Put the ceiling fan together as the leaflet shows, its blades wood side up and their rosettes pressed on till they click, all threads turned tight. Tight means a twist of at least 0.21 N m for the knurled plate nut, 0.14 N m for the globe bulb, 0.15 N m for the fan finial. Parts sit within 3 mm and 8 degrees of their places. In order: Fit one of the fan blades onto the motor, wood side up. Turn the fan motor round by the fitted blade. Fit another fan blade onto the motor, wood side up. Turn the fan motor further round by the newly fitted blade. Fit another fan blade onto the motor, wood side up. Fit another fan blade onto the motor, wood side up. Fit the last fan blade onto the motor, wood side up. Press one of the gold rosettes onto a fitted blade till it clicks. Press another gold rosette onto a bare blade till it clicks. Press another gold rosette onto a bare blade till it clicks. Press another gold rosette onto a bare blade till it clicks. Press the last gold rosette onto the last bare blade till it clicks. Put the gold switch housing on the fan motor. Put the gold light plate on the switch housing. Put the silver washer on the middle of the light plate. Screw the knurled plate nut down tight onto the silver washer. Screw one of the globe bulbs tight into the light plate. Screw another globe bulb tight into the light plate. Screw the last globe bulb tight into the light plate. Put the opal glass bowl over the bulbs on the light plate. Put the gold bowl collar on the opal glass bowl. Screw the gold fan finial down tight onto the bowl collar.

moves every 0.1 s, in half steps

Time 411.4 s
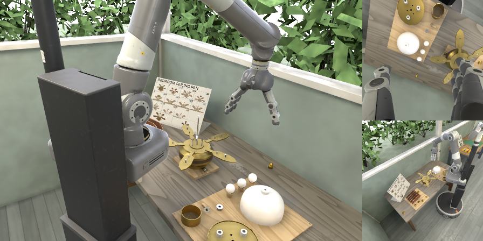C526 R572599478500600500419500558152t500408676i530590678m500590678r470590678e490483451

hold
R500494500
R500480500e500482500
R500464500e500464500
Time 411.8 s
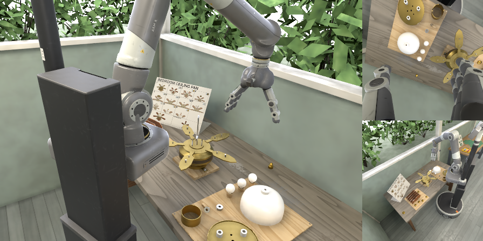C526 R572595478500600500419500558152t500408676i530590678m500590678r470590678e489481451

R500454500e500456500
R500454500e499458499
R500460500e500460500
R500472500e504464504
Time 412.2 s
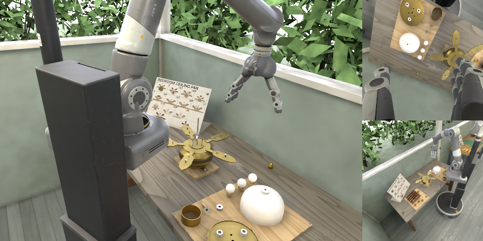C526 R572586478500600500419500558152t500408676i530590678m500590678r470590678e489472451

hold
hold
hold
hold
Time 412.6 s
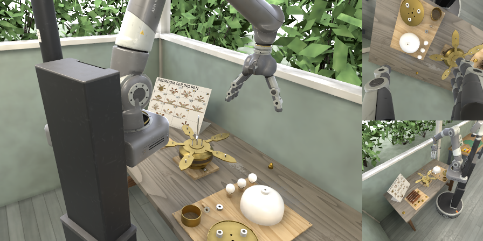C526 R572585478500600500419500558152t500408676i530590678m500590678r470590678e490469452

hold
hold
B500500496
B500500489
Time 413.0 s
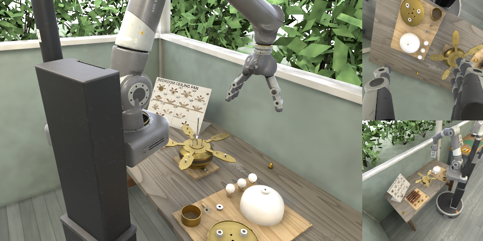C526 R573585477500600500419500559152t500408676i530590678m500590678r470590678e490469451

B500500481
B501500475
R500500497 B501500469
R501500498 B501500462
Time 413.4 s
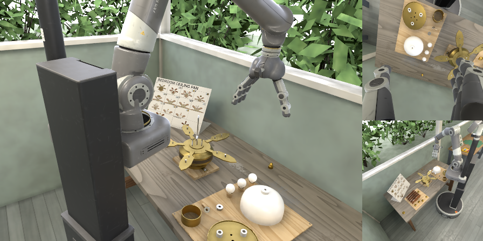C526 R577585467500600500424500565152t500408676i530590678m500590678r470590678e492469449

B501500455
B501500450
R501500498 B501500445
B502500440
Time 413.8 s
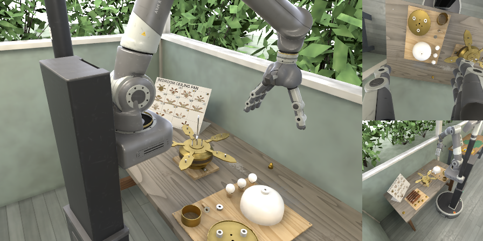C526 R584585447500600500436500577152t500408676i530590678m500590678r470590678e496469443

B502500435
B502500431
B501500427
B501500425
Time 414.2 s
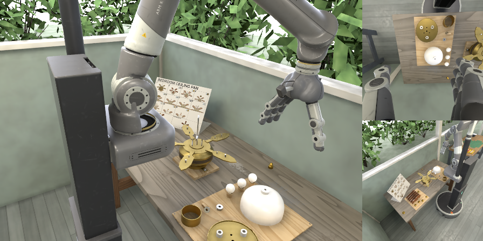C526 R587585419500600500454500589152t500408676i530590678m500590678r470590678e501469434

B502500422
R498500499 B502500420
B502500419
B502500418
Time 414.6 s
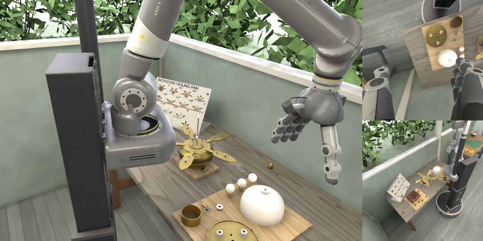C526 R583585387500600500478500597152t500408676i530590678m500590678r470590678e503469423

B502500418
B502500419
B502500420
B502500421
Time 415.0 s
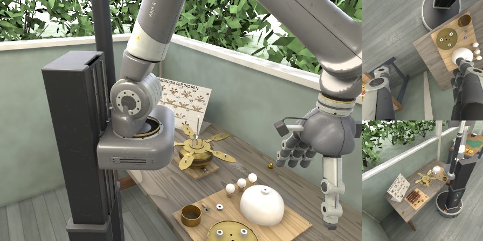C526 R571585356500600500503500600152t500408676i530590678m500590678r470590678e503469412

B502500423
B502500427
B502500431
B502500434
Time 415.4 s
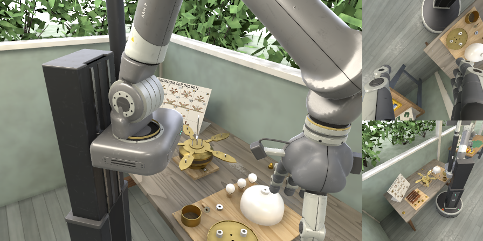C526 R554585333500600500525500597152t500408676i530590678m500590678r470590678e500469402

B501500439
B501500444
B501500450
B501500455
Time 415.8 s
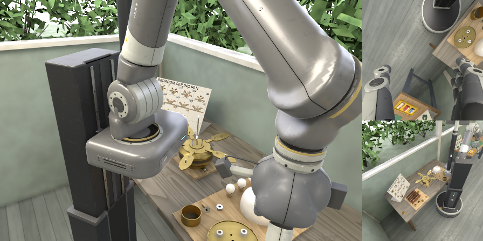C526 R538585318500600500541500591152t500408676i530590678m500590678r470590678e496469394

R503500501 B501500461
B501500468
B501500475
B501500481
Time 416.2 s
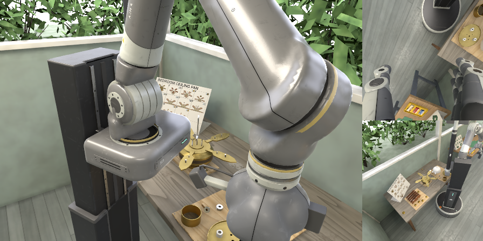C526 R529585310500600500549500587152t500408676i530590678m500590678r470590678e494469390

B500500488
R501500502
B499500503
B498500512
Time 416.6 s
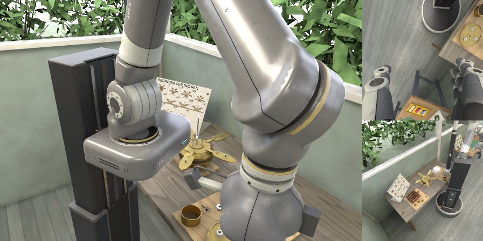C526 R528585310500600500550500587152t500408676i530590678m500590678r470590678e493469390

B496500521
B493500530
R501498502 B491500538
B490500546
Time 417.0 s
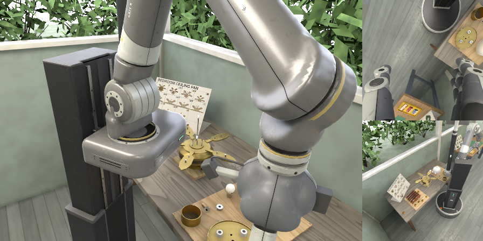C526 R536585319500600500541500591152t500408676i530590678m500590678r470590678e493469394

R501500502 B488500552
B487499559
B486499565
B484499569
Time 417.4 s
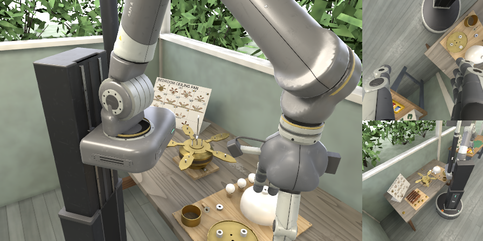C526 R549585338500600500523500597152t500408676i530590678m500590678r470590678e493469403

B483499572
B482499576
B482499579
R501500502 B482499581
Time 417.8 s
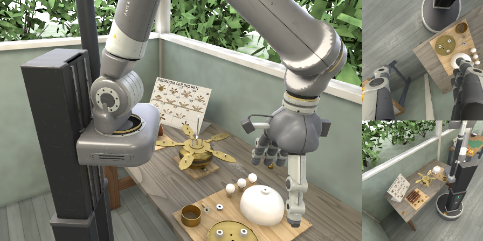C526 R558585365500600500500500600152t500408676i530590678m500590678r470590678e489469415

B482498582
B482498580
B482499577
B483499574
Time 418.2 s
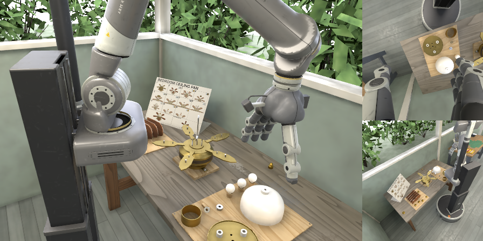C526 R562585394500600500476500597152t500408676i530590678m500590678r470590678e482469425

B483499573
B484499568
B486499562
R500500498 B488499556
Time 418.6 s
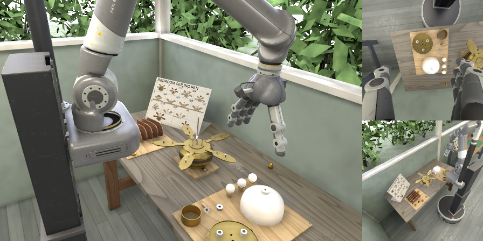C526 R559585418500600500456500590152t500408676i530590678m500590678r470590678e474469433

B489499549
R501500498 B490499541
B492499533
B494499525
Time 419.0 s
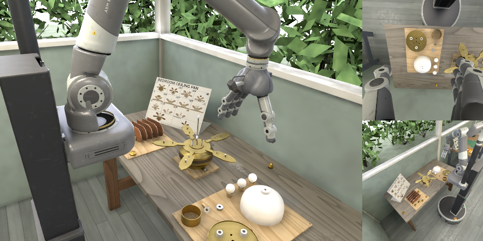C526 R555585432500600500445500584152t500408676i530590678m500590678r470590678e469469437

R503500499 B496499517
R502500496 B498500508
hold
hold
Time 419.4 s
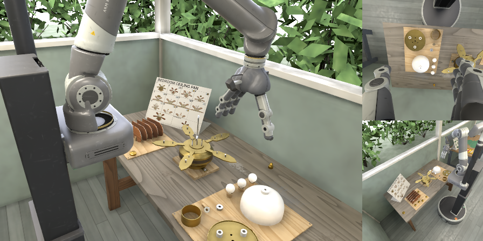C526 R554585434500600500444500583152t500408676i530590678m500590678r470590678e467469437

hold
hold
hold
B500500504
B499500511
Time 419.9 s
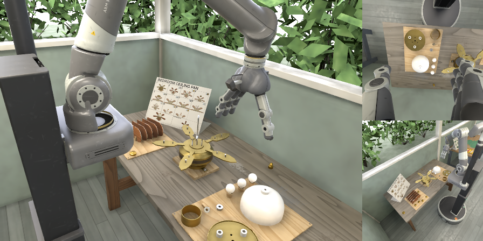C526 R554585435500600500443500582152t500408676i530590678m500590678r470590678e467469437

B498500518
B498500525
B497500531
B496500537
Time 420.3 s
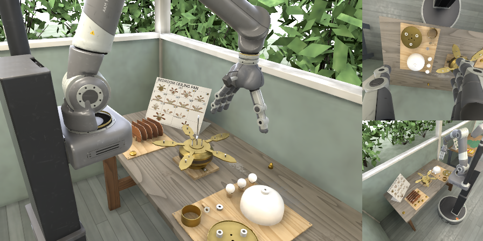C526 R552585445500600500436500577152t500408676i530590678m500590678r470590678e465469440

R499500502 B496500543
B496500549
B495500555
B495500560
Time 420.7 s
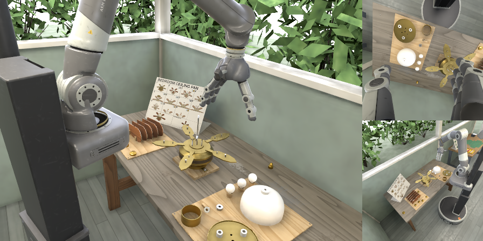C526 R545585464500600500425500566152t500408676i530590678m500590678r470590678e460469445

B495500564
B494500568
R499500501 B493500572
B493499575
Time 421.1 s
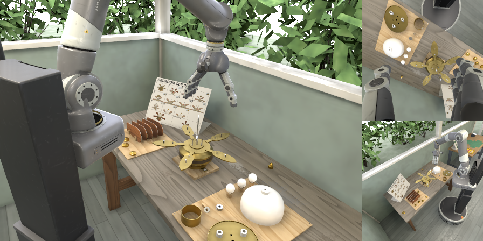C526 R530585487500600500412500548152t500408676i530590678m500590678r470590678e452469450

B493499577
B493499579
B493499580
B493499582
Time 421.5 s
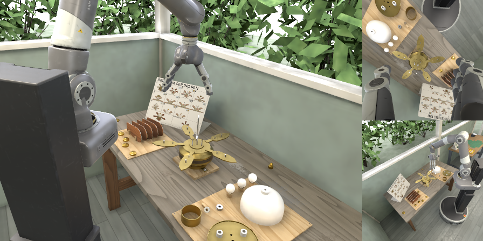C526 R508585509500600500403500525152t500408676i530590678m500590678r470590678e442469454

B493499582
B493499582
B492499581
B493499579
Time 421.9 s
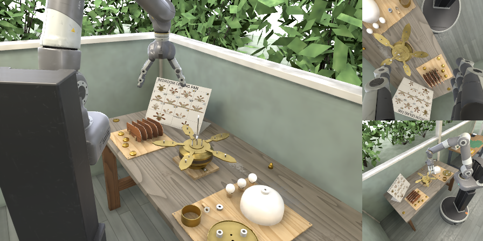C526 R480585525500600500400500500152t500408676i530590678m500590678r470590678e430469455

B493499576
B493499574
B494499571
B495499568
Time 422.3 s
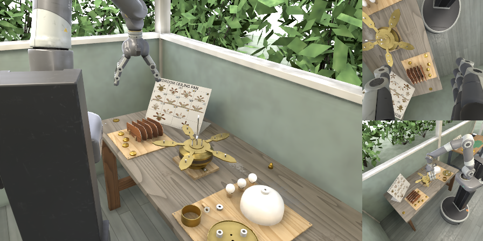C526 R452585533500600500403500477152t500408676i530590678m500590678r470590678e420469453

B495499564
B495499559
B495499553
R502500500 B495499548
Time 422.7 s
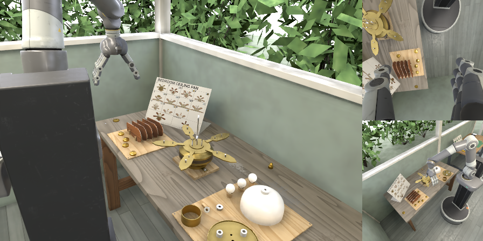C526 R430585535500600500408500460152t500408676i530590678m500590678r470590678e412469450

B496499543
B497499536
B498499530
B498499524
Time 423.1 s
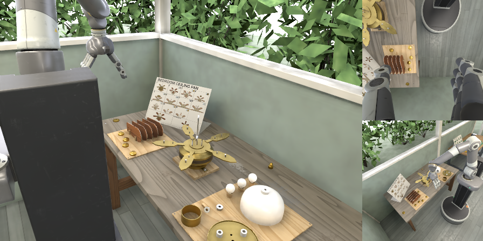C526 R417585534500600500413500450152t500408676i530590678m500590678r470590678e407469448

R502498501 B499500518
R503498499 B500500510
hold
R502502501 B501500497
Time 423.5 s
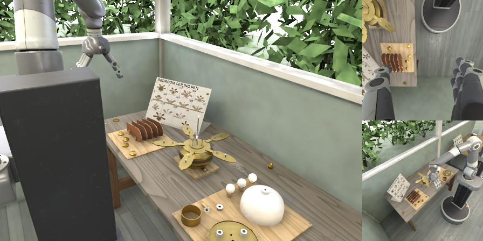C526 R414585534500600500414500448152t500408676i530590678m500590678r470590678e406469447

B503499489
B506499480
B508499473
B509499467
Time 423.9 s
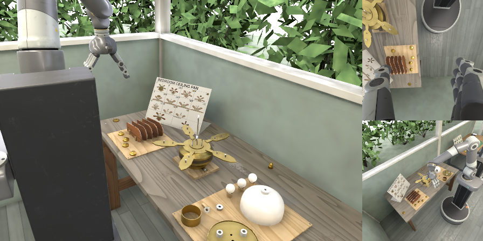C526 R422585536500600500411500455152t500408676i530590678m500590678r470590678e407469450

B511499460
R502498499 B513499453
B515499447
B517499442
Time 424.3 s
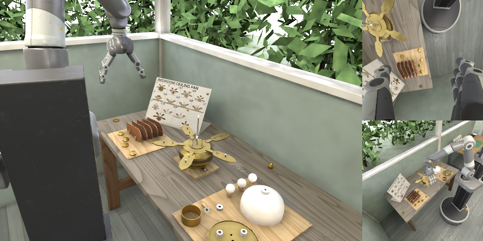C526 R441585540500600500405500469152t500408676i530590678m500590678r470590678e412469456

B518499437
B519498433
R502500500 B520498429
B520498427
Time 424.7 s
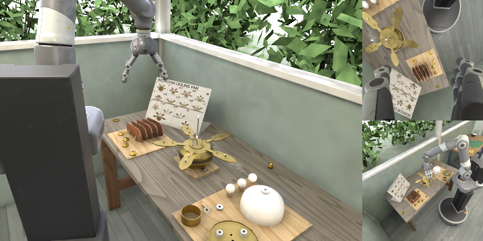C526 R467585540500600500400500491152t500408676i530590678m500590678r470590678e420469465

B521498425
B521498422
B521498422
B521498421
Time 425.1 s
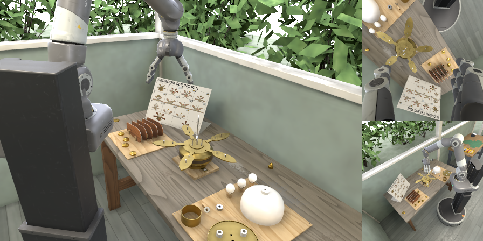C526 R495585533500600500401500516152t500408676i530590678m500590678r470590678e431469472

B522498423
B521498424
B520498427
B519498430
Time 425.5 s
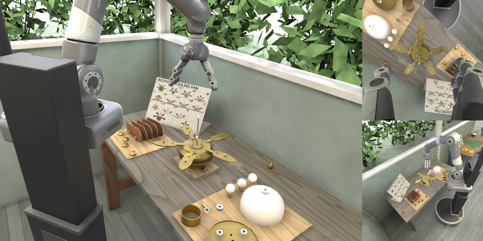C526 R520585520500600500408500539152t500408676i530590678m500590678r470590678e444469476

B518498434
B517498438
B516498443
R500500500 B514498449
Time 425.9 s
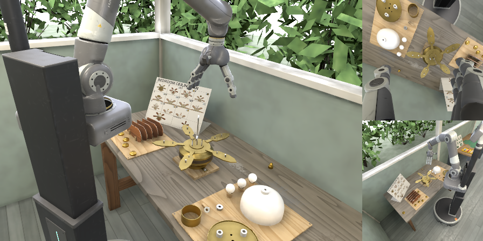C526 R538585506500600500417500556152t500408676i530590678m500590678r470590678e454469477

B512498455
B510498461
B509499468
R499500502 B507499475
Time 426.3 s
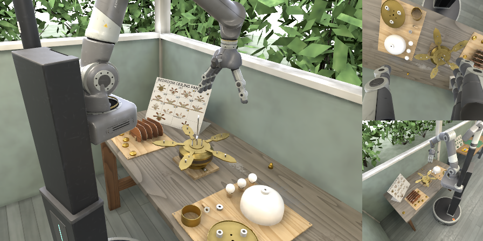C526 R547585496500600500424500566152t500408676i530590678m500590678r470590678e461469477

B505499481
B502499488
R497500500
hold
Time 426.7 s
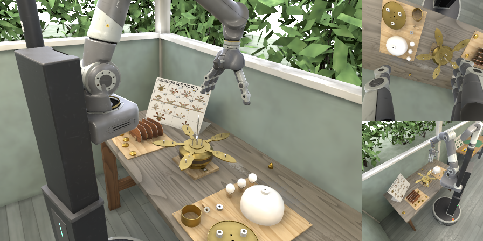C526 R548585494500600500426500567152t500408676i530590678m500590678r470590678e463469477

hold
hold
hold
hold
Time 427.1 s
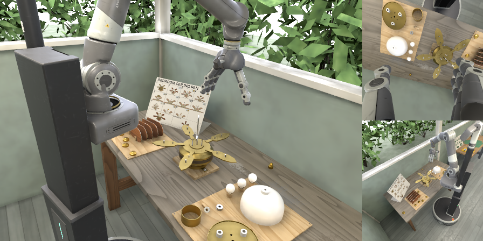C526 R549585493500600500426500568152t500408676i530590678m500590678r470590678e463469477

hold
hold
R490504517500510500500t500505500i500494500m500494500r500494500 B500500500
R475508536501524498500t500512500i500488500m500488500r500488500
R465512553500534497500i500489500m500489500r500489500
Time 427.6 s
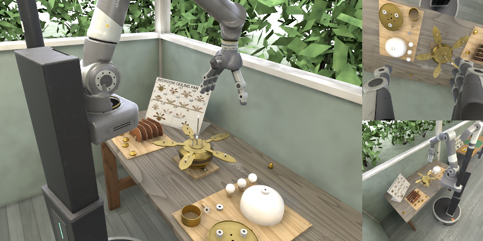C526 R546586497500600500433500574148t500413677i530584679m500584679r470584679e462469477

R456518565500540497500t500510499i500490499m500490499r500490499
R452522574500544497500t500508499i500490499m500490499r500490499
R448526581500550497500t500507500i500489500m500489500r500489500
R443530585500552497500t500506500i500488500m500488500r500488500
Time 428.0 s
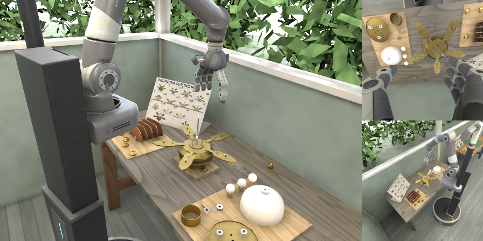C526 R536591513503600499462502592123t500424676i530570678m500570678r470570678e458469481

R440534590501552498500t500507500i500488500m500488500r500488500
R441536591501550498500t500508500i500488500m500488500r500488500
R442538589500548497500t500508499i500488500m500488500r500488500
R444540583501544496500t500509499i500488500m500488500r500488500
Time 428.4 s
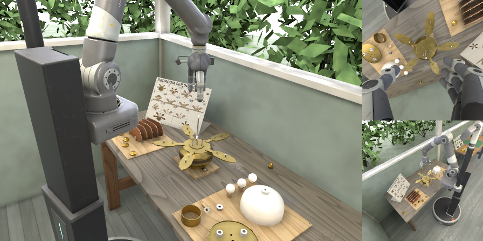C526 R523599533504600497500503600102t500432676i530556678m500556678r470556678e456470490

R447540580502540497500t500509500i500488500m500488500r500488500
R446542582501540498500t500510500i500488500m500488500r500488500
R446546585501540498500t500511500i500488500m500488500r500488500e484526568
R445548586501536498500t500511500i500488500m500488500r500488500
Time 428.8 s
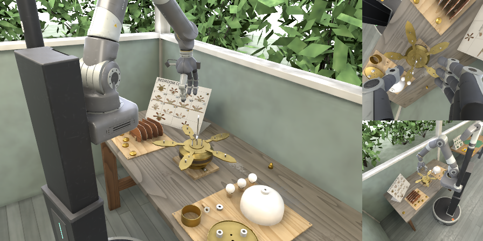C526 R510609552505600495531503595077t500442676i530543678m500543678r470543678e453475503

R443548585502534497500t500511500i500488500m500488500r500488500
R447550580502532497500t500512500i500488500m500488500r500488500
R448550579501528498500t500512500i500488500m500488500r500488500
R448552581501526498500t500512500i500488500m500488500r500488500
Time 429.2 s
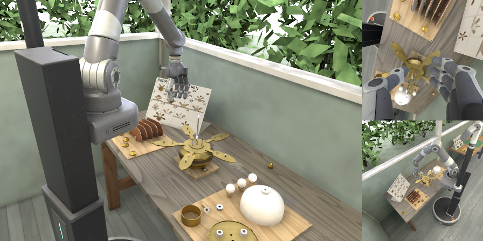C526 R498620570506600494554502584051t500454676i530529678m500529678r470529678e449484519

R448556581503526500500t500512500i500489500m500489500r500489500
R447558580503524500500t500512500i500495500m500495500r500495500
R448558579501522498500t500512500i500496500m500496500r500496500
R450560580501520498500t500513500
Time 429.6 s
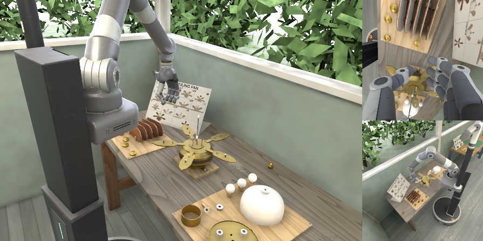C526 R486633588505600493569502572029t500467676i530520678m500520678r470520678e443496534

R448562579501518498500t500512500
R450564575503516500500t500504499i500497499m500497499r500497499e467572553
R453562572503516500500t500513495i500491497m500492497r500492497e468574549
R458556566501514498500t500503500i500499500m500499500r500499500e475568539
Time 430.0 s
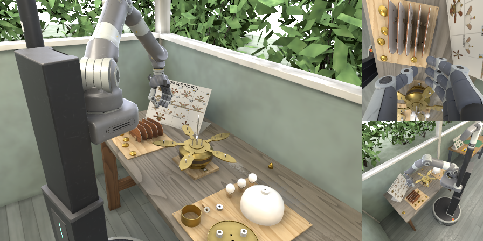C526 R475648606505600492578501562015t500478675i530516677m500516677r470516677e436513546

R463550559503510500500t500511497i500496499m500496499r500496499
R470542550503508500500t500498502i500504501m500504501r500504501
R477536537503508500500t500498502m500503501r500503501
R486530525t500496502i500504501
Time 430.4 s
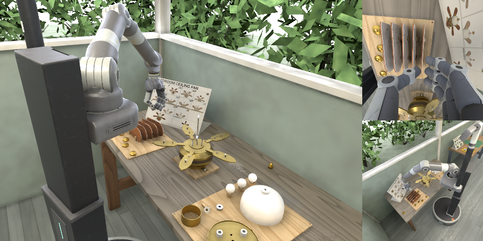C526 R468658617505600492583500556010t500482675i530515677m500516677r470516677e433526552

R494524511
R500514503
R500504500
R500500500500502500500
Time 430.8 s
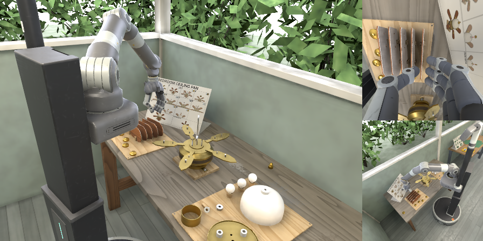C526 R467661619505600492583500556013t500480676i530517678m500517678r470517678e433530554

hold
hold
R509514484
R517530470
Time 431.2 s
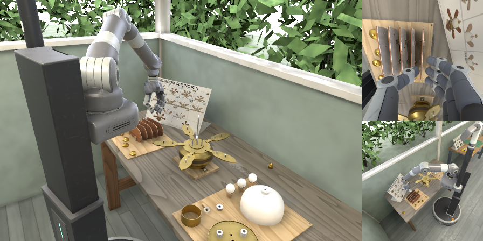C526 R467662617505600492584500555013t500480676i530517678m500517678r470517678e434530554

R525542464500498500500
R524548465
R514548475
R508544486
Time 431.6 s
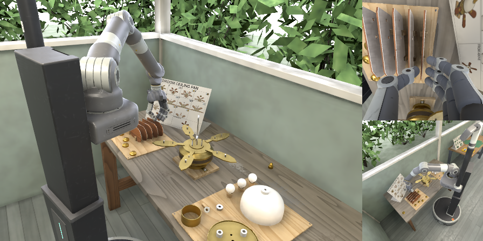C526 R472673610505600492583500556013t500480676i530517678m500517678r470517678e437533555

R504536495
R500526500
R500512500
hold
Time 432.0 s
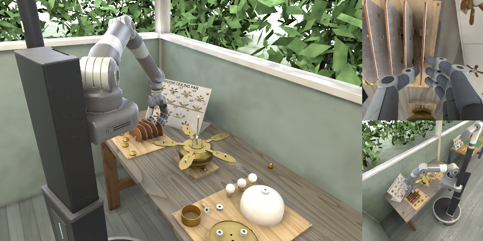C526 R472679610505600492583500556013t500480676i530517678m500517678r470517678e438537556

hold
R500500500t500504500i500496500m500496500r500496500
Rt500505500m500495500r500495500
Ri500495500m500495500r500495500
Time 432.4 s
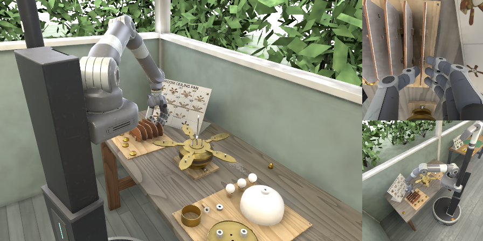C526 R472679610505600492583500556009t500483676i530515678m500515678r470515678e438537556

Rt500505500i500495500m500495500r500495500
Rt500505500i500495500m500495500r500495500
Rt500502500i500495500m500495500r500495500
Ri500499500m500499500r500499500
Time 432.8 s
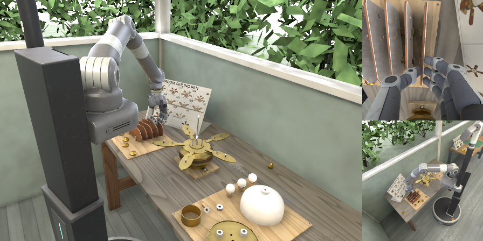C526 R472679610505600492583500556002t500485677i530511678m500511679r470511679e438537556

Rt500514493i500494497m500493497r500493497
Rt500528484i500487493m500486493r500486493
Rt500537477i500481491m500480490r500481490
Rt500535478i500482491
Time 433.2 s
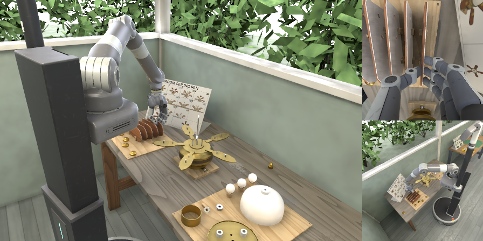C526 R472679610505600492583500556000t500488675i530510677m500509678r470509678e438537556

Rr500481491
Rt500534479
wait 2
R500476500
R500450500
R500430497498498499500
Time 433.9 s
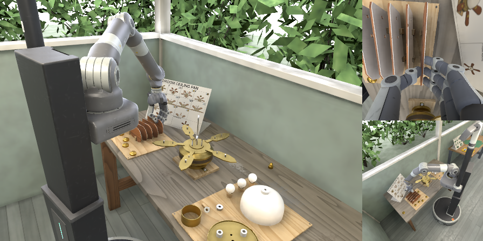C526 R472673610505600492583500556000t500488675i530510677m500509678r470509678e437533555

R502420497494494498500
R509414494482482494500
R515412494471468488500
R517416490465460486500
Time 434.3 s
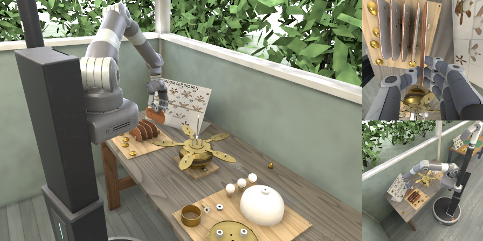C526 R474655608512598482574503567000t500488675i530510677m500509678r470509678e433525552

R518424489461458485500
R520436487458456483500
R518444489458454483500
R518454489459456484500
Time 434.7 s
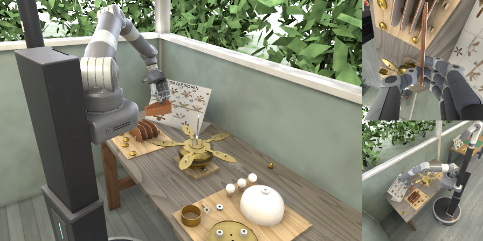C526 R479639605532587462550518585000t500488675i530510677m500509678r470509678e427528552

R518464486460456483500
R519474484460456483500
R516484485460456483500
R518490486460456483500e449540504
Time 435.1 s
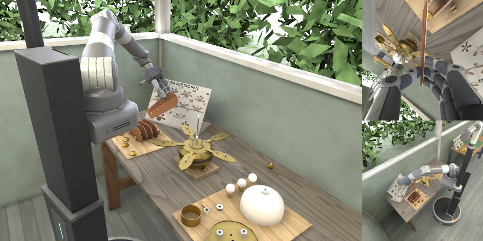C526 R483633602556569454524539589000t500488675i530510677m500509678r470509678e419533553

R519496484460456483500e447536500
R518502483460456483500
R518506483460456483500
R519512482460456483500
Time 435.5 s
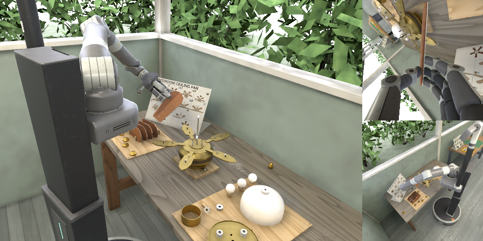C526 R488632599578547460502563577000t500488675i530510677m500509678r470509678e408540552

R518516483462456484500
R517526480461456485500
R520534480461456485500
R520544480462456484500
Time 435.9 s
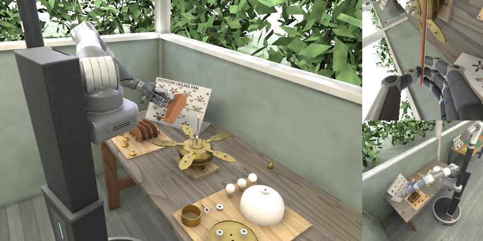C526 R493637595594527478488584553000t500488675i530510677m500509678r470509678e397546550

R520550480462456484500
R519558479464456485500
R519564479464458485500
R519562482467462487500
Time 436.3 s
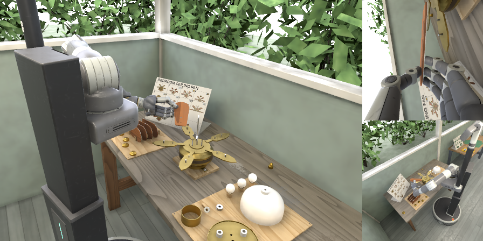C526 R497649592599513505487597522000t500488675i530510677m500509678r470509678e387561546

R518558483470464490500
R515552484474470491500
R511546488480478493500
R506538495490488497500
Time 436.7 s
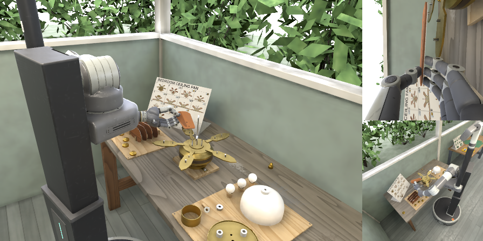C526 R500661589597508525492600499000t500488675i530510677m500509678r470509678e382577541

R502530497496494499500
R500518497
hold
hold
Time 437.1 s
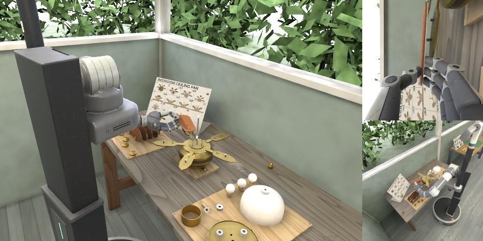C526 R500665589596508527492600497000t500488675i530510677m500509678r470509678e382581540

hold
R500502500
R500506500
R500510500t500533480i500481491m500480490r500481490
R502510501
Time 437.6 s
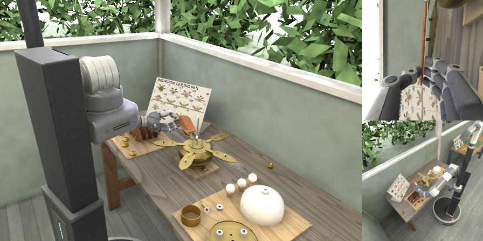C526 R500666589596508527492600497000t500488675i530510677m500509678r470509678e382582541

R502510501
R500510500
R500512500
R500512500
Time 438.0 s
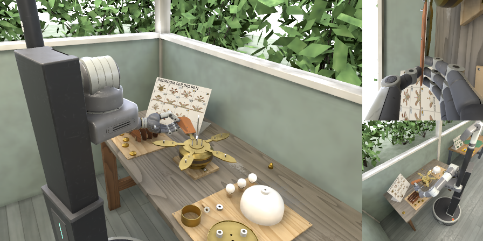C526 R500669589596508527492600497000t500488675i530510677m500509678r470509678e383584541

R500510500
R501506498
R501504498
R500502500
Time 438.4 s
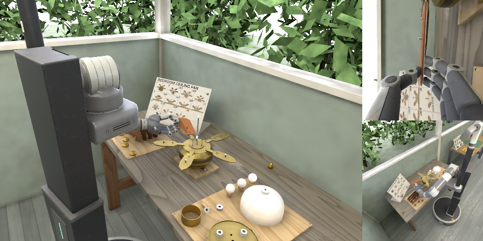C526 R500670589596508527492600497000t500488675i530509677m500509678r470509678e384585541

hold
hold
Rt500519491i500490496m500489495r500489496
Rt500502500i500499500m500499500r500499500
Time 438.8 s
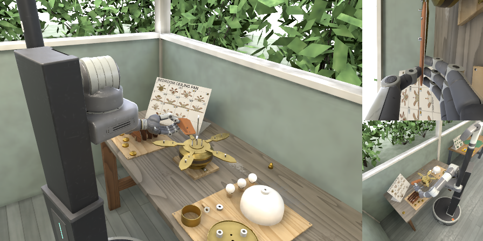C526 R500670589596508527492600497000t500487675i530509677m500510678r470510678e384585541

Rt500499500i500501500m500501500r500501500
Rt500497500i500503500m500502500r500502500
Rt500497499i500504499m500503499r500503499
Rt500494499i500507499m500508499r500507499
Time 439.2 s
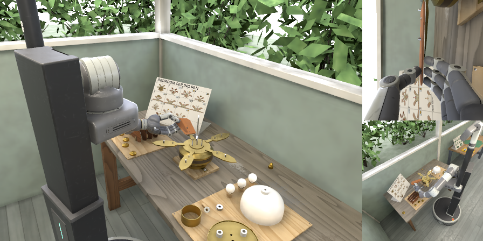C526 R500671589596508527492600497005t500484675i530513677m500512678r470513678e384585541

Rt500493500i500506501m500507500
Ri500505501r500505500
Rt500498501
hold
Ri500501500
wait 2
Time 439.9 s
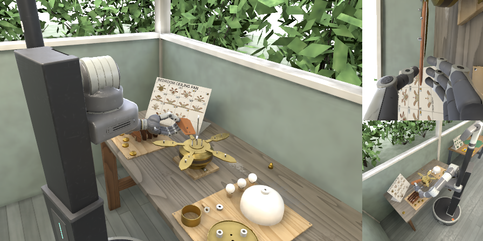C526 R500670589596508527492600497016t500479676i530519678m500518678r470518678e384585541

R478496493t500492500i500508500m500508500r500508500
R458490489499502504500t500484500i500516500m500517500r500517500
R462472487494502518500t500476500i500523500m500524500r500524500
R480456490490500533500t500473500i500527500m500527500r500527500
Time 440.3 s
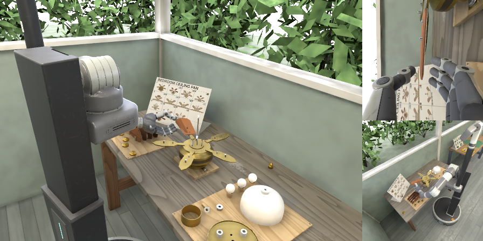C526 R494668587595515526486599495042t500467676i530532678m500532678r470532678e380576540

R499446494489500542500t500473500i500526500m500525500r500525500
R514444495488502546500e522356511
R520448497488502546500
R520450497488500546500r500504500
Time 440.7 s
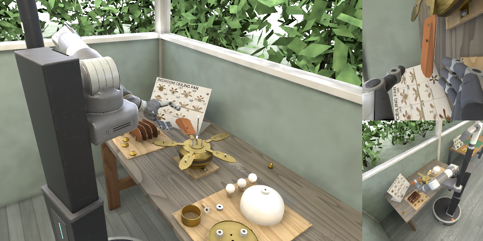C526 R495657586585547524454588487090t500442676i530557678m500556678r470556678e383545542

R520454497488500546500
R520468497490502540500m500501500
R518478499490502533500
R516482499490500530500
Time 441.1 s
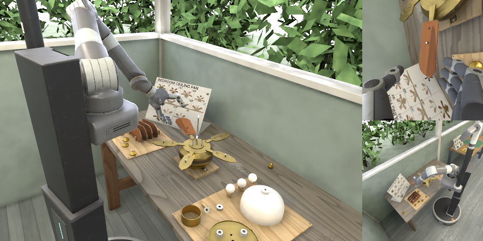C526 R498650585567572518430569480093t500440676i530558678m500557678r470557678e404519543

R514486501492500527500
R516490499495500524500e622434485
R513490500495500524500e619446479
R512492501495500524500e622456472
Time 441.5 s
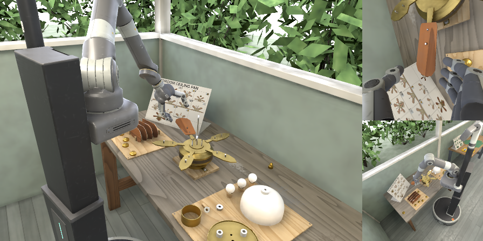C526 R501647585552584514419554477094t500440676i530558678m500557678r470557678e432503539

R516496499495500524500e620468468
R517496498493500522500e617478465
R516500499493500525500e612488465
R516504499492500527500e608500467
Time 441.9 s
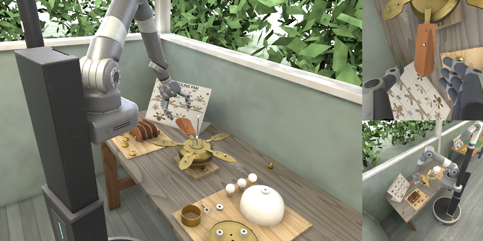C526 R504646585536593510411538475094t500440676i530558678m500557678r470557678e456498532

R520508497492500527500e603508467
R525522497491500531500e607526471
R530540497491500536500e618550474
R530550497492500534500e610562478
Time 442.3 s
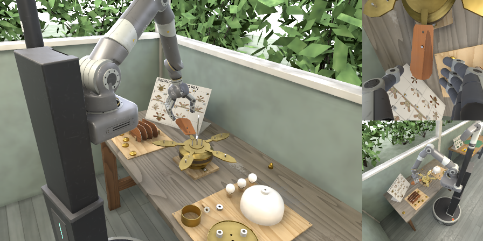C526 R509651585515599504405515473094t500440676i530558678m500557678r470557678e479504526

R527552498494500528500
R517546498497500518500
R507536498
R501520498500500503500
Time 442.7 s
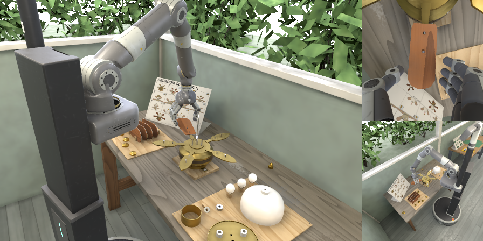C526 R512661584501600500404501473094t500440676i530558678m500557678r470557678e493515525

hold
hold
hold
R499516502t500503500i500498500m500498500r500497500
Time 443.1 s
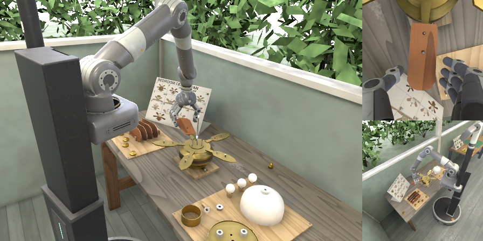C526 R512661584500600501404500473094t500440676i530558678m500557678r470557678e493516525

R499530502498500499500t500504500r500498500
R500530500t500513499i500494500m500494500r500494500
R500520500t500503500i500498500m500498500r500498500
R500510497t500512499i500492500m500493500r500492500
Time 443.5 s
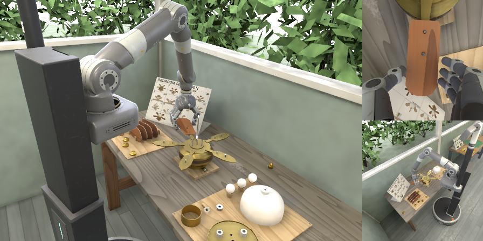C526 R512667585500600500404500473083t500448676i530554678m500553678r470554678e494520527

Rt500495500i500501500m500501500r500501500
R500500500
Rt500493500r500502500
Rt500496500
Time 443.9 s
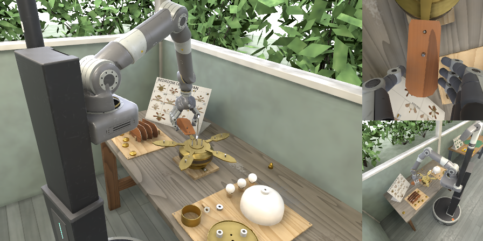C526 R512668584500600500404500473086t500444676i530554678m500554678r470554678e494520527

Rt500504500i500496500m500496500r500496500
Ri500495500m500495500r500495500
Rr500495500
Rt500505500i500495500m500495500r500495500
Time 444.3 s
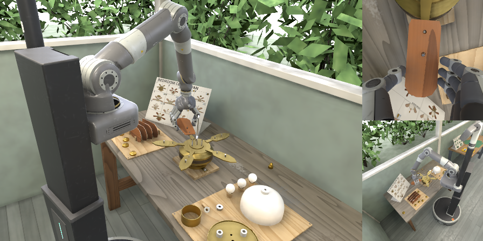C526 R512668584500600500404500473080t500446676i530550678m500550678r470551678e494520527

Rt500499500i500495500m500495500r500499500
Rt500499500i500495500m500495500r500501500
Ri500495500m500501500
Ri500495500m500501500
Ri500495500
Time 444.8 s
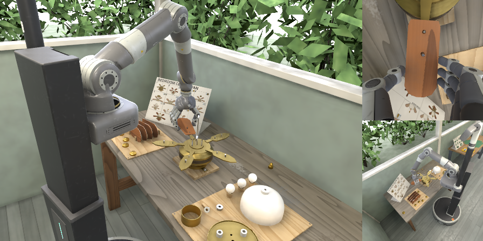C526 R512668584500600500404500473080t500445676i530544678m500548678r470551678e494520527

Rt500504500i500499500m500498500r500498500
Rt500510499i500496499m500495499r500495499
Rt500515499i500493499m500492499r500492500
Rt500516499i500492499m500492499
Rt500516499i500491499m500491500r500491500
Rt500516498i500490499m500490499
Rr500491499
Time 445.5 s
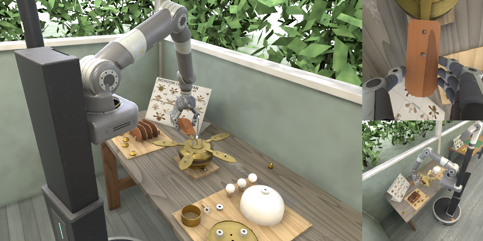C526 R512668584500600500404500473076t500448676i530544678m500546678r470549678e494520527

hold
R501496498500502500500
R504476498500504500500
R514456495500508500500
R539454485500524500500
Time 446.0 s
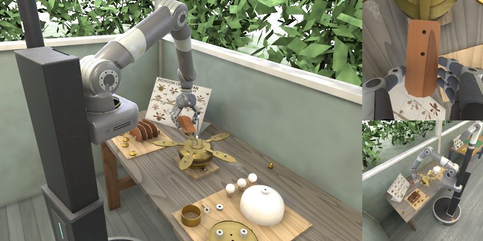C526 R513663584500600500403500476075t500447676i530544678m500546678r470549678e493517525

R567462475500540500500
R586472470500550500500
R595476467500558500500
R598482464500562500500
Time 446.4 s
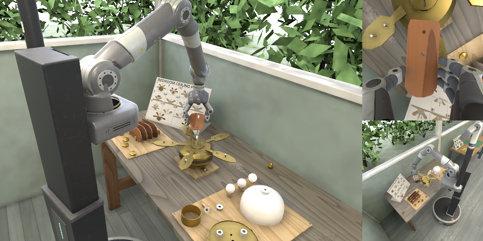C526 R531656578501600500401501514076t500447676i530544678m500546678r470549678e498514519

R598490464500562500500
R601498463500560500500
R598504466500558500500
R590510468500554500500
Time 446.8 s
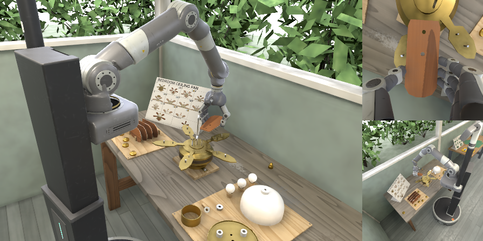C526 R553655570500600500418500558076t500447676i530544678m500546678r470549678e504519516

R580514470500550497500
R567516475500542497500
R552518481500532500500
R531524489500518500500
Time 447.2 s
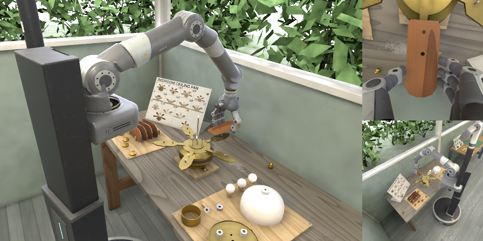C526 R569658564500600499442500581076t500447676i530544678m500546678r470549678e509528515

R512528494501506498500
hold
R497504500
hold
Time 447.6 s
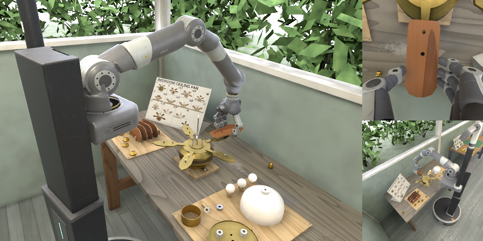C526 R570662563500600500444500583076t500447676i530544678m500546678r470549678e511531515

hold
hold
R500504500500502500500
R500508500
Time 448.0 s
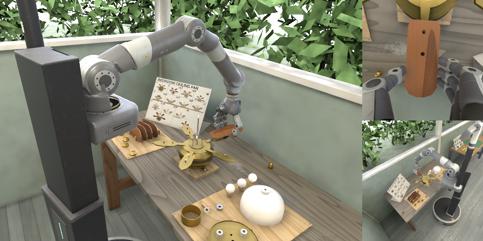C526 R570663563500600500445500583076t500447676i530544678m500546678r470549678e511531515

R500512500
R502510501
R500510500
R500510500
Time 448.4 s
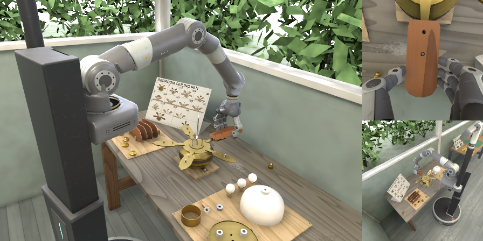C526 R570666563500600500445500583076t500447676i530544678m500546678r470549678e511533515

R500512500
R500510500
R500510500
R500506500
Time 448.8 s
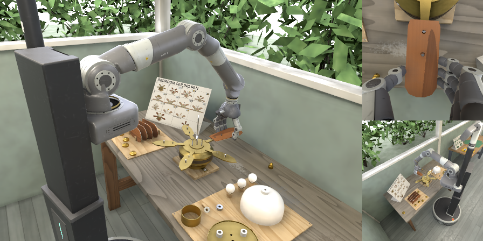C526 R570668564500600500445500583075t500447676i530544678m500546678r470549678e512535516

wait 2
Rt500510499i500494499m500495499r500495499
Rt500502500i500499500m500499500r500499500
Rt500499500i500501500m500501500r500501500
Rt500498500i500503500m500503500r500503500
Rt500497500i500504500m500504500r500504500
Rt500494500i500509500m500508500r500506500
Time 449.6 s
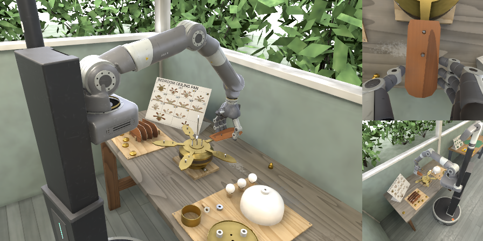C526 R570668563500600500445500583082t500444676i530547678m500550678r470552678e512535516

Ri500510500r500504500
Rt500498500
Rt500501500i500504500
Ri500501500
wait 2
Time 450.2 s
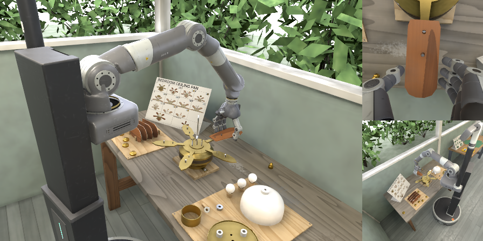C526 R570668563500600500445500583090t500442676i530555678m500555678r470555678e512535516

R495476504500502500500t500507500i500494500m500493500r500493500
R484454508500506500500t500512500i500488500m500488500r500488500
R458454519498516499500t500512500m500488500r500488500e464450521
R430470530498528499500t500512500i500488500m500488500r500488500
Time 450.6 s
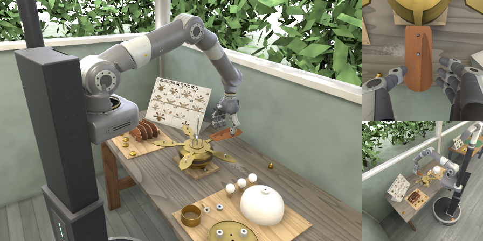C526 R566661565501600500450501587072t500450676i530546678m500546678r470546678e508528517

R410474542498536499500t500512500i500488500m500488500r500488500
R401474545498540499500t500512500i500488500m500488500r500488500
R394476547500542497500t500512500i500488500m500488500r500488500
R394480547500544497500t500512500i500487500m500488500r500488500
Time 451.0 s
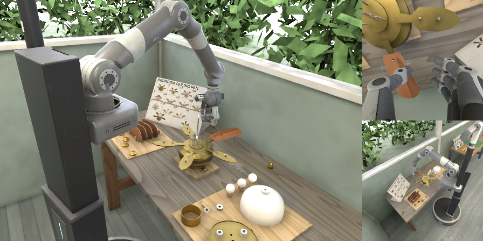C526 R544655575502600499478501598046t500463676i530533678m500533678r470533678e493517526

R394484547500544497500t500512500i500487500m500488500r500488500
R394488547498542499500t500512500i500488500m500488500r500488500
R394492547497542498500t500511500i500494500m500495500r500495500
R393494549498544496500t500505500i500495500m500495500r500495500
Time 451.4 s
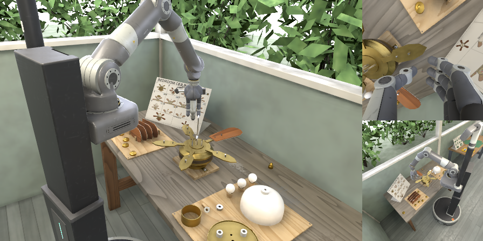C526 R520652586504600497512502599020t500476676i530520678m500520678r470520678e475512535

R394498550500544497500t500501500i500498500m500499500r500499500
R395502549500544497500t500504498i500496499m500496499r500496499e413506535
R394506547500544497500t500501500i500499500m500499500r500499500e411512535
R391508548500544497500t500505498i500497499m500497499r500498499e411516531
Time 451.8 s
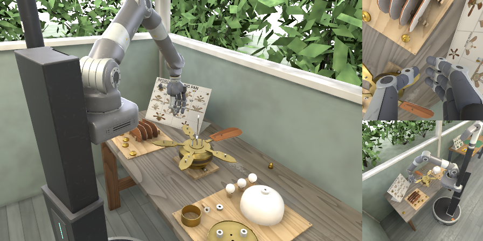C526 R497653597505600495545502589014t500480675i530517678m500517678r470517678e455512543

R393512549500542497500t500508498i500496499m500496499r500496499e417524527
R395516549500542497500t500500501i500501500m500501500r500501500e421530525
R403518545500540497500m500501501r500501501e429532521
R413518539501536498500m500502501e437532517
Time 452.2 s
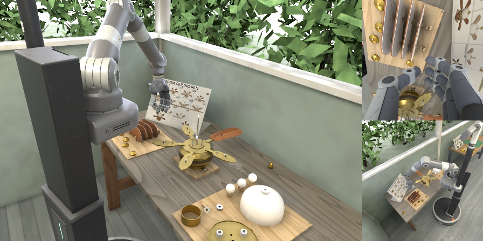C526 R473656608506600493571501570011t500482675i530516678m500517678r470517678e437519549

R427516533500530500500
R443514525500522500500t500499500
R465518516500514500500
R481520508501508498500
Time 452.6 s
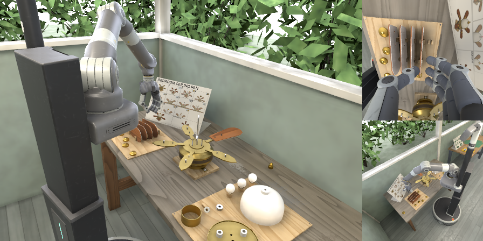C526 R460660614505599491583500556014t500480676i530517678m500517678r470518678e428525551

R493514502
hold
R501500498
hold
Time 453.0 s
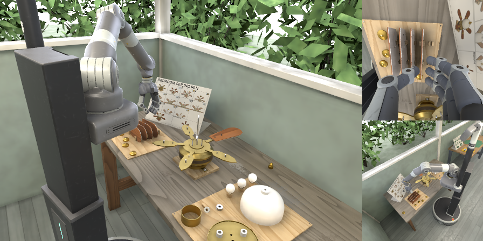C526 R459662614506599492584500555014t500480676i530517678m500517678r470518678e427526552

R501502498
R508514486
R519528472
R525540464500500503500
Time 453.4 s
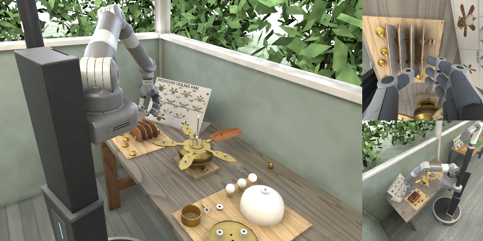C526 R461665611506600492584500555014t500480676i530517678m500517678r470518678e429527552

R525548464
R515548474
R507544488
R502536497
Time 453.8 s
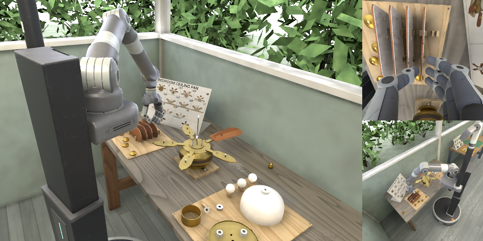C526 R465675605504600492583501555014t500480676i530517678m500517678r470518678e433531554

R501526498
R500512500
hold
hold
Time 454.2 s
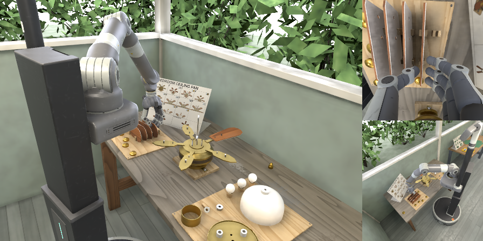C526 R465679605505600492584501555014t500480676i530517678m500517678r470518678e433534555

Rt500504500i500496500m500495500r500495500
Rt500505500i500495500r500494500
Ri500495500m500494500
Rt500505500i500495500m500494500r500494500
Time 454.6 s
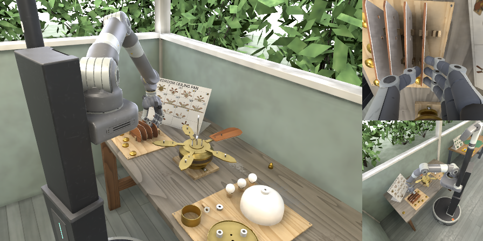C526 R465679605505600492584501555004t500484676i530513678m500512678r470512678e433534555

Rt500505500i500495500m500494500r500494500
Rt500501500i500495500
Rt500507497i500497499m500496498r500496498
Rt500521489i500491495m500489494r500490494
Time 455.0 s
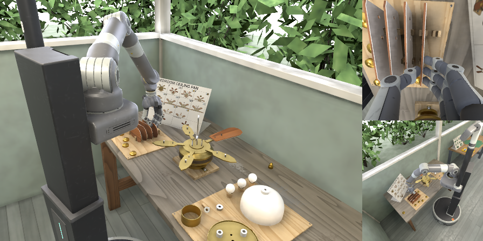C526 R465679605505600492583501555001t500485676i530510678m500509679r470509679e433533555

Rt500534480i500484492m500483491r500483491
Rt500536477i500482491m500481490r500481490
Rt500535479
Rt500534479m500481491
hold
Rr500481491
hold
R500494500
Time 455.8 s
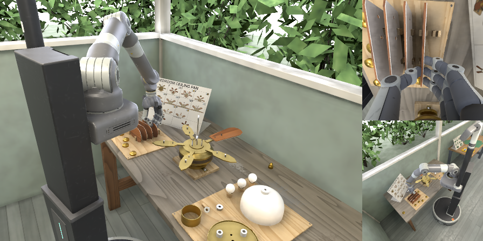C526 R465679605505600492583500555000t500487675i530509677m500509678r470509678e433534555

R500474500
R501448498500498500500
R503426500497496498500
R508416503490490497500
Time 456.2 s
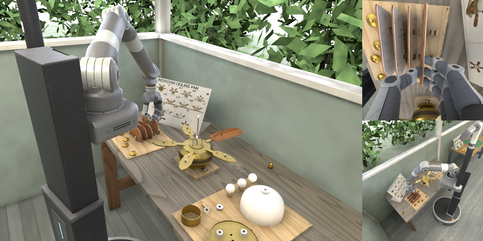C526 R465669605506599492583500556000t500487675i530509677m500509678r470509678e432526552

R520418510478476493500
R530426513467462487500
R535436514459456484500
R535446514456452482500
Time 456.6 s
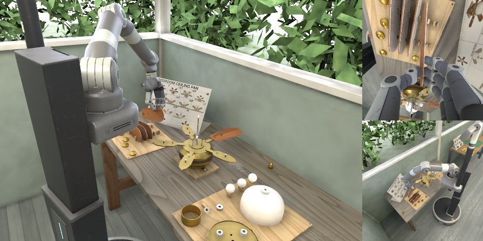C526 R471652607518595473566509575000t500488675i530509677m500509678r470509678e429527552

R534456511456452482500
R532462507458452483500
R530470503459452481500
R528480499459452481500
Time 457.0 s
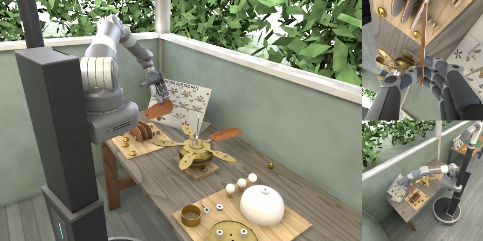C526 R479643608543579457538528588000t500488675i530509677m500509678r470509678e425539556

R528488496458454483500
R528494493458454483500
R527498491459454481500
R524502485459454481500e444532491
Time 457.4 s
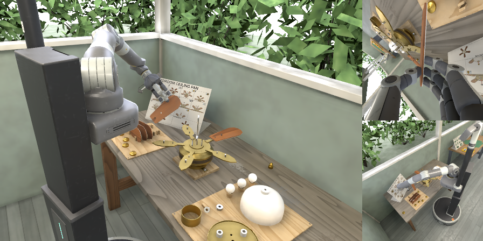C526 R486640607568558455512552584000t500488675i530509677m500509678r470509678e418549556

R523506483459452481500
R523510483459452484500
R523516480459452484500
R523522477460454483500
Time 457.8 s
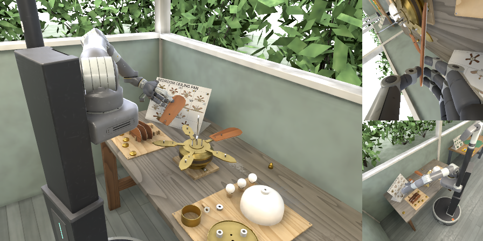C526 R492642603588536469492576565000t500488675i530509677m500509678r470509678e405553554

R521530473460454483500
R521536469459452484500
R521544463459452484500
R519548462460454483500
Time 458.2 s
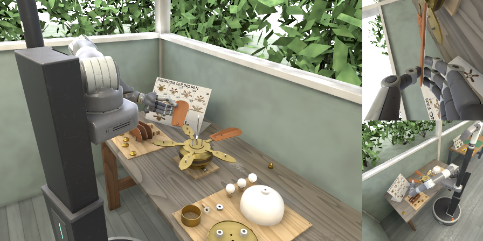C526 R497649597598518494485593534000t500488675i530509677m500509678r470509678e393561549

R516548462464458485500
R515546466467462487500
R513542470473468489500
R511536476479474491500
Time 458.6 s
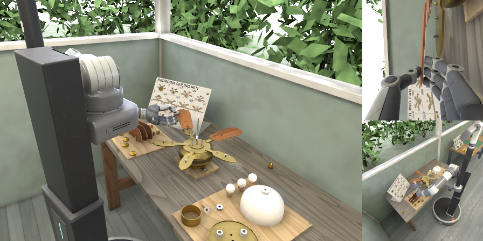C526 R500659591598509520490599505000t500488675i530509677m500509678r470509678e383575542

R506534485486484495500
R503530492494494498500
R501520498
hold
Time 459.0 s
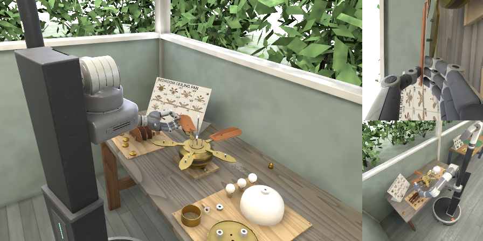C526 R501665589596508526492600498000t500488675i530509677m500509678r470509678e381582540

hold
hold
R500502500
R498506499
R498510499498500499500
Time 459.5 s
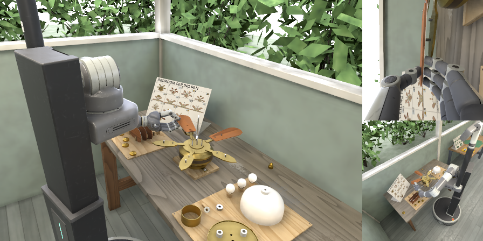C526 R501666589596508526492600498000t500488675i530509677m500509678r470509678e381582540

R500510500
R500510500
R500510500
R500512500
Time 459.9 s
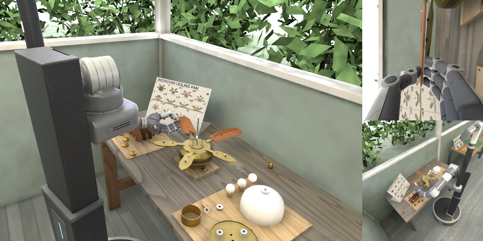C526 R501668589596508526492600497000t500488675i530509677m500509678r470509678e382585540

R500512500
R501510498
R501506498
hold
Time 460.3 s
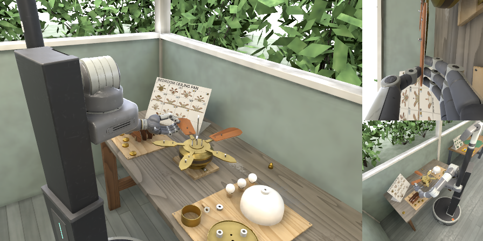C526 R501670589596508526493600497000t500488675i530509677m500509678r470509678e383586540

hold
Rt500521489i500489495m500488495r500488495
Rt500504498i500498499m500498499r500498499
Rt500499500i500501500m500501500r500501500
Rt500498500i500502500m500502500r500502500
R500500500t500497500i500503500m500503500r500503500
Rt500494500i500507500m500508500r500508500
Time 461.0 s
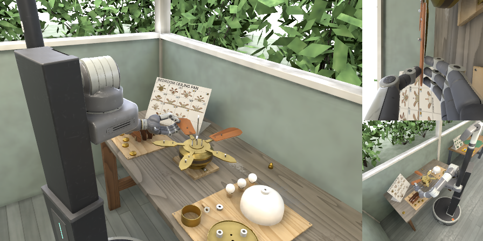C526 R501670589596508526492600497005t500484675i530512678m500512678r470512678e383586540

Rt500493500i500507500
hold
Rt500498500
hold
Ri500501500
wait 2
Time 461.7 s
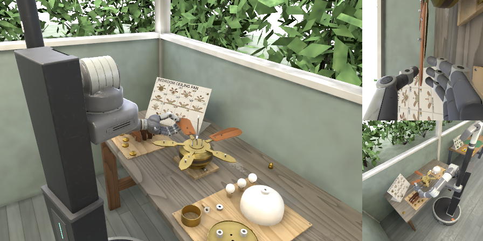C526 R501670589596508526492600497017t500479675i530519678m500519678r470519678e383586540

R478498493499500502500t500493501i500508501m500507500r500507500
R458492489496500505500t500485501i500516501m500516500r500516500
R464478488491502516500t500477500i500523500m500523500r500523500
R484468491483504530500t500472500i500526500m500527500r500527500
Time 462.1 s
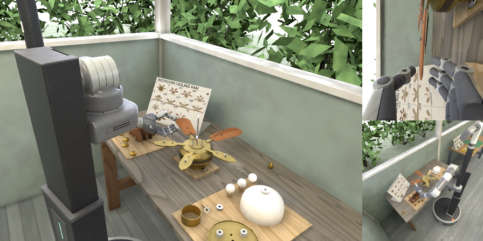C526 R494668587596514526487599494041t500467676i530532679m500532678r470532678e379578539

R504464495477504537500t500473500i500526500m500526500r500526500e513368525
R515462496476504542500i500518500e539360527
R520464497477506543500i500510499e567358531
R524466498479508541500e601356532
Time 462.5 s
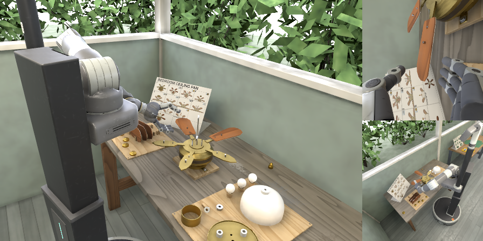C526 R496661586587547517457588478090t500443676i530556679m500556679r470556679e387548545

R526472499480508543500
R524478498483506542500
R523482500487506540500e638398499
R523486500489506537500e634420491
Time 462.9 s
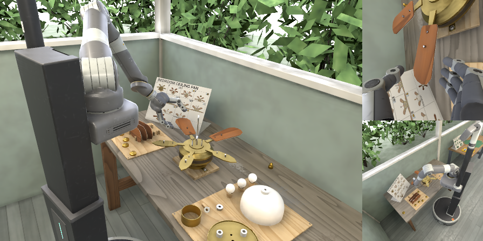C526 R500657585569573506432567470093t500441676i530558678m500557678r470557678e416521548

R522488501491506536500e635434484
R522492501492506534500e634448479
R523496500493506535500e635460471
R524498498497506538500e631472466
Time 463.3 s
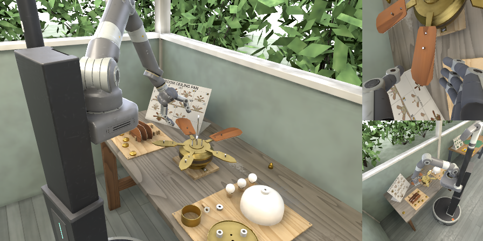C526 R504655585548588499416545469093t500441676i530558678m500557678r470557678e444509543

R522502497498504539500e626484463
R522508497500504540500e626496460
R525512497501504541500e625510457
R525516497503502540500
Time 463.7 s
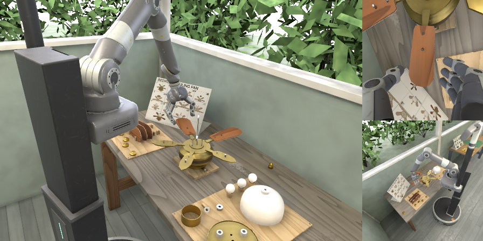C526 R509656585521598497406519472093t500441676i530558678m500557678r470557678e470508535

R520518497503500535500
R512520497505502526500
R507524498502502517500
R501520498501500508500
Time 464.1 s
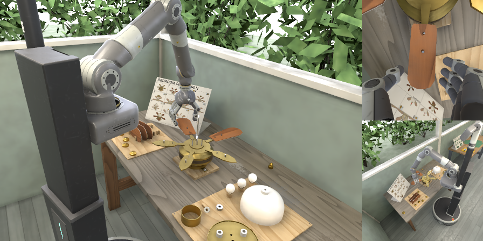C526 R512660584501600500404501472093t500441676i530558678m500557678r470557678e488514528

hold
hold
hold
R500500500
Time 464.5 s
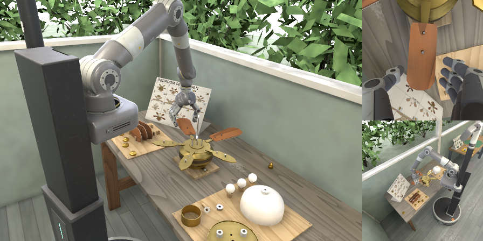C526 R512662584500600500404500472093t500441676i530558678m500557678r470557678e489515528

R500504500t500502499i500497500m500497499r500497499
R500516500t500507500i500496501m500497500r500497500
R502528501t500502500i500497500
R502528501500502500500t500509500i500495500m500496500r500496500
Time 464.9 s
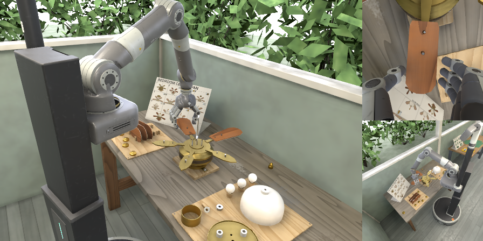C526 R512666585500600500404500473087t500445676i530554678m500555678r470555678e490517529

R501520498t500499500i500500499m500499500r500499500
R501510498i500501500
Ri500502500m500501500r500501500
R500500500m500501500
Rm500501500
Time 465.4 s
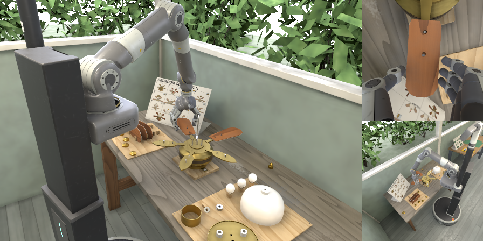C526 R512668585500600500404500473086t500444676i530554678m500554678r470554678e490519530

Rt500505500i500495500m500495500r500495500
hold
Ri500495500r500495500
Rt500499500i500495500m500495500r500499500
Rt500499500i500495500m500495500r500501500
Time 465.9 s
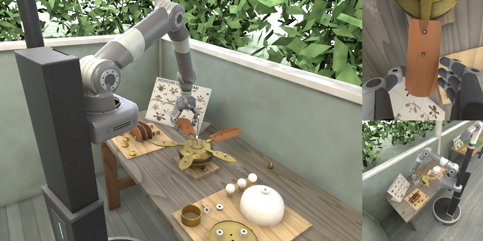C526 R512668585500600500404500473079t500447676i530549678m500549678r470551678e490519530

Ri500495500m500499500
Ri500495500m500501500
Ri500495500
Ri500499500m500499500
Rt500506500i500498500m500496500r500497500
Rt500513499i500495500m500493500r500493500
Rt500516498i500492499m500492499r500492499
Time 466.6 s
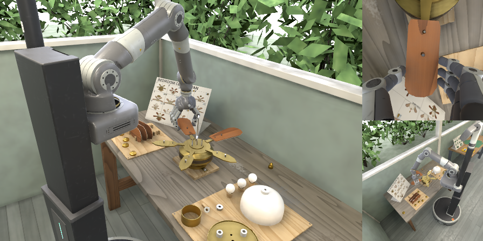C526 R512668585500600500404500473077t500447676i530545678m500547678r470550678e490519530

Rm500492499
Rt500516498i500490499m500490499r500491499
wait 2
R505476496500502500500
R515454494500510500500
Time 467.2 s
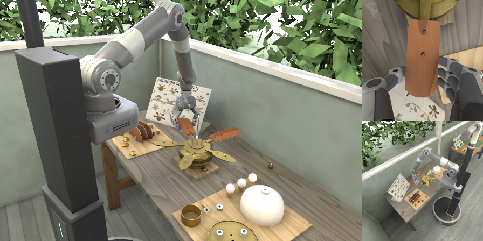C526 R513666584500600500403500474076t500448676i530545678m500547678r470550678e490518529

R539456482500526500500
R565470471499540502500
R583476467500552500500
R589478459500560500500
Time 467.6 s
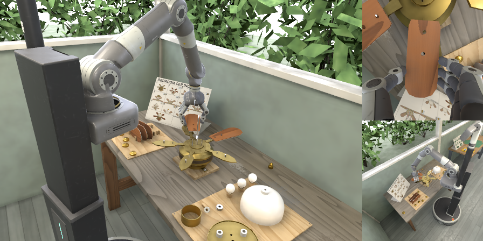C526 R525658579500600500400500503076t500448676i530544678m500547678r470550678e493514524

R585478454500562500500
R581480449500562500500
R577486445500562500500
R569488442500562500500
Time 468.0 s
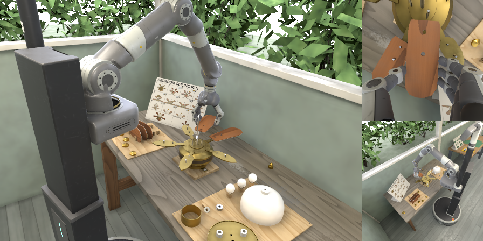C526 R544654568500600500413500550076t500448676i530544678m500547678r470550678e498513518

R560490437500562500500
R556492432498562499500
R552496429498562499500
R548498426500562500500e509496484
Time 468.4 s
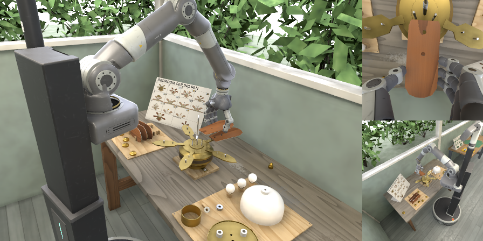C526 R557652553500600500447500585076t500448676i530544678m500547678r470550678e501512513

R542500424500560500500
R536502422498560499500
R530506417498562499500
R525510414500562500500
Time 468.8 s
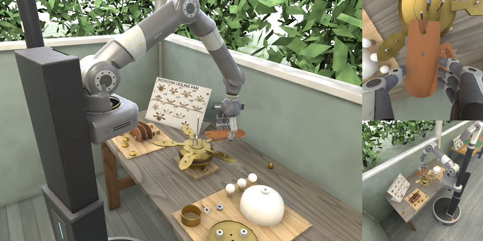C526 R565653535500600500493500600076t500448676i530544678m500547678r470550678e504511509

R518512406500562500500
R514514402500562500500
R506516409500556500500
R503516417500550500500
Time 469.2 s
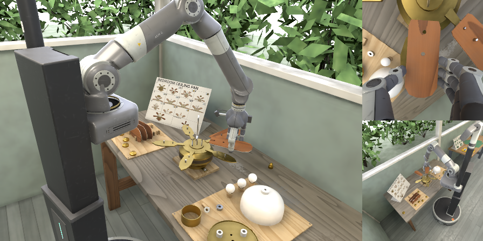C526 R568656514500600500539500592076t500448676i530544678m500547678r470550678e507511503

R500514430500542500500
R501516446498532499500
R500522467497520500500
R500526487
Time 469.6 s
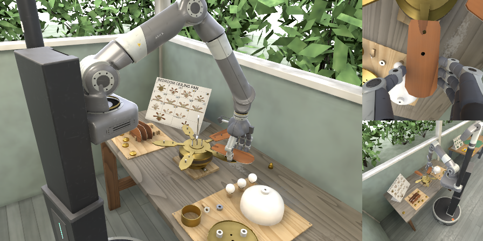C526 R568661502500600500561500579076t500448676i530544678m500547678r470550678e510512499

R501516498
R500504500500500500500
hold
hold
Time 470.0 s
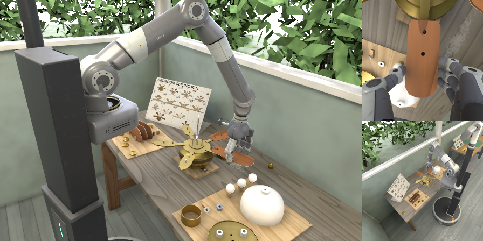C526 R568663502500600500562501579076t500448676i530544678m500547678r470550678e511513500

R500500500
R498504499502500501500
R498510499
R498512499503500500500
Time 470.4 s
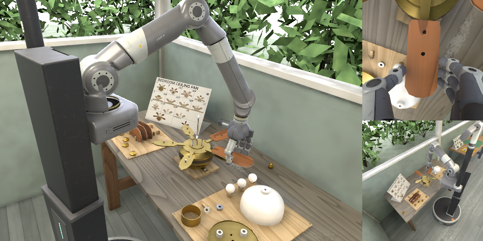C526 R568664502499600500562500579076t500448676i530544678m500547678r470550678e512514499

R500510500
R500510500
R500510500
R500510500
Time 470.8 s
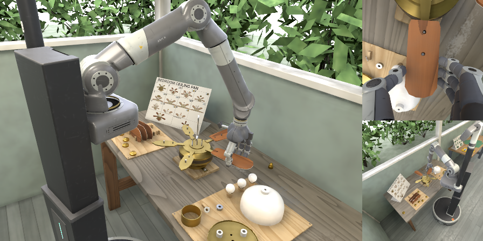C526 R568666502499600501562499579076t500448676i530544678m500547678r470550678e513516498

R500510500
R498510499
hold
R500500500
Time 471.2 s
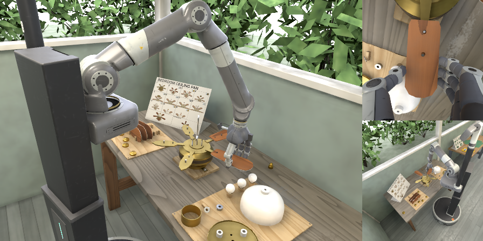C526 R568668502499600501562499579076t500448676i530544678m500547678r470550678e513517498

R500500500
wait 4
Rt500511499i500492499m500493499r500494500
Rt500504500i500497500m500497500r500498500
Rt500499500i500501500m500501500r500501500
Rt500498500i500502500m500502500r500502500
Rt500497500i500504500m500504500r500504500
Rt500496500i500505500m500505500r500504500
Rt500495500i500510500m500507500r500505500
Rt500497500i500508500m500505500r500502500
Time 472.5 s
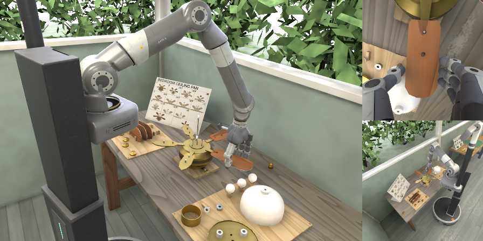C526 R568668502499600501562499579086t500443676i530550679m500553678r470554678e513517498

Rt500499500
hold
hold
hold
R498476506t500508500i500492500m500492500r500491500
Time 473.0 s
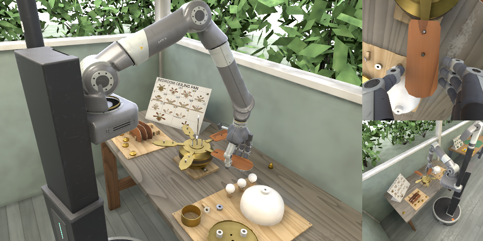C526 R568667502499600501562500579090t500442676i530555678m500555678r470555678e513517498

R495456516t500512500i500489500m500488500r500488500
R487460543500502500500t500512500i500489500r500488500
R480476573497504500500t500512500i500488500m500488500r500488500
R478482596497504500500t500512500i500488500m500488500r500488500
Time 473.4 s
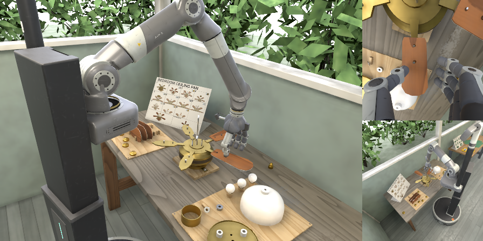C526 R565660514499600500563500577063t500455676i530542679m500542678r470541678e507512504

R475482606498504499500t500512500i500488500m500488500r500488500
R469480610498506499500t500512500i500487500m500487500r500488500
R465482612498506499500t500512500i500487500m500487500r500488500
R459484610498506499500t500512500i500487500m500487500r500488500
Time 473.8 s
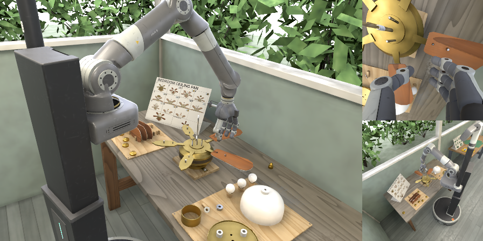C526 R558656538500600499567500575035t500468676i530527679m500527679r470527678e497512517

R453486608498506499500t500512500i500488500m500493500r500489500
R447486603498506499500t500506500i500493500m500494500r500495500e441506558
R441488601498506499500t500506500m500496500r500496500
R435492596500506497500t500502499i500498499m500498499
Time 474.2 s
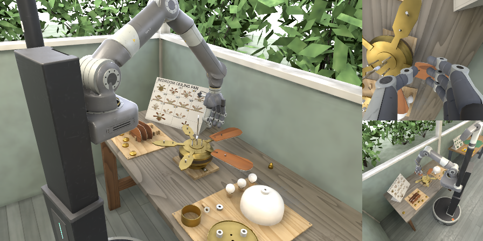C526 R546653561501600498570501571019t500477676i530519679m500519679r470519678e484513530

R428494588500506497500t500507498i500496499m500496499r500496499
R423494585498506499500t500502499i500498499m500498499r500499499
R417496583498506499500t500506498i500496499m500496499r500497499
R412500579498508499500t500500501i500501500m500500501r500501500
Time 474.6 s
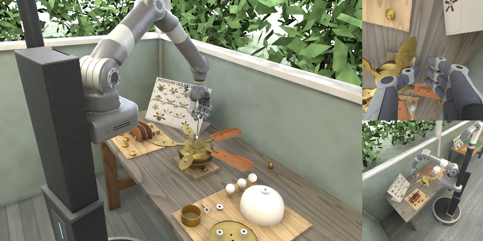C526 R528652580503600497574500567011t500481674i530515678m500516677r470517677e470514539

R409500574498508499500t500502500i500499500m500499500r500499500
R405502566498506499500t500498502i500502501m500502501r500501501e428510528
R403504559498506499500t500499501m500501500e428510526
R399506554498506499500i500502500e429510521
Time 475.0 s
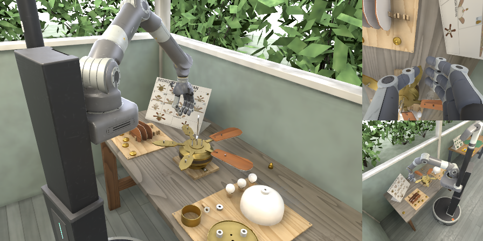C526 R506652595504600495578500563013t500481676i530517678m500517678r470517678e455516546

R395506549500506500500e428508516
R390510542500506500500e428508513
R386512534498506499500
R387512527498506499500
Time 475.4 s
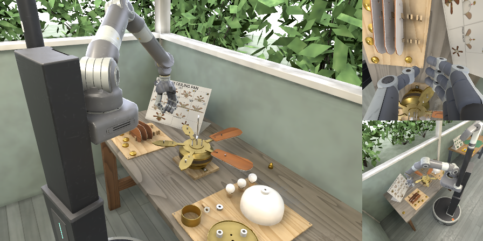C526 R481655604504600494581500559014t500481676i530518678m500517678r470518678e438518549

R389514521498506499500
R400514517
R409512514500504500500
R423510512500504500500
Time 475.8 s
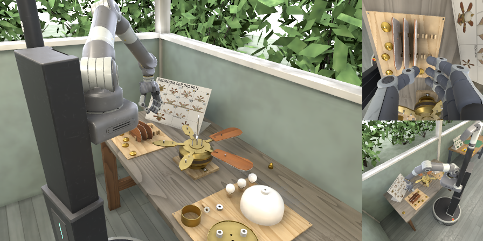C526 R459658607505600493583500556014t500480676i530518678m500517678r470518678e424520549

R439510511500502500500
R461514505500502500500
R480518503
R494514501
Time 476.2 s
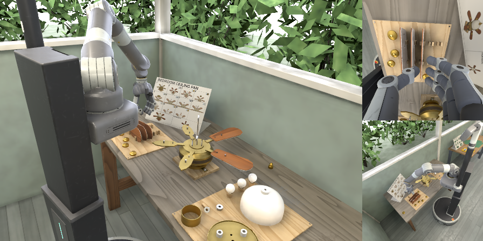C526 R452661609505600493583500555014t500480676i530518678m500517678r470518678e418523549

R500504500
hold
hold
R508516486
R519532472
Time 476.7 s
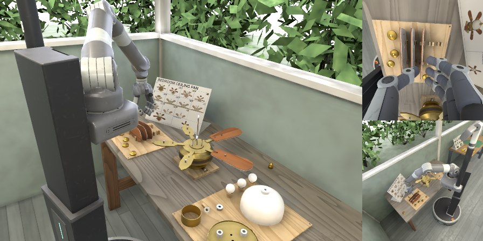C526 R452662608505600493583500555014t500481676i530518678m500517678r470518678e419523550

R523542463
R521546466
R515550476498500499500
R508546486
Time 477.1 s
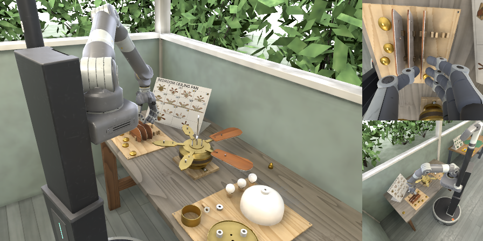C526 R457673601505600492583500555014t500480676i530518678m500517678r470518678e422527552

R502536494
R501524498
R500512500
hold
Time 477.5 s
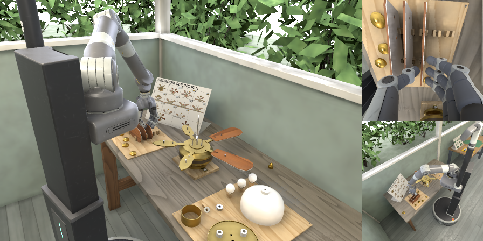C526 R457679600506600492583500555014t500480676i530518678m500517678r470517678e423532553

R500500500
Rt500504500i500496500m500496500r500496500
Rt500505500m500495500r500495500
Rt500505500i500495500m500495500r500495500
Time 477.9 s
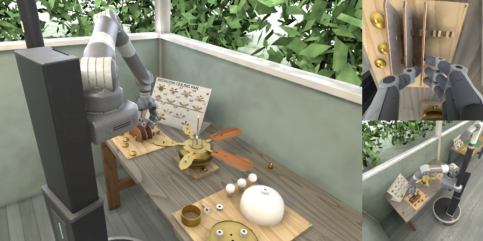C526 R457679600506600492583500555007t500484676i530515678m500514678r470514678e423532553

Rt500505500i500495500m500495500r500495500
Rt500505500i500495500m500495500r500495500
Rt500502500i500495500m500495500r500494500
Ri500499500m500499500r500499500
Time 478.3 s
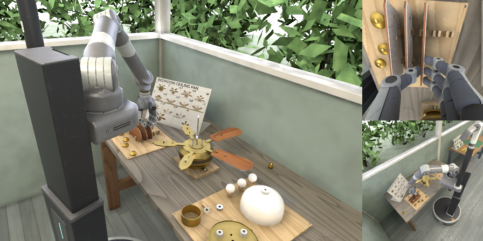C526 R457679600506600492583500555002t500485677i530511678m500511679r470510679e423532553

Rt500515493i500494497m500493496r500493496
Rt500528484i500487494m500486493r500486493
Rt500537476i500481490m500480490r500480490
Rt500535478m500481491
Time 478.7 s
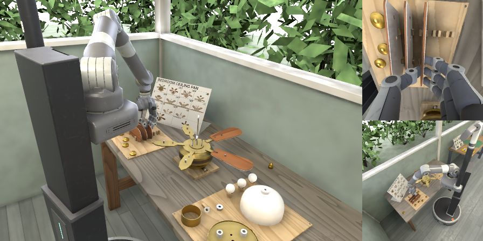C526 R457679600506600492583500555000t500488675i530510677m500510678r470510678e423532553

hold
hold
R500472500m500481491
R500446500
R503426502497496500500e487454480
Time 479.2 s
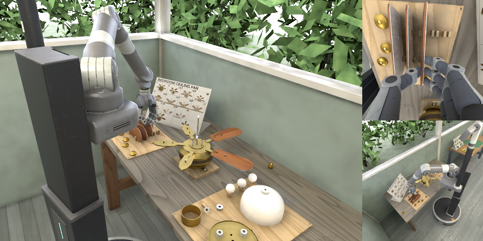C526 R457673600506600492583500555000t500488675i530510677m500510678r470510678e422527552

R508418503491490498500
R519418512478476493500
R531424519465460486500
R537436521458454483500
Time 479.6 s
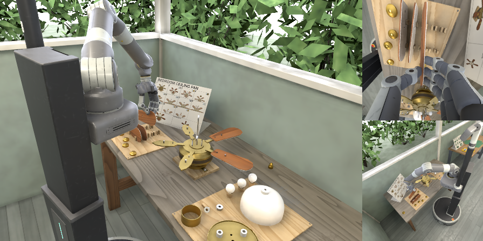C526 R462655602513597479572505569000t500488675i530510677m500510678r470510678e419523550

R537446518458454483500
R536454515458452483500
R536462512458452483500
R534472508457452480500
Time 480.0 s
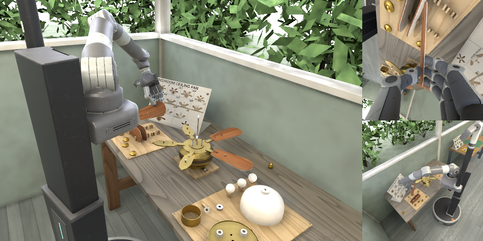C526 R470644605536584459545522587000t500488675i530510677m500510678r470510678e417534553

R535480504457452480500
R533486500458454483500
R531492496459454484500
R530498493460452483500
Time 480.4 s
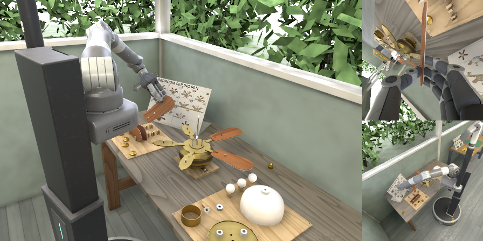C526 R478640605562564454517546587000t500488675i530510677m500510678r470510678e413545555

R530502490459452481500
R531508489459452481500
R531512486459454481500e448534486
R529516482459454484500e443530482
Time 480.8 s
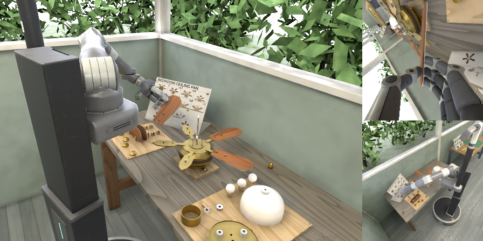C526 R485641603584541464496571571000t500488675i530510677m500510678r470510678e403553553

R527520481459454484500e446526479
R528528476460452483500
R530536470460452483500
R530542467459452484500
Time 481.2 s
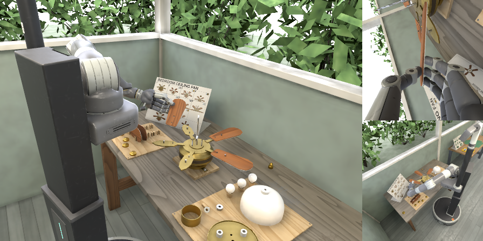C526 R492646598597521487486590542000t500488675i530510677m500510678r470510678e391560548

R528548466459454484500
R527548465464458485500
R524546465467462487500
R520542470473468489500
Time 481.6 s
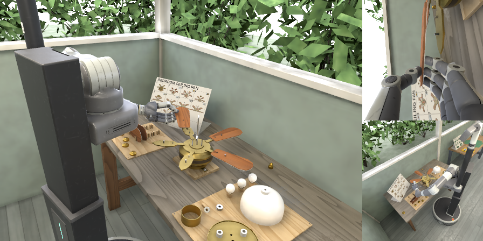C526 R498656592598510515488599510000t500488675i530510677m500510678r470510678e381574541

R515538476479474491500
R511536486486484495500
R505532494494492498500
R501520498
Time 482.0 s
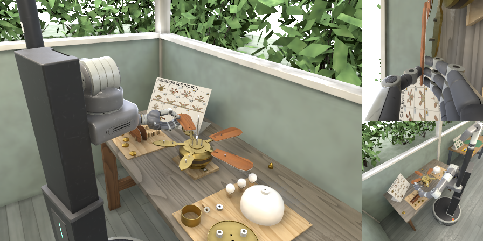C526 R501664589596508527492600497000t500488675i530510677m500510678r470510678e377585536

hold
hold
hold
hold
R500502500
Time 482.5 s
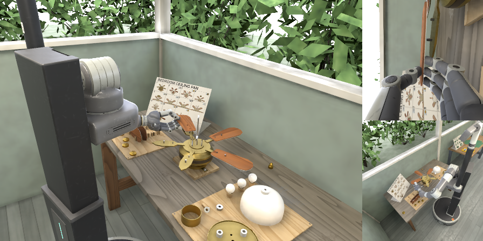C526 R501665589596508528492600497000t500488675i530510677m500510678r470510678e377585536

R500506500
R500510500
R500512500
R500512500
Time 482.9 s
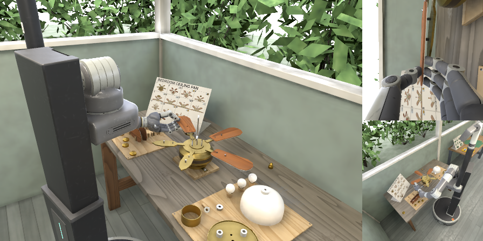C526 R500667589596508528492600497000t500488675i530510677m500510678r470510678e378587536

R500510500t500533480m500480491r500480490
R501510498
R501510498
R500510500e509502504
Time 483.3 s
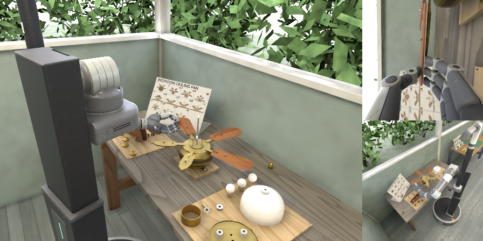C526 R500670589596508528492600497000t500488675i530510677m500510678r470510678e379589536

R500508500e509500504
Re506498505
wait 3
Rt500520490i500490496m500489495r500488495
Rt500502500i500499500m500499500r500499500
Rt500499500i500501500m500501500r500501500
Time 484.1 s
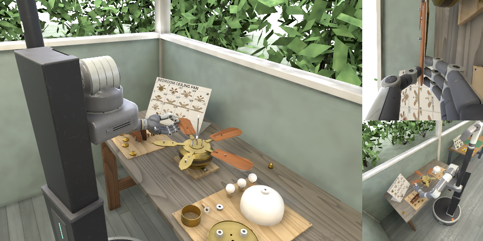C526 R500670589596508528492600497000t500487676i530510678m500511678r470511678e380588537

Rt500498500i500503500m500502500r500503500
Rt500497499i500503499m500503499r500503499
Rt500494500i500507500m500507500r500507500
Rt500492500m500507500r500506500
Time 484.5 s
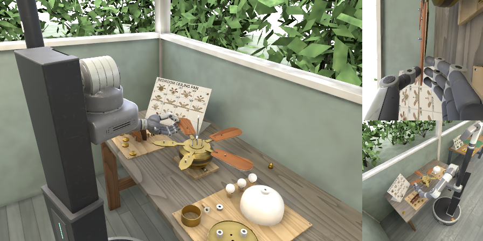C526 R500670589596508528492600497009t500483675i530515677m500515678r470516678e380588537

Rt500494500
Rt500497500
hold
Ri500501500
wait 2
R478498493502502501500t500501500i500499500m500499500r500499500
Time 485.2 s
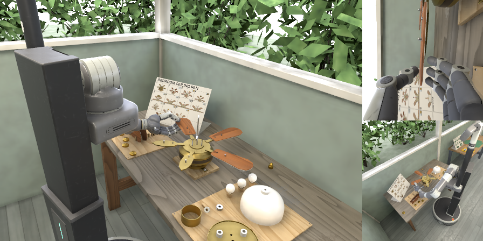C526 R500670589596508528492600497017t500478676i530519678m500519678r470519678e380588537

R454490488t500507498i500497499m500497499r500496499
R452464491510510503500t500503499i500499499m500499499r500498499
R462436497520522507500t500508497i500496499m500495499r500495499
R469420504527534511500t500498501i500500501m500500501r500501501
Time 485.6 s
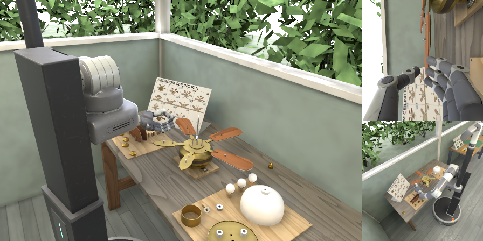C526 R491663587597510520489599506011t500482674i530517677m500517677r470516677e376577537

R468414513535542514500r500502501
R455426523538544516500
R441446528539546515500t500498501m500501500
R435466529539548515500
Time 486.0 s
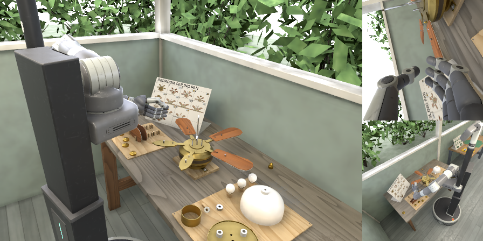C526 R481647591598519493485592537013t500481675i530517678m500517678r470517678e381557542

R435478529538546516500
R441486525538546516500
R449488521539548515500
R458494519539548515500
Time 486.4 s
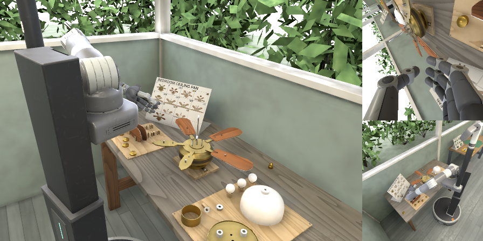C526 R467644595588536468493575566014t500480676i530517678m500517678r470518678e389552547

R466498519541548516500
R471502515540546517500
R476504512540544517500
R477508510541546516500
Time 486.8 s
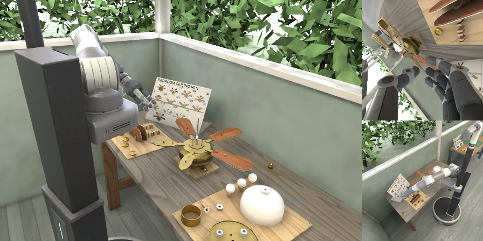C526 R459645598568558455512552585014t500480676i530517678m500518678r470518678e399547550

R477510510540546517500
R478514509540546517500
R478516509540546517500
R480518507540546517500e522452494
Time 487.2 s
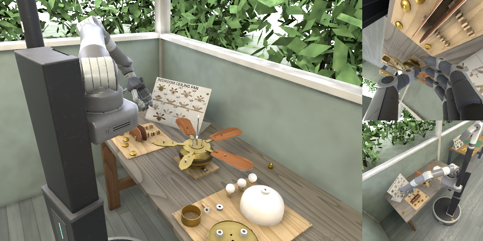C526 R453649601544579456539528588014t500480676i530517678m500518678r470518678e406538551

R481518506540546517500
R481520506541544516500
R481522506539542515500
R482520504536540515500
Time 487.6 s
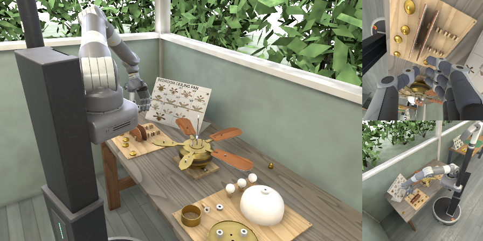C526 R448654602521594471565509575014t500480676i530517678m500518678r470518678e410527549

R485518504532536514500
R489516502526530512500
R490516500523524510500
R492518501515516506500
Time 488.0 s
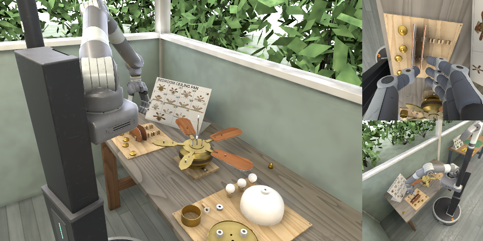C526 R445658603507599488581501559014t500480676i530517678m500518678r470518678e413520547

R496520499508508503500
R500514500504504501500
hold
hold
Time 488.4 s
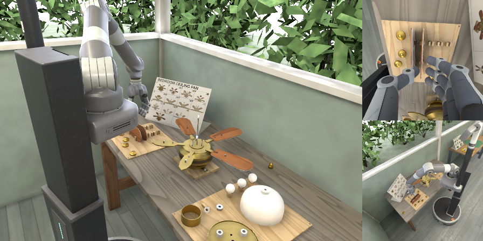C526 R444661603505600492584500555014t500480676i530517678m500518678r470518678e414520547

hold
R508516486
R516532472
R522542464
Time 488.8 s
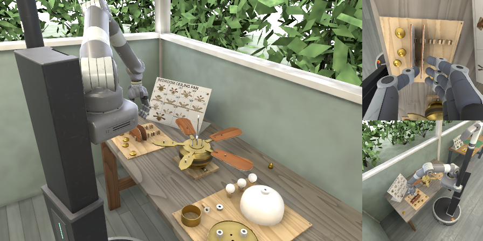C526 R446665600505600492584500555014t500480676i530517678m500518678r470518678e415521548

R524548465
R517550475
R508546489
R504536495
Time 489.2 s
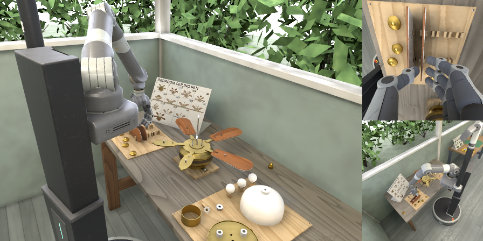C526 R450675595505600492584500555014t500480676i530517678m500518678r470518678e418526551

R500524500
R500512500
hold
hold
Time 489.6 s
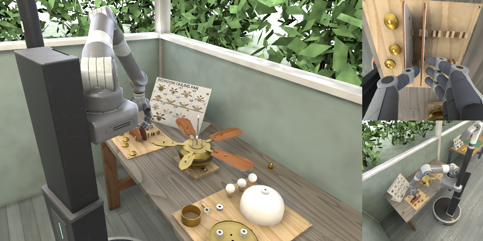C526 R450679595505600492583500555014t500480676i530517678m500518678r470518678e419528552

Rt500504500i500496500m500496500r500495500
Ri500495500m500495500
Rt500505500i500495500r500494500
Rt500504500i500494500m500495500r500494500
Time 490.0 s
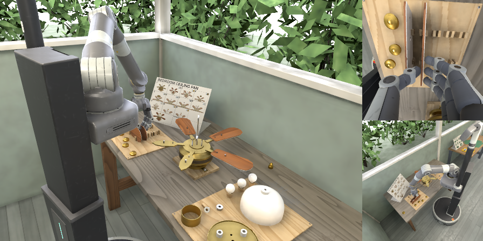C526 R450679595505600492583500555006t500484676i530513678m500513678r470513678e419528552

Rt500504500i500495500m500495500r500494500
Rt500502500i500494500m500495500r500495500
Ri500499499m500500499r500498499
Rt500515493i500493496m500494497r500492496
Rt500528485i500486493m500487494r500486493
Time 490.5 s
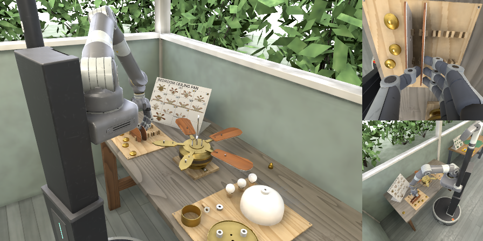C526 R450679595505600492583500555002t500485676i530510678m500510678r470510679e419528552

Rt500536477i500480490m500481491r500480490
Rt500534478
Rt500534479r500480490
hold
hold
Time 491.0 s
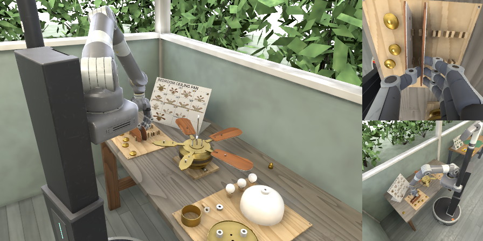C526 R450679595506600492583500555000t500488675i530509678m500509677r470509678e419528552

R500474500
R500446500500500503500e493460482
R504426495502500504500e501442476
R511416486501504508500e519430469
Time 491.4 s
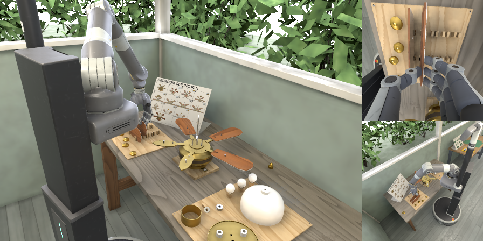C526 R450669595504600493583500555000t500488675i530509678m500509677r470509678e418520548

R531414466507514523500e555418464
R549422442514524538500e589416459
R560434427517530548500e607432461
R557448425520534550500e609454465
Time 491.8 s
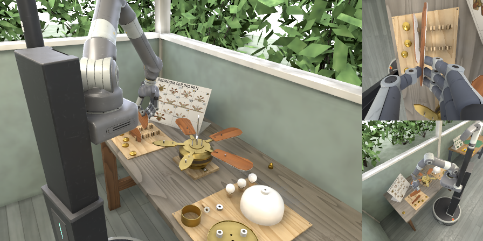C526 R458651584479598504589517542000t500488675i530509678m500509677r470509678e435503539

R545464431518536549500e614472469
R535476434516538545500e619488469
R531486433516542545500e620502471
R526494432516544545500
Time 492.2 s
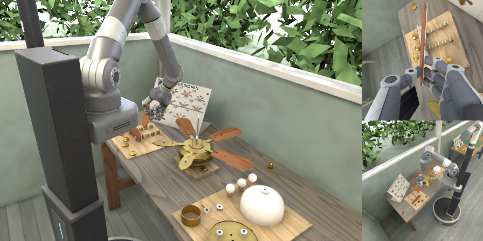C526 R466645569452584527588544520000t500488675i530509678m500509677r470509678e459499532

R521500433515544544500
R516504436515546544500
R512510438516548542500
R509512439515548539500
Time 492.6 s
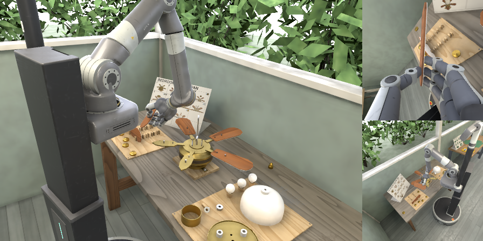C526 R469645556443561555572569498000t500488675i530509678m500509677r470509678e485507525

R505516441514548538500
R499522442515548536500
R496526442518550536500
R493528442518550536500
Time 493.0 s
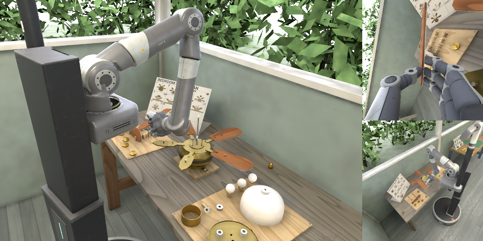C526 R470649544455539581546587484000t500488675i530509678m500509677r470509678e512527511

R490530447517548533500
R486532452517548530500
R487532455517544528500
R488532456515540526500e530638377
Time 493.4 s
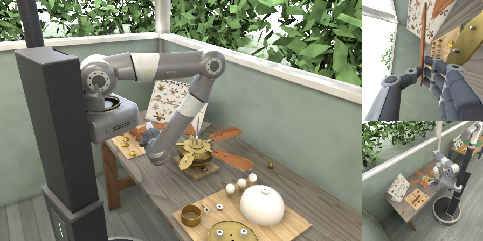C526 R468656533482519596518597484000t500488675i530509678m500509677r470509678e530559483

R489530462513536522500e511622393
R490526470511530518500
R492526481508520513500
R496530492502510507500
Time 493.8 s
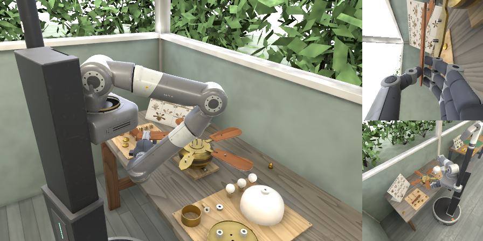C526 R467662526503509600500600491000t500488675i530509678m500509677r470509678e530582463

R498522499500502503500
R500508500
hold
hold
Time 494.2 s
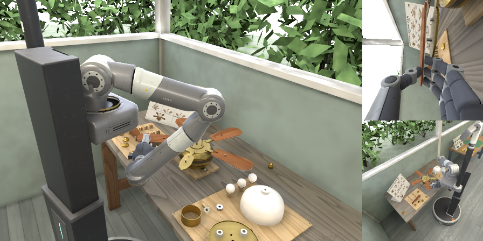C526 R466664526503509600499600491000t500488675i530509678m500509677r470509678e530585462

R500500500
R500504500
R500508500500502497500
R498510499
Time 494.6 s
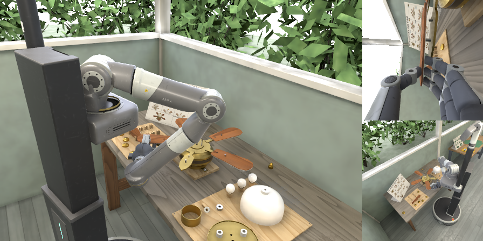C526 R466666526504509600500600491000t500488675i530509678m500509677r470509678e529586462

R498510499
R500512500
R499512502
R499510502
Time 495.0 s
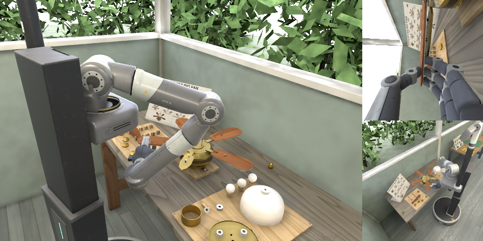C526 R466668526504509600500600491000t500488675i530509678m500509677r470509678e529588462

R500510500
R500510500
R500508500
R500504500
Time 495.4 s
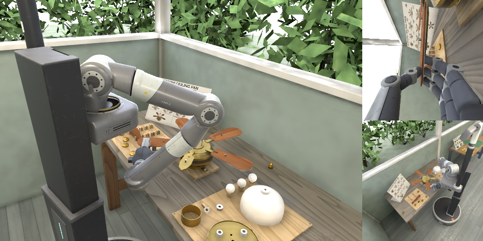C526 R466670526504509600500600491000t500488675i530509678m500509677r470509678e528590462

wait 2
Rt500521489i500488494m500489495r500487494
Rt500504498i500498499m500498499r500498499
Rt500499500i500501500m500501500r500501500
Rt500498500i500502500m500502500r500502500
Rt500497500i500503500m500503500r500503500
Rt500494500i500508500m500507500r500508500
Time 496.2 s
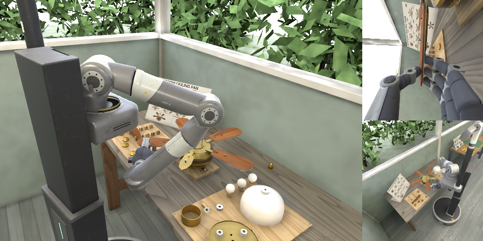C526 R466670526504509600500600491004t500485675i530512678m500512678r470512678e528590462

Rt500493500m500507500r500508500
hold
Rt500498500
Rr500501500
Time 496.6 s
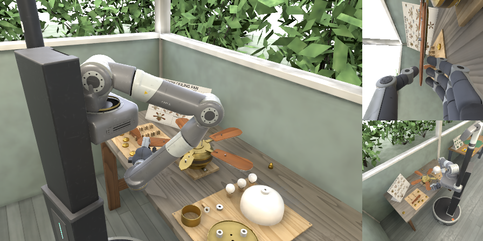C526 R466670526504509600500600491017t500479676i530519678m500519678r470520678e528590462

hold
Rt500500501
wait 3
R498498476t500502500i500499500r500499500
R499490454500496497500t500506498i500497499m500498500r500497499
R501470458498488486500t500503499i500499500m500500501r500498499
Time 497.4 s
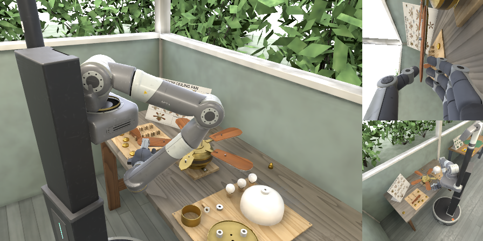C526 R466669521503509600501600491015t500480676i530518678m500518678r470519678e528589458

R505450476496480472500t500501500m500499500r500499500
R507436500495472461500
R509430522495466456500t500498501e513372575
R512436547494464455500
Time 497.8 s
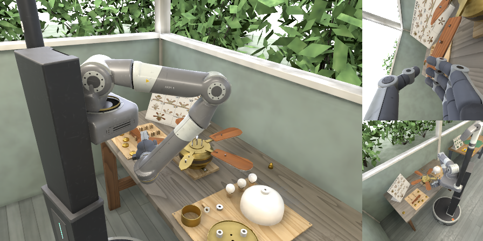C526 R467656520487515598530595490013t500481676i530518678m500518678r470518678e532566466

R514448571494464455500
R514460591497466458500
R515470602497470460500
R512480610495472461500
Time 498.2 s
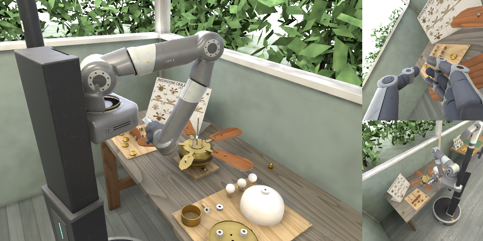C526 R470647539468526591561579499014t500480676i530518678m500518678r470518678e524537493

R505484612494470458500
R494490604494466455500
R484496594493466452500
R472506579493466452500
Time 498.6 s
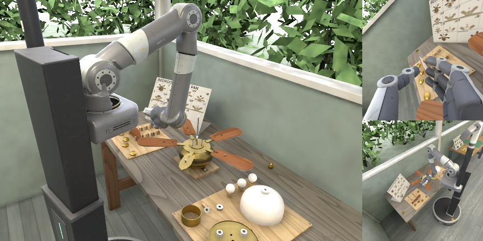C526 R469646562457543580583554515014t500480676i530518678m500518678r470518678e503518516

R461514568493466452500
R451524561493466452500
R444532558495466454500
R441536551494470458500
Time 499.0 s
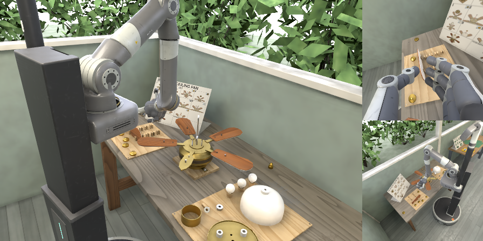C526 R458651576456562566590524537014t500480676i530518678m500518678r470518678e482510530

R442538544493474462500
R449534534495478466500
R458528529496482472500
R474526518496488482500
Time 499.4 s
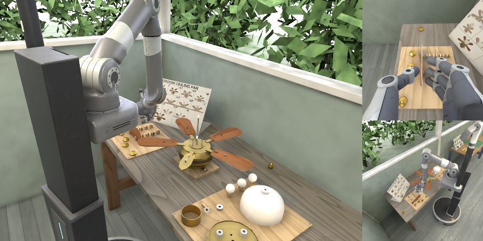C526 R447659584463574556585503553014t500480676i530518678m500518678r470518678e464510539

R488526509499494492500
R498516503500498497500
hold
hold
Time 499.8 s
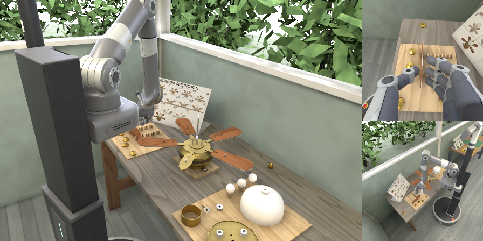C526 R445663586464576554583500555014t500480676i530518678m500518678r470518678e462512541

hold
hold
R501522498
R501544498
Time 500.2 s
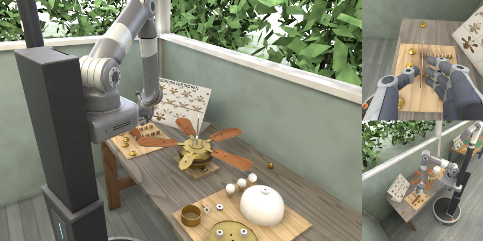C526 R445665585464576554583500555014t500480676i530518678m500518678r470518678e462514542

R501556498
R501558498
R501554498
R501546498
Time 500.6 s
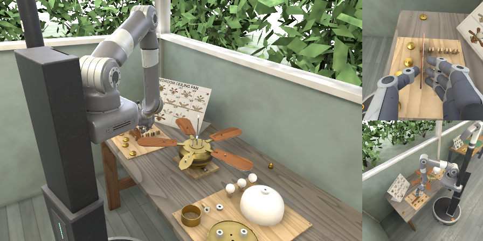C526 R446677585464576554583501556014t500480676i530518678m500518678r470518678e463526548

R500534500
R498524499
R498512499
hold
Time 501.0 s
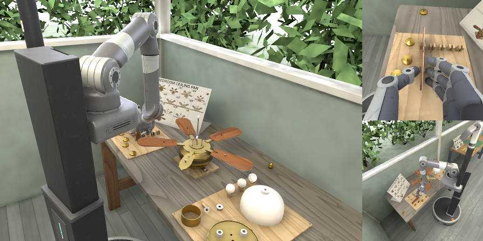C526 R446683585464576554583500555014t500480676i530518678m500518678r470518678e464532550

hold
Rt500505500i500496500m500497500r500495500
Ri500495500m500496500
Rt500506500i500495500r500495500
Rt500506500i500495500m500496500r500494500
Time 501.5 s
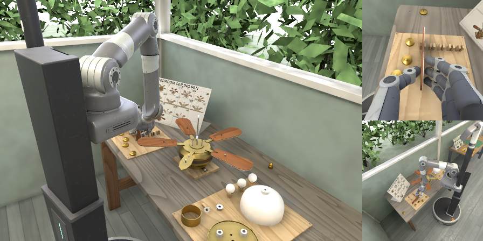C526 R446683585464576554583500555007t500484676i530514678m500515678r470514678e464532550

Rt500506500i500495500m500496500r500495500
Rt500501500i500495500m500496501r500494500
Ri500500499m500496500r500499499
Rt500509496i500496498m500497499r500495498
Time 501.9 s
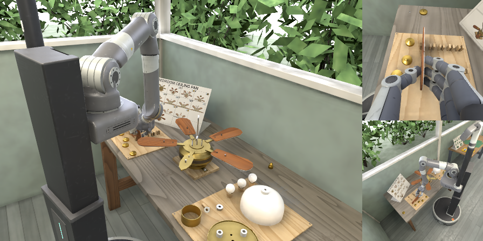C526 R446683585464576554583500555003t500485677i530511679m500511679r470510679e464532550

Rt500524489i500489495m500491496r500489495
Rt500535479i500482492m500485492r500482491
Rt500537476i500479490m500482490r500479490
Rt500536477
Rm500482491
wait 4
R503498500
hold
hold
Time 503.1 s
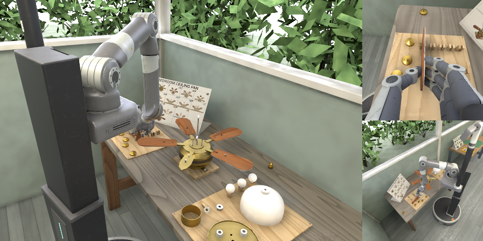C526 R445683585464576554583500555000t500489676i530511678m500510677r470509678e464532550

R503474500
R503448500
R502430497502500501500
R506424489501502506500
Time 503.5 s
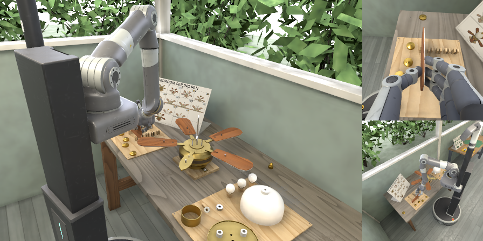C526 R446673585464576554584500555000t500489676i530511678m500510677r470509678e463522547

R520422467497510520500
R535426441496518535500
R545434424496524545500
R548440416496526552500
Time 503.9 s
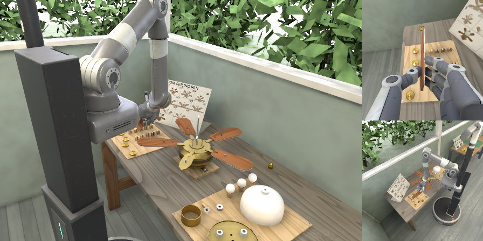C526 R453657573455568558588521543000t500489676i530511678m500510677r470509678e476511534

R549446412497526553500
R552452409496526552500
R554460405496528552500
R554466403496526552500
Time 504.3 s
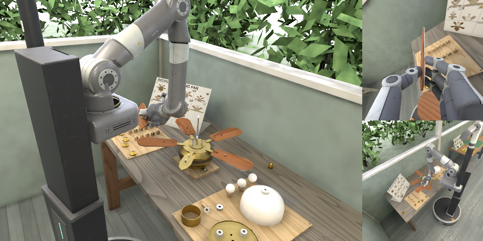C526 R464645554446551567581554524000t500489676i530511678m500510677r470509678e498511517

R552476404497524550500
R554486403497524548500
R555492401496522545500
R556498399497522543500
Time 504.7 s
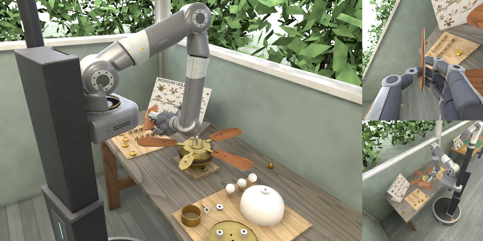C526 R476640533444534576559580508000t500489676i530511678m500510677r470509678e516520498

R555504398497522540500e558560406
R555510398497520538500e548560411
R553516400499516534500e542562409
R551522403500516530500
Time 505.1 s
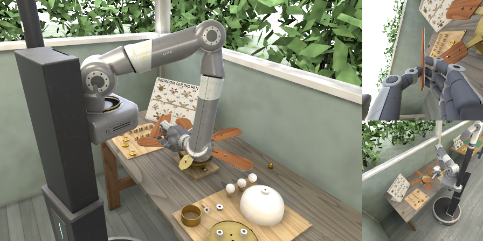C526 R488642510449520583535594499000t500489676i530511678m500510677r470509678e527532477

R552530404498514526500
R551536406499514524500
R549542409499512522500
R547546415498510519500
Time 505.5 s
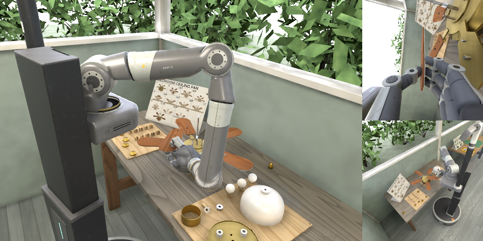C526 R500649489455512588516599495000t500489676i530511678m500510677r470509678e531546456

R544544423498508516500e501562436
R538540433499508512500e497556445
R530536447498506509500e495550454
R521534459500504507500
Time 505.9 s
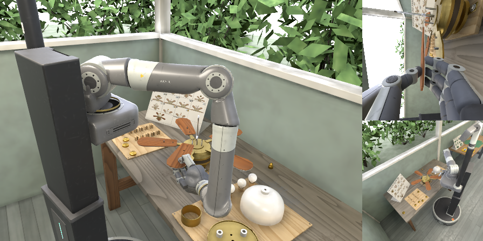C526 R508658474458508591505600493000t500489676i530511678m500510677r470509678e531559443

R513532477499504504500t500535478m500481490
R505528494
R502516501
hold
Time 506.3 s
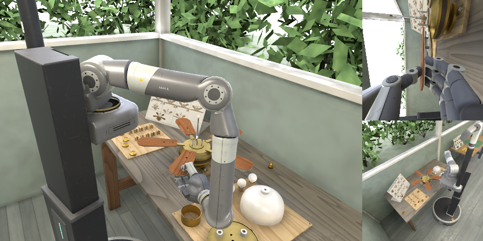C526 R510664471460508591503600493000t500489676i530511678m500510677r470509678e530566440

hold
hold
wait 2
R497500500
hold
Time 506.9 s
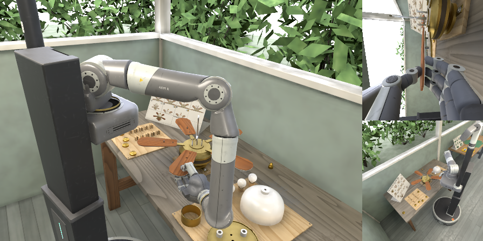C526 R510664471460508591503600493000t500489676i530511678m500510677r470509678e530566440

hold
hold
R500502500
R498508499504500498500
R498510499505500496500
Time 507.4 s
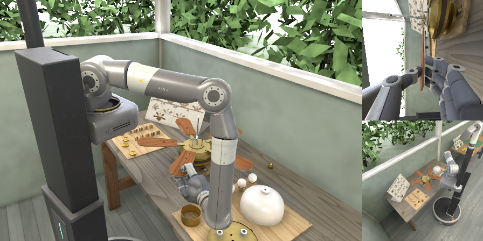C526 R510665471460507591504600494000t500489676i530511678m500510677r470509678e530567439

R498510499504500498500
R498510499
R497512500
R499512502
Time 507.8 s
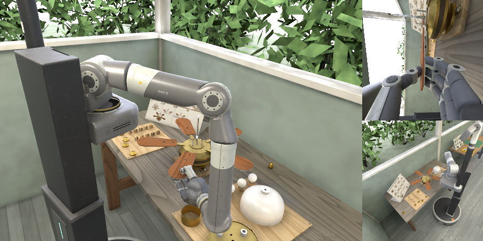C526 R509668471460506591504600495000t500489676i530511678m500510677r470509678e529570438

R500510500
R500510500
R500510500
R500506500
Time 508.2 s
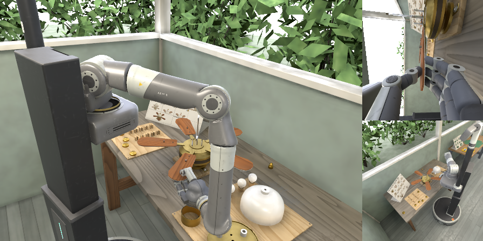C526 R509670471460506591504600495000t500489676i530511678m500510677r470509678e529572437

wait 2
Rt500519491i500489496m500490496r500489496
Rt500499500i500499500m500499500r500499500
Rt500498500i500501500m500501500r500501500
Rt500498500i500503500m500503500r500503500
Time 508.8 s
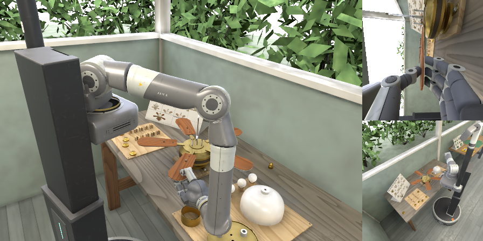C526 R509670470460506591504600495003t500486676i530512678m500512678r470511679e529572437

Rt500498499i500504499m500504499r500504499
Rt500493500i500508500m500508500r500508500
Rt500492499i500506500m500506500
Rt500494500r500505500
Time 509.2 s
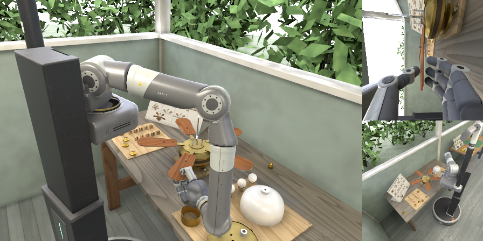C526 R509670471460506591504600495015t500480676i530519678m500518678r470518678e529572437

Rt500498500i500501500
hold
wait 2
R507498480
R517498460
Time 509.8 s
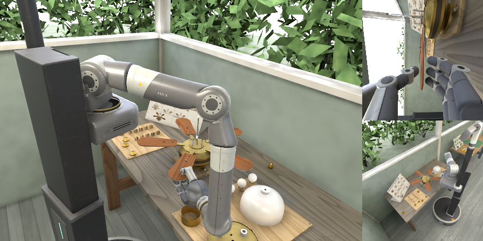C526 R510670469460506591504600495016t500479676i530519678m500519678r470519678e528572436

R524496445
R525492444
R520470457e492480471
R511446476e500452490
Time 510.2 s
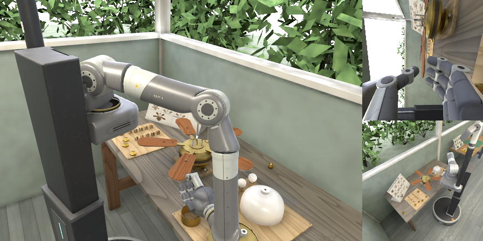C526 R515667458460506591504600495016t500479676i530519678m500519678r470519678e526571428

R504438491e504444501
R501442498
R500452500
R500464500
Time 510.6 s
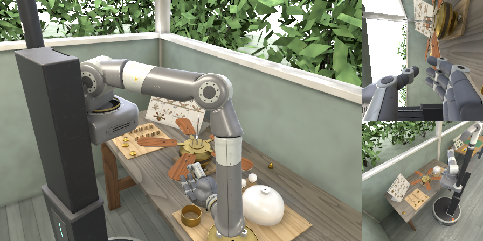C526 R516654456460507592505600495016t500479676i530519678m500519678r470519678e527559428

R499480502
hold
hold
hold
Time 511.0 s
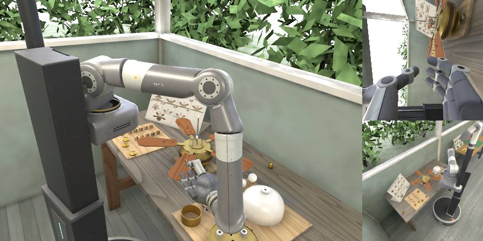C526 R516652457460506591505600495016t500479676i530519678m500519678r470519678e526557428

Rt500496502i500505502m500504502r500506502
Rt500479507i500522505m500521506r500522505
Rt500459507i500571499m500546506r500571499
Rt500441501i500584489m500560500r500583489
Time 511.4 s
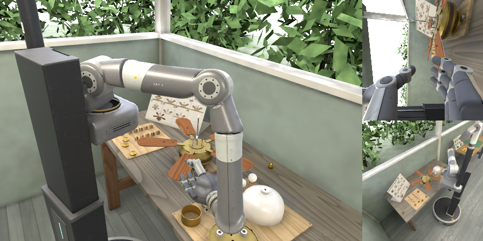C526 R516652457460506591504600495051t500463682i530543684m500538684r470543684e526557428

Rt500446495i500572481m500553494r500572481
Rm500532493r500539482
Rt500479494i500517489m500514496r500517489
Ri500515489r500513490
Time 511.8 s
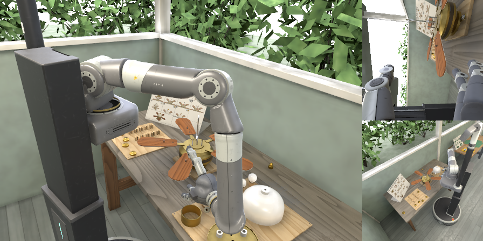C526 R516652457460506591504600495152t500413678i530613666m500589678r470613665e526557428

Rr500510493
R499488502496496495500t500506499m500491500r500509493
R500468507492488487500t500511499m500488500r500504497
R499448514489480479500m500489499
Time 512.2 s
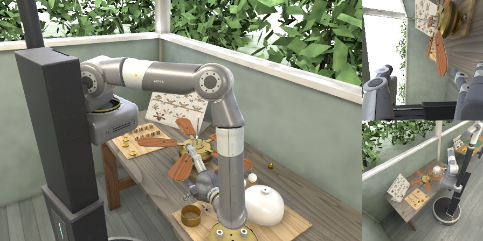C526 R516649457457511590509599493145t500414677i530624657m500582679r470624658e527551431

R497434520483474472500t500509499m500490499
R490428533481472468500t500508500m500489500
R479430557480470467500t500508500m500488500e477370620
R469436577480470467500t500507500m500487500e460374633
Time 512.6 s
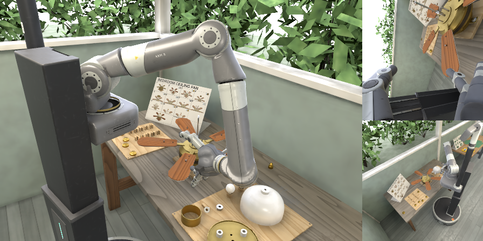C526 R513634465445534576535592483122t500424676i530624657m500569678r470624657e524524453

R463450595483474470500t500507500m500488500e445388629
R456462605487478475500t500507499m500488500
R452472607489482479500t500508499m500488500
R452480607489486482500t500508500m500488500
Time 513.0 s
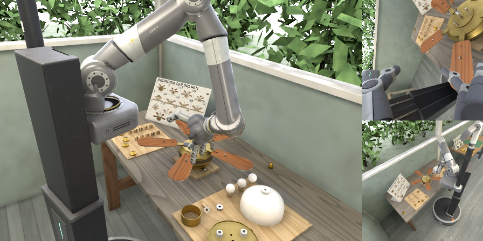C526 R503626487443555561556580481099t500432676i530624657m500555678r470624657e510501479

R453484605490488483500t500509500m500488495
R453486602492488484500t500510500m500488489
R450490603490488483500t500510500m500487483
R446494605490488480500t500510500m500493489
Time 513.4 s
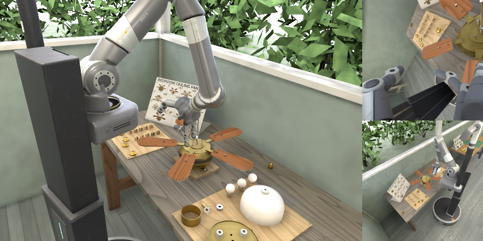C526 R493623510446567551568570481073t500442676i530624657m500538668r470624657e491488494

R441498604489488479500t500509500m500496493
R438502598487486478500t500511493m500498497e403458525
R434508593487486475500t500512489e419460501
R434516588488486473500t500512485e425470503
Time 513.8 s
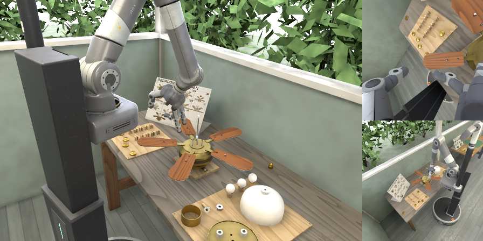C526 R479624532454580538581555483055t500455671i530624657m500534660r470624657e470479500

R431528581486488472500t500512490i500499500m500496499e429486524
R426542577485488474500t500514498i500496503m500484494r500497502e434500540
R427556570485488474500t500499499i500501499m500501500r500500499e441514558
R428568561487490475500t500498496
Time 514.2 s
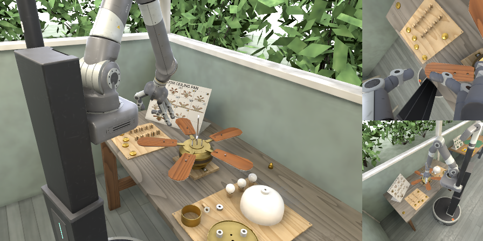C526 R463634549468592524592536486033t500468662i530622659m500524657r470620661e456479509

R431578555487492478500t500496496m500509503r500505496
R433586552487492480500t500498498r500505496
R435590546489494482500t500499499
R437592540490494483500r500503497
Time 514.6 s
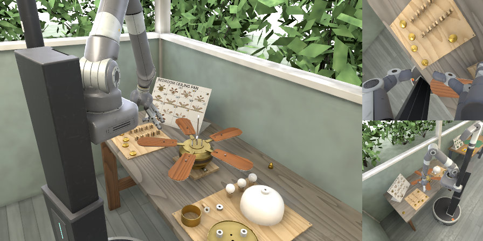C526 R448653560481597512597520489045t500464658i530625656m500533660r470623659e444491528

R439594537490494483500
R441594538490496483500
R446586535492496484500r500501499
R453576529492496487500
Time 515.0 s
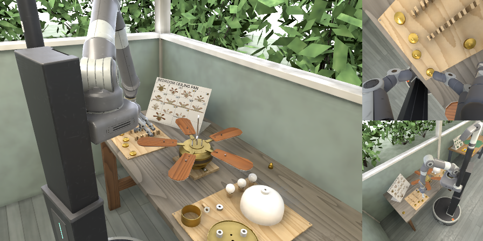C526 R435673568493600504599507492045t500464658i530625656m500533660r470624657e424509543

R462562524496496489500
R470552520497496490500
R483540512
R494530505500500497500
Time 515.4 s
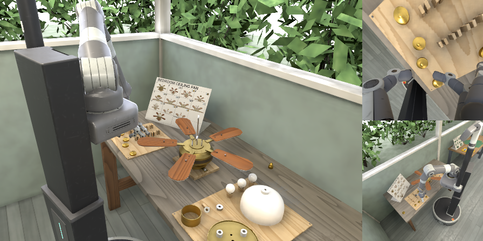C526 R428686572500600500600500494045t500464658i530625656m500533660r470624657e408523547

R502516501500500500500
hold
hold
hold
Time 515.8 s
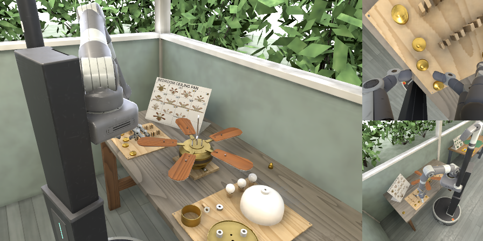C526 R428688573500600500600500494045t500464658i530625656m500533660r470624657e408525548

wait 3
R501500498
hold
hold
R500502500
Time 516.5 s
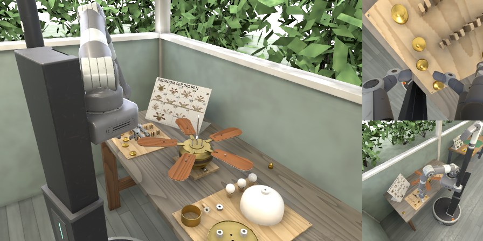C526 R429688573500600500600500494045t500464658i530625656m500533660r470624657e408525548

R500516500
R500532500
R500538500e500534513
R500536500e502532511
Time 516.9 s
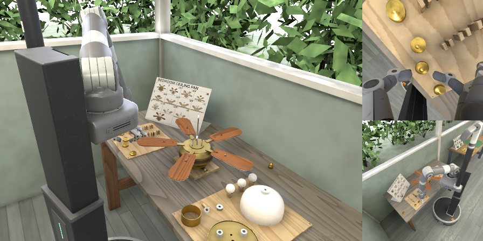C526 R429694573500600500600500494045t500464658i530625656m500533660r470624657e409530550

R498526499e510524510
R500518500e511514508
R502510501e506508505
Re502502501
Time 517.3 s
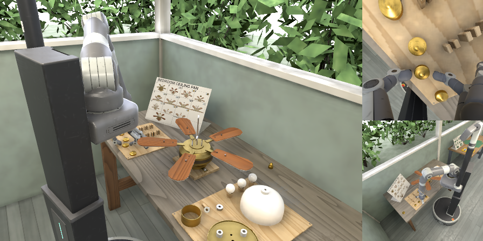C526 R429698573500600500600500494045t500464658i530625656m500533660r470624657e410534552

hold
Rt500503500m500496500
Rt500510500m500488500
Rt500510500
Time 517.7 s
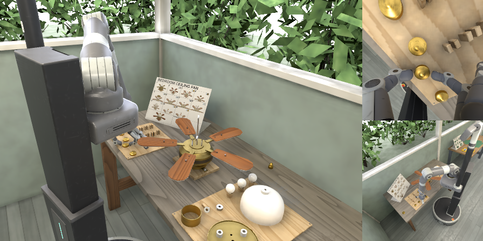C526 R429698573500600500600500494035t500469658i530625656m500527660r470624657e410534552

Rt500502500m500499500
Rt500502499i500497502m500499498r500498502
Ri500493506m500497498r500494505
Rt500504499i500493506m500495498r500493506
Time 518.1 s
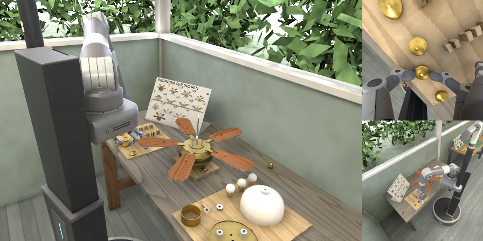C526 R429698573500600500600500494030t500471658i530621660m500525659r470621660e410534552

Ri500494505m500497499r500493506
Ri500493505m500496499r500494505
Ri500494504
Rr500499501
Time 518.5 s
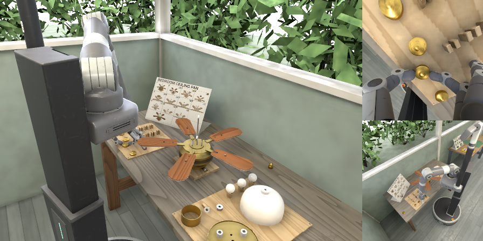C526 R429698573500600500600500494030t500472658i530614665m500525659r470615665e410534552

R500496500
R500478500
R506454499t500504498i500499501m500495498r500501499
R521438499t500505498i500497502m500494498
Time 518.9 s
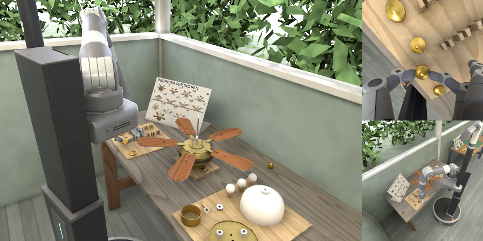C526 R430691573500600501600500494030t500472658i530612666m500525659r470615665e409529550

R538434499i500496503m500493498r500499500
R559432502498498499500t500506498i500494504r500499500
R574428501498496499500i500494504m500491497
R583428500499496502500t500507497i500494504m500490496r500501499
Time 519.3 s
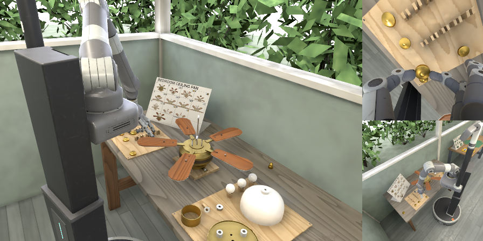C526 R443675573500600501600500496030t500472658i530606670m500525660r470609670e413517545

R590432500499496502500i500494503m500489495r500502498
R594438501498496499500t500508497i500495503m500488495r500502498
R594442501498496499500i500495502m500487494r500502498
R597448501500496500500i500495503r500503498
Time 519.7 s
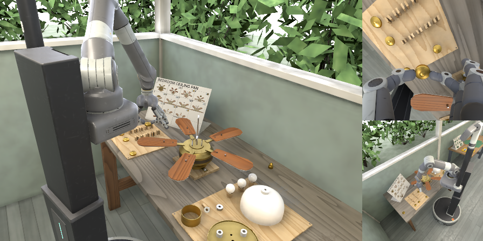C526 R464661573500600500600500499029t500472658i530600674m500525660r470604672e424508542

R604454501500496500500
R607462501500496500500t500508496i500496502r500504497
R607470501498496499500
R607480501498496499500
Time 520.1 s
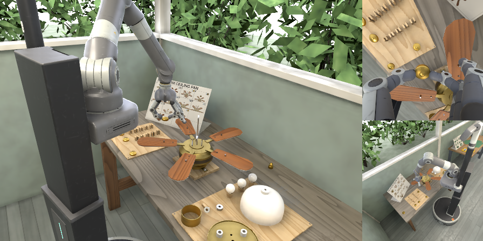C526 R488653573500600500600500502029t500472659i530595676m500525660r470603673e437505541

R606490500500496500500
R597498501500496500500
R587504501501496498500
R572508502501496498500
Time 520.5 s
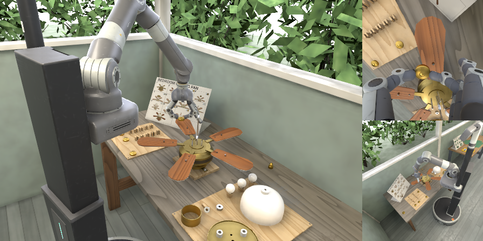C526 R509653573500600500600500506029t500472659i530595676m500525660r470602674e451509542

R557510501
R536516499
R517518500
R506512499
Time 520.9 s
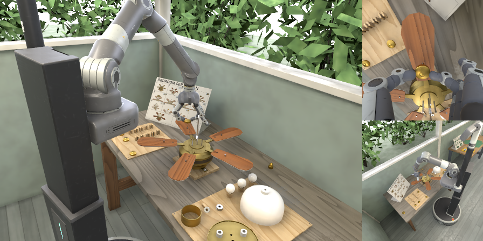C526 R516657573500600500600500506029t500472659i530595676m500525660r470602674e457514543

R502504501
Re494506505
hold
hold
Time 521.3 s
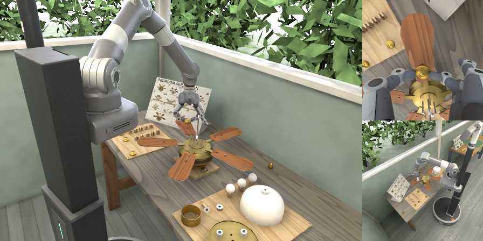C526 R516657574500600500600500506029t500472659i530595676m500525660r470602674e457515544

R501512498t500510495m500485493
R500524497500498500500t500515493i500502499m500477488r500507496
R498526499t500516491i500501499m500475486r500506496
R499522502t500517491
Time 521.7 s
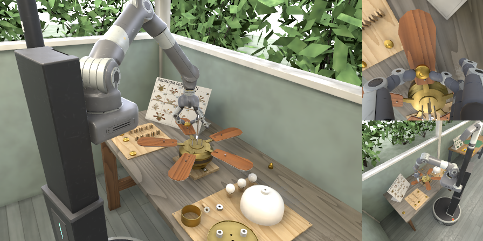C526 R516662574500600500600500507029t500472659i530596676m500525660r470605672e458517545

R500518500i500499500
R501516498
R500512500i500499501
R499508502
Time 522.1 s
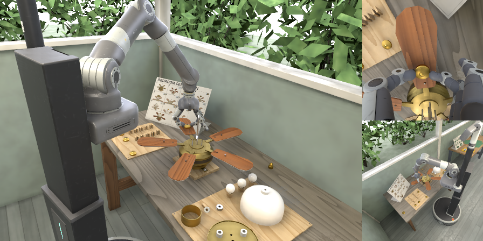C526 R516665574500600500600500507029t500472659i530595676m500525660r470604673e459520546

R500504500
hold
hold
R498500499
hold
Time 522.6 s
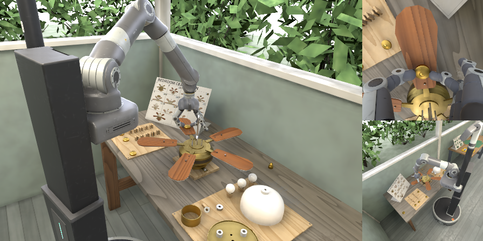C526 R516666573500600500600500507029t500472659i530595676m500525660r470604673e459520546

R500504500
R500508500
R500512500
R500512500
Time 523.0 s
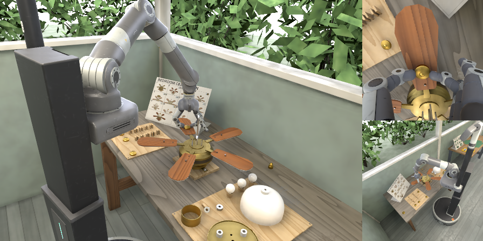C526 R516667573500600500600500507029t500472659i530595676m500525660r470604673e460521546

R500516500
R500520500
R501524498
R501528498
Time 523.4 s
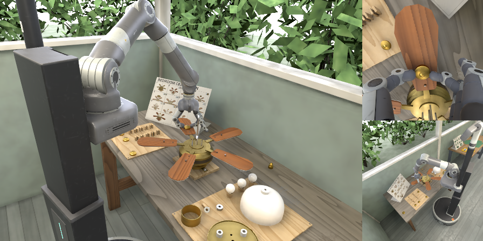C526 R516667574500600501600500507030t500472658i530595676m500525659r470604673e460521546

R501532498
R500536500
R502502501
Rt500518494m500475490r500504497
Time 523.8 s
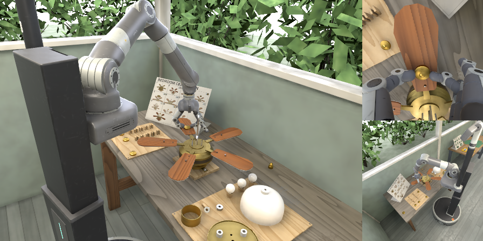C526 R516667574500600501600500507030t500472658i530595676m500525659r470604673e460521546

hold
hold
hold
hold
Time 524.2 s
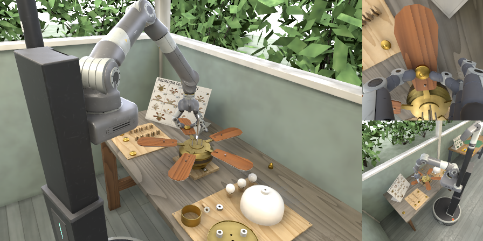C526 R516667574500600500600500507030t500472658i530595676m500525659r470602674e460521546

R500502500t500512495m500482492r500504497
R500500500t500504498m500494498r500502499
R500498500t500499500m500501500r500501500
Rt500497500m500502500
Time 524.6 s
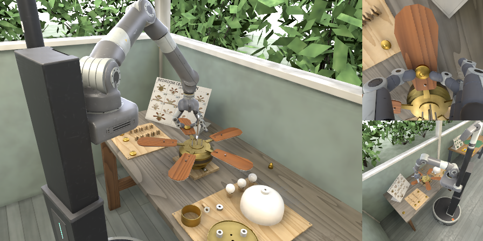C526 R516667574500600500600500507030t500472658i530595676m500525660r470602674e460521546

Rt500496500m500504500
Rt500493500i500505497m500507500r500505497
Rt500493500i500517491m500507500r500513491
Ri500517491r500511493
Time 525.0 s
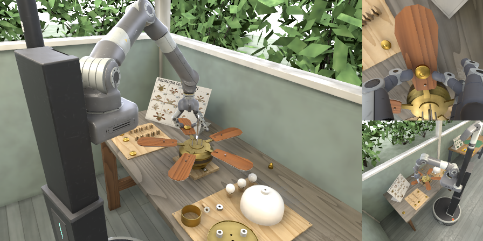C526 R516667574500600500600500507043t500466658i530605672m500532660r470608670e460521546

Ri500516490r500514490
R500496500i500517487r500515487
R493478502i500512491r500508493
R481462506500498500500i500509492r500505496
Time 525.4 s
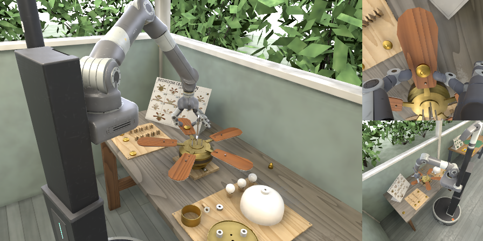C526 R515663574500600500600500507046t500464658i530622659m500534660r470617663e459519546

R452470514500494500500r500505496
R425488523499488502500i500502498r500505496
R406498532498484499500r500505496
R395502533498482499500r500503497
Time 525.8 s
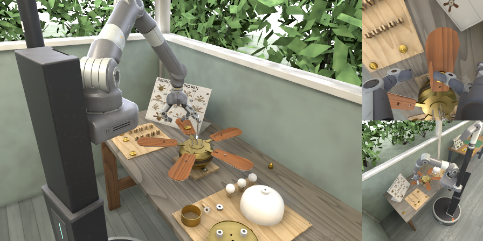C526 R497661580501600500599499517046t500464658i530625656m500534660r470622659e449514545

R389506534500480500500
R389512537500476500500r500503497
R389518537499472502500r500504496e435508506
R391520535499470502500e437512507
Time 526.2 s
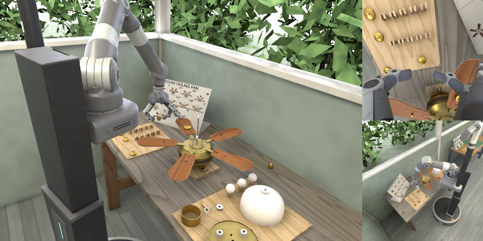C526 R472664587500600500593500536046t500464658i530625657m500534660r470621660e434514546

R389524534500468500500e442516507
R391528535502466501500r500503497e446520505
R395532533502464501500e450528507
R395534533500460500500e452530507
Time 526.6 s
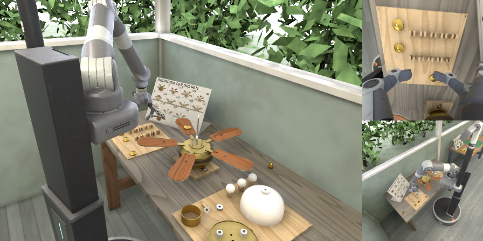C526 R448670595500600500580500560046t500464658i530625657m500534660r470621661e421518548

R395538533500458500500e454536508
R397542533502458501500r500503497e456542509
R407542530502460501500
R421540525500462500500
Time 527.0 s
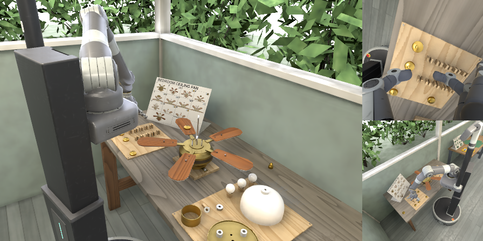C526 R426680602500600499557500582046t500464658i530625657m500534660r470620662e410527549

R434534520500468500500r500503497
R445528516502476501500
R467526510502486501500r500503497
R486526505502492501500r500503497
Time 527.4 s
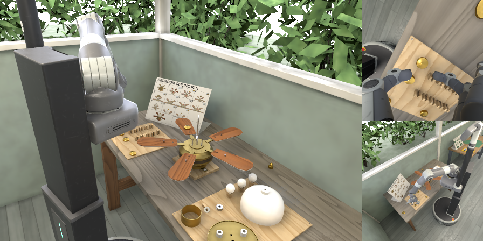C526 R416686605500600499542500591046t500464658i530625657m500534660r470618663e405535550

R496516502r500503497
Rr500503497
Rr500504496
hold
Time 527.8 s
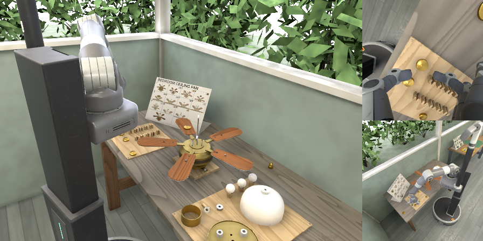C526 R416688605500600500542500591046t500464658i530625657m500534660r470615665e406537551

R500504500r500506495
R500518500
R501532498
R501536498r500505496
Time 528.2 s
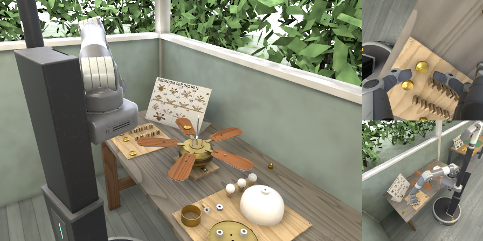C526 R416693605500600500542500591046t500464658i530625657m500534660r470618663e406540552

R501534498r500505496
R500526500r500505496
R500520500r500505496
R500510500
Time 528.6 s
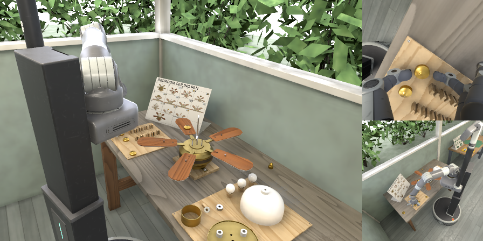C526 R416698605500600500542500591046t500464658i530625657m500534660r470623658e407545553

hold
hold
Rt500503500m500496501
Rt500511500m500488501
Rm500488500
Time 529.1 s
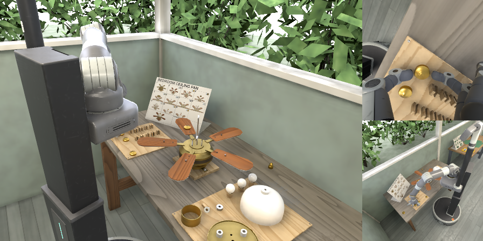C526 R416698605500600500542500591036t500469658i530625657m500528661r470623659e407545553

Rt500512500m500489500
Rt500501499i500499501m500498498r500501499
Rt500501498i500495505m500496497r500499501
Ri500493506r500497502
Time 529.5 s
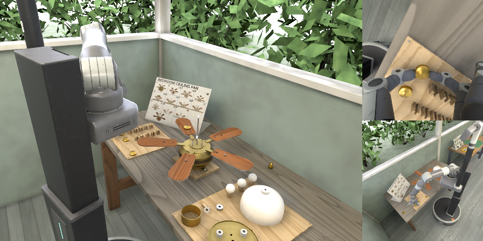C526 R416698605500600500542500591030t500471658i530623659m500525660r470622660e407545553

Rt500503498i500493506m500495498r500497503
Rr500497502
Rt500504499i500496503m500496499r500495504
hold
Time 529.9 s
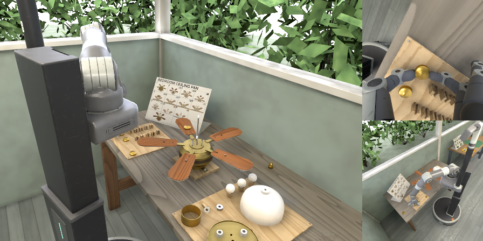C526 R416698605500600500542500591030t500471658i530616664m500524660r470617663e407545553

R500496500i500497502r500495503
R501476498i500497502r500497502
R506452495
R520440480t500504498i500496503m500493498r500497502
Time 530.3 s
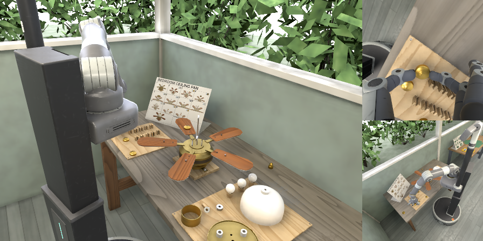C526 R417691604500600500542500591029t500472658i530613666m500525660r470613666e407540552

R536438462499498502500t500505498i500495503m500493497r500495503
R554440445499496502500i500495503m500492497r500494504
R567442435498496499500t500506497i500495503m500491496r500494504
R572444429498496499500t500507497i500494503m500490496r500494504
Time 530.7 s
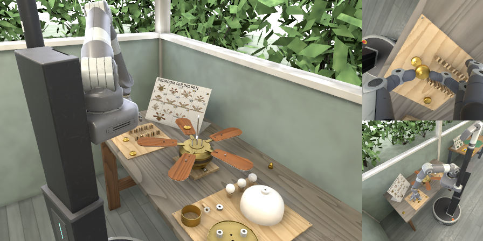C526 R429678592500600501539499592029t500472658i530608670m500525660r470607670e415523549

R574446426497494500500i500493504m500489496r500494503
R577450425497494500500t500508497i500493504m500488495r500495503
R577454425t500508496i500494503m500487494r500495503
R578458424498496499500i500494503r500494503e563446467
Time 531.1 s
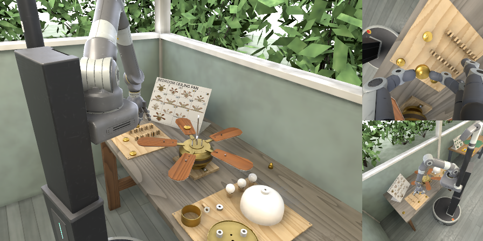C526 R447667575500600500536500593029t500472658i530600674m500525661r470601674e430507542

R578460421498494499500e565450464
R579464419499494502500e567454461
R580468420499496502500i500497501r500497501e569460459
R580472420498496499500e570466458
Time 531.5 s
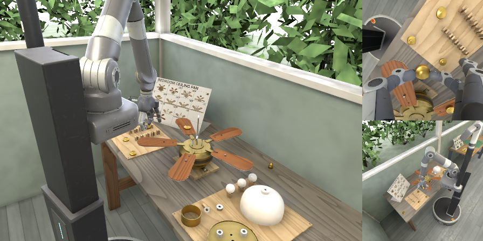C526 R464659557500600501531499595029t500472658i530595676m500525661r470596676e447496533

R579478422498494499500e571472456
R574484428
R565488434497496500500
R555492444
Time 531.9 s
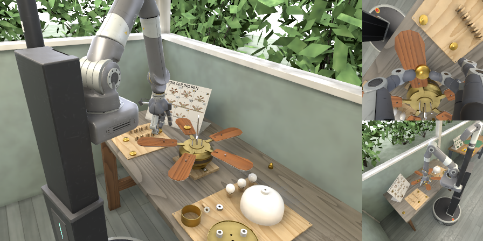C526 R480655541500600500528500596029t500472658i530594676m500525661r470595676e462491523

R547496455500498500500
R530506470500498500500
R515514484
R506512495498500499500
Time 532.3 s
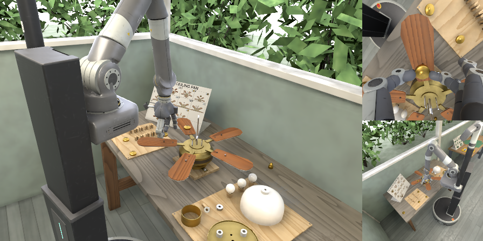C526 R486657536499600500527500596029t500472658i530594676m500525661r470595676e470491519

hold
hold
hold
R500514500t500512494i500502499m500481490r500502499
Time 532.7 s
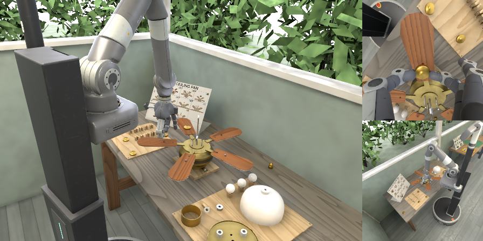C526 R486657536500600500527500596029t500472658i530594676m500525661r470595676e470492520

R499526502t500516492m500475487
R500526500i500501500m500475486r500501500
R498522499t500517491m500474486
R498518499i500499501r500499501
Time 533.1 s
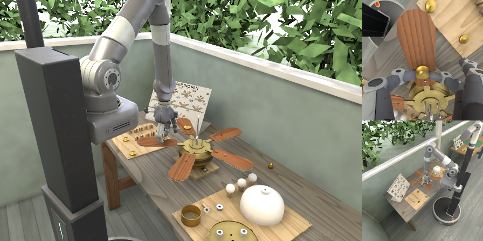C526 R486663536500600500527500596029t500472659i530596676m500524661r470596676e474496523

R500516500
R500512500
R500508500
hold
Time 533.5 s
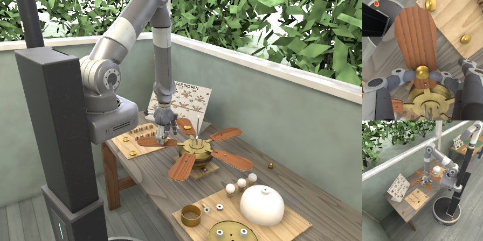C526 R486666536500600500527500596029t500472659i530595676m500524661r470595676e475499524

R501502498
hold
hold
hold
R500504500
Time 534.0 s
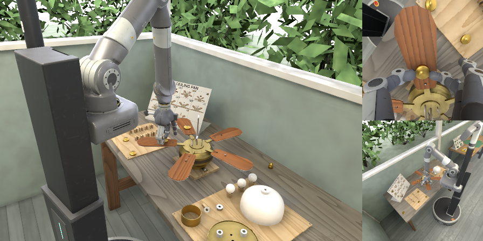C526 R486666536500600500527500596029t500472659i530595676m500525661r470595676e476499524

R500508500
R500510500
R500512500
R500514500
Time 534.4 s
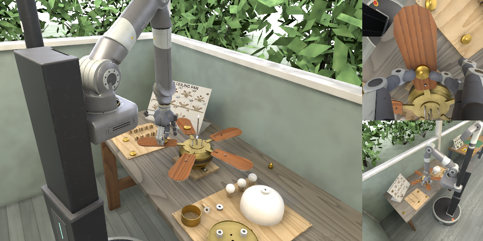C526 R486667536500600500527500596029t500472658i530595676m500525660r470595676e476500525

R500518500
R501522498
R501526498
R500528500
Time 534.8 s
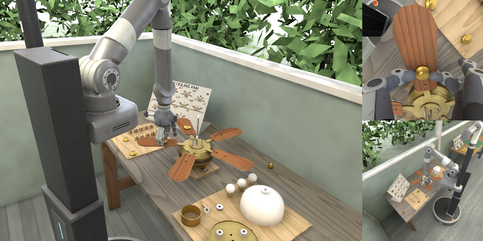C526 R486668536500600500527500596030t500472657i530595676m500525658r470595676e477501525

R502500501
hold
R501504498
hold
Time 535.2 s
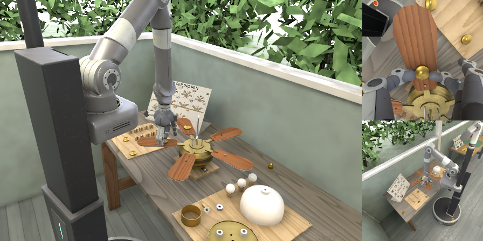C526 R486667536500600500527500596029t500472658i530595676m500524660r470595676e476500525

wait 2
R501500498t500515493m500478489r500499500
R501498498t500507497m500490496
R501498498t500499500m500500499r500501500
R501496498t500498500m500502500r500501500
Rt500496500m500503500
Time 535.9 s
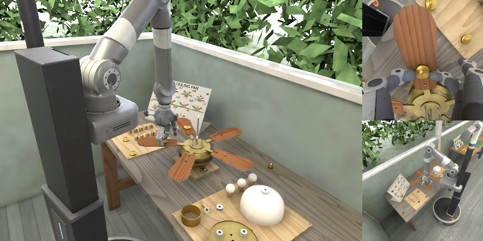C526 R486667536500600500527500596030t500471658i530595676m500525660r470596676e476500525

Rt500495500m500505500
Rt500492499i500512494m500508500r500512494
Ri500519489m500507500r500520488
Rt500496500i500520488r500521487
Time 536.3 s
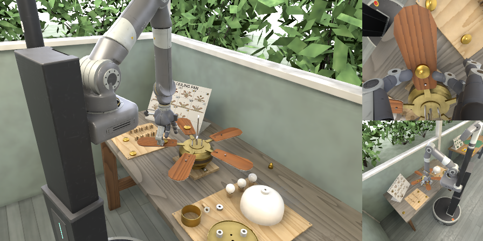C526 R486666536500600500527500596045t500464658i530608670m500533660r470609669e476500525

Ri500516489r500516488
R496488502500498500500i500513490r500511491
R490468507500496500500t500501500
R473466522500490500500r500508493
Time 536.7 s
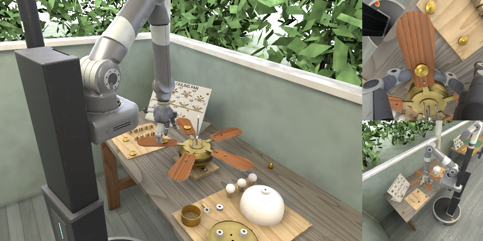C526 R484662537500600500524500597047t500464658i530623659m500534660r470619662e473497523

R450484543500482500500i500503498
R430502562500476500500r500505496
R417510573500472500500r500502498
R415516576500468500500
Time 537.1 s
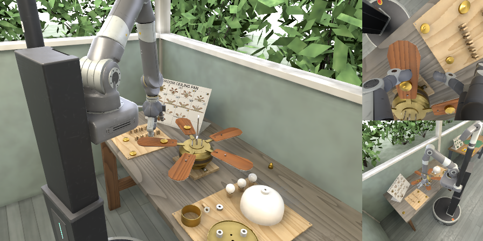C526 R468662551500600500505500600046t500464658i530625657m500534660r470624657e459496530

R413524575500468500500
R415530576500470500500
R416534574500470500500
R417538573502468501500
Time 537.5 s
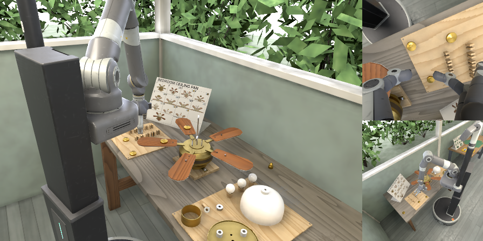C526 R449669568500600499481501598046t500464658i530625657m500534660r470625657e442504540

R418544571502470501500
R422546566503472500500
R430546560503476500500
R441542551502480501500
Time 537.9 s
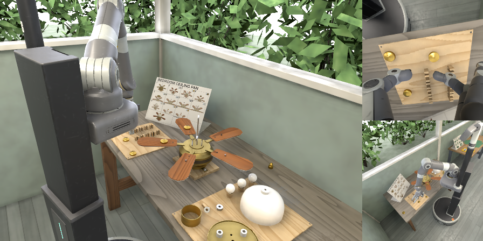C526 R432680582500600499461501592046t500464658i530625657m500534660r470625657e430517548

R455536543502482501500
R467530530502488501500e472536514
R481530516502494501500e482530511
R494522505e497520508
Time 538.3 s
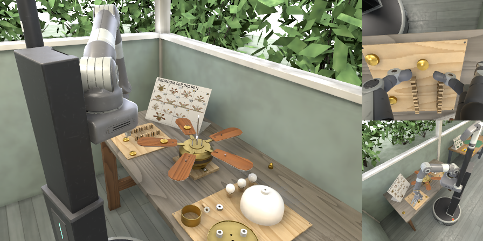C526 R426687588500600499454501589046t500464658i530625657m500534660r470625657e423525551

R500510500e503506502
Re504500501
hold
R500500500
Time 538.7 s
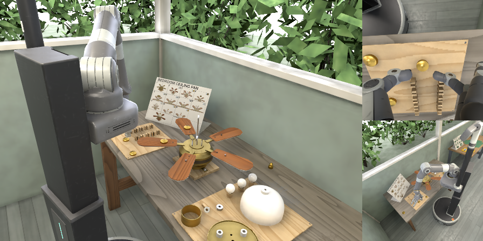C526 R426688588500600500454500589046t500464658i530625657m500534660r470625657e424526552

R502510501
R502526501501500498500
R502536501
R500536503
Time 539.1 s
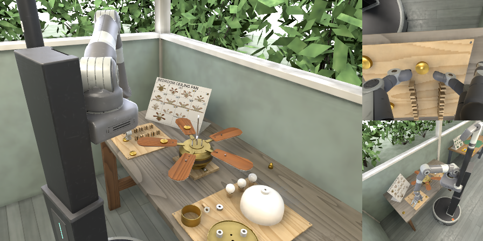C526 R426694589500600500454500589046t500464658i530625657m500534660r470625657e423531553

R500532500
R501524498
R501514498
hold
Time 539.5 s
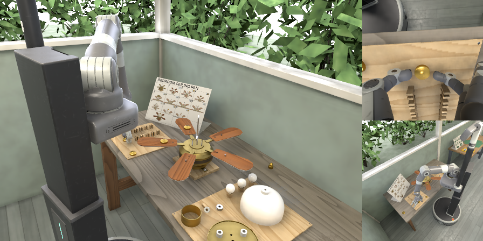C526 R426698588500600500454500589046t500464658i530625657m500534660r470625657e424536555

hold
Rt500503500m500496500
Rt500511500m500488500
R500500500t500510500m500488500
Rt500505500m500496500
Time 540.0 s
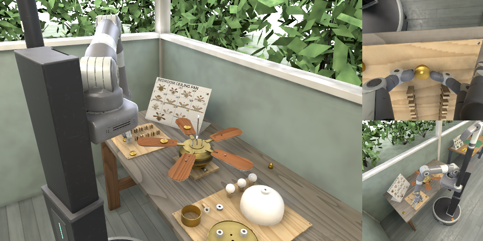C526 R426698588500600500454500589031t500471658i530625657m500526660r470625657e424536555

Rt500502499i500498501m500499499r500498502
Rt500502498i500496503m500497497r500495505
Rt500503498i500494505m500495497r500494505
Ri500494505m500496498
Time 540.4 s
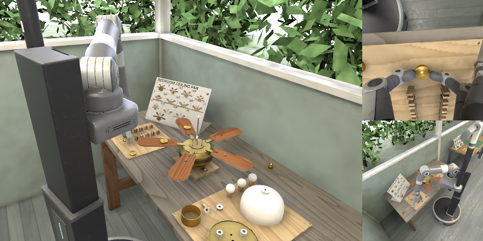C526 R426698588500600500454500589030t500472658i530621660m500525659r470620661e424536555

Ri500494505
Ri500494505r500501499
hold
R500496500i500497502
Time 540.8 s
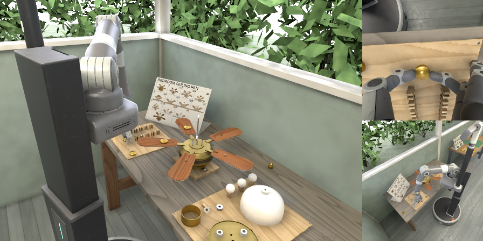C526 R426698588500600500454500589030t500472658i530614665m500525659r470614666e424536555

R501476498
R507452498
R529440495t500504499i500498501m500495499r500503498
R554438488i500496503m500494499r500502499
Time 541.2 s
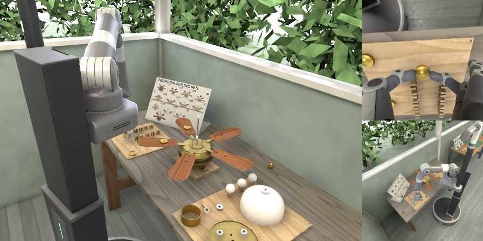C526 R429689588501600501454500589030t500472658i530612667m500525659r470614666e426528552

R576440482t500505498i500495503m500493498r500501499
R591442479t500506498i500494504m500492497r500498501
R598442476i500495503m500490496r500498501
R601444476t500507498i500494503
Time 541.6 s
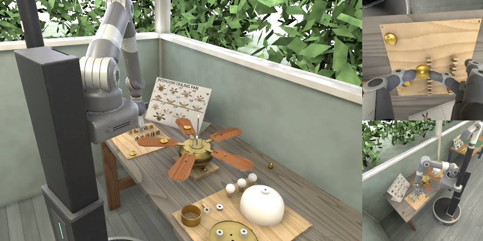C526 R448676583500600501454499589030t500472658i530606671m500525660r470609669e441515547

R604448476t500507497i500495503m500489495r500501499
R607450475t500508496i500494503m500488495r500502499
R607456475i500494503
R607460475500498500500
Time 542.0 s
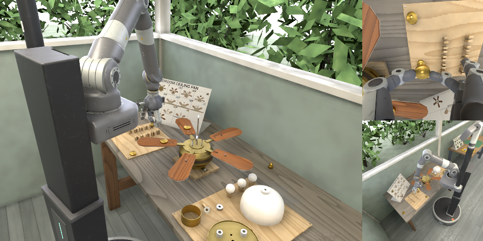C526 R472665578500600501454499589029t500473658i530600674m500525660r470607671e457506539

R607464475i500496502r500501499
R609466475
R612470475e553490467
R612474475e550496470
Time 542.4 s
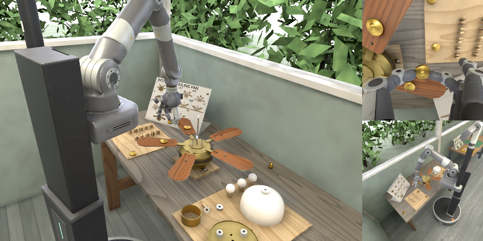C526 R496657572500600501453499588029t500473658i530596676m500525660r470604673e471502530

R612476475e554502468
R613480473498500499500e557506468
R613486473e557514471
R615492474e556520472
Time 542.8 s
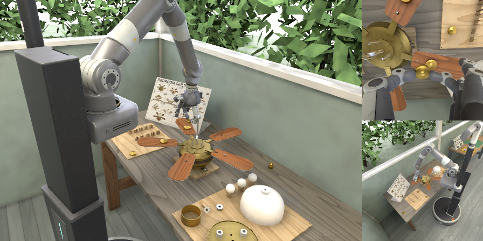C526 R522653566500600500453500588029t500473658i530596676m500525660r470603673e484503523

R612498475e557528475
R612502475e554532478
R604506476
R591508479
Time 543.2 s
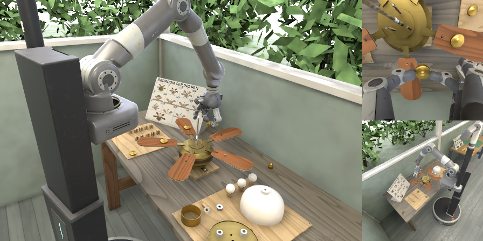C526 R546653561500600500453500588029t500473658i530596676m500525660r470603673e496510517

R576506482
R561506486
R540514490
R521518496
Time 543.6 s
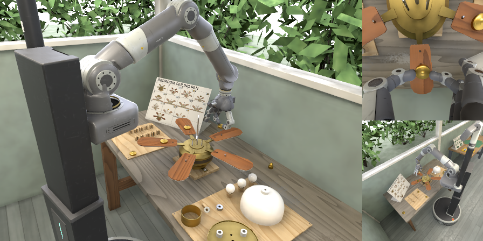C526 R560655557500600500453500588029t500473658i530596676m500525660r470603673e504517515

R506512499
R502502501
hold
hold
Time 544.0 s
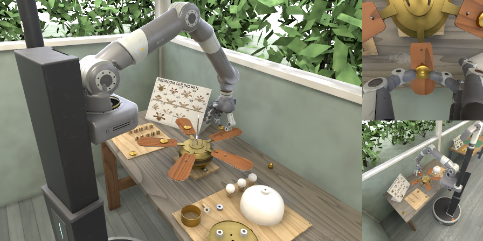C526 R561657557500600500453500588029t500473658i530596676m500525660r470603673e504519515

R501514498t500512494i500501499m500481491r500506496
R501526498t500516492m500476487
R500528497i500499500m500475487r500505497
R501522498
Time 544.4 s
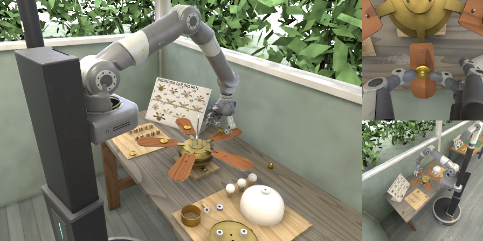C526 R561661557500600500453500588029t500473659i530596675m500525660r470605672e506522516

R500520497t500517491
R498516499
R500512500
R502508501
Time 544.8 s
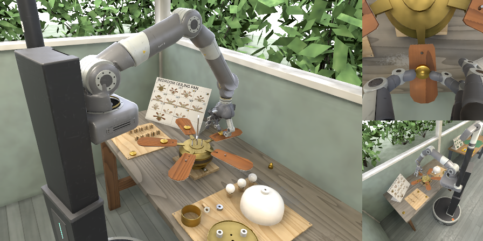C526 R561665557500600500453500588029t500473659i530595676m500525660r470608670e507524516

R500504500
R500502500
hold
hold
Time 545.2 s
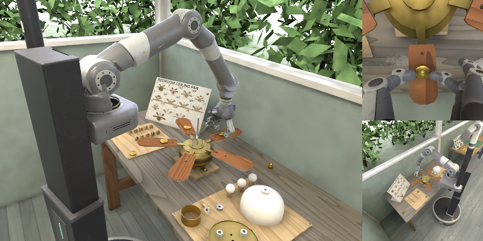C526 R561666557500600500453500588029t500473659i530595676m500525660r470608670e507525516

hold
R500502500
R500508500
R500510500
R500510500
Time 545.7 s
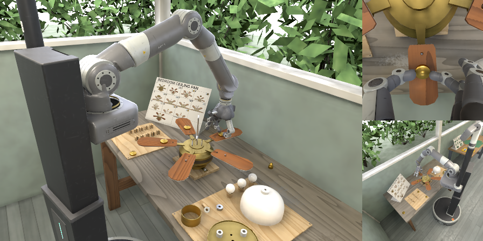C526 R561667557500600500453500588029t500473659i530595676m500525660r470608670e507525516

R500516500
R500520500
R500522500
R500526500
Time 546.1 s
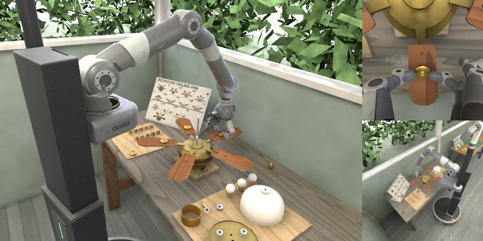C526 R561667557501600501453500588030t500473658i530595676m500526659r470608670e507526516

R500530500
R502532501
R502536501
R503504502
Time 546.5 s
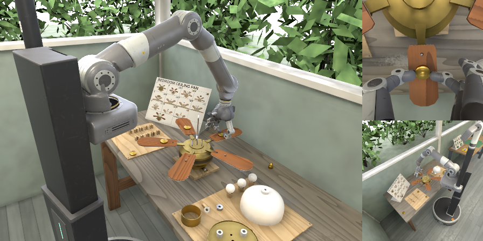C526 R561668557501600501453500588031t500472657i530595676m500526658r470608670e507526516

hold
R502506501
hold
hold
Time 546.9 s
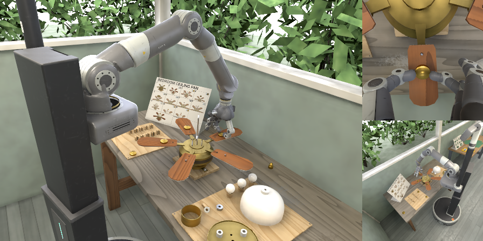C526 R561667557500600500453500588030t500473658i530595676m500526659r470608670e507526516

hold
R502502501t500514494m500479491
R502500501t500505498m500492497
R502498501t500499500m500501500
Rt500498500m500502500
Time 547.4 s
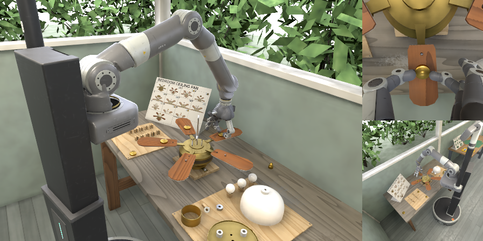C526 R561667557500600500453500588030t500472658i530595676m500525660r470608670e507525516

Rt500496500m500504500
Rt500494500i500502499m500505500r500501499
Rt500492500i500514493m500507500r500508494
Ri500520489r500507495
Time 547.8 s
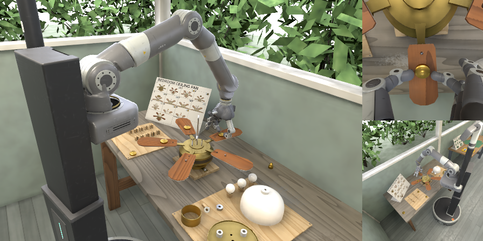C526 R561667557500600500453500588039t500467658i530598674m500530660r470607671e507525516

Rt500496500r500515489
Ri500515489
R498500499i500511491
Ri500509493r500505496
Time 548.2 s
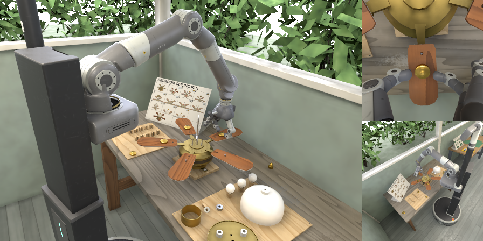C526 R561667557500600500453500588047t500464658i530619662m500534660r470620662e507525516

Rr500505496
Ri500502498r500504496
hold
Ri500501499r500503497
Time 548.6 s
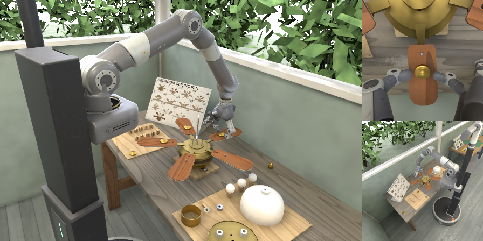C526 R561667557500600500453500588047t500464658i530623658m500534660r470621660e507525516

R496488502t500501500i500501499m500498499r500503497
R491468506500502500500t500503500i500496503m500495499r500501499
R476460519500508500500t500501500i500499501m500498500r500503497
R454470538500516500500i500501499m500501501r500505496
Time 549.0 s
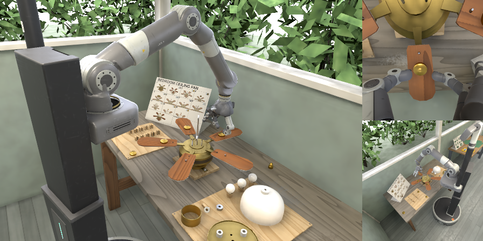C526 R559661559500600501455500590042t500465658i530622659m500531659r470620661e504521517

R433482555499524502500m500503501r500505496
R422486564499528502500r500505496
R412486566500530500500
R407486563498532499500
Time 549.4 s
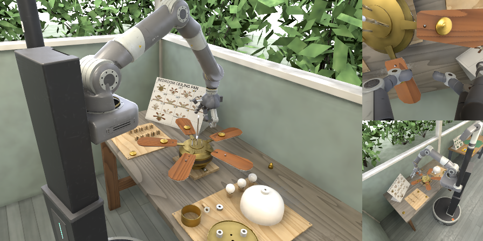C526 R542657572500600500475500597045t500465658i530624657m500533660r470624657e493516525

R401492558500532500500
R396496551500532500500
R394502537499532502500
R392506526499530502500e427486533
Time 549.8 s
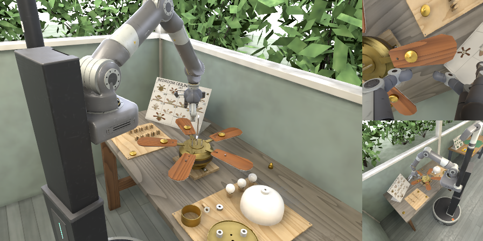C526 R519657583500600500501500600045t500465658i530624657m500533660r470625656e478512534

R392512516500530500500
R389518504500528500500
R390524492500526500500
R394526485500524500500
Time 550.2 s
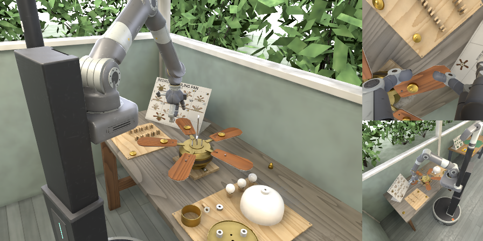C526 R494660585500600500523500597045t500465658i530624657m500533660r470625656e462509540

R395530476500520500500
R397534464502518501500
R402538454500516503500
R409540444499514502500
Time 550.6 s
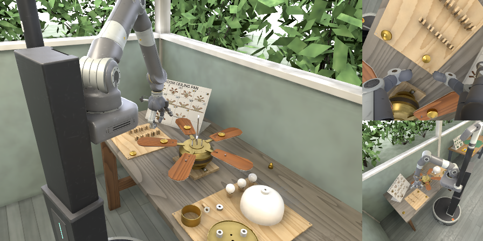C526 R471668577500600500537500593045t500465658i530624657m500533660r470625656e451509542

R414544438500512500500
R420544434500510500500
R427542434500510500500
R436540439499508502500
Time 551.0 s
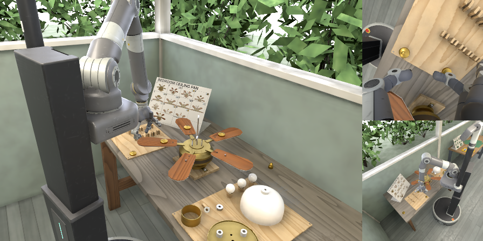C526 R453678563501600500546500589045t500465658i530624657m500533660r470625656e445512545

R444534448499506502500
R454528458500506500500
R469526469
R485526484
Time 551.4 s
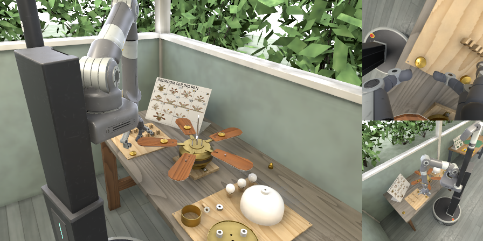C526 R443685553501600500549500587045t500465658i530624657m500533660r470625656e444517548

R495522494
hold
hold
hold
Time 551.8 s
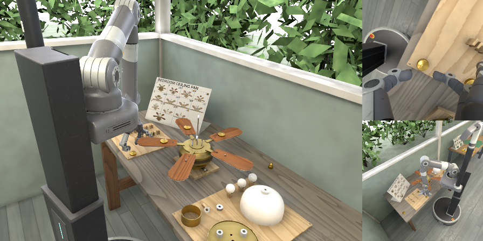C526 R442687552500600500549500587045t500465658i530624657m500533660r470625656e445520549

hold
R500518503502502501500
R500536503
R502540501
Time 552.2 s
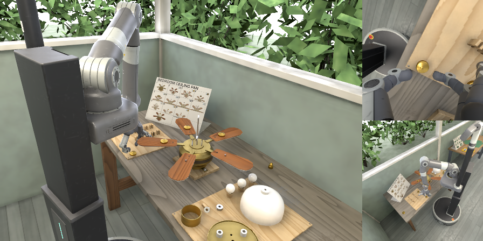C526 R442691552500600500550500587045t500465658i530624657m500533660r470625656e447524550

R502534501
R498526499
R500520500
R500510500
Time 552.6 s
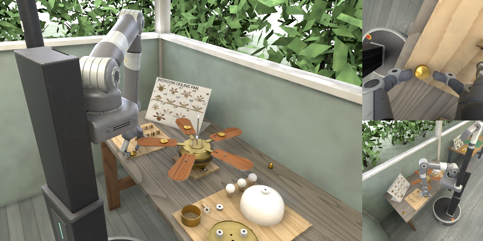C526 R442698553500600500550500587045t500465658i530624657m500533660r470625656e449530553

hold
hold
Rt500502500m500496500
Rt500510500m500488500
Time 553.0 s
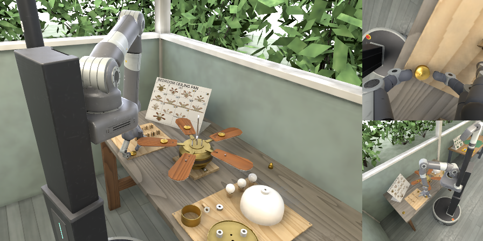C526 R442698553500600500550500587045t500465658i530624657m500533660r470625656e449530553

Rt500512500m500488500
Rt500502500m500499500r500499501
Rt500502499i500498502m500498499r500497502
Rt500502498i500495504m500497497r500494505
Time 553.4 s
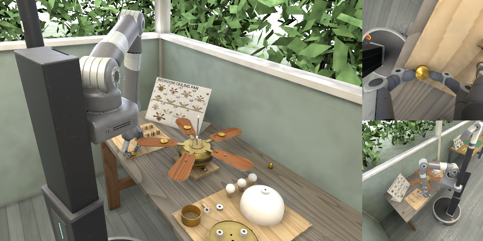C526 R442698553500600500550500587031t500471658i530624657m500526660r470624657e449530553

Rt500503498i500494505m500495498r500493506
Rt500503499i500493506r500493505
Ri500494504m500496499r500493506
Rt500504498i500493505m500495498r500493505
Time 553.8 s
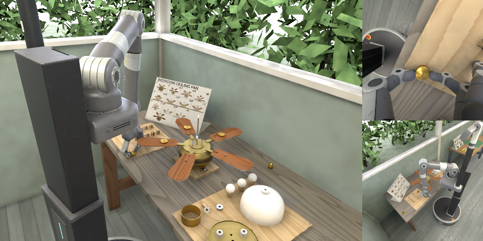C526 R442698553500600500550500587029t500472658i530617663m500525659r470616664e449530553

Rt500505498i500492505m500494498r500492505
R500496500m500493498r500495503
R501476498t500506498i500494504m500492497r500494504
R501454498i500495503m500491496r500493504
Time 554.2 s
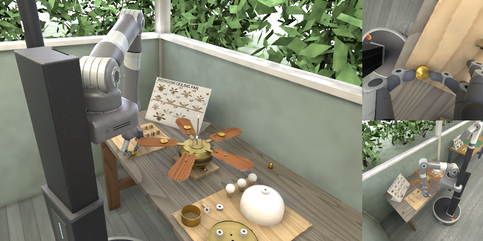C526 R442696552500600500550500587029t500473658i530609668m500525660r470609668e449528552

R502434501t500507497i500494504m500490496r500492505
R504420498i500494504m500489495r500493504
R507406498t500508497i500494504m500488495r500493504
R510394497i500492504r500494503
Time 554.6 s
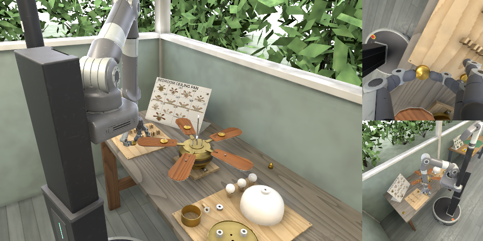C526 R443678552500600501550499587029t500473658i530603672m500525660r470601674e445511544

R508388496497498500500
R508388496t500508496i500494503r500496501
R514388495e450412414
R520390493e458420410
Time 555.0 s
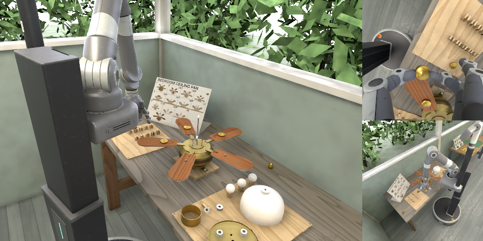C526 R446653551500600500549500587028t500473658i530596676m500525660r470595676e436489526

R534394488e473430409
R549400482500498500500e490440410
R565412477e507452418
R579426472e522464429
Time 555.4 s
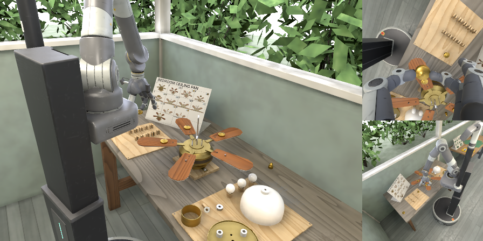C526 R456631547499600501548499587028t500473658i530595676m500525660r470595676e434474506

R593442467
R601456463497498498500
R602470462
R601480463
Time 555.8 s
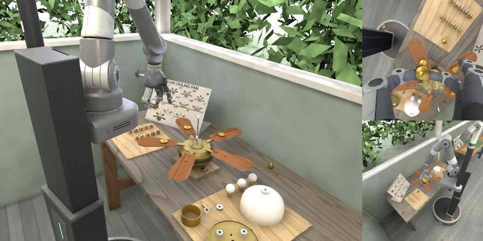C526 R477620539499600501548500588028t500473658i530595676m500525660r470595676e441470495

R605484464
R607488461
R609496459500498500500
R607502458
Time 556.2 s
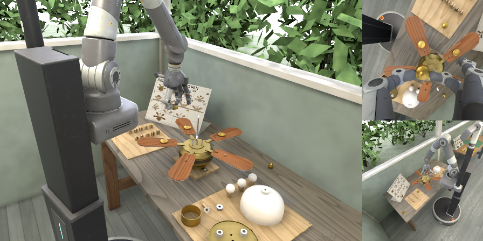C526 R500618531499600501547500588028t500473658i530595676m500525660r470595676e451471495

R606512460
R601524463498500499500
R596538462e565536537
R595548464500498497500
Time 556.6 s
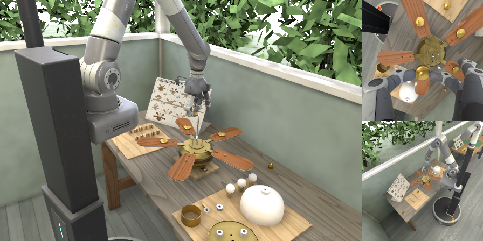C526 R523623522498600500547501588028t500473658i530595676m500525660r470595676e465478502

R591558466
R585566467
R580572470
R575574471501498498500
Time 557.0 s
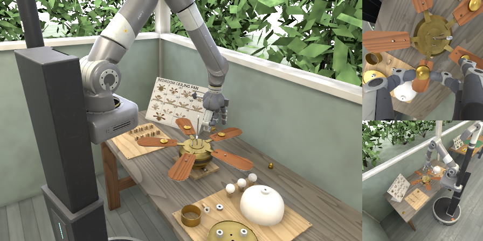C526 R542638515499600500546501589028t500473658i530595676m500525660r470595676e484490506

R567568475
R559560479
R548552483
R538544486
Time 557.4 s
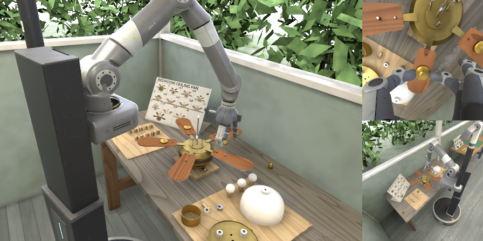C526 R556652510498600500545501589028t500473658i530595676m500525660r470595676e499503506

R524534491
R511526496
R501514498
hold
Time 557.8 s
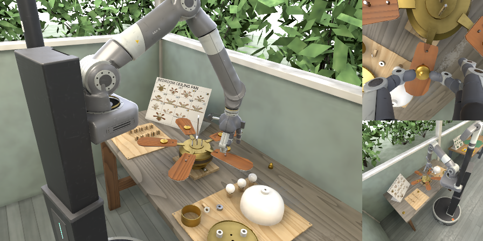C526 R559658508499600500545500589028t500473658i530595676m500525660r470595676e504507505

hold
hold
hold
R499512502t500512494i500502499m500482492r500502500
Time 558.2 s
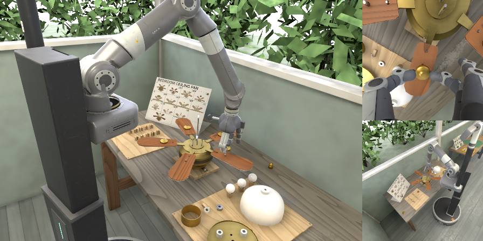C526 R559658508500600500545500589028t500473658i530595676m500525660r470595676e503507505

R499524502498498499500t500516492m500476488
R500526500t500516491i500501499m500476487r500501500
R500522500501500498500t500517491i500499500m500475486r500498501
R500518500
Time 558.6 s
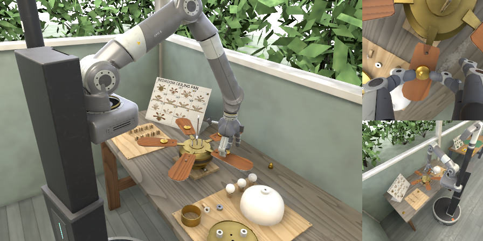C526 R559664508500600500545500590028t500473659i530595676m500525660r470596676e506511506

R498514499e504512508
R500512500e501510508
R500508500e503508502
R500504500e503504500
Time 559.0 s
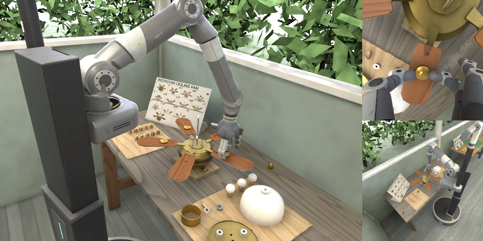C526 R559666508500600500545500590028t500473659i530595676m500525660r470595676e506513507

Re500500500
hold
hold
R500500500
R500504500
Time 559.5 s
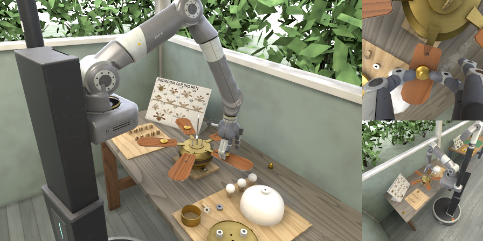C526 R559666508500600500545500590028t500473659i530595676m500525660r470595676e506513507

R500508500
R500510500
R500512500
R500516500
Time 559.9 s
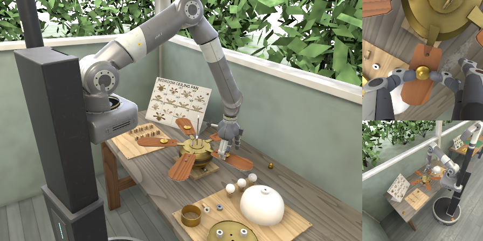C526 R559667508501600500545500589028t500473658i530595676m500525660r470595676e507514507

R500520500
R500522500
R500526500
R500530500
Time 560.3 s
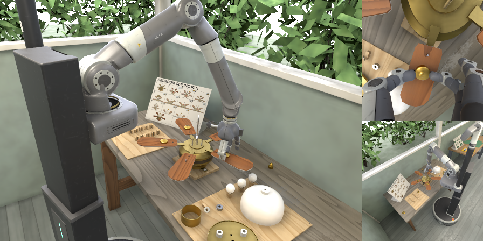C526 R559668508501600500545499589029t500473657i530595676m500525659r470595676e507514507

R502532501
R503502502
R502500501
hold
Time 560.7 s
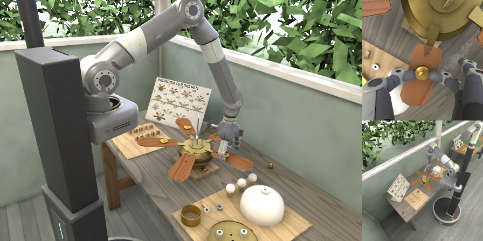C526 R559667508500600500544500590029t500472658i530595676m500524659r470595676e507514507

hold
hold
hold
R500502500t500514494m500480491
R500500500t500505498m500492497
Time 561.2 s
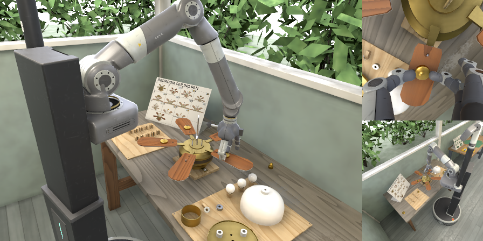C526 R559667508500600500544500590028t500473658i530595676m500525659r470595676e507514507

R500498500t500499500m500501500
R500498500t500498500m500502500
R500498500t500496500m500504500
Rt500494500i500502499m500505500r500502499
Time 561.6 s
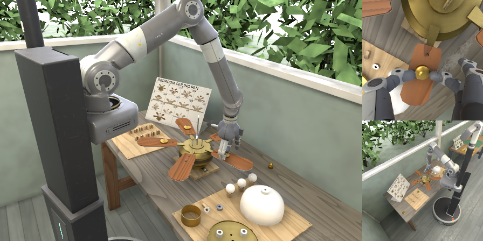C526 R559667508500600500545500590031t500471658i530595676m500526660r470595676e507514507

Rt500492500i500514492m500508500r500515492
Ri500520489r500519489
Ri500518490r500523485
R499496502t500499500i500513491r500516489
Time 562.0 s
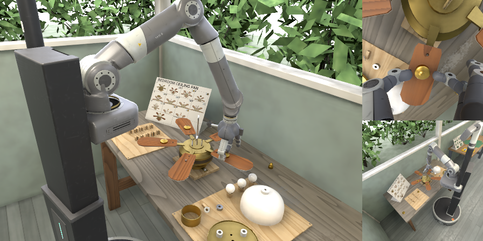C526 R559667508500600500545500590046t500464658i530612667m500533660r470612667e507514507

R496476505500496500500i500511491r500511491
R490458513500490500500i500509493r500506495
R479458534500474500500i500507495
R465468556499458502500
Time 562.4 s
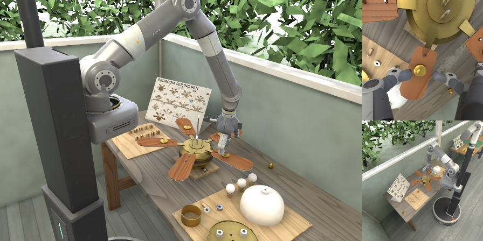C526 R557660512501600501535499594046t500464658i530624657m500534660r470624658e503508507

R457474570499448502500
R450472580500442500500
R445474579500440500500i500501499
R442480577500438500500
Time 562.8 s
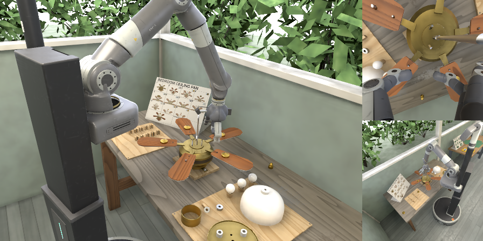C526 R546654529500600500492500600046t500464658i530623658m500534660r470624657e495502511

R440486575499438502500e463486525
R437492573499438502500i500502498
R434498570500438500500
R433502565500438500500
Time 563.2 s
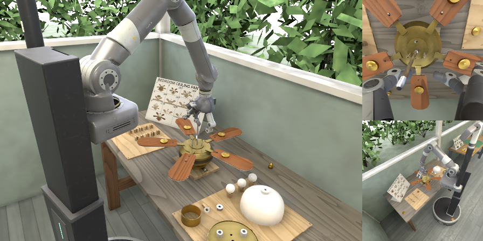C526 R531652545500600500446500584046t500464658i530623659m500534660r470624657e487499516

R433504562500440500500
R430508562502440501500
R427514563502438501500
R427518557500438500500
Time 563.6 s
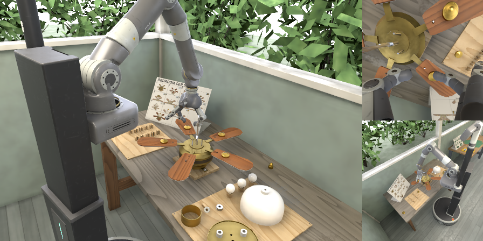C526 R516654559500600500413500549046t500464658i530623659m500534660r470624657e483500520

R423522555500438500500e473516535
R420528552500438500500
R417536550500440500500
R417540547502440501500
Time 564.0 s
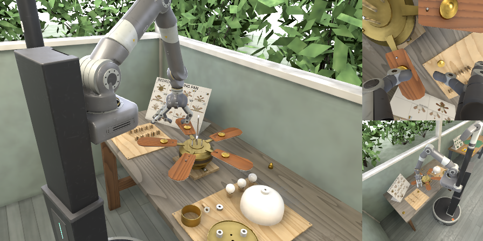C526 R498660571500600499400500502046t500464658i530623659m500534660r470624657e477504529

R413544545502438501500
R414550540500440500500
R432560534500454500500
R453570522502468501500
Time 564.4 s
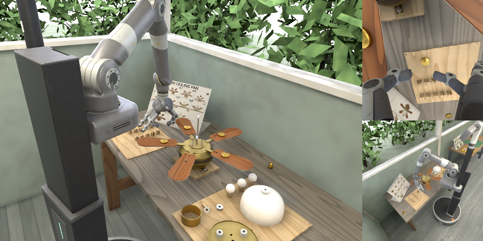C526 R480672580500600499409500459046t500464658i530623659m500534660r470624657e472514538

R478570509502484501500
R494562501
R500546500
R501534498
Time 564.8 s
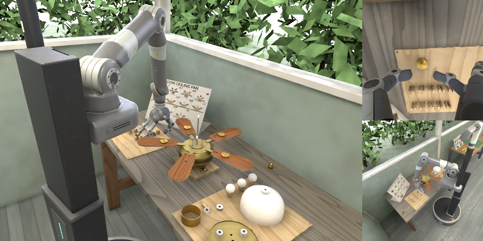C526 R477685582500600499412499453046t500464658i530623659m500534660r470624657e472525544

R501518498
hold
hold
hold
hold
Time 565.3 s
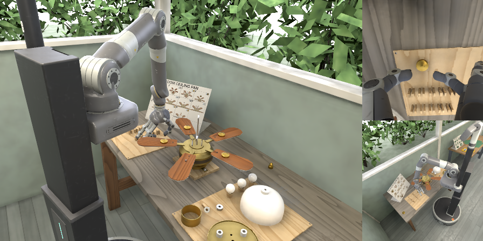C526 R477688582500600500412500453046t500464658i530623659m500534660r470624657e472527545

R500518500500498500500
R500534500
R500538500
R499534502
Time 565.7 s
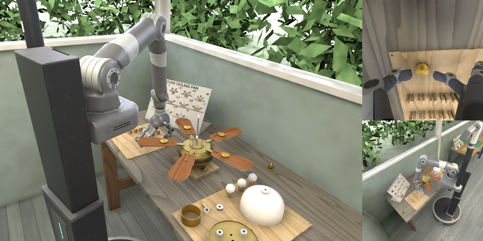C526 R477695581500600499412499452046t500464658i530623659m500534660r470624657e472532547

R500526500
R500518500
R500510500
hold
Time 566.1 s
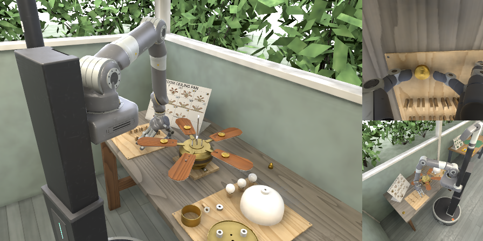C526 R477698582500600500412500452046t500464658i530623659m500534660r470624657e472536548

hold
Rt500503500i500502498m500496501
Rt500510500m500489501
Rt500510500m500488500
Rt500505500m500496500
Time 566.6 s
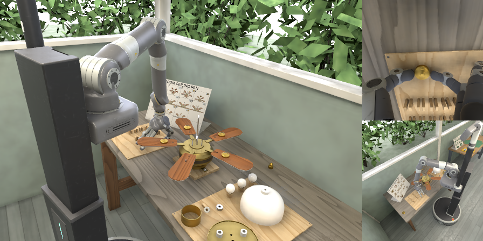C526 R477698582500600500412500452032t500471658i530622659m500526661r470624657e472536548

Rt500502499i500502498m500498498r500498501
Rt500502498i500499500m500497497r500495504
Ri500498502m500496498r500493506
Rt500503499i500498501
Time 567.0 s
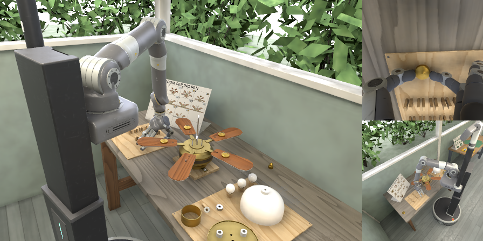C526 R477698582500600500412500452030t500472657i530618663m500525659r470620660e472536548

Rr500493505
Ri500500499
Rm500496499
R500496500t500503499i500504497r500498501e490496503
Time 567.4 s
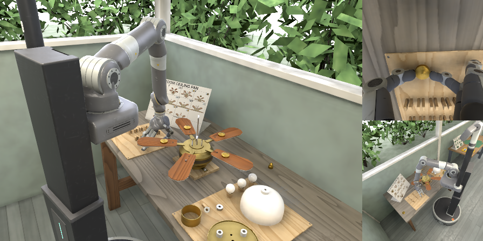C526 R477698582500600500412500452030t500472658i530613666m500525659r470613666e472536548

R500476500r500499501e490476497
R500452500
R500430500t500504498i500502499m500494498r500497502
R502416497t500505498i500499500m500493498r500496503
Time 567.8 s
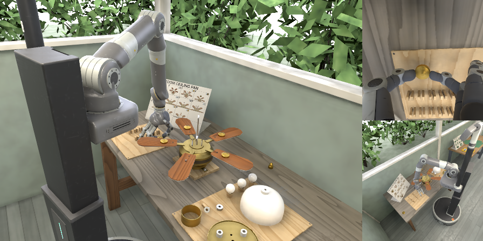C526 R477688582500600500412500452030t500472658i530617664m500525660r470612667e471527545

R507406488500506500500i500498502r500494504
R512402471500512500500t500506498i500495503m500491497r500494504
R521412446500520500500i500492505m500490496r500494504
R532426421499526502500t500507497r500494503
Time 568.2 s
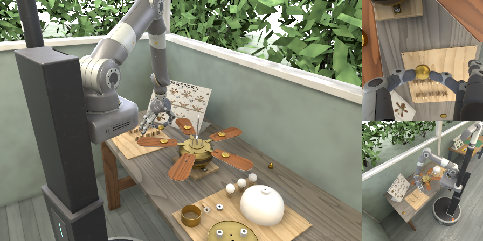C526 R480668575500600501408501460029t500473658i530611668m500525660r470606671e471508535

R539436409499530502500t500508497i500492505m500488495r500495503
R540442407499532502500i500492505r500495502
R540452405497532500500i500492505r500494503
R540460400497528500500
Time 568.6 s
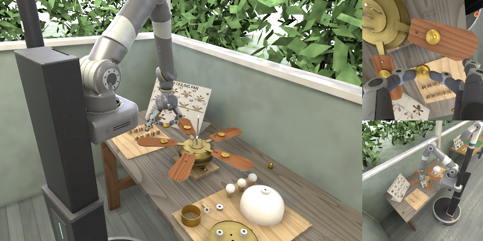C526 R488655554500600501401500483029t500473658i530602673m500525660r470599674e475494519

R542468399500526500500
R544474395500526500500e516466439
R543482394497524500500t500508496i500498500r500498501
R543490397497522500500
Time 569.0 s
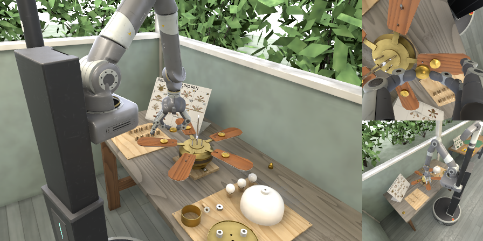C526 R498649531500600500400500503029t500473658i530599675m500525660r470596676e479486505

R543502397500520500500
R544510395500518500500i500497501
R540518405497514500500
R532522419497510500500
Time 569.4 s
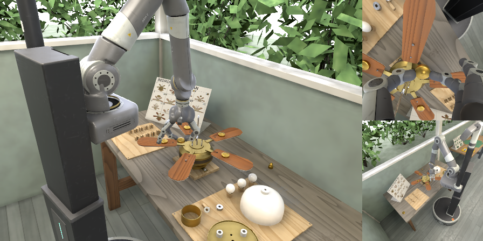C526 R507650508500600500401500517029t500473658i530596676m500525660r470595676e488486492

R528522433498508499500
R524520445498506499500
R515520464
R508520483500502500500
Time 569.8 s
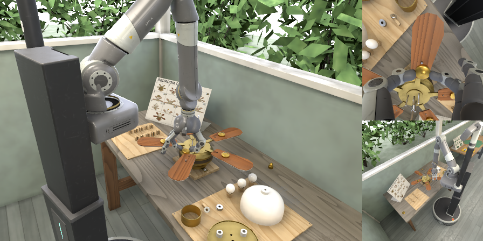C526 R512655496500600500402500521029t500473658i530595676m500525660r470595676e496489487

R501514496
R500504500
hold
hold
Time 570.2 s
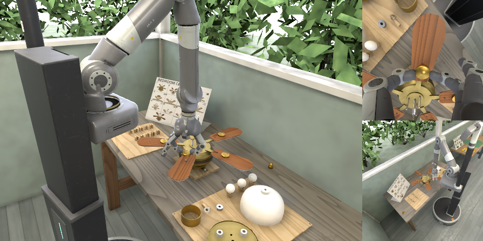C526 R512657495500600500402500522029t500473658i530595676m500525660r470595676e498491487

R500500500
hold
R500506500t500512494i500502499m500481491r500502499
R500518500t500516491m500476487r500501499
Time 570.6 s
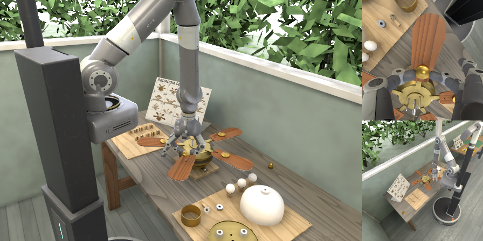C526 R513658495500600500402500522029t500473658i530595676m500525660r470596676e498491487

R500526500i500501500m500475487
R500526500t500517491i500499501r500499500
R500520500
R500516500
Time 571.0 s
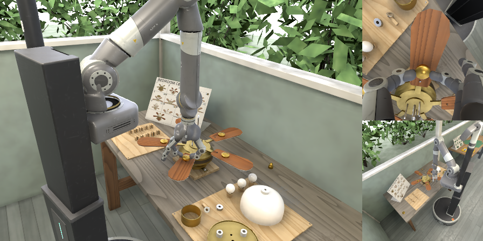C526 R513664495500600500402500522029t500473658i530595676m500526661r470595676e502496490

R500514500
R500512500
R502506501
R500502500
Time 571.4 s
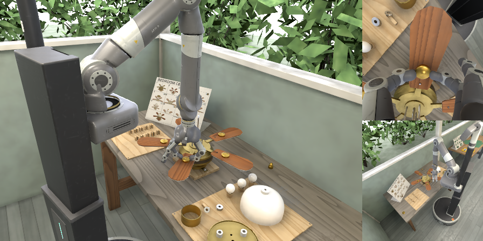C526 R513666495500600500402500522029t500474658i530595676m500526661r470595676e503498491

hold
hold
R500502500
R500506500
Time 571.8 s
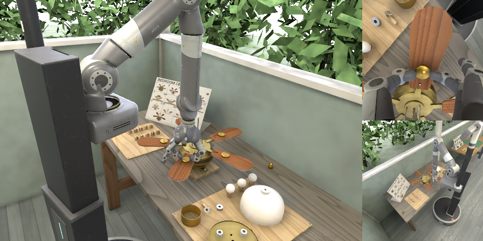C526 R513666495500600500402500522029t500473658i530595676m500526661r470595676e503498491

R500510500
R500512500
R500514500
R502518501
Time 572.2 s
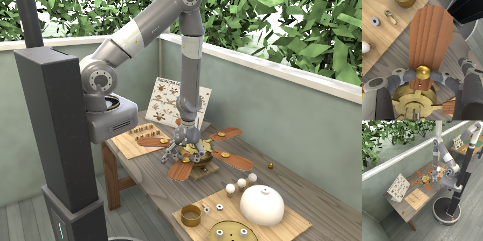C526 R513667495500600500402500522029t500473658i530595676m500526660r470595676e504499492

R500522500
R502524501
R502528501
R502500501
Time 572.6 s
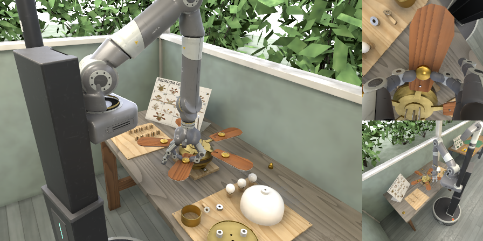C526 R513668495500600500402500522030t500474657i530595676m500527659r470595676e505500492

Rt500515494
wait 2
R502504501
hold
Rt500514493m500477489
R500502500t500506497m500490496
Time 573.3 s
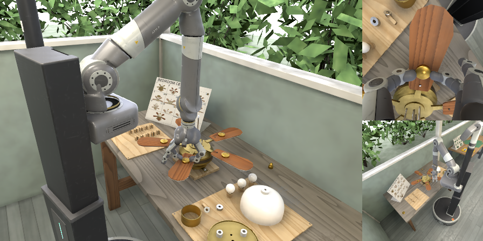C526 R513667495500600500402500522029t500474658i530595676m500526660r470595676e504500492

R500498500t500499500m500500501
R500496500t500498500m500502500
Rt500496500m500504500
R500498500t500494500i500502499m500505500r500502499
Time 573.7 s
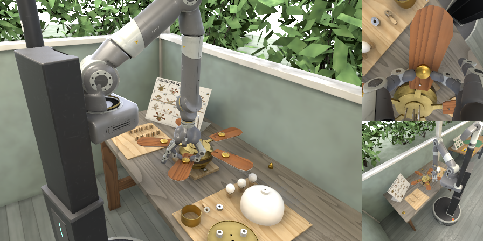C526 R513667495500600500402500522033t500472658i530595676m500528660r470595676e504499492

Rt500491500i500515492m500506500r500514493
Rt500493500i500519489r500520489
Ri500519488m500503500r500517490
Ri500516489r500516489
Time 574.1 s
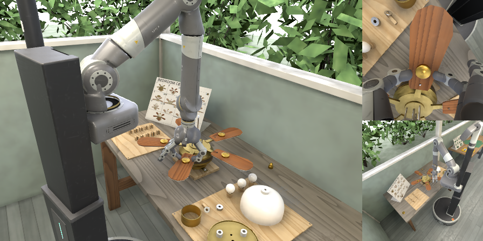C526 R513667495500600500402500522045t500465658i530614666m500533660r470613666e504499492

R500498500t500497502i500512491m500503503r500511491
R501480498500502497500t500494510i500508493m500512516r500509493
R504458495500506497500t500483518m500517517
R513448482495520496500t500479515i500504497m500518512r500505496
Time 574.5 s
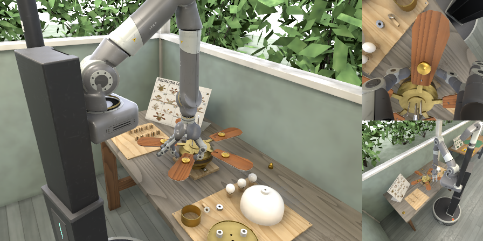C526 R513660494501600499403502526070t500454670i530620661m500548676r470623659e500495490

R523446467492538494500t500483509i500503497m500513504r500503497
R527448461490550493500i500505496m500508501
R530450457489556492500
R527458458486558492500t500499499
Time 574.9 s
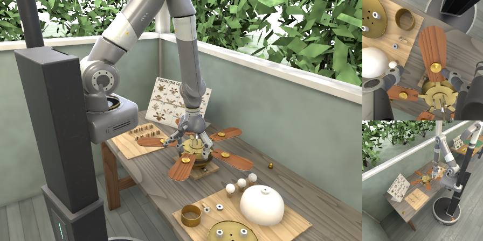C526 R520649485505599491421510561094t500441676i530625657m500558678r470625657e490486490

R523466460484560491500
R519476464486560489500
R514482468486560489500
R511488468484560491500e478518566
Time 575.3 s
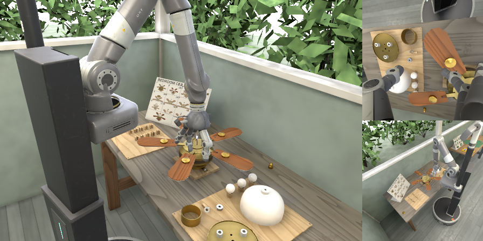C526 R523643477505597478459522588094t500440676i530625657m500558678r470625657e483485498

R509494472484558491500
R508498473486558489500
R506500472486558489500
R506502472486558489500
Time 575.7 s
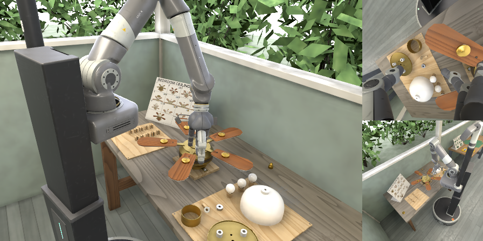C526 R525643470500594467504533594094t500440676i530625657m500558678r470625657e481490511

R505504474487560490500
R504506475487560490500
R504508475486558492500
R503510477486558492500e516552542
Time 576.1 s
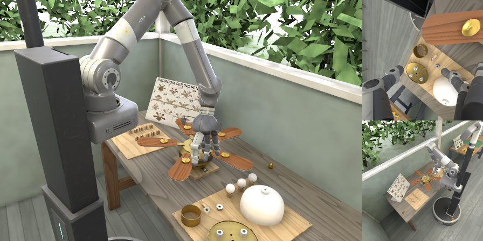C526 R525644465489591460548540578094t500440676i530625657m500558678r470625657e483499520

R501512478487558490500
R500514477487558490500
R500514477487558490500
R500516477487558490500
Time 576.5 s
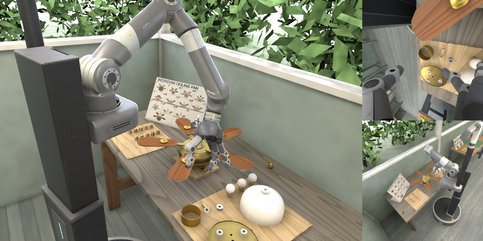C526 R525647460477588459580541543094t500440676i530625657m500558678r470625657e488510526

R500520477487560490500
R498522476488560489500e532554507
R497524478488558489500
R497524478487560490500
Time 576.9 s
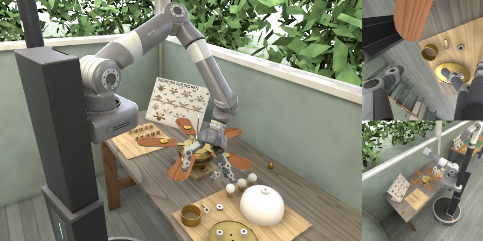C526 R524652455465586463593536497094t500440676i530625657m500558678r470625657e495522528

R496526479487560490500
R495530476488560489500
R494530478488560489500
R494532478488558489500
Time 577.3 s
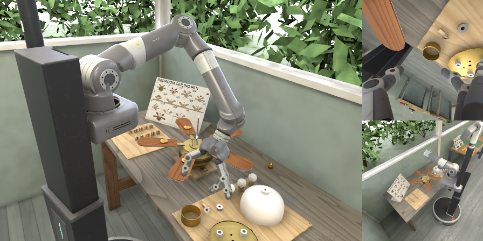C526 R523659450457586473583526451094t500440676i530625657m500558678r470625657e503533525

R493534480488558489500e531550486
R493534480488560489500
R491534478488560489500
R491534478488560489500
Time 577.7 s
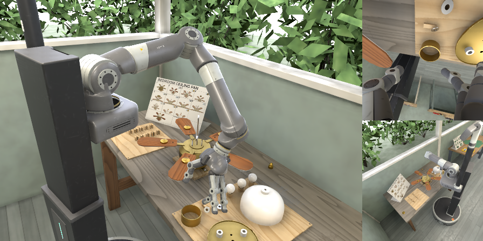C526 R521667446455588486553514416094t500440676i530625657m500558678r470625657e510543521

R491534478488558489500
R492532481489554492500
R492528484489548492500e516536482
R494524485492542491500e511530488
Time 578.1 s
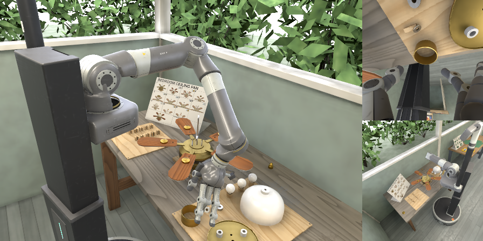C526 R520674442457590496516504401094t500440676i530625657m500558678r470625657e515552516

R494522488493534492500
R496522492496522495500
R498526496497512498500
R500518497498506499500
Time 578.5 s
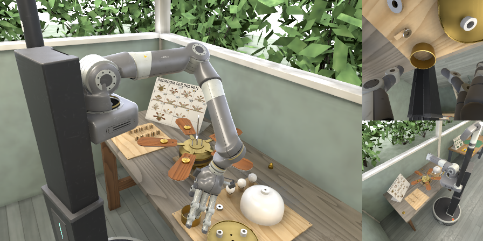C526 R519679440459591500500500400094t500440676i530625657m500558678r470625657e517557514

hold
hold
hold
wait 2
R502500501
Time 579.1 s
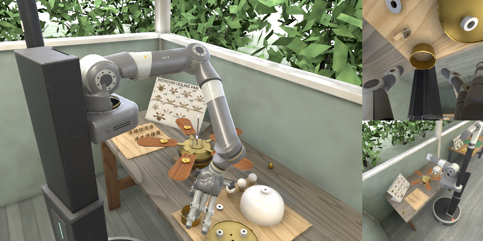C526 R519679440459591500500500400094t500440676i530625657m500558678r470625657e517557514

hold
hold
hold
R497516500
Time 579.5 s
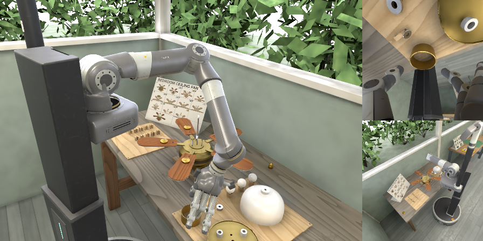C526 R519680440460591500500500400094t500440676i530625657m500558678r470625657e517557514

R496534499
R497540498
R498534499
R500526500
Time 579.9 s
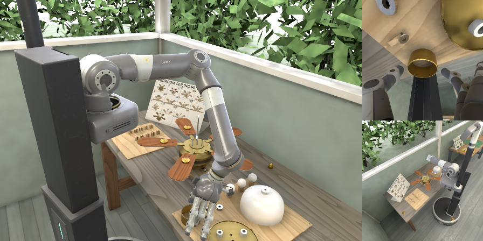C526 R519688440459591500500500400094t500440676i530625657m500558678r470625657e518563512

R499520502
R500510500
hold
hold
Rt500504500m500495500
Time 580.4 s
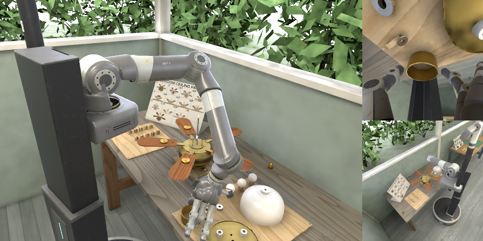C526 R519690440459591500500500400094t500440676i530625657m500558678r470625657e518565512

R500500500t500512498m500487498
Rt500512499
Rt500510498m500489495
Rt500500501m500496500
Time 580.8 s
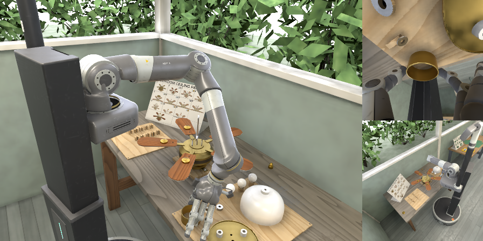C526 R519690440459591500500500400076t500449675i530625657m500548676r470625657e518565512

Rt500504501i500497502m500489500r500497502
Rt500510500i500493506m500480499r500493506
Rt500516499i500493506m500475496r500493506
Ri500492506r500492506
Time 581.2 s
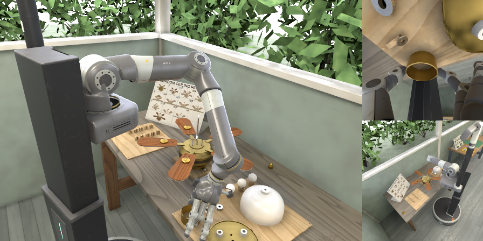C526 R519690440459591500500500400074t500448676i530620661m500545676r470620661e518565512

Rt500517498i500492506m500477494r500492506
Ri500492506r500492506
Ri500492505r500492505
Ri500492505m500477495r500492505
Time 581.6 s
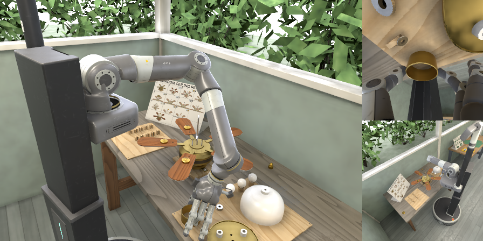C526 R519690440459591500500500400073t500449676i530611668m500545676r470611668e518565512

R500496500i500492505r500492505
R500476500i500492505r500492505
R499452502i500492505r500492505
R500432510e486452522
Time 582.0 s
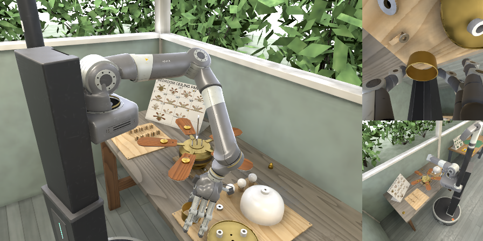C526 R519684440460592500500500400073t500449676i530601674m500545676r470601674e518560513

R501420518
R503412532499500502500
R505406546
R503402555
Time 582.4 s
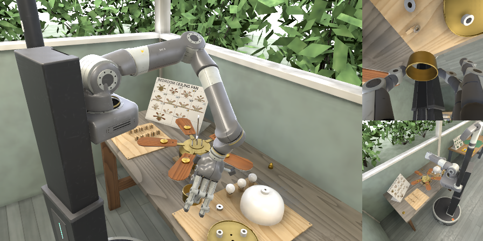C526 R519665447460592500500500400073t500449676i530598676m500545676r470598675e511545520

R504400558e447424537
R505402559e443430535
R507404563e440430530
R508408569e438434526
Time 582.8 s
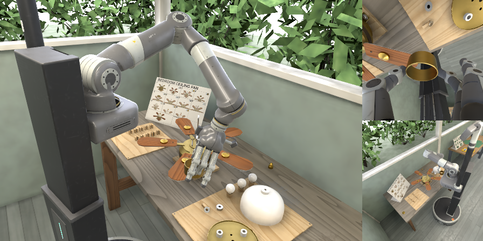C526 R521643461460592500500499400073t500449676i530598676m500545676r470598675e497528529

R506412575
R507422583
R510430590
R510438596
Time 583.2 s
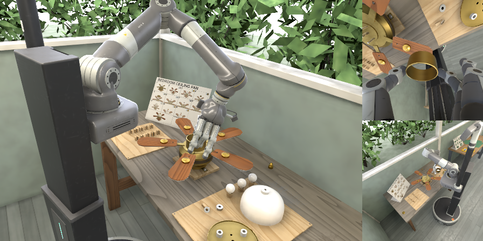C526 R522625479460592500500499400073t500449676i530598676m500545676r470598675e482516534

R511446601502502501500
R513456605
R511468608e457496517
R511478611e463506519
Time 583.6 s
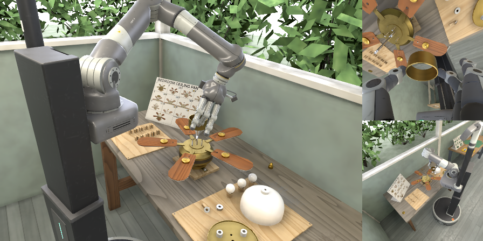C526 R525615502460592500499499400073t500449676i530598676m500545676r470598675e469511538

R511486614e471510518
R511498614e480518520
R511514608e487530523
R508550582
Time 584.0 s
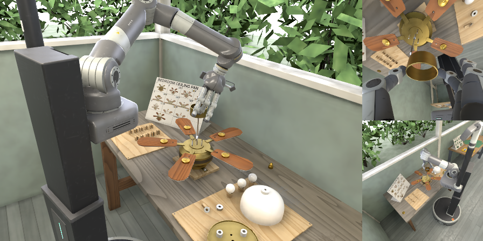C526 R527614527460591500499499400073t500449676i530598676m500545676r470598675e464516543

R505586549503500500500
R504606521
R503610502
R501604496e516574519
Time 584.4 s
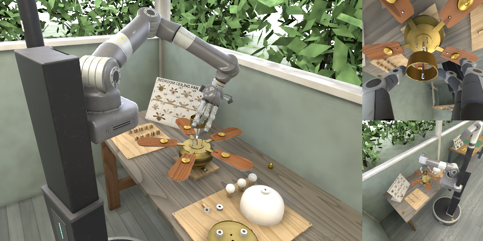C526 R528636534459591500499500400073t500449676i530598676m500545676r470598675e468531548

R501594496e511570516
R500578497e510556510
R502562497e511544506
R501546498e504534505
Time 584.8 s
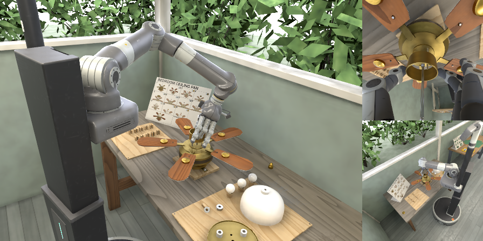C526 R528653534459591501499500400073t500449676i530598676m500545676r470598675e471544551

R500534497
R498516499
hold
hold
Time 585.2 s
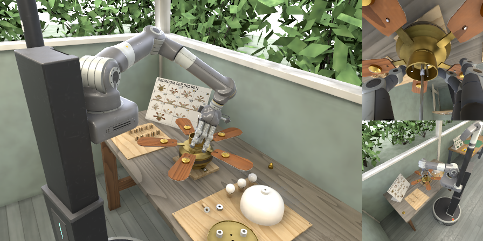C526 R528658534460591501499500400073t500449676i530598676m500545676r470598675e471547551

R500500500
hold
R501504498
R501508498502500501500
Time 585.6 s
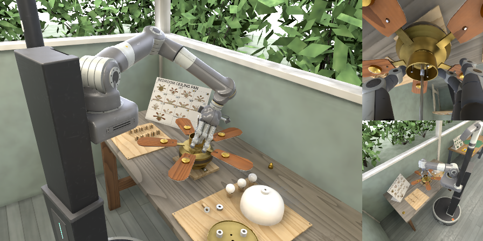C526 R528659534460591501499501400073t500449676i530598676m500545676r470598675e471547551

R501510498
R501510498
R500508497
R498508499501500498500
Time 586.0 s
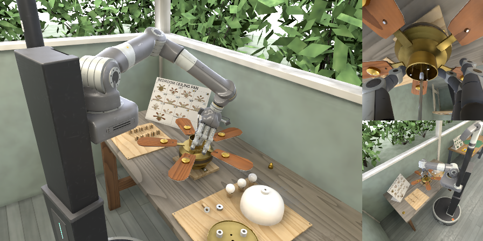C526 R528661533459591501499501400073t500449676i530598676m500545676r470598675e472549551

R500510500
R500510500
R500500500
hold
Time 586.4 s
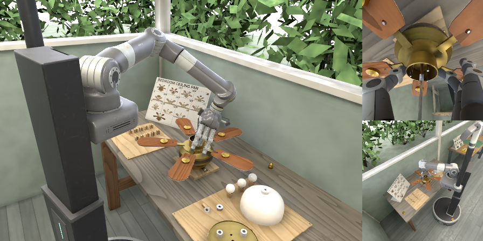C526 R528662534460592502499502400073t500449675i530598676m500545676r470598675e472549551

hold
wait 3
Rt500515498i500500499m500479496
R500500500t500507500m500490499
R500498500t500499500i500501500m500500501
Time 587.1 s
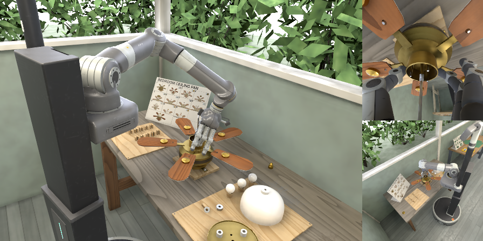C526 R528662534460592502499502400074t500448676i530597675m500546676r470598675e472549551

Rt500498500i500501500m500501502
R500496500t500497500m500502502
Rt500496500m500503501
Rt500491500i500508495m500510501r500509495
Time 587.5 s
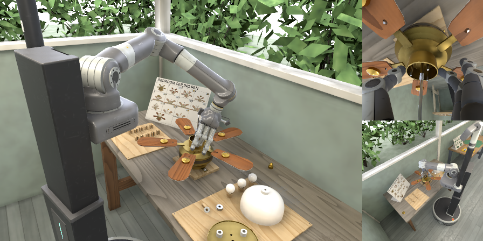C526 R528661534460592502499502400080t500445676i530598675m500549678r470598675e472549551

R500498500t500488500i500515491m500514500r500515491
Rt500491500i500516490r500516490
Ri500516489r500514490
Ri500513490r500513490
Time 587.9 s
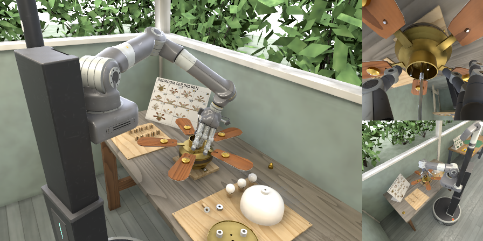C526 R528661534460592502499502400103t500436676i530617664m500562678r470616664e472549551

R500498500i500510492r500510492
R500484500r500507494
R500470500
R500462500i500501499
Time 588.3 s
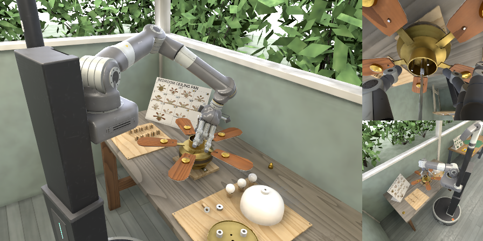C526 R528656534460592502499502400103t500435676i530624658m500562678r470624658e471546551

R500462497
R501466498
R500474500i500502498
R500484500i500502498
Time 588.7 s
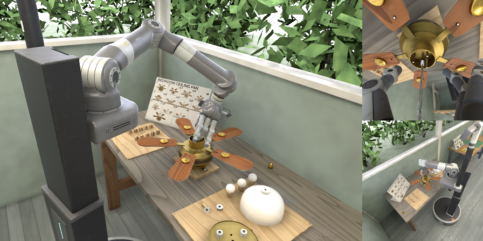C526 R528650534460592502499502400103t500435676i530623659m500562678r470624657e470540550

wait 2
Ri500503497
Ri500503497
Rt500496501i500498501m500505501r500496504
Rt500487503i500489509m500513502r500485512
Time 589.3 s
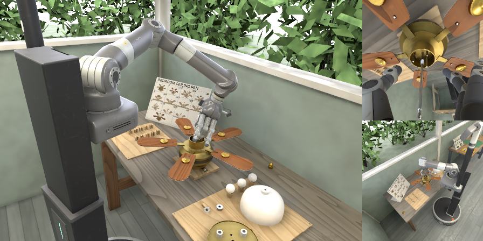C526 R528649533460592502499502400105t500435676i530622660m500563678r470624657e470540550

Rt500478502i500477515m500521502r500473518
Rt500480500i500479512m500518500r500471517
Rt500483498i500484509m500514499r500479511
Ri500488505m500509498
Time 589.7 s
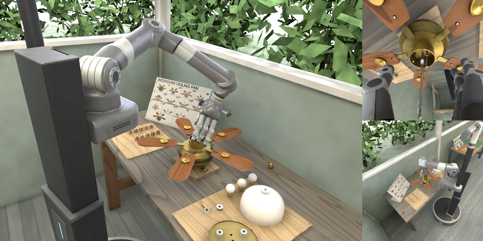C526 R528649533460592502499502400149t500413677i530598675m500585679r470595676e470540550

hold
hold
Rr500499500
Re513478490
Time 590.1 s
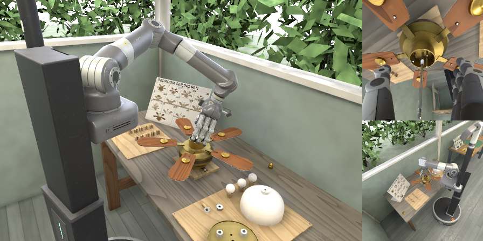C526 R528649533460592502499502400152t500407676i530591678m500590678r470591678e470540550

Re525454477
Re531444469
Re531446466
R499498502500500500500e533448463
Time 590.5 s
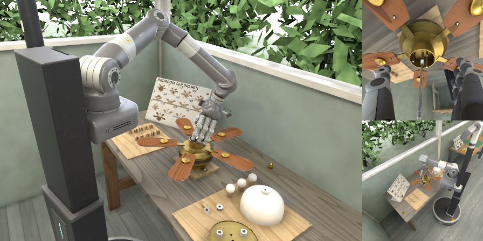C526 R528649533460591502499502400152t500407676i530591678m500591678r470590678e476529543

Re532452461
Re533456460
Re534462458
R500500500e533464457
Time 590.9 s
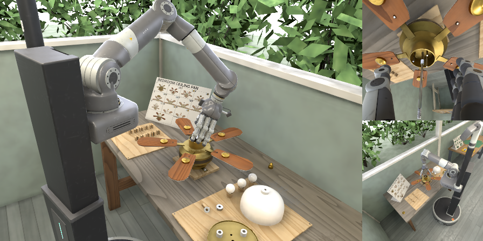C526 R528649533459591502499502400152t500407676i530591678m500591678r470590678e483520536

Re543458443
Re536466449
Re532474454
Re532478454
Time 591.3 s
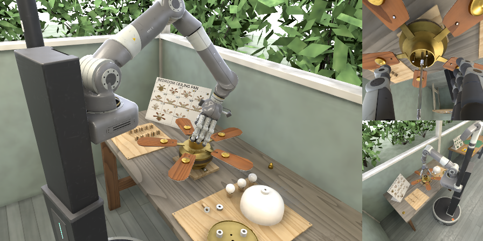C526 R528649533459591502499502400152t500407676i530591678m500591678r470590678e491512524

Re531482456
Re529484455
Re531486453
Re526490459
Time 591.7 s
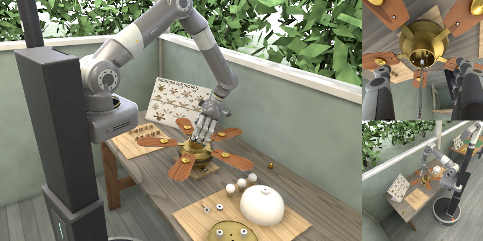C526 R528649533460591502499502400152t500407676i530591678m500591678r470590678e498508514

hold
R500500500
hold
hold
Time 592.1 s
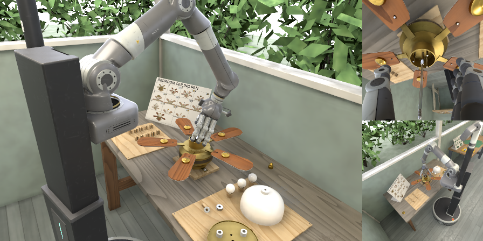C526 R528649534460591502499502400152t500407676i530591678m500591678r470590678e499508512

hold
R511498478498508496500t500507500i500493500m500493500r500493500
R524496455496516495500t500512500i500488500m500488500r500488500
R534496435496524492500i500489500m500488500r500489500
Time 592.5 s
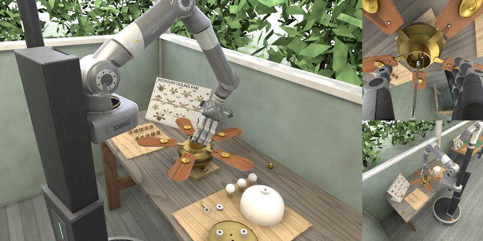C526 R530649529462592503493500400147t500413677i530584679m500584679r470584679e500506510

R542496421494530488500t500509499i500489499m500489499r500489499
R546498409492532487500t500508500i500489500m500489500r500489500
R548500401490534487500t500507500i500489500m500489500r500489500
R548504393491536486500t500507500i500495500m500495500r500495500e516490462
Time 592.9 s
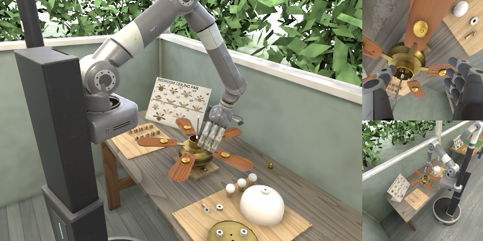C526 R541649509472596506469497405123t500424677i530570678m500570678r470570678e501503503

R543510390491536486500t500507499i500496500m500495500r500495500e520492457
R537514388492532487500t500507499i500496500m500496500r500496500e520500460
R533516390491530488500t500499500i500499500m500499500r500499500e521506463
R532520389491528488500t500502501i500496500m500496500r500496500e525510461
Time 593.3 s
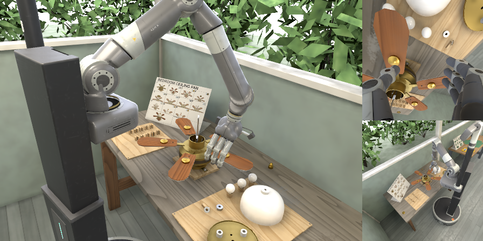C526 R550652484483598506445495417112t500430676i530566678m500565678r470565678e506503494

R527524388493526490500t500503500i500498500m500498500r500498500
R523526387494524491500t500505500
R521528390494522491500i500499500m500498500r500499500
R516530389494520491500t500508500i500495500m500495500r500495500
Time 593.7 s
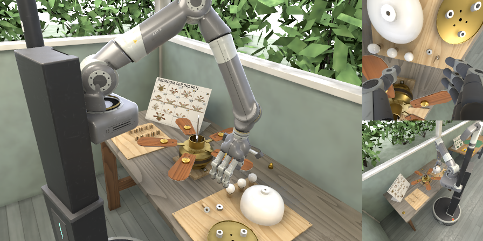C526 R556658459491599504430496429107t500433676i530564678m500563678r470563678e513507483

R515534388494518491500t500501500i500499500m500499500r500499500
R509538389496516492500i500501500m500502500r500501500
R505540391495514494500i500502500m500503500
R501538400496512495500
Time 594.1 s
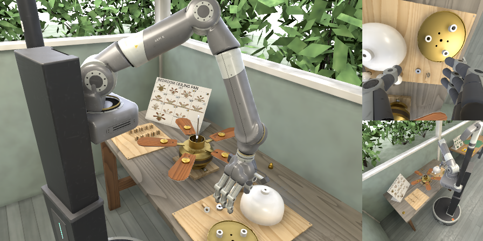C526 R558666434496600502421498439105t500434676i530563678m500563678r470563678e520514469

R498536413496510495500
R498530426498508496500t500500499
R500526440498506496500
R499526464
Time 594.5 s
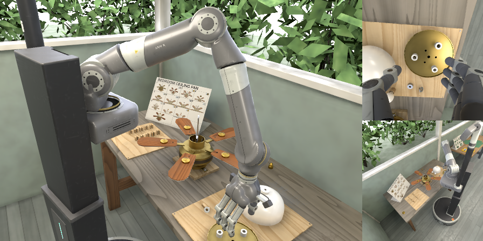C526 R558673417499600501417500444105t500434676i530563678m500563678r470563678e524521456

R499526484498502499500
R500516497
hold
hold
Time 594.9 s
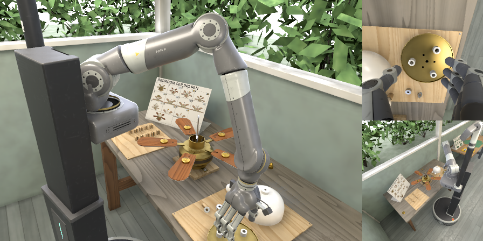C526 R558677415499600500417500445106t500434676i530563678m500563678r470563678e525524454

R499520502e504512488
R500542503
R500550500498500499500
R500546500
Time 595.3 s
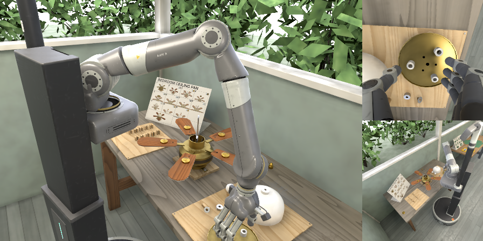C526 R558685415499600500417499445106t500434676i530563678m500563678r470563678e527529452

R500534500
R500524500
hold
R500502500
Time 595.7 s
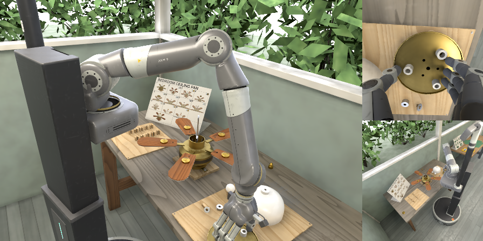C526 R558691415500600500417500445106t500434676i530563678m500563678r470563678e528534451

hold
Rt500505500i500496500m500496500r500496500
Rt500512500i500488500m500488500r500488500
Rt500512500m500488500
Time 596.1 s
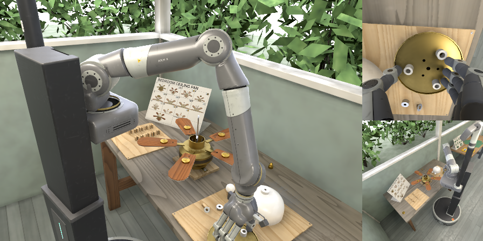C526 R558690415500600500417500445098t500438676i530559678m500560678r470559678e528534450

Ri500488500m500488500r500488500
Rt500498501i500499500m500501500r500499500
Rt500507501i500496500m500499500r500496500
Rt500516500i500493500m500496500r500493500
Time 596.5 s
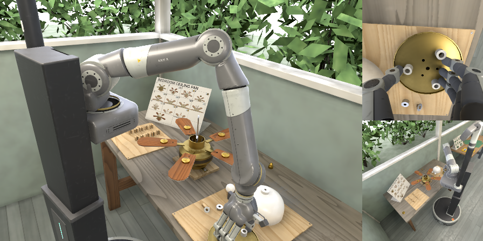C526 R558690415500600500417500445088t500440676i530555678m500552678r470555678e528534450

Rt500520499i500492500m500493500r500491500
Rt500521498i500487499m500490499r500487499
Rt500520498i500485499m500492499r500485499
Rt500520498r500484499
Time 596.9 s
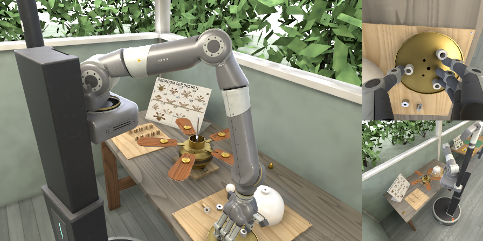C526 R558690415500600500417500445075t500444676i530555678m500542677r470556678e528534451

hold
hold
R499476502
R498448506
R491432518
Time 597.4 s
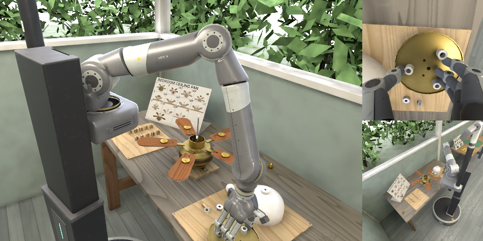C526 R558685416500600500417500445074t500444676i530555678m500541677r470556678e527529452

R481424536
R471422558
R462422574
R458424581
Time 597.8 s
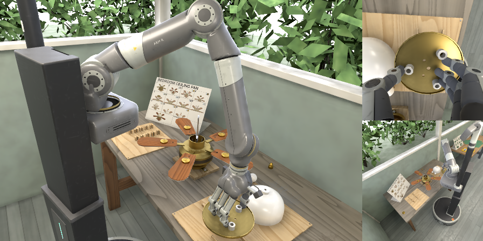C526 R552668428501600500417500445073t500444676i530555678m500541677r470556678e519512462

R460424583
R462424587
R464426588
R466430592e430442565
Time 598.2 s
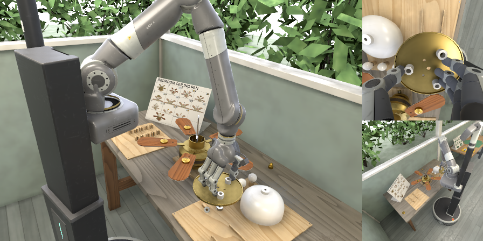C526 R543651447501600500417500445073t500444676i530555678m500541677r470556678e506496477

R468434596
R470438595
R473442595
R475444599
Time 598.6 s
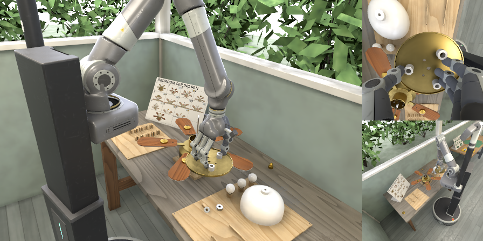C526 R536638468501600500416500445073t500444676i530555678m500541677r470556678e488485491

R479446604
R480450606
R483454605
R486458608
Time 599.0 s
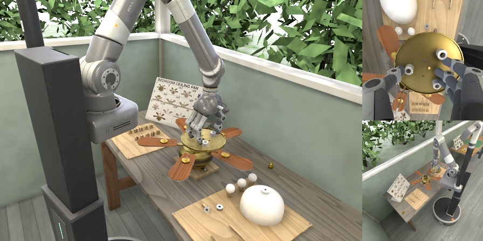C526 R532626491500600499417500445073t500444676i530555678m500541677r470556678e471479501

R489462610
R494468614
R497474613
R500482606e481512531
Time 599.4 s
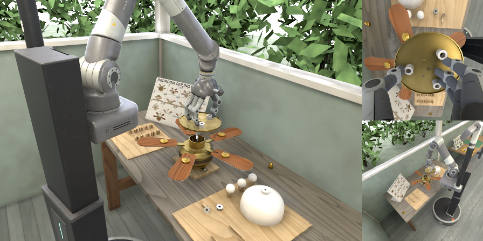C526 R530619516500600499416500445073t500444676i530555678m500541677r470556678e461480509

R502486594
R502490577
R502494564
R501506538
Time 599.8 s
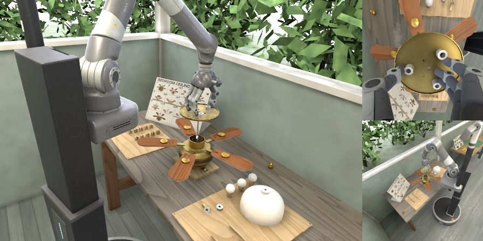C526 R530617534500600499416499445073t500444676i530555678m500541677r470556678e458483515

R501518516
R500514503
hold
hold
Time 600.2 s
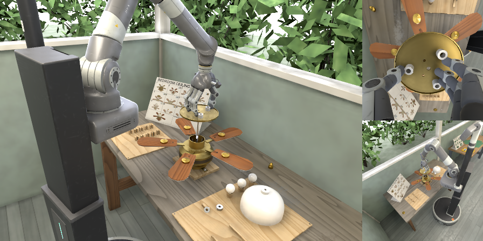C526 R530620537500600499417500445073t500444676i530555678m500541677r470556678e459485517

R500498500
hold
R501500498
R500504497
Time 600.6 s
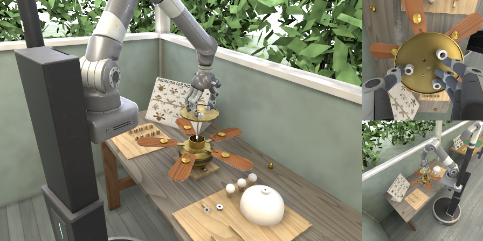C526 R531620537500600500417500445073t500444676i530555678m500541677r470556678e460485517

R498508499
R498508499500500503500
R498508499
R498508499
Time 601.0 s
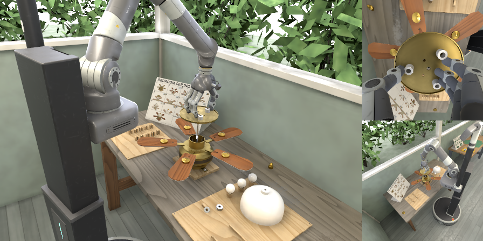C526 R530622536499600500417499445073t500444676i530555678m500541677r470556678e461486518

R498508499
R500508500
R500506500
hold
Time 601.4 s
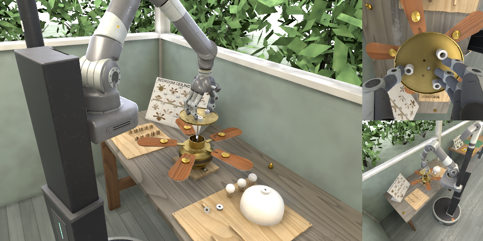C526 R530625536499600500417499445073t500444676i530555678m500541677r470556678e462487519

hold
hold
R500514500
R500530500
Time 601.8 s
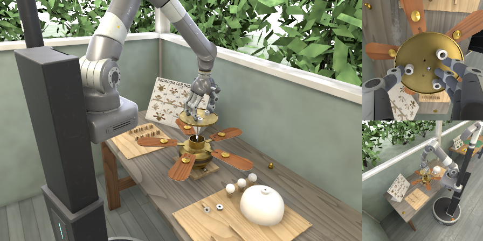C526 R530627536499600500417499445073t500444676i530555678m500541677r470556678e462488520

R500542500
R500550500
R500554497
R500556500
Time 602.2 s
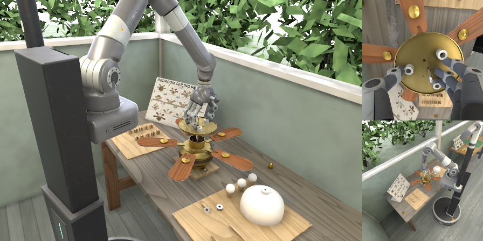C526 R530639536499600500417499445073t500444676i530555678m500541677r470556678e467494524

R500552500
R498544499
R498532499
R501520498
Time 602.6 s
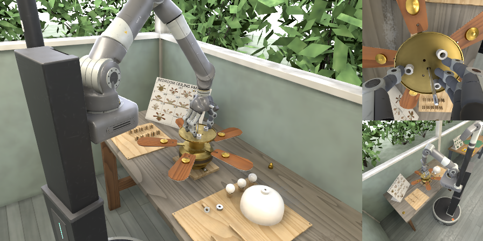C526 R530648536499600500417499445073t500444676i530555678m500541677r470556678e472500528

R498510499
hold
hold
hold
hold
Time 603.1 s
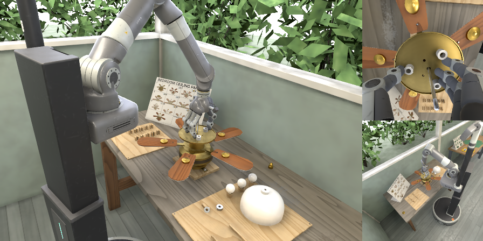C526 R530649536499600500417499445073t500444676i530555678m500541677r470556678e473500528

R500502500
R500506500
R500508500
R500508500
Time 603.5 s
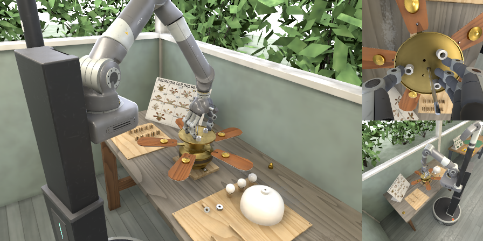C526 R530651536499600500417499445073t500444676i530555678m500541677r470556678e473501528

R498508499
R498508499
R500508500
R500508500
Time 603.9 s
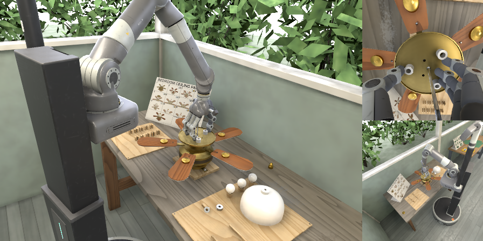C526 R530653536499600500417499445073t500444676i530555678m500541677r470556678e474503529

R500508500
R500508500
R500508500
R500508500
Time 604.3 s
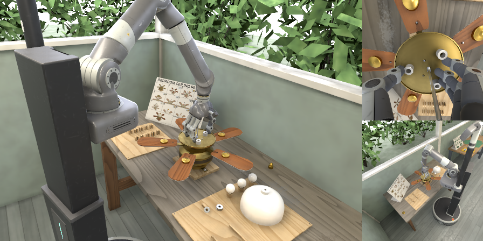C526 R530655536499600500417499445073t500444676i530555678m500540677r470556678e475504530

hold
hold
R500498500
hold
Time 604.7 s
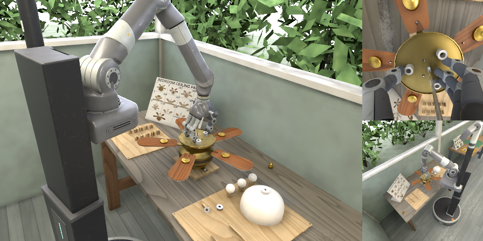C526 R530655537499600500417499445072t500444676i530555678m500540677r470556678e475504530

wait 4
R498500499t500510500i500492500r500491500
R498498499t500501500i500499500r500500501
Rt500498500i500502500m500502500r500501500
R501498498t500497500i500503500m500504500r500502500
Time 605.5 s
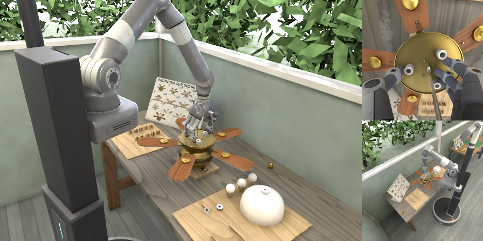C526 R530655536499600500417499445074t500442676i530557678m500540677r470558679e475504530

R501496498t500496500i500504500m500505500r500503499
R500496500501500498500t500492500i500508500m500514501r500508500
Rt500491500i500509500m500523501r500510500
Rt500495500i500505500r500505500
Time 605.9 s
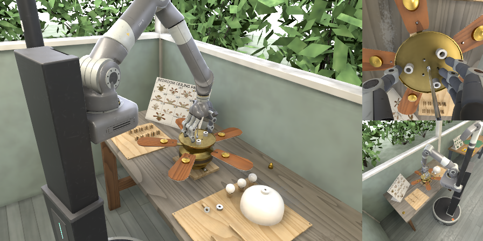C526 R530654536500600500417500445099t500435676i530565679m500557678r470566679e475503529

Ri500500499m500512500r500499500
hold
R500496500i500499500
R500476500
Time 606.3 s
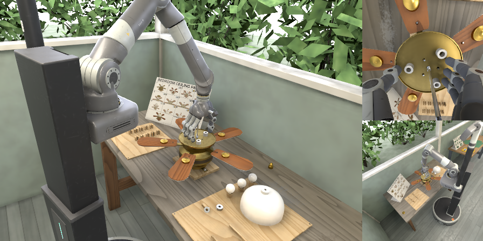C526 R530653536500600500417500445106t500435676i530564678m500564678r470564679e475503529

R500456497
R500448487
R502450471
R502470454
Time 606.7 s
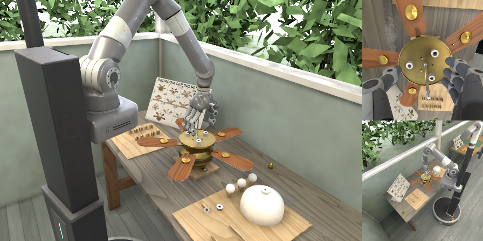C526 R530643532500600501417500445106t500434676i530564678m500564678r470564679e471496525

R503490442
R504500448
R503500460
R501500478
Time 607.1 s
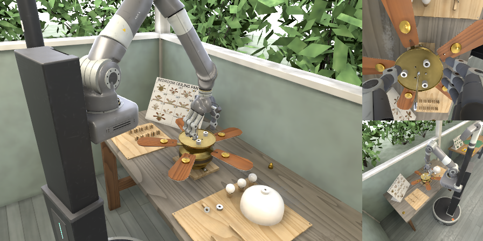C526 R531642522500600501417500445106t500434676i530564678m500564678r470564679e473493520

R499500494
hold
hold
hold
Rt500496501i500510500m500504501r500509499
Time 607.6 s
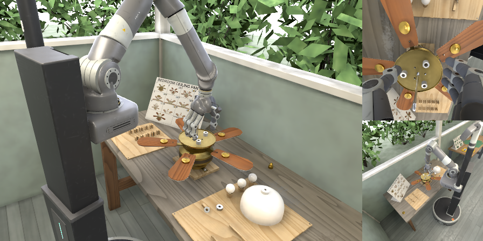C526 R531642521500600500417500445106t500434676i530564678m500564678r470564679e474493519

Rt500487502i500524497m500513502r500530496
Rt500479501i500545489m500521501r500546488
Rt500481500i500546484m500521499r500545484
Rt500484498i500533485m500514498r500534482
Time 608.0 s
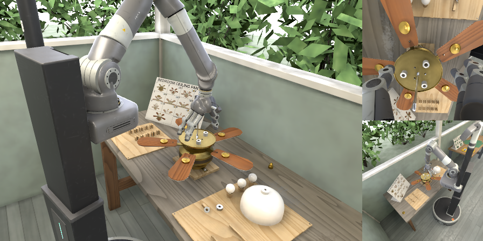C526 R531642521500600500417500445148t500415677i530612667m500586679r470612667e474493520

Ri500516489r500519487
Ri500508493
Ri500505496
R502500497t500504500i500507494m500495500
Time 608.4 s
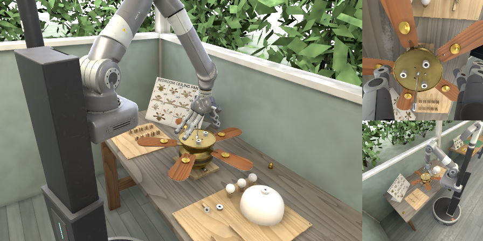C526 R531642521500600500417500445152t500408676i530620661m500590678r470622659e474493520

R516502482502504501500t500512500m500488500
R534506465504508501500t500512500i500503497m500488500
R547510451506510502500t500510500m500489500
R556512439509512502500t500508500m500489500
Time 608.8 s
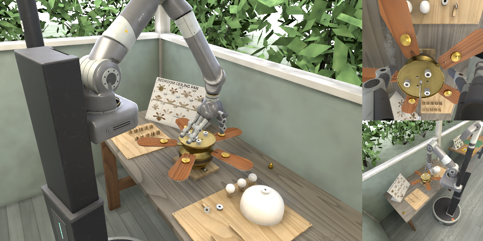C526 R539644513499600504413501450131t500421676i530624657m500575678r470622659e481494516

R561518426510516500500t500507500m500488500
R562524414512520501500t500506499m500489500e581518433
R554532405516526502500t500506499m500489500
R542538401519530502500t500507499m500488500
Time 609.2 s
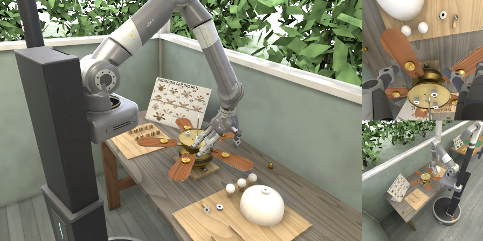C526 R552650494498599514406503466110t500428676i530625657m500562678r470622659e498499502

R528544401519534502500t500508500m500488500e572532419
R515548401520536503500t500509500m500488500e568538411
R505552401523540503500t500509500m500488496e565540394
R496556399524542501500t500509500m500488491
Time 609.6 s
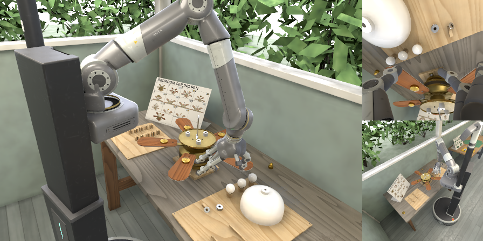C526 R555662472503595530400504496086t500437676i530625657m500546676r470622659e514507481

R483560400526544502500t500509500m500488486
R472562404528546503500t500510500m500488486
R463564409526546502500t500510500m500489490
R455564413525544504500t500510498m500490495
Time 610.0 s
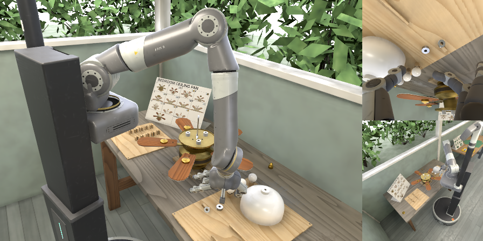C526 R548676451514588546405499531061t500447676i530625657m500531661r470622659e523520454

R452558424523540503500t500512490m500498498
R457554437522536501500t500512486m500496499
R459546469514526501500t500511484m500498500
R460538500507516500500t500511489
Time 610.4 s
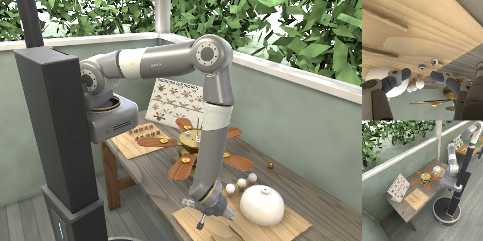C526 R539687441524581553415492552041t500463661i530625657m500527660r470622659e524535432

R468528519t500509494
R477518523502502501500t500507498
R490508513t500496504i500499501m500495498r500502498
Rt500493503i500501500m500499500
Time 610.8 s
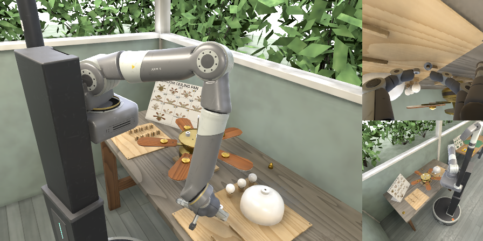C526 R535690444525581553416491554034t500468659i530624657m500525659r470622659e524539430

Rt500502500m500501500
Rm500502501r500504496
hold
R499500502
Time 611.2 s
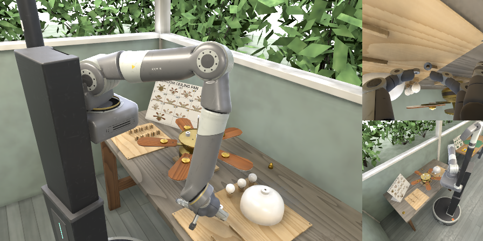C526 R535690444525581553416491553033t500470658i530624657m500526660r470622660e525539430

R494508511
R490518523
R491524526
R495524524498498499500
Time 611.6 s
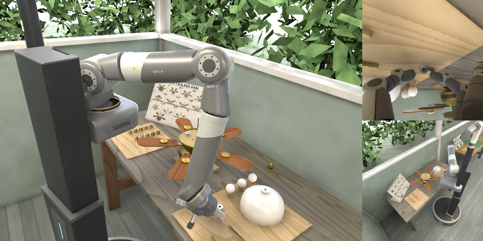C526 R534694449525581553416491553032t500471658i530624657m500526660r470622660e526542431

R500522520
R503516512
R502510507
hold
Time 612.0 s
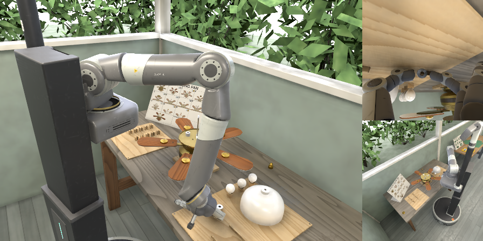C526 R534698451525581553415492553032t500471658i530624657m500526660r470622660e527545433

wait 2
R502498501i500500499m500499500r500503497
Rt500502499i500498502m500496498r500500499
Rt500507500i500501499m500493500r500503497
Rt500512500m500489500
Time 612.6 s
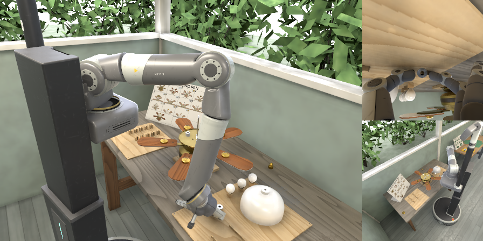C526 R534697451525581553415492553027t500472657i530621660m500523659r470619662e527545433

hold
Rt500508500m500495500
R500500500t500497499m500498499
Rt500498498i500499500m500495497r500502498
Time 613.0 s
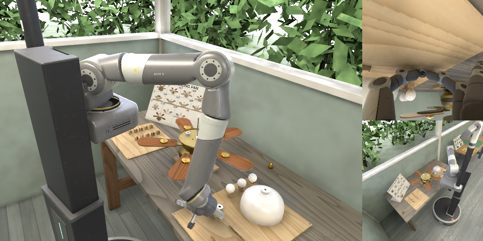C526 R534697451525581553415492553016t500479659i530622659m500519661r470621661e527545433

Ri500495504m500494497r500497502
Rt500502499i500493506m500494498r500495504
Rt500503499i500495504r500495504
Rt500504499i500497502m500496499r500498502
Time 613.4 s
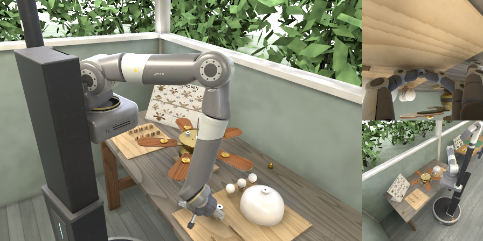C526 R534697451525581553415492553015t500477658i530614666m500515659r470613667e527545433

R502500501t500503499r500499501
Ri500498501
R500500500i500496503
R498494496i500495503r500499501
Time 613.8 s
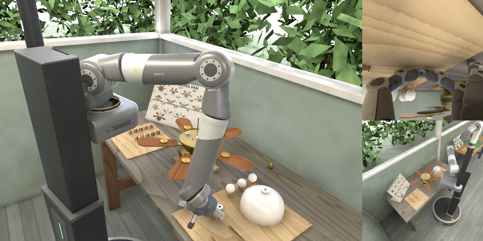C526 R534697451525581553415492553014t500478658i530611668m500515659r470611668e527545433

R497484490
R499478482t500504499i500499500m500496499
R502474474i500498501
R509474472i500496502e489476484
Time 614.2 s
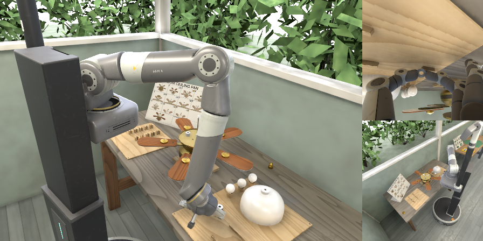C526 R534693447525581553415492553014t500478658i530607670m500515660r470611668e525540432

R515476471
R519478472
R521480473t500503498i500496502
R521470476498492499500
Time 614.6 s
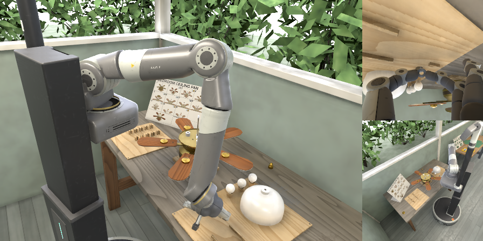C526 R538688441525581553415492553014t500478658i530603672m500516660r470611668e524536430

R517452480495482496500
R509434494490468493500
R503418510487456490500
R499408527486448489500
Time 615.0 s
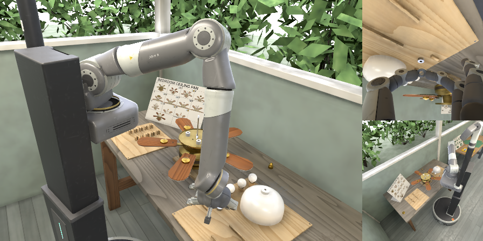C526 R540674439517583552405499532014t500479658i530600674m500516660r470611668e521523436

R496406545484444488500
R494414568486444489500
R490426586487448490500
R489438594487454490500
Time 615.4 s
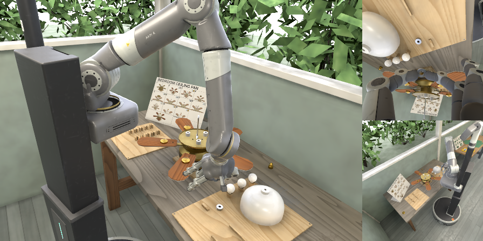C526 R539655453504588547401510491014t500479658i530600674m500516660r470611668e513503453

R487448600489460492500e453440572
R486452605490462493500
R486454605490460493500
R487454606489456492500
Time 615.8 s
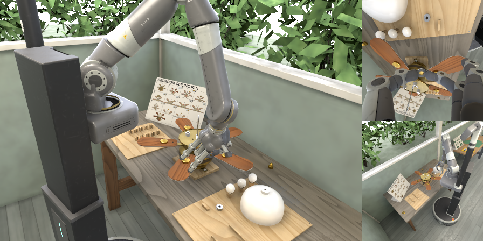C526 R536643476497592539410514460014t500479658i530600674m500516660r470611668e502490470

R485452606487452490500
R485452602486450489500
R488452596486448489500
R487456593484444488500
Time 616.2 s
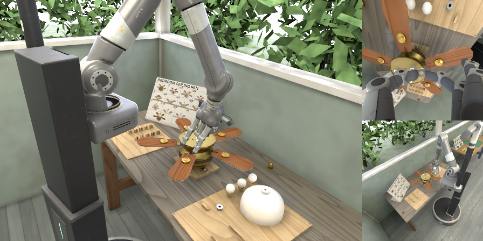C526 R532633498493596526433515427014t500479658i530600674m500516660r470611668e487482485

R487462593484442488500
R487468590484444488500
R486474588484446488500
R488482582486450489500
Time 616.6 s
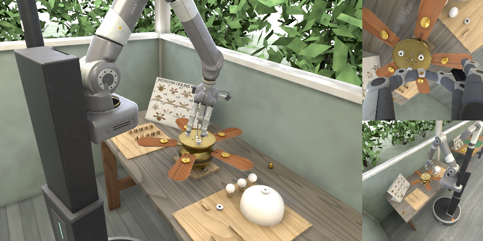C526 R529625518494599510472508404014t500479658i530600674m500516660r470611668e474479496

R490488573487456490500
R491492558490462493500
R492496547492470494500
R495508529496482495500
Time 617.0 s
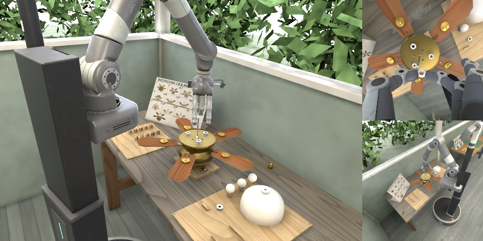C526 R527623531499600500502500400014t500479658i530600674m500516660r470611668e469480504

R498520513500492497500
R500516503
hold
R498500499500500500500m500494497
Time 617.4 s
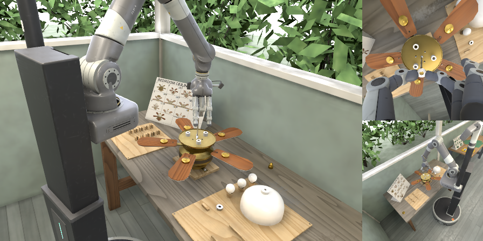C526 R527626533500600500506500400014t500479658i530600674m500516660r470611668e470481506

hold
hold
R500504500
R499508502502500501500
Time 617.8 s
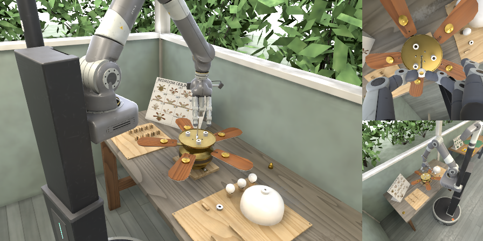C526 R527627533500600500506500400014t500478658i530600674m500515660r470611668e470482506

R499510502
R499508502
R500508500
R498510499
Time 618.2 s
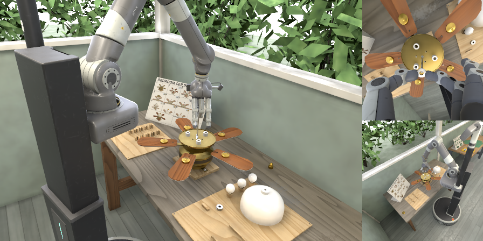C526 R527629533499600500506501400014t500478658i530600674m500515660r470611668e471483507

R500510500
R500510500
hold
hold
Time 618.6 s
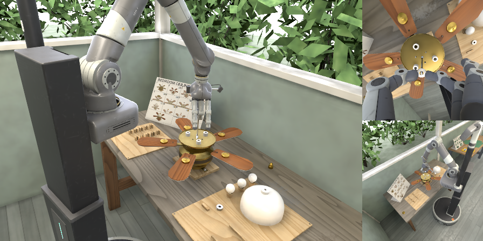C526 R527631533499600500506500400014t500478658i530600674m500515660r470611668e472483508

hold
R500514500
R500532500497500500500
R500544500491500498500
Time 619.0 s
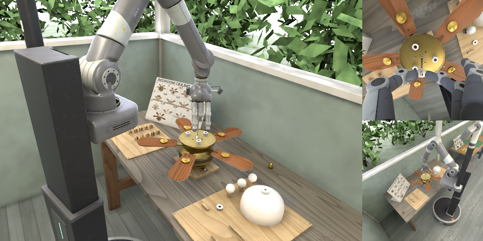C526 R527634533499600500506500400014t500478658i530600674m500515660r470611668e473485510

R500552503487500498500e511538546
R498556503486500499500
R499556502486500499500
R500552500490500497500
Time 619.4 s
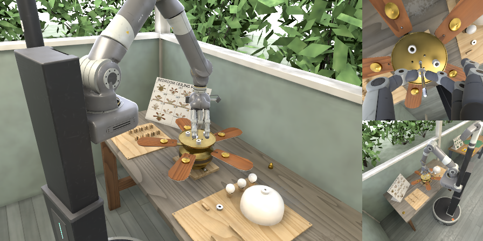C526 R527646533500599489506489401014t500478658i530600674m500515660r470611668e476495521

R500546500
R500534500
R501522498500500500500
R501512498
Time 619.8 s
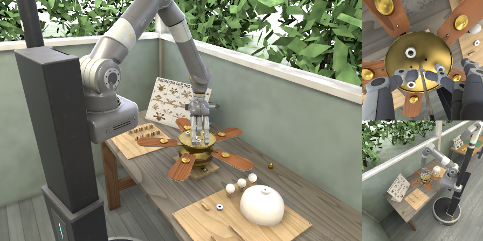C526 R527654533500599487506487401014t500478658i530600674m500515660r470611668e478501526

hold
hold
hold
R500502500
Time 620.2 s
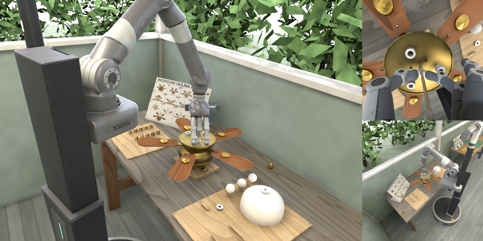C526 R527655533501599487506487401014t500478658i530600674m500515660r470611668e478502526

R500506500
R500508500
R500508500
R498508499
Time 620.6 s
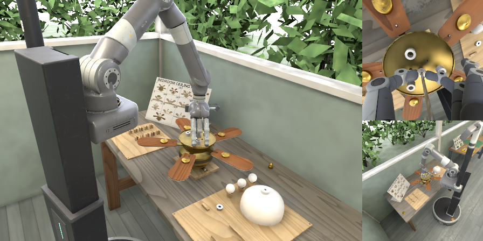C526 R527657533501599487506487401014t500478658i530600674m500515660r470611668e479503526

R498508499
R500506500
R500504500
hold
hold
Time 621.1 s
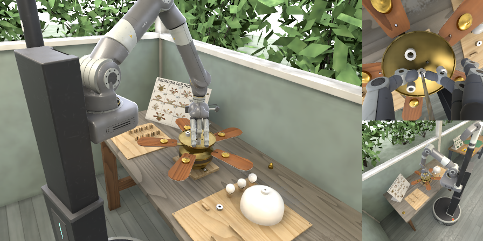C526 R527657533501599486506486401014t500478658i530600674m500516660r470611668e479504527

Rt500501499m500497498
R498500499t500501500m500499500
Rt500498500m500502500
R498498499t500497500m500503500
Rt500495500m500505500
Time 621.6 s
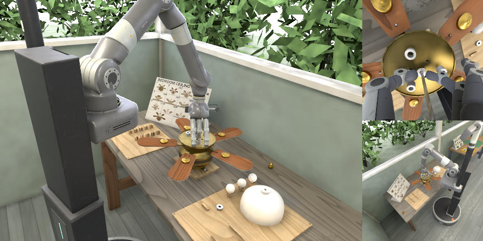C526 R527657533501599486506486401017t500477658i530600674m500517660r470611668e479503527

R501498498i500507496m500507500r500504497
R501498498t500498500i500515491m500505500r500508493
Ri500516490r500508494
Rt500501500i500516489r500510492
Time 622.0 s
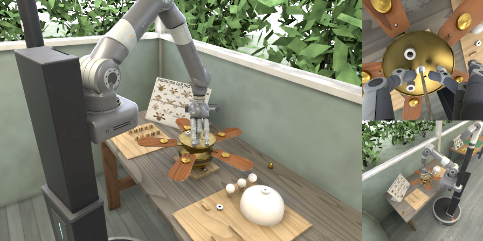C526 R527657533501599486506486401025t500474658i530614665m500523660r470618663e479503527

Ri500511491r500507494
R500496500r500505496
R500480500i500503497
R500462500i500503497r500503497
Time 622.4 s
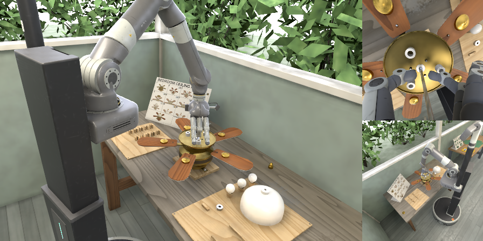C526 R527654533501599487506487401025t500475658i530620662m500523660r470623658e478502526

R500446500i500503497
R500436500i500503497
R500430500i500503497
R500430500i500506494
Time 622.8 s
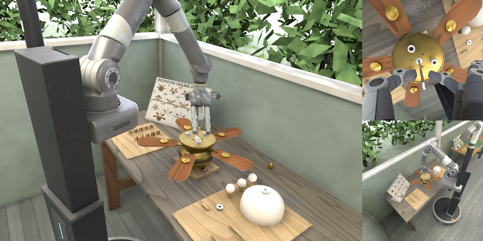C526 R527639533501599487506487401025t500475658i530618663m500523660r470625657e472493521

R500436500
R500444500i500507494
R502454501
R502466501i500503497e492482481
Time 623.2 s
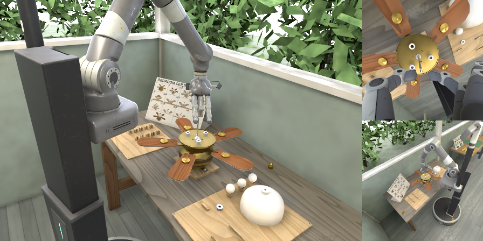C526 R527628533501599487506487401025t500475658i530623659m500523660r470625657e466486515

R500482500i500503497
hold
Ri500505496
hold
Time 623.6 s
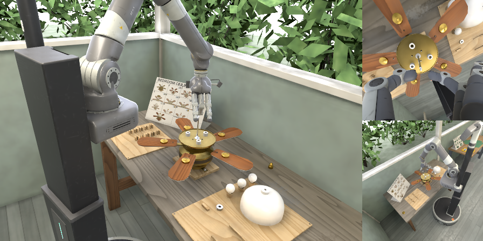C526 R527626533501599487506487401025t500475658i530623659m500523660r470625657e466485514

hold
Rt500492508m500508507
Rt500474518m500529517
Rt500449520m500552519
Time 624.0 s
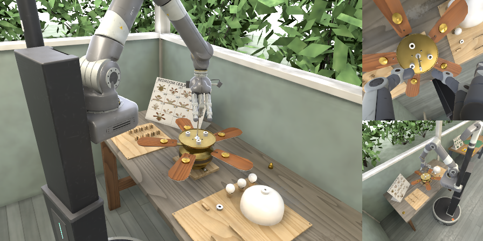C526 R527626533501599487506487401054t500462670i530625657m500539673r470625657e466485514

Rt500446513m500558510
Rt500455502
Rt500474496m500520497
Rt500487496
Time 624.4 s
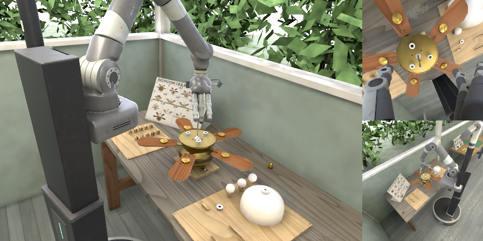C526 R527626533501599487506487401152t500411677i530625657m500589678r470625657e466485514

hold
R501500498500498500500t500502500m500496500
R500496497500488500500t500511500m500488500
R498490496500476503500t500512500
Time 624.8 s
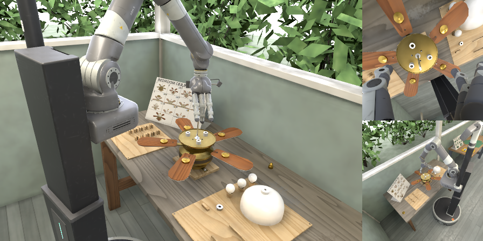C526 R527626533501599487513487402143t500415677i530625657m500581679r470625657e466484513

R498486493500464503500t500511499m500490499
R499486492500456503500t500508499m500490499
R497484490499450504500t500507500m500489500
R497484488499444504500t500506500m500488500
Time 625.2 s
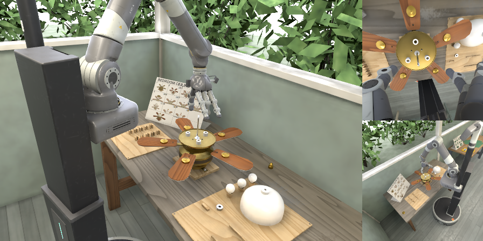C526 R526622531503599488547488413120t500425676i530625657m500569678r470625657e466481508

R494486475500440503500t500507500m500487500
R492488461500440503500t500507500m500488500
R492490444499440504500t500508500m500488500
R492494431499440504500t500508499m500488500
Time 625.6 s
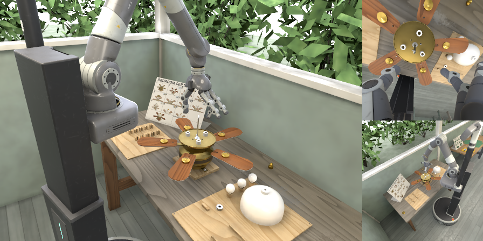C526 R524620521506599490582489445099t500433676i530625657m500554678r470625657e465476499

R490498420499442504500t500509500m500488500
R489502412499444504500t500509500m500488500
R494506405499444504500t500510500m500488500
R503510400499442504500t500510500m500488500
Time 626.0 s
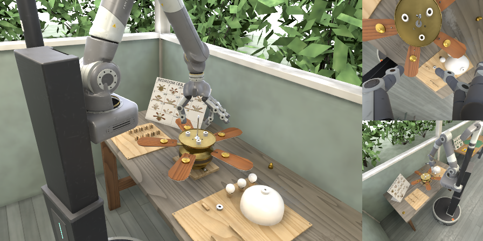C526 R523621501507599493599492486075t500442676i530625657m500540678r470625657e465471486

R513516400499440504500t500510500m500488500
R522520404499442504500t500510500m500495500
R535524411499444504500t500511500m500495500
R544528415499444504500t500512500m500496500
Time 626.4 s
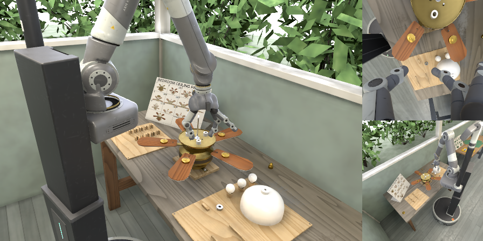C526 R529626480506600496595495531055t500454676i530625657m500532678r470625657e472472475

R550534420499444504500t500512500
R553538427499444504500t500512500m500498500
R552550434499444502500t500501500i500499501m500497500
R548564441499442502500t500503499i500496503m500493499r500495504
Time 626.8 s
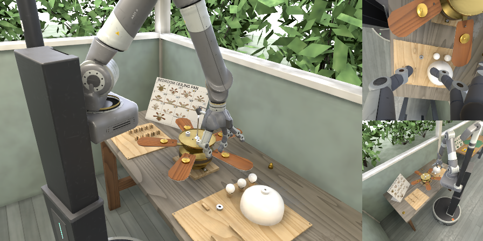C526 R540636465505600498573498569042t500463676i530625657m500528678r470625657e488479464

R539578452500440503500t500505500i500499500m500501500r500500501
R531590463500438503500t500505499i500499501m500498499r500499501
R519600474500440503500t500501500i500503498m500504500r500503498
R512606487499442502500t500503500
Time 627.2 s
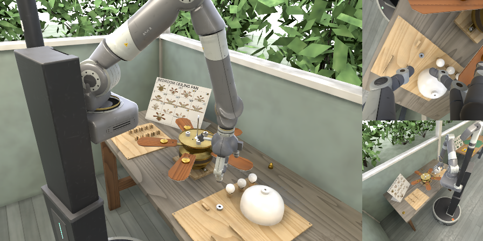C526 R547657457502600500533500594038t500466676i530625657m500527677r470625657e506494452

R509604492499448502500t500502500
R506594495499454502500
R505578496500460500500
R502564497500468500500
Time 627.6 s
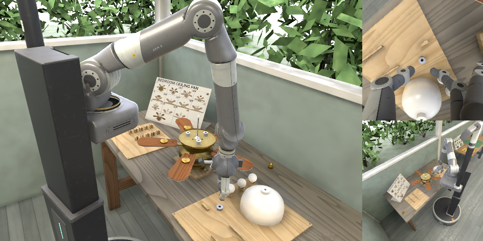C526 R548677456500600500499500600037t500468676i530624658m500529678r470625657e518512449

R501550498500480500500
R500536500500492500500
R500520500
hold
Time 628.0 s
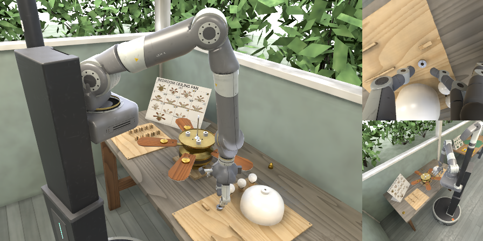C526 R548684456499600500493500600037t500468676i530624658m500529678r470625657e522520449

R500500500
hold
hold
R500510500
R500526500
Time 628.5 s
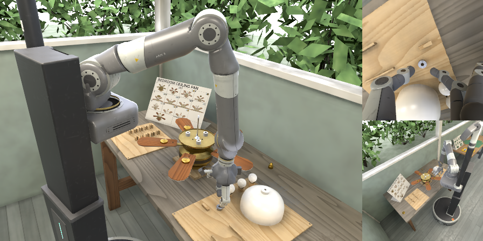C526 R548686456500600500493500600037t500468676i530624658m500529678r470625657e523520449

R499534502
R502534501
R500528500
R498520499
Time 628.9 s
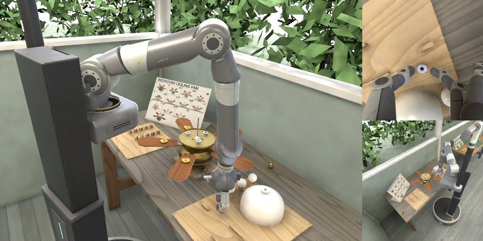C526 R548693456499600500493500600037t500468676i530624658m500529678r470625657e526527450

R500510500
hold
R500500500
hold
R500500500500498500500
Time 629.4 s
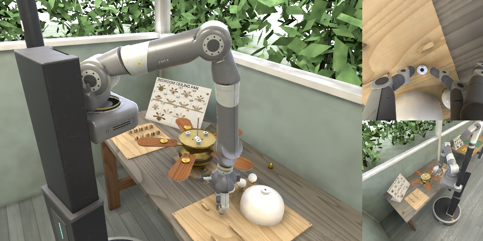C526 R548694456500600500493500600037t500468676i530624658m500529678r470625657e526528451

R500502500
R500506500
R500508500
R500508500
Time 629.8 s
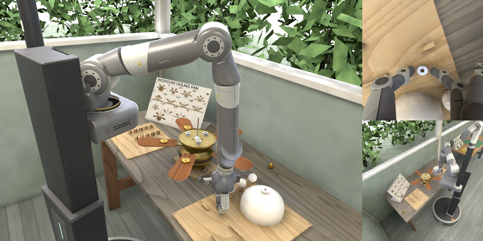C526 R548695456500600500492500600037t500469675i530624658m500529678r470625657e526529451

R500500500
Rm500500501
hold
hold
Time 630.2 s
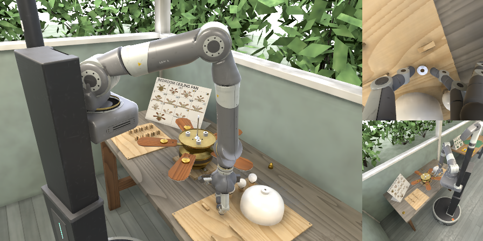C526 R548694456500600500492500600037t500469676i530624658m500529678r470625657e526529451

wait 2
Rt500503500m500496500
Rt500511500m500490500
Rt500502500i500500499m500496499r500499501
Rt500505499i500497502m500491498r500496503
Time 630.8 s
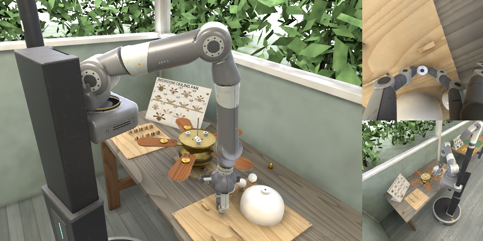C526 R548694456500600500492500600026t500474676i530624658m500523678r470625657e526529451

Rt500507498i500493506m500488496r500492507
Ri500492506r500492506
R499500502t500508498i500493505r500492506
Ri500495504r500492506
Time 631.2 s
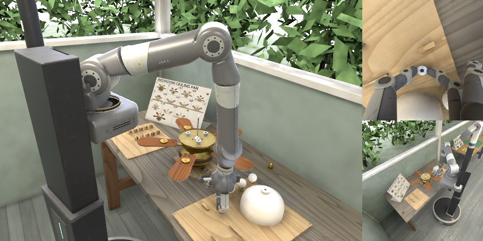C526 R548694456500600500492500600022t500475675i530610669m500520677r470616664e526529451

Ri500498501r500492505
R500498500r500492505
R500478500r500492505
R500452503i500496502r500492505
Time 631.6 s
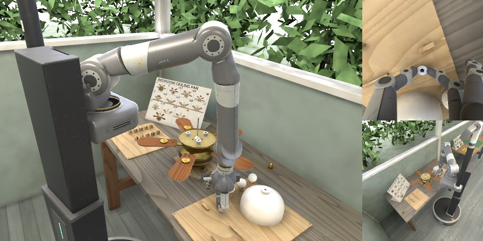C526 R548693456499600500492500600022t500475675i530608670m500521677r470607670e526527451

R498430509498494499500i500494503r500492505
R494418515496486499500i500494504r500493504
R493408530490476500500i500494503
R490400543487466500500
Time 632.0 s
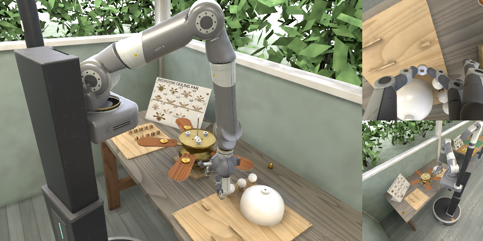C526 R547675459501600496481504598022t500475675i530602673m500521677r470599675e519511456

R487396550487460500500i500498501r500498500
R483394552487458500500i500497501
R483394555486458502500i500497501r500498500
R484398561486456502500i500497501r500498501
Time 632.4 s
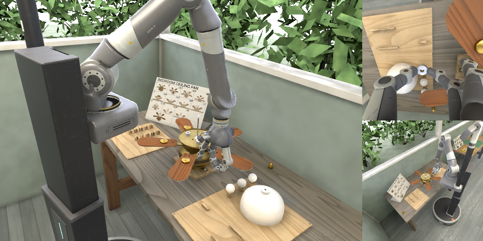C526 R544651471504599487452513587022t500475675i530597675m500521677r470596675e504492467

R482404567485452504500i500497501
R480408570486450505500
R478416579488448506500
R476426587490448510500
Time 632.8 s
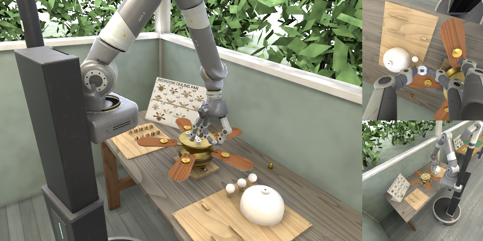C526 R540630486508598480423519560022t500475675i530595676m500521677r470595676e488480472

R475438596493448512500
R474448601498448513500
R471460604503452512500
R471472604510456513500
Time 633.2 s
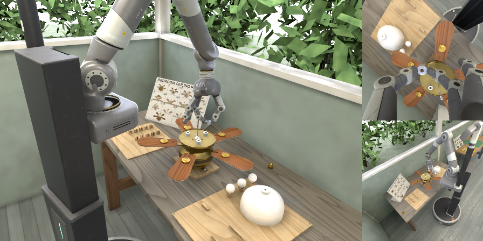C526 R533618508508598481404513525022t500475675i530595676m500521677r470595676e482477475

R474486598515464514500
R477498590519472512500
R480504576520478510500
R484508561517484508500
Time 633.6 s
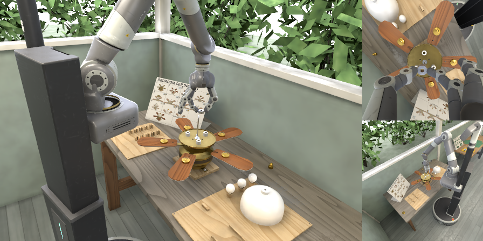C526 R528617528502600494400503502022t500475675i530595676m500521677r470595676e485478476

R489516537511490506500
R495524516
R501518506504498501500
hold
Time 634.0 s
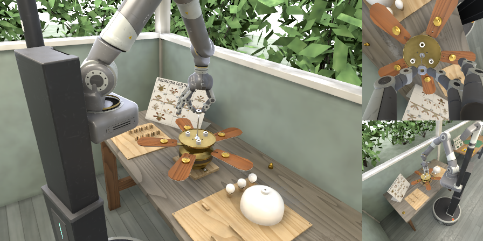C526 R526621534500600499400500497022t500475675i530595676m500521677r470595676e489481477

R500500497
hold
hold
R500504500
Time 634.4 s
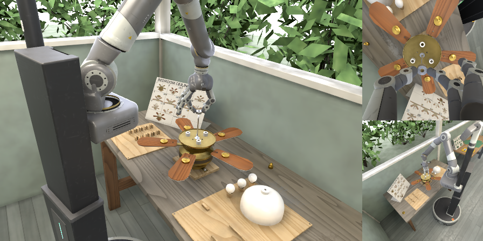C526 R526621534500600500400500497022t500475675i530595676m500521677r470595676e489481476

R500508500497500500500
R502510501
R500508503498500499500
R499508502
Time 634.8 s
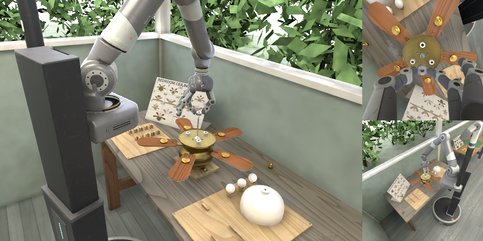C526 R527623534500600498400500497022t500475675i530595676m500521677r470595676e490482478

R500508500
R500508500
R500508500
R498508499
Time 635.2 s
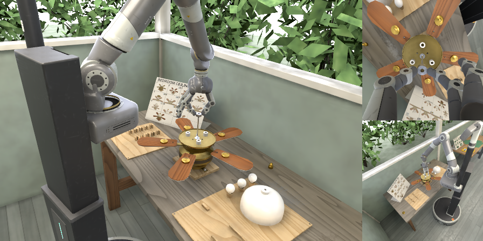C526 R526625534500600498400500497022t500475675i530595676m500521677r470595676e491483479

R500508500
R500506500
hold
hold
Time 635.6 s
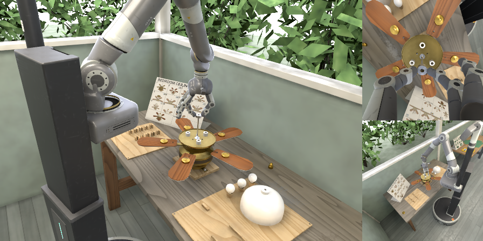C526 R526626534500600498400500497022t500475675i530595676m500521677r470595676e492483479

R500514500
R500530500
R500544500
R500552500
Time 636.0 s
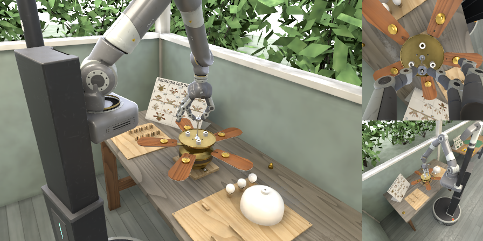C526 R526632534500600498400500497022t500475675i530595676m500521677r470595676e495487481

R500556500
R500556500
R500552500
R500544500
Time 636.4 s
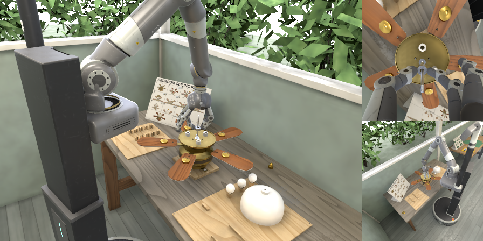C526 R527645534500600498400500497022t500475675i530595676m500521677r470595676e501494487

R498534499
R498524499
hold
R500502500
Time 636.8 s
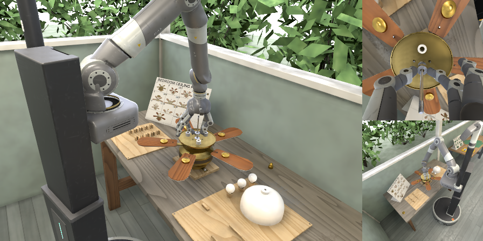C526 R526650534500600498400500497022t500475675i530595676m500521677r470595676e503497489

hold
hold
hold
R500504500
R500508500
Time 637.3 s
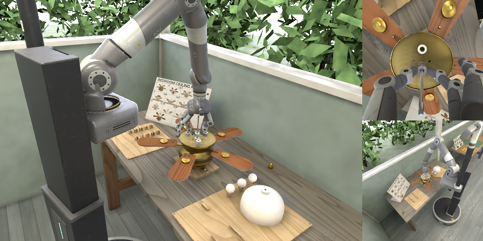C526 R526651534500600498400500497022t500475675i530595676m500521677r470595676e503497489

R500510500
R500510500
R500508500
R500508500
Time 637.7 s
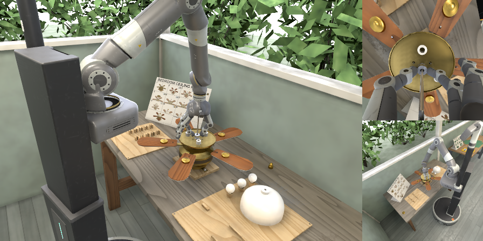C526 R526653534500600498400500497022t500475675i530595676m500521677r470595676e504499490

R500510500
R500510500
R500506500
R500500500
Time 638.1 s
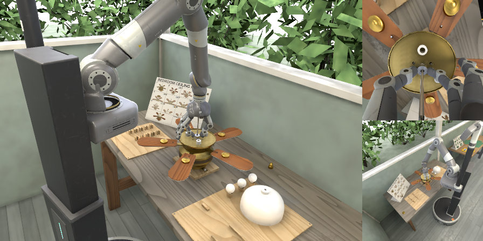C526 R526654534500600498400500497022t500475675i530595676m500521677r470595676e505499491

hold
hold
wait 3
R500502500502548501500t500508497m500488496
R500502500503596500500t500510497m500485495
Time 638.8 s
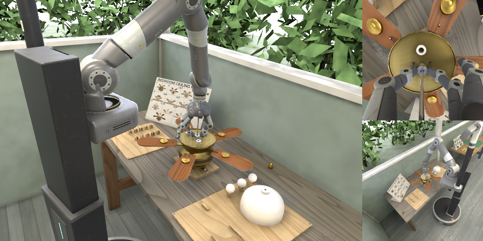C526 R526654534500600499401500512022t500476675i530595676m500521677r470595676e504499492

R500502500503610500500
R500500500500612500500t500510497m500484495
R500502500500612500500
R502502501500610500500
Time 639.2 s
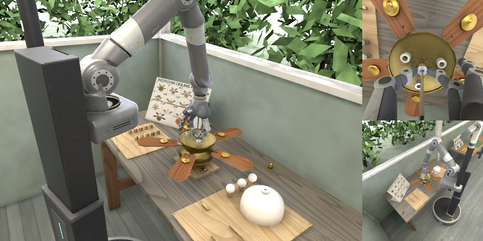C526 R527654534500600500444500583021t500476675i530595676m500520677r470595676e499497498

R500500500500610500500
R500502500500610500500
R500502500500610500500
R500500500500610500500
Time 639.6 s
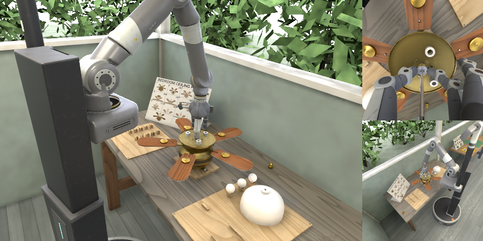C526 R527654534500600500526500597021t500476675i530595676m500520677r470595676e494497505

R500502500500608500500
R500502500500608500500
R500500500500610500500
R500502500500610500500
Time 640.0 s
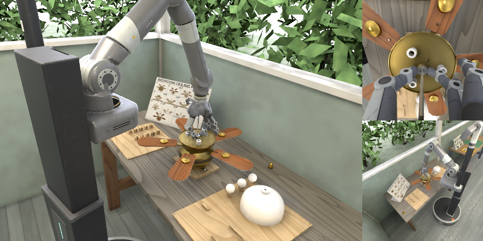C526 R527654534500600500590500544021t500476675i530595676m500520677r470595676e488497512

R500502500498608499500
R500500500498608499500
R498502499500610500500
R498502499500610500500e464514541
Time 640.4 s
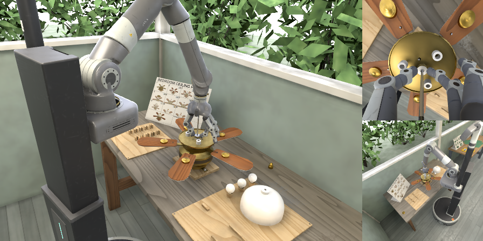C526 R527654534499600500592500461021t500476675i530595676m500520678r470595676e482498520

R500502500500608500500
R499502502498608499500
R498502499498610499500
R500500500498610499500
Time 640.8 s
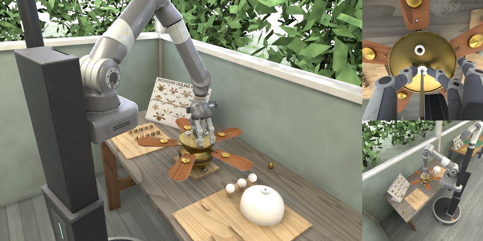C526 R527654534500600500531500405021t500476675i530595676m500520678r470595676e473502529

R499502502500608500500
R499502502500608500500t500508498m500488496
R499502502498610499500t500502499m500496498
R499502502498600499500t500499500m500501500
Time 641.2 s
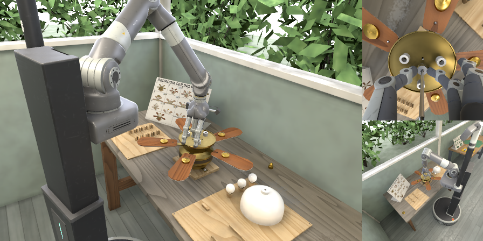C526 R526654534500600500448500414022t500476675i530595676m500521678r470595676e464509538

R500502500500560500500t500497500m500502500
R501500498500510500500
R502500497500454500500
R501500498500410500500
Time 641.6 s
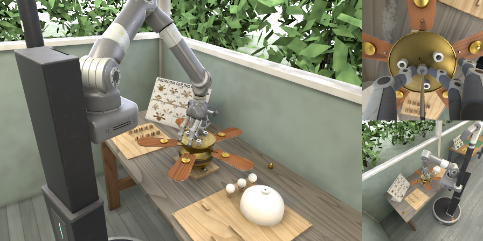C526 R526654534500600500439500420027t500473675i530595676m500523678r470595676e463510540

R501498498500390500500t500501500
R501498498500388500500
R500500500500388500500t500501500i500507497m500502500r500507497
R502500501500388500500i500510495r500510495
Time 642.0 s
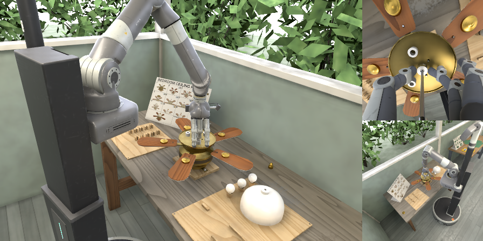C526 R527654534500600500521500402027t500473675i530595676m500523678r470596676e471503531

R502500501500390500500
R500500500500390503500i500510494r500510494
R500498500500388503500t500499500
R502498501500388500500i500507496r500507496
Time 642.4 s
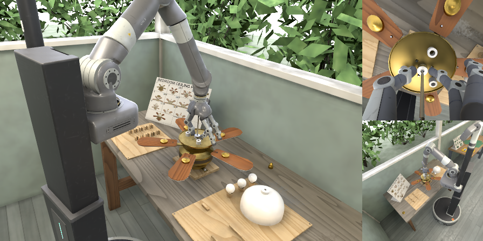C526 R527654534499600500588500453028t500473675i530607670m500525678r470608670e480499522

R500500500500390500500r500504497
R500500500502390501500i500503498r500503498
R500500500502390501500i500507495r500507495
R500500500500390500500i500510493r500510493
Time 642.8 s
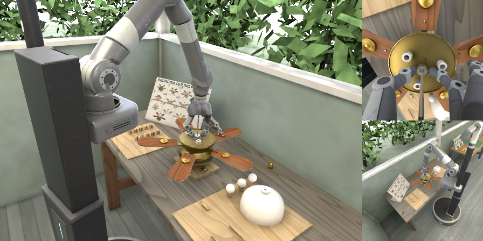C526 R527654534500600500593500537029t500473676i530613666m500525678r470613666e487497514

R499500502500388500500i500510493r500510493
R499500502500388500500
R500500500500390500500i500503497m500501500r500503497
R501500498499390502500r500502498
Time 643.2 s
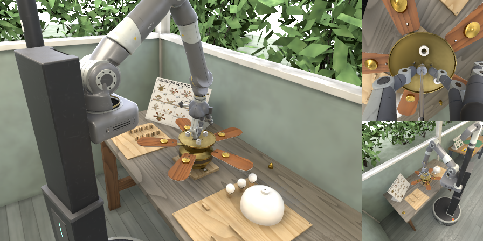C526 R527654534500600500531500595029t500472676i530621660m500525678r470621660e493496506

R498500499499390502500i500504497r500503497
R498500499500390500500i500505496r500503497
R498500499502390501500
R498500499502390501500i500501499
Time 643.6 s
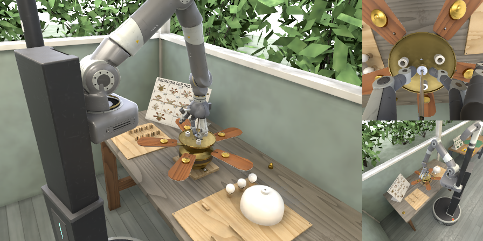C526 R526654534500600500447500585030t500472676i530624657m500526678r470620661e499497498

R501500498500390500500i500500499r500503497
R500500500500390500500r500503497
R500500500500390500500i500503497r500503497
R498502499500388500500t500503500i500504497m500497500r500506494
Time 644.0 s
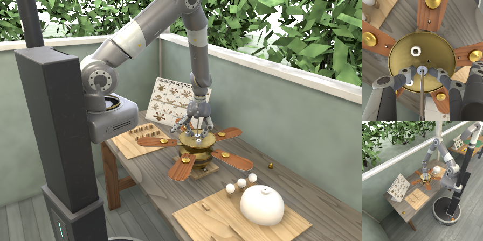C526 R527654534500600500401500515030t500472676i530620661m500525678r470618663e504499491

R498502499500388500500t500504500m500496500
R500502500500398500500m500496500
R500500500500438500500t500499500m500496500
Rt500501499m500497499
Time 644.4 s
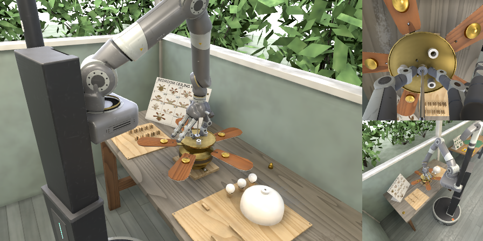C526 R527654534500600500416500446025t500474676i530624657m500523678r470619662e509501485

R500500500t500506498i500497503m500490497r500503497
Rt500511496i500493506m500485494r500499501
R501500498500508500500t500512497i500493506m500483494r500495504
R500500500500548500500t500511497i500492506r500494504
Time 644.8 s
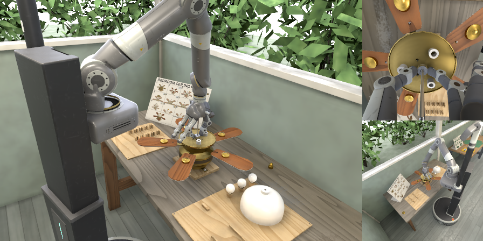C526 R526654534500600500415500448022t500476675i530619662m500521678r470616664e509501485

R500500500500592500500i500492506r500494504
R500500500500610500500i500492506r500494504e475486536
R500500500500612500500i500492505r500492505
R500500500500612500500i500492505r500492505
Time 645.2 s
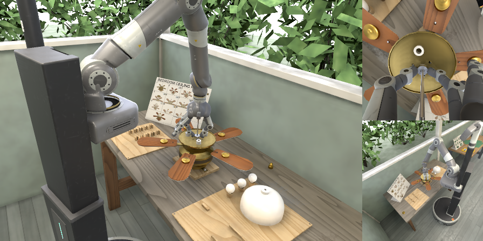C526 R527654535500600500403500523022t500476675i530610668m500521678r470608670e504499492

R498500496499612502500i500493504m500483494
R498502499500612500500t500511497i500492504r500495503
R498502499500612500500
R498500499499610502500i500494503
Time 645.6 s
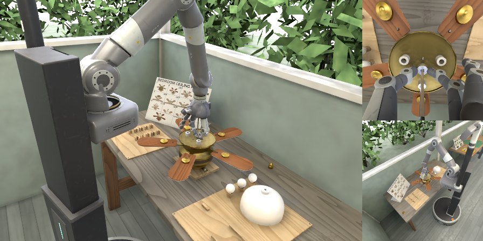C526 R527654534500600500455500589021t500476676i530601673m500521678r470602674e498497499

R497500500499610502500i500494503
R497502500500612500500
R497500500500612500500
R499500502500612500500
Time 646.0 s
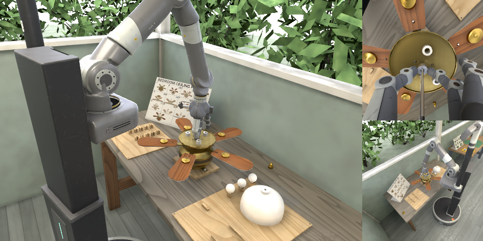C526 R527654534500600500540501592021t500476676i530596676m500521678r470601674e493497506

R499502502500612500500
R499500502500610500500
R496502505500610500500
R498502503501612498500
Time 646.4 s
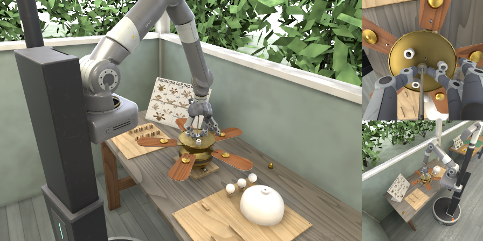C526 R527654533499600499596501529021t500476676i530595676m500520678r470601674e487497514

R499502504501612498500e465508543
R499502504500612500500
R499502504500612500500
R500502503498610499500
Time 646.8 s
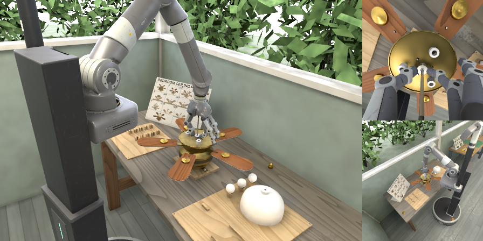C526 R527654533499600500583501445021t500476676i530595676m500520678r470601674e479499523

R502502504498610499500
R502502504500612497500
R503502502501612498500
R503502502500612500500
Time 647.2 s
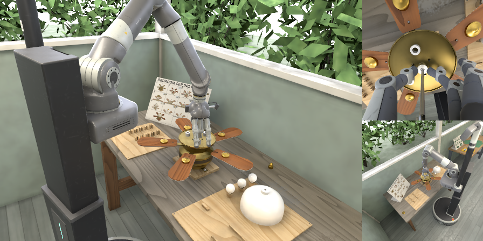C526 R526654534500600500512500401020t500477676i530595676m500520678r470601674e471503532

R502502501497610500500t500508497m500488495
R503502500498610499500t500502499m500496499
R503502500498604499500t500499500m500501500
R501502498500562500500t500497500m500501500
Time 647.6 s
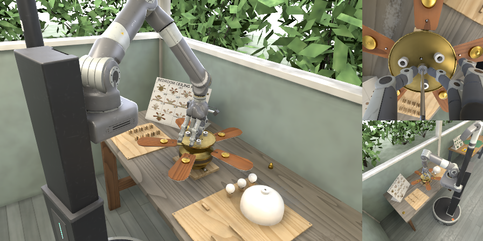C526 R526654534500600500434500425022t500476675i530595676m500522678r470601674e462511541

R501502498500510500500t500496500m500502499
R500502497500454500500
R500500497500410500500m500501500
R500500500500392500500i500502499r500502499
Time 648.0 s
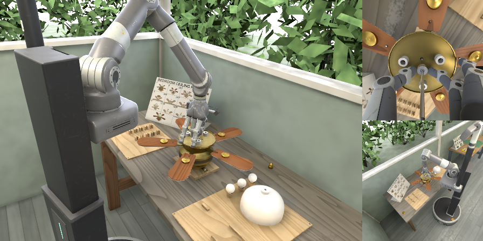C526 R527654534500600500457500410028t500473676i530595676m500524677r470601674e465508538

R500500500500388500500i500515492r500512492
R500498500500388500500i500517491m500501500r500518488
R500498500500388500500i500516490r500517488
R500500500500388500500i500514490r500512491
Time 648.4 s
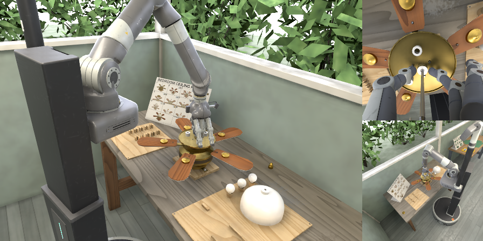C526 R527654534500600500541500409029t500472676i530611668m500525678r470616664e473502529

R502500501499388502500i500511491r500507494
R500500500499390502500i500510492r500505496
R500500500502390501500i500506495r500504497
R500500500502390501500
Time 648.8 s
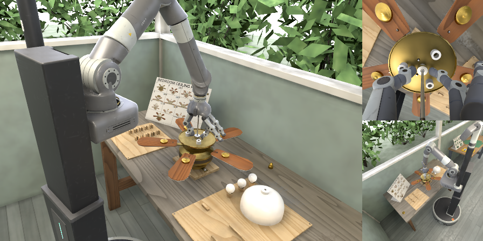C526 R527654534500600500596500473029t500472676i530623659m500525678r470624658e481498520

R502498501500390500500
R500500500500390500500i500501499r500501499
R500500500499388502500r500502498
R500500500499388502500
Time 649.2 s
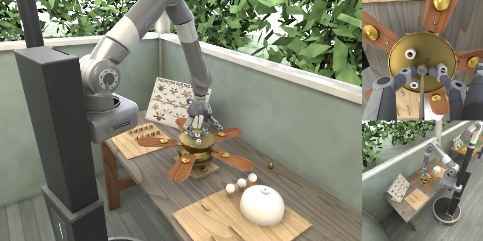C526 R527654534500600499582500557029t500472676i530625657m500525678r470623659e488497513

R499500502502390501500
R498500499502390501500
R500500500500390500500r500503497
R500500500500390500500
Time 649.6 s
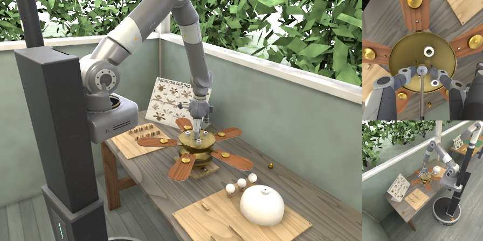C526 R527654534500600500510500600029t500472676i530625657m500525678r470623659e494496505

R500500500500390500500
R498500499500390500500
R498500499499390502500
R498500499499390502500
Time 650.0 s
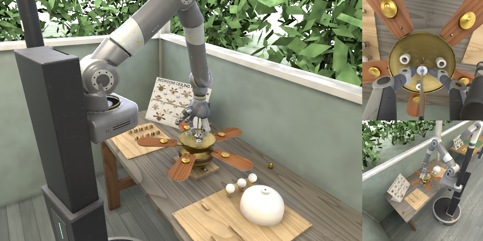C526 R526654534500600499430500572029t500472676i530625657m500525678r470622659e500497497

R500500500500390500500
R500500497502388501500
R500500497502388501500t500503500m500497500r500502498
R501502498500390500500t500504500m500496500
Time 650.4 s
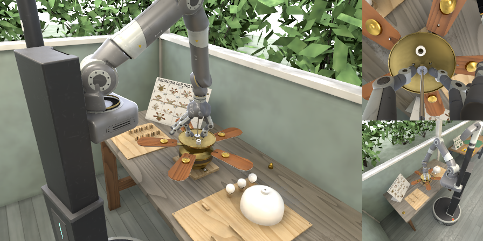C526 R526654534500600500400500492029t500473676i530625657m500525678r470622659e506500489

R500502500500398500500
R499500502500438500500t500501500m500496500
R500500500500480500500t500501500m500498500
Rt500506498i500495504m500491497r500501499
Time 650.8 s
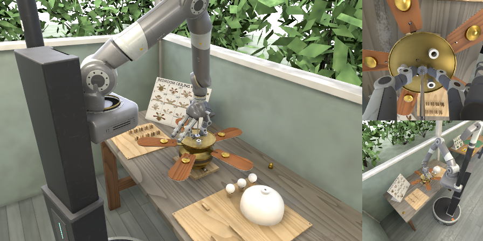C526 R527654534500600500416500445025t500474676i530625657m500522678r470621660e509501485

Rt500510496i500493506m500485494r500497503
R500500500500510500500t500511496i500493506m500483493r500493506
R500500500500548500500t500511497i500492506m500483494r500492506
R500500500500590500500i500492506r500492506
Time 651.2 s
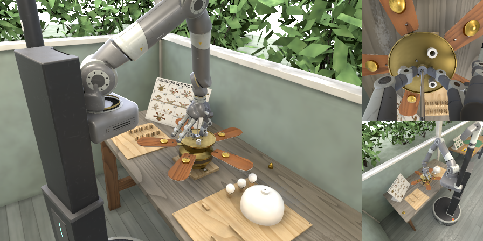C526 R527654534500600500408500460021t500476675i530617663m500521677r470615665e508501486

R499500502500610500500i500492506r500493505
R499500502500612500500i500492505r500493505
R500500500500612500500i500492505r500495503
R500502500500612500500i500492505
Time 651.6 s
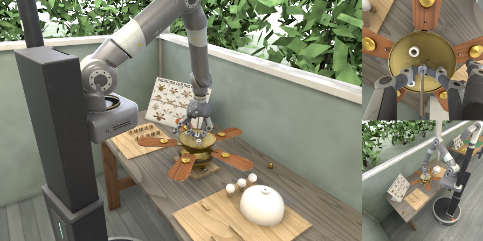C526 R527654534500600500410500544021t500476675i530607670m500520677r470608671e503498493

R500502500500612500500i500492505r500500499
R500502500499612502500i500492504r500497501
R500502500499610502500i500495502r500495503e473496539
R500502500500610500500i500497501r500492504
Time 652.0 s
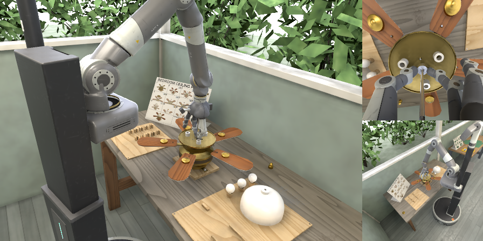C526 R527654534500600500476500597021t500476676i530598675m500520677r470604672e497497501

R500500500498612499500i500496502
R500500500500612500500
R500502500500610500500t500511496i500497501r500496502
R500502500500610500500
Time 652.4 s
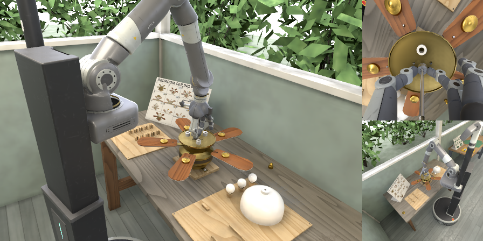C526 R527654534500600500559500581021t500476676i530595676m500520677r470597675e491497509

R499502502500610500500
R499502502500610500500
R500502500500612500500
R500502500500612500500
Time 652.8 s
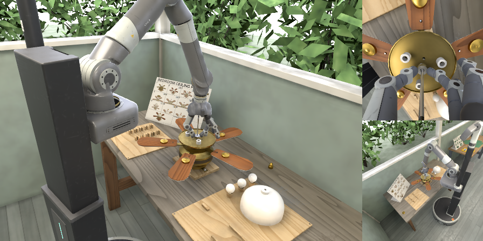C526 R527654534499600500600501507020t500476675i530594676m500520677r470595676e485497516

R500502500498610499500
R500502500498610499500
R500502500500612500500
R500502500500612500500
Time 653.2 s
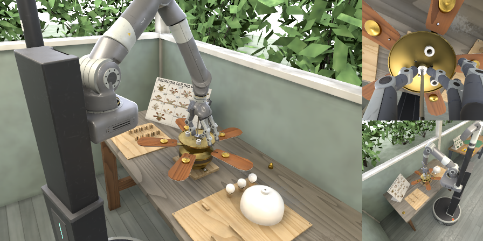C526 R527654534499600500570500428020t500476675i530594676m500520677r470595676e478500525

R500502500498610499500
R500502500498610499500
R500502500500612500500t500509497m500486495
R500502500500612500500t500505498i500501500m500491497
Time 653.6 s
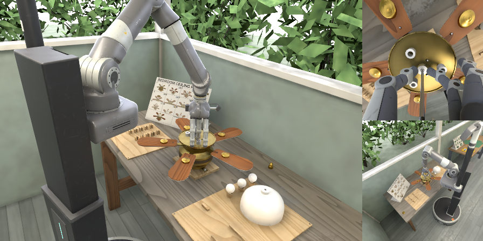C526 R527654534499600500490500400020t500477675i530594676m500520677r470595677e469505534

R500502500498612499500t500502499m500497499
R500502500498602499500t500499500i500499500m500501500
R500502500500560500500t500498500i500499500m500502500
R501502498500510500500t500497500
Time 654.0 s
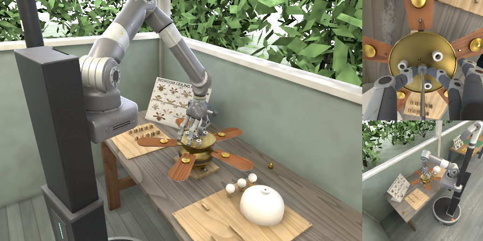C526 R527654534500600500428500430024t500476675i530594676m500523678r470595677e462511541

R500500497499454502500
R498498499499410502500
R501498498500392500500
R501500498500388500500
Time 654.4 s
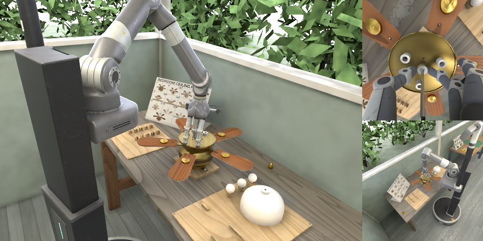C526 R527654534500600500477499403026t500474675i530594676m500523678r470595677e467506536

R500500500500388500500i500510495m500501500r500510495
R502500501502388501500i500514493r500514492
R500500500502388501500i500515492m500502500r500516490
R500498500500388500500t500499500i500514491r500516490
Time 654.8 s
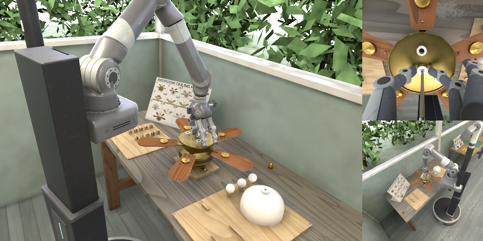C526 R527654534500600500560500420027t500473675i530606670m500524678r470607670e476501526

R500498500500390500500i500513491r500513491
R500500500500390500500i500512492r500511492
R502500501500388503500i500509494r500506495
R500500500500390503500t500499501i500506495
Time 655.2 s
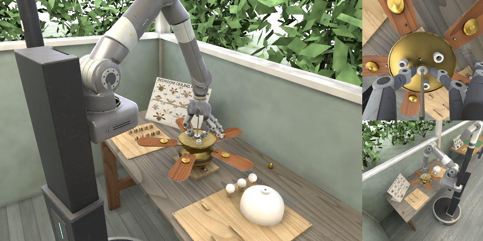C526 R527654534500600500600500495029t500473675i530622660m500525678r470620661e484498518

R500500500500390500500r500504496
R500500500500390500500i500502498
R499500502500390500500i500505496r500502498
R499500502502390501500m500501501r500505496
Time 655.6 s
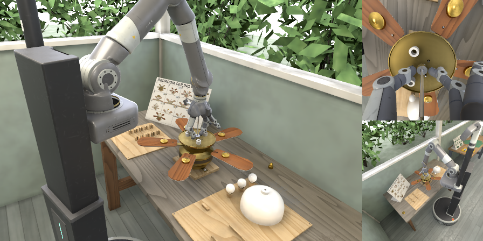C526 R527654534500600500568500573030t500472676i530622660m500525677r470621660e490497510

R500500500500390500500i500503497r500505496
R501500498500388500500r500503497
R498500499499388502500
R498500499499390502500
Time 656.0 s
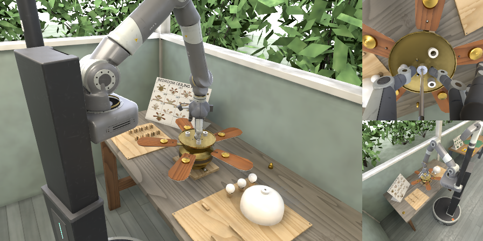C526 R527654534500600500487500599030t500472676i530625657m500525678r470623659e496497502

R500500500500390500500r500503497
R498500499502390501500
R498500499502390501500
R500500500500390500500
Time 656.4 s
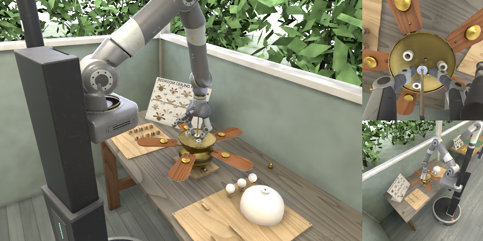C526 R526654534500600500416500554030t500472676i530625657m500525678r470622659e502498494

R500502500500390500500
R500502500500390500500t500505500m500495500r500502498
R500500497500390500500t500506500m500494500
R500500497500398500500
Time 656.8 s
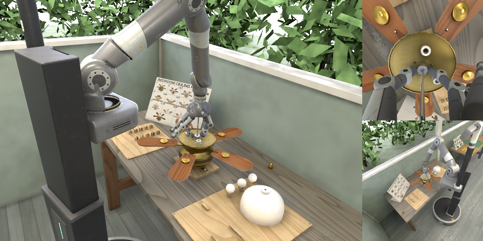C526 R526654534500600500404500471025t500474676i530625657m500522678r470622660e507500487

R500502500500438500500t500502499m500497499
R500502500500480500500t500506497i500496504m500490496r500501499
Rt500510496i500493506m500484493r500497503
R500500500t500511496i500493506m500482493r500493506
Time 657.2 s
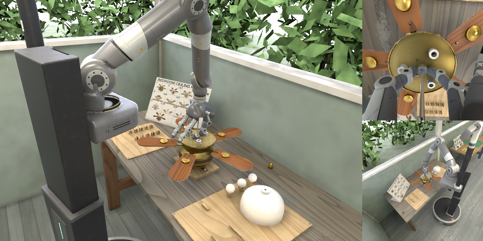C526 R527654534500600500416500446022t500476675i530622659m500521678r470620661e509502484

R500500500500508500500t500511496i500492506r500492506
R499500502500548500500i500492506r500492506
R499500502500592500500i500492506r500493505
R499500502500610500500i500492505r500493505e474486538
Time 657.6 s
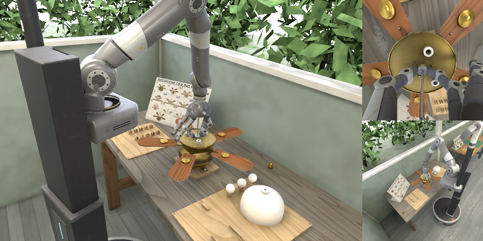C526 R526654534500600500402500480021t500476675i530613667m500520678r470611668e507500487

R500500503500612500500i500492505
R502500501500612500500i500492505r500497502
R500500500500612500500t500510497i500492505m500485495r500500499
R500502500500612500500t500507498i500494503m500489496r500502498
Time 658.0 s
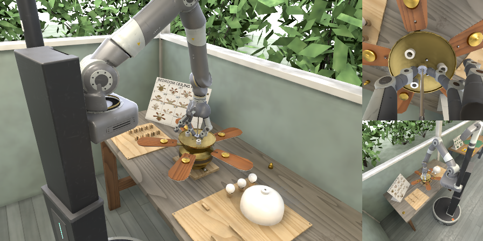C526 R527654534500600500422500562020t500476675i530603672m500520677r470606671e501498495

R500502500500612500500i500498501m500490497r500502498
R500500500500610500500t500505499i500501499m500492498r500498501
R500500500499610502500i500503498
R500502500499612502500i500504498
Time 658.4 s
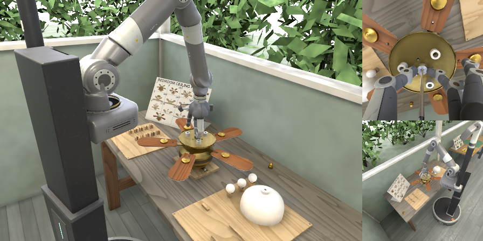C526 R527654534500600500497500600021t500476676i530602673m500520678r470606671e496497503

R500502500500612500500
R500500500500610500500t500507498i500503498m500491497r500500499
R500502500500610500500
R500502500498610499500t500508497i500500499m500489496r500500499
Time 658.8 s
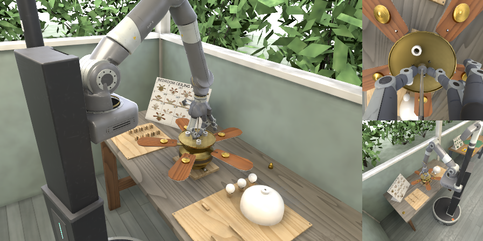C526 R527654534499600500575500566021t500476676i530605671m500520678r470604671e490497510

R500502500498610499500t500505499i500501499m500493498r500502499
R500502500500610500500i500503498r500504498
R500502500500612500500i500505497r500505498
R500502500500612500500e463510542
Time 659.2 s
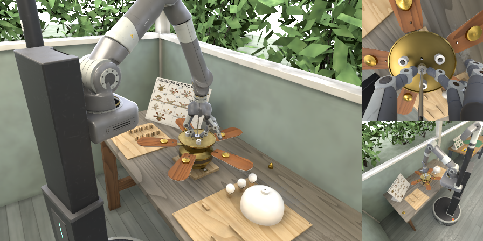C526 R527654534499600500599501486021t500476676i530607669m500520678r470608669e484498518

R499502502498610499500t500506498i500504498r500503498
R499502502498610499500
R500502500500610497500i500502499
R498502499500612500500
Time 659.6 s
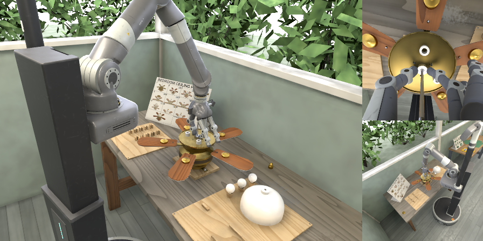C526 R527654534500600500553500415021t500476676i530611667m500521678r470611667e475501527

R498502499500612500500
R500502500498610499500
R500502500498610499500t500503499m500494498
R499502502500610500500t500501500m500498500
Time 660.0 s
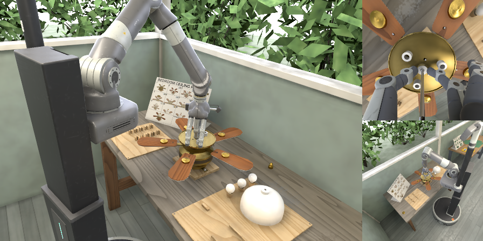C526 R527654534500600500469500405021t500477676i530612667m500521678r470611667e466507536

R500502500500604500500t500499500m500501500
R500502500500562500500t500497500m500502500
R500502500500510500500t500496500m500503500
R500500497498452499500
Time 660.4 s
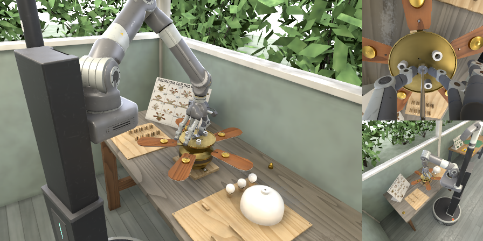C526 R527654534500600500429500430026t500474676i530612667m500524679r470611667e462511541

R500498497498408499500t500498500
R500500500499392502500i500504498m500502500r500504498
R501500498500390503500i500508494r500508494
R503500500502388501500i500509493r500510493
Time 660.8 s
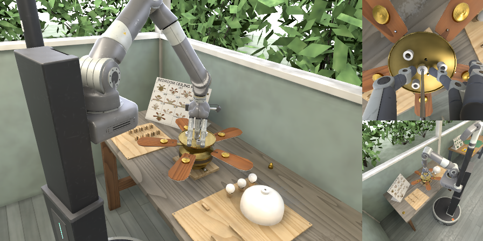C526 R527654534499600499499499400029t500473676i530615665m500525678r470615665e469505534

R503498500500388500500i500507494r500507494
R500500500500388500500m500501500r500505496
R499500502502388501500i500503497r500503497
R500500500502390501500i500502498
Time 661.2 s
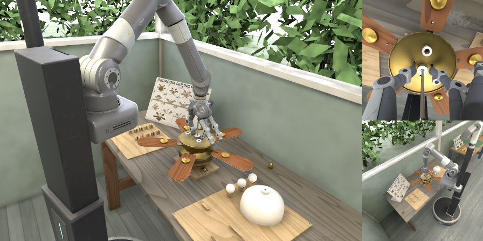C526 R527654534500600500576500435029t500473676i530622659m500525678r470623659e478500524

R502498501500390500500i500502498
R500500500500390500500r500502499
R500500503502388501500
R500500500500390503500
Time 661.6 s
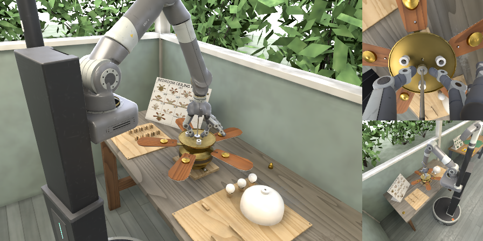C526 R527654534500600500599500517029t500473676i530624657m500525678r470625657e485497516

R501500498500390500500
R500500500500390500500
R499500502500390500500
R499500502500390500500
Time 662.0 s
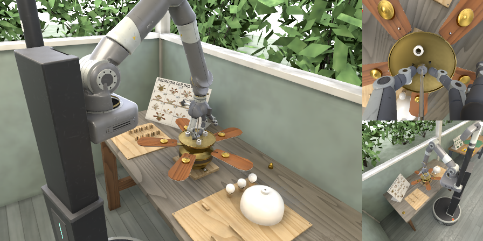C526 R527654534500600500551500586029t500473676i530624657m500525678r470625657e491497508

R498500499500390500500
R498500499499390502500
R498500499499390502500
R500500500502390501500
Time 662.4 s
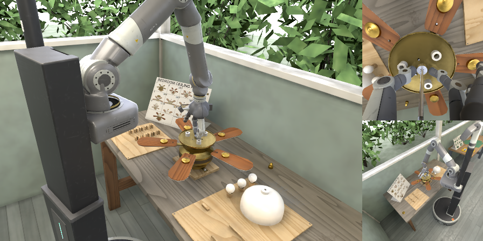C526 R527654534500600499467501594029t500473676i530624657m500525678r470625657e497497501

R498500499502390501500
R501500498500388500500
R500500500500390500500
R498500499500390500500
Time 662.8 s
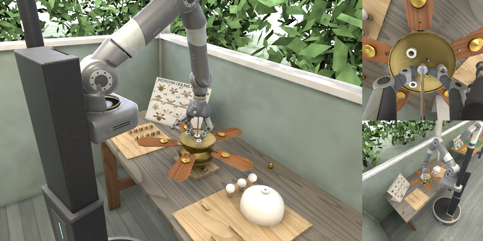C526 R527654534500600500406500535029t500473676i530624657m500525678r470625657e503498493

R500502497500390500500t500504500m500496500
R501502498500390500500t500505500m500495500
R500502500500396500500m500495500
R500500500500438500500t500502500m500499500
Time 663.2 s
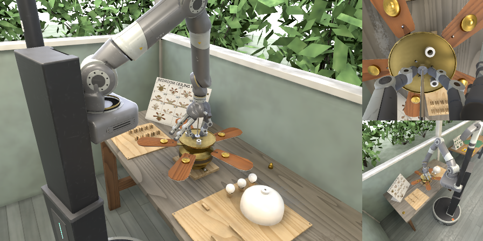C526 R527654534500600500412500453023t500476676i530624657m500522678r470625657e508501485

R500500500500480500500t500503499i500498502m500493498r500498502
Rt500508497i500495505m500486495r500494505
Rt500511496i500493506m500482493r500493506
R500500500500510500500i500492506r500492506
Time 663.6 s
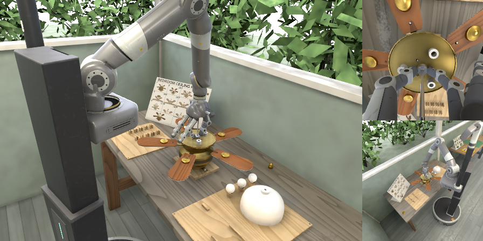C526 R527654534500600500416500445021t500477675i530621660m500521678r470620661e509501484

R500500500500548500500t500511496i500492506m500482493r500492506
R499500502500588500500i500492506r500492506
R499500502500608500500i500492505m500483494r500492505
R499500502500612500500i500492505r500492505
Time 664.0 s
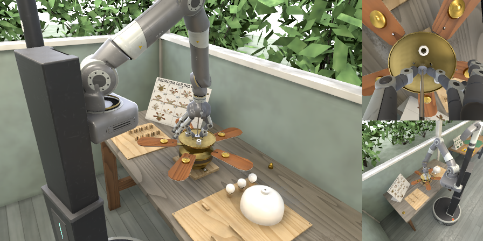C526 R526654534500600500400500500020t500477675i530611668m500520678r470611668e505500489

R502500501500614500500t500507498i500492505m500489497r500492505
R502500501500614500500t500504499i500494503m500494498r500494503e473490539
R502502501500614500500i500499500r500499500
R502502501500614500500i500504497r500504497
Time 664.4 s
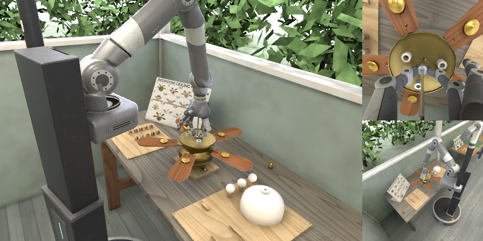C526 R527654534500600500437500578020t500477675i530603672m500520678r470603672e500497497

R500500500500612500500i500507496r500507496
R500500500500612500500
R500502500500612500500i500504498r500504498
R502502501500612500500
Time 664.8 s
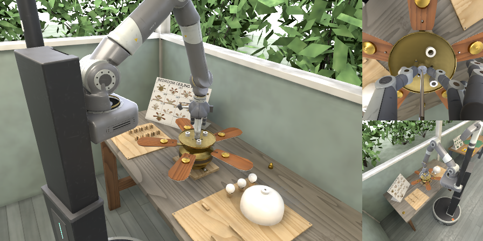C526 R527654534500600500520500598020t500477675i530610668m500520678r470610668e494497505

R500502500500614500500i500502499r500502499
R500502500500614500500t500504499m500495498
R500502500500612500500t500501500i500499500m500498500r500499500
R500502500500606500500t500499500m500501500
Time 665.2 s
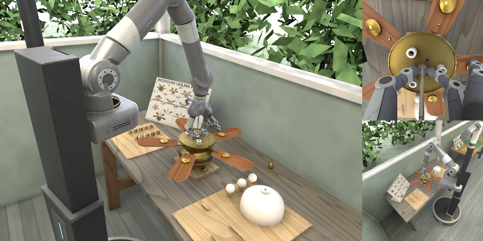C526 R527654534500600500589500546020t500476676i530611667m500520677r470612667e488497512

R500502500500568500500t500498500m500503500
R500502500500524500500t500497500m500504500
hold
hold
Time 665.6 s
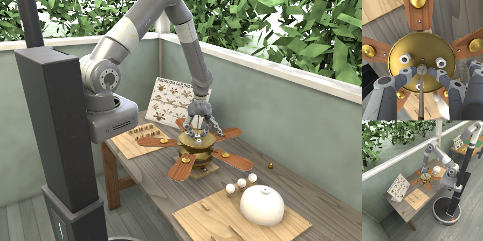C526 R527654534500600500599500517027t500474676i530610668m500524678r470610667e486497515

hold
Ri500503499m500501500r500503499
Ri500508495r500508495
R500502500500500497500i500510493r500510493
R498506499499500494500i500509493r500509493
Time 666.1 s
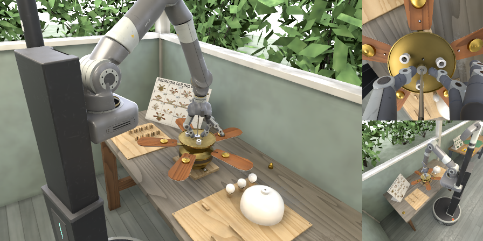C526 R527654534501600500599499517029t500473676i530617664m500525678r470617664e486497515

R497508500500500493500i500507494
R500506500r500503497
R500506500t500504500i500503497m500495500r500502498
Rr500502498
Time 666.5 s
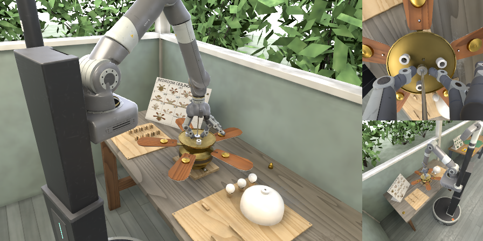C526 R527655534504600500598496517028t500473676i530623658m500524678r470621660e485497516

hold
Rt500504500m500501500
Rt500511496i500498502m500482493r500502498
Rt500524490i500493506m500462481r500498502
Rt500536481m500446465r500494505
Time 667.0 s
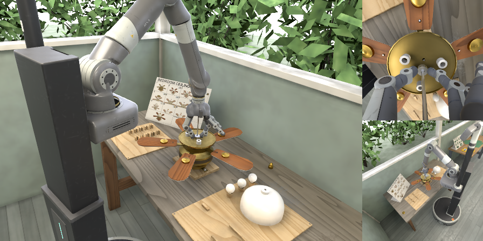C526 R527655534503600500599497517021t500476675i530623659m500521677r470621660e485497516

Ri500492506m500448467r500492506
R502504501501508498500i500492506r500491507
R502504501501524498500i500492506r500492506
R502504501500538500500t500534483i500492505r500492505
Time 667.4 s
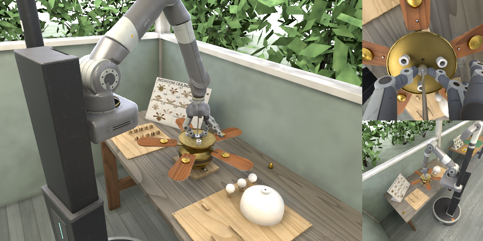C526 R527656534503600500600496508019t500477674i530613666m500520677r470612667e485498517

R502504501498542499500i500492505r500496502
R503502500498542499500i500492505r500499501
R503502500500544500500i500492505r500496502
R503504500501544498500i500492505r500494504
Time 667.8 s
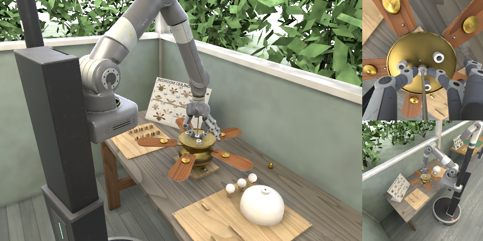C526 R527655534503600499597497476019t500477674i530604672m500520677r470608670e481499521

R503504500501544498500i500493504r500496502
R503504500500544500500r500497502
R502504501498544499500
R501504498498544499500
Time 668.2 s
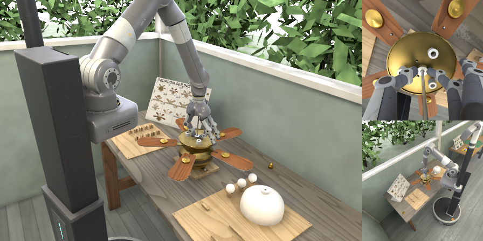C526 R527655534503600498584496446019t500478674i530597676m500520677r470602673e477500525

R503504500500544500500
R503504500500544500500r500501499
R501504498500546500500
R503504500500538500500
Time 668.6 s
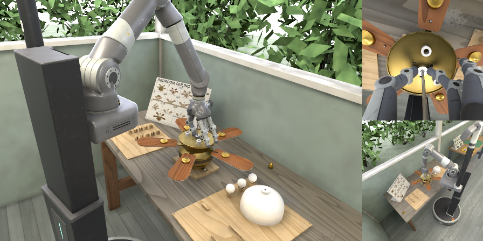C526 R527656534502600497562496422019t500477674i530597676m500520677r470602673e474502528

Rr500498501
R501502498498506499500
hold
hold
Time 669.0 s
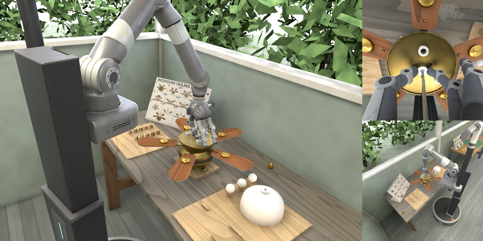C526 R527656534502600497556496417019t500478674i530597676m500520677r470601674e473503529

Rt500520492m500468485
R503498500t500502499m500496499r500501500
R503494500t500499500m500501500
R500490500500494500500t500498500m500502500
R500492500500458500500
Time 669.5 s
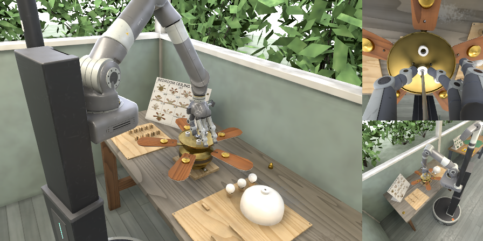C526 R527654534502600497558496418024t500475675i530597676m500522678r470602674e473502529

R501496498500420500500
R500498500500404500500
R500500500500402500500
R500500500499402502500
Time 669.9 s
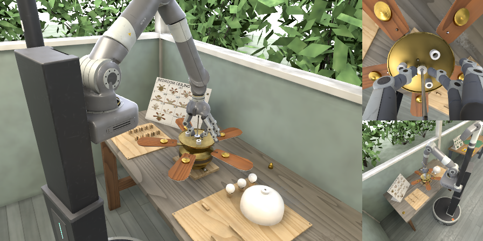C526 R527654534504600499596496474025t500475675i530597676m500522678r470602674e480498521

R500502500499410502500i500503498m500502500r500502498
R500506500502446501500
R500510500502482501500
R500510500i500502499r500502499
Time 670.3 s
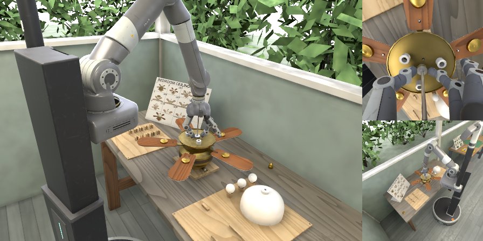C526 R527655534504600501598496518027t500474675i530600674m500524678r470603673e485497516

Rt500498501i500525483m500497500r500522484
Rm500496500
hold
R500504500t500498501m500496500
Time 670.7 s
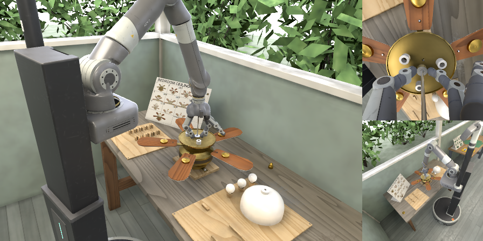C526 R527655534503600501598497518025t500474675i530623659m500522678r470623659e485497516

Rt500505499m500491497r500501499
Rt500519493i500497502m500471486r500495504
Rt500532485i500493506m500454472r500493506
Rt500535482i500492506m500450467r500492506
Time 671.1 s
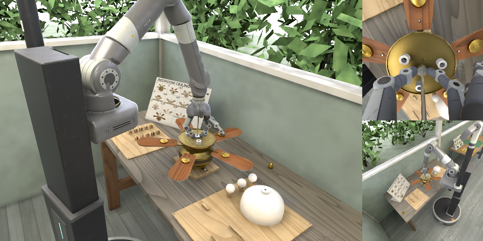C526 R527656534503600500598497518020t500476674i530620661m500519677r470619661e485498516

R500504500500504500500i500492506m500450468r500492506
R500502500500520500500t500534484i500492506r500492506
R500502500500536497500t500533484i500492505r500492505
R500502500500542497500i500492505r500492505
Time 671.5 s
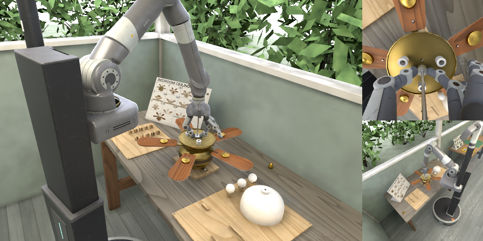C526 R527656534504600500600496500019t500476674i530610668m500519677r470610668e484498518

R500502500500544500500i500492505r500492505
R500502500500544500500i500492505r500492505
R500502500500546500500i500492505r500492505
R500502500500546500500i500493504r500492504
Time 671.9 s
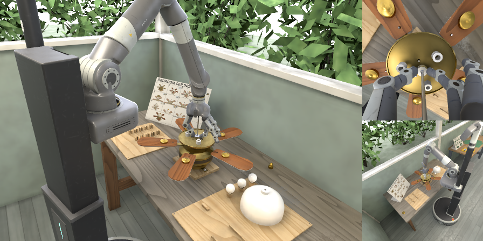C526 R527656534503600499595497468020t500477674i530601674m500519677r470601674e481499521

R500502500500542500500
R498504496498528499500
Rr500497501
R496504492
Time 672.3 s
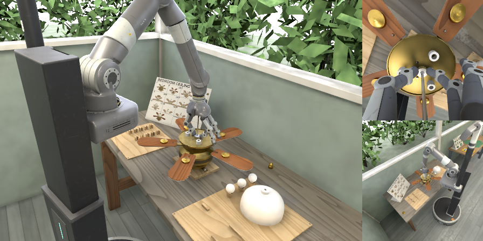C526 R527655535504600498589496454018t500478673i530598675m500519677r470595676e478500524

hold
Rt500524490i500499500m500460478
R496502492t500508497m500485494r500501500
R496500492t500499500i500501500m500501500
R496496492t500498500i500501500m500501500
R498492493499496502500
R498492496500464500500
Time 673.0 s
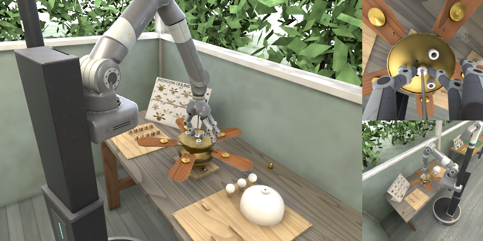C526 R527654534503600498589496455023t500475674i530598675m500522678r470596676e478499523

R498496499500432500500
R501500498500418500500t500501500
R502502501500422500500i500509495m500503500r500509495
R500506500500452500500
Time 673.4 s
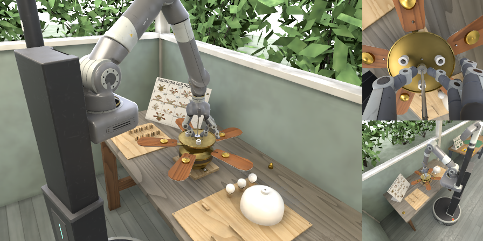C526 R527654534504600500599496510022t500475674i530599675m500521677r470597676e483497516

R500510500
R500510500t500501501i500503498
Rt500496502i500519486m500497501r500521485
R503502500500500500500t500496502
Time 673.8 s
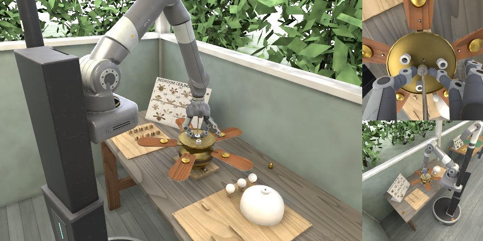C526 R527655534504600500598496517026t500475674i530610669m500524678r470607669e485497516

hold
R500504500m500495500
Rt500504499i500501499m500490497r500502499
Rt500519494i500496503m500470486r500496504
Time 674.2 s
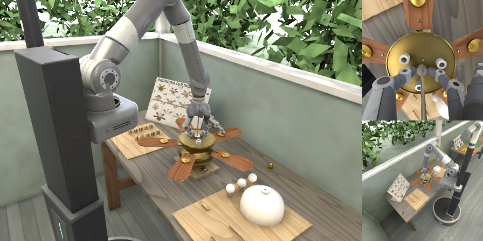C526 R527655534504600500598496517024t500473675i530624657m500520678r470624657e485497516

Rt500532486i500493506m500454472r500493506
Rt500535483i500492506m500449466
R500504500500504500500t500535483i500492506m500448466r500492506
R500504500500520500500i500492506r500492506
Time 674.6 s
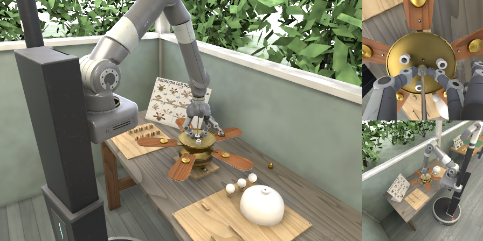C526 R527656534503600500598496517020t500476674i530616664m500519677r470617663e485498516

R500504500500536500500i500492505r500492506
R500504500500544500500i500492505r500492505
R500504497498546499500i500492505r500492505
R499502494498546499500i500492505r500492505
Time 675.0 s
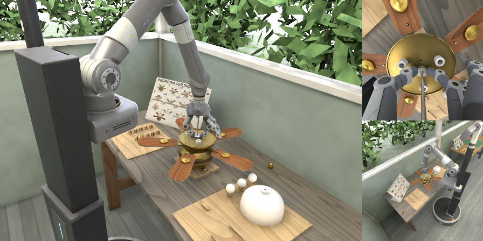C526 R527656535504600499599496488019t500476674i530607670m500519677r470607670e482498520

R499504494500546500500i500492505r500492505
R498504496500546500500i500492504r500494503
R498502496500542500500
R500504497500526500500
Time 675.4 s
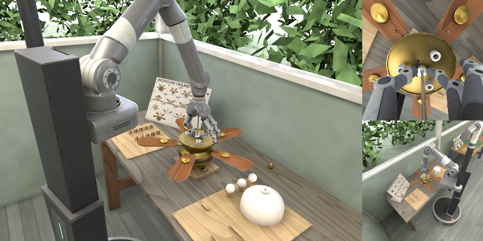C526 R527655535503600499591496458019t500476674i530597675m500519678r470599675e479500523

R498504496498512499500i500497501r500497501
hold
Rr500496501
Rt500525489m500459477r500498501
Rt500509497i500501500m500485494r500501500
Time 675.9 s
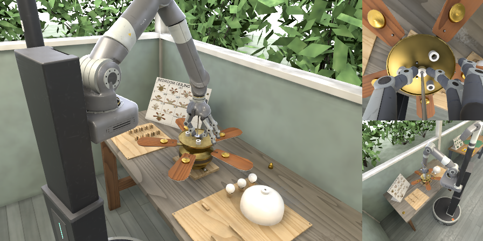C526 R527655535504600498588496453018t500477674i530595676m500519678r470595676e478500524

R496500492t500499500m500501500
R496496492t500498500m500502500r500502499
R498492493t500497500m500502500
R498490496t500497500m500502500
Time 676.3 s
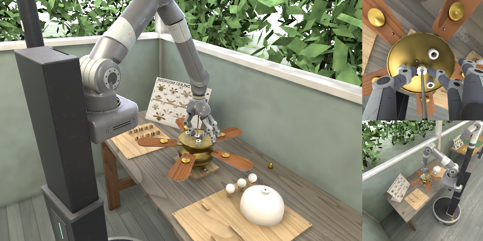C526 R527654534504600498588496453024t500474674i530596676m500522678r470597675e478499524

R498492499
R500496500i500509495m500505500r500509495
Rt500500501i500517490r500516491
Rt500499501i500522486r500516490
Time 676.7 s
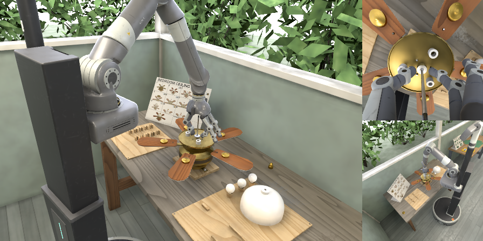C526 R527653534504600498588496453030t500472675i530606670m500526678r470608670e477498523

Ri500518488r500516489
R500496500t500495501i500512491m500505500r500513490
R500474500t500490501i500508494m500510500
R506454502502498501500i500505496m500509500r500506495
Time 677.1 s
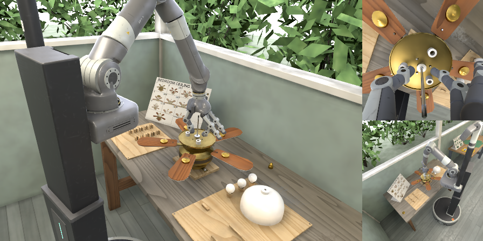C526 R527649534504600498588496453042t500467676i530623659m500532678r470622659e475497523

R528452513500488503500
R556464525500476503500i500501499e510504497
R584486538502464504500
R601506546502456504500
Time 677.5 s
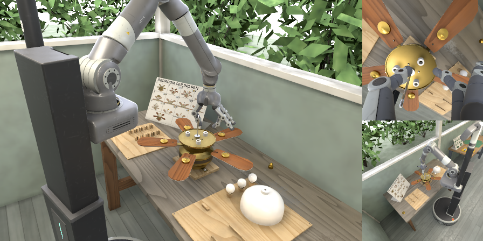C526 R541643541501600500596499473050t500462676i530623658m500536678r470624657e478497521

R610516541502452504500i500502498
R613522533504448505500
R611528516504444505500
R608534499504442505500
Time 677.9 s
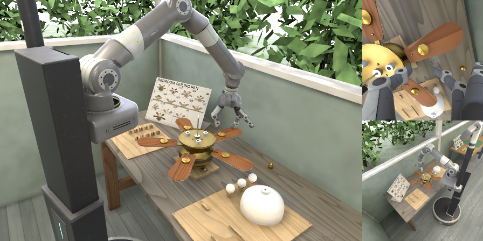C526 R566649546496600500599503515051t500462676i530623659m500536678r470624657e497512519

R604540481506440505500
R599546465506438505500
R589552449506440505500
R579554439505442504500
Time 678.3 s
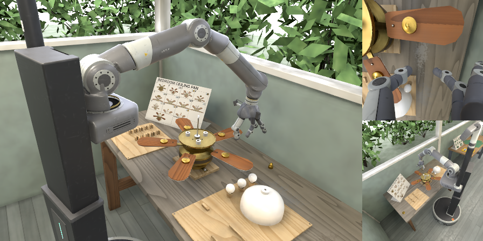C526 R587659538491600501581507559051t500462676i530623659m500536678r470624657e515532509

R567556425505444504500
R555556414505448504500
R544556405503452502500
R535554404503456502500
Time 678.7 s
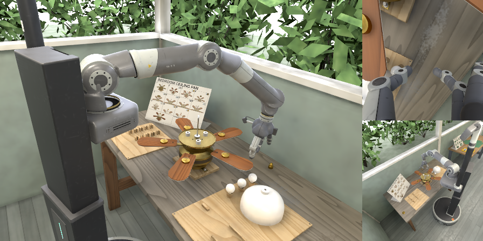C526 R598672518487599499551507585051t500462676i530623659m500536678r470624657e525550496

R527550408502460504500
R523546417500466503500
R518538430502472501500
R511530446502478501500
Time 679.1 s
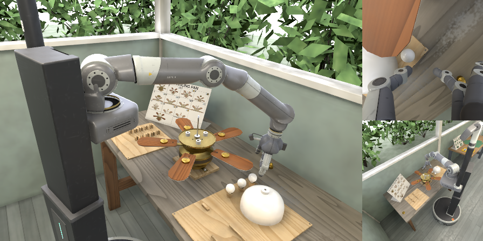C526 R603681501485599497528507596051t500462676i530623659m500536678r470624657e529562486

R498520463500488500500
R486514479500494500500
R488506493
hold
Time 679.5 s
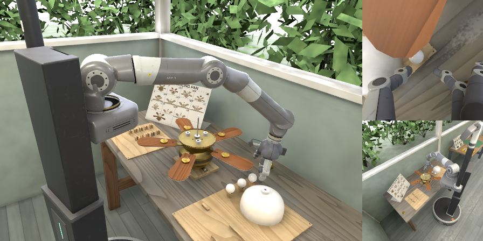C526 R601684497485599497524507597051t500462676i530623659m500536678r470624657e530561483

hold
R500498500
hold
R497500500
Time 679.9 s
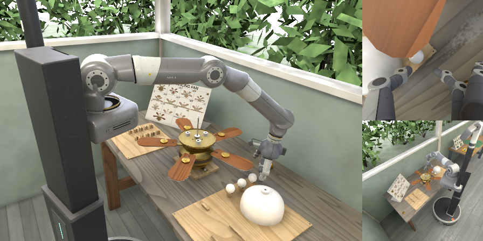C526 R601684497485599497524507597051t500462676i530623659m500536678r470624657e530561483

R484504498498500499500
R469508494
R463508492
R467508490
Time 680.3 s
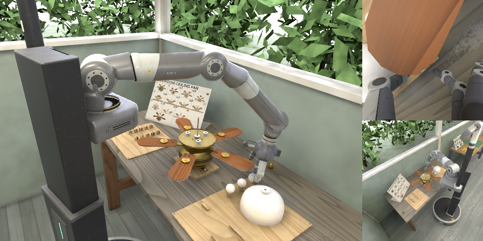C526 R594685495486599496524507597051t500462676i530623659m500536678r470624657e530555483

R476508492
R481506496
hold
hold
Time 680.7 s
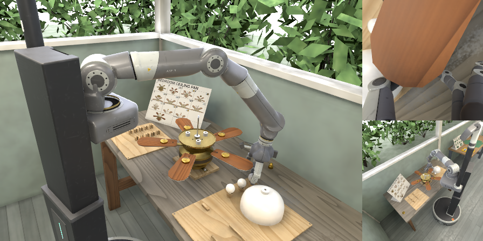C526 R591686494486599496524507597051t500462676i530623659m500536678r470624657e529551483

hold
Rt500505500i500502498m500496500
Rt500512500m500488500
Rm500488500
Rt500504499i500502498m500495499r500499501
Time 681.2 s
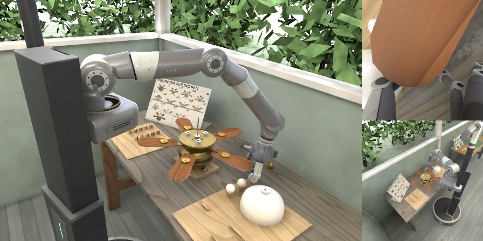C526 R591686494486599496524507597036t500470676i530622660m500528678r470624657e529551483

Rt500507498i500499501m500490497r500494505
Rt500511496i500495504m500483494r500493506
Ri500492506r500492506
Rt500512496i500491507m500482494r500492506
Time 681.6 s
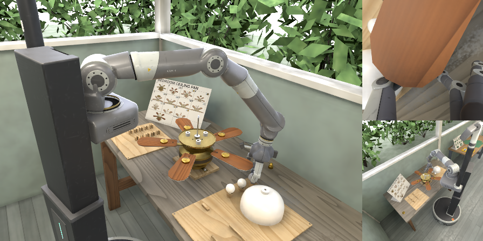C526 R591686494486599496524507597033t500471676i530617664m500527678r470618662e529551483

Ri500492506r500492506
Ri500492505r500492505
Ri500495503r500492505
R500496500i500496502r500492505
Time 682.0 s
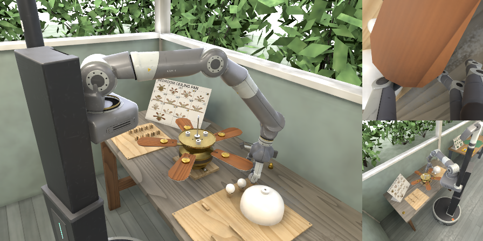C526 R591686494486599496524507597033t500471675i530607670m500527678r470608669e529551483

R506480502i500494503r500492505
R515460504i500493504r500492505
R530446510500504500500i500493504r500493504
R538436516500512500500t500511497i500494503
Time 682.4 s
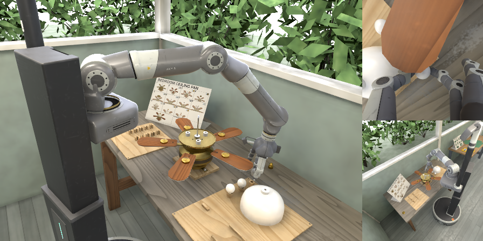C526 R595679495486599496525507597033t500471675i530601674m500527678r470599675e529548483

R519418522500520500500
R491402526500524500500
R461404541500524500500i500498501r500499500
R439420557500522500500
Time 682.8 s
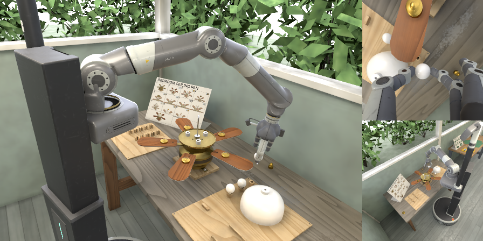C526 R594659502486599499541507591033t500471675i530597676m500527678r470597676e525533486

R428440568499518502500
R421452571499516502500i500498500r500498500e453428545
R412460566499514502500
R404462558500512503500
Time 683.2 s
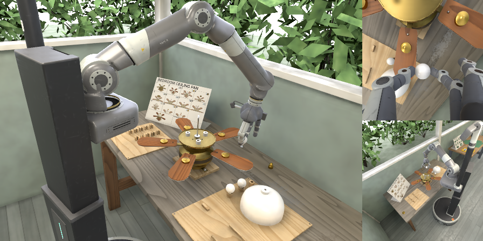C526 R576647517486599500553507585033t500471675i530594676m500527678r470595676e514514495

R396464541500512503500
R392468526500512500500
R389472511500510500500
R390476499500510503500
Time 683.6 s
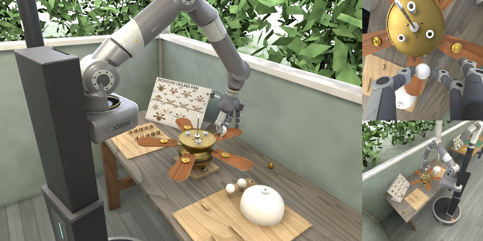C526 R552640524487599502560507580033t500471675i530594676m500527678r470594676e500498497

R399480494500510503500
R409486491500510503500
R426498492499512502500
R446510492499512502500
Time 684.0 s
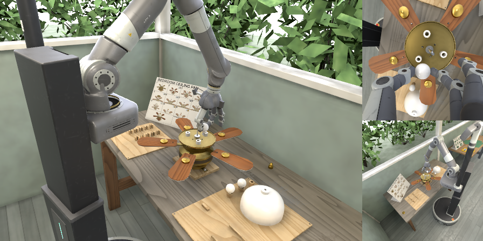C526 R532637522487599503567507574033t500471675i530594676m500527678r470594676e490488496

R471522495
R491528498500502503500
R498520499
hold
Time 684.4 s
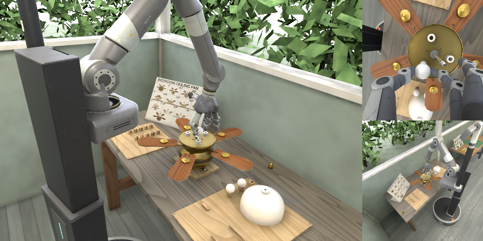C526 R528642521486599503569508572033t500471675i530594676m500527678r470594676e491489497

hold
hold
hold
R501504498500500497500
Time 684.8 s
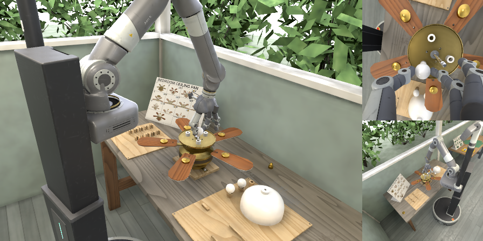C526 R528642521486599504569508572033t500471675i530594676m500527678r470594676e491489497

R500506497501500496500
R497508498501500496500
R498508499
R498508499
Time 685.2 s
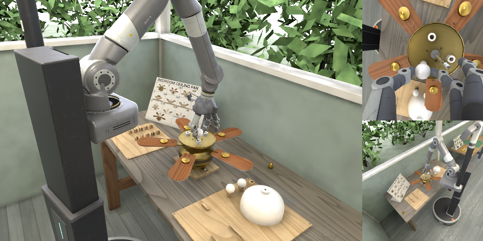C526 R528644521488599504569505572033t500471675i530594676m500527678r470594676e491490497

R500508500501500498500
R500508500
R500508500
R500506500
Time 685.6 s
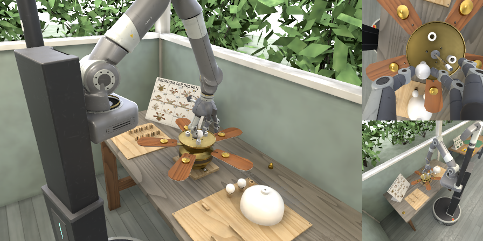C526 R528646521489599504569505572033t500471675i530594676m500527678r470594676e492491497

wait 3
Rt500506499m500491498
Rt500500501m500499500
Rt500498500m500501500
Rt500497500m500503500
R500500500t500496499m500504500
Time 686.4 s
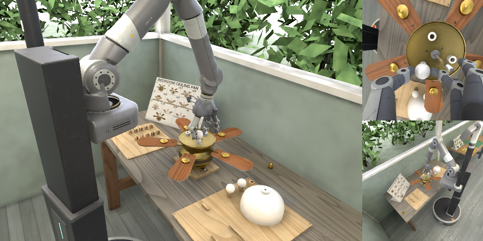C526 R528646521489599504569505572038t500468676i530594676m500529678r470594676e493491497

Rt500494499i500509496m500506500r500509496
Ri500516491r500519490
Rt500497500i500521488r500518490
Ri500519487r500516490
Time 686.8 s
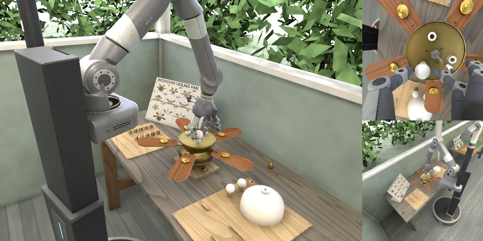C526 R528646521489599504569505572048t500463676i530611667m500534678r470611667e493491497

Ri500515490r500513490
R500500500498502493500t500501500i500510492m500498500r500511491
R499500502492506481500t500505499i500502498m500492499r500504497
R496498502490506480500t500502500i500502498m500497500r500504497
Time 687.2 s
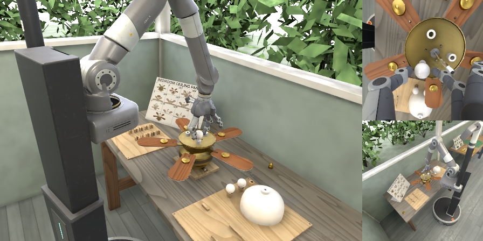C526 R528646521497600501572501570043t500465675i530619662m500531677r470622659e489490500

R498498503496502489500t500507499i500501499m500491498r500498502
Rt500499501i500505496m500504501r500502498
R502500497i500505496m500504501
hold
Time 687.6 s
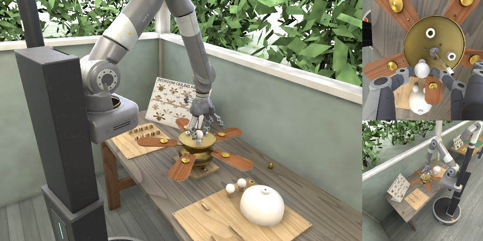C526 R528646521500600500572500570043t500465676i530622659m500532678r470624658e486489503

Rt500498500
Rt500499500i500502498
R498500499i500501499
R497500500
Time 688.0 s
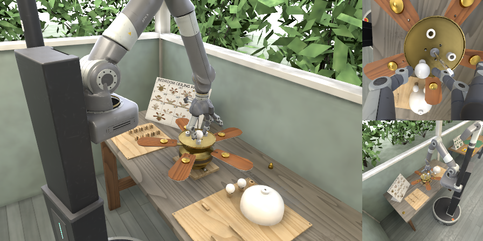C526 R528646521500600500572500570045t500464676i530625657m500533678r470624657e486489503

hold
hold
hold
Rt500505500m500496500
R501502498t500510500m500495500
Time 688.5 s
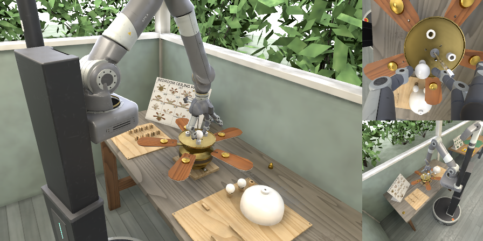C526 R528646521500600500572500570042t500466676i530625657m500532678r470624657e486489503

Rt500505500m500495500
R500500500500508500500t500501500m500498500
R502500501500550500500t500503498i500497502m500493498r500498502
R500500500500594500500t500508497i500493506m500487496r500494505
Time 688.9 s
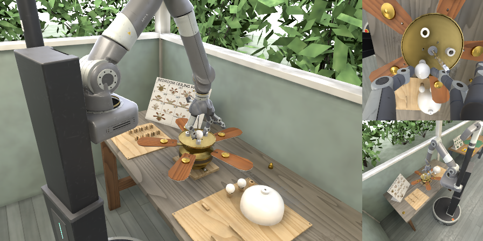C526 R528646521500600500588500548036t500469676i530623658m500528678r470624658e485489504

R500500500500610500500t500512496i500493506m500483494r500493506
R500500500500612500500i500492506r500492506
R500500500500614500500t500512497i500492506m500484495r500492506
R500500500498614499500t500509498i500495504m500488497r500495504
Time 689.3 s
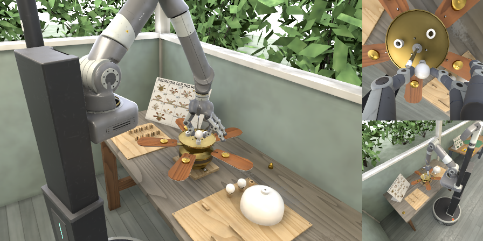C526 R527646521499600500592501462034t500470675i530614666m500527677r470614665e480491513

R500500500498612499500t500503499i500502499m500496499r500501499e463516549
R502498501500604497500t500499500i500505496m500501500r500505496
R503500500501564498500t500498500m500502500
R503500500500510500500t500497500m500503500
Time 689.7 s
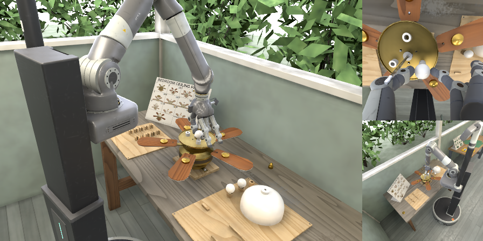C526 R527646521500600500554500416038t500468676i530617663m500529678r470618662e474494521

R501500498500452500500t500497500
R500500500500408500500m500502500
R500500500500390500500i500502499m500502500r500502499
R500500500500386500500t500499500i500504497m500502500r500504497
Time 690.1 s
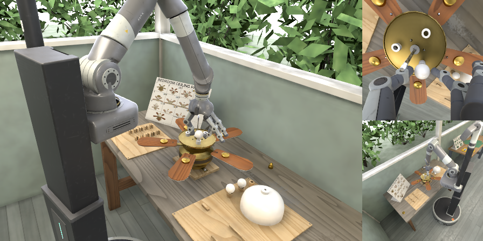C526 R528646521500600500596500470043t500465676i530620661m500531678r470620661e478492515

R500498500500386500500i500504496m500502500r500504497
R500500500500386500500t500504500i500504496m500496500r500504496
R500500500500386500500
R500500500500396500500t500505500r500502498
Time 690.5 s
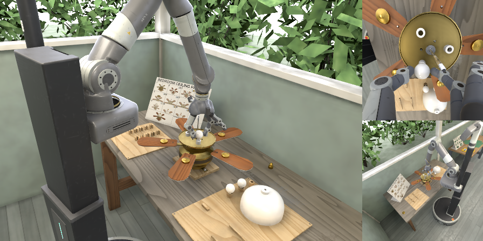C526 R528646521501600500583499555038t500468676i530620661m500529678r470624657e484489506

R500500500499438502500t500501500m500499500
R500500500499490502500t500503499i500503497m500495499r500499502
R499500502500548500500t500507498i500499500m500488497r500495504
R500500500500592500500t500511497i500495504m500484495r500493506
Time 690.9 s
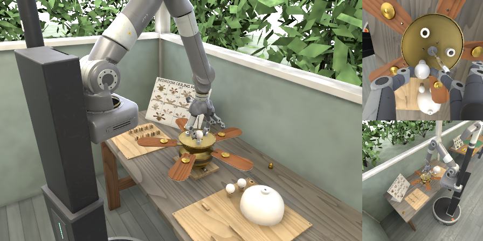C526 R528646521500600500588500548034t500469675i530617663m500527678r470622659e485489505

R498500499500612500500i500494505r500492506
R500500500500614500500t500512497i500495504m500484495r500492506
R500500500501614498500i500496503r500492506e468512546
R500500500500614497500t500509498i500498501m500488497r500495503
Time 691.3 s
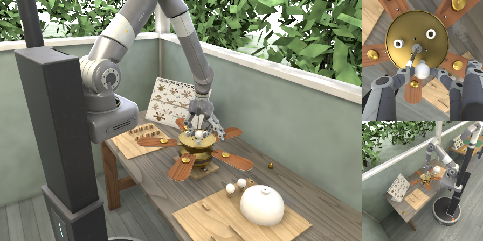C526 R528646521500600500593500462033t500470675i530611669m500526677r470613666e479491514

R500500500500614500500t500503499i500501500m500496499r500501499
R501500498500604500500t500499500i500503498m500501500r500505496
R501500498500562500500t500497500m500502500
R502500501500510500500t500497500m500503500
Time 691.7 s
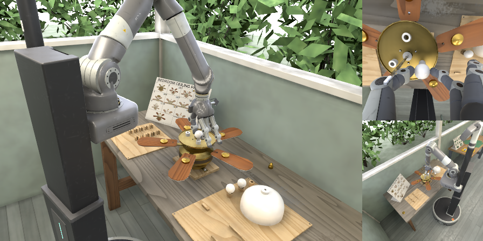C526 R528646521500600500554500416037t500468676i530613667m500528678r470616663e473494522

R500500500500452500500t500497500m500503500
R501500498500408500500
R501500498500390500500i500505496m500503500r500504497
R500500500500386500500t500499500i500507494r500505496
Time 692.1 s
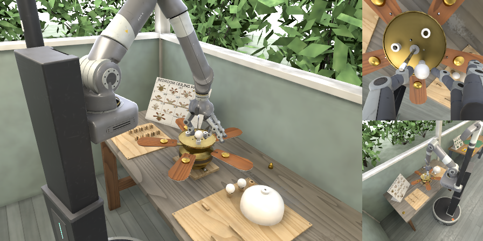C526 R528647521500600500596500470043t500465676i530614666m500532678r470618662e478492515

R499498502500386500500t500499500i500506495m500502500r500505496
R499498502500386500500t500504500i500510491m500496500r500505496
R500500500500386500500r500504497
R500500500500394500500t500505500
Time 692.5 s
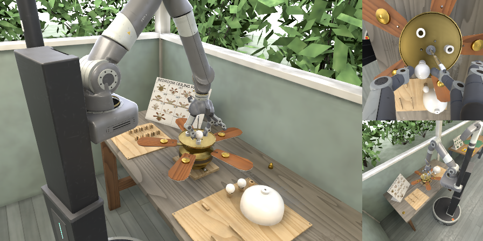C526 R528646521500600500583500556038t500468676i530619662m500529678r470624657e484489506

R500500500500436500500t500501500m500499500
Rt500503499i500504496m500495499r500498502
Rt500507498i500501499m500489497r500494505
Rt500511497i500496503m500484495r500493506
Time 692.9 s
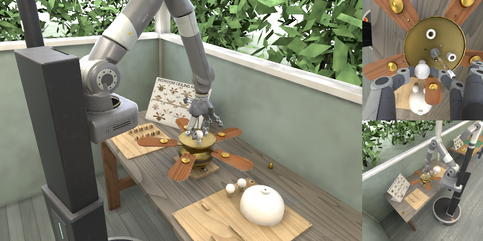C526 R528646521500600500572500570034t500469675i530618663m500527677r470621659e486489503

R500500500500500500500i500494504r500492506
Rt500512497i500494504m500484495r500492506
R500500500500526500500i500497502r500492506
R500500500500574500500r500492505
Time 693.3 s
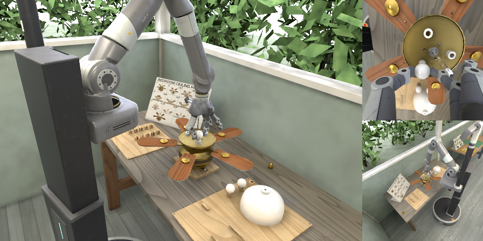C526 R528646521500600500582500557033t500470675i530606672m500526677r470612666e486489504

R500500500500606500500i500502498r500492505
R501500498500614500500r500492505
R501500498500614500500i500503498r500492505
R500500500500614500500r500492505
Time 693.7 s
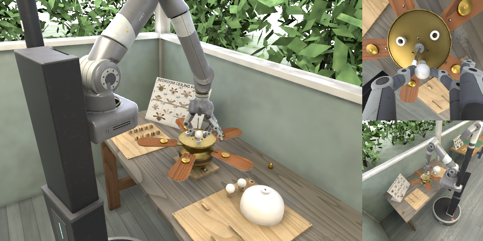C526 R528647521500600500596500473033t500470675i530603673m500526677r470603672e480491512

R500500500500614500500t500506499i500503498m500492498r500498501
R501500498500612500500t500500499i500499500m500499500r500504497
R501500498498586499500t500499500i500499500m500502500r500506496
R500500500498538499500t500498500m500503500
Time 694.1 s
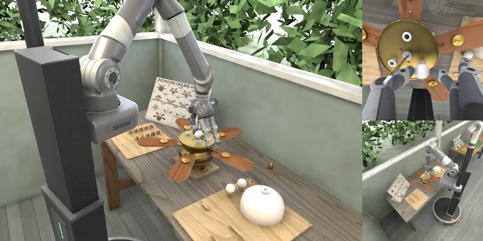C526 R528646521500600500554500416036t500468676i530598676m500528678r470605671e474494521

R500500500500480500500t500497500m500504500
R501500498500426500500i500507496m500504500r500502499
R501500498500396500500t500497500i500509495r500503499
R500500500500388500500
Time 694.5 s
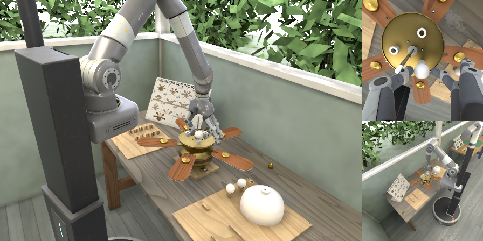C526 R528647521500600500592500460043t500465676i530602674m500532678r470608669e478492516

R499500502500386500500i500510494r500506497
R499498502500386500500i500508494m500501500r500510493
R500500500500386500500t500505500i500519485m500496500r500515488
R500500500499386502500
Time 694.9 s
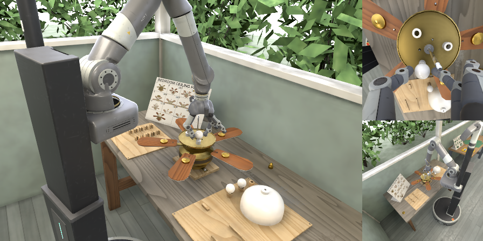C526 R528647521501600500588499547041t500466676i530613667m500531678r470620661e484490507

R500500500499414502500
R500500500502464501500t500501500m500499500
R500500500502520501500t500503499i500503497m500495499r500498502e494502511
R500500500500574500500t500507498i500499501m500489497r500493506
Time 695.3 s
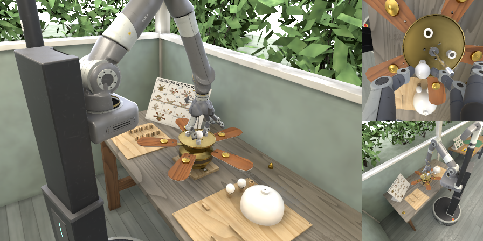C526 R528647521500600500582500557036t500469676i530621661m500528678r470624658e486489504

R499500502500604500500t500511497i500495504m500483495
R500500500500614500500i500493506r500492506
R500500500500616500500t500512497i500492506m500484495r500492506
R500500500500614500500i500492506r500492506
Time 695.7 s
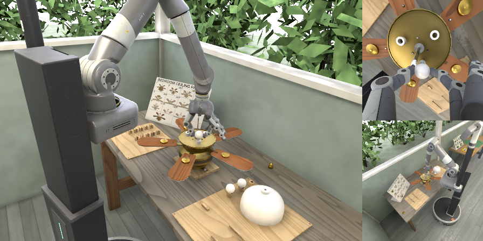C526 R527647521500600500596500473032t500470675i530613667m500526677r470614665e480491513

R500500500500614500500t500506499i500498501m500492498r500498501
R500500500498614499500t500499500i500504497m500500501r500505497
R502500501498586499500t500498500i500505496m500502500
R502500501501538498500t500497500i500505496m500503500
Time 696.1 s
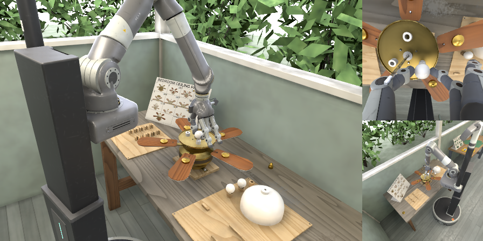C526 R528647521500600500554500416036t500468676i530612667m500528678r470618663e474495522

R501502498500480500500t500496500i500505496m500503499
R500500497500426500500
R500500500500396500500
R500500500500386500500t500499500i500508493m500503501r500502498
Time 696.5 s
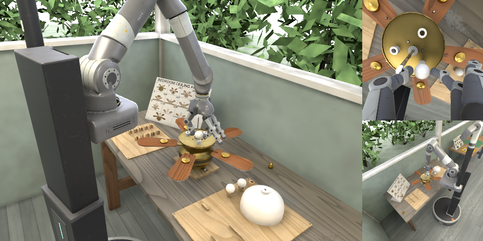C526 R528647521500600500592500460042t500465676i530613667m500530677r470618663e477492517

R500500500500386500500i500509492r500504496
R502498501500386500500m500503501r500505495
R500498500500388500500t500505500i500511491m500496500r500506495
R499500502500388500500m500495500r500504497
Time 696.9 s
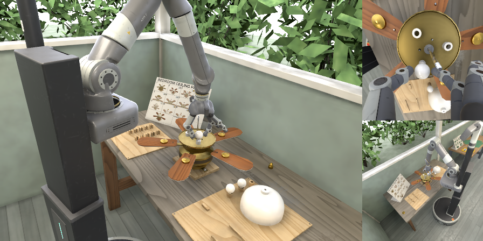C526 R528647521501600500589499546041t500466676i530619662m500531678r470624657e484490507

R500500500500414500500i500508493
R500500500499462502500t500501500m500498500
R500500500499520502500t500504499i500499500m500494498r500498502
R500500500500574500500t500508498i500495505m500487496r500494505
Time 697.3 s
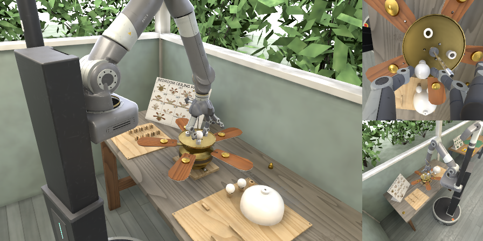C526 R528647521500600500582500557035t500469676i530623658m500527678r470624657e486490504

R500500500500606500500t500511497i500493506m500483495r500491508
R500500500500614500500i500492506r500492507
R500500500501614498500t500512497i500492506m500483495r500492506
R498500499501614498500i500492506m500484495r500492506
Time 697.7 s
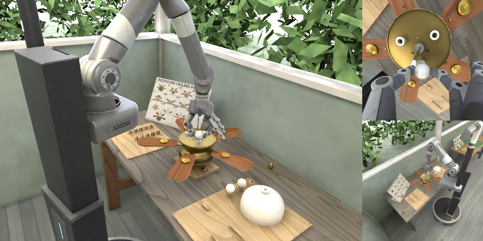C526 R528647521500600500596500473033t500469676i530614665m500526678r470613667e481491512

R500500500500612500500t500506499i500499501m500492498r500498501
R500500500500612500500t500499500i500504497m500499500r500507495
R500500500498586499500t500498500m500501500r500507495e469518541
R502500501498538499500t500497500m500503500r500507495
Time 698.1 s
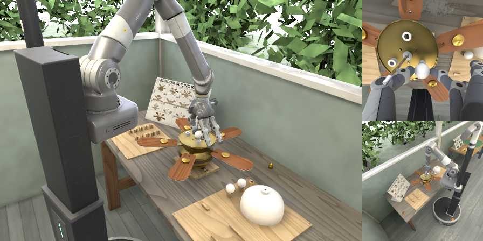C526 R527647521500600500554500416037t500468676i530616664m500528678r470614666e474495521

R502500501500480500500t500496500m500504500r500505496
R501500498500426500500
R501500498500396500500t500498500i500501499m500503500
R500500500500388500500i500504497r500505496
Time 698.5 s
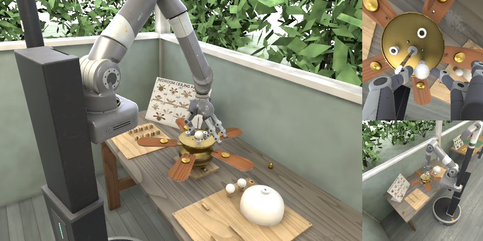C526 R528647521500600500592500460043t500465676i530617663m500531678r470616665e477493517

R499500502500386500500i500506496m500502500
R499500502500386500500i500506495
R500500500499386502500t500505500i500504497m500495500r500506494
R500500500499388502500m500495500
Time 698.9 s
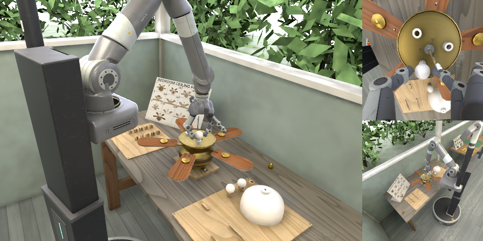C526 R528647521500600499588500547041t500466676i530623659m500531678r470621661e484490508

R500498500500414500500t500505500m500495500
R500498500500460500500t500502500r500504496
Rt500505499i500498501m500493498r500503497
Rt500509497i500494505m500486495r500499500
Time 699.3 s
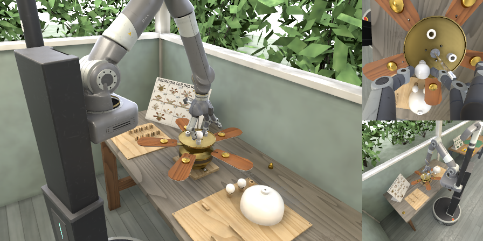C526 R528647521500600499571500570035t500469676i530623658m500527678r470619662e486489504

Rt500512496i500493506m500483494r500496504
Ri500492506r500494504
Rt500512497i500492506m500483495r500495504
R501498498i500492506r500493504
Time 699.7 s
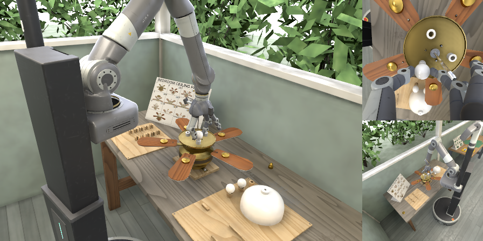C526 R528647521500600499572500570033t500470676i530614666m500526677r470612667e486490504

Ri500492505r500492505
Ri500492505
Ri500492505r500493504
Ri500492505r500494503
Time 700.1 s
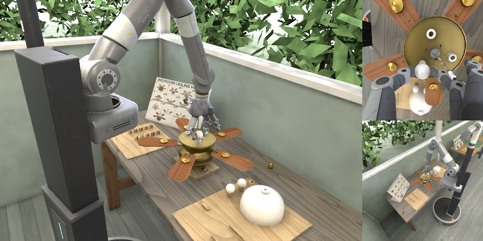C526 R528647521500600500572500570033t500470676i530605671m500526678r470603673e486490504

R501498498500508500500i500492505r500495503
R501500498500550500500i500494503r500496502
R501500498500594500500i500497501r500496502
R501500498500612500500
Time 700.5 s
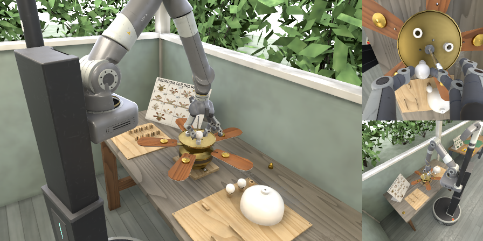C526 R528647521500600500596500528033t500470676i530598675m500526678r470598675e484490507

R501500498501614498500i500498501m500484495
R501500498501614498500e469512544
R501500498500614500500t500509498i500498501m500489497r500499500
R501500498500614500500t500503499i500500499m500496499
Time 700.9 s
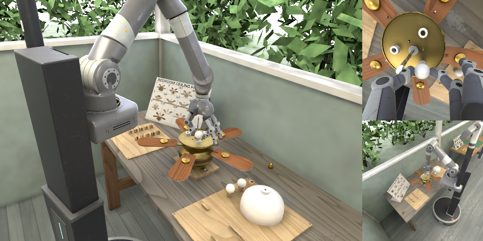C526 R528647521500600500582500443033t500469676i530596676m500526678r470596676e478493517

R501500498500604500500t500499500i500501499m500501500r500501500
R501500498498562499500t500498500i500502499m500502500
R503500500498510499500t500497500m500504500r500501500
R500500500500452500500t500496500m500504500
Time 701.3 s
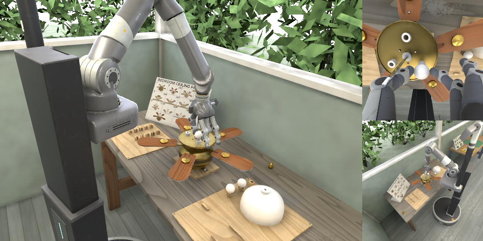C526 R528647521500600500560500420039t500466676i530598675m500529678r470598676e474495522

R500500500500408500500m500504500
R501500498500390500500t500498500i500503498m500503500r500503498
R500500500500386500500i500510495r500510494
R499500502500386500500i500516490m500502500r500516491
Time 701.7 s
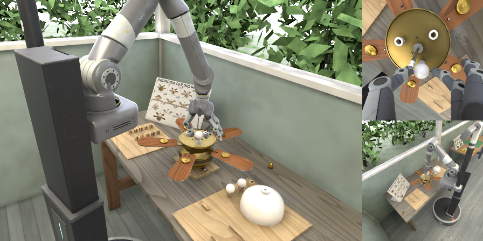C526 R528647521501600500600499493045t500464676i530603672m500532678r470603673e480492513

R499498502499386502500t500505499i500524483m500496500r500525483
R500500500499386502500t500506499
R500500500500396500500t500506500
R500498500500438500500t500505500m500497500
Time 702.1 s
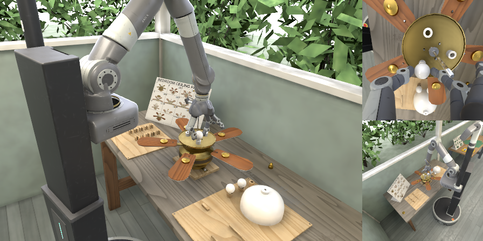C526 R528647521501600500574500567037t500468676i530624657m500529678r470624658e486490505

R500498500500490500500t500502499i500501500m500497499r500500499
R500500500500548500500t500506498i500497503m500490497r500496503
R500502500502594501500t500510497i500493506m500484495r500493506
R500502500502612501500t500510497i500493506r500492506
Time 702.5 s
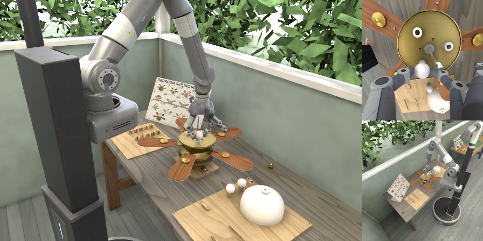C526 R528647520500600500596500528034t500469675i530620661m500526677r470620661e484490507

R500500500500614500500t500512497i500492506m500484496r500492506
R500500500498614499500i500492506r500492506
R500500500500614500500t500509498i500495504m500489497r500495503
R502502501501614498500t500503499i500502499m500496499r500501499e467518547
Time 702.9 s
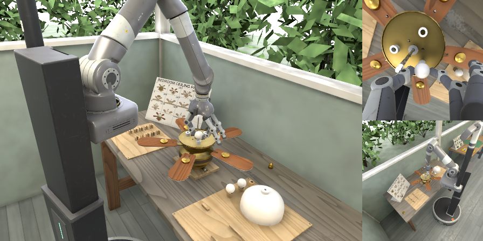C526 R527647520500600500582500443033t500469676i530613666m500525677r470611667e478492516

R502502501500604497500t500499500i500505496m500501500r500505497
R503500502498562499500t500498500m500502500
R503502500500510500500t500497500m500504500
R501502498500452500500t500497500
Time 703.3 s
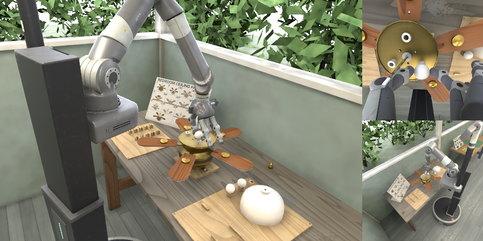C526 R528647521500600500560500420039t500466676i530618663m500528678r470617663e474495522

R500500497500408500500t500497500r500501499
R500498500500390500500
R502498501500386500500r500501499
R500500500499386502500t500501500i500503498m500502500r500503498
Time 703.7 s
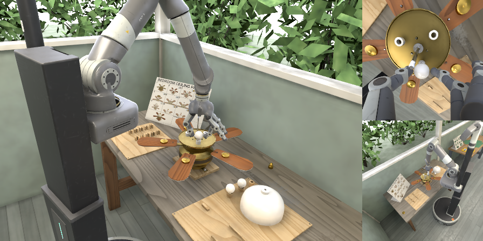C526 R528647521500600500600500493042t500464676i530618662m500530678r470618663e480492513

R500500500499388502500t500504500i500507495m500497500r500507494
R499500502500388500500t500505500
R499500502500394500500t500505500
R500498500500436500500t500505500
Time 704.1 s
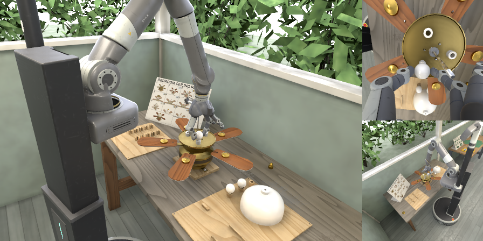C526 R528647521501600500574500567036t500468676i530623658m500528678r470624657e486490505

R500500500500490500500t500502499i500500499m500496499r500499500
R500500500500550500500t500506498i500497502m500489497r500495504
R501500498502594501500t500510497i500494505m500483495r500493506
R500500500502610501500t500510497i500493506r500492506
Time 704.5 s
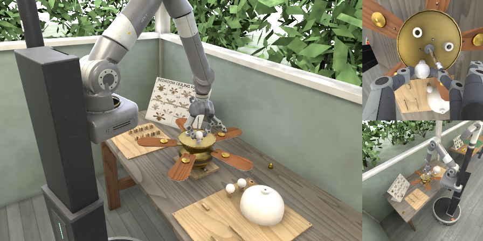C526 R528647521500600500596500528033t500469675i530616665m500525677r470620661e484490507

R500500500500614500500t500512497i500494504m500484495r500492506
R500500500500614500500i500495503r500492506
R500500500500614500500t500509498i500498502m500488497r500495503
R500500500498614499500t500503499i500502499m500496499r500501499
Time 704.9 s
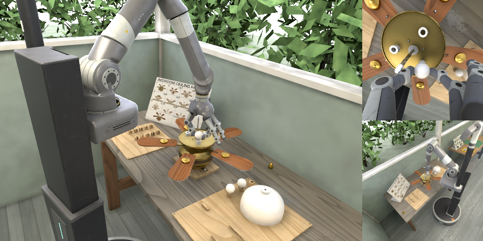C526 R527647520500600500582500443033t500469676i530611668m500525677r470611667e479493516

R502500501498606499500t500499500i500504498m500501500r500505497e464520551
R502500501501564498500t500498500m500502500
R503500500501510498500t500497500m500503500
R502500497500452500500t500496500m500503500r500500499
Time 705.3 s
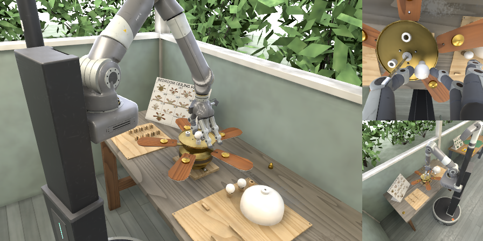C526 R528647521500600500560500420038t500466676i530612667m500528678r470617664e474495522

R501500498498406499500t500496500r500502498
R500500500500388500500r500502498
R499500502499386502500r500500499
R500500500499388502500t500501500i500507495m500502500r500502498
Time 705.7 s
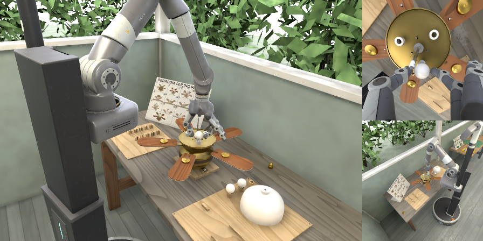C526 R528647521500600500600500493043t500463676i530612667m500530678r470617663e480492513

R500500503500388500500t500504500i500513489m500496500r500507494
R500500500500386500500t500505500m500496500
R500500500500394500500t500505500
R500498500500438500500t500505500m500501500
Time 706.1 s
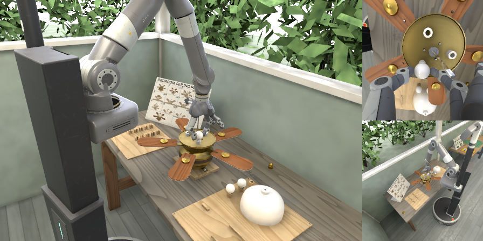C526 R528647521501600500574500567037t500468676i530624657m500528678r470624657e486490505

R500498500500480500500t500501500m500497500
Rt500505498i500496504m500490497r500496504
Rt500509497i500493506m500483495r500493506
R500500500500510500500t500511496i500493506m500483494
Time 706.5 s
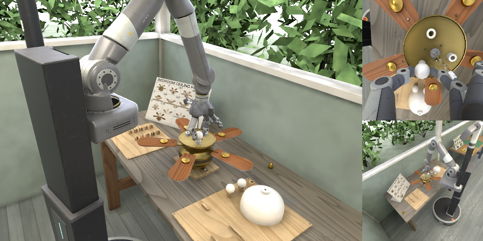C526 R528647521501600500572500569034t500469675i530620661m500526677r470620661e487490504

R498500499500550500500t500512497i500492506m500483495r500492506
R500500497500594500500i500492506r500492506
R500500500500612500500i500492506r500492506
R500500500500614500500i500492505r500492505
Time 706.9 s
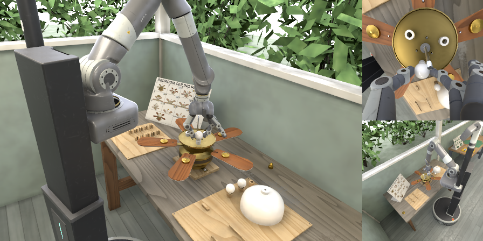C526 R528647521500600500600500506033t500469675i530612667m500525678r470611667e483491510

R500500500500614500500i500492505r500492505e469512544
R500500500500614500500t500509498i500495503m500488496r500495503
R500500500501614498500t500503499i500502499m500496499r500502499
R500500500501604498500t500499500i500505497m500501500r500505497
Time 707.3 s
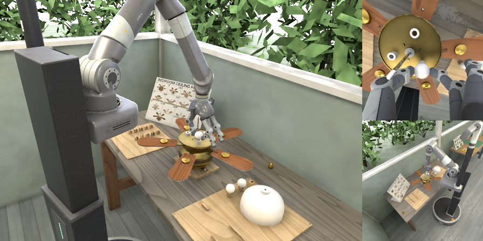C526 R527647520500600500568500427034t500468676i530607670m500526678r470607670e476494519

R502500501500562500500t500498500m500502500
R503500500500510500500t500497500m500503500
R501502498500452500500t500496500m500503500
R500500497500408500500m500503500
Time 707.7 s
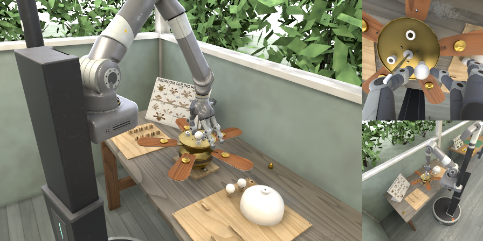C526 R528648521500600500574500433041t500465676i530611668m500529678r470611668e476494520

R500500500500390500500
R500500503500386500500t500499500i500505497m500503500r500505497
R499500502500386500500t500501500i500509493r500509493
R500498500500386500500t500504500i500513490m500496500r500513490
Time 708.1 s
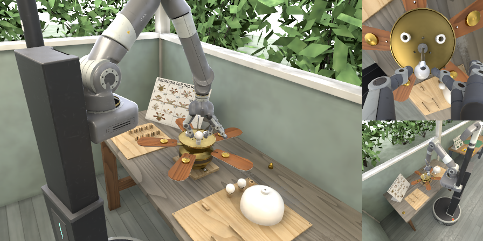C526 R528648521500600500599500515045t500464676i530616664m500532678r470617664e482491511

R500498500500386500500t500505500
R500500500500396500500
R500500500500438500500t500505500
R500500500500490500500t500502500m500496499r500502498
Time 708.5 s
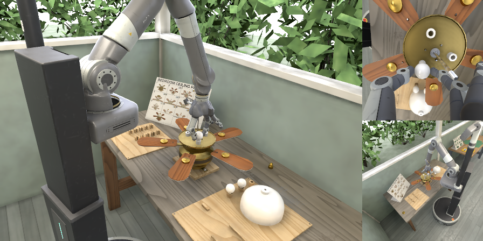C526 R528647521500600500572500569037t500468676i530624657m500528678r470623659e487490503

R500500500500548500500t500506498i500496503m500489497r500499501
R500500500500594500500t500510497i500493506m500483495r500495505e475506539
R500500500500612500500t500511497i500493506m500483495r500492507
R500500500500614500500t500512497i500492506m500483495r500491507
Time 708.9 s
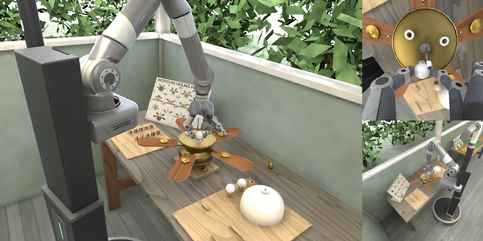C526 R528648521500600500600500506033t500469676i530618663m500525678r470617664e483491510

R500500500500614500500i500492506r500492506
R500500500500614500500t500509497i500495504m500487496r500495503
R500500500500612500500t500503499i500502499m500496499r500502499
R500500500500604500500t500499500i500505496m500501500r500505496
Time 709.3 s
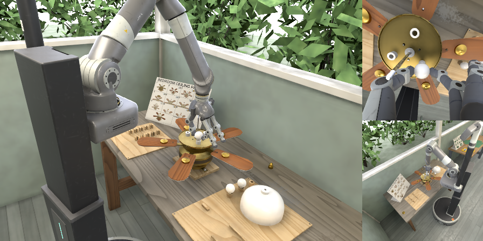C526 R527648520500600500568500427034t500468676i530615666m500526678r470612667e476494519

R502500501500562500500t500498500m500502500
R502500501498510499500t500497500m500503500r500503498
R501500498498452499500t500496500m500504500
R500500500500408500500t500496500i500503497m500503500
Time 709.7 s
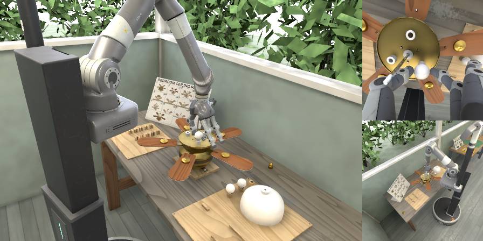C526 R528648521500600499574499433041t500465676i530613667m500530678r470617664e475495521

R500500500502390501500t500499500i500508494m500504500r500503498
R501500498500386500500m500503500r500505495
R500500500500386500500i500507494
R499498502500386500500t500504500i500509492m500496500r500507494
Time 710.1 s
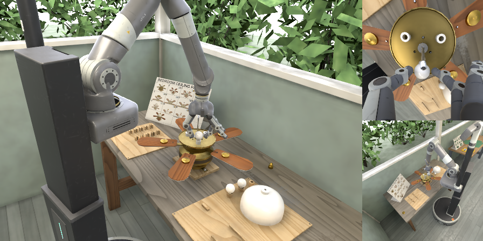C526 R528648521500600500599500515045t500464676i530617663m500533678r470617663e482491511

R500498500500386500500t500505500i500507494
R500500500499396502500
R500500500499438502500t500505500m500497500
R500500500500490500500t500503499i500502498m500495499r500501499
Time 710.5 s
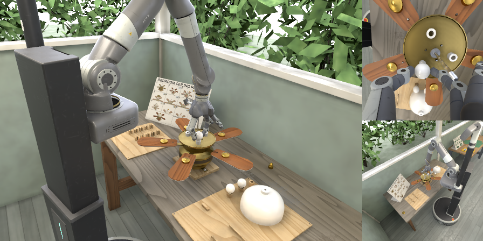C526 R528648521500600500572500569036t500469676i530624658m500528678r470624657e487490504

R500500500500550500500t500507498i500497502m500489497r500497503
R500500500500594500500t500511497i500493506m500483495r500492506
R500500500500610500500i500493506r500492506
R500500500501614498500t500512497i500492506m500483495r500492506e470510543
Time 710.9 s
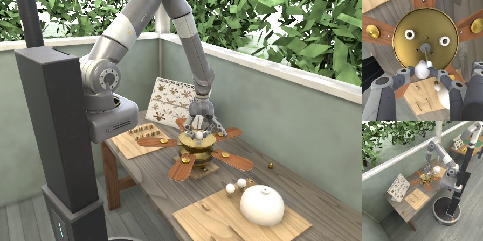C526 R528648521500600500600500506033t500469676i530618663m500526678r470617663e483491510

R500500500501614498500i500492506r500492506
R500500500500614500500t500509497i500495503m500488496r500495504
R502500501500614500500t500503499i500502499m500496499r500500499
R503500500498604499500t500499500i500505496m500501500r500505496
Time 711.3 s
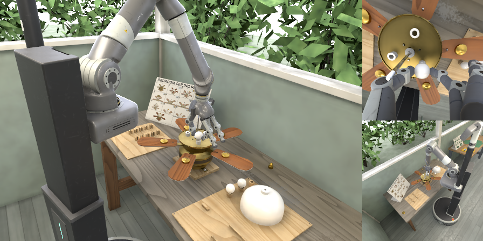C526 R527648520500600500568500426034t500469676i530615665m500526678r470612667e476494519

R503500500498562499500t500498500m500502500
R503500500501510498500t500497500m500503500
R501500498500452500500t500496500i500504497m500504500
R501500498500406500500i500505496
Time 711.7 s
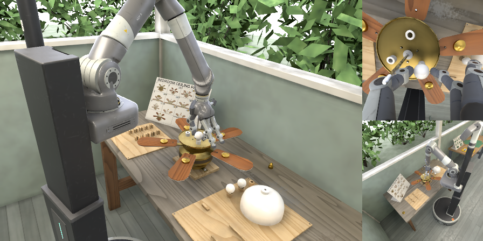C526 R528648520500600500574500433041t500465676i530614666m500530678r470616663e475495521

R500500500500388500500t500497500
R500500500500386500500t500499500i500504497m500502500r500502499
R499500502500386500500t500501500i500505496m500502500r500505496
R499500502500388500500t500504500i500507494m500496500r500508494
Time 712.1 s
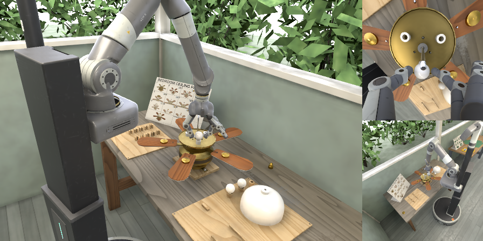C526 R528648521501600500599499515045t500464676i530621661m500532678r470619661e482491511

R500500500499388502500t500505500
R500500500499394502500t500505500m500495500
R500500500500436500500t500505500m500497500
R500498500500480500500t500502500m500497500r500499500
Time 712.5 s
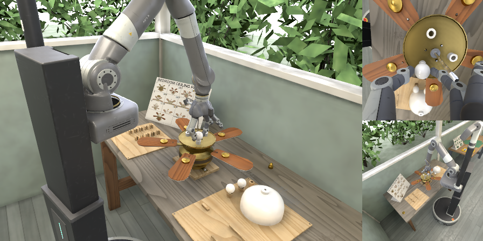C526 R528648521500600500571500570036t500468676i530623659m500528678r470625657e487490504

Rt500505498i500499500m500491497r500497503
Rt500509497i500495504m500484495r500493506
R500500500500506500500t500513496i500492506m500479493r500492506
R500500500500530500500t500516495i500493505m500476491r500491507
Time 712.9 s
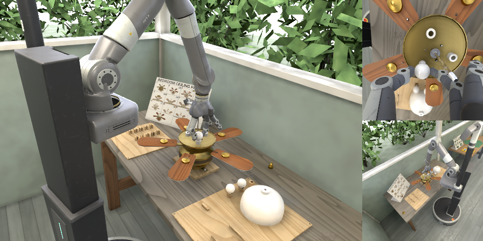C526 R528648521500600500575500567033t500469675i530613667m500526678r470615665e487490505

R500500500500554500500i500495503m500476491r500492506
R500500500500564500500t500518495i500498501m500475491r500496503
R500498500501564498500i500501499
R500498500501558498500i500503498
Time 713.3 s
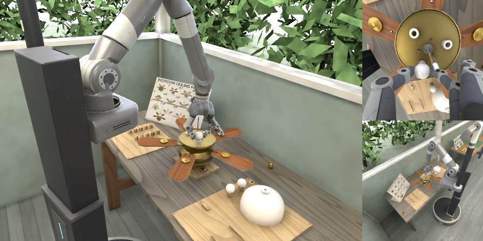C526 R528648521500600500597500524032t500470676i530604673m500525678r470608670e484491509

R500500500500550500500
R500500500500546500500
R503500500500544500500e484506521
R503500500500546500500
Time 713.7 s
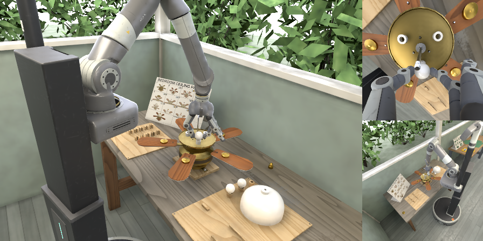C526 R528648521500600500599500488032t500470676i530604673m500525678r470609670e481492513

R502500501500546500500
R501500498501546498500
R503500500500546497500
R503500500498546499500
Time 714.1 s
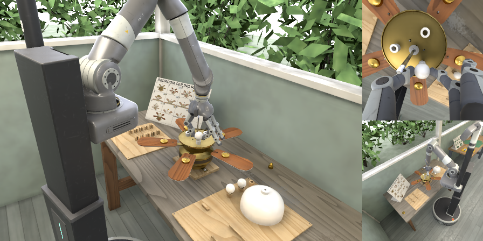C526 R527648521500600500589500454032t500470676i530605672m500525678r470609670e478493516

R503500500500546500500i500503498r500499500
R503500500500546500500
R501500498500544500500
R503500500498534499500r500496503
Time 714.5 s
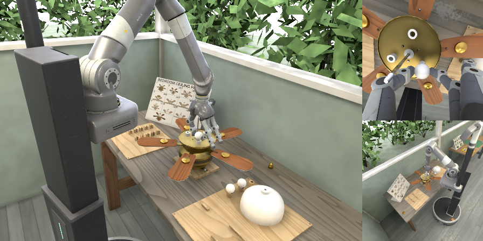C526 R527648521500600500569500427032t500470676i530604673m500525678r470607670e476495520

R501500498498522499500t500517494r500493504
R503500500501518498500r500495503
R503500500500518500500r500500499
R503500500500518500500r500499500
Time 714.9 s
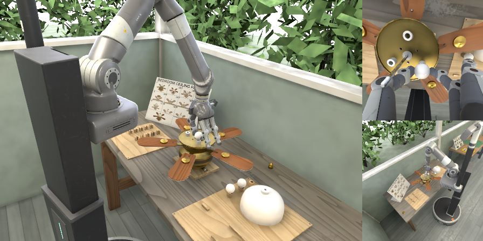C526 R527648521500600500559500419032t500470676i530604673m500525678r470603673e474496522

R500500500500496500500
Rr500495503
hold
hold
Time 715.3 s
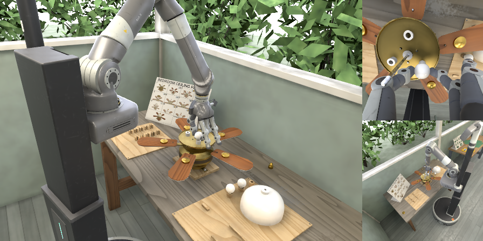C526 R527648521500600500561500421032t500470675i530604673m500525678r470599675e475495522

hold
R503500500500516500500
R502500501500532500500
R502500501501524498500
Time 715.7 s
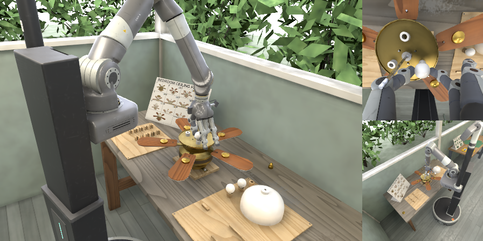C526 R527648520500600500550500413032t500470675i530605673m500525678r470598676e474496523

hold
hold
R502500501500500500500
hold
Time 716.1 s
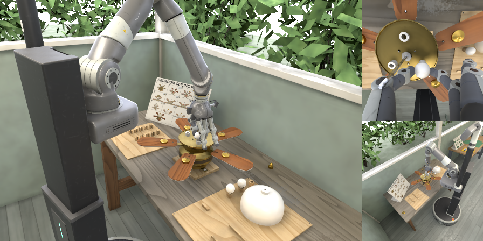C526 R527648520500600500550500413032t500470675i530605673m500525678r470598676e473496523

hold
hold
R500500500500500500500
hold
hold
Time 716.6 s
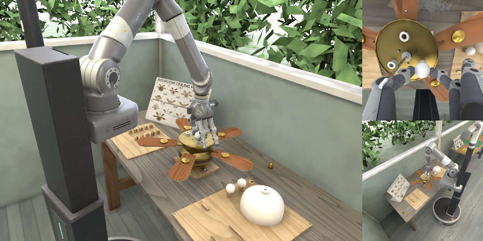C526 R527648520500600500550500414032t500470675i530605672m500525678r470598676e473496523

hold
Rt500516495i500504498m500476491r500500499
R504500501t500508498i500502499m500488496
R506498502t500499500i500499500m500500501r500501500
R506498502500498500500t500498500i500498501m500502500r500501500
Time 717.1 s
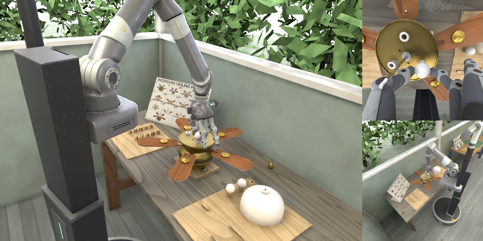C526 R527648520500600500550500414034t500469676i530605672m500526678r470599675e473496523

Rt500497500m500503500
R504500501500498500500t500497499m500503499
Rt500494500i500506497m500508500r500508495
R498500499t500493500i500513491m500507500r500515491
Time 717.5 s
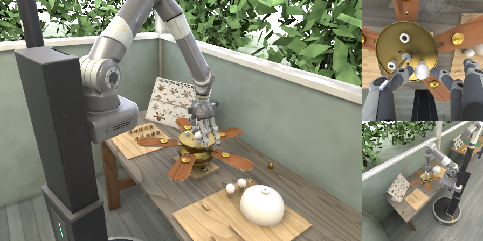C526 R528648521500600500552500414044t500464675i530607671m500532678r470601673e474496523

Rt500496500i500514490m500505500r500520487
Rt500499500i500512491r500516489
Ri500509492r500512490
R500486500i500506494m500501500r500508494
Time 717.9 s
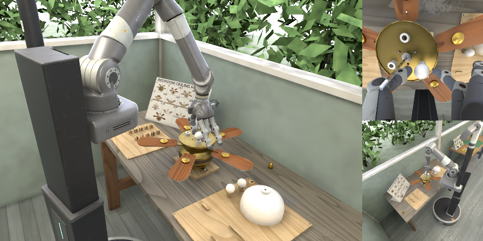C526 R527648521500600500552500414050t500462675i530621660m500535678r470620661e474496523

R500462500i500504496
R498436499
R498420499i500502499r500502499
R500418497500512500500
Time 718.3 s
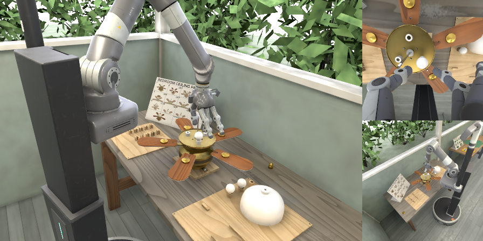C526 R527633520500600500550500414050t500462675i530625657m500535678r470625657e466488519

R499424492500532500500
R499448474499548502500
R502478451499558502500
R509504429499564502500r500502498
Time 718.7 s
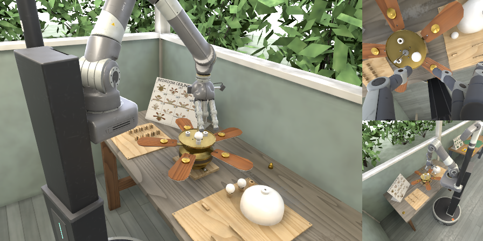C526 R527624513500600500514500401050t500462675i530625657m500536678r470623659e458483515

R512516411500564500500
R512520404500564500500
R516524409500562500500
R521526423500562500500
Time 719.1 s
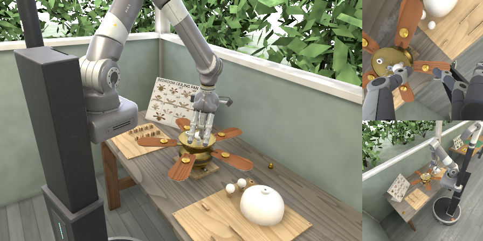C526 R531629492500600501465501406050t500462675i530625657m500536678r470623659e466486516

R523528437500564500500
R523530453498562499500
R527530465497560500500r500503497
R529530475500562500500
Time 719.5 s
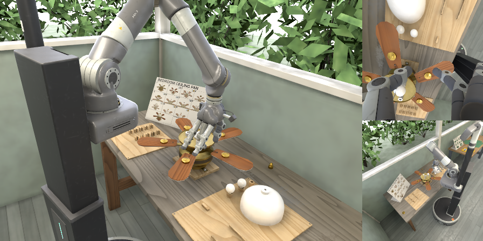C526 R537635482500600500425500434050t500462675i530625657m500536678r470623659e477496521

R531532479500562500500
R533534480500562500500
R533536483500562500500
R535538487498562499500
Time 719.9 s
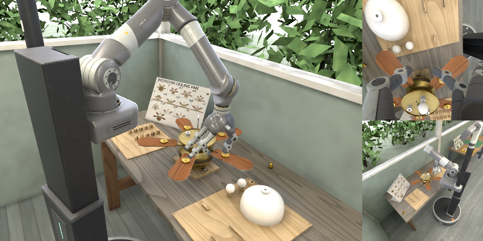C526 R544643478499600500403500478050t500462675i530625657m500536678r470622659e486509526

R538540489498564499500
R537540491501564498500
R539540492501562498500
R539542492500562500500
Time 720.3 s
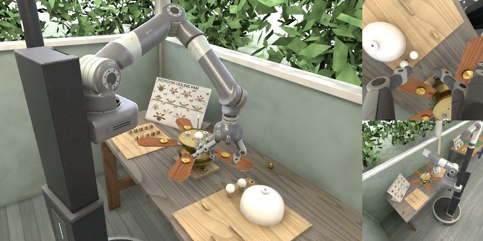C526 R553652476500600500404500527050t500462675i530625657m500536678r470622659e493524530

R538542493500562500500
R536548495500560497500
R534556495500554497500
R525562497500538500500
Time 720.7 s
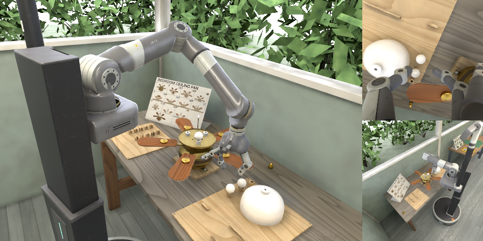C526 R561664475500600500424500565050t500462675i530625657m500536678r470622659e499539532

R514562498500520500500
R503556500501508498500
R500542500
R500526500
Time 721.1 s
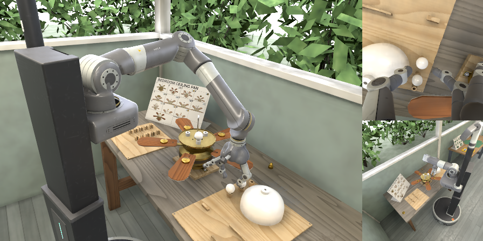C526 R562675475500600501429499570050t500462675i530625657m500536678r470622659e503549531

hold
hold
hold
R499516502498500499500
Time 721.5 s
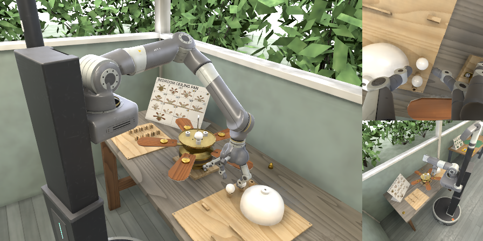C526 R562676475500600500428500570050t500462675i530625657m500536678r470622659e503550530

R497534500
R498540499
R500534500
R500526500e502526504
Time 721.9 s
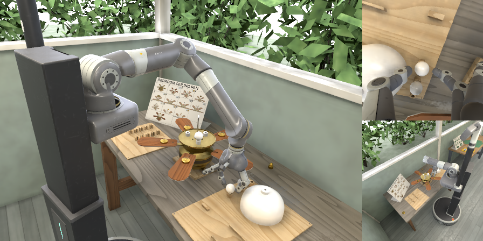C526 R561684475500600500429500570050t500462675i530625657m500536678r470622659e504556530

R500518500e500520500
R502510501
hold
hold
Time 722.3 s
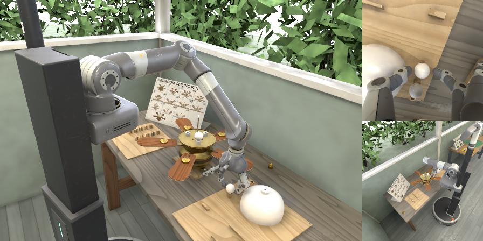C526 R562686475501600500428500570050t500462675i530625657m500536678r470622659e504558530

Rt500503500m500496500r500502498
Rt500511500m500488500
hold
Rt500500501m500499500
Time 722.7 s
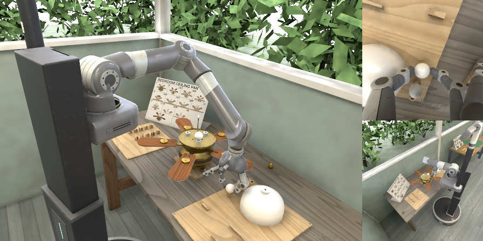C526 R562686475501600500428500570035t500469676i530625657m500528678r470621660e504558530

Rt500503499i500499501m500495498r500502498
Rt500507498i500495504m500488496r500498501
Rt500513496i500491508m500481494r500494504
Rm500483495r500493506
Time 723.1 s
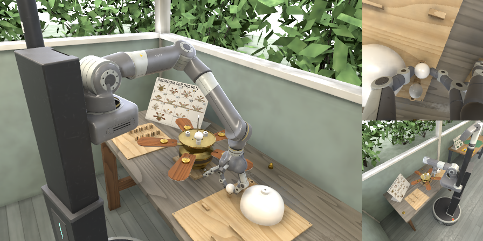C526 R562686475501600500428500570033t500470675i530619662m500526677r470614666e504558530

Ri500492506r500495504
Rt500511497i500492506r500497502
Ri500492506r500497502
R498496499i500492505r500497502
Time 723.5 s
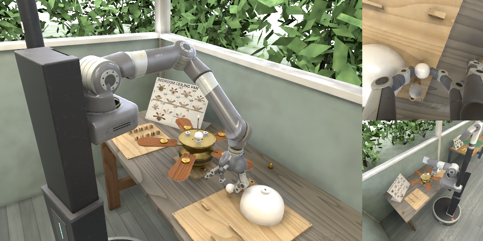C526 R561686475501600500428500570033t500470675i530610669m500526677r470609669e504558530

R500476500i500495503r500497502
R500452500
R498430499i500496502
R500418500
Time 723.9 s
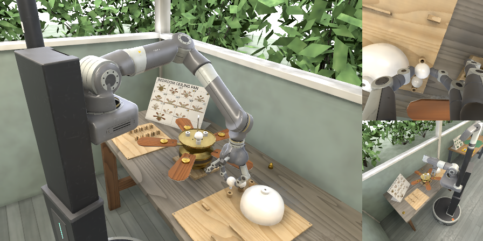C526 R561674475501600500428501570033t500470675i530604672m500526677r470607671e502551531

R499404502
R499394502499498502500i500496502
R498388503499496502500
R498386506500494503500i500496502
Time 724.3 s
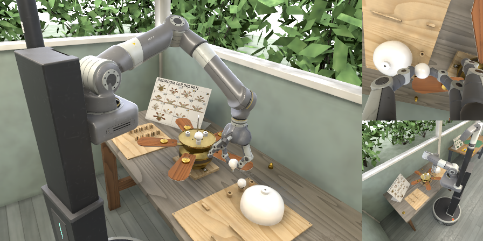C526 R561650476501600500427501568033t500470675i530600674m500526677r470607671e496534532

R498384506500492503500
R497384510500492500500i500497501
R493388522500490500500
R486394535499490502500i500498501
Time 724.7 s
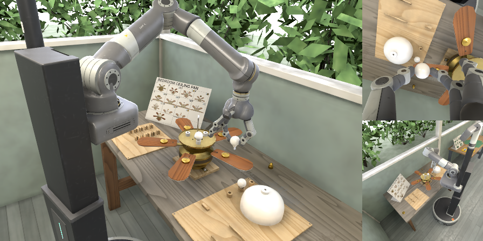C526 R560625479501600500422501563033t500470675i530597675m500526677r470607671e487517531

R479408557499490502500i500498501
R474426578499488502500
R467448593499488502500e423498545
R464468603499488502500e425520553
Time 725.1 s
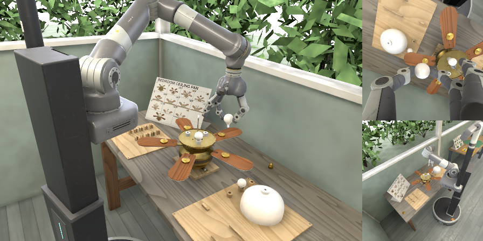C526 R553610497501600500417501556033t500470675i530595676m500526677r470607671e470510536

R462488609499488502500e424526548
R461504608502486501500e428540546
R463526602502484501500e439544541
R468548596500482500500e450538530
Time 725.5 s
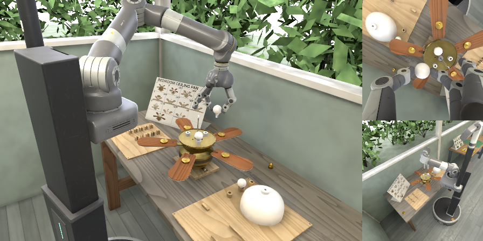C526 R545613520501600499412501547033t500470675i530595676m500526677r470607671e454517547

R470566585500484500500e461540525
R473576572502486501500e471548525
R477576563503488500500e477548523
R483572552501490498500e484544518
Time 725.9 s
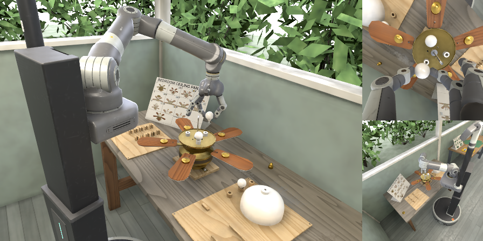C526 R539629536501600499407501537033t500470675i530595676m500526677r470607671e447528552

R485562539500492500500
R488554526
R495542514503498500500
R499532504
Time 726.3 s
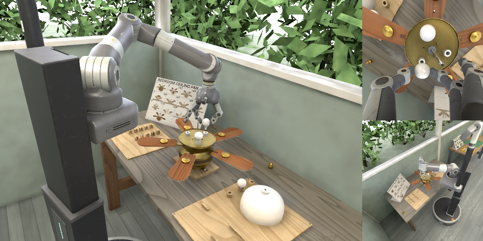C526 R537641542501600500406501534033t500470675i530595676m500526677r470607671e445535555

R501516498
hold
hold
hold
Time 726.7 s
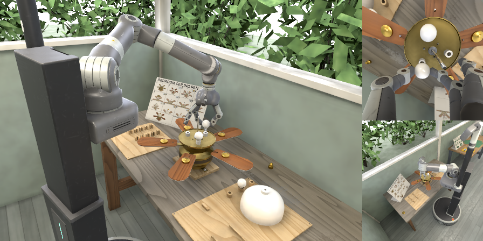C526 R537642541501600500406501534033t500470675i530595676m500526677r470607671e446537555

R500504500
R500508500
R500508500
R502508501
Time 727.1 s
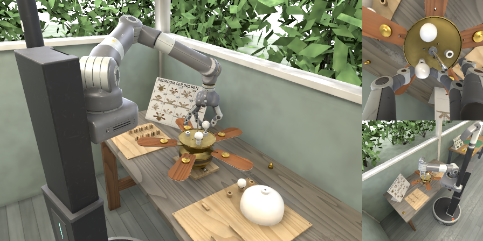C526 R537643541501600500406501534033t500470675i530595676m500526677r470607671e446537555

R501508498
R501508498
R500508500
R500508500
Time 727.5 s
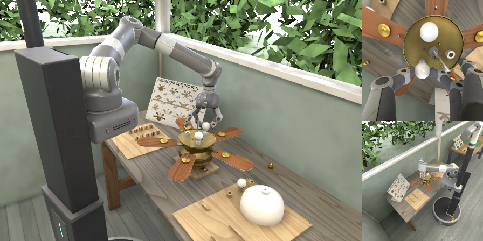C526 R537645541501600500406501534033t500470675i530595676m500526677r470607671e446539556

hold
R500502500
hold
hold
R498500499500510500500
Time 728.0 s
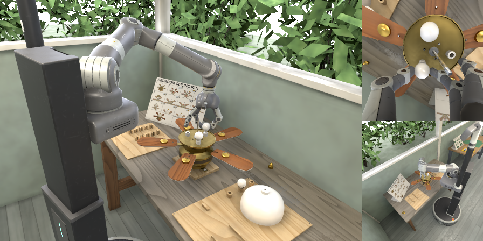C526 R537646541501600500406500534033t500470675i530595676m500526677r470607671e447539556

R498500499500520500500
R500500500500522500500
R500500500500522500500
R498502499498524499500e482552511
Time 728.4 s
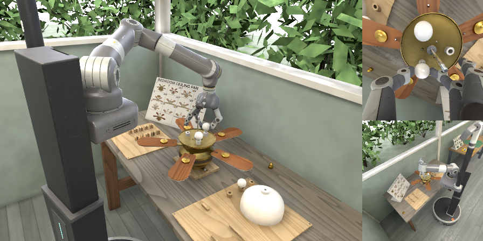C526 R537646541500600500413500549033t500470675i530595676m500526677r470607671e446541556

R500502497498524499500e470600517
R500500497500522500500e472624514
R498502499500522500500e478632503
R500502497500524500500e486636492
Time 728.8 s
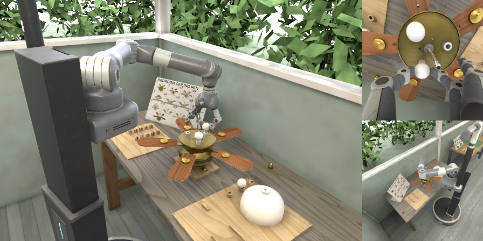C526 R537646541500600500423500564033t500470675i530595676m500526677r470607671e440566559

R500500497500524500500e494638481
R498502499500520500500e501626473
R498502499500512500500
Re503522492
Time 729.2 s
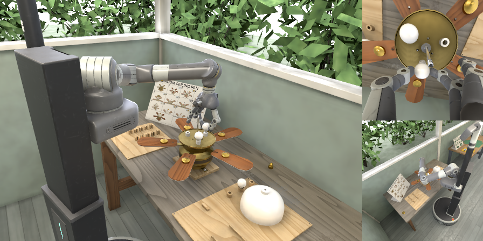C526 R538646542501600499433501574033t500469675i530595676m500525677r470607671e440589554

hold
hold
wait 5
R498500499t500506499m500492498
R498498499t500501500m500499500
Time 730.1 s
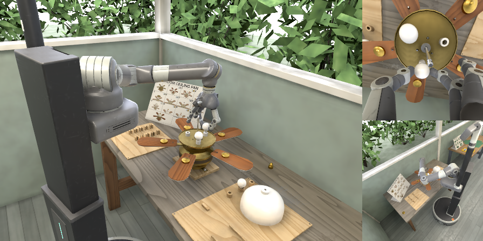C526 R537646542500600500433500574033t500469676i530595676m500526677r470607671e440590554

R498496499t500498500m500501500
R498492499t500497500m500503500
R500476497500496500500t500497500m500504500
R500458497502492501500t500495500i500508496m500507500r500505497
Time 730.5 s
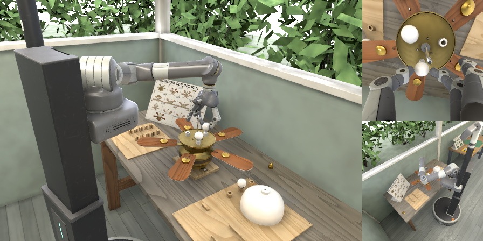C526 R537642541500600500431500573040t500466676i530595676m500529678r470607671e440588555

R500442497499486502500t500497500i500517491r500510493
R501430498499478502500i500523486m500505500r500513490
R500426500500462500500t500499500i500520486r500512490
R500432500500446500500i500513490r500509493
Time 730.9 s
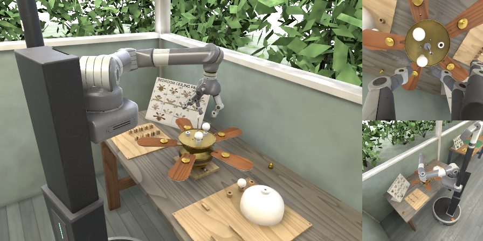C526 R537627541500600500416500555048t500463676i530618662m500535678r470617664e441572558

R500448500500428500500i500508493r500509492
R500468500500416500500r500505496
R501484498498406499500r500503497e496440499
R503492500498398499500i500503497e498442496
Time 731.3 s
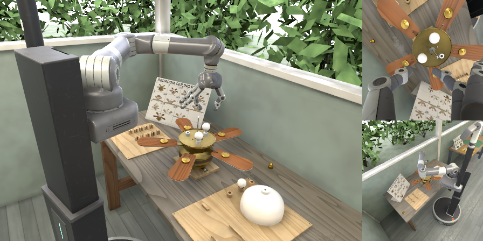C526 R537620541500600500401500490048t500463676i530621660m500535678r470624658e440555559

R500496500500396500500e500436493
R500498500500396500500i500505496
R501498498498398499500
R501500498500396500500i500503497
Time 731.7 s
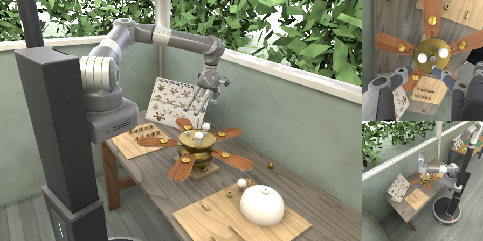C526 R538620541500600500439500421048t500463676i530625657m500535678r470624657e441540556

R500500500500396500500e506442485
R500498500500398500500
R500498500500398500500
R500500500500396500500e510442477
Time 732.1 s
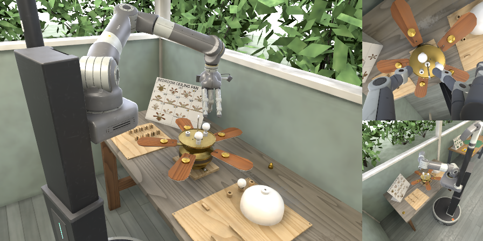C526 R538620541499600500516500401048t500463676i530625657m500535678r470624657e443526552

R501500498500396500500
R500500500501396498500
R500498500501396498500e516446469
R500498500500398500500
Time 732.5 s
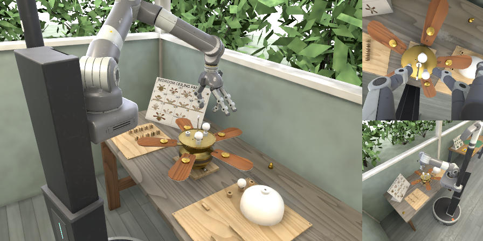C526 R538620541500600500583500444049t500463676i530625657m500535678r470624657e447513545

R502500501500398500500
R502500501500398500500
R500498500500396500500e522456464
R500498500500396500500
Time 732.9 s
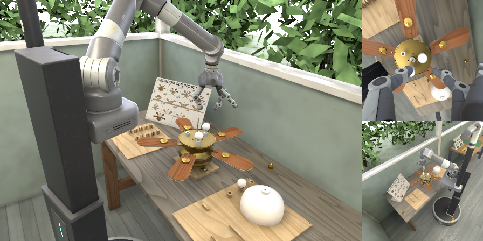C526 R538620541500600500598500522049t500463676i530625657m500535678r470624657e453502537

R500500500500398500500
R500500500500396500500e525464461
R498498499500396500500
R497498500500398500500
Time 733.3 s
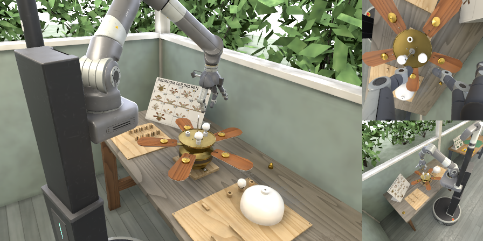C526 R538620541500600500551500586049t500463676i530625657m500535678r470624657e459494528

R500500500500398500500e525476464
R500500500500396500500
R500500500500396500500
R498500499500398500500e524482465
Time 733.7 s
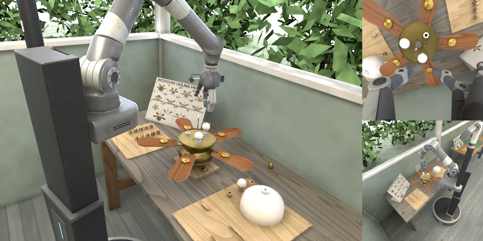C526 R538620541500600500473500596049t500463676i530625656m500535678r470624657e465488519

R498500499500398500500
R498500499500396500500
R500498500502396501500e523490470
R501498498502404501500
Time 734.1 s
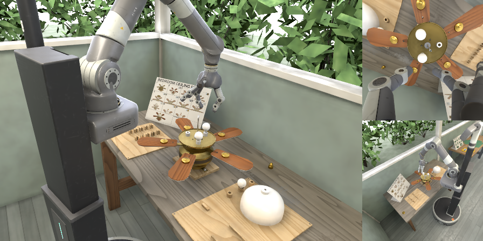C526 R537620541500600500412500547049t500463676i530625656m500535678r470624657e470485512

R500500500500442500500
hold
hold
hold
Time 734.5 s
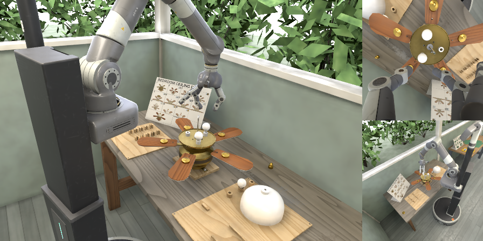C526 R537620541500600500405500532049t500463676i530625656m500535678r470624657e472484509

R500526500500500500500t500501500
R500552500t500504499i500498502m500495499r500499501
R500570500t500501500i500500501m500499500r500501500
R501576498t500504499i500498502m500494499r500499501
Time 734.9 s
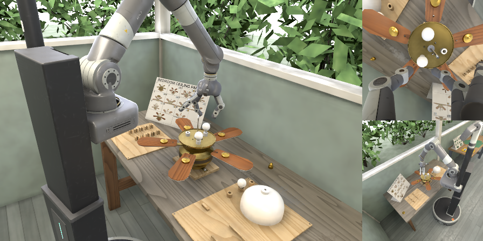C526 R537632541500600500405500532044t500465676i530625657m500533677r470625657e476489513

R500572497t500499500i500500499m500501501r500500499
R500562500e525534524
R500546500i500503497r500504496
R498532499r500503497
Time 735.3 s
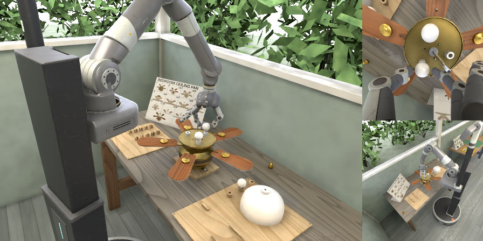C526 R537645541500600500405500532045t500465675i530621661m500533678r470621661e482497518

R498516499r500503497
R500504500r500503497
Rr500503497
Ri500504496r500503497
Rt500503501i500503497m500495500r500506495
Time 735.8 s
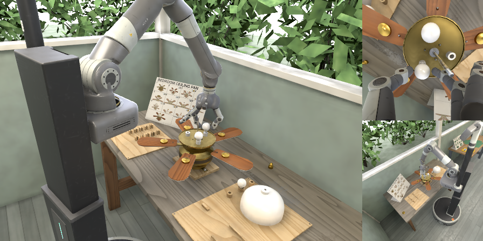C526 R537646541500600500405500532045t500464675i530622659m500533678r470619662e483498518

Rt500510501
Rt500510500m500495500
Rt500506500i500503497m500495500
Rt500500499m500495500
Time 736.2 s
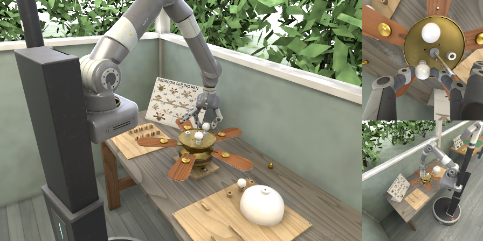C526 R538646541500600500405500532035t500470677i530621660m500529679r470624658e483498518

Rt500505498i500503497m500493498r500499500
Rt500510497i500499500m500487496r500496503
Rt500515496i500496504m500483494r500492506
Ri500493505r500492506
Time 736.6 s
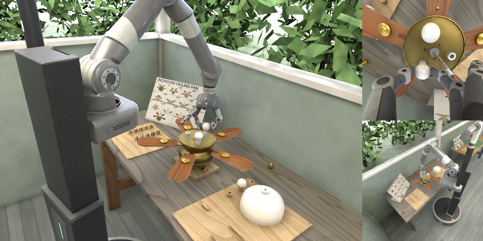C526 R538646541500600500405500532033t500471676i530616664m500527678r470614666e483498518

Ri500494505m500483494r500495504
R498498499500508500500t500510497i500496503m500487496
R500498500500548500500t500503499i500502499m500495499r500504497
R499500502500590500500t500499500i500504497m500499500r500504497
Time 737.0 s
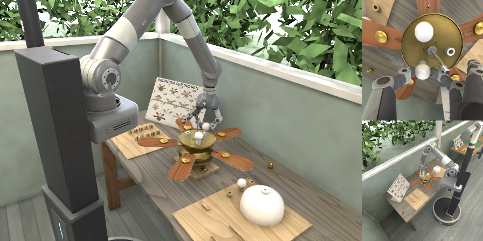C526 R538646541500600500417500556034t500471676i530613666m500528678r470611668e482498520

R499500502500608500500t500499500m500499500e466516542
R500500500500612500500t500501500
R500500500500612500500
R500500500500612500500t500497500m500504500e463526542
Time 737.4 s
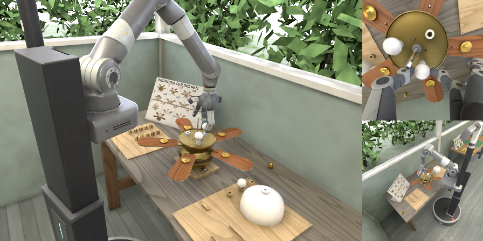C526 R538646541500600500489500599036t500469676i530616664m500528679r470611668e475502528

R501500498500610500500t500494499i500504497m500507499r500508494
R502500501498602499500t500493499i500506495m500507499r500507495
R500500500500562500500t500496500i500507494m500504500
R501500498500510500500t500499500m500501500r500506495
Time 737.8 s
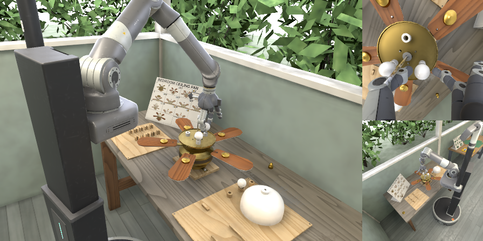C526 R538646541500600500547500588048t500463676i530621661m500535678r470617664e468507536

R501500498500452500500t500501500i500504496m500499500r500507494e512490487
R500500500500406500500i500504496r500507494
R498500499500390500500i500504496
R498498499500386500500i500503497e535476461
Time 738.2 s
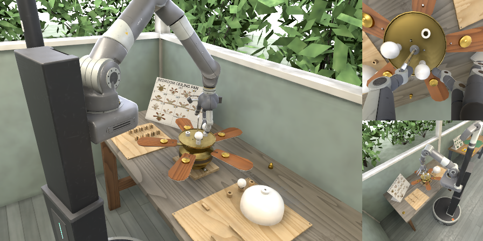C526 R537646541500600500479500598047t500464676i530621660m500534678r470624658e473503530

R498498499500386500500
R500500500500386500500t500504500i500504496m500496500
R500500500500386500500t500505500m500495500e535486461
R501500498500396500500t500505500
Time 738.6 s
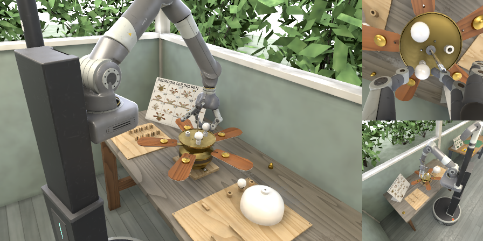C526 R537646541500600500411500546040t500467676i530620661m500530678r470624657e481499521

R500500500500438500500t500505500m500496500
R500500500500490500500t500502499i500504496m500497499
R499500502500548500500t500506499i500502498m500491498r500498502
R499500502500592500500t500510497i500498502m500485495r500494505e471512535
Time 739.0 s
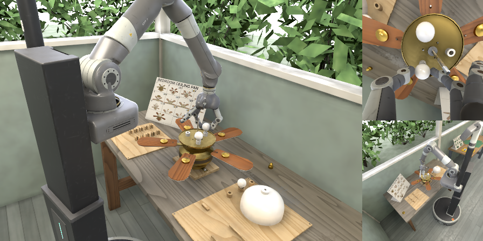C526 R537646541500600500415500553035t500469676i530619662m500527677r470624658e482498519

R500500500500610500500t500511497i500495504m500483495r500491508
R500500500500614500500t500512497i500493505m500483495r500491507e466520542
R500500500500614500500i500493505r500492506
R500500500500614500500t500509498i500496503m500488497r500495503e465526543
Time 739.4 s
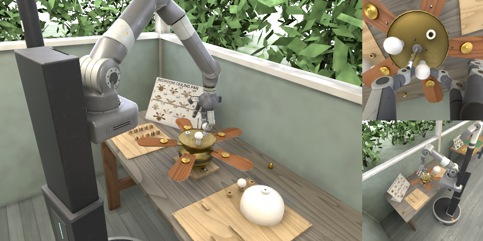C526 R538646541500600500487500599033t500470675i530612668m500527677r470613666e475502528

R500500500500614500500t500503499i500502499m500496499r500502499
R502500501500606500500t500499500i500504497m500501500r500505496
R502500501500564500500t500497500i500504497m500502500
R500500500500510500500t500497500m500503500e492506507
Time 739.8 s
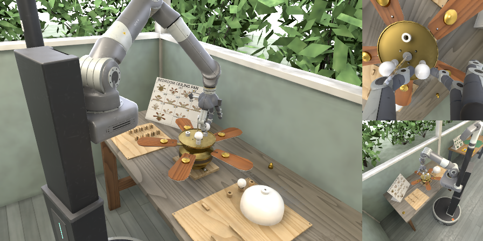C526 R538646541500600500547500588037t500468676i530613667m500529678r470617664e468507536

R500500500500452500500t500497500m500503500e511490486
R498500499500406500500t500497500
R501500498500388500500i500505496m500502500r500503498e535472461
R501500498500386500500i500506495m500502500r500504497
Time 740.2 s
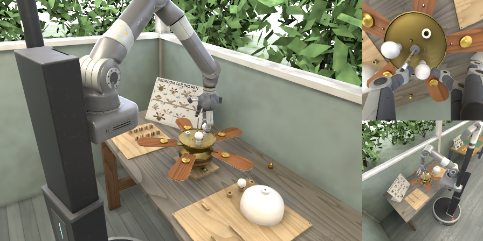C526 R538647541500600500479500598043t500465676i530615665m500532678r470619662e473503530

R500500500500386500500r500505496
R500498500500386500500t500504500i500509492m500496500r500505496e533480460
R498498499502388501500t500505500i500508493
R498500499502396501500e529488465
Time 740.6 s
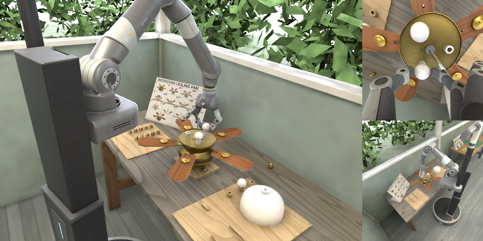C526 R537646541500600500411500546038t500468676i530621660m500529678r470624658e481499521

R500500500500436500500t500501500m500499500
R500500500500480500500t500504499i500502498m500494499r500499500
R499500502t500508498i500498502m500487497r500496503
Rt500512497i500493505m500482495r500493506
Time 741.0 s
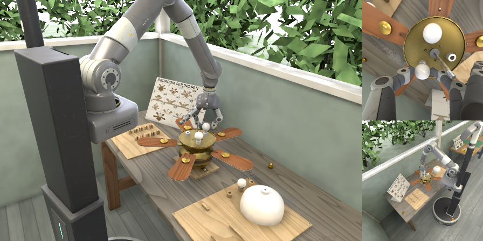C526 R537646541500600500404500528034t500469676i530621661m500526678r470618663e483498518

R500500500500508500500i500491507m500484495r500493506
R500500500500550500500t500513497i500492506m500483495r500494504
R500500500500594500500t500512497i500492505m500484495r500495504
R500500500500612500500t500511497i500492505r500495503e466516542
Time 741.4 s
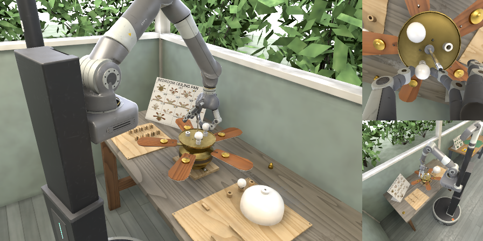C526 R537646541500600500429500570033t500470676i530610668m500526678r470611668e481499521

R500500500500614500500t500510497i500492505m500485495r500494504
R500500500500614500500t500509498i500492505m500487496
R500500500500614500500t500507498i500495503m500490497r500497502e465526543
R502502501500614500500t500502499i500501499m500497499r500501499
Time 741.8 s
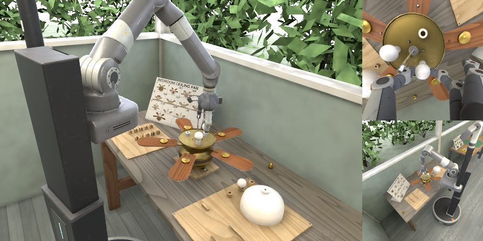C526 R538647541500600500510500600033t500470676i530602673m500527678r470605672e472504531

R502500501500604500500t500499500i500505497m500501500r500503498
R500500500500562500500t500498500m500502500
R501502498500510500500t500497500m500503500
R500500500500452500500t500496500m500504500e512492487
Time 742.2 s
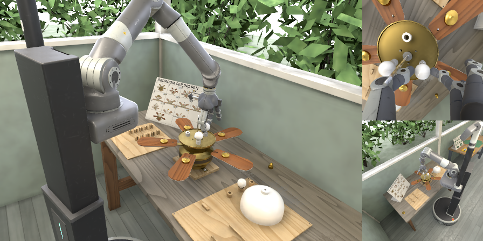C526 R538647541500600500540500592038t500467676i530607670m500529678r470608670e469507536

R500500500500408500500t500496500i500509494m500505500r500508494
R500500500500390500500i500513491r500512491
R500498500500386500500t500499500i500513490r500512491
R498498499500386500500i500509492r500510492e531478463
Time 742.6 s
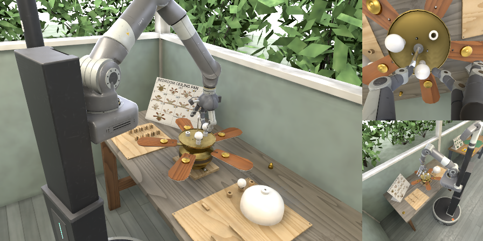C526 R538647541500600500458500591046t500464676i530619662m500533678r470620661e476502527

R498500499500386500500t500504500i500506495m500496500r500507494
R500500500500386500500t500505500m500495500
R501500498500394500500t500505500r500502498e529488465
R501500498500438500500t500501500m500499500
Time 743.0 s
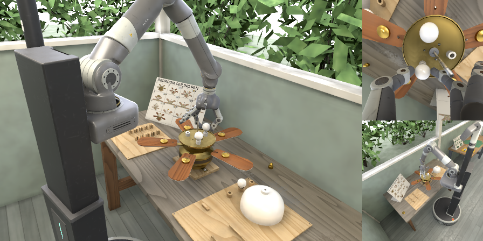C526 R538647541500600500405500532038t500468676i530623659m500530678r470624657e483498519

R499500502500490500500t500503499i500501499m500495499r500499501
R499500502500548500500t500507498i500498502m500488497r500494505
R500500500500594500500t500512496i500494505m500482494r500493506
R500500500500612500500i500491507m500484495r500493506e467516540
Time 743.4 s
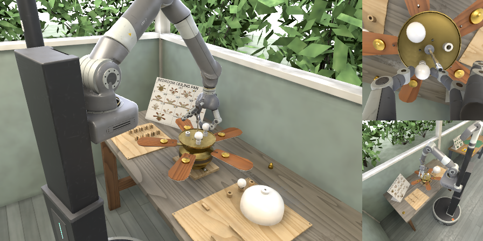C526 R537647541500600500429500570034t500470675i530619662m500527677r470619662e481499522

R500500500500614500500t500512497i500491507m500483495r500492506
R500500500500614500500i500493505r500492506e463522542
R500500500500614500500t500509498i500498501m500488497r500495503
R500500500500612500500t500503499i500503498m500496499r500502498
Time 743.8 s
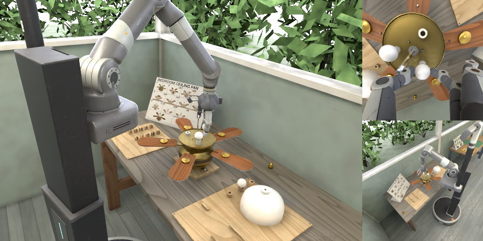C526 R538647541500600500510500600033t500470675i530607671m500527678r470611667e473504531

R500500500500604500500t500499500i500506496m500501500r500506496e465528539
R502500501500564500500t500497500m500502500
R500500500498510499500t500496500m500503500
R501500498500452500500
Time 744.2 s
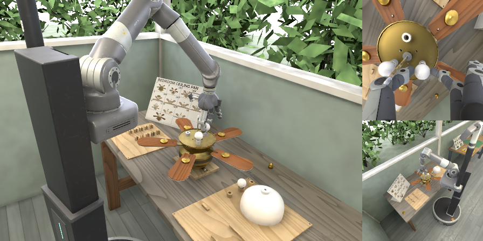C526 R537647541500600500540500592039t500467676i530613667m500530678r470618663e468508536

R501500498500408500500
R500498500500390500500i500505496m500502500r500503497e532472461
R497498500500386500500t500499500i500507494m500502500r500505496
R498500499500386500500i500509492m500502500e535478461
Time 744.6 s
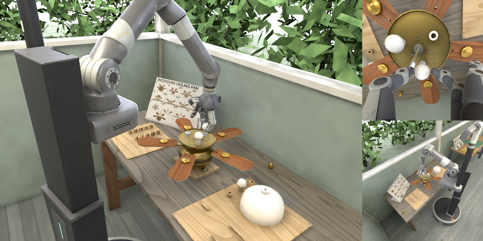C526 R537647541500600500458500591043t500466676i530615665m500532678r470618663e475502528

R501500498500386500500t500504500i500510492m500496500r500507494
R501500498500386500500
R500498500502396501500e528488463
R498500499502438501500t500500501m500499500
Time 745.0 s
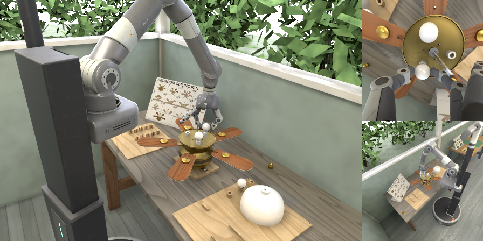C526 R537647541500600500405500532037t500469676i530622659m500529678r470624658e483498519

R500500500500490500500t500503499i500502498m500494498r500499500
R500500500500548500500t500507498i500498502m500487496r500496504
R500500500500592500500t500511496i500493505m500482494r500492506
R500500500500610500500t500510497i500491507m500484495r500492506e466516542
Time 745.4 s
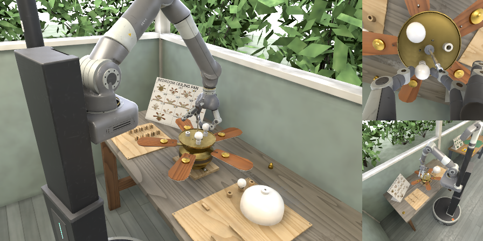C526 R537647541500600500428500570033t500470675i530618663m500527677r470619662e481499522

R502500501500614500500t500511497i500492506m500483495r500492506
R502500501500614500500i500492505r500492506
R501500498500614500500t500508498i500495503m500488496r500495504
R501500498499614502500t500503499i500501499m500496499r500501499e461530545
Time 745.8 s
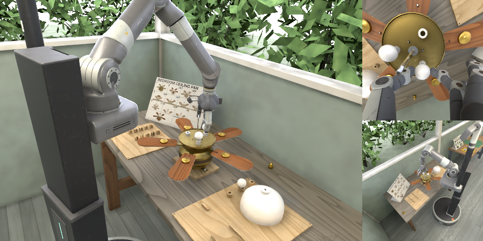C526 R538647541500600501510500600033t500470675i530609669m500527677r470611668e473504531

R501500498497604500500t500499500i500506496m500501500r500505496
R502500501498562499500t500497500m500502500
R500500500500512500500t500496500i500503498m500503500
R500500497500454500500
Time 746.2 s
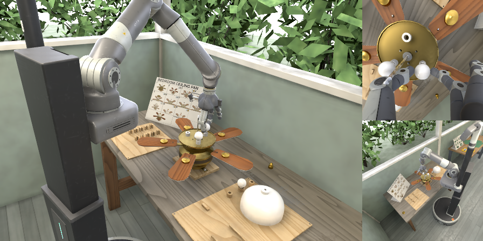C526 R538647541500600500540500591039t500467675i530615665m500530677r470616664e468508536

R500500500500408500500
R500498500500388500500e533472463
R500498500500384500500i500505497m500502500r500504497
R498500499500386500500t500499500i500507494r500506496
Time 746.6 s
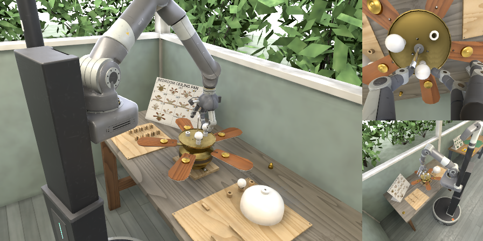C526 R538647541500600500457500590042t500466675i530617664m500531677r470618662e475502528

R500500500502386501500t500503501i500509492m500497501r500508494e533482460
R500500500502388501500
R500500500500396500500t500504501
R498498499500436500500t500501500m500499500
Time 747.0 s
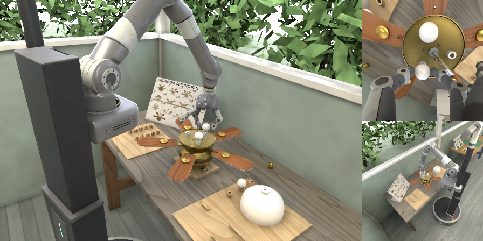C526 R537647541500600500405500532038t500468676i530624657m500529679r470624657e483499519

R500498500500480500500t500504499i500499501m500493498r500499500
R500500500500498500500t500508498i500496503m500486496r500496504
Rt500512496i500493506m500481493r500492506
R500500500500510500500i500492506m500482494r500492506
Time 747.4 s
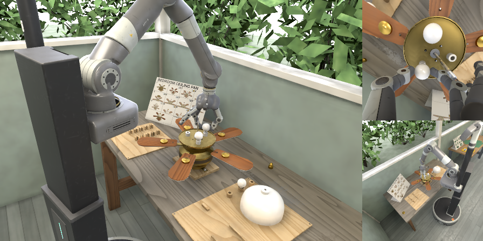C526 R537647541500600500404500529034t500469676i530620661m500527678r470619662e484498518

R500500500500550500500t500512496i500492506m500482494r500492506
R500500500500594500500t500512497i500492506r500492506e471512535
R500500500500612500500i500492505r500492505
R500500500500614500500i500492505r500492505
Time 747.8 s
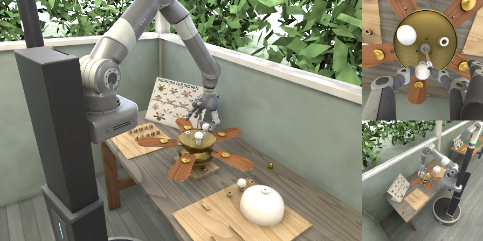C526 R537647541500600500446500584034t500470676i530610667m500527678r470609668e479501524

R500500500500614500500i500492505r500492505e463522545
R500500500500614500500t500509498i500495503m500486496r500495503
R500500500500612500500t500503499i500501499m500495499r500501500
R501500498500604500500t500499500i500505497m500501500r500505497e465530539
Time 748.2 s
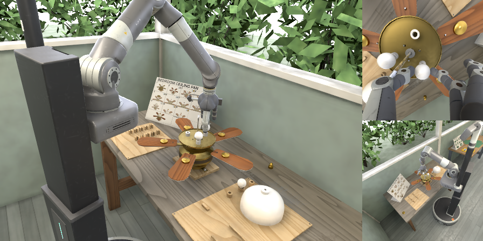C526 R538647541500600500530500595035t500469676i530606670m500528678r470606671e471506533

R501500498500562500500t500498500m500502500
R502500501498510499500t500496500m500503500
R500500500500452500500t500496500m500503500r500501499
R498500499500408500500
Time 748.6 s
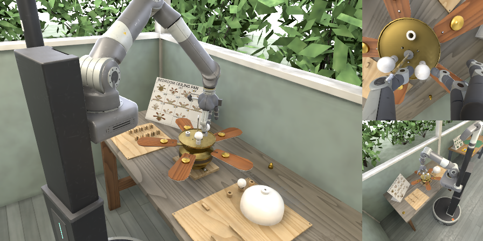C526 R538647541500600500522500597042t500466676i530610668m500531678r470609669e469507535

R501500498500390500500i500504498m500502500r500504498e533472460
R500500500500386500500i500509494m500502500r500509493
R499498502500386500500i500510493r500511492
R500498500500386500500t500504500i500511491m500495500r500512490e533480460
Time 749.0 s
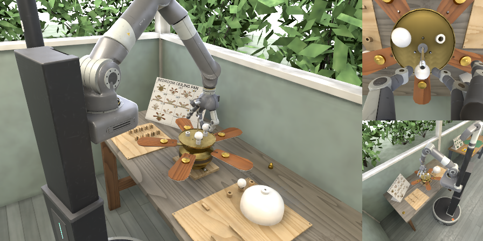C526 R537647541500600500439500579045t500465676i530618662m500533678r470618662e477501526

R500500497502386501500t500505500
R498500499502396501500e529488465
R500500500500438500500t500501500m500499500
R500500500500490500500t500503499i500499501m500494498r500499501
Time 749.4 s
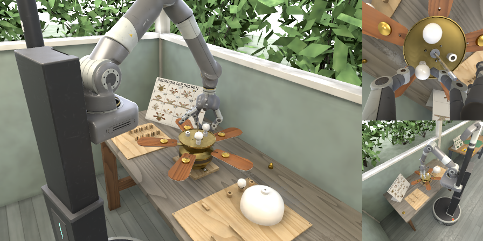C526 R537647541500600500404500530037t500468676i530624657m500528678r470625657e483499519

R499500502500548500500t500508498i500495504m500487496r500494505
R500500500500592500500t500512497i500493506m500482494r500493506
R500500500500610500500i500492506r500492506e466516542
R500500500500614500500t500512497i500492506m500483495r500492506
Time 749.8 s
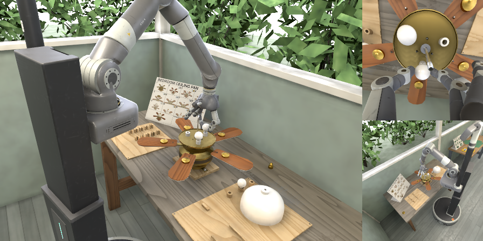C526 R537647541500600500445500584033t500470676i530617663m500526678r470617663e478501525

R502500501500614500500t500511497i500492506r500492506
R502500501500614500500t500508498i500495503m500487496r500495503
R503500500500614500500t500503499i500501499m500496499r500501499e462530544
R503500500500606500500t500499500i500505496m500501500r500505496
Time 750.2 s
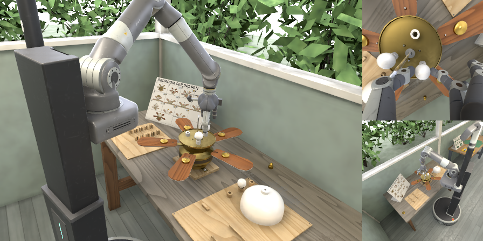C526 R538647541500600500531500595035t500469676i530612666m500527678r470612666e471506534

R502500501500562500500t500498500m500502500
R501500498500510500500t500497500m500503500
R500500497500452500500t500497500m500504500
R498500499500408500500t500497500e527476471
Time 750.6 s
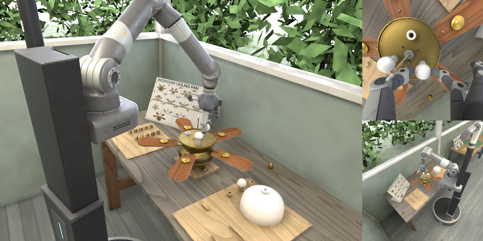C526 R538647541500600500522500597041t500466676i530616663m500530678r470616663e470507535

R500500500500390500500t500498500i500503498m500503500r500503498
R500500500500386500500i500505497r500505496
R500498500500386500500i500505496r500506495e533478460
R498498499500386500500t500504500i500506496m500496500r500506495
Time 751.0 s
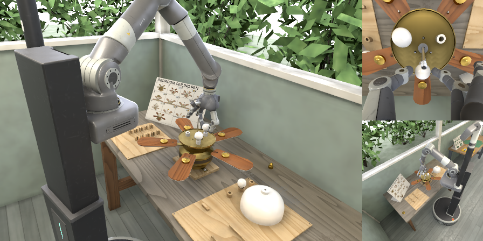C526 R538647541500600500439500579045t500465676i530621660m500533678r470621659e477501526

R498500499500386500500t500505500m500495500
R500500500500396500500e529488465
R500500500500438500500t500501500m500499500
R500500500500490500500t500504499i500498502m500493498r500498502
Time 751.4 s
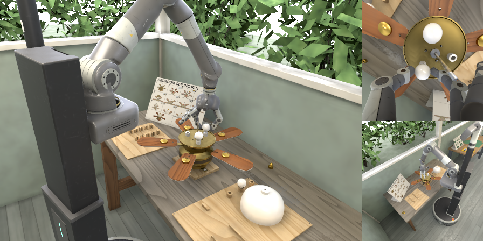C526 R538647541500600500404500529037t500468676i530625657m500529678r470624657e483499519

R499500502500548500500t500508498i500493506m500487496r500494505
R500500500500594500500t500511497m500483495r500493506e472512534
R500500500500612500500i500493506r500492506
R502500501500614500500t500512497i500492506m500483495r500492506e466520542
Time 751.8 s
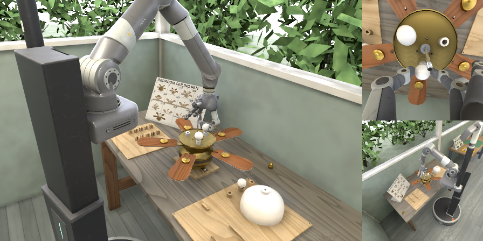C526 R537648541500600500446500584034t500470676i530618663m500527677r470617663e478501525

R502500501500614500500i500492506r500492506
R502500501500614500500t500509498i500495503m500487497r500495503e463524542
R503500500500614500500t500503499i500502498m500495499r500501499
R503500500500604500500t500499500i500506496m500501500r500505496e465528539
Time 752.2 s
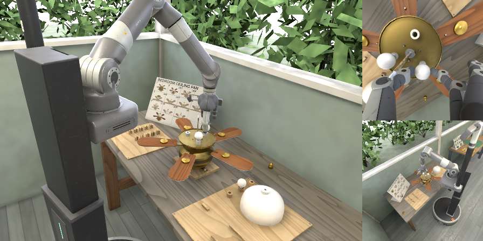C526 R538648541499600500531500595034t500470676i530613666m500527678r470612666e471506534

R503500500500562500500t500497500m500502500
R501500498500510500500t500496500m500503500
R498500499500452500500m500503500
R498500499500408500500t500497500
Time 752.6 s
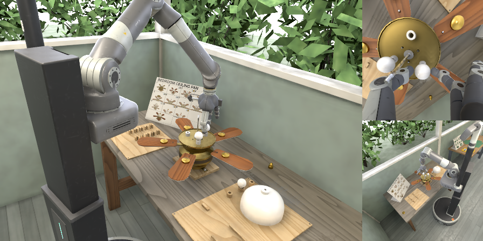C526 R538648541499600500522500597041t500466676i530618663m500531678r470616663e470507535

R500500500500390500500i500503497m500503500r500505497e532472461
R500500500500386500500t500499500i500505496r500506496
R500498500500386500500r500506495
R498498499500386500500t500504500i500507494m500495500r500504496e533480460
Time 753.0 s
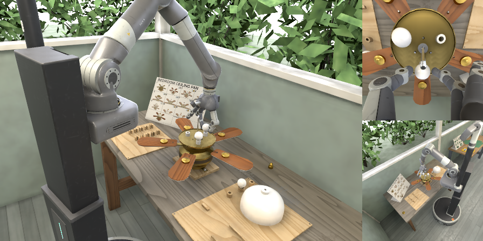C526 R538647541500600499439500579045t500465676i530620661m500533678r470622659e478501526

R498500499502386501500t500505500
R500500500502394501500t500505500e529486465
R501500498500436500500t500501500m500499500
Rt500504499i500499501m500493498r500498502
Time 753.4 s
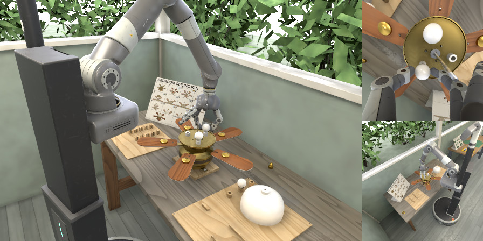C526 R537648541500600500404500528037t500469676i530624657m500529678r470624657e483499519

Rt500508498i500495504m500486496r500495505
Rt500511497i500491508m500482494r500493506
R500498500500508500500i500492507r500492506
R500498500500550500500t500512497i500492506m500483495r500492506
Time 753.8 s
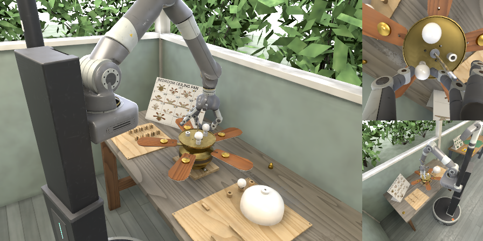C526 R537648541500600500407500536033t500470676i530617664m500526678r470616664e483499519

R500500500500594500500i500492506r500492506
R500500500500612500500i500493505r500492505e467516540
R500500500500614500500t500510497r500492505
R502500501500614500500t500509497m500484495r500492505
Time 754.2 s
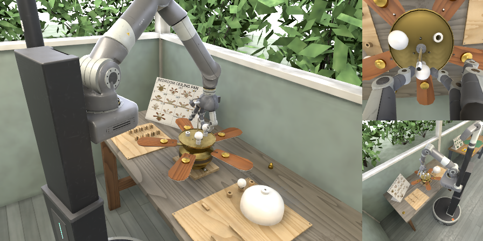C526 R537648541500600500466500594032t500471676i530607671m500527678r470607670e477502527

R502500501500612500500t500507498m500489497r500495503e463526542
R503500500498612499500t500502499i500501499m500496499r500501500
R503500500498606499500t500499500m500501500r500504497
R501500498500564500500t500498500m500502500
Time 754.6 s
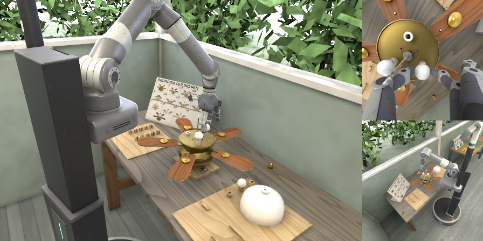C526 R538648541500600500545500590035t500469676i530604673m500528678r470607670e469508536

R501500498500510500500t500497500m500503500
R498500499500452500500t500496500m500504500r500502499e512488487
R498500499500408500500t500496500i500507495m500505500r500509495
R500500500500390500500i500513491r500511493e535472461
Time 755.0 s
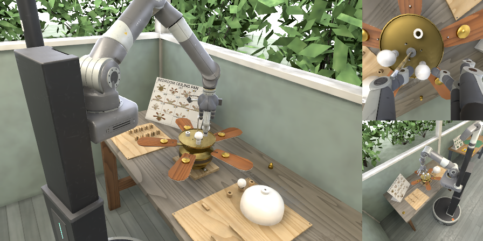C526 R538648541500600500501500600044t500465676i530603673m500532678r470614666e471506533

R500498500500386500500i500520485m500502500r500511491
R500498500500386500500i500519486e533478460
R498500499500386500500t500504500i500515488m500495500r500506494
R498500499502386501500t500505500e533484460
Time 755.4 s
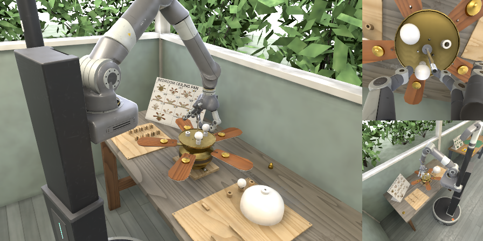C526 R537648541500600500423500563043t500466676i530622659m500532678r470618663e479501524

R500498500502394501500m500495500r500507494
R500500500500438500500t500501500m500499500
R500500500500490500500t500503499i500499500m500495498r500504496
R499500502500548500500t500507498i500496503m500488496r500499500
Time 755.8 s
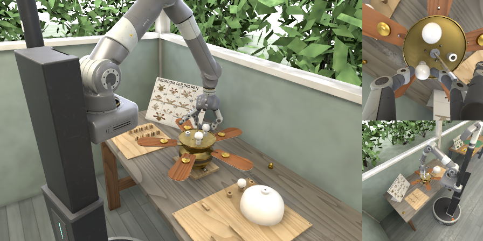C526 R537648541500600500407500536036t500469676i530623658m500528678r470621660e483499519

R500500500500594500500t500511497i500492506m500482495r500494505
R500500500500612500500t500511497i500492506r500493505e466516542
R500500500500614500500t500511497i500492506r500494504
R503500500500614500500i500492506m500484495r500496503
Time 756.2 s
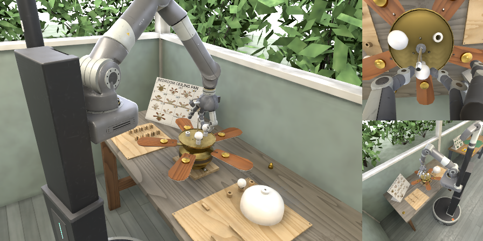C526 R537648541500600500466500594033t500470675i530615665m500526677r470608670e477502527

R501500498500614500500t500508498i500495503m500488497e463528545
R501500498500612500500t500503499i500501499m500496499r500504497
R501500498498604499500t500499500i500505496m500501500r500504497
R501500498500564500500t500498500m500502500
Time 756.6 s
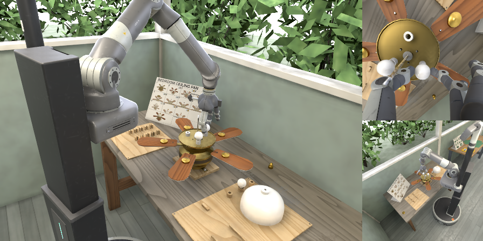C526 R538648541500600500544500590036t500469675i530614665m500528678r470608670e469508536

R501500498500510500500t500496500i500503498m500503500
R501500498500452500500t500496500m500503500e512492487
R500500500500408500500t500497500
R497500500500388500500i500502499m500502500r500507495
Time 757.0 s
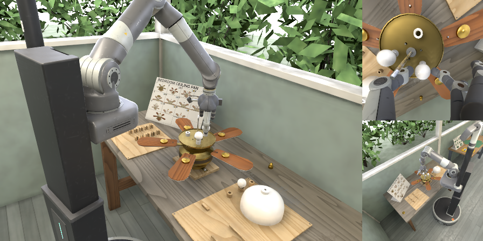C526 R538648541500600500501500600042t500465676i530616663m500531678r470608670e471506533

R500500500500386500500i500505496m500502500
R500500500500386500500i500506495r500512491e532480464
R500498500500386500500t500504500i500506495m500496500r500513489
R498500499500386500500m500495500
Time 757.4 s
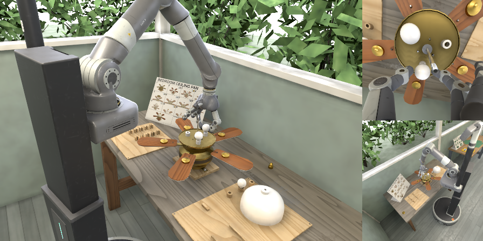C526 R537648541500600500423500563041t500466676i530623658m500531678r470619662e479501524

R500500500500396500500t500504500
R500500500500438500500t500501500m500499500
R500498500500480500500t500503500i500499501m500494499r500503497
Rt500507498i500494505m500487496r500499500e496500505
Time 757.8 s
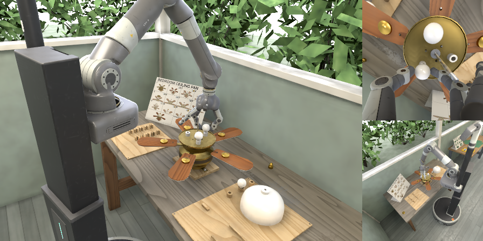C526 R537648541500600500404500528036t500469676i530624657m500528678r470621661e484499518

Rt500511497i500493506m500482494r500495504
Rt500511497i500492506r500493505
R500500500500508500500t500514496i500492506m500480493r500495504
R500500500500548500500t500517495i500492506m500475491r500497502
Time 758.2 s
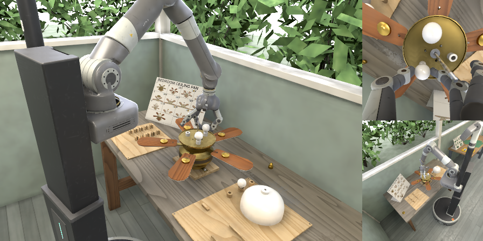C526 R537648541500600500407500536033t500470675i530615665m500527678r470610669e483499520

R500500500500592500500i500492505m500474491r500499501
R500500500500610500500i500492505e465516539
R500500500500612500500i500492505r500497502
R500500500500610500500i500492505m500474490r500498501
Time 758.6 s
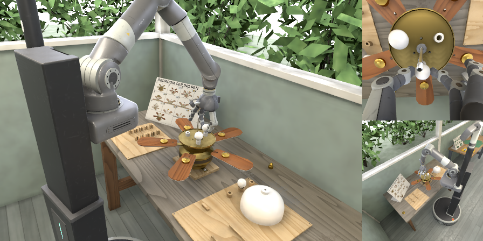C526 R537648541500600500464500593033t500471675i530605671m500527678r470608670e477502527

R501500498500610500500i500492505e466526542
R503500500500610500500i500492504r500499501
R503500500500602500500r500497502
R503500500500564500500
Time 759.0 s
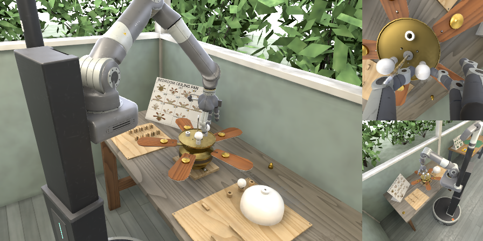C526 R538648541500600500541500591033t500471675i530597675m500527678r470606672e470508536

Ri500497501r500499500
hold
Rr500499500
Rt500513496m500480493r500498501
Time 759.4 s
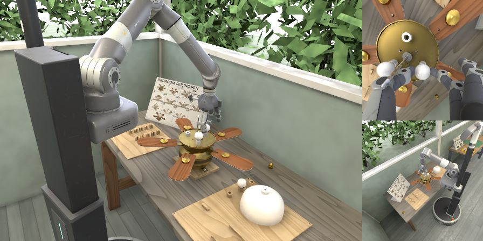C526 R538648541500600500544500590033t500471675i530594676m500527678r470604672e469509537

R501498498500500500500t500504499i500501500m500493498r500499501e495502504
Rt500499500m500501500
Rt500498500m500502500r500501500
R501500498500490500500t500497500m500503500
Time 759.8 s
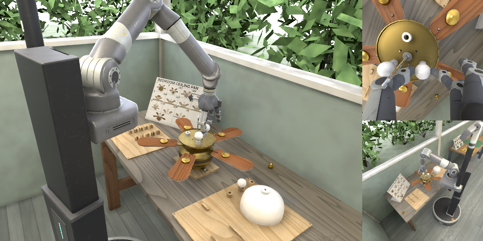C526 R538648541500600500544500590037t500469676i530596676m500529678r470605672e468509537

R500500500500450500500t500496500m500503500
R499500502500408500500m500503500
R498500499500390500500t500498500i500503498r500502498e533472463
R498500499500388500500t500499500i500516491m500502500r500508495
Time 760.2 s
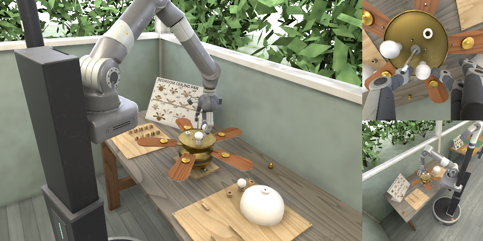C526 R538648541500600500476500597043t500465676i530597675m500532678r470605672e474504531

R500500500500390500500t500499500i500522487r500510493e533478460
R500500500502390501500t500504500i500525483m500496500r500518486
R498498499502390501500t500505500m500495500e532484461
R501498498500398500500m500495500
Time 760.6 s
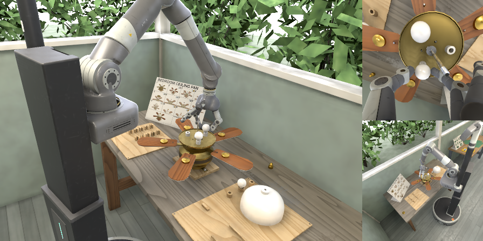C526 R537648541500600500411500546038t500468676i530622659m500530678r470622659e481500522

R500500500500438500500t500505500m500495500
R500500500500486500500t500502500m500496499
R499500502500520500500t500508498i500496504m500486496r500496504
R499500502500540500500t500514495i500493506m500476491r500493506
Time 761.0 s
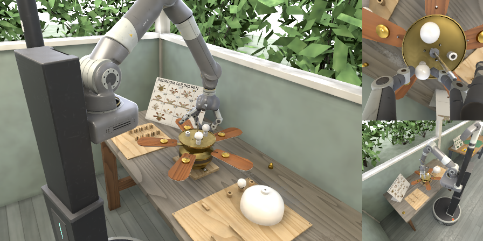C526 R537648541500600500408500539035t500469676i530623658m500528678r470623658e483499520

R500500500500548500500t500517494m500474490r500493506
R500500500500550500500t500518494i500492506m500473490r500492506
R500500500500552500500i500492506r500492506e481508521
R500498500500552500500i500492506r500492506
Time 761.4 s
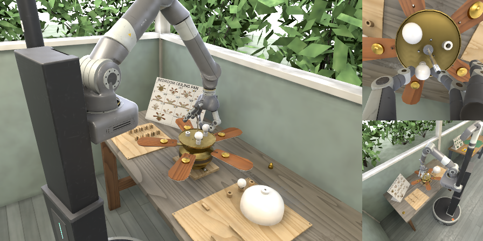C526 R537648541500600500430500572033t500470675i530613666m500527678r470613666e480501524

R502498501500550500500i500492505r500492505
R502500501500550500500i500492505r500492505
R502498501500550500500i500492505r500493504e481510521
R502498501500552500500i500492505r500492504
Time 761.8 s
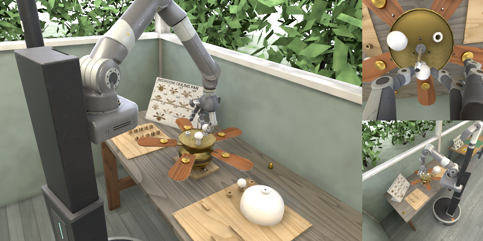C526 R538648541500600500463500593033t500470675i530604672m500527678r470605672e476503528

R502500501500552500500
R500500500500552500500i500497501r500494503
R498498499500552500500i500499500r500494503
R498498499500552500500e481512521
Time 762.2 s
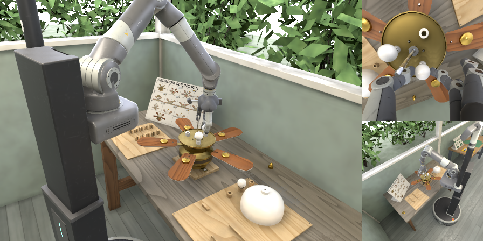C526 R537648541499600500501500600033t500470675i530599674m500527678r470597675e473505532

R501500498501552498500i500497501
R506500499501552498500
R508498499500552500500i500496502
R507498498500550500500
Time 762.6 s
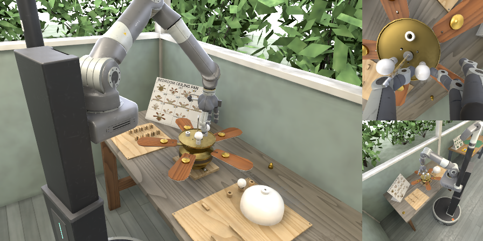C526 R538648541499600500539501592032t500471675i530596676m500526678r470595676e469508536

R504498498500532500500e488512513
hold
R500498500
hold
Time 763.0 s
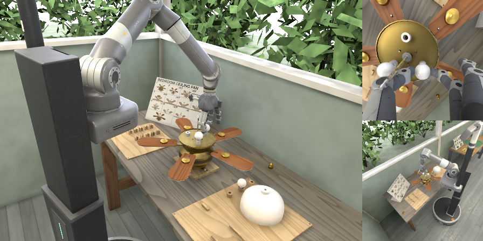C526 R538648541499600500546501589032t500471675i530595676m500526678r470595676e468510538

Rt500513496m500480493
R500498500501500498500t500504499m500493498
Rt500499500m500501500
R500498500500498500500t500498500m500502500
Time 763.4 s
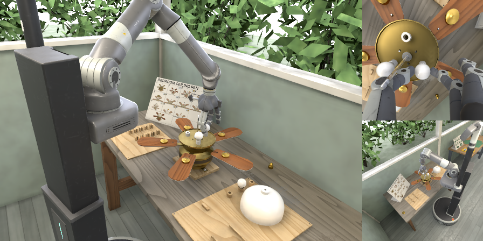C526 R538648541500600500545500589036t500469676i530595676m500528678r470595676e468509537

R500498500t500497500m500503500
R500498500500498500500t500496500m500503500
Rt500493500i500514492m500506500r500514492
Rt500495500i500520488r500519489
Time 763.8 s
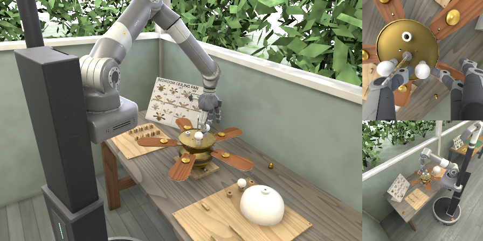C526 R538648541500600500543500590045t500464676i530601673m500533678r470601673e468509537

Rt500497500i500521487r500520488
R500496500i500516489m500503500r500517488
R500478500t500499500i500511491r500512491
R500454500i500507494m500501500r500508493
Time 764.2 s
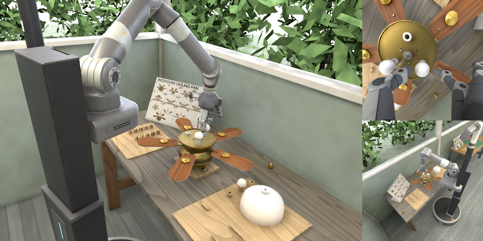C526 R538644541500600500544500590050t500462676i530621660m500536678r470622660e467508536

R498434499i500505496
R502424494r500502498
R509426474499502502500e485462474
R521436449500506503500e500466470
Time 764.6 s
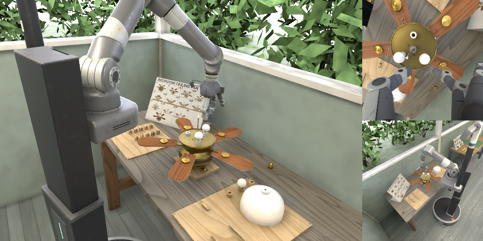C526 R539628537500600500545500589051t500462676i530625657m500536678r470624657e463498531

R532466424502508504500e527478468
R542496404502510504500e549492469
R546514397502512504500e560504470
R545520398502514504500e566510470
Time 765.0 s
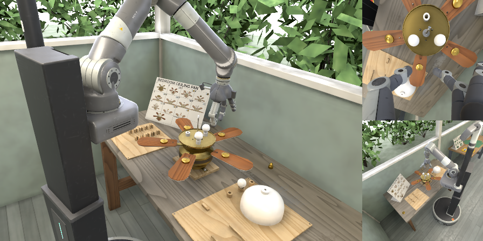C526 R548628516497600502552500585051t500462676i530625657m500536678r470625657e472496524

R540524400502514504500e569514469
R541526403502516504500e570520470
R541530403504518505500e573526467
R540536405505520504500e573532463
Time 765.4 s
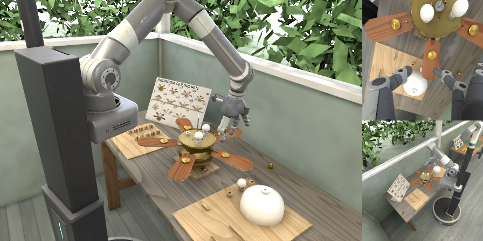C526 R557634494494600505563500578051t500462676i530625657m500536678r470624657e488500517

R541540406505522504500e574538458
R540542405505522506500e577544455
R537546408505522506500
R535548414504522505500
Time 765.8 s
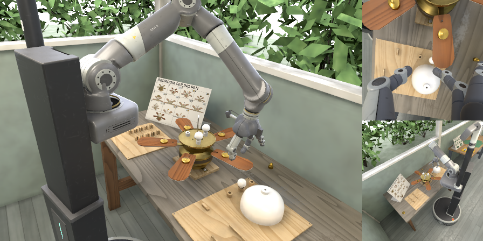C526 R566644474490599510575501566051t500462676i530625657m500536678r470624657e506511506

R532544424505522504500
R527540438505520504500
R523540460502514501500
R519540484502508501500e524542488
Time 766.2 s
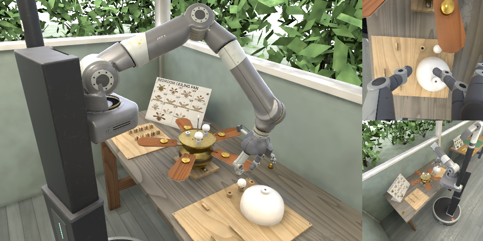C526 R572654462488598515583502556051t500462676i530625657m500536678r470624657e517521496

R515536504501502506500
R512532514500500510500
R512528517500504510500
R510524517500506510500
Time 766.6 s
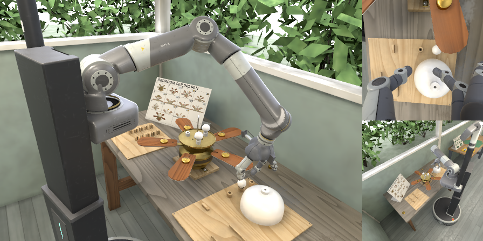C526 R575661465481597515584508554051t500462676i530625657m500536678r470624657e521531495

R506518515501506508500
R506514512501506506500
hold
hold
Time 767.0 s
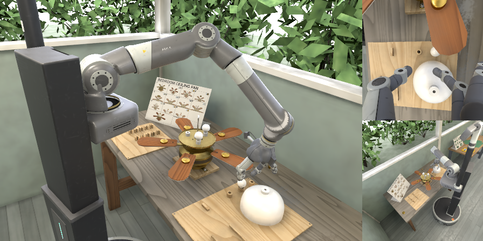C526 R575663467478596516585511551051t500462676i530625657m500536678r470624657e523536495

hold
R504512511501506506500
R509524524502514511500
R511530528500516513500
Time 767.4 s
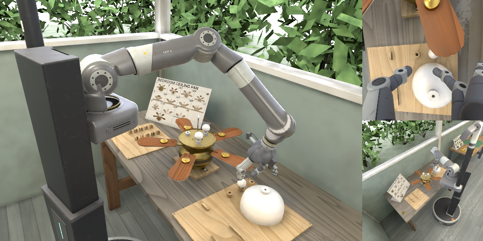C526 R577666470474595518588516545051t500462676i530625657m500536678r470624657e524540494

R508530529500514510500
R504530528500514510500
R504530528501514508500
R504530528501512506500
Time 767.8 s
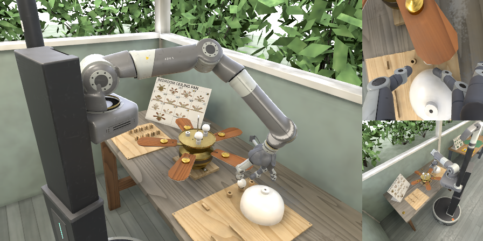C526 R578673477469593521591523536051t500462676i530625657m500536678r470624657e526549494

R502530527499510504500
R499530524499506504500e500532507
R497532523500504503500e501532506
R500536520e500530503
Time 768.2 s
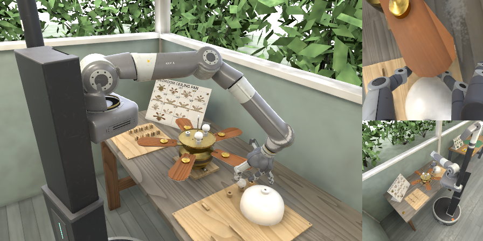C526 R578680482467592522591526531051t500462676i530625657m500536678r470624657e527557494

R499536514500502500500e499530504
R497530508
R500522503
R498514499
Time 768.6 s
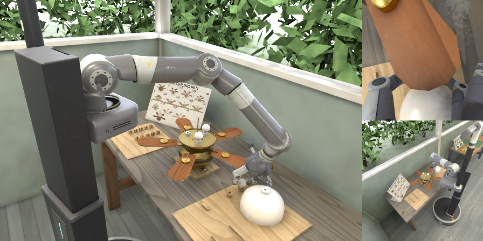C526 R577687484467592522592526531051t500462676i530625657m500536678r470624657e527563494

R500502500501500498500
hold
Rt500504500m500495500
Rt500512500m500487500
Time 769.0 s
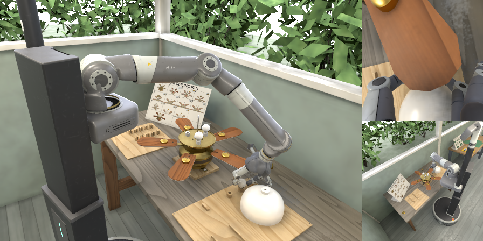C526 R577687484467592523592525531048t500463676i530625657m500534678r470624657e527562494

Rm500488500
Rt500502500m500497499
Rt500505499i500498502m500492497r500497503
Rt500509497i500494505m500485494r500493506
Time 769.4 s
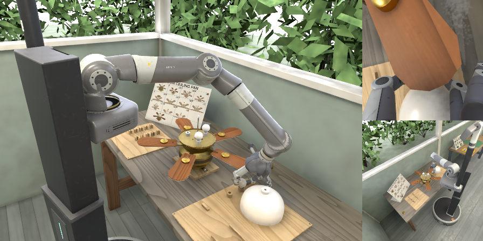C526 R577687484467592522592525531035t500469676i530624658m500527678r470624658e527562494

Rt500512496i500491508m500482494r500493506
Ri500491507r500492506
Ri500492506r500492506
Rt500511497i500492506m500483495r500492506
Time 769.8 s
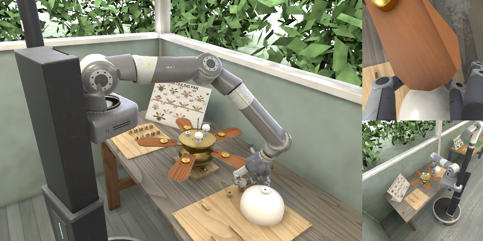C526 R577687484467592522592525531033t500470675i530614666m500526677r470614666e527562494

Ri500492505r500492505
R500498500i500492505r500492505
R500488500i500495503r500492505
R500476497i500494503r500492505
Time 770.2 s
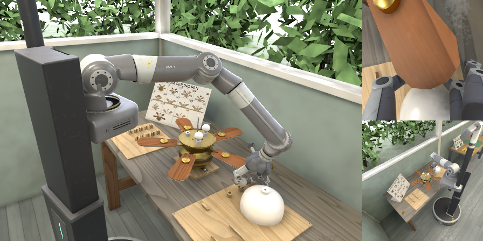C526 R577685484467592523592525531033t500470675i530605671m500526677r470605672e527562495

R502466491i500494503r500492504
R502462484500498500500
R503460477500496497500i500495502
R499462472501494496500i500495502r500496502
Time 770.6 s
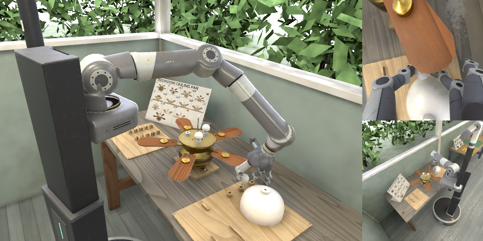C526 R578676479469592522592524533033t500470675i530599675m500526677r470598675e526554494

R497464470501490496500
R499464469500488493500i500497501r500497501
R496464469499486492500e492462507
R493464470500484490500
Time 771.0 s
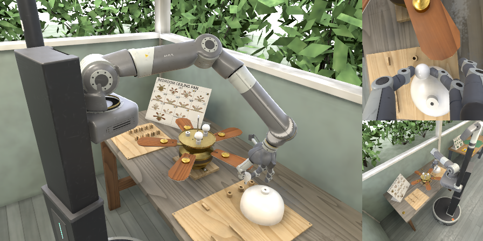C526 R577668472472594519589518542033t500470675i530595676m500526677r470594676e526546494

R492466471500482487500
R490466470498482486500
R487466470498484486500
R486464472499486484500
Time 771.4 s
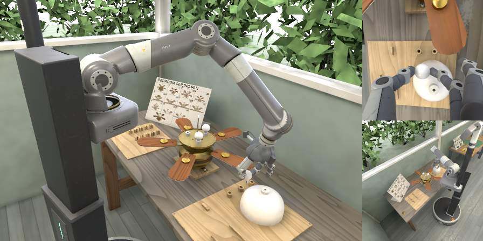C526 R575661466481597516585508553033t500470675i530595676m500526677r470594676e523534495

R484462475499492484500
R483460480498496486500
R482452491e473452512
R479442504498498499500e471456515
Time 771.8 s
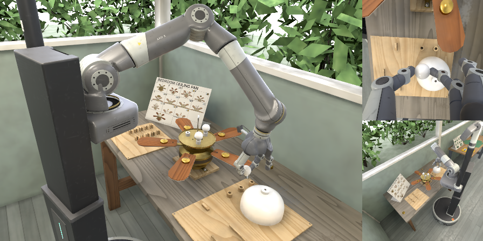C526 R571651462489598515583501555033t500470675i530595676m500526677r470594676e517521496

R476432522499496502500e461448521
R472422537498494503500e452440527
R467412547499492504500e443436529
R463408555499492504500
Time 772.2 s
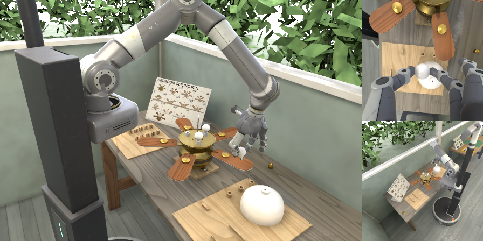C526 R564633471488598514580502560033t500470675i530595676m500526677r470594676e506508501

R460408560498490506500
R457412563498488506500
R452422569498486506500e426448524
R445436579497482508500e427458527
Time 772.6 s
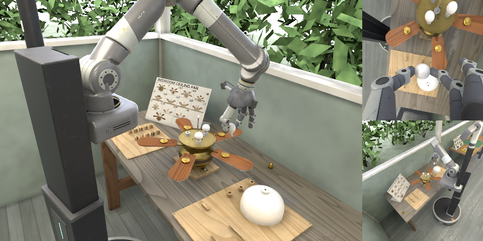C526 R554614485484598511574505567033t500470675i530595676m500526677r470594676e490494506

R441454588496480509500e432468526
R440472593496478509500e438476526
R438488596497478508500e444484528
R435498596497480508500e448492529
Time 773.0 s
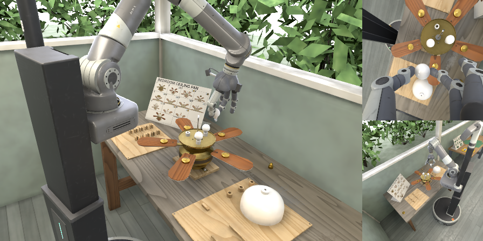C526 R540609506478597504561511578033t500470675i530595676m500526677r470594676e475488512

R436506594497480508500e454498528
R436512594497480508500e460504530
R437520593497478508500e465510533
R438532591497476508500e473518539
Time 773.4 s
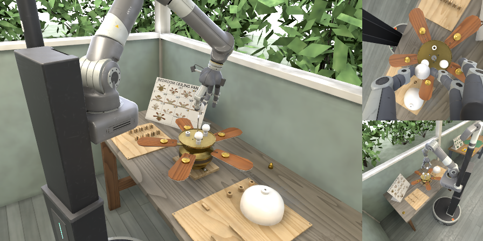C526 R526613526473596497547516587033t500470675i530595676m500526677r470594676e465488519

R444550583496470509500
R454566571494466511500
R472580547494464511500
R486584525496466509500
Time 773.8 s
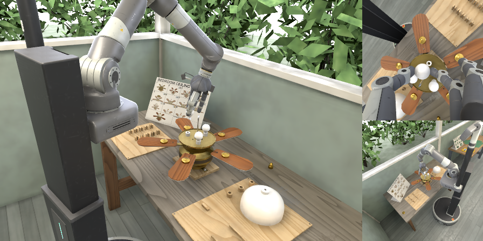C526 R517628540468593484521524595033t500470675i530595676m500526677r470594676e465498530

R494574511497472508500e522556537
R496560505498480506500e515548529
R498546503500490503500
R499534502
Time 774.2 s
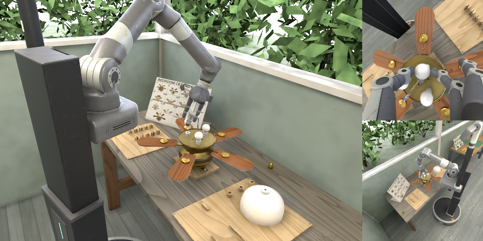C526 R516641541466592478507526596033t500470675i530595676m500526677r470594676e470509537

R500516497
hold
R500498500
hold
R500500500
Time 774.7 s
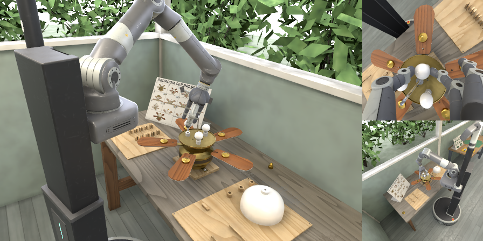C526 R516642541467592479508525596033t500470675i530595676m500526677r470594676e470510537

R500504500501500498500
R498506499
R498508499501500496500
R500510500
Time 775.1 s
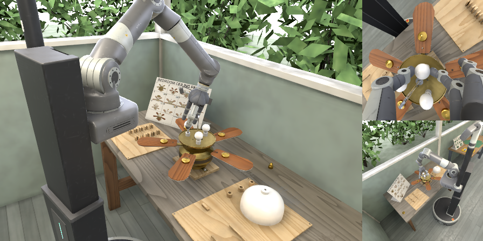C526 R516644541469593479508524597033t500470675i530595676m500526677r470594676e470510537

R500508500
R500508500
R500508500
R500508500
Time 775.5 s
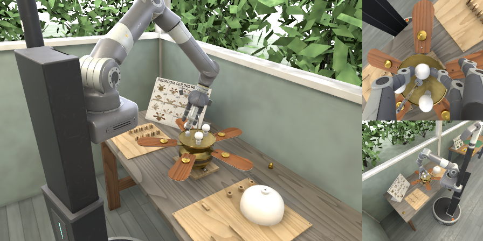C526 R516646541469593479508524597033t500470675i530595676m500526677r470594676e470511538

R500506500
hold
Rm500485496
hold
Rt500509497m500488497
Rt500503499m500496499
Rt500499500m500501500
Rt500498500m500502500
Rt500497500m500503500
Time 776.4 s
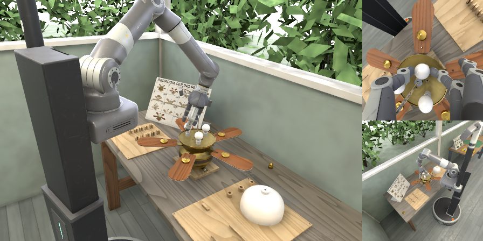C526 R516646541469593480508524597037t500468676i530595676m500528678r470594676e470512538

Rt500496500m500504500
Rt500494500i500514493m500506500r500514493
Rt500496500i500517491r500517491
Rt500498500i500521488m500504500r500521488
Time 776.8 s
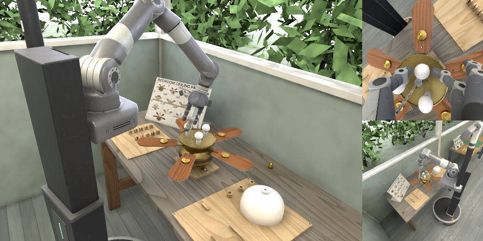C526 R516646541469593479508524597047t500463676i530608670m500533678r470607670e470512538

Ri500518488r500518488
R500498500504496498500i500513490r500513490
R498498499514482485500r500508493
R495498496526468472500i500504496r500505496e454438475
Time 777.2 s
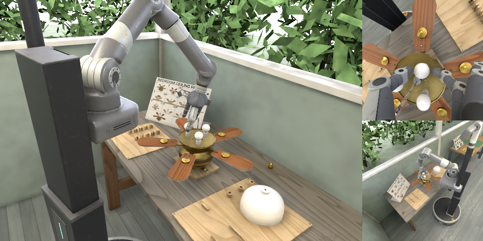C526 R516646541477596484501516599048t500463676i530620661m500535678r470622659e468508537

R492496494531462466500t500503499i500503497m500495499r500501499e451432468
R492496494531460466500t500501500i500504496m500499500r500502499e471432453
R496498495521472476500t500504499i500503497m500494499r500499501
R501498496508488489500t500500501i500505496m500500501r500501499
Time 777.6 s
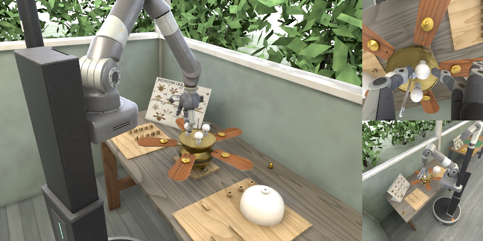C526 R515646540500600500479500598043t500465675i530620661m500531677r470624658e462495528

Ri500503497m500501501
hold
Rt500501500i500504496m500499500
Rt500509500m500495500
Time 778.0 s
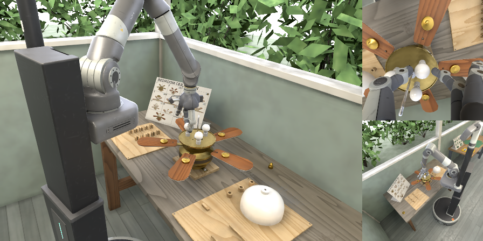C526 R515646540500600500478500598044t500465676i530619662m500532678r470622659e462494527

Rt500506500
Rt500505500m500495500
Rt500500499
R500502500500524500500t500506498i500504497m500493498r500502498
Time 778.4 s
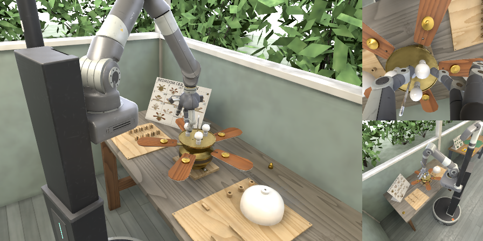C526 R515646540500600500480500598037t500468676i530620661m500529678r470622659e462494527

R500502500500560500500t500510497i500499500m500487496r500498502
R500500500500580500500t500514496i500495504m500482494r500494505
R500500500500586500500t500512497i500493506m500483495r500493506e465522533
R500500500500586500500t500505499i500499501m500492498r500498502
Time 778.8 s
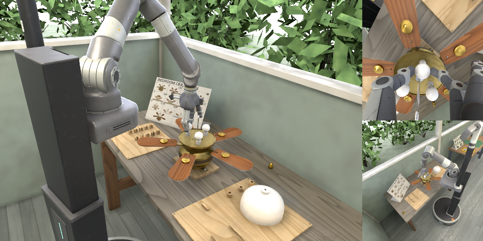C526 R515646540500600500541500591034t500470676i530617664m500527678r470616665e456498533

R499500502500584500500t500499500i500504497m500501500r500505496
R500500503500560500500t500498500m500502500
Rt500497500m500503500
R500500500500474500500t500496500m500504500
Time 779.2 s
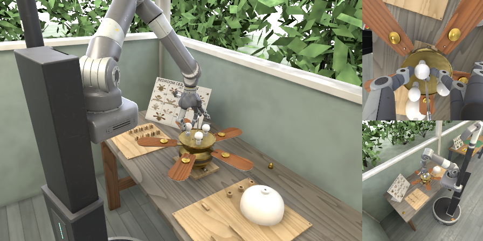C526 R515646540500600500567500574040t500467676i530621660m500530678r470621661e452502537

R500500500500422500500e525480477
R501500498500394500500
R498500499500388500500t500501500i500504497m500499500r500503497
R498498499500386500500t500505500m500495500e541474463
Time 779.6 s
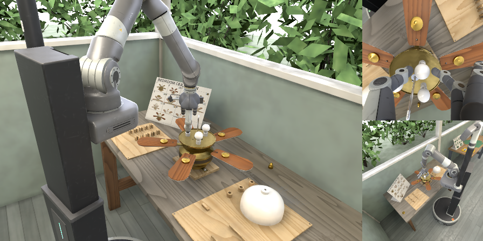C526 R515646540500600500494500600044t500465676i530622659m500532678r470622660e459496530

R500498500500386500500r500503497
R500500500500418500500t500505500m500496500
R500500500500468500500t500502499m500497499
R500500500500526500500t500505498i500499501m500491497r500501499
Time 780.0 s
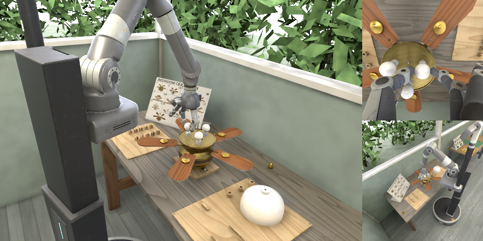C526 R515646540500600500451500587036t500468676i530623658m500528678r470621660e465493524

R500500500500578500500t500509497i500495504m500484495r500497502e469516527
R500500500500606500500t500511497i500491507m500483495r500493505
R500500500500614500500i500492507r500494504e457526540
R501500498500614500500t500505499i500499501m500493498r500501499
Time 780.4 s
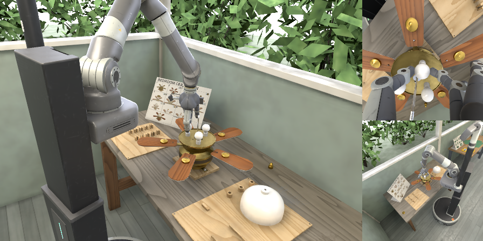C526 R515646540500600500529500596033t500470675i530615665m500526677r470609669e458497532

R501500498500614500500t500499500i500506495m500501500r500509493e455532539
R500500500500582500500t500498500m500502500r500510493
Rt500497500m500503500
R500500500500474500500t500497500m500503500r500505496
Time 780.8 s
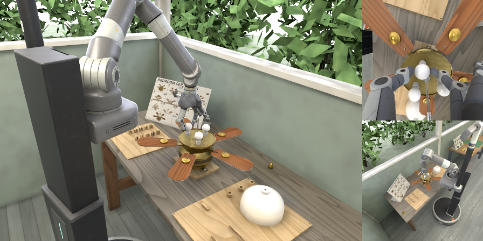C526 R515646540500600500567500574039t500467676i530621660m500529678r470617663e451502537

R501500498500422500500t500497500
R500500500500394500500t500498500i500501499m500503500r500503497e538470466
R500498500500388500500t500500501i500503497m500500501r500506495
R498500499500386500500t500504500m500496500r500506495
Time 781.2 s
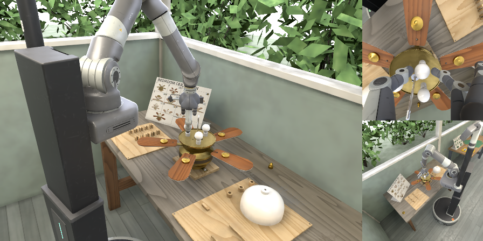C526 R515646540500600500494500600043t500465676i530623658m500531678r470622659e459496530

R498500499500386500500e539480465
R500498500500418500500t500505500
R500498500500468500500t500502499i500500501m500496499
R500500500500526500500t500505498i500496504m500490497r500497502
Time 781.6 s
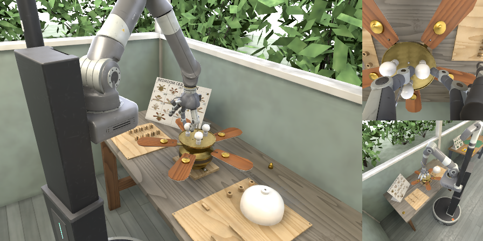C526 R515646540500600500451500587036t500469676i530625657m500528678r470625657e465493525

R500502500500578500500t500509497i500493506m500484495r500493506
R500502500500606500500t500511497i500493506m500482494r500490508e461522538
R500500500500614500500i500493505m500484495r500494505
R500500500500614500500t500505499i500499501m500493498r500501500e455530539
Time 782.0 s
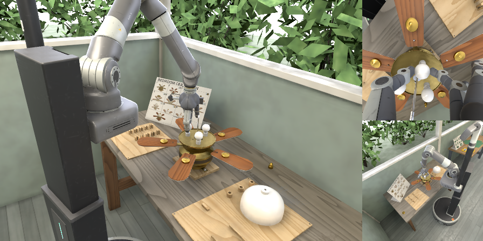C526 R515646540500600500529500596033t500470675i530616664m500526677r470612667e458497532

R501500498500614500500t500499500i500504497m500501500r500507494
R500500500500582500500t500498500m500502500
R502500501501532498500t500497500m500503500
R501500498501474498500t500497500m500503500r500505496e506494495
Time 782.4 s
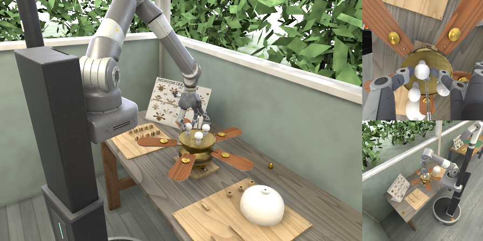C526 R515646540500600500568500574038t500467675i530622660m500529678r470614666e451502537

R500500500500422500500
R500500500499394502500t500498500m500503500
R500500500500386500500t500500501i500503497m500500501r500508493
R500500500500386500500t500504500m500496500e539476462
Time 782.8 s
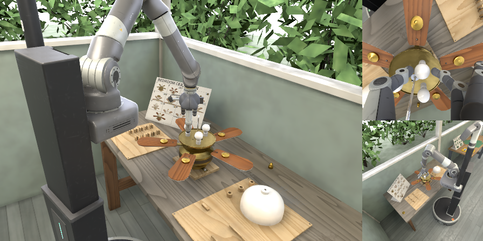C526 R515647540500600500494500600043t500466676i530623659m500532678r470619662e460496530

R498498499500388500500
R500498500500418500500t500505500m500496500
R500498500500464500500t500502499i500500501m500497499
Rt500505498i500495504m500490497r500501499
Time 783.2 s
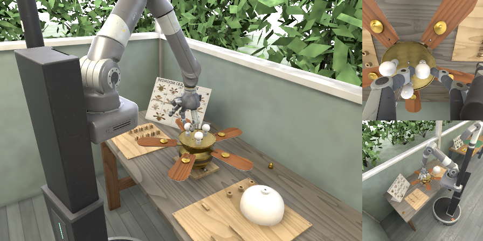C526 R515646540500600500447500585037t500468676i530625657m500529678r470621660e465493524

Rt500509497i500493506m500483494r500497503
R500500500t500511497i500490508m500483495r500493506
R501500498500532500500t500512497i500493505r500492506e485506516
R501500498500580500500i500495503m500484495r500492506
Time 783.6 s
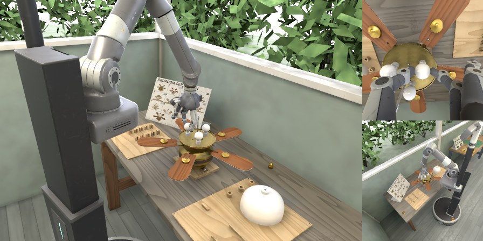C526 R515646540500600500464500593034t500470675i530609669m500527678r470614666e464494526

R500500500500606500500i500498501r500493505
R500500500500614500500t500510497i500503498r500494504e455526539
R500500500500614500500t500505499i500503498m500492498r500499501
R500500500500612500500t500499500m500500501r500504497
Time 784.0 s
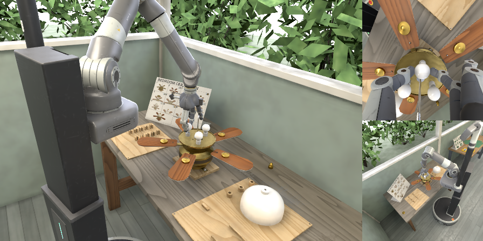C526 R515646540500600500549500587035t500469675i530606672m500527678r470609669e455499534

R500500500500582500500t500498500m500502500e468526529
Rt500497500m500503500
R500502500500474500500t500497500i500503498m500503500
R500500500500422500500m500503500
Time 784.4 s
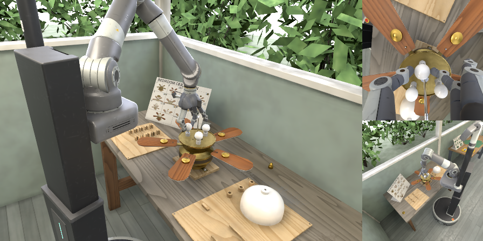C526 R515647540500600500556500583041t500466676i530605672m500530678r470613667e452501537

R501498498500396500500i500508494m500503500r500504497e537470465
R500500500500388500500t500500501i500511492m500499500r500511491
R497500500500386500500t500504500i500519485m500495500r500511491
R500498500500386500500m500495500e538478463
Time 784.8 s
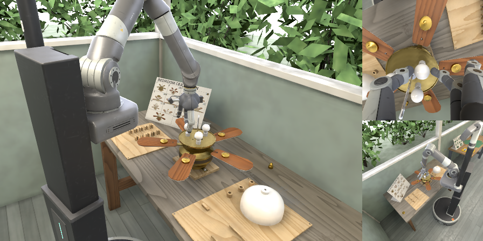C526 R515646540500600500472500596039t500467676i530615666m500529678r470623659e462495528

R501498498500418500500t500505500
R500500500500466500500t500503499i500507494m500496499r500500499
R498500499500526500500t500506498i500502498m500489496r500497502
R500500500500578500500t500510497i500497503m500482494r500493506
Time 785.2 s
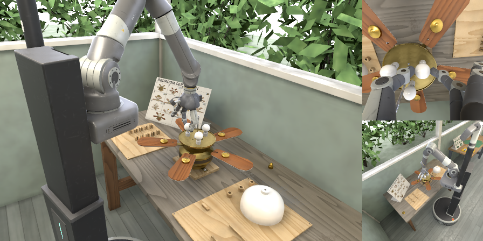C526 R515646540500600500464500593035t500469675i530620661m500528678r470622659e464494526

R500502500500606500500t500510497i500492506m500482494r500492506e461522538
R500500500500614500500i500493506
R500500500500614500500t500505499i500499501m500492498r500499500e457530540
R500500500500614500500t500499500i500504497m500501500r500506495
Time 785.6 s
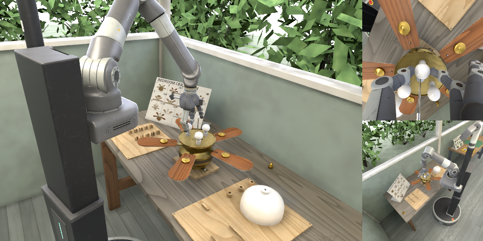C526 R515647540500600500549500587034t500469675i530615665m500527678r470616663e455499534

R500500500501582498500t500498500i500506496m500502500
R500500500501532498500t500497500m500503500
R500500500500474500500t500497500m500504500e506496495
R500500500500422500500m500503500
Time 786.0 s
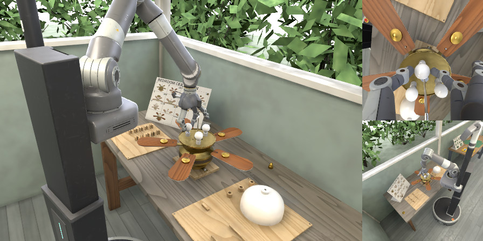C526 R515647540500600500556500583041t500466676i530619662m500531678r470621659e452501537

R500500500500394500500i500503498m500503500r500501499
R501500498500388500500t500501500i500506495m500499500r500504497e542474464
R500500500500386500500t500504500m500496500
R497500500500386500500
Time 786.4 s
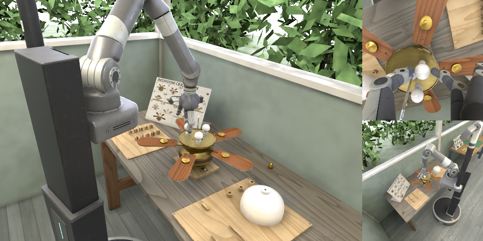C526 R515647540500600500472500596040t500467676i530624657m500530678r470625656e461495529

R500498500500418500500t500504500i500501499m500496500
R501498498500468500500t500501500m500498500r500499501
R500500500500526500500t500504499i500498502m500493498r500495504e485508514
R499500502500578500500t500508497i500494505m500486495r500493506
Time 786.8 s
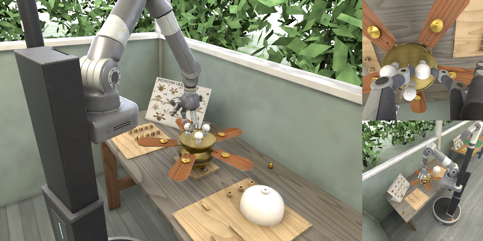C526 R515647540500600500464500593035t500469676i530624658m500528678r470623658e464494526

R500500500500606500500t500510497i500493506m500484495r500493506
R501500498500614500500t500509497i500493506r500493505e459526541
R501500498500614500500t500504499i500500501m500494498r500499501
R500500500500614500500t500499500i500504496m500501500r500504497
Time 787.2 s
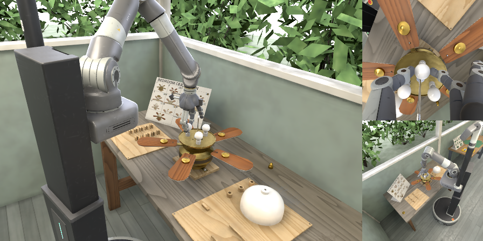C526 R515647540500600500550500587034t500469675i530619662m500527677r470617663e455499534

R500498500500582500500t500498500m500502500e467526527
R500500500500532500500t500496500m500503500
R500500500500474500500t500496500m500503500
R501500498500422500500
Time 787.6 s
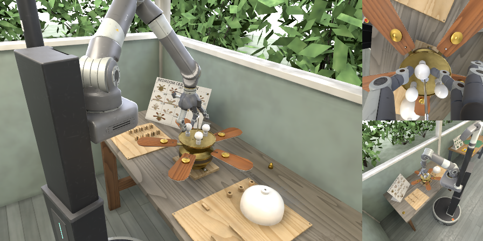C526 R515647540500600500556500583041t500466675i530617663m500530677r470621660e452502537

R500500500500394500500t500499500i500505496m500503500r500502498e539472465
R500500500500386500500i500508493m500501501r500503497
R498498499500386500500t500504501m500496501r500503497
R500498500500386500500m500496501e537478465
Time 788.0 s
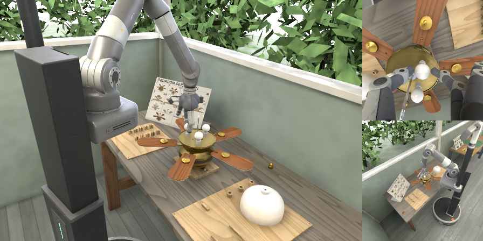C526 R515647540500600500472500596041t500466676i530622659m500530678r470624657e462495528

R500500500500418500500t500504500i500503497m500495500
R500500500500466500500t500501500
Rt500504499i500501499m500493498r500498502
Rt500508498i500498502m500486496r500494505
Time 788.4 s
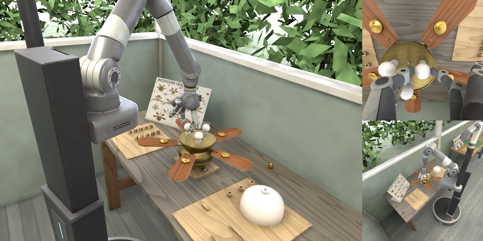C526 R515647540500600500448500585036t500468676i530621660m500528678r470624658e465494525

Rt500512497i500494505m500482494r500493506
R500500500500530500500i500492506r500492506
R500500500500578500500t500512497i500491506m500481494r500492506
R500500500500608500500i500494505m500482494r500492506e459522537
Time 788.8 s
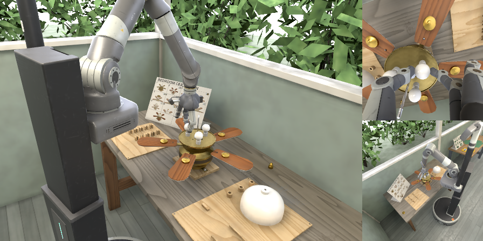C526 R515647540500600500485500599034t500470676i530609670m500527678r470615665e462495528

R500500500500614500500t500510497i500499500m500484495r500493505
R500500500500614500500t500505499m500492498r500499501
R500500500500614500500t500499500m500501500r500504497e455532539
R500500500500582500500t500498500i500499501m500502500
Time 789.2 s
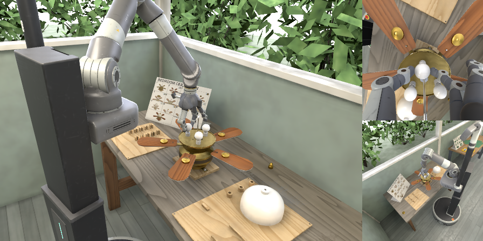C526 R515647540500600500565500576036t500469676i530609669m500528678r470613666e453501536

R500500500500532500500t500497500m500503500r500504497
R501500498500474500500t500496500m500504500
R501500498500422500500t500496500e528478476
R500500500500394500500t500498500i500508495m500504500r500504497
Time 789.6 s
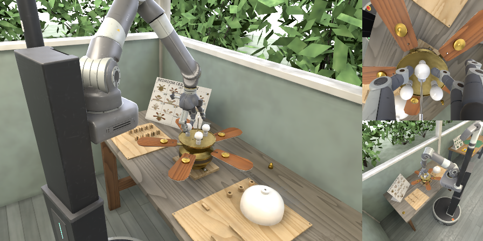C526 R515647540500600500538500593044t500465676i530608670m500532678r470615664e454500535

R497500500500386500500t500501500i500515489m500499500r500509493e541472463
R500498500500386500500t500505500i500516487m500494500r500509493
R500498500500386500500m500494500
R500498500500418500500t500505500e527486475
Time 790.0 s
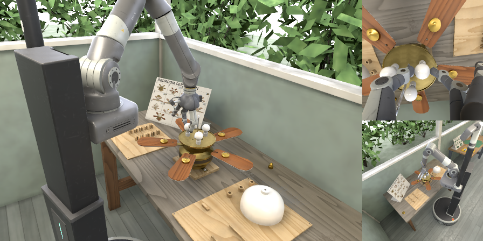C526 R515647540500600500454500589037t500468676i530624658m500529679r470625657e464494526

R500500500500468500500t500503499i500501499m500496499r500499500
R498500499500526500500t500507498i500495504m500489496r500496503
R500500500500578500500t500510497i500493506m500482494r500493506
R500500500500606500500t500511497i500492506m500482494r500492506e461522538
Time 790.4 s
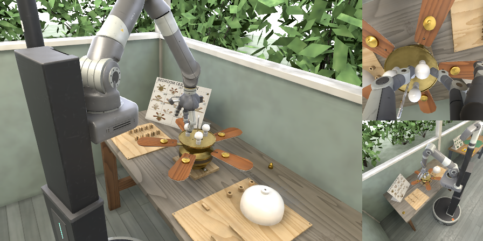C526 R515647540500600500484500599034t500470676i530620661m500527678r470620661e462495528

R500500500500614500500t500511497i500493505
R500500500500616500500t500505499i500499501m500492498r500499500e455530539
R500500500500614500500t500499500i500505496m500501500r500506496
R500500500500582500500t500498500m500502500
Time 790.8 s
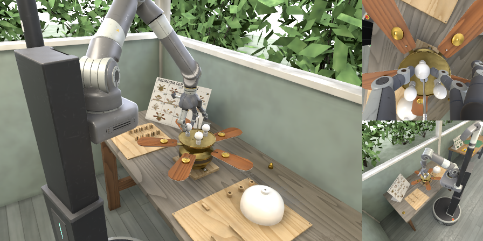C526 R515647540500600499565500576036t500469676i530618662m500528678r470620661e453502537

R500500500t500497500m500503500
R500500500501474498500t500496500m500504500e506494495
R501500498500422500500r500501499
R498500499500394500500m500503500r500502498
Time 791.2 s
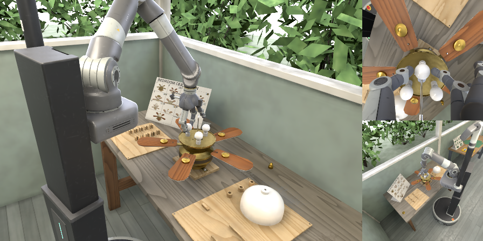C526 R515647540500600500537500593043t500465676i530621660m500532678r470622660e454500536

R500500500500388500500t500501500i500504497m500499500r500503497e542472461
R500498500500386500500t500505500m500495500
R500498500500386500500e538478463
R500498500500418500500t500505500m500496500
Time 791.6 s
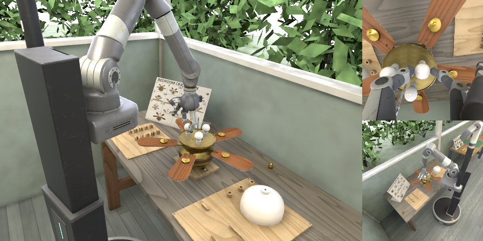C526 R515647540500600500454500589037t500468676i530625657m500529678r470622660e463495527

R500500500500468500500t500501499i500499501m500497499r500503497
R500500500500526500500t500505498i500495505m500491497r500500499
R500500500500578500500t500509497i500493506m500484495r500496503
R500500500500606500500t500510497i500493506m500484495r500493505e461522538
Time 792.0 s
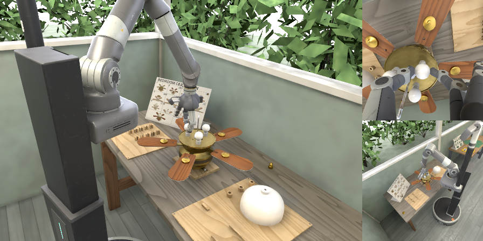C526 R515647540500600500485500599034t500470675i530620661m500527678r470616664e462495528

R500500500500614500500t500511497i500493505m500484495r500496503
R500500500500614500500t500505499i500499501m500493498r500501499e455530539
R501500498500614500500t500499500i500504497m500501500r500507494
R500500500500582500500t500498500m500502500r500508494
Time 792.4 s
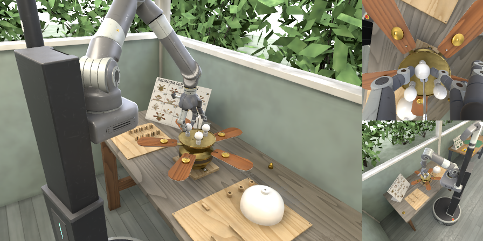C526 R515647540500600500565500576035t500469675i530620662m500528678r470611668e452502537

R500500500500532500500t500497500m500503500
R500500500500474500500t500496500m500503500e508494493
R501500498500422500500t500497500m500503500
R500500500500394500500t500499500i500501499m500503500r500504496e538470466
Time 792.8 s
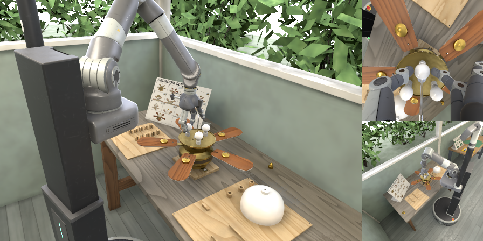C526 R515647540500600500537500593042t500465675i530621660m500531678r470616664e454501536

R500500500500388500500i500503497m500500501r500508493
R498500499500386500500t500504500m500496500r500509492e541474463
R498498499500386500500
R500498500500418500500m500496500
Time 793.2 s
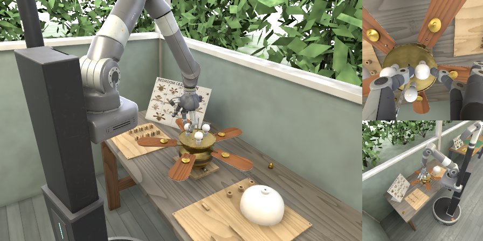C526 R515647540500600500455500589037t500468675i530621661m500529678r470621660e463495527

R502500501500464500500t500500501m500499500r500504496
R500500500t500503499i500503498m500493498r500502498
Rt500508498i500499501m500486496r500498501
Rt500511497i500494505m500482494r500495504
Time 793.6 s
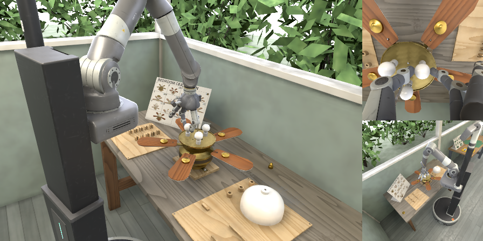C526 R515647540500600500447500585035t500469675i530621660m500527678r470618663e465494525

R501500498500532500500t500511497i500492506r500493505e485508514
R500500500500580500500t500511497i500491507m500482494r500495504
R500500500500608500500i500492505r500497502
R500500500500614500500i500493505m500483495e458526539
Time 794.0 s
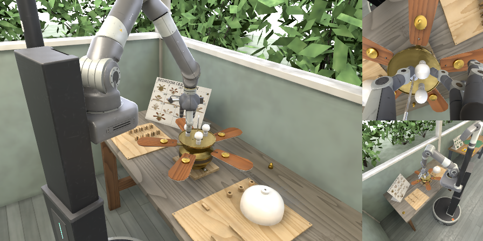C526 R515647540500600500507500600034t500470675i530611668m500527678r470609669e460497530

R500500500500614500500t500505499i500498501m500492498
R500500500500614500500t500499500i500504497m500501500e455532539
R500500500501582498500t500498500m500502500r500498501
R500500500501532498500t500497500m500503500
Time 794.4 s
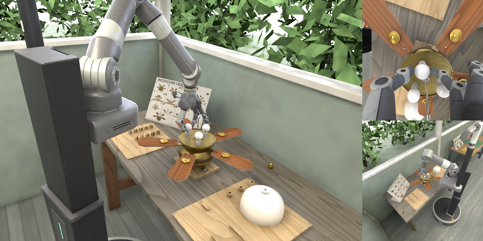C526 R515647540501600500570500572037t500468676i530613666m500528678r470608670e451503538

R501500498500474500500t500497500i500502499m500504500r500498502
R501500498500422500500t500497500m500503500r500499501e530480477
R500500500500394500500t500498500i500504497m500503500r500506496
R498500499500386500500t500501500i500510491m500499500r500514489
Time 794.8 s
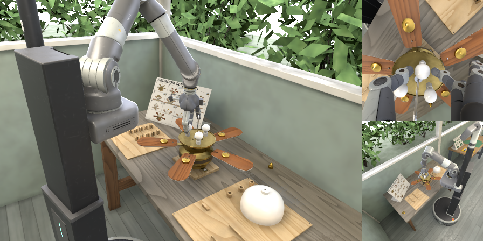C526 R515647540500600500516500599044t500465676i530616665m500532678r470610669e456499534

R500498500500386500500t500505500m500495500r500517487e541474463
R500498500500388500500m500495500
R499500502500418500500m500496500
R500500500t500501500i500501500m500498499r500502498
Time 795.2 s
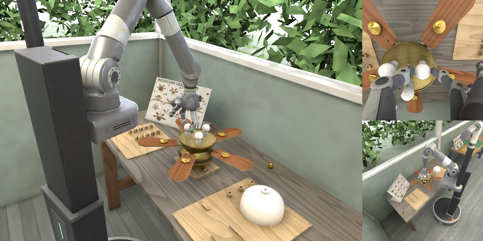C526 R515647540500600500449500586037t500469676i530624657m500529678r470624657e465494526

R500500500500526500500t500505498i500498503m500491497r500496503
R500500500499578502500t500509497i500493506m500484495r500493506e468516529
R500500500499606502500t500510497m500482494r500493506
R500500500500614500500i500491507m500483495r500493505
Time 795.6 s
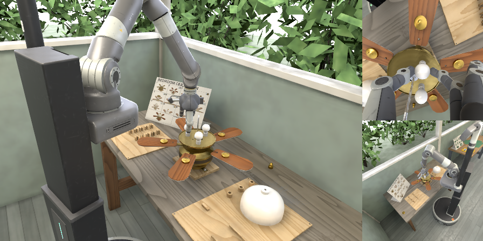C526 R515647540500600500507500600034t500469675i530615665m500527678r470618663e460497531

R501500498501614498500t500505499i500501499m500492498r500499501e454528541
R501500498500614500500t500499500i500509493m500501500r500504496
R500500500500582500500t500498500i500509493m500502500
Rt500497500i500509492m500504500
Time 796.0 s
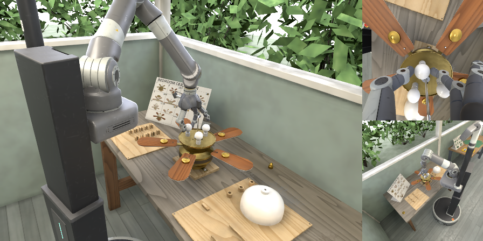C526 R515647540500600500570500572038t500467675i530619662m500529678r470620660e451503538

R500500500500474500500t500497500
R500500500500422500500r500501500e525480477
R500500500500394500500i500503498m500502500r500502499
R498498499500388500500t500500501i500504497m500499500r500503498
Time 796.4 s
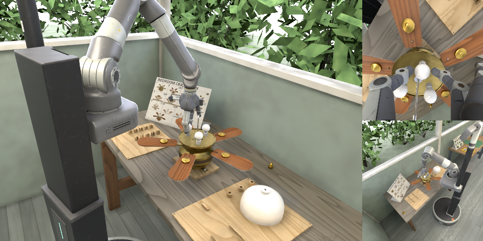C526 R515647540500600500516500599043t500465675i530623658m500532678r470622659e456499534

R498498499500386500500t500504500m500495500
R500500500500386500500m500495500r500502498e538478466
R500500500500418500500t500505500m500496500
R500500500t500501499i500500499m500498499r500500499
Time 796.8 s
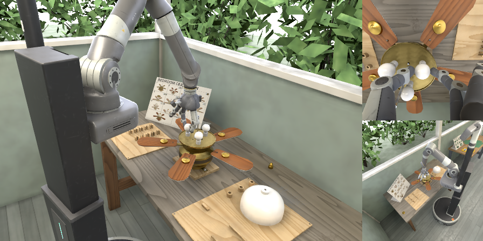C526 R515647540500600500448500586036t500469676i530624658m500528678r470624657e464494526

R500500500500526500500t500505499i500498502m500492498r500496504
R500500500500578500500t500509497i500494505m500485495r500493506
R500500500500606500500t500510497i500492506m500484495r500492506e459522537
R501500498500614500500t500511497i500491507m500484495r500493505
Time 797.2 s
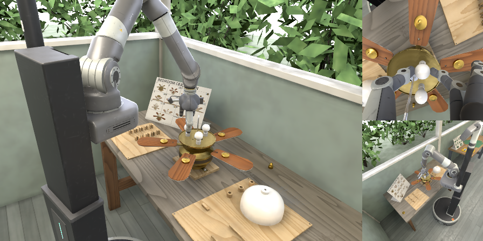C526 R515648540500600500507500600033t500470675i530616664m500527677r470617663e459497531

R501500498500614500500t500505499i500499501m500492498r500501500
R501500498500614500500t500499500i500505496m500501500r500505497e455534539
R500500500500582500500t500498500i500506495m500502500r500505496
R500500500500532500500t500496500i500504497m500503500
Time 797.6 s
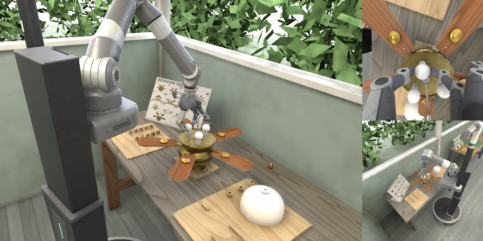C526 R515647540500600500570500572037t500468675i530617664m500529678r470620661e451503539

R501500498500474500500t500496500m500503500r500501499
R501500498500422500500r500504496
R500500500500394500500i500503497m500503500r500504497e537472468
R499498502500386500500t500500501i500505496m500500501r500507494
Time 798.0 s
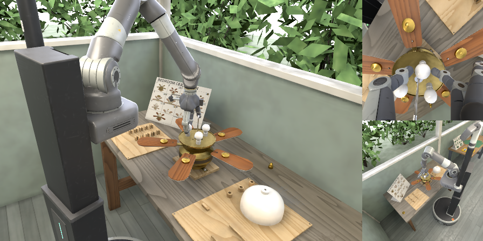C526 R515648540500600500516500599043t500465675i530621660m500532678r470618662e456499534

R499498502500386500500t500504500m500496500
R500500500500388500500r500505495e539478465
R501500498500418500500t500505500m500495500
R500500500500464500500t500501500m500498500
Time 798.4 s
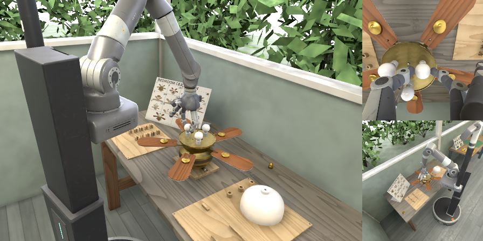C526 R515647540500600500448500585037t500469676i530624657m500529678r470624657e464495527

Rt500504499i500497502m500492498r500498502
Rt500508497i500493506m500485495r500494505
Rt500511497i500493506m500482494r500493506
R498498499500532500500i500492506r500492506
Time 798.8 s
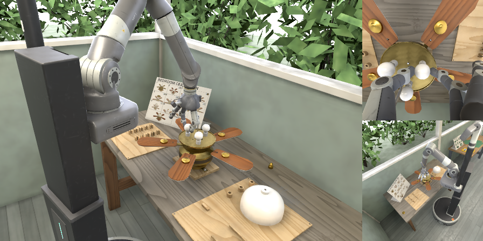C526 R515648540500600500450500587033t500470675i530618662m500527678r470619662e465494526

R498498499500580500500t500511497i500492506m500483494r500492506e469514527
R501500498500608500500i500492506r500492506
R500498500500614500500t500510498i500493505m500483495r500493505e457526537
R500498500500614500500t500505499i500498501m500492498r500499501
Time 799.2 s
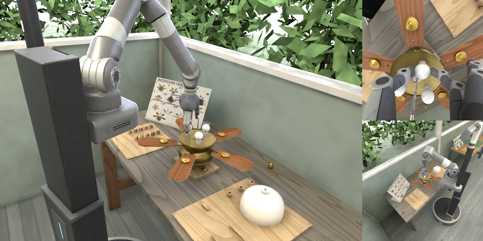C526 R515648540500600500529500596033t500470675i530609669m500527678r470610668e457499533

R500500500500612500500t500499500i500504497m500501500r500505497e455532539
R500500500501582498500t500498500m500502500
R500500500501534498500t500497500m500503500r500503497
R501500498500476500500t500497500m500504500
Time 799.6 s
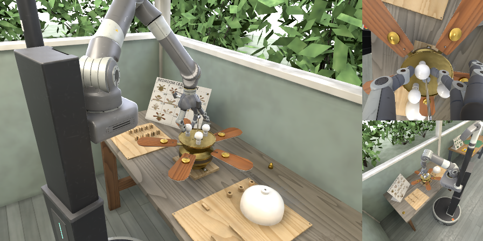C526 R515648540500600500568500573038t500468676i530614666m500529678r470615665e451504539

R501500498500422500500t500497500m500503500e528478476
R500498500500394500500i500504497m500503500r500504497
R498498499500386500500t500500501i500511491m500499500r500510492
R500500500500386500500t500504500i500510492m500495500e541474463
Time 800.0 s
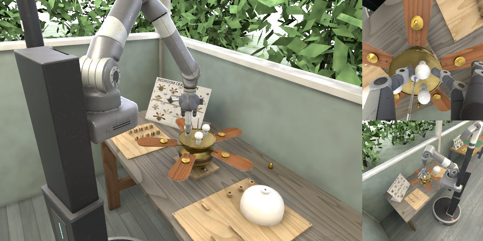C526 R515648540500600500494500600043t500466676i530620661m500532678r470620660e459498532

R500500500500386500500m500495500
R499500502500418500500t500501500m500499500
R500498500500468500500t500504499i500499501m500494498r500499501
R500500500500526500500t500508498i500495504m500488496r500495505
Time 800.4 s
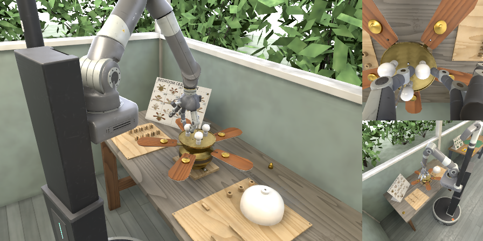C526 R515648540500600500451500587037t500469676i530624657m500529678r470624657e465494526

R500500500500578500500t500512496i500491507m500482494r500493506e467516530
R500500500500606500500t500511497i500492507r500492506
R500500500500614500500t500511497i500493505r500493505
R501500498500614500500t500505499i500499501m500493498r500500501e455530539
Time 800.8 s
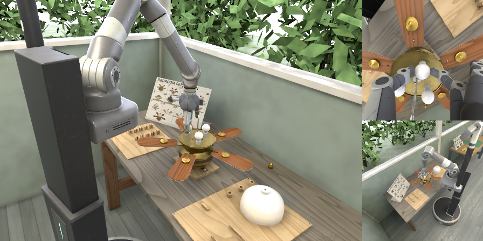C526 R515648540500600500529500596034t500470675i530615665m500527677r470615664e457499533

R501500498500614500500t500499500i500504497m500501500r500504497
R500498500500582500500t500498500m500502500r500505496
R502500501500532500500t500497500m500503500r500504497
R501500498500474500500t500497500m500503500
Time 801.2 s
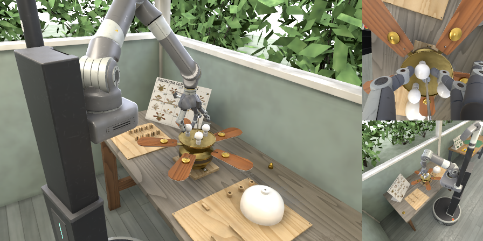C526 R515648540500600500568500574040t500467676i530620661m500530678r470620661e451504539

R500500500500422500500e527478478
R500500500500394500500t500498500i500501499m500502500r500501499
R500500500500386500500t500501500i500505496m500500501r500504497
R498498499500386500500t500505500m500496500e541474463
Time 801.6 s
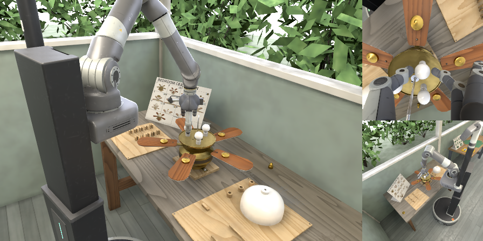C526 R515648540500600500493500600043t500466676i530622660m500532678r470623659e459498532

R498498499500388500500t500505500
R500500500500420500500m500495500
R502500501500468500500i500499500m500496499r500499500
R500500500500524500500t500506498i500496504m500490497r500495504
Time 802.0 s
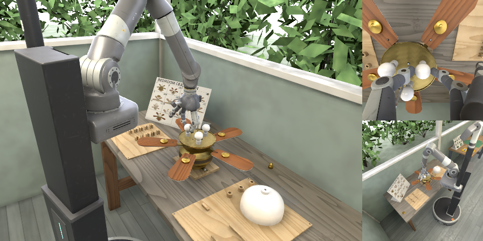C526 R515648540500600500451500587036t500469676i530623658m500529678r470623658e465494526

R498500499500578500500t500510497i500493506m500483495r500493506e468518529
R500500500500606500500i500492506m500484495r500492506
R500500500500614500500t500510497i500493505m500483495r500493505
R501500498500614500500t500505499i500499500m500493498r500499500e455532539
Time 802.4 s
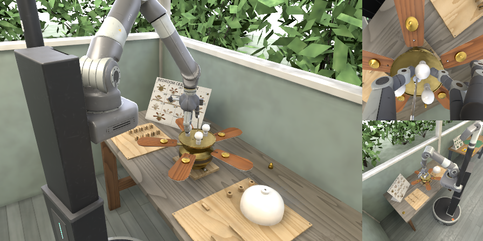C526 R515648540500600500529500596033t500470675i530615665m500527677r470615665e457499533

R500500500500614500500t500499500i500506496m500501500r500505496
R500500500500582500500t500498500i500506496m500502500
R500500500500534500500t500497500i500504497m500503500
R501500498500476500500t500497500m500504500r500502499e506494495
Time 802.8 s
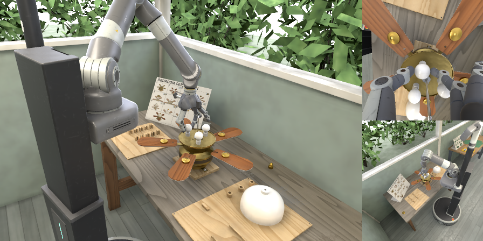C526 R515648540500600500568500573039t500468676i530621661m500530678r470620661e451504539

R500500500500422500500
R500500500500394500500t500498500i500504496r500501499e540470467
R501500498500386500500t500500501i500507494m500500501r500504497
R498500499500386500500t500504500m500496500e542472461
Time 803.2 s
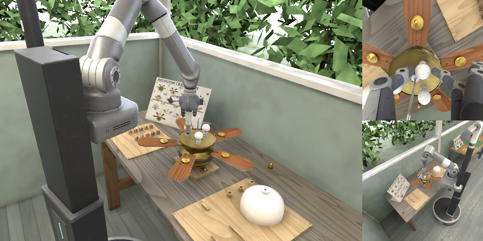C526 R515648540500600500494500600043t500466676i530620661m500532678r470623658e458498532

R500498500500386500500
R500498500500416500500t500501500m500499500
R500498500500466500500t500504499i500499500m500494499r500499501
Rt500508498i500496504m500488497r500496504
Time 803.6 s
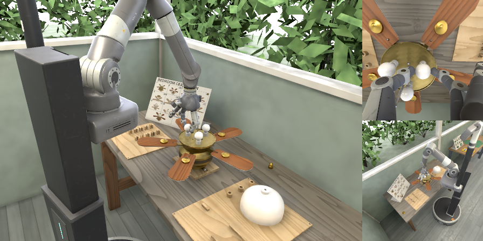C526 R515648540500600500447500585037t500469676i530623658m500529678r470624658e465494526

Rt500510497i500492506m500484495r500492507
Rt500508498i500492506m500488497r500491508
R500500500500530500500t500511497i500492506m500484495r500492506e486508515
R500500500500578500500t500512496i500492506m500483494r500492506
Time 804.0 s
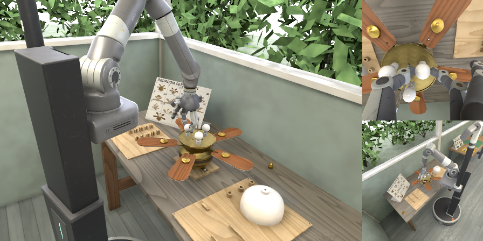C526 R515648540500600500464500593034t500470675i530615665m500527678r470614666e463495528

R500500500500608500500t500513496i500492505m500481493r500492505e459524537
R500500500500614500500i500493505m500480493r500492505
R500500500500614500500t500506498i500499500m500490497r500499501e457530537
R501500498501614498500t500499500i500505497m500501500r500505496
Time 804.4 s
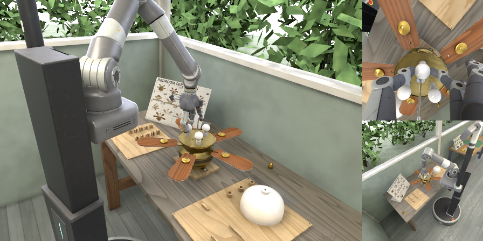C526 R515648540500600499549500587033t500470675i530608669m500527677r470609669e454501536

R500500500501582498500t500498500m500502500e468526526
Rt500497500m500504500
R500502500500474500500t500496500m500504500r500505496
R500500500500424500500r500505496
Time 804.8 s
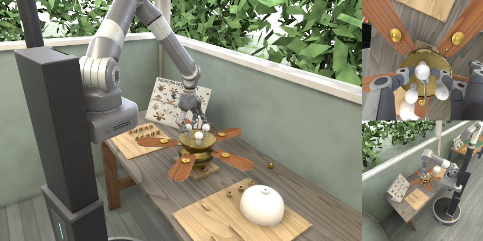C526 R515648540500600500556500583041t500467675i530613666m500531678r470608670e451503538

R501498498500396500500e540470467
R500498500500386500500t500500501i500511491r500512491
R499500502500386500500t500504500m500496500r500517487
R500500500500386500500i500510492e539478465
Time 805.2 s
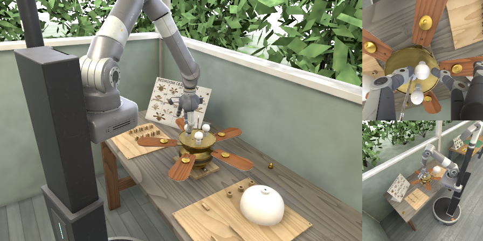C526 R515648540500600500472500596041t500467676i530622659m500531678r470619662e461497530

R501500498500418500500t500505500
R500500500500468500500t500501500i500501499m500499500
R498500499500518500500t500507498i500497502m500490497r500499501
R500500500500558500500t500513496i500494505m500480494r500494505
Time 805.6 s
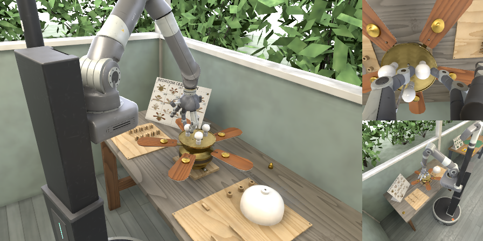C526 R515648540500600500460500592036t500470676i530623658m500529677r470624658e464495527

R500500500499570502500t500517494i500493506m500475491r500493506
R502500501500562500500i500492506r500492506
R500500500500554500500t500517495i500492506m500475491r500492506e476514522
R500500500500552500500i500492506r500492506
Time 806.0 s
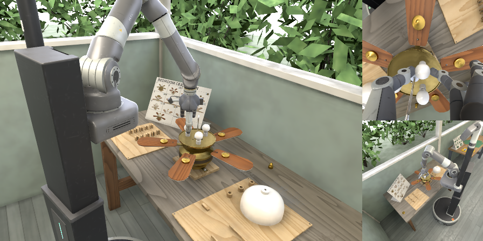C526 R515648540500600500506500600032t500471675i530614665m500526677r470614665e459498532

R500500500500552500500i500492505r500492505
R500500500500552500500i500492505r500492505
R501500498500552500500i500492505r500492505
R501502498500554500500i500492505r500492505e478518519
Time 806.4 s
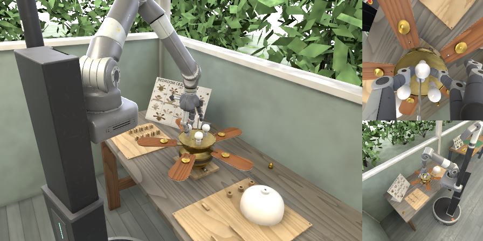C526 R516648540500600500544500590032t500471675i530605671m500526677r470605672e455501536

R497502500500544500500i500492505r500493504
R495502504500528500500
R496502505500520500500
R498502503502518501500i500499500r500498501
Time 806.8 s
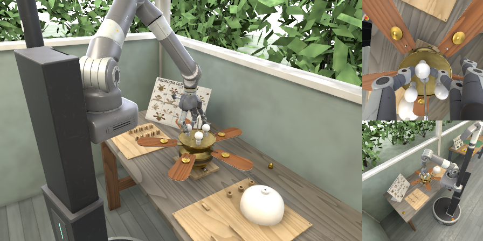C526 R516648540500600499562500578032t500471675i530598675m500526677r470599675e452503538

R498502503502518501500
R499502502500518500500
R499500502500514500500i500498501r500498500
hold
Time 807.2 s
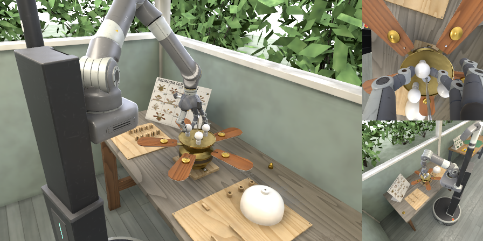C526 R516648539500600500570500572032t500471675i530597675m500526677r470597676e451504539

hold
R500500500500500500500i500498500r500498501
hold
hold
hold
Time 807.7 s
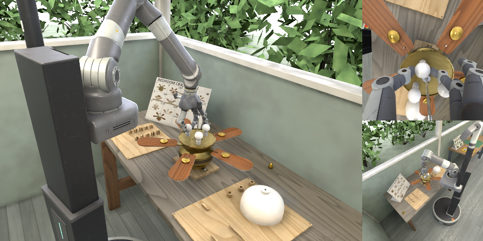C526 R516648539500600500570500572031t500471675i530594676m500526677r470595676e451504539

hold
R498500503500502500500t500509497m500487496
R496500505500504500500t500501500m500499500
Rt500499500m500501500
R496502505502492501500t500497500m500502500
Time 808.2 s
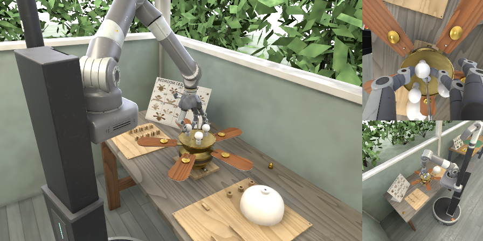C526 R516648539500600499571500571034t500470676i530595676m500527678r470595676e450504539

R498502503502450501500t500497500m500503500
R500500500500406500500t500497500m500503500
R501500498500390500500t500497500i500502499m500503500r500502499e538470466
R500500500500386500500t500504500i500530481m500497500r500530480
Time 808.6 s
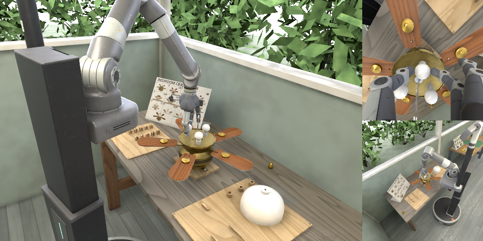C526 R515648540500600500518500598041t500466676i530595676m500531678r470595676e457499534

R498500499500386500500e538474463
R500498500500396500500
R500498500500438500500t500501500m500500501
R500500500500484500500t500505498i500500501m500491497r500500501
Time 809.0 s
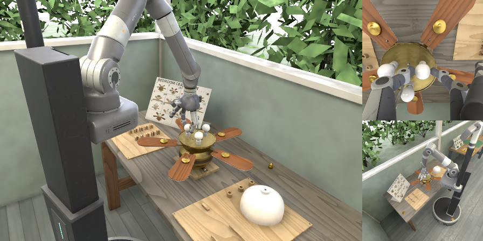C526 R515648540500600500449500586037t500469676i530624658m500529678r470623657e465495527

R500502500500520500500t500512496i500493506m500480493r500496503
R500500500500540500500t500516495m500474490r500493506
R500500500500548500500i500490508r500492506e480508517
R500500500500550500500t500517495i500494505m500475491r500492506
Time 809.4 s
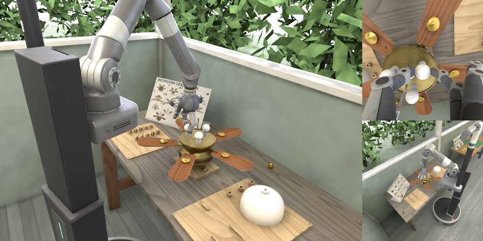C526 R515648540500600500470500596033t500470675i530614666m500527677r470618662e462496529

R500498500500550500500i500496503r500492506
R498500499502550501500i500498502r500492505e480510517
R494500498502550501500r500492505
R493500500500552500500t500516495i500498501r500492505
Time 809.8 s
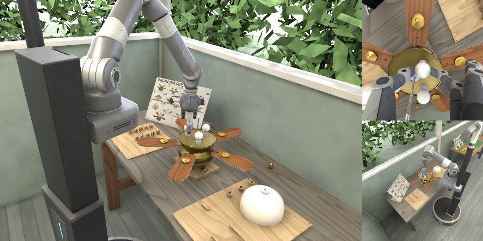C526 R516648540500600500507500600032t500471675i530609670m500526677r470609669e458499533

R497500500500552500500i500497502r500492505
R498500499500552500500i500495503r500492505
R500500500500552500500r500491504
R496500502500550500500
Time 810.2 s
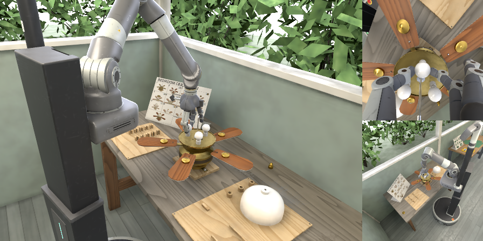C526 R516648539501600500545500589031t500471675i530604672m500525677r470599674e454501536

R492500504502550501500e477518520
R491500506502548501500i500498501r500498501e477516517
R495502504500530500500e487510510
hold
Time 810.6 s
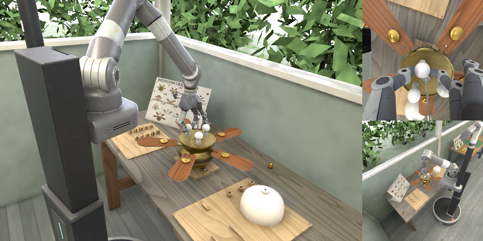C526 R516648539501600499570500572031t500471675i530602673m500525677r470595676e451504539

Ri500498501
hold
R499500502500500500500
hold
R499500502i500498501
hold
R500500500
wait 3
Ri500499500m500478492
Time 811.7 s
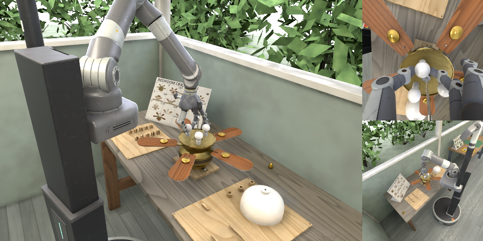C526 R516648539500600499570500572031t500471675i530599675m500525677r470594676e451504539

R498500503500502500500t500507498m500489497
R496500505502504501500t500499500i500501500m500500501
R496502505t500498500i500501500m500501500
R496502505500492500500t500497500m500503500
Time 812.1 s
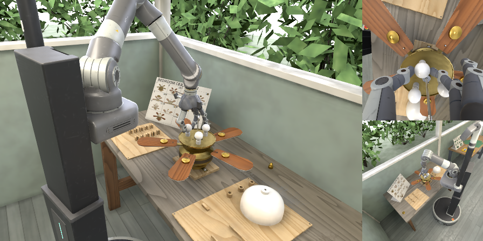C526 R516648539500600500570500571035t500468676i530600675m500527678r470594676e451504539

R495502504500450500500t500497500m500504499
R497500500500406500500t500497500
R501498498500390500500t500497500m500503500e539470465
R501498498500386500500t500504500i500525482m500497501r500531480
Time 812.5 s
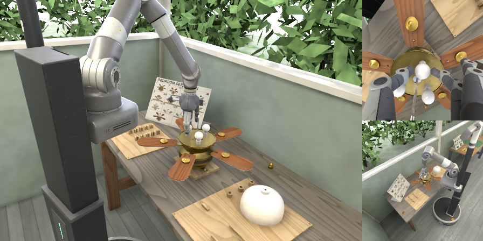C526 R515648540500600500507500600042t500465676i530600675m500531677r470595676e457499533

R499500502500386500500m500497501e541476463
R500500500500396500500m500496500
R501500498500438500500t500499500m500495500
R500500500500484500500t500502499i500502498m500495498r500502499
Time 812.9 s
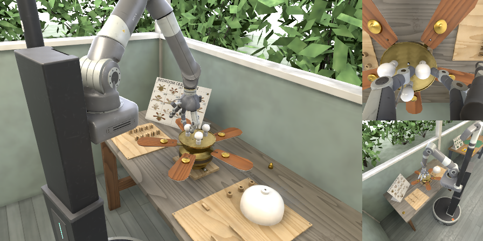C526 R515648540500600500448500586037t500468676i530624658m500528678r470625657e465495526

R497500500500518500500t500509498i500495504m500484495r500495504
R498500499500536500500t500516495i500493506m500476491r500493506
R501500498500544500500t500517495i500492506m500475491r500490509e481510518
R501498498500546500500t500517495i500492506m500474491r500493505
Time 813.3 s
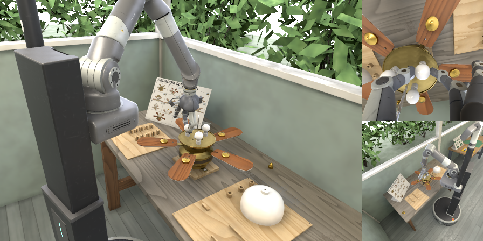C526 R515648540500600500472500596033t500470675i530617663m500526678r470615666e462496529

R503498500500546500500i500492506m500474490r500495504
R501500498500548500500i500492505r500494504
R498500499502548501500i500492505r500493504
R494498501502544501500i500492505r500495503e481510516
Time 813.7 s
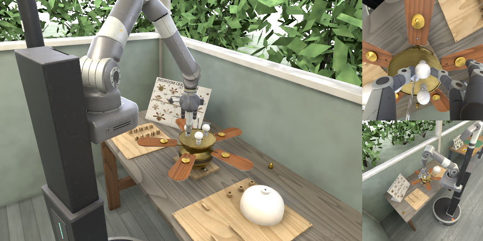C526 R516648540500600500507500600032t500471675i530607669m500526678r470606671e459498532

R497498500500528500500i500492505r500495503
Ri500492505r500494503
Ri500492504r500495503
hold
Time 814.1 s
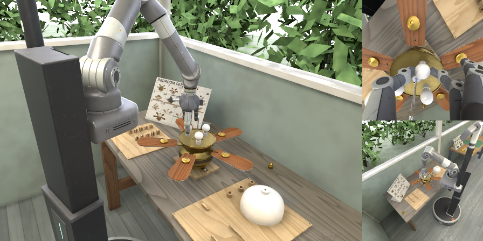C526 R515648540500600500514500599032t500471675i530598675m500526678r470601674e457499534

Rt500512496i500498501m500480493r500498501
R500498500500500500500t500504499i500502499m500493498r500500499
R500498500500498500500t500499500i500503499m500501500r500501499
R500498500502498501500t500498500i500503499m500502500
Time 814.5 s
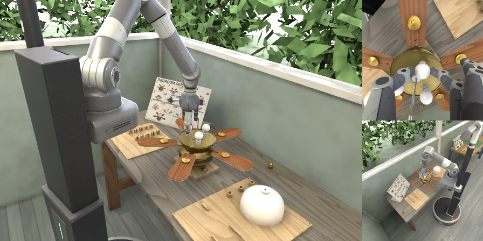C526 R515648540500600500512500599035t500469676i530599674m500528678r470601674e457499534

R500498500502498501500t500497500m500503500
R500498500500498500500t500496500m500504500
Rt500493500i500512493m500506500r500511493
Rt500496500i500515491r500516490
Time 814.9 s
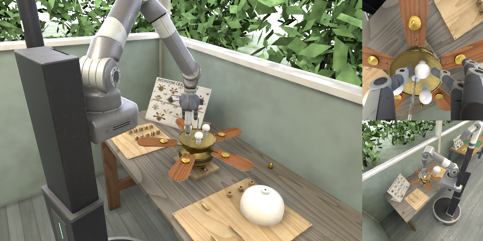C526 R515648540500600500511500599045t500464676i530606671m500533678r470606671e458499533

Ri500514491r500516489
Rt500504500i500515488m500495500r500515488
Rt500511500m500489500
Rt500505499i500507494m500491498r500505496
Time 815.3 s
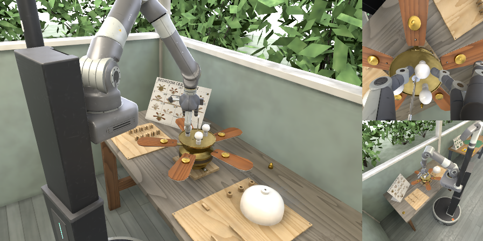C526 R515648540500600500511500599037t500468676i530622659m500528678r470623658e458499533

Rt500502500i500504496m500497500r500503498
Rt500504499i500501499m500492498r500500501
Rt500514496i500496503m500479493r500494505
Rt500522493i500493506m500467487r500493506
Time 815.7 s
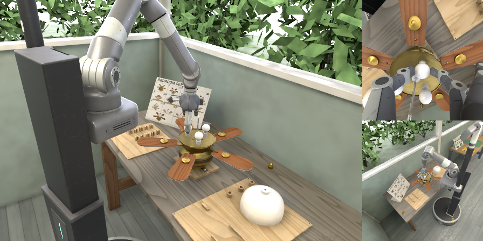C526 R515648540500600500511500599033t500470675i530622659m500526678r470622660e458499533

R500500500500502500500t500523492i500492506m500466485r500493506
R500500500500516500500i500492506m500466485r500492506
R500500500500530500500i500492506r500492506
R500500500500536500500i500492505r500492506
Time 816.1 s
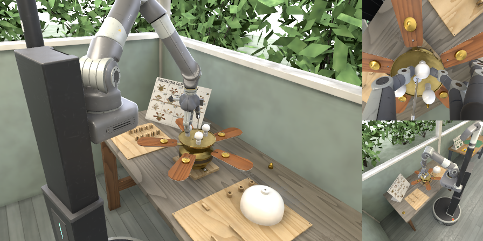C526 R516648540500600500525500597032t500470675i530613666m500526678r470613667e457500534

R500500500500498500500i500492505r500492505
Ri500492505r500492505
Ri500492505r500495503
Ri500492505r500495503
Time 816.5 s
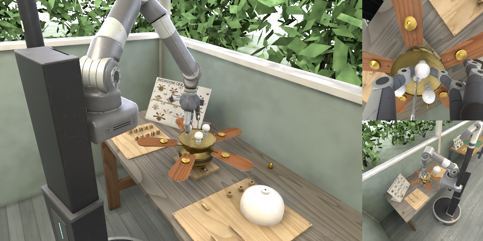C526 R516648540500600500521500598032t500470675i530603672m500526678r470605672e457500534

R497500500500498500500i500492504r500495502
Rt500519493i500495502m500470488r500497501
Rt500508498i500501500m500487496r500501499
Rt500499500i500505498m500501500r500504498
Rt500498500m500502500
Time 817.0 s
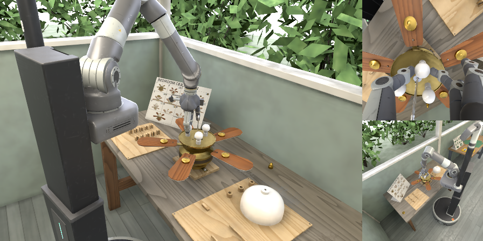C526 R516648540500600500521500598035t500469675i530601674m500528678r470603672e457499534

R497500500t500497500m500503500
Rt500496500i500501499m500503500
Rt500493500i500510494m500507500r500509495
Ri500514491m500505500r500514490
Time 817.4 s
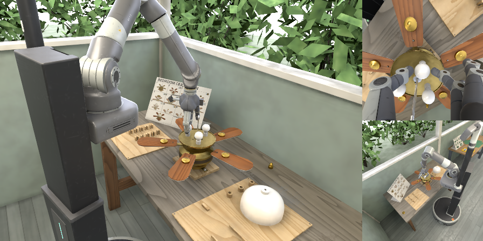C526 R515648540500600500521500598045t500464676i530607671m500533678r470610669e457499534

Rt500497500i500515490r500513490
Ri500512491r500506495
Ri500510492
Ri500507494r500506496
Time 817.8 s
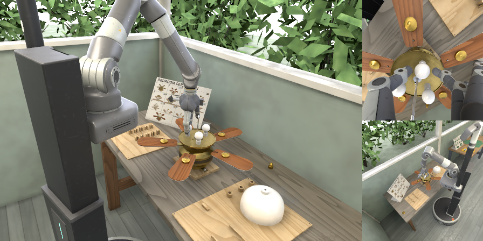C526 R515648540500600500520500598049t500462676i530622660m500535678r470614666e457499534

R500498500r500506495
hold
Ri500502498r500507494
Rr500506495
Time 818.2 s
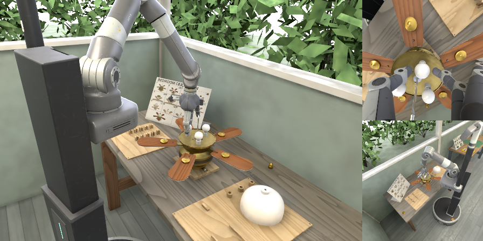C526 R515648540500600500520500598049t500462676i530623659m500535678r470622660e457499534

hold
R500498500t500502500i500502498m500499500
R500480500t500503500i500501499m500495499r500499500
R500454500t500501500i500502498m500499500r500499500
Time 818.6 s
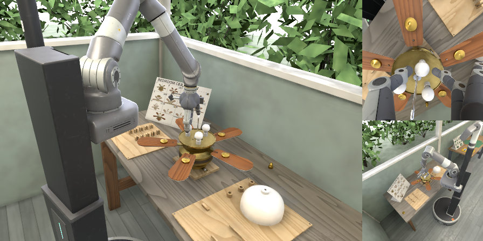C526 R516644540500600500520500598045t500464676i530622660m500532678r470623658e456498533

R498432499t500504500i500502498m500493499r500499500e467464475
R502418497t500500501i500504496m500502500r500502499e461460468
R526424485500502500500e486466469
R558442466499504502500t500499500e518482476
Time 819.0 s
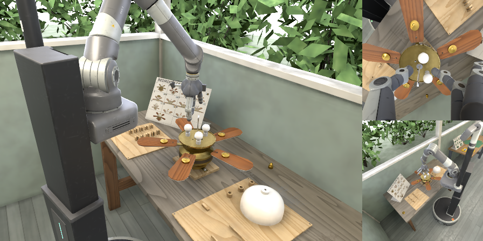C526 R519628538500600500521500598045t500464676i530622660m500533678r470625656e450489526

R586470450499508502500e548502489
R599496439499508502500e570518498
R599510432500508500500e580526498
R597516428500508500500e582530494
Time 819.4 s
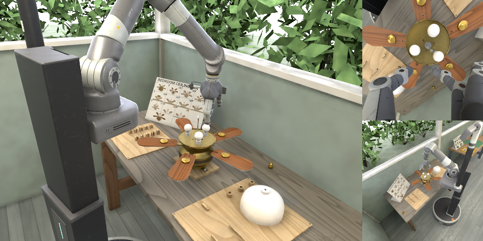C526 R540627524499600500527500596046t500464676i530622660m500534678r470625657e464492524

R590520425500508500500e580532490
R585524424501508498500e579532485
R582528422501508498500e580536480
R580532418500508497500
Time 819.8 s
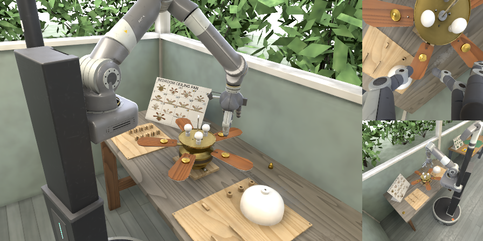C526 R560633506499600500533500594046t500464676i530622660m500534678r470625657e483500521

R576534417500508497500
R571536416501508498500
R568540414501508498500e573548463
R565544411500508497500e571554463
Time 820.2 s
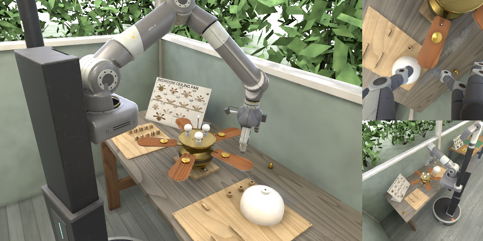C526 R576642487499600500539500592046t500464676i530622660m500534678r470625657e500510513

R560546410498508499500e567552455
R556548409501508498500e564554448
R548548413501506498500
R539546422500506497500
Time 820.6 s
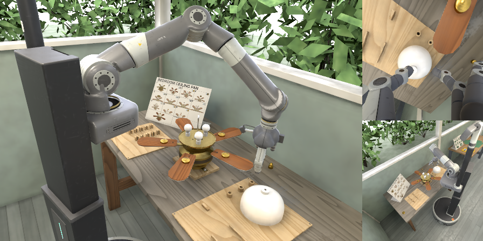C526 R587653467499600500544500590046t500464676i530622660m500534678r470625657e515523502

R532538434500506497500
R527532448
R518528466500502497500
R508528483
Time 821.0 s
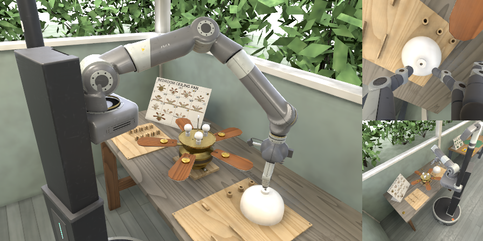C526 R593660457500600500546500589046t500464676i530622660m500534678r470625657e522531494

R502518497
R500506500500500500500
hold
hold
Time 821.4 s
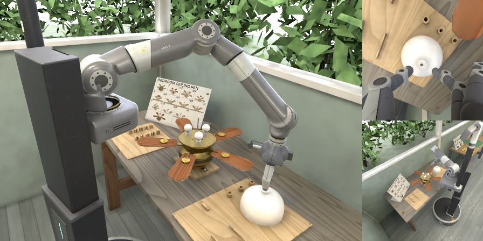C526 R593662457499600500546500589046t500464676i530622660m500534678r470625657e523533493

R500516500
R499534502498502499500
R498540499e506528505
R500534500e506524502
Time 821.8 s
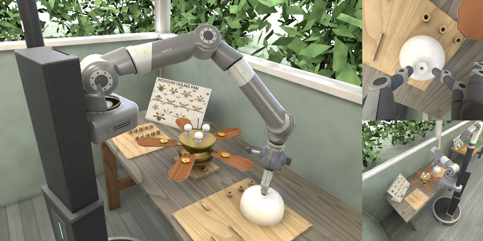C526 R593669457500600500547501588046t500464676i530622660m500534678r470625657e524537493

R500526500e506520499
R500518500
hold
hold
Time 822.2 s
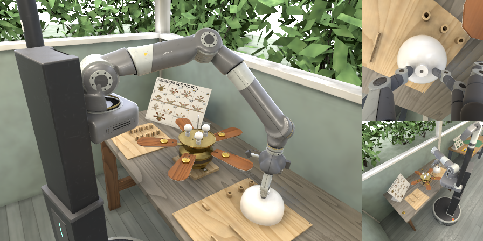C526 R593672457500600500547500588046t500464676i530622660m500534678r470625657e525540493

hold
Rt500504500i500503497m500497500
Rt500512500m500489500
hold
Rt500510500m500489500
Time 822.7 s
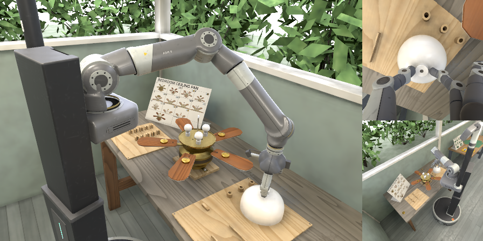C526 R593672457500600500547500588031t500471676i530621660m500526678r470625657e525540493

Rt500506498i500502498m500491497r500498502
R499504502t500514494i500499501m500480492r500494505
Rt500522490i500495504m500470486r500493506
Ri500493505m500472487r500492506
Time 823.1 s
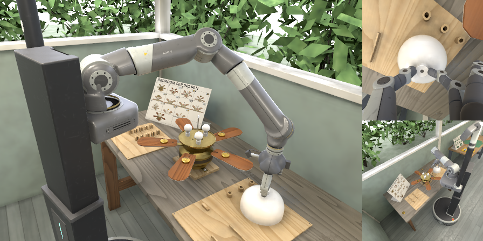C526 R593672457500600500547500588025t500473675i530617663m500522676r470619662e525540493

Rt500524491i500492506m500469487r500492506
Ri500492506r500492506
Ri500492505r500492505
R499498502i500494504r500492505
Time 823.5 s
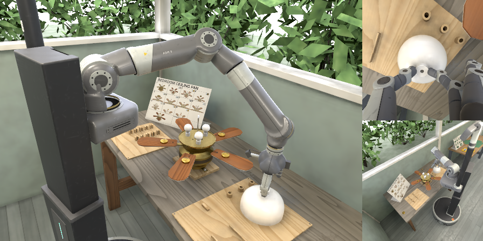C526 R593672457500600500547500588025t500473675i530607671m500522676r470610668e525540493

R499478502i500498501r500492505
R496454499500500500500i500497502m500469486r500492505
R478436496504500501500r500492505
R452432494510500503500
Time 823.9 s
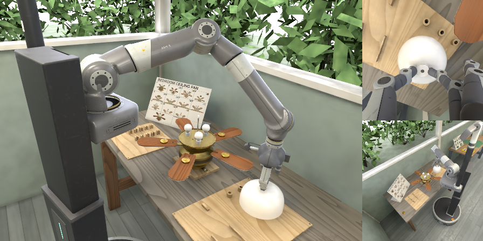C526 R589662457500600502547498588025t500474675i530604673m500523677r470601674e523532493

R428438488518500506500e479422474
R411444485521500509500
R401446485523500510500
R398444488523500510500
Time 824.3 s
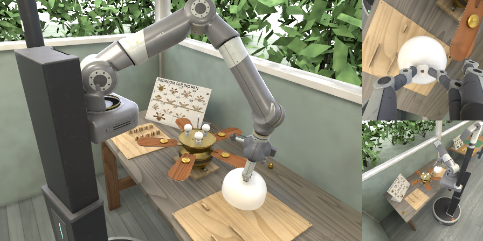C526 R569650454495598518548487587025t500474675i530603673m500523677r470599675e517514485

R397442490523502510500
R398442495523502510500
R401442505521500509500e460440467
R403440512518500509500
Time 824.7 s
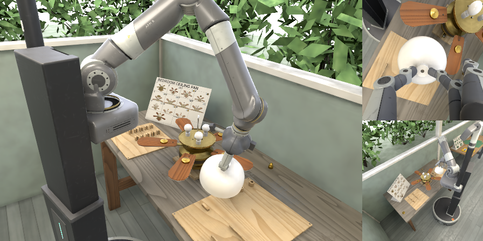C526 R547637455490594533549476584025t500474675i530603673m500523677r470599675e508498476

R408438526517500508500
R414436538515500506500
R420434550511500506500
R428434561506502505500
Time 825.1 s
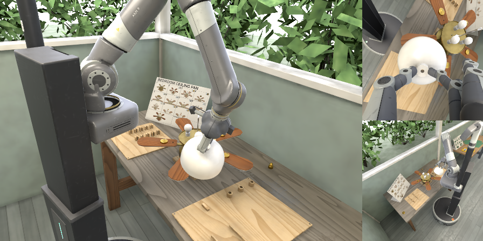C526 R528623464488590541551470581025t500474675i530603673m500523677r470599675e493484473

R438436576502502504500
R448438586496500502500
R464444593490500500500
R479450597487500498500
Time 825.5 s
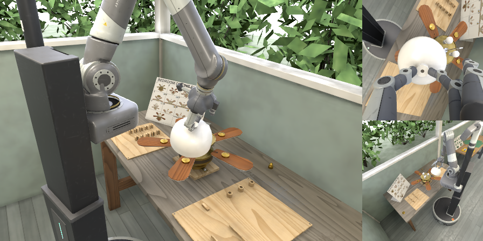C526 R518611483489593536551474582025t500474675i530603673m500523677r470598675e469471476

R492456600485500496500
R501460601484500495500
R513466605482500494500
R519470610479502494500e475502539
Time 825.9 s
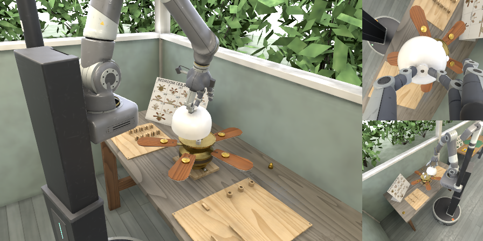C526 R519603506493597522550484585025t500474675i530603673m500523677r470598675e455467477

R527472613478502493500e487510558
R529472617474500491500e492516570
R527492606477500490500
R526518592482502491500
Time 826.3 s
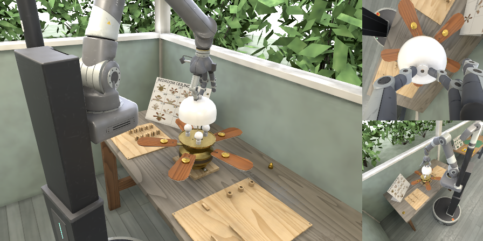C526 R525600530499600503550498586025t500474675i530603673m500523677r470598675e454471493

R518548559489502494500
R507572520497500498500
R501574498
R500562493
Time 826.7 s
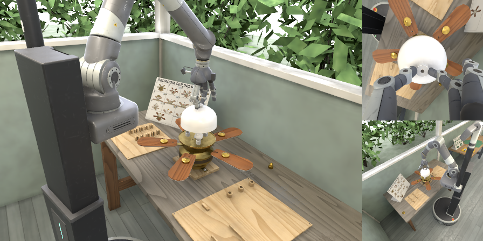C526 R527615535500600499551500586025t500474675i530603673m500523677r470598675e459478507

R499546494
R498534496
R498518499
R500504497
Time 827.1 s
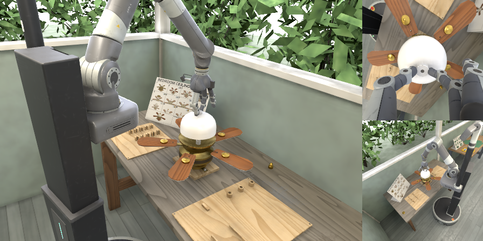C526 R527622535501600500551500586025t500474675i530603673m500523677r470598675e463482511

hold
hold
hold
R500500497
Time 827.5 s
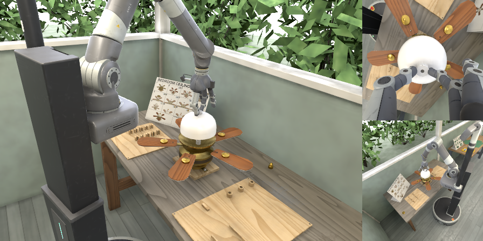C526 R527622535501600500551500586025t500474675i530603673m500523677r470598675e463481510

R501504496
R501506496m500467485
R500508497
R498508499
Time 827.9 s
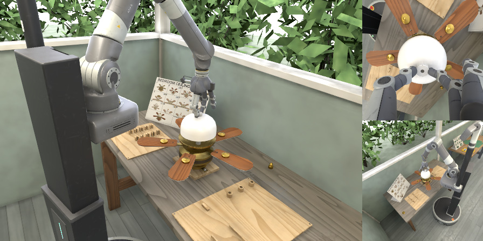C526 R527625534501600500551500586025t500474675i530603673m500523677r470598675e464482511

R498506499
R500506500
R500508500
R500508500
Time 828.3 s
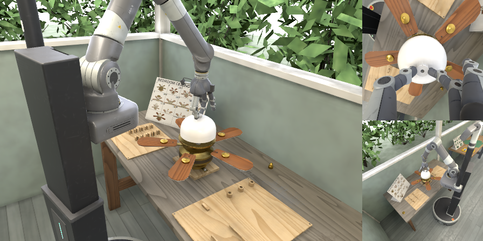C526 R527627534501600500551500586025t500474675i530603673m500523677r470598675e465483512

R500508500
R500506500
R500506500
R498508499
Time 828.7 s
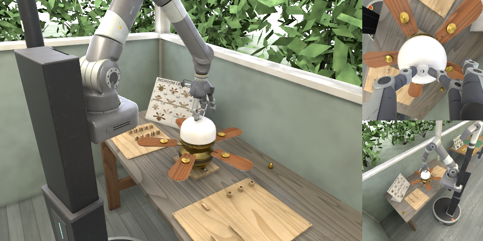C526 R527629534501600500551500586025t500474675i530603673m500523677r470598675e466484513

R498508499
R501506498
R501506498
R500508500
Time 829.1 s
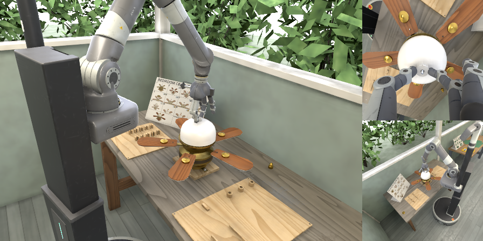C526 R527631534501600500551500586025t500474675i530603673m500523677r470598675e467485514

R500508500
R500506500
R500498500
hold
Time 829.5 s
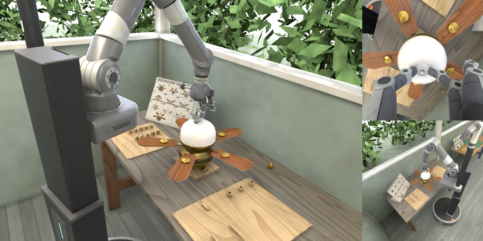C526 R527632534500600500551500586025t500474675i530603673m500523677r470598675e468486514

hold
hold
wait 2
R498474499
R500452500
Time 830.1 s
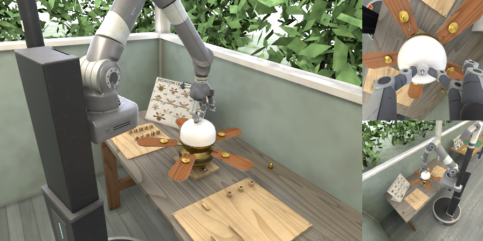C526 R527630534500600500551500586025t500474675i530603673m500523677r470598675e467485513

R500450500
R500462500
R502480501
hold
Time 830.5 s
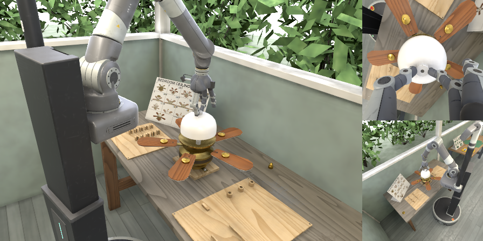C526 R527622534501600500551499586025t500474675i530603673m500523677r470598675e463481510

hold
hold
hold
R498500499
R498502499502500501500
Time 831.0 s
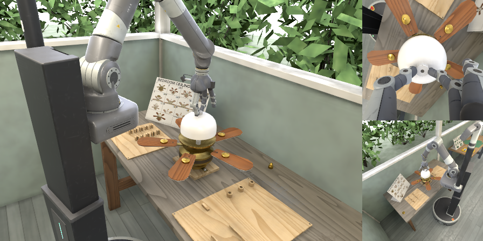C526 R527622534501600500551500586025t500474675i530603673m500523677r470598675e463481510

R498506499502500504500
R498508499
R500508500
R499506502
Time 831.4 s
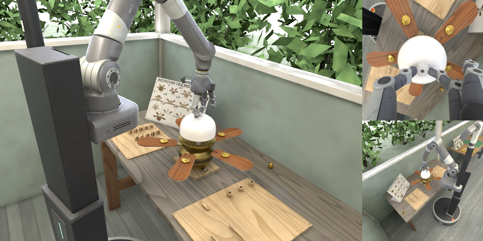C526 R527625534499600501551500586025t500474675i530603673m500523677r470598675e465482510

R500506500
R501508498
R500508500
R498508499
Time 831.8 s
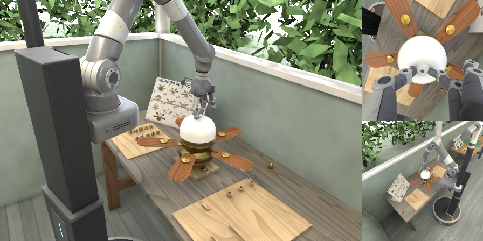C526 R527627534499600501551500586025t500474675i530603673m500523677r470598675e466483511

R498506499
R500506500
R500508500
R500508500
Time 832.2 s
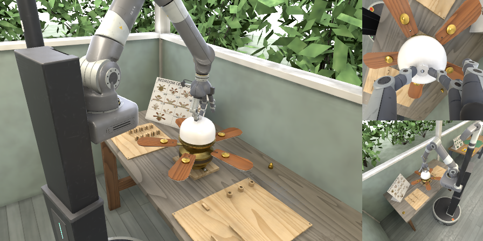C526 R527629534499600501551500586025t500474675i530603673m500523677r470598675e468484512

R500506500
R500506500
R500508500
R500508500
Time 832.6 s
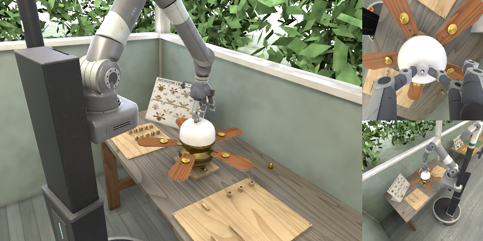C526 R527632534499600501551500586025t500474675i530603673m500523677r470598675e469486513

R501506498
R500506497
R498506499
R500498500
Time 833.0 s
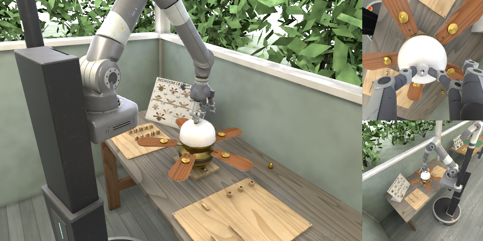C526 R527633534499600501551499586025t500474675i530603673m500523677r470598675e470486514

hold
R500498500
hold
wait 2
R498498499t500515495m500476490
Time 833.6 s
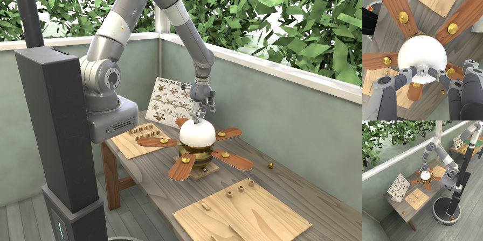C526 R527633534499600501551499586025t500474675i530603673m500522677r470598675e470486513

Rt500505499m500493498
Rt500499500m500501500
R500496500t500498500m500502500
Rt500497500m500503500
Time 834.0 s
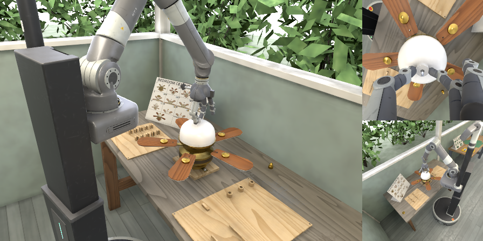C526 R527632534499600501551500586029t500472676i530603673m500525677r470598675e469486513

R500496500t500496500i500501499m500504500r500502499
Rt500493499i500511493m500507500r500514492
Rt500494500i500512492m500506501r500515491
Rt500496500i500512492r500513491
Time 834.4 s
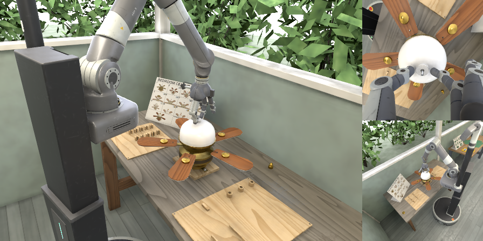C526 R527632534499600501551500586041t500467676i530611668m500530677r470609670e469486513

Ri500506495r500507495
R500496500i500505496m500501500r500513489
R500478500i500507494m500501500
R499460502i500508493r500510492
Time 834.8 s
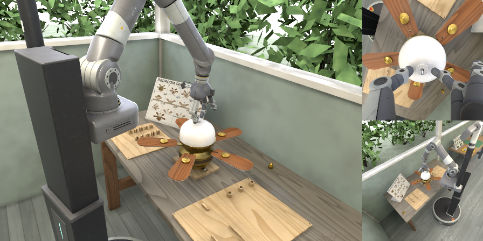C526 R527630534499600501551500586044t500465676i530618663m500532678r470619662e468485512

R487458510r500505496
R475466523r500505496
R465480533r500502498
R461492538
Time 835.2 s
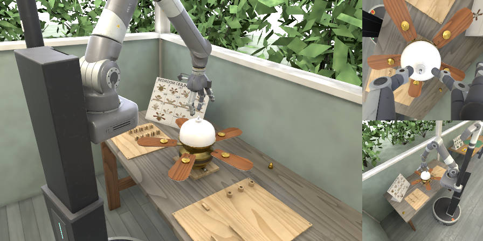C526 R522622539499600501551499586044t500465676i530624657m500533678r470624658e462481510

R465500533
R473502525
R485500514500500500500
hold
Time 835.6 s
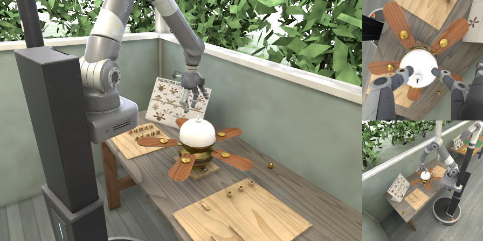C526 R516622544499600501551500586044t500465676i530624657m500533678r470625657e458480511

hold
hold
Rt500499500m500501500
Rt500491503m500509502
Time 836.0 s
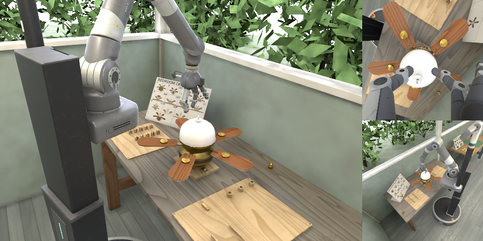C526 R516622544499600501551500586045t500465676i530624657m500533678r470625657e458480511

Rt500473506m500527505
Rt500455504m500544503
Rt500451498m500547498
Rm500534495
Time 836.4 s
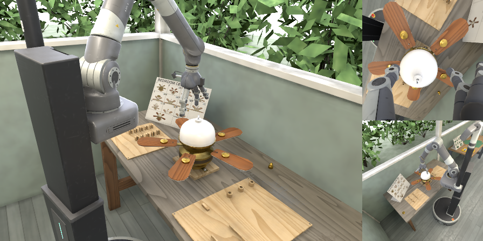C526 R516622544499600501551500586134t500422681i530624657m500579681r470625657e458480511

Rt500479494
hold
Rt500495498
B500500499
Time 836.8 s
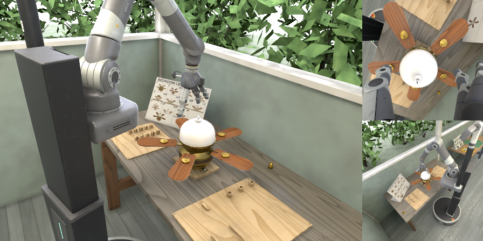C526 R516622544499600501551500586152t500408676i530624657m500590678r470625657e458480511

B503500491
B507500476
R503502500 B511500459
R504502498 B515499446
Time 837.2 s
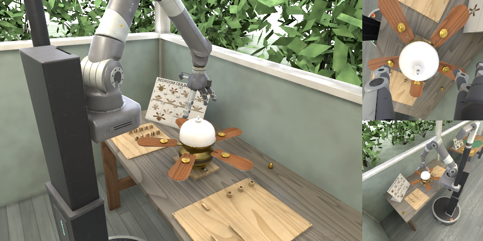C526 R527622538499600501558500581152t500407676i530624657m500590678r470625657e464480511

Rt500501500 B518499438
R503500499 B518499436
B518499437
B516499443
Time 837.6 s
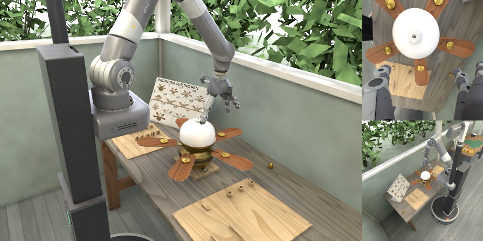C526 R548622522499600501573500568152t500408676i530624657m500590678r470625657e481480507

B513499453
B509500468
B505500485
R495498503
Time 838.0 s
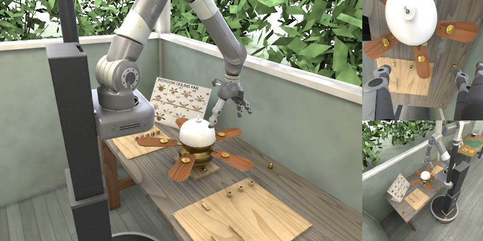C526 R556622514499600501579500562152t500408676i530624657m500590678r470625657e490480504

hold
R500500500
hold
hold
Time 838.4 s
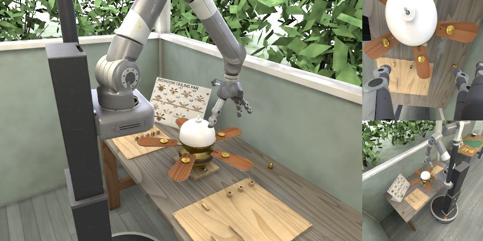C526 R556622514499600501578500562152t500408676i530624657m500590678r470625657e490480504

hold
hold
hold
hold
R500498500e493506496
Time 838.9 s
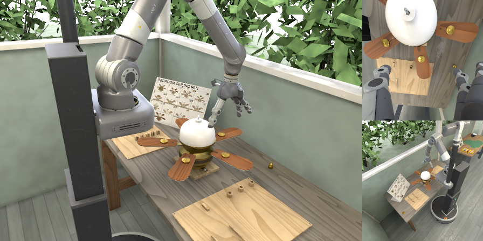C526 R556622514500600501578500562152t500408676i530624657m500590678r470625657e490480504

Re490510493
Re488510492
Re488512492
Re486516490
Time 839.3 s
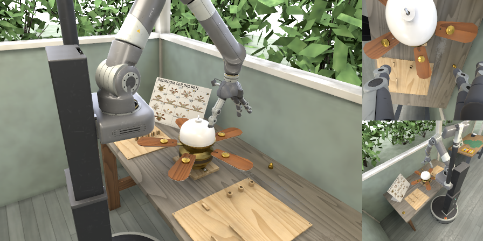C526 R556622514500600501578500562152t500408676i530624657m500590678r470625657e487483503

Re484518489
Re482520489
Re481522486
R500498500e482524484
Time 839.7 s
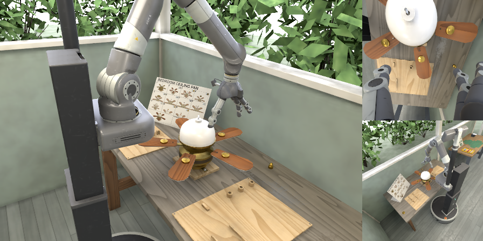C526 R556622514500600501578499562152t500408676i530624657m500590678r470625657e483487500

Re482526484
Re482528484
Re482528484
Re484528483
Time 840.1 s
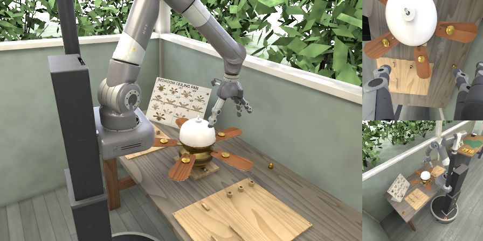C526 R556622514500600501578499562152t500408676i530624657m500590678r470625657e479493496

Re484528483
Re484530483
Re484532483
Re484532483
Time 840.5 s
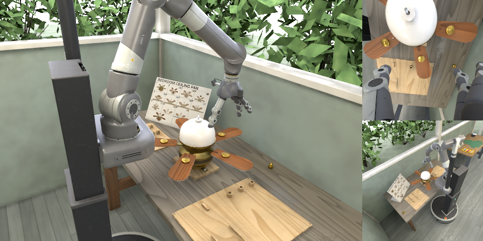C526 R556622514500600501578499562152t500408676i530624657m500590678r470625657e475500492

Re485532485
Re487532486
Re487532486
R500502500e490534485
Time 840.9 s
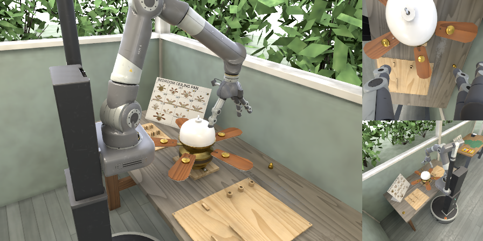C526 R556622514500600501578499562152t500408676i530624657m500590678r470625657e472507488

Re490534485
Re491530489
Re492524491
Re495520494
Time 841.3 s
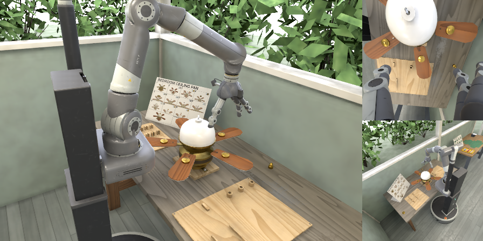C526 R556622514500600501578499562152t500408676i530624657m500590678r470625657e470513485

Re497516495
R500502500
Re499508498
hold
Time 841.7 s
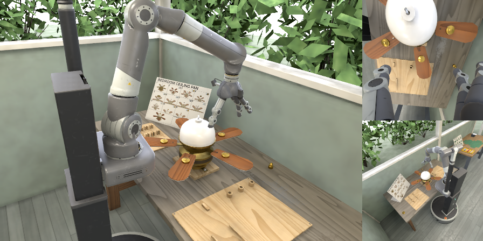C526 R556622514500600501578500562152t500408676i530624657m500590678r470625657e469516485

hold
hold
hold
R482504512t500505500m500495500
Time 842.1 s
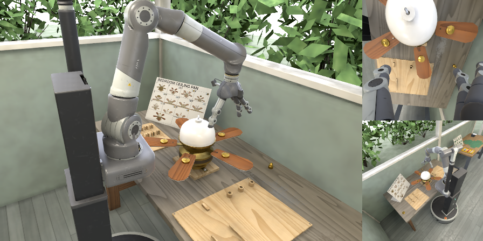C526 R555622514500600501578500562152t500408676i530624657m500590678r470625657e469516484

R461506526t500512500m500488500
R443508538t500512500
R433512543502502501500t500511499m500490499
R421518550t500508500m500490500
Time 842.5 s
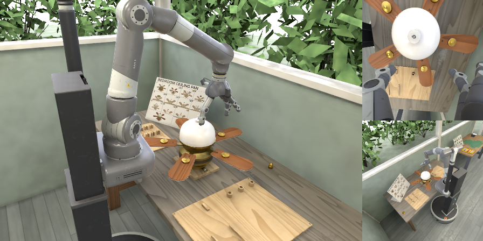C526 R542625523499600502579499561131t500421676i530624657m500576678r470625657e464515480

R411520556t500507500m500489500
R408520561501500502500t500506500m500488500
R407520563t500506500m500489500
R408522565501502502500t500507500m500489500
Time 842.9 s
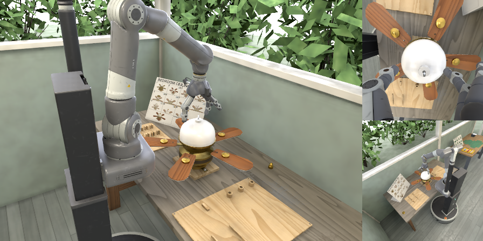C526 R521629537499600502579500561111t500428676i530624657m500562678r470625657e459514476

R408524565t500508500m500488500
R408526565504500501500t500508500m500488500
R410526566504500501500t500509500m500488499
R412526566503502503500t500509500m500488493
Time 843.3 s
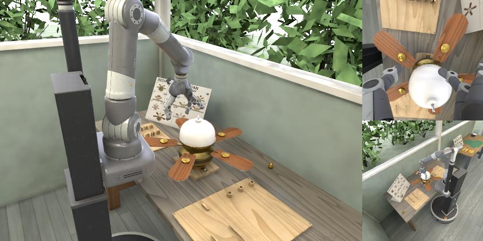C526 R501635552498600504580499560088t500437676i530624657m500548678r470625657e457514478

R414528569t500509500m500488488
R416530569t500509500m500487484
R418530568t500509500m500496493
R418532568503502503500t500509498m500497493
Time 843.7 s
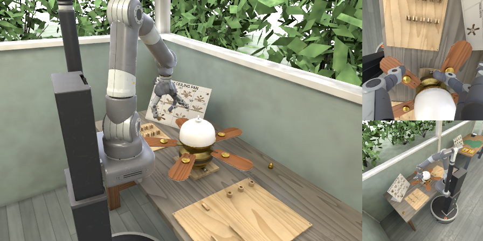C526 R482642567498600504580500559065t500446676i530624657m500535664r470625657e456515488

R419532572t500511492m500499497e482514555
R419532572t500512488
R418534574504500501500t500512484
R420536575504502501500t500509493i500499501m500496498r500499501
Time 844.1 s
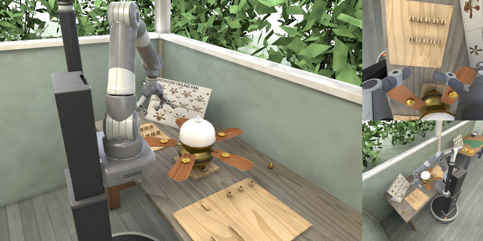C526 R464650584497600505581500558049t500461663i530624657m500534660r470625657e451519501

R421534573503502503500t500507502i500495505m500489496r500495504
R423534574t500497503i500501500m500501500r500500499
R427536573504500501500t500499495i500501499m500503501r500501499
R427538575504502501500t500500493
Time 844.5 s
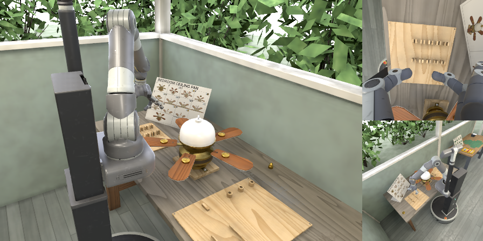C526 R446658600496600506582500558045t500464661i530623658m500532660r470624657e446527516

R426538577
R425540578504500501500i500503497e461550562
R427540579i500504496e460554559
R429540580504502501500e463560558
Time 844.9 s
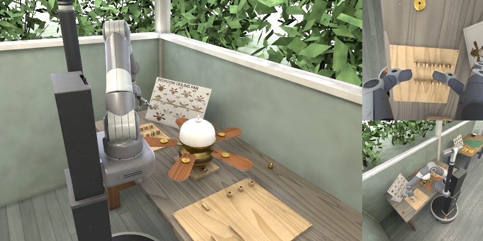C526 R429667617496600507582500557045t500464658i530622660m500533660r470625657e437538531

R433542581e465566557
R433544581503502503500e468572555
R433546581
R435546581504500501500
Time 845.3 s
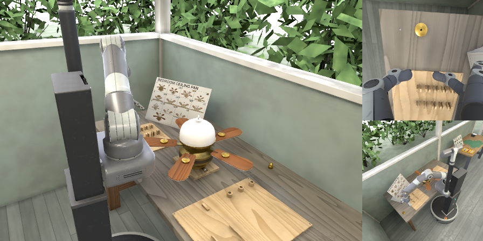C526 R413677635495600507583500556045t500464658i530622660m500533660r470625657e429555544

R439544580506500502500
R444540573
R452534565504502501500
R461530555
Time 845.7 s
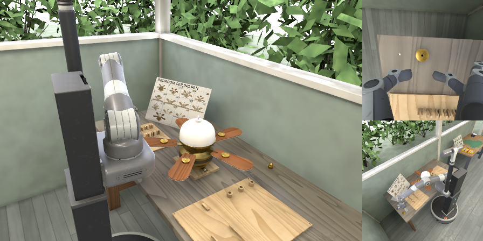C526 R401685650494599509583500555045t500464658i530622660m500533660r470625657e423577553

R471526544
R483524529504500501500
R494524513
R499514504
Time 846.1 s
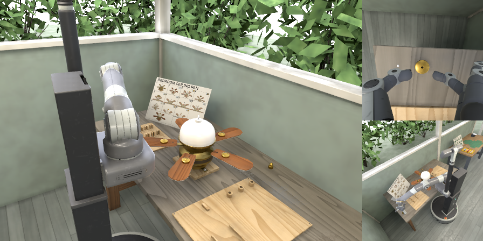C526 R397691655494599510583499555045t500464658i530622660m500533660r470625657e422590557

hold
R502500501
hold
R502502501
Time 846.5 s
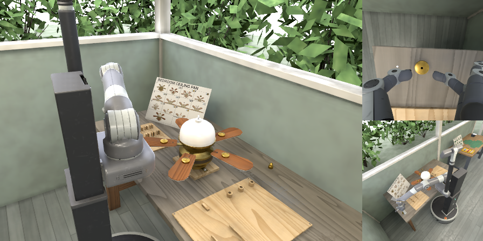C526 R397691656494599510583499555045t500464658i530622660m500533660r470625657e422591557

R502514499
R503530497
R503536497
R501532498
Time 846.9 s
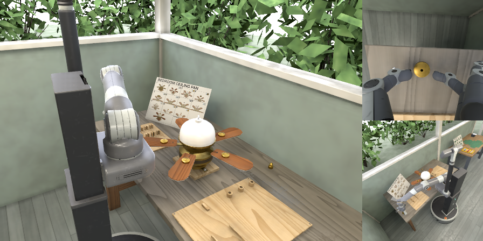C526 R398698655494599510583499555045t500464658i530622660m500533660r470625657e422593558

R501524498
R501518498
hold
R500500500
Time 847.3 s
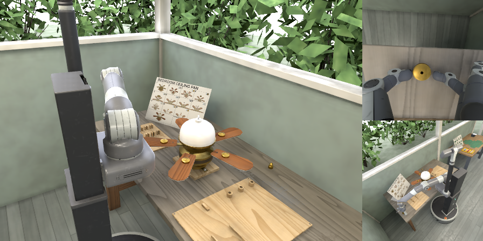C526 R398701655494599510583499555045t500464658i530622660m500533660r470625657e422596558

hold
hold
R500500500
R500504500
R500506500
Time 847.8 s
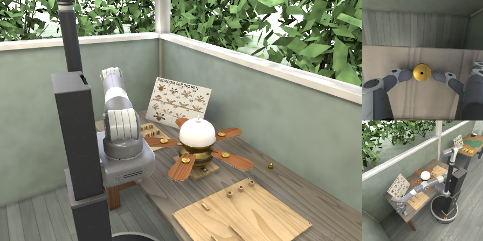C526 R398701655494599510583499555045t500464658i530622660m500533660r470625657e422596558

R500508500
R501508498
R500500500
Rm500501501
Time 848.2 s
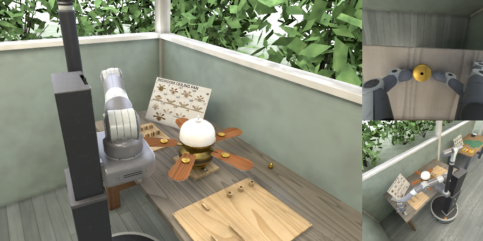C526 R398701655494599510584499555045t500465658i530622660m500533660r470625657e422597558

hold
R501500498
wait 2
Rt500501500i500503497m500498500
Rt500509500m500495500
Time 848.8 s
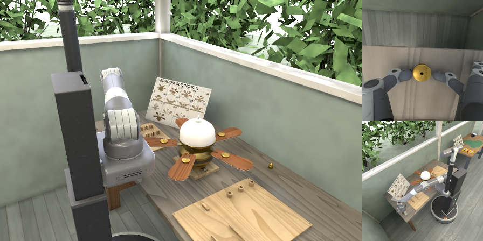C526 R398701655494599511583499555045t500465658i530621660m500533660r470625657e422597558

hold
Rt500506500m500495500
Rt500499500m500499500
Rt500500499i500502498m500495498r500497502
Ri500499500r500493506
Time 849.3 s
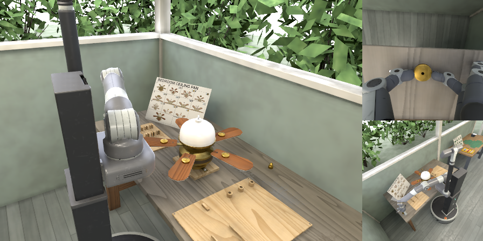C526 R398701655494599510583499555037t500469658i530620661m500530660r470623658e422596558

Rt500502499i500498501m500495498r500493506
Rt500503499i500499501r500494505
Ri500501499r500492506
Rm500497500r500492506
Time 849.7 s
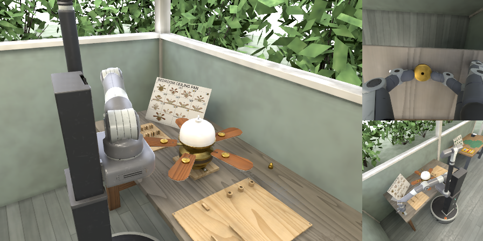C526 R398701655494599511583499555035t500470658i530616664m500528659r470619661e422596558

R500498500500500500500i500501499r500492506
R501482498499500502500t500503499i500498501m500497500
R504460495i500496503m500496499r500493505
R517442484t500503499i500496503m500495498r500495503
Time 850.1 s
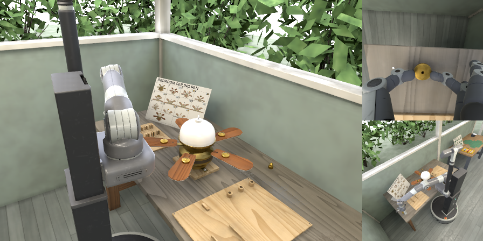C526 R398695654494599511583499555033t500471657i530614666m500527659r470612667e422592557

R534438468t500504499i500494504m500494498r500495503
R551438452m500493498r500494504
R565438440498498499500t500505498i500495503r500494504
R571438433498496499500t500506498i500494504m500491497r500493504
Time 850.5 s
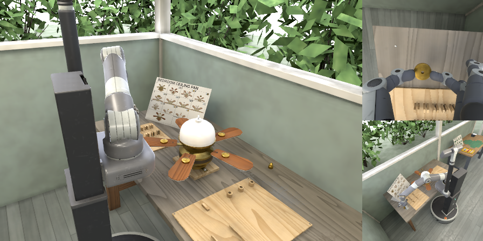C526 R411682643494599511583499556032t500471658i530609669m500527660r470605671e427569551

R572438431t500507497i500492504r500494503
R574440430498498499500i500493504m500490496r500494503
R576440430i500494503r500494503
R576440430498498499500i500493503r500495503
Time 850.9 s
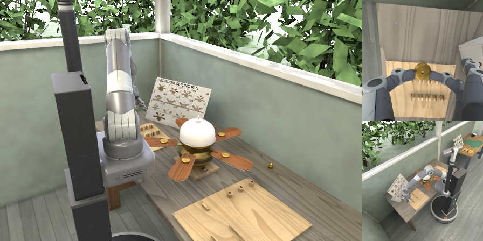C526 R427668628493599511582499557032t500471658i530600674m500527660r470598675e436547539

R576442430
R576444430498498499500
R576446430496496499500
R576446430
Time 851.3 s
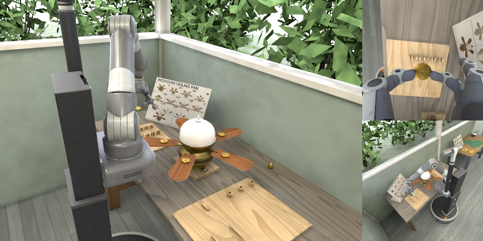C526 R444656612493599511581499559032t500471658i530596676m500527660r470596676e445533525

R576448430498498499500
R578450431
R579450429498498499500
R579450429
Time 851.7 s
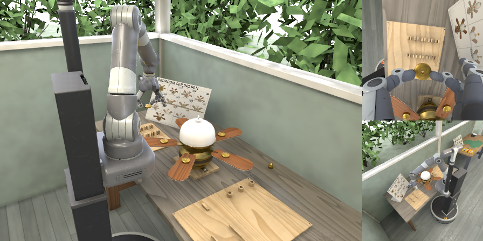C526 R461645596493599511580499560032t500471658i530596676m500527660r470596676e452523509

R581450428498498499500
R581452428498496499500
R581454430
R579454429
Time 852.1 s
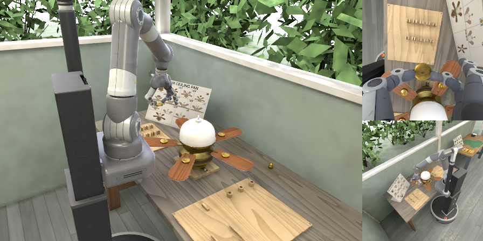C526 R478635580493599511579499561032t500471658i530596676m500527660r470596676e456517493

R579456429498498499500
R581458428
R584458426499498498500
R584458426
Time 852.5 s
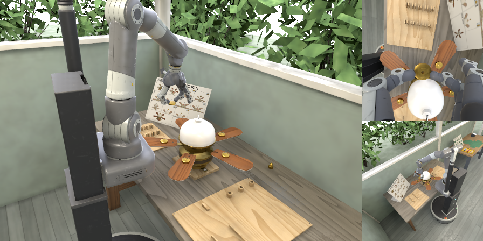C526 R496625563493599512578498563032t500471658i530596676m500527660r470596676e456514479

R584460424496498499500
R586464427
R586466427498498499500
R578468431498496499500
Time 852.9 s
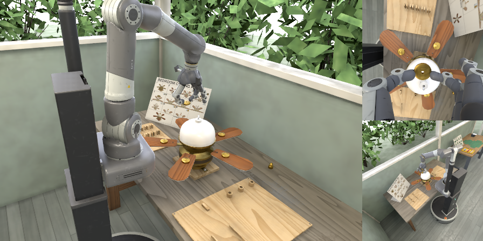C526 R514618546493599511577499564032t500471658i530596676m500527660r470596676e456513472

R570472437
R561476449
R548482457
R531498471
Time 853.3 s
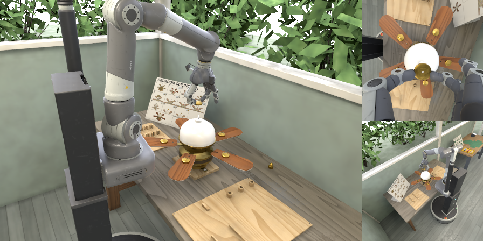C526 R526613535493599510576499565032t500471658i530596676m500527660r470596676e457513470

R514516487
R505518497
hold
hold
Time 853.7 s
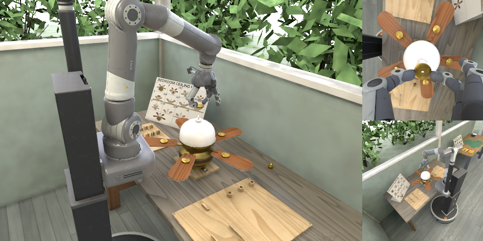C526 R527616534493599510576499565032t500471658i530595676m500527660r470596676e458513472

hold
R500512500
R501528498
R501536498
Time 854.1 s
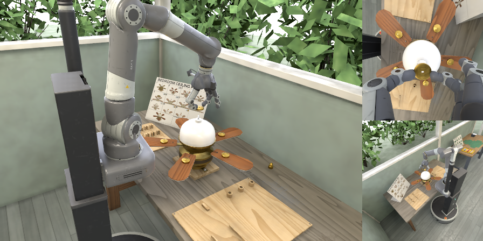C526 R527620534493599510576499565032t500471658i530596676m500527660r470596676e459513473

R499536498
R499528498
R501520498
R500510500
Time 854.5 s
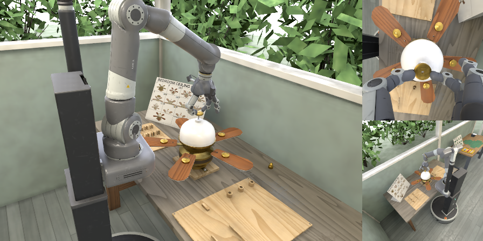C526 R527626534493599510576499565032t500471658i530595676m500527660r470596676e460514475

R500502500
hold
hold
R500500500
R500506500502498501500
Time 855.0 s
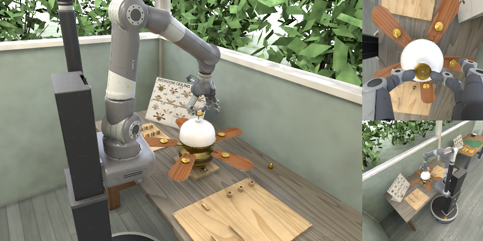C526 R527626534493599510576499565032t500471658i530596676m500527660r470596676e460514475

R500510500
R500510500
R500510500
R498512499
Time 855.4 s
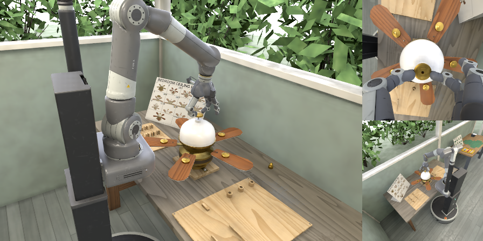C526 R527628534493599511576499565032t500471658i530596676m500527660r470596676e461514476

R500514500
R500512500
R500510500
R500510500
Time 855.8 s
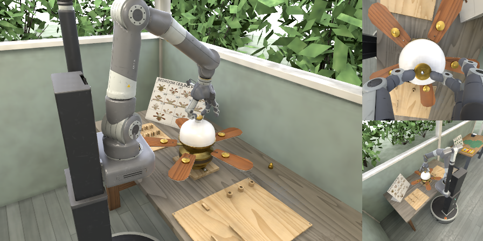C526 R527631534493599510576499565032t500471658i530596676m500527660r470596676e461514477

R500510500
R500510500
R500510500
hold
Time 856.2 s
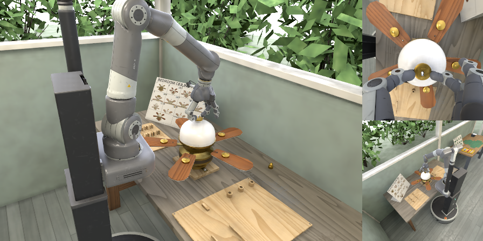C526 R527633534493599511576499565032t500471658i530596676m500527660r470596676e462514478

R500500500
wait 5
R500498500t500503499m500495498
Rt500499500m500499500
R500498500t500498500m500502500
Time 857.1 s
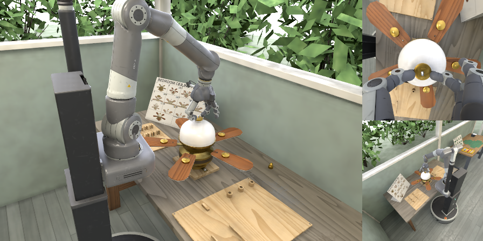C526 R527632534493599511576499565032t500471658i530596676m500527660r470596676e462514478

R500496500t500497500m500503500
Rt500495500i500504498m500506500r500504498
R500498500t500494500i500515492m500506500r500516491
Ri500517491r500517490
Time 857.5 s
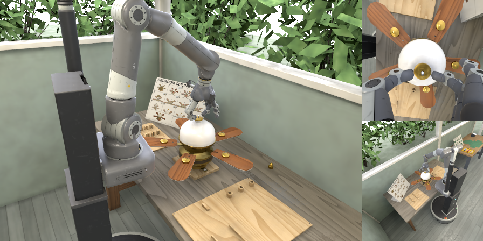C526 R527632534493599511576499565041t500467658i530600674m500531660r470600674e462514477

Ri500520487r500516490
Ri500516489r500514490
Ri500512491r500512491
R502496501t500502500i500507494m500496500r500509492
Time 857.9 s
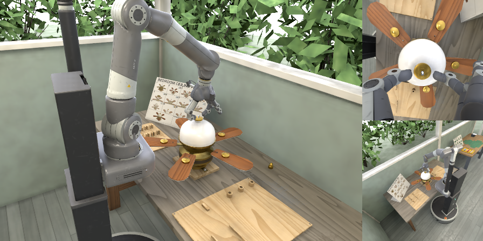C526 R527632534493599511576499565046t500464658i530622659m500534660r470620661e462514477

R504476499t500503500m500495500
R513458499500498500500i500501499m500495500
R542470500501492498500t500506500m500495500
R575494499499486498500t500503499i500503497m500498499r500504497
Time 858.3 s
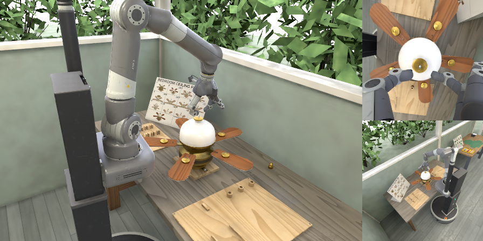C526 R531625534493599511574498567038t500467658i530622660m500529660r470620661e462514477

R599514502498480499500t500503500i500503497m500498500r500505496
R610524500499476498500i500502498m500497499r500504497
R611534499499472496500t500503499i500500499m500494498r500498501
R611542499499470496500t500500499i500504496m500499500r500501499
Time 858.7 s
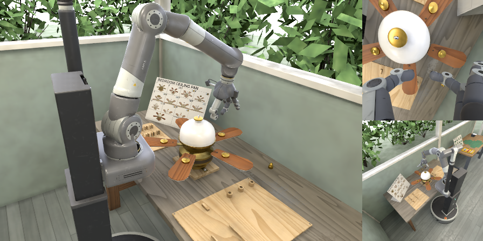C526 R554630534493599508560498580032t500470658i530620661m500525659r470623659e477520492

R606550499501466496500t500503499i500503498m500496499r500498501
R602556500501464496500t500500501i500508493m500503502r500503498
R600560500500462494500i500505496
R600564500500460492500i500503497
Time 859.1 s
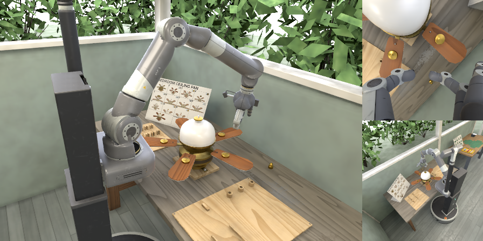C526 R578642533492600505536498593030t500471658i530624657m500525660r470624657e497533502

R596568500500458492500
R592570499500456494500m500501500
R589574501500454494500e573578513
R587580502500454492500e570582510
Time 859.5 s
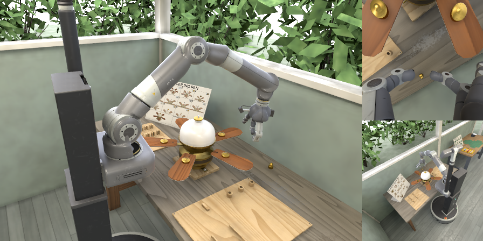C526 R599658533494600502503498600032t500471658i530625657m500526660r470625657e516550505

R584582503500452492500e568588503
R581582500500452494500e565594498
R573578500500456494500
R565572500502460492500
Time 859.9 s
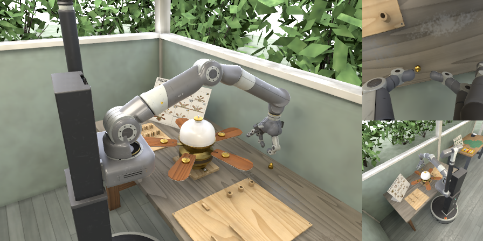C526 R616676533497600500467499594033t500471658i530625657m500527660r470625657e531571505

R553558503502466494500
R543548502500474494500
R526540503499484496500
R510530501
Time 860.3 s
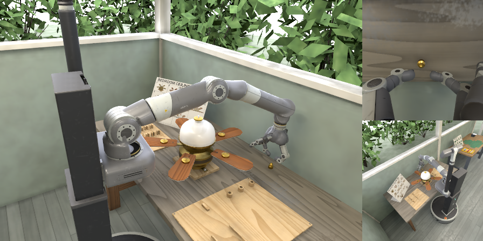C526 R626688533499600500449500586033t500471658i530625657m500527660r470625657e537587504

R504516501
hold
hold
hold
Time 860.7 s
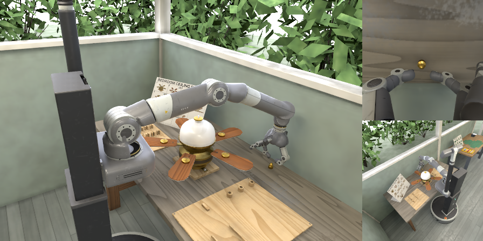C526 R626690533500600500448500586033t500471658i530625657m500527660r470625657e538589504

R499518498502498499500
R497536495
R499540496
R501534498
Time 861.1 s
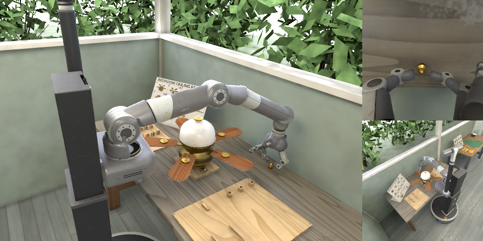C526 R626696533500600501448499585033t500471658i530625657m500527660r470625657e538591503

R501528498
R500520500
R500508500
hold
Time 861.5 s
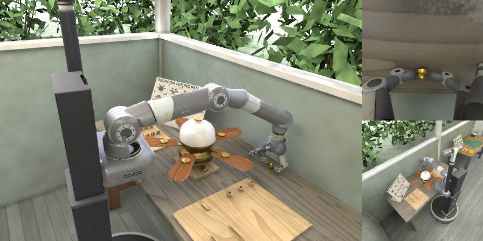C526 R626700533500600501448499585033t500471658i530625657m500527660r470625657e539594503

hold
Rt500505500m500496500
Rt500513500m500488500
Rm500488500
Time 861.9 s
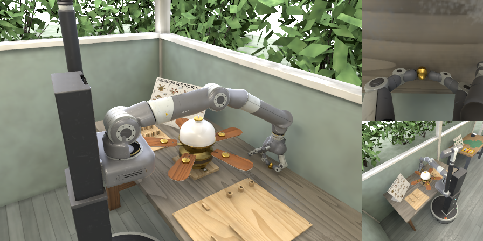C526 R626700533500600501448499585021t500477658i530625657m500521661r470625657e539594503

Rt500503500m500497500
Rt500498498i500498502m500498497r500498501
Rt500500496i500493506m500493494r500495504
R500502500t500504496m500489493r500493506
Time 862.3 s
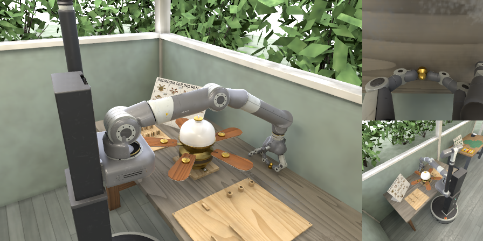C526 R626700533500600501448499585019t500477657i530622660m500519659r470622659e539594503

Ri500492506m500492496r500492506
Rt500507497i500492506m500491497r500492506
Ri500492506r500492506
Ri500492505r500492505
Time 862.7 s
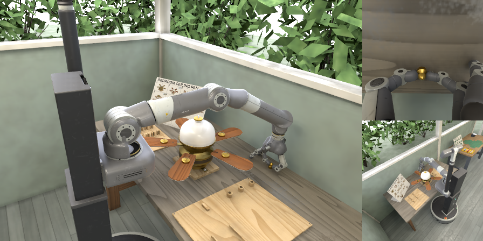C526 R626700533500600501448499585017t500477657i530613666m500518659r470613666e539594503

R500500500t500507497i500492505m500491497r500492505
R500494500t500508497i500492505r500492505
R501486498i500492505m500490496r500492505e499484504
R500472500i500492505r500492505e498470506
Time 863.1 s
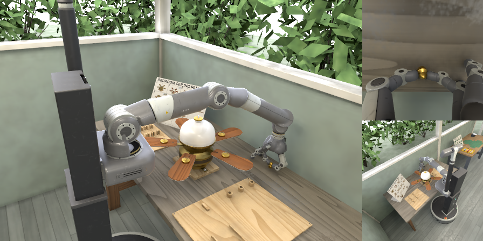C526 R626698532500600501448499585016t500479657i530604672m500518660r470604672e539592503

R499460502t500507497i500492504m500488495r500492504e499460504
R500454500e498454499
R500444500i500495502r500495502e498448499
R500448500t500508496i500496502r500496501e498452499
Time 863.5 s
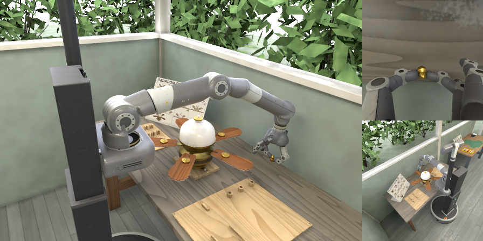C526 R626687533500600501448500585016t500478658i530597675m500517660r470597675e539582504

R500454500e500456500
R500458500e500458500
R500458500e500458500
R500458500e500458500
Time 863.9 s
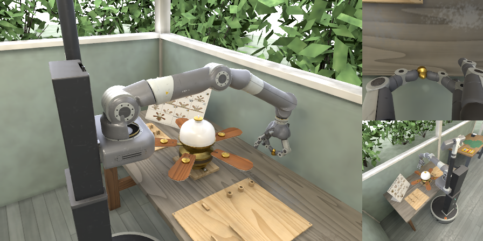C526 R626677533500600501448500585016t500478658i530595676m500518660r470594676e538572504

R500454500e500456500
R500456500e500458500
R500458500e500460500
R500462500e500462500
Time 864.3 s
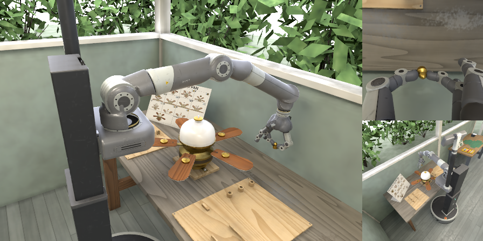C526 R626668533500600501448500585016t500478658i530595676m500517660r470594676e538563504

R500460500e500458500
R500458500e500456500
R500456500e500456500
R500462500e500460500
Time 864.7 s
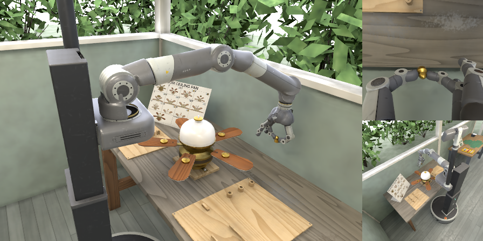C526 R626658533501600501448500585016t500478658i530595676m500517660r470594676e539553504

R500472500e502468501
R498484499
hold
hold
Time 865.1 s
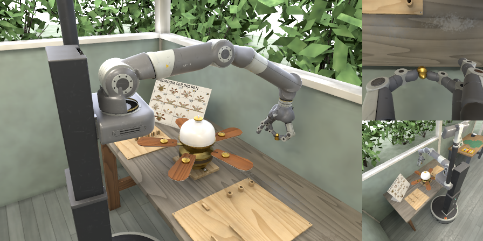C526 R626656533500600501448499585016t500478658i530595676m500517660r470594676e539549504

hold
hold
R483484501500498500500
R462470502500496500500
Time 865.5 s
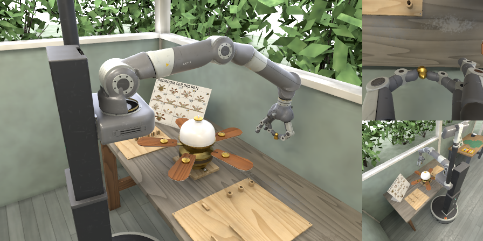C526 R623654533500600501447499585016t500478658i530595676m500517660r470594676e538546504

R443458502500492500500
R431454501500490500500
R419448500500488500500
R408444501499484502500
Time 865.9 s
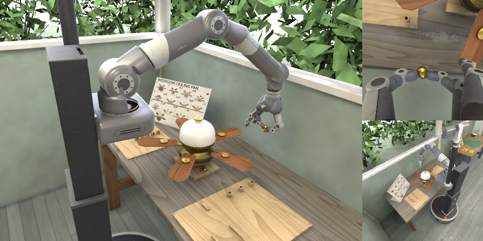C526 R607643533501600501440500580016t500478658i530595676m500517660r470594676e530523504

R401442503499482502500
R399446502498480501500
R398452502498476501500
R397454504499472502500
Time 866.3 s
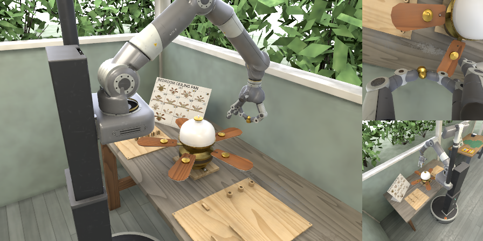C526 R584632534502600501427500568015t500478658i530595676m500517660r470594676e516502502

R396456501499470502500
R394460501499468504500e434440483
R393464503499464504500
R393468503498460501500
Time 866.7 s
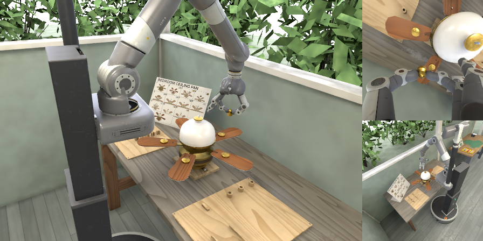C526 R561624534501600501411500546015t500479658i530595676m500517660r470594676e501488497

R393472503498458501500
R393476503499456502500
R401482503499458502500
R412486502499460502500
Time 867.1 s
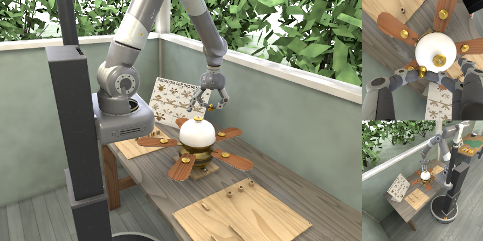C526 R538619534501600501401501515015t500479658i530595676m500517660r470594676e487478491

R427490502499464504500
R441496502499472502500
R464510502499484502500
R485520502499494502500
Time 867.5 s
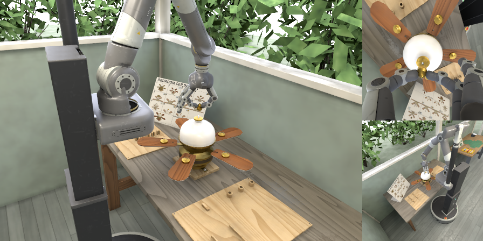C526 R526620535500600501400500497015t500479658i530595676m500517660r470594676e481475488

R498516499
hold
hold
hold
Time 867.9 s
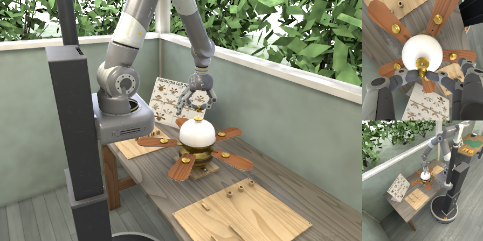C526 R526621535500600501400500497015t500479658i530595676m500517660r470594676e482476489

hold
R502504501
R500508500498500501500
R500510500496500501500
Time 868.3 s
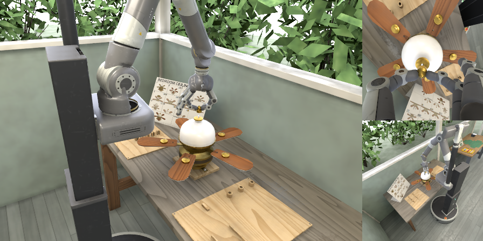C526 R526622535499600500400499497015t500479658i530595676m500517660r470594676e483477490

R499512502496500499500
R499510502
R498510499498500499500
R498510499496500499500
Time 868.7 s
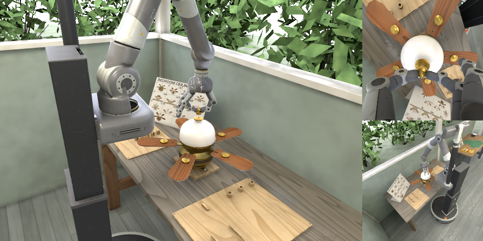C526 R526625535500600497400500497015t500479658i530595676m500517660r470594676e484478492

R500510500
R500510500498500501500
R500510500
R502510501
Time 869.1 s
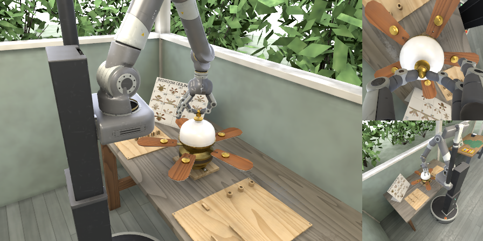C526 R526627535499600496400499497015t500479658i530595676m500517660r470594676e486479494

R500510500
R500510500
R500510500
R500500500
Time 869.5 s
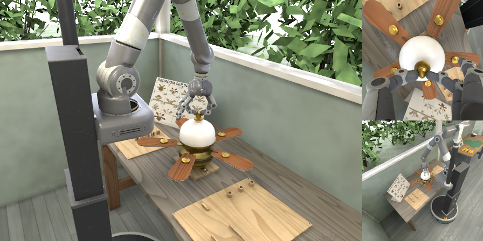C526 R526629535499600496400499497015t500479658i530595676m500517660r470594676e487480495

hold
hold
hold
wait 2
R500500500505546497500t500507497m500489495
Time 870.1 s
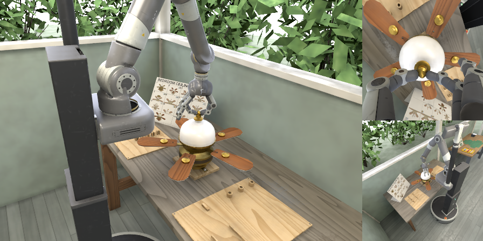C526 R526629535499600496400499497015t500479658i530595676m500517660r470594676e487480495

R502500501507594496500t500506497m500491495
R502500501505610497500t500505498m500492496
R502500501502610501500
R502500501500608500500t500504498m500493497
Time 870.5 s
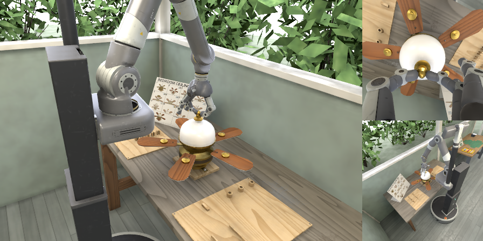C526 R527628535500600500428500569015t500478658i530595676m500517660r470594676e484479497

R500500500500608500500m500494497
R500500500500610500500e478502527
R501500498500610500500
R500500500500608500500m500495498
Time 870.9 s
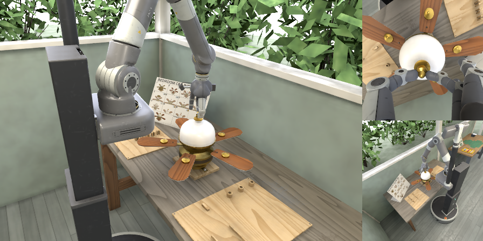C526 R527628534500600500504500600015t500478658i530595676m500517660r470594676e479479502

R498502499500610500500
R498502499500610500500
R498500499500610500500t500504498r500501500
R498500501500608500500e472508532
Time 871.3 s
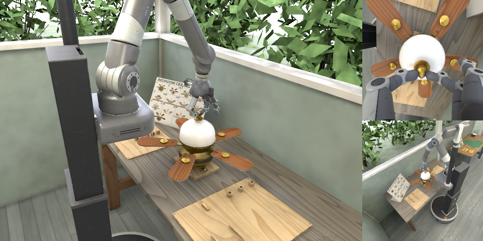C526 R527629534500600500578500562015t500478658i530595676m500517660r470594676e475480507

R498502501498608499500
R498502501498610499500
R498500501500610500500
R497502503500608500500
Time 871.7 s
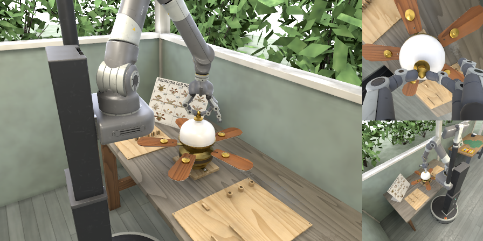C526 R527629533500600500598500482015t500478658i530595676m500517660r470595676e469482514

R497502503500608500500
R497502503500610500500
R497502503500610500500t500505498m500494497e460524545
R499502504498608499500
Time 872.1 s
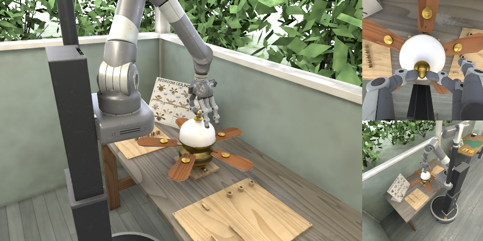C526 R526629533500600501551500414016t500478658i530595676m500517660r470595676e462486522

R499502504498608499500m500493497
R499502504500610500500
R499502504500610500500t500503498m500494497
R499502504500610500500t500501499m500498499
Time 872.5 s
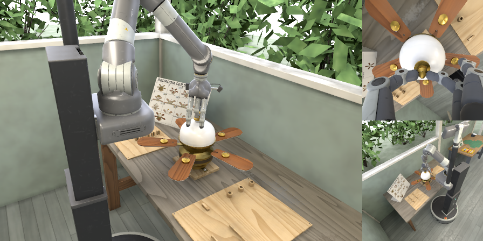C526 R526629534500600500469500405015t500479658i530595676m500518660r470595676e452494532

R501502504500600500500t500499500m500501500
R501502502500560500500t500497500m500502500
R500502500500510500500t500496500m500503500
R502502499499452502500t500495500m500504500
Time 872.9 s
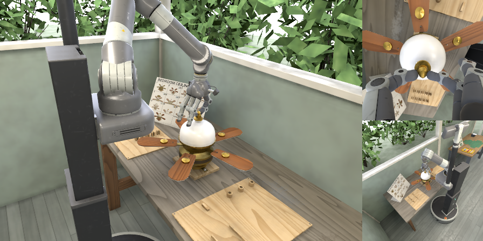C526 R526629535500600500430500429019t500477658i530595676m500520660r470595676e447500538

R505500497499408502500i500515492m500505500r500514493
R505500497500392500500i500517491r500517491
R501500496500388500500t500499500i500517490m500502500r500517490
R499498498500388500500i500516489r500516489
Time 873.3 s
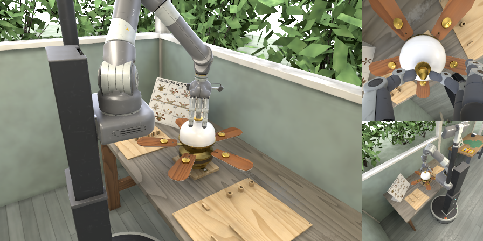C526 R527629534500600500501500400027t500474658i530610668m500524660r470610668e457491529

R500498500502388501500i500513490r500514490
R502500501502388501500i500510492r500510492
R500500500500388500500i500505495r500505496
R500500500500388500500i500504496r500502498
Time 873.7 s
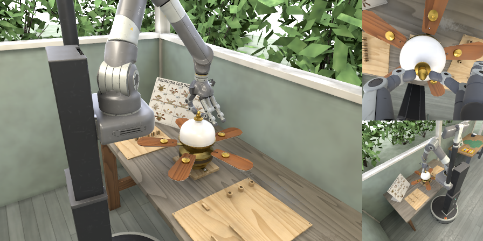C526 R527629534500600500578500437028t500473658i530621660m500524660r470622660e465484518

R500500500500388500500i500504496r500504496e526486468
R500498500500388500500r500503497
R498498499500388500500r500503497
R501500498500388500500r500504496
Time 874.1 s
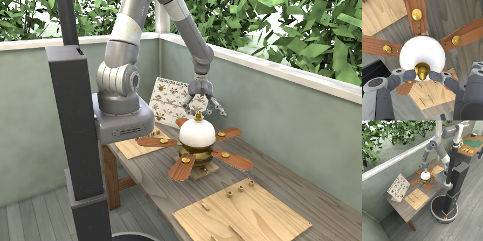C526 R527629534500600500598500520028t500473658i530621660m500524660r470622660e471481511

R501500498499390502500
R502500501500388500500
R500500500500388500500
R498500499500390500500r500503497e518496480
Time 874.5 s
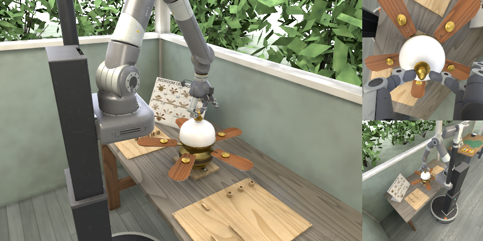C526 R527629534500600500547500588028t500473658i530621660m500524660r470622659e477480504

R500500500500388500500
R500500500500388500500
R500500500499388502500r500503497
R501500498499388502500
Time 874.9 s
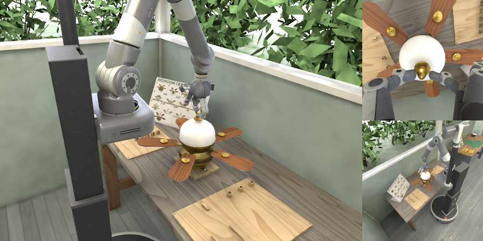C526 R527629534500600500463500593028t500473658i530621660m500524660r470621660e482479499

R500500500500388500500
R500500500500390500500
R500500500500388500500t500504500i500504496m500496500e515500484
R500500500502388501500t500505500m500495500
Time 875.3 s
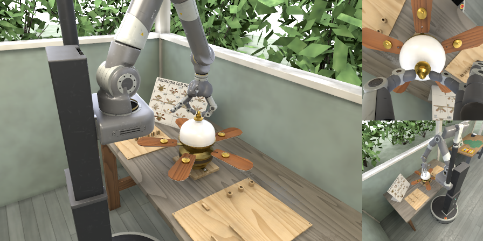C526 R527629534500600500405500530027t500474658i530621660m500524660r470621661e486479495

R500500500500396500500m500495500
R501500498500436500500t500504500i500504496m500495500
Rt500503500m500499500
Rt500499500
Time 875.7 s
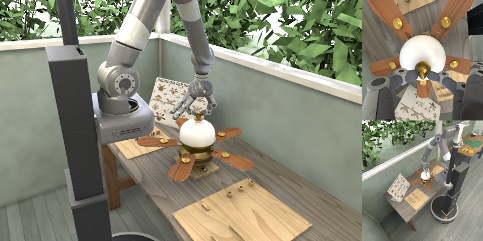C526 R527629534500600500402500480018t500478658i530620661m500520661r470621661e489479491

Rt500500499i500504497m500495498r500503497
R500500500500508500500t500503497i500500499m500491495r500499501
R500500500500548500500t500505497i500495504m500488494r500495504
R502500501500592500500i500492506r500493506
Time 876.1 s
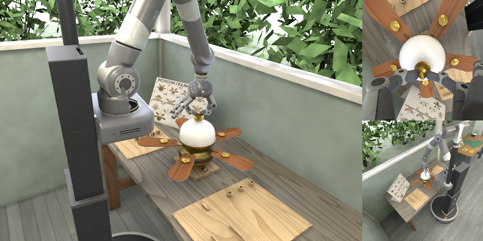C526 R526629534500600500400500497016t500479657i530619661m500518659r470619662e488479492

R502500501500610500500t500506497i500492506m500489495r500492506
R500500500500614500500i500492506r500493505
R500500500500614500500i500492505r500495503e476500526
R500500500500612500500i500492505
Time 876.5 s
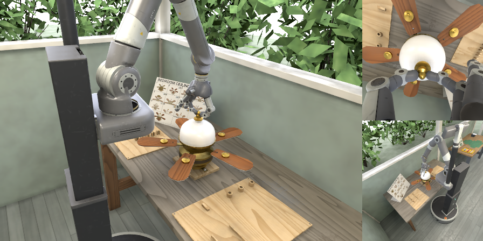C526 R527629534500600500434500575016t500479657i530610668m500518660r470607671e483479497

R500500500500612500500i500492505r500501499
R500500500500612500500i500492504m500489495
R500500500500612500500
R498500501500612500500
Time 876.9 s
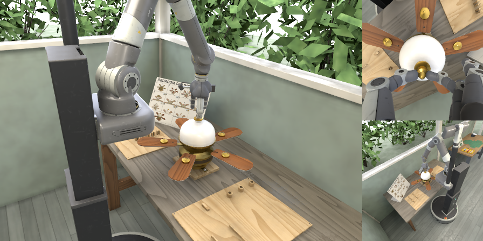C526 R527629534500600500515500599016t500478657i530600674m500517660r470603673e479479502

R498500501500612500500i500495502e475506530
R498500501500612500500
R498500501500612500500
R498500501500612500500
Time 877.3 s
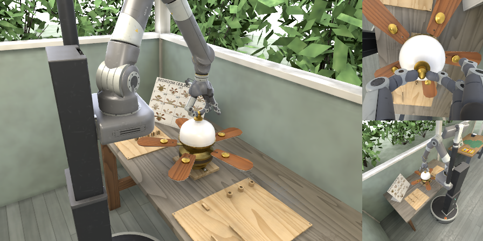C526 R527629534500600500586500552016t500478657i530596676m500517660r470603673e474480508

R497500503500612500500
R497500503500612500500
R497500503500612500500e468516541
R499502504500612500500t500506497i500499501m500490495
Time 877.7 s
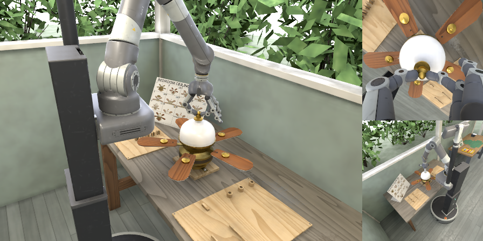C526 R527629534500600500595500467016t500478657i530595676m500517660r470603673e468483515

R499502504500614500500
R499502504500612500500
R499502504499612502500
R501502504499612502500
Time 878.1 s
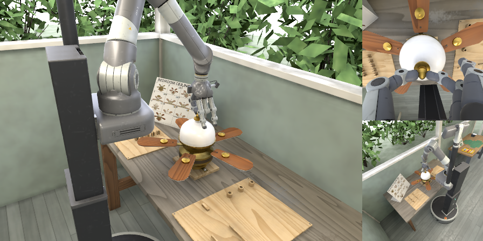C526 R527629534500600500535500406016t500479657i530595677m500518660r470603673e460487524

R501502504498612499500
R501502504498612499500t500504498m500492496r500504498
R501502502500612500500t500501500m500497499r500501499e455550554
R501502502500604500500t500499500m500501500r500501500
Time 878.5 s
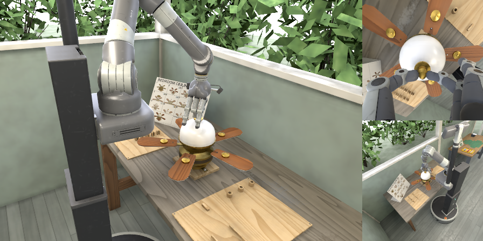C526 R527629534500600500450500413016t500479657i530595677m500518660r470605672e451496535

R501502502500562500500t500497500m500502500r500499501
R501502502500510500500t500496500m500503500r500496503
R501502498500454500500t500495500m500503500
R501502498500408500500i500504498m500504500r500502499
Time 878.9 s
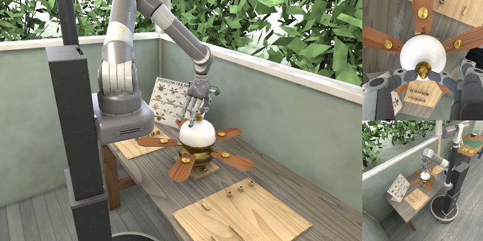C526 R527629534500600500440500420023t500476657i530595677m500522660r470602674e450498537

R501500498500390500500
R501500498500388500500
R501500498500388500500i500511494r500510494
R500498500500388500500i500517490r500508495
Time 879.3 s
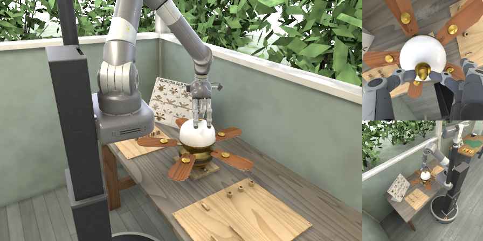C526 R527629534500600500522500403027t500474657i530600674m500525660r470606672e459489526

R500498500500388500500i500518489m500499500r500513491
R500500500500388500500t500500501i500516489
R500500500500388500500i500511491r500508494
R500500500500388500500i500507494r500505496
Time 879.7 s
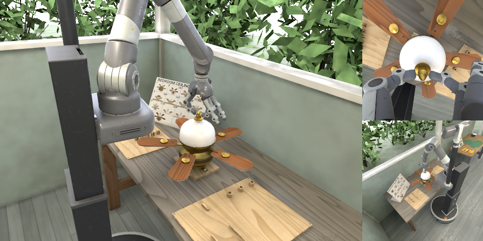C526 R527629534500600500589500455027t500473658i530620661m500524660r470616664e467483516

R498500499500388500500i500504496r500505496
R498500499500388500500r500506495e524490474
R501498498499388502500
R500500500499388502500i500501499
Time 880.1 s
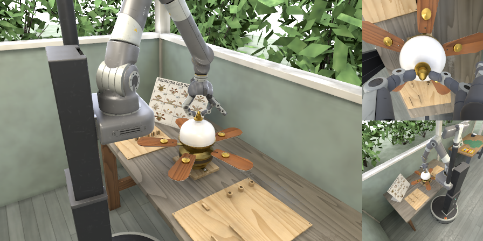C526 R527629534500600500591500541027t500473658i530624658m500524660r470622659e473481510

R502500501500390500500
R501500498500388500500r500502498
R498500499500388500500
R500500500500390500500
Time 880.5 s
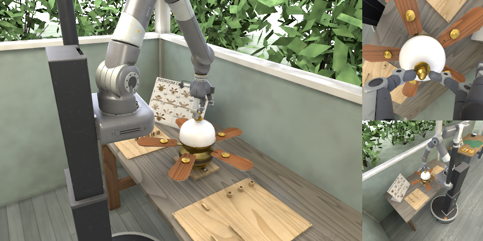C526 R527629534500600500527500596027t500473658i530624657m500524660r470623659e479479503

R500500500500388500500r500503497
R500500500500388500500r500503497e516498480
R501500498499390502500
R500500500499388502500
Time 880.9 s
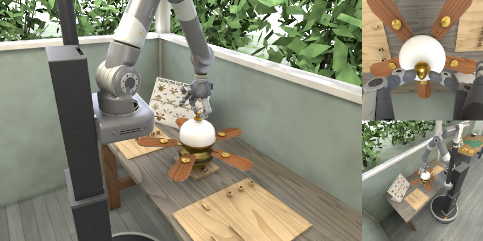C526 R527629534500600500444500583027t500473658i530624657m500524660r470622659e483479498

R500500500500388500500
R501500498500388500500t500504500m500496500r500502498
R498500499500388500500t500505500m500495500e516500480
R500500500502396501500t500505500m500495500
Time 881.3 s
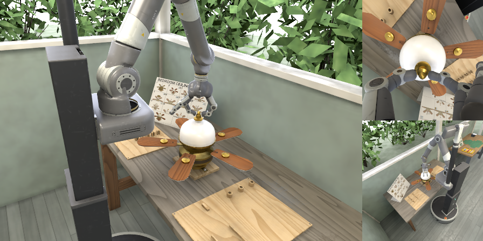C526 R527629534500600500400500509022t500476658i530624657m500521660r470621660e487479493

R500500500500436500500t500504500m500496500r500503497
Rt500503500m500499500
Rt500499499m500497498
Rt500502497i500495504m500493496r500501499
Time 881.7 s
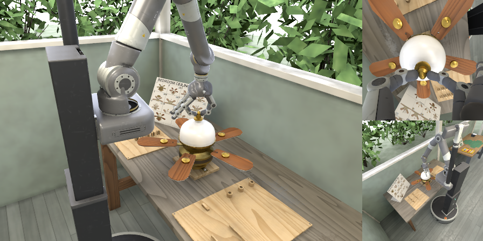C526 R527629534500600500402500481018t500479658i530624657m500519661r470621661e489479492

R500500500500508500500t500504496i500493506m500489494r500497503
R502500501500548500500t500505497i500492506m500489495r500493505
R502500501502592501500t500506498i500492506m500488495r500492506
R502498501500610500500i500492506r500492506
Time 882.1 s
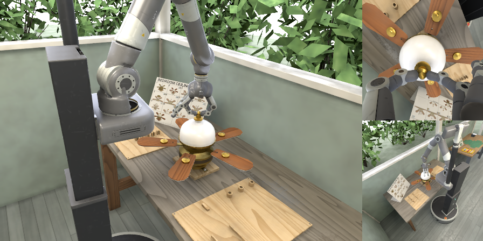C526 R527629534500600500402500518016t500479657i530616663m500518660r470614666e487479493

R500500500500614500500i500492505r500492505e476500526
R500500500500614500500t500506497i500492505r500493505
R500500500500612500500i500492505r500496502
R500500500500612500500i500492505r500496502
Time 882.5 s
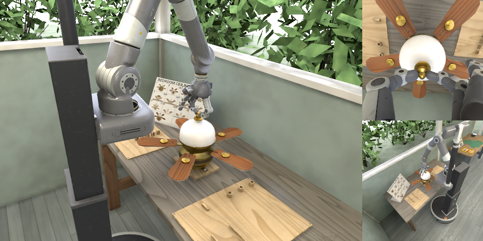C526 R527629534500600500451500587016t500479658i530607670m500518660r470608671e482479499

R500500500500612500500i500492504r500500499
R498500499500612500500t500505497i500491504m500490494e478502527
R498500501500614500500i500493504m500490495
R498502501500612500500
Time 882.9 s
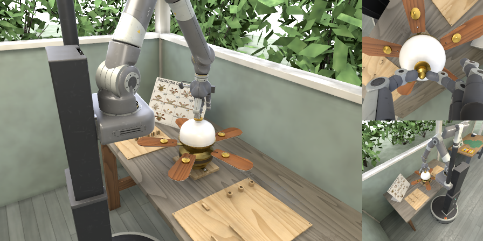C526 R527629534500600500536500593016t500478657i530597675m500517660r470601675e478480504

R498500501500612500500
R498500501500612500500
R498500501500612500500e473508530
R498500501500612500500
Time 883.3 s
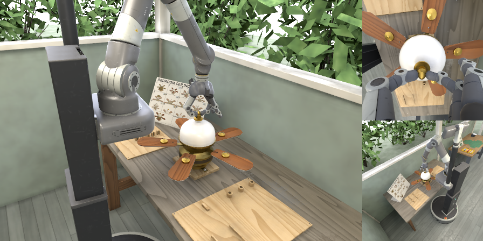C526 R527629534499600500595501532016t500478657i530595676m500517660r470601674e473481510

R497500503501612498500
R497502503500612500500
R497500503500612500500e466516540
R499500504500612500500
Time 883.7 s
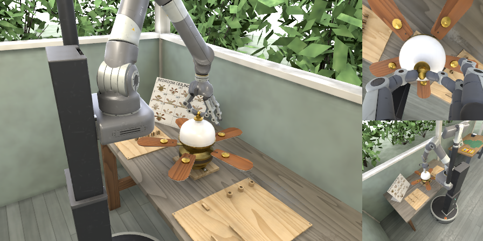C526 R527629534500600500585500447016t500478657i530595676m500517660r470601674e466484517

R499502504500612500500
R499502504498612499500
R499502504498612499500
R499502504500612500500
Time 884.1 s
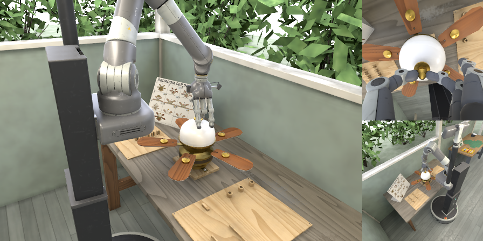C526 R527629534500600500514500401016t500479657i530595676m500518660r470601674e458489527

R501502504500614500500t500503499m500492496r500505497
R501502504500612500500t500501500m500497499r500502499e455550556
R501502504500604500500t500499500m500501500r500500501
R501502502500562500500t500497500m500502500
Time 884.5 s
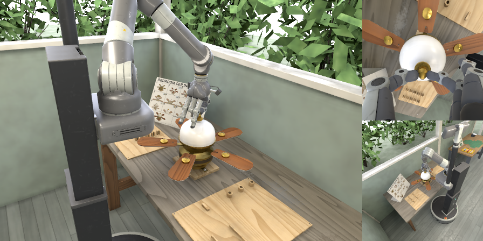C526 R527629534500600500434500425017t500479657i530595676m500519661r470602674e449499538

R502502501500510500500t500496500m500502500
R501502498499454502500t500495500m500503500
R498502499498410501500t500497500i500505497m500504500r500505497
R500500500500390500500
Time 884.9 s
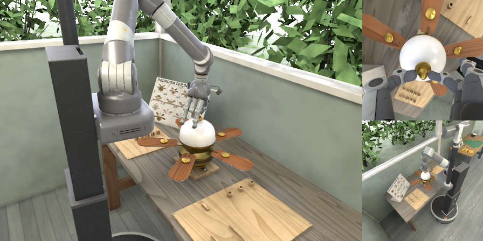C526 R527630534500600500458500409025t500475657i530596676m500523661r470602674e452496535

R501500498500386500500m500503499
R501500498500388500500i500508496m500501499r500506496
R500498500500388500500i500514492m500499500r500512492
R500498500500388500500i500516490m500499500r500510493
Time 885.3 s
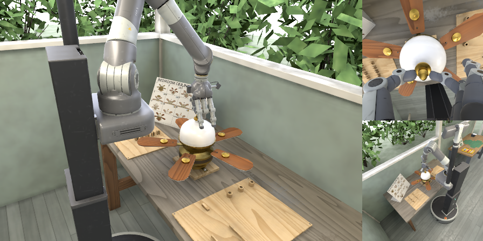C526 R527630534500600500543500410028t500474657i530605671m500525660r470609670e461487524

R501500498500388500500t500500501i500516489
R501500498500388500500i500512490r500508493
R500500500499388502500i500509493r500507494
R500500500499388502500r500505496e527490470
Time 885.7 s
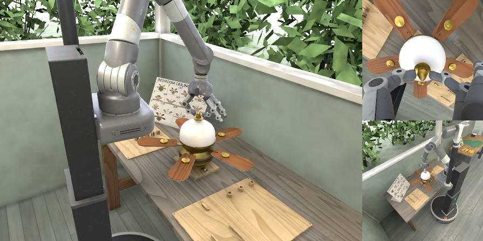C526 R527630534500600500597500476027t500474658i530622659m500524660r470617663e469483515

R500500500502390501500r500505496
R498498499500390500500r500505496
R501498498500388500500r500504496
R500500500499388502500
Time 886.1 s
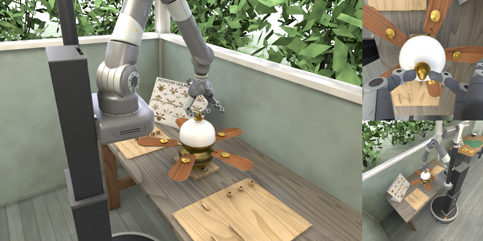C526 R527629534500600500580500559027t500474658i530624657m500524660r470622660e475480508

R500500500499388502500r500503497
R500500500500388500500r500503497
R500500500500390500500e518496480
R500500500500390500500
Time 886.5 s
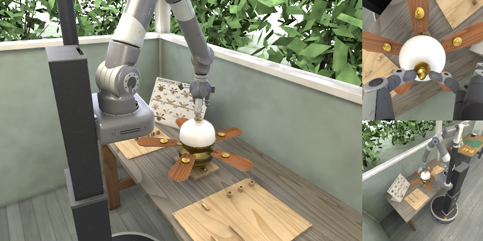C526 R527629534500600500506500600027t500474658i530624657m500524660r470620661e480480502

R500500500500388500500r500503497
R501500498500388500500
R501500498500388500500
R500500500499388502500r500503497e518500482
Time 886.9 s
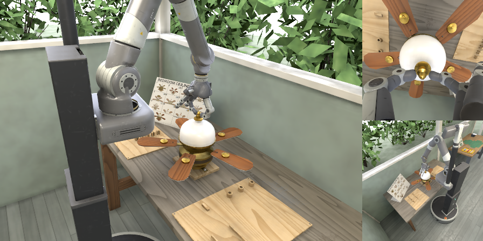C526 R527629534500600500427500568027t500474658i530624657m500524660r470619662e485479497

R499500502499388502500t500504500m500496500r500506495
R500500500500388500500t500505500m500495500
R501500498502396501500m500495500
R499500498500438500500t500504500m500495500
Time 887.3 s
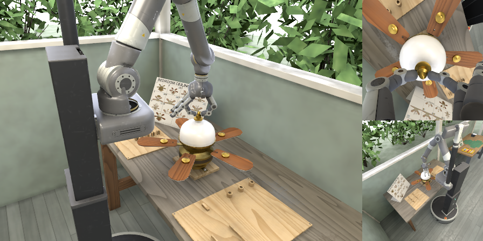C526 R527629534500600500401500489020t500478658i530624657m500521660r470623658e489479492

R500500500500482500500t500503500m500500499
R499500502500498500500t500499499m500497498r500500499
Rt500500498i500497502m500495497r500498502
R500502500500510500500i500496504m500495498r500496503
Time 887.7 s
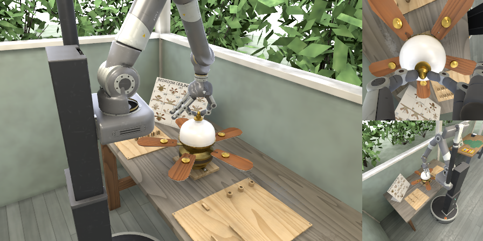C526 R527629534500600500402500481018t500478657i530624658m500519659r470621660e489479492

R500500500500550500500t500502499i500495504m500495499r500497502
R502500501500592500500i500492506m500494498r500497502
R502500501500610500500t500503499m500494498r500499501
R502500501500612500500t500502500i500492506m500496499e476500526
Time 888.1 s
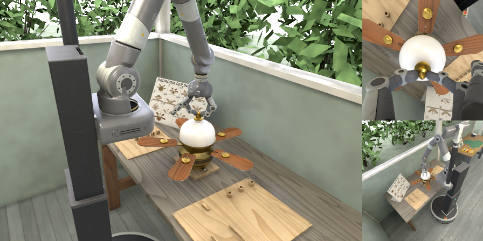C526 R527629534500600500408500539016t500478657i530616664m500518659r470613667e486479495

R500500500500612500500
R500500500500612500500i500497502r500503498
R500502500500614500500t500503499m500496499
R500502500500612500500t500504498i500498501m500495498r500500499
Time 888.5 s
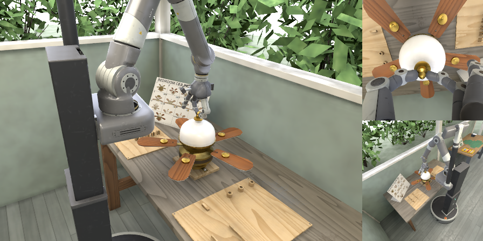C526 R527629534500600500472500596016t500478657i530611668m500518659r470616665e482479500

R498502499500612500500t500505498i500497502m500494498r500499500
R498502499500612500500i500496503m500493497r500499501
R498502501500612500500t500506498i500495503m500492497r500501499e476506533
R498502501500612500500t500506497i500495503r500502499
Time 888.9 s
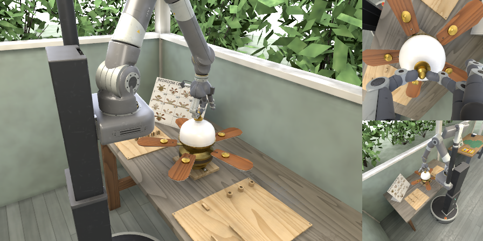C526 R527629534500600500556500583016t500478658i530607670m500517660r470611668e477480505

R498502501500612500500t500507497i500496502m500491496r500500499
R497502503499612502500i500495503m500490496r500499500
R497502503499612502500t500508496i500494503m500489495r500498501
R499502504498612499500i500494503r500492505e469514537
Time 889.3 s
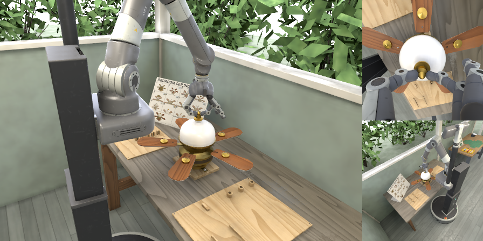C526 R527629534499600500599501510016t500478658i530602673m500517660r470610668e472481511

R499502504498612499500
R498502506500612500500i500496502r500492504
R498504506500612500500
R501504504500612500500i500497501r500496502e461524547
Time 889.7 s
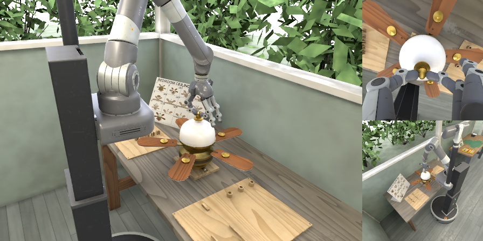C526 R527629534500600500571500430016t500479658i530597676m500518660r470601673e465485519

R501504504500612500500r500494503
R501504504500612500500
R501504504500612500500
R501504504500612500500t500505498m500492497
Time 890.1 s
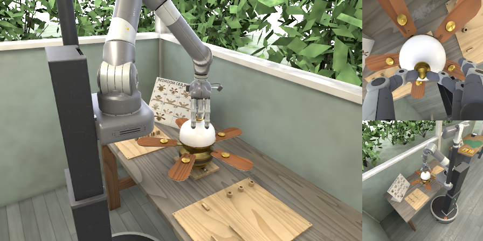C526 R526629534500600500492500400016t500479658i530595676m500518660r470596676e456491529

R503504503499612502500t500502499m500497499r500501499
R503504503499604502500t500499500m500501500r500502499
R501504502500562500500t500497500m500502500
R500504500500510500500t500495500m500503500
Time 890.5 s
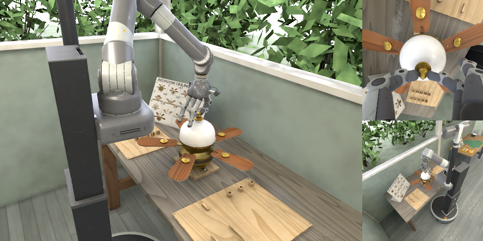C526 R527629534500600500429500430018t500479657i530595676m500520660r470597675e449500538

R501502498500452500500t500495500m500503500
R501502498500408500500m500503500
R501500498500392500500m500502500
R500500500500388500500i500505498r500505498
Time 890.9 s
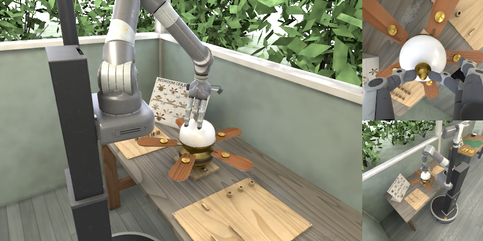C526 R527630534500600500478500402026t500474657i530595676m500523660r470597675e455493531

R500500500500386500500i500517491r500515491
R500500500500386500500i500520489r500516490
R501498498500388500500i500519488r500516489
R500498500500388500500i500515489r500514490e531480465
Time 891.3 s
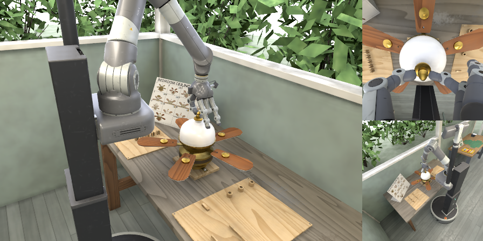C526 R527630534500600500562500422026t500474657i530614666m500524660r470613666e464486521

R500500500500388500500i500510492r500511492
R500500500500388500500i500506494
R501500498500390500500i500503497r500503497
R501500498500390500500r500501499
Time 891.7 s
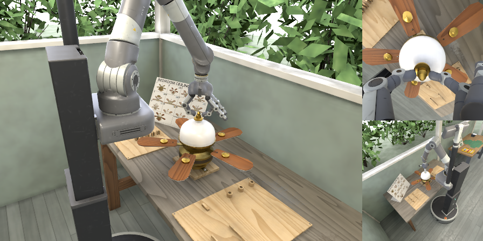C526 R527630534500600500600500497027t500474657i530623658m500524660r470623658e471482513

R500500500499388502500r500502498
R500500500499388502500
R500498500500388500500
R498498499500388500500e517496476
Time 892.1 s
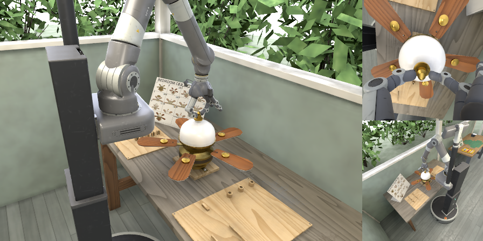C526 R527630534500600500566500576027t500474657i530624657m500524660r470623659e477480506

R498500499500388500500
R500500500500388500500
R502500501500390500500
R500500500499390502500
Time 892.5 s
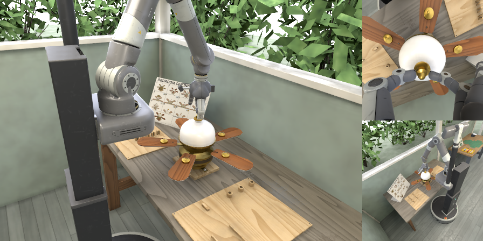C526 R527630534501600500484500599027t500474657i530624657m500524660r470623659e481479501

R500500500499388502500
R500500500500388500500e518500482
R501500498500388500500
R499500498500388500500t500504500m500496500r500502498
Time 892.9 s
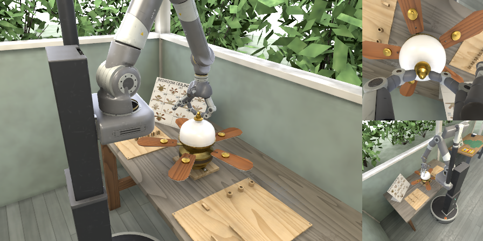C526 R527630534500600500414500550027t500474657i530624657m500524660r470623659e486479496

R500500500500388500500t500505500m500495500
R500500500500396500500
R500500500500438500500t500504500m500496500
Rm500501500
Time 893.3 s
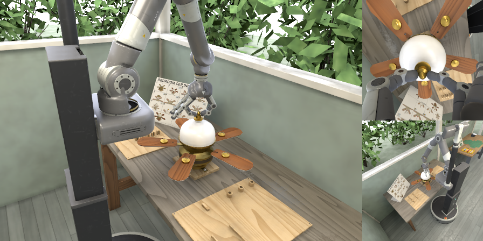C526 R527630534500600500402500482018t500478657i530624657m500520660r470622660e489480491

R500500500499498502500t500499500m500498499
Rt500501499i500496503m500494497r500501499
Rt500503497i500493506m500489495r500497503
R500500500501508498500t500507496i500492506m500486493r500494505
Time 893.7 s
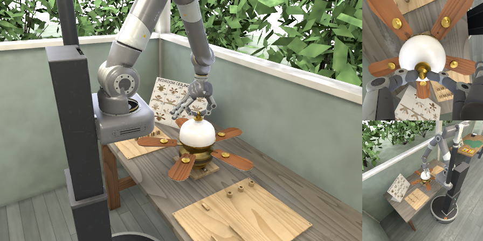C526 R526630534500600499402499481017t500479657i530621659m500519660r470620661e490480491

R502500501501548498500t500512493i500492506m500479487r500493505
R502500501500590500500t500515491i500492506m500475484r500493506e481498522
R502500501500606500500t500516491i500492505m500473484r500493505
R500500500500608500500i500492505r500492505
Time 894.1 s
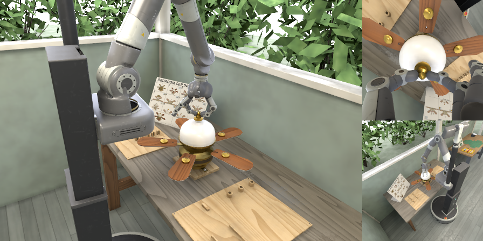C526 R527630534500600500407500537016t500479657i530612667m500518660r470612667e486479495

R500500500502608501500t500517491i500492505r500492505
R500502500500608500500i500492505m500473483r500493504
R500502500500608500500i500493504r500493504
R500502500500608500500i500492504e478502527
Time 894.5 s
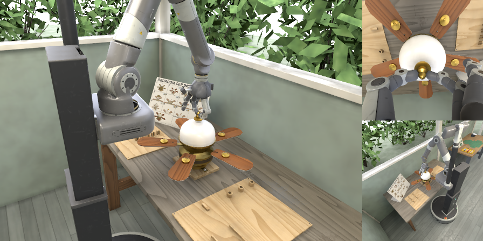C526 R527630534500600500466500594016t500479658i530603672m500518660r470604672e482479499

R500502500500608500500t500517490i500492504r500495502
R498502501500608500500
R498502501500608500500r500497501
R498502501500608500500r500496502
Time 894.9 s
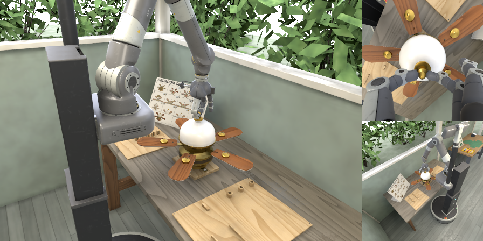C526 R527630534500600500548500588016t500479658i530595676m500518660r470598675e478480505

R497502503500608500500
R497502503500608500500e474508532
R499502504500608500500
R499502504500608500500
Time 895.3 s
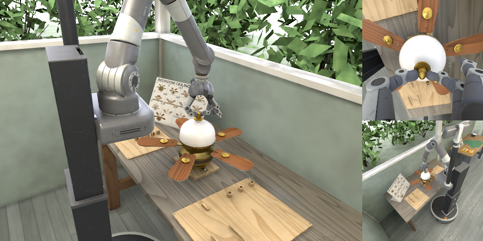C526 R527630534500600500598500522016t500479658i530595676m500518660r470595676e472482511

R499502504500608500500
R499502504500604500500
R499502504498582499500
R499502504498560499500e475514528
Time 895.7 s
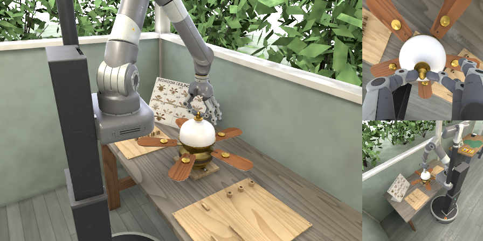C526 R527630534499600500586501449016t500479658i530595676m500518660r470595676e467484517

R501502504500548500500
R501502504500546500500
R501502504500548500500
R501502504498548499500
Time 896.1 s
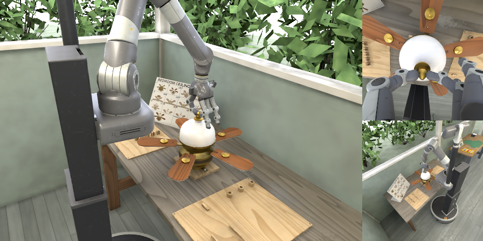C526 R527630534500600500561501420015t500479658i530595676m500518660r470595676e464486521

R501502504498548499500
R501502504500548500500
R501502502500550500500
R501502502500550500500
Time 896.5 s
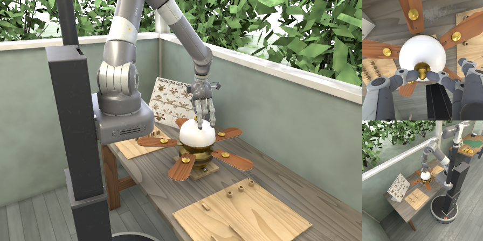C526 R527630534500600500527500404015t500479658i530595676m500518660r470595676e460488525

R501502504500548500500
R501502504500546500500
R501502502500536500500
R501502502500524500500
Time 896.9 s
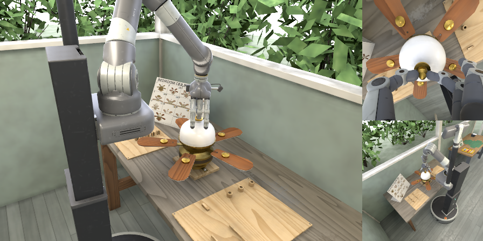C526 R527630534500600500495500400015t500479658i530595676m500518660r470595676e456491529

R501502502499520502500
R500500500500498500500
hold
hold
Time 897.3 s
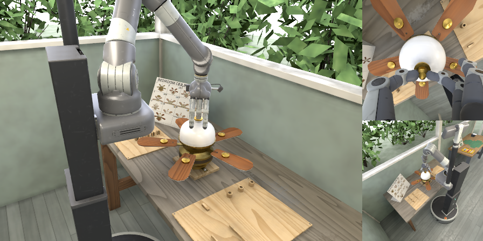C526 R527630534501600500492500400015t500479658i530595676m500518660r470595676e456491529

hold
hold
R500500500500518500500
R500500500500532500500
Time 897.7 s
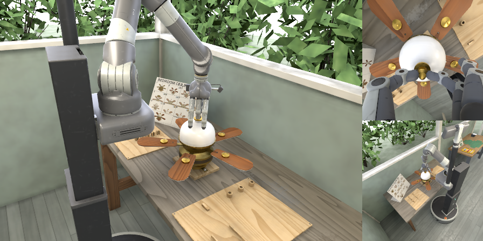C526 R527630534501600500483500401016t500479658i530595676m500518661r470595676e455492530

R500500500500524500500
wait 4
R500502500
hold
hold
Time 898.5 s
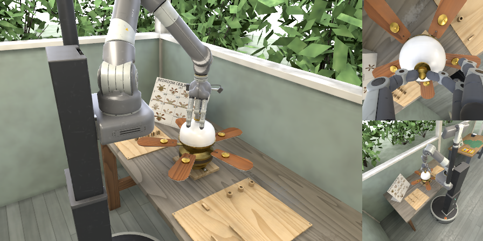C526 R527630534501600500477500403016t500479658i530595676m500518661r470595676e455493531

R500502500500500500500t500509495m500485492
R500502500500498500500t500499500m500499500
R500502500500498500500t500498500m500501500
R500502500500498500500t500497500m500503500
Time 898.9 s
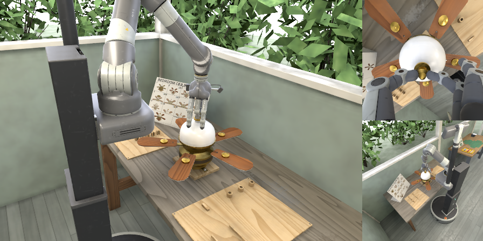C526 R527630534501600500480500402018t500478658i530595676m500519661r470595676e455492531

Rt500496500m500504500
R500500500t500493500i500508496m500507500r500509496
Rt500495500i500517491r500517491
Ri500517491m500504499r500521487
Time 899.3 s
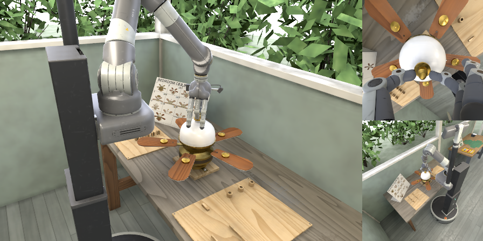C526 R527630534501600500480500402030t500473658i530606671m500526661r470606671e455492531

Rt500499500i500516490m500501499r500518487
R500496500t500497500i500514489m500502499r500512491
R500478500t500490502i500512491m500510503r500509492
R502456499t500487509m500519515r500506495
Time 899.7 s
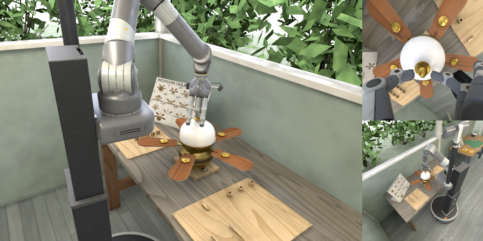C526 R527626534501600500480500402040t500468659i530622659m500531662r470621660e454491529

R507436496t500484516m500514515
R514428494i500501499m500511512
R524428490
R533432487
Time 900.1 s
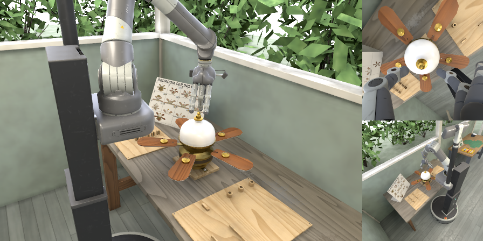C526 R531611532501600500480501402069t500453675i530624658m500546677r470624657e450485521

R535442487i500501499
R533454487
R528466489t500500499
R521478493t500499500
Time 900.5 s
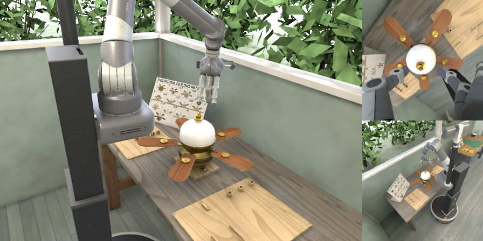C526 R537601530501600500480500402069t500453674i530625657m500546677r470624657e452482517

R512490495
hold
hold
hold
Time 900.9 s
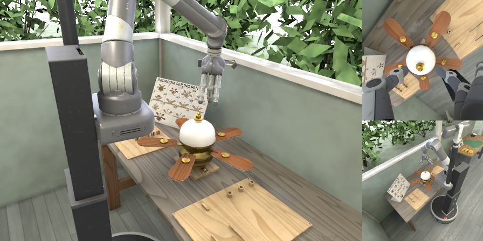C526 R538600529501600500480500402070t500452674i530625657m500546677r470624657e453482517

hold
hold
hold
hold
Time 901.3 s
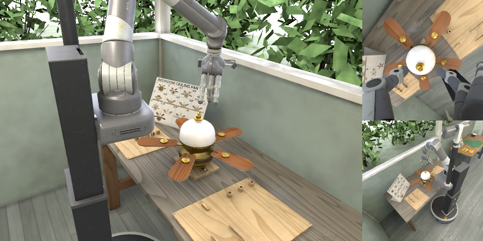C526 R538600529501600500480500402070t500452674i530625657m500546677r470624657e453482517

hold
hold
hold
hold
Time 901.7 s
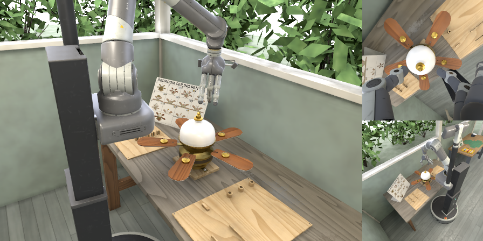C526 R538600529501600500480500402070t500452674i530625657m500546677r470624657e453482517

done
